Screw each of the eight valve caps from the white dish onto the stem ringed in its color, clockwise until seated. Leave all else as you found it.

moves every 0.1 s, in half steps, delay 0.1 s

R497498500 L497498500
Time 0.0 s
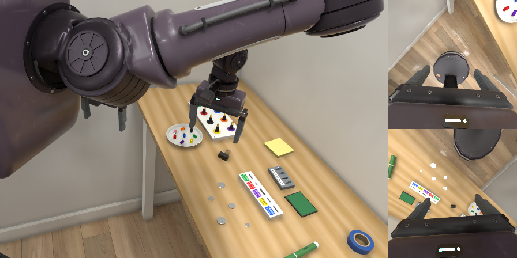C537 R529627416500600500408500539110e547521353 L452648444500600500592500460110e381626399

hold
R500500500503500500500 L499500499
R504502504507500499500
R508504509510502499500
R512506513514502501500
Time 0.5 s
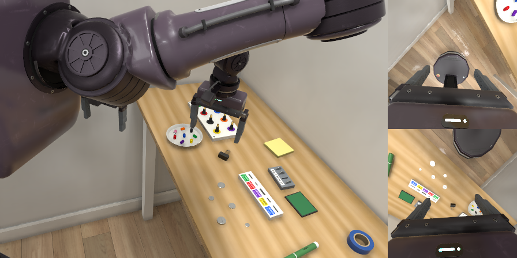C537 R530628417500600503408499540110e547522352 L453648444500600500592500460110e381626399

R516508518518502499500
R522508521520504498500
R524510524524506497500
R526510528527506497500e508538458
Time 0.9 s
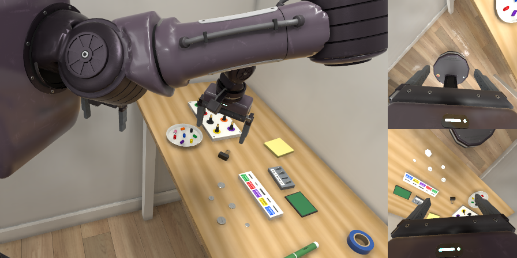C537 R535630421501598517409493541110e549527345 L453648444500600500592500460110e381626399

R528512528530508497500e505544455
R530512530533510494500
R530512527531514493500
R530514527530516491500
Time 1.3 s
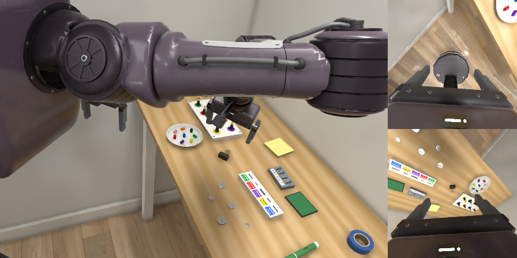C537 R542633428505592539412486545110e550538334 L453648444500600500592500460110e381626399

R529516525530520491500
R526516525530522491500e486582456
R519518521527524491500e480586464
R513522518523528493500e476594471
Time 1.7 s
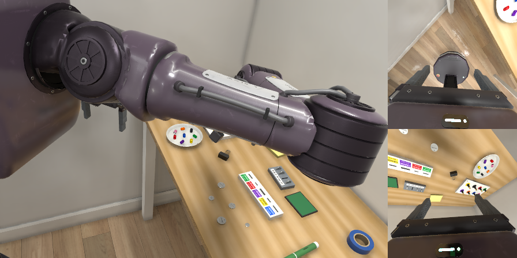C537 R548637434518580557419480555110e548555324 L453648444500600500592500460110e381626399

R505524514520528492500e468598480
R497526514516528494500e464600487
R491524514510530496500e459602497
R487520515507530496500e453600508
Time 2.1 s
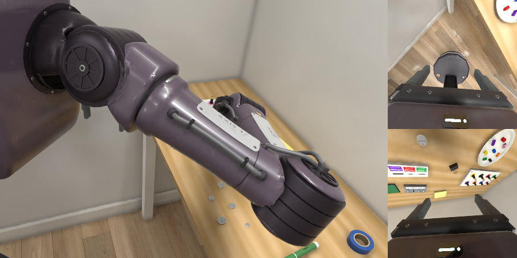C537 R550643437535571561431475568110e542576319 L453648444500600500592500460110e381627399

R487518515502526496500e450594516
R487514515496524496500e448588526
R487508515492522497500e447582534
R487506515487518498500e447574543
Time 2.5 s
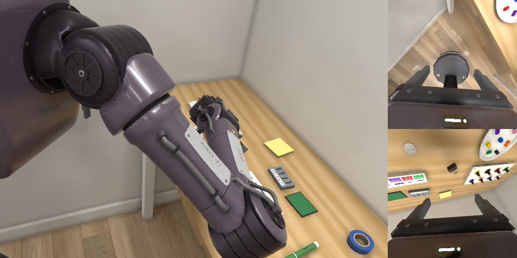C537 R547647441548571552446478581110e531597322 L453648444500600500592500460110e381626399

R485504513482514501500e447566549
R477504513480510505500e449558554
R468504513480506508500e451550556
R461504511480502510500
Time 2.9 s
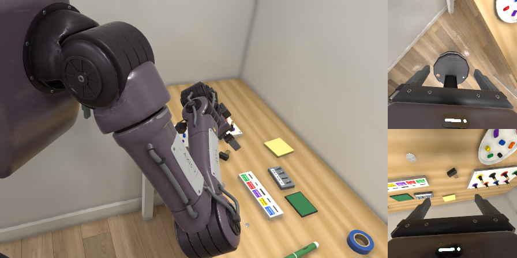C537 R543649444551578537454488588110e519612333 L453648444500600500592500460110e381626399

R457502512480498513500
R453500513481496515500
R451500512484496515500e465520551
R453498511485494513500e474512543
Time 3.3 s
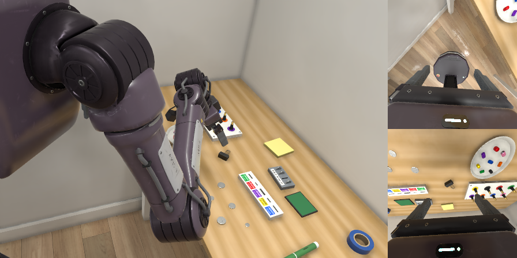C537 R534650447541588525454497589110e508620344 L453648444500600500592500460110e381626399

R454496509488492514500e474510537
R463494510491494511500
R469496507494494508500
R479496503495496507500
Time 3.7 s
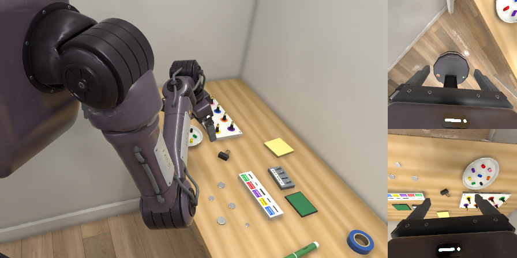C537 R525649450532593519449500586110e503623352 L453648444500600500592500460110e381626399

R489498499
hold
hold
hold
R497498500
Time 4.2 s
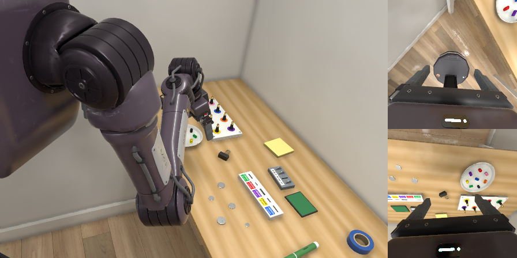C537 R523649450529594518448500586110e500623354 L453648444500600500592500460110e381626399

R497500500 L496502498
R499512499e501512504 L496512498e501514501
R499528499e501530504 L499528499e504530502
R499538499e500540503 L499538499e504540502
R497538500e500540503 L499538501e503540500
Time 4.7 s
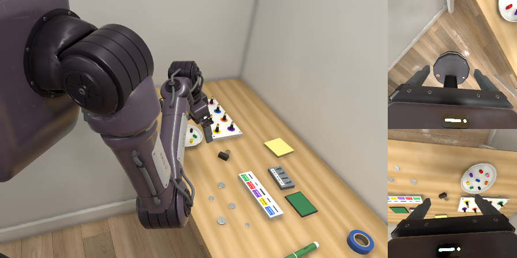C537 R523653450529594518448500586110e501626354 L452652444500600500592500460110e381630399

R497530500e501534504 L497530500e503534503
R499512499e501518504 L497514497e503518503
hold
L499498499
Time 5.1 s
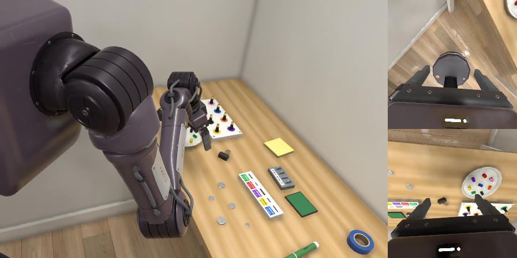C537 R523659450529594518448500586110e501633354 L452658444500600500592500460110e381637399

hold
hold
R490500509501490499460 L493500501
R478498523501478499460 L486500502
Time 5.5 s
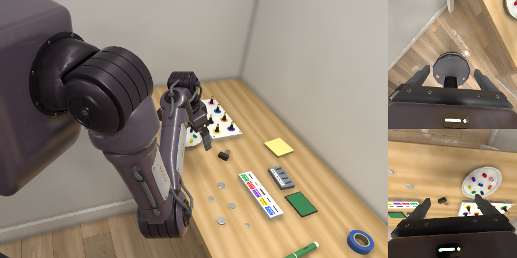C537 R523659451529594518448500585110e501633354 L452658444500600500592500460110e381636400

R461498541502464496460 L476500503
R449498557503452494500 L470500506
R445506564504450496460 L477498505
R449512557504456499460
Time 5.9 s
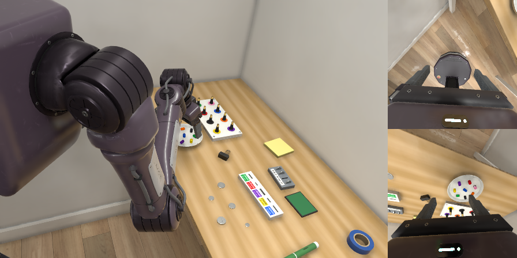C537 R514659461525593528425500566073e497634358 L447658446500600500592500460110e379637398

R470508533503472500460 L497500500
R491502508501490499465
hold
L500498497
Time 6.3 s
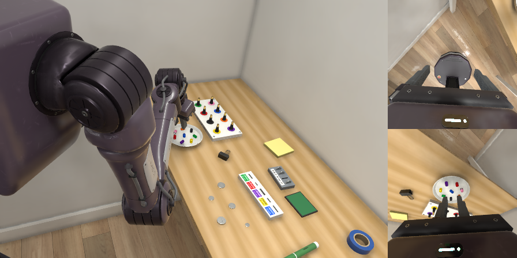C537 R509661467520592533415501552016e492635362 L447658446500600500592500460110e378637398

R497498497
hold
hold
L497498497
hold
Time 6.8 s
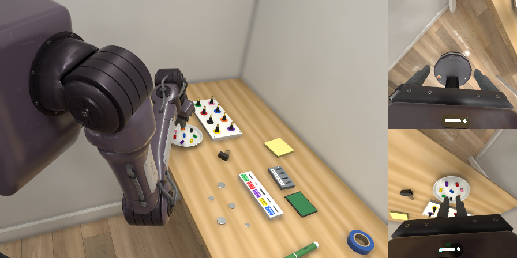C537 R509661467520592533415500552016e492635362 L447658446500600500592500460110e378637398

hold
hold
R494502505501494501500
R488508511501488501500
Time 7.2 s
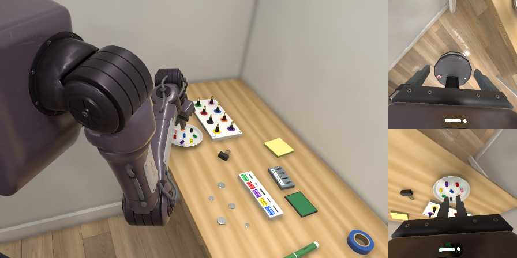C537 R509661467520592533414500552016e492635362 L447658446500600500592500460110e378637398

R485520513501484499500
R485530513501484499500
R490532509501488499500
R496526504
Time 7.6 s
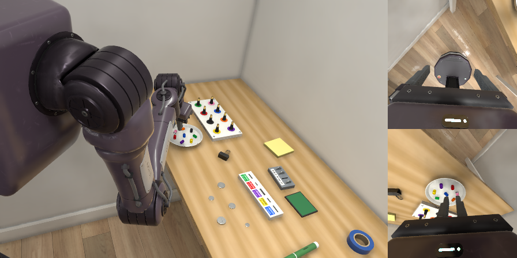C537 R506666470516592536409500542016e490635362 L447658446500600500592500460110e378637398

R497516500501498501500
R497508497
R499504499
R499502499
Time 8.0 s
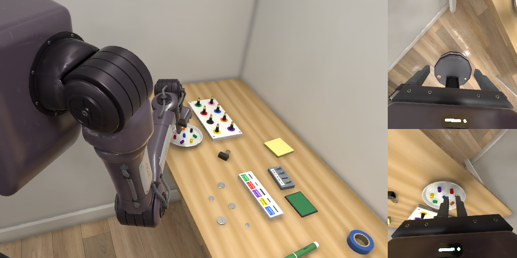C537 R506670471515592537408499540016e489635362 L447658446500600500592500460110e378637398

R499502499
hold
hold
R499500499
hold
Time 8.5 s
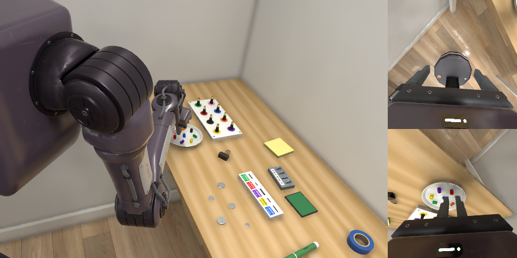C537 R506671471515592537408499540016e489635362 L447658446500600500592500460110e378637398

hold
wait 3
R497498497
hold
hold
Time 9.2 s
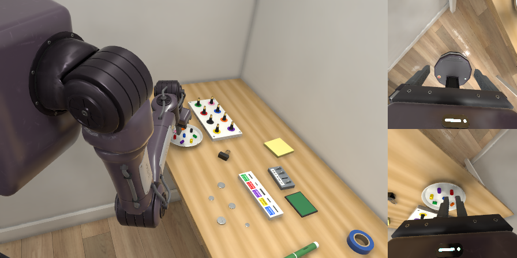C537 R506671471515592537408499540016e489635361 L447658446500600500592500460110e378637398

hold
R499500499
R499506499
R499512499
R500516500
R500516500
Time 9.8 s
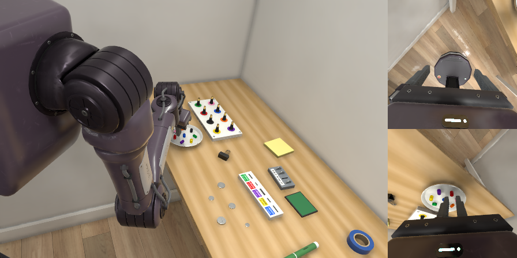C537 R506672470515592536408499540016e489635361 L447658446500600500592500460110e378637398

R500512497
R500508497
R499504499
hold
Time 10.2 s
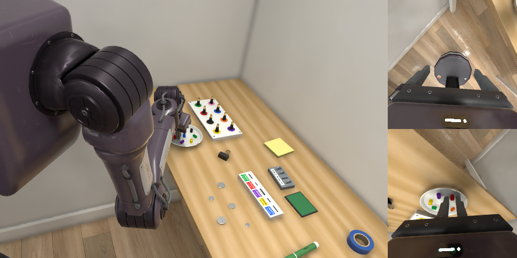C537 R506676470515592536408499540016e489635361 L447658446500600500592500460110e378637398

hold
R499498499500500500484
hold
R499500499
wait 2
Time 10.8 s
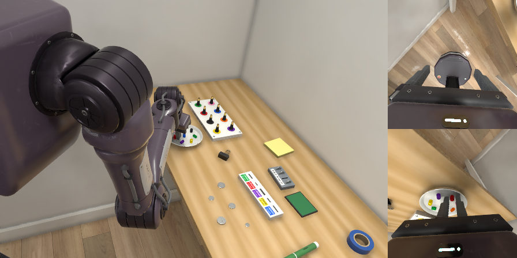C537 R506676471515592536408499540014e489635361 L447658446500600500592500460110e378637398

hold
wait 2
R499492499
R501484501499498499500
R507468510501492499500
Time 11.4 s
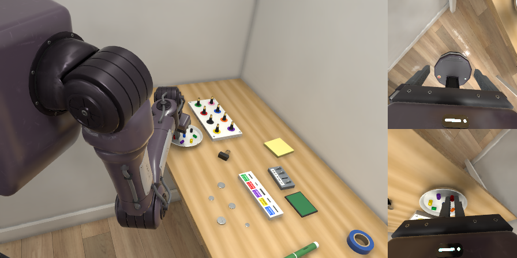C537 R506676470515592536408499540009e489635361 L447658446500600500592500460110e378637398

R515456522500484500500
R525448539500476500500
R534446555500468500500
R544460568500462500500
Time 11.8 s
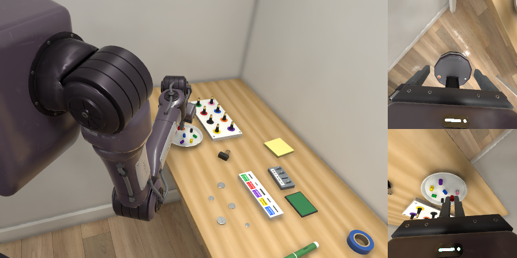C537 R510667476511592538404500529009e486634368 L447658445500600500592500460110e378637398

R549476574500460500500
R552488577501460499500
R553494579501460499500 L499498499
R551496573501460499500
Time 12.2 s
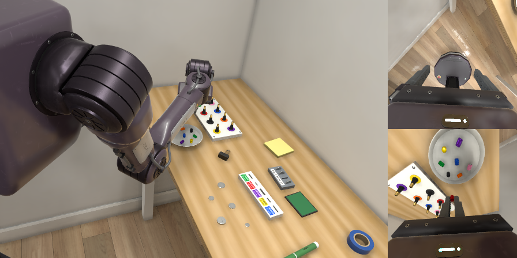C537 R520661492499592539400499499009e488626389 L447658446500600500592500460110e378637398

R545496564501460499500
R533498545500466500500
R521500526500476500500
R512502510501488499500
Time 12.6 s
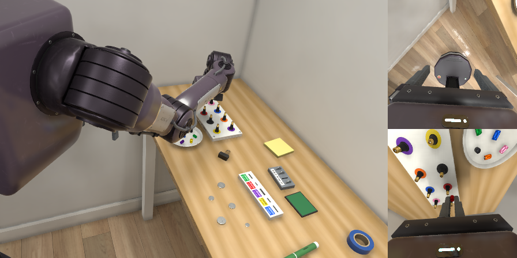C537 R529661507487592537405499469009e501608405 L447658446500600500592500460110e378637398

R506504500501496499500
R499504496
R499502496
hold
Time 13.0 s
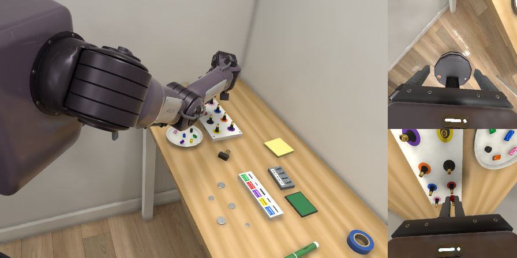C537 R531663509485592537407500463009e504604407 L447658446500600500592500460110e378637398

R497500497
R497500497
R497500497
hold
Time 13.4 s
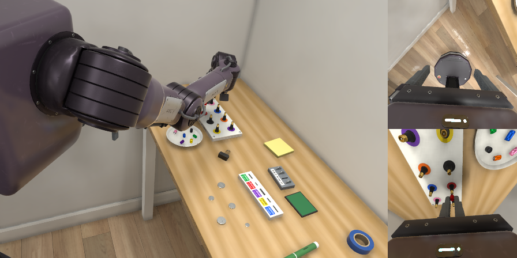C537 R531663509485592537407499464009e504604407 L447658446500600500592500460110e378637398

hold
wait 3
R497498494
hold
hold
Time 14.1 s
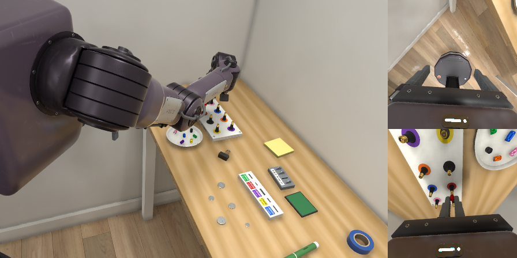C537 R531663509485592537407500464009e504604407 L447658446500600500592500460110e378637398

R496496498
hold
hold
R497498497
R497500500
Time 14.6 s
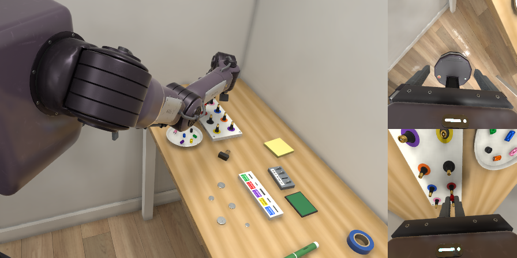C537 R531663509485592537407500464009e504604407 L447658446500600500592500460110e378637398

R497502500
R496502498
R497502497
R497502497
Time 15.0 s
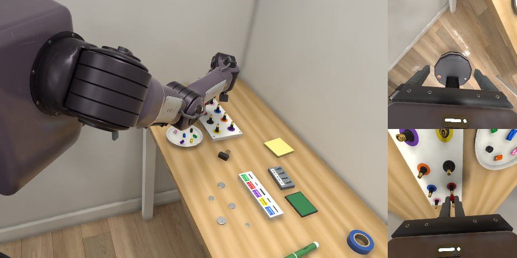C537 R531664509485592537407499464009e504603407 L447658446500600500592500460110e378637398

R497500497500502500500
R497500497500506500500
R497500497500510500500
R497502497500514500500
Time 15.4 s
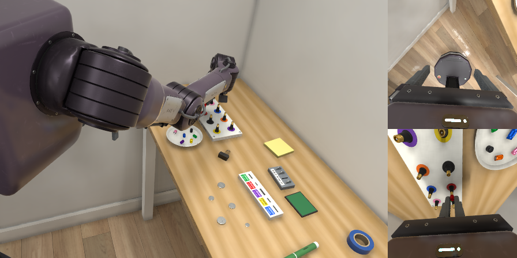C537 R531665509486592537406499466009e504604407 L447658446500600500592500460110e378637398

R497500500501516499500
R497500500501518499500
R497500500500518500500
R497498500501516501500
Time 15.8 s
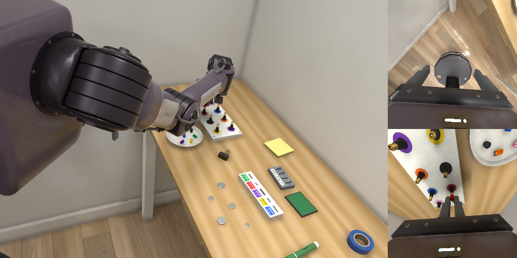C537 R531666509491592538403500477009e502607405 L447658446500600500592500460110e378637398

R496494498501512501500
R496492498500508500500
R496490498
hold
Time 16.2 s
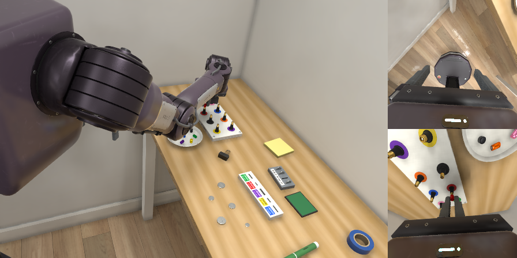C537 R531666509494592539401500487009e500609404 L447658446500600500592500460110e378637398

hold
R496490498501500499510
hold
hold
hold
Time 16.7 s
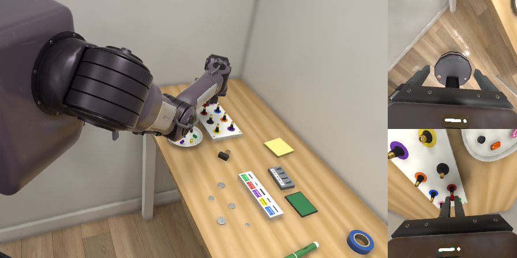C537 R531666509495592539401500487009e500609404 L447658446500600500592500460110e378637398

hold
hold
R500502497494490500500 L500500500
R499502496485472498500
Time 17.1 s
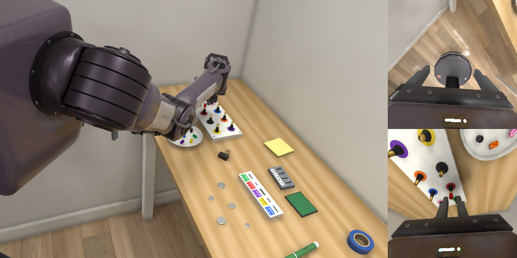C537 R531664509495592539401500487019e500609404 L447658446500600500592500460110e378637397

R497500494481456488500
R498500491486444472500
R501502489489436464500
R502500490490430460500
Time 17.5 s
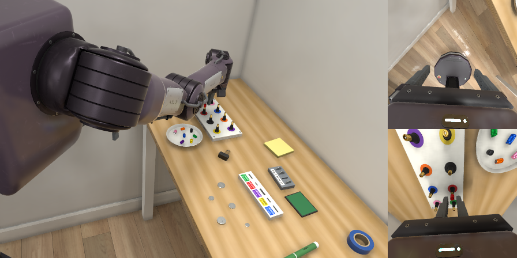C537 R531666509495596527410507457019e505598410 L447658446500600500592500460110e378637398

R502498493490422463500
R497498494493410471500
R497496497493404477500
R497496494494402478500e501476513
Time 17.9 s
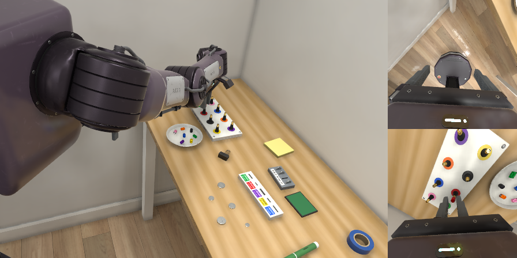C537 R532666508507597521455522413019e506593413 L447658446500600500592500460110e378637398

R496494496494400478500e500492503
R496498493493400477500e497498503
R496496496493400477500e495492507
R499496496492400480500e497496503
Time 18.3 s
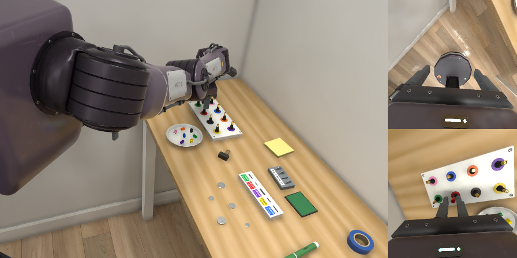C537 R532666508508597521532518407019e507590414 L447658446500600500592500460110e378637398

R497496494494412481481
R496498493495432486500e499498501
Re497504500
R496498496501516504500
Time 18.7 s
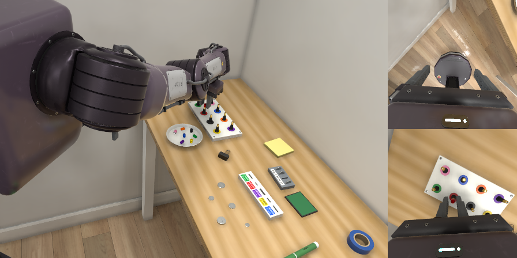C537 R532666508507597521584505445019e507590414 L447658446500600500592500460110e378637397

R496496496505558512500
R494496497508588517500
R493496498509604522500
R493496498509608524500
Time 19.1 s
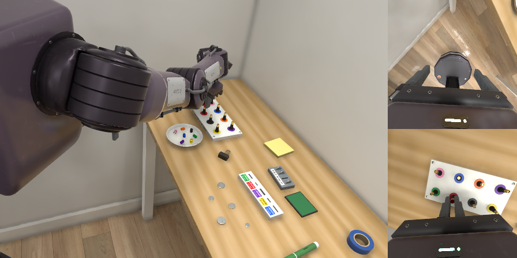C537 R532666508508598521558512420009e506595412 L447658446500600500592500460110e378637398

R492496500512608525500
R493496501512608525500
R493496504513608523500
R493496504513610523500
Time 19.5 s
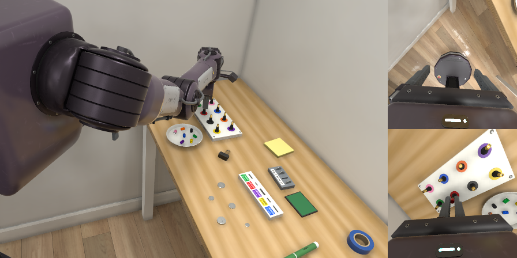C537 R532666507508598519479520404010e502600411 L447658446500600500592500460110e378637398

R494496505513610523500
R496496504512608522500
R496496504512608522500
R497496506512608522500e479474519
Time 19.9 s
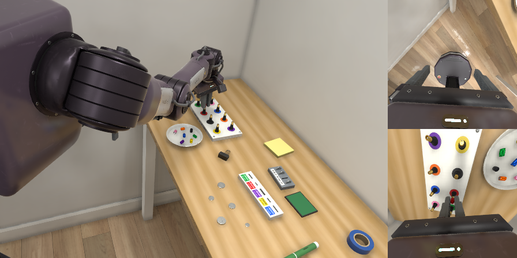C537 R532666507507598520413515453010e497600412 L447658445500600500592500460110e378637398

R497496506512608522500
R498496504510610520500
R498496504510608523500
R498496504510608523500
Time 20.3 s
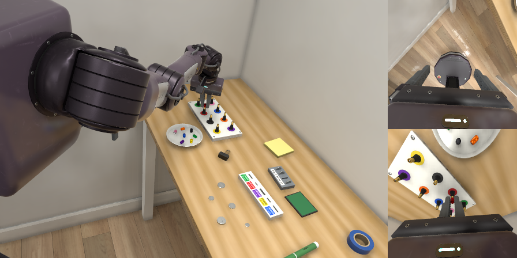C537 R532666507507598521406500534009e494595416 L447658445500600500592500460110e378637398

R497496503510608523500
R497496503512608525500e505486506
R497496503512610525500e501502499
R499496501512610525500e501502499
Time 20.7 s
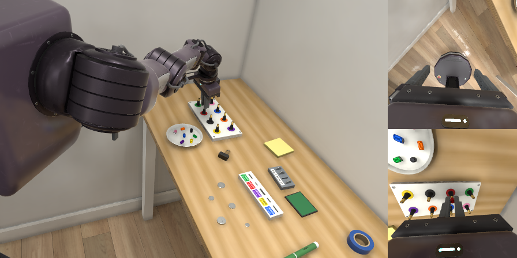C537 R532666507508598520461484591010e494589419 L447658446500600500592500460110e378637398

R499496501513608523500e501502499
R500496503513608523500e501502499
R499496501512608522500e501502499
R499496501512610522500e503500500
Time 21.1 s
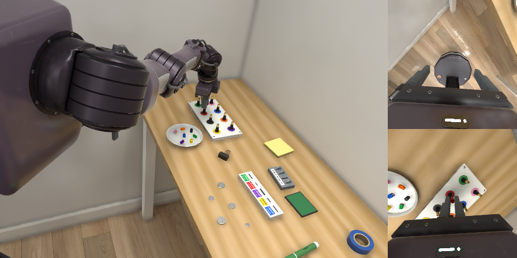C537 R532666507507598520543479588010e494589419 L447658446500600500592500460110e378637398

R499498501512610522500e503498500
R500498500512608522500e503500500
R499498499509598519510e504498502
R499498499506580516509e503500500
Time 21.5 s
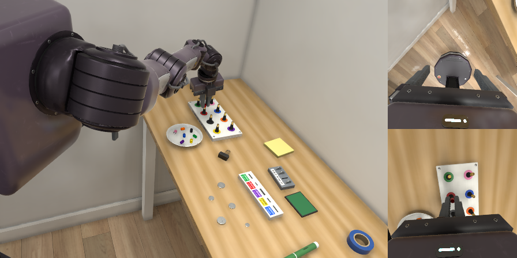C537 R532666508507598521596488525010e494589418 L447658446500600500592500460110e378637398

R499498499505554512500
hold
hold
R496498496501500499500
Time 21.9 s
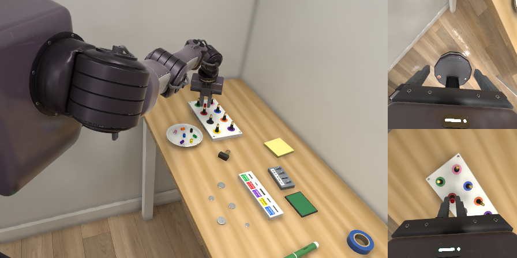C537 R532666508507598521599497483019e494589419 L447658446500600500592500460110e378637398

hold
hold
hold
hold
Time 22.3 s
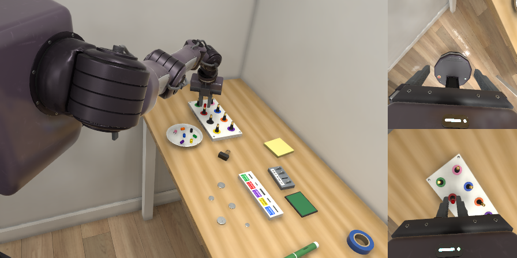C537 R532666508507597521599496483019e493590419 L447658446500600500592500460110e378637398

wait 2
R499496493
hold
R498496491
hold
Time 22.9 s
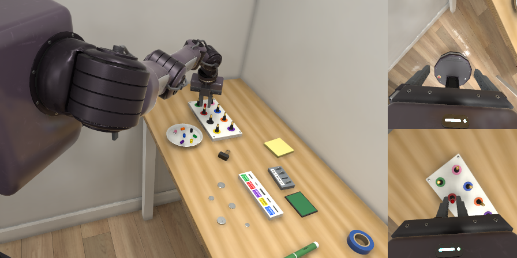C537 R532666508507597522599496483019e493590418 L447658446500600500592500460110e378637398

hold
hold
R499498496497474494500
R499498496496444487500
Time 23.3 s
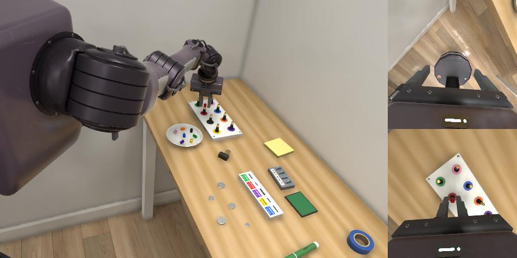C537 R532666508507597521599496483019e493591418 L447658446500600500592500460110e378637398

R497498494494418481500
R497496494494400478500
R500496494493394477500
R500498494491394476500e515526481
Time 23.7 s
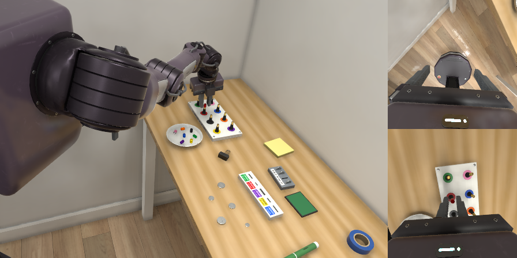C537 R532666508507597522590484541019e493596416 L447658446500600500592500460110e378637398

R499498496493394477500
R497498494493394477500
R499496496493394477500
R499498496491394478500
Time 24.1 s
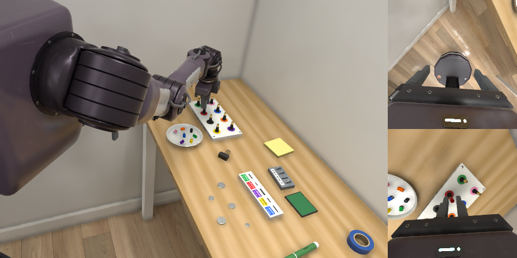C537 R532666508508597522527477593019e496602411 L447658446500600500592500460110e378637398

R499498499493394477500
R497498497493394477500
R499498496491394478500
R497496497492394480500e529462511
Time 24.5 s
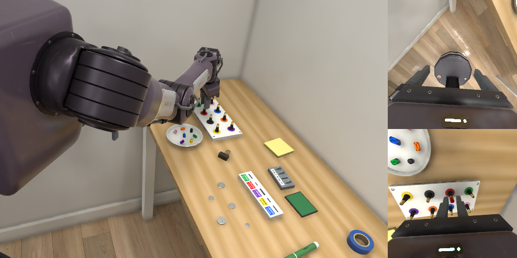C537 R532666508508597521446486583019e501602410 L447658446500600500592500460110e378637398

R497496497494394478500
R497496494493394477500
R497496494491396478500
R497496497491396478500
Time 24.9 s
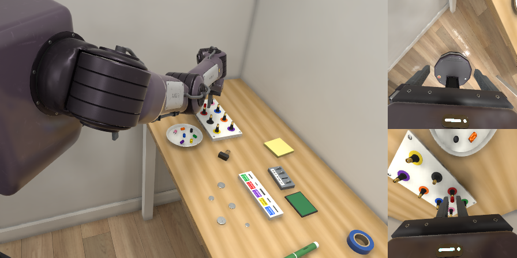C537 R532666508507597521401504517019e506596411 L447658446500600500592500460110e378637398

R499496496493394477500e501468516
R497496494493392477500e498490504
R497496494493394477500e497498503
R496496496493394477500e497496503
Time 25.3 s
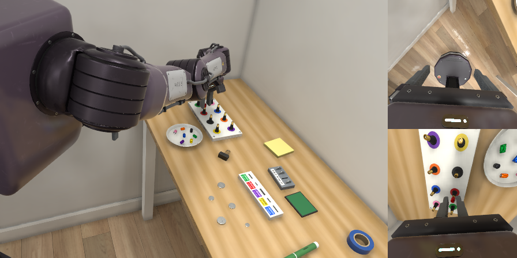C537 R532666508507598521423519439019e507590414 L447658446500600500592500460110e378637398

R496498496493392477500e497496503
R496498496493394477500e497494503
R497496494494394476500e498494504
R497496494494392476500e500494503
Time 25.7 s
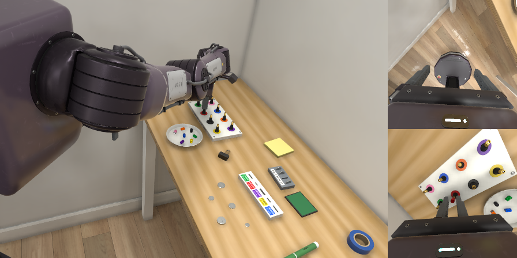C537 R532666508507598521495521402019e507590414 L447658446500600500592500460110e378637398

R499496496491392476500e497496503
R497496494493398477481e497500503
R496496496494416481500e499496501
R497498494496444487500e497500500
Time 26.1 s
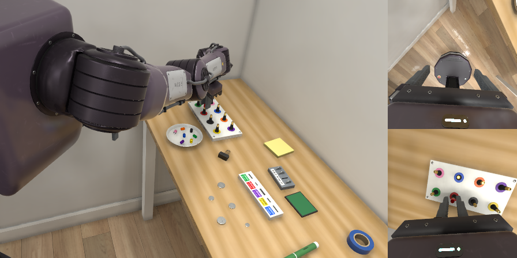C537 R532666508507597521570510430019e507590414 L447658446500600500592500460110e378637398

R496498496499492499500
R497498494502536509500e494514497
R496498496506572516500
R495498494509598522500
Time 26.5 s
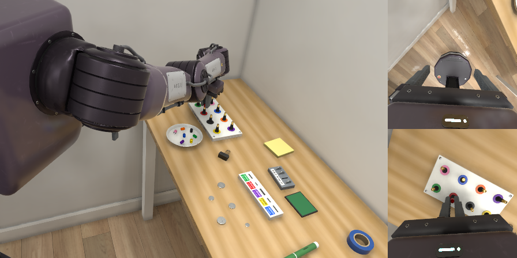C537 R532666508508598521578507438009e507592413 L447658446500600500592500460110e378637397

R494498497510608523500
R494498497509608524500
R493498498512608525500
R494498500512608525500
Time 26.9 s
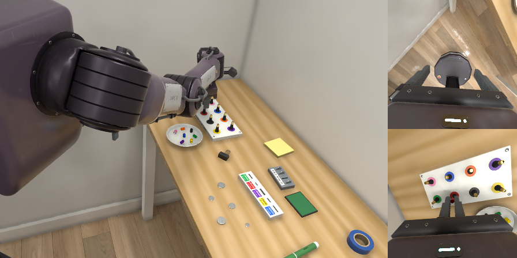C537 R532666507508598520510519402010e504599411 L447658446500600500592500460110e378637398

R494498500510608523500
R496498501510608523500
R496498501512610522500
R496498501512610522500
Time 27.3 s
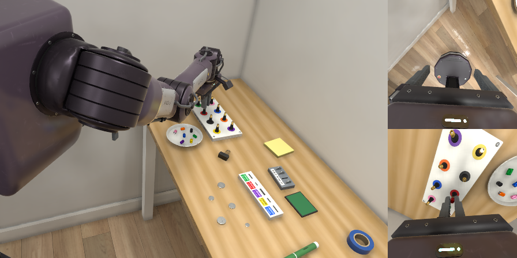C537 R532666507507598520433519429010e499601411 L447658446500600500592500460110e378637398

R499498501510608523500
R499498501510608523500
R499498501509608522500
R499496501509608522500
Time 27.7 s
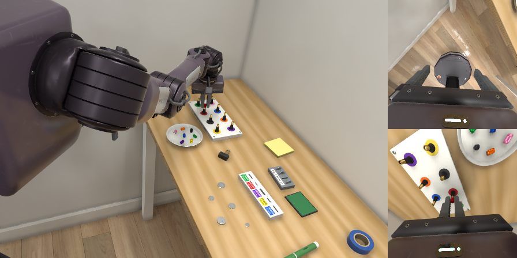C537 R532666507506598521400506503009e495599413 L447658446500600500592500460110e378637398

R499498501509608522500
R499498501510608523500
R500498500512608525500
R500496500512608525500e507478507
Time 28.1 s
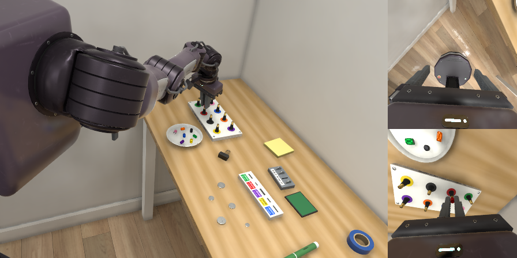C537 R532666507508598521435489575009e493592418 L447658446500600500592500460110e378637398

R500498500510610523500e504492502
R500498500510610523500e501500499
R500498500512608525500e501502499
R500498500513608523500e503500500
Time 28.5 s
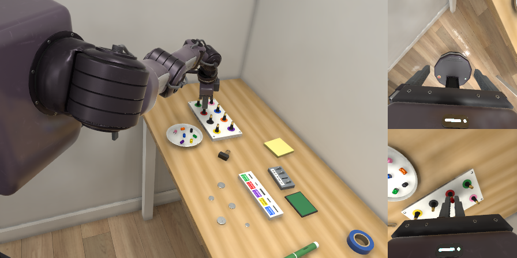C537 R532666507508598520513479597010e494589419 L447658446500600500592500460110e378637398

R501498499512608522500e501500499
R500498497510608523500e501500499
R500498497510608523500e500498500
R500498497509604522510e501502499
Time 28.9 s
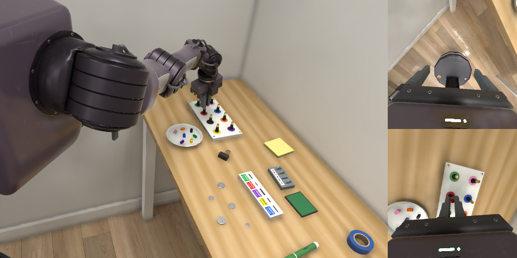C537 R532666508507598521583483553010e494589419 L447658446500600500592500460110e378637398

R499498496506588516509
R499498496505568512500e500500500
R499498496504538507500
hold
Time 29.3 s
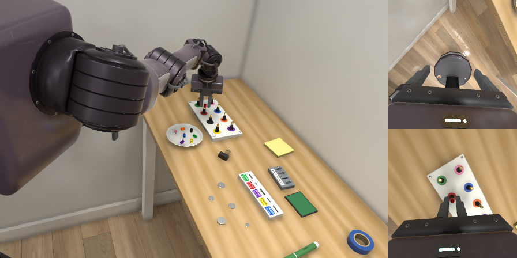C537 R532666508507597521599495488020e494589419 L447658446500600500592500460110e378637398

R496494496500502500500
hold
R497496494
hold
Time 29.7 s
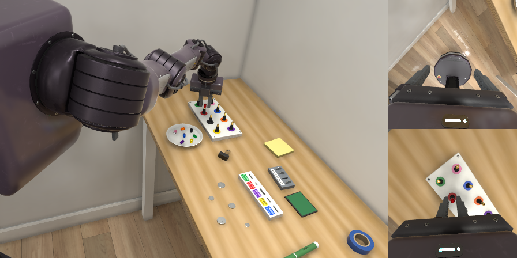C537 R532666508507598521598496483019e493589419 L447658446500600500592500460110e378637398

hold
R499498496499472493500
R499498496496442487500
R497498494495418483500
R499496493494402478500e502536482
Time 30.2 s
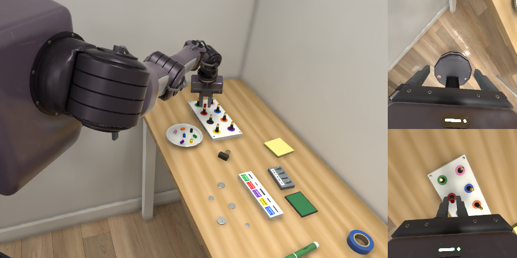C537 R532666508508597521600491504019e493591418 L447658446500600500592500460110e378637398

R499498493493394477500
R499498496493394477500
R499498496493394477500
R499498496493394477500
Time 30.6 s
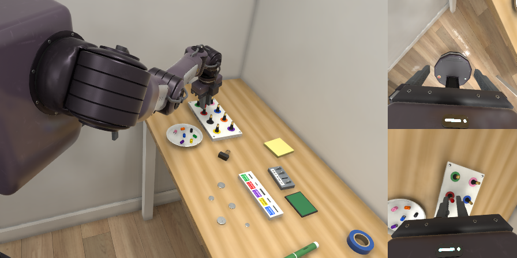C537 R532666508507597521564479574019e494599414 L447658446500600500592500460110e378637397

R499498496493394477500
R499498496493394477500
R497496497493394477500
R499496496493394477500
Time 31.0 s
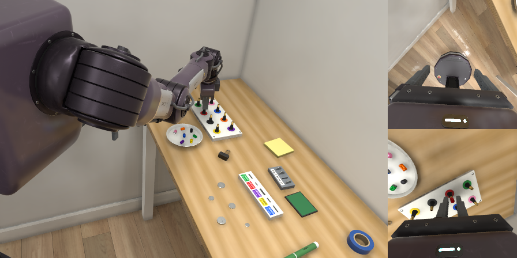C537 R532666508508597521485480597019e498603410 L447658446500600500592500460110e378637397

R499496496491394478500
R497498497491394478500e531460513
R499498499493394477500
R499498496493394477500
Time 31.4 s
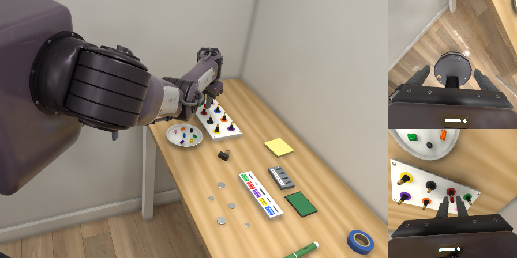C537 R532666508508597521417495555019e504599410 L447658446500600500592500460110e378637397

R496496496491394478500
R496494496491394478500
R497494494493396477500e502474511
R497496494493396477500e498492504
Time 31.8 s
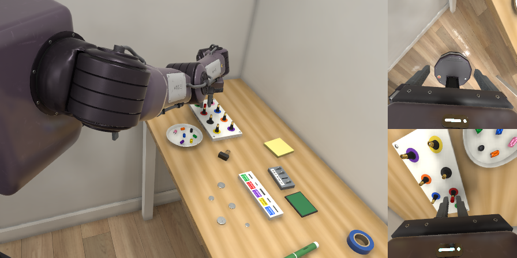C537 R532666508507598521404512476019e507590414 L447658446500600500592500460110e378637398

R497498494493394477500e495494507
R496496496493392477500e497494506
R497496494493394477500e498494504
R497496494493394477500e497496503
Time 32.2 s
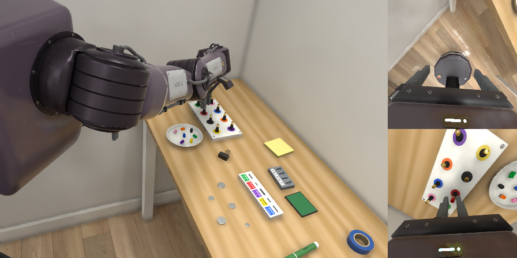C537 R532666508507597521455522414019e507590414 L447658446500600500592500460110e378637398

R499496496491392476500e497494503
R496498496491392476500e496496504
R496498496493394477500e497498503
R497496494493398477481e499500501
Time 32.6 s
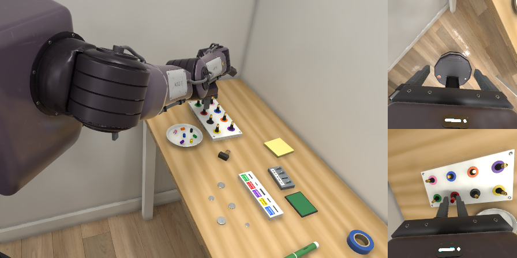C537 R532666508508598521537517408019e507589414 L447658446500600500592500460110e378637398

R497496494494416481500e499496501
R497498494496442487500e497500500
R496498496500490497500
R497496494502538509500e496514496
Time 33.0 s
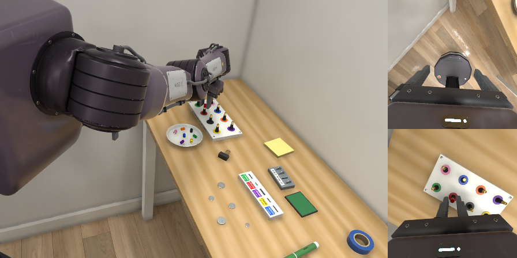C537 R532666508508597521585505448019e507590413 L447658446500600500592500460110e378637398

R496496496506574516500
R496496496509596522500
R496496496510606523500
R494496497509608524500
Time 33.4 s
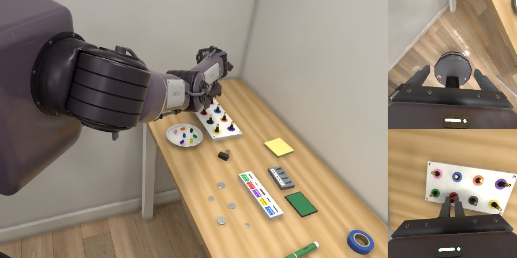C537 R532667508508598521549514414009e506596411 L447658446500600500592500460110e378637398

R496496498510606523500
R496496498510606523500
R496496498512606525500
R497496500512606522500
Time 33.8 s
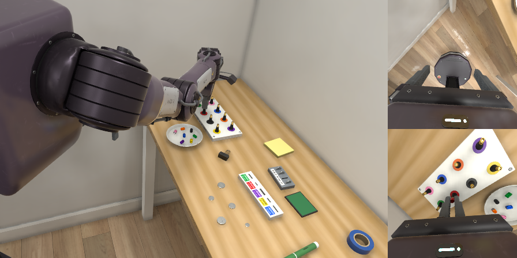C537 R532667507507598520468521408010e501601410 L447658446500600500592500460110e378637398

R497496500510606520500
R497496500510606520500
R497496500510606523500
R499496499510606523500e482468525
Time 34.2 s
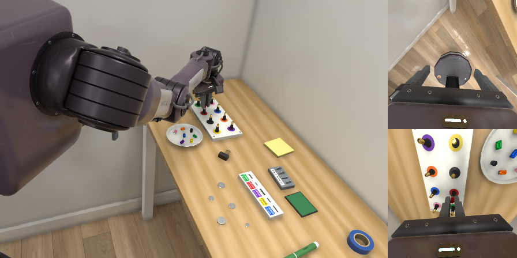C537 R532667507507598521408514463010e496602411 L447658446500600500592500460110e378637398

R499496499509606522500
R499496499508606520500
R499496499507606523500
R499496499509606524500
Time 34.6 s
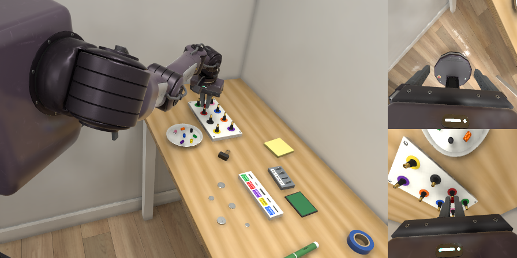C537 R532667507508597521410498544009e493596416 L447658446500600500592500460110e378637398

R499496499510606523500
R499496499510606523500e504488504
R499496499512606525500e504504499
R499496499512606525500e503504497
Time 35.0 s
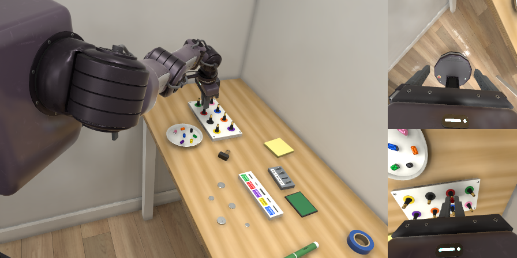C537 R532667507508598520473483595009e494589419 L447658446500600500592500460110e378637398

R499496499510606523500e504500499
R500496497512606522500e503500500
R500496497512608522500e500500500
R500496497509608522500e501500499
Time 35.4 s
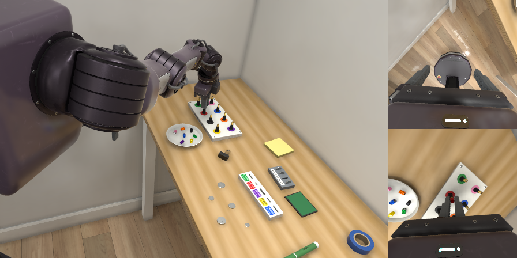C537 R532667507507598521553479582010e493589419 L447658446500600500592500460110e378637398

R500498497509606522500e501500499
R499498496510604520510e503502500
R499498496508590517509e503496500
R499498496505568514500e503498500
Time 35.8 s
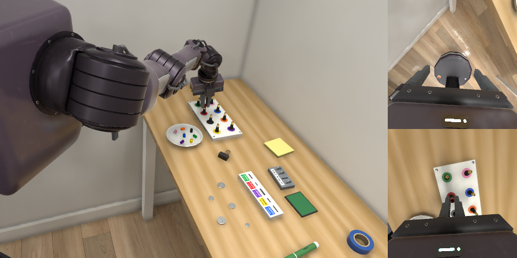C537 R532666508507597521598490516009e493590418 L447658446500600500592500460110e378637398

R499498496504538507500
hold
hold
hold
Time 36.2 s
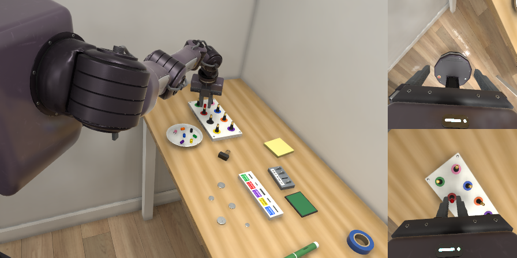C537 R532667508507597521598496483019e493590418 L447658446500600500592500460110e378637398

hold
hold
R497496494497472494500
R497496494496442487500
R499498496494420481500
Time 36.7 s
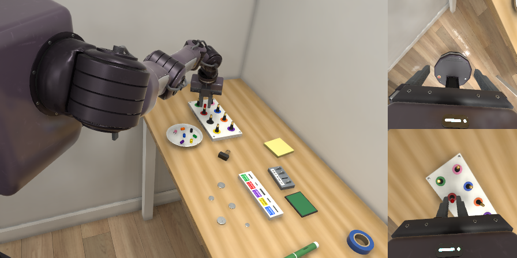C537 R532666508507597521600494492019e493591418 L447658446500600500592500460110e378637398

R497498494494402478500e505530485
R499498493493394477500
R499498493493394477500
R499496496493394477500
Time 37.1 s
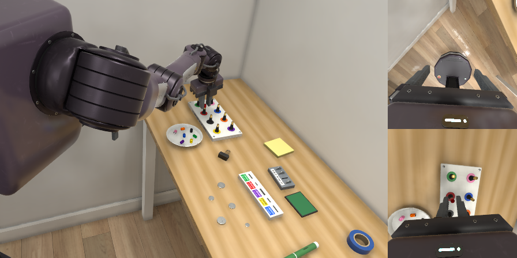C537 R532667508508597521579481559019e493598415 L447658446500600500592500460110e378637398

R499498496493394477500
R499498496493394477500
R499498496493394477500
R497498497493394477500e533490497
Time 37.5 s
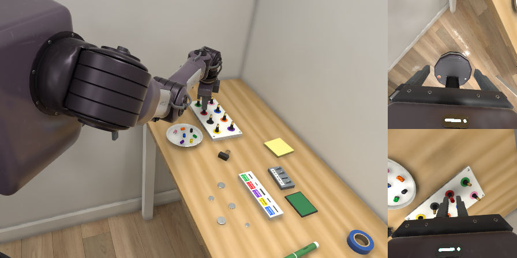C537 R532667508508597521507478597019e496603411 L447658446500600500592500460110e378637398

R499498499493394477500
R500496497491394478500
R497496497491394478500
R496496496493394477500
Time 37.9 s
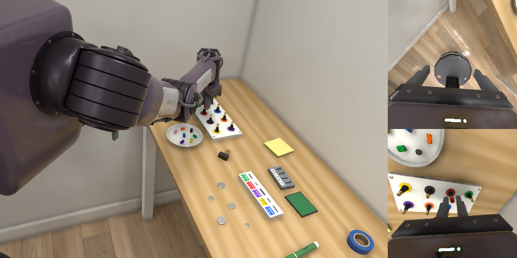C537 R532667508508597521430490570019e503600410 L447658446500600500592500460110e378637398

R497496494493394477500
R499496496491396478500
R499496496491394478500
R497496497493394477500e501470513
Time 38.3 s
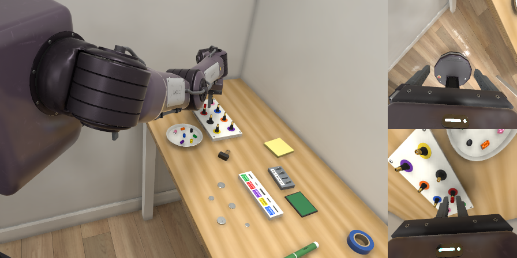C537 R532667508508597521400509497019e507593412 L447658446500600500592500460110e378637398

R497496494493394477500e500488506
R496496493493394477500e498496504
R497496494493394477500e497498503
R496498496493394477500e496496504
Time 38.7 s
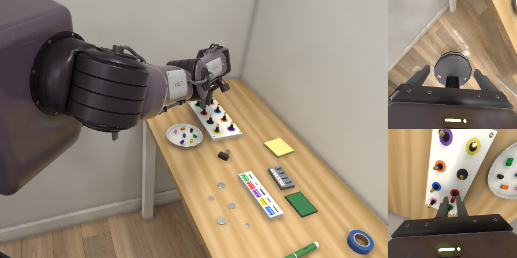C537 R532667508507597521437521425019e507590414 L447658446500600500592500460110e378637398

R496498496493394477500e497496503
R499496496491394476500e497496503
R497496494491392476500e497494503
R496496496493392477500e497496503
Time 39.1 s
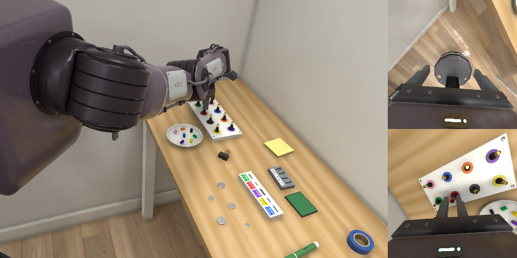C537 R532667508507598521516519403019e507590414 L447658446500600500592500460110e378637398

R497496494494398478481e500500500
R497498494494416481500e497498503
R499498496496444487500e497498503
R496496496500490497500
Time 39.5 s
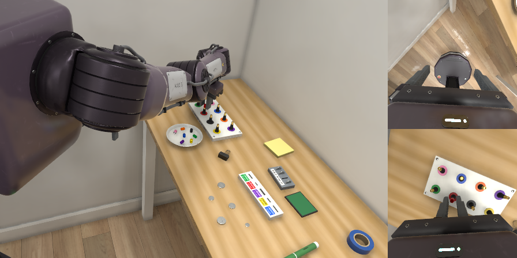C537 R532667508507598521580507440019e507590413 L447658446500600500592500460110e378637397

R497496494504536507500
R496496496506574516500e490522492
R496496496509598522500
R494496497509606524500
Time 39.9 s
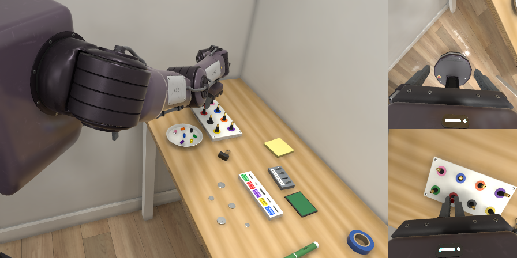C537 R532667508508597521566511426009e506594412 L447658446500600500592500460110e378637398

R494496497509606524500
R496496498510606523500
R496496498512606525500
R496496498513606523500
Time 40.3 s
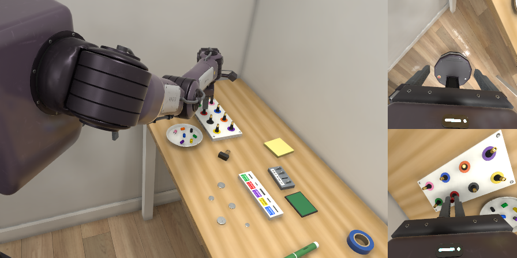C537 R532667507508598520488520403010e502600410 L447658446500600500592500460110e378637397

R497496500512606522500
R497496500509606522500
R497496500509606522500
R499496499509606522500
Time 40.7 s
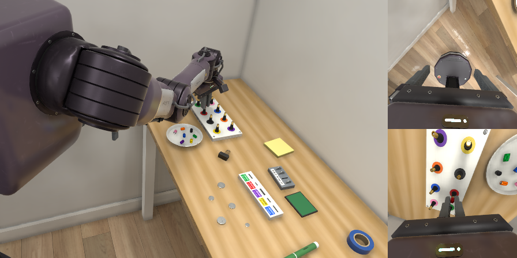C537 R532667507507598520418517446010e498601411 L447658446500600500592500460110e378637397

R499496499509606522500
R499496499509606522500
R499496499509606522500
R499496499509606522500
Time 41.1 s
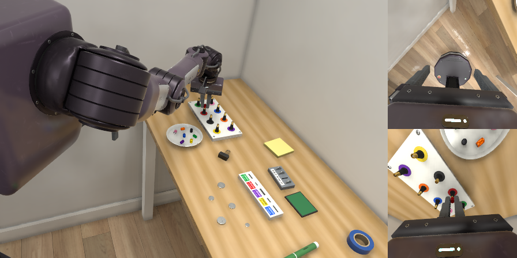C537 R532667507507598521403501525009e494598414 L447658446500600500592500460110e378637398

R499496499510606523500
R499498499510606523500
R499498499509606524500e507478507
R499498499512606525500e503498500
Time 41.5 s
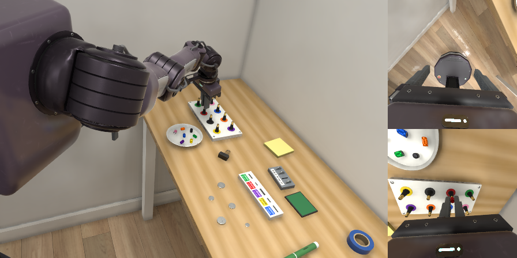C537 R532667507508597521453485587009e493590418 L447658446500600500592500460110e378637398

R499498499512606525500e501502499
R499498499510606523500e504500499
R499498499510606523500e501502499
R500498497512606522500e500500500
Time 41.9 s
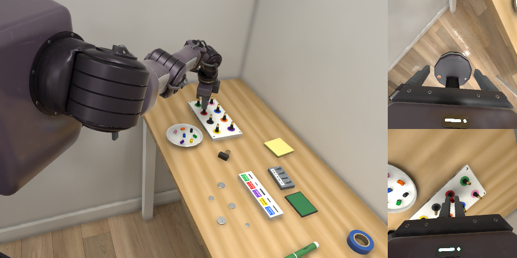C537 R532667507507598520535479591010e494589419 L447658446500600500592500460110e378637398

R500498497512608522500e500500500
R499498496509608522500e503500500
R499498496508604520510e503500500
R499498496508588517509
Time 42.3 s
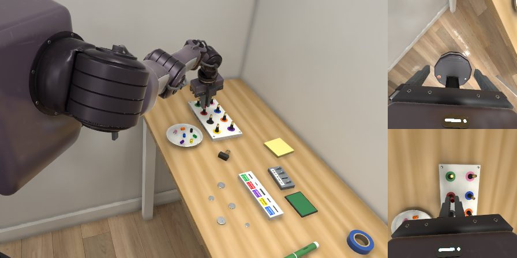C537 R532667508507598521593486534010e493590419 L447658446500600500592500460110e378637398

R499498496506568513500e501500499
R499498496504538507500
hold
hold
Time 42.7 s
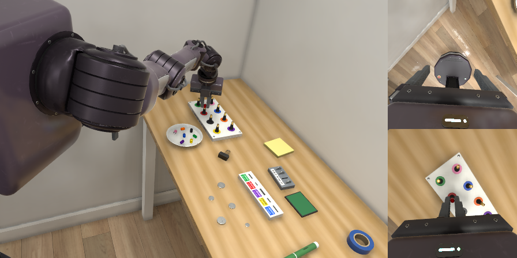C537 R532667508508597521599496483018e493590418 L447658446500600500592500460110e378637398

hold
R495496494500500500500
hold
R497498494
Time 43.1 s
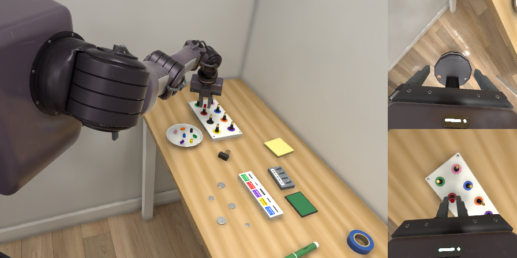C537 R532667508508597521598496483019e493590418 L447658446500600500592500460110e378637398

hold
hold
R499496496497472494500
R499496496496442487500
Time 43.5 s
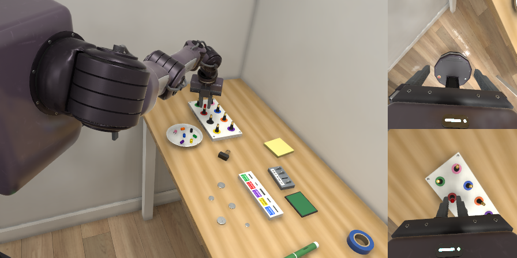C537 R532667508507597521599496486019e493590418 L447658446500600500592500460110e378637398

R499496493495418483500
R497498494494402478500e504534483
R499498496493396477500
R499498496491394476500
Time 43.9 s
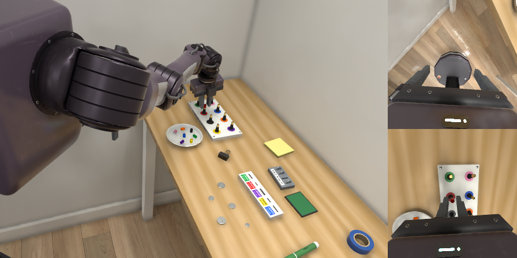C537 R532667508507597522585483550019e493596416 L447658446500600500592500460110e378637398

R499496496493394477500
R499498496493394477500
R499498496493394477500
R499498496493394477500
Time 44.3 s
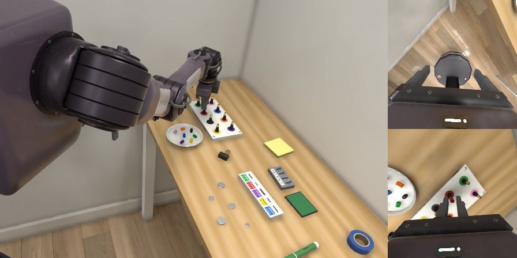C537 R532667508508597521517478596019e496602412 L447658446500600500592500460110e378637398

R499498496493394477500
R499498496493394477500
R497498497491394478500
R497496497491394478500e531462513
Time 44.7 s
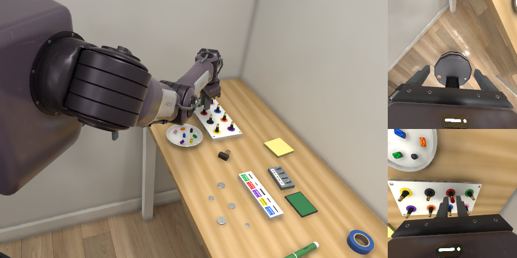C537 R532667508508597522438488577019e501602409 L447658446500600500592500460110e378637398

R499496496493394477500
R499496496493394477500
R497496497491394478500
R496496496491394478500
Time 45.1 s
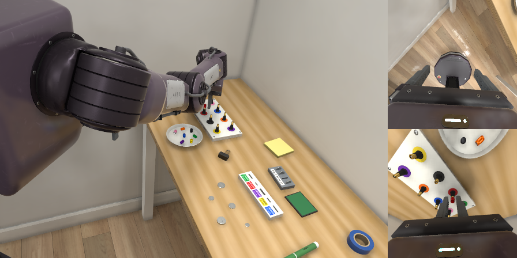C537 R532667508508597522400506507019e506596411 L447658446500600500592500460110e378637398

R497496494493394477500e501472513
R497496494493394477500e498490504
R497496494493394477500e497496503
R497496494493394477500e499498501
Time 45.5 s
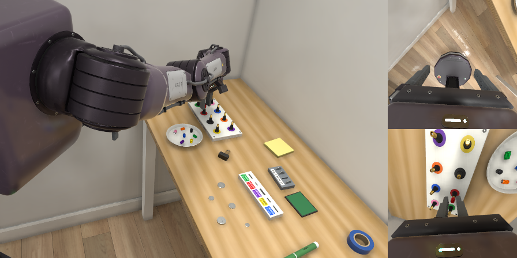C537 R532667508507597521430520432019e507590414 L447658446500600500592500460110e378637398

R497496494491394476500e498492504
R496498496491394476500e496494504
R497496497493392477500e497494503
R496496496493392477500e498492504
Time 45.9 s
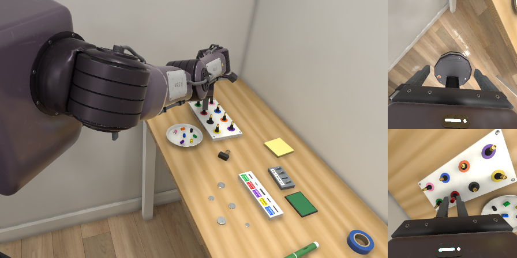C537 R532667508507598521506520402019e507590414 L447658446500600500592500460110e378637398

R497496494494394476500e500496503
R497498494493398477481e497502500
R497498494494416481500
R496496496496442487500e497500503
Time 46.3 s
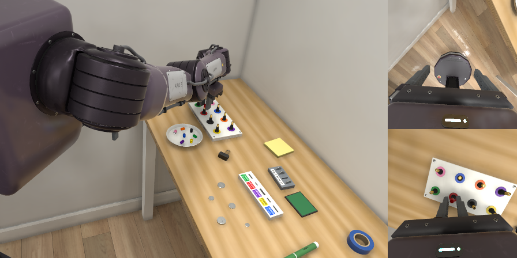C537 R532667508507597521576508435019e507590413 L447658446500600500592500460110e378637398

R499496496500490497500
R497498494502538509500
R497498494505574517500
R496498496509596522500e486532491
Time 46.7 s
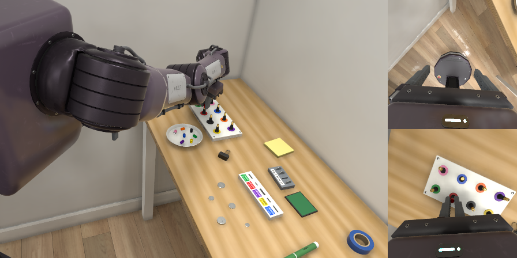C537 R532667508508597521572509432009e507592413 L447658446500600500592500460110e378637398

R496496496510606523500
R494496497510608523500
R494496497510608523500
R496498498512606525500
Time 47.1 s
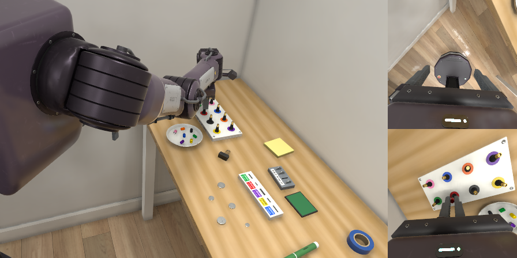C537 R532667507508598520499520402010e504599410 L447658446500600500592500460110e378637398

R496496498512606525500
R496496498510606523500
R497496500510608523500
R497496500512608522500
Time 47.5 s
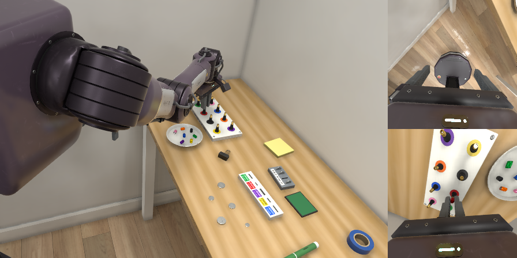C537 R532667507507598520424518437010e499602410 L447658446500600500592500460110e378637398

R497496500510606520500
R499496499509606522500
R499498499509606522500
R499498499509606522500
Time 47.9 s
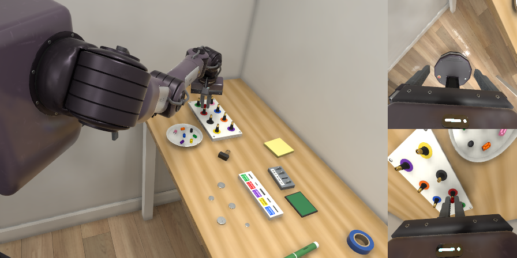C537 R532667507507597521401504515009e494600413 L447658446500600500592500460110e378637398

R499498499510606523500
R499498499509606524500
R499496499509606524500
R499496499510606523500e507480507
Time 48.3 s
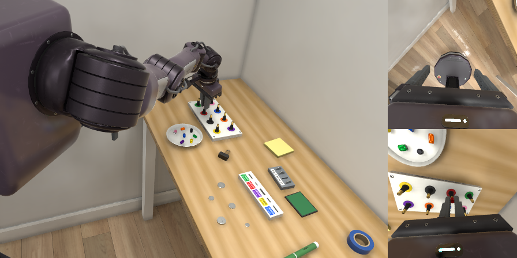C537 R532667507508598521444487582009e493592417 L447658446500600500592500460110e378637398

R499496499512604525500e503500500
R499498499512606525500e504502499
R500498497512606525500e504500499
R500498497512606522500e503500500
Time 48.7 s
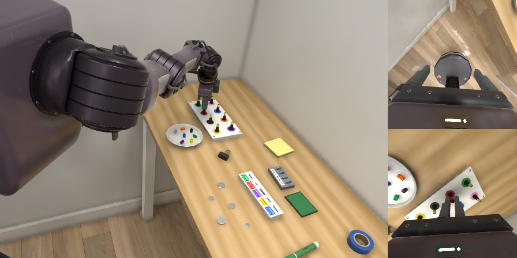C537 R532667507507598520524478595010e494590418 L447658446500600500592500460110e378637398

R500498497510608523500e501500499
R500498497510608523500e503500500
R499498496509606522500e503500500
R499498496508604520510e501502499
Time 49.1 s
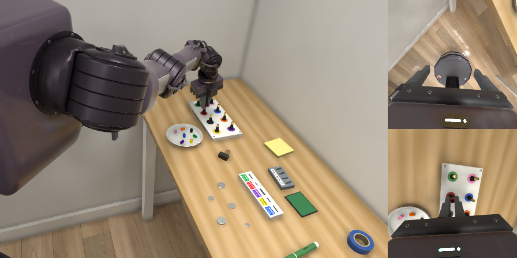C537 R532667508507597521589484544010e494589419 L447658446500600500592500460110e378637398

R499498496508590517509
R499498496506568513500e503498500
R497498494504538507500
hold
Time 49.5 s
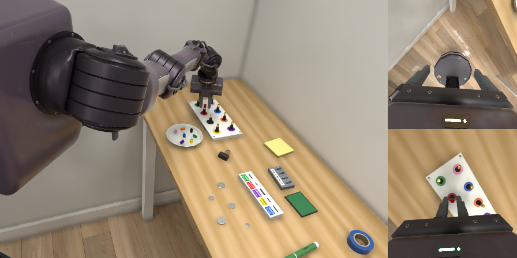C537 R532667508507597521599496485020e493590418 L447658446500600500592500460110e378637398

hold
hold
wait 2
R499496496497472494500
R499496496496442487500
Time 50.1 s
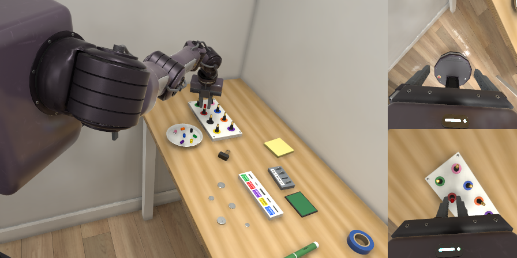C537 R532667508508597522598496483019e493591418 L447658446500600500592500460110e378637397

R499496496494418481500
R496498496493402477500e505530485
R497498494493396477500
R499498493493394477500
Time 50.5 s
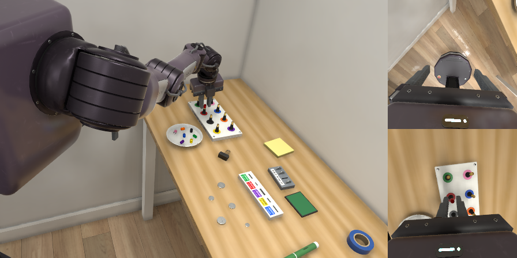C537 R532667508508597522590484541019e493596416 L447658446500600500592500460110e378637397

R502496496493394477500
R499498496493394477500
R497498497493394477500
R499498496493394477500
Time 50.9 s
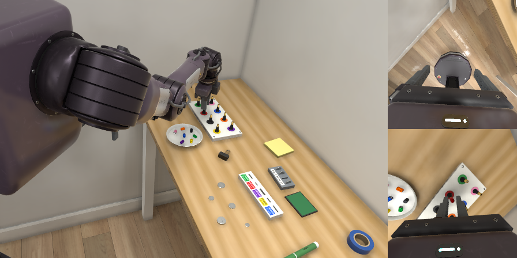C537 R532667508508597522527477593019e496602411 L447658446500600500592500460110e378637397

R499496496491394478500
R499498496491394478500
R497496497493394477500
R497496497493394477500
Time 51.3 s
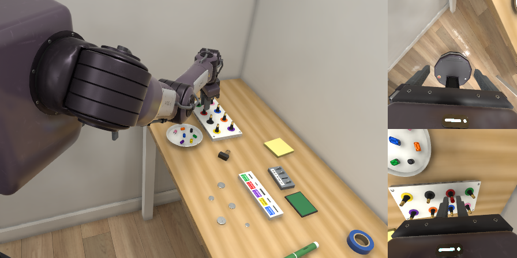C537 R532667508507597521446486583019e501602410 L447658446500600500592500460110e378637397

R499498496493394477500
R497496497493394477500
R499496496491396478500
R499496496491396478500
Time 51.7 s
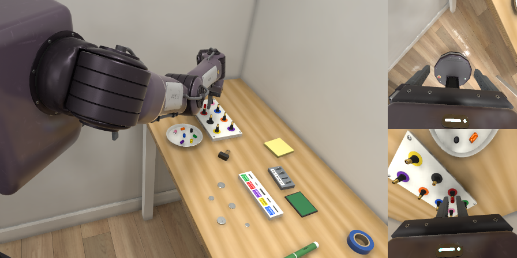C537 R532667508508597522401504517019e506596411 L447658446500600500592500460110e378637397

R497496494493394477500e504466516
R497496494493394477500e501486507
R497496494493394477500e498496504
R496496496493394477500e497496503
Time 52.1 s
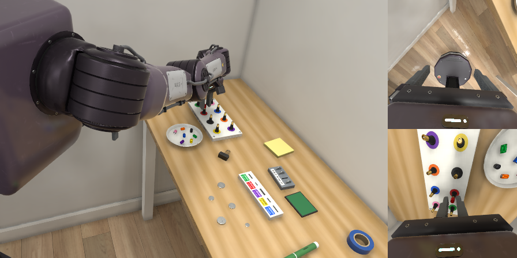C537 R532667508507597521422519440019e507590414 L447658446500600500592500460110e378637398

R496496496491394476500e496496501
R496498496491392476500e496496501
R496498496493392477500e497496503
R497498494493392477500e500494503
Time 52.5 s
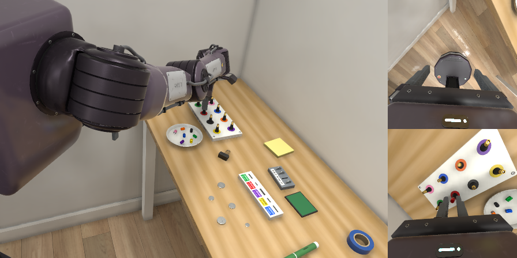C537 R532667508507598521495521402019e507590414 L447658446500600500592500460110e378637398

R497496494494394476500e500494503
R497496494493398477481e499496501
R497496494494416481500
R496496496496444487500e497500503
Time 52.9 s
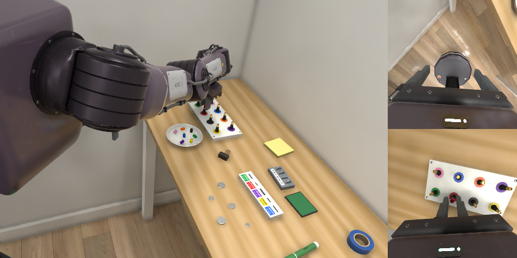C537 R532667508508597521570510430019e507590414 L447658446500600500592500460110e378637398

R499494496500490497500
R496498493502536509500e495516494
R496498493505574517500e490524492
R495498494509598522500
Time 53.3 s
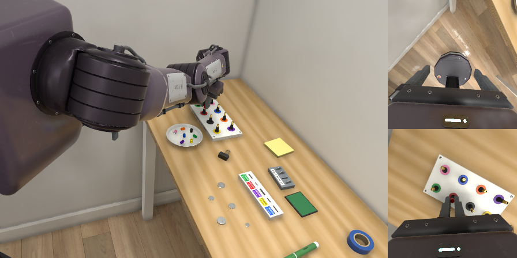C537 R532667508508597521578507438009e507592413 L447658446500600500592500460110e378637398

R496498496509608524500
R494498497509608524500
R494498497510608523500
R496498498512608525500
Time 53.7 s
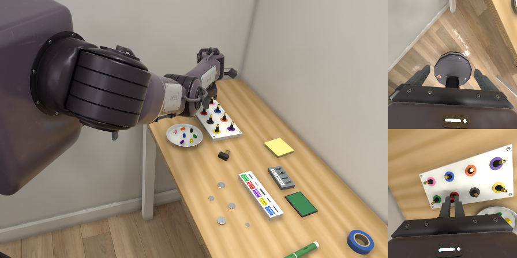C537 R532667507508598520510519402010e504599410 L447658446500600500592500460110e378637398

R496498498512608525500
R496498498510608523500
R497498500510608523500
R497498500510608523500
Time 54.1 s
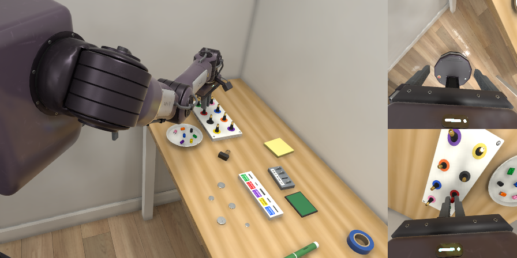C537 R532667507507598521432520429010e499602410 L447658446500600500592500460110e378637398

R497498500509606522500
R499498499509608522500
R499498499510608523500
R499498499510608523500
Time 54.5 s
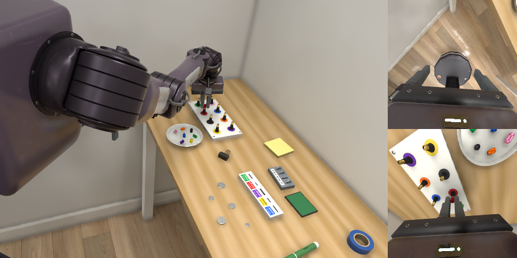C537 R532667507507597521400506504009e494600413 L447658446500600500592500460110e378637398

R499498499507606523500
R499498499509606524500
R499498499510608523500
R499498499510606523500e508478509
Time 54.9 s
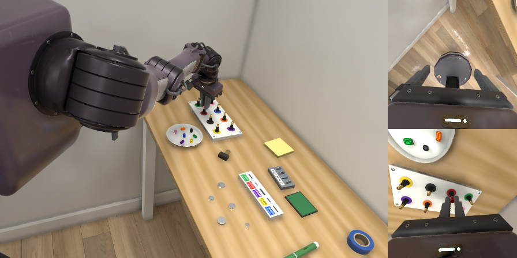C537 R532667507508597521435489576009e493592417 L447658446500600500592500460110e378637398

R499498499510606526500e506494500
R500498497512606525500e504502499
R500498497510606523500e504502499
R500498497510608523500e504500499
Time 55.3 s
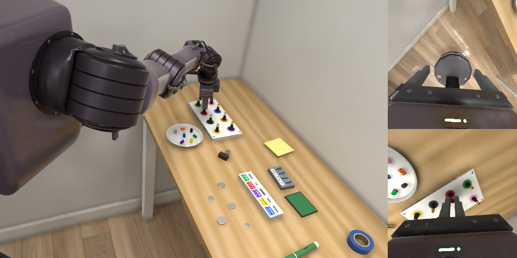C537 R532667507508598521514478597010e493590418 L447658446500600500592500460110e378637398

R500498497510608523500e503498500
R500498497512608522500e500500500
R499498496512606522500e500502500
R499498496509604522510e501500499
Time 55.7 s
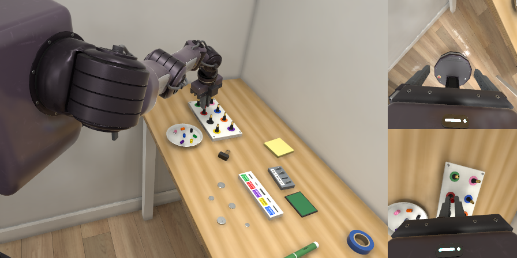C537 R532667508507598521583483553010e493590418 L447658446500600500592500460110e378637398

R499500496506588519509
R499500493505568514500e503498500
R497500494504538507500
R497498497501512501500
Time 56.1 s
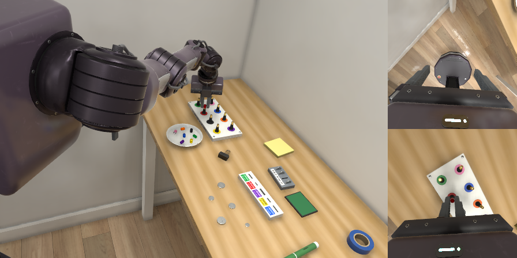C537 R532667507507597521599496488018e494590418 L447658446500600500592500460110e378637398

R497494497
hold
hold
hold
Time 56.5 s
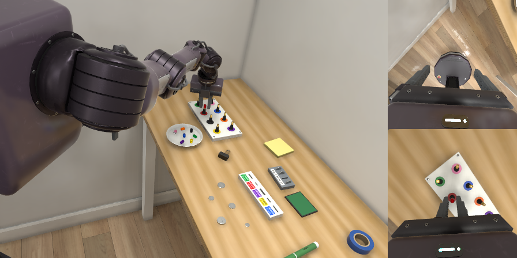C537 R532667508507597521598496483019e493590418 L447658446500600500592500460110e378637398

R497496494499472493500
R499496496496442487500e499520490
R497498494494418481500
R499498493493402477500
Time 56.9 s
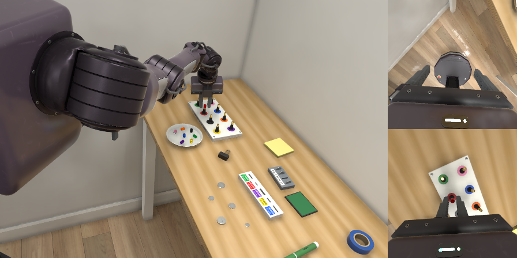C537 R532667508508597522599490513019e493593417 L447658446500600500592500460110e378637398

R499498496493396477500
R499498496493394477500
R499498496493394477500
R500498494493394477500
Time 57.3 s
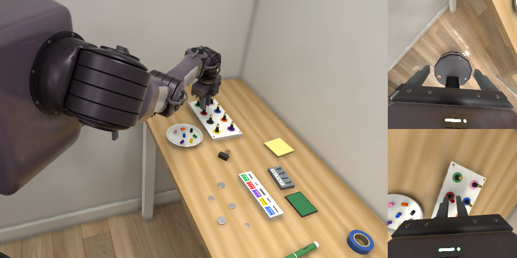C537 R532667508508597522556478580019e494600413 L447658446500600500592500460110e378637398

R499496496493394477500
R499498496493394477500
R497498497493394477500
R499498496493394477500
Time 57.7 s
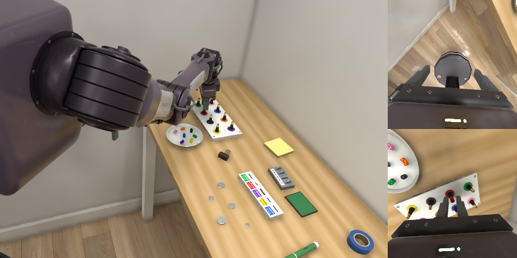C537 R532667508508597522475481595019e498603410 L447658446500600500592500460110e378637398

R499496496493394477500
R497496497491394478500e529460514
R497496497493394477500
R497496497493396477500
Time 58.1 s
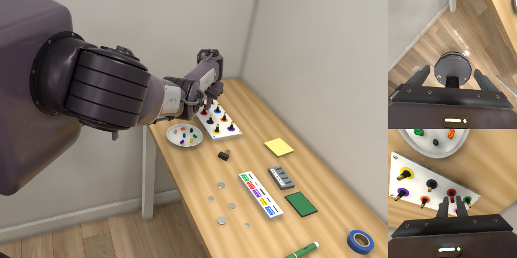C537 R532667508507597522411496546019e504600410 L447658446500600500592500460110e378637398

R497498494491396476500
R499496496493394477500
R497496494491394478500e502462517
R497494494491394476500e497480511
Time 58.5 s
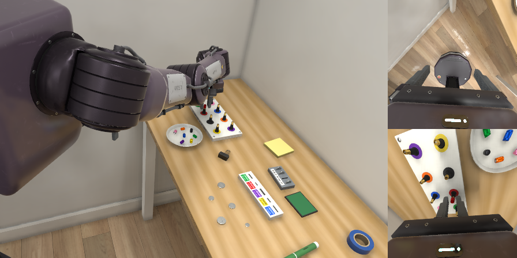C537 R532667508507597522407514467019e507592413 L447658446500600500592500460110e378637398

R496498496491394476500e496494504
R496496496493394477500e497496503
R496496496493394477500e499498501
R499496496493394477500e498494504
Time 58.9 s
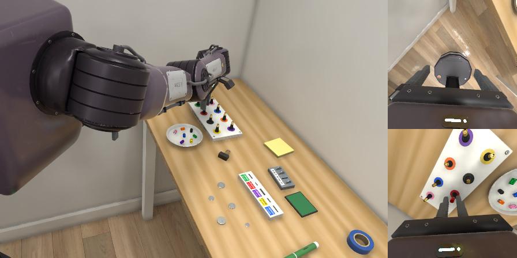C537 R532667508507597521464523409019e507590413 L447658446500600500592500460110e378637398

R497498494491394476500e495492507
R496496496491392476500e497494503
R497496494493392477500e499498501
R497498494493396477481e497498503
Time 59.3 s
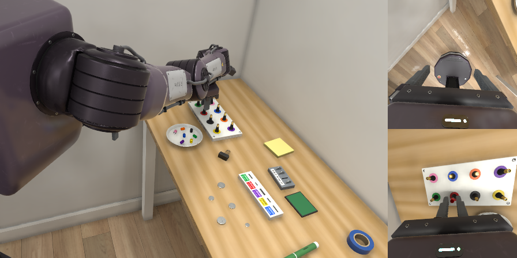C537 R532667508507598521546515413019e507590414 L447658446500600500592500460110e378637398

R499496496495416480500
R496496496496444487500e497502500
R497496494499492499500
R496498493502536509500
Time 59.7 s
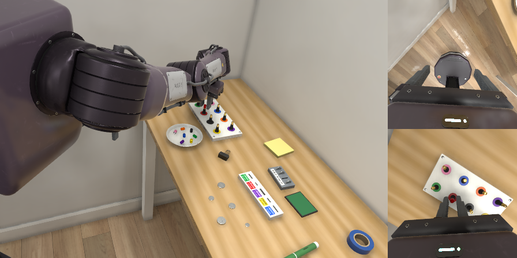C537 R532667508508597521585505448016e507590413 L447658446500600500592500460110e378637398

R497498494506574516500
R496498496508598520500
R496498496509606524500e479530492
R496498496509606524500
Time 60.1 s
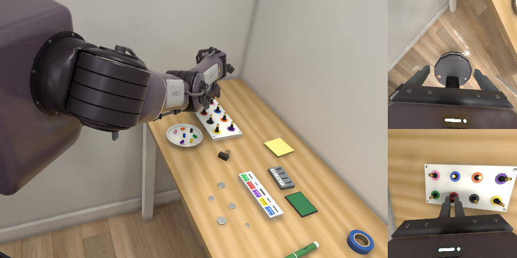C537 R532667508508598521540516410009e506596411 L447658446500600500592500460110e378637398

R496498498510606523500
R496498498510608523500
R496498498512608525500
R499498499510608523500
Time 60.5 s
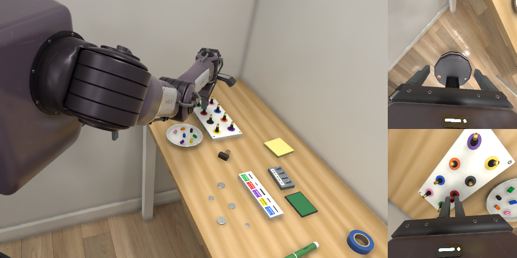C537 R532667507507598520458521412010e501601410 L447658446500600500592500460110e378637397

R499498499509608522500
R499498499510608520500
R499500499510606520500
R499500499509606522500
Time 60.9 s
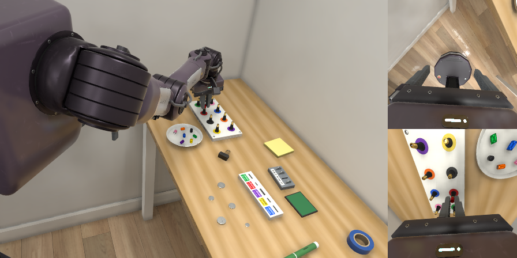C537 R532667508507597521404513474010e496601412 L447658446500600500592500460110e378637398

R500500497507606523500
R499500496507606523500
R499500496507606523500
R499498496509606524500
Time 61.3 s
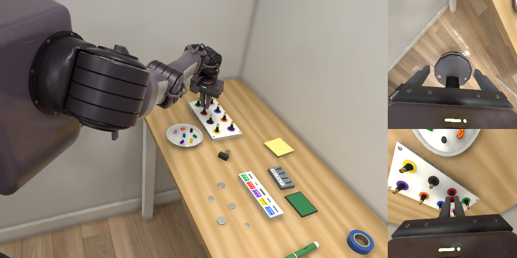C537 R532667508508597522415495552010e493595416 L447658446500600500592500460110e378637398

R497498494509608524500e505474512
R496498496509608524500e504488504
R496498496510606526500e503498500
R497498497512606525500e506500500
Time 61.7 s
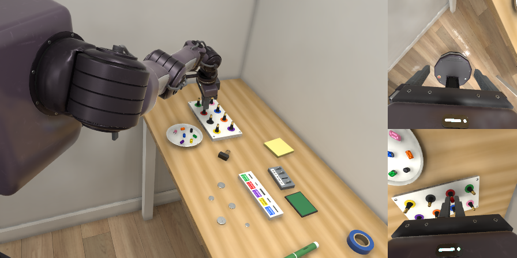C537 R532667507508598521482481597010e493590418 L447658446500600500592500460110e378637398

R500498497510608523500e504500499
R500498497510608523500e504500499
R500498497512608525500e503498500
R499500496510608523500e503498500
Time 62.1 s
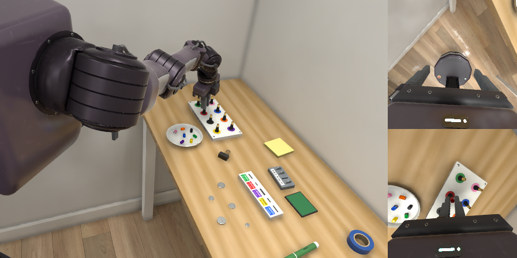C537 R532667507507598521561479576010e493590418 L447658446500600500592500460110e378637398

R499500496509608522500e503500500
R499500496509604522510e501502499
R499500496509590519509
R499500496506568513500e501500499
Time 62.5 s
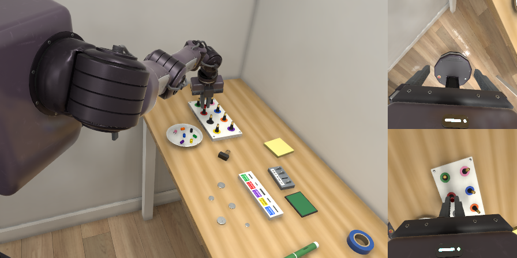C537 R532667507507598521599491508010e494590418 L447658446500600500592500460110e378637398

R499500496504538507500
R499500496501514501500
hold
hold
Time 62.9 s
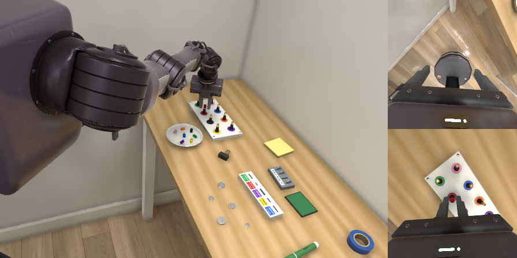C537 R532668508508597521598496483019e493590418 L447658446500600500592500460110e378637398

hold
hold
R497492494497484497497
R496486493495466494500
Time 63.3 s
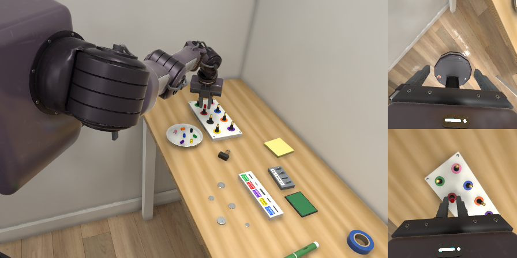C537 R532667508508597521599496484019e493590418 L447658446500600500592500460110e378637397

R495476486489444494500e507500499
R488472473480422493500e507500499
R482474454472412499500e509500498
R477478440467410503500e507512493
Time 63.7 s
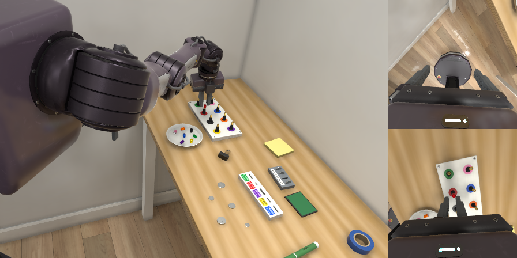C537 R530663504504599512594492533016e494591418 L447658446500600500592500460110e378637397

R477486440479410500500e500552476
R476494444492410500500e496582455
R476500444497406500500
R477502442499398501500
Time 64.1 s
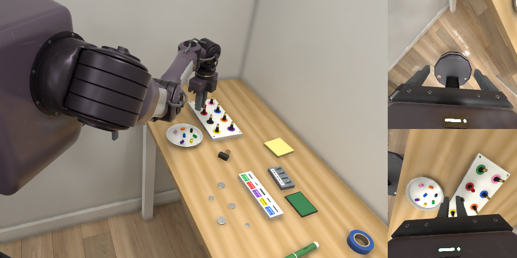C537 R525660493501600500550499587016e494603411 L447658446500600500592500460110e378637398

R480514448499392501500
R482526457500392500500
R486534467500406500500
R491534476499426501500
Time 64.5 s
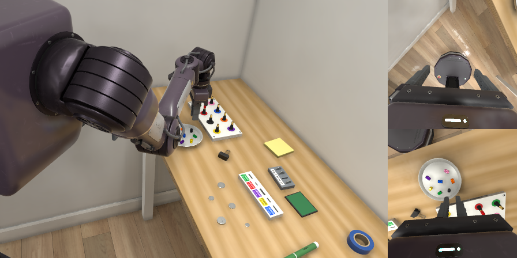C537 R521665482500600500472500596016e493618398 L447658446500600500592500460110e378637398

R495526486499454501500
R496516493500480500500
R497508497500494500500
R499504499
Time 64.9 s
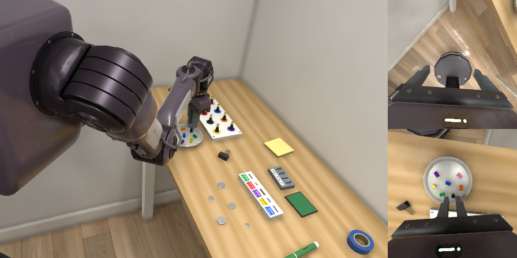C537 R520670480500600500445500583016e492621394 L447658446500600500592500460110e378637398

hold
R499500499
R499500499
hold
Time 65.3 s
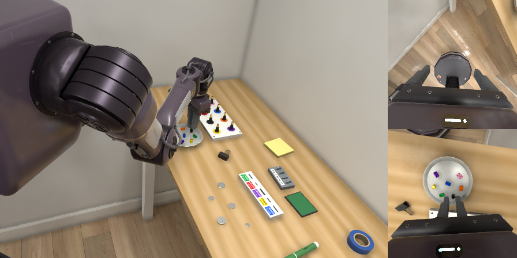C537 R520671480500600500445500583016e492621394 L447658446500600500592500460110e378637398

hold
R499500499
hold
hold
hold
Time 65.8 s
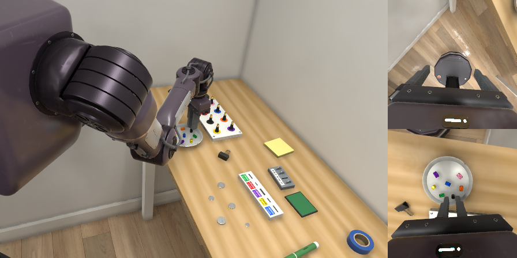C537 R520671480500600500445500583016e492621394 L447658446500600500592500460110e378637398

hold
hold
R500500500
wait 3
R499502499
R497506500
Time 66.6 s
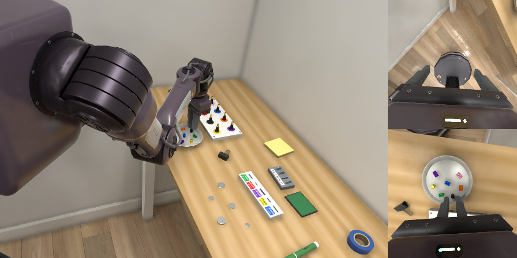C537 R520671480500600500445500583016e492621394 L447658446500600500592500460110e378637398

R497512500
R499516501
R500518500
R499514499
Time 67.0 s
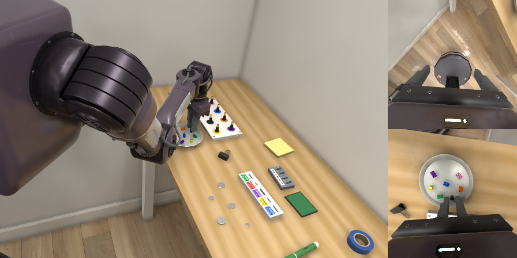C537 R520675481500600500445500583016e491621395 L447658446500600500592500460110e378637398

R499510499
hold
R497500497
R497498497500500500484
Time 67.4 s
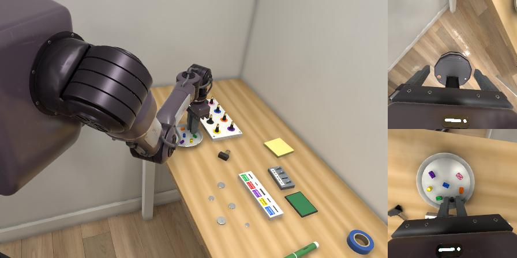C537 R520677481500600500445500583016e491621395 L447658446500600500592500460110e378637398

R499500499
hold
hold
hold
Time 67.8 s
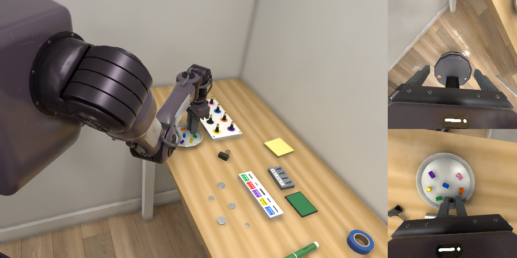C537 R520677481500600499445500583012e491621395 L447658446500600500592500460110e378637398

hold
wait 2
R499492499
R499484499501496499500
R501474499501480499500
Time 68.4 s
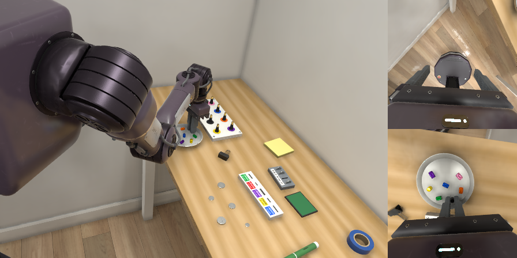C537 R520676481500600500445500583009e491621395 L447658446500600500592500460110e378637398

R506466500504462499500
R511458506516438491500
R512454510528414483500
R515454511522402480500
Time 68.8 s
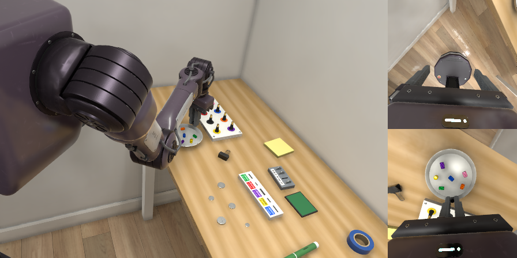C537 R522669482504600509418498557009e492622392 L447658446500600500592500460110e378637398

R516460512508398479500
R516474515492398485500
R519484515481398491500
R519490515473396497500
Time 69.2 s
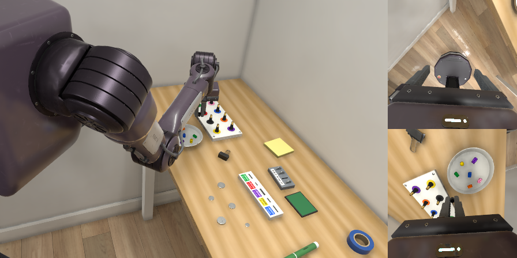C537 R526661485505599515402508481009e493623392 L447658446500600500592500460110e378637398

R519494512470396500500
R519496512482396501500
R519496512494396500500
R519496512500396500500
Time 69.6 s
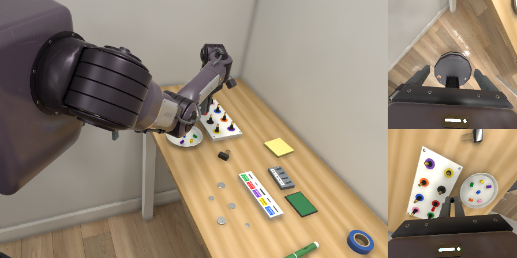C537 R531661489500600500446500416009e501608405 L447658446500600500592500460110e378637398

R519496512500396500500
R518498511500396500500
R514498509501396501500
R511496506501400501500e511454515
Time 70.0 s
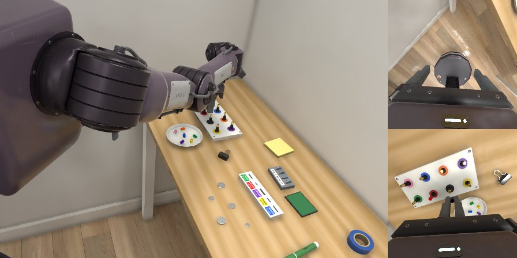C537 R535661492500600499524499403009e510593411 L447658446500600500592500460110e378637398

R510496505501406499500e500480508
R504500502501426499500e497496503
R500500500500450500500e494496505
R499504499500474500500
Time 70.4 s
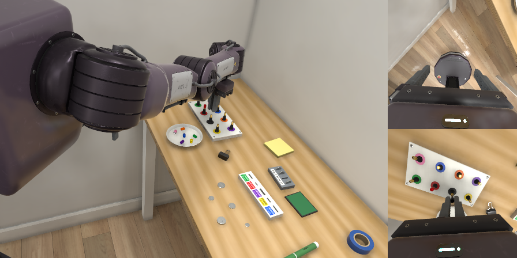C537 R537661494500600500576500435009e511587413 L447658446500600500592500460110e378637398

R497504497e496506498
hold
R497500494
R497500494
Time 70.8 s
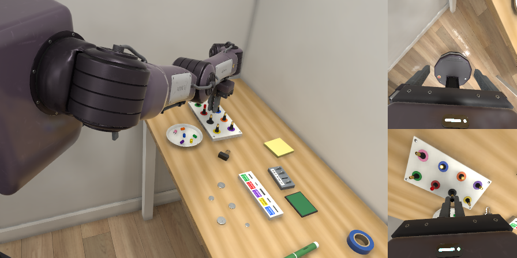C537 R537662494500600500581500441009e510589413 L447658446500600500592500460110e378637398

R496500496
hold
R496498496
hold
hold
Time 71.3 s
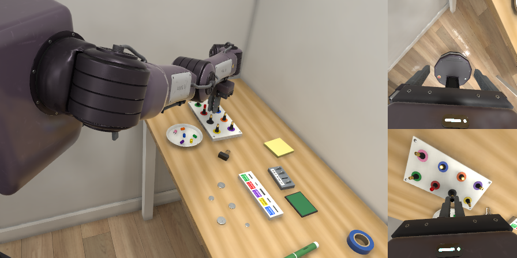C537 R537663494500600500581500441009e510588413 L447658446500600500592500460110e378637397

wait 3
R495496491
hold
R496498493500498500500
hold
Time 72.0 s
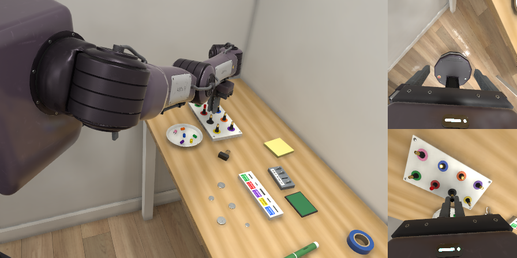C537 R537663494500600500581500441009e510589412 L447658446500600500592500460110e378637398

R496496496
hold
R495498494
R495500494
R495504491
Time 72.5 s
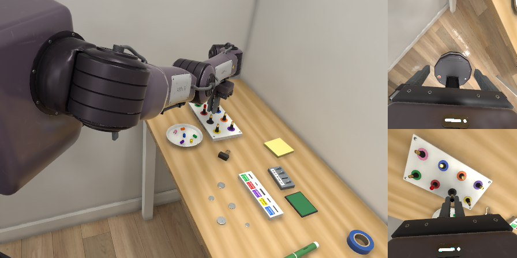C537 R537663494500600500581500442009e510589412 L447658446500600500592500460110e378637398

R495506491
R496506493
R495504494
R496502496
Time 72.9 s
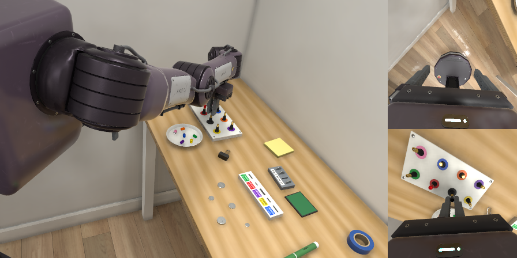C537 R537665493500600500581500442009e510591412 L447658446500600500592500460110e378637398

R496502496
R496500496500508500500
R496500496500516500500
R496500496500524500500
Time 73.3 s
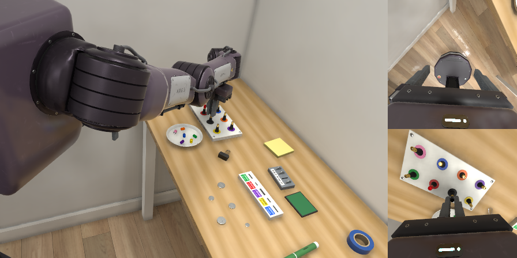C537 R536666493500600500580500440009e510591412 L447658446500600500592500460110e378637398

R495500494501534499500
R495502494501542499500
R495502494500548500500
R496500496500546500500
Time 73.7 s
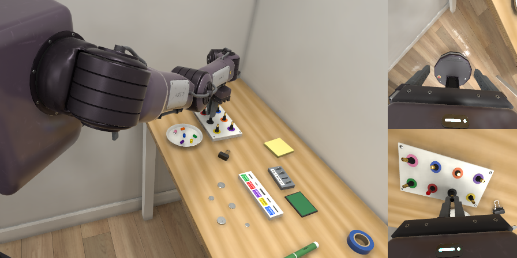C537 R536667493500600500563500422009e509594411 L447658446500600500592500460110e378637398

R496498496500540500500
R496494496500532500500
R496488496499522501500
hold
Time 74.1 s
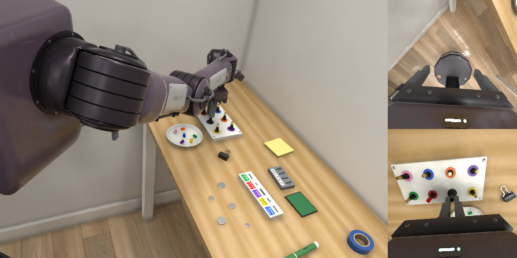C537 R536667494500600500536500407009e508596410 L447658446500600500592500460110e378637398

R497488494499502499500
hold
hold
R496490496501524499500
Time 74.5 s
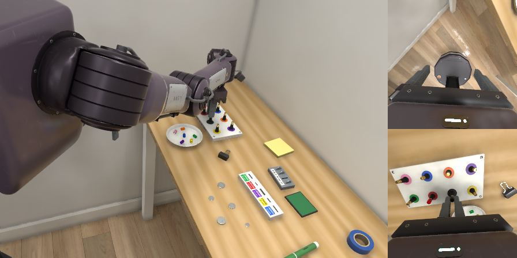C537 R536667494500600499531499405009e507596410 L447658446500600500592500460110e378637397

R496492496501552499500
R497492497500582500500
R497492497500604500500
R497492497501614499500
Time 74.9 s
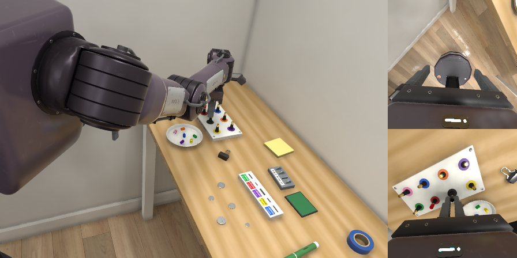C537 R536667494500600500494500400009e505599410 L447658446500600500592500460110e377637397

R499492496501616499500
R499492496501616501500
R499492496501616501500
R500494494501616501500e486470523
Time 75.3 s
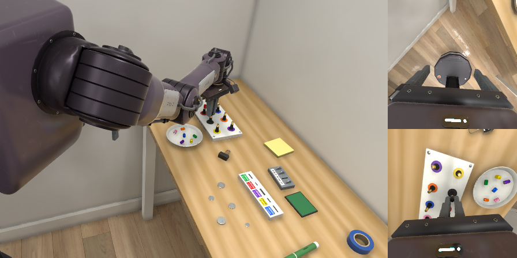C537 R536667495501600502419501441009e501602410 L447658446500600500592500460110e377637397

R499494493501616501500
R499494493500616503500
R498494491500616503500
R498494491500616503500
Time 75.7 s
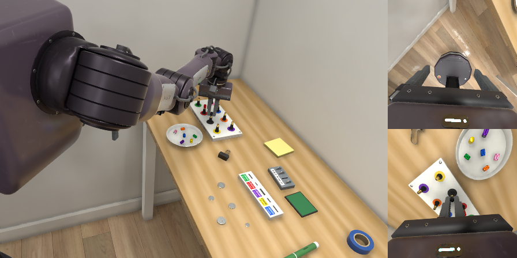C537 R537667495501600502403500525009e499596414 L447658446500600500592500460110e377637397

R496494490500616503500e505468514
R496494490500616503500e505486506
R496492490500616503500e503492503
R493492490500616503500e503492503
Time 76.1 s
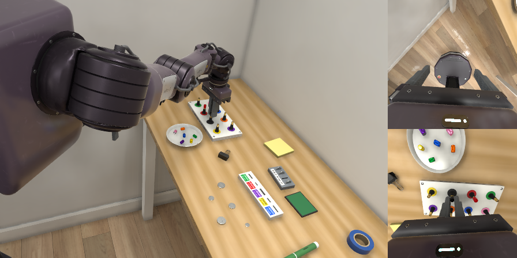C537 R538667494501600502459499591009e499591416 L447658446500600500592500460110e378637397

R493492490500616503500e504494502
R492492491499616501500e504494502
R492492491499616501500e504494502
R490492492500616503500e501494501
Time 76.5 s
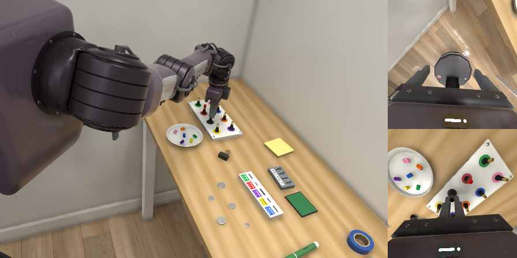C537 R538667493501600501545499589009e499591416 L447658446500600500592500460110e378637397

R492492494500616500500e503492503
R492492494500616500500e501490504
R490492495500612500510e500492503
R492492497500596500507e500490503
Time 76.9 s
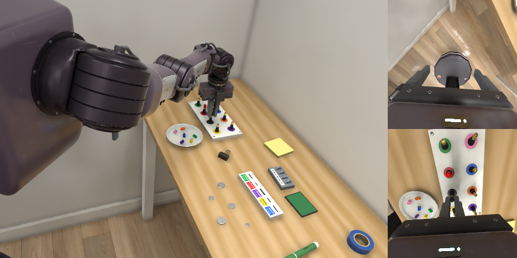C537 R537667493500600500598500521009e498591417 L447658446500600500592500460110e378637397

R493492495500574500500e501494501
R494492497500540500500
R496494496501512499500
hold
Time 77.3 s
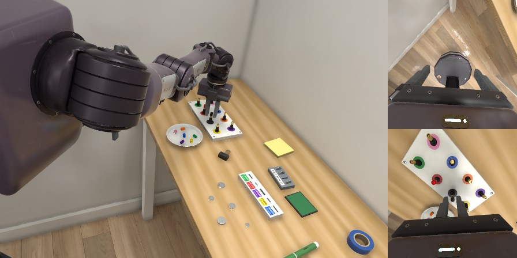C537 R536666493500600500594500467019e498590417 L447658446500600500592500460110e378637398

hold
hold
hold
hold
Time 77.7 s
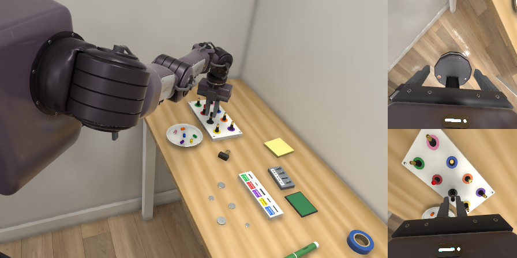C537 R536667493500600500594500466016e498591417 L447658446500600500592500460110e378637398

hold
hold
hold
R500496494
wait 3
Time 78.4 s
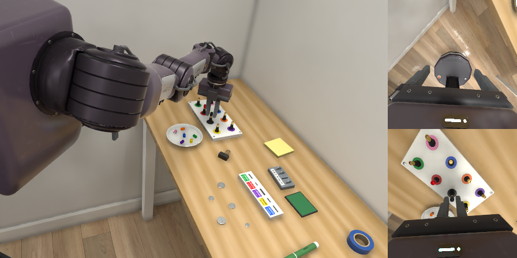C537 R537666493500600500594500466016e498591417 L447658446500600500592500460110e378637398

R497498494500470500500
R499498496500438500500
R500496497500412500500
R500496497500392500500
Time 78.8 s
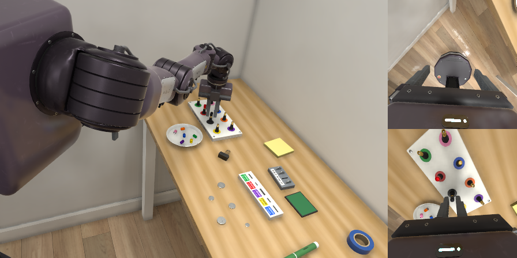C537 R537667493500600500600500497016e498593416 L447658446500600500592500460110e378637398

R497498497500384500500e512530481
R499496499500384500500
R497496497500384500500
R497496497501384501500
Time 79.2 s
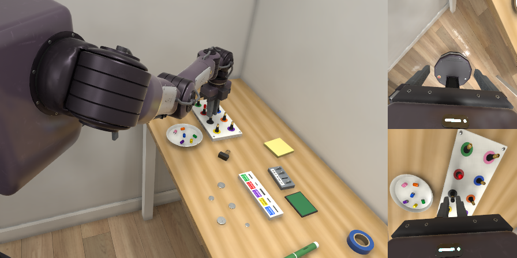C537 R537666494501600500565499576016e500599412 L447658446500600500592500460110e378637398

R497498497501384501500
R497496497500386500500
R497498497500386500500
R497498497500384500500
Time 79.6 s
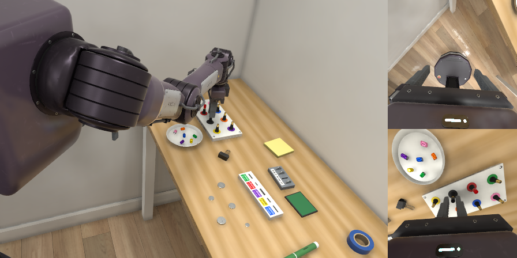C537 R537666494501600500482500598016e503601409 L447658446500600500592500460110e378637398

R499496496500384500500
R496496496500384500500
R496496496500384500500e522444521
R497498494499384501500e515452516
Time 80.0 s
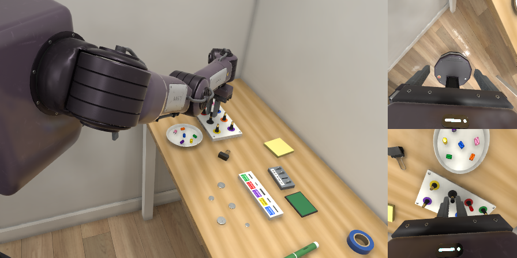C537 R537667494501600501412500547016e508596410 L447658446500600500592500460110e378637398

R497496494499386501500e504478507
R496496496500384500500e498492504
R496496496501384499500e500492506
R496496496500384500500e499496501
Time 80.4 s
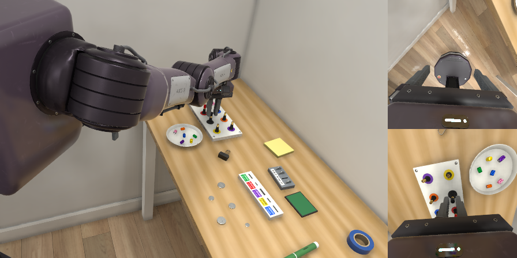C537 R537666494500600500408500460016e510591412 L447658446500600500592500460110e378637398

R497496494500384500500e497498503
R496496496501384499500e498494504
R497498494500382497500e500496503
R497498494499384499500e498494504
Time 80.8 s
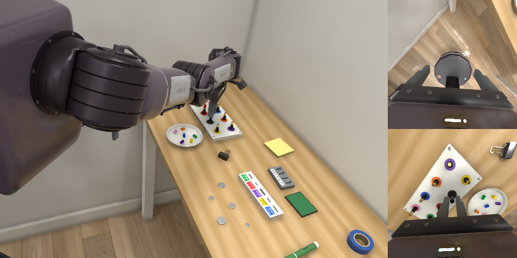C537 R537666494500600500473500404016e510590412 L447658446500600500592500460110e378637397

R496496496500384500500e498494504
R494496497500386500484e499494501
R496496496501408499500e499498501
R497496494501438499500e500502500
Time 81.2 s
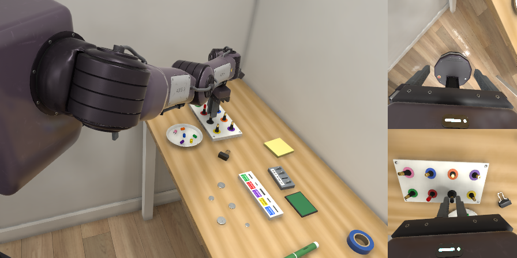C537 R537666494500600500556500417016e510590412 L447658446500600500592500460110e378637398

R499496496500490500500
R496498496500540500500
R497498494500580500500
R497498494500606500500e482534489
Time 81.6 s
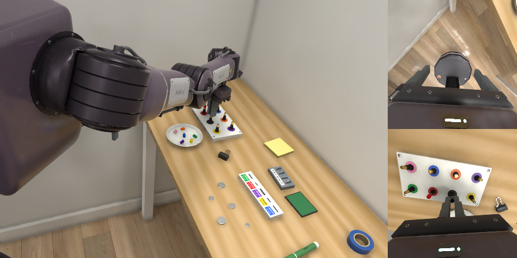C537 R537666494501600500552500414009e509592412 L447658446500600500592500460110e378637398

R497498494500618500500
R497498494501618501500
R497498494501616501500
R497498494500616500500
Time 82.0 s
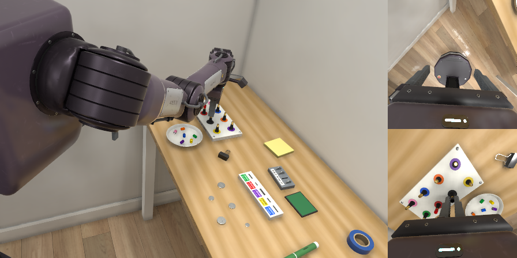C537 R537666494500600501466501406009e505600409 L447658446500600500592500460110e378637398

R497498494500616500500
R497498494500616500500
R497498494499616501500
R497498494499616501500
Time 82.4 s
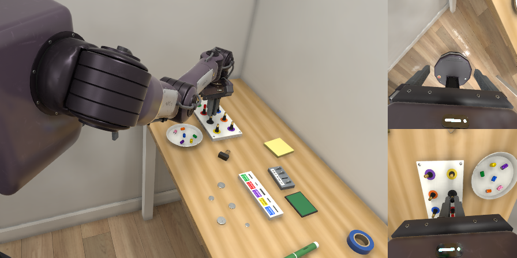C537 R537666494500600501405501467009e501601410 L447658446500600500592500460110e378637398

R497498494500616500500
R497498494500616500500
R497498494501616501500
R497498494501616501500
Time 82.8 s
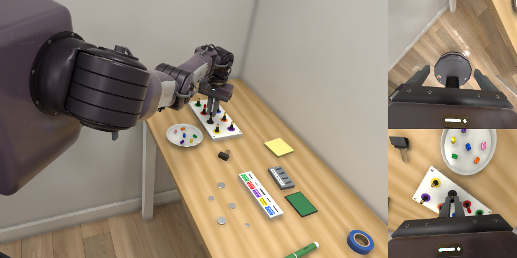C537 R537666494500600501416500554009e499595414 L447658446500600500592500460110e378637398

R497498494500616500500e502472511
R497498494499616501500e504490502
R497498494501616501500e503498500
R497498494500616500500e501496501
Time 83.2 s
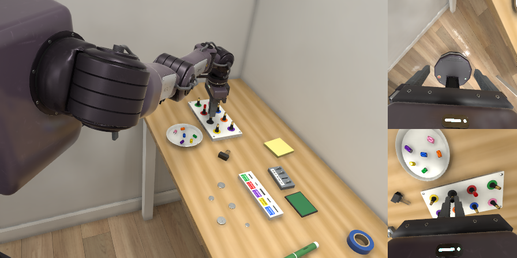C537 R537666494500600501490499599009e499590417 L447658446500600500592500460110e378637398

R497498494500616500500e503498500
R497498494501616501500e503498500
R497498494500616500500e503496500
R497498494500616500500e504492502
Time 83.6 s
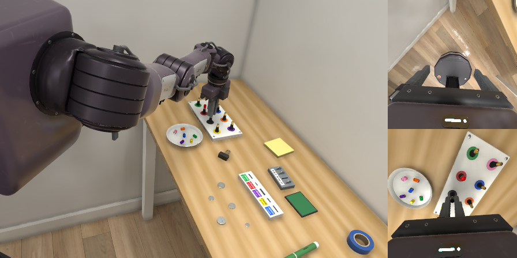C537 R537666494500600501571499571009e499591417 L447658446500600500592500460110e378637398

R497498494500616500500e503496500
R497498494500612500510e503496500
R497498494500598500507e503498500
R497498494500576500500
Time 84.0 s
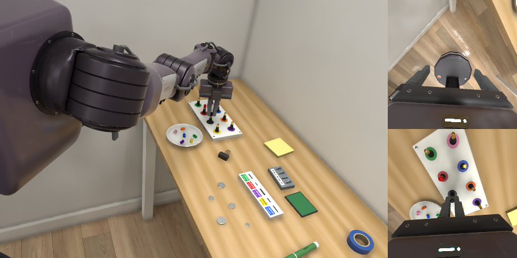C537 R537666494500600500600500492010e499590417 L447658446500600500592500460110e378637398

R497496494501542499500
R497494497
hold
hold
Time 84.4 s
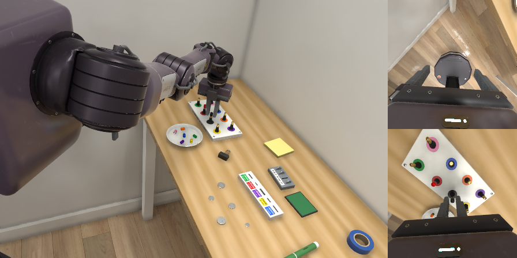C537 R537667494501600501594500466016e499590417 L447658446500600500592500460110e378637398

hold
hold
R497496494500470500500
R497496494500438500500
R497498494500410500500
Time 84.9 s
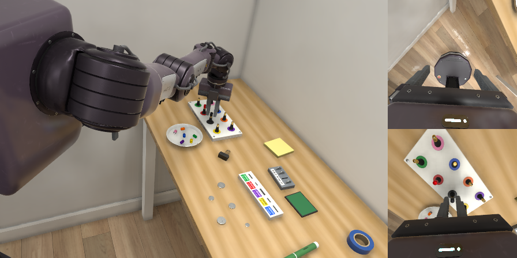C537 R537666494500600501598500482016e499590417 L447658446500600500592500460110e378637398

R497498494500392500500
R497498494500386500500
R499498496500384500500
R499496496501384499500
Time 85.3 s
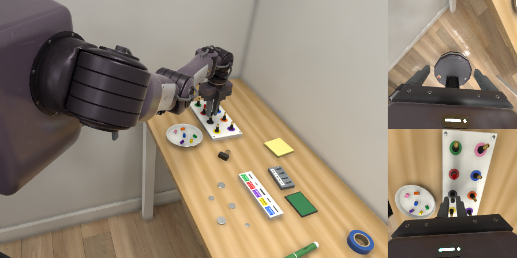C537 R537667494500600501580500559016e499597413 L447658446500600500592500460110e378637398

R499496496501384499500
R499498496500384500500
R497498497500384500500
R497498497500384500500e525482501
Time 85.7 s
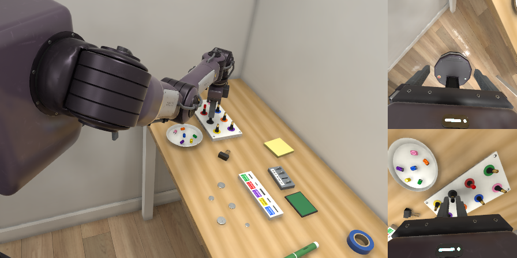C537 R537666494500600501503499600016e502601410 L447658446500600500592500460110e378637398

R499498496500384500500
R499496496500386500500
R496496496500386500500
R496496496500384500500
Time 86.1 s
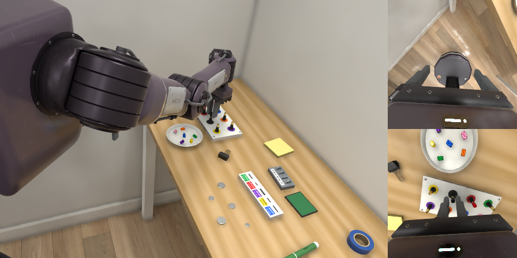C537 R537667494500600501424500565016e507598410 L447658446500600500592500460110e378637398

R496496496500384500500
R496496496500384500500e505468512
R497496494499384499500e498490504
R495498494499384499500e497496503
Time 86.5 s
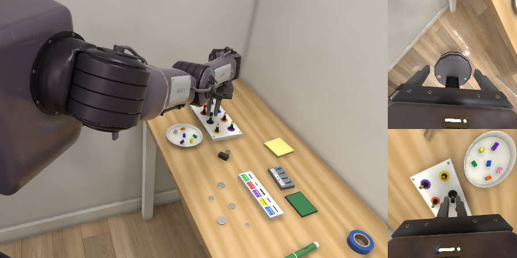C537 R537667494500600501402500482016e510590412 L447658446500600500592500460110e378637398

R496496496500384500500e498494504
R497496497500384500500e499496501
R497496494501384499500e501496501
R496498496501384499500e500494503
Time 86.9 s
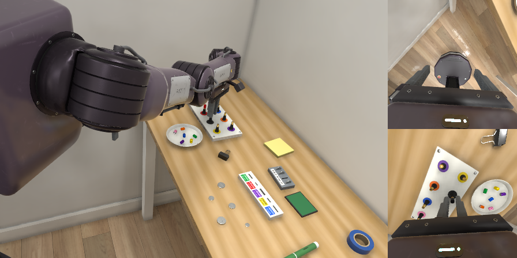C537 R537667494500600500452500412016e510591412 L447658446500600500592500460110e378637398

R499496496499384499500e497496503
R496496496499382499500e497496503
R496496496501386499484e500496503
R496498496501408499500e498496504
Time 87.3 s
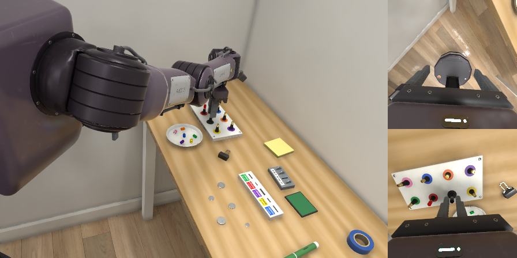C537 R537667494500600500539500408016e510590412 L447658446500600500592500460110e378637398

R497498494500440500500e499500501
R496498496500490500500
R496498493500540500500
R496498493500580500500
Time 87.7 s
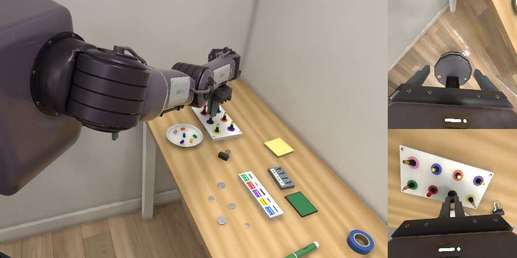C537 R537667494500600501563500422009e509591412 L447658446500600500592500460110e378637398

R497498494500606500500
R497498494500616500500
R497498494501618501500
R497498494501616501500
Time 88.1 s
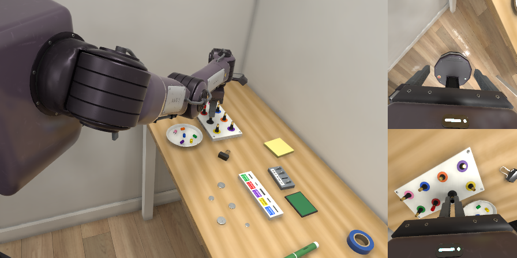C537 R537667494500600500488500401009e507598410 L447658446500600500592500460110e378637398

R497496494500616500500
R496496496500616500500
R496498496500616500500
R496496496501616501500
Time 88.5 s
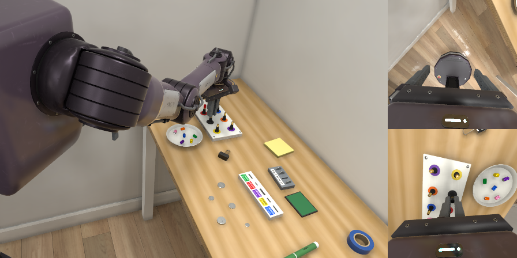C537 R537667494500600500415501448009e502601410 L447658446500600500592500460110e378637398

R499496496501616501500e488468522
R499496496500614500500
R499498496500616500500
R499496496500616500500
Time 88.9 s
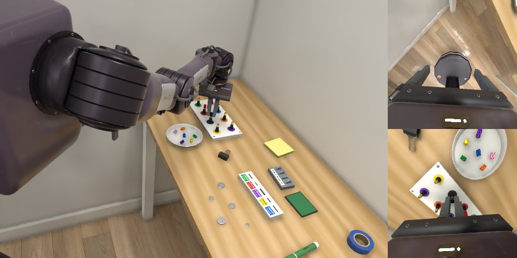C537 R537667494500600501406500534009e499597413 L447658446500600500592500460110e378637398

R499496496500616500500
R499496496501616501500e502480509
R497496494501616501500e504498502
R499496493500616500500e503500500
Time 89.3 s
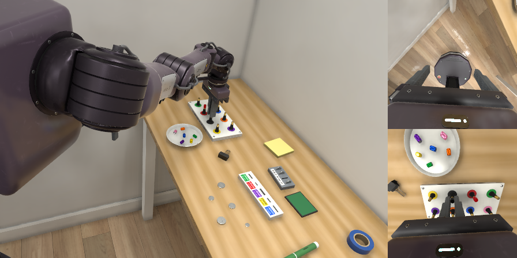C537 R537667494500600501468499595009e499590417 L447658446500600500592500460110e378637398

R499496493500616500500e503498500
R499496493500616500500e503498500
R499496493500616500500e503496500
R499496493500616500500e504494502
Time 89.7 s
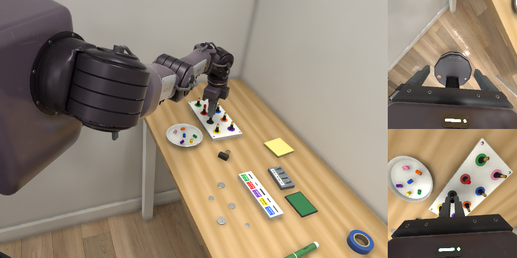C537 R537667494500600501553499585009e499591417 L447658446500600500592500460110e378637398

R499496493500616500500e503496500
R499496493500616500500e503496500
R499496493500614500510e504490502
R499496493500598500507e504492502
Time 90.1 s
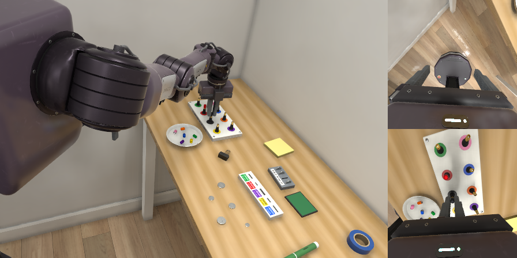C537 R537667494500600501599500512009e499591417 L447658446500600500592500460110e378637398

R499496493500574500500
R499496493500540500500
R496496493500512500500
R497498494
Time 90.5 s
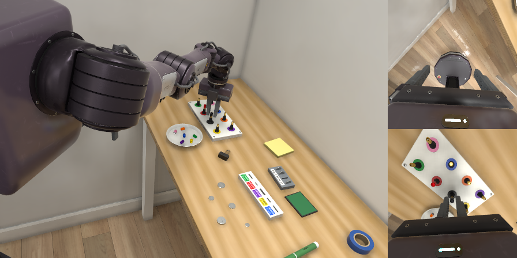C537 R537667494500600501594500466016e499589417 L447658446500600500592500460110e378637398

hold
R497496494
hold
hold
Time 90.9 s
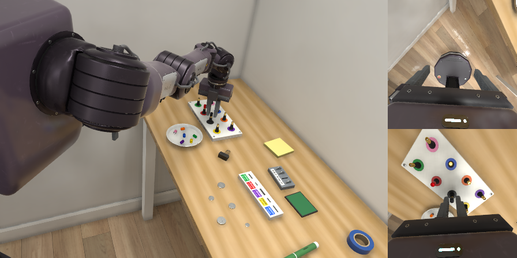C537 R537667494500600501594500466016e499589417 L447658446500600500592500460110e378637398

hold
R497498494500470500500
R497498494500438500500
R497496494500412500500e501530486
R499496496501392499500
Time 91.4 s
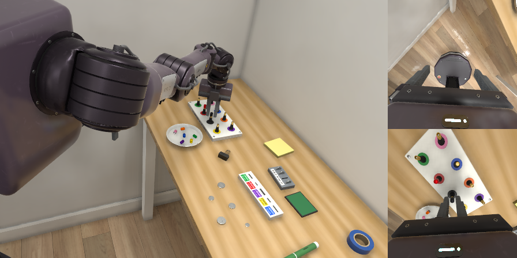C537 R537667494500600501599500489016e499591416 L447658446500600500592500460110e378637398

R497498494501386499500
R497498494499384499500
R499498496499384499500
R497496497500384500500
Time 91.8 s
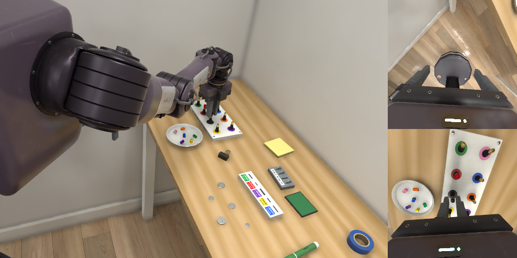C537 R537667494501600501573499568016e500599412 L447658446500600500592500460110e378637398

R499498496500384500500
R497498497500384500500
R497498497500386500500e525480501
R497496497500386500500
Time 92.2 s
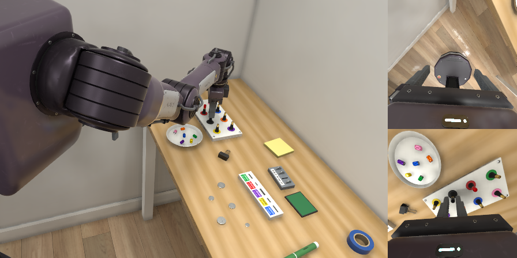C537 R537667494501600501492499600016e503602409 L447658446500600500592500460110e378637398

R499496496500384500500
R497496497500384500500
R496496496499384501500
R496496496499384501500e512456516
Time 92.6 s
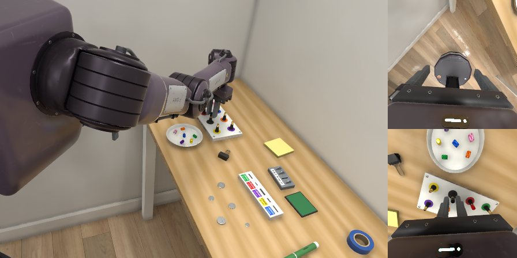C537 R537667494501600501417500556016e508596410 L447658446500600500592500460110e378637398

R496496496500384500500e504476510
R497496494500384500500e500492503
R497496494500384497500e500494503
R495498494500384497500e498492504
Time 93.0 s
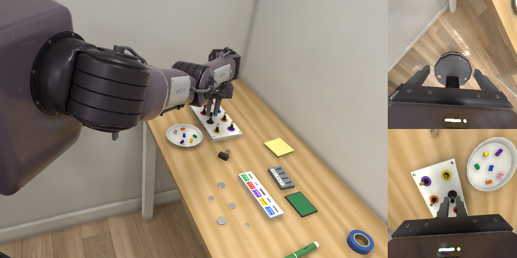C537 R537667494500600500404500471016e510591412 L447658446500600500592500460110e378637398

R496498496500384500500e497496503
R496496496500384500500e498496504
R497498494499384499500e500494503
R499496496500384497500e498492504
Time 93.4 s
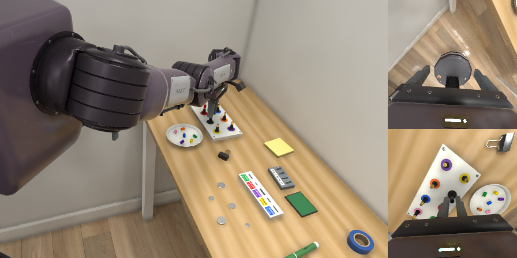C537 R537667494500600500463500407016e510591412 L447658446500600500592500460110e378637398

R496496496501384499500e498496504
R496496496500388500484e499498501
R497498494500408500500e499502501
R496496496500438500500e499498501
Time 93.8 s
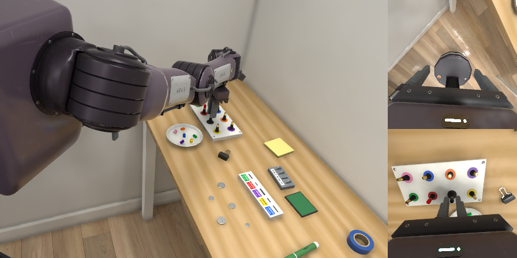C537 R537667494500600500548500412016e510590412 L447658446500600500592500460110e378637398

R496496496500490500500
R497496494500540500500
R497496494500580500500
R497496494500606500500
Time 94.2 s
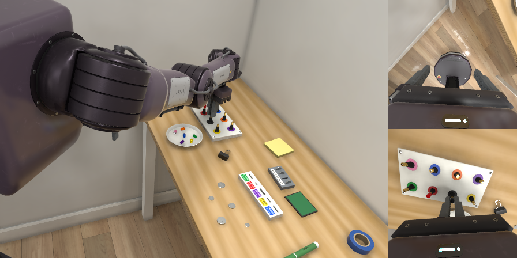C537 R537667494500600501558500418009e509592412 L447658446500600500592500460110e378637398

R497496494500614500500
R497496494500616500500
R497496494500616500500
R497496494500616500500
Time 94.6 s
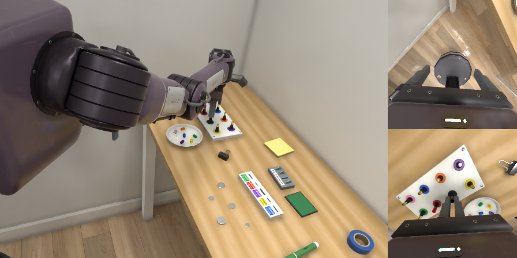C537 R537667494500600500477500403009e505599410 L447658446500600500592500460110e378637398

R497496494500616500500
R497496494501616501500
R497496494501616501500
R497496494500616500500e488466525
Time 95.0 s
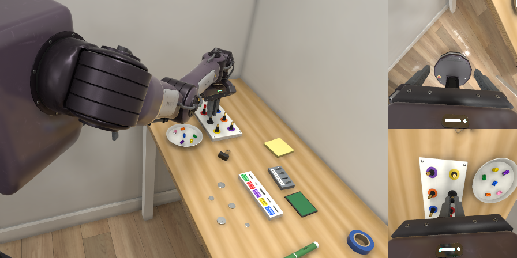C537 R537667494500600501409500458009e501601410 L447658446500600500592500460110e378637398

R497496494500614500500
R497496494500614500500
R497496494500616503500
R497496494500616503500e505456520
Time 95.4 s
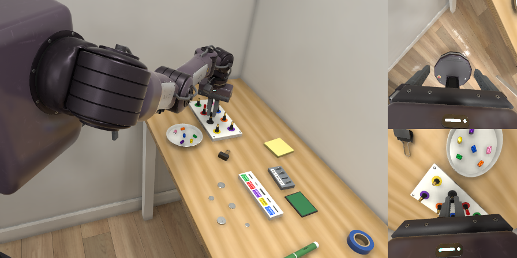C537 R537667494500600501410500544009e499595414 L447658446500600500592500460110e378637397

R497496494500616500500e505476512
R497496494500616500500e503492503
R497496494500616500500e503498500
R497496494500616500500e503496500
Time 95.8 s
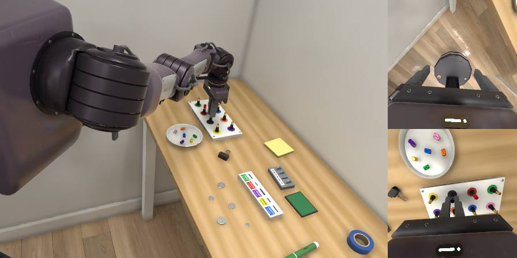C537 R537667494500600501479499598009e499591417 L447658446500600500592500460110e378637398

R497496494500616500500e504496502
R497496494500616500500e504494502
R497496494501616501500e503496500
R497496494501616501500e503496500
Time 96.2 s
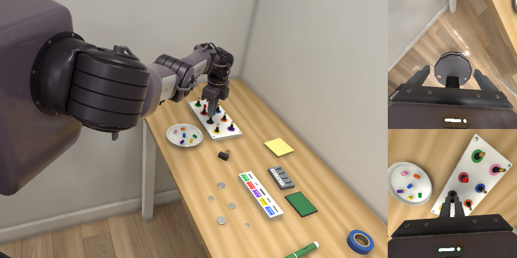C537 R537667494500600501563499578009e499591417 L447658446500600500592500460110e378637398

R497496494500616500500e503492503
R497496494500614500510e503492503
R497496494500598500507e503496500
R497496494500574500500
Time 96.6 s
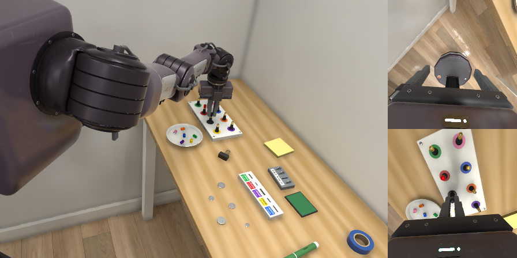C537 R537667494501600501600499501009e499591417 L447658446500600500592500460110e378637398

R497496494500542500500e504494502
hold
hold
hold
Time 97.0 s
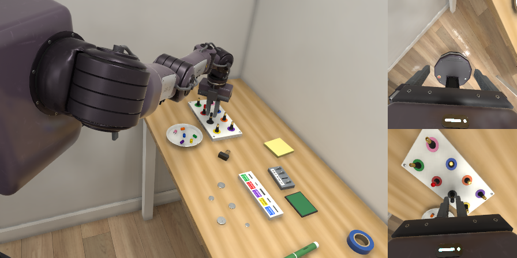C537 R537667494501600500594500466016e499591417 L447658446500600500592500460110e378637398

hold
hold
R497498494500470500500
R497498494500436500500
R497498494500410500500
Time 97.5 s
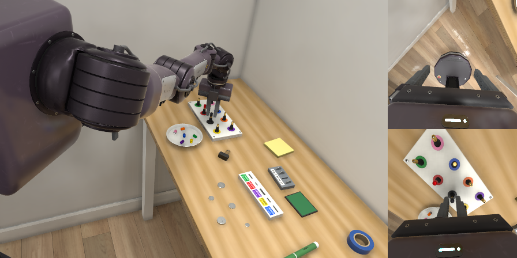C537 R537667494501600500598500482016e499591416 L447658446500600500592500460110e378637398

R497496494501394499500
R497496494501386499500
R497498494500384500500
R499498496500384500500
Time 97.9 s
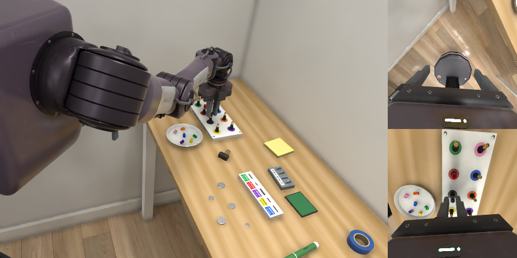C537 R537667494501600501580499559016e499599412 L447658446500600500592500460110e378637398

R499498496500384500500
R497496497499384499500
R497498497500384500500
R499498496500384500500
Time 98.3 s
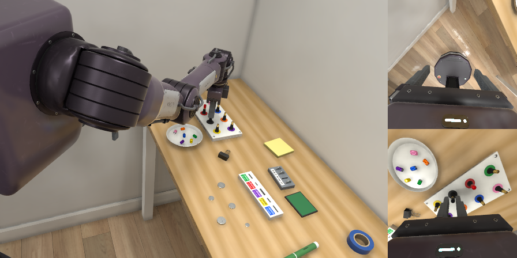C537 R537667494501600501503499600016e502601409 L447658446500600500592500460110e378637398

R497496497500384500500e527468508
R497496497500386500500
R497496497500386500500
R496496496500384500500
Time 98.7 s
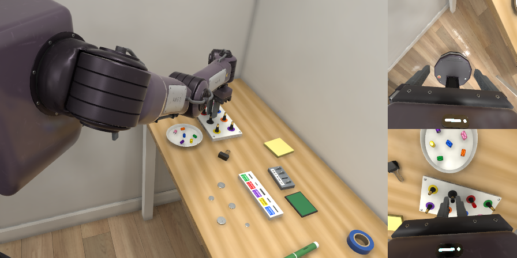C537 R537667494500600501424500565016e507597410 L447658446500600500592500460110e378637398

R496496496500384500500e509462513
R497496494500386500500e502480509
R497496494499384499500e498492504
R496496496499384499500e497496503
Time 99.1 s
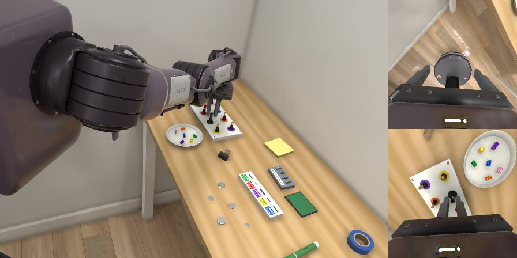C537 R537667494500600501402500482016e510590412 L447658446500600500592500460110e378637398

R496496496500384500500e499498501
R496496496500382500500e499496501
R497498494501384499500e500494503
R496498496501384499500e499498501
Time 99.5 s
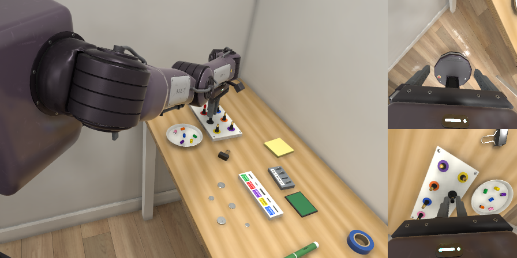C537 R537667494500600500453500412016e510591412 L447658446500600500592500460110e378637398

R497496494500382497500e500496503
R496496496499382499500e498494504
R496496496500388500484e498492504
R496498496500410500500e499498501
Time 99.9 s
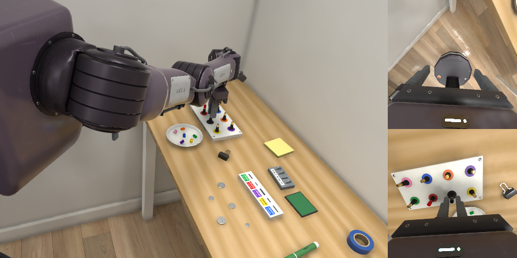C537 R537667494500600500539500408016e510591412 L447658446500600500592500460110e378637398

R499496496501438499500
R496498496500490500500
R497496494500540500500
R497496494500580500500
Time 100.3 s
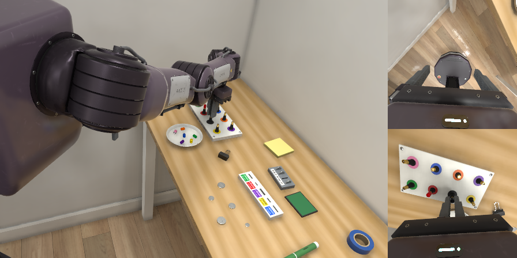C537 R537667494500600500563500422009e510591412 L447658446500600500592500460110e378637398

R497496494500606500500
R497496494501616501500
R497496494503616500500
R497496494500616500500
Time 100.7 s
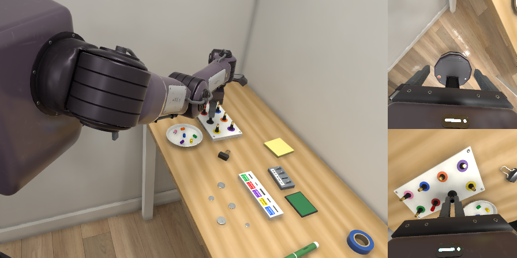C537 R537667494500600501488501401009e507597410 L447658446500600500592500460110e378637398

R497496494499616501500
R497496494500616500500
R497496494500616500500
R497496494501616501500
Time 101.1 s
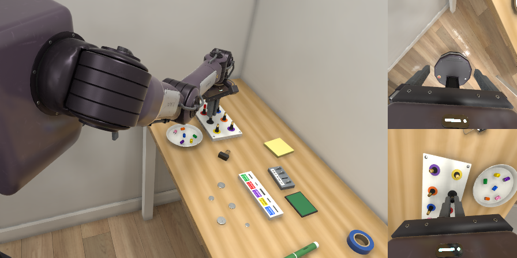C537 R537667494501600501415501447009e503601409 L447658446500600500592500460110e378637398

R497496494501616501500e485472522
R497496494500616500500
R497496494499616501500
R497496494501616501500
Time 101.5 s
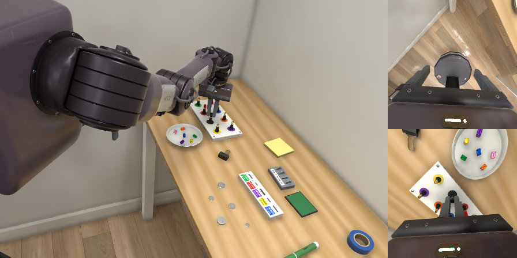C537 R537667494500600501406500534009e499598413 L447658446500600500592500460110e378637398

R497496494500616500500
R497496494500616500500e506472513
R497496494501616501500e503494503
R497496494501616501500e503496500
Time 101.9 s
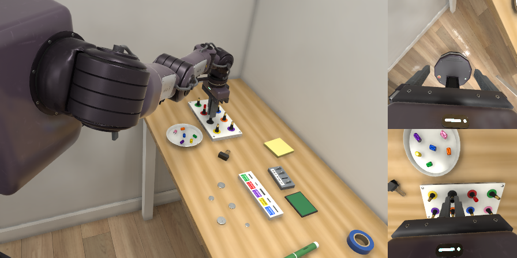C537 R537667494500600501468499595009e499591417 L447658446500600500592500460110e378637398

R497496494500616500500e504492502
R497496494500616500500e503496500
R497496494501616501500e503498500
R497496494501616501500e503494503
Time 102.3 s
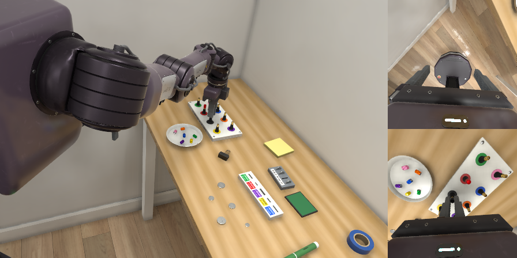C537 R537667494500600501554499584009e499591416 L447658446500600500592500460110e378637397

R497496494500616500500e503492503
R497496494500616500500e504494502
R497496494501614501510e503496500
R497496494501598501507e503496500
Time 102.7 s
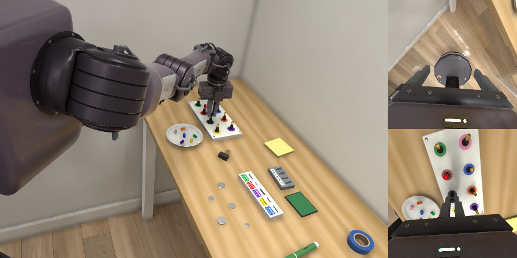C537 R537667494501600501599499512009e499591417 L447658446500600500592500460110e378637398

R497496494500574500500e504494502
R497496494500542500500
hold
hold
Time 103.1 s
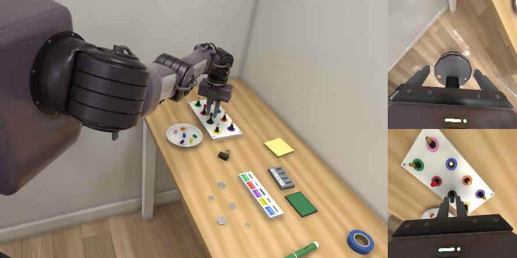C537 R537667494500600501594500466016e499590417 L447658446500600500592500460110e378637398

hold
hold
R497496494500470500500
R497496494500436500500
R497498494499410499500
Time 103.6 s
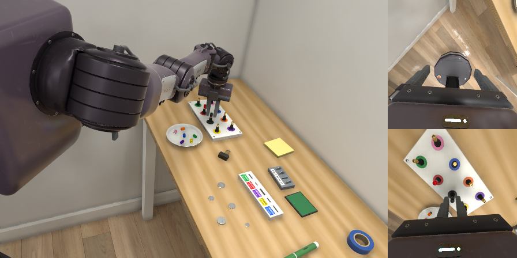C537 R537667494500600501598500482016e499591416 L447658446500600500592500460110e378637398

R497498494500394497500
R497498494501386499500
R499498496500384500500
R499498496500384500500
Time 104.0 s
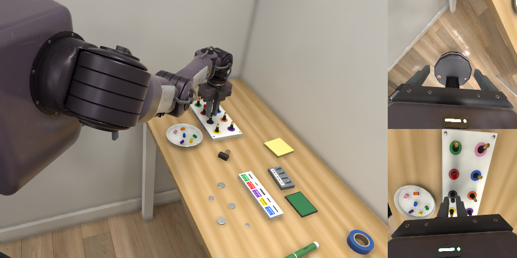C537 R537667494501600501581499559016e499599412 L447658446500600500592500460110e378637398

R497498494500384500500
R499498496499384499500
R497498497499384499500
R497496497500384500500e527478503
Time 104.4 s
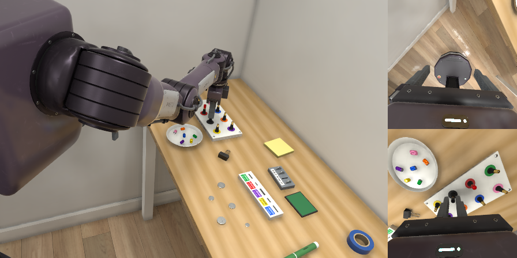C537 R537667494501600501504499600016e502602409 L447658446500600500592500460110e378637398

R497496497500384500500
R499496496500386500500
R496498496500386500500
R497496497500384500500
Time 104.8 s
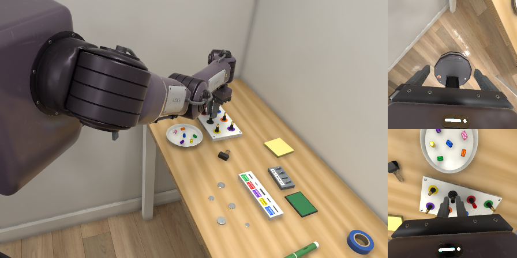C537 R537667494501600501424500565016e507598410 L447658446500600500592500460110e378637398

R496496496499384501500e511456517
R496496496500384500500e504476510
R496496496500384500500e500492503
R497496494499384499500e499496501
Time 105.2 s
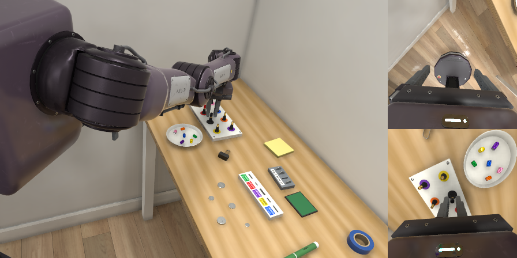C537 R537667494500600501402500482016e510591412 L447658446500600500592500460110e378637398

R496496496500384497500e498494504
R496496496501384499500e500496503
R497498494500384500500e499498501
R497498494499382499500e497496503
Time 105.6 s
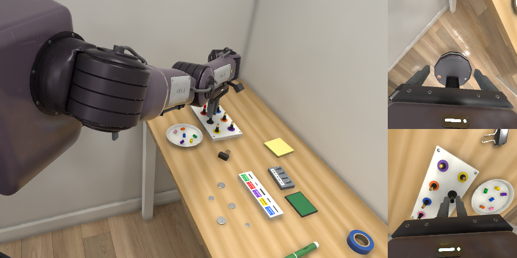C537 R537667494500600501452501412016e510591412 L447658446500600500592500460110e378637398

R496496496500382497500e498492504
R496496496501384499500e500496503
R497498494500388500484e500496503
R497498494499408499500e497498503
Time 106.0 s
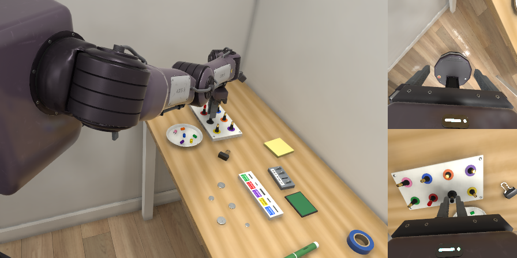C537 R537667494500600501539501408016e510591412 L447658446500600500592500460110e378637398

R497496497501438499500
R496496496501490499500
R497496494500540500500
R497496494500580500500
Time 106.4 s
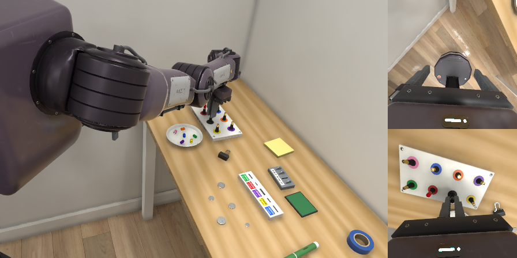C537 R537667494501600501563500422009e510591412 L447658446500600500592500460110e378637398

R497496494500606500500e483532491
R497496494501616501500
R497496494501616501500
R497496494500616500500
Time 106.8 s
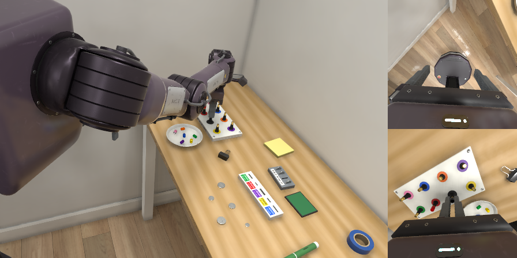C537 R537667494500600501488501401009e506598410 L447658446500600500592500460110e378637398

R497496494500616500500
R497496494501616501500
R497496494501616501500
R497496494499616501500
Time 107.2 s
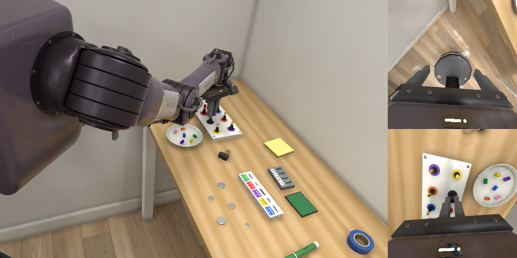C537 R537667494500600501415501448009e502602409 L447658446500600500592500460110e378637398

R497496494499616501500
R497496494500616500500
R497496494500616500500
R497496494501616501500
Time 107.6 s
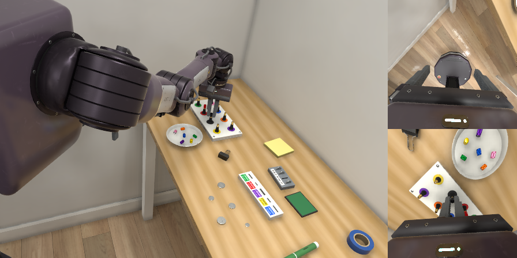C537 R537667494500600501406500534009e499598412 L447658446500600500592500460110e378637398

R497496494501616501500
R497496494499614501500e504466513
R497496494499616501500e505482506
R497496494501616501500e503492503
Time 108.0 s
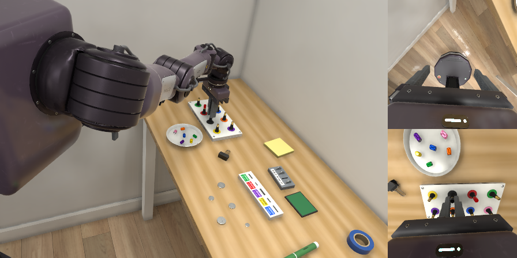C537 R537667494500600501468500595009e499591416 L447658446500600500592500460110e378637398

R497496494503616500500e500498500
R497496494500616500500e503496500
R497496494500616500500e504492502
R497496494501616501500e503492503
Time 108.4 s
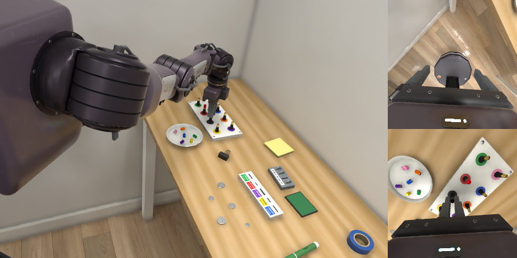C537 R537667494500600501554499584009e499591416 L447658446500600500592500460110e378637398

R497496494501616501500e503498500
R497496494500616500500e503498500
R497496494500612500510e504494502
R497496494500596500507e501492501
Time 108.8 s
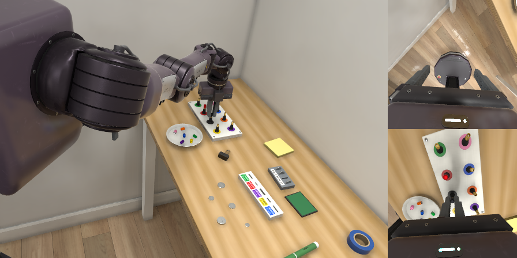C537 R537667494500600501599500511009e499591416 L447658446500600500592500460110e378637398

R497496494500574500500
R497496494500542500500e501494501
hold
hold
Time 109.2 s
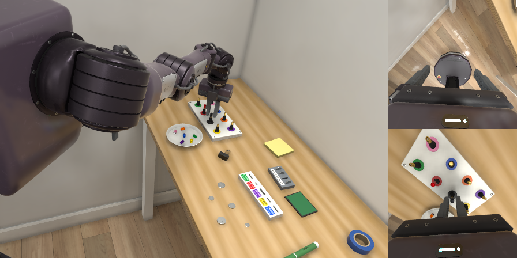C537 R537667494500600501594500466016e499590417 L447658446500600500592500460110e378637398

hold
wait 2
R497498494501470499500
R497498494501438499500
R497498494499410499500
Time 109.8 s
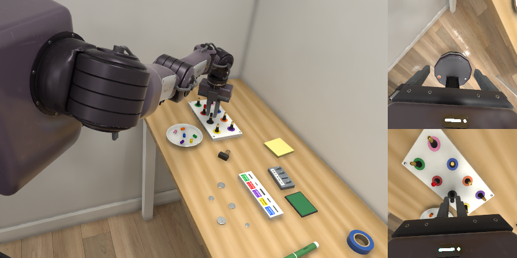C537 R537667494501600501597500475016e498592416 L447658446500600500592500460110e378637398

R499496496499392499500
R499498496500386500500
R497498494500384500500
R497496494501384499500
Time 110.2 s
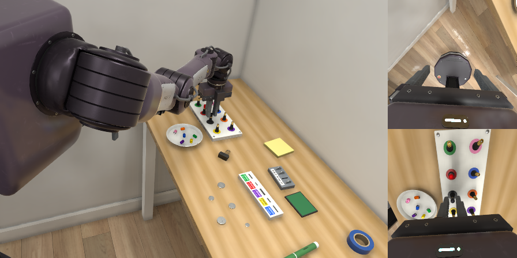C537 R537667494500600501587499550016e499598413 L447658446500600500592500460110e378637398

R499498496501384499500
R499498496499384499500
R497498497499384499500
R497498497500386500500e527476503
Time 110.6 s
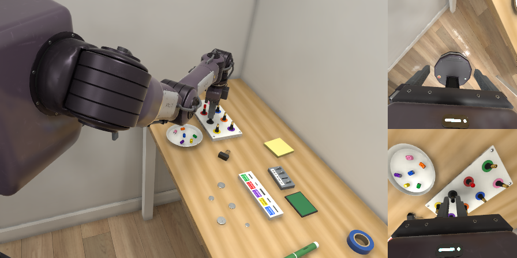C537 R537667494501600501514499599016e502602409 L447658446500600500592500460110e378637398

R497496497500386500500
R499496496500384500500
R496496496500384500500
R497496497499384499500
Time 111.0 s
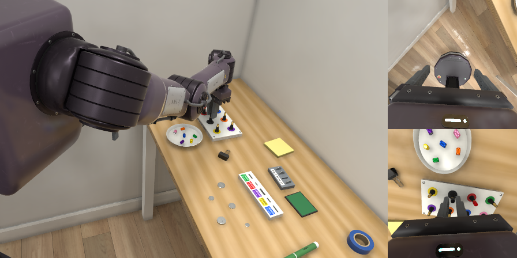C537 R537667494501600501432499573016e507598410 L447658446500600500592500460110e378637398

R496496496499384499500e511458517
R496496496500386500500e502480509
R497496494500386500500e498492507
R496498493499384499500e498496504
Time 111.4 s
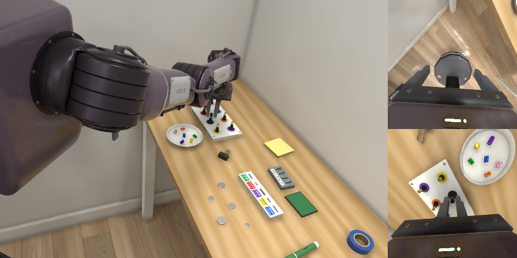C537 R537667494500600501400500493016e510591412 L447658446500600500592500460110e378637398

R497498494499384499500e497496503
R496496496499384499500e499494501
R496496496501382499500e500496503
R496496496501382499500e498498504
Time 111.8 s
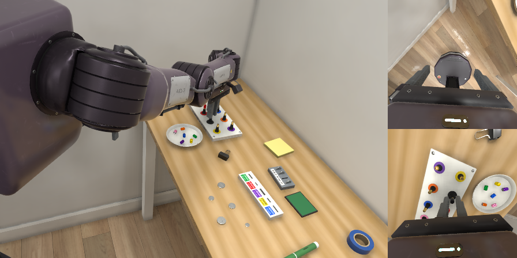C537 R537667494500600500443500418016e510591412 L447658446500600500592500460110e378637398

R497496494499384499500e498494504
R496498496499384499500e498492504
R497498497501388499484e500494503
R497496497501408499500e499498501
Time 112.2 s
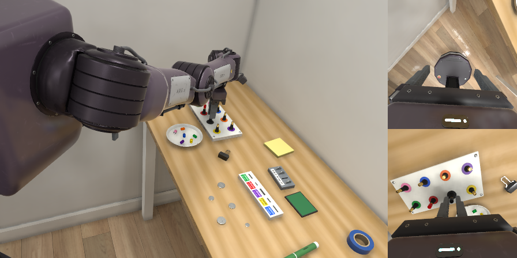C537 R537668494500600500528500404016e510591412 L447658446500600500592500460110e378637398

R497496494500438500500e497500500
R496496496500490500500
R497496494500540500500
R497496494500580500500
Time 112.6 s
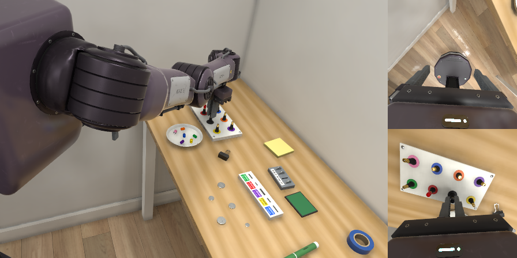C537 R537667494500600501566501425009e509591412 L447658446500600500592500460110e378637397

R497496494500606500500
R497496494500614500500
R497496494501616501500
R497496494501616501500
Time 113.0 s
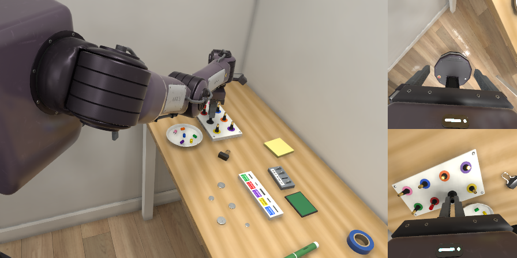C537 R537667494500600500499500400009e506598410 L447658446500600500592500460110e378637397

R496496496500616500500
R496496496500616500500
R496496496501614501500
R497496494501614501500
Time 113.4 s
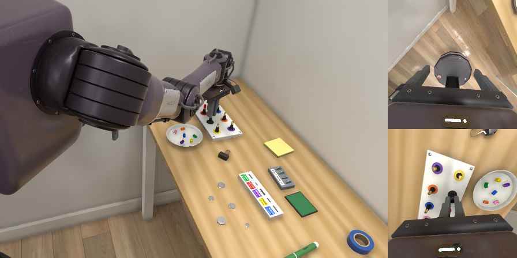C537 R537667494501600501421501439009e502601410 L447658446500600500592500460110e378637397

R497496494501616501500
R497496494500616500500
R497496494499616501500
R497496494500616503500
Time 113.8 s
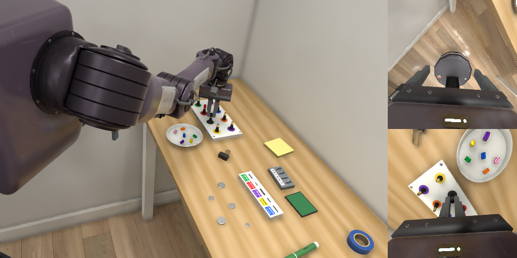C537 R537667494500600501403500523009e499598412 L447658446500600500592500460110e378637397

R497496494501616501500
R497496494500616500500e502474511
R497496494500616500500e505488506
R497496494501616501500e504496502
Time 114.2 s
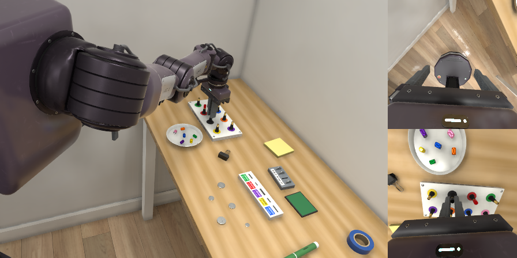C537 R537668494500600501457499590009e498591416 L447658446500600500592500460110e378637397

R497496494501616501500e503498500
R497496494501616501500e504496502
R497496494501616501500e503492503
R497496494501618501500e504496502
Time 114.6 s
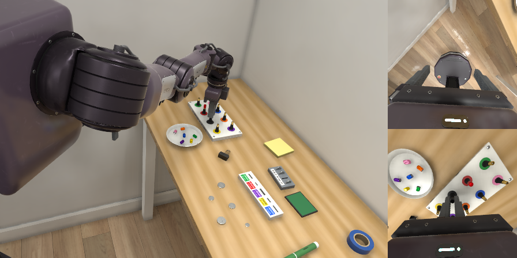C537 R537668494500600502543498590010e498591416 L447658446500600500592500460110e378637398

R497496494500618500500e507496502
R499496493500618500500e504494502
R497496494501614501510e503496500
R496496496501598501506e501500499
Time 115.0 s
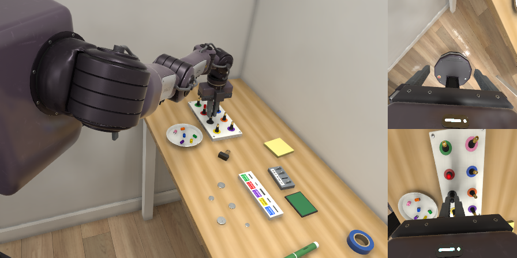C537 R537667494501600501597499522010e498591417 L447658446500600500592500460110e378637398

R497496494500576500500
R497496494500542500500
hold
hold
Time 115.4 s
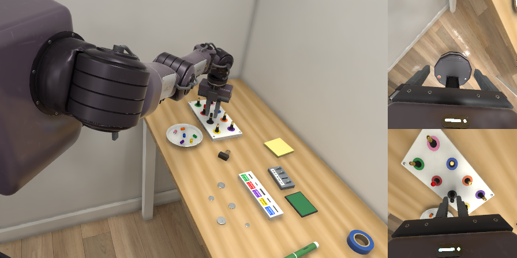C537 R537667494501600501594500467017e499590417 L447658446500600500592500460110e378637398

hold
hold
hold
R497492494500486500500
R496484493499472501500
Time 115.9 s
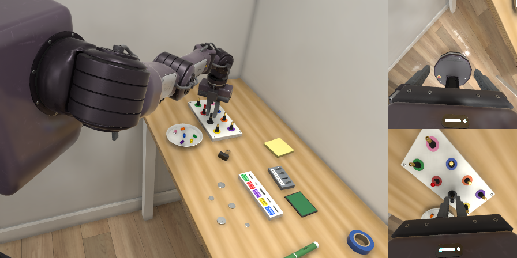C537 R537667494501600501595500468016e499590417 L447658446500600500592500460110e378637398

R490476480497460500500e489532488
R482470462499452499500e481564474
R466474439500450500500e486584456
R455480424500450500500e506592432
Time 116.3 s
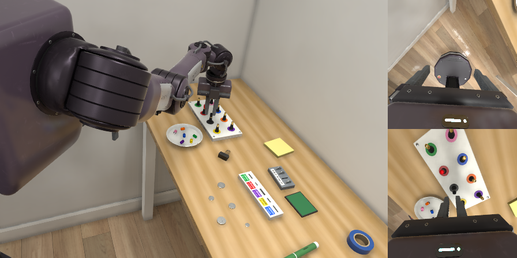C537 R534662489501600500600499499016e496598414 L447658446500600500592500460110e378637398

R447496418499438501500e522590415
R450508418499428501500
R458524430499430501500
R467534449497438500500
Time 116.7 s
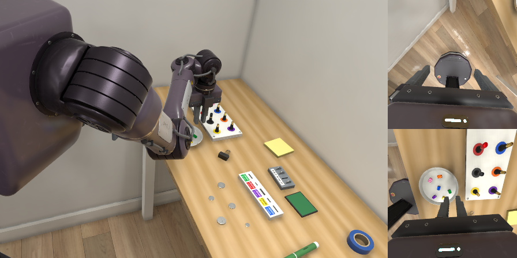C537 R524662472501600501589499546016e500618395 L447658446500600500592500460110e378637398

R479536468497454500500
R488532481499470501500
R493522490499486501500
R497512494500496500500
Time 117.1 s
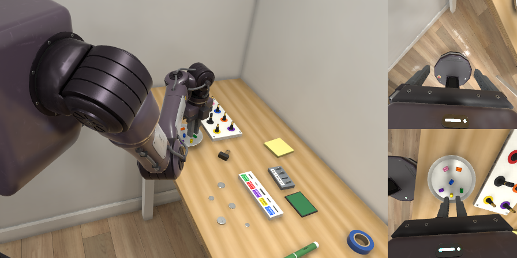C537 R520670466500600500570500571016e497625386 L447658446500600500592500460110e378637398

R497504497
R499502499
R499500499
R499500499
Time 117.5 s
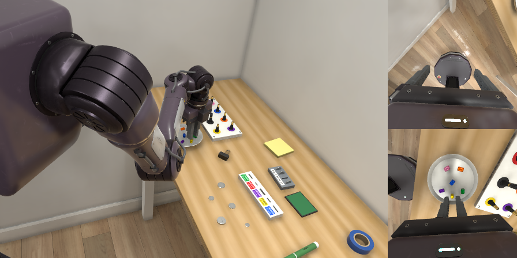C537 R520671466500600500570500572016e496626385 L447658446500600500592500460110e378637398

hold
hold
R499500499
hold
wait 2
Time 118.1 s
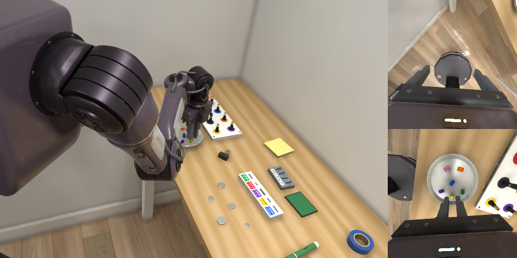C537 R520672466500600500570500572016e495626386 L447658446500600500592500460110e378637398

hold
hold
R500498500
hold
hold
R497498500
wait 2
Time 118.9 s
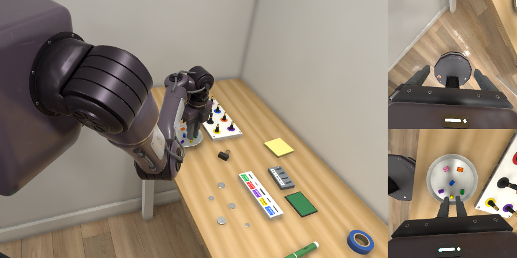C537 R520672466500600500570500572016e495626386 L447658446500600500592500460110e378637398

R499502499
R497506497
R499512496
R499514496
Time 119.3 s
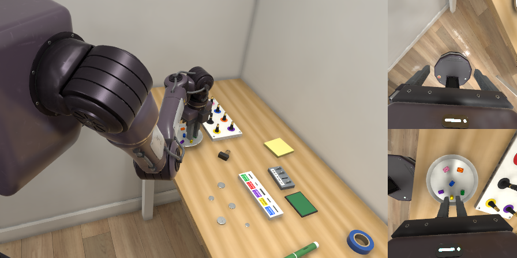C537 R520673466500600500570500572016e495626386 L447658446500600500592500460110e378637398

R496514496
R496514498
R499510499
hold
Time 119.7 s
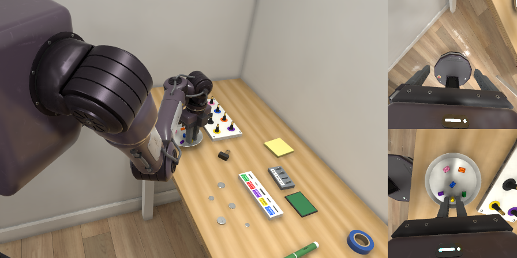C537 R520676466500600500570500571016e492627386 L447658446500600500592500460110e378637398

R499500499
R499498499500500500484
R499498499
hold
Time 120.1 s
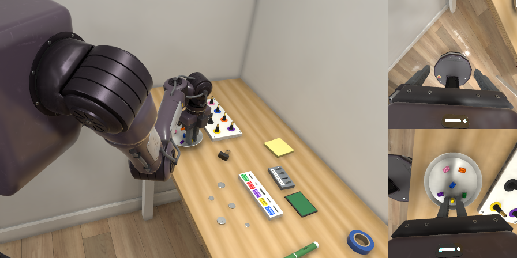C537 R520677466500600500570500572016e492627386 L447658446500600500592500460110e378637398

hold
hold
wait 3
R499494499
R499488499500496500500
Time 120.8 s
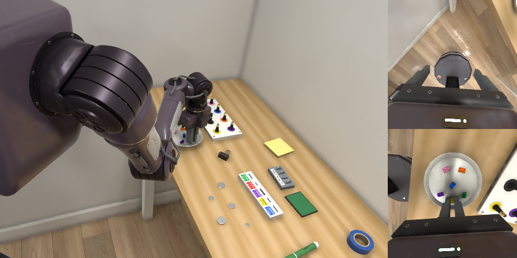C537 R520677466500600500570500572009e492626386 L447658446500600500592500460110e378637398

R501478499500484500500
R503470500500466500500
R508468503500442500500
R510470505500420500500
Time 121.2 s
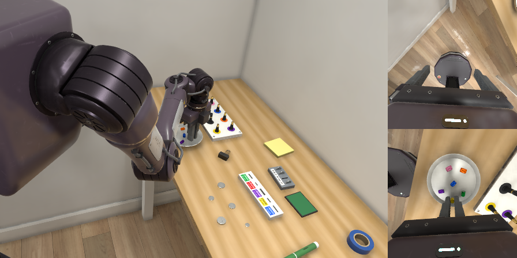C537 R520673466500600500560500580009e494626385 L447658446500600500592500460110e378637398

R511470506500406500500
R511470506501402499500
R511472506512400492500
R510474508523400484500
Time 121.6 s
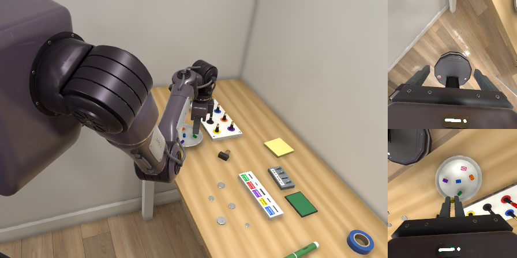C537 R523666468500600500495500600009e495626385 L447658446500600500592500460110e378637398

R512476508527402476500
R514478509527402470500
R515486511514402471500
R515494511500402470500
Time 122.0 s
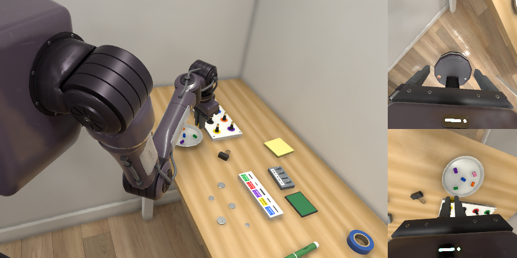C537 R526661470509597522426491567009e489631376 L447658446500600500592500460110e378637398

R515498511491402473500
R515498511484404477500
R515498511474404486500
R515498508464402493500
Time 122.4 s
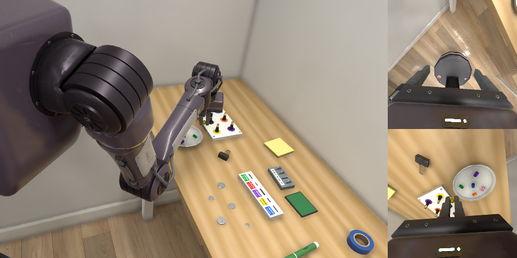C537 R530661473510596525401511498009e489631378 L447658446500600500592500460110e378637398

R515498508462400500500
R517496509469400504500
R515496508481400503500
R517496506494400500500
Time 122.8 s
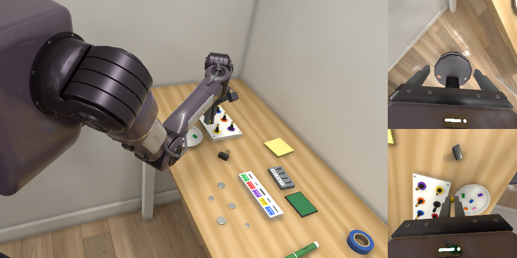C537 R534661475500600502431502428009e496620394 L447658446500600500592500460110e378637398

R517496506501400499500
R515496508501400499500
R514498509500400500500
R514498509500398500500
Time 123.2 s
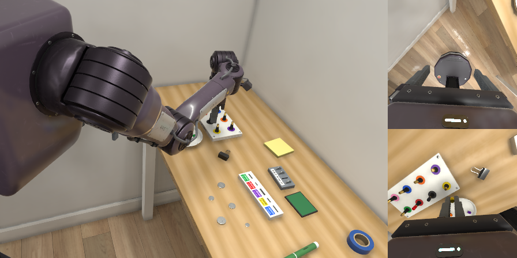C537 R537661477500600500502500400009e501614399 L447658446500600500592500460110e378637398

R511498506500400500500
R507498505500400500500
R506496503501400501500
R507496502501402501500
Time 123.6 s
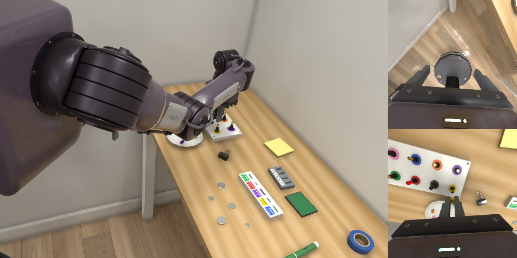C537 R540661479501600500572499430009e509606403 L447658446500600500592500460110e378637398

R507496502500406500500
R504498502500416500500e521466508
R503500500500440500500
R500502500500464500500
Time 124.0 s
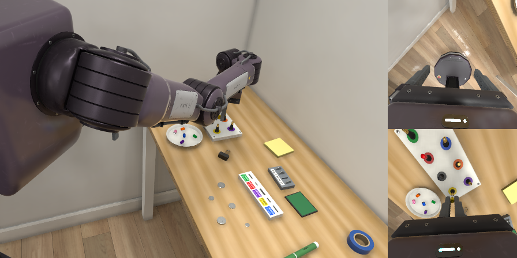C537 R542661480500600500600500495009e515597405 L447658446500600500592500460110e378637398

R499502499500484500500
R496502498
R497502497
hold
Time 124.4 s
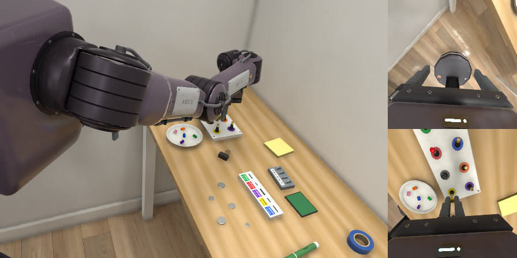C537 R543662481500600500599500511009e516596405 L447658446500600500592500460110e378637398

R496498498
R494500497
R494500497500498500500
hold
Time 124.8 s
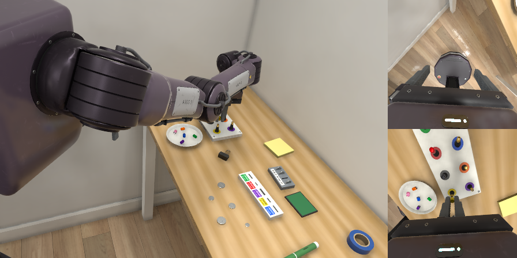C537 R543663481500600500599500511009e516596405 L447658446500600500592500460110e378637398

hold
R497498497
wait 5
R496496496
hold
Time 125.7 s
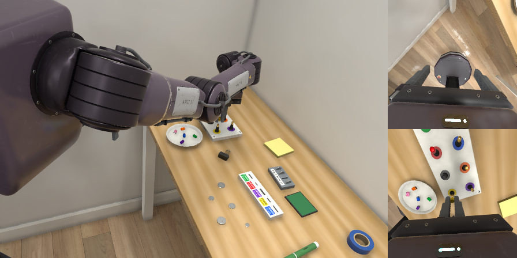C537 R543663481500600500599500512009e516596405 L447658446500600500592500460110e378637398

hold
R494500497499500499500
R494500497496500498500
R496502496494500500500
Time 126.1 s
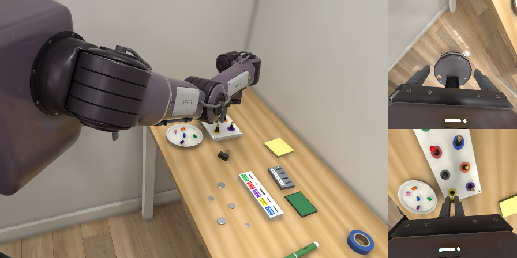C537 R542663480500600499599500512009e516596405 L447658446500600500592500460110e378637398

R497504494493500498500
R497506494
R496504496
R496502496
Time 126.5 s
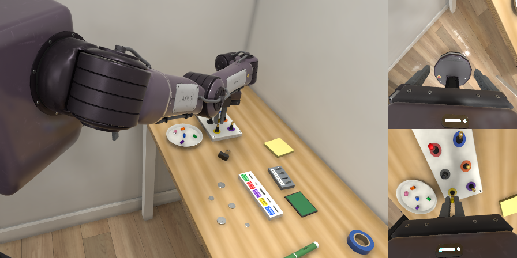C537 R542665480501600495599500512009e516594407 L447658446500600500592500460110e378637398

R497502497500502500500
R497502497499508501500
R496500498500514500500
R496498498501526499500
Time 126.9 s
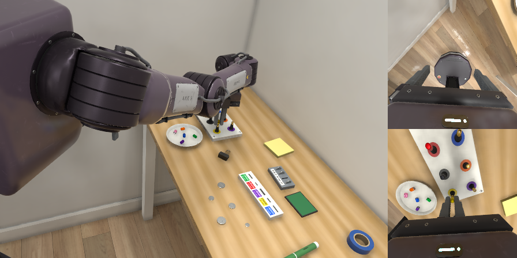C537 R542666480500600494600500508009e516594407 L447658446500600500592500460110e378637398

R496500496500536500500
R496500493500544500500
R496502493499546499500e493516495
R496500496500544500500
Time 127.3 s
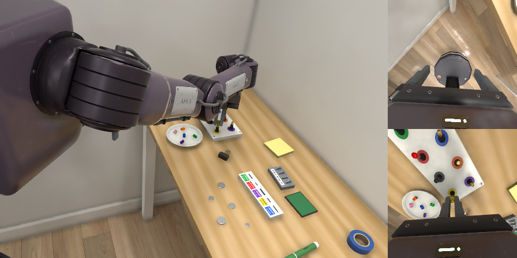C537 R542667480499600495598500479009e515596406 L447658446500600500592500460110e378637398

R496498498500540500500
R496494498500530500500
R496488498500520500500
R497490497
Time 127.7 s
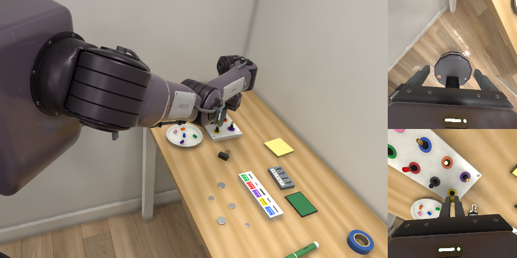C537 R542666480497600495588500453009e514599405 L447658446500600500592500460110e378637398

hold
hold
R497494497
R497492497
R496490498500488500500
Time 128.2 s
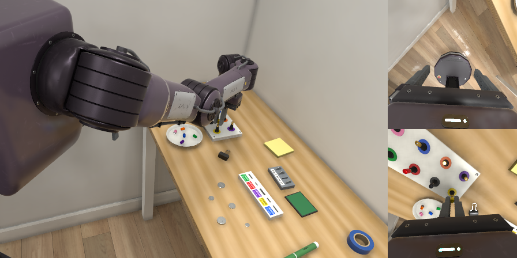C537 R542665480497600495588500452009e514599405 L447658446500600500592500460110e378637398

R496488498500470500500
R497488497500446500500
R497488494500428500500
R497490497500434500500
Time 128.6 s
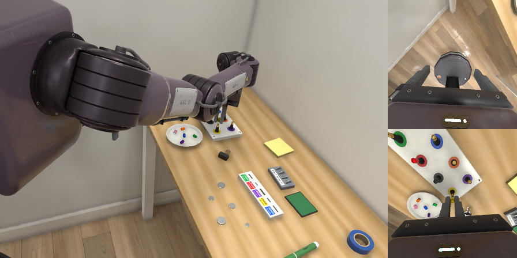C537 R542663480499600494598500480009e515596406 L447658446500600500592500460110e378637398

R497494497500452500500
R496496496500474500500
R496498496500490500500
R497500497
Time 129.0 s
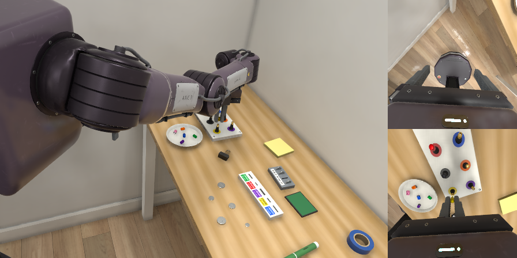C537 R542663480501600494599500512009e516593407 L447658446500600500592500460110e378637398

hold
hold
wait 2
R497502497
R497506497
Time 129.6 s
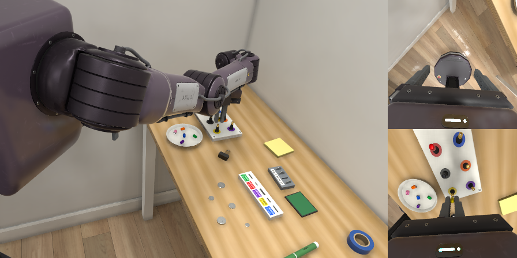C537 R542663480501600494599500512009e516593407 L447658446500600500592500460110e378637398

R497506497
R497506497
R497506497
R497504497501502499500
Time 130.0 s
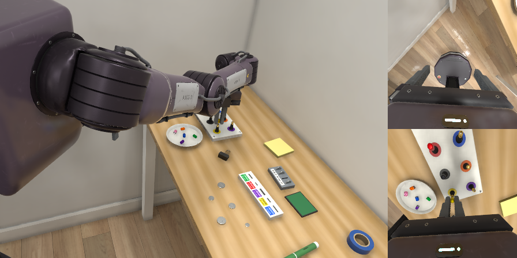C537 R542665480501600494599500512009e516593407 L447658446500600500592500460110e378637398

R497500497501508499500
R497500497500514500500
R496500498500526500500e494506500
R494500497500536500500
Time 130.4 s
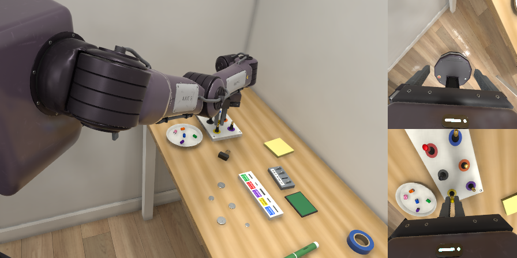C537 R543666480500600494600500503009e516594407 L447658446500600500592500460110e378637398

R495500494500542500500
R495502494500546500500
R496502496500546500500
R496502496500542500500
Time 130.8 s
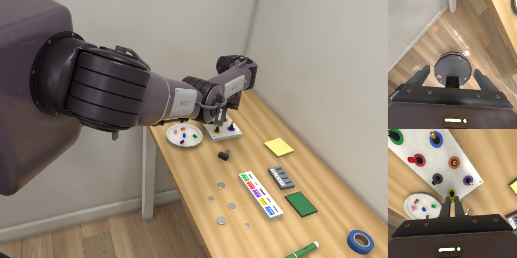C537 R542667480498600495596500470009e515597406 L447658446500600500592500460110e378637398

R497494500501530499500
R499488499500518500500
R499486499500510500500
hold
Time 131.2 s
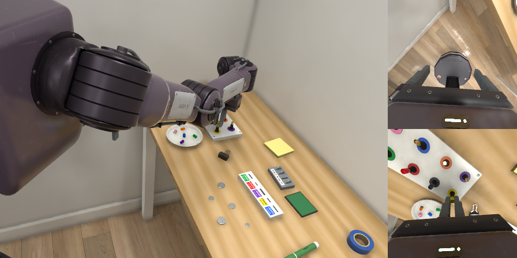C537 R542667480497600495588501452009e514599405 L447658446500600500592500460110e378637398

hold
R499488499500524497500
R499492499500552497500
R499492499501582499500e483524494
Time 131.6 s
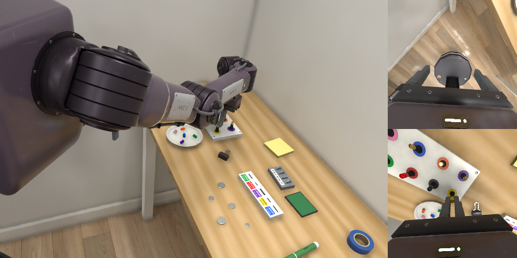C537 R542667480497600495580500440009e513600405 L447658446500600500592500460110e378637398

R499492499501604499500e476534489
R499492499500614500500e474532489
R499492499500616500500e475528490
R499492499500616500500e476526489
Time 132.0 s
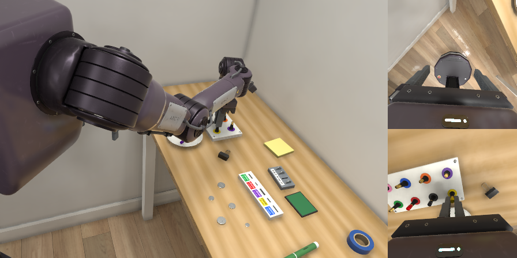C537 R542667480494600499513500401009e508607402 L447658446500600500592500460110e378637398

R500492497500614500500
R499492496499614499500
R499492496499616499500
R499492496500614500500
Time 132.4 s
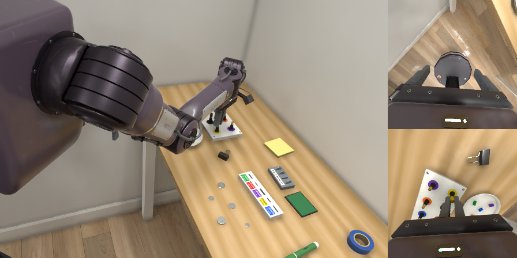C537 R542667481496600504431500427009e502614399 L447658446500600500592500460110e378637398

R497492494500614500500
R497492494499614501500
R497492494499614501500
R496492493499616501500
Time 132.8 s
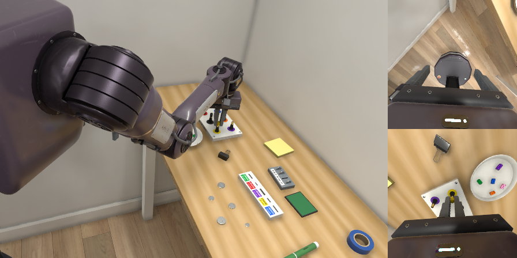C537 R543667481500600506400500507009e500617397 L447658446500600500592500460110e378637398

R496492493499616501500
R496492493499614501500
R495492494499614501500
R495492494499614501500
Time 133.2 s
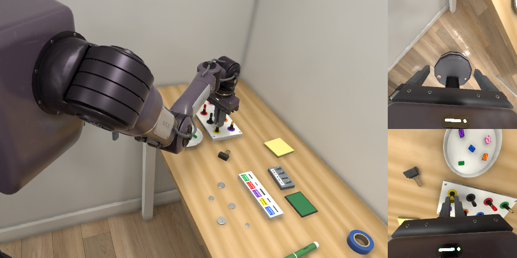C537 R543667481504600504443499582009e499615399 L447658446500600500592500460110e377637397

R495492494500614500500
R493492495500616500500
R493492495499616501500
R494492497499614501500
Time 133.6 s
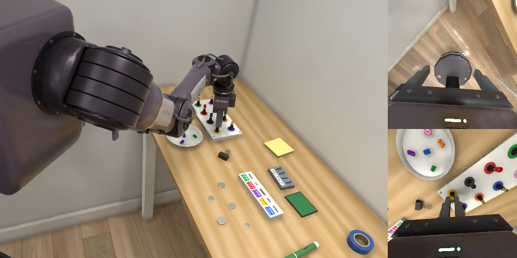C537 R543667480505600499528499596009e499609405 L447658446500600500592500460110e377637397

R494492497500610500510
R494492497500594500507
R494492497500572500500
R496492498499540499500
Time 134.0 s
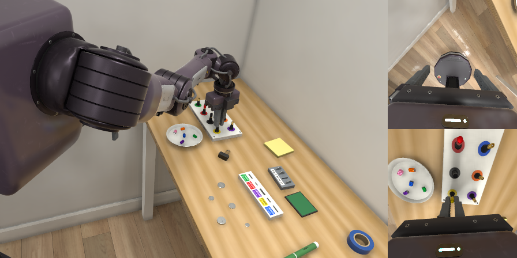C537 R543667480502600496587500549009e498598413 L447658446500600500592500460110e378637397

R496492498
R496498496500500500500
hold
hold
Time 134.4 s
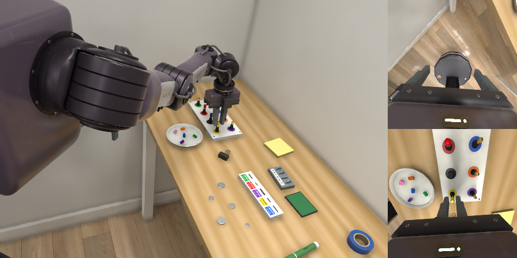C537 R542666480502600495592500538016e498595415 L447658446500600500592500460110e378637398

hold
hold
R496496496
hold
hold
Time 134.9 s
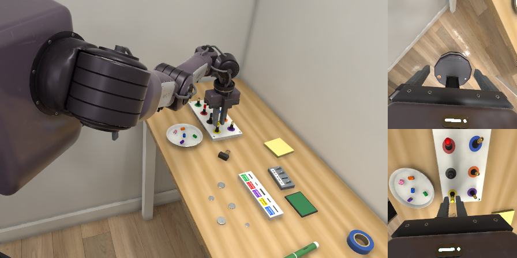C537 R542667480502600495592500539016e498595414 L447658446500600500592500460110e378637398

R499498496
Re504484507
Re502474511
R496496498500498500500
R497496497500474500500
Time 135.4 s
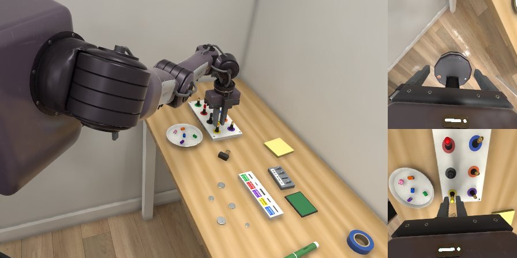C537 R543667480502600495592500539016e498593416 L447658446500600500592500460110e378637398

R499496496501444501500
R499498496503414503500
R499498496504394502500
R497498497503386503500
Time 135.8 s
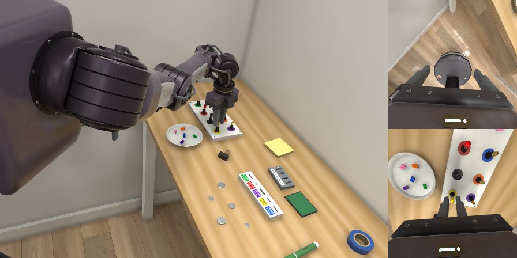C537 R543667480503600497570500572016e498597414 L447658446500600500592500460110e378637398

R497496497500384503500
R499498496500384503500
R497498497501384504500
R497498497500384503500
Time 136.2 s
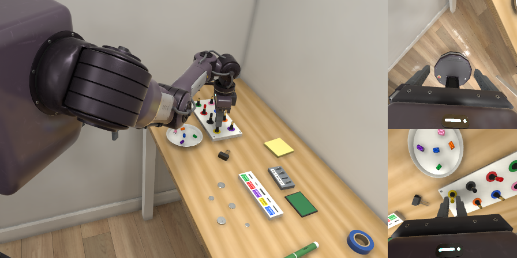C537 R542667480502600500488500599016e499606408 L447658446500600500592500460110e378637397

R497498497499384501500
R499498496500384500500
R499496499501384501500
R499498499500384500500
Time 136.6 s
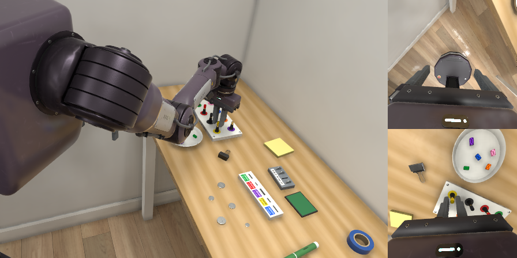C537 R542666480500600500415500553016e500612402 L447658446500600500592500460110e378637398

R499498499500384500500
R497498497500386500500
R497496497501384501500
R497498497501384501500
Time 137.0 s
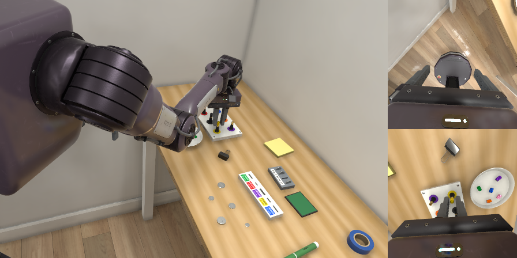C537 R542666480500600499406500466016e502614399 L447658446500600500592500460110e378637398

R499500499500384500500
R499498499500384500500
R499496499500384500500
R497498500500384500500
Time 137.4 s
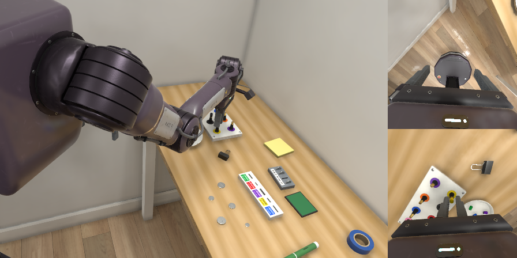C537 R542667480500600499468499405016e504613399 L447658446500600500592500460110e378637398

R496498498501386501500
R497496497501386501500e521478511
R497498497500384500500
R499496499500384500500
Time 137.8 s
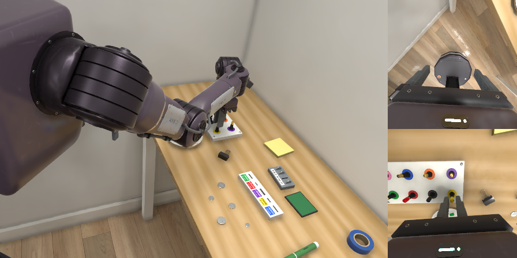C537 R542667480500600500553500415016e508609400 L447658446500600500592500460110e378637398

R499496499500386500484e528462513
R497498497500406500500
R496498496500436500500
R497496497501486501500
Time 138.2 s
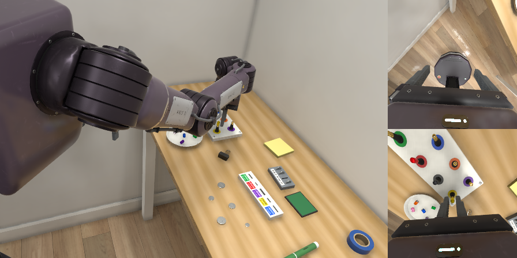C537 R542667480501600500598499482016e513603403 L447658446500600500592500460110e378636398

R497496497499536501500
R496496498500578500500
R497496497500604500500e476532492
R497496497500614500500
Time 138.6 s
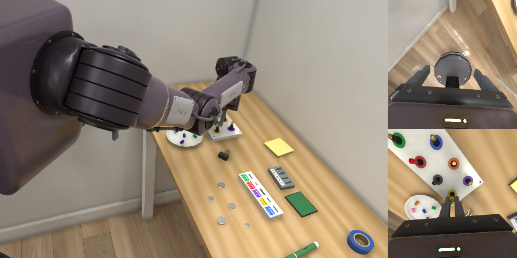C537 R542667480500600500593500464009e512604402 L447658446500600500592500460110e378637398

R497496497499618499500
R497496497499618499500
R497496497500616500500
R497496497500614500500
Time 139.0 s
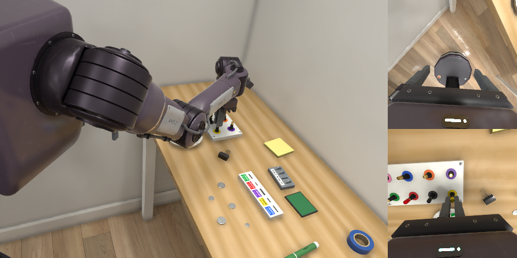C537 R542667480500600500530500405009e506611400 L447658446500600500592500460110e378637398

R499496496500616500500
R499496496499616499500
R497496494497616500500
R497496494499616501500
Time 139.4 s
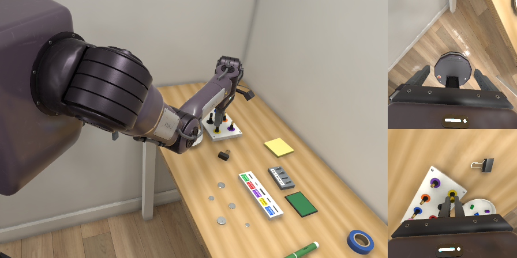C537 R542667481500600500444500417009e503614399 L447658446500600500592500460110e378637398

R497496494500616500500
R497496494500616500500
R497496494499616501500
R496496496499616501500e498476524
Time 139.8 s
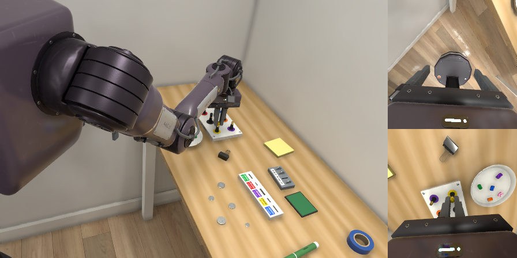C537 R542667481500600501400500492009e501615399 L447658446500600500592500460110e378637398

R495496494499616501500
R495496494499616501500
R495496494499616501500
R495496494499616501500
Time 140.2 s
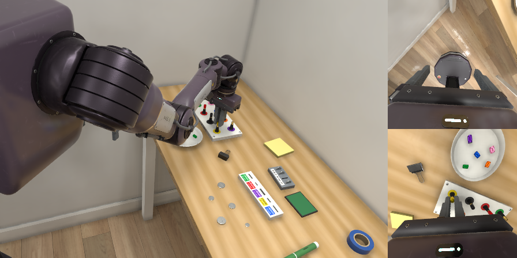C537 R543667481500600501431499573009e500611403 L447658446500600500592500460110e378637397

R496496496499616501500
R496496496499616501500
R496496496500616500500
R496496496500616500500
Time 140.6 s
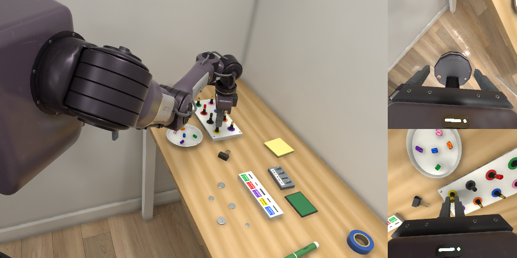C537 R543667480500600500514500599009e499604409 L447658446500600500592500460110e378637397

R494496497500612500510
R494496497500598500507
R494496497499576501500
R497496497500544500500
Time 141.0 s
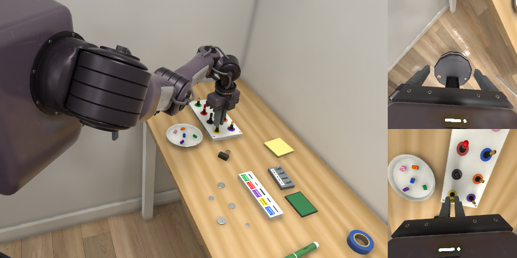C537 R542667480500600501583500556016e497597414 L447658446500600500592500460110e378637398

hold
hold
hold
hold
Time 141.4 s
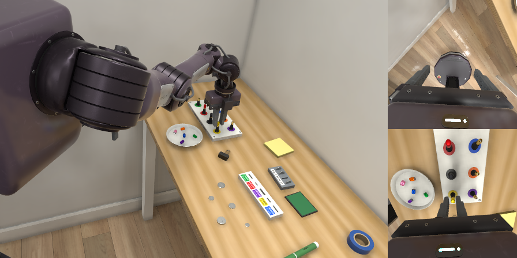C537 R542667480500600501592500539016e497595415 L447658446500600500592500460110e378637398

hold
hold
hold
R500498497
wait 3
R499496496500470500500
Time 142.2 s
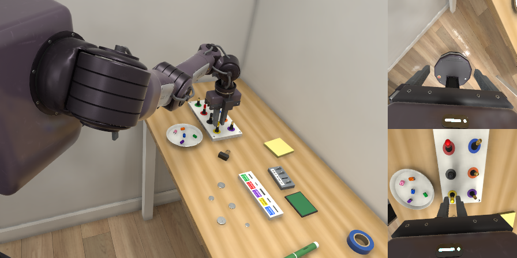C537 R542667480500600501592500539016e497595415 L447658446500600500592500460110e378637398

R499496496500438500500
R499498496499412499500
R499498496500392500500
R497498497500384500500
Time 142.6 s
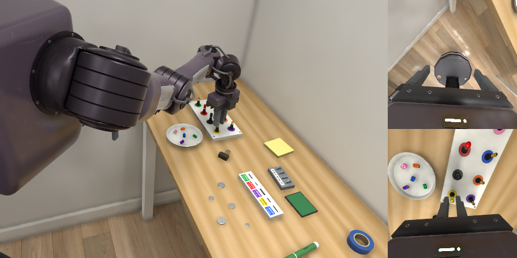C537 R543667480500600500568500573016e498598413 L447658446500600500592500460110e378637398

R497498497500384500500
R499498496500384500500
R499498496500384500500
R497498497500384500500
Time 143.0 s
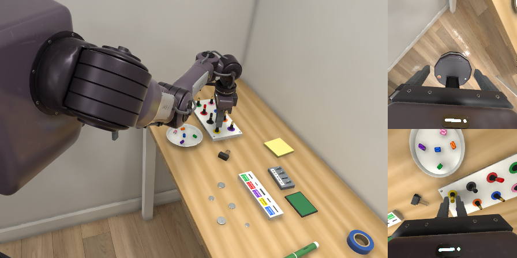C537 R543667480500600500486500599016e499605408 L447658446500600500592500460110e378637398

R497498497501384501500
R500496497501386501500
R499498499500386500500
R497498500500384500500
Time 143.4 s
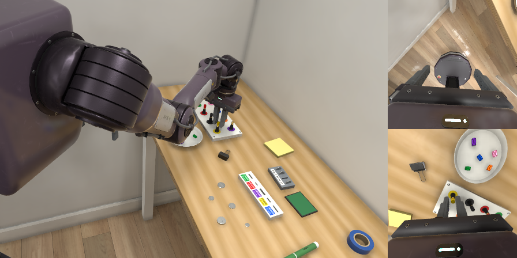C537 R543667480500600500414500551016e500611402 L447658446500600500592500460110e378637398

R499498499501384501500
R497498497501384501500
R497498497500384500500
R499496499501386499500
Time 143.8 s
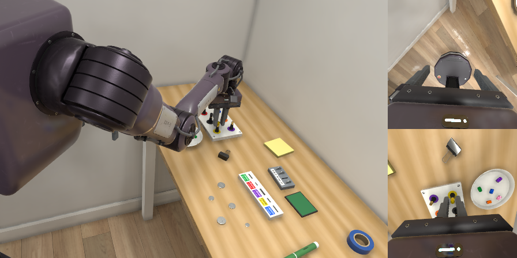C537 R543667480500600499407499464016e502614399 L447658446500600500592500460110e378637398

R499498499501384501500
R499498499500384500500
R499496499500384500500
R497498497500384500500
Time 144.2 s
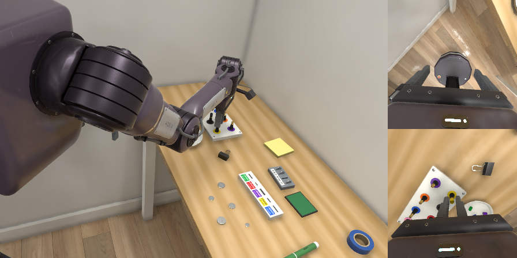C537 R543667480500600499470500405016e504613399 L447658446500600500592500460110e378637398

R496498498501386501500
R497498500501384501500
R497498497500384500500e525470512
R497496497500384500500
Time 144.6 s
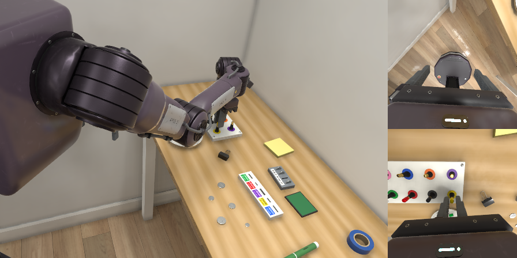C537 R543667480500600500556500417016e508609401 L447658446500600500592500460110e378637398

R497496497500390500484
R497496497499410501500e522468512
R497498497499440501500
R497498497500490500500
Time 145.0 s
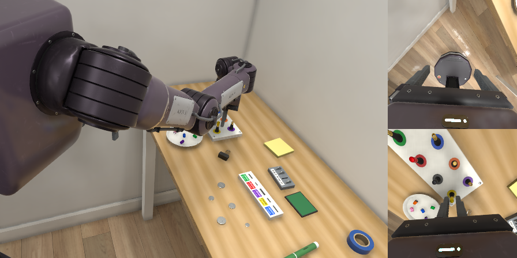C537 R543667480501600500599499483016e513602403 L447658446500600500592500460110e378637398

R500498497500540500500
R500498497500582500500
R500498497501608499500
R500498497501618499500
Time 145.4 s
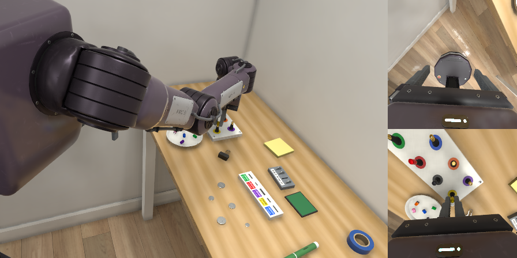C537 R542667480500600500593500463009e512604403 L447658446500600500592500460110e378637398

R500498497500618500500
R500498497499618499500
R500498497499618499500
R500498497500618500500
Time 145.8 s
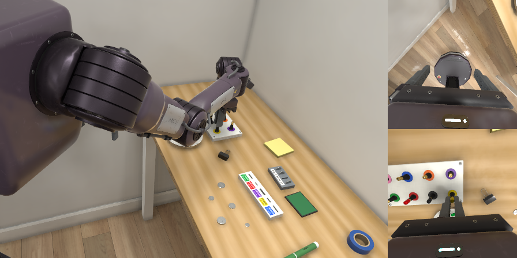C537 R542667480500600500529500404009e507610400 L447658446500600500592500460110e378637398

R500498494500616500500
R500498494499616499500
R500498494499616499500
R500498494499616499500
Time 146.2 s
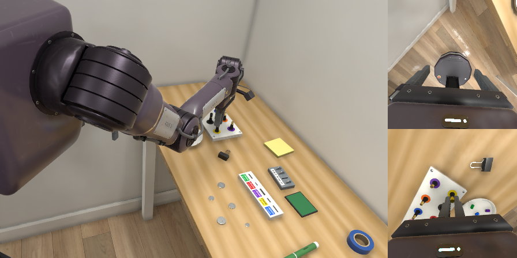C537 R542667481499600500442500418009e503613399 L447658446500600500592500460110e378637398

R500498494499616499500
R500498494500616500500
R500498494500616500500
R499498496497616500500e495478524
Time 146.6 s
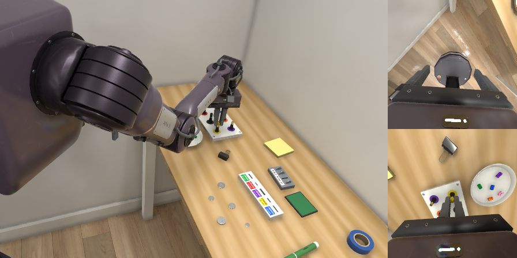C537 R542667481500600501400500494009e501614399 L447658446500600500592500460110e378637398

R497498494499616501500
R497498494500616500500
R497498494500616500500
R497498494499616501500
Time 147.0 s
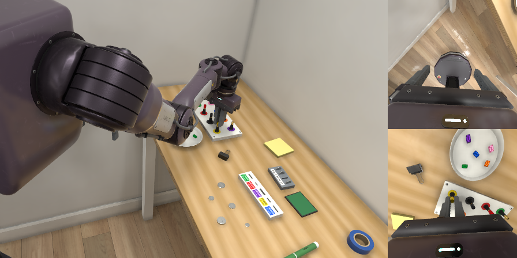C537 R543667481500600501433499574009e500611403 L447658446500600500592500460110e378637398

R499498496499616501500e494454538
R499498496499614501500
R499498496499614499500
R499498496499616499500
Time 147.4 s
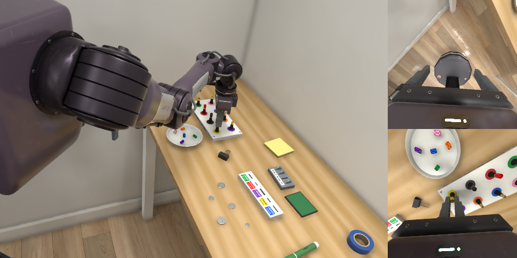C537 R543667480500600501516499599009e498603409 L447658446500600500592500460110e378637397

R499498496500612500510
R499498496500596500507
R499498496500574500500
R499498496500540500500
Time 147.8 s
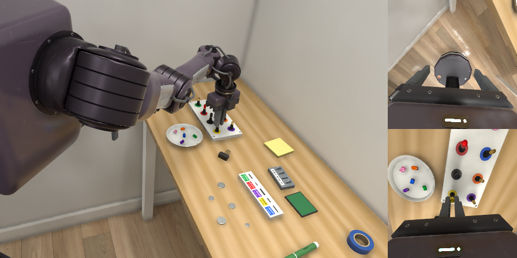C537 R543667480500600500584500555009e498596414 L447658446500600500592500460110e378637398

R497496497500512500500
hold
hold
hold
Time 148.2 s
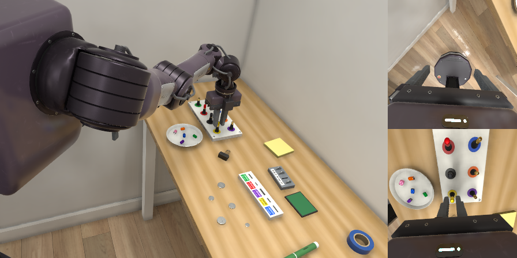C537 R543667480500600500592500538016e498595415 L447658446500600500592500460110e378637398

hold
R499496499500470500500
R499496499500438500500
R499498496500412500500
R497498494500392500500
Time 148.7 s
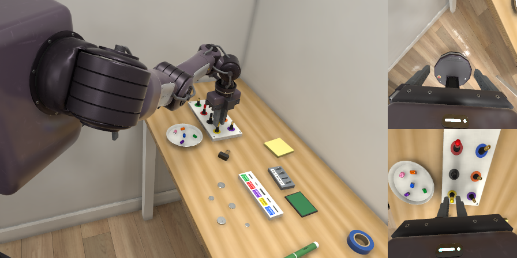C537 R543667481500600500581500559016e498595414 L447658446500600500592500460110e378637398

R497498497500384500500e505538476
R497498497501384501500
R497498494501384501500
R497498497500384500500
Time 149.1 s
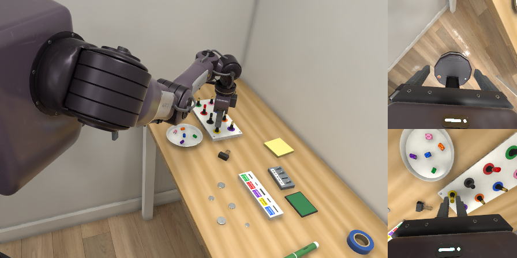C537 R543667480500600500508500600016e499604409 L447658446500600500592500460110e378637398

R497498497500384500500
R497498497501384501500
R500498497501386501500
R499498499500386500500
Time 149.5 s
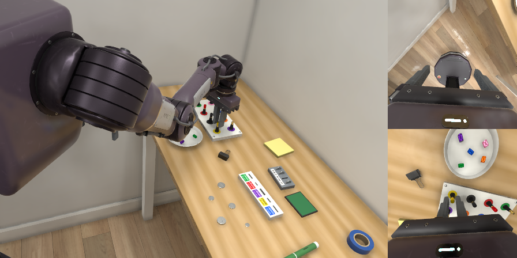C537 R542667480500600500427500568016e500611403 L447658446500600500592500460110e378637398

R499498499501384499500
R499498499501384501500
R497498497501384501500
R496496498500384500500
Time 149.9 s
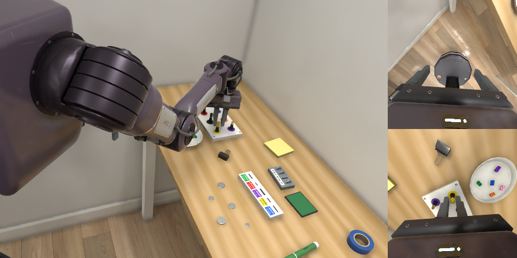C537 R543667480500600499401500486016e501614399 L447658446500600500592500460110e378637398

R499498499500384500500
R499498499501386501500
R499498499501386501500
R499498499500384500500
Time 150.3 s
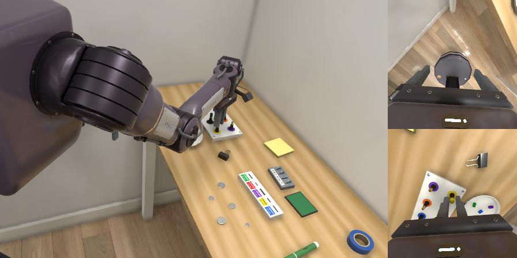C537 R543667480500600500449499414016e503613399 L447658446500600500592500460110e378637398

R497496497500384500500e515484508
R496496498501384501500
R497498500501384501500
R499498499500384500500
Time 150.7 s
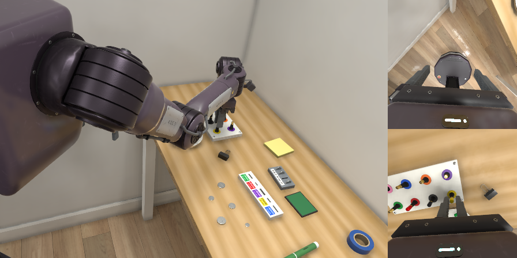C537 R542667480500600500536500407016e506610400 L447658446500600500592500460110e378637398

R497498497500384500500
R499496496500390500484e526468511
R497496497501410501500
R497496497501440501500
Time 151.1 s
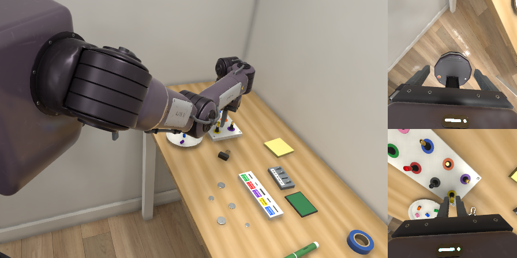C537 R543667480501600500595499468016e512604402 L447658446500600500592500460110e378637398

R497496497500490500500
R499498496499540499500
R499498499500582500500
R499498499500608500500
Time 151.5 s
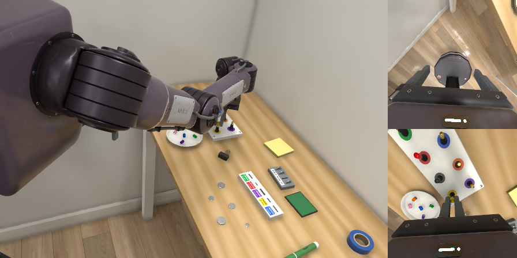C537 R542667480500600500598500480009e513603403 L447658446500600500592500460110e378637398

R499498499500616500500e471532489
R500498497500616497500
R500498497500616497500
R500498497500616500500
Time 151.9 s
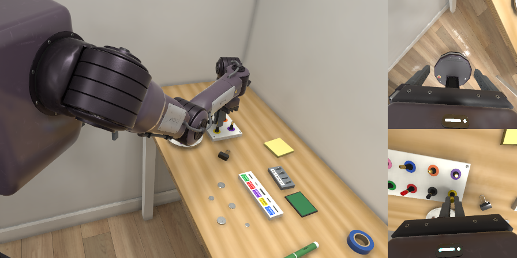C537 R542667480500600500549500413009e507610400 L447658446500600500592500460110e378637398

R500498497500616500500
R499498496500616500500
R499498496500616500500
R499498496499616499500
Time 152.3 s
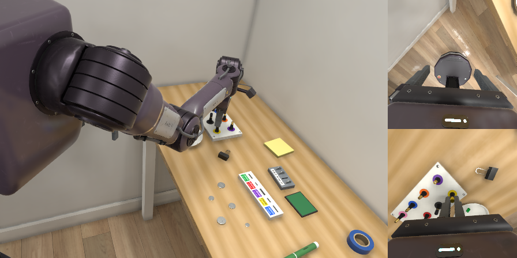C537 R542667481500600500462500407009e503613399 L447658446500600500592500460110e378637398

R500498494499616499500
R500498494500616500500
R499498496499616501500
R497498494499616501500
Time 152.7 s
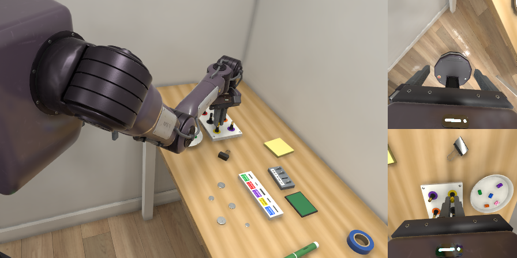C537 R542667481500600501404500472009e501614399 L447658446500600500592500460110e378637398

R497498494499616501500
R497498494499616501500
R497498494499616501500
R497498494499616501500e494464535
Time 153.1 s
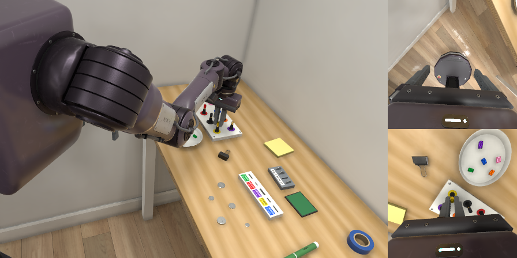C537 R543667481500600501418499558009e500612402 L447658446500600500592500460110e378637398

R497498494499614501500
R499498496500616500500
R497498497500616500500
R497498497500616500500
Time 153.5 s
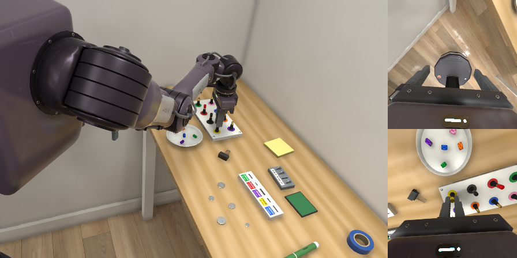C537 R543667480500600501494499600009e499605408 L447658446500600500592500460110e378637398

R497498497500616500500
R497498497500612500510
R497498497500596500507
R497498497500574500500
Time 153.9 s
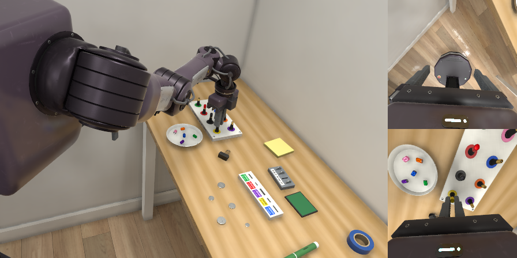C537 R543667480500600500573500568009e497597414 L447658446500600500592500460110e378637398

R497498497500540500500
R497498497501512501500
hold
hold
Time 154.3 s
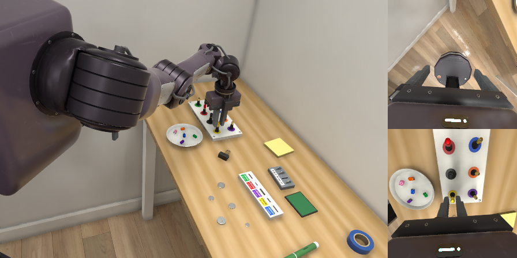C537 R542667480500600500592500538016e498594415 L447658446500600500592500460110e378637398

hold
hold
R499496496500470500500
R500496497500436500500
R500498497501410499500e502524487
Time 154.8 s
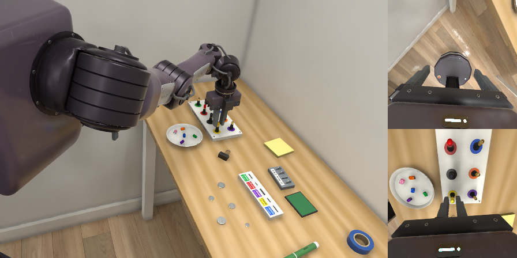C537 R542667480500600500588500547016e498595415 L447658446500600500592500460110e378637398

R499498496501394499500
R496498496500386500500
R497496497500384500500
R499498496500384500500
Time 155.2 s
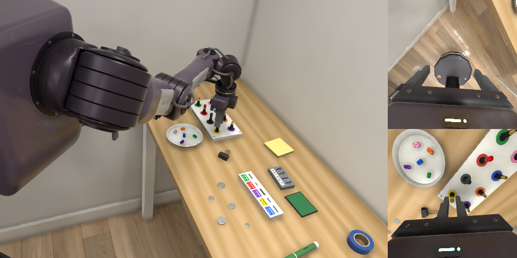C537 R543667480500600500530500595016e498601411 L447658446500600500592500460110e378637398

R499498496500384500500
R497498497500384500500
R497498497500384500500
R497498497500384500500
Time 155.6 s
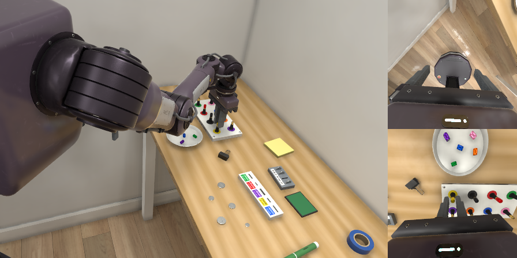C537 R543667480500600500444500583016e500608405 L447658446500600500592500460110e378637398

R499498499501384501500
R499498499501384501500
R499498499500384500500
R499498499500386500500
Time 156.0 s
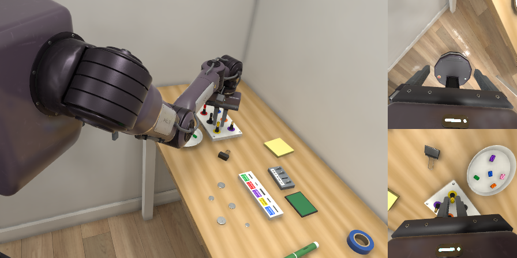C537 R543667480500600500400500508016e501613401 L447658446500600500592500460110e378637398

R497498497501386501500
R497498497501384501500
R499498499501384501500
R499498499500384500500
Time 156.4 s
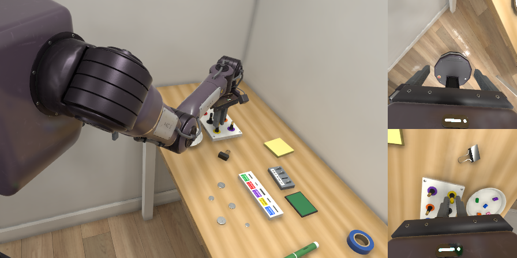C537 R543667480500600499431499427016e502614399 L447658446500600500592500460110e378637398

R499496499501384499500
R499498499501384501500
R496498498501384501500
R496496498500384500500
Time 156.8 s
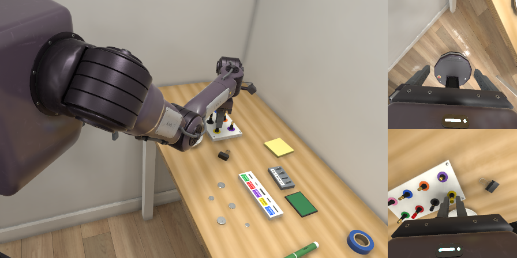C537 R543667480500600500514500401016e506612400 L447658446500600500592500460110e378637398

R497498497500386500500
R499496499500386500500e528466513
R499496499500388500484
R497498497500408500500
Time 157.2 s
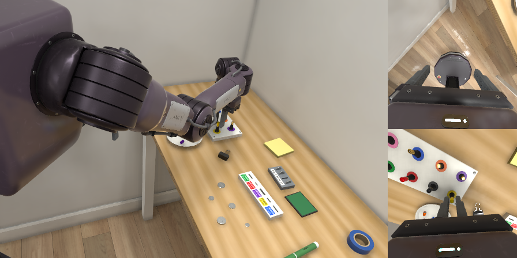C537 R543667480501600500586499449016e511606402 L447658446500600500592500460110e378637398

R499498496499440501500
R496498496499492501500
R496496498500542500500
R500498497501582499500e481528491
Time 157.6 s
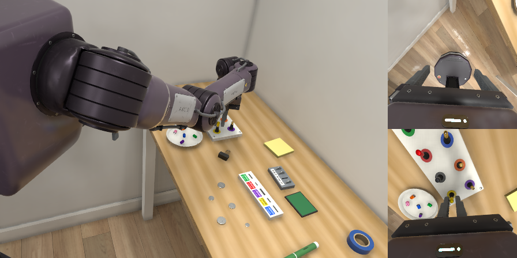C537 R542667480500600500600500490010e514601403 L447658446500600500592500460110e378637398

R500498497501606499500
R500498497500616500500
R500498497500618500500
R500498497499616499500
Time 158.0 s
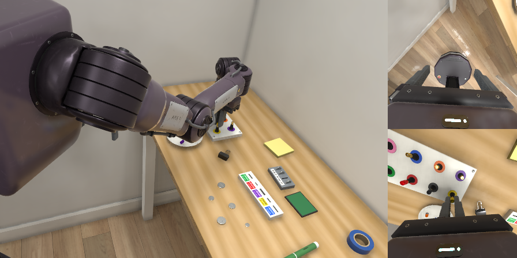C537 R542667480500600500567500426009e509608401 L447658446500600500592500460110e378637398

R500498497499616499500
R499498496500616497500
R499498496501616499500
R499498496500616500500
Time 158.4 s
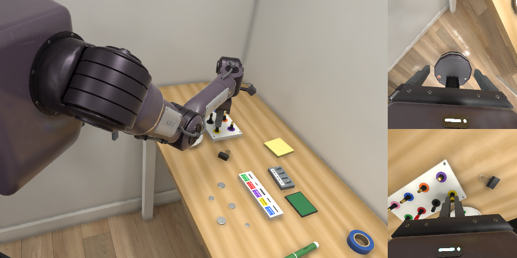C537 R542667480500600500483500401009e504613399 L447658446500600500592500460110e378637398

R499498496499616501500
R499498496497616500500
R499498496499616499500
R499498496500616500500
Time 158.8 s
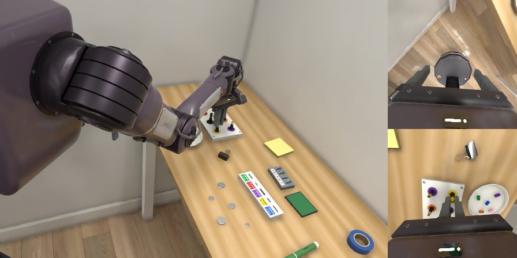C537 R542667481500600500413500451009e502614399 L447658446500600500592500460110e378637398

R499498496500614500500
R499498496499616501500e496476525
R499498496499616501500
R499498496500616500500
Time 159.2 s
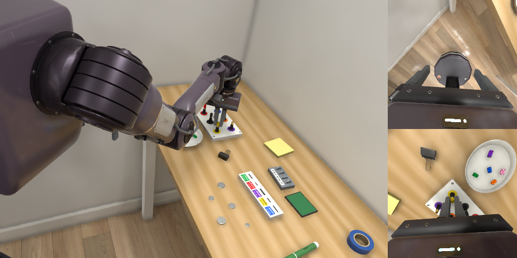C537 R543667481500600500407500538009e500612401 L447658446500600500592500460110e378637398

R499498496500616500500
R499498496500616500500
R499498496500616500500
R499498496500616500500
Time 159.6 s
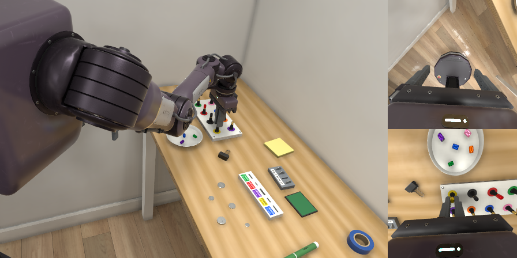C537 R543667480500600500472500596009e499607406 L447658446500600500592500460110e378637398

R499498496500616500500
R499498496500614500500
R499498496500612500510
R499498496500596500507
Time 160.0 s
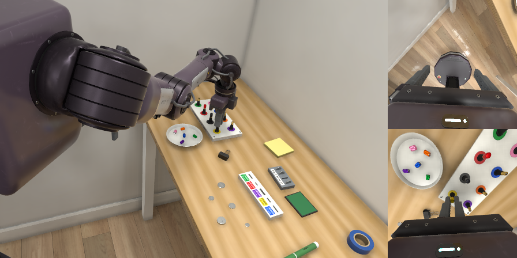C537 R543667480500600500557500582009e498599413 L447658446500600500592500460110e378637398

R499498496500574500500
R499498496500540500500
R499494499501512499500
hold
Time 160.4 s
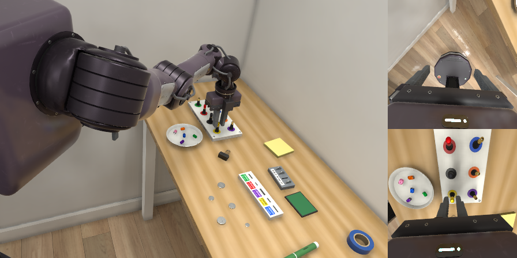C537 R543668480500600500592500539016e498594415 L447658446500600500592500460110e378637398

hold
R497498497
hold
hold
hold
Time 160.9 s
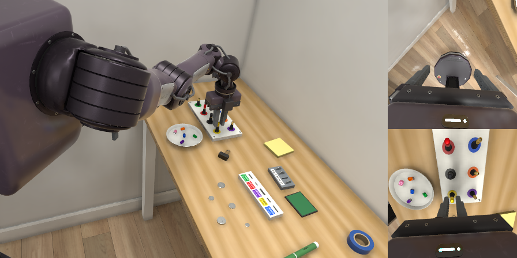C537 R543667480500600500592500539016e497595415 L447658446500600500592500460110e378637398

R497496497500470500500
R497496497500436500500
R499498496500410500500
R499500496500394500500
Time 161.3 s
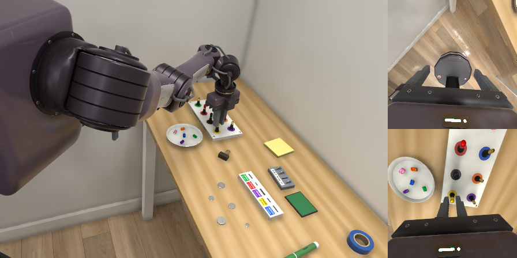C537 R542667480500600500575500566016e497596414 L447658446500600500592500460110e378637398

R499498496500386500500
R497498497500384500500
R497498497500384500500
R499498496500384500500
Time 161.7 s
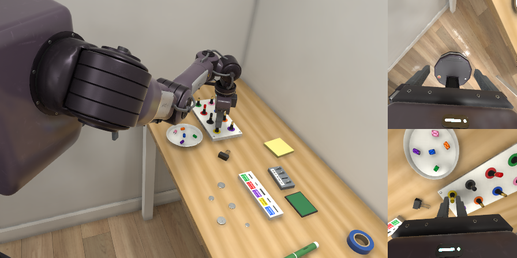C537 R543667480500600500497500600016e498603410 L447658446500600500592500460110e378637398

R497498497500384500500
R497498497500384500500
R497498497501384501500
R500498497501386501500
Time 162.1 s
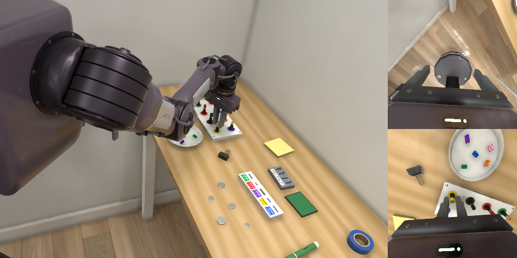C537 R542667480500600500420500560016e500610404 L447658446500600500592500460110e378637398

R499496499500384500500
R499496499500384500500
R497498497500384500500
R497498497500384500500
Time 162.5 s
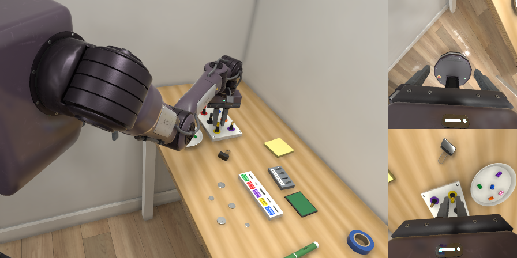C537 R543667480500600499403500475016e501613400 L447658446500600500592500460110e378637398

R499498499501386501500
R499498499501384501500
R499498499500384500500
R499498499500384500500
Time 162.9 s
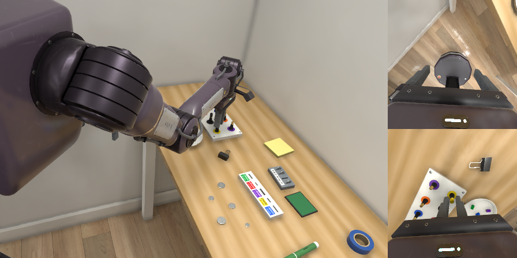C537 R543667480500600499459500409016e503614399 L447658446500600500592500460110e378637398

R497498500501384501500
R496498498501384501500
R497496497500386500500
R497498497500386500500
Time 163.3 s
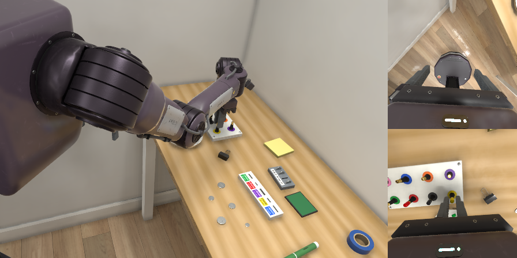C537 R543667480500600500546500411016e507610400 L447658446500600500592500460110e378637398

R497496500501384501500e525468512
R499496499500388500484
R497498497500410500500
R499498496500440500500
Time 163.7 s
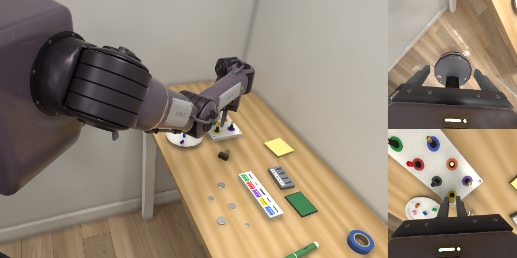C537 R543667480501600500597499477016e512604402 L447658446500600500592500460110e378637398

R497496497500490500500
R496496498500540500500
R499496499500582500500
R499496499500606500500e476530492
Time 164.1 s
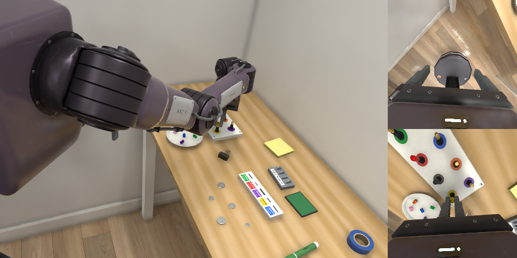C537 R542667480500600500596500472009e513603403 L447658446500600500592500460110e378637398

R500496497500616500500
R500496497501618499500
R500496497500618497500
R500496497500616500500
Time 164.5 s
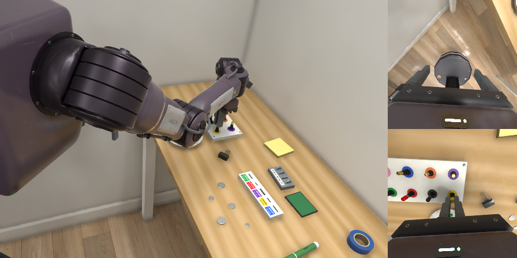C537 R542667480500600500539500408009e507610400 L447658446500600500592500460110e378637398

R499496496500616500500
R499496496499616499500
R499496496499616499500
R499496496500616500500
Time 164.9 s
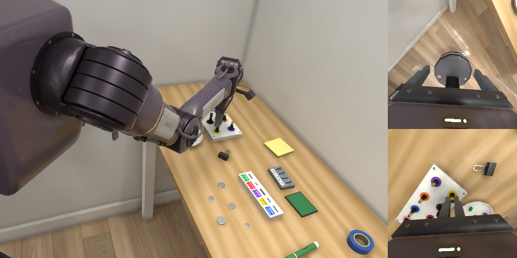C537 R542668481500600500452500412009e503614399 L447658446500600500592500460110e378637398

R499496496500616500500
R499496496500616500500
R499496496500616500500
R499496496499616501500
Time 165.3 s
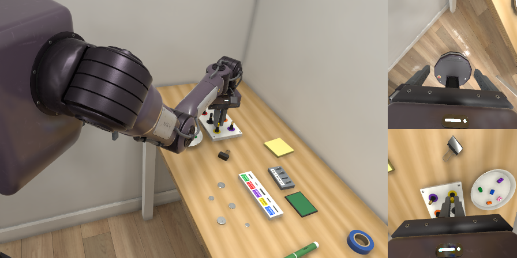C537 R542668481500600501401500483009e501614399 L447658446500600500592500460110e378637398

R499496496499616501500e496476525
R499496496500614500500
R499496496500616500500
R499496496500616500500
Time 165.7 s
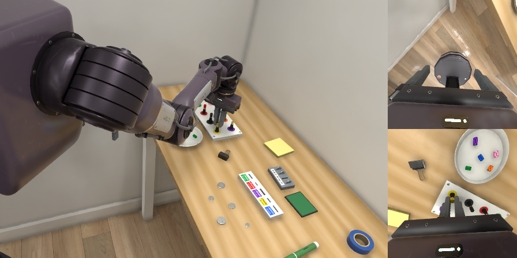C537 R543668481500600501425499566009e500612402 L447658446500600500592500460110e378637398

R499496496500616500500
R499496496500616500500
R499496496500616500500
R499496496500616500500
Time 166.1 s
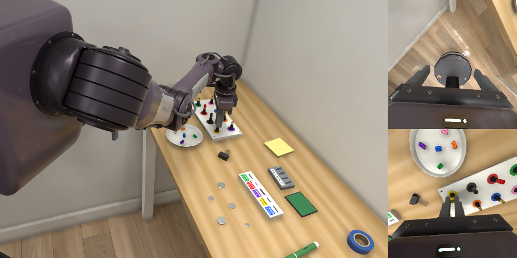C537 R543668480500600500505500600009e499606408 L447658446500600500592500460110e378637398

R497496497500614500500
R497496497500612500510
R497496497500596500507
R499496496500574500500
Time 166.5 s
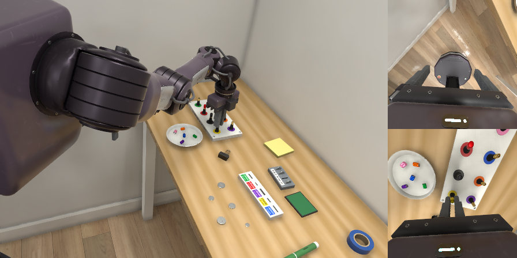C537 R543668480500600500579500561009e497597414 L447658446500600500592500460110e378637398

R497496497500540500500
R497498497500512500500
hold
hold
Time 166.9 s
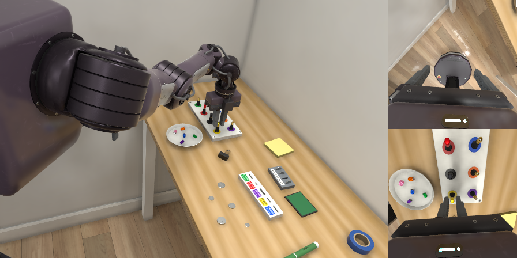C537 R543668480500600500592500538016e498595415 L447658446500600500592500460110e378637398

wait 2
R497496497500470500500
R497496497500436500500
R499498496500410500500
R499498496500394500500
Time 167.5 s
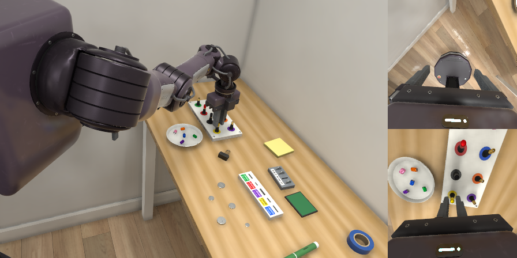C537 R542667481500600500575500566016e498596415 L447658446500600500592500460110e378637398

R499498496500386500500
R497498497500384500500
R497498497500384500500
R499498496501384501500
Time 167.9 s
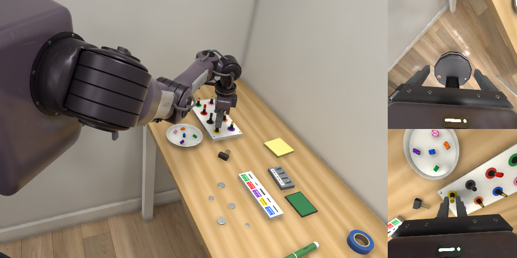C537 R543667481500600500497500600016e498602411 L447658446500600500592500460110e378637398

R499498496501384501500
R499496496500384500500
R497498497500384500500
R499498499501384501500
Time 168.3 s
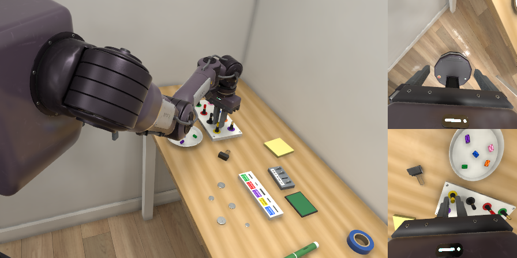C537 R543667480500600499420500560016e500610404 L447658446500600500592500460110e378637398

R497498500501384501500
R497498497501386499500
R497498497501386499500
R499498499501384501500
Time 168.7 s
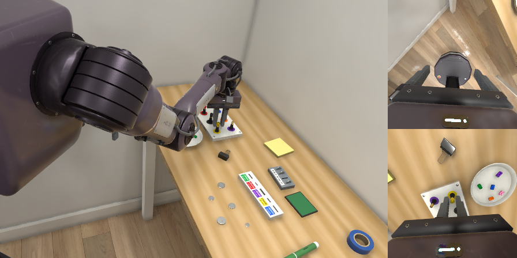C537 R543667480500600500403500475016e501614400 L447658446500600500592500460110e378637398

R499496499501384501500
R499498499500384500500
R499498499500384500500
R499498499500384500500
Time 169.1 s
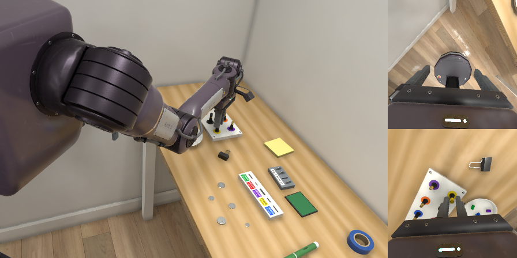C537 R543667480500600499459500409016e503614399 L447658446500600500592500460110e378637398

R497498497500384500500
R496498498501384501500
R497496500501384501500
R499496499500386500500
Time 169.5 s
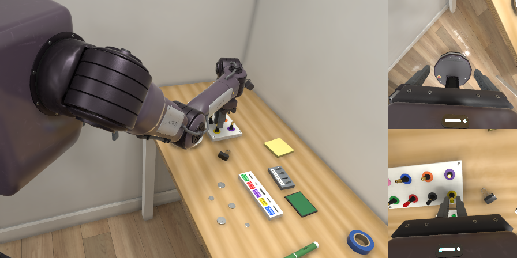C537 R543667480500600500546500411016e506611400 L447658446500600500592500460110e378637398

R497498497500384500500e525466512
R497498497500388500484
R497496497500410500500
R499496496500440500500
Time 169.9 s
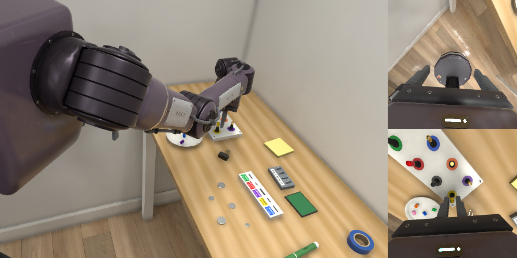C537 R543667480501600500597499477016e512604402 L447658446500600500592500460110e378636398

R497498497500490500500
R497498497500542500500
R497498497500582500500e482524495
R497498497500606500500
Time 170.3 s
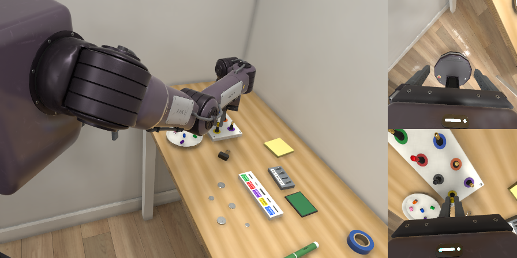C537 R542667480500600500596500471009e513603402 L447658446500600500592500460110e378637397

R499498496500616500500
R499498496500618500500
R499498496500618500500
R499498496500616500500
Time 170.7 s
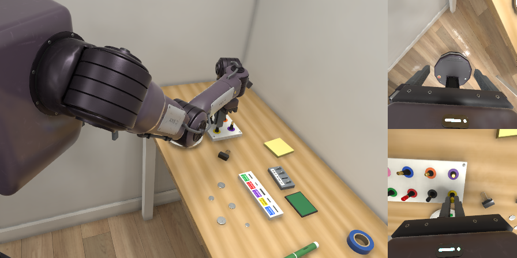C537 R542667480500600500539500408009e507610400 L447658446500600500592500460110e378637398

R499498496500616500500
R499498496499616499500
R499498496499616499500
R499498496500616500500
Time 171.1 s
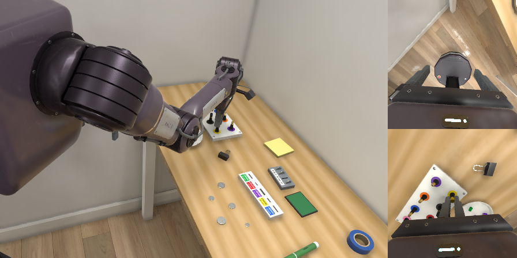C537 R542667481500600500452500412009e503613399 L447658446500600500592500460110e378637398

R499498496500616500500
R499498496499616501500
R499498496499616501500
R499498496499616499500e495482521
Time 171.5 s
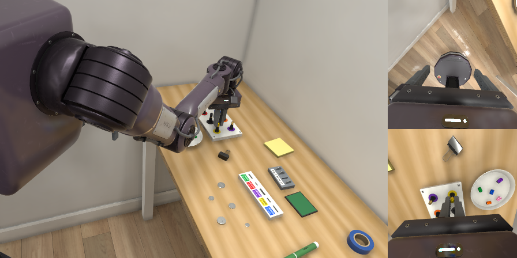C537 R542667481499600500401499483009e501614399 L447658446500600500592500460110e378637398

R499498496499616499500
R499498496500616500500
R499498496500616500500
R499498496499616501500
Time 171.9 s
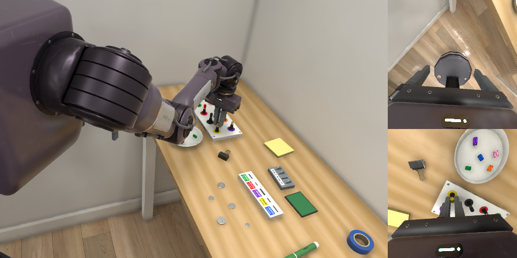C537 R543667481500600501425499566009e500611403 L447658446500600500592500460110e378637398

R499498496499616501500
R499498496500616500500
R499498496500616500500
R499498496500616500500
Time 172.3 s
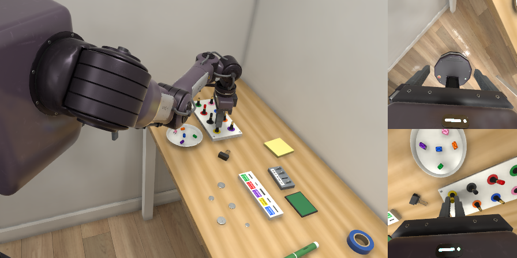C537 R542668480500600501504499600010e498605409 L447658446500600500592500460110e378637398

R499498496500616500500
R497498497499614499510
R497498497499598499506
R497498497500574500500
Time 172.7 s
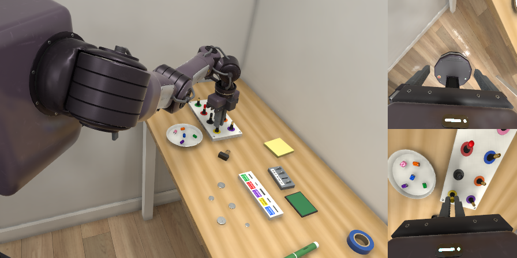C537 R543668480500600500579500561010e498596414 L447658446500600500592500460110e378637398

R497496497500542500500
hold
hold
hold
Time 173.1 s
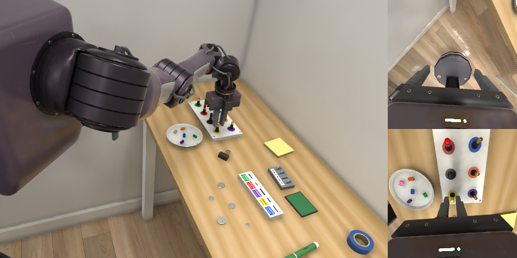C537 R542668480500600500592500538016e498594416 L447658446500600500592500460110e378637398

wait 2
R500492497500484500500 L494500500501498499500
R496484496500464500500 L490500501501494499500
R488472490501442499500 L483498505500490500500
R477466483500428500500e495534483 L477498507500488500500
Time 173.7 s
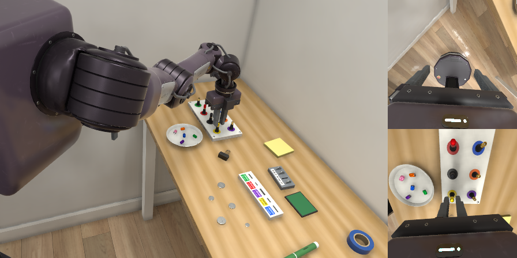C537 R542666480500600500586500551016e498594415 L446658446500600500593500462110e377637397

R470470482499436499500e501534480 L478500506500488500500e499500493
R468480480497452497500e507530480 L483500505500488500500e505500490
R470486482496462496500e520536468 L486498505500490500500
R470488479496464496500e533542456 L484498506500490500500
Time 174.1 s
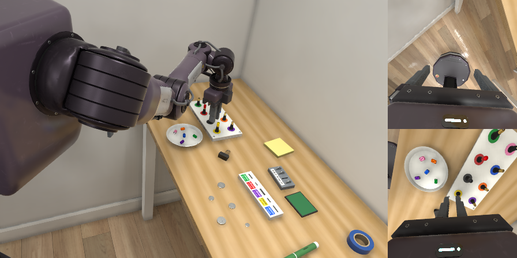C537 R537660478502600500554499584016e497602411 L442658448500600500596500471110e375637395

R461492476496450493500e538550441 L480500508500488500500
R452496471496432487500e532562425 L474500507500484500500
R445498466497420481500e519564417 L470498509500480500500
R444500465500408476500e508558417 L465498513500478500500e495500491
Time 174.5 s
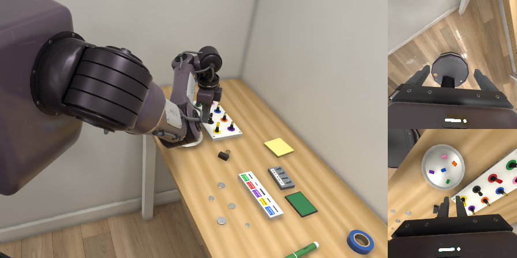C537 R529659473510600499517499598016e506614397 L438658450500600500598500481110e373637395

R443506468507400469500e496558409 L463500515500478500500e495500488
R453520475517406460500e475564393 L463500515500478500500e493500493
R462532486529416455500 L465498513501478501500e493500495
R472536490534428460500 L470498511501480501500
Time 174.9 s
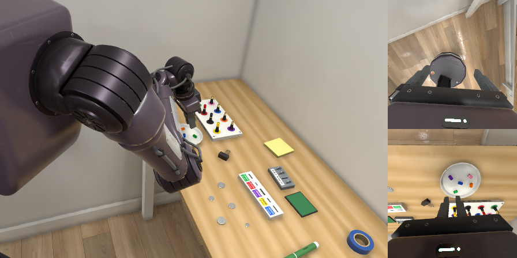C537 R517661467528594519447499585016e506627376 L430658453501600500600499498110e371637392

R482532492534446469500 L476498509500484500500
R490524492525470480500 L481500506500488500500
R496518496513486491500 L488500505
R501514499 L496500504500498500500
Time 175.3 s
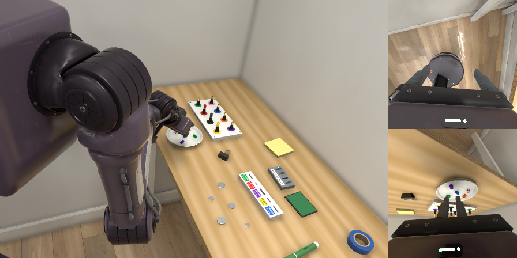C537 R512668465534578552417500556016e484637351 L424658455500600500599500510110e370637391

R503508500 L500500500500498500500
R500504500
R497502497
hold
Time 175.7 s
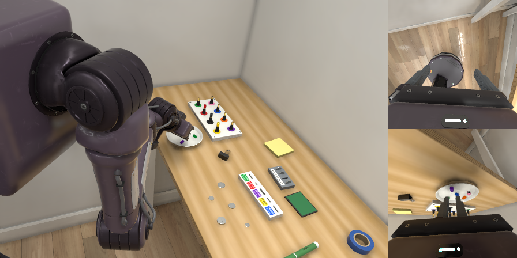C537 R513670466534577554416500554016e482637349 L424658456500600500599500512110e370637391

R500500497
hold
R500502500
R499500499
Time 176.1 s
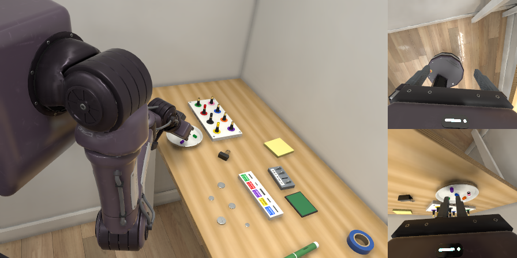C537 R513670465534577554416500554016e482637349 L424658455500600500599500512110e370637391

hold
hold
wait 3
R500500500
hold
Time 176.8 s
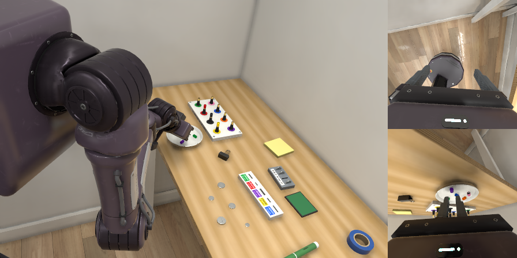C537 R513670465534577554416500554016e482637349 L424658456500600500599500512110e370637391

hold
hold
R500502500
R500508500 L499498499
R500512500500502500500
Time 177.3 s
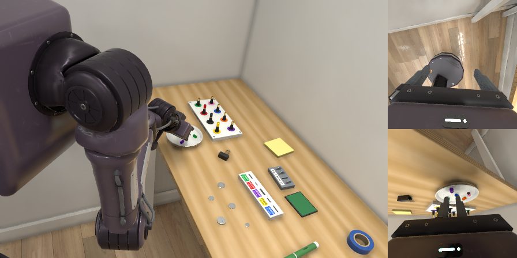C537 R513671466534577554416500554016e481637349 L424658456500600500599500512110e370637391

R500514500
R500514500
R500514497
R499508499
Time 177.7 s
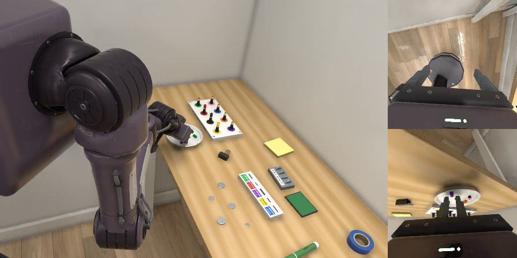C537 R513674466535577554416500555016e481637349 L424658456500600500599500512110e370637391

R499504499
hold
hold
R500498500500500500484
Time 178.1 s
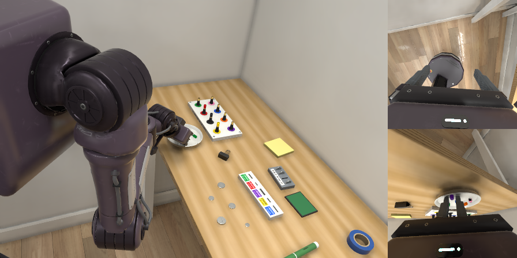C537 R513676466535577554416500555016e480637349 L424658456500600500599500512110e370637391

hold
R500500497
hold
hold
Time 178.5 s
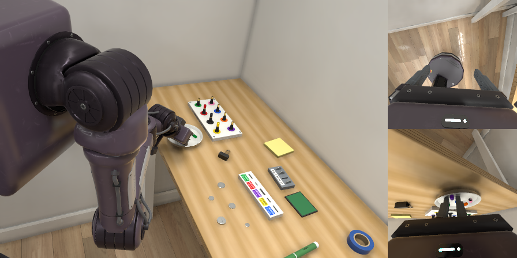C537 R513676466535577554416500555015e480637349 L424658456500600500599500512110e370637391

hold
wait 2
R499492499
R500486500500498500500
R506476503493486504500
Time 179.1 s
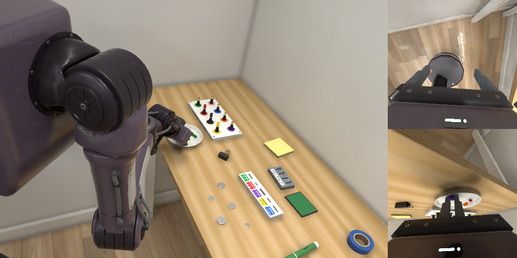C537 R513676466535577554416500555009e480637349 L424658456500600500599500512110e370637391

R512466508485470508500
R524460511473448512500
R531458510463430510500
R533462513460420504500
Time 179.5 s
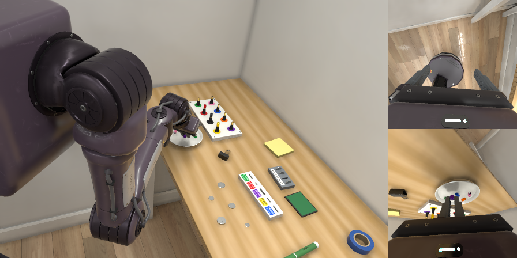C537 R516669468519584550406501534009e477637356 L424658455500600500599500512110e370637391

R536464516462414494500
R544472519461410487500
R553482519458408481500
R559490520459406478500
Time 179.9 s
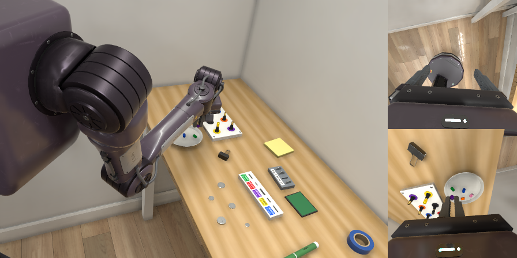C537 R525662472496597526405504469009e481630383 L424658456500600500599500512110e370637391

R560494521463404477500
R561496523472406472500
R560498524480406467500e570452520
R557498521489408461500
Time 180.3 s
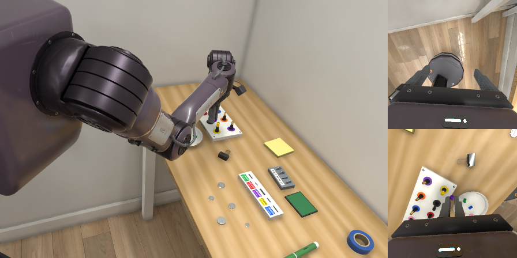C537 R538661477507600497452501412009e501616397 L424658456500600500599500512110e370637391

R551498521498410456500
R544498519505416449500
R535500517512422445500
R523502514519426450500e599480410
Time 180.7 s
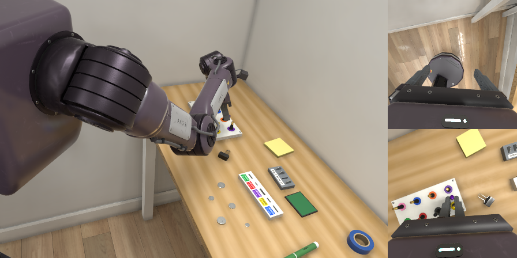C537 R551660482541591508518501402009e515612391 L424658456500600500599500512110e369637391

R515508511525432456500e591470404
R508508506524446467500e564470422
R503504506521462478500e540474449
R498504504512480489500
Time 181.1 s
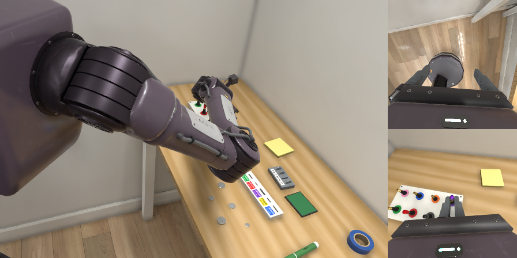C537 R556662485556570545563499423009e534607372 L424658455500600500599500512110e370637391

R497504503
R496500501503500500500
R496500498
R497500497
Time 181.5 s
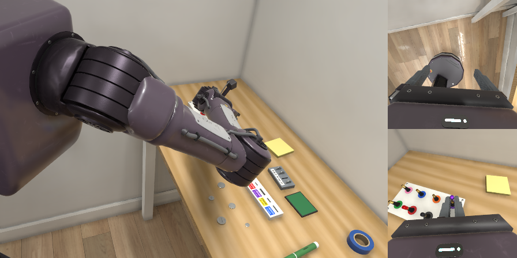C537 R556663485555565553570500429009e536605369 L424658456500600500599500512110e370637391

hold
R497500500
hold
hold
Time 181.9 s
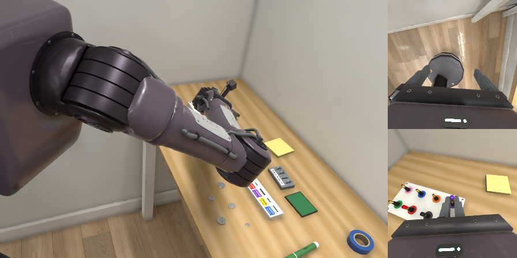C537 R556664485555564554570500428009e536605369 L424658455500600500599500512110e370637391

R499498499
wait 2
R499500499497500503500
R499502499494500505500
R496502498491500508500
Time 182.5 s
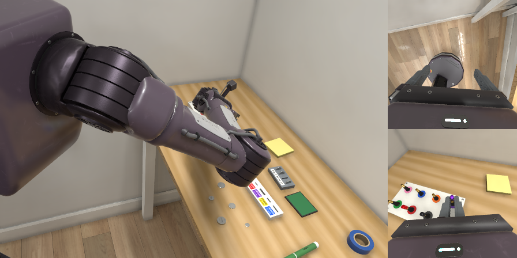C537 R556664485554565553570500428009e536605369 L424658455500600500599500512110e370637391

R496504498490500509500
R497506500491500508500
R496506498
R499502499499500501500
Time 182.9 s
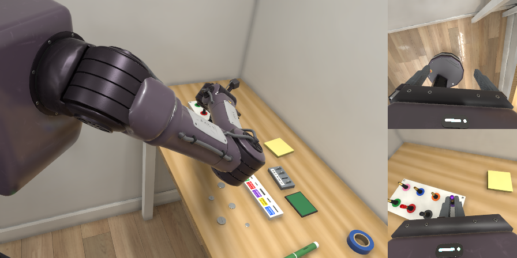C537 R556666485550572548570500428009e534607371 L424658456500600500599500512110e370637391

R497502497
R499500499500502500500
R496502498500506500500
R497502500500510500500
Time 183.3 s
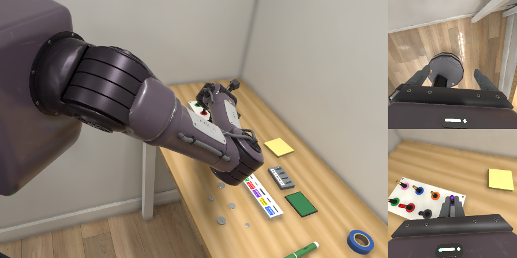C537 R556666485549573548569500428009e534607372 L424658455500600500599500512110e370637391

R497500500500514500500
R499500499500518500500
R500500500500518500500
R499500499500518500500
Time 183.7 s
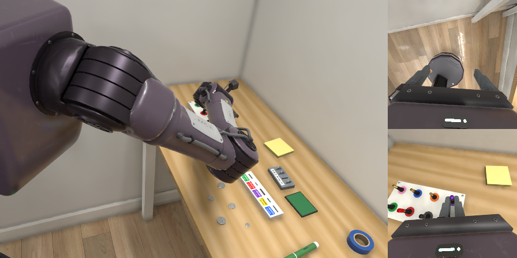C537 R555667485554573542561500421009e532608374 L424658456500600500599500512110e370637391

R499498499501516499500
R499494499501510499500
R499490499500506500500
R499490499500504500500
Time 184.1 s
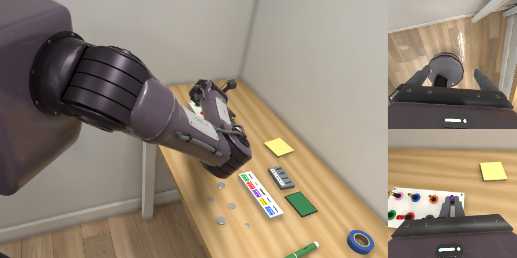C537 R555667486559573536552500415009e529609378 L424658456500600500599500512110e370637391

hold
hold
R499490499501500499510
R499490499501500499507
hold
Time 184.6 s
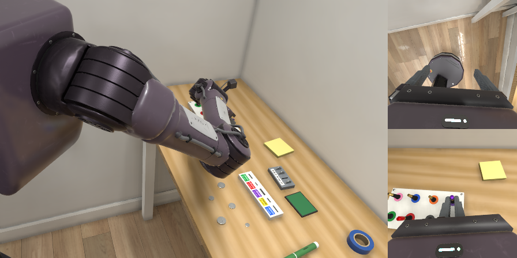C537 R555667486558574534551500414009e529610378 L424658456500600500599500512110e369637391

hold
hold
hold
R497500500495496507500
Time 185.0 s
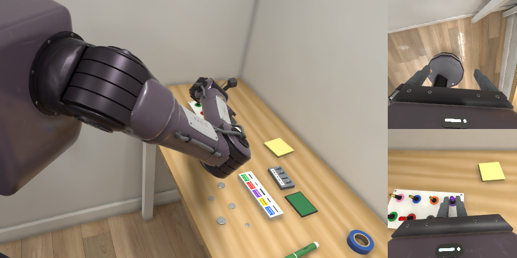C537 R556666485559573535551500414016e529609378 L424658455500600500599500512110e369636391

R497498500488488519500
R501496499476478533500
R503498497466470542500
R499500499464470544500
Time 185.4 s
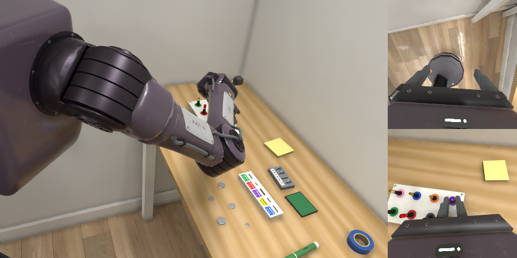C537 R556666486545583532558499419016e526611381 L424658455500600500599500512110e370637391

R494498500467474535500e473448587
R496496498472478528500
R494498497473480524484e485416576
R499496499477482519500
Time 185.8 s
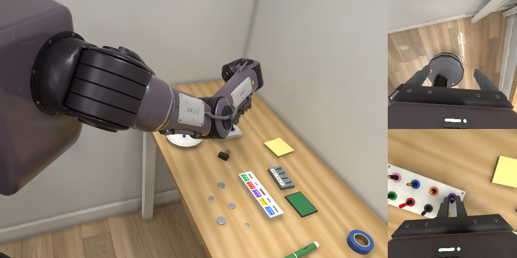C537 R556667486514598515574500433016e521600399 L424658456500600500599500512110e370637391

R496500496481490515500e483418553
R496496493491518508500e488484516
R493500493497550503500e486542491
R493498493500582503500e479556486
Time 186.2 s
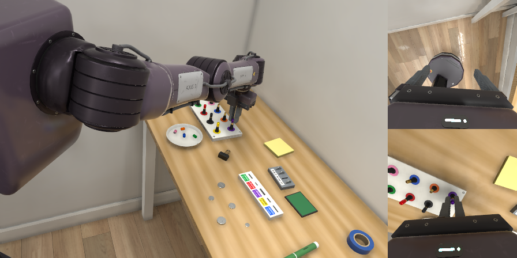C537 R557666487502600503576500435009e518586409 L424658456500600500599500512110e369636391

R493498493503606503500
R492498494501618501500
R492498497501618501500
R492498497503618503500
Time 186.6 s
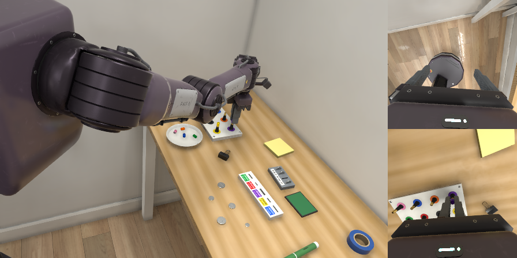C537 R557666486502600502512501401009e514597406 L424658455500600500599500512110e369637391

R492498500503618503500
R493498501503618503500
R493498501504618502500
R493498504504618502500
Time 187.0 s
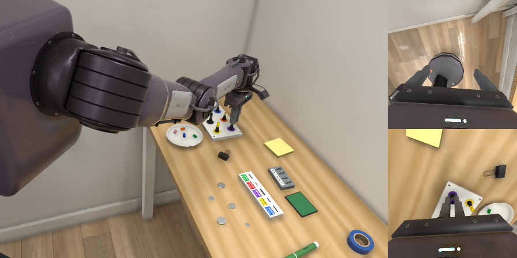C537 R557666485501600501430501428009e510598407 L424658455500600500599500512110e370637391

R496498504504616502500 L500500500
R497498506504616502500
R497498506504618502500
R500498506503618500500e499468514
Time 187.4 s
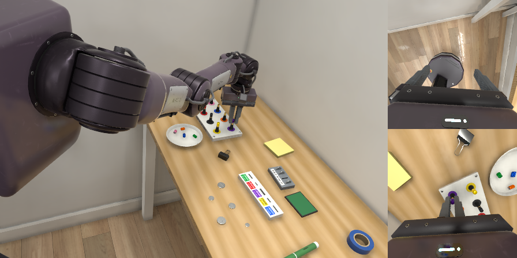C537 R556666485500600501400500508009e508594411 L424658455500600500599500512110e370637391

R500498506503618500500e501484507
R501498504506618500500e501498501 L497500500
R503498506506618500500e499500499
R504498504506618500500e501500499
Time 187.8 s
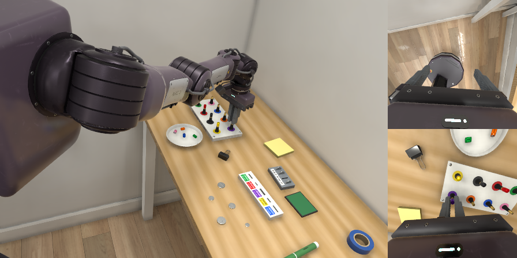C537 R555666485500600501444500583009e508590413 L424658455500600500599500512110e370637391

R504498502506618500500e500500500
R504498502504618499500e501502499
R506498500503618500500e504500499
R504498499504618502500e503502497 L499498499
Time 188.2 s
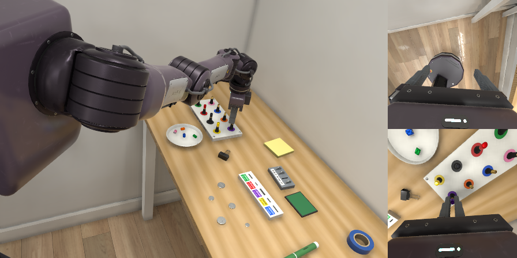C537 R555666486501600501528498596009e507590413 L424658456500600500599500512110e370636391

R504498496504620502500e501502499
R503498494503620500500e501500499
R503498494503612500510e503496500
R500498494501594501507e503496500
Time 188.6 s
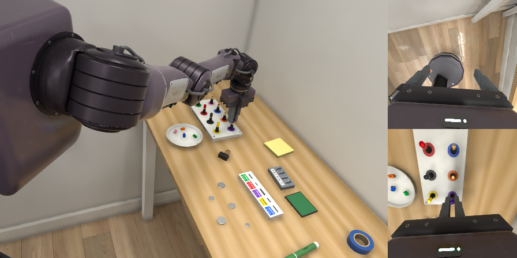C537 R556666487501600502593498537009e508590413 L424658456500600500599500512110e370637391

R499498493501572501500
R499498493500538500500e501500499
hold
hold
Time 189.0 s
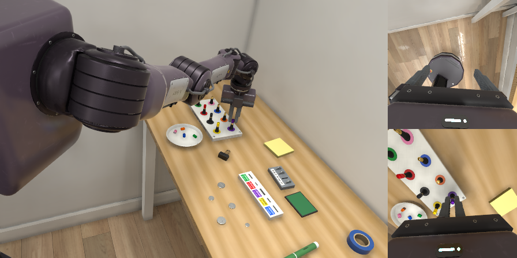C537 R556666487501600502599499484018e508590413 L424658456500600500599500512110e369637391

L499500499
hold
hold
hold
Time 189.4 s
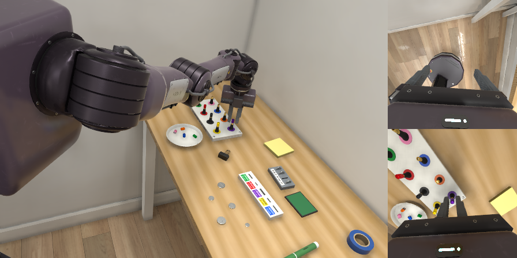C537 R556667486501600502599499484016e508590413 L424658456500600500599500512110e369637391

hold
R496496493
R495496491
R493496493
hold
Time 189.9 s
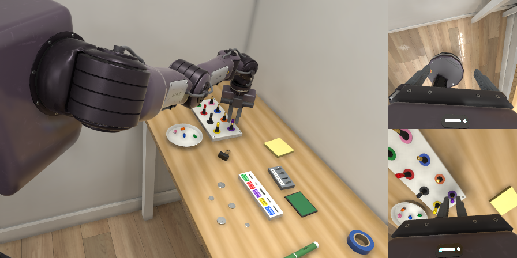C537 R556666486501600502599499484016e507591413 L424658456500600500599500512110e369637391

hold
R497496494500472500500
R497496494500438497500
R497498494500412497500
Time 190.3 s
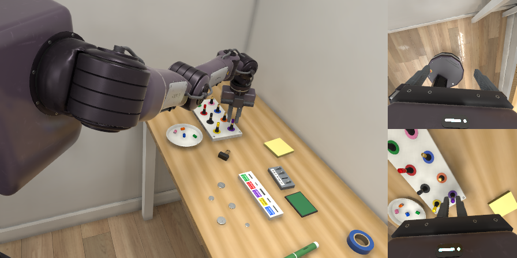C537 R556666486501600502600499499016e507593412 L424658456500600500599500512110e370637391

R497498494499394499500
R499496496497386497500
R497498497497384497500
R497498497499386499500
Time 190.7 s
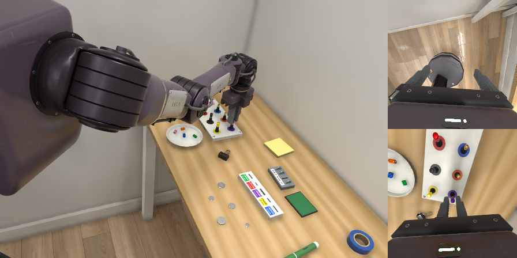C537 R556666486502600502569497573016e508599408 L424658456500600500599500512110e370637391

R496498496499386499500
R499496496499386499500
R499498496499384499500
R497498497500384500500e525474501
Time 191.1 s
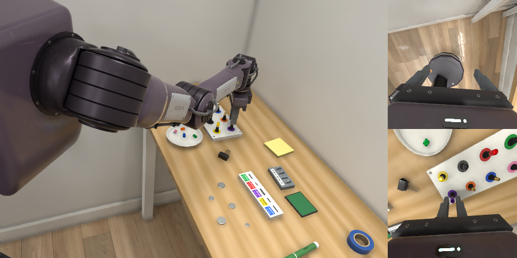C537 R556666486502600502487498599016e510601406 L424658455500600500599500512110e370637391

R497498497499386499500
R497496497499386499500
R496496496499386499500
R496496496499386499500
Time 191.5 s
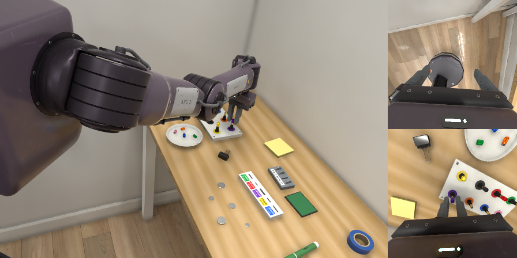C537 R556666486501600502415500552016e516595406 L424658456500600500599500512110e370637391

R496496496499386499500e505474509
R496494496499386499500e501488504
R493496495499384499500e499496501
R496496496500384497500e499498501
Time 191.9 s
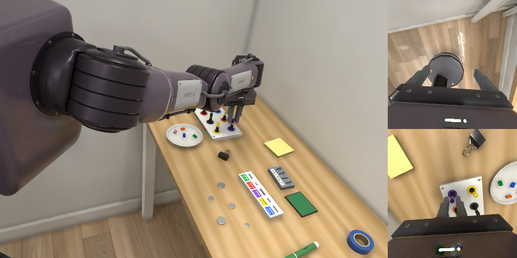C537 R556666486501600502406501467016e518590408 L424658455500600500599500512110e370637391

R496498496500386497500e500496503
R497498494499386496500e500496503
R496496496497384497500e497496503
R496496496497384497500e497496503
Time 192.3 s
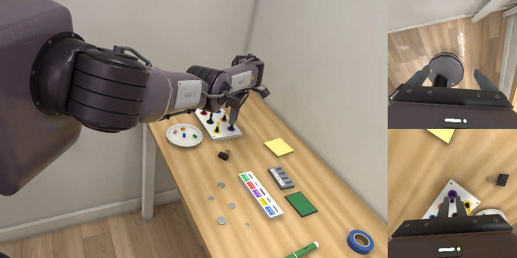C537 R556666486501600502466502406016e518590407 L424658455500600500599500512110e369637391

R494498497499384499500e499496501
R497498497500384497500e500496503
R496496496500388497484e501494501
R497496494500408497500e500500500
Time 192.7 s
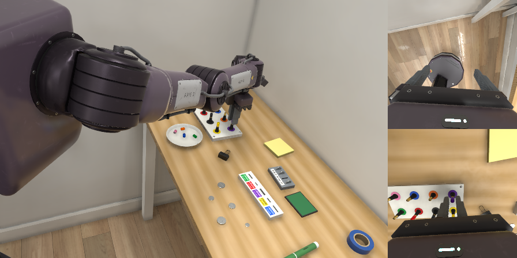C537 R556666486501600502551501414016e518590408 L424658456500600500599500512110e369637391

R496496496499438499500
R496498496500490500500
R497496497501540501500e493512498
R497496497501580501500
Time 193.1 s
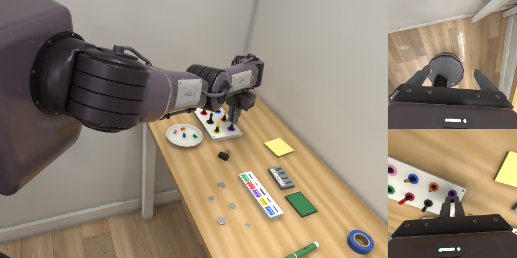C537 R556666486501600502573500432009e518590408 L424658455500600500599500512110e369637391

R497496497501606501500
R497496497501616501500
R497496497503616500500
R497496497503616500500
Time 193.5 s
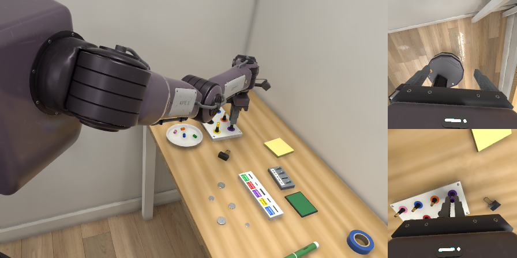C537 R556666486501600501502501400009e514596406 L424658456500600500599500512110e369636391

R497496497503616503500
R496496496503614503500
R496496496503614503500
R496496496503614503500
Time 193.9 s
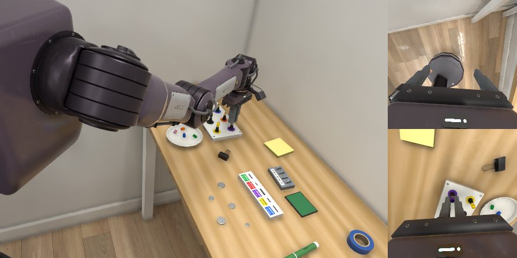C537 R556666486501600502424502435009e510601406 L424658456500600500599500512110e369636391

R496496496501614501500
R496496496500614503500
R496496496501614504500
R495496494503616503500
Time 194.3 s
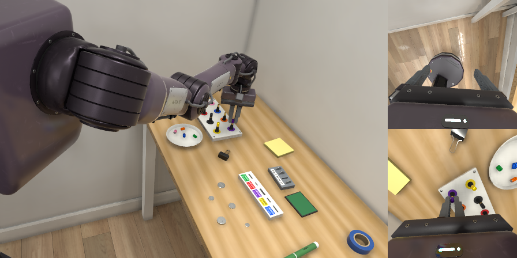C537 R556667486501600502402501519009e508597409 L424658456500600500599500512110e369636391

R495496494503616503500
R495496494501614504500e505466514
R495496494501614504500e504480507
R495496494501614504500e503490503
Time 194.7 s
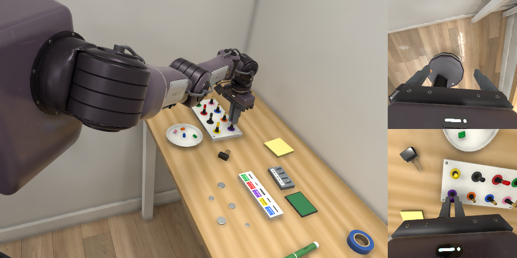C537 R556667486501600502453498588009e507591413 L424658456500600500599500512110e369636391

R493496495501614501500e501496501
R493496495501614501500e501496501
R493496495503614503500e501494501
R494496497503614503500e504492502
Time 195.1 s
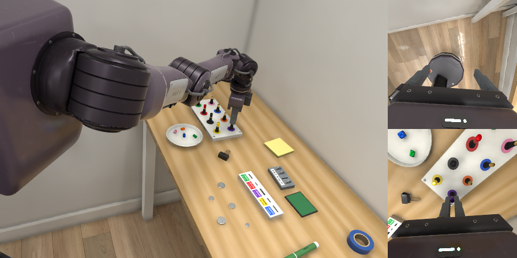C537 R556667486502600502539497592009e507590413 L424658455500600500599500512110e369637391

R494496497503614503500e503496500
R494496497503614503500e503498500
R494496497503612503510e503498500
R494496497501596501507e501492501
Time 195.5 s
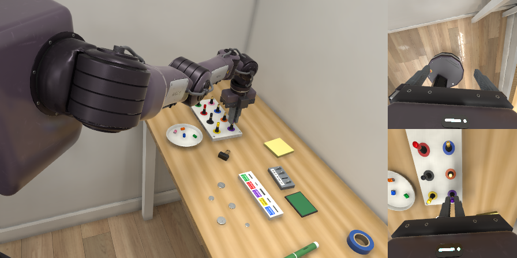C537 R556667486501600502596498529009e507590413 L424658455500600500599500512110e369637391

R494496497503574500500e501496501
R497496497503540500500e501502499
R499498496500512500500
R497498494
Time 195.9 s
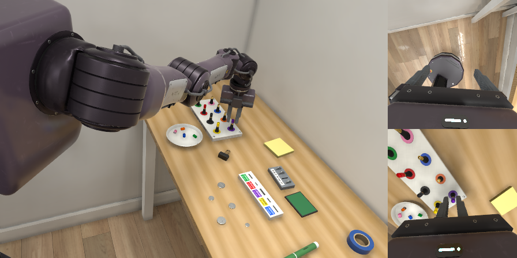C537 R556666486501600503599499484016e507591413 L424658456500600500599500512110e369636391

hold
hold
R497496494
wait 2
R497498494500470500500
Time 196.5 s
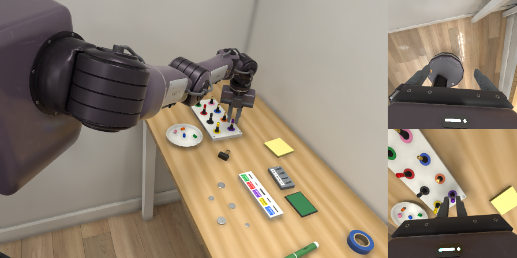C537 R556666486501600502599499484016e507590413 L424658456500600500599500512110e369637391

R497498494499438499500
R497498494500412497500
R497496497500394497500
R496496496499386499500
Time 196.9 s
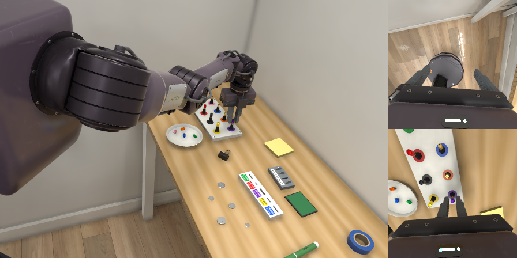C537 R556667486502600503593498536016e507595411 L424658456500600500599500512110e369637391

R496496496499384499500
R499498496500384497500
R499498496500386497500
R497498497499386499500
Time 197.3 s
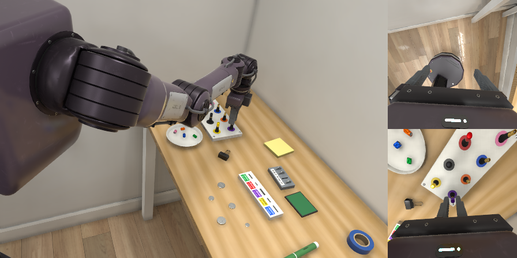C537 R556666486501600503531497595016e508601407 L424658456500600500599500512110e369637391

R497498497497386497500
R497496497499386499500e525476501
R499498496499386499500
R497496497499386499500
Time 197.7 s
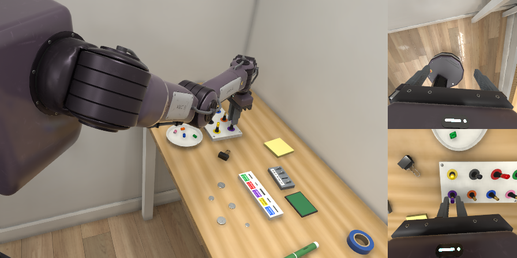C537 R556666486501600502446499584016e512600405 L424658456500600500599500512110e369637391

R496496496499386499500
R496496496499386499500
R496496496499386499500e511464512
R496496496499384499500e503484506
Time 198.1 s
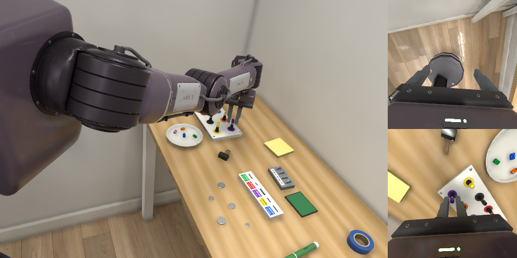C537 R556667486501600502401501511016e517592407 L424658456500600500599500512110e370637391

R496496496499384499500e500492503
R496496496500384497500e500496503
R496496496500384497500e500496503
R496498496497386497500e497496503
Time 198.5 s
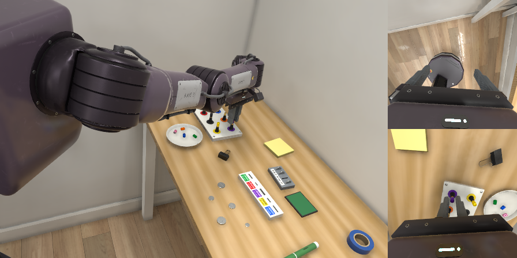C537 R556666486501600502429502430016e518590407 L424658456500600500599500512110e369637391

R496498496497386497500e499494501
R496496496500384497500e500494503
R496496496500384497500e500494503
R496496496499384496500e498496504
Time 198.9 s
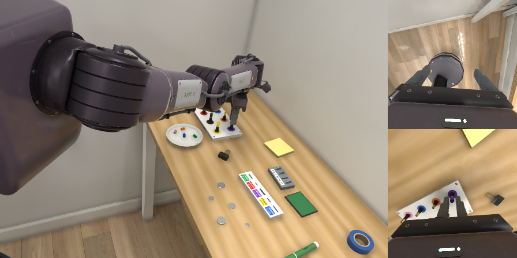C537 R556666486501600502509502400016e518590407 L424658456500600500599500512110e369636391

R496496496499388499484e498498504
R497496497499408499500
R496498496500438497500e499500501
R497496497501490499500e493516495
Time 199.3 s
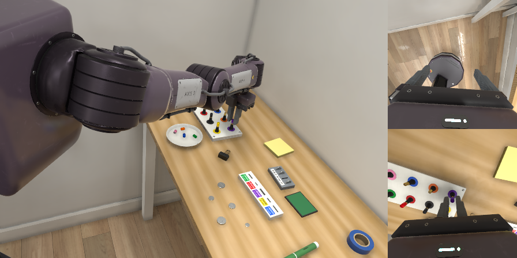C537 R556666486502600502575500434016e518589408 L424658456500600500599500512110e369637391

R497498494501540501500
R496496496501580501500
R496496496501606501500
R496496496501614501500
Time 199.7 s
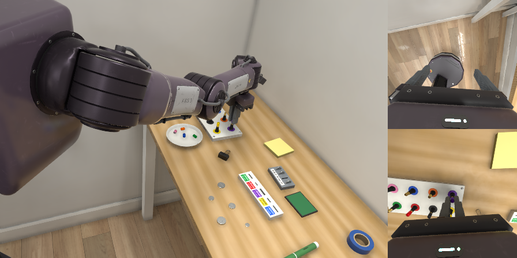C537 R556666486502600502545501411009e516595406 L424658456500600500599500512110e369636391

R496496496503616503500
R496496496503614503500
R496496496503614503500
R496496496503616503500
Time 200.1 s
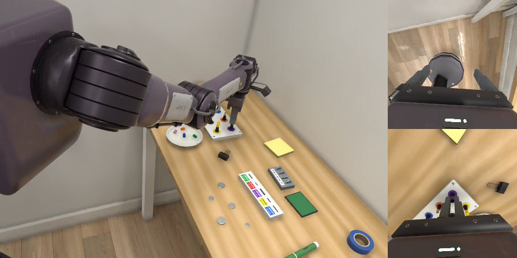C537 R556667486502600502459503409009e512600405 L424658456500600500599500512110e369636391

R496496496501616504500
R496496496501614504500
R496496496501614501500
R496496496501616501500
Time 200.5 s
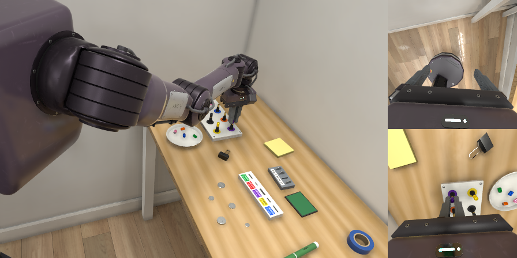C537 R556667486501600503403502474009e508600407 L424658456500600500599500512110e369636391

R496496496501616504500e497452530
R496496496501614504500
R496496496501614501500
R496496496501616501500e504476510
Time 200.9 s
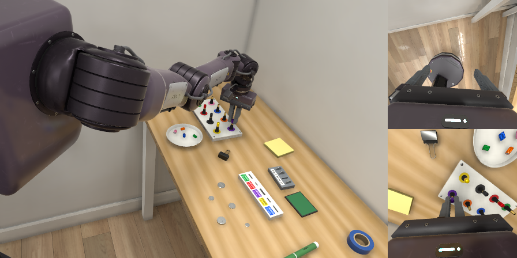C537 R556667486501600502419499559009e507593412 L424658456500600500599500512110e369637391

R496496496503616503500e506492503
R496496496503614503500e501494501
R496496496501614501500e503496500
R496496496500616503500e501496499
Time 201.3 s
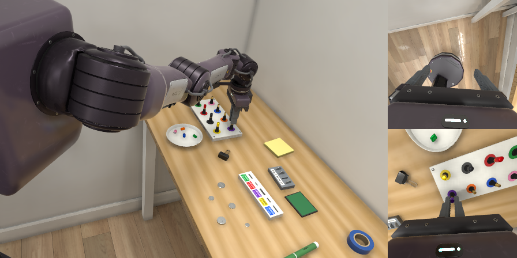C537 R556667486502600503495498600009e507590413 L424658456500600500599500512110e369637391

R496496496503616503500e503496500
R496496496503614503500e501494501
R496496496503614503500e503498500
R496496496503616503500e503498500
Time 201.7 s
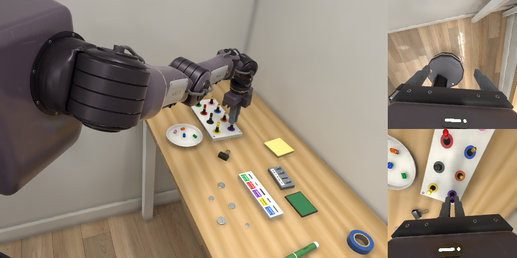C537 R556667486501600502574497567009e507590413 L424658455500600500599500512110e369637391

R496496496503612503510e503492503
R496496496501596501507e503492503
R496496496501574501500e503498500
R496496496501542501500
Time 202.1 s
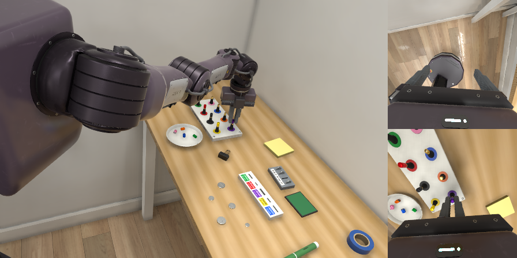C537 R556667486502600502600499495009e507590414 L424658456500600500599500512110e369637391

hold
hold
hold
hold
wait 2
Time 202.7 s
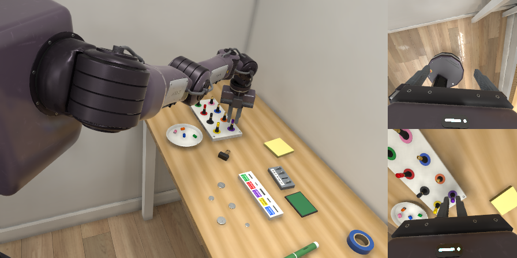C537 R556667486501600502599499484016e507590414 L424658456500600500599500512110e370637391

R497498494500470497500
R497498494500438497500
R495498494499412499500
R497496494499394499500
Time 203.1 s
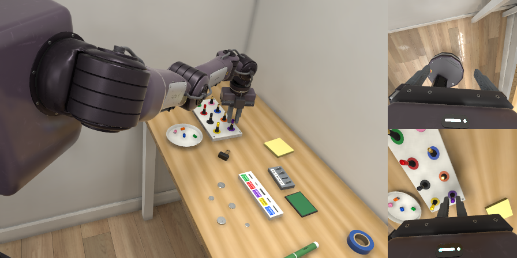C537 R556667486502600503599498516016e507593413 L424658456500600500599500512110e370637391

R497498494497386497500
R499498496499384496500
R497498497499386499500
R497498494499386499500
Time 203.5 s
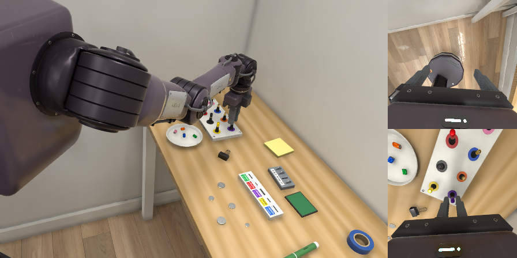C537 R556667486502600502551497586016e507600408 L424658456500600500599500512110e370637391

R497498497499384499500
R497498497499386499500e526484495
R497496497499386499500
R497498494499386499500
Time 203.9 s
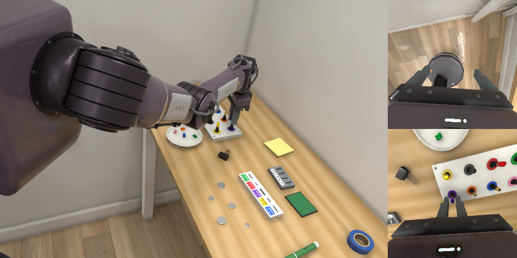C537 R556667486502600502466499594016e511601405 L424658456500600500599500512110e370637391

R497496497499386499500
R497496497499386499500
R494496497499384499500
R496496496499386499500e509464513
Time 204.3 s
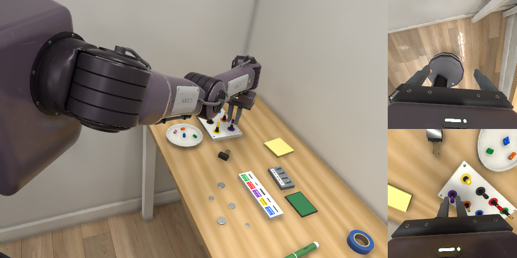C537 R556667486501600502405501532016e516594406 L424658456500600500599500512110e370637391

R497496494499386499500e503482506
R496496496500384497500e500494503
R496498496500384497500e500496503
R496498496497386497500e497498503
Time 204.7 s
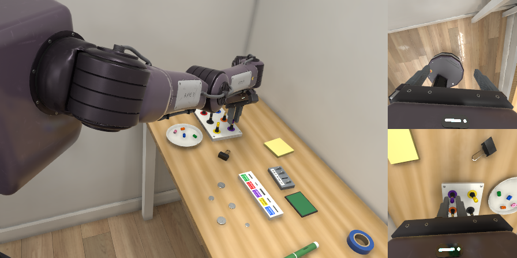C537 R556667486501600502415502447016e518590407 L424658455500600500599500512110e369636391

R496496496497386497500e497498503
R494496497500384497500e500494503
R496496496500384497500e501492504
R497496494499384496500e500494503
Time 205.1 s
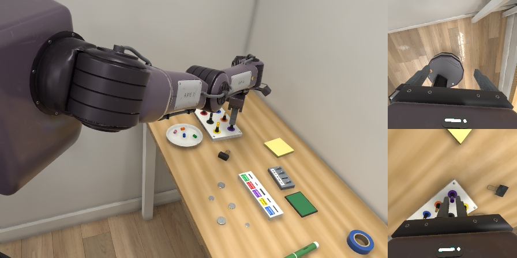C537 R556667486501600502487502401016e518590407 L424658456500600500599500512110e369637391

R496496496499384496500e498496504
R497498497499388499484e497498503
R497498497499408499500
R496496496500438497500e499504499
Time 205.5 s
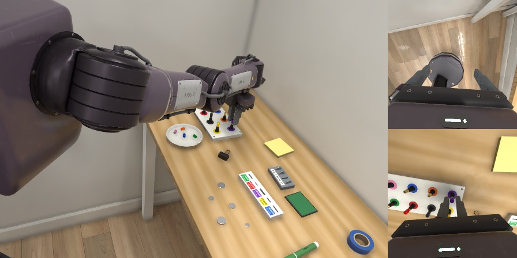C537 R556667486501600502566501425016e518590407 L424658455500600500599500512110e369637391

R496494496501490499500
R495498494501540501500
R495498494500580503500e486522497
R495498494500606503500
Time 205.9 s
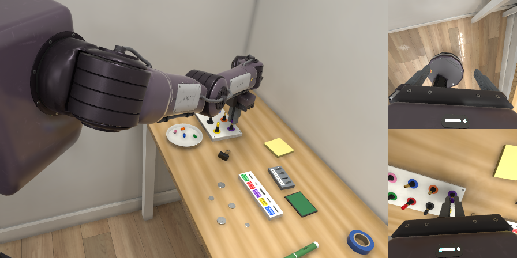C537 R556667486502600503563501422009e517593407 L424658456500600500599500512110e369637391

R495498494503616503500
R495498494503618503500
R496498496501616504500
R496498496501616504500
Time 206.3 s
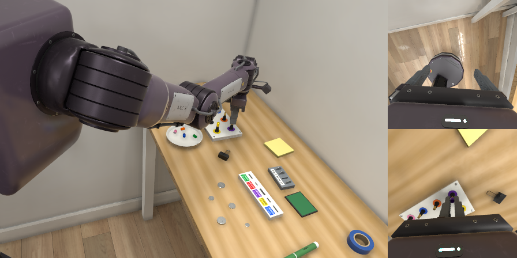C537 R556667486502600503481503402009e513600405 L424658456500600500599500512110e369637391

R496498496501616501500
R496498496501618501500
R496498496503618503500
R496498496503616503500
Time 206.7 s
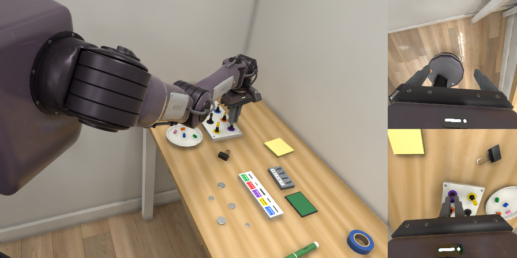C537 R556667486502600502412503454009e509601407 L424658456500600500599500512110e369637391

R496498496501616504500
R496498496501616504500
R496498496503616503500e499448528
R496498496501616501500e503454521
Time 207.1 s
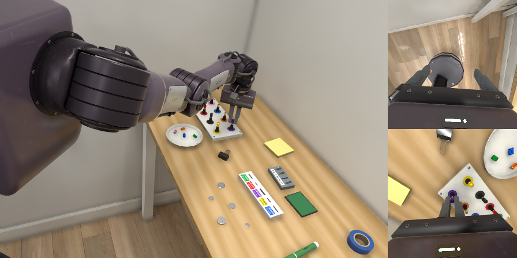C537 R556667486501600503408500539009e507596411 L424658455500600500599500512110e369637391

R496498496500616503500e505476509
R496498496503616503500e503492503
R497498494503616503500e501496501
R497498494503616503500e503498500
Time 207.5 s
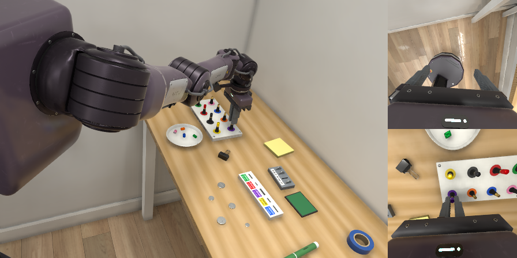C537 R556667486502600502473498596009e507590413 L424658456500600500599500512110e369637391

R497498494503616503500e503498500
R497498494503616503500e503496500
R496498496503616503500e503496500
R496498496503616503500e501498499
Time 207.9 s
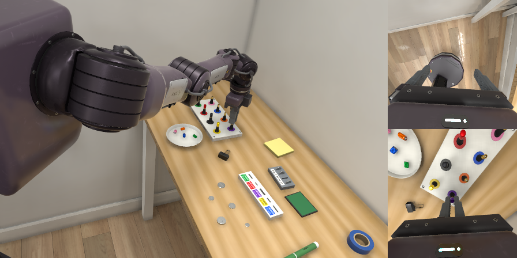C537 R556667486502600502558497582009e507590413 L424658456500600500599500512110e369637391

R497498494503616503500e503498500
R497498494503612503510e504494502
R496498496501596501507e503496500
R496498496501572501500e501498499
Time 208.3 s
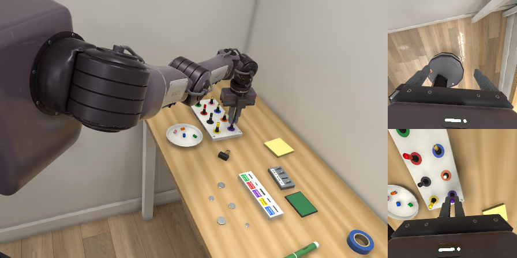C537 R556667486501600502600498509009e507590414 L424658456500600500599500512110e369637391

R497498494501540501500
R496498493500514500500
hold
hold
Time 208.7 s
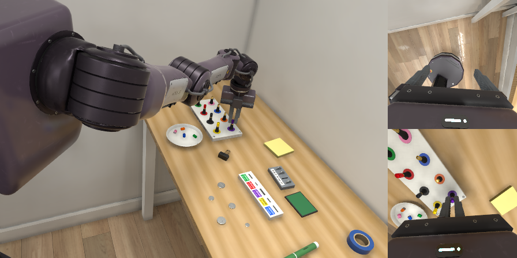C537 R556667486502600502599499483009e507590413 L424658456500600500599500512110e369636391

hold
R497496497
R497496497
hold
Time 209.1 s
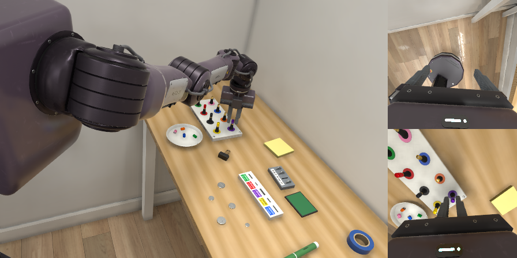C537 R556667486501600502599499484016e507590413 L424658455500600500599500512110e369636391

hold
hold
R497496494501470499500
R497496494500438497500
R496498496499412499500e503526486
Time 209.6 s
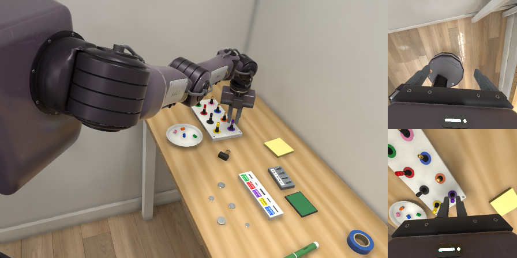C537 R556667486502600503600499493016e507591413 L424658456500600500599500512110e369636391

R499496496497394497500
R499498496497386497500
R497498497499384499500
R497498494500386497500
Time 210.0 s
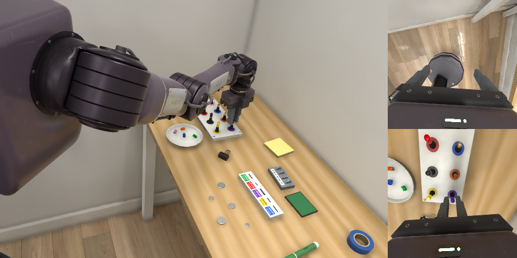C537 R556667486502600502577497564016e507598409 L424658456500600500599500512110e369637391

R497498494500386497500
R497498497499386499500
R499496499499384499500
R497496497499384499500
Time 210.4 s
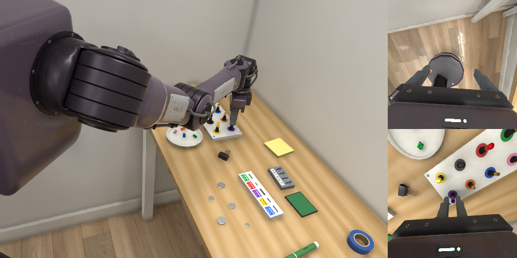C537 R556667485502600502498498600016e510602405 L424658455500600500599500512110e369637391

R497498497499386499500
R497498497499386499500
R497496497500386497500
R496496496500386497500
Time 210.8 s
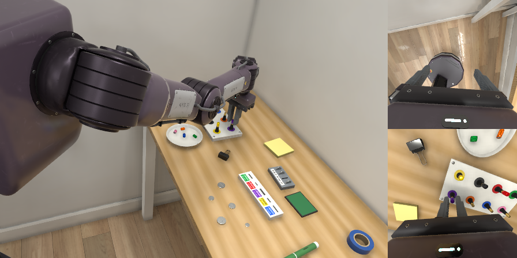C537 R556667486501600502421499562016e515597406 L424658456500600500599500512110e369637391

R497496494497386497500
R496496496497386497500e504474510
R496496496497384497500e499496501
R495498494497384497500e499498501
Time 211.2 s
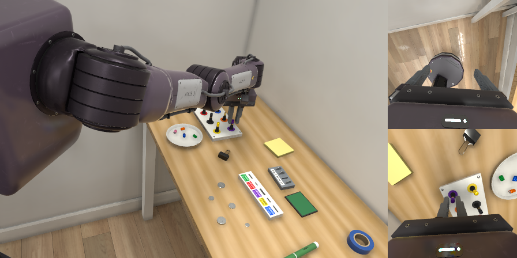C537 R556667486501600502402502478016e518590407 L424658456500600500599500512110e369636391

R496496496500384497500e501492504
R496496496500384497500e500500500
R496496496499384496500e497500503
R496498496497386497500e497496503
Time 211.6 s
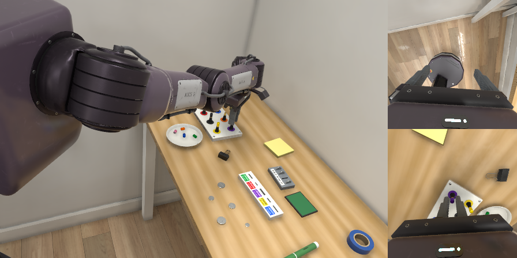C537 R556667486501600503456503410016e518591407 L424658455500600500599500512110e369637391

R496496496497384497500e498494504
R496496496499384499500e500494503
R497496497500388497484e500496503
R496498496500408497500
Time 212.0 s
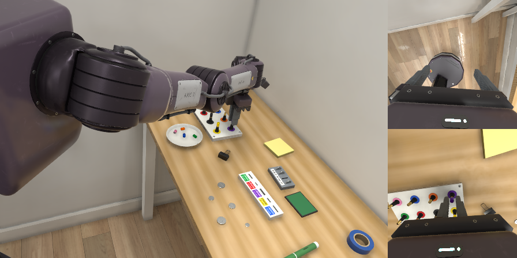C537 R556667486501600502542501409016e518590407 L424658456500600500599500512110e369637391

R496498496500440497500e498496504
R497496497500492500500e492516497
R496496496500540500500
R497496497501580501500
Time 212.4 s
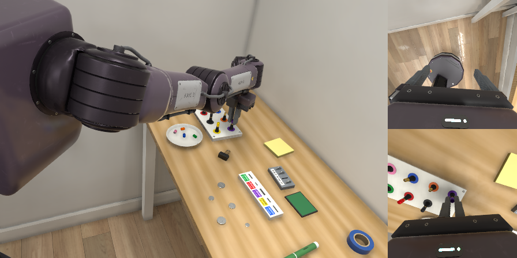C537 R556667486501600502576500435009e517592407 L424658456500600500599500512110e369637391

R497496497503604503500
R496496496503614503500
R497496494501616501500
R497496494501614501500
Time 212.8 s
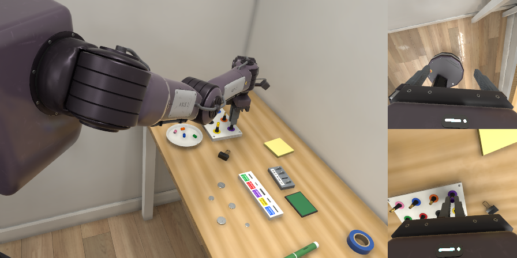C537 R556667486501600502513502401009e514598405 L424658456500600500599500512110e369637391

R497496494503614503500
R497496494503616503500
R497496494503616503500
R497496494503614503500
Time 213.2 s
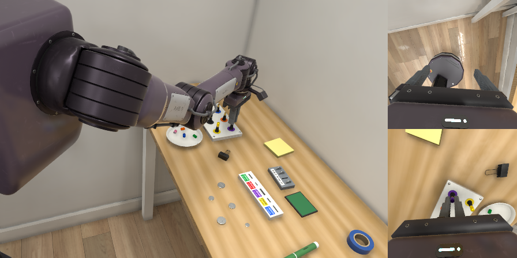C537 R556667486502600503431503427009e509602406 L424658456500600500599500512110e369637391

R497496494501614504500
R497496494501614504500
R497496494500616503500e497450530
R497496494500616503500
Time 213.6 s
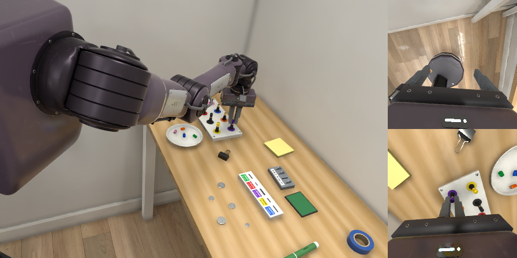C537 R556667486501600503400501508009e507598409 L424658456500600500599500512110e369637391

R496496493503614503500
R496496493503614503500e502478509
R496496493501614504500e506488503
R496496493501614504500e503494500
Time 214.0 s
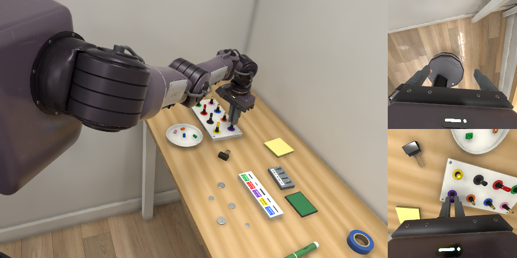C537 R556667486502600503443498582009e507591413 L424658456500600500599500512110e369637391

R495496494503614503500e503498500
R495496494503614503500e501496501
R496496496501616504500e506494500
R496496496501616504500e506494500
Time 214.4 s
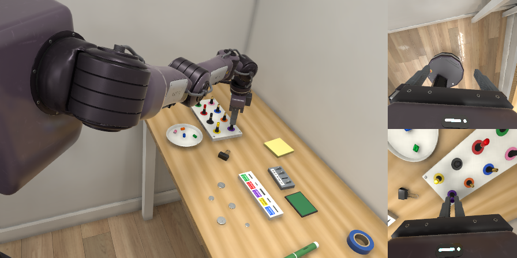C537 R556667486502600503528497596009e507591413 L424658456500600500599500512110e369637391

R496496496503614503500e503498500
R496496496503614503500e500498500
R496496496501612501510e501494501
R496496496501596501507e501494501
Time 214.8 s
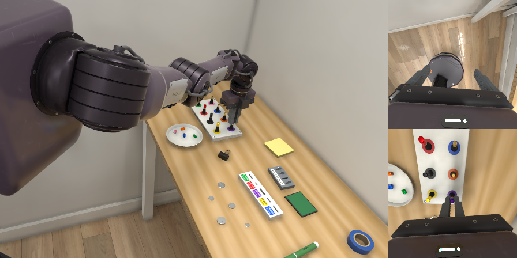C537 R556667486501600503592498539009e507591413 L424658456500600500599500512110e369637391

R496496496503574500500e503498500
R496496496503540500500
R496496496500512500500
hold
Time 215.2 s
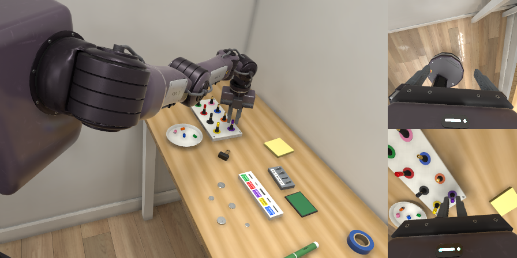C537 R556667486502600503599499484016e507591413 L424658456500600500599500512110e369636391

R499496496
hold
hold
hold
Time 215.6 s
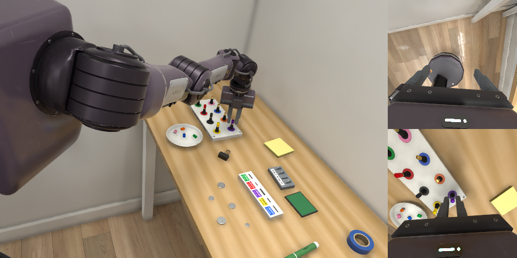C537 R556667486502600502599499484016e507590414 L424658456500600500599500512110e369636391

R497496494501470499500
R497498494500438497500e499526490
R496498496499412499500
R499498496499394499500
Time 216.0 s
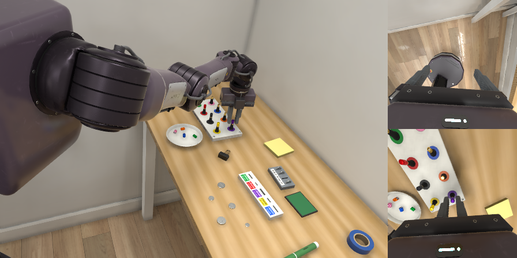C537 R556667486502600503599498516016e507593412 L424658456500600500599500512110e369636391

R499498496499386496500
R497498494499384496500
R497496494499386499500
R497498497499386499500
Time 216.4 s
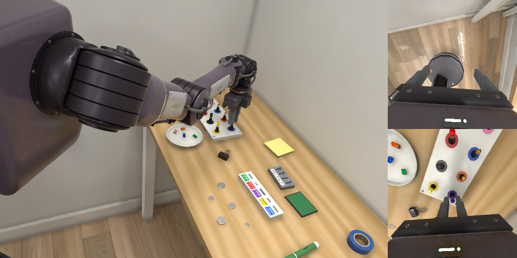C537 R556667486502600503551497586016e507600408 L424658456500600500599500512110e369637391

R497498497497386497500
R499498496497386497500
R497498497499384499500
R497496497499384499500e527470503
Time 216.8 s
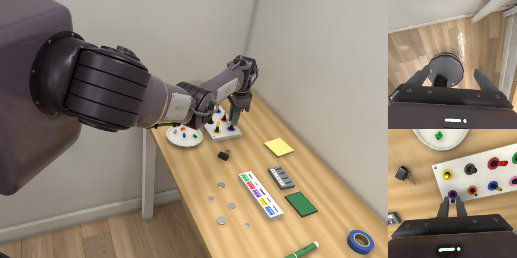C537 R556667486502600502465499594016e511601405 L424658456500600500599500512110e369637391

R497496497500386497500
R496496496499386499500
R494496497499386499500
R497496497499386499500e512460513
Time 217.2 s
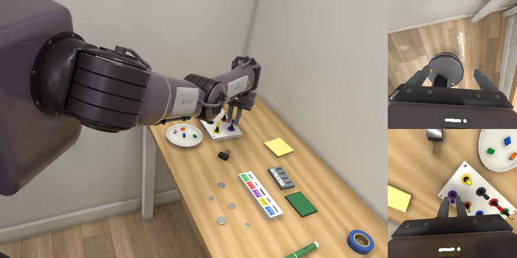C537 R556667486501600502405501532016e516595406 L424658455500600500599500512110e370637391

R496496496497386497500e504478507
R496496496499384496500e500492503
R496496496499384496500e500494503
R496498496497386497500e499494501
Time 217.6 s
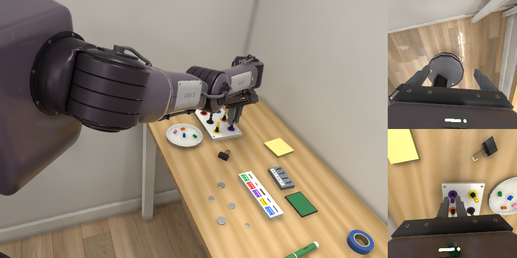C537 R556667486502600503415503447016e518591407 L424658456500600500599500512110e370637391

R496496496497386497500e497498503
R496498496499384499500e499498501
R496498496500384497500e500496503
R496496496499384496500e500494503
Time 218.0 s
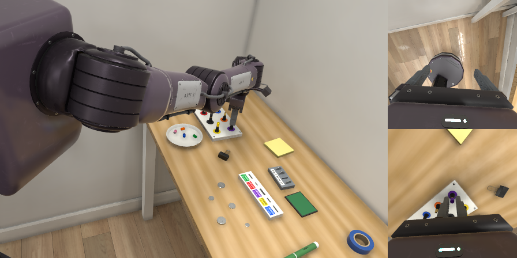C537 R556667486501600502487502401016e518591407 L424658456500600500599500512110e369637391

R496496496499384496500e500494503
R496496496497388497484e499498501
R497496497499410499500
R496498496500440497500e498496504
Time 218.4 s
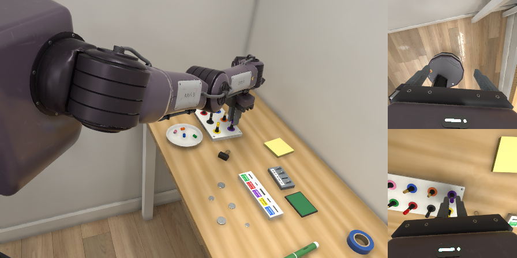C537 R556667486502600502566501425016e518591407 L424658455500600500599500512110e369637391

R496496496501490499500e495518494
R495496494501538501500
R496496496501580501500
R496496496501606501500
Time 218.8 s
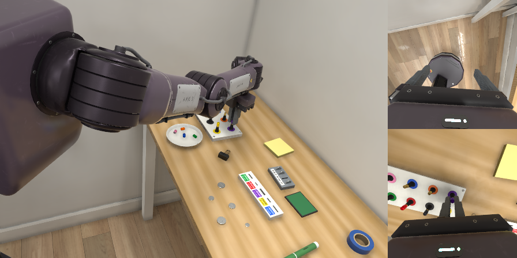C537 R556667486502600503563501422009e517593406 L424658456500600500599500512110e369637391

R496496496503614503500
R496496496503616503500
R496496496503616503500
R496496496503614503500
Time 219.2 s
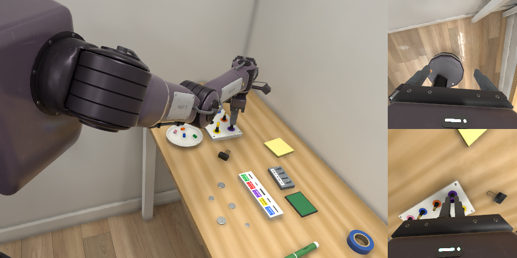C537 R556667486502600502480503402009e513600405 L424658456500600500599500512110e369637391

R496496496503614503500
R496496496503616503500
R496496496503616503500e486478523
R496496496503614503500
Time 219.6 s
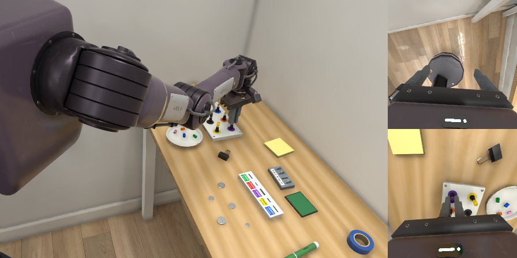C537 R556667486502600503411503454009e509602406 L424658456500600500599500512110e369637391

R496496496503614503500
R496496496501616504500
R497496494501616504500
R497496494503614503500
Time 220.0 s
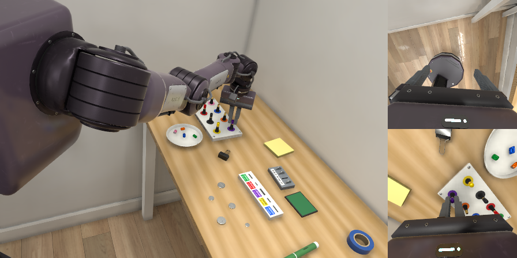C537 R556667486501600503408500540009e507595411 L424658456500600500599500512110e369637391

R497496494503614503500e507476510
R497496494503614503500e506492503
R497496494503616503500e503498500
R497496494503616503500e504498499
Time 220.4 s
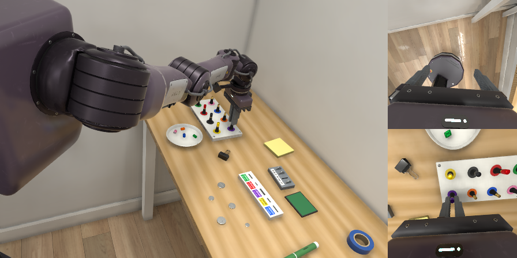C537 R556667486502600503473498596009e507590414 L424658456500600500599500512110e369637391

R497496494503616503500e504498499
R497496494503616503500e503496500
R497496494503614503500e504494502
R497496494503614503500e503498500
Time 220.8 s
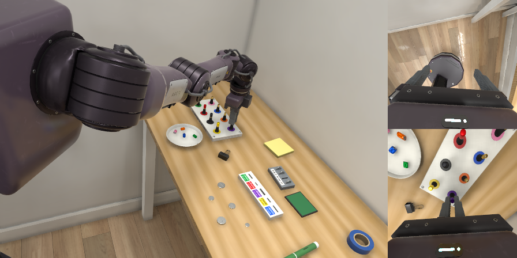C537 R556667486502600503558497582009e507591413 L424658456500600500599500512110e369636391

R497496494503616503500e503498500
R497496494501612501510e504494502
R497496494501596501507e504494502
R497496494501574501500e503498500
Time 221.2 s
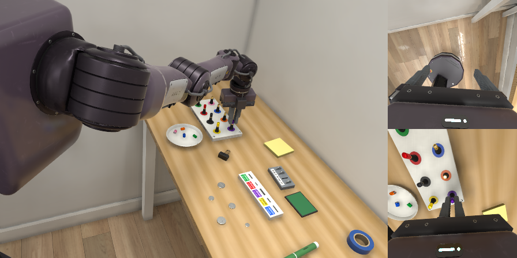C537 R556667486502600502599498510009e507591413 L424658456500600500599500512110e369636391

R497496494501542501500
hold
hold
hold
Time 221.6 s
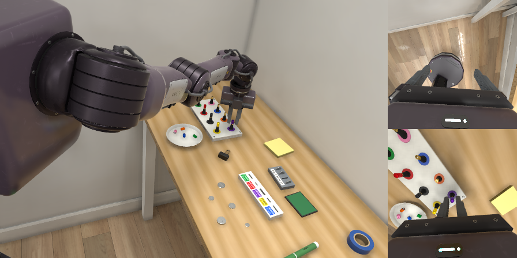C537 R556667486502600503599499483016e507591413 L424658456500600500599500512110e369637391

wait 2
R496496496500470500500
R496496496500438497500
R497498494499412496500
R496498496497392497500
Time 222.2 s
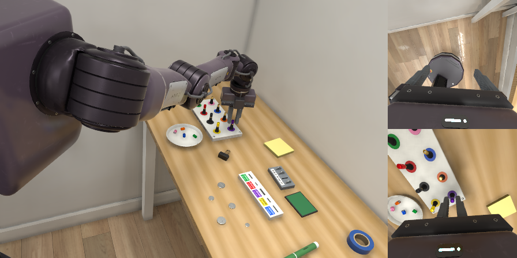C537 R556667486502600503600498507016e507593412 L424658456500600500599500512110e369637391

R499498496497386497500
R497498494499386499500
R497498494499386499500
R497498497500386497500
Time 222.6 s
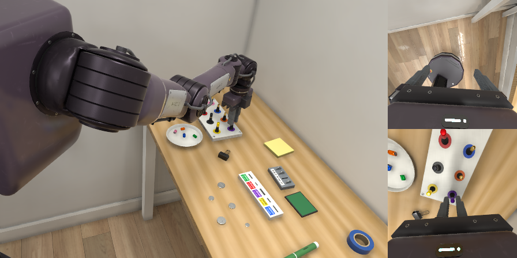C537 R556667486502600502560497580016e507600408 L424658456500600500599500512110e370637391

R497496497500384497500
R497498497497384497500e524484497
R497498497497386497500
R497496497499386499500
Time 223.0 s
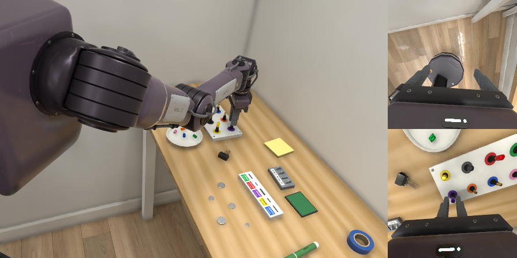C537 R556667486502600502476498597016e511601405 L424658455500600500599500512110e370637391

R497496497499386499500
R497496497499386499500
R496496496499386499500
R496496496500386497500
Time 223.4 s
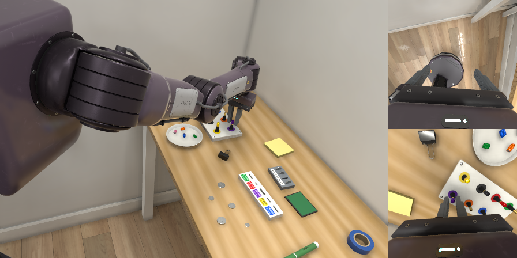C537 R556667486501600502410500543016e516595406 L424658455500600500599500512110e369637391

R496496496499386496500e504480507
R496496496497384497500e498492504
R496496496497384497500e498494504
R496496496499384496500e500496503
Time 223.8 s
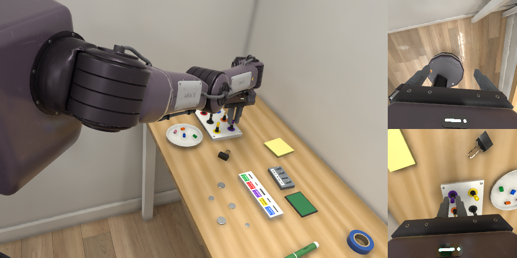C537 R556667486501600502410502457016e518591407 L424658455500600500599500512110e369637391

R496498496499386496500e499498501
R496498496497386497500e497498503
R496496496497384497500e498496504
R497496497500384497500e500494503
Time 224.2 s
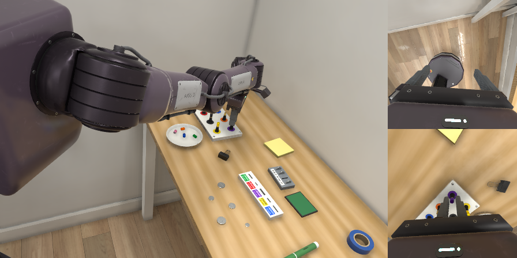C537 R556667486502600502476503403016e518591407 L424658455500600500599500512110e369637391

R497496497500384497500e500494503
R496498496497388497484e497498503
R496498496497408497500
R496496496500438497500e500498500
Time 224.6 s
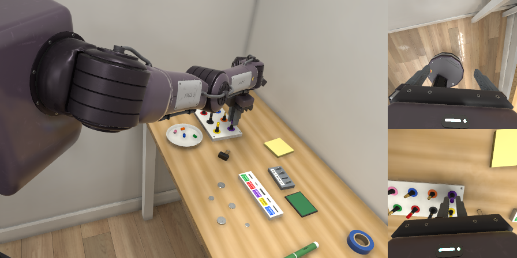C537 R556667486501600502560501420016e518591407 L424658455500600500599500512110e369637391

R496494496501490499500e495516494
R495498494501540501500
R497498494501580501500
R496498496503606503500
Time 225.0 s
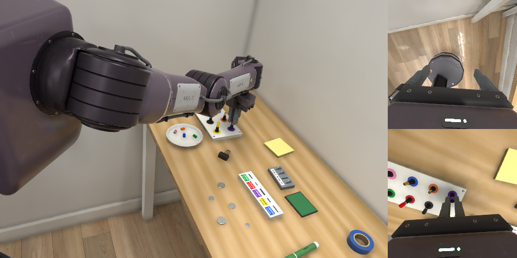C537 R556667486502600503569501427009e517593406 L424658456500600500599500512110e369636391

R496498496501616504500
R496498496501616504500
R496498496503616503500
R496498496503616503500
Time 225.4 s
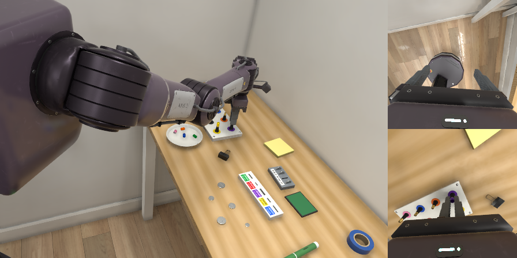C537 R556667486502600502491502400009e513599405 L424658456500600500599500512110e369636391

R496498496503614503500
R496498496503614503500
R496498496501616504500
R496498496501616504500
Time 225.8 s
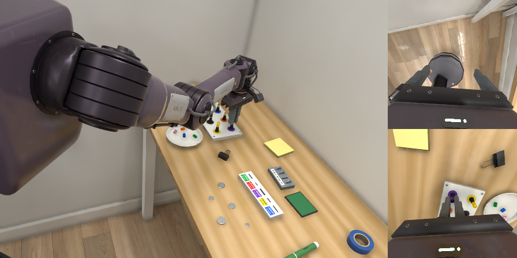C537 R556667486502600503417503444009e509602406 L424658456500600500599500512110e369636391

R496498496503616503500e494464529
R496498496503614503500
R497498494501614504500
R497498494501616504500
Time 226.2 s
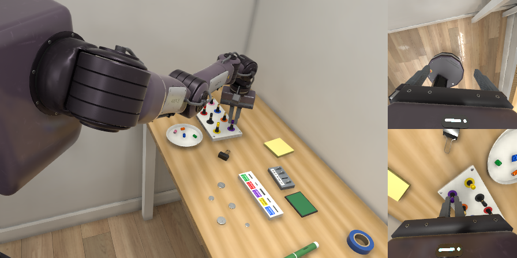C537 R556667486502600503404501529009e507596411 L424658455500600500599500512110e369637391

R497498494503616503500e504478510
R497498494503614503500e501498501
R497498494503614503500e503498500
R497498494503616503500e504498499
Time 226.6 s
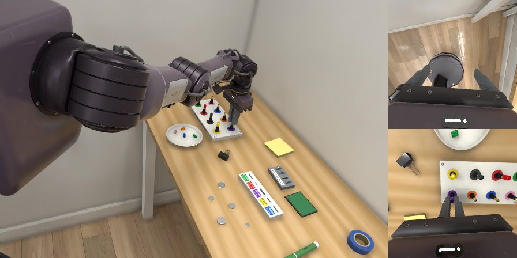C537 R556667486502600503462498593009e507591413 L424658456500600500599500512110e369637391

R499498496503616503500e504498499
R499498496503616503500e506498500
R497498494501616504500e506496500
R497498494503618503500e503498500
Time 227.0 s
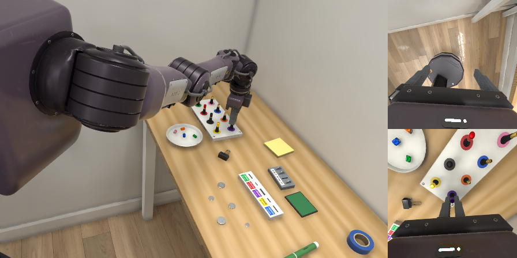C537 R556667486502600503548497588010e507591413 L424658455500600500599500512110e369637391

R497498494503618503500e503498500
R497498494503614503510e504494502
R497498494501596501507e504494502
R496498496501574501500e500498500
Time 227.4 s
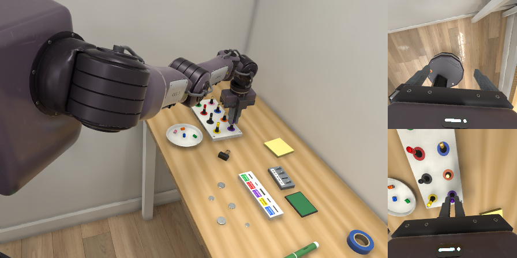C537 R556667486501600503598498519010e507591413 L424658455500600500599500512110e369637391

R496498496501542501500
R497496497500514500500
hold
hold
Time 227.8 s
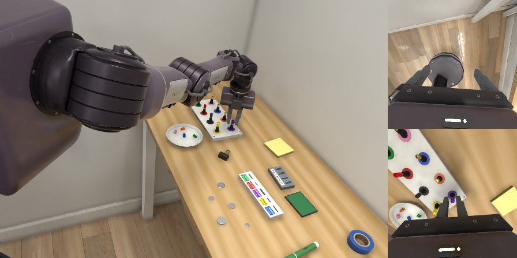C537 R556668486501600502599499484017e507590413 L424658456500600500599500512110e369637391

hold
hold
R497490494500486500500
R495484494499470501500
R489472494497450500500e496514496
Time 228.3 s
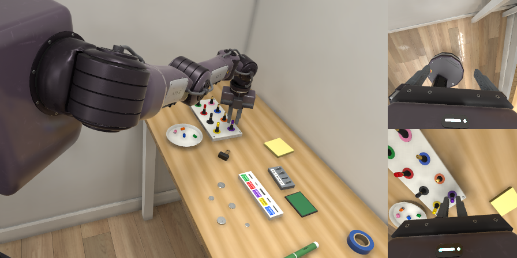C537 R556667486501600502599499488017e507590413 L424658456500600500599500512110e369637391

R479464492496432501500e492528491
R455462492494430500500e482544484
R432464491493432498500e477554478
R415474491490422495500
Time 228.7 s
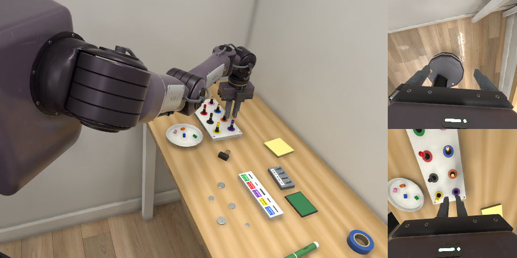C537 R551660485501600500594499533017e505598411 L424658456500600500599500512110e369637391

R410486490488412490500
R411494492485404484500
R414500492485398478500
R425508492490402471500
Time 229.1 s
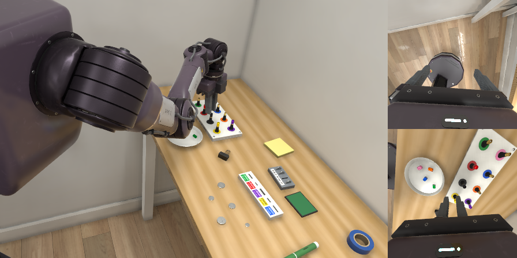C537 R532656484511599494554499584017e500611403 L424658456500600500599500512110e370637391

R437516493493408463500
R453528496501418453500
R466538498508428449500
R475540499512444457500
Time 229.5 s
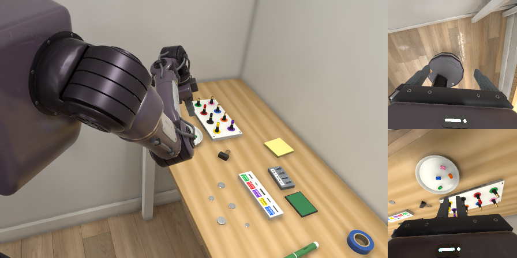C537 R518660483540591507485499599017e503620391 L424658456500600500599500512110e370637391

R483534499511458468500
R490526498508476482500
R496516498505492493500
R497510500
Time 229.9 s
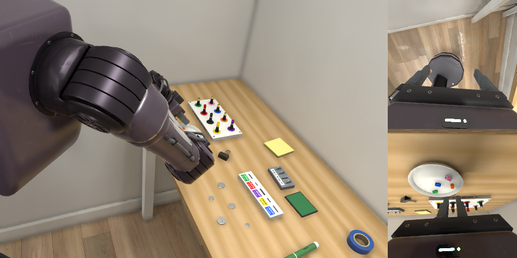C537 R514668483556577530453500588017e512620383 L424658455500600500599500512110e370637391

R499506499
R499502499
R500500497
R499500499
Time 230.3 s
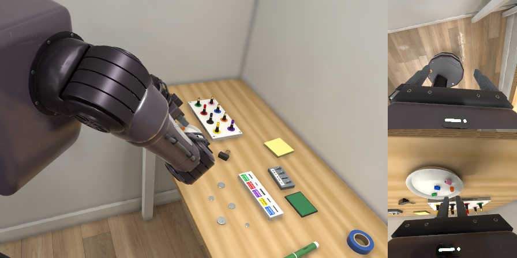C537 R514670483557576530453500588017e512620382 L424658456500600500599500512110e370637391

R499500499
R499500499
hold
hold
hold
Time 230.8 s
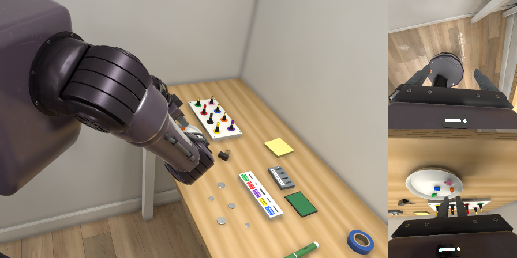C537 R514670483557577530453500588017e512621382 L424658456500600500599500512110e370637391

hold
hold
R503500500
hold
R500500500
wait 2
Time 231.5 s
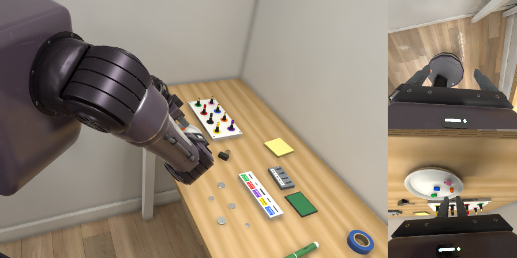C537 R514671484557577530453500588017e512621383 L424658456500600500599500512110e370637391

R500500497
R500504497
R497512497500502500500
R497516497500504500500
R499514499
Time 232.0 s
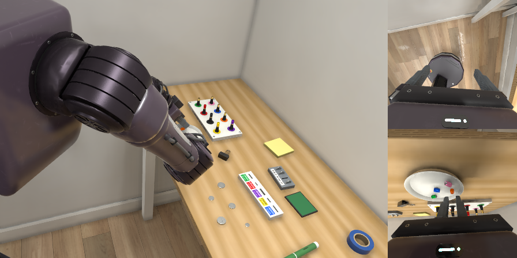C537 R514672483557577530454500589017e511621383 L424658456500600500599500512110e370637391

R499512499
R497508497
R500504497
hold
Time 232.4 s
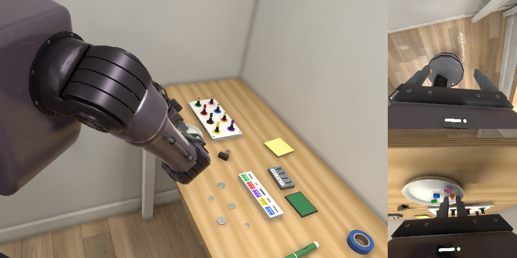C537 R514675483557577529455500589017e510621383 L424658456500600500599500512110e370637391

hold
R499498499500500500483
hold
hold
hold
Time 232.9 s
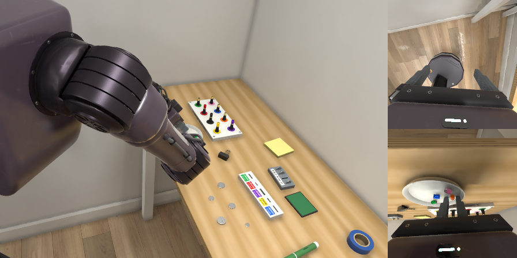C537 R514676483557577529455500589013e510621383 L424658456500600500599500512110e370637391

hold
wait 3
R499494499
R500486500500496503500
R504474502497482508500
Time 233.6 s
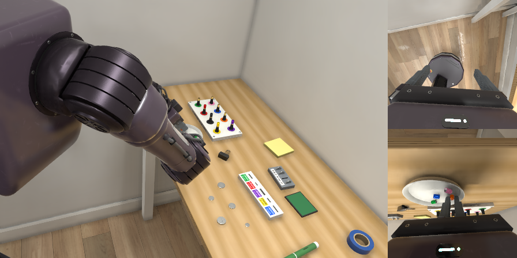C537 R514675483557577529455500589009e510621383 L424658456500600500599500512110e370637391

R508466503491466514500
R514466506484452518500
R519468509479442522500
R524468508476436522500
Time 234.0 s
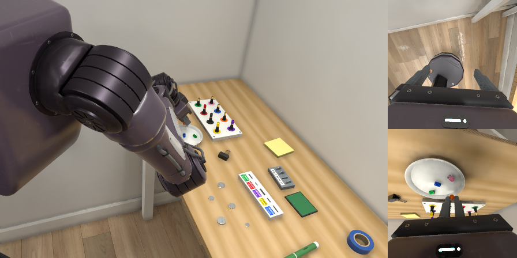C537 R516669485542584535435501576009e507626376 L424658455500600500599500512110e370637391

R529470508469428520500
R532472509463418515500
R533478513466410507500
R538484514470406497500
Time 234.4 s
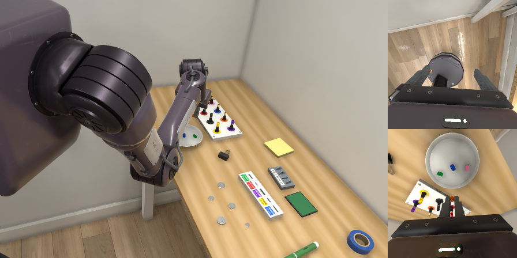C537 R522663487509596528404501529009e493626387 L424658455500600500599500512110e370637391

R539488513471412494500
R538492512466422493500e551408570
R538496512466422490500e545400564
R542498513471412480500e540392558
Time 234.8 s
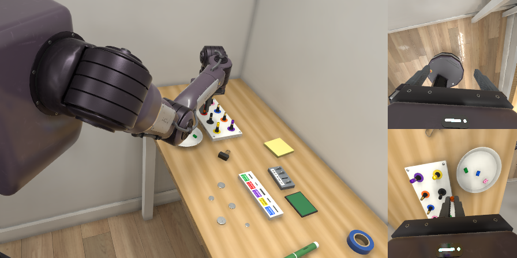C537 R530661491499600506407501463009e501609404 L424658456500600500599500512110e369636391

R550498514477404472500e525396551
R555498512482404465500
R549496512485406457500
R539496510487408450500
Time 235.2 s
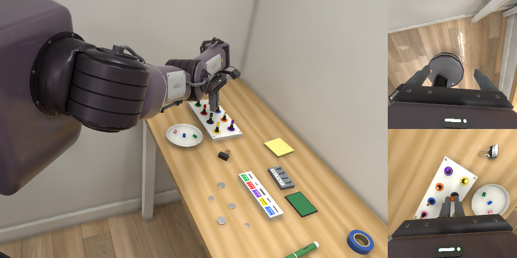C537 R540661495521597492455502411009e506589415 L424658456500600500599500512110e369637391

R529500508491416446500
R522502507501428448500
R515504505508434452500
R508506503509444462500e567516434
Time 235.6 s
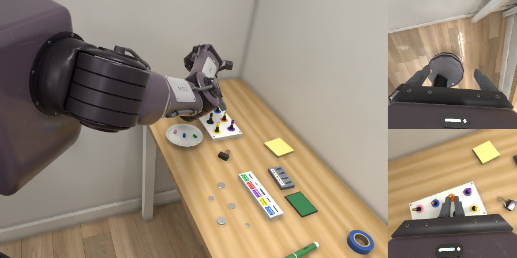C537 R548660498558581512518502402009e515598405 L424658456500600500599500512110e370637391

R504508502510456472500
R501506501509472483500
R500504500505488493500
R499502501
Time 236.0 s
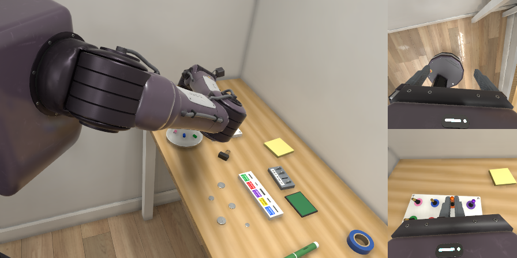C537 R550662498566565538550500413009e527599394 L424658455500600500599500512110e370637391

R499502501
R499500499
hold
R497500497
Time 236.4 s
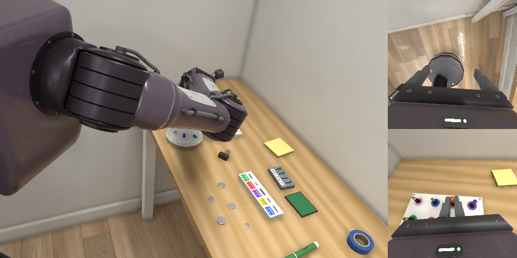C537 R550663499566564539551500414009e527598394 L424658456500600500599500512110e370637391

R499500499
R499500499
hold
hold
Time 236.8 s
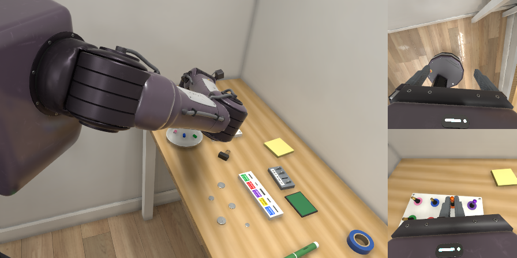C537 R550664499566564539551500414009e527599394 L424658456500600500599500512110e370637391

hold
R500500500501500499500
R501502501503500497500
R501504501
R500506500500500497500
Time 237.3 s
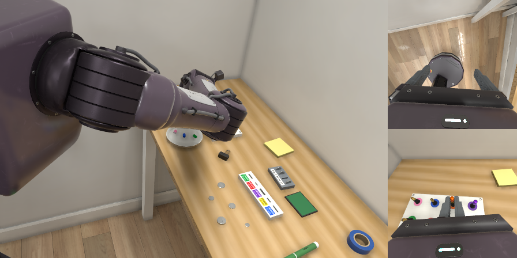C537 R551665499566563540551500414009e527598394 L424658456500600500599500512110e370637391

R499504499
R497502497501500499500
R497502497500502500500
R497502497500506500500
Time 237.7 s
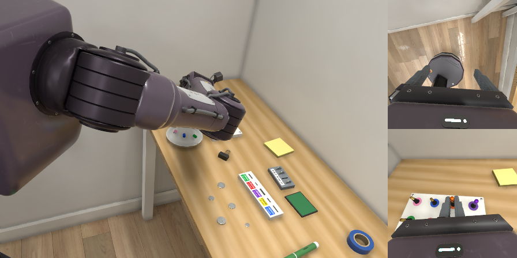C537 R551666499567562540551500414009e526599395 L424658456500600500599500512110e370637391

R499500499500510500500
R499502499500514500500
R499504499500518500500
R499502499500518500500
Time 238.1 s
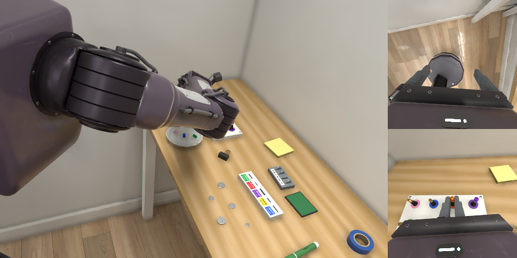C537 R551667499571562533543500410009e523599397 L424658455500600500599500512110e370637391

R499502499500516500500
R499502499501516501500
R499496499501512501500
R499492499500506500500
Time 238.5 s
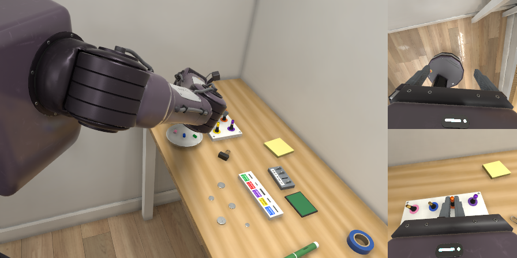C537 R551667499574562524531500405009e517600402 L424658455500600500599500512110e370637391

hold
hold
hold
hold
R499490499501502499510
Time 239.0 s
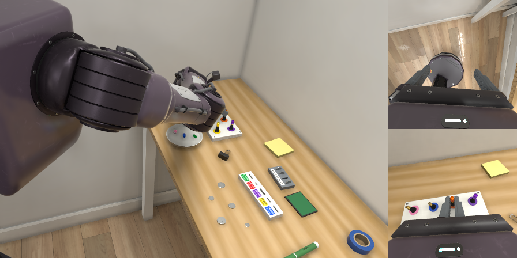C537 R551667499574563523529500404009e516600403 L424658456500600500599500512110e370637391

hold
R499490499501500499500
hold
R496498496
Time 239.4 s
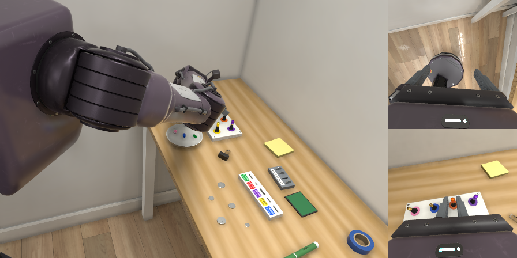C537 R551665500575563523529501404019e516600403 L424658456500600500599500512110e369637391

hold
R497502497499498501500
R499502499494488514500
R500500497490474528500
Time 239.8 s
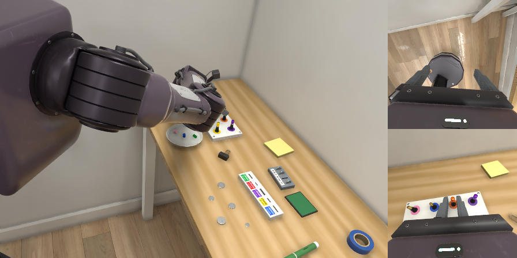C537 R550666500573564523531500405019e516600403 L424658456500600500599500512110e369637391

R502498496483464537500
R502498496475456544500
R500498497474458543500
R497496500474464537500e475456550
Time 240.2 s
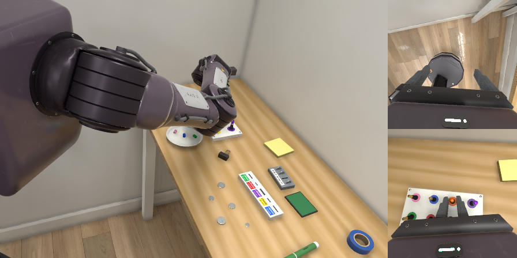C537 R551666499543585529556499417019e522599399 L424658455500600500599500512110e370637391

R494496500475466531500e460448561
R494498497481468523500e461448555
R496498496487470515500
R499496496488472511481e474446537
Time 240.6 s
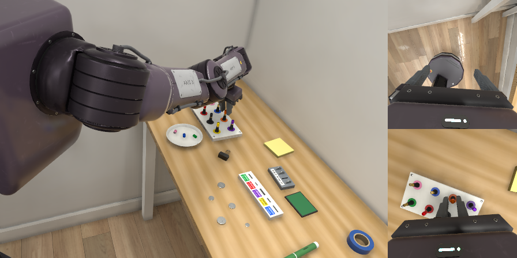C537 R551666500517596521575501434019e516589409 L424658456500600500599500512110e369637391

R495498494491474508500
R492502491494476503500e500508497
R499498493501500501500e505536485
R496498496505532506500e501552477
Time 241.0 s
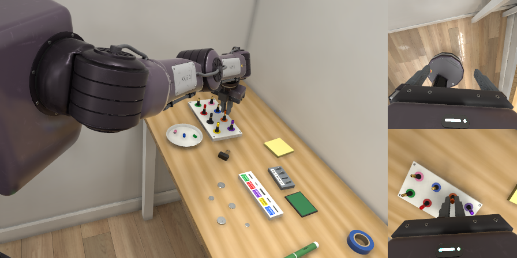C537 R551666500510598518585501448010e513583413 L424658455500600500599500512110e369637391

R496498496508566512500e494552481
R494498497511592517500
R494498497510606520500
R493498498512608522500
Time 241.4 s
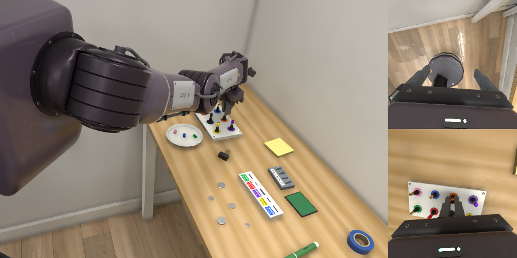C537 R551666500510598518545511412009e513593409 L424658455500600500599500512110e369637391

R492498500515608522500
R493498501516610521500
R494496503513610520500
R496496504513608520500
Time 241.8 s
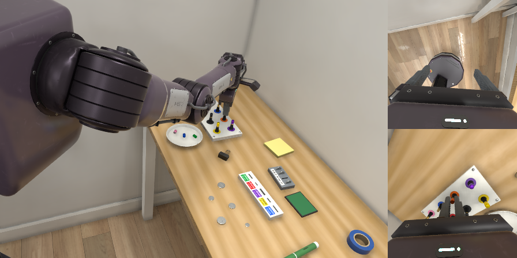C537 R551666499509598517464520409010e509599408 L424658455500600500599500512110e370637391

R496496504515610519500
R496496504515610519500
R497496506513610518500
R498496504513608518500e485468525
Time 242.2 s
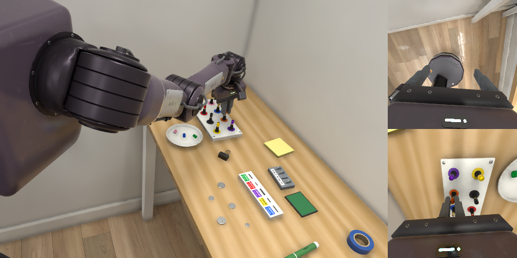C537 R551667499508598518406513468010e505599410 L424658455500600500599500512110e370637391

R500496506513608518500
R500496506512610519500
R498496504512610519500e502470514
R500496503513608520500e503486506
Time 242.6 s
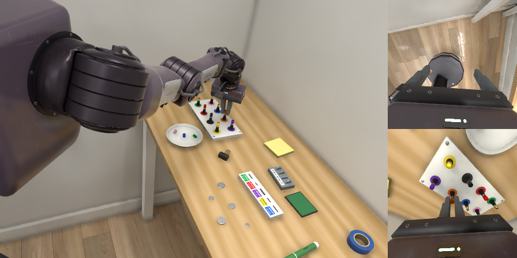C537 R551667499509598518412499548009e503591415 L424658455500600500599500512110e370636391

R500496503513608520500e501494501
R500496503513610520500e501500499
R501496504513610520500e500498497
R501496504516608521500e503498500
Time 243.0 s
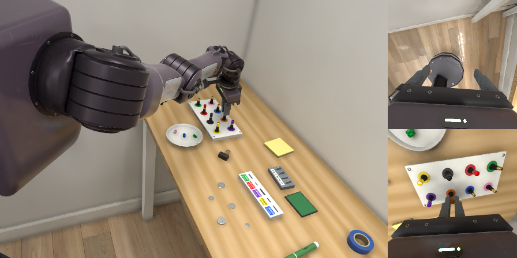C537 R550667499509598517477485596010e503590416 L424658455500600500599500512110e370637391

R501496501516610521500e501502499
R501496501515610519500e501504499
R501496501515610519500e500500500
R501496501515610519500e501504499
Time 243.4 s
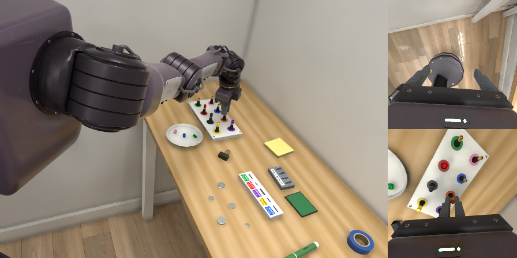C537 R550667500509598517557481580010e503589416 L424658456500600500599500512110e370636391

R501496499515610519500e501504499
R501496499513608518510e503500500
R500496497509596516509e503504497
R500496497508576512500
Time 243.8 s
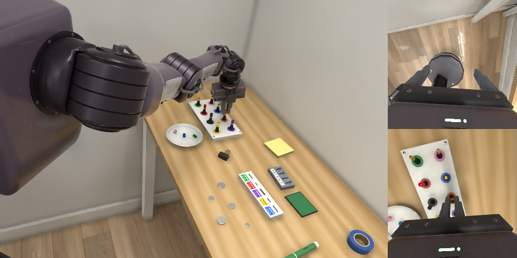C537 R550667500509598518599489511010e503590416 L424658456500600500599500512110e369636391

R499496496507548507500
R497496497
hold
hold
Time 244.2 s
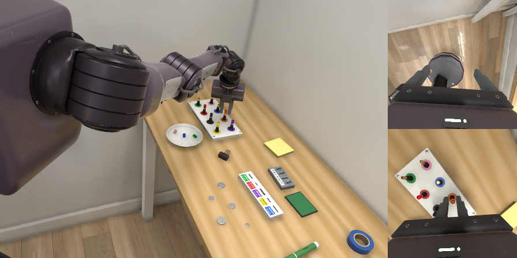C537 R551666500509598519598494482019e503589416 L424658456500600500599500512110e369637391

hold
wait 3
R495496491
hold
R496496493
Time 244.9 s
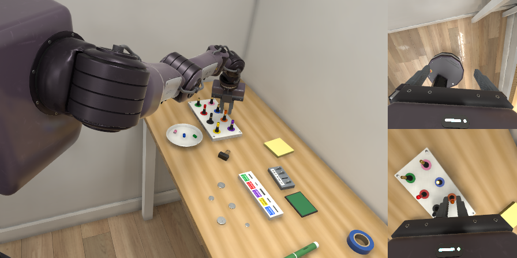C537 R551666500509598519598494482019e502590416 L424658456500600500599500512110e369637391

hold
hold
R497498494500496500500
R497496494497474494500
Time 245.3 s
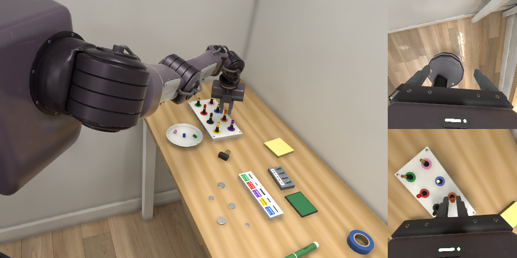C537 R550666500509598519598494482019e502591416 L424658456500600500599500512110e369637391

R499496496495446488500
R497498497494420484500e502526487
R499496496491402481500
R497498494490394480500
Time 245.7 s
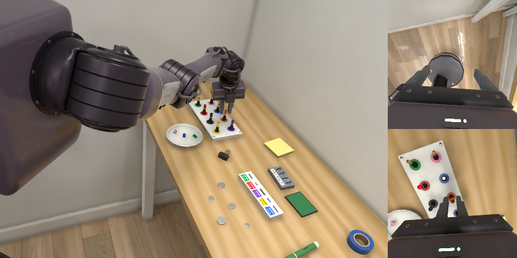C537 R551666500509598519597487521019e501595414 L424658456500600500599500512110e369637391

R499496496491392478500
R497498494490394480500
R499498496490394480500
R499498496491394481500
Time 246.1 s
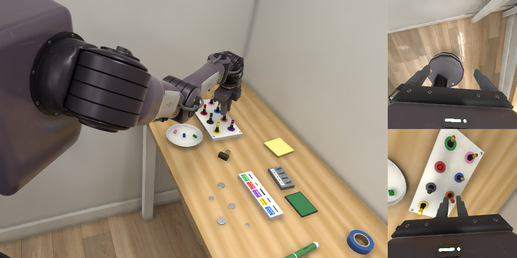C537 R550666500510598519547479585019e503601410 L424658456500600500599500512110e370637391

R497498494491394481500
R499496496490394480500
R497498497490394480500e530472503
R497498497491394481500
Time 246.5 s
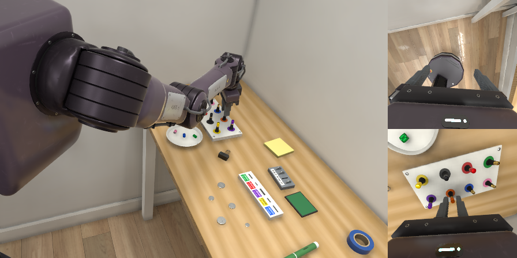C537 R551666499510598519466486593019e508602407 L424658456500600500599500512110e370637391

R499498496491394481500
R497496497491394481500
R497494497490394480500
R497496494490394480500
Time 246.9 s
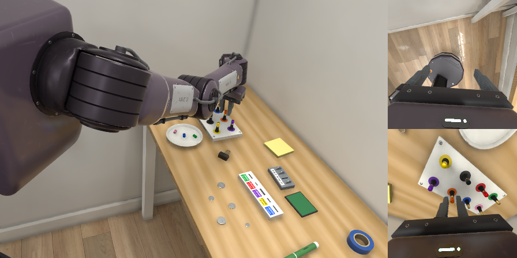C537 R551667500509598519408501538019e513595408 L424658456500600500599500512110e370637391

R497496494490394480500e504470513
R496496496490394480500e498486507
R496496496490394480500e496496504
R496496496490392480500e496496504
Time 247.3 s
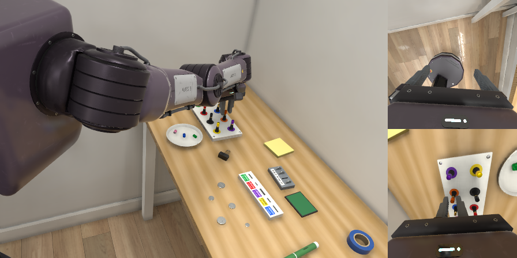C537 R551666500509598519411516458019e514590410 L424658456500600500599500512110e369637391

R496496496490392480500e497498503
R496496496491392478500e498496504
R496496496491392478500e500496503
R499496496490394480500e499494501
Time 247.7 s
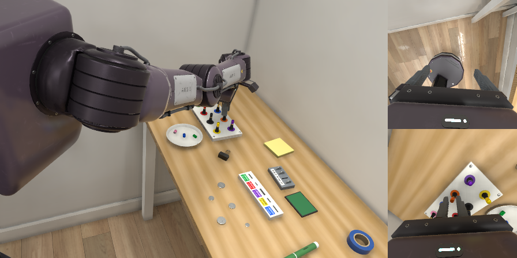C537 R550666500509598518474520406019e514590410 L424658455500600500599500512110e369637391

R497498494490394480500e497496503
R496498496490392480500e497496503
R496496496491396481481e499498501
R496496496494416484500
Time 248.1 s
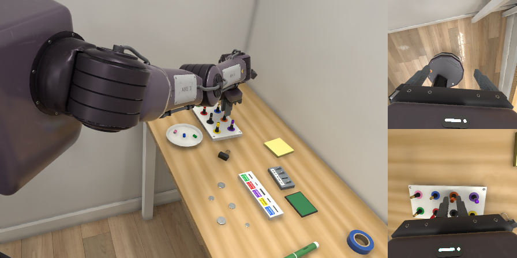C537 R551666499509598518554510417019e514590410 L424658456500600500599500512110e369637391

R499496496495444488500e499496501
R497496494499490499500
R495498494504536507500
R495498494508574515500e489528491
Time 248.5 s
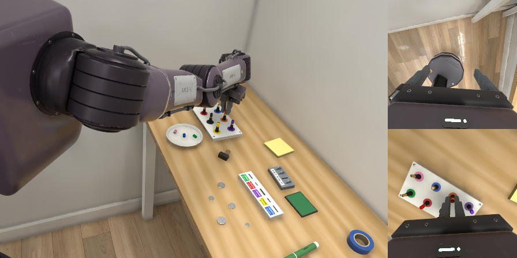C537 R551666500509598518583503445009e514590410 L424658456500600500599500512110e369637391

R495498494509598519500
R493498495510608520500
R493498495512608522500
R493498498512608522500
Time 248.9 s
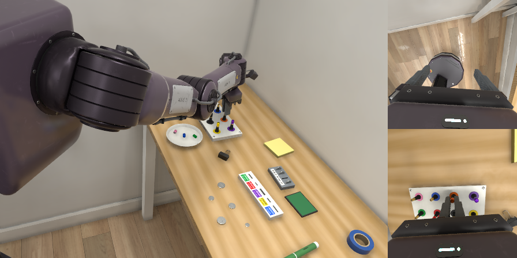C537 R551666499510598518530514406009e511598407 L424658456500600500599500512110e369636391

R493498498512608522500
R494498500513610520500
R494498500513610520500
R496498498513608520500
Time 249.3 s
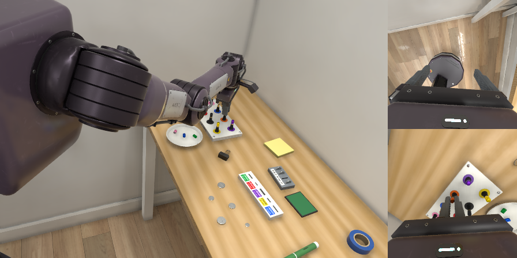C537 R551666499509598518448520417010e507601408 L424658455500600500599500512110e369636391

R497498500513608520500
R497498500512610519500
R497498500512610519500
R497498500510608520500
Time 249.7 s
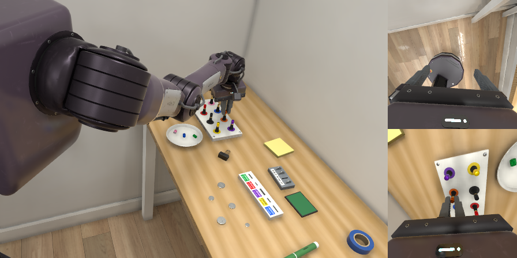C537 R551666499509598519402512484009e503599411 L424658455500600500599500512110e369636391

R497498500510608520500
R497498497510608520500
R497498497512608522500
R497498497512608522500e504482507
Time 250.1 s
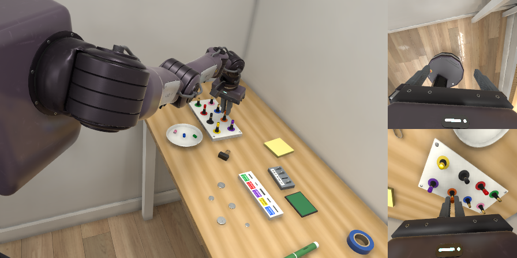C537 R551666499510598518421496562009e502592415 L424658455500600500599500512110e369636391

R497498497512608522500e500498500
R497498497513608520500e503500500
R497498497513608520500e503498500
R499498499513606520500e504500499
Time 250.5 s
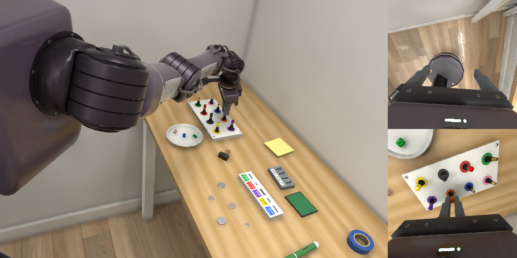C537 R551666499510598518494482598009e502589416 L424658456500600500599500512110e370637391

R499498499513606520500e504500499
R497498497513608520500e503500500
R497498497513608520500e501504499
R499498496512608519500e501504499
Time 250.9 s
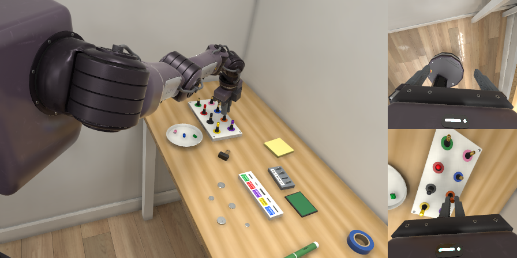C537 R550666499509598518570481569010e502589416 L424658456500600500599500512110e369637391

R499498496511604517510e503500500
R497498494509590516509e503498500
R497498494506568513500e501498499
R497498494504538507500
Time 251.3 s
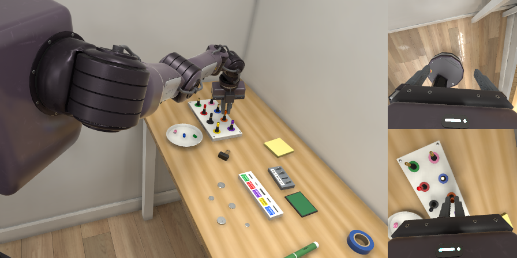C537 R551666500509598519600491499009e502590416 L424658456500600500599500512110e369637391

hold
hold
hold
hold
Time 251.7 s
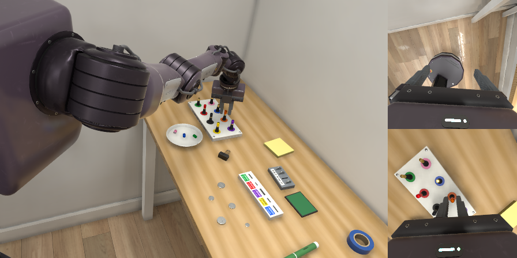C537 R551667499509598519598494482019e502590416 L424658456500600500599500512110e369637391

hold
R496496496497472494500
R496496496495442488500
R499498496494418484500
R499498496492402480500
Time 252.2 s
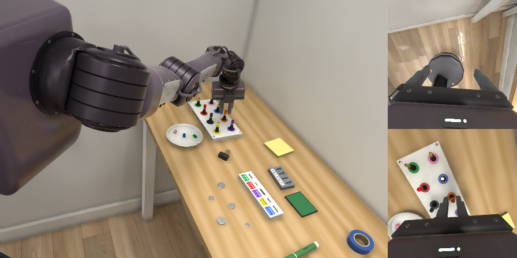C537 R550666500509598519599489512019e502592415 L424658456500600500599500512110e369637391

R497498494491396478500
R497498494490394480500
R500496494490392480500
R499496496490394480500
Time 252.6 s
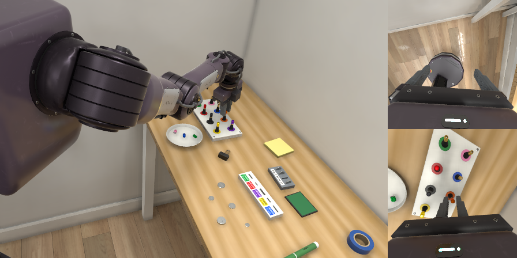C537 R550666500510598519557479580019e502599411 L424658456500600500599500512110e369637391

R499498496490394480500
R497498497491394481500
R499498496491394481500
R497498497490394480500
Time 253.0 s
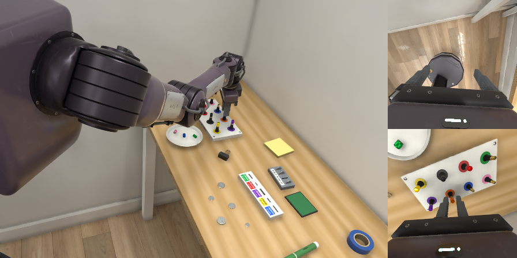C537 R550667499509598519476484596019e506602408 L424658456500600500599500512110e369637391

R497496497491394478500
R497498497491394481500e528464507
R499496496491394481500
R499496496490394480500
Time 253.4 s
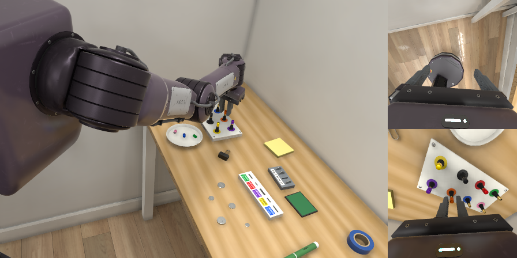C537 R551667500510598519412499548019e511598407 L424658455500600500599500512110e369637391

R496498496490394480500
R497494494490394480500
R497496494490394480500e500482508
R496496496490394480500e497498503
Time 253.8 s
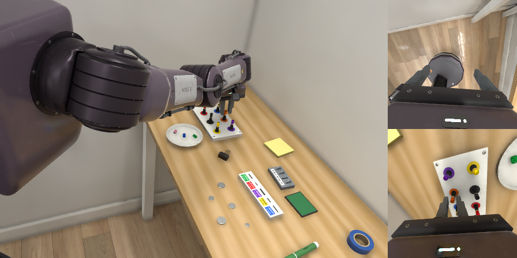C537 R551666500510598519407515467019e515590410 L424658456500600500599500512110e369637391

R493498495490392480500e497498503
R496496496490392480500e497492506
R496496496491394478500e498492504
R497496497491394478500e497494506
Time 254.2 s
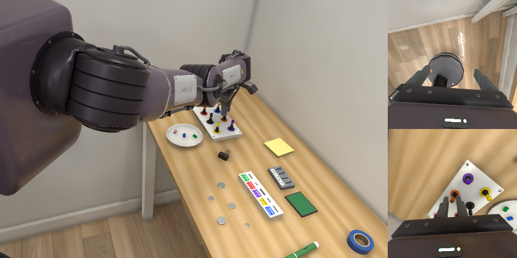C537 R551667500509598519464521409019e514590410 L424658456500600500599500512110e369637391

R499496496490392480500e497498503
R496496496490392480500e497498503
R496496496491392478500e499498501
R497498494491396478481e500494503
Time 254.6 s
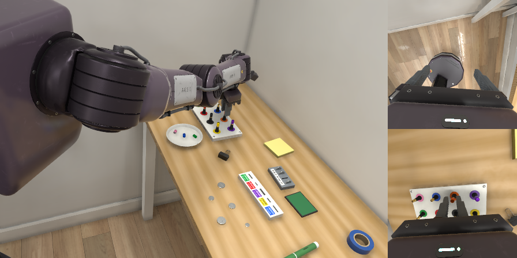C537 R551666500509598519545513412019e514590410 L424658456500600500599500512110e369637391

R497498494492416483500e500490506
R496496496495444488500e497498503
R496496496499492499500
R495498494504538507500e494514497
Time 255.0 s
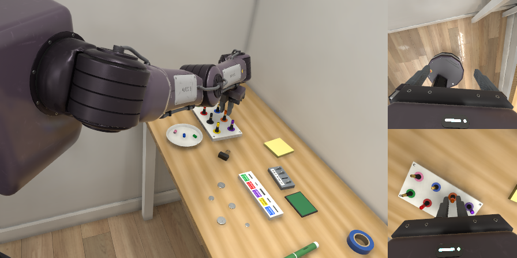C537 R551666500510598519585502447011e515590410 L424658456500600500599500512110e369637391

R495498494508574515500e490528492
R495498494510596520500e486530494
R493498495512606522500e483526496
R494498497512608522500e477522499
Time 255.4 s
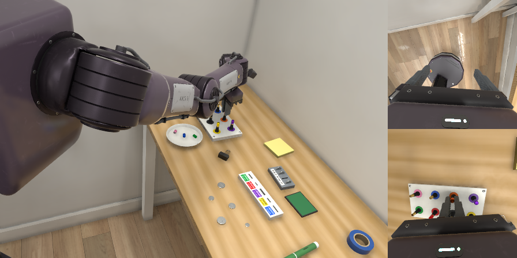C537 R551666499510598519540513409009e513596408 L424658456500600500599500512110e369637391

R494498497512610522500
R493498498512610522500
R494498500513608520500
R496498498513608520500
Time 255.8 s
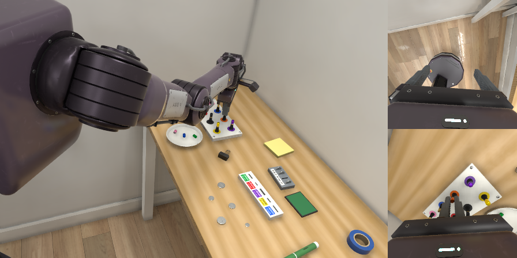C537 R551667499509598518458520411010e508600407 L424658456500600500599500512110e369636391

R496498498513610520500
R496498498513610520500
R497498500512608519500
R497498500510608520500
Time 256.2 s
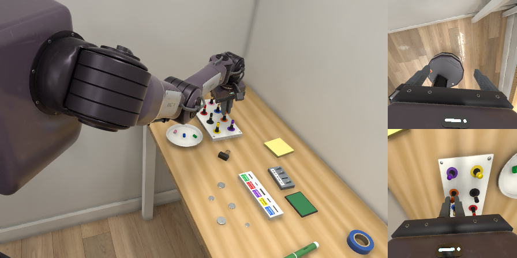C537 R551667499509598519405514474010e503601409 L424658455500600500599500512110e369636391

R499498499512608522500
R497498497512610522500
R497498497510610520500
R497498497510608520500
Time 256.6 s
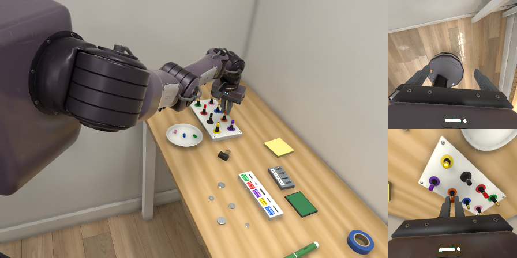C537 R551667499509598519415498553009e502594414 L424658456500600500599500512110e369636391

R496498498512608522500e505478509
R496498498512608522500e504496502
R497498497513608523500e501500499
R497498497515606522500e503498500
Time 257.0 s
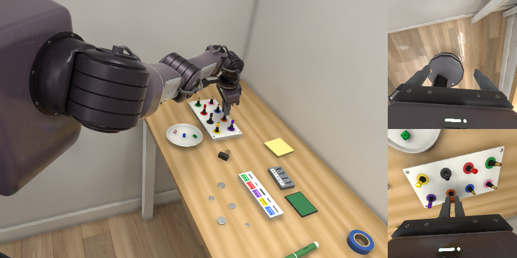C537 R551667499510598518484484597009e502590416 L424658456500600500599500512110e370637391

R497498497513606520500e503498500
R497498497513608520500e503498500
R497498497513608520500e503500500
R497498497513608520500e501502499
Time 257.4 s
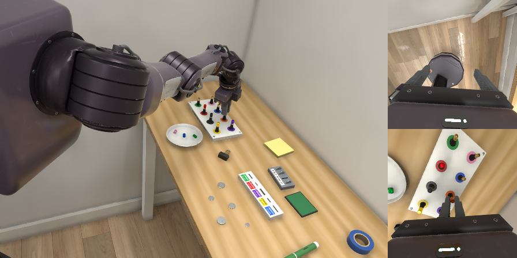C537 R550667499509598518562480576010e502589416 L424658456500600500599500512110e369637391

R499498496513608520500e501502499
R499498496512604519510e501504499
R499498496509588516509e504502499
R497498494506568513500e501500499
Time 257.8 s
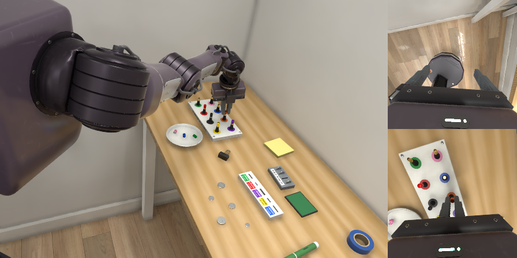C537 R551667500509598519599490506009e502590416 L424658455500600500599500512110e369637391

R496498496503538506500
R496498496501512501500
R499494496
hold
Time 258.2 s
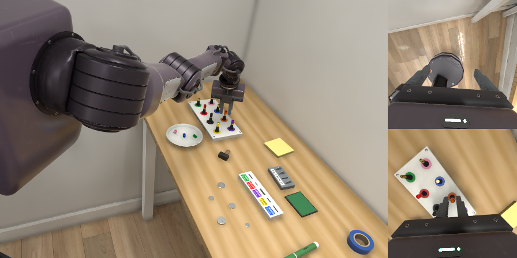C537 R550667500509598519598494482019e502590416 L424658456500600500599500512110e369637391

hold
hold
R499496496497472494500
R499496496495442488500e502520490
R497498494492418483500
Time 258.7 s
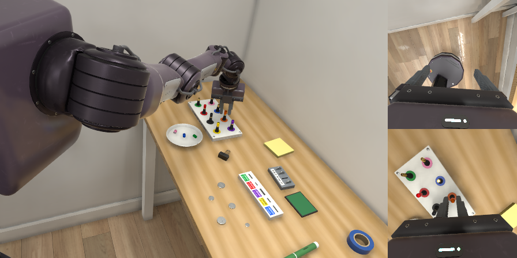C537 R551667500509598519599492491019e502591416 L424658456500600500599500512110e369637391

R497498494491402481500
R499496496490396480500
R499498496491394478500
R497498494491392478500
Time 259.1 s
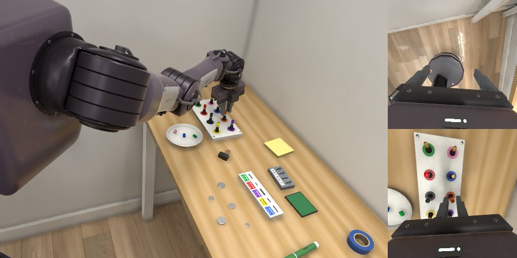C537 R551666500510598519579481558019e502598412 L424658456500600500599500512110e369637391

R497498494490392480500
R499498496490394480500
R497498497491394481500
R497496497491394481500
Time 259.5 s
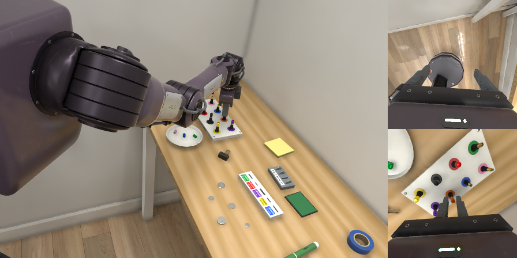C537 R550667499510598519507480598019e505602408 L424658456500600500599500512110e369637391

R499496499490394480500
R499496499490394480500
R499498496490396480500e528460510
R496498496491394481500
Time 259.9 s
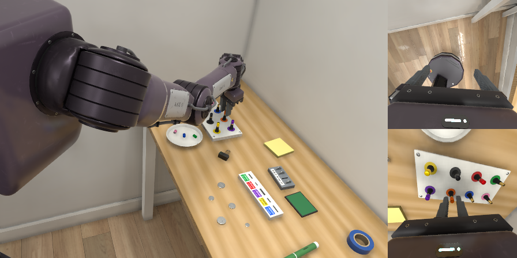C537 R551667500510598519430493572019e510599407 L424658456500600500599500512110e369637391

R497496494491394481500
R496494496490394480500
R497496494490394480500e502470514
R496496496490394480500e498486507
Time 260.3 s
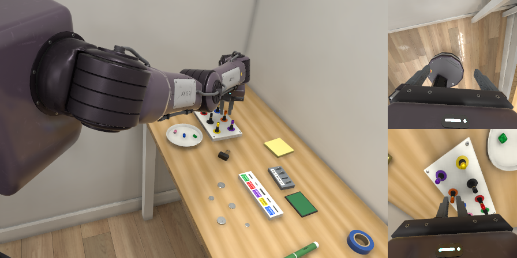C537 R551667499509598519401510498019e514591409 L424658455500600500599500512110e369637391

R496498496490394480500e497496503
R496496496490394480500e497496503
R496496496491392478500e498496504
R496496496491392478500e498494504
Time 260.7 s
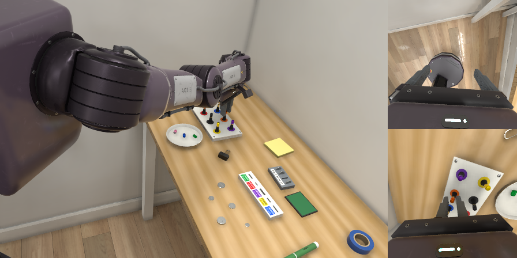C537 R551667499509598519436520426019e514590410 L424658456500600500599500512110e369637391

R497496494490394480500e498494504
R497496494490392480500e497494506
R496498496491392478500e499498501
R497496497491394478500e497496503
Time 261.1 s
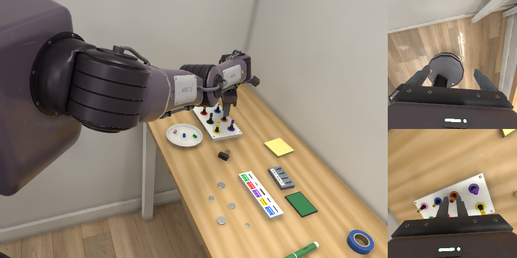C537 R551667499509598518515517403019e515590410 L424658455500600500599500512110e369637391

R497496494490396480481e497498503
R496496496492414483500
R496498496495444488500e497496503
R497496494499492499500
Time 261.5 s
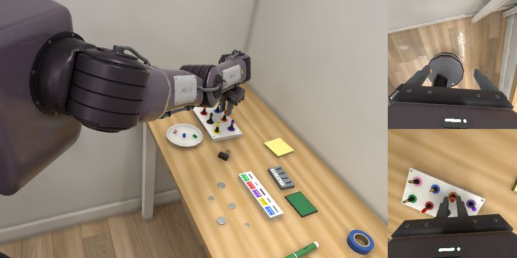C537 R551667500509598519580504440019e515590410 L424658455500600500599500512110e369637391

R495498494504536507500e495520494
R495498494508574515500e489530491
R495498494509598519500e483528494
R494498497510608520500
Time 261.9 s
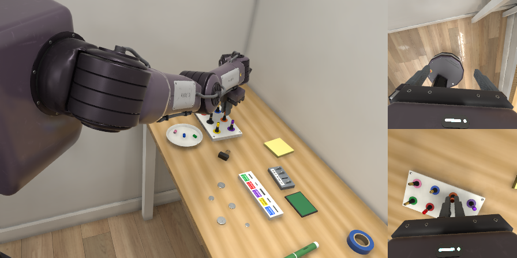C537 R551667499510598519566508425009e513595408 L424658456500600500599500512110e369637391

R494498497512608522500
R494498497515610522500
R494498497515610522500
R496498498512608522500
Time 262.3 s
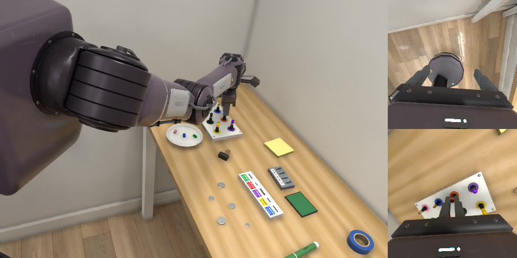C537 R551667499510598518488519403010e509600407 L424658456500600500599500512110e369637391

R496498498512608522500
R496498498513610520500
R496498498512610519500
R497498497510608520500
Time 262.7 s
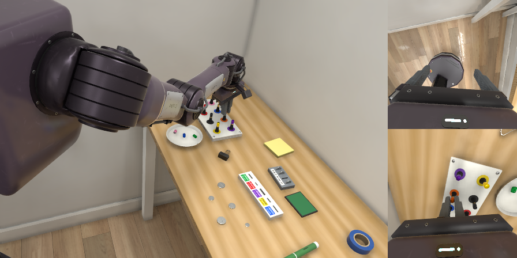C537 R551667499509598519418518445010e504601409 L424658456500600500599500512110e369637391

R497498497510608520500
R497498497510610520500
R497498497510608520500
R497498497512608522500
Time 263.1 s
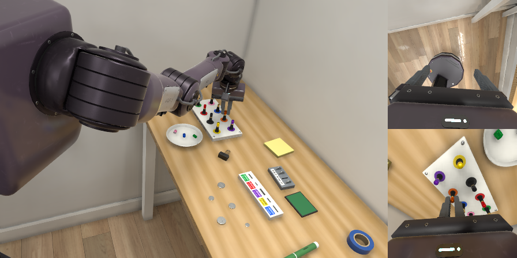C537 R551667499509598519403504525009e502596413 L424658455500600500599500512110e369637391

R497498497512608522500
R497498497512608522500e508476509
R497498497512606522500e504494502
R497498497512606522500e501500499
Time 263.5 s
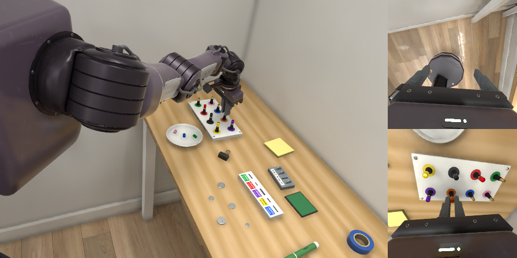C537 R551667499510598519454488588009e502590416 L424658456500600500599500512110e369637391

R497498497512608522500e503500497
R497498497513608520500e501500499
R497498497513606520500e503498500
R497498497513608520500e503498500
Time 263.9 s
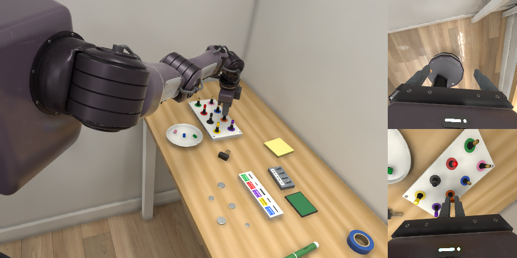C537 R551667499510598518535480591010e502589416 L424658456500600500599500512110e369636391

R499498496513608520500e503500500
R499498496513608520500e501504499
R499498496512604519510e501504499
R497498494509588516509e500498500
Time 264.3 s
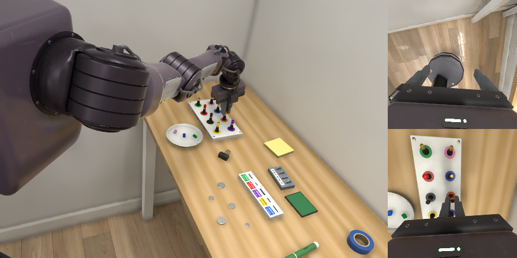C537 R551667499509598519593485533009e502590416 L424658456500600500599500512110e369637391

R496498496507568510500e503498500
R496498496503538506500
R499496496501512501500
hold
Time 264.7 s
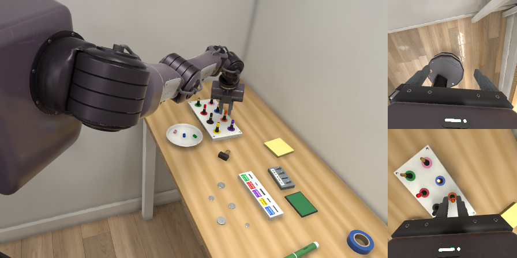C537 R550667499509598519598494483020e502590416 L424658456500600500599500512110e369636391

hold
hold
hold
R497496494497472494500
R497496494495442488500
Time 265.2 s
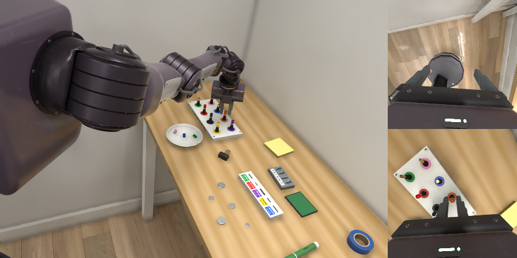C537 R551667500510598519599493485018e502590416 L424658456500600500599500512110e369636391

R496496496494418484500
R496498496491402481500
R499498496490394480500e508530479
R500498494490394480500
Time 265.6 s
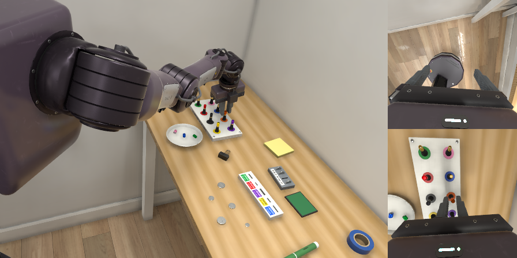C537 R550667500510598519585482549018e501595413 L424658456500600500599500512110e369636391

R499498493490394480500
R499496496492394480500
R499498496492394480500
R497498497490394480500
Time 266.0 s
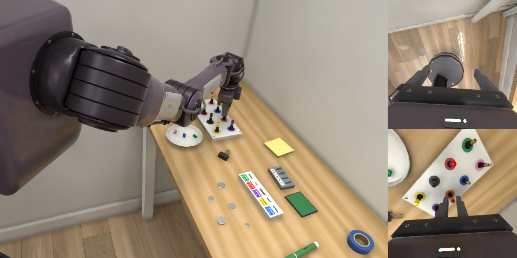C537 R551667499510598520518479596018e504602408 L424658456500600500599500512110e369637391

R499498499490394480500
R497498497490394480500
R499496496490394480500
R499496496490394480500
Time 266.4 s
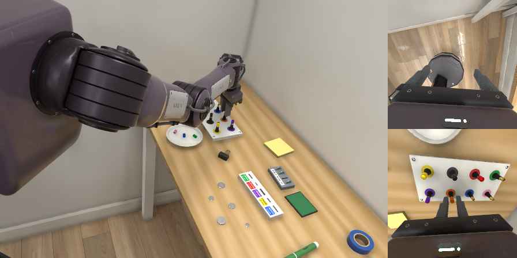C537 R550667499510598519439491579018e509601407 L424658456500600500599500512110e369637391

R497496497491394481500
R496498496490394480500
R496496496490392480500
R497496494490394480500
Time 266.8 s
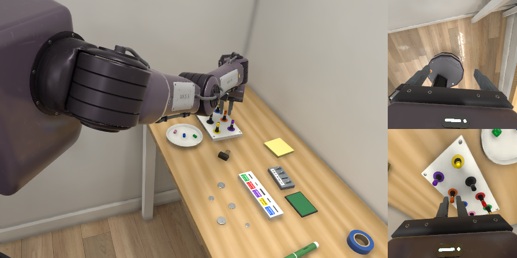C537 R550667500510598519401508508018e513595408 L424658456500600500599500512110e369637391

R499496496490394480500e501478510
R496496496490394480500e497494506
R493496495490394480500e497496503
R496496496491394478500e498494504
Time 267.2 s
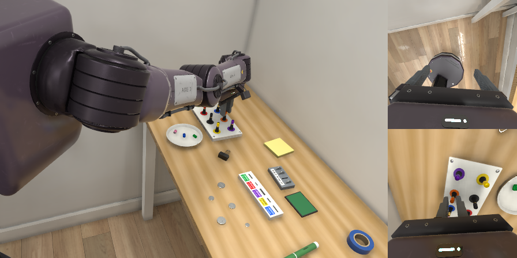C537 R551667499509598519429520433018e514590410 L424658455500600500599500512110e369637391

R497496494491392478500e498496504
R499496496490392480500e497498503
R497496497490392480500e496498504
R496498496491392478500e497498503
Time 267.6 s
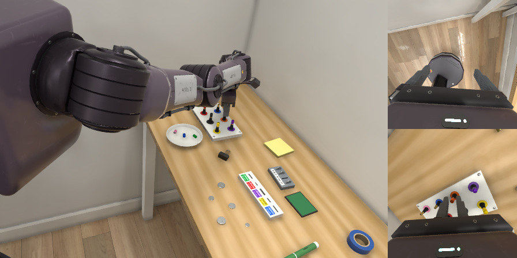C537 R551667499509598519505518402018e515590410 L424658455500600500599500512110e369637391

R496496496491394478500e499496501
R497498494491398478481e498494504
R496498496492416483500e497498503
R496496496495444488500
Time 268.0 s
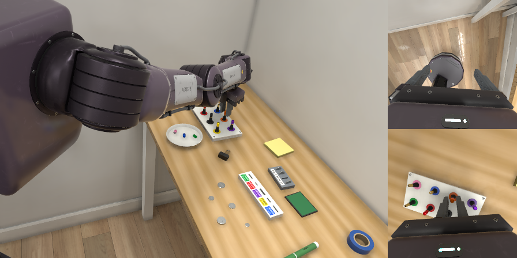C537 R551667499510598519575505434018e515590410 L424658455500600500599500512110e369637391

R495496494499490499500
R497496494504536507500
R496496496508574515500e492522494
R496496496509598519500
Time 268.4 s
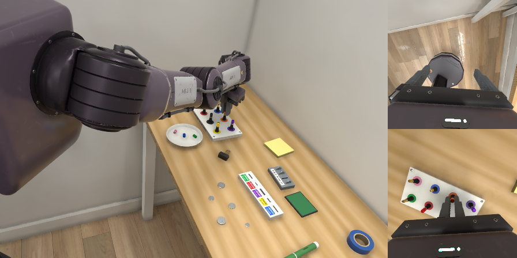C537 R551667499510598519572506431009e514591409 L424658456500600500599500512110e369636391

R496496496510606520500
R494496497512608522500
R494496497515608522500
R496496498513606520500
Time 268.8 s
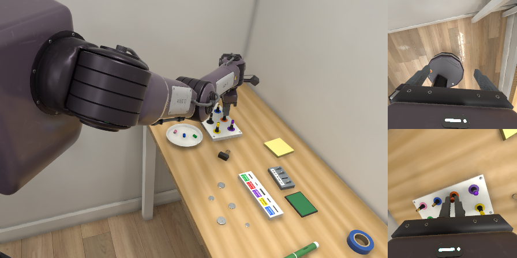C537 R551667499510598518498518402010e511598407 L424658456500600500599500512110e369636391

R496496498513606520500
R496496498513606520500
R496496498513606520500
R497496497513608520500
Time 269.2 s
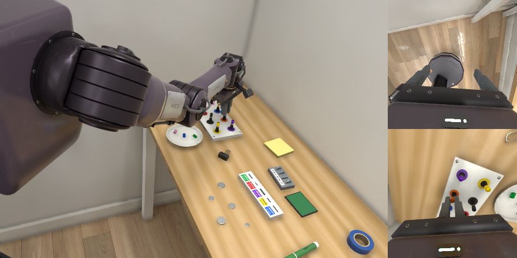C537 R551667499509598518424519437010e506601407 L424658456500600500599500512110e369636391

R497496497512608519500
R497498497510606520500
R497498497510606520500
R497498497510606520500
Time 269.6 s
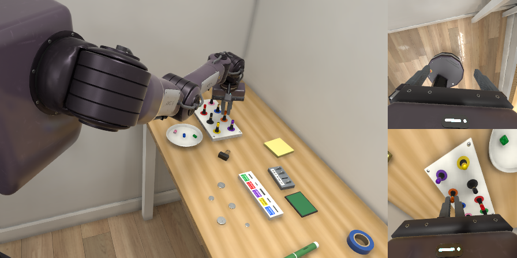C537 R551667499509598519401506516009e502599410 L424658455500600500599500512110e369636391

R497498497510606520500
R497498497510606520500
R497498497512606522500e508466515
R497498497512606522500e505484506
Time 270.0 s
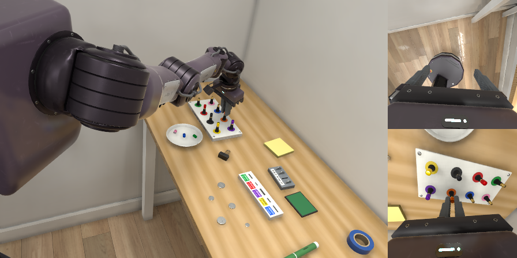C537 R551667499510598519445490583009e502592415 L424658455500600500599500512110e369636391

R497496497512606522500e504494502
R497496497513606523500e504496499
R497498497515608522500e504498499
R497498497513608520500e501500499
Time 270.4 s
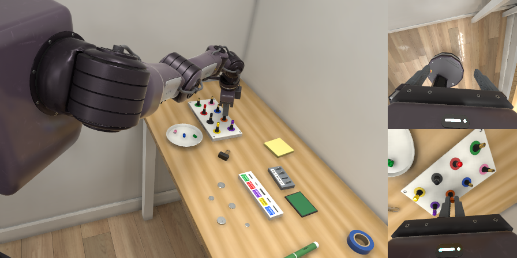C537 R551667499509598518525480595010e502590416 L424658456500600500599500512110e370637391

R497498497513608520500e501502499
R497498497513608520500e501502499
R497498497513608520500e500500500
R499498496512604519510e501498501
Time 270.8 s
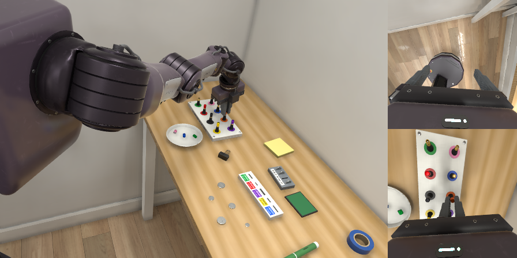C537 R551667499509598519589483543010e502590416 L424658456500600500599500512110e369636391

R497498494509588516509e500500500
R497498494506568513500e501500499
R497498494504538507500
R499496496501512501500
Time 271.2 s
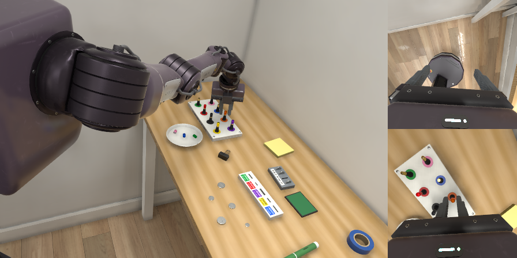C537 R550667499509598519599494484020e502590416 L424658456500600500599500512110e369637391

hold
hold
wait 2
R497496494497472494500
R499496496495442488500
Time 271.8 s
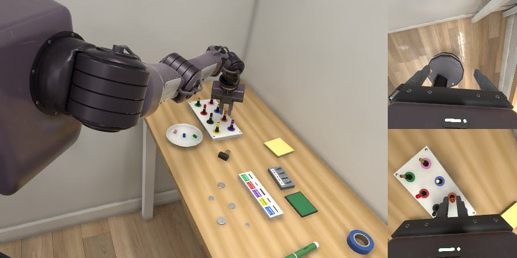C537 R551667500509598519598494482019e502590416 L424658456500600500599500512110e369637391

R497498494492418483500
R497498494492402480500
R496498496491394478500e505534482
R499496496490394480500
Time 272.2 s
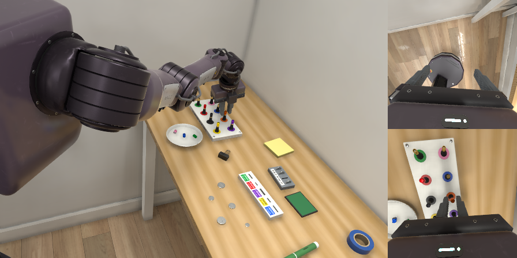C537 R550667500510598519590483540019e501596413 L424658456500600500599500512110e369637391

R499498496490394480500
R499498496491394478500
R499498496490394480500
R499496496490394480500
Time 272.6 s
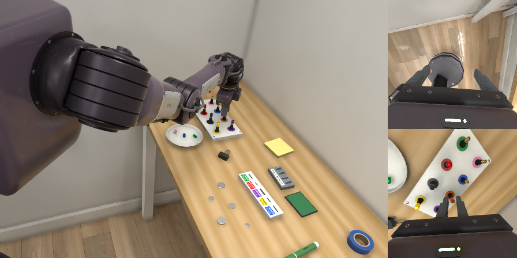C537 R550667499510598519528478594019e503602409 L424658456500600500599500512110e369637391

R499496496490394480500
R497500497490394480500e530478497
R499496499491394481500
R497498494491394481500
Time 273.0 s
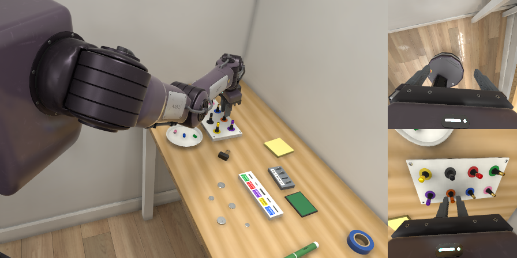C537 R551667500510598519447489584019e509601407 L424658456500600500599500512110e369637391

R497496497490394480500
R497496497490394480500
R496494496490394480500
R497498494490394480500e505470512
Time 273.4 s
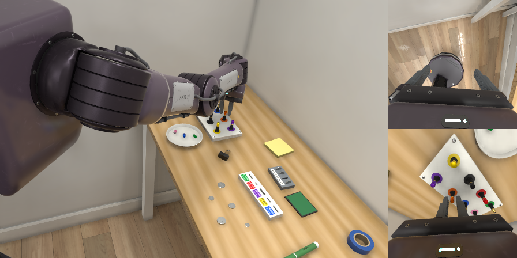C537 R551667500510598519402506518019e513594408 L424658455500600500599500512110e369637391

R497496494490394480500e500484508
R496496496490394480500e497490506
R496496496491394478500e498494504
R496496496491392478500e498496504
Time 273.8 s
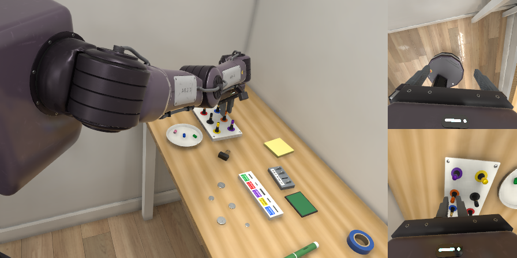C537 R551667499509598519422519440019e514590410 L424658456500600500599500512110e369637391

R497496494490392477500e498496504
R496498496490392480500e495492507
R497496497490394480500e496496504
R496496496491394478500e499498501
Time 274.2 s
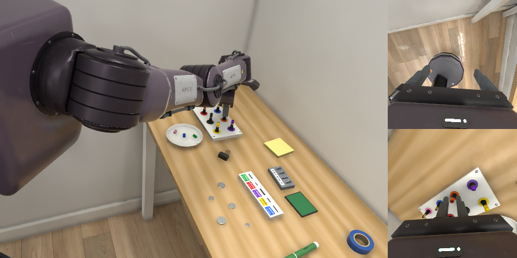C537 R551667499509598519495520402019e514590410 L424658455500600500599500512110e369637391

R497498494491392478500e499498501
R497498494491396478481e498494504
R496496496492416483500e497498503
R496496496495444488500
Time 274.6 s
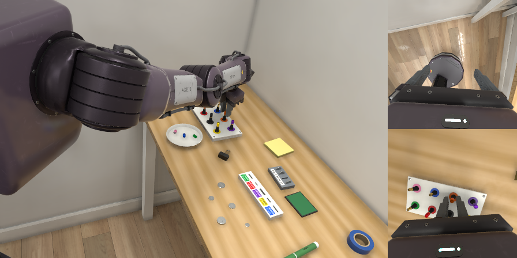C537 R551667499509598519570507429019e515590410 L424658456500600500599500512110e369636391

R495498494499490499500e496504501
R496498493504536507500
R496498493508574515500
R495498494509598519500
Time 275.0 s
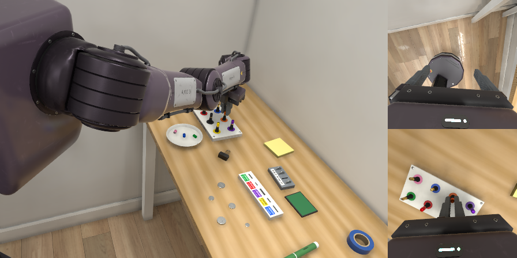C537 R551667500510598520577505437009e514593408 L424658456500600500599500512110e369636391

R495498494509608522500
R493498495513608523500
R494498497513608523500
R494498497513608523500
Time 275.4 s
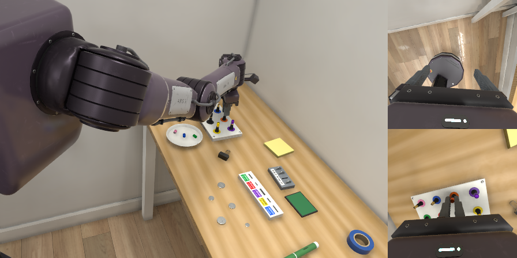C537 R551667499510598519509518402010e511599407 L424658456500600500599500512110e369636391

R496498498512610522500
R496498498512610522500
R496498498513610520500
R496498498513608520500
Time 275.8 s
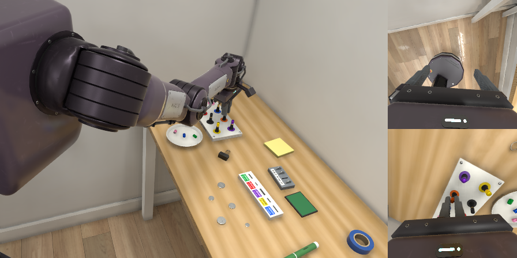C537 R551667499509598518432519429010e506601408 L424658455500600500599500512110e369636391

R497498500512608519500
R499498499510610520500
R499498499512610522500
R499498499512608522500
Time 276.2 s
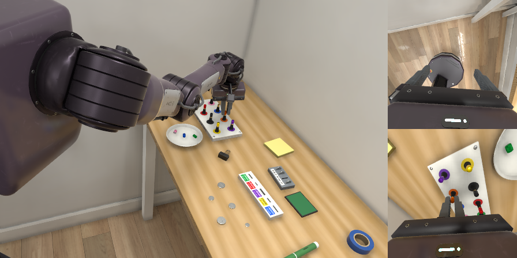C537 R551667499509598519400509505009e502599411 L424658455500600500599500512110e369636391

R499498499510608520500
R499498499512608522500
R499498499512608522500e502476509
R499498499512608522500e503490503
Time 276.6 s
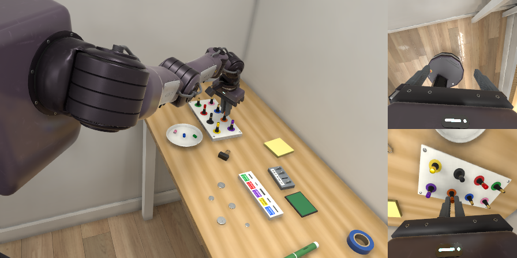C537 R551667499510598519436491576009e502591415 L424658455500600500599500512110e369636391

R499498499512608522500e503494500
R499498499515608522500
R500498497515606522500e500496500
R500498497513606520500e501502499
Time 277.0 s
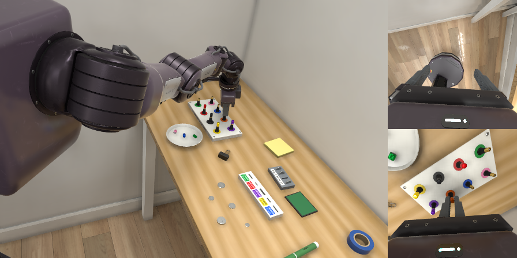C537 R550667499510598519515480597010e502589416 L424658456500600500599500512110e370637391

R499498496513608520500e503502500
R499498496513608520500e500500500
R499498496512608519500e501502499
R499498496510604520510e499506496
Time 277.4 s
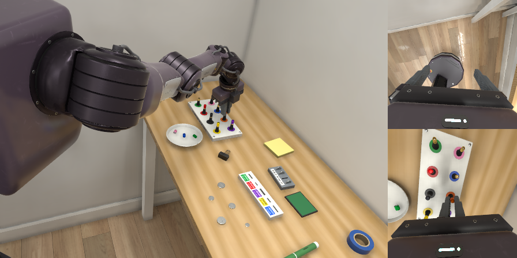C537 R550667500509598519583482552010e502589416 L424658456500600500599500512110e369637391

R497498494509590516509
R497498494508568512500e503500500
R497498494504538507500
R499496496501512501500e501500499
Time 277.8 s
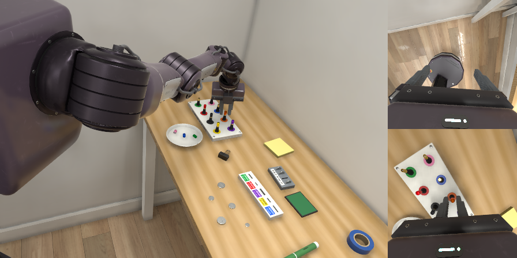C537 R551667499509598519599493487018e502590416 L424658456500600500599500512110e369636391

R499496496
hold
hold
hold
R497496494497472494500
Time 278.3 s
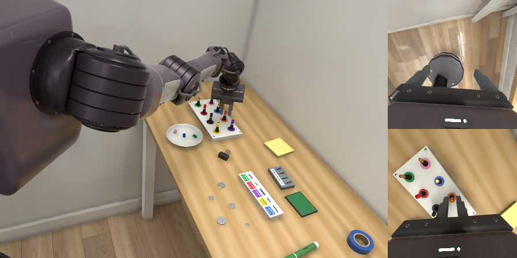C537 R551667499510598519598494482019e502591415 L424658456500600500599500512110e369637391

R497496497495442488500
R499498496492418483500
R499496496491402481500
R497498494490396480500
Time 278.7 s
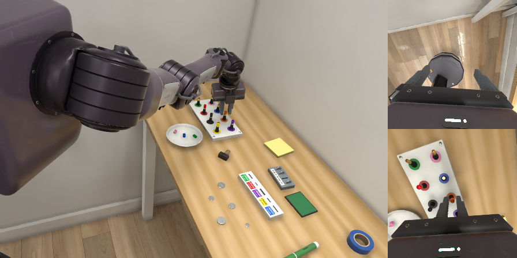C537 R551667500510598520597486521019e501594414 L424658456500600500599500512110e369637391

R497498494491394478500
R497498494491392478500
R499498496490392480500
R500498497490394480500
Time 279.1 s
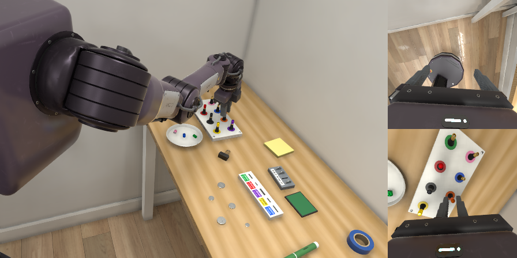C537 R550667499510598520547478585019e503601409 L424658456500600500599500512110e369637391

R497498497490394480500
R497498497491394478500
R497496497491394478500e531480499
R499496496490394480500
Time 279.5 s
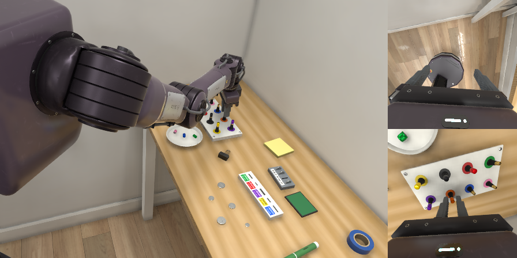C537 R551667500510598520466485593019e507602407 L424658456500600500599500512110e369637391

R499496496490394480500
R497496497490394480500
R496496496490396480500
R497496494490394480500
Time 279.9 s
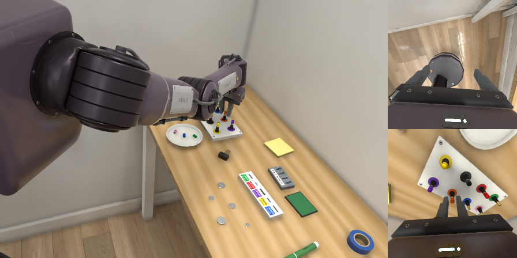C537 R551667500510598520407502538019e513596407 L424658456500600500599500512110e369637391

R497496494490394480500e504468516
R497496497490394480500e498484510
R496498496490394480500e497492506
R496496496491394478500e498494504
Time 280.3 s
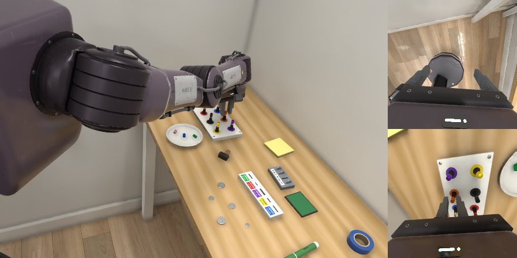C537 R551667499509598519411517458019e515590409 L424658455500600500599500512110e369637391

R496494496490394477500e497496503
R496496496490392477500e497498503
R496498496490392480500e495494507
R497498494490394480500e497494506
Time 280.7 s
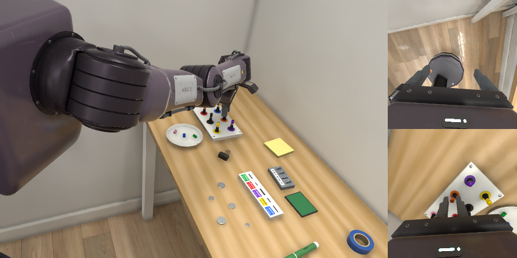C537 R551667500510598519474521406019e515590409 L424658456500600500599500512110e369637391

R496496496491392478500e499500501
R497496497490392477500e497500500
R496496496491398478481e497494506
R496498496492416483500e498496504
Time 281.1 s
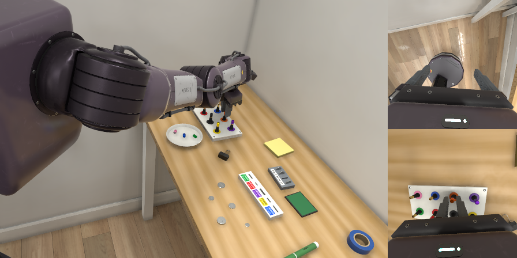C537 R551667500510598519554511417019e514590409 L424658456500600500599500512110e369637391

R497498494495444488500e497500503
R496496496499490499500
R496496496504536507500
R495498494508574515500e492524494
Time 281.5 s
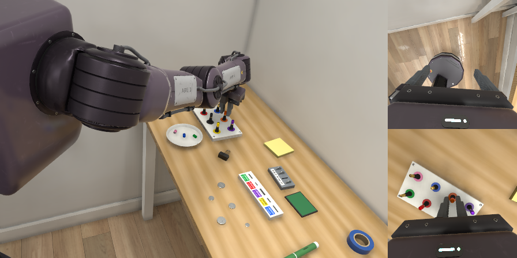C537 R551667500510598519583503444010e514591409 L424658456500600500599500512110e369636391

R495498494509596519500e485532492
R496498496512606522500e482530495
R494498497512608522500
R494498497513610523500
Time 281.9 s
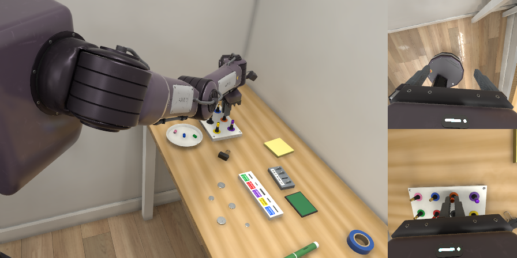C537 R551667499510598519530515406010e512598407 L424658456500600500599500512110e369637391

R496498498513610523500
R497498497512608522500
R499498499513608520500
R500498497513608520500
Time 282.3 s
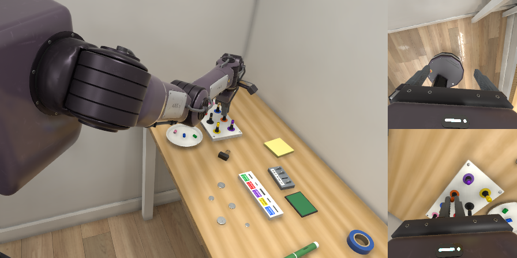C537 R550667499509598519448521417010e507601407 L424658456500600500599500512110e369637391

R499500496512608519500
R497500497510608520500
R497500497510606520500
R497500497510606520500
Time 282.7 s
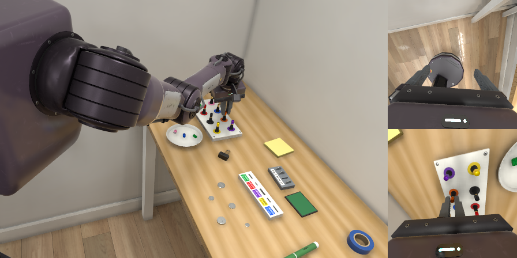C537 R551667499509598520402512485010e503600410 L424658455500600500599500512110e369637391

R497500497510606520500
R497500497510608520500
R499500496510608523500
R496498496510606523500e509464513
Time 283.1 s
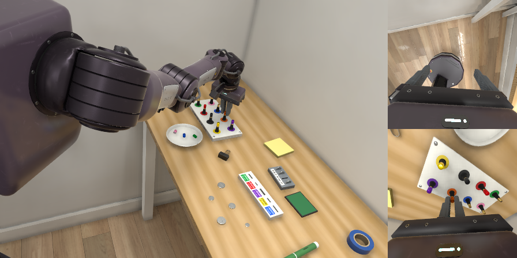C537 R551667500510597520422496562010e501594414 L424658455500600500599500512110e369637391

R496498496510606523500e507484505
R497498497512608522500e504494502
R500498497513608523500e504496499
R500498497515606522500e504498499
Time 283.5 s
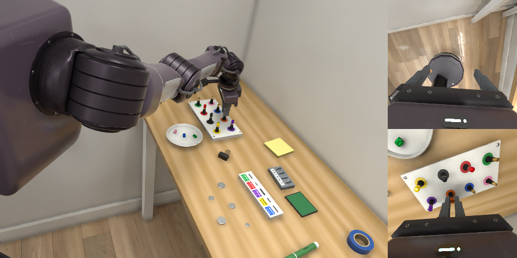C537 R550667499510598519494482598010e502590416 L424658456500600500599500512110e370637391

R500498497513608520500e501500499
R499498496512608522500e501502499
R499500496513608520500e501504499
R499500496513608520500e501504499
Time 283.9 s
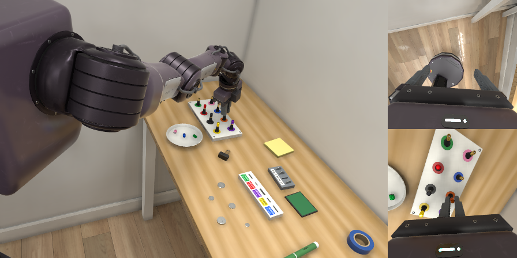C537 R550667499509598519570480569010e502590416 L424658456500600500599500512110e369637391

R499500496512604519510e503500500
R497500494509590516509e503498500
R497500497506570513500e501498499
R497500497504538507500
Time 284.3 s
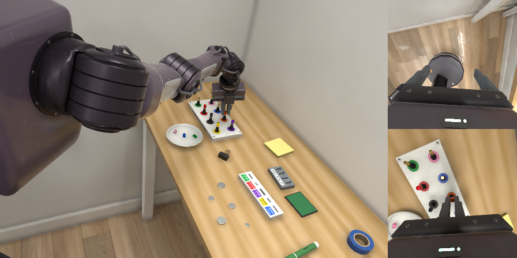C537 R551667499509598519600491499010e502590416 L424658455500600500599500512110e369637391

hold
R499492496501502499500
hold
R496496496
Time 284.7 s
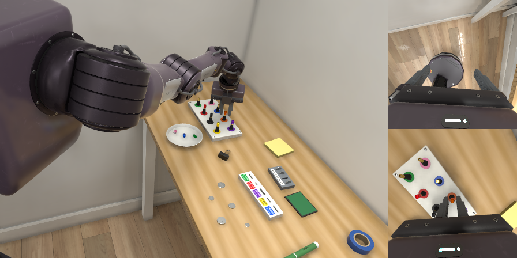C537 R551667499510598519598494481019e502590416 L424658456500600500599500512110e369637391

hold
hold
hold
R497492494499486499497
R497486494496466496500
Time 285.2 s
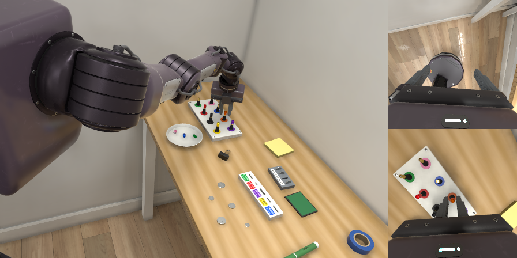C537 R550667500510598519598494482019e502590416 L424658456500600500599500512110e369637391

R495480491490440492500
R488474487483420491500
R469470475475408496500
R452468462469402501500
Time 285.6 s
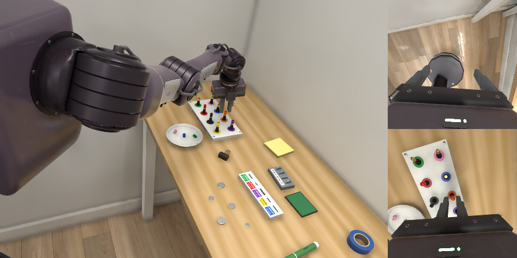C537 R549664499507599515596489525016e502591415 L424658456500600500599500512110e369637391

R445476455473400500500
R441484453480400496500
R441494456488398490500
R447496459492394485500
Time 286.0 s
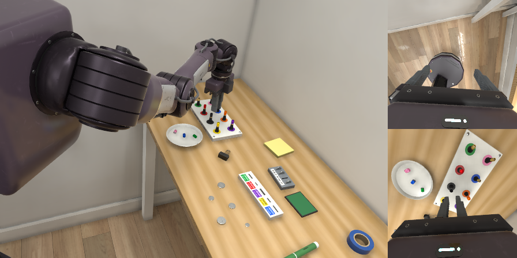C537 R538659491504600499552498586016e499601411 L424658456500600500599500512110e369637391

R448500461496394484500
R451500464502394485500
R452502465505394485500
R455504468509396483500
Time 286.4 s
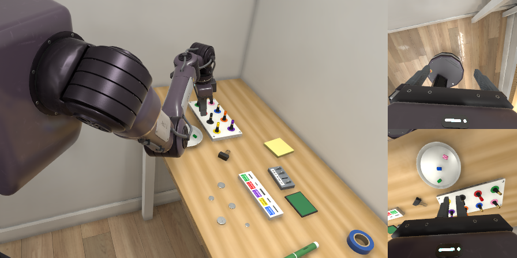C537 R527659483515599505473499596016e498620394 L424658456500600500599500512110e370637391

R462512473519400480500
R467520479531404477500
R472526485539406481500e421542407
R478530488543412485500
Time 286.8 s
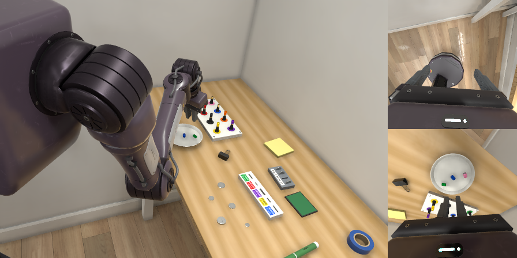C537 R518661477517593533413499549016e490632373 L424658456500600500599500512110e370637391

R482530489539430492500
R486524491530450497500e448498502
R489518494517472501500e488498505
R496512496
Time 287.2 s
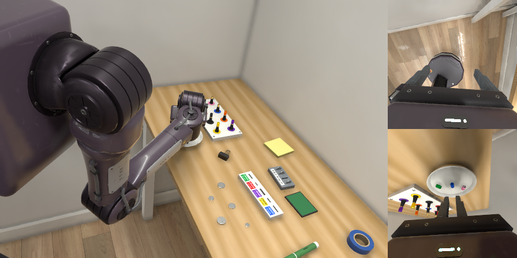C537 R514667475498578562400500496016e472635365 L424658455500600500599500512110e370637391

R499508499501498501500
R499504499
hold
R499500499
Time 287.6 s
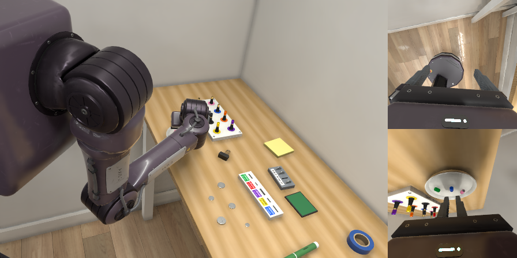C537 R513670475494576564400499491016e472635365 L424658456500600500599500512110e370637391

hold
R501502499
hold
hold
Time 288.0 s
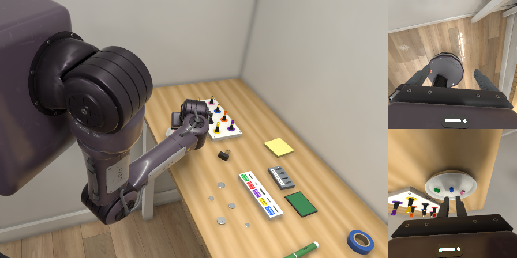C537 R514670475494577564400499491016e472635365 L424658456500600500599500512110e370637391

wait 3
R499498501
R500500503
hold
hold
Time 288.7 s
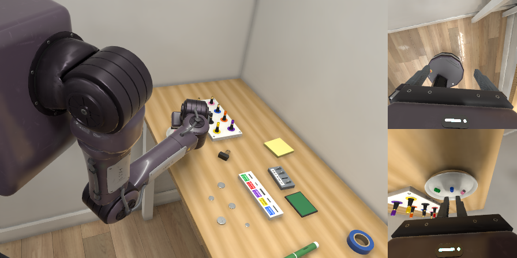C537 R514670475494577564400499491016e473635365 L424658456500600500599500512110e370637391

hold
R497502497500502500500
R497506497500506500500
R500512497500508500500
R500516497500506500500
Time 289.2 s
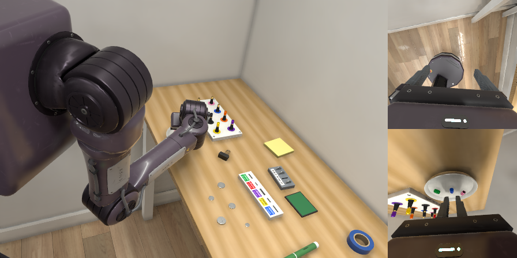C537 R514671475495577564400499494016e473635364 L424658456500600500599500512110e370637391

R500518497500504500500
R499514499
R499508499
R499504499
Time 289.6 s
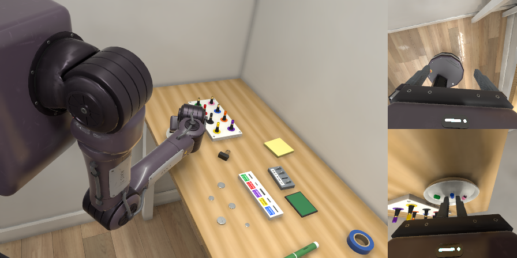C537 R514675475497577564400499497016e474636362 L424658456500600500599500512110e370637391

hold
hold
R499498499501500499484
hold
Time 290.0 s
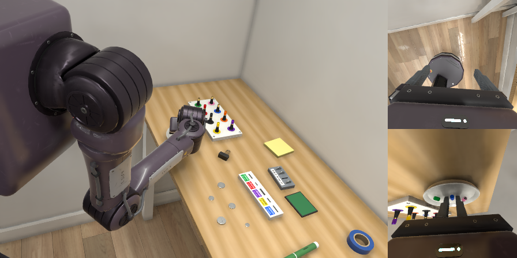C537 R514676475497577564400499497016e474636362 L424658456500600500599500512110e370637391

hold
hold
hold
hold
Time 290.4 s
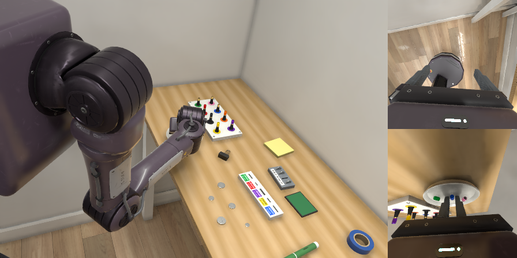C537 R514676475498576565400500497009e474636361 L424658456500600500599500512110e370637391

hold
hold
R501492499
R501484501497496500500
R505472509486482499500
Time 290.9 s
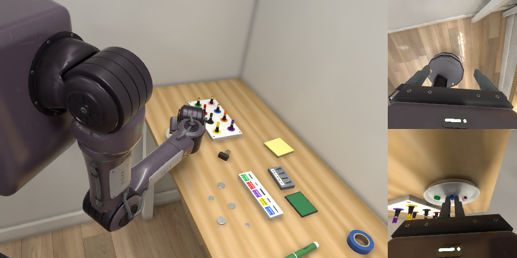C537 R514675475497577564400500496009e474636361 L424658456500600500599500512110e370637391

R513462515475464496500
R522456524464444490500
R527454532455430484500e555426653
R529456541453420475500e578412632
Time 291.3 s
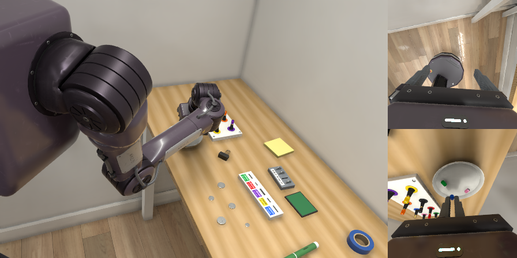C537 R518667480485589543406501465009e480631381 L424658456500600500599500512110e370637391

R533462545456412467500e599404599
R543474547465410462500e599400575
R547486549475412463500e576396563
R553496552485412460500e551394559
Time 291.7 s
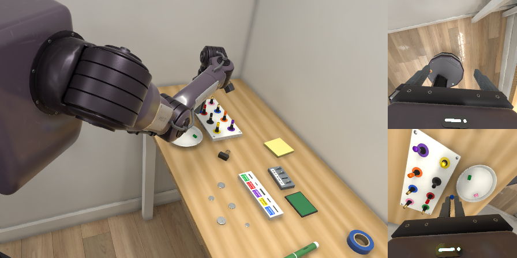C537 R525661491492600504449500414009e498610404 L424658456500600500599500512110e369636391

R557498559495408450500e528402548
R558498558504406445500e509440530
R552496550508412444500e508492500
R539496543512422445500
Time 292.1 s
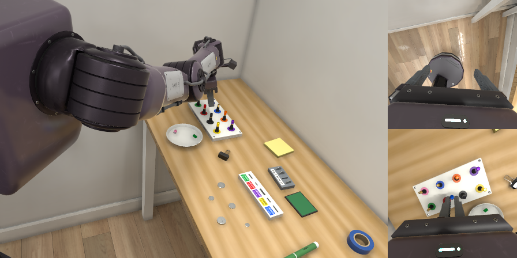C537 R538661504528596507517502401009e505591414 L424658456500600500599500512110e369637391

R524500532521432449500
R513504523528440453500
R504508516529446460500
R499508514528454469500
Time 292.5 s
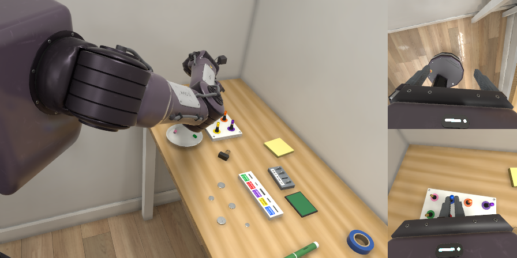C537 R545661510551576540562500421009e516600403 L424658455500600500599500512110e369636391

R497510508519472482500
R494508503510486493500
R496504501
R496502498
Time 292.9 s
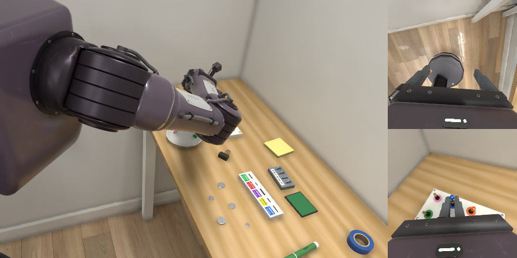C537 R545663512550564558575500434009e524601394 L424658456500600500599500512110e369636391

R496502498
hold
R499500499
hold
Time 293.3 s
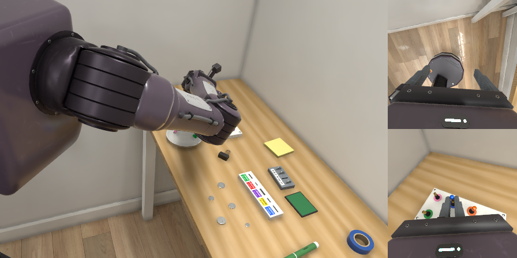C537 R545664512550564558575501434009e524601394 L424658456500600500599500512110e369636391

hold
R497498497
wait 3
R500498497497500503500
R500498497491500505500
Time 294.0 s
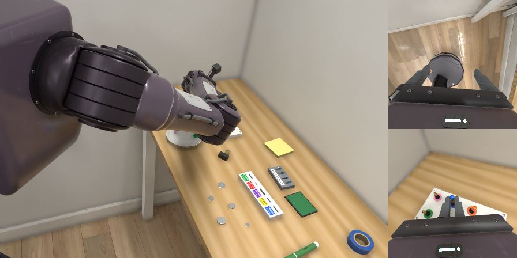C537 R545664512550565558575501434009e524601394 L424658456500600500599500512110e369636391

R499498499484500512500
R497498497481500518500
R497496497482500516500
R496498496487500512500
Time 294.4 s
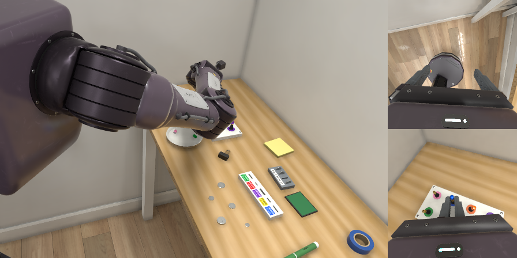C537 R545664512543576549575500434009e522600398 L424658456500600500599500512110e369636391

R496500496493500507500
hold
R499498499
hold
R497500497
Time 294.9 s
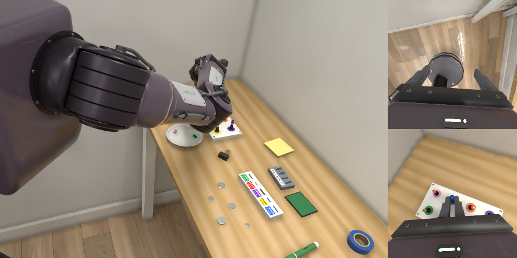C537 R544664512540580546575500434009e520598401 L424658455500600500599500512110e369636391

hold
hold
hold
R500500497
R500502497
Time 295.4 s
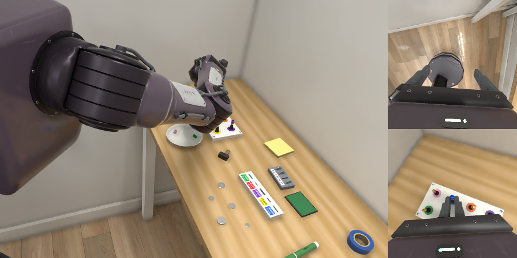C537 R544664512540580546575500434009e520598401 L424658456500600500599500512110e369636391

R497504497
R497506497
R500506497
R500502497
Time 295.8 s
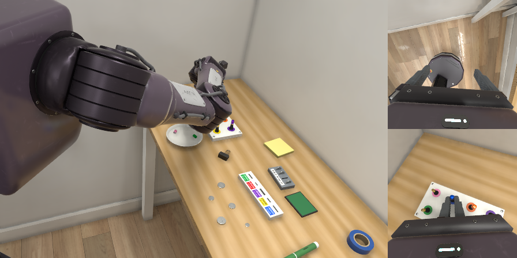C537 R544666512540580546575500434009e519599401 L424658456500600500599500512110e369636391

R497500497500502500500
R497502497500506500500
R497502497500512500500
R497502497499514501500
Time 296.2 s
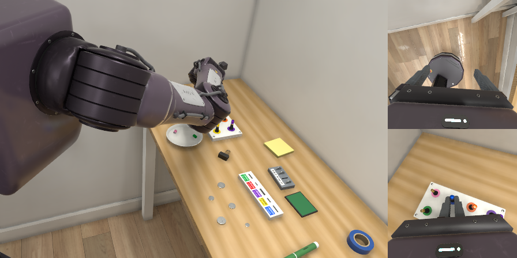C537 R545667512541579545574500432009e519599401 L424658455500600500599500512110e369636391

R497500497499516501500
R499502499500518500500
R499502499500518500500
R499502499500516500500
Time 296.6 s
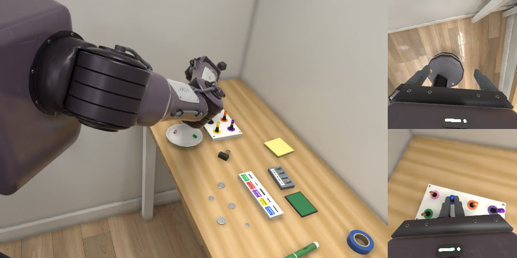C537 R544667512546580539565500424009e514598405 L424658455500600500599500512110e369636391

R497498497500512500500
R499494496500508500500
hold
R499492496
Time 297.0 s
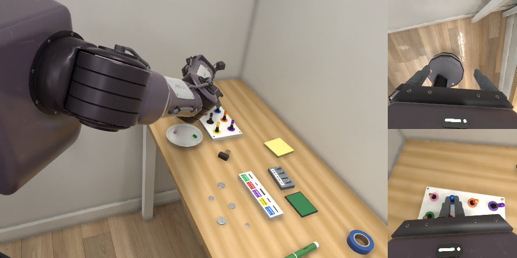C537 R544667512550580534557500418009e511597407 L424658456500600500599500512110e369636391

hold
hold
R499492496500500500512
hold
hold
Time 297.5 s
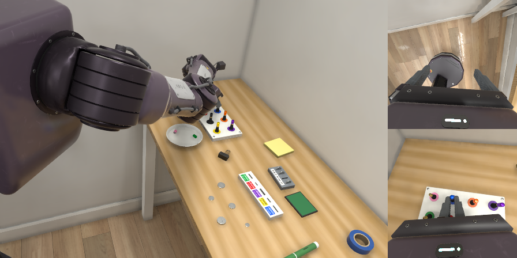C537 R544667512549580534557500418009e511597407 L424658456500600500599500512110e369636391

hold
R497494497
hold
R499500499497496506500
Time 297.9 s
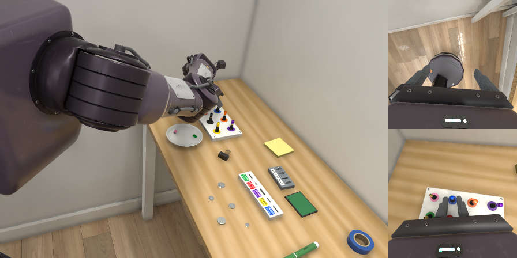C537 R544666512550580534557500418021e512597407 L424658455500600500599500512110e369636391

R500498497488486516500e488478522
R500498497483476523500
R501496499487466528500
R499496499493462522500e492456524
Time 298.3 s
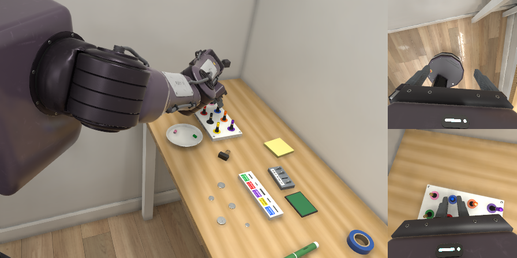C537 R545666513538587532565500424021e510593411 L424658456500600500599500512110e369637391

R497496497499462514500e503482506
R499498496501468504479
R502498496501478499500e503502497
R500496497504498502500
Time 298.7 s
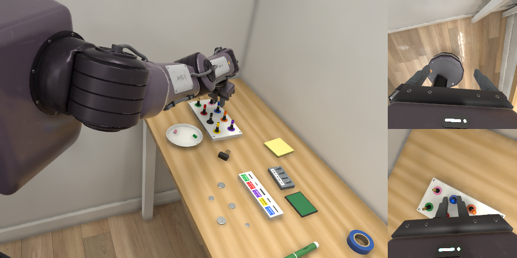C537 R545667513518591537583507444021e510587413 L424658456500600500599500512110e369636391

R497496494506526513500
R497496494510556523500
R496498493514582533500
R493498495518596540500
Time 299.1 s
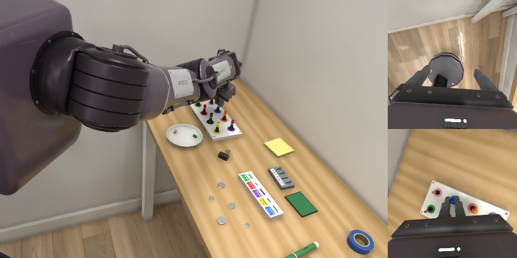C537 R546666514517591538570516431010e511590411 L424658455500600500599500512110e369636391

R493498498519600545500
R492498500522600545500
R493498501524600544500
R493498504524600544500
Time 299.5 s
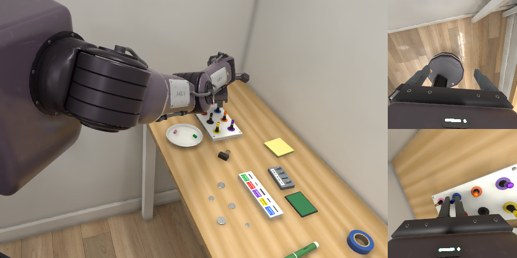C537 R546666513517591537497538408012e509596409 L424658455500600500599500512110e369636391

R493498504524600544500
R494498505522600542500
R497496506522600542500
R497496506521602541500
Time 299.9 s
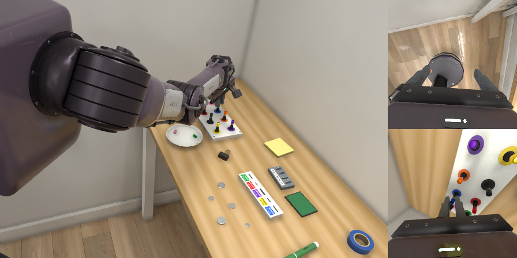C537 R546667513515591538424536445012e504601409 L424658455500600500599500512110e370636391

R498496507521602541500
R500498506522600539500
R500496506521600541500
R501496504519600542500
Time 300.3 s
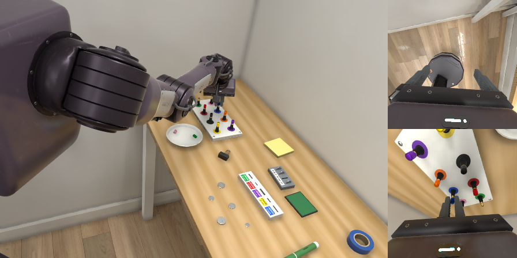C537 R545667513515591539402508520009e499601411 L424658455500600500599500512110e370636391

R501496504519600542500
R501496504519600542500
R501496504522600542500
R501496504524602544500
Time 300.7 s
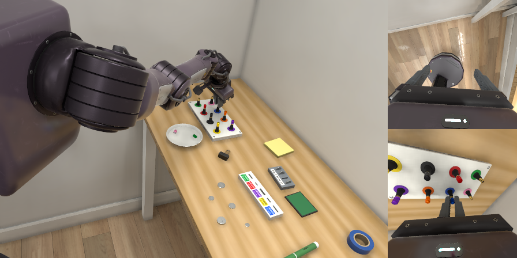C537 R545667513517591538445477581010e497594416 L424658455500600500599500512110e370636391

R503498503524602544500e511484506
R503498503524600544500e506498500
R504498502522600542500e503506497
R503500500522600542500e501504499
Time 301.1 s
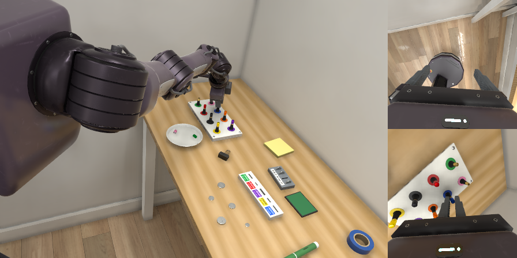C537 R545666513516591538525459588012e498589417 L424658455500600500599500512110e370637391

R503500500522602542500e501502499
R503500500519602542500e503504497
R501500499518602540500e504500499
R501500499517592536510e501498499
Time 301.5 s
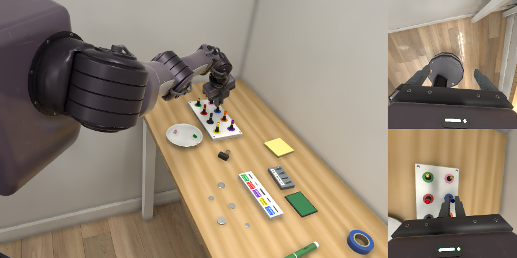C537 R545666513515591538588470536011e498590417 L424658455500600500599500512110e370637391

R501502499516576529500
R500502497510550520500e503498500
R500502497504522507500
hold
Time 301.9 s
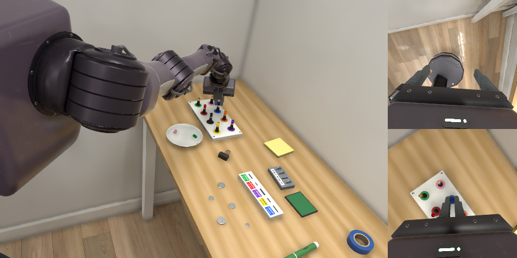C537 R545666513515591539598492480010e498590417 L424658455500600500599500512110e370637391

hold
hold
hold
hold
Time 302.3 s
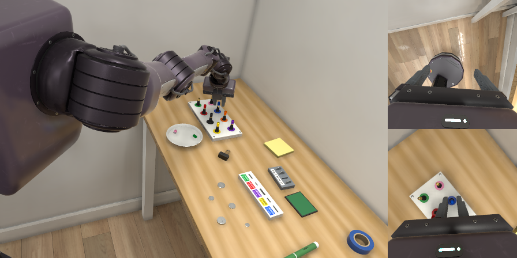C537 R546667514516591538597492477021e498590417 L424658456500600500599500512110e369637391

hold
hold
hold
R497496494498476489500
R497496494493446477500
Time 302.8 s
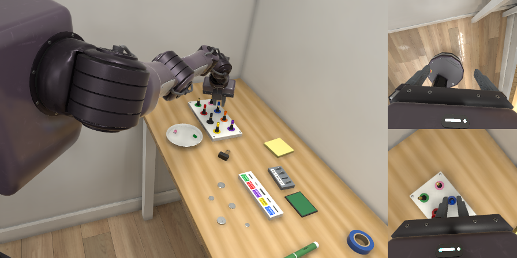C537 R546667514517591539597491480021e498590417 L424658456500600500599500512110e369637391

R497496494487424468500
R499496496483410461500
R499498496482402457500
R500496494482400457500
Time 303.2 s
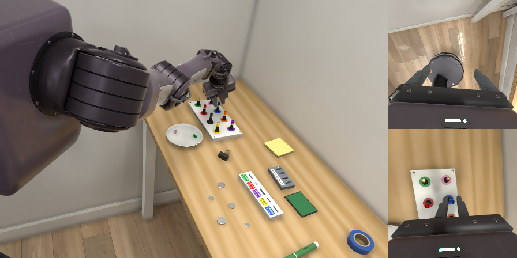C537 R546666514517591539585467541021e496595415 L424658456500600500599500512110e369637391

R497498494483400458500
R497498494483402458500
R499498496482402457500e530508483
R500496497483402458500
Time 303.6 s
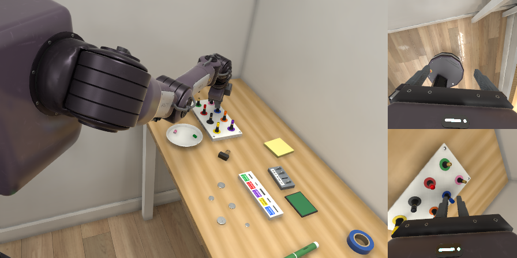C537 R545666514517590539519458589021e498602411 L424658456500600500599500512110e369637391

R500498494482402460500
R499496496483402458500
R497496497483402458500
R497498497482402460500
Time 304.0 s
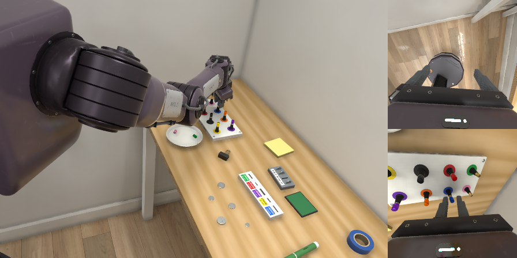C537 R545667514517590539440478577021e505602408 L424658456500600500599500512110e369637391

R499496496483402458500
R499496496483402458500
R497498494482402457500
R499494496482402457500
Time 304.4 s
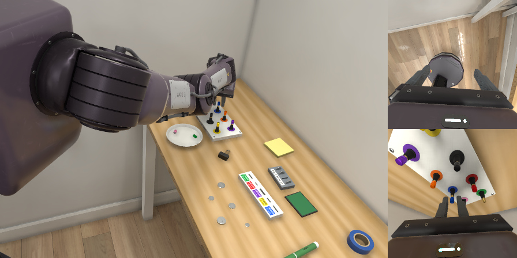C537 R546667514516590539402512514021e510596409 L424658456500600500599500512110e369637391

R497496494481402458500e496464520
R496494496481400458500e494482511
R495498494482400457500e496496504
R497496494483402458500e497496503
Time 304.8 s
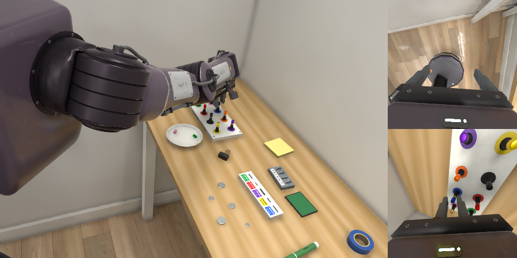C537 R546667514516591539429538441021e511591411 L424658456500600500599500512110e369637391

R499496496483402458500e496496504
R497498494482400457500e497494506
R496498493482400457500e499498501
R499494496482402457500e497494503
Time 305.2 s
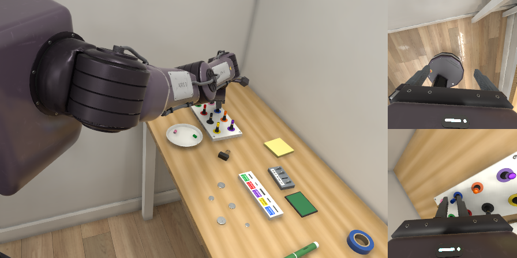C537 R546667514516591539504539408021e511591411 L424658455500600500599500512110e369637391

R496496496482402457500e496494504
R496496496483404458479e497494503
R497496494487420465500e497496506
R497496494493448477500
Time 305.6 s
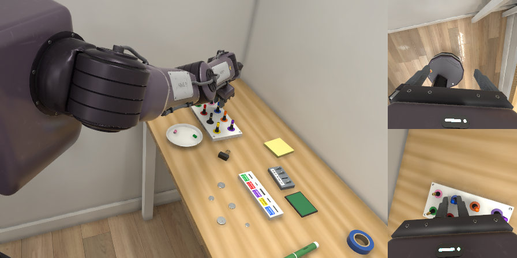C537 R546667514516591539574515434021e511591411 L424658456500600500599500512110e369637391

R497496494499492496500
R495498494505534514500
R495498494513568532500
R493496495518590540500e490528492
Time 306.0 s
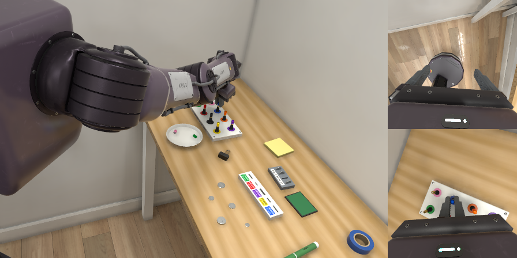C537 R546667514517591538571516431009e511591411 L424658456500600500599500512110e369637391

R492496497521600543500e486532491
R492496500522600545500e479528495
R493496501523600546500
R491498502524600544500
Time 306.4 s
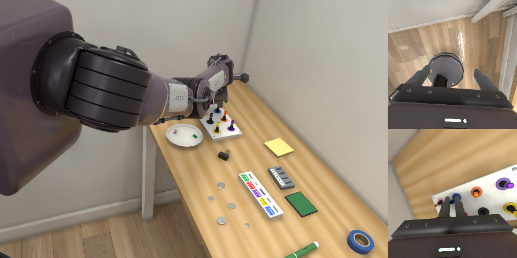C537 R546667513517591537498538408012e509598409 L424658455500600500599500512110e369637391

R493496504524600544500
R494496505524602544500
R497496506522602542500
R497496506524600541500
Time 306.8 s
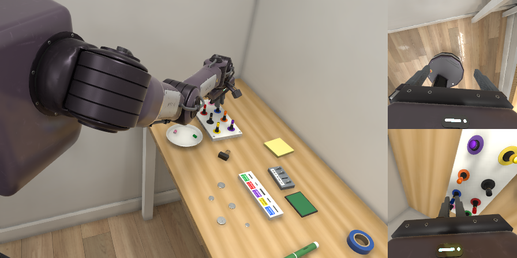C537 R546667513516591538424535445012e503601409 L424658455500600500599500512110e369637391

R498496507524600541500
R500496506521600541500
R500496506521600541500
R501498504521602541500
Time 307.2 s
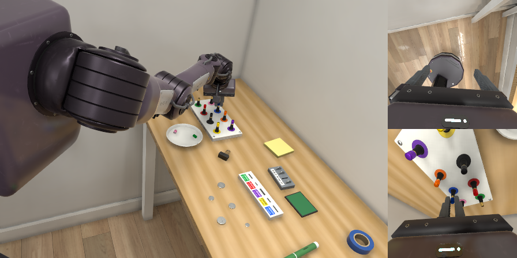C537 R545667513515591539402508519010e498599412 L424658455500600500599500512110e370637391

R501498504519602542500
R501498504521600543500
R501496504522600545500
R501496504522600545500e511480506
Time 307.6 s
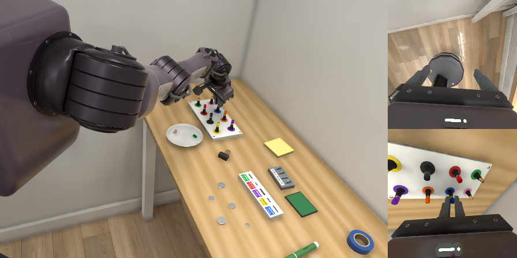C537 R545667513517591538446476580010e497592416 L424658455500600500599500512110e370637391

R503498503522600545500e506496500
R503498503524602544500e500504497
R501498501522602542500e501502499
R501500501522600542500e501500499
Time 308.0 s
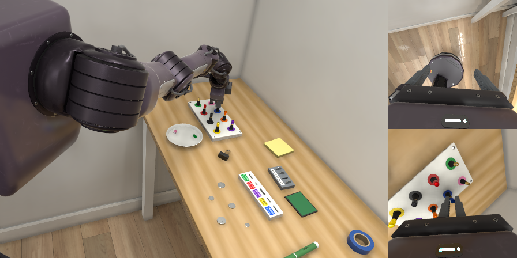C537 R545666513516591538526459588012e498590417 L424658456500600500599500512110e370637391

R501500501522602542500e501500499
R501500501522602542500e501502499
R503500500521602541500e501502499
R501500499519598539510e501500499
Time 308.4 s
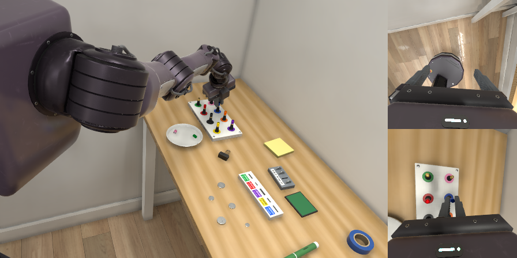C537 R545666513516591538588470536011e498590417 L424658455500600500599500512110e370637391

R501502499517584533500e504500499
R501502499513566526500
R500502497508538515500e503498500
hold
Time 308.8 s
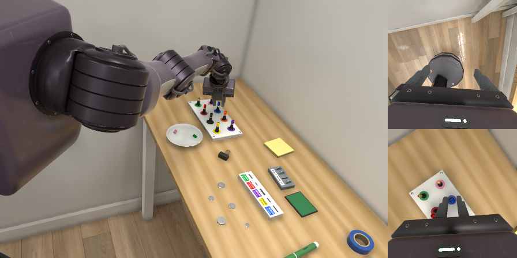C537 R546667514516591538597491479021e498589417 L424658456500600500599500512110e370637391

hold
hold
hold
hold
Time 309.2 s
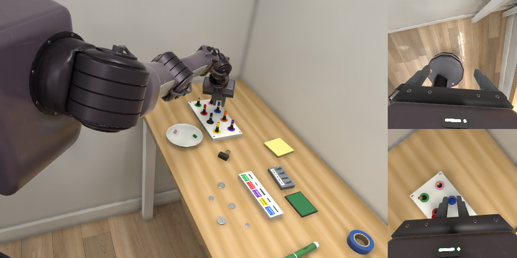C537 R545667514517591539597492477021e497590417 L424658455500600500599500512110e369637391

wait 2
R499494496496474490500
R499496496493446477500
R499498493487424465500
R496498496485408460500
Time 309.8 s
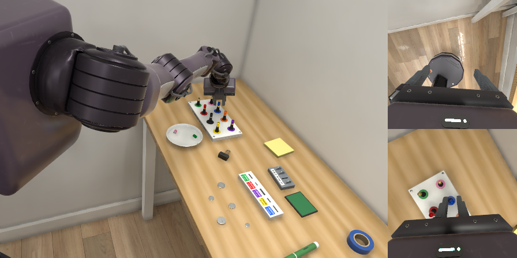C537 R546667514516590539599483497021e497592417 L424658456500600500599500512110e369637391

R499496496483402458500
R499498493482402457500
R497498494482402457500
R497498497482402457500
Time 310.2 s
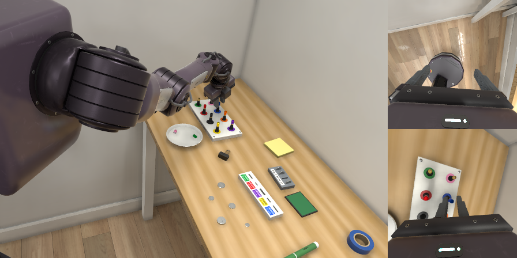C537 R546667514517590540565460564021e497599413 L424658456500600500599500512110e369637391

R499498496482402457500
R499498496483402458500e536500486
R499498496482402460500
R500496494482402460500
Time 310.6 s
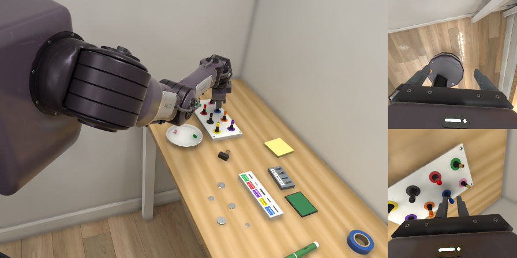C537 R545667514517590540488462592021e502603409 L424658456500600500599500512110e369637391

R497496497483400458500
R497496497483402458500
R499494496482402457500
R499496496482402457500
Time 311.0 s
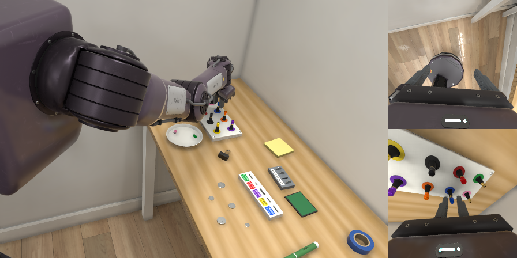C537 R545667514516590540419490557021e508599408 L424658456500600500599500512110e369636391

R499496496482402460500
R499496496482402460500
R497496494482402457500e498476513
R495496494482402457500e499496501
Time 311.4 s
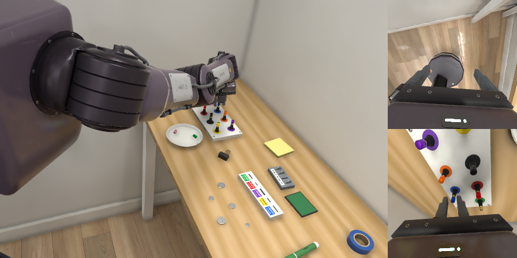C537 R546667514516591539404524484021e511591411 L424658456500600500599500512110e369636391

R497496494482402457500e499496501
R497496494482402457500e497494506
R497496494482400457500e497494506
R496496496482400457500e496496504
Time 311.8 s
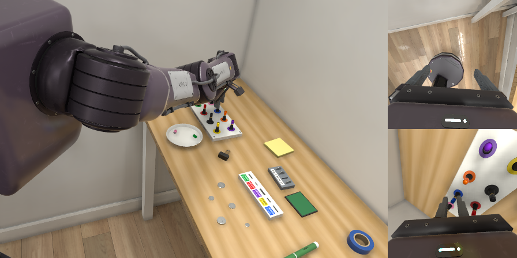C537 R546667514517591539453542422021e511591411 L424658455500600500599500512110e369637391

R496496496482400457500e496496504
R496496496482402457500e496496504
R497496494482402457500e497496503
R497496494483404458479e497496503
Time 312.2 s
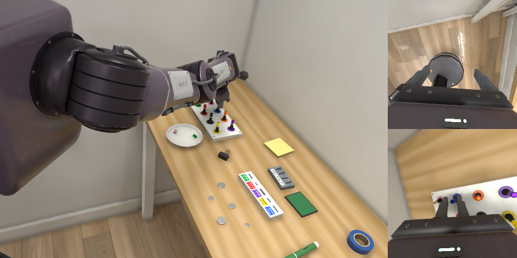C537 R546667514517591539534532412021e511590411 L424658456500600500599500512110e369637391

R497496494486422467500e497498503
R497496494491448478500
R495498494499490496500
R497496494505534514500
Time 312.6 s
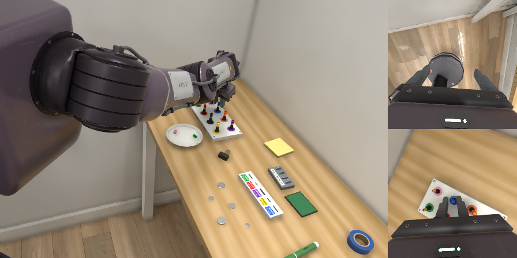C537 R546667514517591539583509445014e511591411 L424658455500600500599500512110e369637391

R495498494511568530500
R493496495518590540500
R492496497521598543500e485536489
R492496500522600545500
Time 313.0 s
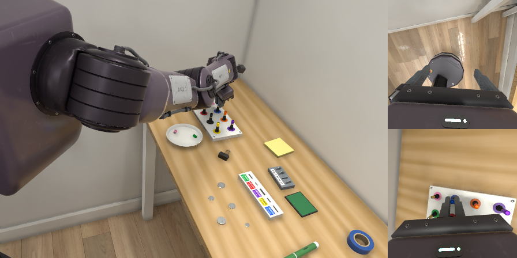C537 R546667513517591538547526416010e511594410 L424658456500600500599500512110e369637391

R493496501524600544500
R491496502524600544500
R493496504524600544500
R494496505524600544500
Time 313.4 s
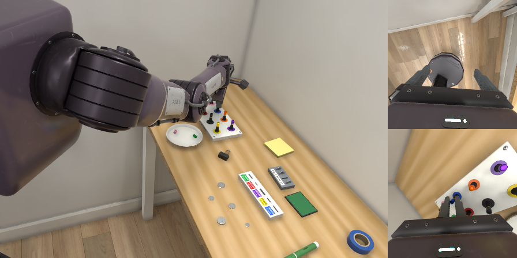C537 R546667513517591537467541415012e506600408 L424658455500600500599500512110e369637391

R495496507525600542500
R497496506524600541500
R498496507521600541500
R500496506521600541500
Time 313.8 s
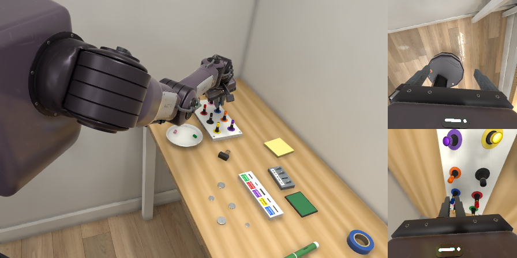C537 R545667513516591539408528472011e500602410 L424658455500600500599500512110e370637391

R500496506521600541500
R501496504521600541500
R501496504521600541500
R501496504521600543500
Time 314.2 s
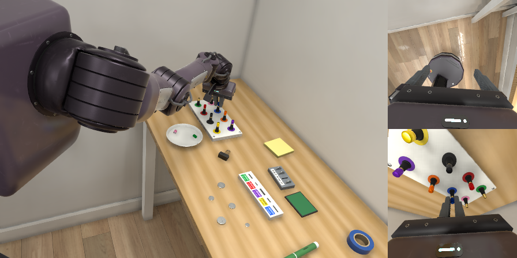C537 R545667513516591539412496546009e496597414 L424658455500600500599500512110e370637391

R501496504522600545500
R501496504522600545500e511478506
R503498503522602545500e508492500
R503498503524602544500e504498499
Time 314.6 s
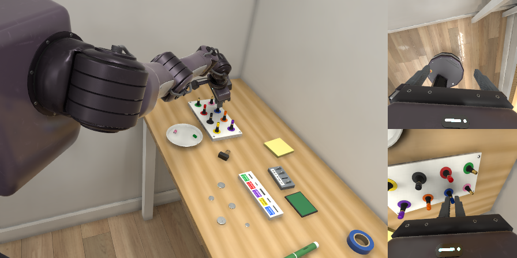C537 R545667513517591538474467591011e497590417 L424658455500600500599500512110e370637391

R503498503522600542500e501500499
R501498501522600542500e501504499
R501500501522602542500e501504499
R503500500522602542500e501500499
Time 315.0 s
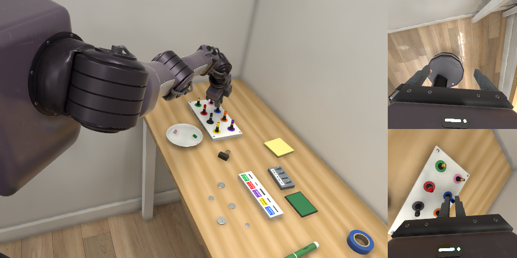C537 R545667513516591538554460574012e498590417 L424658455500600500599500512110e370637391

R503500500521600541500e504498499
R501500499519598539510e506500500
R501502499517584533500e501502499
R501502499513564526500
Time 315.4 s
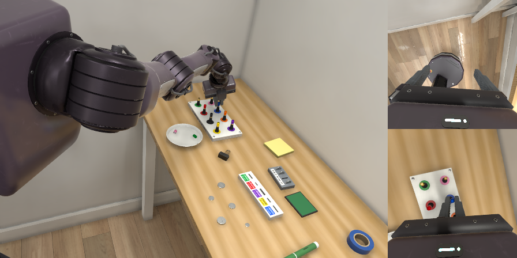C537 R545666513516591539598480508010e498590417 L424658455500600500599500512110e370637391

R500502497508536515500e504498499
hold
hold
hold
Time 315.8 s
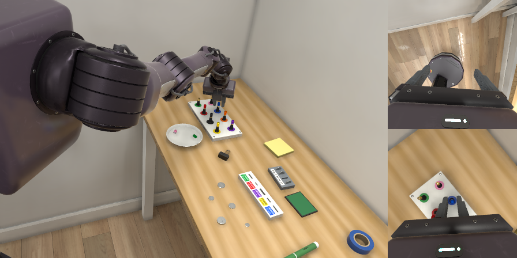C537 R545668514516591539597493477021e498590417 L424658456500600500599500512110e369636391

hold
hold
hold
hold
R499496496496476487500
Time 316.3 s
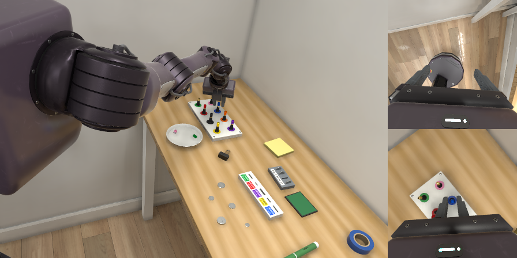C537 R546667514516591539597492478021e497590417 L424658456500600500599500512110e369636391

R499496496491448476500
R497496494486424467500
R497496494483408461500
R497498494483402458500
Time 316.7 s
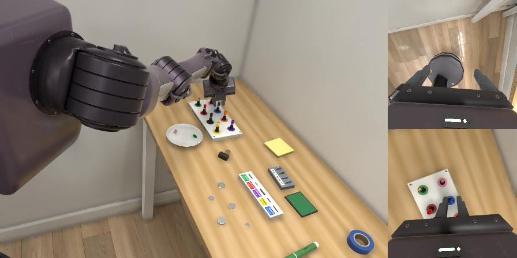C537 R546667514517590539596476514021e497593416 L424658456500600500599500512110e369636391

R499498496482402457500
R499496496482402457500
R499496496483400458500
R497498494483402458500
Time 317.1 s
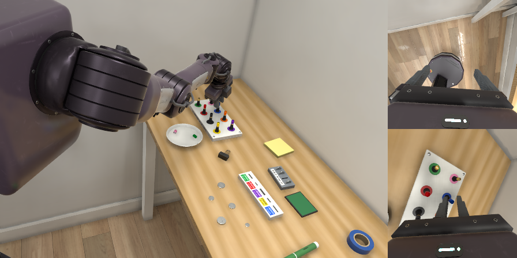C537 R546667514517590539548458577021e498600412 L424658456500600500599500512110e369636391

R499498496482402457500
R499498496482402457500
R500496497483402458500
R499498496482402460500
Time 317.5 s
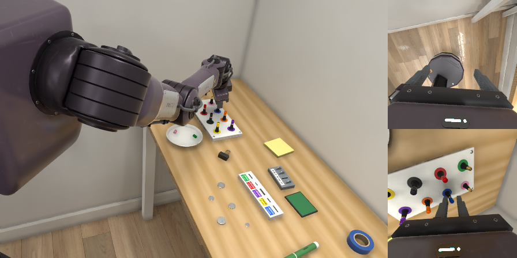C537 R546667514517590539467467589021e503602408 L424658456500600500599500512110e369636391

R499496496483402458500
R497496494482402457500
R497496497482402457500e522454518
R497496497482402460500
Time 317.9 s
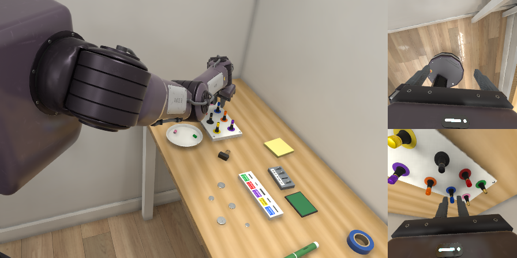C537 R546667514517590540409499541021e509599408 L424658456500600500599500512110e369636391

R499496493481402458500
R497496494482402457500e498476513
R497496494482402457500e497492506
R496496496483402458500e496494504
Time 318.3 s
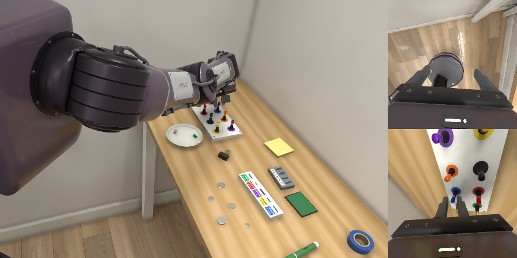C537 R546667514517590539411531466021e511591411 L424658456500600500599500512110e369637391

R496496496482402457500e496494504
R496496496482402457500e494494505
R496496496482400457500e496496504
R497496494482400457500e497494506
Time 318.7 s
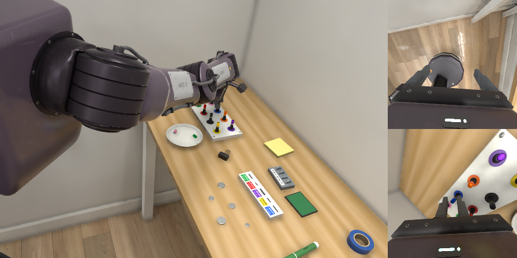C537 R546667514517590539473542414021e511591411 L424658456500600500599500512110e369637391

R497496494482402457500e497496503
R497496494482402457500e497496503
R497496494483404458479e497496503
R497496494487422465500e497498506
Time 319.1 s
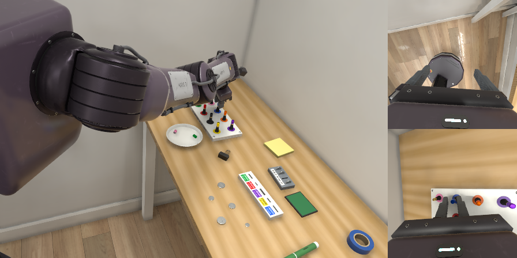C537 R546667514517591539553525419021e511591411 L424658456500600500599500512110e369637391

R497496494490448477500e496496504
R497498494499490496500
R495498494506534516500
R495498494511568530500
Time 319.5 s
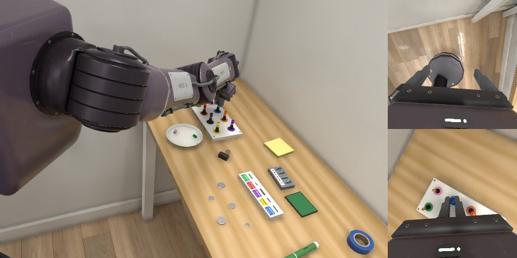C537 R546667514517590539582510443010e511592411 L424658456500600500599500512110e369637391

R493498495517590539500
R492498497521600543500
R490498498522602545500
R492498500523600546500
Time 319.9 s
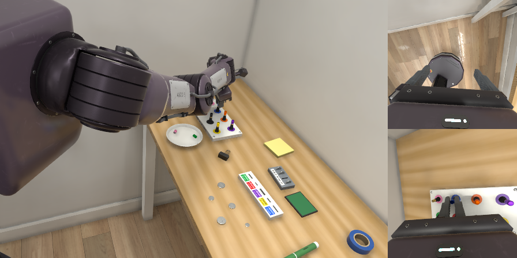C537 R546667513518591538528532410011e510597409 L424658455500600500599500512110e369637391

R491498502523600546500
R493498504524600544500
R494498505522600542500
R494496505522600542500
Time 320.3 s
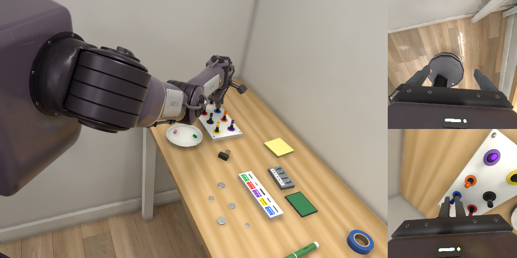C537 R546667513516591538448541425012e505601408 L424658455500600500599500512110e369637391

R495496507522600542500
R497496508524600541500
R498496507524602541500
R501496507521602541500
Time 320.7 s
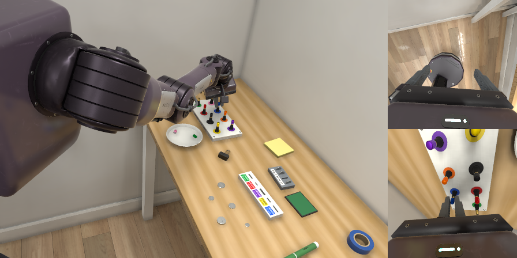C537 R545667512515591539403521490010e499601411 L424658455500600500599500512110e370637391

R501496507519600542500
R503496506522600542500
R503496506522600542500
R503496506521600543500
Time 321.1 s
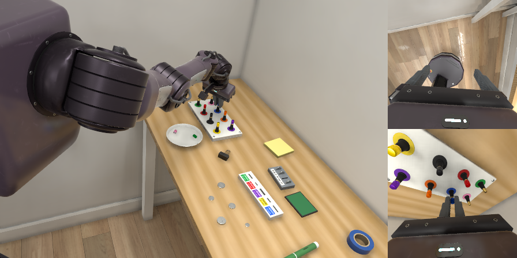C537 R545667513517591539423488562009e496595415 L424658455500600500599500512110e370637391

R503496506522600545500e512474508
R504496504525602545500e503498500
R503498503524602544500e500504497
R503498503522602542500e503502497
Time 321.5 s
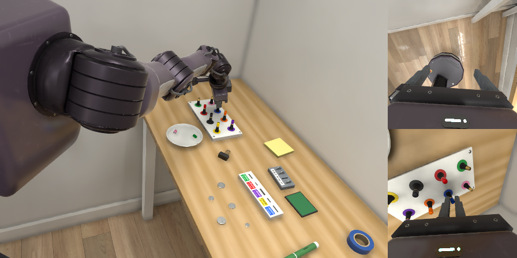C537 R545667513516591538494462592011e498590417 L424658456500600500599500512110e370637391

R504500502522600542500e503502497
R504500502522600542500e504498499
R503500500522602542500e501502499
R503500500521602541500e499502499
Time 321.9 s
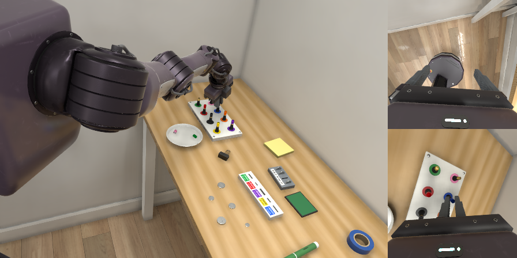C537 R545667513516591538570462561011e498590417 L424658455500600500599500512110e370637391

R501500499519598539510e503500500
R501502499515584535500e503500497
R500502497513566526500
R500502497508538515500
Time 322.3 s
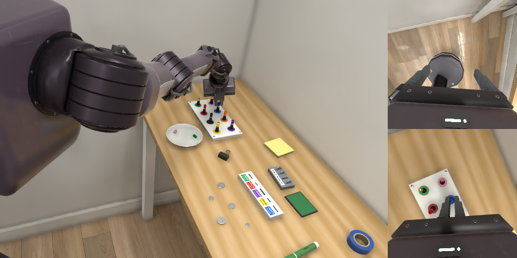C537 R545667513516591539599485494010e498590417 L424658455500600500599500512110e370637391

hold
hold
hold
hold
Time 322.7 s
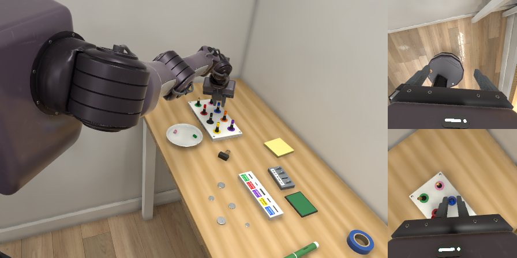C537 R546667514516591539597492477021e498590417 L424658456500600500599500512110e369637391

hold
hold
hold
hold
R499496493498476489500
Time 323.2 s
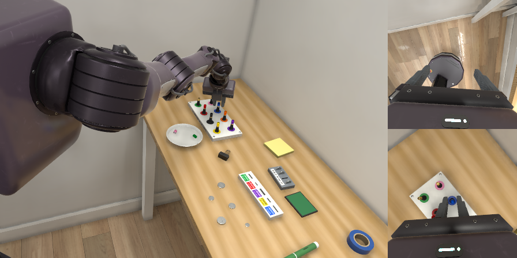C537 R546667514516591539597492477021e498590417 L424658456500600500599500512110e369637391

R500496494491446476500
R496496496487424465500
R497496494485410460500
R497498494482402457500
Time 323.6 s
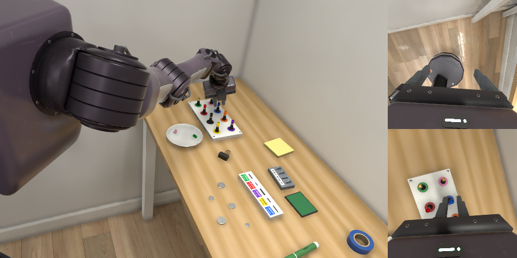C537 R545667514517590540593472522021e496594416 L424658456500600500599500512110e369637391

R500496494482402457500
R499498496481402458500e524518478
R497498497482402457500
R500500494482402457500
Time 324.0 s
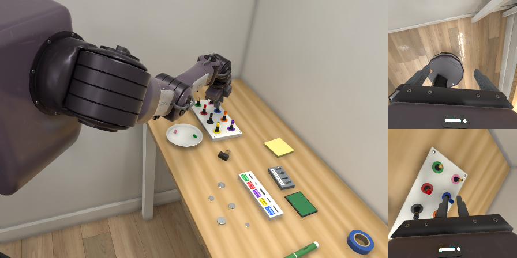C537 R545667514517590539539457582021e498601412 L424658456500600500599500512110e369637391

R499498496482400460500
R499496496483400458500
R499496496483402458500
R499498496482404457500
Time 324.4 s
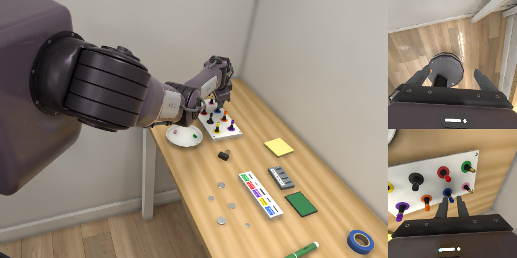C537 R545667514517590540457470585021e504602408 L424658456500600500599500512110e369637391

R499494499482402457500
R497498494481402458500
R499496496482402460500
R497496497483402458500
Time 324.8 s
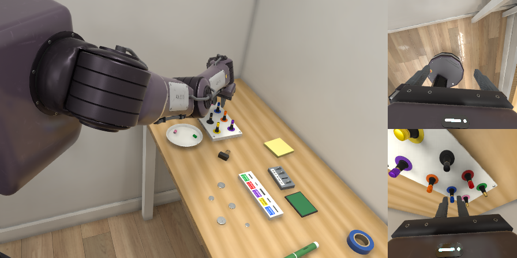C537 R546667514517590539405504532021e509598408 L424658456500600500599500512110e369637391

R499494496482402457500
R499496493482402457500e499472514
R496494496482402457500e497492506
R496498493482402457500e497498503
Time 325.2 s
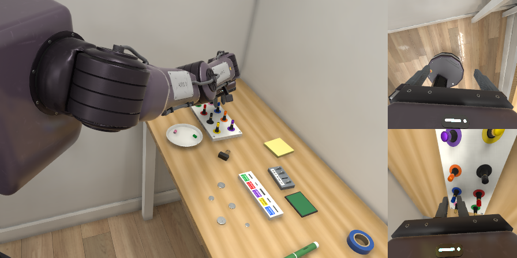C537 R546667514517590540416534457021e511591411 L424658456500600500599500512110e369637391

R495496494482402457500e497492506
R497496494482402457500e495492507
R496496496482402457500e496496504
R496496496482400457500e496496504
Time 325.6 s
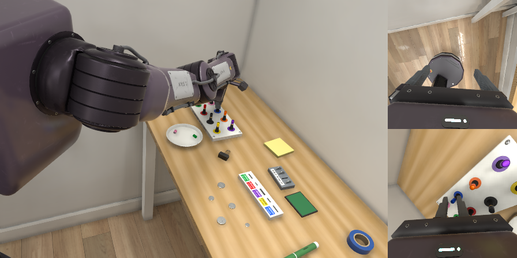C537 R546667514517590539483542411021e511591411 L424658456500600500599500512110e369637391

R497496494482400457500e496496504
R497496494482400457500e496496504
R497498494483404458479e497498503
R497498494487422465500e499502501
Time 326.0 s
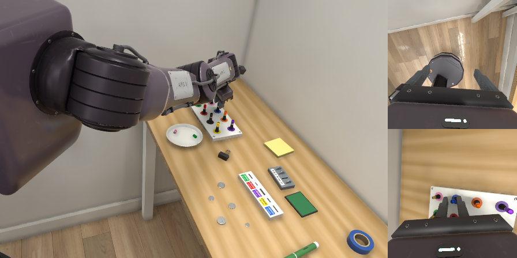C537 R546667514516590539561522424021e511591411 L424658456500600500599500512110e369636391

R497496494491448476500
R497496494499492496500
R496496496505534514500
R495496494511568530500
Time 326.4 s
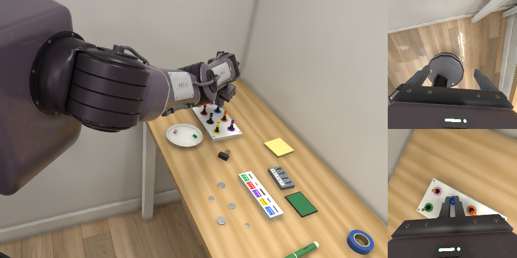C537 R546667514517590539579511440010e511591411 L424658456500600500599500512110e369637391

R493496495518590540500
R493496498521598543500e483532491
R492496500522600545500
R493496501523602546500
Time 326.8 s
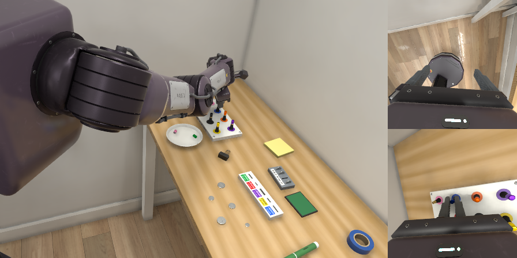C537 R546667513518591538519534408011e510597409 L424658455500600500599500512110e369637391

R493496501523600546500
R493496504524600544500
R494496505522600542500
R495496507524600541500
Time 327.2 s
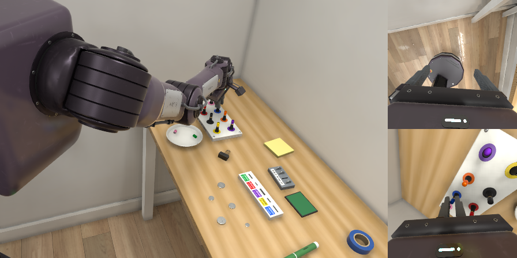C537 R546667513516591538439539431012e504601408 L424658455500600500599500512110e369637391

R497496506524600541500
R498496507524602541500
R498496507522600542500
R501496507522600542500
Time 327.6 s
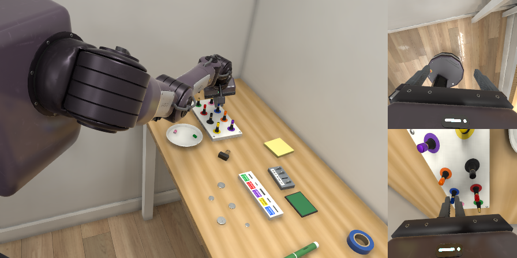C537 R545667513516591539401517501010e499601411 L424658455500600500599500512110e370637391

R503496506521600541500
R501496504521600541500
R501496504521600543500
R501496504522600545500
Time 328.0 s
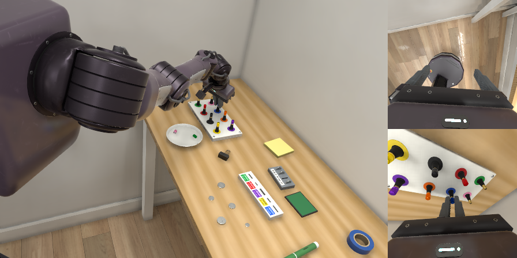C537 R545667513517591539430484569010e496595415 L424658455500600500599500512110e370637391

R501496504522600545500e511476506
R503498503524600544500e506494500
R503498503524600544500e504500499
R503498503524602544500e504502499
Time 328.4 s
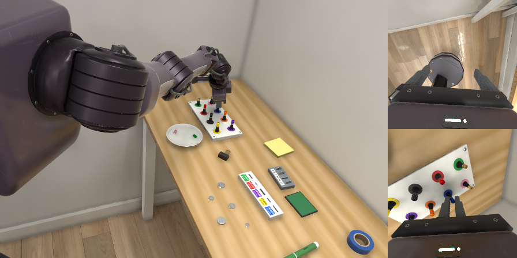C537 R545667513517591538504461592012e497590417 L424658455500600500599500512110e370636391

R503498503524600544500e501502499
R501500501522600542500e501502499
R503500500522602542500e501502499
R503500500522602542500e504502499
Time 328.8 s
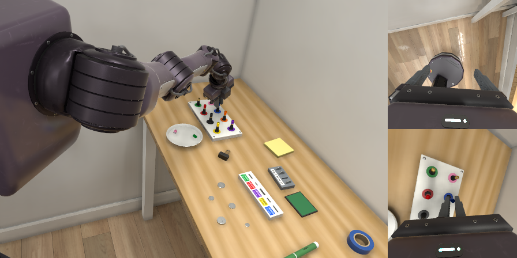C537 R545667513516591538577464553011e498590417 L424658455500600500599500512110e370637391

R501500499521598541510e503500500
R501500499515584535500e504500499
R501502499513564526500
R500502497508536515500
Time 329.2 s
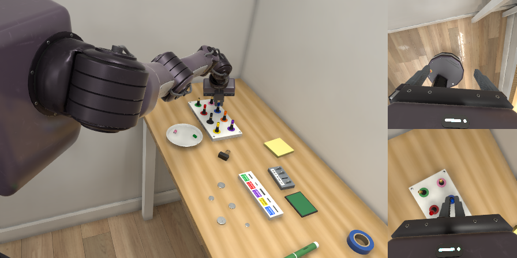C537 R545667513516591539599488488017e497590417 L424658455500600500599500512110e370637391

hold
R499492496501502499500
hold
hold
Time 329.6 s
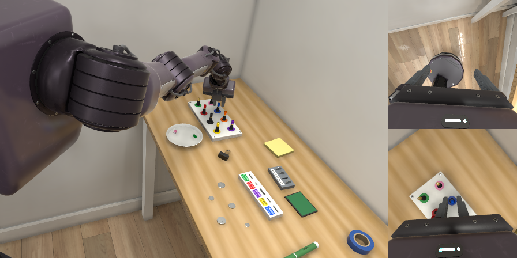C537 R546667514516590539597492477021e497590417 L424658456500600500599500512110e369637391

hold
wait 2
R499496493495476488500
R497496494491446476500
R497496494489424467500
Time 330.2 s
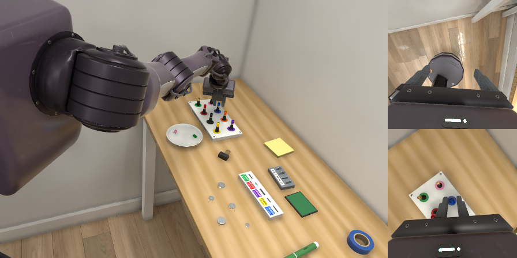C537 R546667514517590539598488485021e497590417 L424658456500600500599500512110e369637391

R497498494483408461500e504530483
R499498496482402457500
R499500493482402457500
R496498496482402457500
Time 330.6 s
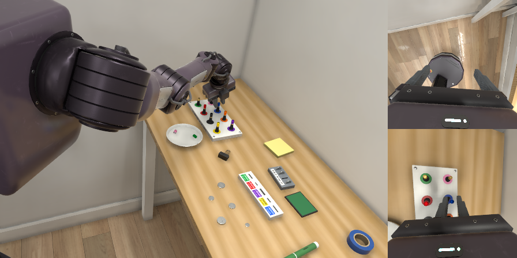C537 R546667514517590540579464549021e497598414 L424658456500600500599500512110e369637391

R499496496482402457500
R499496496482402457500
R499498496483402458500
R500498497483402458500
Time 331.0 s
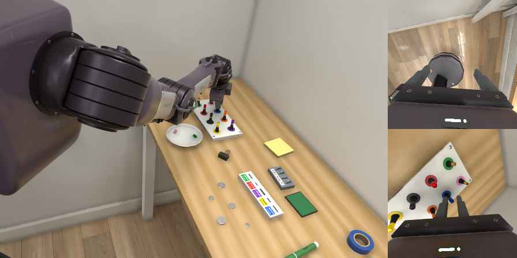C537 R545667514517590539508459591021e500602409 L424658456500600500599500512110e369637391

R500496497482402457500
R497496497482402457500
R497496497483402458500
R497498494481402458500
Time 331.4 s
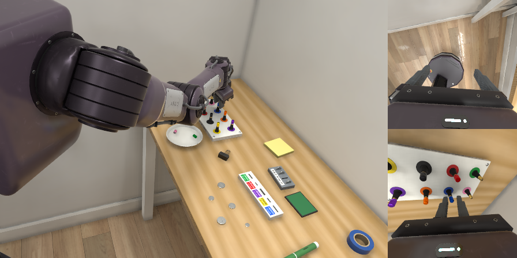C537 R545667514517590540432482571021e506601408 L424658456500600500599500512110e369637391

R499496496481402458500
R499496496482402457500
R497496494483402458500
R497496494482402457500e501468516
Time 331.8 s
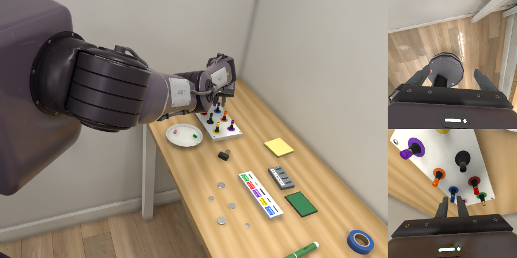C537 R546667514517590540401517504021e511594410 L424658456500600500599500512110e369637391

R497494494482402457500e497482511
R496496496482402457500e495492507
R496498496482402457500e496496504
R496496496482402457500e496496504
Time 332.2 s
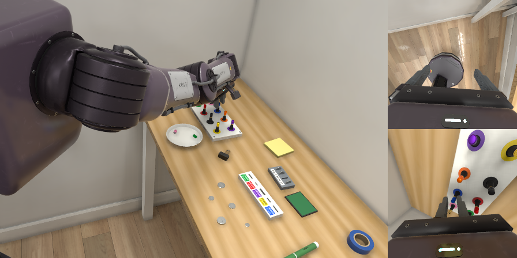C537 R546667514517590540437541434021e511591411 L424658456500600500599500512110e369637391

R497496494482402457500e496496504
R497496494482402457500e496494504
R497496494482400457500e496496504
R497496494482400457500e497494506
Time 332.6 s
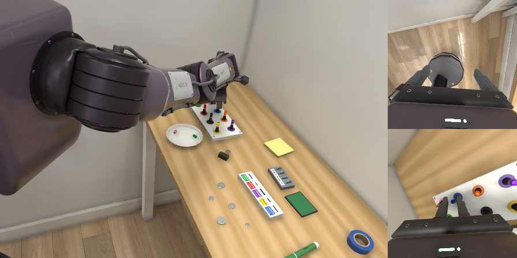C537 R546667514517590539514538408021e511591411 L424658456500600500599500512110e369637391

R497498494482404457479e497496503
R497496494486422464500
R496496496493448477500e499496501
R497496494499492496500
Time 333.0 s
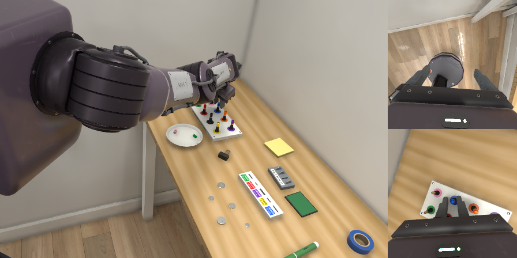C537 R546667514517590539578512439021e511591411 L424658456500600500599500512110e369637391

R496498493506534516500
R495498494513568532500
R493498495518590540500
R492496497519598545500
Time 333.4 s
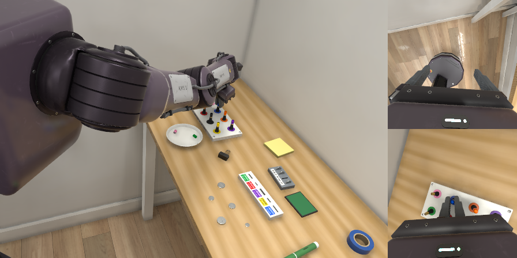C537 R546667514517590539564520426010e511593410 L424658456500600500599500512110e369637391

R492496500521600546500
R492498500522600545500
R491498502524600544500
R493496504524600544500
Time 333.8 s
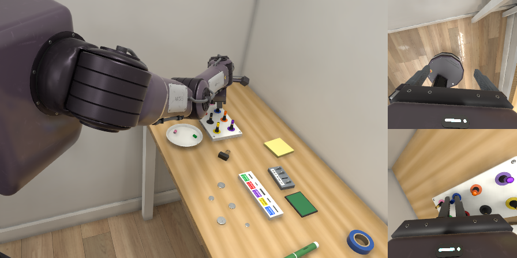C537 R546667513517591538487540409012e508599408 L424658455500600500599500512110e369637391

R494496505524602544500
R494496505524602544500
R495496507525600542500
R497496508524600541500
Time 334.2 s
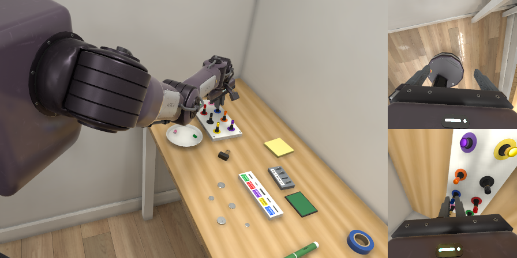C537 R546668512516591538418534454011e502602409 L424658455500600500599500512110e369637391

R500496508522600542500
R501496507522600542500
R501496507521600541500
R503496506521600541500
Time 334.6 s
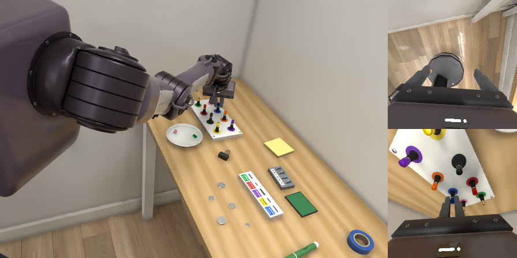C537 R545667513516591539404504529009e497599413 L424658455500600500599500512110e370637391

R501498504521600543500
R500498503522602545500
R500498503523602546500e512472510
R499498501522600548500e507488502
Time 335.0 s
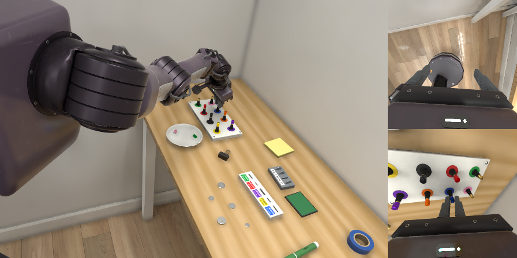C537 R546667513518590539454473584011e497592417 L424658456500600500599500512110e370637391

R496500501522600548500e504496499
R496500501522602545500e503500500
R497500503522602545500e501502499
R497500503524600544500e500500500
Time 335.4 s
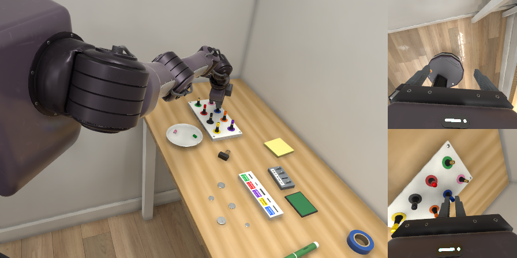C537 R546667513517591538535458584012e498590417 L424658455500600500599500512110e370637391

R500500503522602542500e501500499
R500500503521602543500e503502497
R501502501521598541510e504502499
R501502499517586533500e501502499
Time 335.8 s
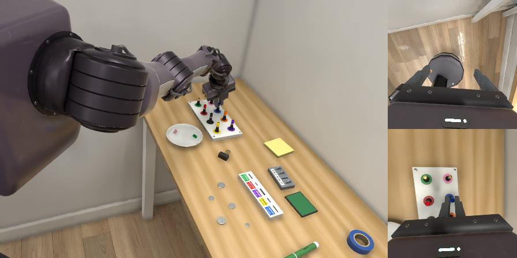C537 R545667513516591539592473527011e498590417 L424658456500600500599500512110e370636391

R500502497513566526500
R500502497508538515500
Re503498500
hold
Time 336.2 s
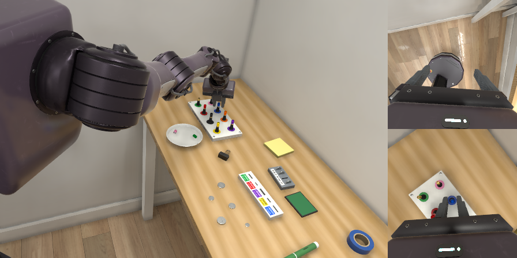C537 R546668514516591539597492478021e498589417 L424658456500600500599500512110e369636391

hold
hold
hold
hold
hold
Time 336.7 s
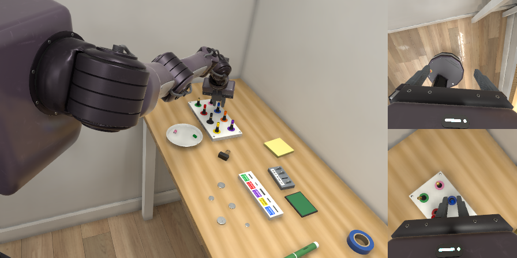C537 R546668514517590539597492477021e497591417 L424658456500600500599500512110e369637391

R497496494496474490500
R499496496493446477500
R497498494487424465500
R497496494485410460500
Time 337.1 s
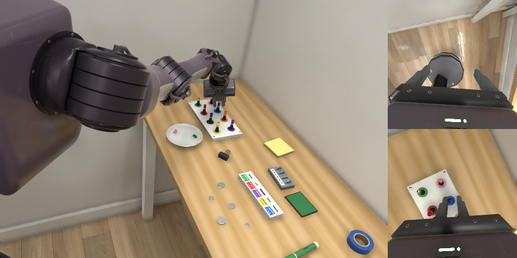C537 R546668514517590540598480505021e497593416 L424658456500600500599500512110e369637391

R497496494482404457500
R499498496482402457500
R499498496482400457500
R499498496482402457500
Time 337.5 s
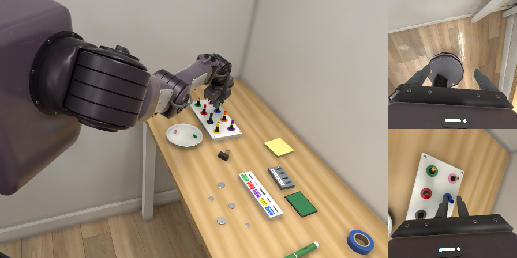C537 R546667514517590540557458571021e497599413 L424658456500600500599500512110e369637391

R499498496482402457500
R499498496482402457500
R497498494482402457500
R497496497482402457500
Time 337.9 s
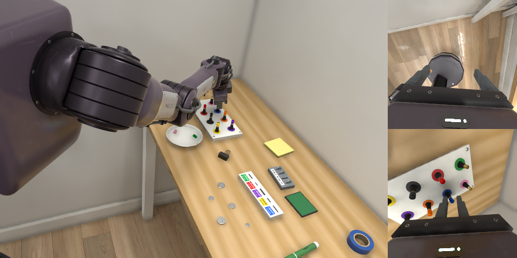C537 R545668514517590540477464591021e501603409 L424658456500600500599500512110e369637391

R499496496483402458500
R500496497482402460500e532462506
R499498496481402458500
R499496496482402457500
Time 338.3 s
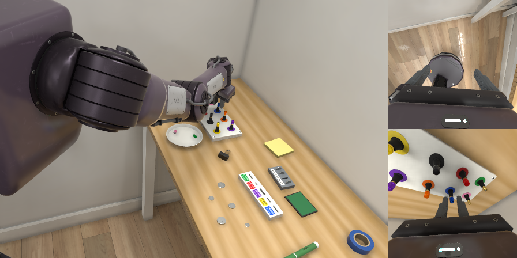C537 R546668514517590540413494549021e508600408 L424658455500600500599500512110e369637391

R496496496482402457500
R497494494482404457500
R497494494482402457500e499470517
R497496494482402457500e497482511
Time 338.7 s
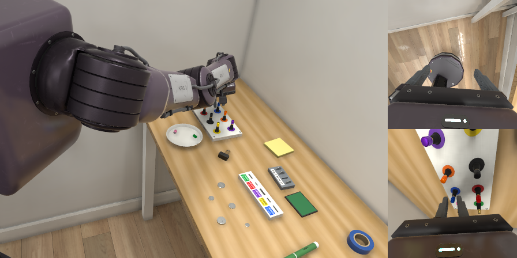C537 R546668514517590540407528475021e511593410 L424658456500600500599500512110e369637391

R496496496482402457500e494490508
R496498496482402457500e494494505
R496496496482402457500e496498504
R497496494482402457500e495496507
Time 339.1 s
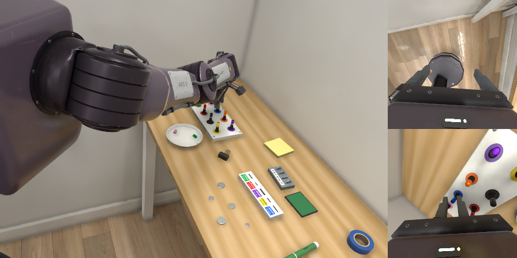C537 R546668514517590540463543418021e511591411 L424658456500600500599500512110e369636391

R497496494482400457500e497494506
R496496496482400457500e496494504
R497496494481402455500e496496504
R497498494482406457479e496496504
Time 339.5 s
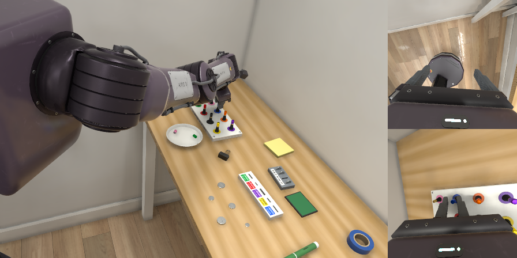C537 R546668514516590540544529415021e511591411 L424658456500600500599500512110e369637391

R496496496487422465500
R496494496493446477500e499496501
R497496494499490496500
R495498494506534516500
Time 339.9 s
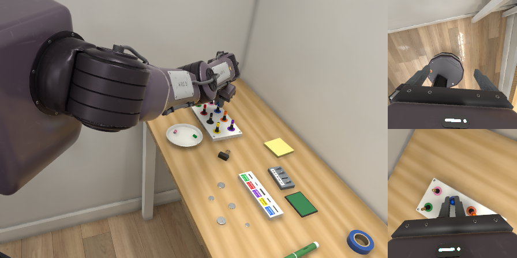C537 R546667514517590540583509445010e511591411 L424658456500600500599500512110e369637391

R495498494511568530500
R493498495518590540500e490530492
R492498497521600546500e485534489
R493498498522602548500e479528495
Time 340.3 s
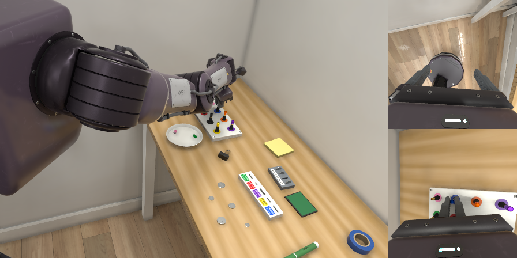C537 R546668513518590539539530413011e510595409 L424658455500600500599500512110e369636391

R494496500522602545500
R494498503522602545500
R496498504524602544500
R497500506524602544500
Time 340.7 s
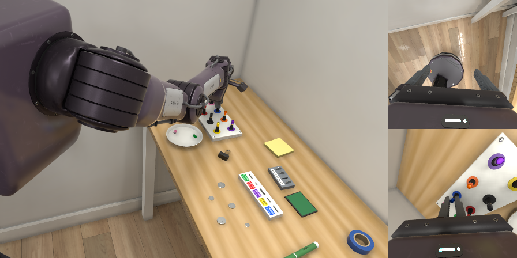C537 R545667513516591538458541419012e506601408 L424658455500600500599500512110e369637391

R498500504524602544500
R501500504522602542500
R503502503522602542500
R501502501522600542500
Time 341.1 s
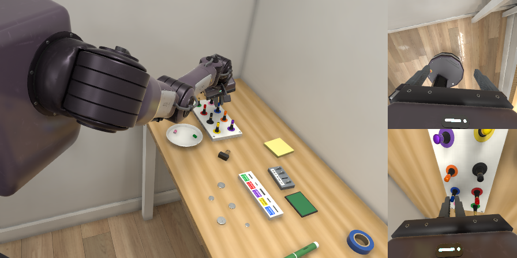C537 R545667513516591539405525481011e500601411 L424658455500600500599500512110e370637391

R501504499521602543500
R500504497518602543500
R499504496518600543500
R496504496518600546500
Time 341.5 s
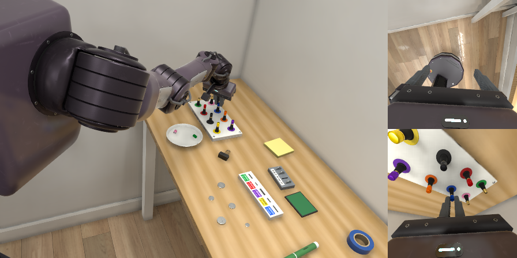C537 R546667514518590541416492554010e496597414 L424658456500600500599500512110e370637391

R494504497519600548500
R494504497520600549500e511480506
R493504498522600548500e503496500
R494502500521602546500e504498499
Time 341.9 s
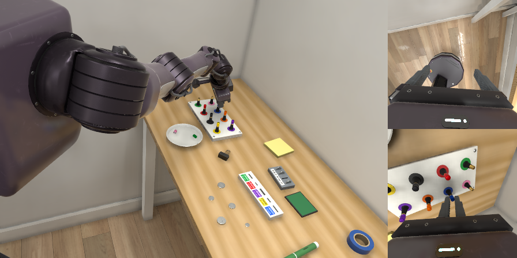C537 R547667513517590539483463592012e498590417 L424658455500600500599500512110e370637391

R493502501521602546500e504498499
R496502504522600545500e503502497 L500500500
R497502503524600544500
R500502503522602542500e500500500
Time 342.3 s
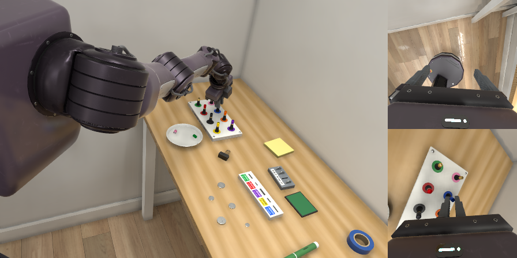C537 R546667513516591538562460568012e498590417 L424658455500600500599500512110e370637391

R500502503521602543500e500504497
R501502501521600541510e501502499
R501504499518586535500e501500499
R500504497514566528500e503498500
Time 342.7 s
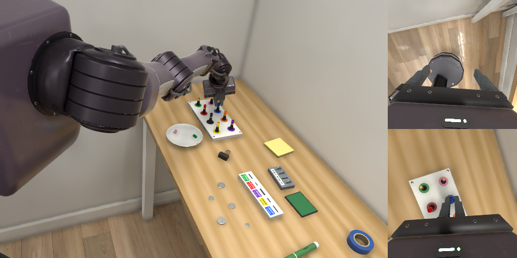C537 R545667514516591539598482501010e498590417 L424658456500600500599500512110e370637391

R500504497508536515500 L499500499
R500494497503512503500 L497498497
hold
hold
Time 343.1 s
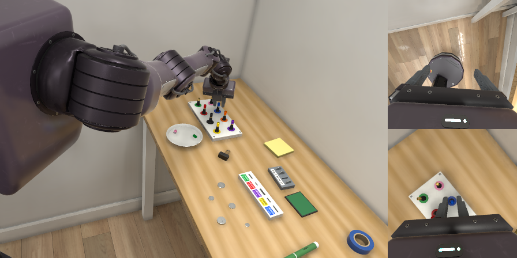C537 R546668514517591539597492477021e498589417 L424658456500600500599500512110e369637391

hold
hold
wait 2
Re499510496
hold
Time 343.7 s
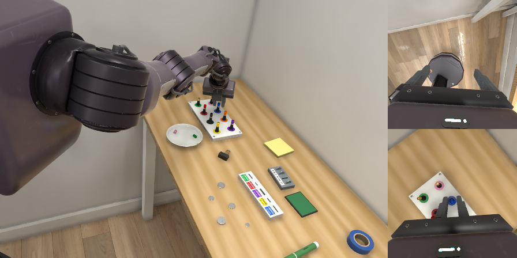C537 R546668514517590539597492477021e498589417 L424658456500600500599500512110e369637391

R496498493e497514494
R499494493500494497495e499514496
R497490494496482493500e503504497
R497480494491464487500e508496500
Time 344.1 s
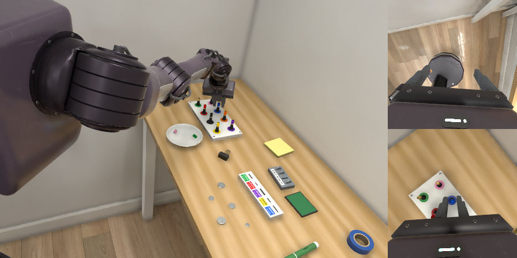C537 R546668514517590539597491479021e496593416 L424658456500600500599500512110e369637391

R498472491483440478500e511494501
R492462485476420476500e516494499
R484456471466408480500e518490499
R475458455457402485500e521486500
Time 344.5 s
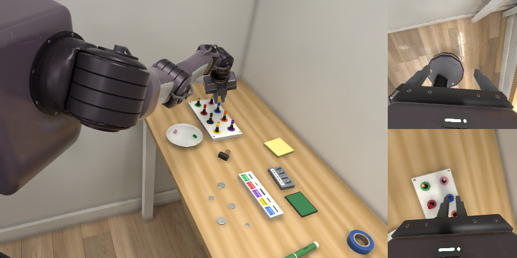C537 R545662513514593534594477524016e497594415 L424658456500600500599500512110e369636391

R470462443454400491500
R469472439456400494500
R471484442463400496500
R471494448475400493500
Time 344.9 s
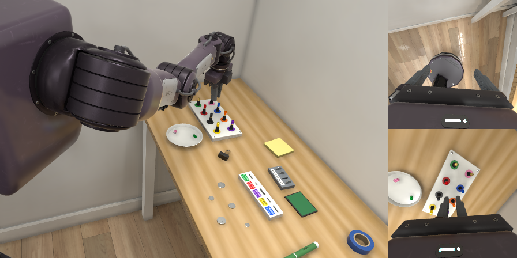C537 R539654503506599509548489587016e501595414 L424658456500600500599500512110e369637391

R474498454488404492500
R476498456498404491500
R478498458506402489500
R476500456513398485500
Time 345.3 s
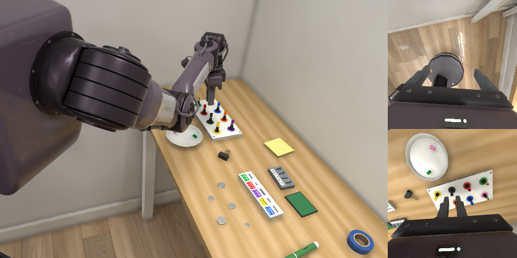C537 R533653493510599503474500597016e500608405 L424658456500600500599500512110e369637391

R475500458521398481500
R476502459523398481500
R478510464515400487500
R479518468506402492500
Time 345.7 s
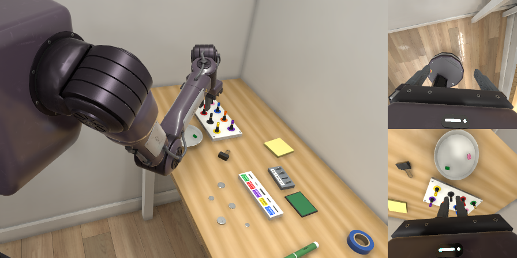C537 R528654484513596526413498549016e494625388 L424658455500600500599500512110e369637391

R483528475511404498500e454498515
R485538478518406505500
R487540480525410510500
R485536481528418513500
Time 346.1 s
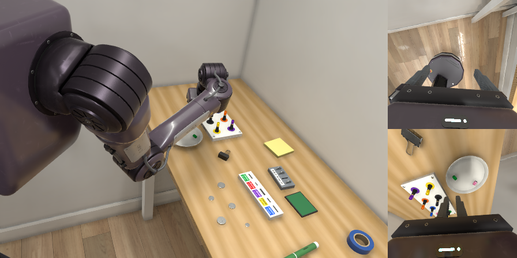C537 R525660478491592538403500477016e483626389 L424658456500600500599500512110e370637391

R487532485522438512500
R492526491514460509500e521478526
R498520491504482504500e513496505
R499514493e509506492
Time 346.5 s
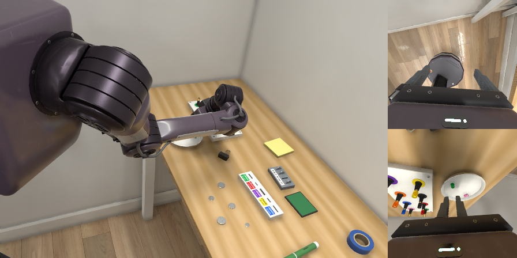C537 R522668475463583542425500434016e483619399 L424658456500600500599500512110e369637391

R500508497e508508490
R500504497e506506492
R500502497
hold
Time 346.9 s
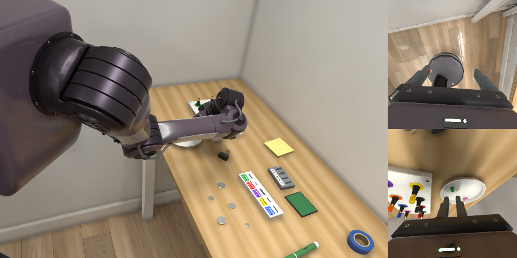C537 R522670475462583541426499433016e484620398 L424658455500600500599500512110e369637391

hold
R499498499
hold
hold
R499498499
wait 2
R497502497
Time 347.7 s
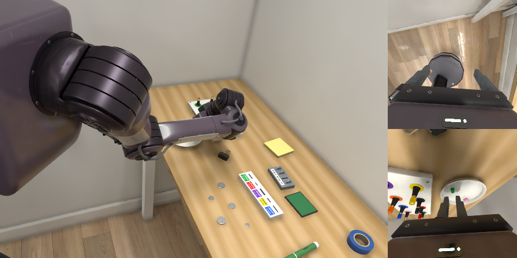C537 R522671475462583541426499433016e484620397 L424658456500600500599500512110e370637391

R497506497
R497512497
R497516497
R496516496
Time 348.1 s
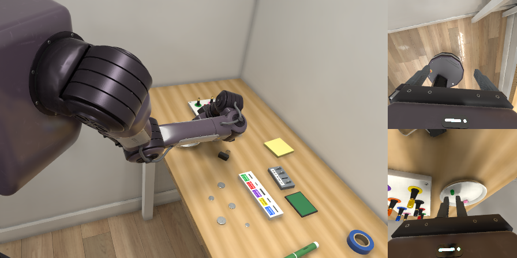C537 R522673475462583541426499433016e485621396 L424658456500600500599500512110e369637391

R497512497
R499508499
R499504499
hold
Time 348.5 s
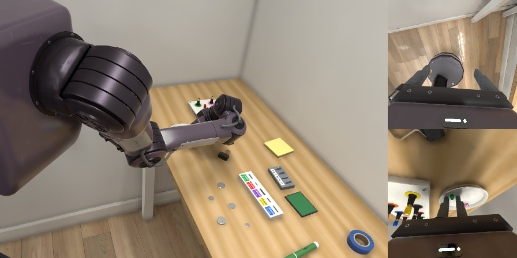C537 R522676475462583541426499433016e486623394 L424658455500600500599500512110e369637391

hold
R500498497501500499484
hold
R499498499
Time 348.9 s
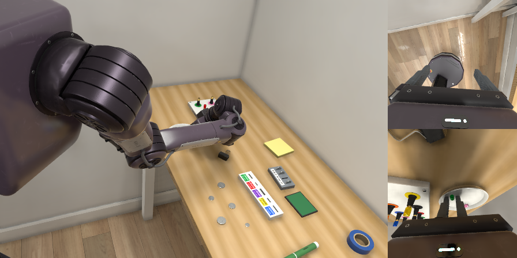C537 R522676475463583541426500433016e486623393 L424658456500600500599500512110e369637391

hold
hold
hold
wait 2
R499492499
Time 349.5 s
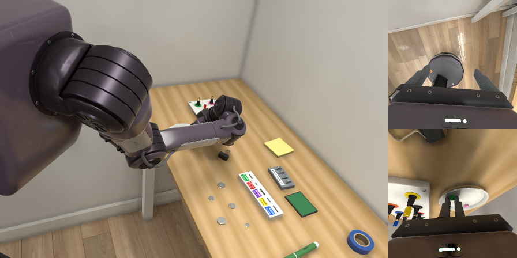C537 R522676475463583541426500433009e486623393 L424658456500600500599500512110e369637391

R500484500499498499500
R500468508492484491500
R499456523485468484500
R500446541477446469500
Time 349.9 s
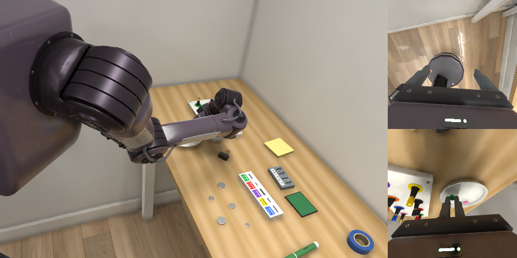C537 R522671476463586535432500427009e487621396 L424658455500600500599500512110e369637391

R502446552474428456500
R506458557478424449500e567422547
R507474561487426450500e539426543
R504484570495424450500e517428542
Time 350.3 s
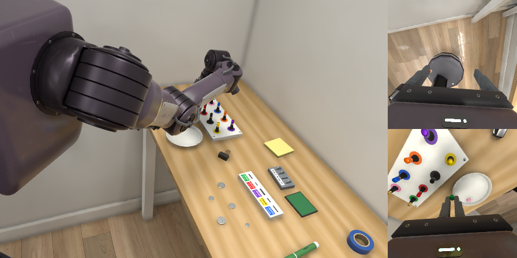C537 R523662489484599503479500402009e501606406 L424658456500600500599500512110e369637391

R506492578505418449500e499426544
R509496581514418447500e490450531
R512496578522420447500e494490508
R507496567531428450500e517534477
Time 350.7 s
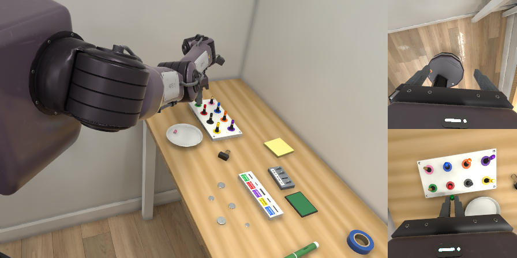C537 R525661506522597508539499408009e502592415 L424658456500600500599500512110e369637391

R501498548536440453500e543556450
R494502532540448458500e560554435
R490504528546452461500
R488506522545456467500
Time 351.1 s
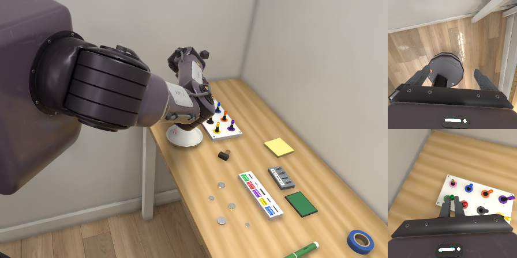C537 R528660516543578546574499433009e511601405 L424658455500600500599500512110e369636391

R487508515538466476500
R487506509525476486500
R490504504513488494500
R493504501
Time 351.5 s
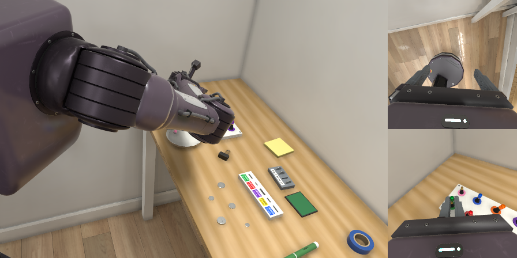C537 R526662520541557571587500451009e521603396 L424658456500600500599500512110e369636391

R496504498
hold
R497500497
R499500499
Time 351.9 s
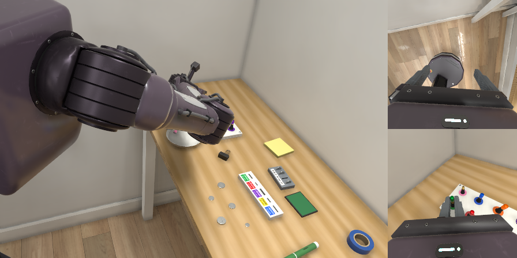C537 R526663520541556572587500451009e521603396 L424658456500600500599500512110e369636391

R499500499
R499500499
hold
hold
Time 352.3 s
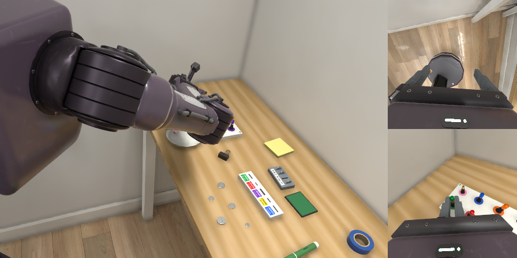C537 R526664520541556572587500451009e521603396 L424658456500600500599500512110e369636391

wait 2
R499498501
R501498504
R501496504
R499498501
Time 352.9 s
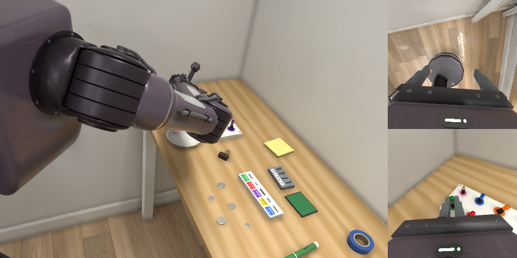C537 R526664521541556572587500451009e520603397 L424658456500600500599500512110e369636391

R497500500
R499500499
R500500497
hold
hold
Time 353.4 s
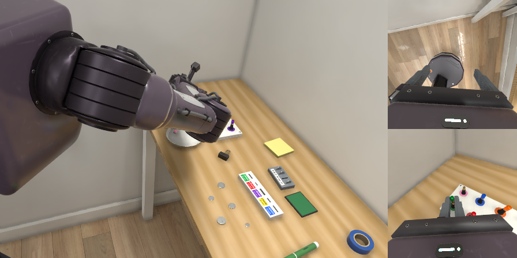C537 R526664521541556572587500451009e520603397 L424658456500600500599500512110e369636391

hold
R500502497
R500504497
R499506499
R500506497
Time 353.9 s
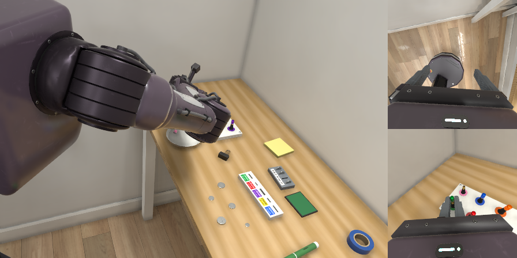C537 R527665521541556572587500451009e519603397 L424658456500600500599500512110e369636391

R499504496
R499502496
R499500499500502500500
R499502499500506500500
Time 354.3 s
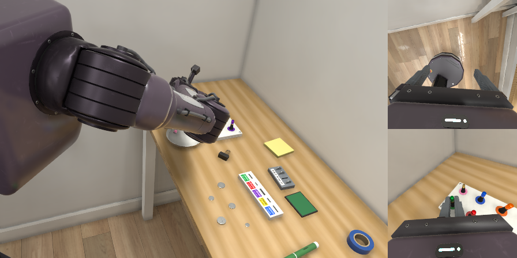C537 R527666521541556572587500451009e519604397 L424658456500600500599500512110e369636391

R499502499500510500500
R499504499500514500500
R500504497500518500500
R500502497500518500500
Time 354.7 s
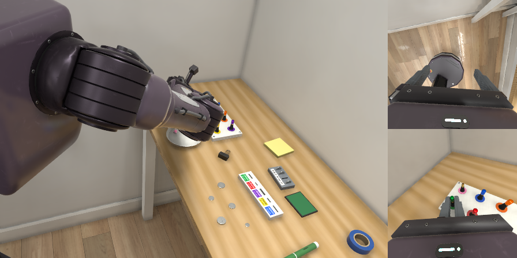C537 R527667521547556568582500443009e516604399 L424658456500600500599500512110e369636391

R501504499500516500500
R500502497500516500500
R500498497500512500500
R500494497499508501500
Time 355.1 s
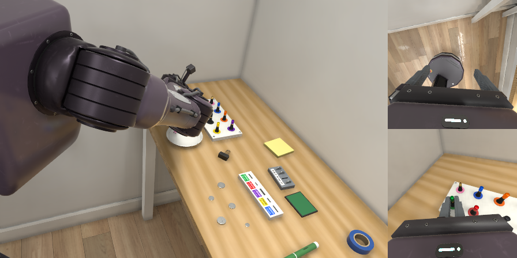C537 R527667521556555562574500433009e510604403 L424658455500600500599500512110e369636391

R500492497
hold
hold
R500492497501500499512
hold
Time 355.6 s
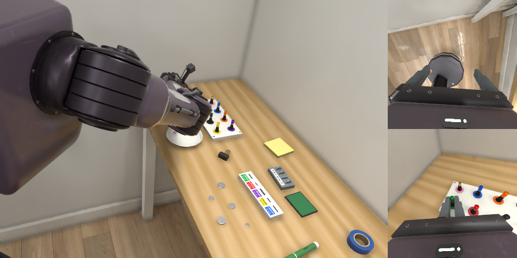C537 R527667521556557560573500432009e509604404 L424658456500600500599500512110e369636391

hold
hold
hold
hold
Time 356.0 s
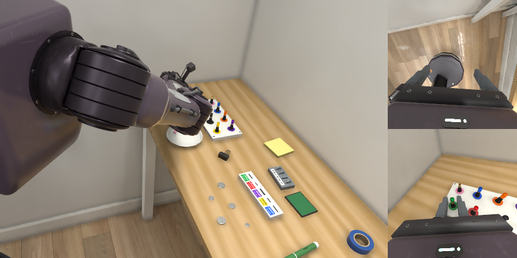C537 R527666521557556560573500431021e510604404 L424658455500600500599500512110e369636391

R497502497494496505500
R497500497482490516500
R501498499469484526500
R503496497459478532500
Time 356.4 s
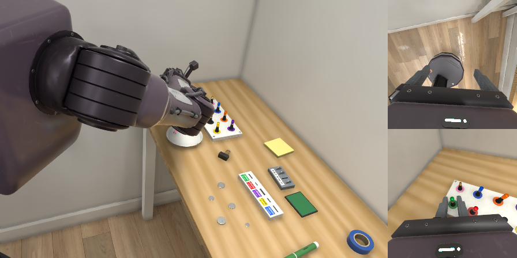C537 R527666521549566557576500435021e511604403 L424658456500600500599500512110e369636391

R497496497459476532500
R494498497469476526500
R494496497479476519500e457434553
R496496496487476512500e469452534
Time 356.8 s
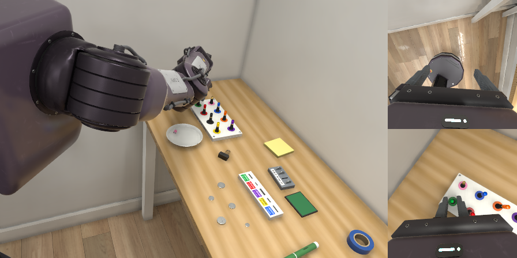C537 R527667522524587543586502450021e506593412 L424658456500600500599500512110e369636391

R495496494495476507479 L500498497
R499498493500480500500
R502496496502486496500e503502497
R500498494503506506500e503516492
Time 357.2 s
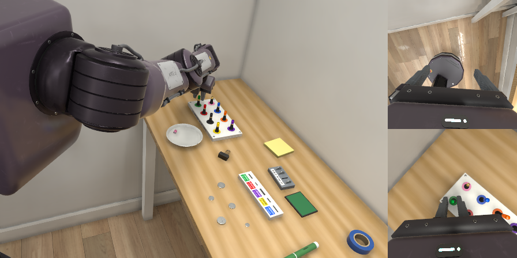C537 R527666522513589543594503465021e503587417 L424658455500600500599500512110e369637391

R499498493505534517500
R496498493509564530500
R495498494512588543500
R493496495516600550500
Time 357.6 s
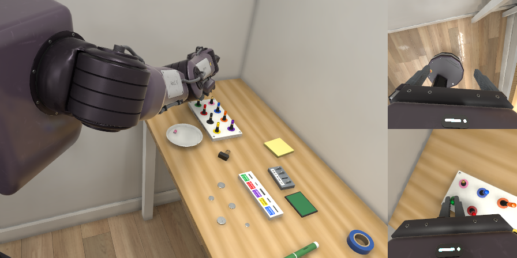C537 R527667522514589543575519436010e504592414 L424658456500600500599500512110e369636391

R492496497519604553500
R492496500520604552500
R492496500520604552500
R491494502520604552500
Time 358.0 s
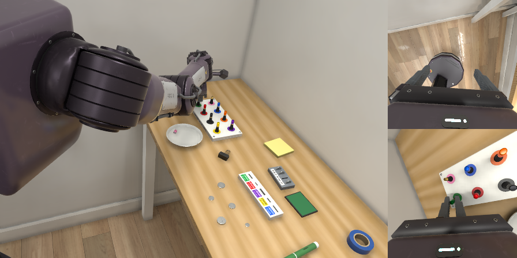C537 R527667521514590542497543410013e501599411 L424658455500600500599500512110e369636391

R493494504519602550500
R494494505519604550500
R497492506520604549500
R497492506520604549500
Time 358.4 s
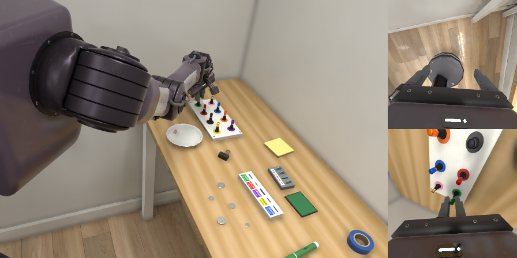C537 R527667521512590542421535449012e495601412 L424658455500600500599500512110e369636391

R498490507518604549500
R500490506518604549500
R501490504519604548500
R501490504519604548500
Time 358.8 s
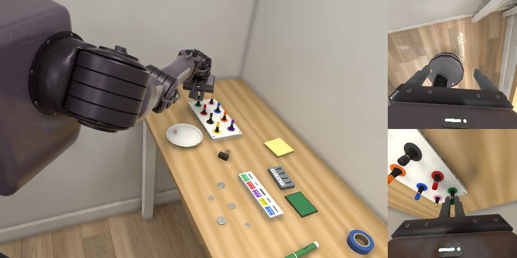C537 R526667521512589543403500525009e490598415 L424658455500600500599500512110e370637391

R501490504518602549500
R501490504517602552500
R501492504519604553500e515472511
R503492503519604553500e507490502
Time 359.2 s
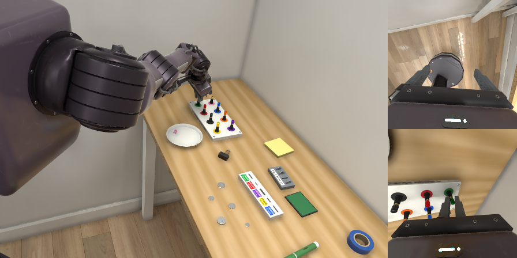C537 R526667521513590543455467583011e489591419 L424658456500600500599500512110e370637391

R503492503520604552500e506498500
R504492502519606550500e501498499
R503494500519606550500e501502499
R503494500519604550500e501502499
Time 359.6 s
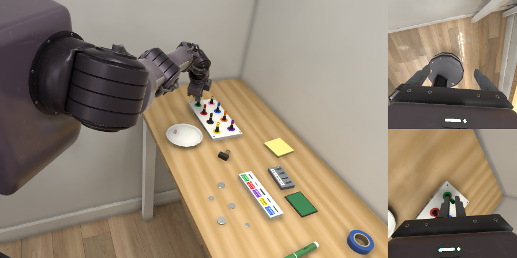C537 R526667521512590542540457580013e490590419 L424658456500600500599500512110e370637391

R503494500518604549510e504500499
R503494497514592542509e503498500
R503494497511574533500
R503494497509546519500e503498500
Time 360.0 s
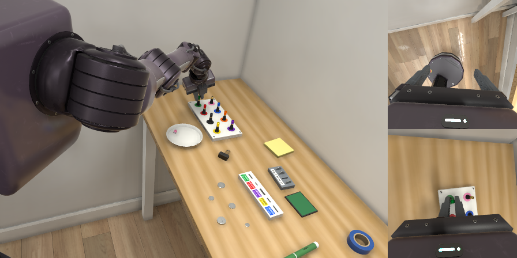C537 R526667522512590543594476525011e490590419 L424658456500600500599500512110e369637391

R502494496505518506500
hold
hold
hold
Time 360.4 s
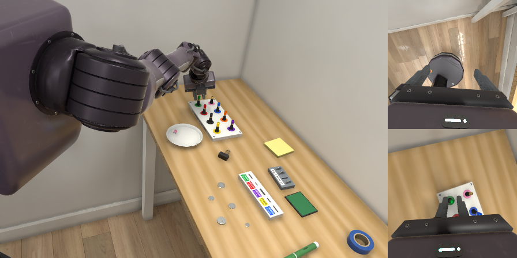C537 R527667522513589544598481511022e490590419 L424658456500600500599500512110e369637391

hold
hold
R499496496496474487500
R499496496494446473500
R499496493489422461500
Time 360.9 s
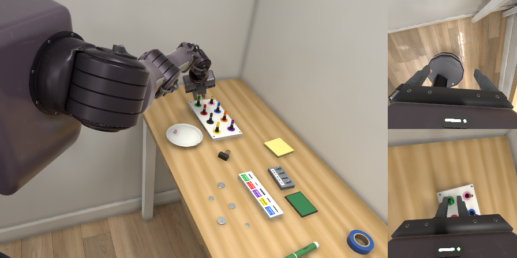C537 R527667522513589544593474525022e490590419 L424658456500600500599500512110e369637391

R497496494487406453500
R500496494487400450500
R500498494487398450500
R500498494485398451500
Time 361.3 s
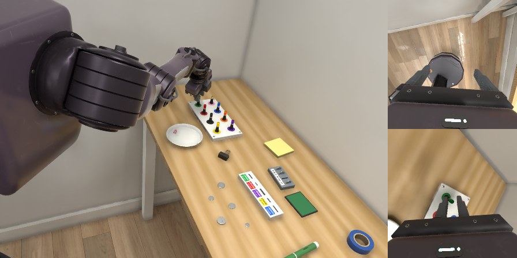C537 R527666522513589544540455579022e489597416 L424658456500600500599500512110e369637391

R499498496485398451500
R499498496487398450500
R499498496487398450500
R499498496485400451500e538488495
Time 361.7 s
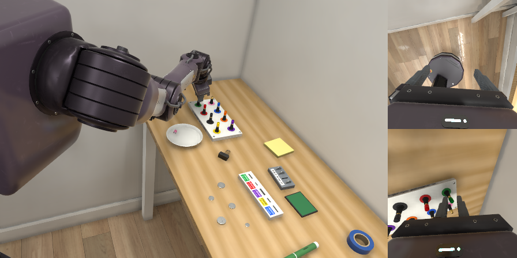C537 R526667522513589544455466582022e493602412 L424658456500600500599500512110e369637391

R499496496485400451500
R500498494485398451500
R499496496487398450500
R499494496487398450500
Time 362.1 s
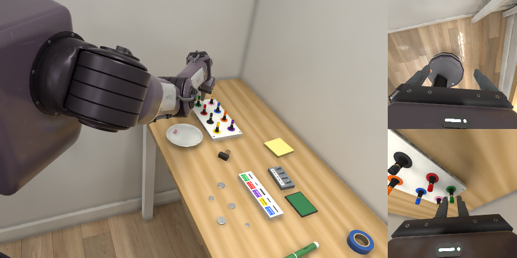C537 R527667522513589544403502525022e500600411 L424658456500600500599500512110e369637391

R499496496485400451500
R499496496485400451500
R500496494485400451500e498464518
R500496494485398451500e497480508
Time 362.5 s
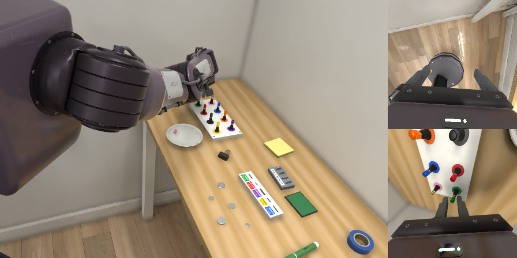C537 R527667522513589544422536449022e504593414 L424658456500600500599500512110e369637391

R497496494485398451500e494492505
R497496494487398450500e497492506
R497496494487398450500e498494504
R497496494485398448500e496500501
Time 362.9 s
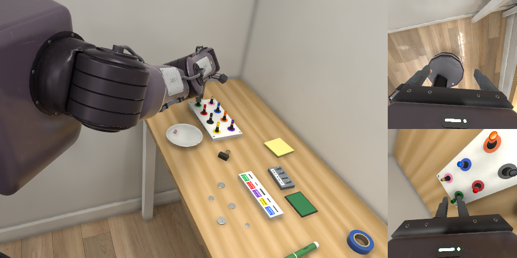C537 R527667522513589544498544410022e504591415 L424658456500600500599500512110e369637391

R497496494487398450500e497500500
R497496494487398450500e497490506
R499498493487402450478e495490507
R497496494489420458500e496496504
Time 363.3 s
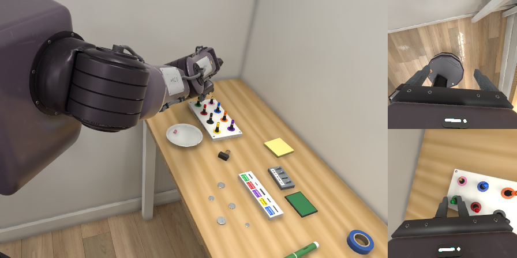C537 R527667522513589544575520437022e504591415 L424658456500600500599500512110e369637391

R497496494493446474500e496498504
R497496494497490497500
R497496494505534517500
R495496494510570534500
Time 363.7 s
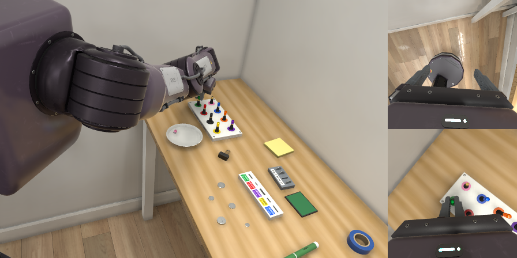C537 R527667522513589543590508457009e504590415 L424658456500600500599500512110e369637391

R495496494515594546500
R492496497517602552500e484534488
R492496500519604553500e476530492
R492496500519604553500
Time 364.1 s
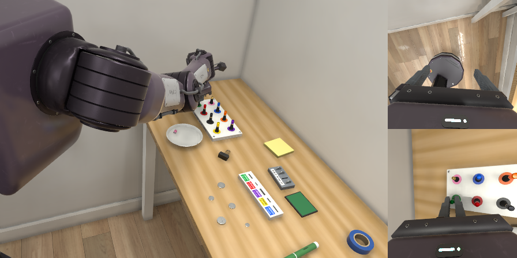C537 R527667521514590542535536413012e503597412 L424658456500600500599500512110e369636391

R491496502522604553500
R493496504522604553500
R494496505520604552500
R495496507519604550500
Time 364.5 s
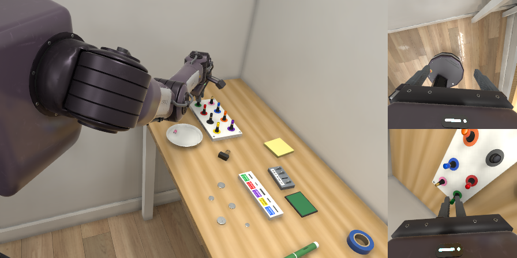C537 R527667521512590542449542425013e497602411 L424658455500600500599500512110e370637391

R495496507520604549500
R497496508520604549500
R500496508519604548500
R501496507519604548500
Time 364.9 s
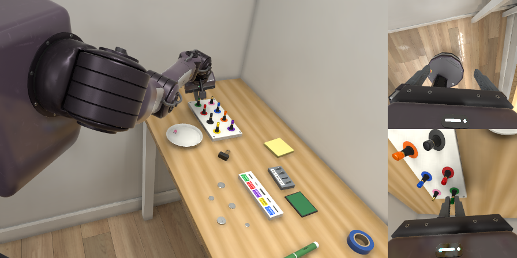C537 R526667521512589543402517492010e491600414 L424658455500600500599500512110e370637391

R501496507518604549500
R503496506518602549500
R503496506519602550500
R503496506519604553500e515470511
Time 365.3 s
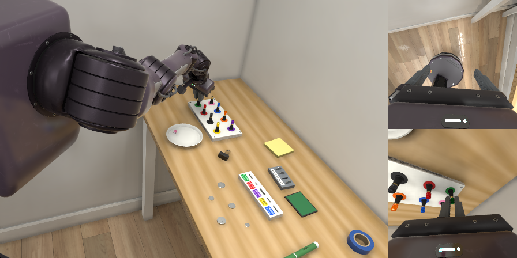C537 R526667521514589543426480564010e488594418 L424658455500600500599500512110e370637391

R503496506519604553500e513480505
R501496504520604552500e504496502
R503498503520604552500e501502499
R503498503520604552500e504504499
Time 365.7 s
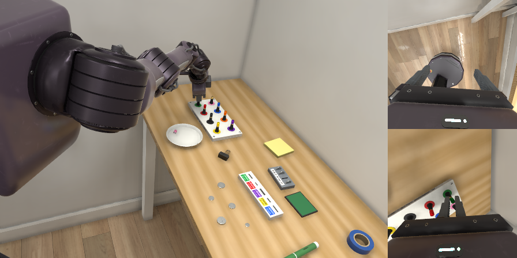C537 R526667521513590543504457590012e490590419 L424658456500600500599500512110e370637391

R503498503519606550500e504502499
R503500503518606549500e504502499
R501500501516602547510e500502497
R503500500515586540500
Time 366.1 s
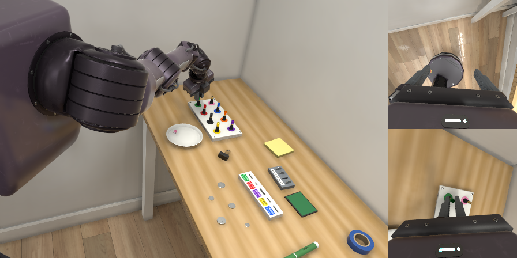C537 R526666521512590543579465550011e490590419 L424658455500600500599500512110e370637391

R503500500513566532500e501500499
R501502499508538517500
R499500496504514504500
hold
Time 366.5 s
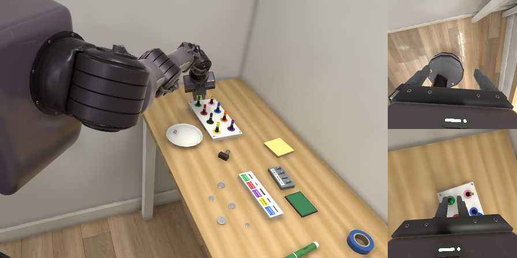C537 R527667522512589543598481512022e490590419 L424658456500600500599500512110e370637391

hold
hold
hold
R500498494
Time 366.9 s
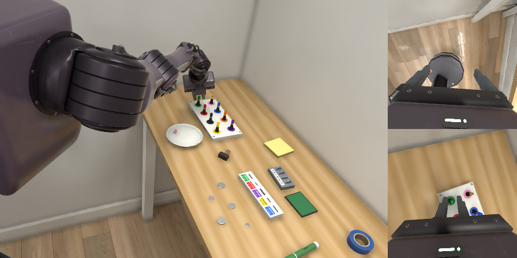C537 R526667522513589544598481511022e489591419 L424658455500600500599500512110e369637391

R500496494
R500496494499486493500
R499496496495460480500
R497496494492434467500
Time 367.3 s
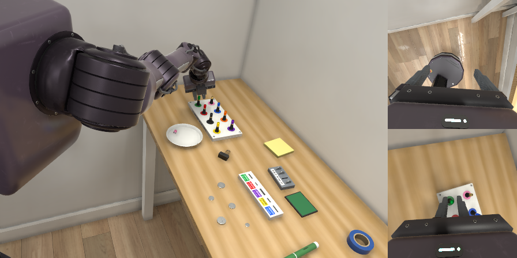C537 R527667522513589544595477520022e489591419 L424658456500600500599500512110e369637391

R497496494488414457500
R497498494485402451500
R500498494487398450500
R500498494487398450500
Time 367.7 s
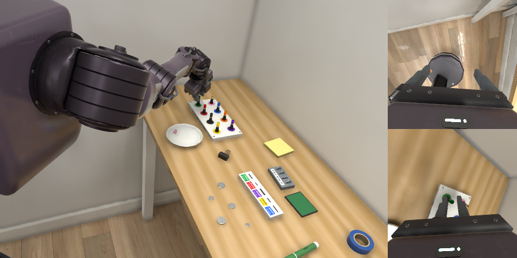C537 R527667522513589544550456575022e489596416 L424658456500600500599500512110e369637391

R500498494487398450500
R499496496487400450500
R499498496487400450500
R499498496484400450500
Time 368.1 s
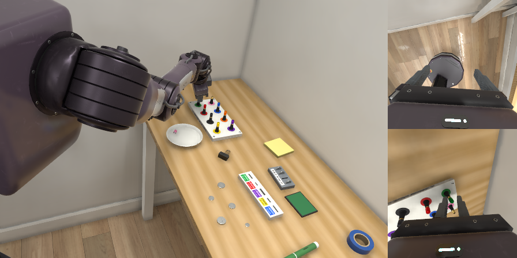C537 R526667522513589545465462586022e492602412 L424658456500600500599500512110e369637391

R500498494484400450500e540482499
R502496496485398451500
R500498494485398451500
R499496496488398451500
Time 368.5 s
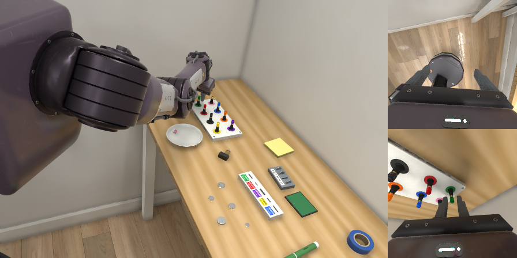C537 R527667522513589544406497534022e500600411 L424658456500600500599500512110e369637391

R499496496485400451500
R499494496485400451500
R499494496487398450500
R500496494487398450500e498474513
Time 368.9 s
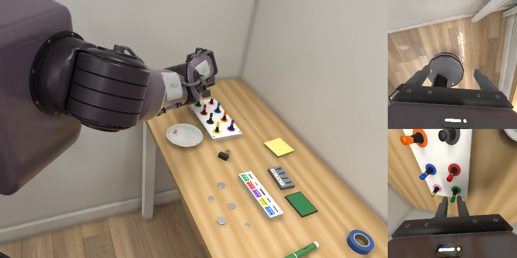C537 R527667522513589544416533457022e504593413 L424658456500600500599500512110e369637391

R499496496485400451500e494486508
R496496493484400450500e494494505
R497496494485398448500e496500501
R497496494487398450500e497496503
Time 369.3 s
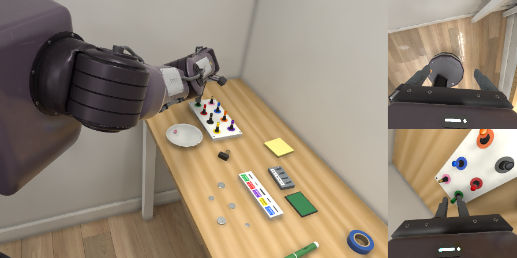C537 R527667522513589544487545412022e504591415 L424658456500600500599500512110e369637391

R497498494487398450500e497492506
R500496494485398448500e496494504
R497496494485398448500e497496503
R497496494488408454478e497494503
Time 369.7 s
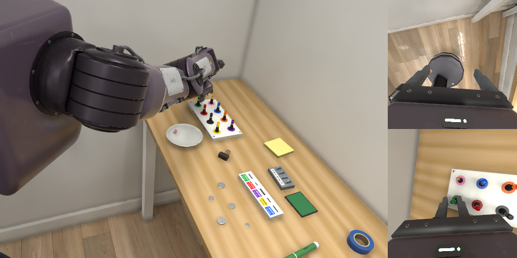C537 R527667522513589544567524430022e504591415 L424658456500600500599500512110e369637391

R500496494490430466500e497496503
hold
R496498493501514507500
R496496493509554527500
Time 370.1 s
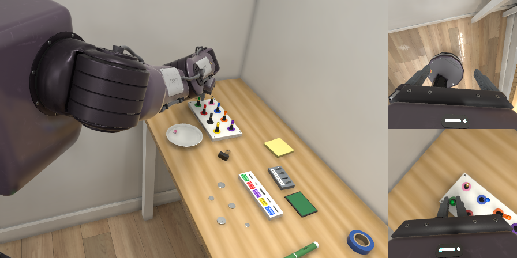C537 R527667522513589544592506461011e504591415 L424658456500600500599500512110e369637391

R495496494514584542500
R493496495515598549500
R492496497516602553500
R492496500519604553500
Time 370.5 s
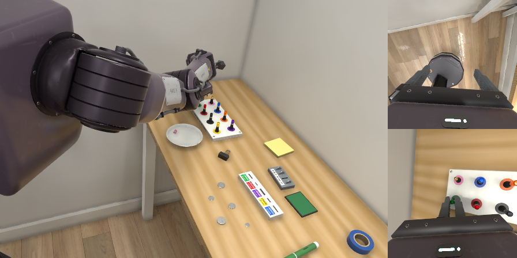C537 R527667522514589543544533417011e503596412 L424658455500600500599500512110e369637391

R492496500520604552500
R491496502520602552500
R493494504520602552500
R494494505520604552500
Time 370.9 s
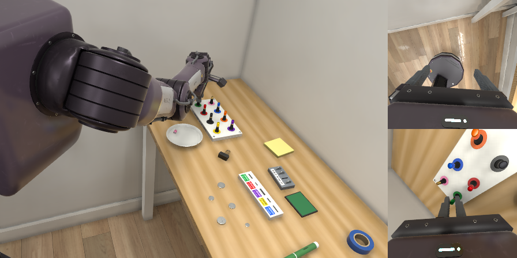C537 R527667521513590542459544420013e498601411 L424658455500600500599500512110e369637391

R494494505519604550500
R495492507520602549500e469480520
R498492507520602549500e474472521
R500490506518604549500e485466522
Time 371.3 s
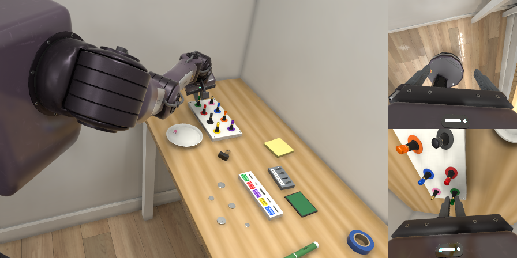C537 R527668521511589544404521482011e492601413 L424658455500600500599500512110e370637391

R500490506518604549500
R503490506518604549500
R501490504518604549500
R501490504518602549500
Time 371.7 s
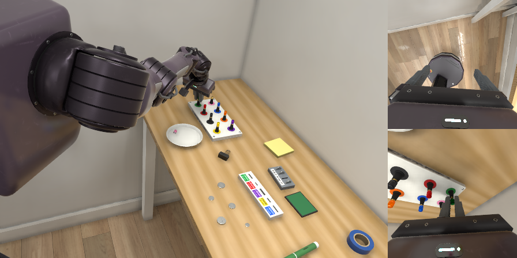C537 R526668521512589543419484557010e489595417 L424658455500600500599500512110e370637391

R501490504519602550500e510478508
R501492504520604552500e507492502
R503492503520604552500e506498500
R503492503520604552500e504502499
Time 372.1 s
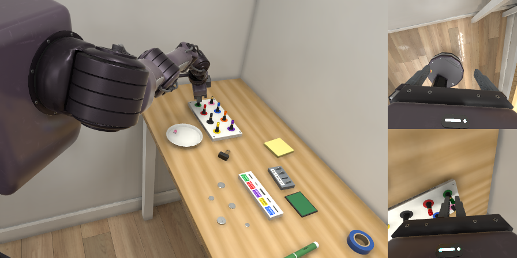C537 R526667521513589543493458590012e490590419 L424658456500600500599500512110e370636391

R503494500520604552500e506502500
R503494500519604550500e504500499
R503494500518606549500e501502499
R501494499516596545510e501502499
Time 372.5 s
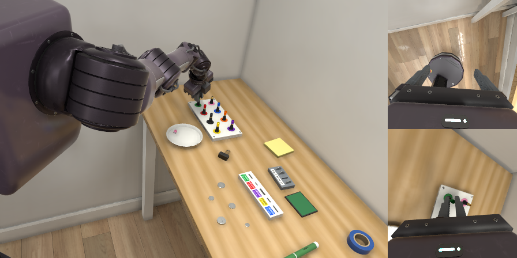C537 R526667522512590543572463558012e490590419 L424658456500600500599500512110e369637391

R501494499514578536509e501500499
R502494496510552523500
R502494496505522509500
hold
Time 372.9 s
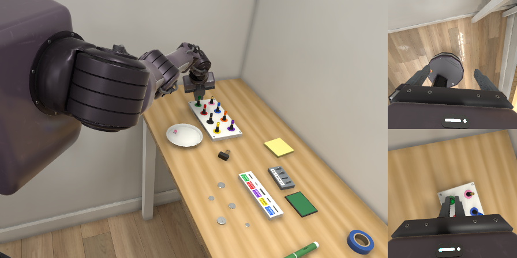C537 R527667522512589544598481512017e489591419 L424658456500600500599500512110e369637391

hold
hold
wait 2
R499496496496474487500
R499496496493446471500
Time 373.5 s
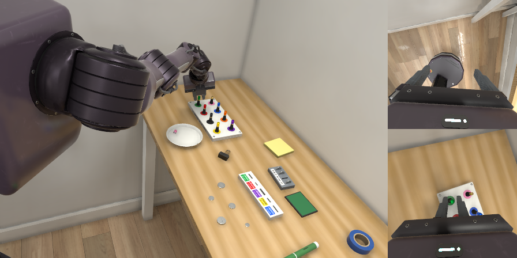C537 R527667522513589544597481511021e489590419 L424658456500600500599500512110e369637391

R500498494490422460500
R497498494488406454500
R499496493485400451500
R500498494485398448500
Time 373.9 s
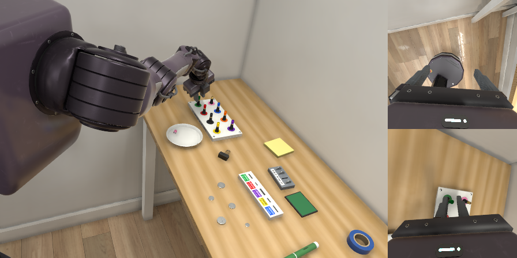C537 R527667522513589545568459562021e488595417 L424658456500600500599500512110e369637391

R500498494487398450500
R499496496487398450500
R499496496487400450500
R499498496487400450500
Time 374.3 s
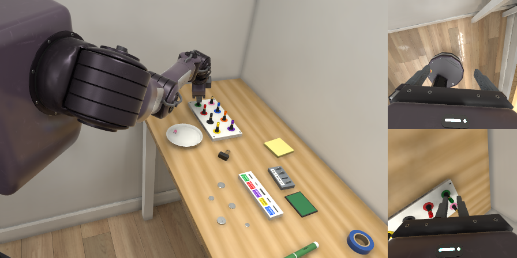C537 R527667522513589545486457589021e491601413 L424658456500600500599500512110e369637391

R499498496485398451500
R499498496485400451500
R500496497487400450500e537472504
R500498494487398450500
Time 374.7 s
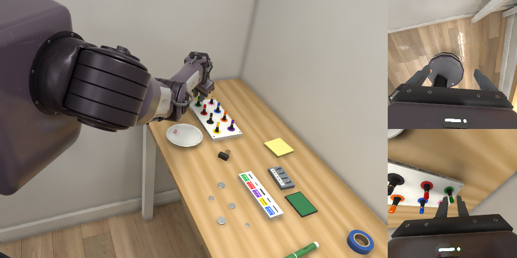C537 R526667522513589544415486552021e498602411 L424658456500600500599500512110e369637391

R500496494485400451500
R499496496485400451500
R499494496487398450500
R500496494485398448500e499466517
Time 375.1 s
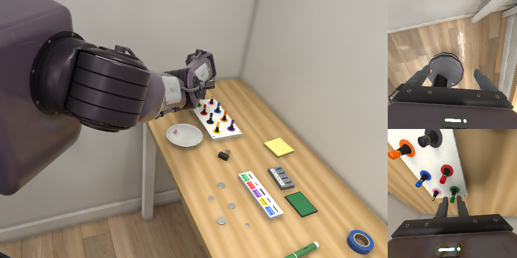C537 R527667522513589544406525476021e503595413 L424658456500600500599500512110e369637391

R499496496487400450500e495478513
R496496496487400450500e495490507
R499496493485400448500e497496503
R497494494485398448500e496496504
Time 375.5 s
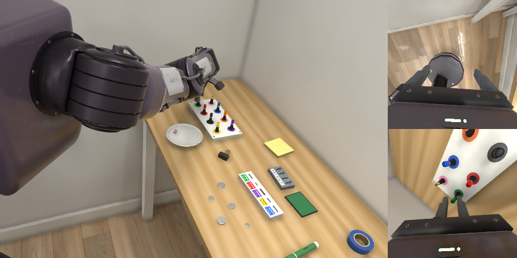C537 R527667522513589544465546418021e504591415 L424658456500600500599500512110e369637391

R497496494484398450500e494494503
R497496494485398448500e496496504
R497498494487398450500e497498503
R500496494485402451479e496494504
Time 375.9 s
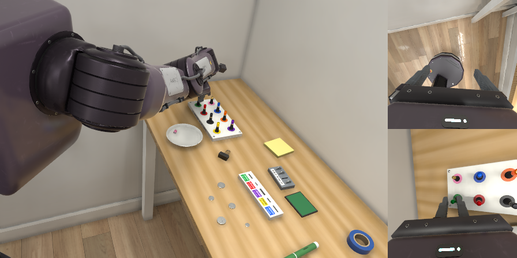C537 R527667522513589544550532420021e504591415 L424658456500600500599500512110e369637391

R497498494488420460500
R497496494494446473500
R496496493499490496500
R498498491503534519500
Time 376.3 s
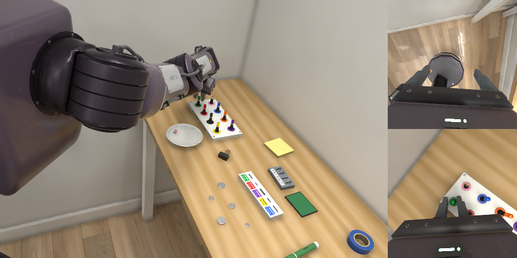C537 R527667522513589544592505462016e504590415 L424658456500600500599500512110e369637391

R495498491510570534500
R493496493515594546500
R493496495516602553500
R492496497517602555500e479528492
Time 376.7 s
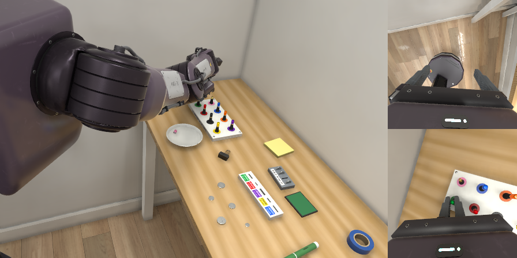C537 R527667522514589543563526426010e504594413 L424658456500600500599500512110e369637391

R492496500519604553500
R490496501522604553500
R491494502520604552500
R493494504520604552500
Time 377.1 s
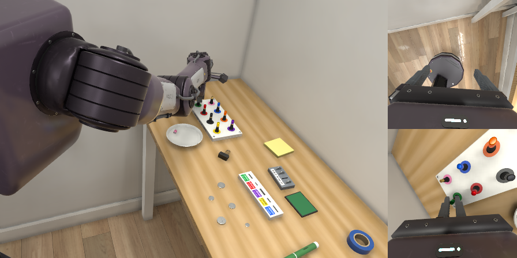C537 R527668521513589543480545413013e500600411 L424658455500600500599500512110e369636391

R494492505520602552500
R495492507520602549500
R497492506519604550500
R498490507519604550500
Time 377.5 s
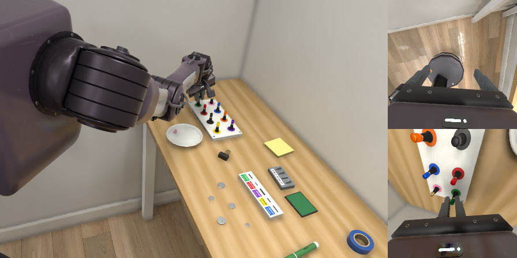C537 R527668521512589543412530463012e493601412 L424658455500600500599500512110e369636391

R500490506518604549500
R501490504519604548500
R501490504518602549500
R501490504517602552500
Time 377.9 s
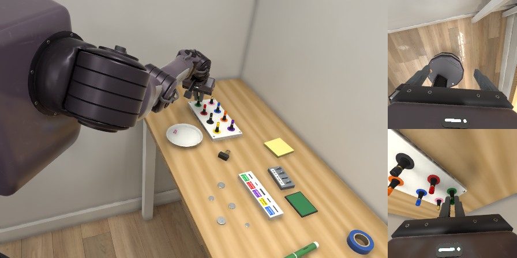C537 R526668521513589544409493540009e488597416 L424658455500600500599500512110e370636391

R501492504519604553500
R501492504519604553500e510476508
R503492503520604552500e506492503
R503494503520604552500e501500499
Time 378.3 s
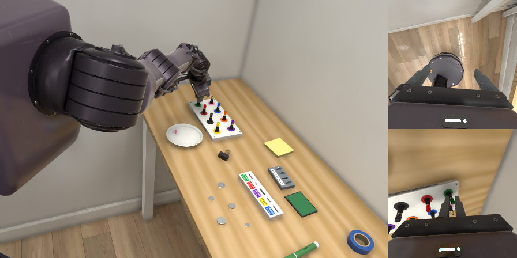C537 R526668521513589543471462588012e490590419 L424658456500600500599500512110e370637391

R501494501520604552500e506500500
R503494500519604550500e504500499
R503494500519604550500e501502499
R501494499518602549510e501502499
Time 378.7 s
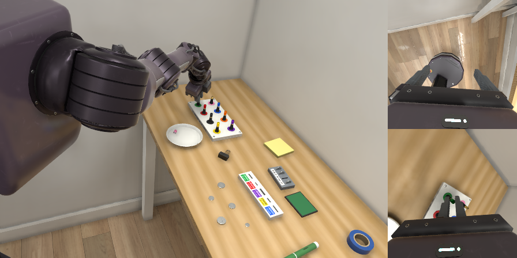C537 R526668521512589543555458572013e490590419 L424658456500600500599500512110e369636391

R501494499515588540509e503502500
R501494499511566530500e503500500
R500494497508538517500
hold
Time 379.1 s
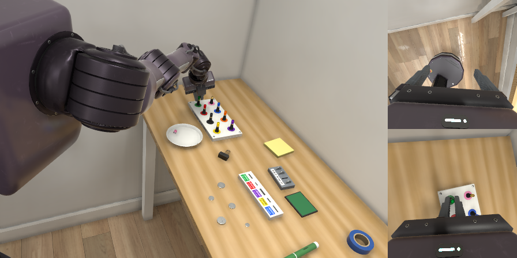C537 R526667522512589544596479517015e490590419 L424658456500600500599500512110e369637391

hold
hold
hold
hold
hold
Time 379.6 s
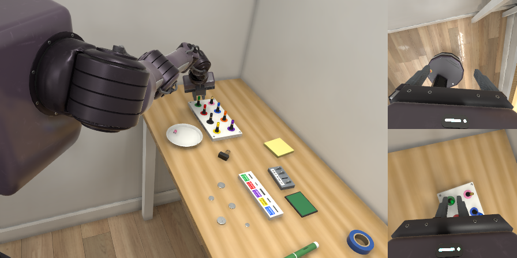C537 R527667522513589544597481511021e489591419 L424658456500600500599500512110e369637391

R500496494498474486500
R499496496493446471500
R499498496489422461500
R500496494487406453500
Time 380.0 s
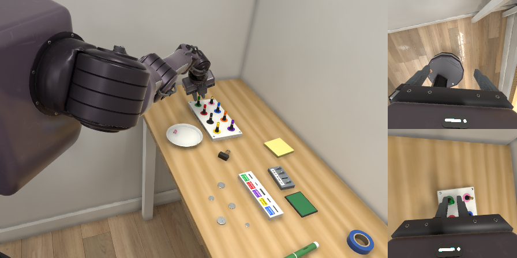C537 R527667522513589544587468538021e488593418 L424658456500600500599500512110e369637391

R499498493487400450500
R500498494487398450500
R500498494485398448500
R499496496485398448500
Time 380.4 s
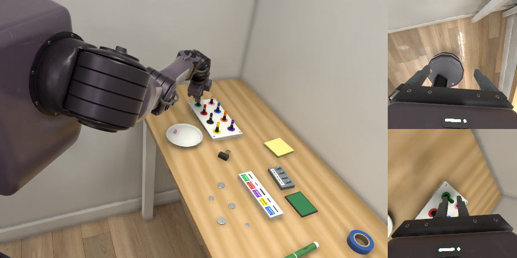C537 R527667522513588545519453586021e489599415 L424658456500600500599500512110e370637391

R499498496485400451500
R499498496485400451500e540496490
R499498496487398450500
R500498494487398450500
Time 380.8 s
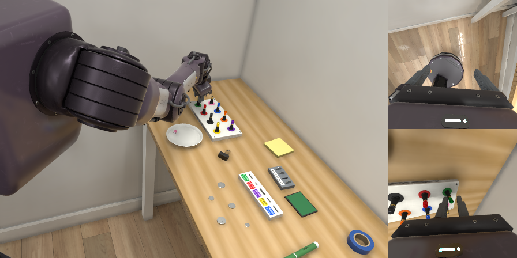C537 R526667522513589544437473573021e495603411 L424658456500600500599500512110e370637391

R502496496485400451500
R500496497485400451500
R499496496487400450500
R497496494487400450500
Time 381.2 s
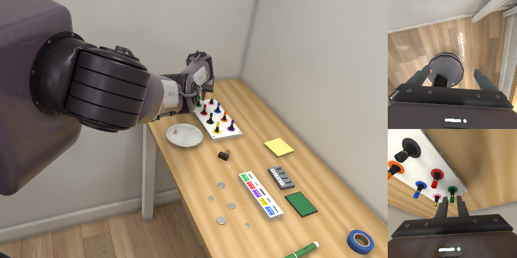C537 R527667522513589544401512505021e502598412 L424658456500600500599500512110e369637391

R497496494485398448500
R500494494485400448500e498462521
R500496494485400451500e494478514
R496494496485398451500e493490507
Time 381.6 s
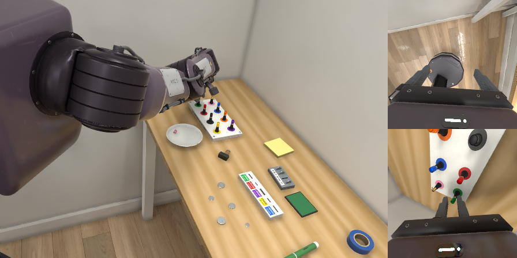C537 R527667522513589544437542434021e504592414 L424658456500600500599500512110e369637391

R497496494485398448500e496494504
R497496494485400448500e496496504
R499496493485398448500e497498503
R497496494487398450500e497494503
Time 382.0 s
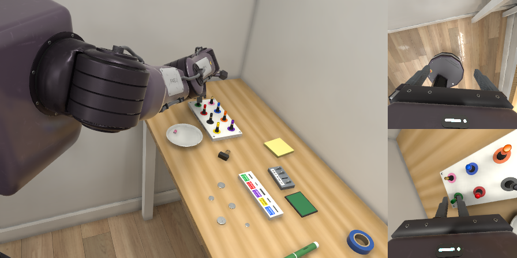C537 R527667522513589544519541411021e504591415 L424658456500600500599500512110e369637391

R499498493487398450500e497492506
R497496494487402450478e497492506
R499496496489420458500e496498501
R499496496491446473500
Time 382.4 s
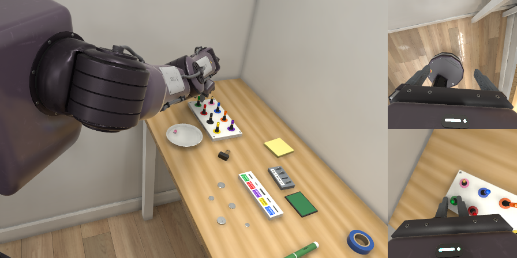C537 R527667522513589545586512450021e504590415 L424658456500600500599500512110e369637391

R496498493499492496500e496502501
R496494493505536517500e500518492
R495494494511570536500e496524490
R495494494515592546500e492526491
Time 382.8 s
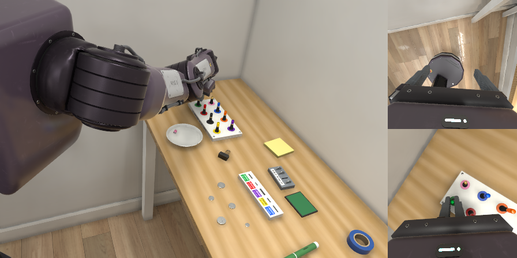C537 R527668522514589543583514446009e504592414 L424658456500600500599500512110e369636391

R493494495517600552500e486528494
R493494498519602553500e479524495
R492494500520604555500
R493494501522604553500
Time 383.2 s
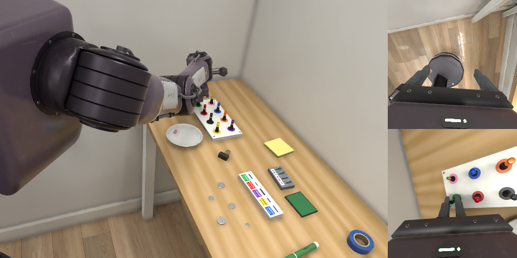C537 R527668521514589542513541410012e501599411 L424658455500600500599500512110e369637391

R491494502520602552500
R493494504520602552500
R494494505520604552500
R497492506519604550500
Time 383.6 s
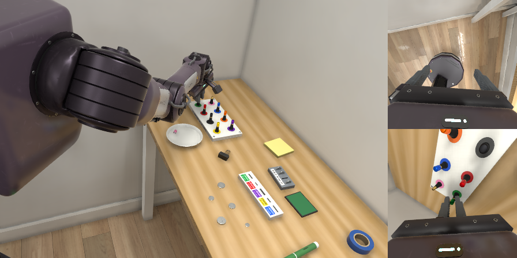C537 R527668521512589543432539438013e495602411 L424658455500600500599500512110e369637391

R497492506519602550500
R498492507519602550500
R500492506518604549500
R501492504516604547500
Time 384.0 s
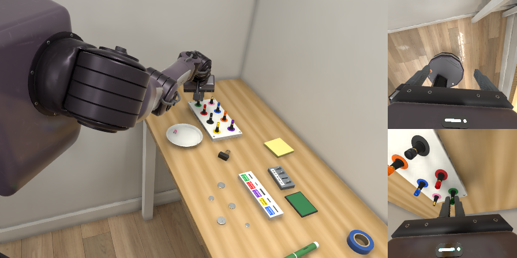C537 R526668521511589544401507512010e490599414 L424658455500600500599500512110e370637391

R501492504518602549500
R501492504519602550500
R501492504517602552500
R501492504519604553500e511480506
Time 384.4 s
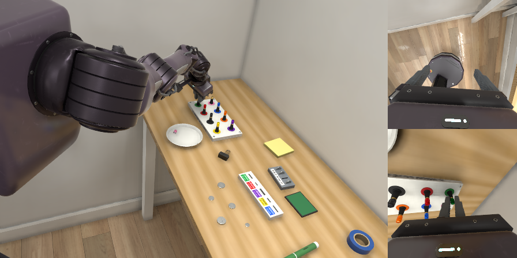C537 R526668521513589543442471576011e489592418 L424658456500600500599500512110e370637391

R503492503520604552500e499504499
R501494501520604552500e500504497
R501494501520604552500e504500499
R501494501519602550500e501502499
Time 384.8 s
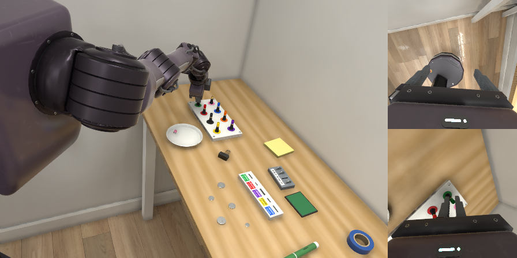C537 R526668521513589543526455585013e490590419 L424658456500600500599500512110e370637391

R503494500519602550500e501504499
R501494499518602549510e503500500
R501494499515588540509e503498500
R501494499511566530500e503498500
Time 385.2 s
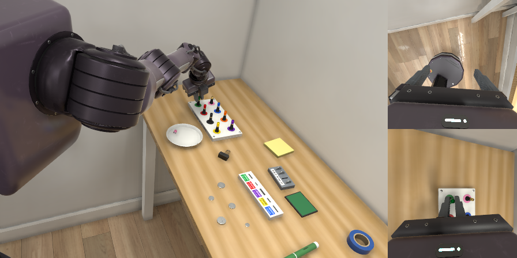C537 R526668522512589543590472534011e490590419 L424658456500600500599500512110e369637391

R501494499508536515500
R499496496503512503500
hold
hold
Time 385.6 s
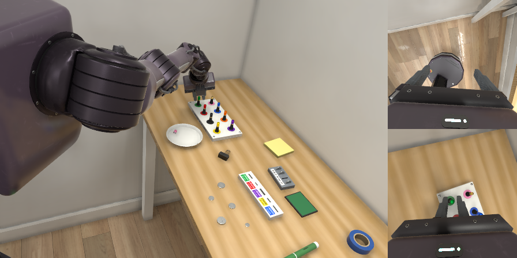C537 R527668522513589544598481511021e490590419 L424658456500600500599500512110e369637391

hold
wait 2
R499496496496474487500
R499496496494444473500
R499498493490422460500
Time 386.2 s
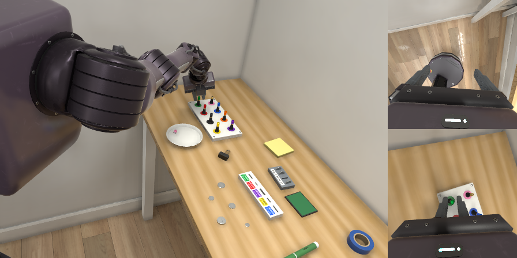C537 R527667522513589544595476519021e490590419 L424658456500600500599500512110e369637391

R497498494487406453500
R500496494485400448500e512528484
R500498494485400448500
R500498494487398450500
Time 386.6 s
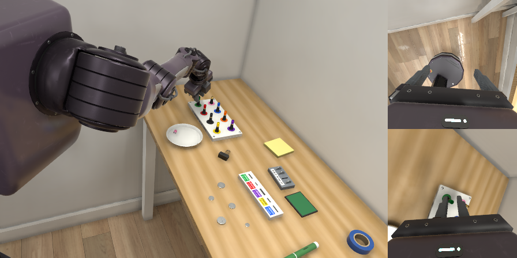C537 R526667522513588545550455574022e489598416 L424658456500600500599500512110e369637391

R500498494485398451500
R502498496485400448500
R502496496487400450500
R499496496487398450500
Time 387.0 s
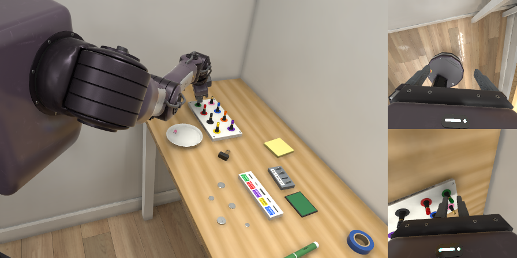C537 R527667522513588545465462586021e493602412 L424658456500600500599500512110e369637391

R499498496487400450500
R499498496484400450500
R499496496484400450500
R500496494487400450500
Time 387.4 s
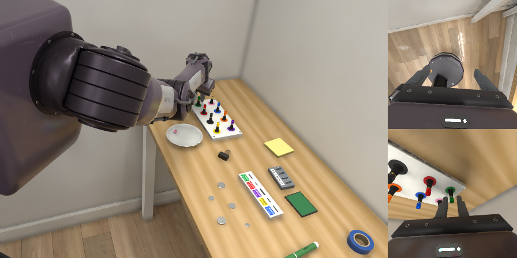C537 R527668522513589545406497534021e500600411 L424658456500600500599500512110e369637391

R500498494485400451500
R499496496485398451500
R499494496487398450500
R499496493485400448500e498480510
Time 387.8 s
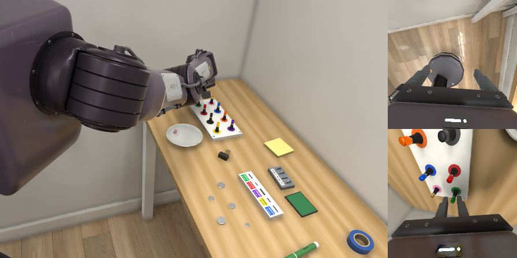C537 R527668522513589545416533458021e504593414 L424658456500600500599500512110e369637391

R497494494485400448500e496492504
R497496494485400448500e496496504
R497496494485398448500e497498503
R497496494485398448500e496496504
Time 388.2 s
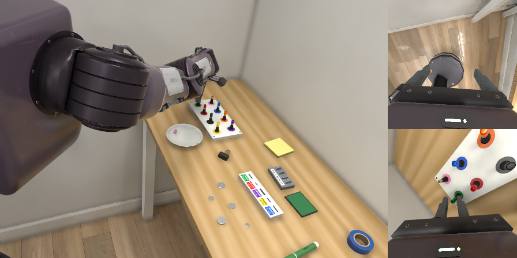C537 R527668522513589544487546412021e504591415 L424658456500600500599500512110e369637391

R497496494487398450500e497496503
R497496494485398448500e496496504
R499498493487402450479e495494507
R497496494488420460500e496496504
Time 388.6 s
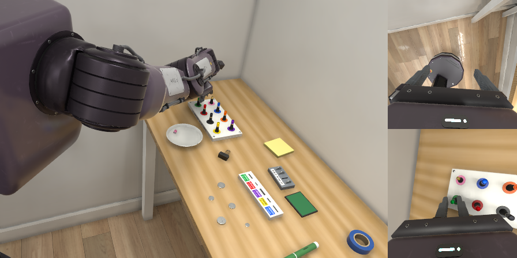C537 R527667522513589545568525431021e504591414 L424658456500600500599500512110e369637391

R500496494491448473500
R496498496499492496500
R496496493505534517500
R495496494511570536500
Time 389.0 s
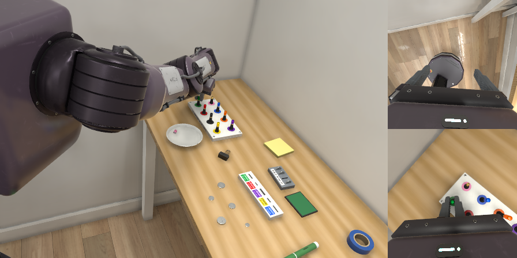C537 R527668522513589544592506460010e504591415 L424658456500600500599500512110e369637391

R495496494515592549500e491532487
R493496495517602552500
R492496497519604553500
R492496500520604555500
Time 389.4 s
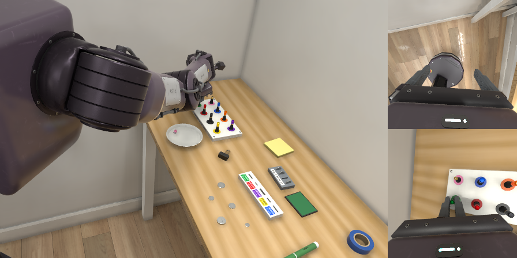C537 R527668522514589543545533417011e502598412 L424658456500600500599500512110e369636391

R493494501520604555500
R491494502522604553500
R493494504520604552500
R494492505520602552500
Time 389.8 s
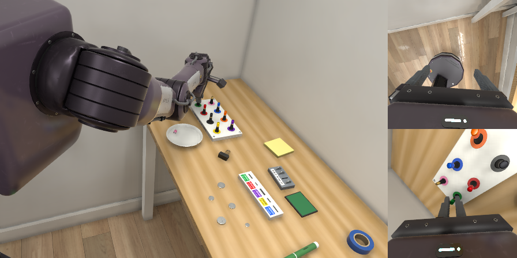C537 R527668521513589543459544420013e497602411 L424658455500600500599500512110e369636391

R495492507520602552500
R497492506519604550500
R498492507519604550500
R500492506519604548500
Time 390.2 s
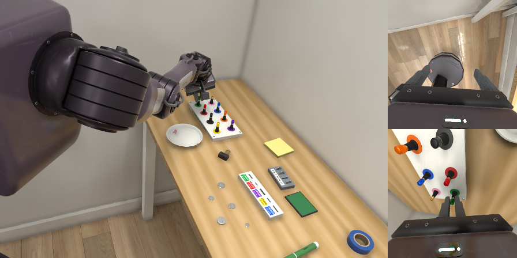C537 R527668521512589544404521482011e491600414 L424658455500600500599500512110e369637391

R501492504518604549500
R501492504519604550500
R501492504519602550500
R501492504519602553500
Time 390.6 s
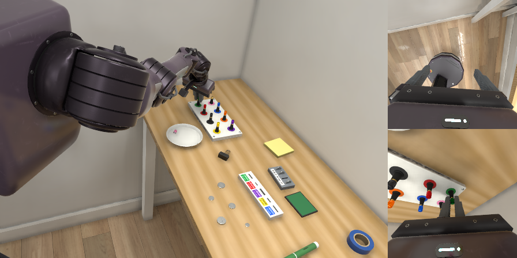C537 R527668521513589544419484557010e488594417 L424658455500600500599500512110e370637391

R500494503519604556500e511482506
R499494501519604556500e504502499
R496496501519604553500e501500499
R494494500519604553500e503498500
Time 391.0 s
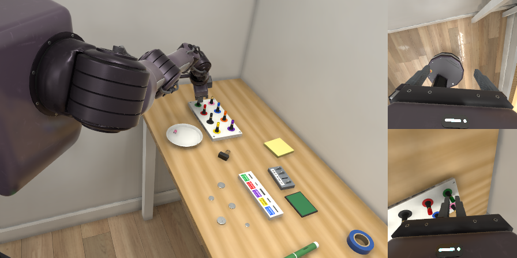C537 R528668521513589544493457590013e490590419 L424658456500600500599500512110e370637391

R493494501519604553500e499500499
R497494503520604552500e501500499
R499494501519602550510e501502499
R500494500517588542509e500502500
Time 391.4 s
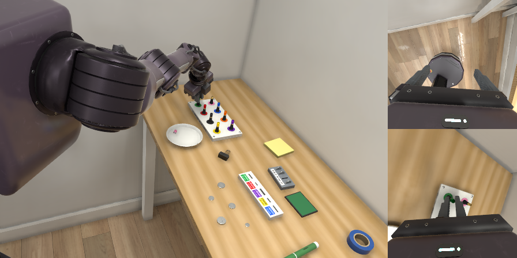C537 R526668521512589543572462558013e490590419 L424658456500600500599500512110e369636391

R501496499511568530500e503500500
R500496497508538517500
hold
hold
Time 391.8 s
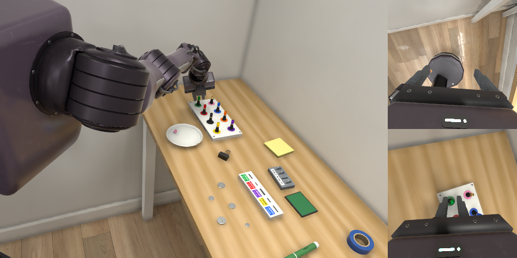C537 R527668522513589544597480512022e490591419 L424658456500600500599500512110e369637391

R497498494500500500500
hold
hold
R499496493
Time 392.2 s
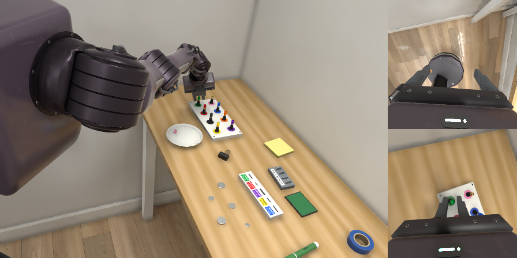C537 R527668522513589544597481511022e490590419 L424658456500600500599500512110e369637391

hold
hold
hold
hold
R499490493500512506494
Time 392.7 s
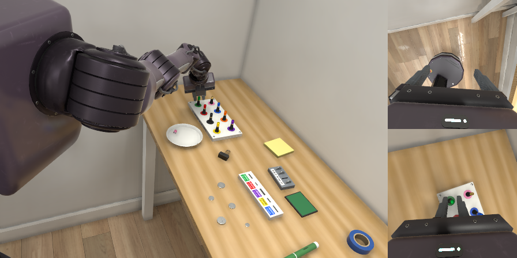C537 R527668522513589544597481511022e490591419 L424658456500600500599500512110e369637391

R496482490497522511500e508486503
R488474475487524515500e510476508
R479472454472522517500e514462512
R469472431457510518500e512462510
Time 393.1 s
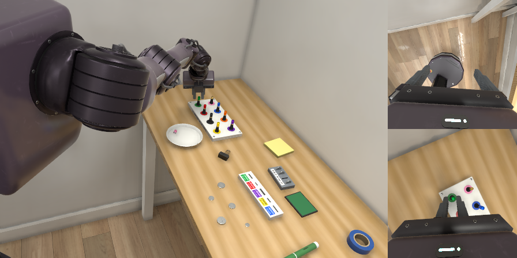C537 R525664519510593536599490497016e490588420 L424658456500600500599500512110e369636391

R463480409448500515500e503480506
R463488404457504509500e482524495
R462492408471510507500e471560483
R459498410484516506500e473572473
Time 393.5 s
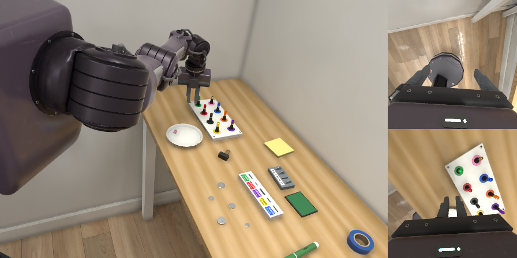C537 R518661502502600505600498494016e489587420 L424658456500600500599500512110e369636391

R460502409493520504500e488584457
R460514418496520501500e507586445
R463530430499520501500e515574445
R473538444499518501500e509554454
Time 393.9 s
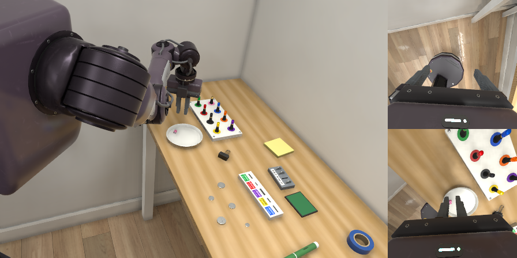C537 R509663485501600501598500479016e486606411 L424658456500600500599500512110e369636391

R483538461499514501500e499538466
R491528476499508501500e491524478
R495518486500504500500e492512488
R497508494e492506494
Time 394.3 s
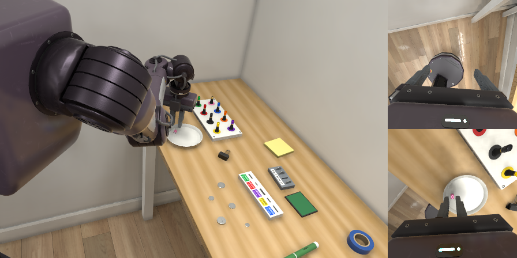C537 R506670478500600500596500471016e487616402 L424658456500600500599500512110e370637391

R499506496e494504497
Re496502498
R500500497
R500500497e497502497
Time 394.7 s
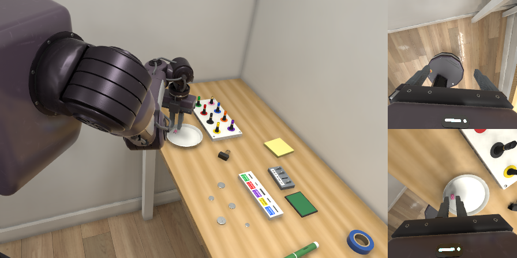C537 R506672478500600500595500470016e486617401 L424658456500600500599500512110e370637391

Re499504496
hold
R500498497500500500500
hold
R499498499
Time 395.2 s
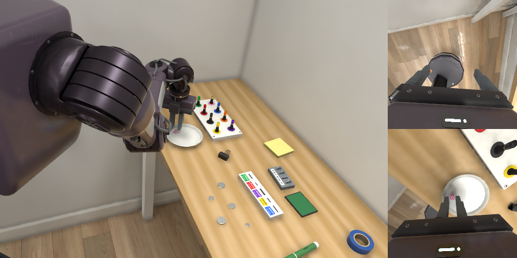C537 R506672478500600500595500470016e486618399 L424658456500600500599500512110e370637391

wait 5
R502498496
hold
hold
hold
R499500496
R499504496500502500500
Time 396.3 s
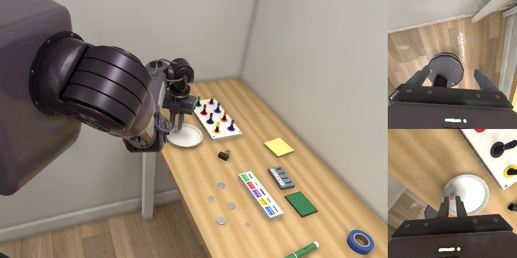C537 R506672478500600500595500470016e486618399 L424658456500600500599500512110e370637391

R499510496
R500516494500502500500
R500516494
R500514497
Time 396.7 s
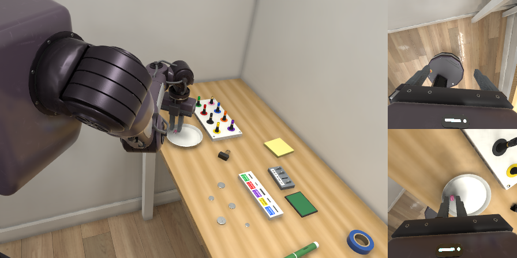C537 R506675477500600500595500469016e485618399 L424658456500600500599500512110e370637391

R500508497
R500502497
R500500497
hold
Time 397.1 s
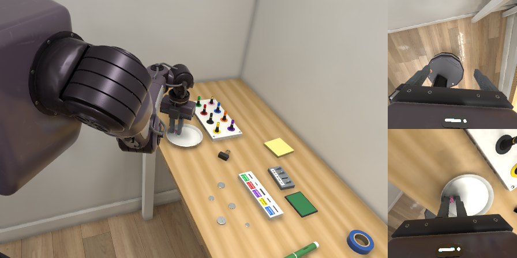C537 R506677477500600500595500469016e483619399 L424658456500600500599500512110e370637391

hold
R500498497500500500484
hold
hold
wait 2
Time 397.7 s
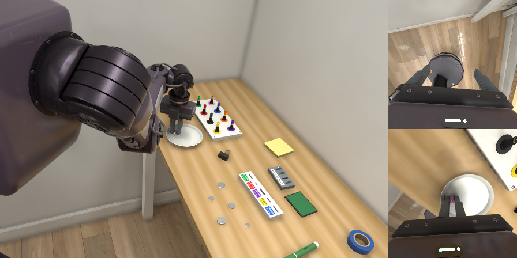C537 R506677477500600500595500469009e483619399 L424658456500600500599500512110e370637391

hold
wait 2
R500496497500490500500
R500494497500478500500
R501494499500456500500
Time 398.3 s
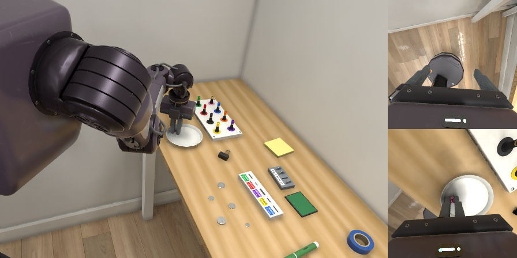C537 R506677477500600500597500474009e483619399 L424658456500600500599500512110e370637391

R503494497500436500500
R503494497500424500500
R504496499501418501500
R503498500501416501500
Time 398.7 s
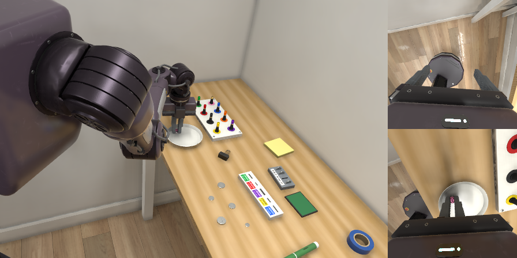C537 R507676477500600499597500524009e485621396 L424658456500600500599500512110e370637391

R503498500501416501500
R503498497500416500500
R504498499501416499500
R501500499501416501500
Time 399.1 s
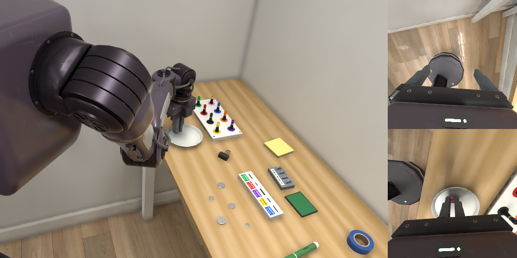C537 R507676477500600500562500578009e486623393 L424658456500600500599500512110e370637391

R501498499501416501500
R503498500500418500500
R504500499500420500500
R504500499500428500500
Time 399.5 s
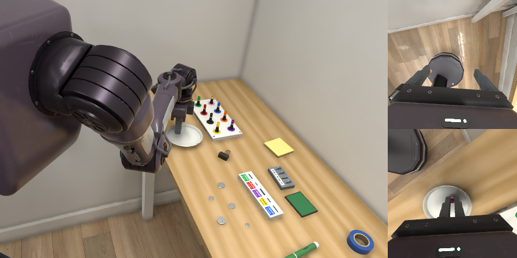C537 R508676478500600500502500600009e487625391 L424658456500600500599500512110e370637391

R501502499500440500500
R501502499500460500500
R500502497500478500510
R499500499500492500507
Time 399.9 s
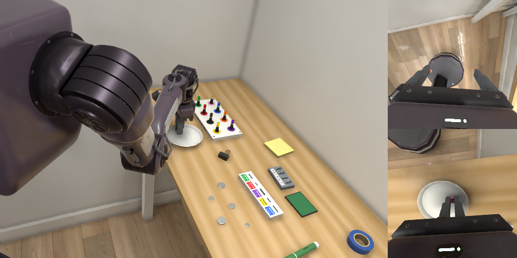C537 R509677478500600500463500593009e487625390 L424658456500600500599500512110e370637391

hold
hold
hold
hold
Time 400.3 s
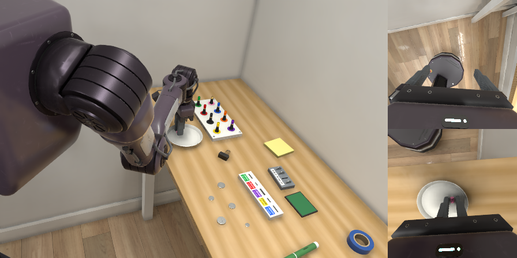C537 R509677478500600500462500592016e487625390 L424658456500600500599500512110e370637391

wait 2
R500492497
R500484497503500497500
R501474499506500489500
R504464499510500475500
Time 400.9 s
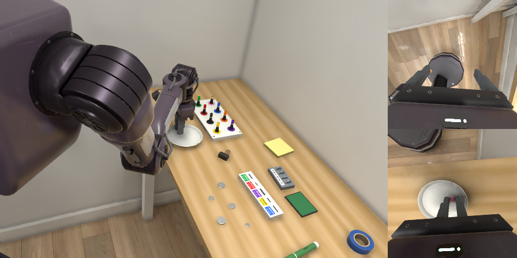C537 R509676478501600501462500592016e487625389 L424658456500600500599500512110e370637391

R504464499516500458500
R503474500522500447500
R501486501525500445500
R503494500524500446500
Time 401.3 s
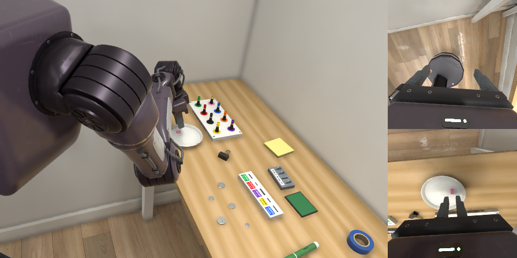C537 R509669478530595512462500592016e498627382 L424658456500600500599500512110e370637391

R501500499519498453500
R501504499514498462500
R500506497509500478500
R500504497505500490500
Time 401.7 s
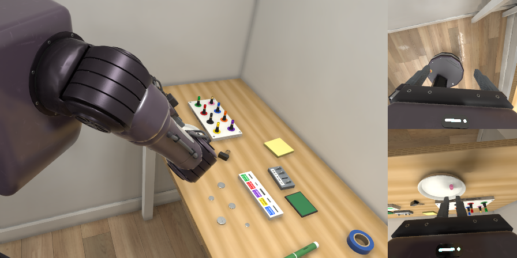C537 R510668479561575526461500592016e514618384 L424658456500600500599500512110e370637391

R497504497e503498500
Re501500499
R499502499
R499502499
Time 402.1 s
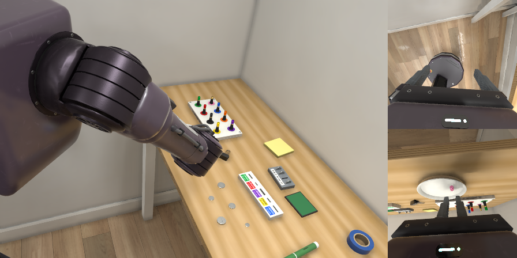C537 R510670478564572527462499592016e516617385 L424658455500600500599500512110e370637391

R499502499
hold
R499500499
hold
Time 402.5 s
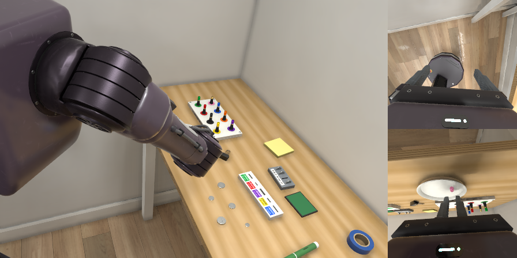C537 R510670479564572527461499592016e516617385 L424658456500600500599500512110e370637391

hold
R499502499
R497506497
R496512498
R496516498
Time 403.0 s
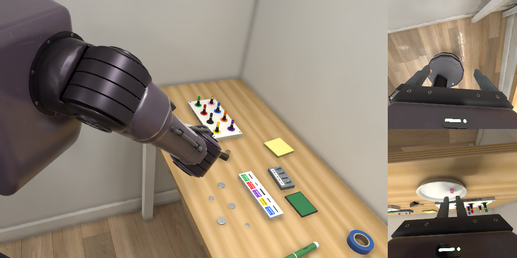C537 R510671479564572527461499592016e515617385 L424658456500600500599500512110e370637391

R497516497
R500512497
R501508499
R499504499
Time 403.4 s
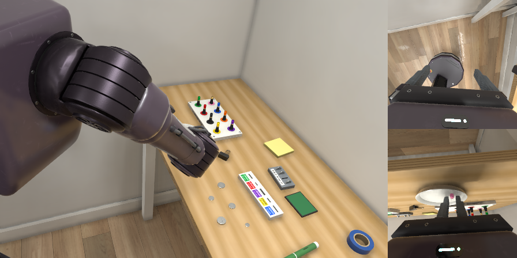C537 R510675479564572527461500592016e514618385 L424658456500600500599500512110e370637391

hold
hold
R500498497500500500484
hold
hold
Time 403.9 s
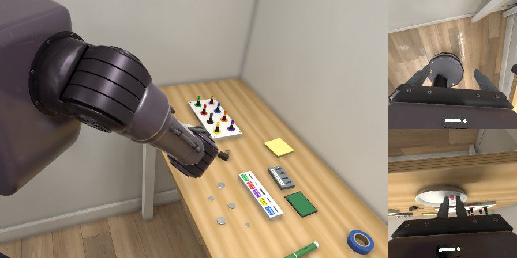C537 R510675478564572527461500592016e514618385 L424658456500600500599500512110e370637391

hold
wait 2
R500494500
R500486500499498501500
R501476504495484507500
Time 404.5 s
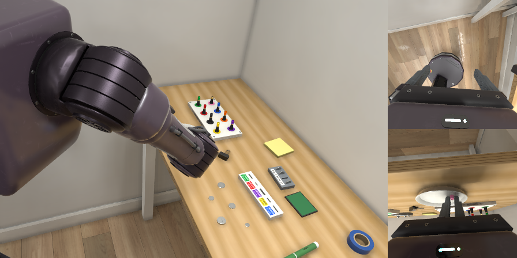C537 R510675479564572527461500592009e514618385 L424658456500600500599500512110e370637391

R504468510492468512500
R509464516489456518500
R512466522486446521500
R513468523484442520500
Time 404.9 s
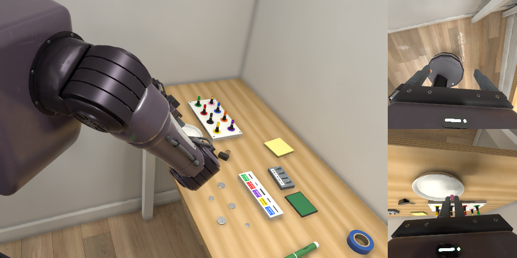C537 R511669481550579535442501582009e514622377 L424658456500600500599500512110e370637391

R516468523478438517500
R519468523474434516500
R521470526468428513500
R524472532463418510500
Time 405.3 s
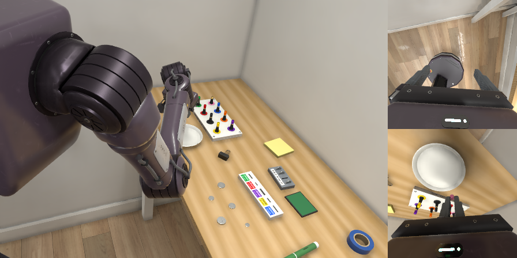C537 R514662487520591538411500545009e497629378 L424658455500600500599500512110e370637391

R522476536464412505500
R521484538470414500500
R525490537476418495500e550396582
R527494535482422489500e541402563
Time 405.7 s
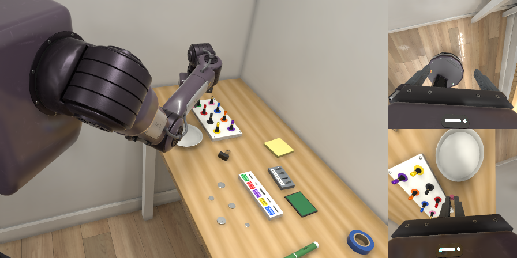C537 R519658495497598517402500482009e496612403 L424658456500600500599500512110e370637391

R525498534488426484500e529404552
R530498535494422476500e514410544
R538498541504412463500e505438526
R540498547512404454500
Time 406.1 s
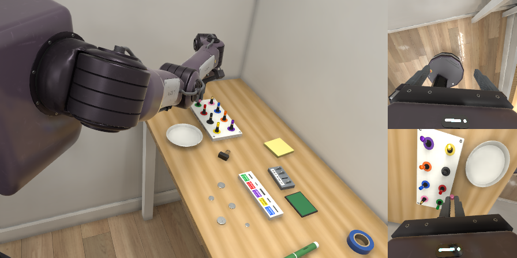C537 R525658504502600505430505429009e502592415 L424658456500600500599500512110e369637391

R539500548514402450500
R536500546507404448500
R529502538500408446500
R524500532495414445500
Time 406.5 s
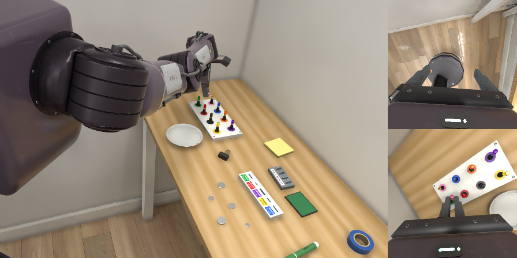C537 R533658515527594522502523403009e503587417 L424658456500600500599500512110e369637391

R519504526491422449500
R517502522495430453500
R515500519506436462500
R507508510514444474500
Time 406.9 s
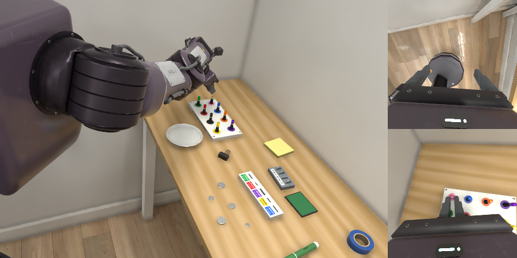C537 R538658523544581540563505422009e505589415 L424658456500600500599500512110e369637391

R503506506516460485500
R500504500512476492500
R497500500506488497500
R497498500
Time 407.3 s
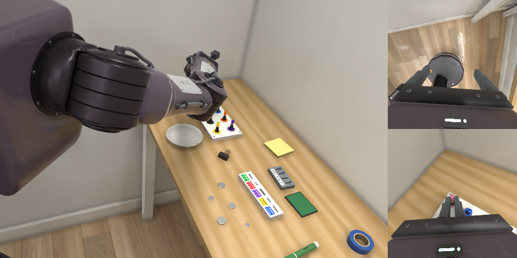C537 R540659525538570560584500446009e517595406 L424658455500600500599500512110e369637391

hold
hold
hold
L499502499
Re497508503 L499508499e507508499
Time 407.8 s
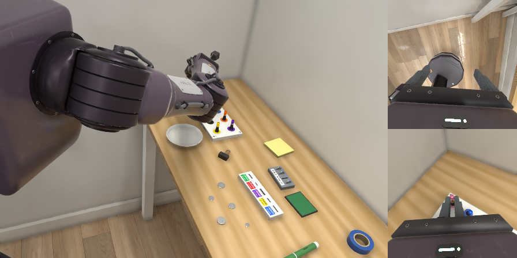C537 R540659525537570561585500448009e517595405 L424658456500600500599500512110e369637391

R499496499e500514500 L499514499e508516500
R500496497e501516501 L499516499e506522503
Re504516502 L499520499e504524504
Re507518502 L499526499e503528503
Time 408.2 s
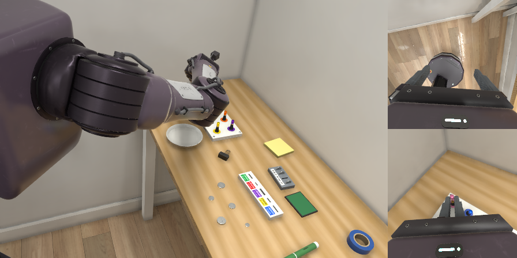C537 R540659525537570561585500448009e518598405 L424661456500600500599500512110e370639391

Re507522502 L500530497e503532503
Re506524503 L499534499e503536503
Re506526503 L499536499e503538503
Re506526503 L499538499e503540503
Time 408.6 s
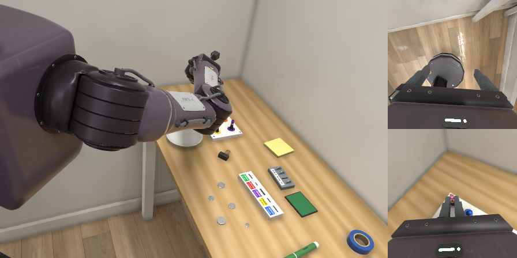C537 R540659525537570561585500448009e521603404 L424668456500600500599500512110e370646391

Re504528504 L499540499e503540503
Re504528504 L499542499e504540502
Re503526506 L499542499e504540502
Re503526506 L499540499e503540503
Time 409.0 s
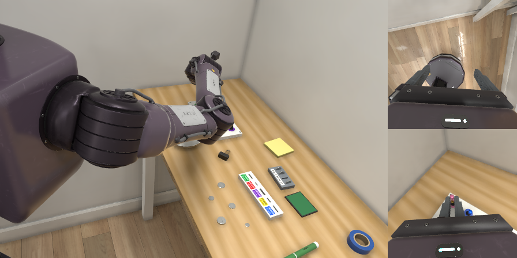C537 R540659525537570561585500448009e523609403 L424677456500600500599500512110e370655390

Re500526506 L499540499e503540503
Re500526506 L499538499e503540503
Re498526507 L499534499e504540504
Re498526507 L499532499e504540504
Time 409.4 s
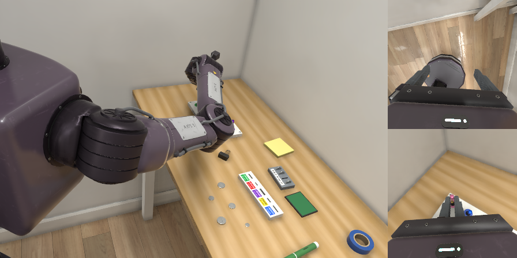C537 R540659525537569561585500448009e524615404 L424686456500600500599500512110e370664390

Re498522507 L499528499e504536504
Re498516507 L499524499e504528504
R497498497e497512506 L499520499e503522503
R497500497e497510506 L499514499e503516503
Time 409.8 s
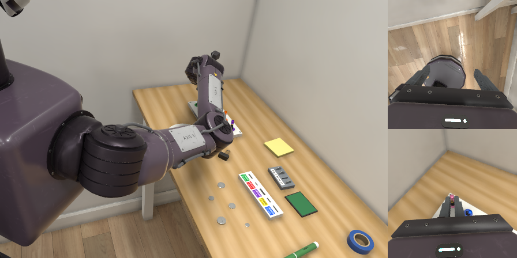C537 R540659525537569561585500448009e525621404 L424693456500600500599500512110e370672391

Re497506506 L499510499e503510503
Le504506502
hold
hold
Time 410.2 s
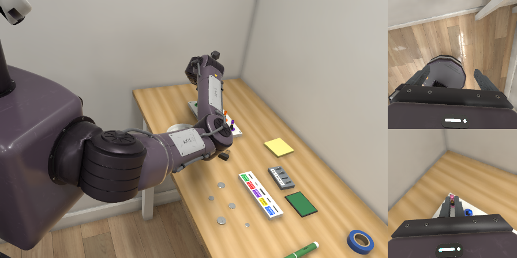C537 R540659525537570561585500448009e525622405 L424695456500600500599500512110e370674391

R499502499501502499500
R499506499504504496500
R497510497509508495500
R497512497512512492500
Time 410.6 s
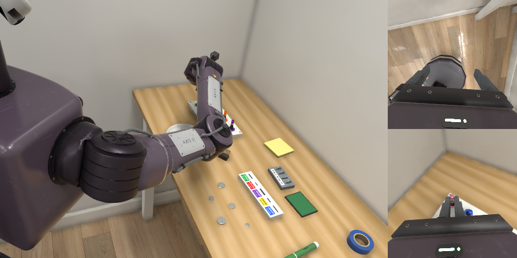C537 R540660525539568562584500446009e525623404 L424695456500600500599500512110e370674391

R499512499512514492500
R499510499510512493500
R499508499506506495500
R499504499
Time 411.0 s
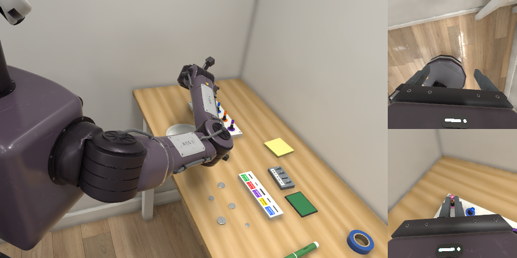C537 R539663525548561563579501439009e525625403 L424695456500600500599500512110e370674391

hold
R497500497
hold
R499500499
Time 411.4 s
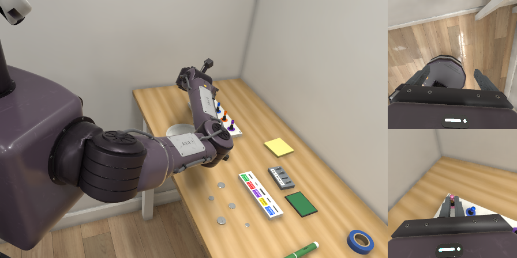C537 R539664525549560563579500438009e525626402 L424695456500600500599500512110e370674391

hold
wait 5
R497498497
hold
hold
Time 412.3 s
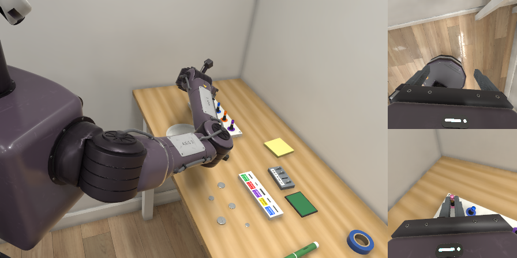C537 R539664525549560563579500438009e525626402 L424695456500600500599500512110e370674391

R499498499
hold
R499500499
R499502499
R497506500
R497506500
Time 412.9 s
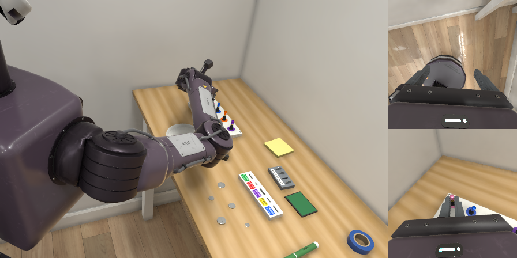C537 R539664525549560563579500438009e525626403 L424695456500600500599500512110e370674391

R499504499
R500502497500502500500
R500502497500504500500
R499502499500506500500
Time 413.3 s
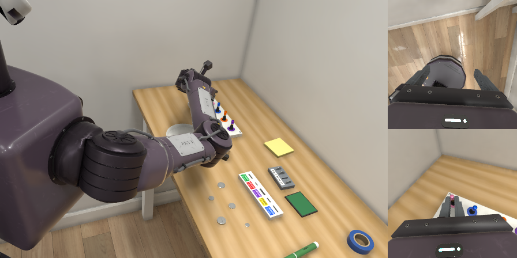C537 R539666525550560563578500438009e525626403 L424695456500600500599500512110e370674391

R499502499500510500500
R497502500500514500500
R497500500501518499500
R499500499501518499500
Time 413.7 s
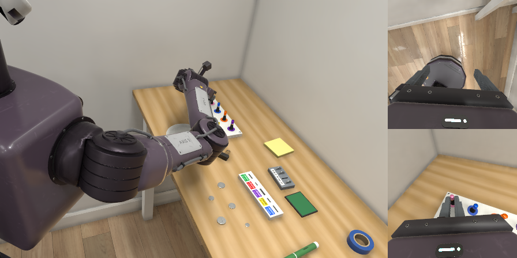C537 R539667526554560559573500432009e522626405 L424695456500600500599500512110e370674391

R499500499500516500500
R499500499500514500500
R499496499501512501500
R497492497501508501500
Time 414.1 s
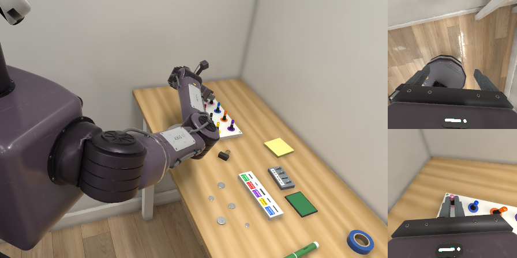C537 R539667526562559551564500423009e517625409 L424695456500600500599500512110e370674391

R497490497
L500498497
hold
hold
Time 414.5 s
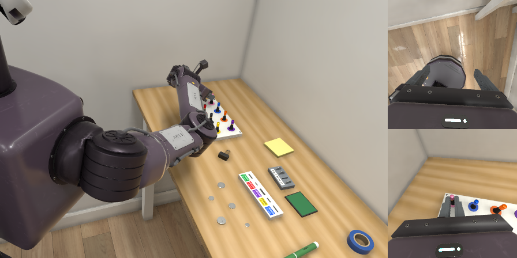C537 R539667526563560549561500421009e516625410 L424696456500600500599500512110e370674391

R497490497501500499513
hold
hold
hold
hold
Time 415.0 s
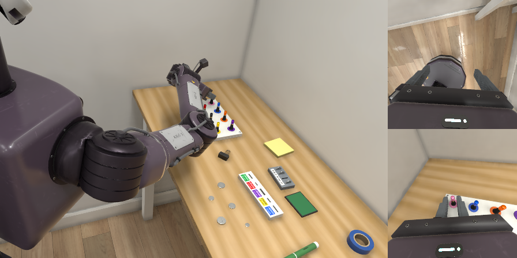C537 R539665526563560549561501421022e516625410 L424695455500600500599500512110e370674390

hold
R499502499499498501500
R499500499490494512500
R503498497481488523500
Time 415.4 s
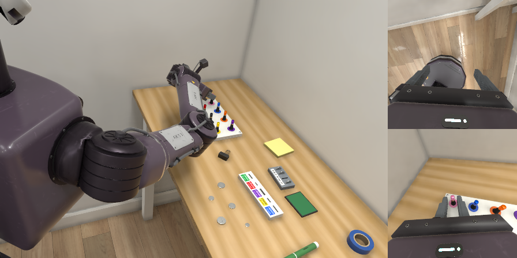C537 R539666526562561549562500422022e516625410 L424696456500600500599500512110e370674391

R503496497475484529500
R501496499470480530500e460446539
R499498499472476531500e454432542
R497500497480472529500e460430531
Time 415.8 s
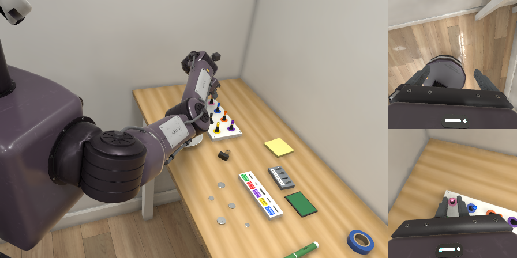C537 R540665526540582541572500430022e511618415 L424695456500600500599500512110e370674391

R496500498491470522500e481446518
R499498499498470513500e500480503
R500500497501474504478
R504500496503482500500e507506496
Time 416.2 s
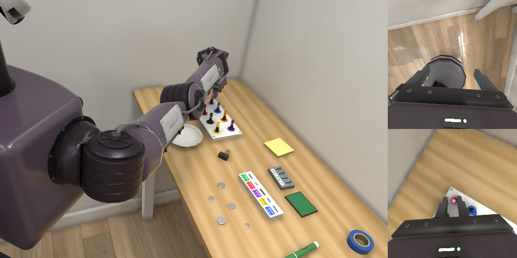C537 R540666527519589542585507448022e507608419 L424695456500600500599500512110e370674390

R499500496504500504500e506520495
R497500494505526514500e503524494
R495498494509554527500
R493498495515582540500
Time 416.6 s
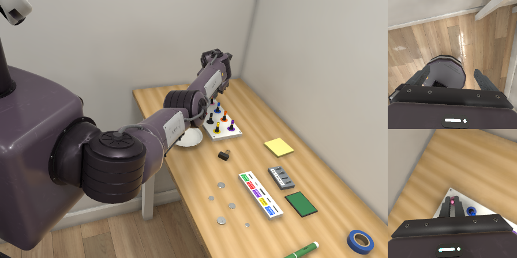C537 R541666527516589543579515441009e509612418 L424695455500600500599500512110e370674391

R492498497519598550500
R490498498522602553500
R490498501523602552500
R490498504523604552500
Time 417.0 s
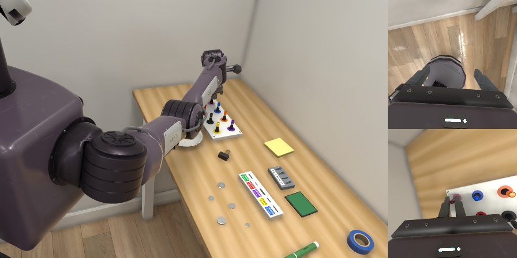C537 R541666526516589542511541410012e507619417 L424695455500600500599500512110e370674391

R491498505523604552500
R493498507522602551500
R494498508523602549500
R494498508523604549500
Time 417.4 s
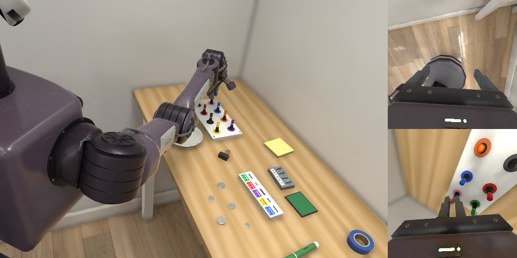C537 R540666526515589542431540440012e502623417 L424695455500600500599500512110e370674391

R497498508523604549500e474476516
R498498510522604548500
R500498508521604546500
R501498507522602548500
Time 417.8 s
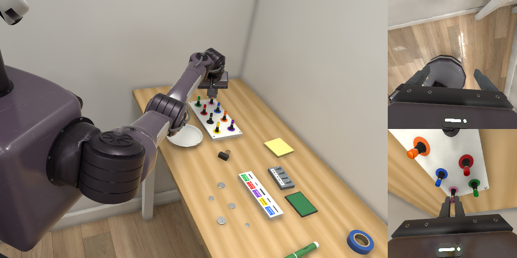C537 R540666526515589543402509515010e497619420 L424695455500600500599500512110e370674391

R501498507522602551500 L500500500
R500498506522604551500e504476504
R500498506522604551500e503498500
R500498506523602552500e503500500
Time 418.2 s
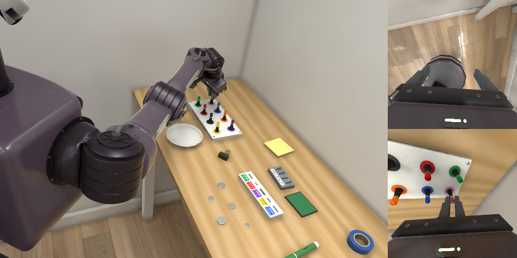C537 R540666526517589543444473578011e496612422 L424695455500600500599500512110e370674391

R501498504523602552500e503498500
R501500504523604552500e501504499
R501500504523604552500e499506499
R501500504522604551500e501504499
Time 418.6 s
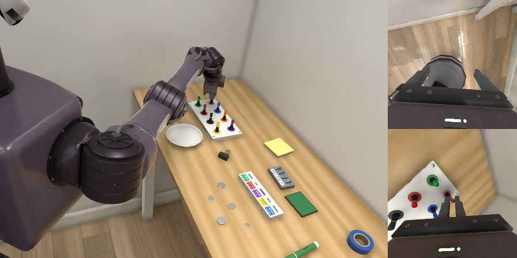C537 R540666526515589543527455585012e496612422 L424695455500600500599500512110e370674391

R501500504520604549500e501502499
R501502501520604549500e501504499
R501502501519596545510e501504499
R501502501517580536500
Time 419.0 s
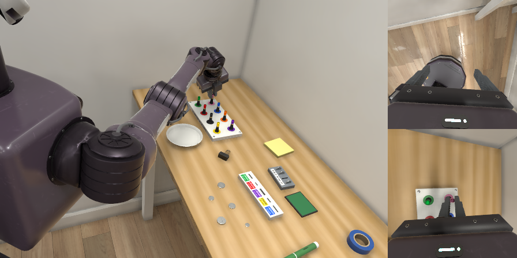C537 R540666527515589543590470530011e496612422 L424695455500600500599500512110e370674391

R500504500512556525500e499496501
R500504500506528513500
hold
hold
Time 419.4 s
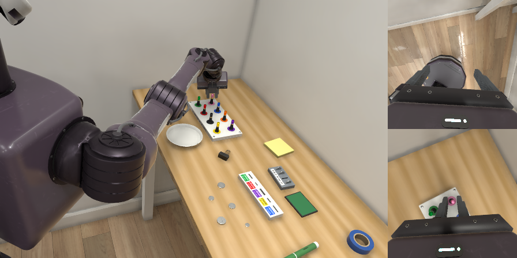C537 R540667528515589543599485497022e496612422 L424696456500600500599500512110e370674391

hold
hold
hold
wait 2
R499496490
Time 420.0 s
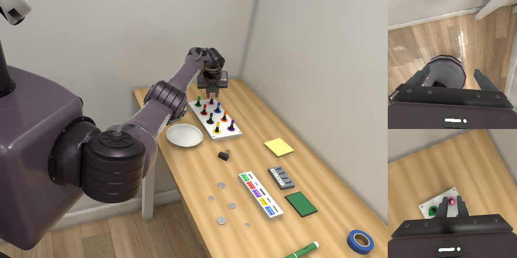C537 R540667527515589544599485496022e496612422 L424696455500600500599500512110e370674391

hold
hold
hold
R499498496495474486500
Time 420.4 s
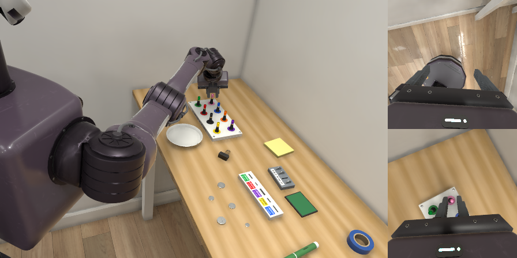C537 R540666527515589544599485496022e496613422 L424695455500600500599500512110e370674391

R499498496491446473500
R499498496489422461500e503536492
R499498496484406453500
R499498493481400450500
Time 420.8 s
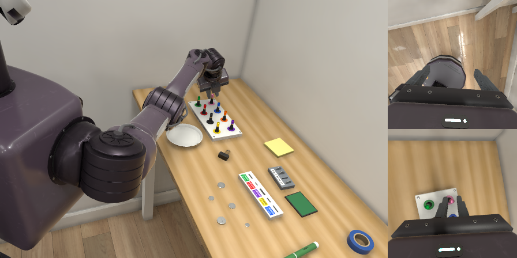C537 R540666527516588544589468533022e495617421 L424695456500600500599500512110e370674390

R500498494484398450500
R499500496484400450500
R499498496482400451500
R499496496482400451500
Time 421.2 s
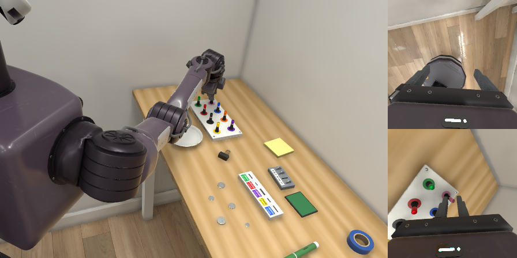C537 R540666527516588544523453585022e498624418 L424696455500600500599500512110e370674390

R499498496482398451500
R499498496482398451500
R497496497482400451500e530466500
R496498496482400451500
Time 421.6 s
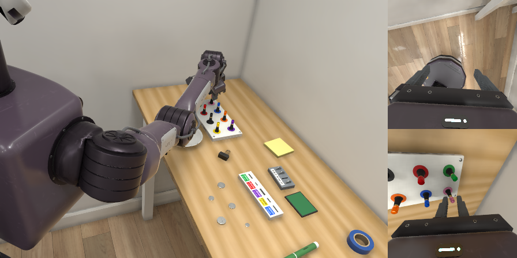C537 R540666527516588544440473575022e504624416 L424696455500600500599500512110e370674390

R499496496482398451500
R499496496482398451500
R497496494482400451500
R497498494484400450500e500472506
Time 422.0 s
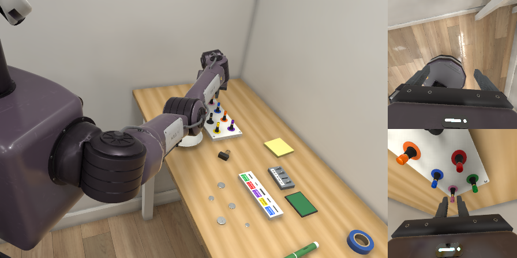C537 R540666527515589544401512510022e509616417 L424695455500600500599500512110e370674391

R499498496484398450500e496490504
R497498494481400450500e499494501
R497498494481400450500e499494501
R497496494483398448500e499496501
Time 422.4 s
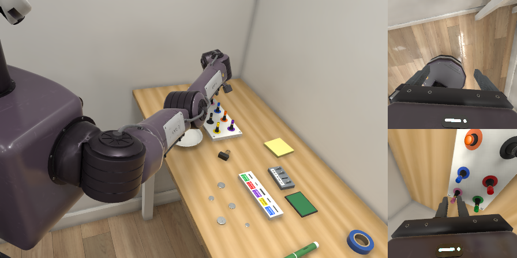C537 R540667527515589544434542438022e509612418 L424696455500600500599500512110e370674390

R496496496484398450500e499498501
R499496496484398450500e499496501
R497498494483398448500e499496501
R497498494483398448500e499498501
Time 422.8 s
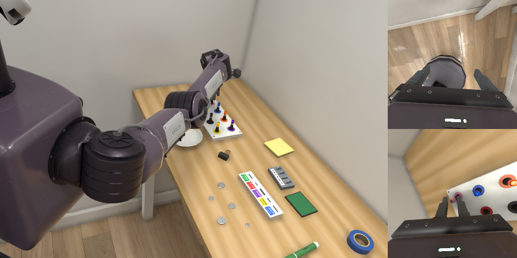C537 R540666527515588544515542411022e509612418 L424695455500600500599500512110e370674390

R497498494482402451478e493500504
R499498496485422460500
R496498496491446473500e494502503
R497496494499490496500
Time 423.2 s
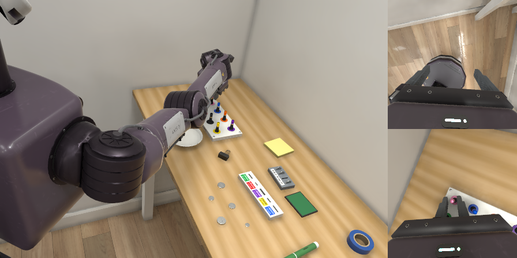C537 R540666527516589544581514443016e509611418 L424695455500600500599500512110e370674390

R496498493506536519500
R495498494513570535500
R493498495518592546500
R493498495520602552500
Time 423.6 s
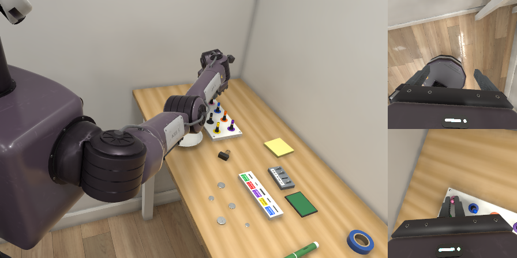C537 R541666527517589543567522429010e509616417 L424696456500600500599500512110e370674390

R493498498522602553500
R493500498522602553500
R493500501523604552500
R494500503522604551500
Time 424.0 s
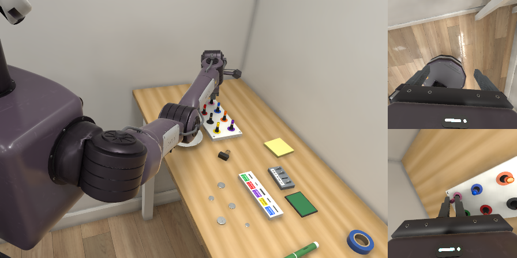C537 R540666526516589543487545411012e505623416 L424695455500600500599500512110e370674390

R496500504522602551500
R497500503522602551500
R498500504522604551500
R498500504520604549500
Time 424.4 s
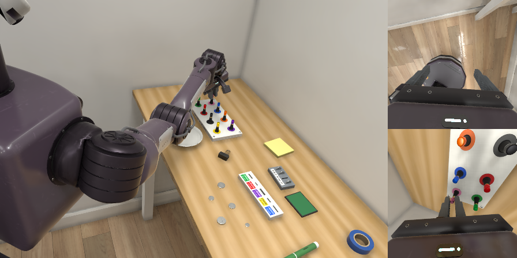C537 R540666526515589543416534458011e500624418 L424695455500600500599500512110e370674390

R500500503520602549500
R500500503520602549500
R501500501520604549500
R501500501519604550500
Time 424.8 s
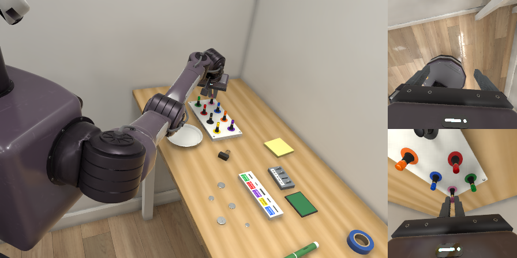C537 R540666526515588544406498535009e496618421 L424695455500600500599500512110e370674391

R500500503520602552500e508464506
R501500501520602552500e504486502
R501500501522602553500e504502499
R501502501523604552500e500500500
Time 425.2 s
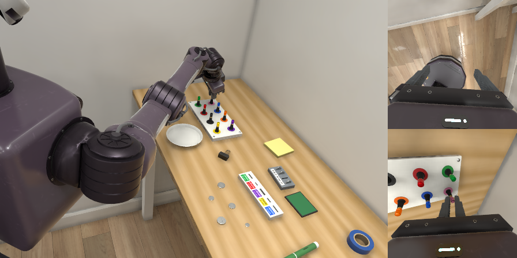C537 R540666526516589543465464587011e496612422 L424696455500600500599500512110e370674391

R501502501522604551500e500498500
R500502500520604552500e501504499
R500504500520602552500e501504499
R500504500520604549500e500500500
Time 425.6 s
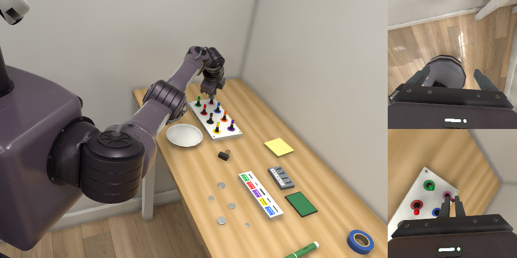C537 R540666526515589543550455574011e496612422 L424695455500600500599500512110e370674391

R501504499519602548511e500500500
R501504499517586542500e501506499
R501504499513566532500e501504499
R500504497508538517500
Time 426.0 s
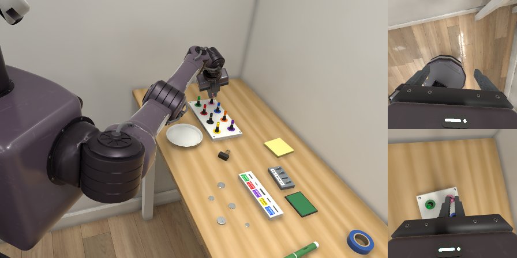C537 R540666526515589544596477513010e496612422 L424696455500600500599500512110e370674391

hold
R500502497
hold
hold
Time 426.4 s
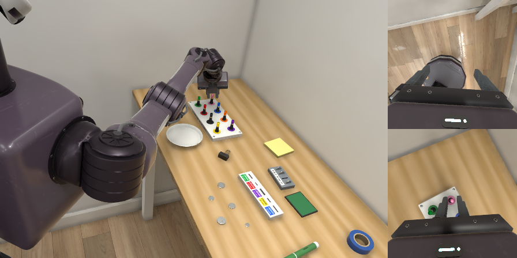C537 R540667527515589544599485497022e495613422 L424696456500600500599500512110e370674391

hold
hold
R499498496496474487500
R499498496491446473500
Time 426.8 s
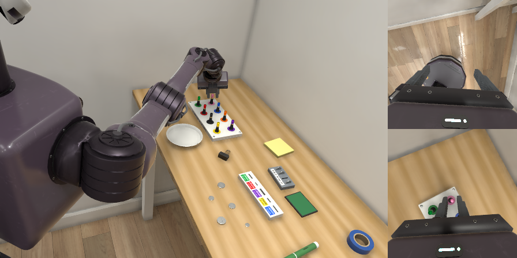C537 R540667527516588544599483499022e495613422 L424696455500600500599500512110e370674390

R499498496486424461500
R499498496484406453500
R499498496484400450500e512540486
R500498494484400450500
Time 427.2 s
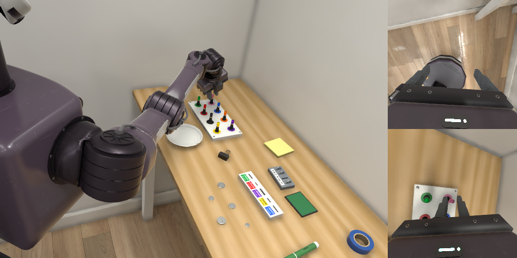C537 R540667527516588544570458558022e496618421 L424696455500600500599500512110e370674390

R499498496481398450500
R499498496481398450500
R499498496482400451500
R499498496482400451500
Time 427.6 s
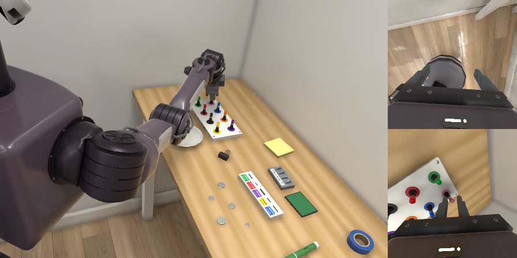C537 R540667527516588544490457590022e500625418 L424695455500600500599500512110e370674390

R499496496482398451500
R499498496482400451500
R497498497482400451500
R497498497482398451500
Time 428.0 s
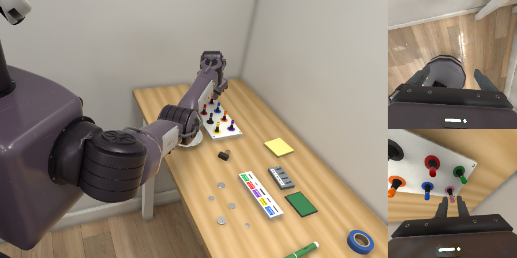C537 R540667527516588544418487556022e505623416 L424695455500600500599500512110e370674390

R497496494482398451500
R499496493482400451500
R499496496482400451500
R499496496482400451500e497478506
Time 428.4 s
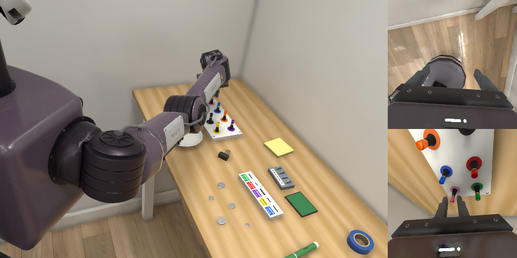C537 R540667527516589544405526481022e509615417 L424695455500600500599500512110e370674390

R496496496484398450500e500500500
R497500494483398448500e500500500
R499498493483400448500e497496503
R496498496481400450500e496498501
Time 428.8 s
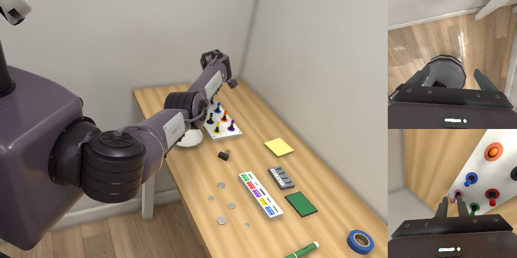C537 R540667527516588544462546420022e509613417 L424696455500600500599500512110e370674391

R497498494483398448500e499496501
R496498496481398450500e499492501
R500496494481398450500e499494501
R496498496484402453478e499494501
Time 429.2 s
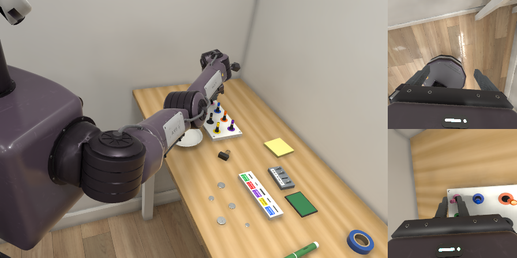C537 R540667527516589544546532417022e509612418 L424695455500600500599500512110e370674390

R497498494488420460500e499498501
R497498494491446473500e500500500
R497498494499492496500
R497498494505536517500
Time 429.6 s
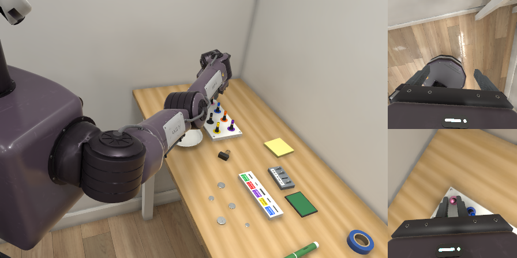C537 R540667527516588544586510450013e509613417 L424696455500600500599500512110e370674390

R496498496513570535500
R494498497518592546500e489536497
R494498497520600552500
R493498498522602553500
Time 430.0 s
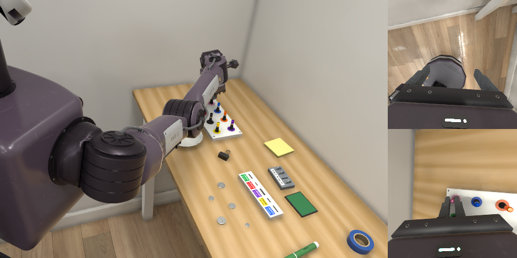C537 R540667527517589543540534415011e508618417 L424696455500600500599500512110e370674391

R494498500522602553500
R496500501522602551500
R496500501522604551500
R497500503522604551500
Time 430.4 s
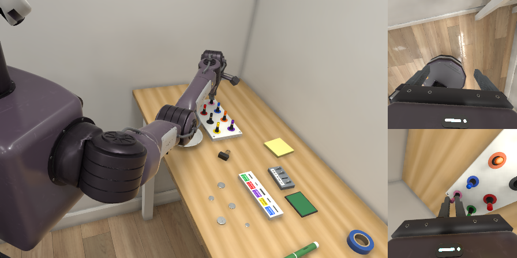C537 R540666526516589543456545423012e504624417 L424695455500600500599500512110e370674391

R497500503522602551500
R498500504520602549500
R500500503520602549500
R500500503520602549500
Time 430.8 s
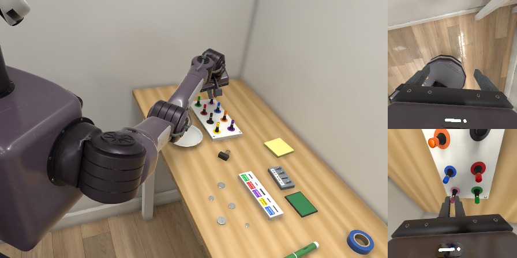C537 R540666526515589543403522487010e499623419 L424695455500600500599500512110e370674391

R501500501520604549500
R501502501520602549500
R501502501519602550500
R500500500519602553500
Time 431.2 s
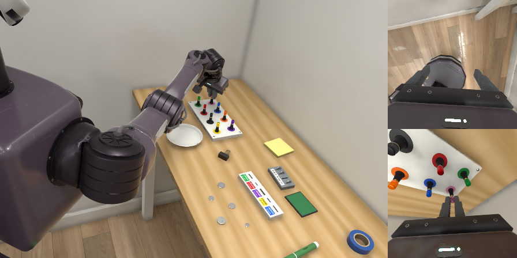C537 R540666526516588544422484560010e495617421 L424695455500600500599500512110e370674391

R500500500520602552500e507480502
R500502500520604552500e501502499
R500502500523604552500e501504499
R500502500523602552500e504502499
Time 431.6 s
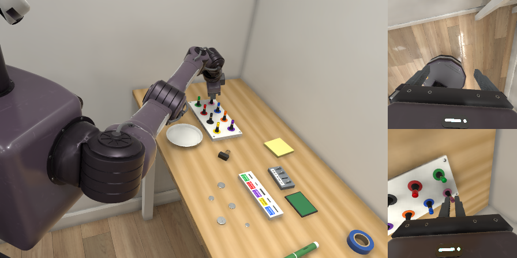C537 R540666526516589543497457590011e496612422 L424695455500600500599500512110e370674391

R500502500520602552500e504504499
R500502500520604552500e504504499
R500504500520604549500e501506499
R500504500519600548510e501502499
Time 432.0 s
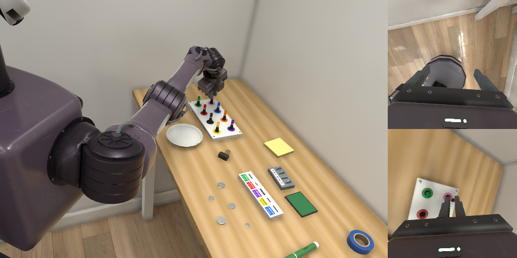C537 R540666526515589543575461553011e496612422 L424695455500600500599500512110e370674391

R500504500517586542500e504500499
R501504499513566532500
R501504499506536516500
R500496497504512504500
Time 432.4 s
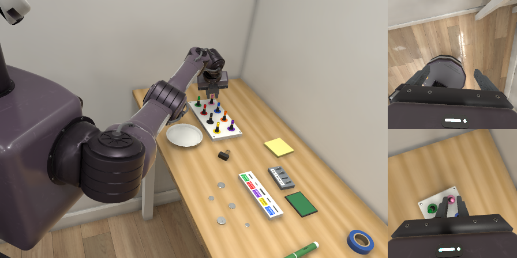C537 R540667527515589543599484499021e496612422 L424696456500600500599500512110e370674391

R497494494
hold
hold
hold
R499498496495474486500e503512497
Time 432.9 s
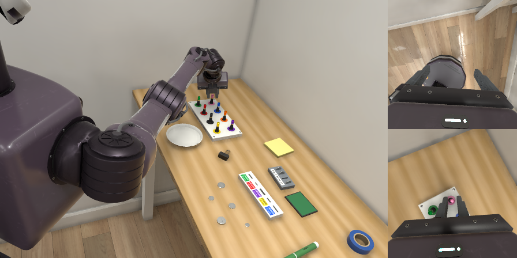C537 R540667527516588544599485496021e496612422 L424695455500600500599500512110e370674390

R499496496491446473500
R500498494486422461500
R499498496484406453500
R497500494484400450500
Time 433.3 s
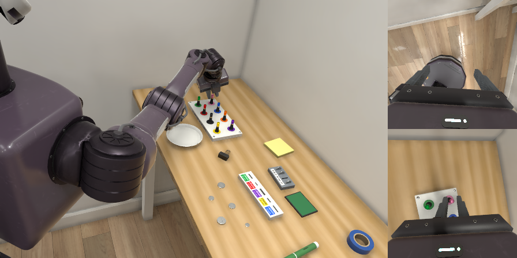C537 R540667527516588544589468533021e495616421 L424696455500600500599500512110e370674390

R497500494484400450500
R499498496482400451500
R502498496481398450500
R499498496481398450500
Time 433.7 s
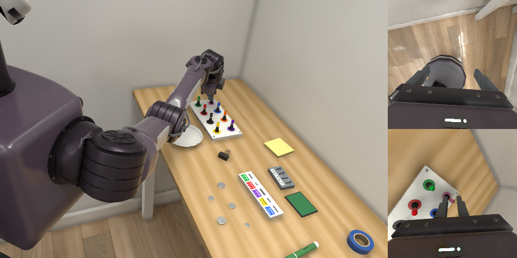C537 R540667527516588544523453585021e498624419 L424695455500600500599500512110e370674390

R499498496482400451500
R499496496482400451500
R499498496482400451500
R499498496482398451500
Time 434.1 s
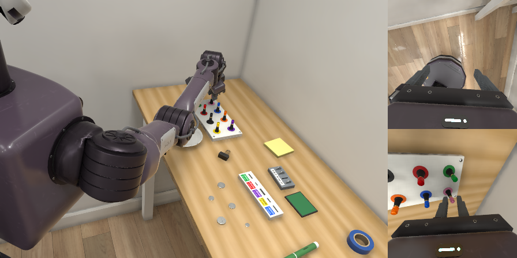C537 R540667527516588544440473576021e503624416 L424696455500600500599500512110e370674390

R499498496482398451500
R497496497482400451500
R497496494482400451500
R497496494482400451500
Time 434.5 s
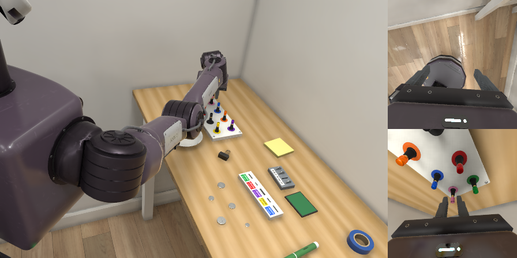C537 R540667527516588544401513510021e508618417 L424696455500600500599500512110e370674390

R499498496482398451500e500474506
R497496494484398450500e496494504
R497498494483400448500e500498500
R497498494483400448500e497494503
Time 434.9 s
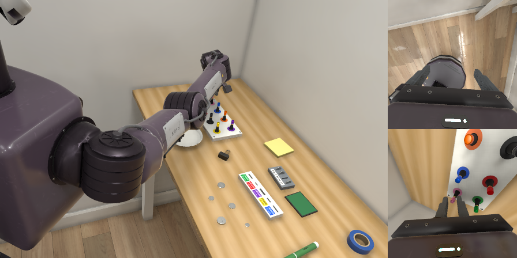C537 R540667527515588544434542438021e509613417 L424695455500600500599500512110e370674390

R496498496481398450500e499496501
R497496497481398450500e496498501
R497498494484398450500e497492503
R497498494484398450500e499496501
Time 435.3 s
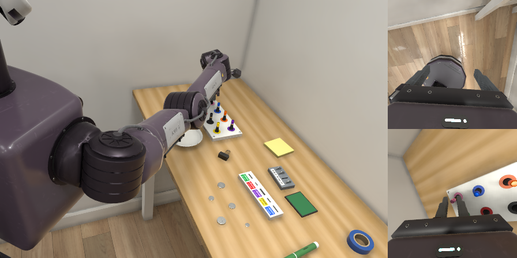C537 R540667527516589544515542410021e509613418 L424695456500600500599500512110e370674391

R500498494482402451479e499496501
R496498496485420460500e496500501
R496498496491448473500
R497498494499492496500
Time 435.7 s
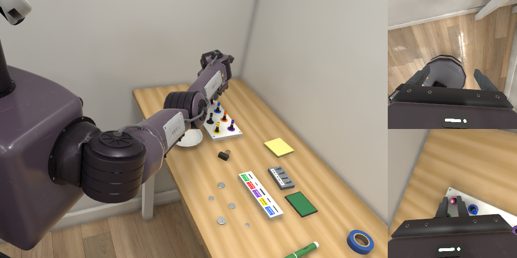C537 R540667527516589544581514443021e509613418 L424696455500600500599500512110e370674390

R499498493505534517500
R495498494513570535500
R495498494518592546500
R494498497520600552500
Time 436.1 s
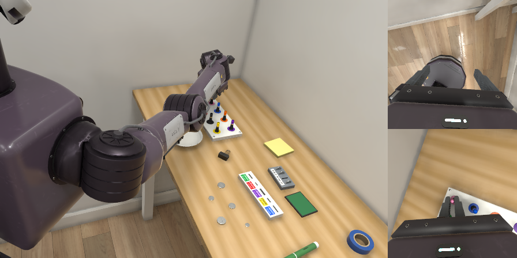C537 R540667527517589543567522429010e509616417 L424696456500600500599500512110e370674390

R493498498522602553500
R494498500522604553500
R494498500523604552500
R496498501522602551500
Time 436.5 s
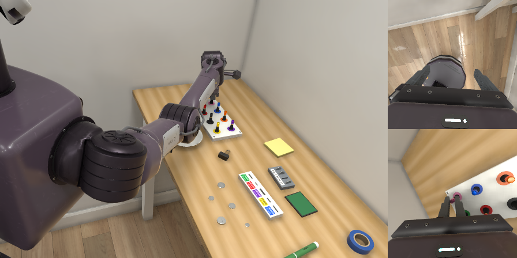C537 R540667526516589543487545412012e505622417 L424695455500600500599500512110e370674390

R497498503522602551500
R497498503522602551500
R498498504522602548500
R498500504520602549500
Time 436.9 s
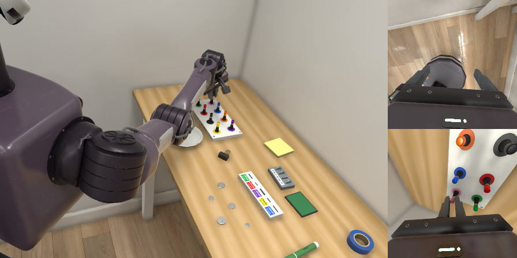C537 R540667526515589543416534459011e500624418 L424695455500600500599500512110e370674390

R500500503520604549500
R501500501520604549500
R501500501520602549500
R501500501519602550500
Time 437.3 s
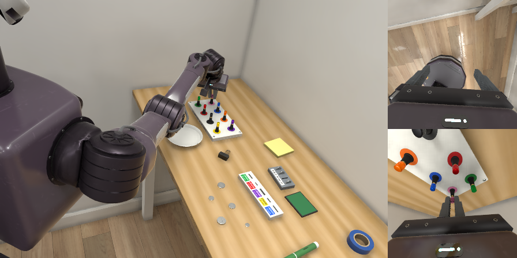C537 R540667526516588544407498536009e496619420 L424695455500600500599500512110e370674391

R501500501520602552500
R501500501522602553500e506480503
R501500501522602553500e504502499
R501500501520602552500e501502499
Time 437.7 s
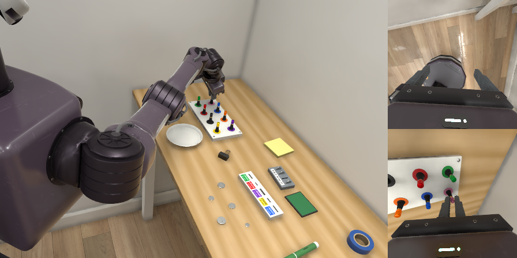C537 R540667526516589544465464587011e496612422 L424696455500600500599500512110e370674391

R500502500522604551500e500498500
R500502500522604551500e500500500
R500502500522602551500e501506499
R501502499520602549500e501504499
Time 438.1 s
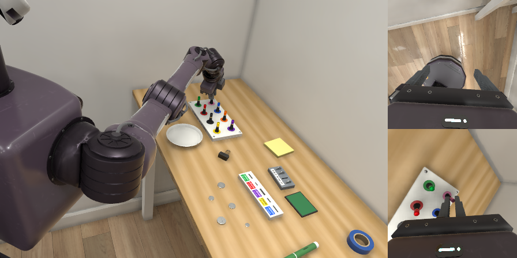C537 R540666526516589543550455574012e496611422 L424695455500600500599500512110e370674391

R501502499519600548510e501504499
R501504499517586542500e504500499
R501504499513566532500e504502499
R500504497508538517500
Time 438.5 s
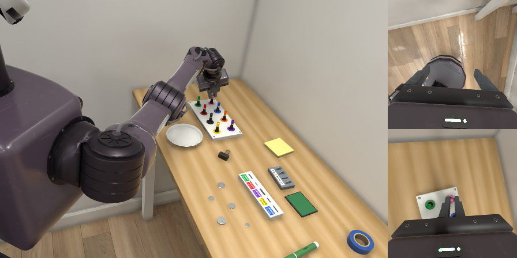C537 R540666527515589544596477513010e496612422 L424695455500600500599500512110e370674391

hold
hold
R497496494
hold
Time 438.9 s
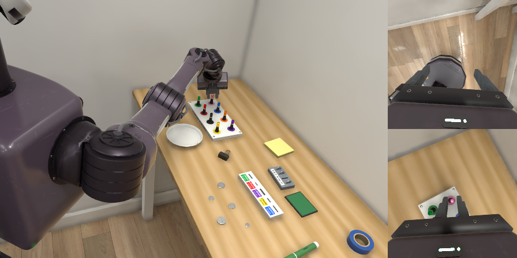C537 R540667527516588544599484496021e495613422 L424695456500600500599500512110e370674391

hold
R499498496496474487500
R499496496491446473500
R499498496486422461500
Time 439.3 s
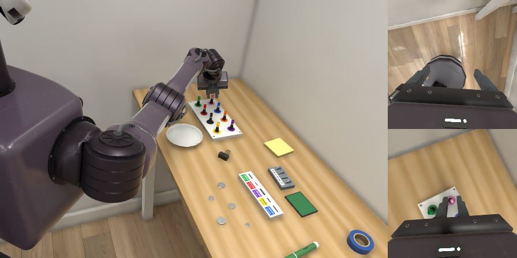C537 R540667527516588544598480504021e495614422 L424696455500600500599500512110e370674390

R499498496484406453500
R500498494484400450500
R500498494484400450500
R499498496481400450500
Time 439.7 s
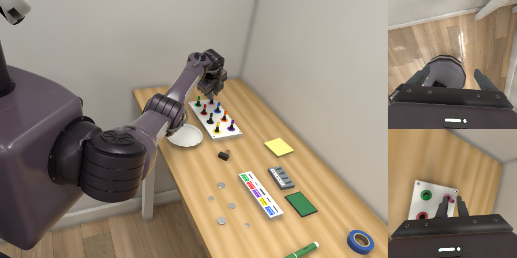C537 R540667527516588544562456565021e496621420 L424696455500600500599500512110e370674390

R499498496481398450500
R499498496482398451500
R499500496482400451500
R499498496484400450500
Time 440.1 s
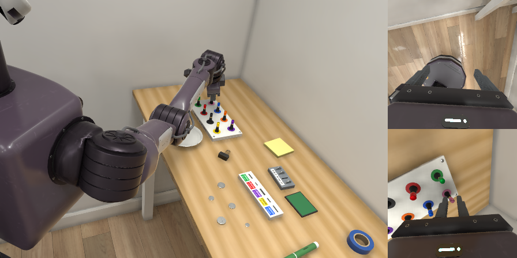C537 R540667527516588544479459589021e500625417 L424696455500600500599500512110e370674390

R497498497482398451500e531472496
R499498496482398451500
R499496496482400451500
R496498496482400451500
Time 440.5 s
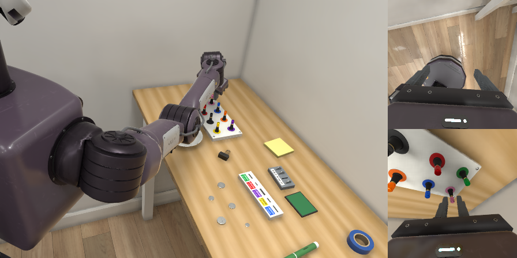C537 R540667527516588544412492547021e507622416 L424696455500600500599500512110e370674391

R496494496482400451500
R497496494482400451500e500462508
R500496494484400450500e501478504
R499498496483398448500e496492504
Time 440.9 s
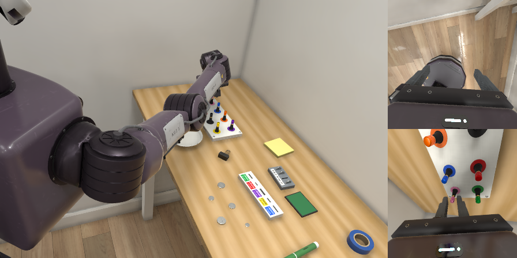C537 R540667527515588544409530472021e509613417 L424695456500600500599500512110e370674390

R497498494481398450500e494498503
R495498494481398450500e499494501
R497498494483400448500e499496501
R499498496484400450500e499498501
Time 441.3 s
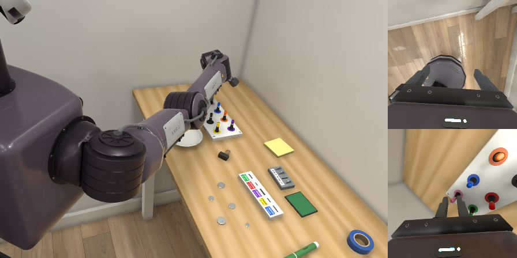C537 R540667527515589544472546416021e509613418 L424696455500600500599500512110e370674390

R499496496484398450500e499496501
R497498494483398448500e497494503
R497498494482402451479e497494503
R497498494485420460500e494502503
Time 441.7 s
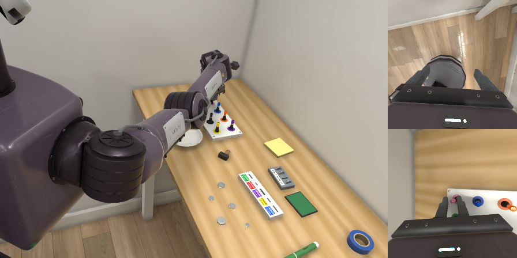C537 R540667527516588544556529422021e509612418 L424695455500600500599500512110e370674390

R497496494491446473500
R497498494499492496500
R497498494506534519500
R496500496513570535500
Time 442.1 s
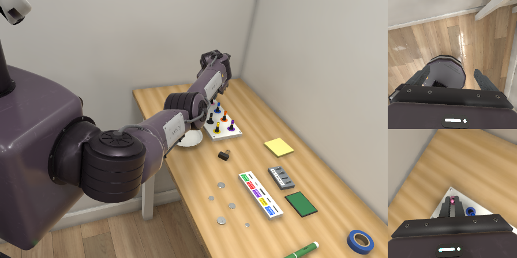C537 R540667527516588544584511447010e509613417 L424695455500600500599500512110e370674390

R495498494518592546500
R494500497520600552500e483538496
R493500498522602553500
R494500500522604553500
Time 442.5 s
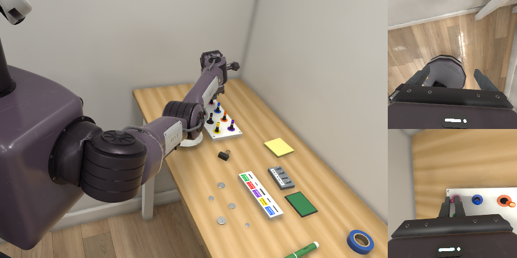C537 R540667527517589543530537412011e507620416 L424695455500600500599500512110e370674390

R494500500522602553500
R496500501522602551500
R497500503522602551500
R497500503522602551500
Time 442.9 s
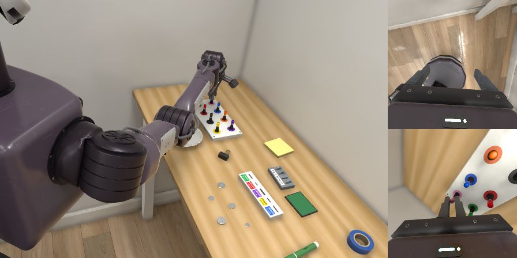C537 R540667526515589543446544428012e502625417 L424695455500600500599500512110e370674390

R498500504520602549500
R498500504520602549500
R500500503520602549500
R500502503519602550500
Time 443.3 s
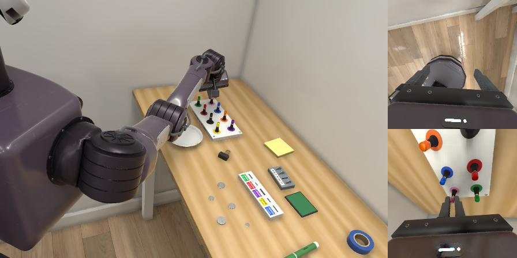C537 R540667526515588544402518497010e497622419 L424695455500600500599500512110e370674391

R501502501519604550500
R501502501519602550500
R501500501520602552500e505468506
R501500501522602553500e504488502
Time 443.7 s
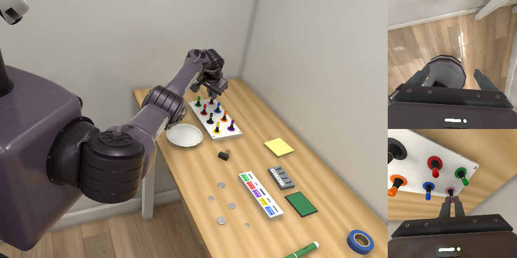C537 R540667526516588544429480567010e495614422 L424695455500600500599500512110e370674391

R501502501522604553500e504500499
R501502501520604552500e501502499
R501502501522602551500e501506499
R500502500522602551500e500500500
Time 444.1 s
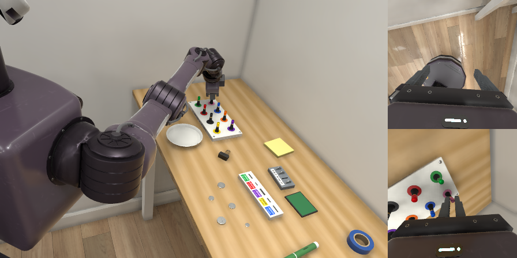C537 R540667526516589543509455589011e496612422 L424695455500600500599500512110e370674391

R500504500522602551500e500500500
R501504499519604550500e501504499
R501504499518600549510e501504499
R501504499515586540500e501504499
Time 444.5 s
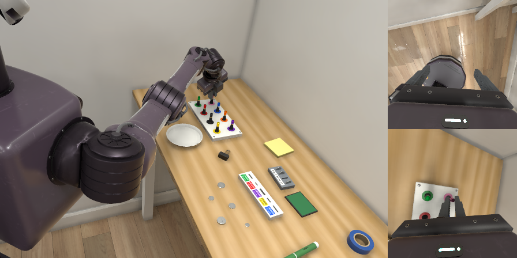C537 R540666526515589544582464545011e496612422 L424695455500600500599500512110e370674391

R501504499513566532500
R501504499508538517500
R500498497
hold
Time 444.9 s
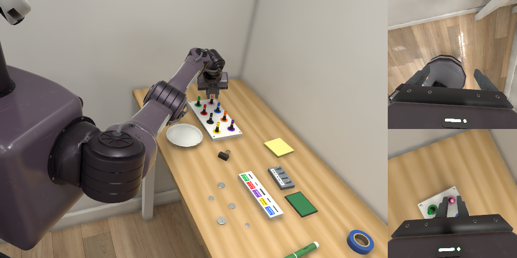C537 R540668527515589544599485497021e496612422 L424696456500600500599500512110e370674391

hold
hold
hold
R499498496496474487500
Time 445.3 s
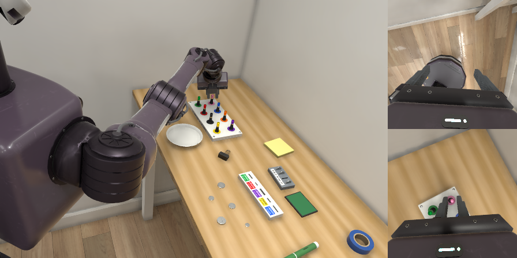C537 R540667527516589544599484496021e496612422 L424695455500600500599500512110e370674390

R499498496491444473500
R499498496488422460500
R499498496484408453500
R497498494482400451500
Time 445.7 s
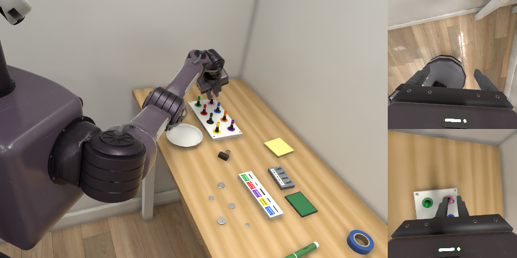C537 R540667527516588544583464542021e495616422 L424696455500600500599500512110e370674390

R499498493484398450500
R499500496484398450500
R499498496481400450500
R499498496481400450500
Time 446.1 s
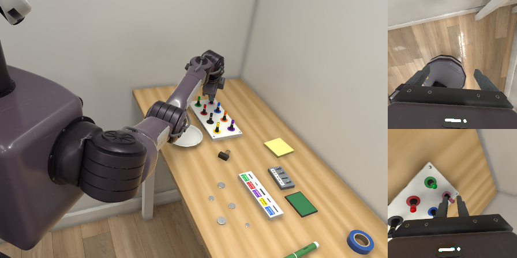C537 R540667527516588545512453588021e497624419 L424695455500600500599500512110e370674390

R499498496484398450500
R499498496482400451500
R499498496482400451500e533474497
R499496496482398451500
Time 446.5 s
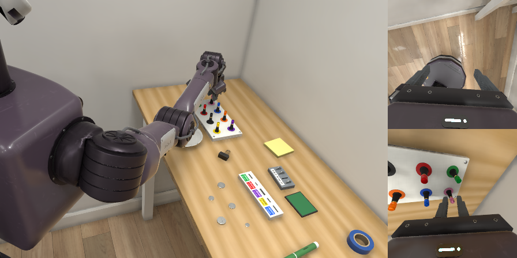C537 R540667527516588544432478570021e503625416 L424695455500600500599500512110e370674390

R499498496482400451500
R497496497482400451500
R499496496482400451500
R497496494484398450500
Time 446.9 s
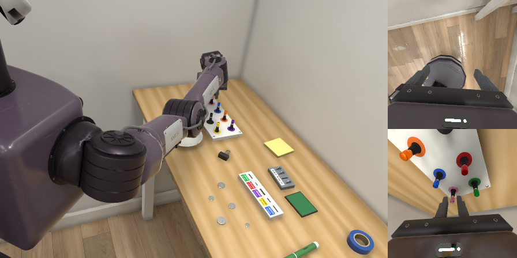C537 R540667527516588544401517501021e508618417 L424696455500600500599500512110e370674390

R499498493484398450500e500476506
R500498494481400450500e496490504
R496496496481400450500e493496504
R495498494483398448500e499498501
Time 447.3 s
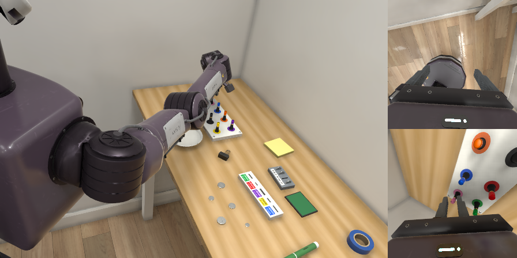C537 R540667527516588544443544431021e509613417 L424696455500600500599500512110e370674390

R497498494483398448500e499494501
R499498496483400448500e496490504
R497496497484398450500e497496503
R497498494481398450500e499498501
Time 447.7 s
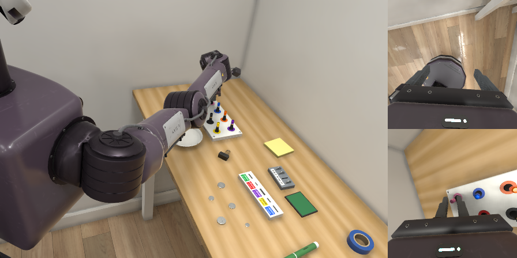C537 R540667527516588544526539412021e509612418 L424696455500600500599500512110e370674390

R497498494482402451479e499494501
R497496494486420458500e499496501
R497496494491448473500e500498500
R497498494499492496500e496506501
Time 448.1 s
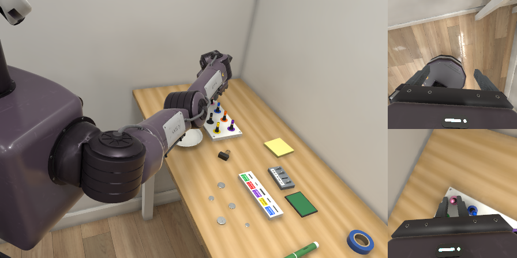C537 R540667527516588544584511446021e509612418 L424696455500600500599500512110e370674391

R497500494505534517500
R495500494511570536500
R495500494516592547500
R494500497520602552500e483540496
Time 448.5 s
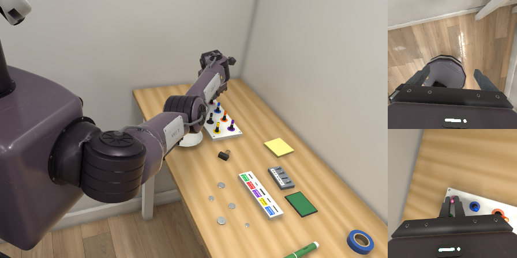C537 R540667527517589543559526424010e509615417 L424696455500600500599500512110e370674391

R493500498522604553500
R494500500522604553500
R494500500523602552500
R496500501523604552500
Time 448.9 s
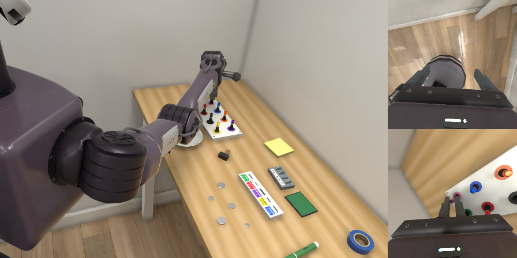C537 R540667526516589543477545414012e505623417 L424695455500600500599500512110e370674391

R497500503523604552500
R497500503522604551500
R498500504520602549500
R498500504520602549500
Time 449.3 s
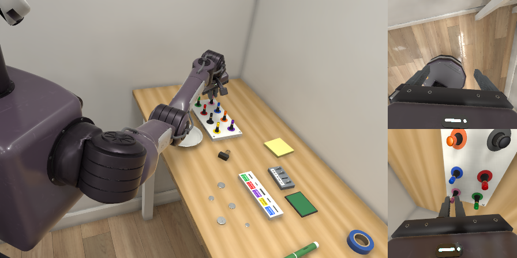C537 R540667526515589544411531468011e499625418 L424695455500600500599500512110e370674391

R500502503522604551500
R501502504520604552500
R501502501519604550500
R501502501519604550500
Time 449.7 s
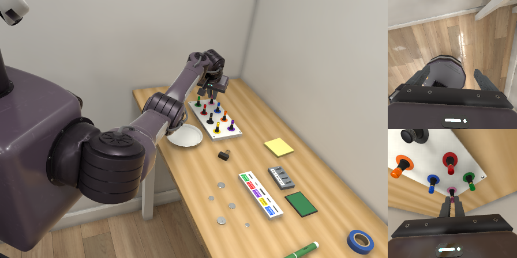C537 R540667526515588544411494544009e496619421 L424695455500600500599500512110e370674391

R501500501520602552500
R501500501522602553500e504484502
R501502501522604553500e501502499
R501502501522604553500e501504499
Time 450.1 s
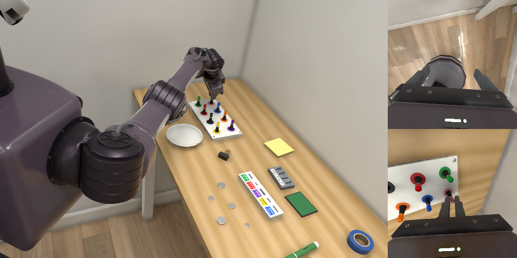C537 R540667526516589543475461589011e496612422 L424695455500600500599500512110e370674391

R501502501522604551500e501504499
R501502501522604551500e501506499
R501504499522604551500e504504499
R501504499522604551500e500502500
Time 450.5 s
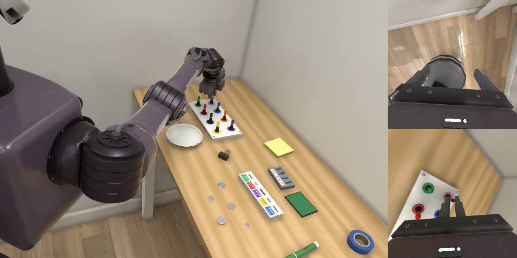C537 R540667526515589543558456568011e496612422 L424696455500600500599500512110e370674391

R501504499520602549511e500500500
R501504499517586542500e504502499
R501504499513566532500e504502499
R500502497508538517500
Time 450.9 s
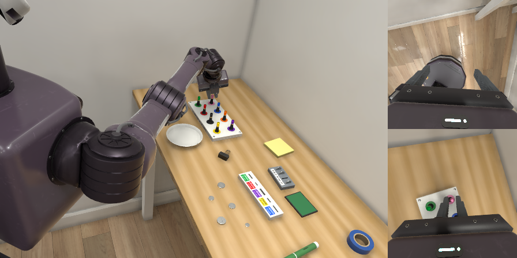C537 R540667527515589544598479508022e496612422 L424696456500600500599500512110e370674391

R497496494503514506500
hold
hold
hold
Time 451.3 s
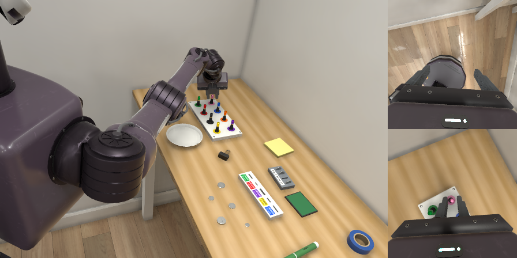C537 R540667527516589544599484496022e496612422 L424695455500600500599500512110e370674391

R499498496
hold
hold
R499496496498478489500
R499496496494454476500
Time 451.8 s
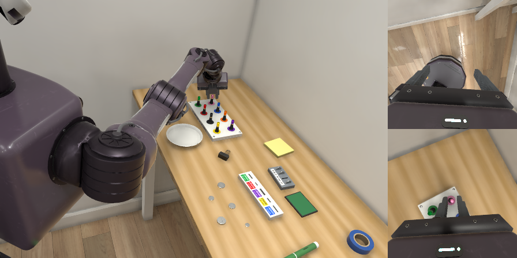C537 R540668527516589544599484496022e496611422 L424696455500600500599500512110e370674390

R497498494489434467500
R497498494486420461500e506532492
R499498496485414457500
R499500496485414457500
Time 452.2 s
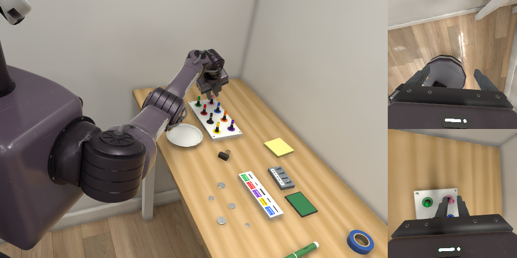C537 R540667527516588544583464543022e495618421 L424695456500600500599500512110e370674390

R499498496485414457500
R497498494485414457500
R500500494485414457500
R499498496485418460478
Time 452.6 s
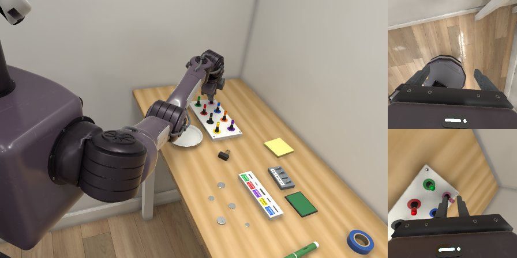C537 R540667527516588544523453585022e498624419 L424696456500600500599500512110e370674390

R499498496489434467500
R499498496494456478500
R499498496499494499500
R496496496505530517500
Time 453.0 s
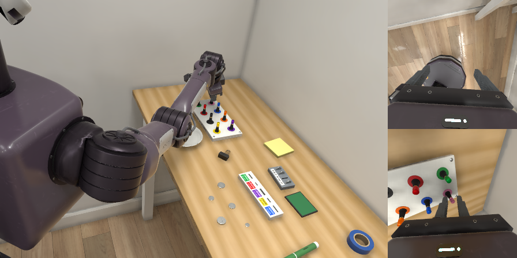C537 R540668527516588544467462587022e501626417 L424696455500600500599500512110e370674390

R496496496511560530500
R496496498514578539500
R497498500518588543500
R497500500519590545500
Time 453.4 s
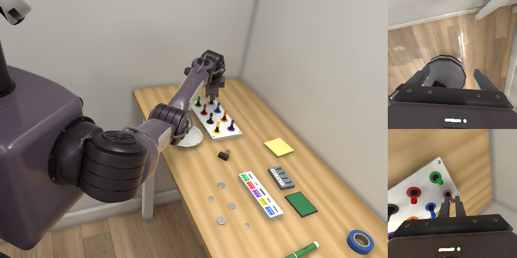C537 R540667526516589543510455589012e499624418 L424695455500600500599500512110e370674390

R497500500519588545500e488478511
R499502501518588543500
R499504501518590543500
R499504501517588542510
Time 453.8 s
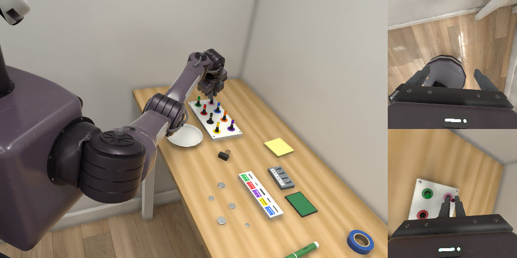C537 R540667526515589544575461554011e496618421 L424695455500600500599500512110e370674391

R500504500513574535500
R501506499510558526500
R500506497508534515500
hold
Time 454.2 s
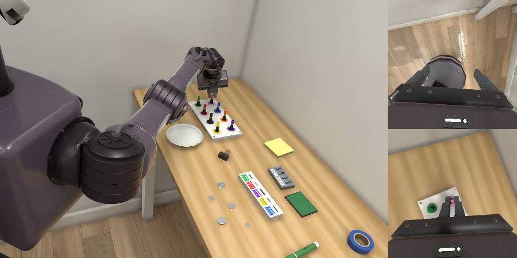C537 R540667527515589544598482502015e496611422 L424696455500600500599500512110e370674391

hold
R497494494
hold
hold
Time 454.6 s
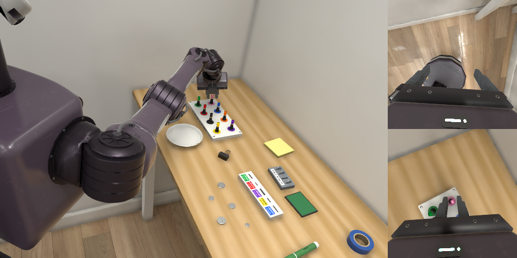C537 R540667527516588545599484496021e496612422 L424695455500600500599500512110e370674391

hold
R497492494499496499495
R499486493497490494500
R498476491495480491500e503494500
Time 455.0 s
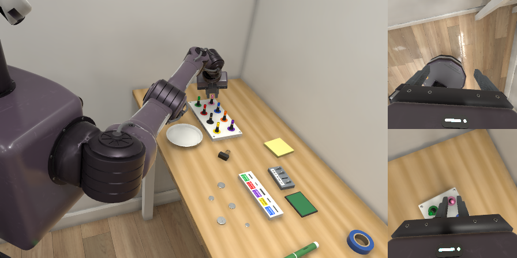C537 R540667527516588544599483499021e496611422 L424696455500600500599500512110e370674391

R494466487489470488540e506490500
R494450478484464488540e508482500
R491442470478458488540e508480500
R488438463475454488540e511478501
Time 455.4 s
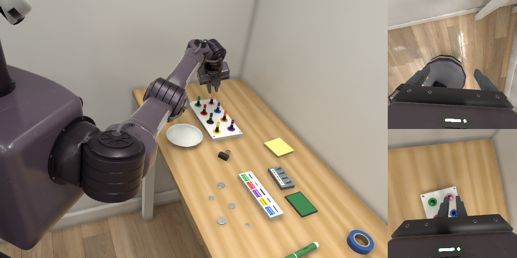C537 R539658525514591539594476524016e496610423 L424695456500600500599500512110e370674390

R488436460475454490540e511470501
R488436460478458493540e511468501
R488444463479462495540e511468501
R491460473486472497540
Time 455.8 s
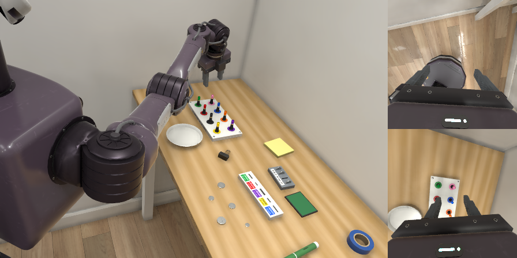C537 R536644518509596526578477558056e497605423 L424695456500600500599500512110e370674390

R495474480492482500540
R496488487496492501534
R498496491499498499500
hold
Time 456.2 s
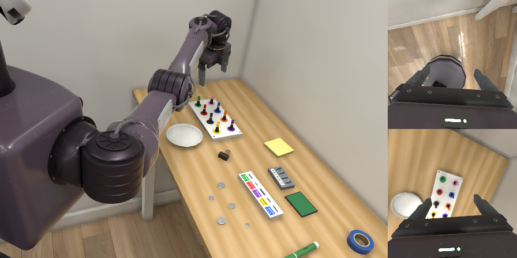C537 R536640515507597521570480568110e498602423 L424696455500600500599500512110e370674390

hold
hold
hold
hold
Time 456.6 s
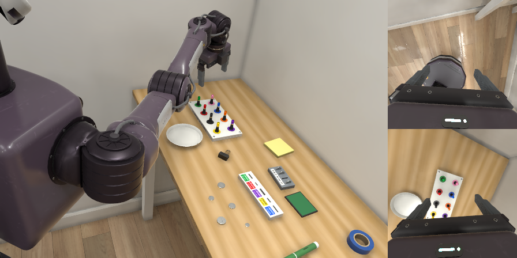C537 R536640515508597521570479568110e498603423 L424695456500600500599500512110e370674390

hold
hold
hold
hold
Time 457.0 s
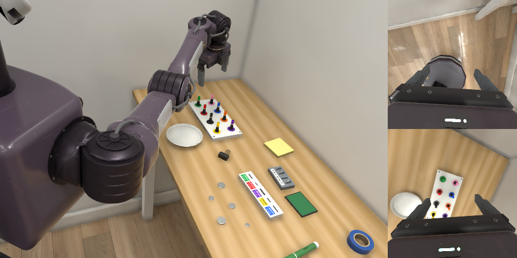C537 R536640515508597521570479568110e498603423 L424696456500600500599500512110e370674390

done
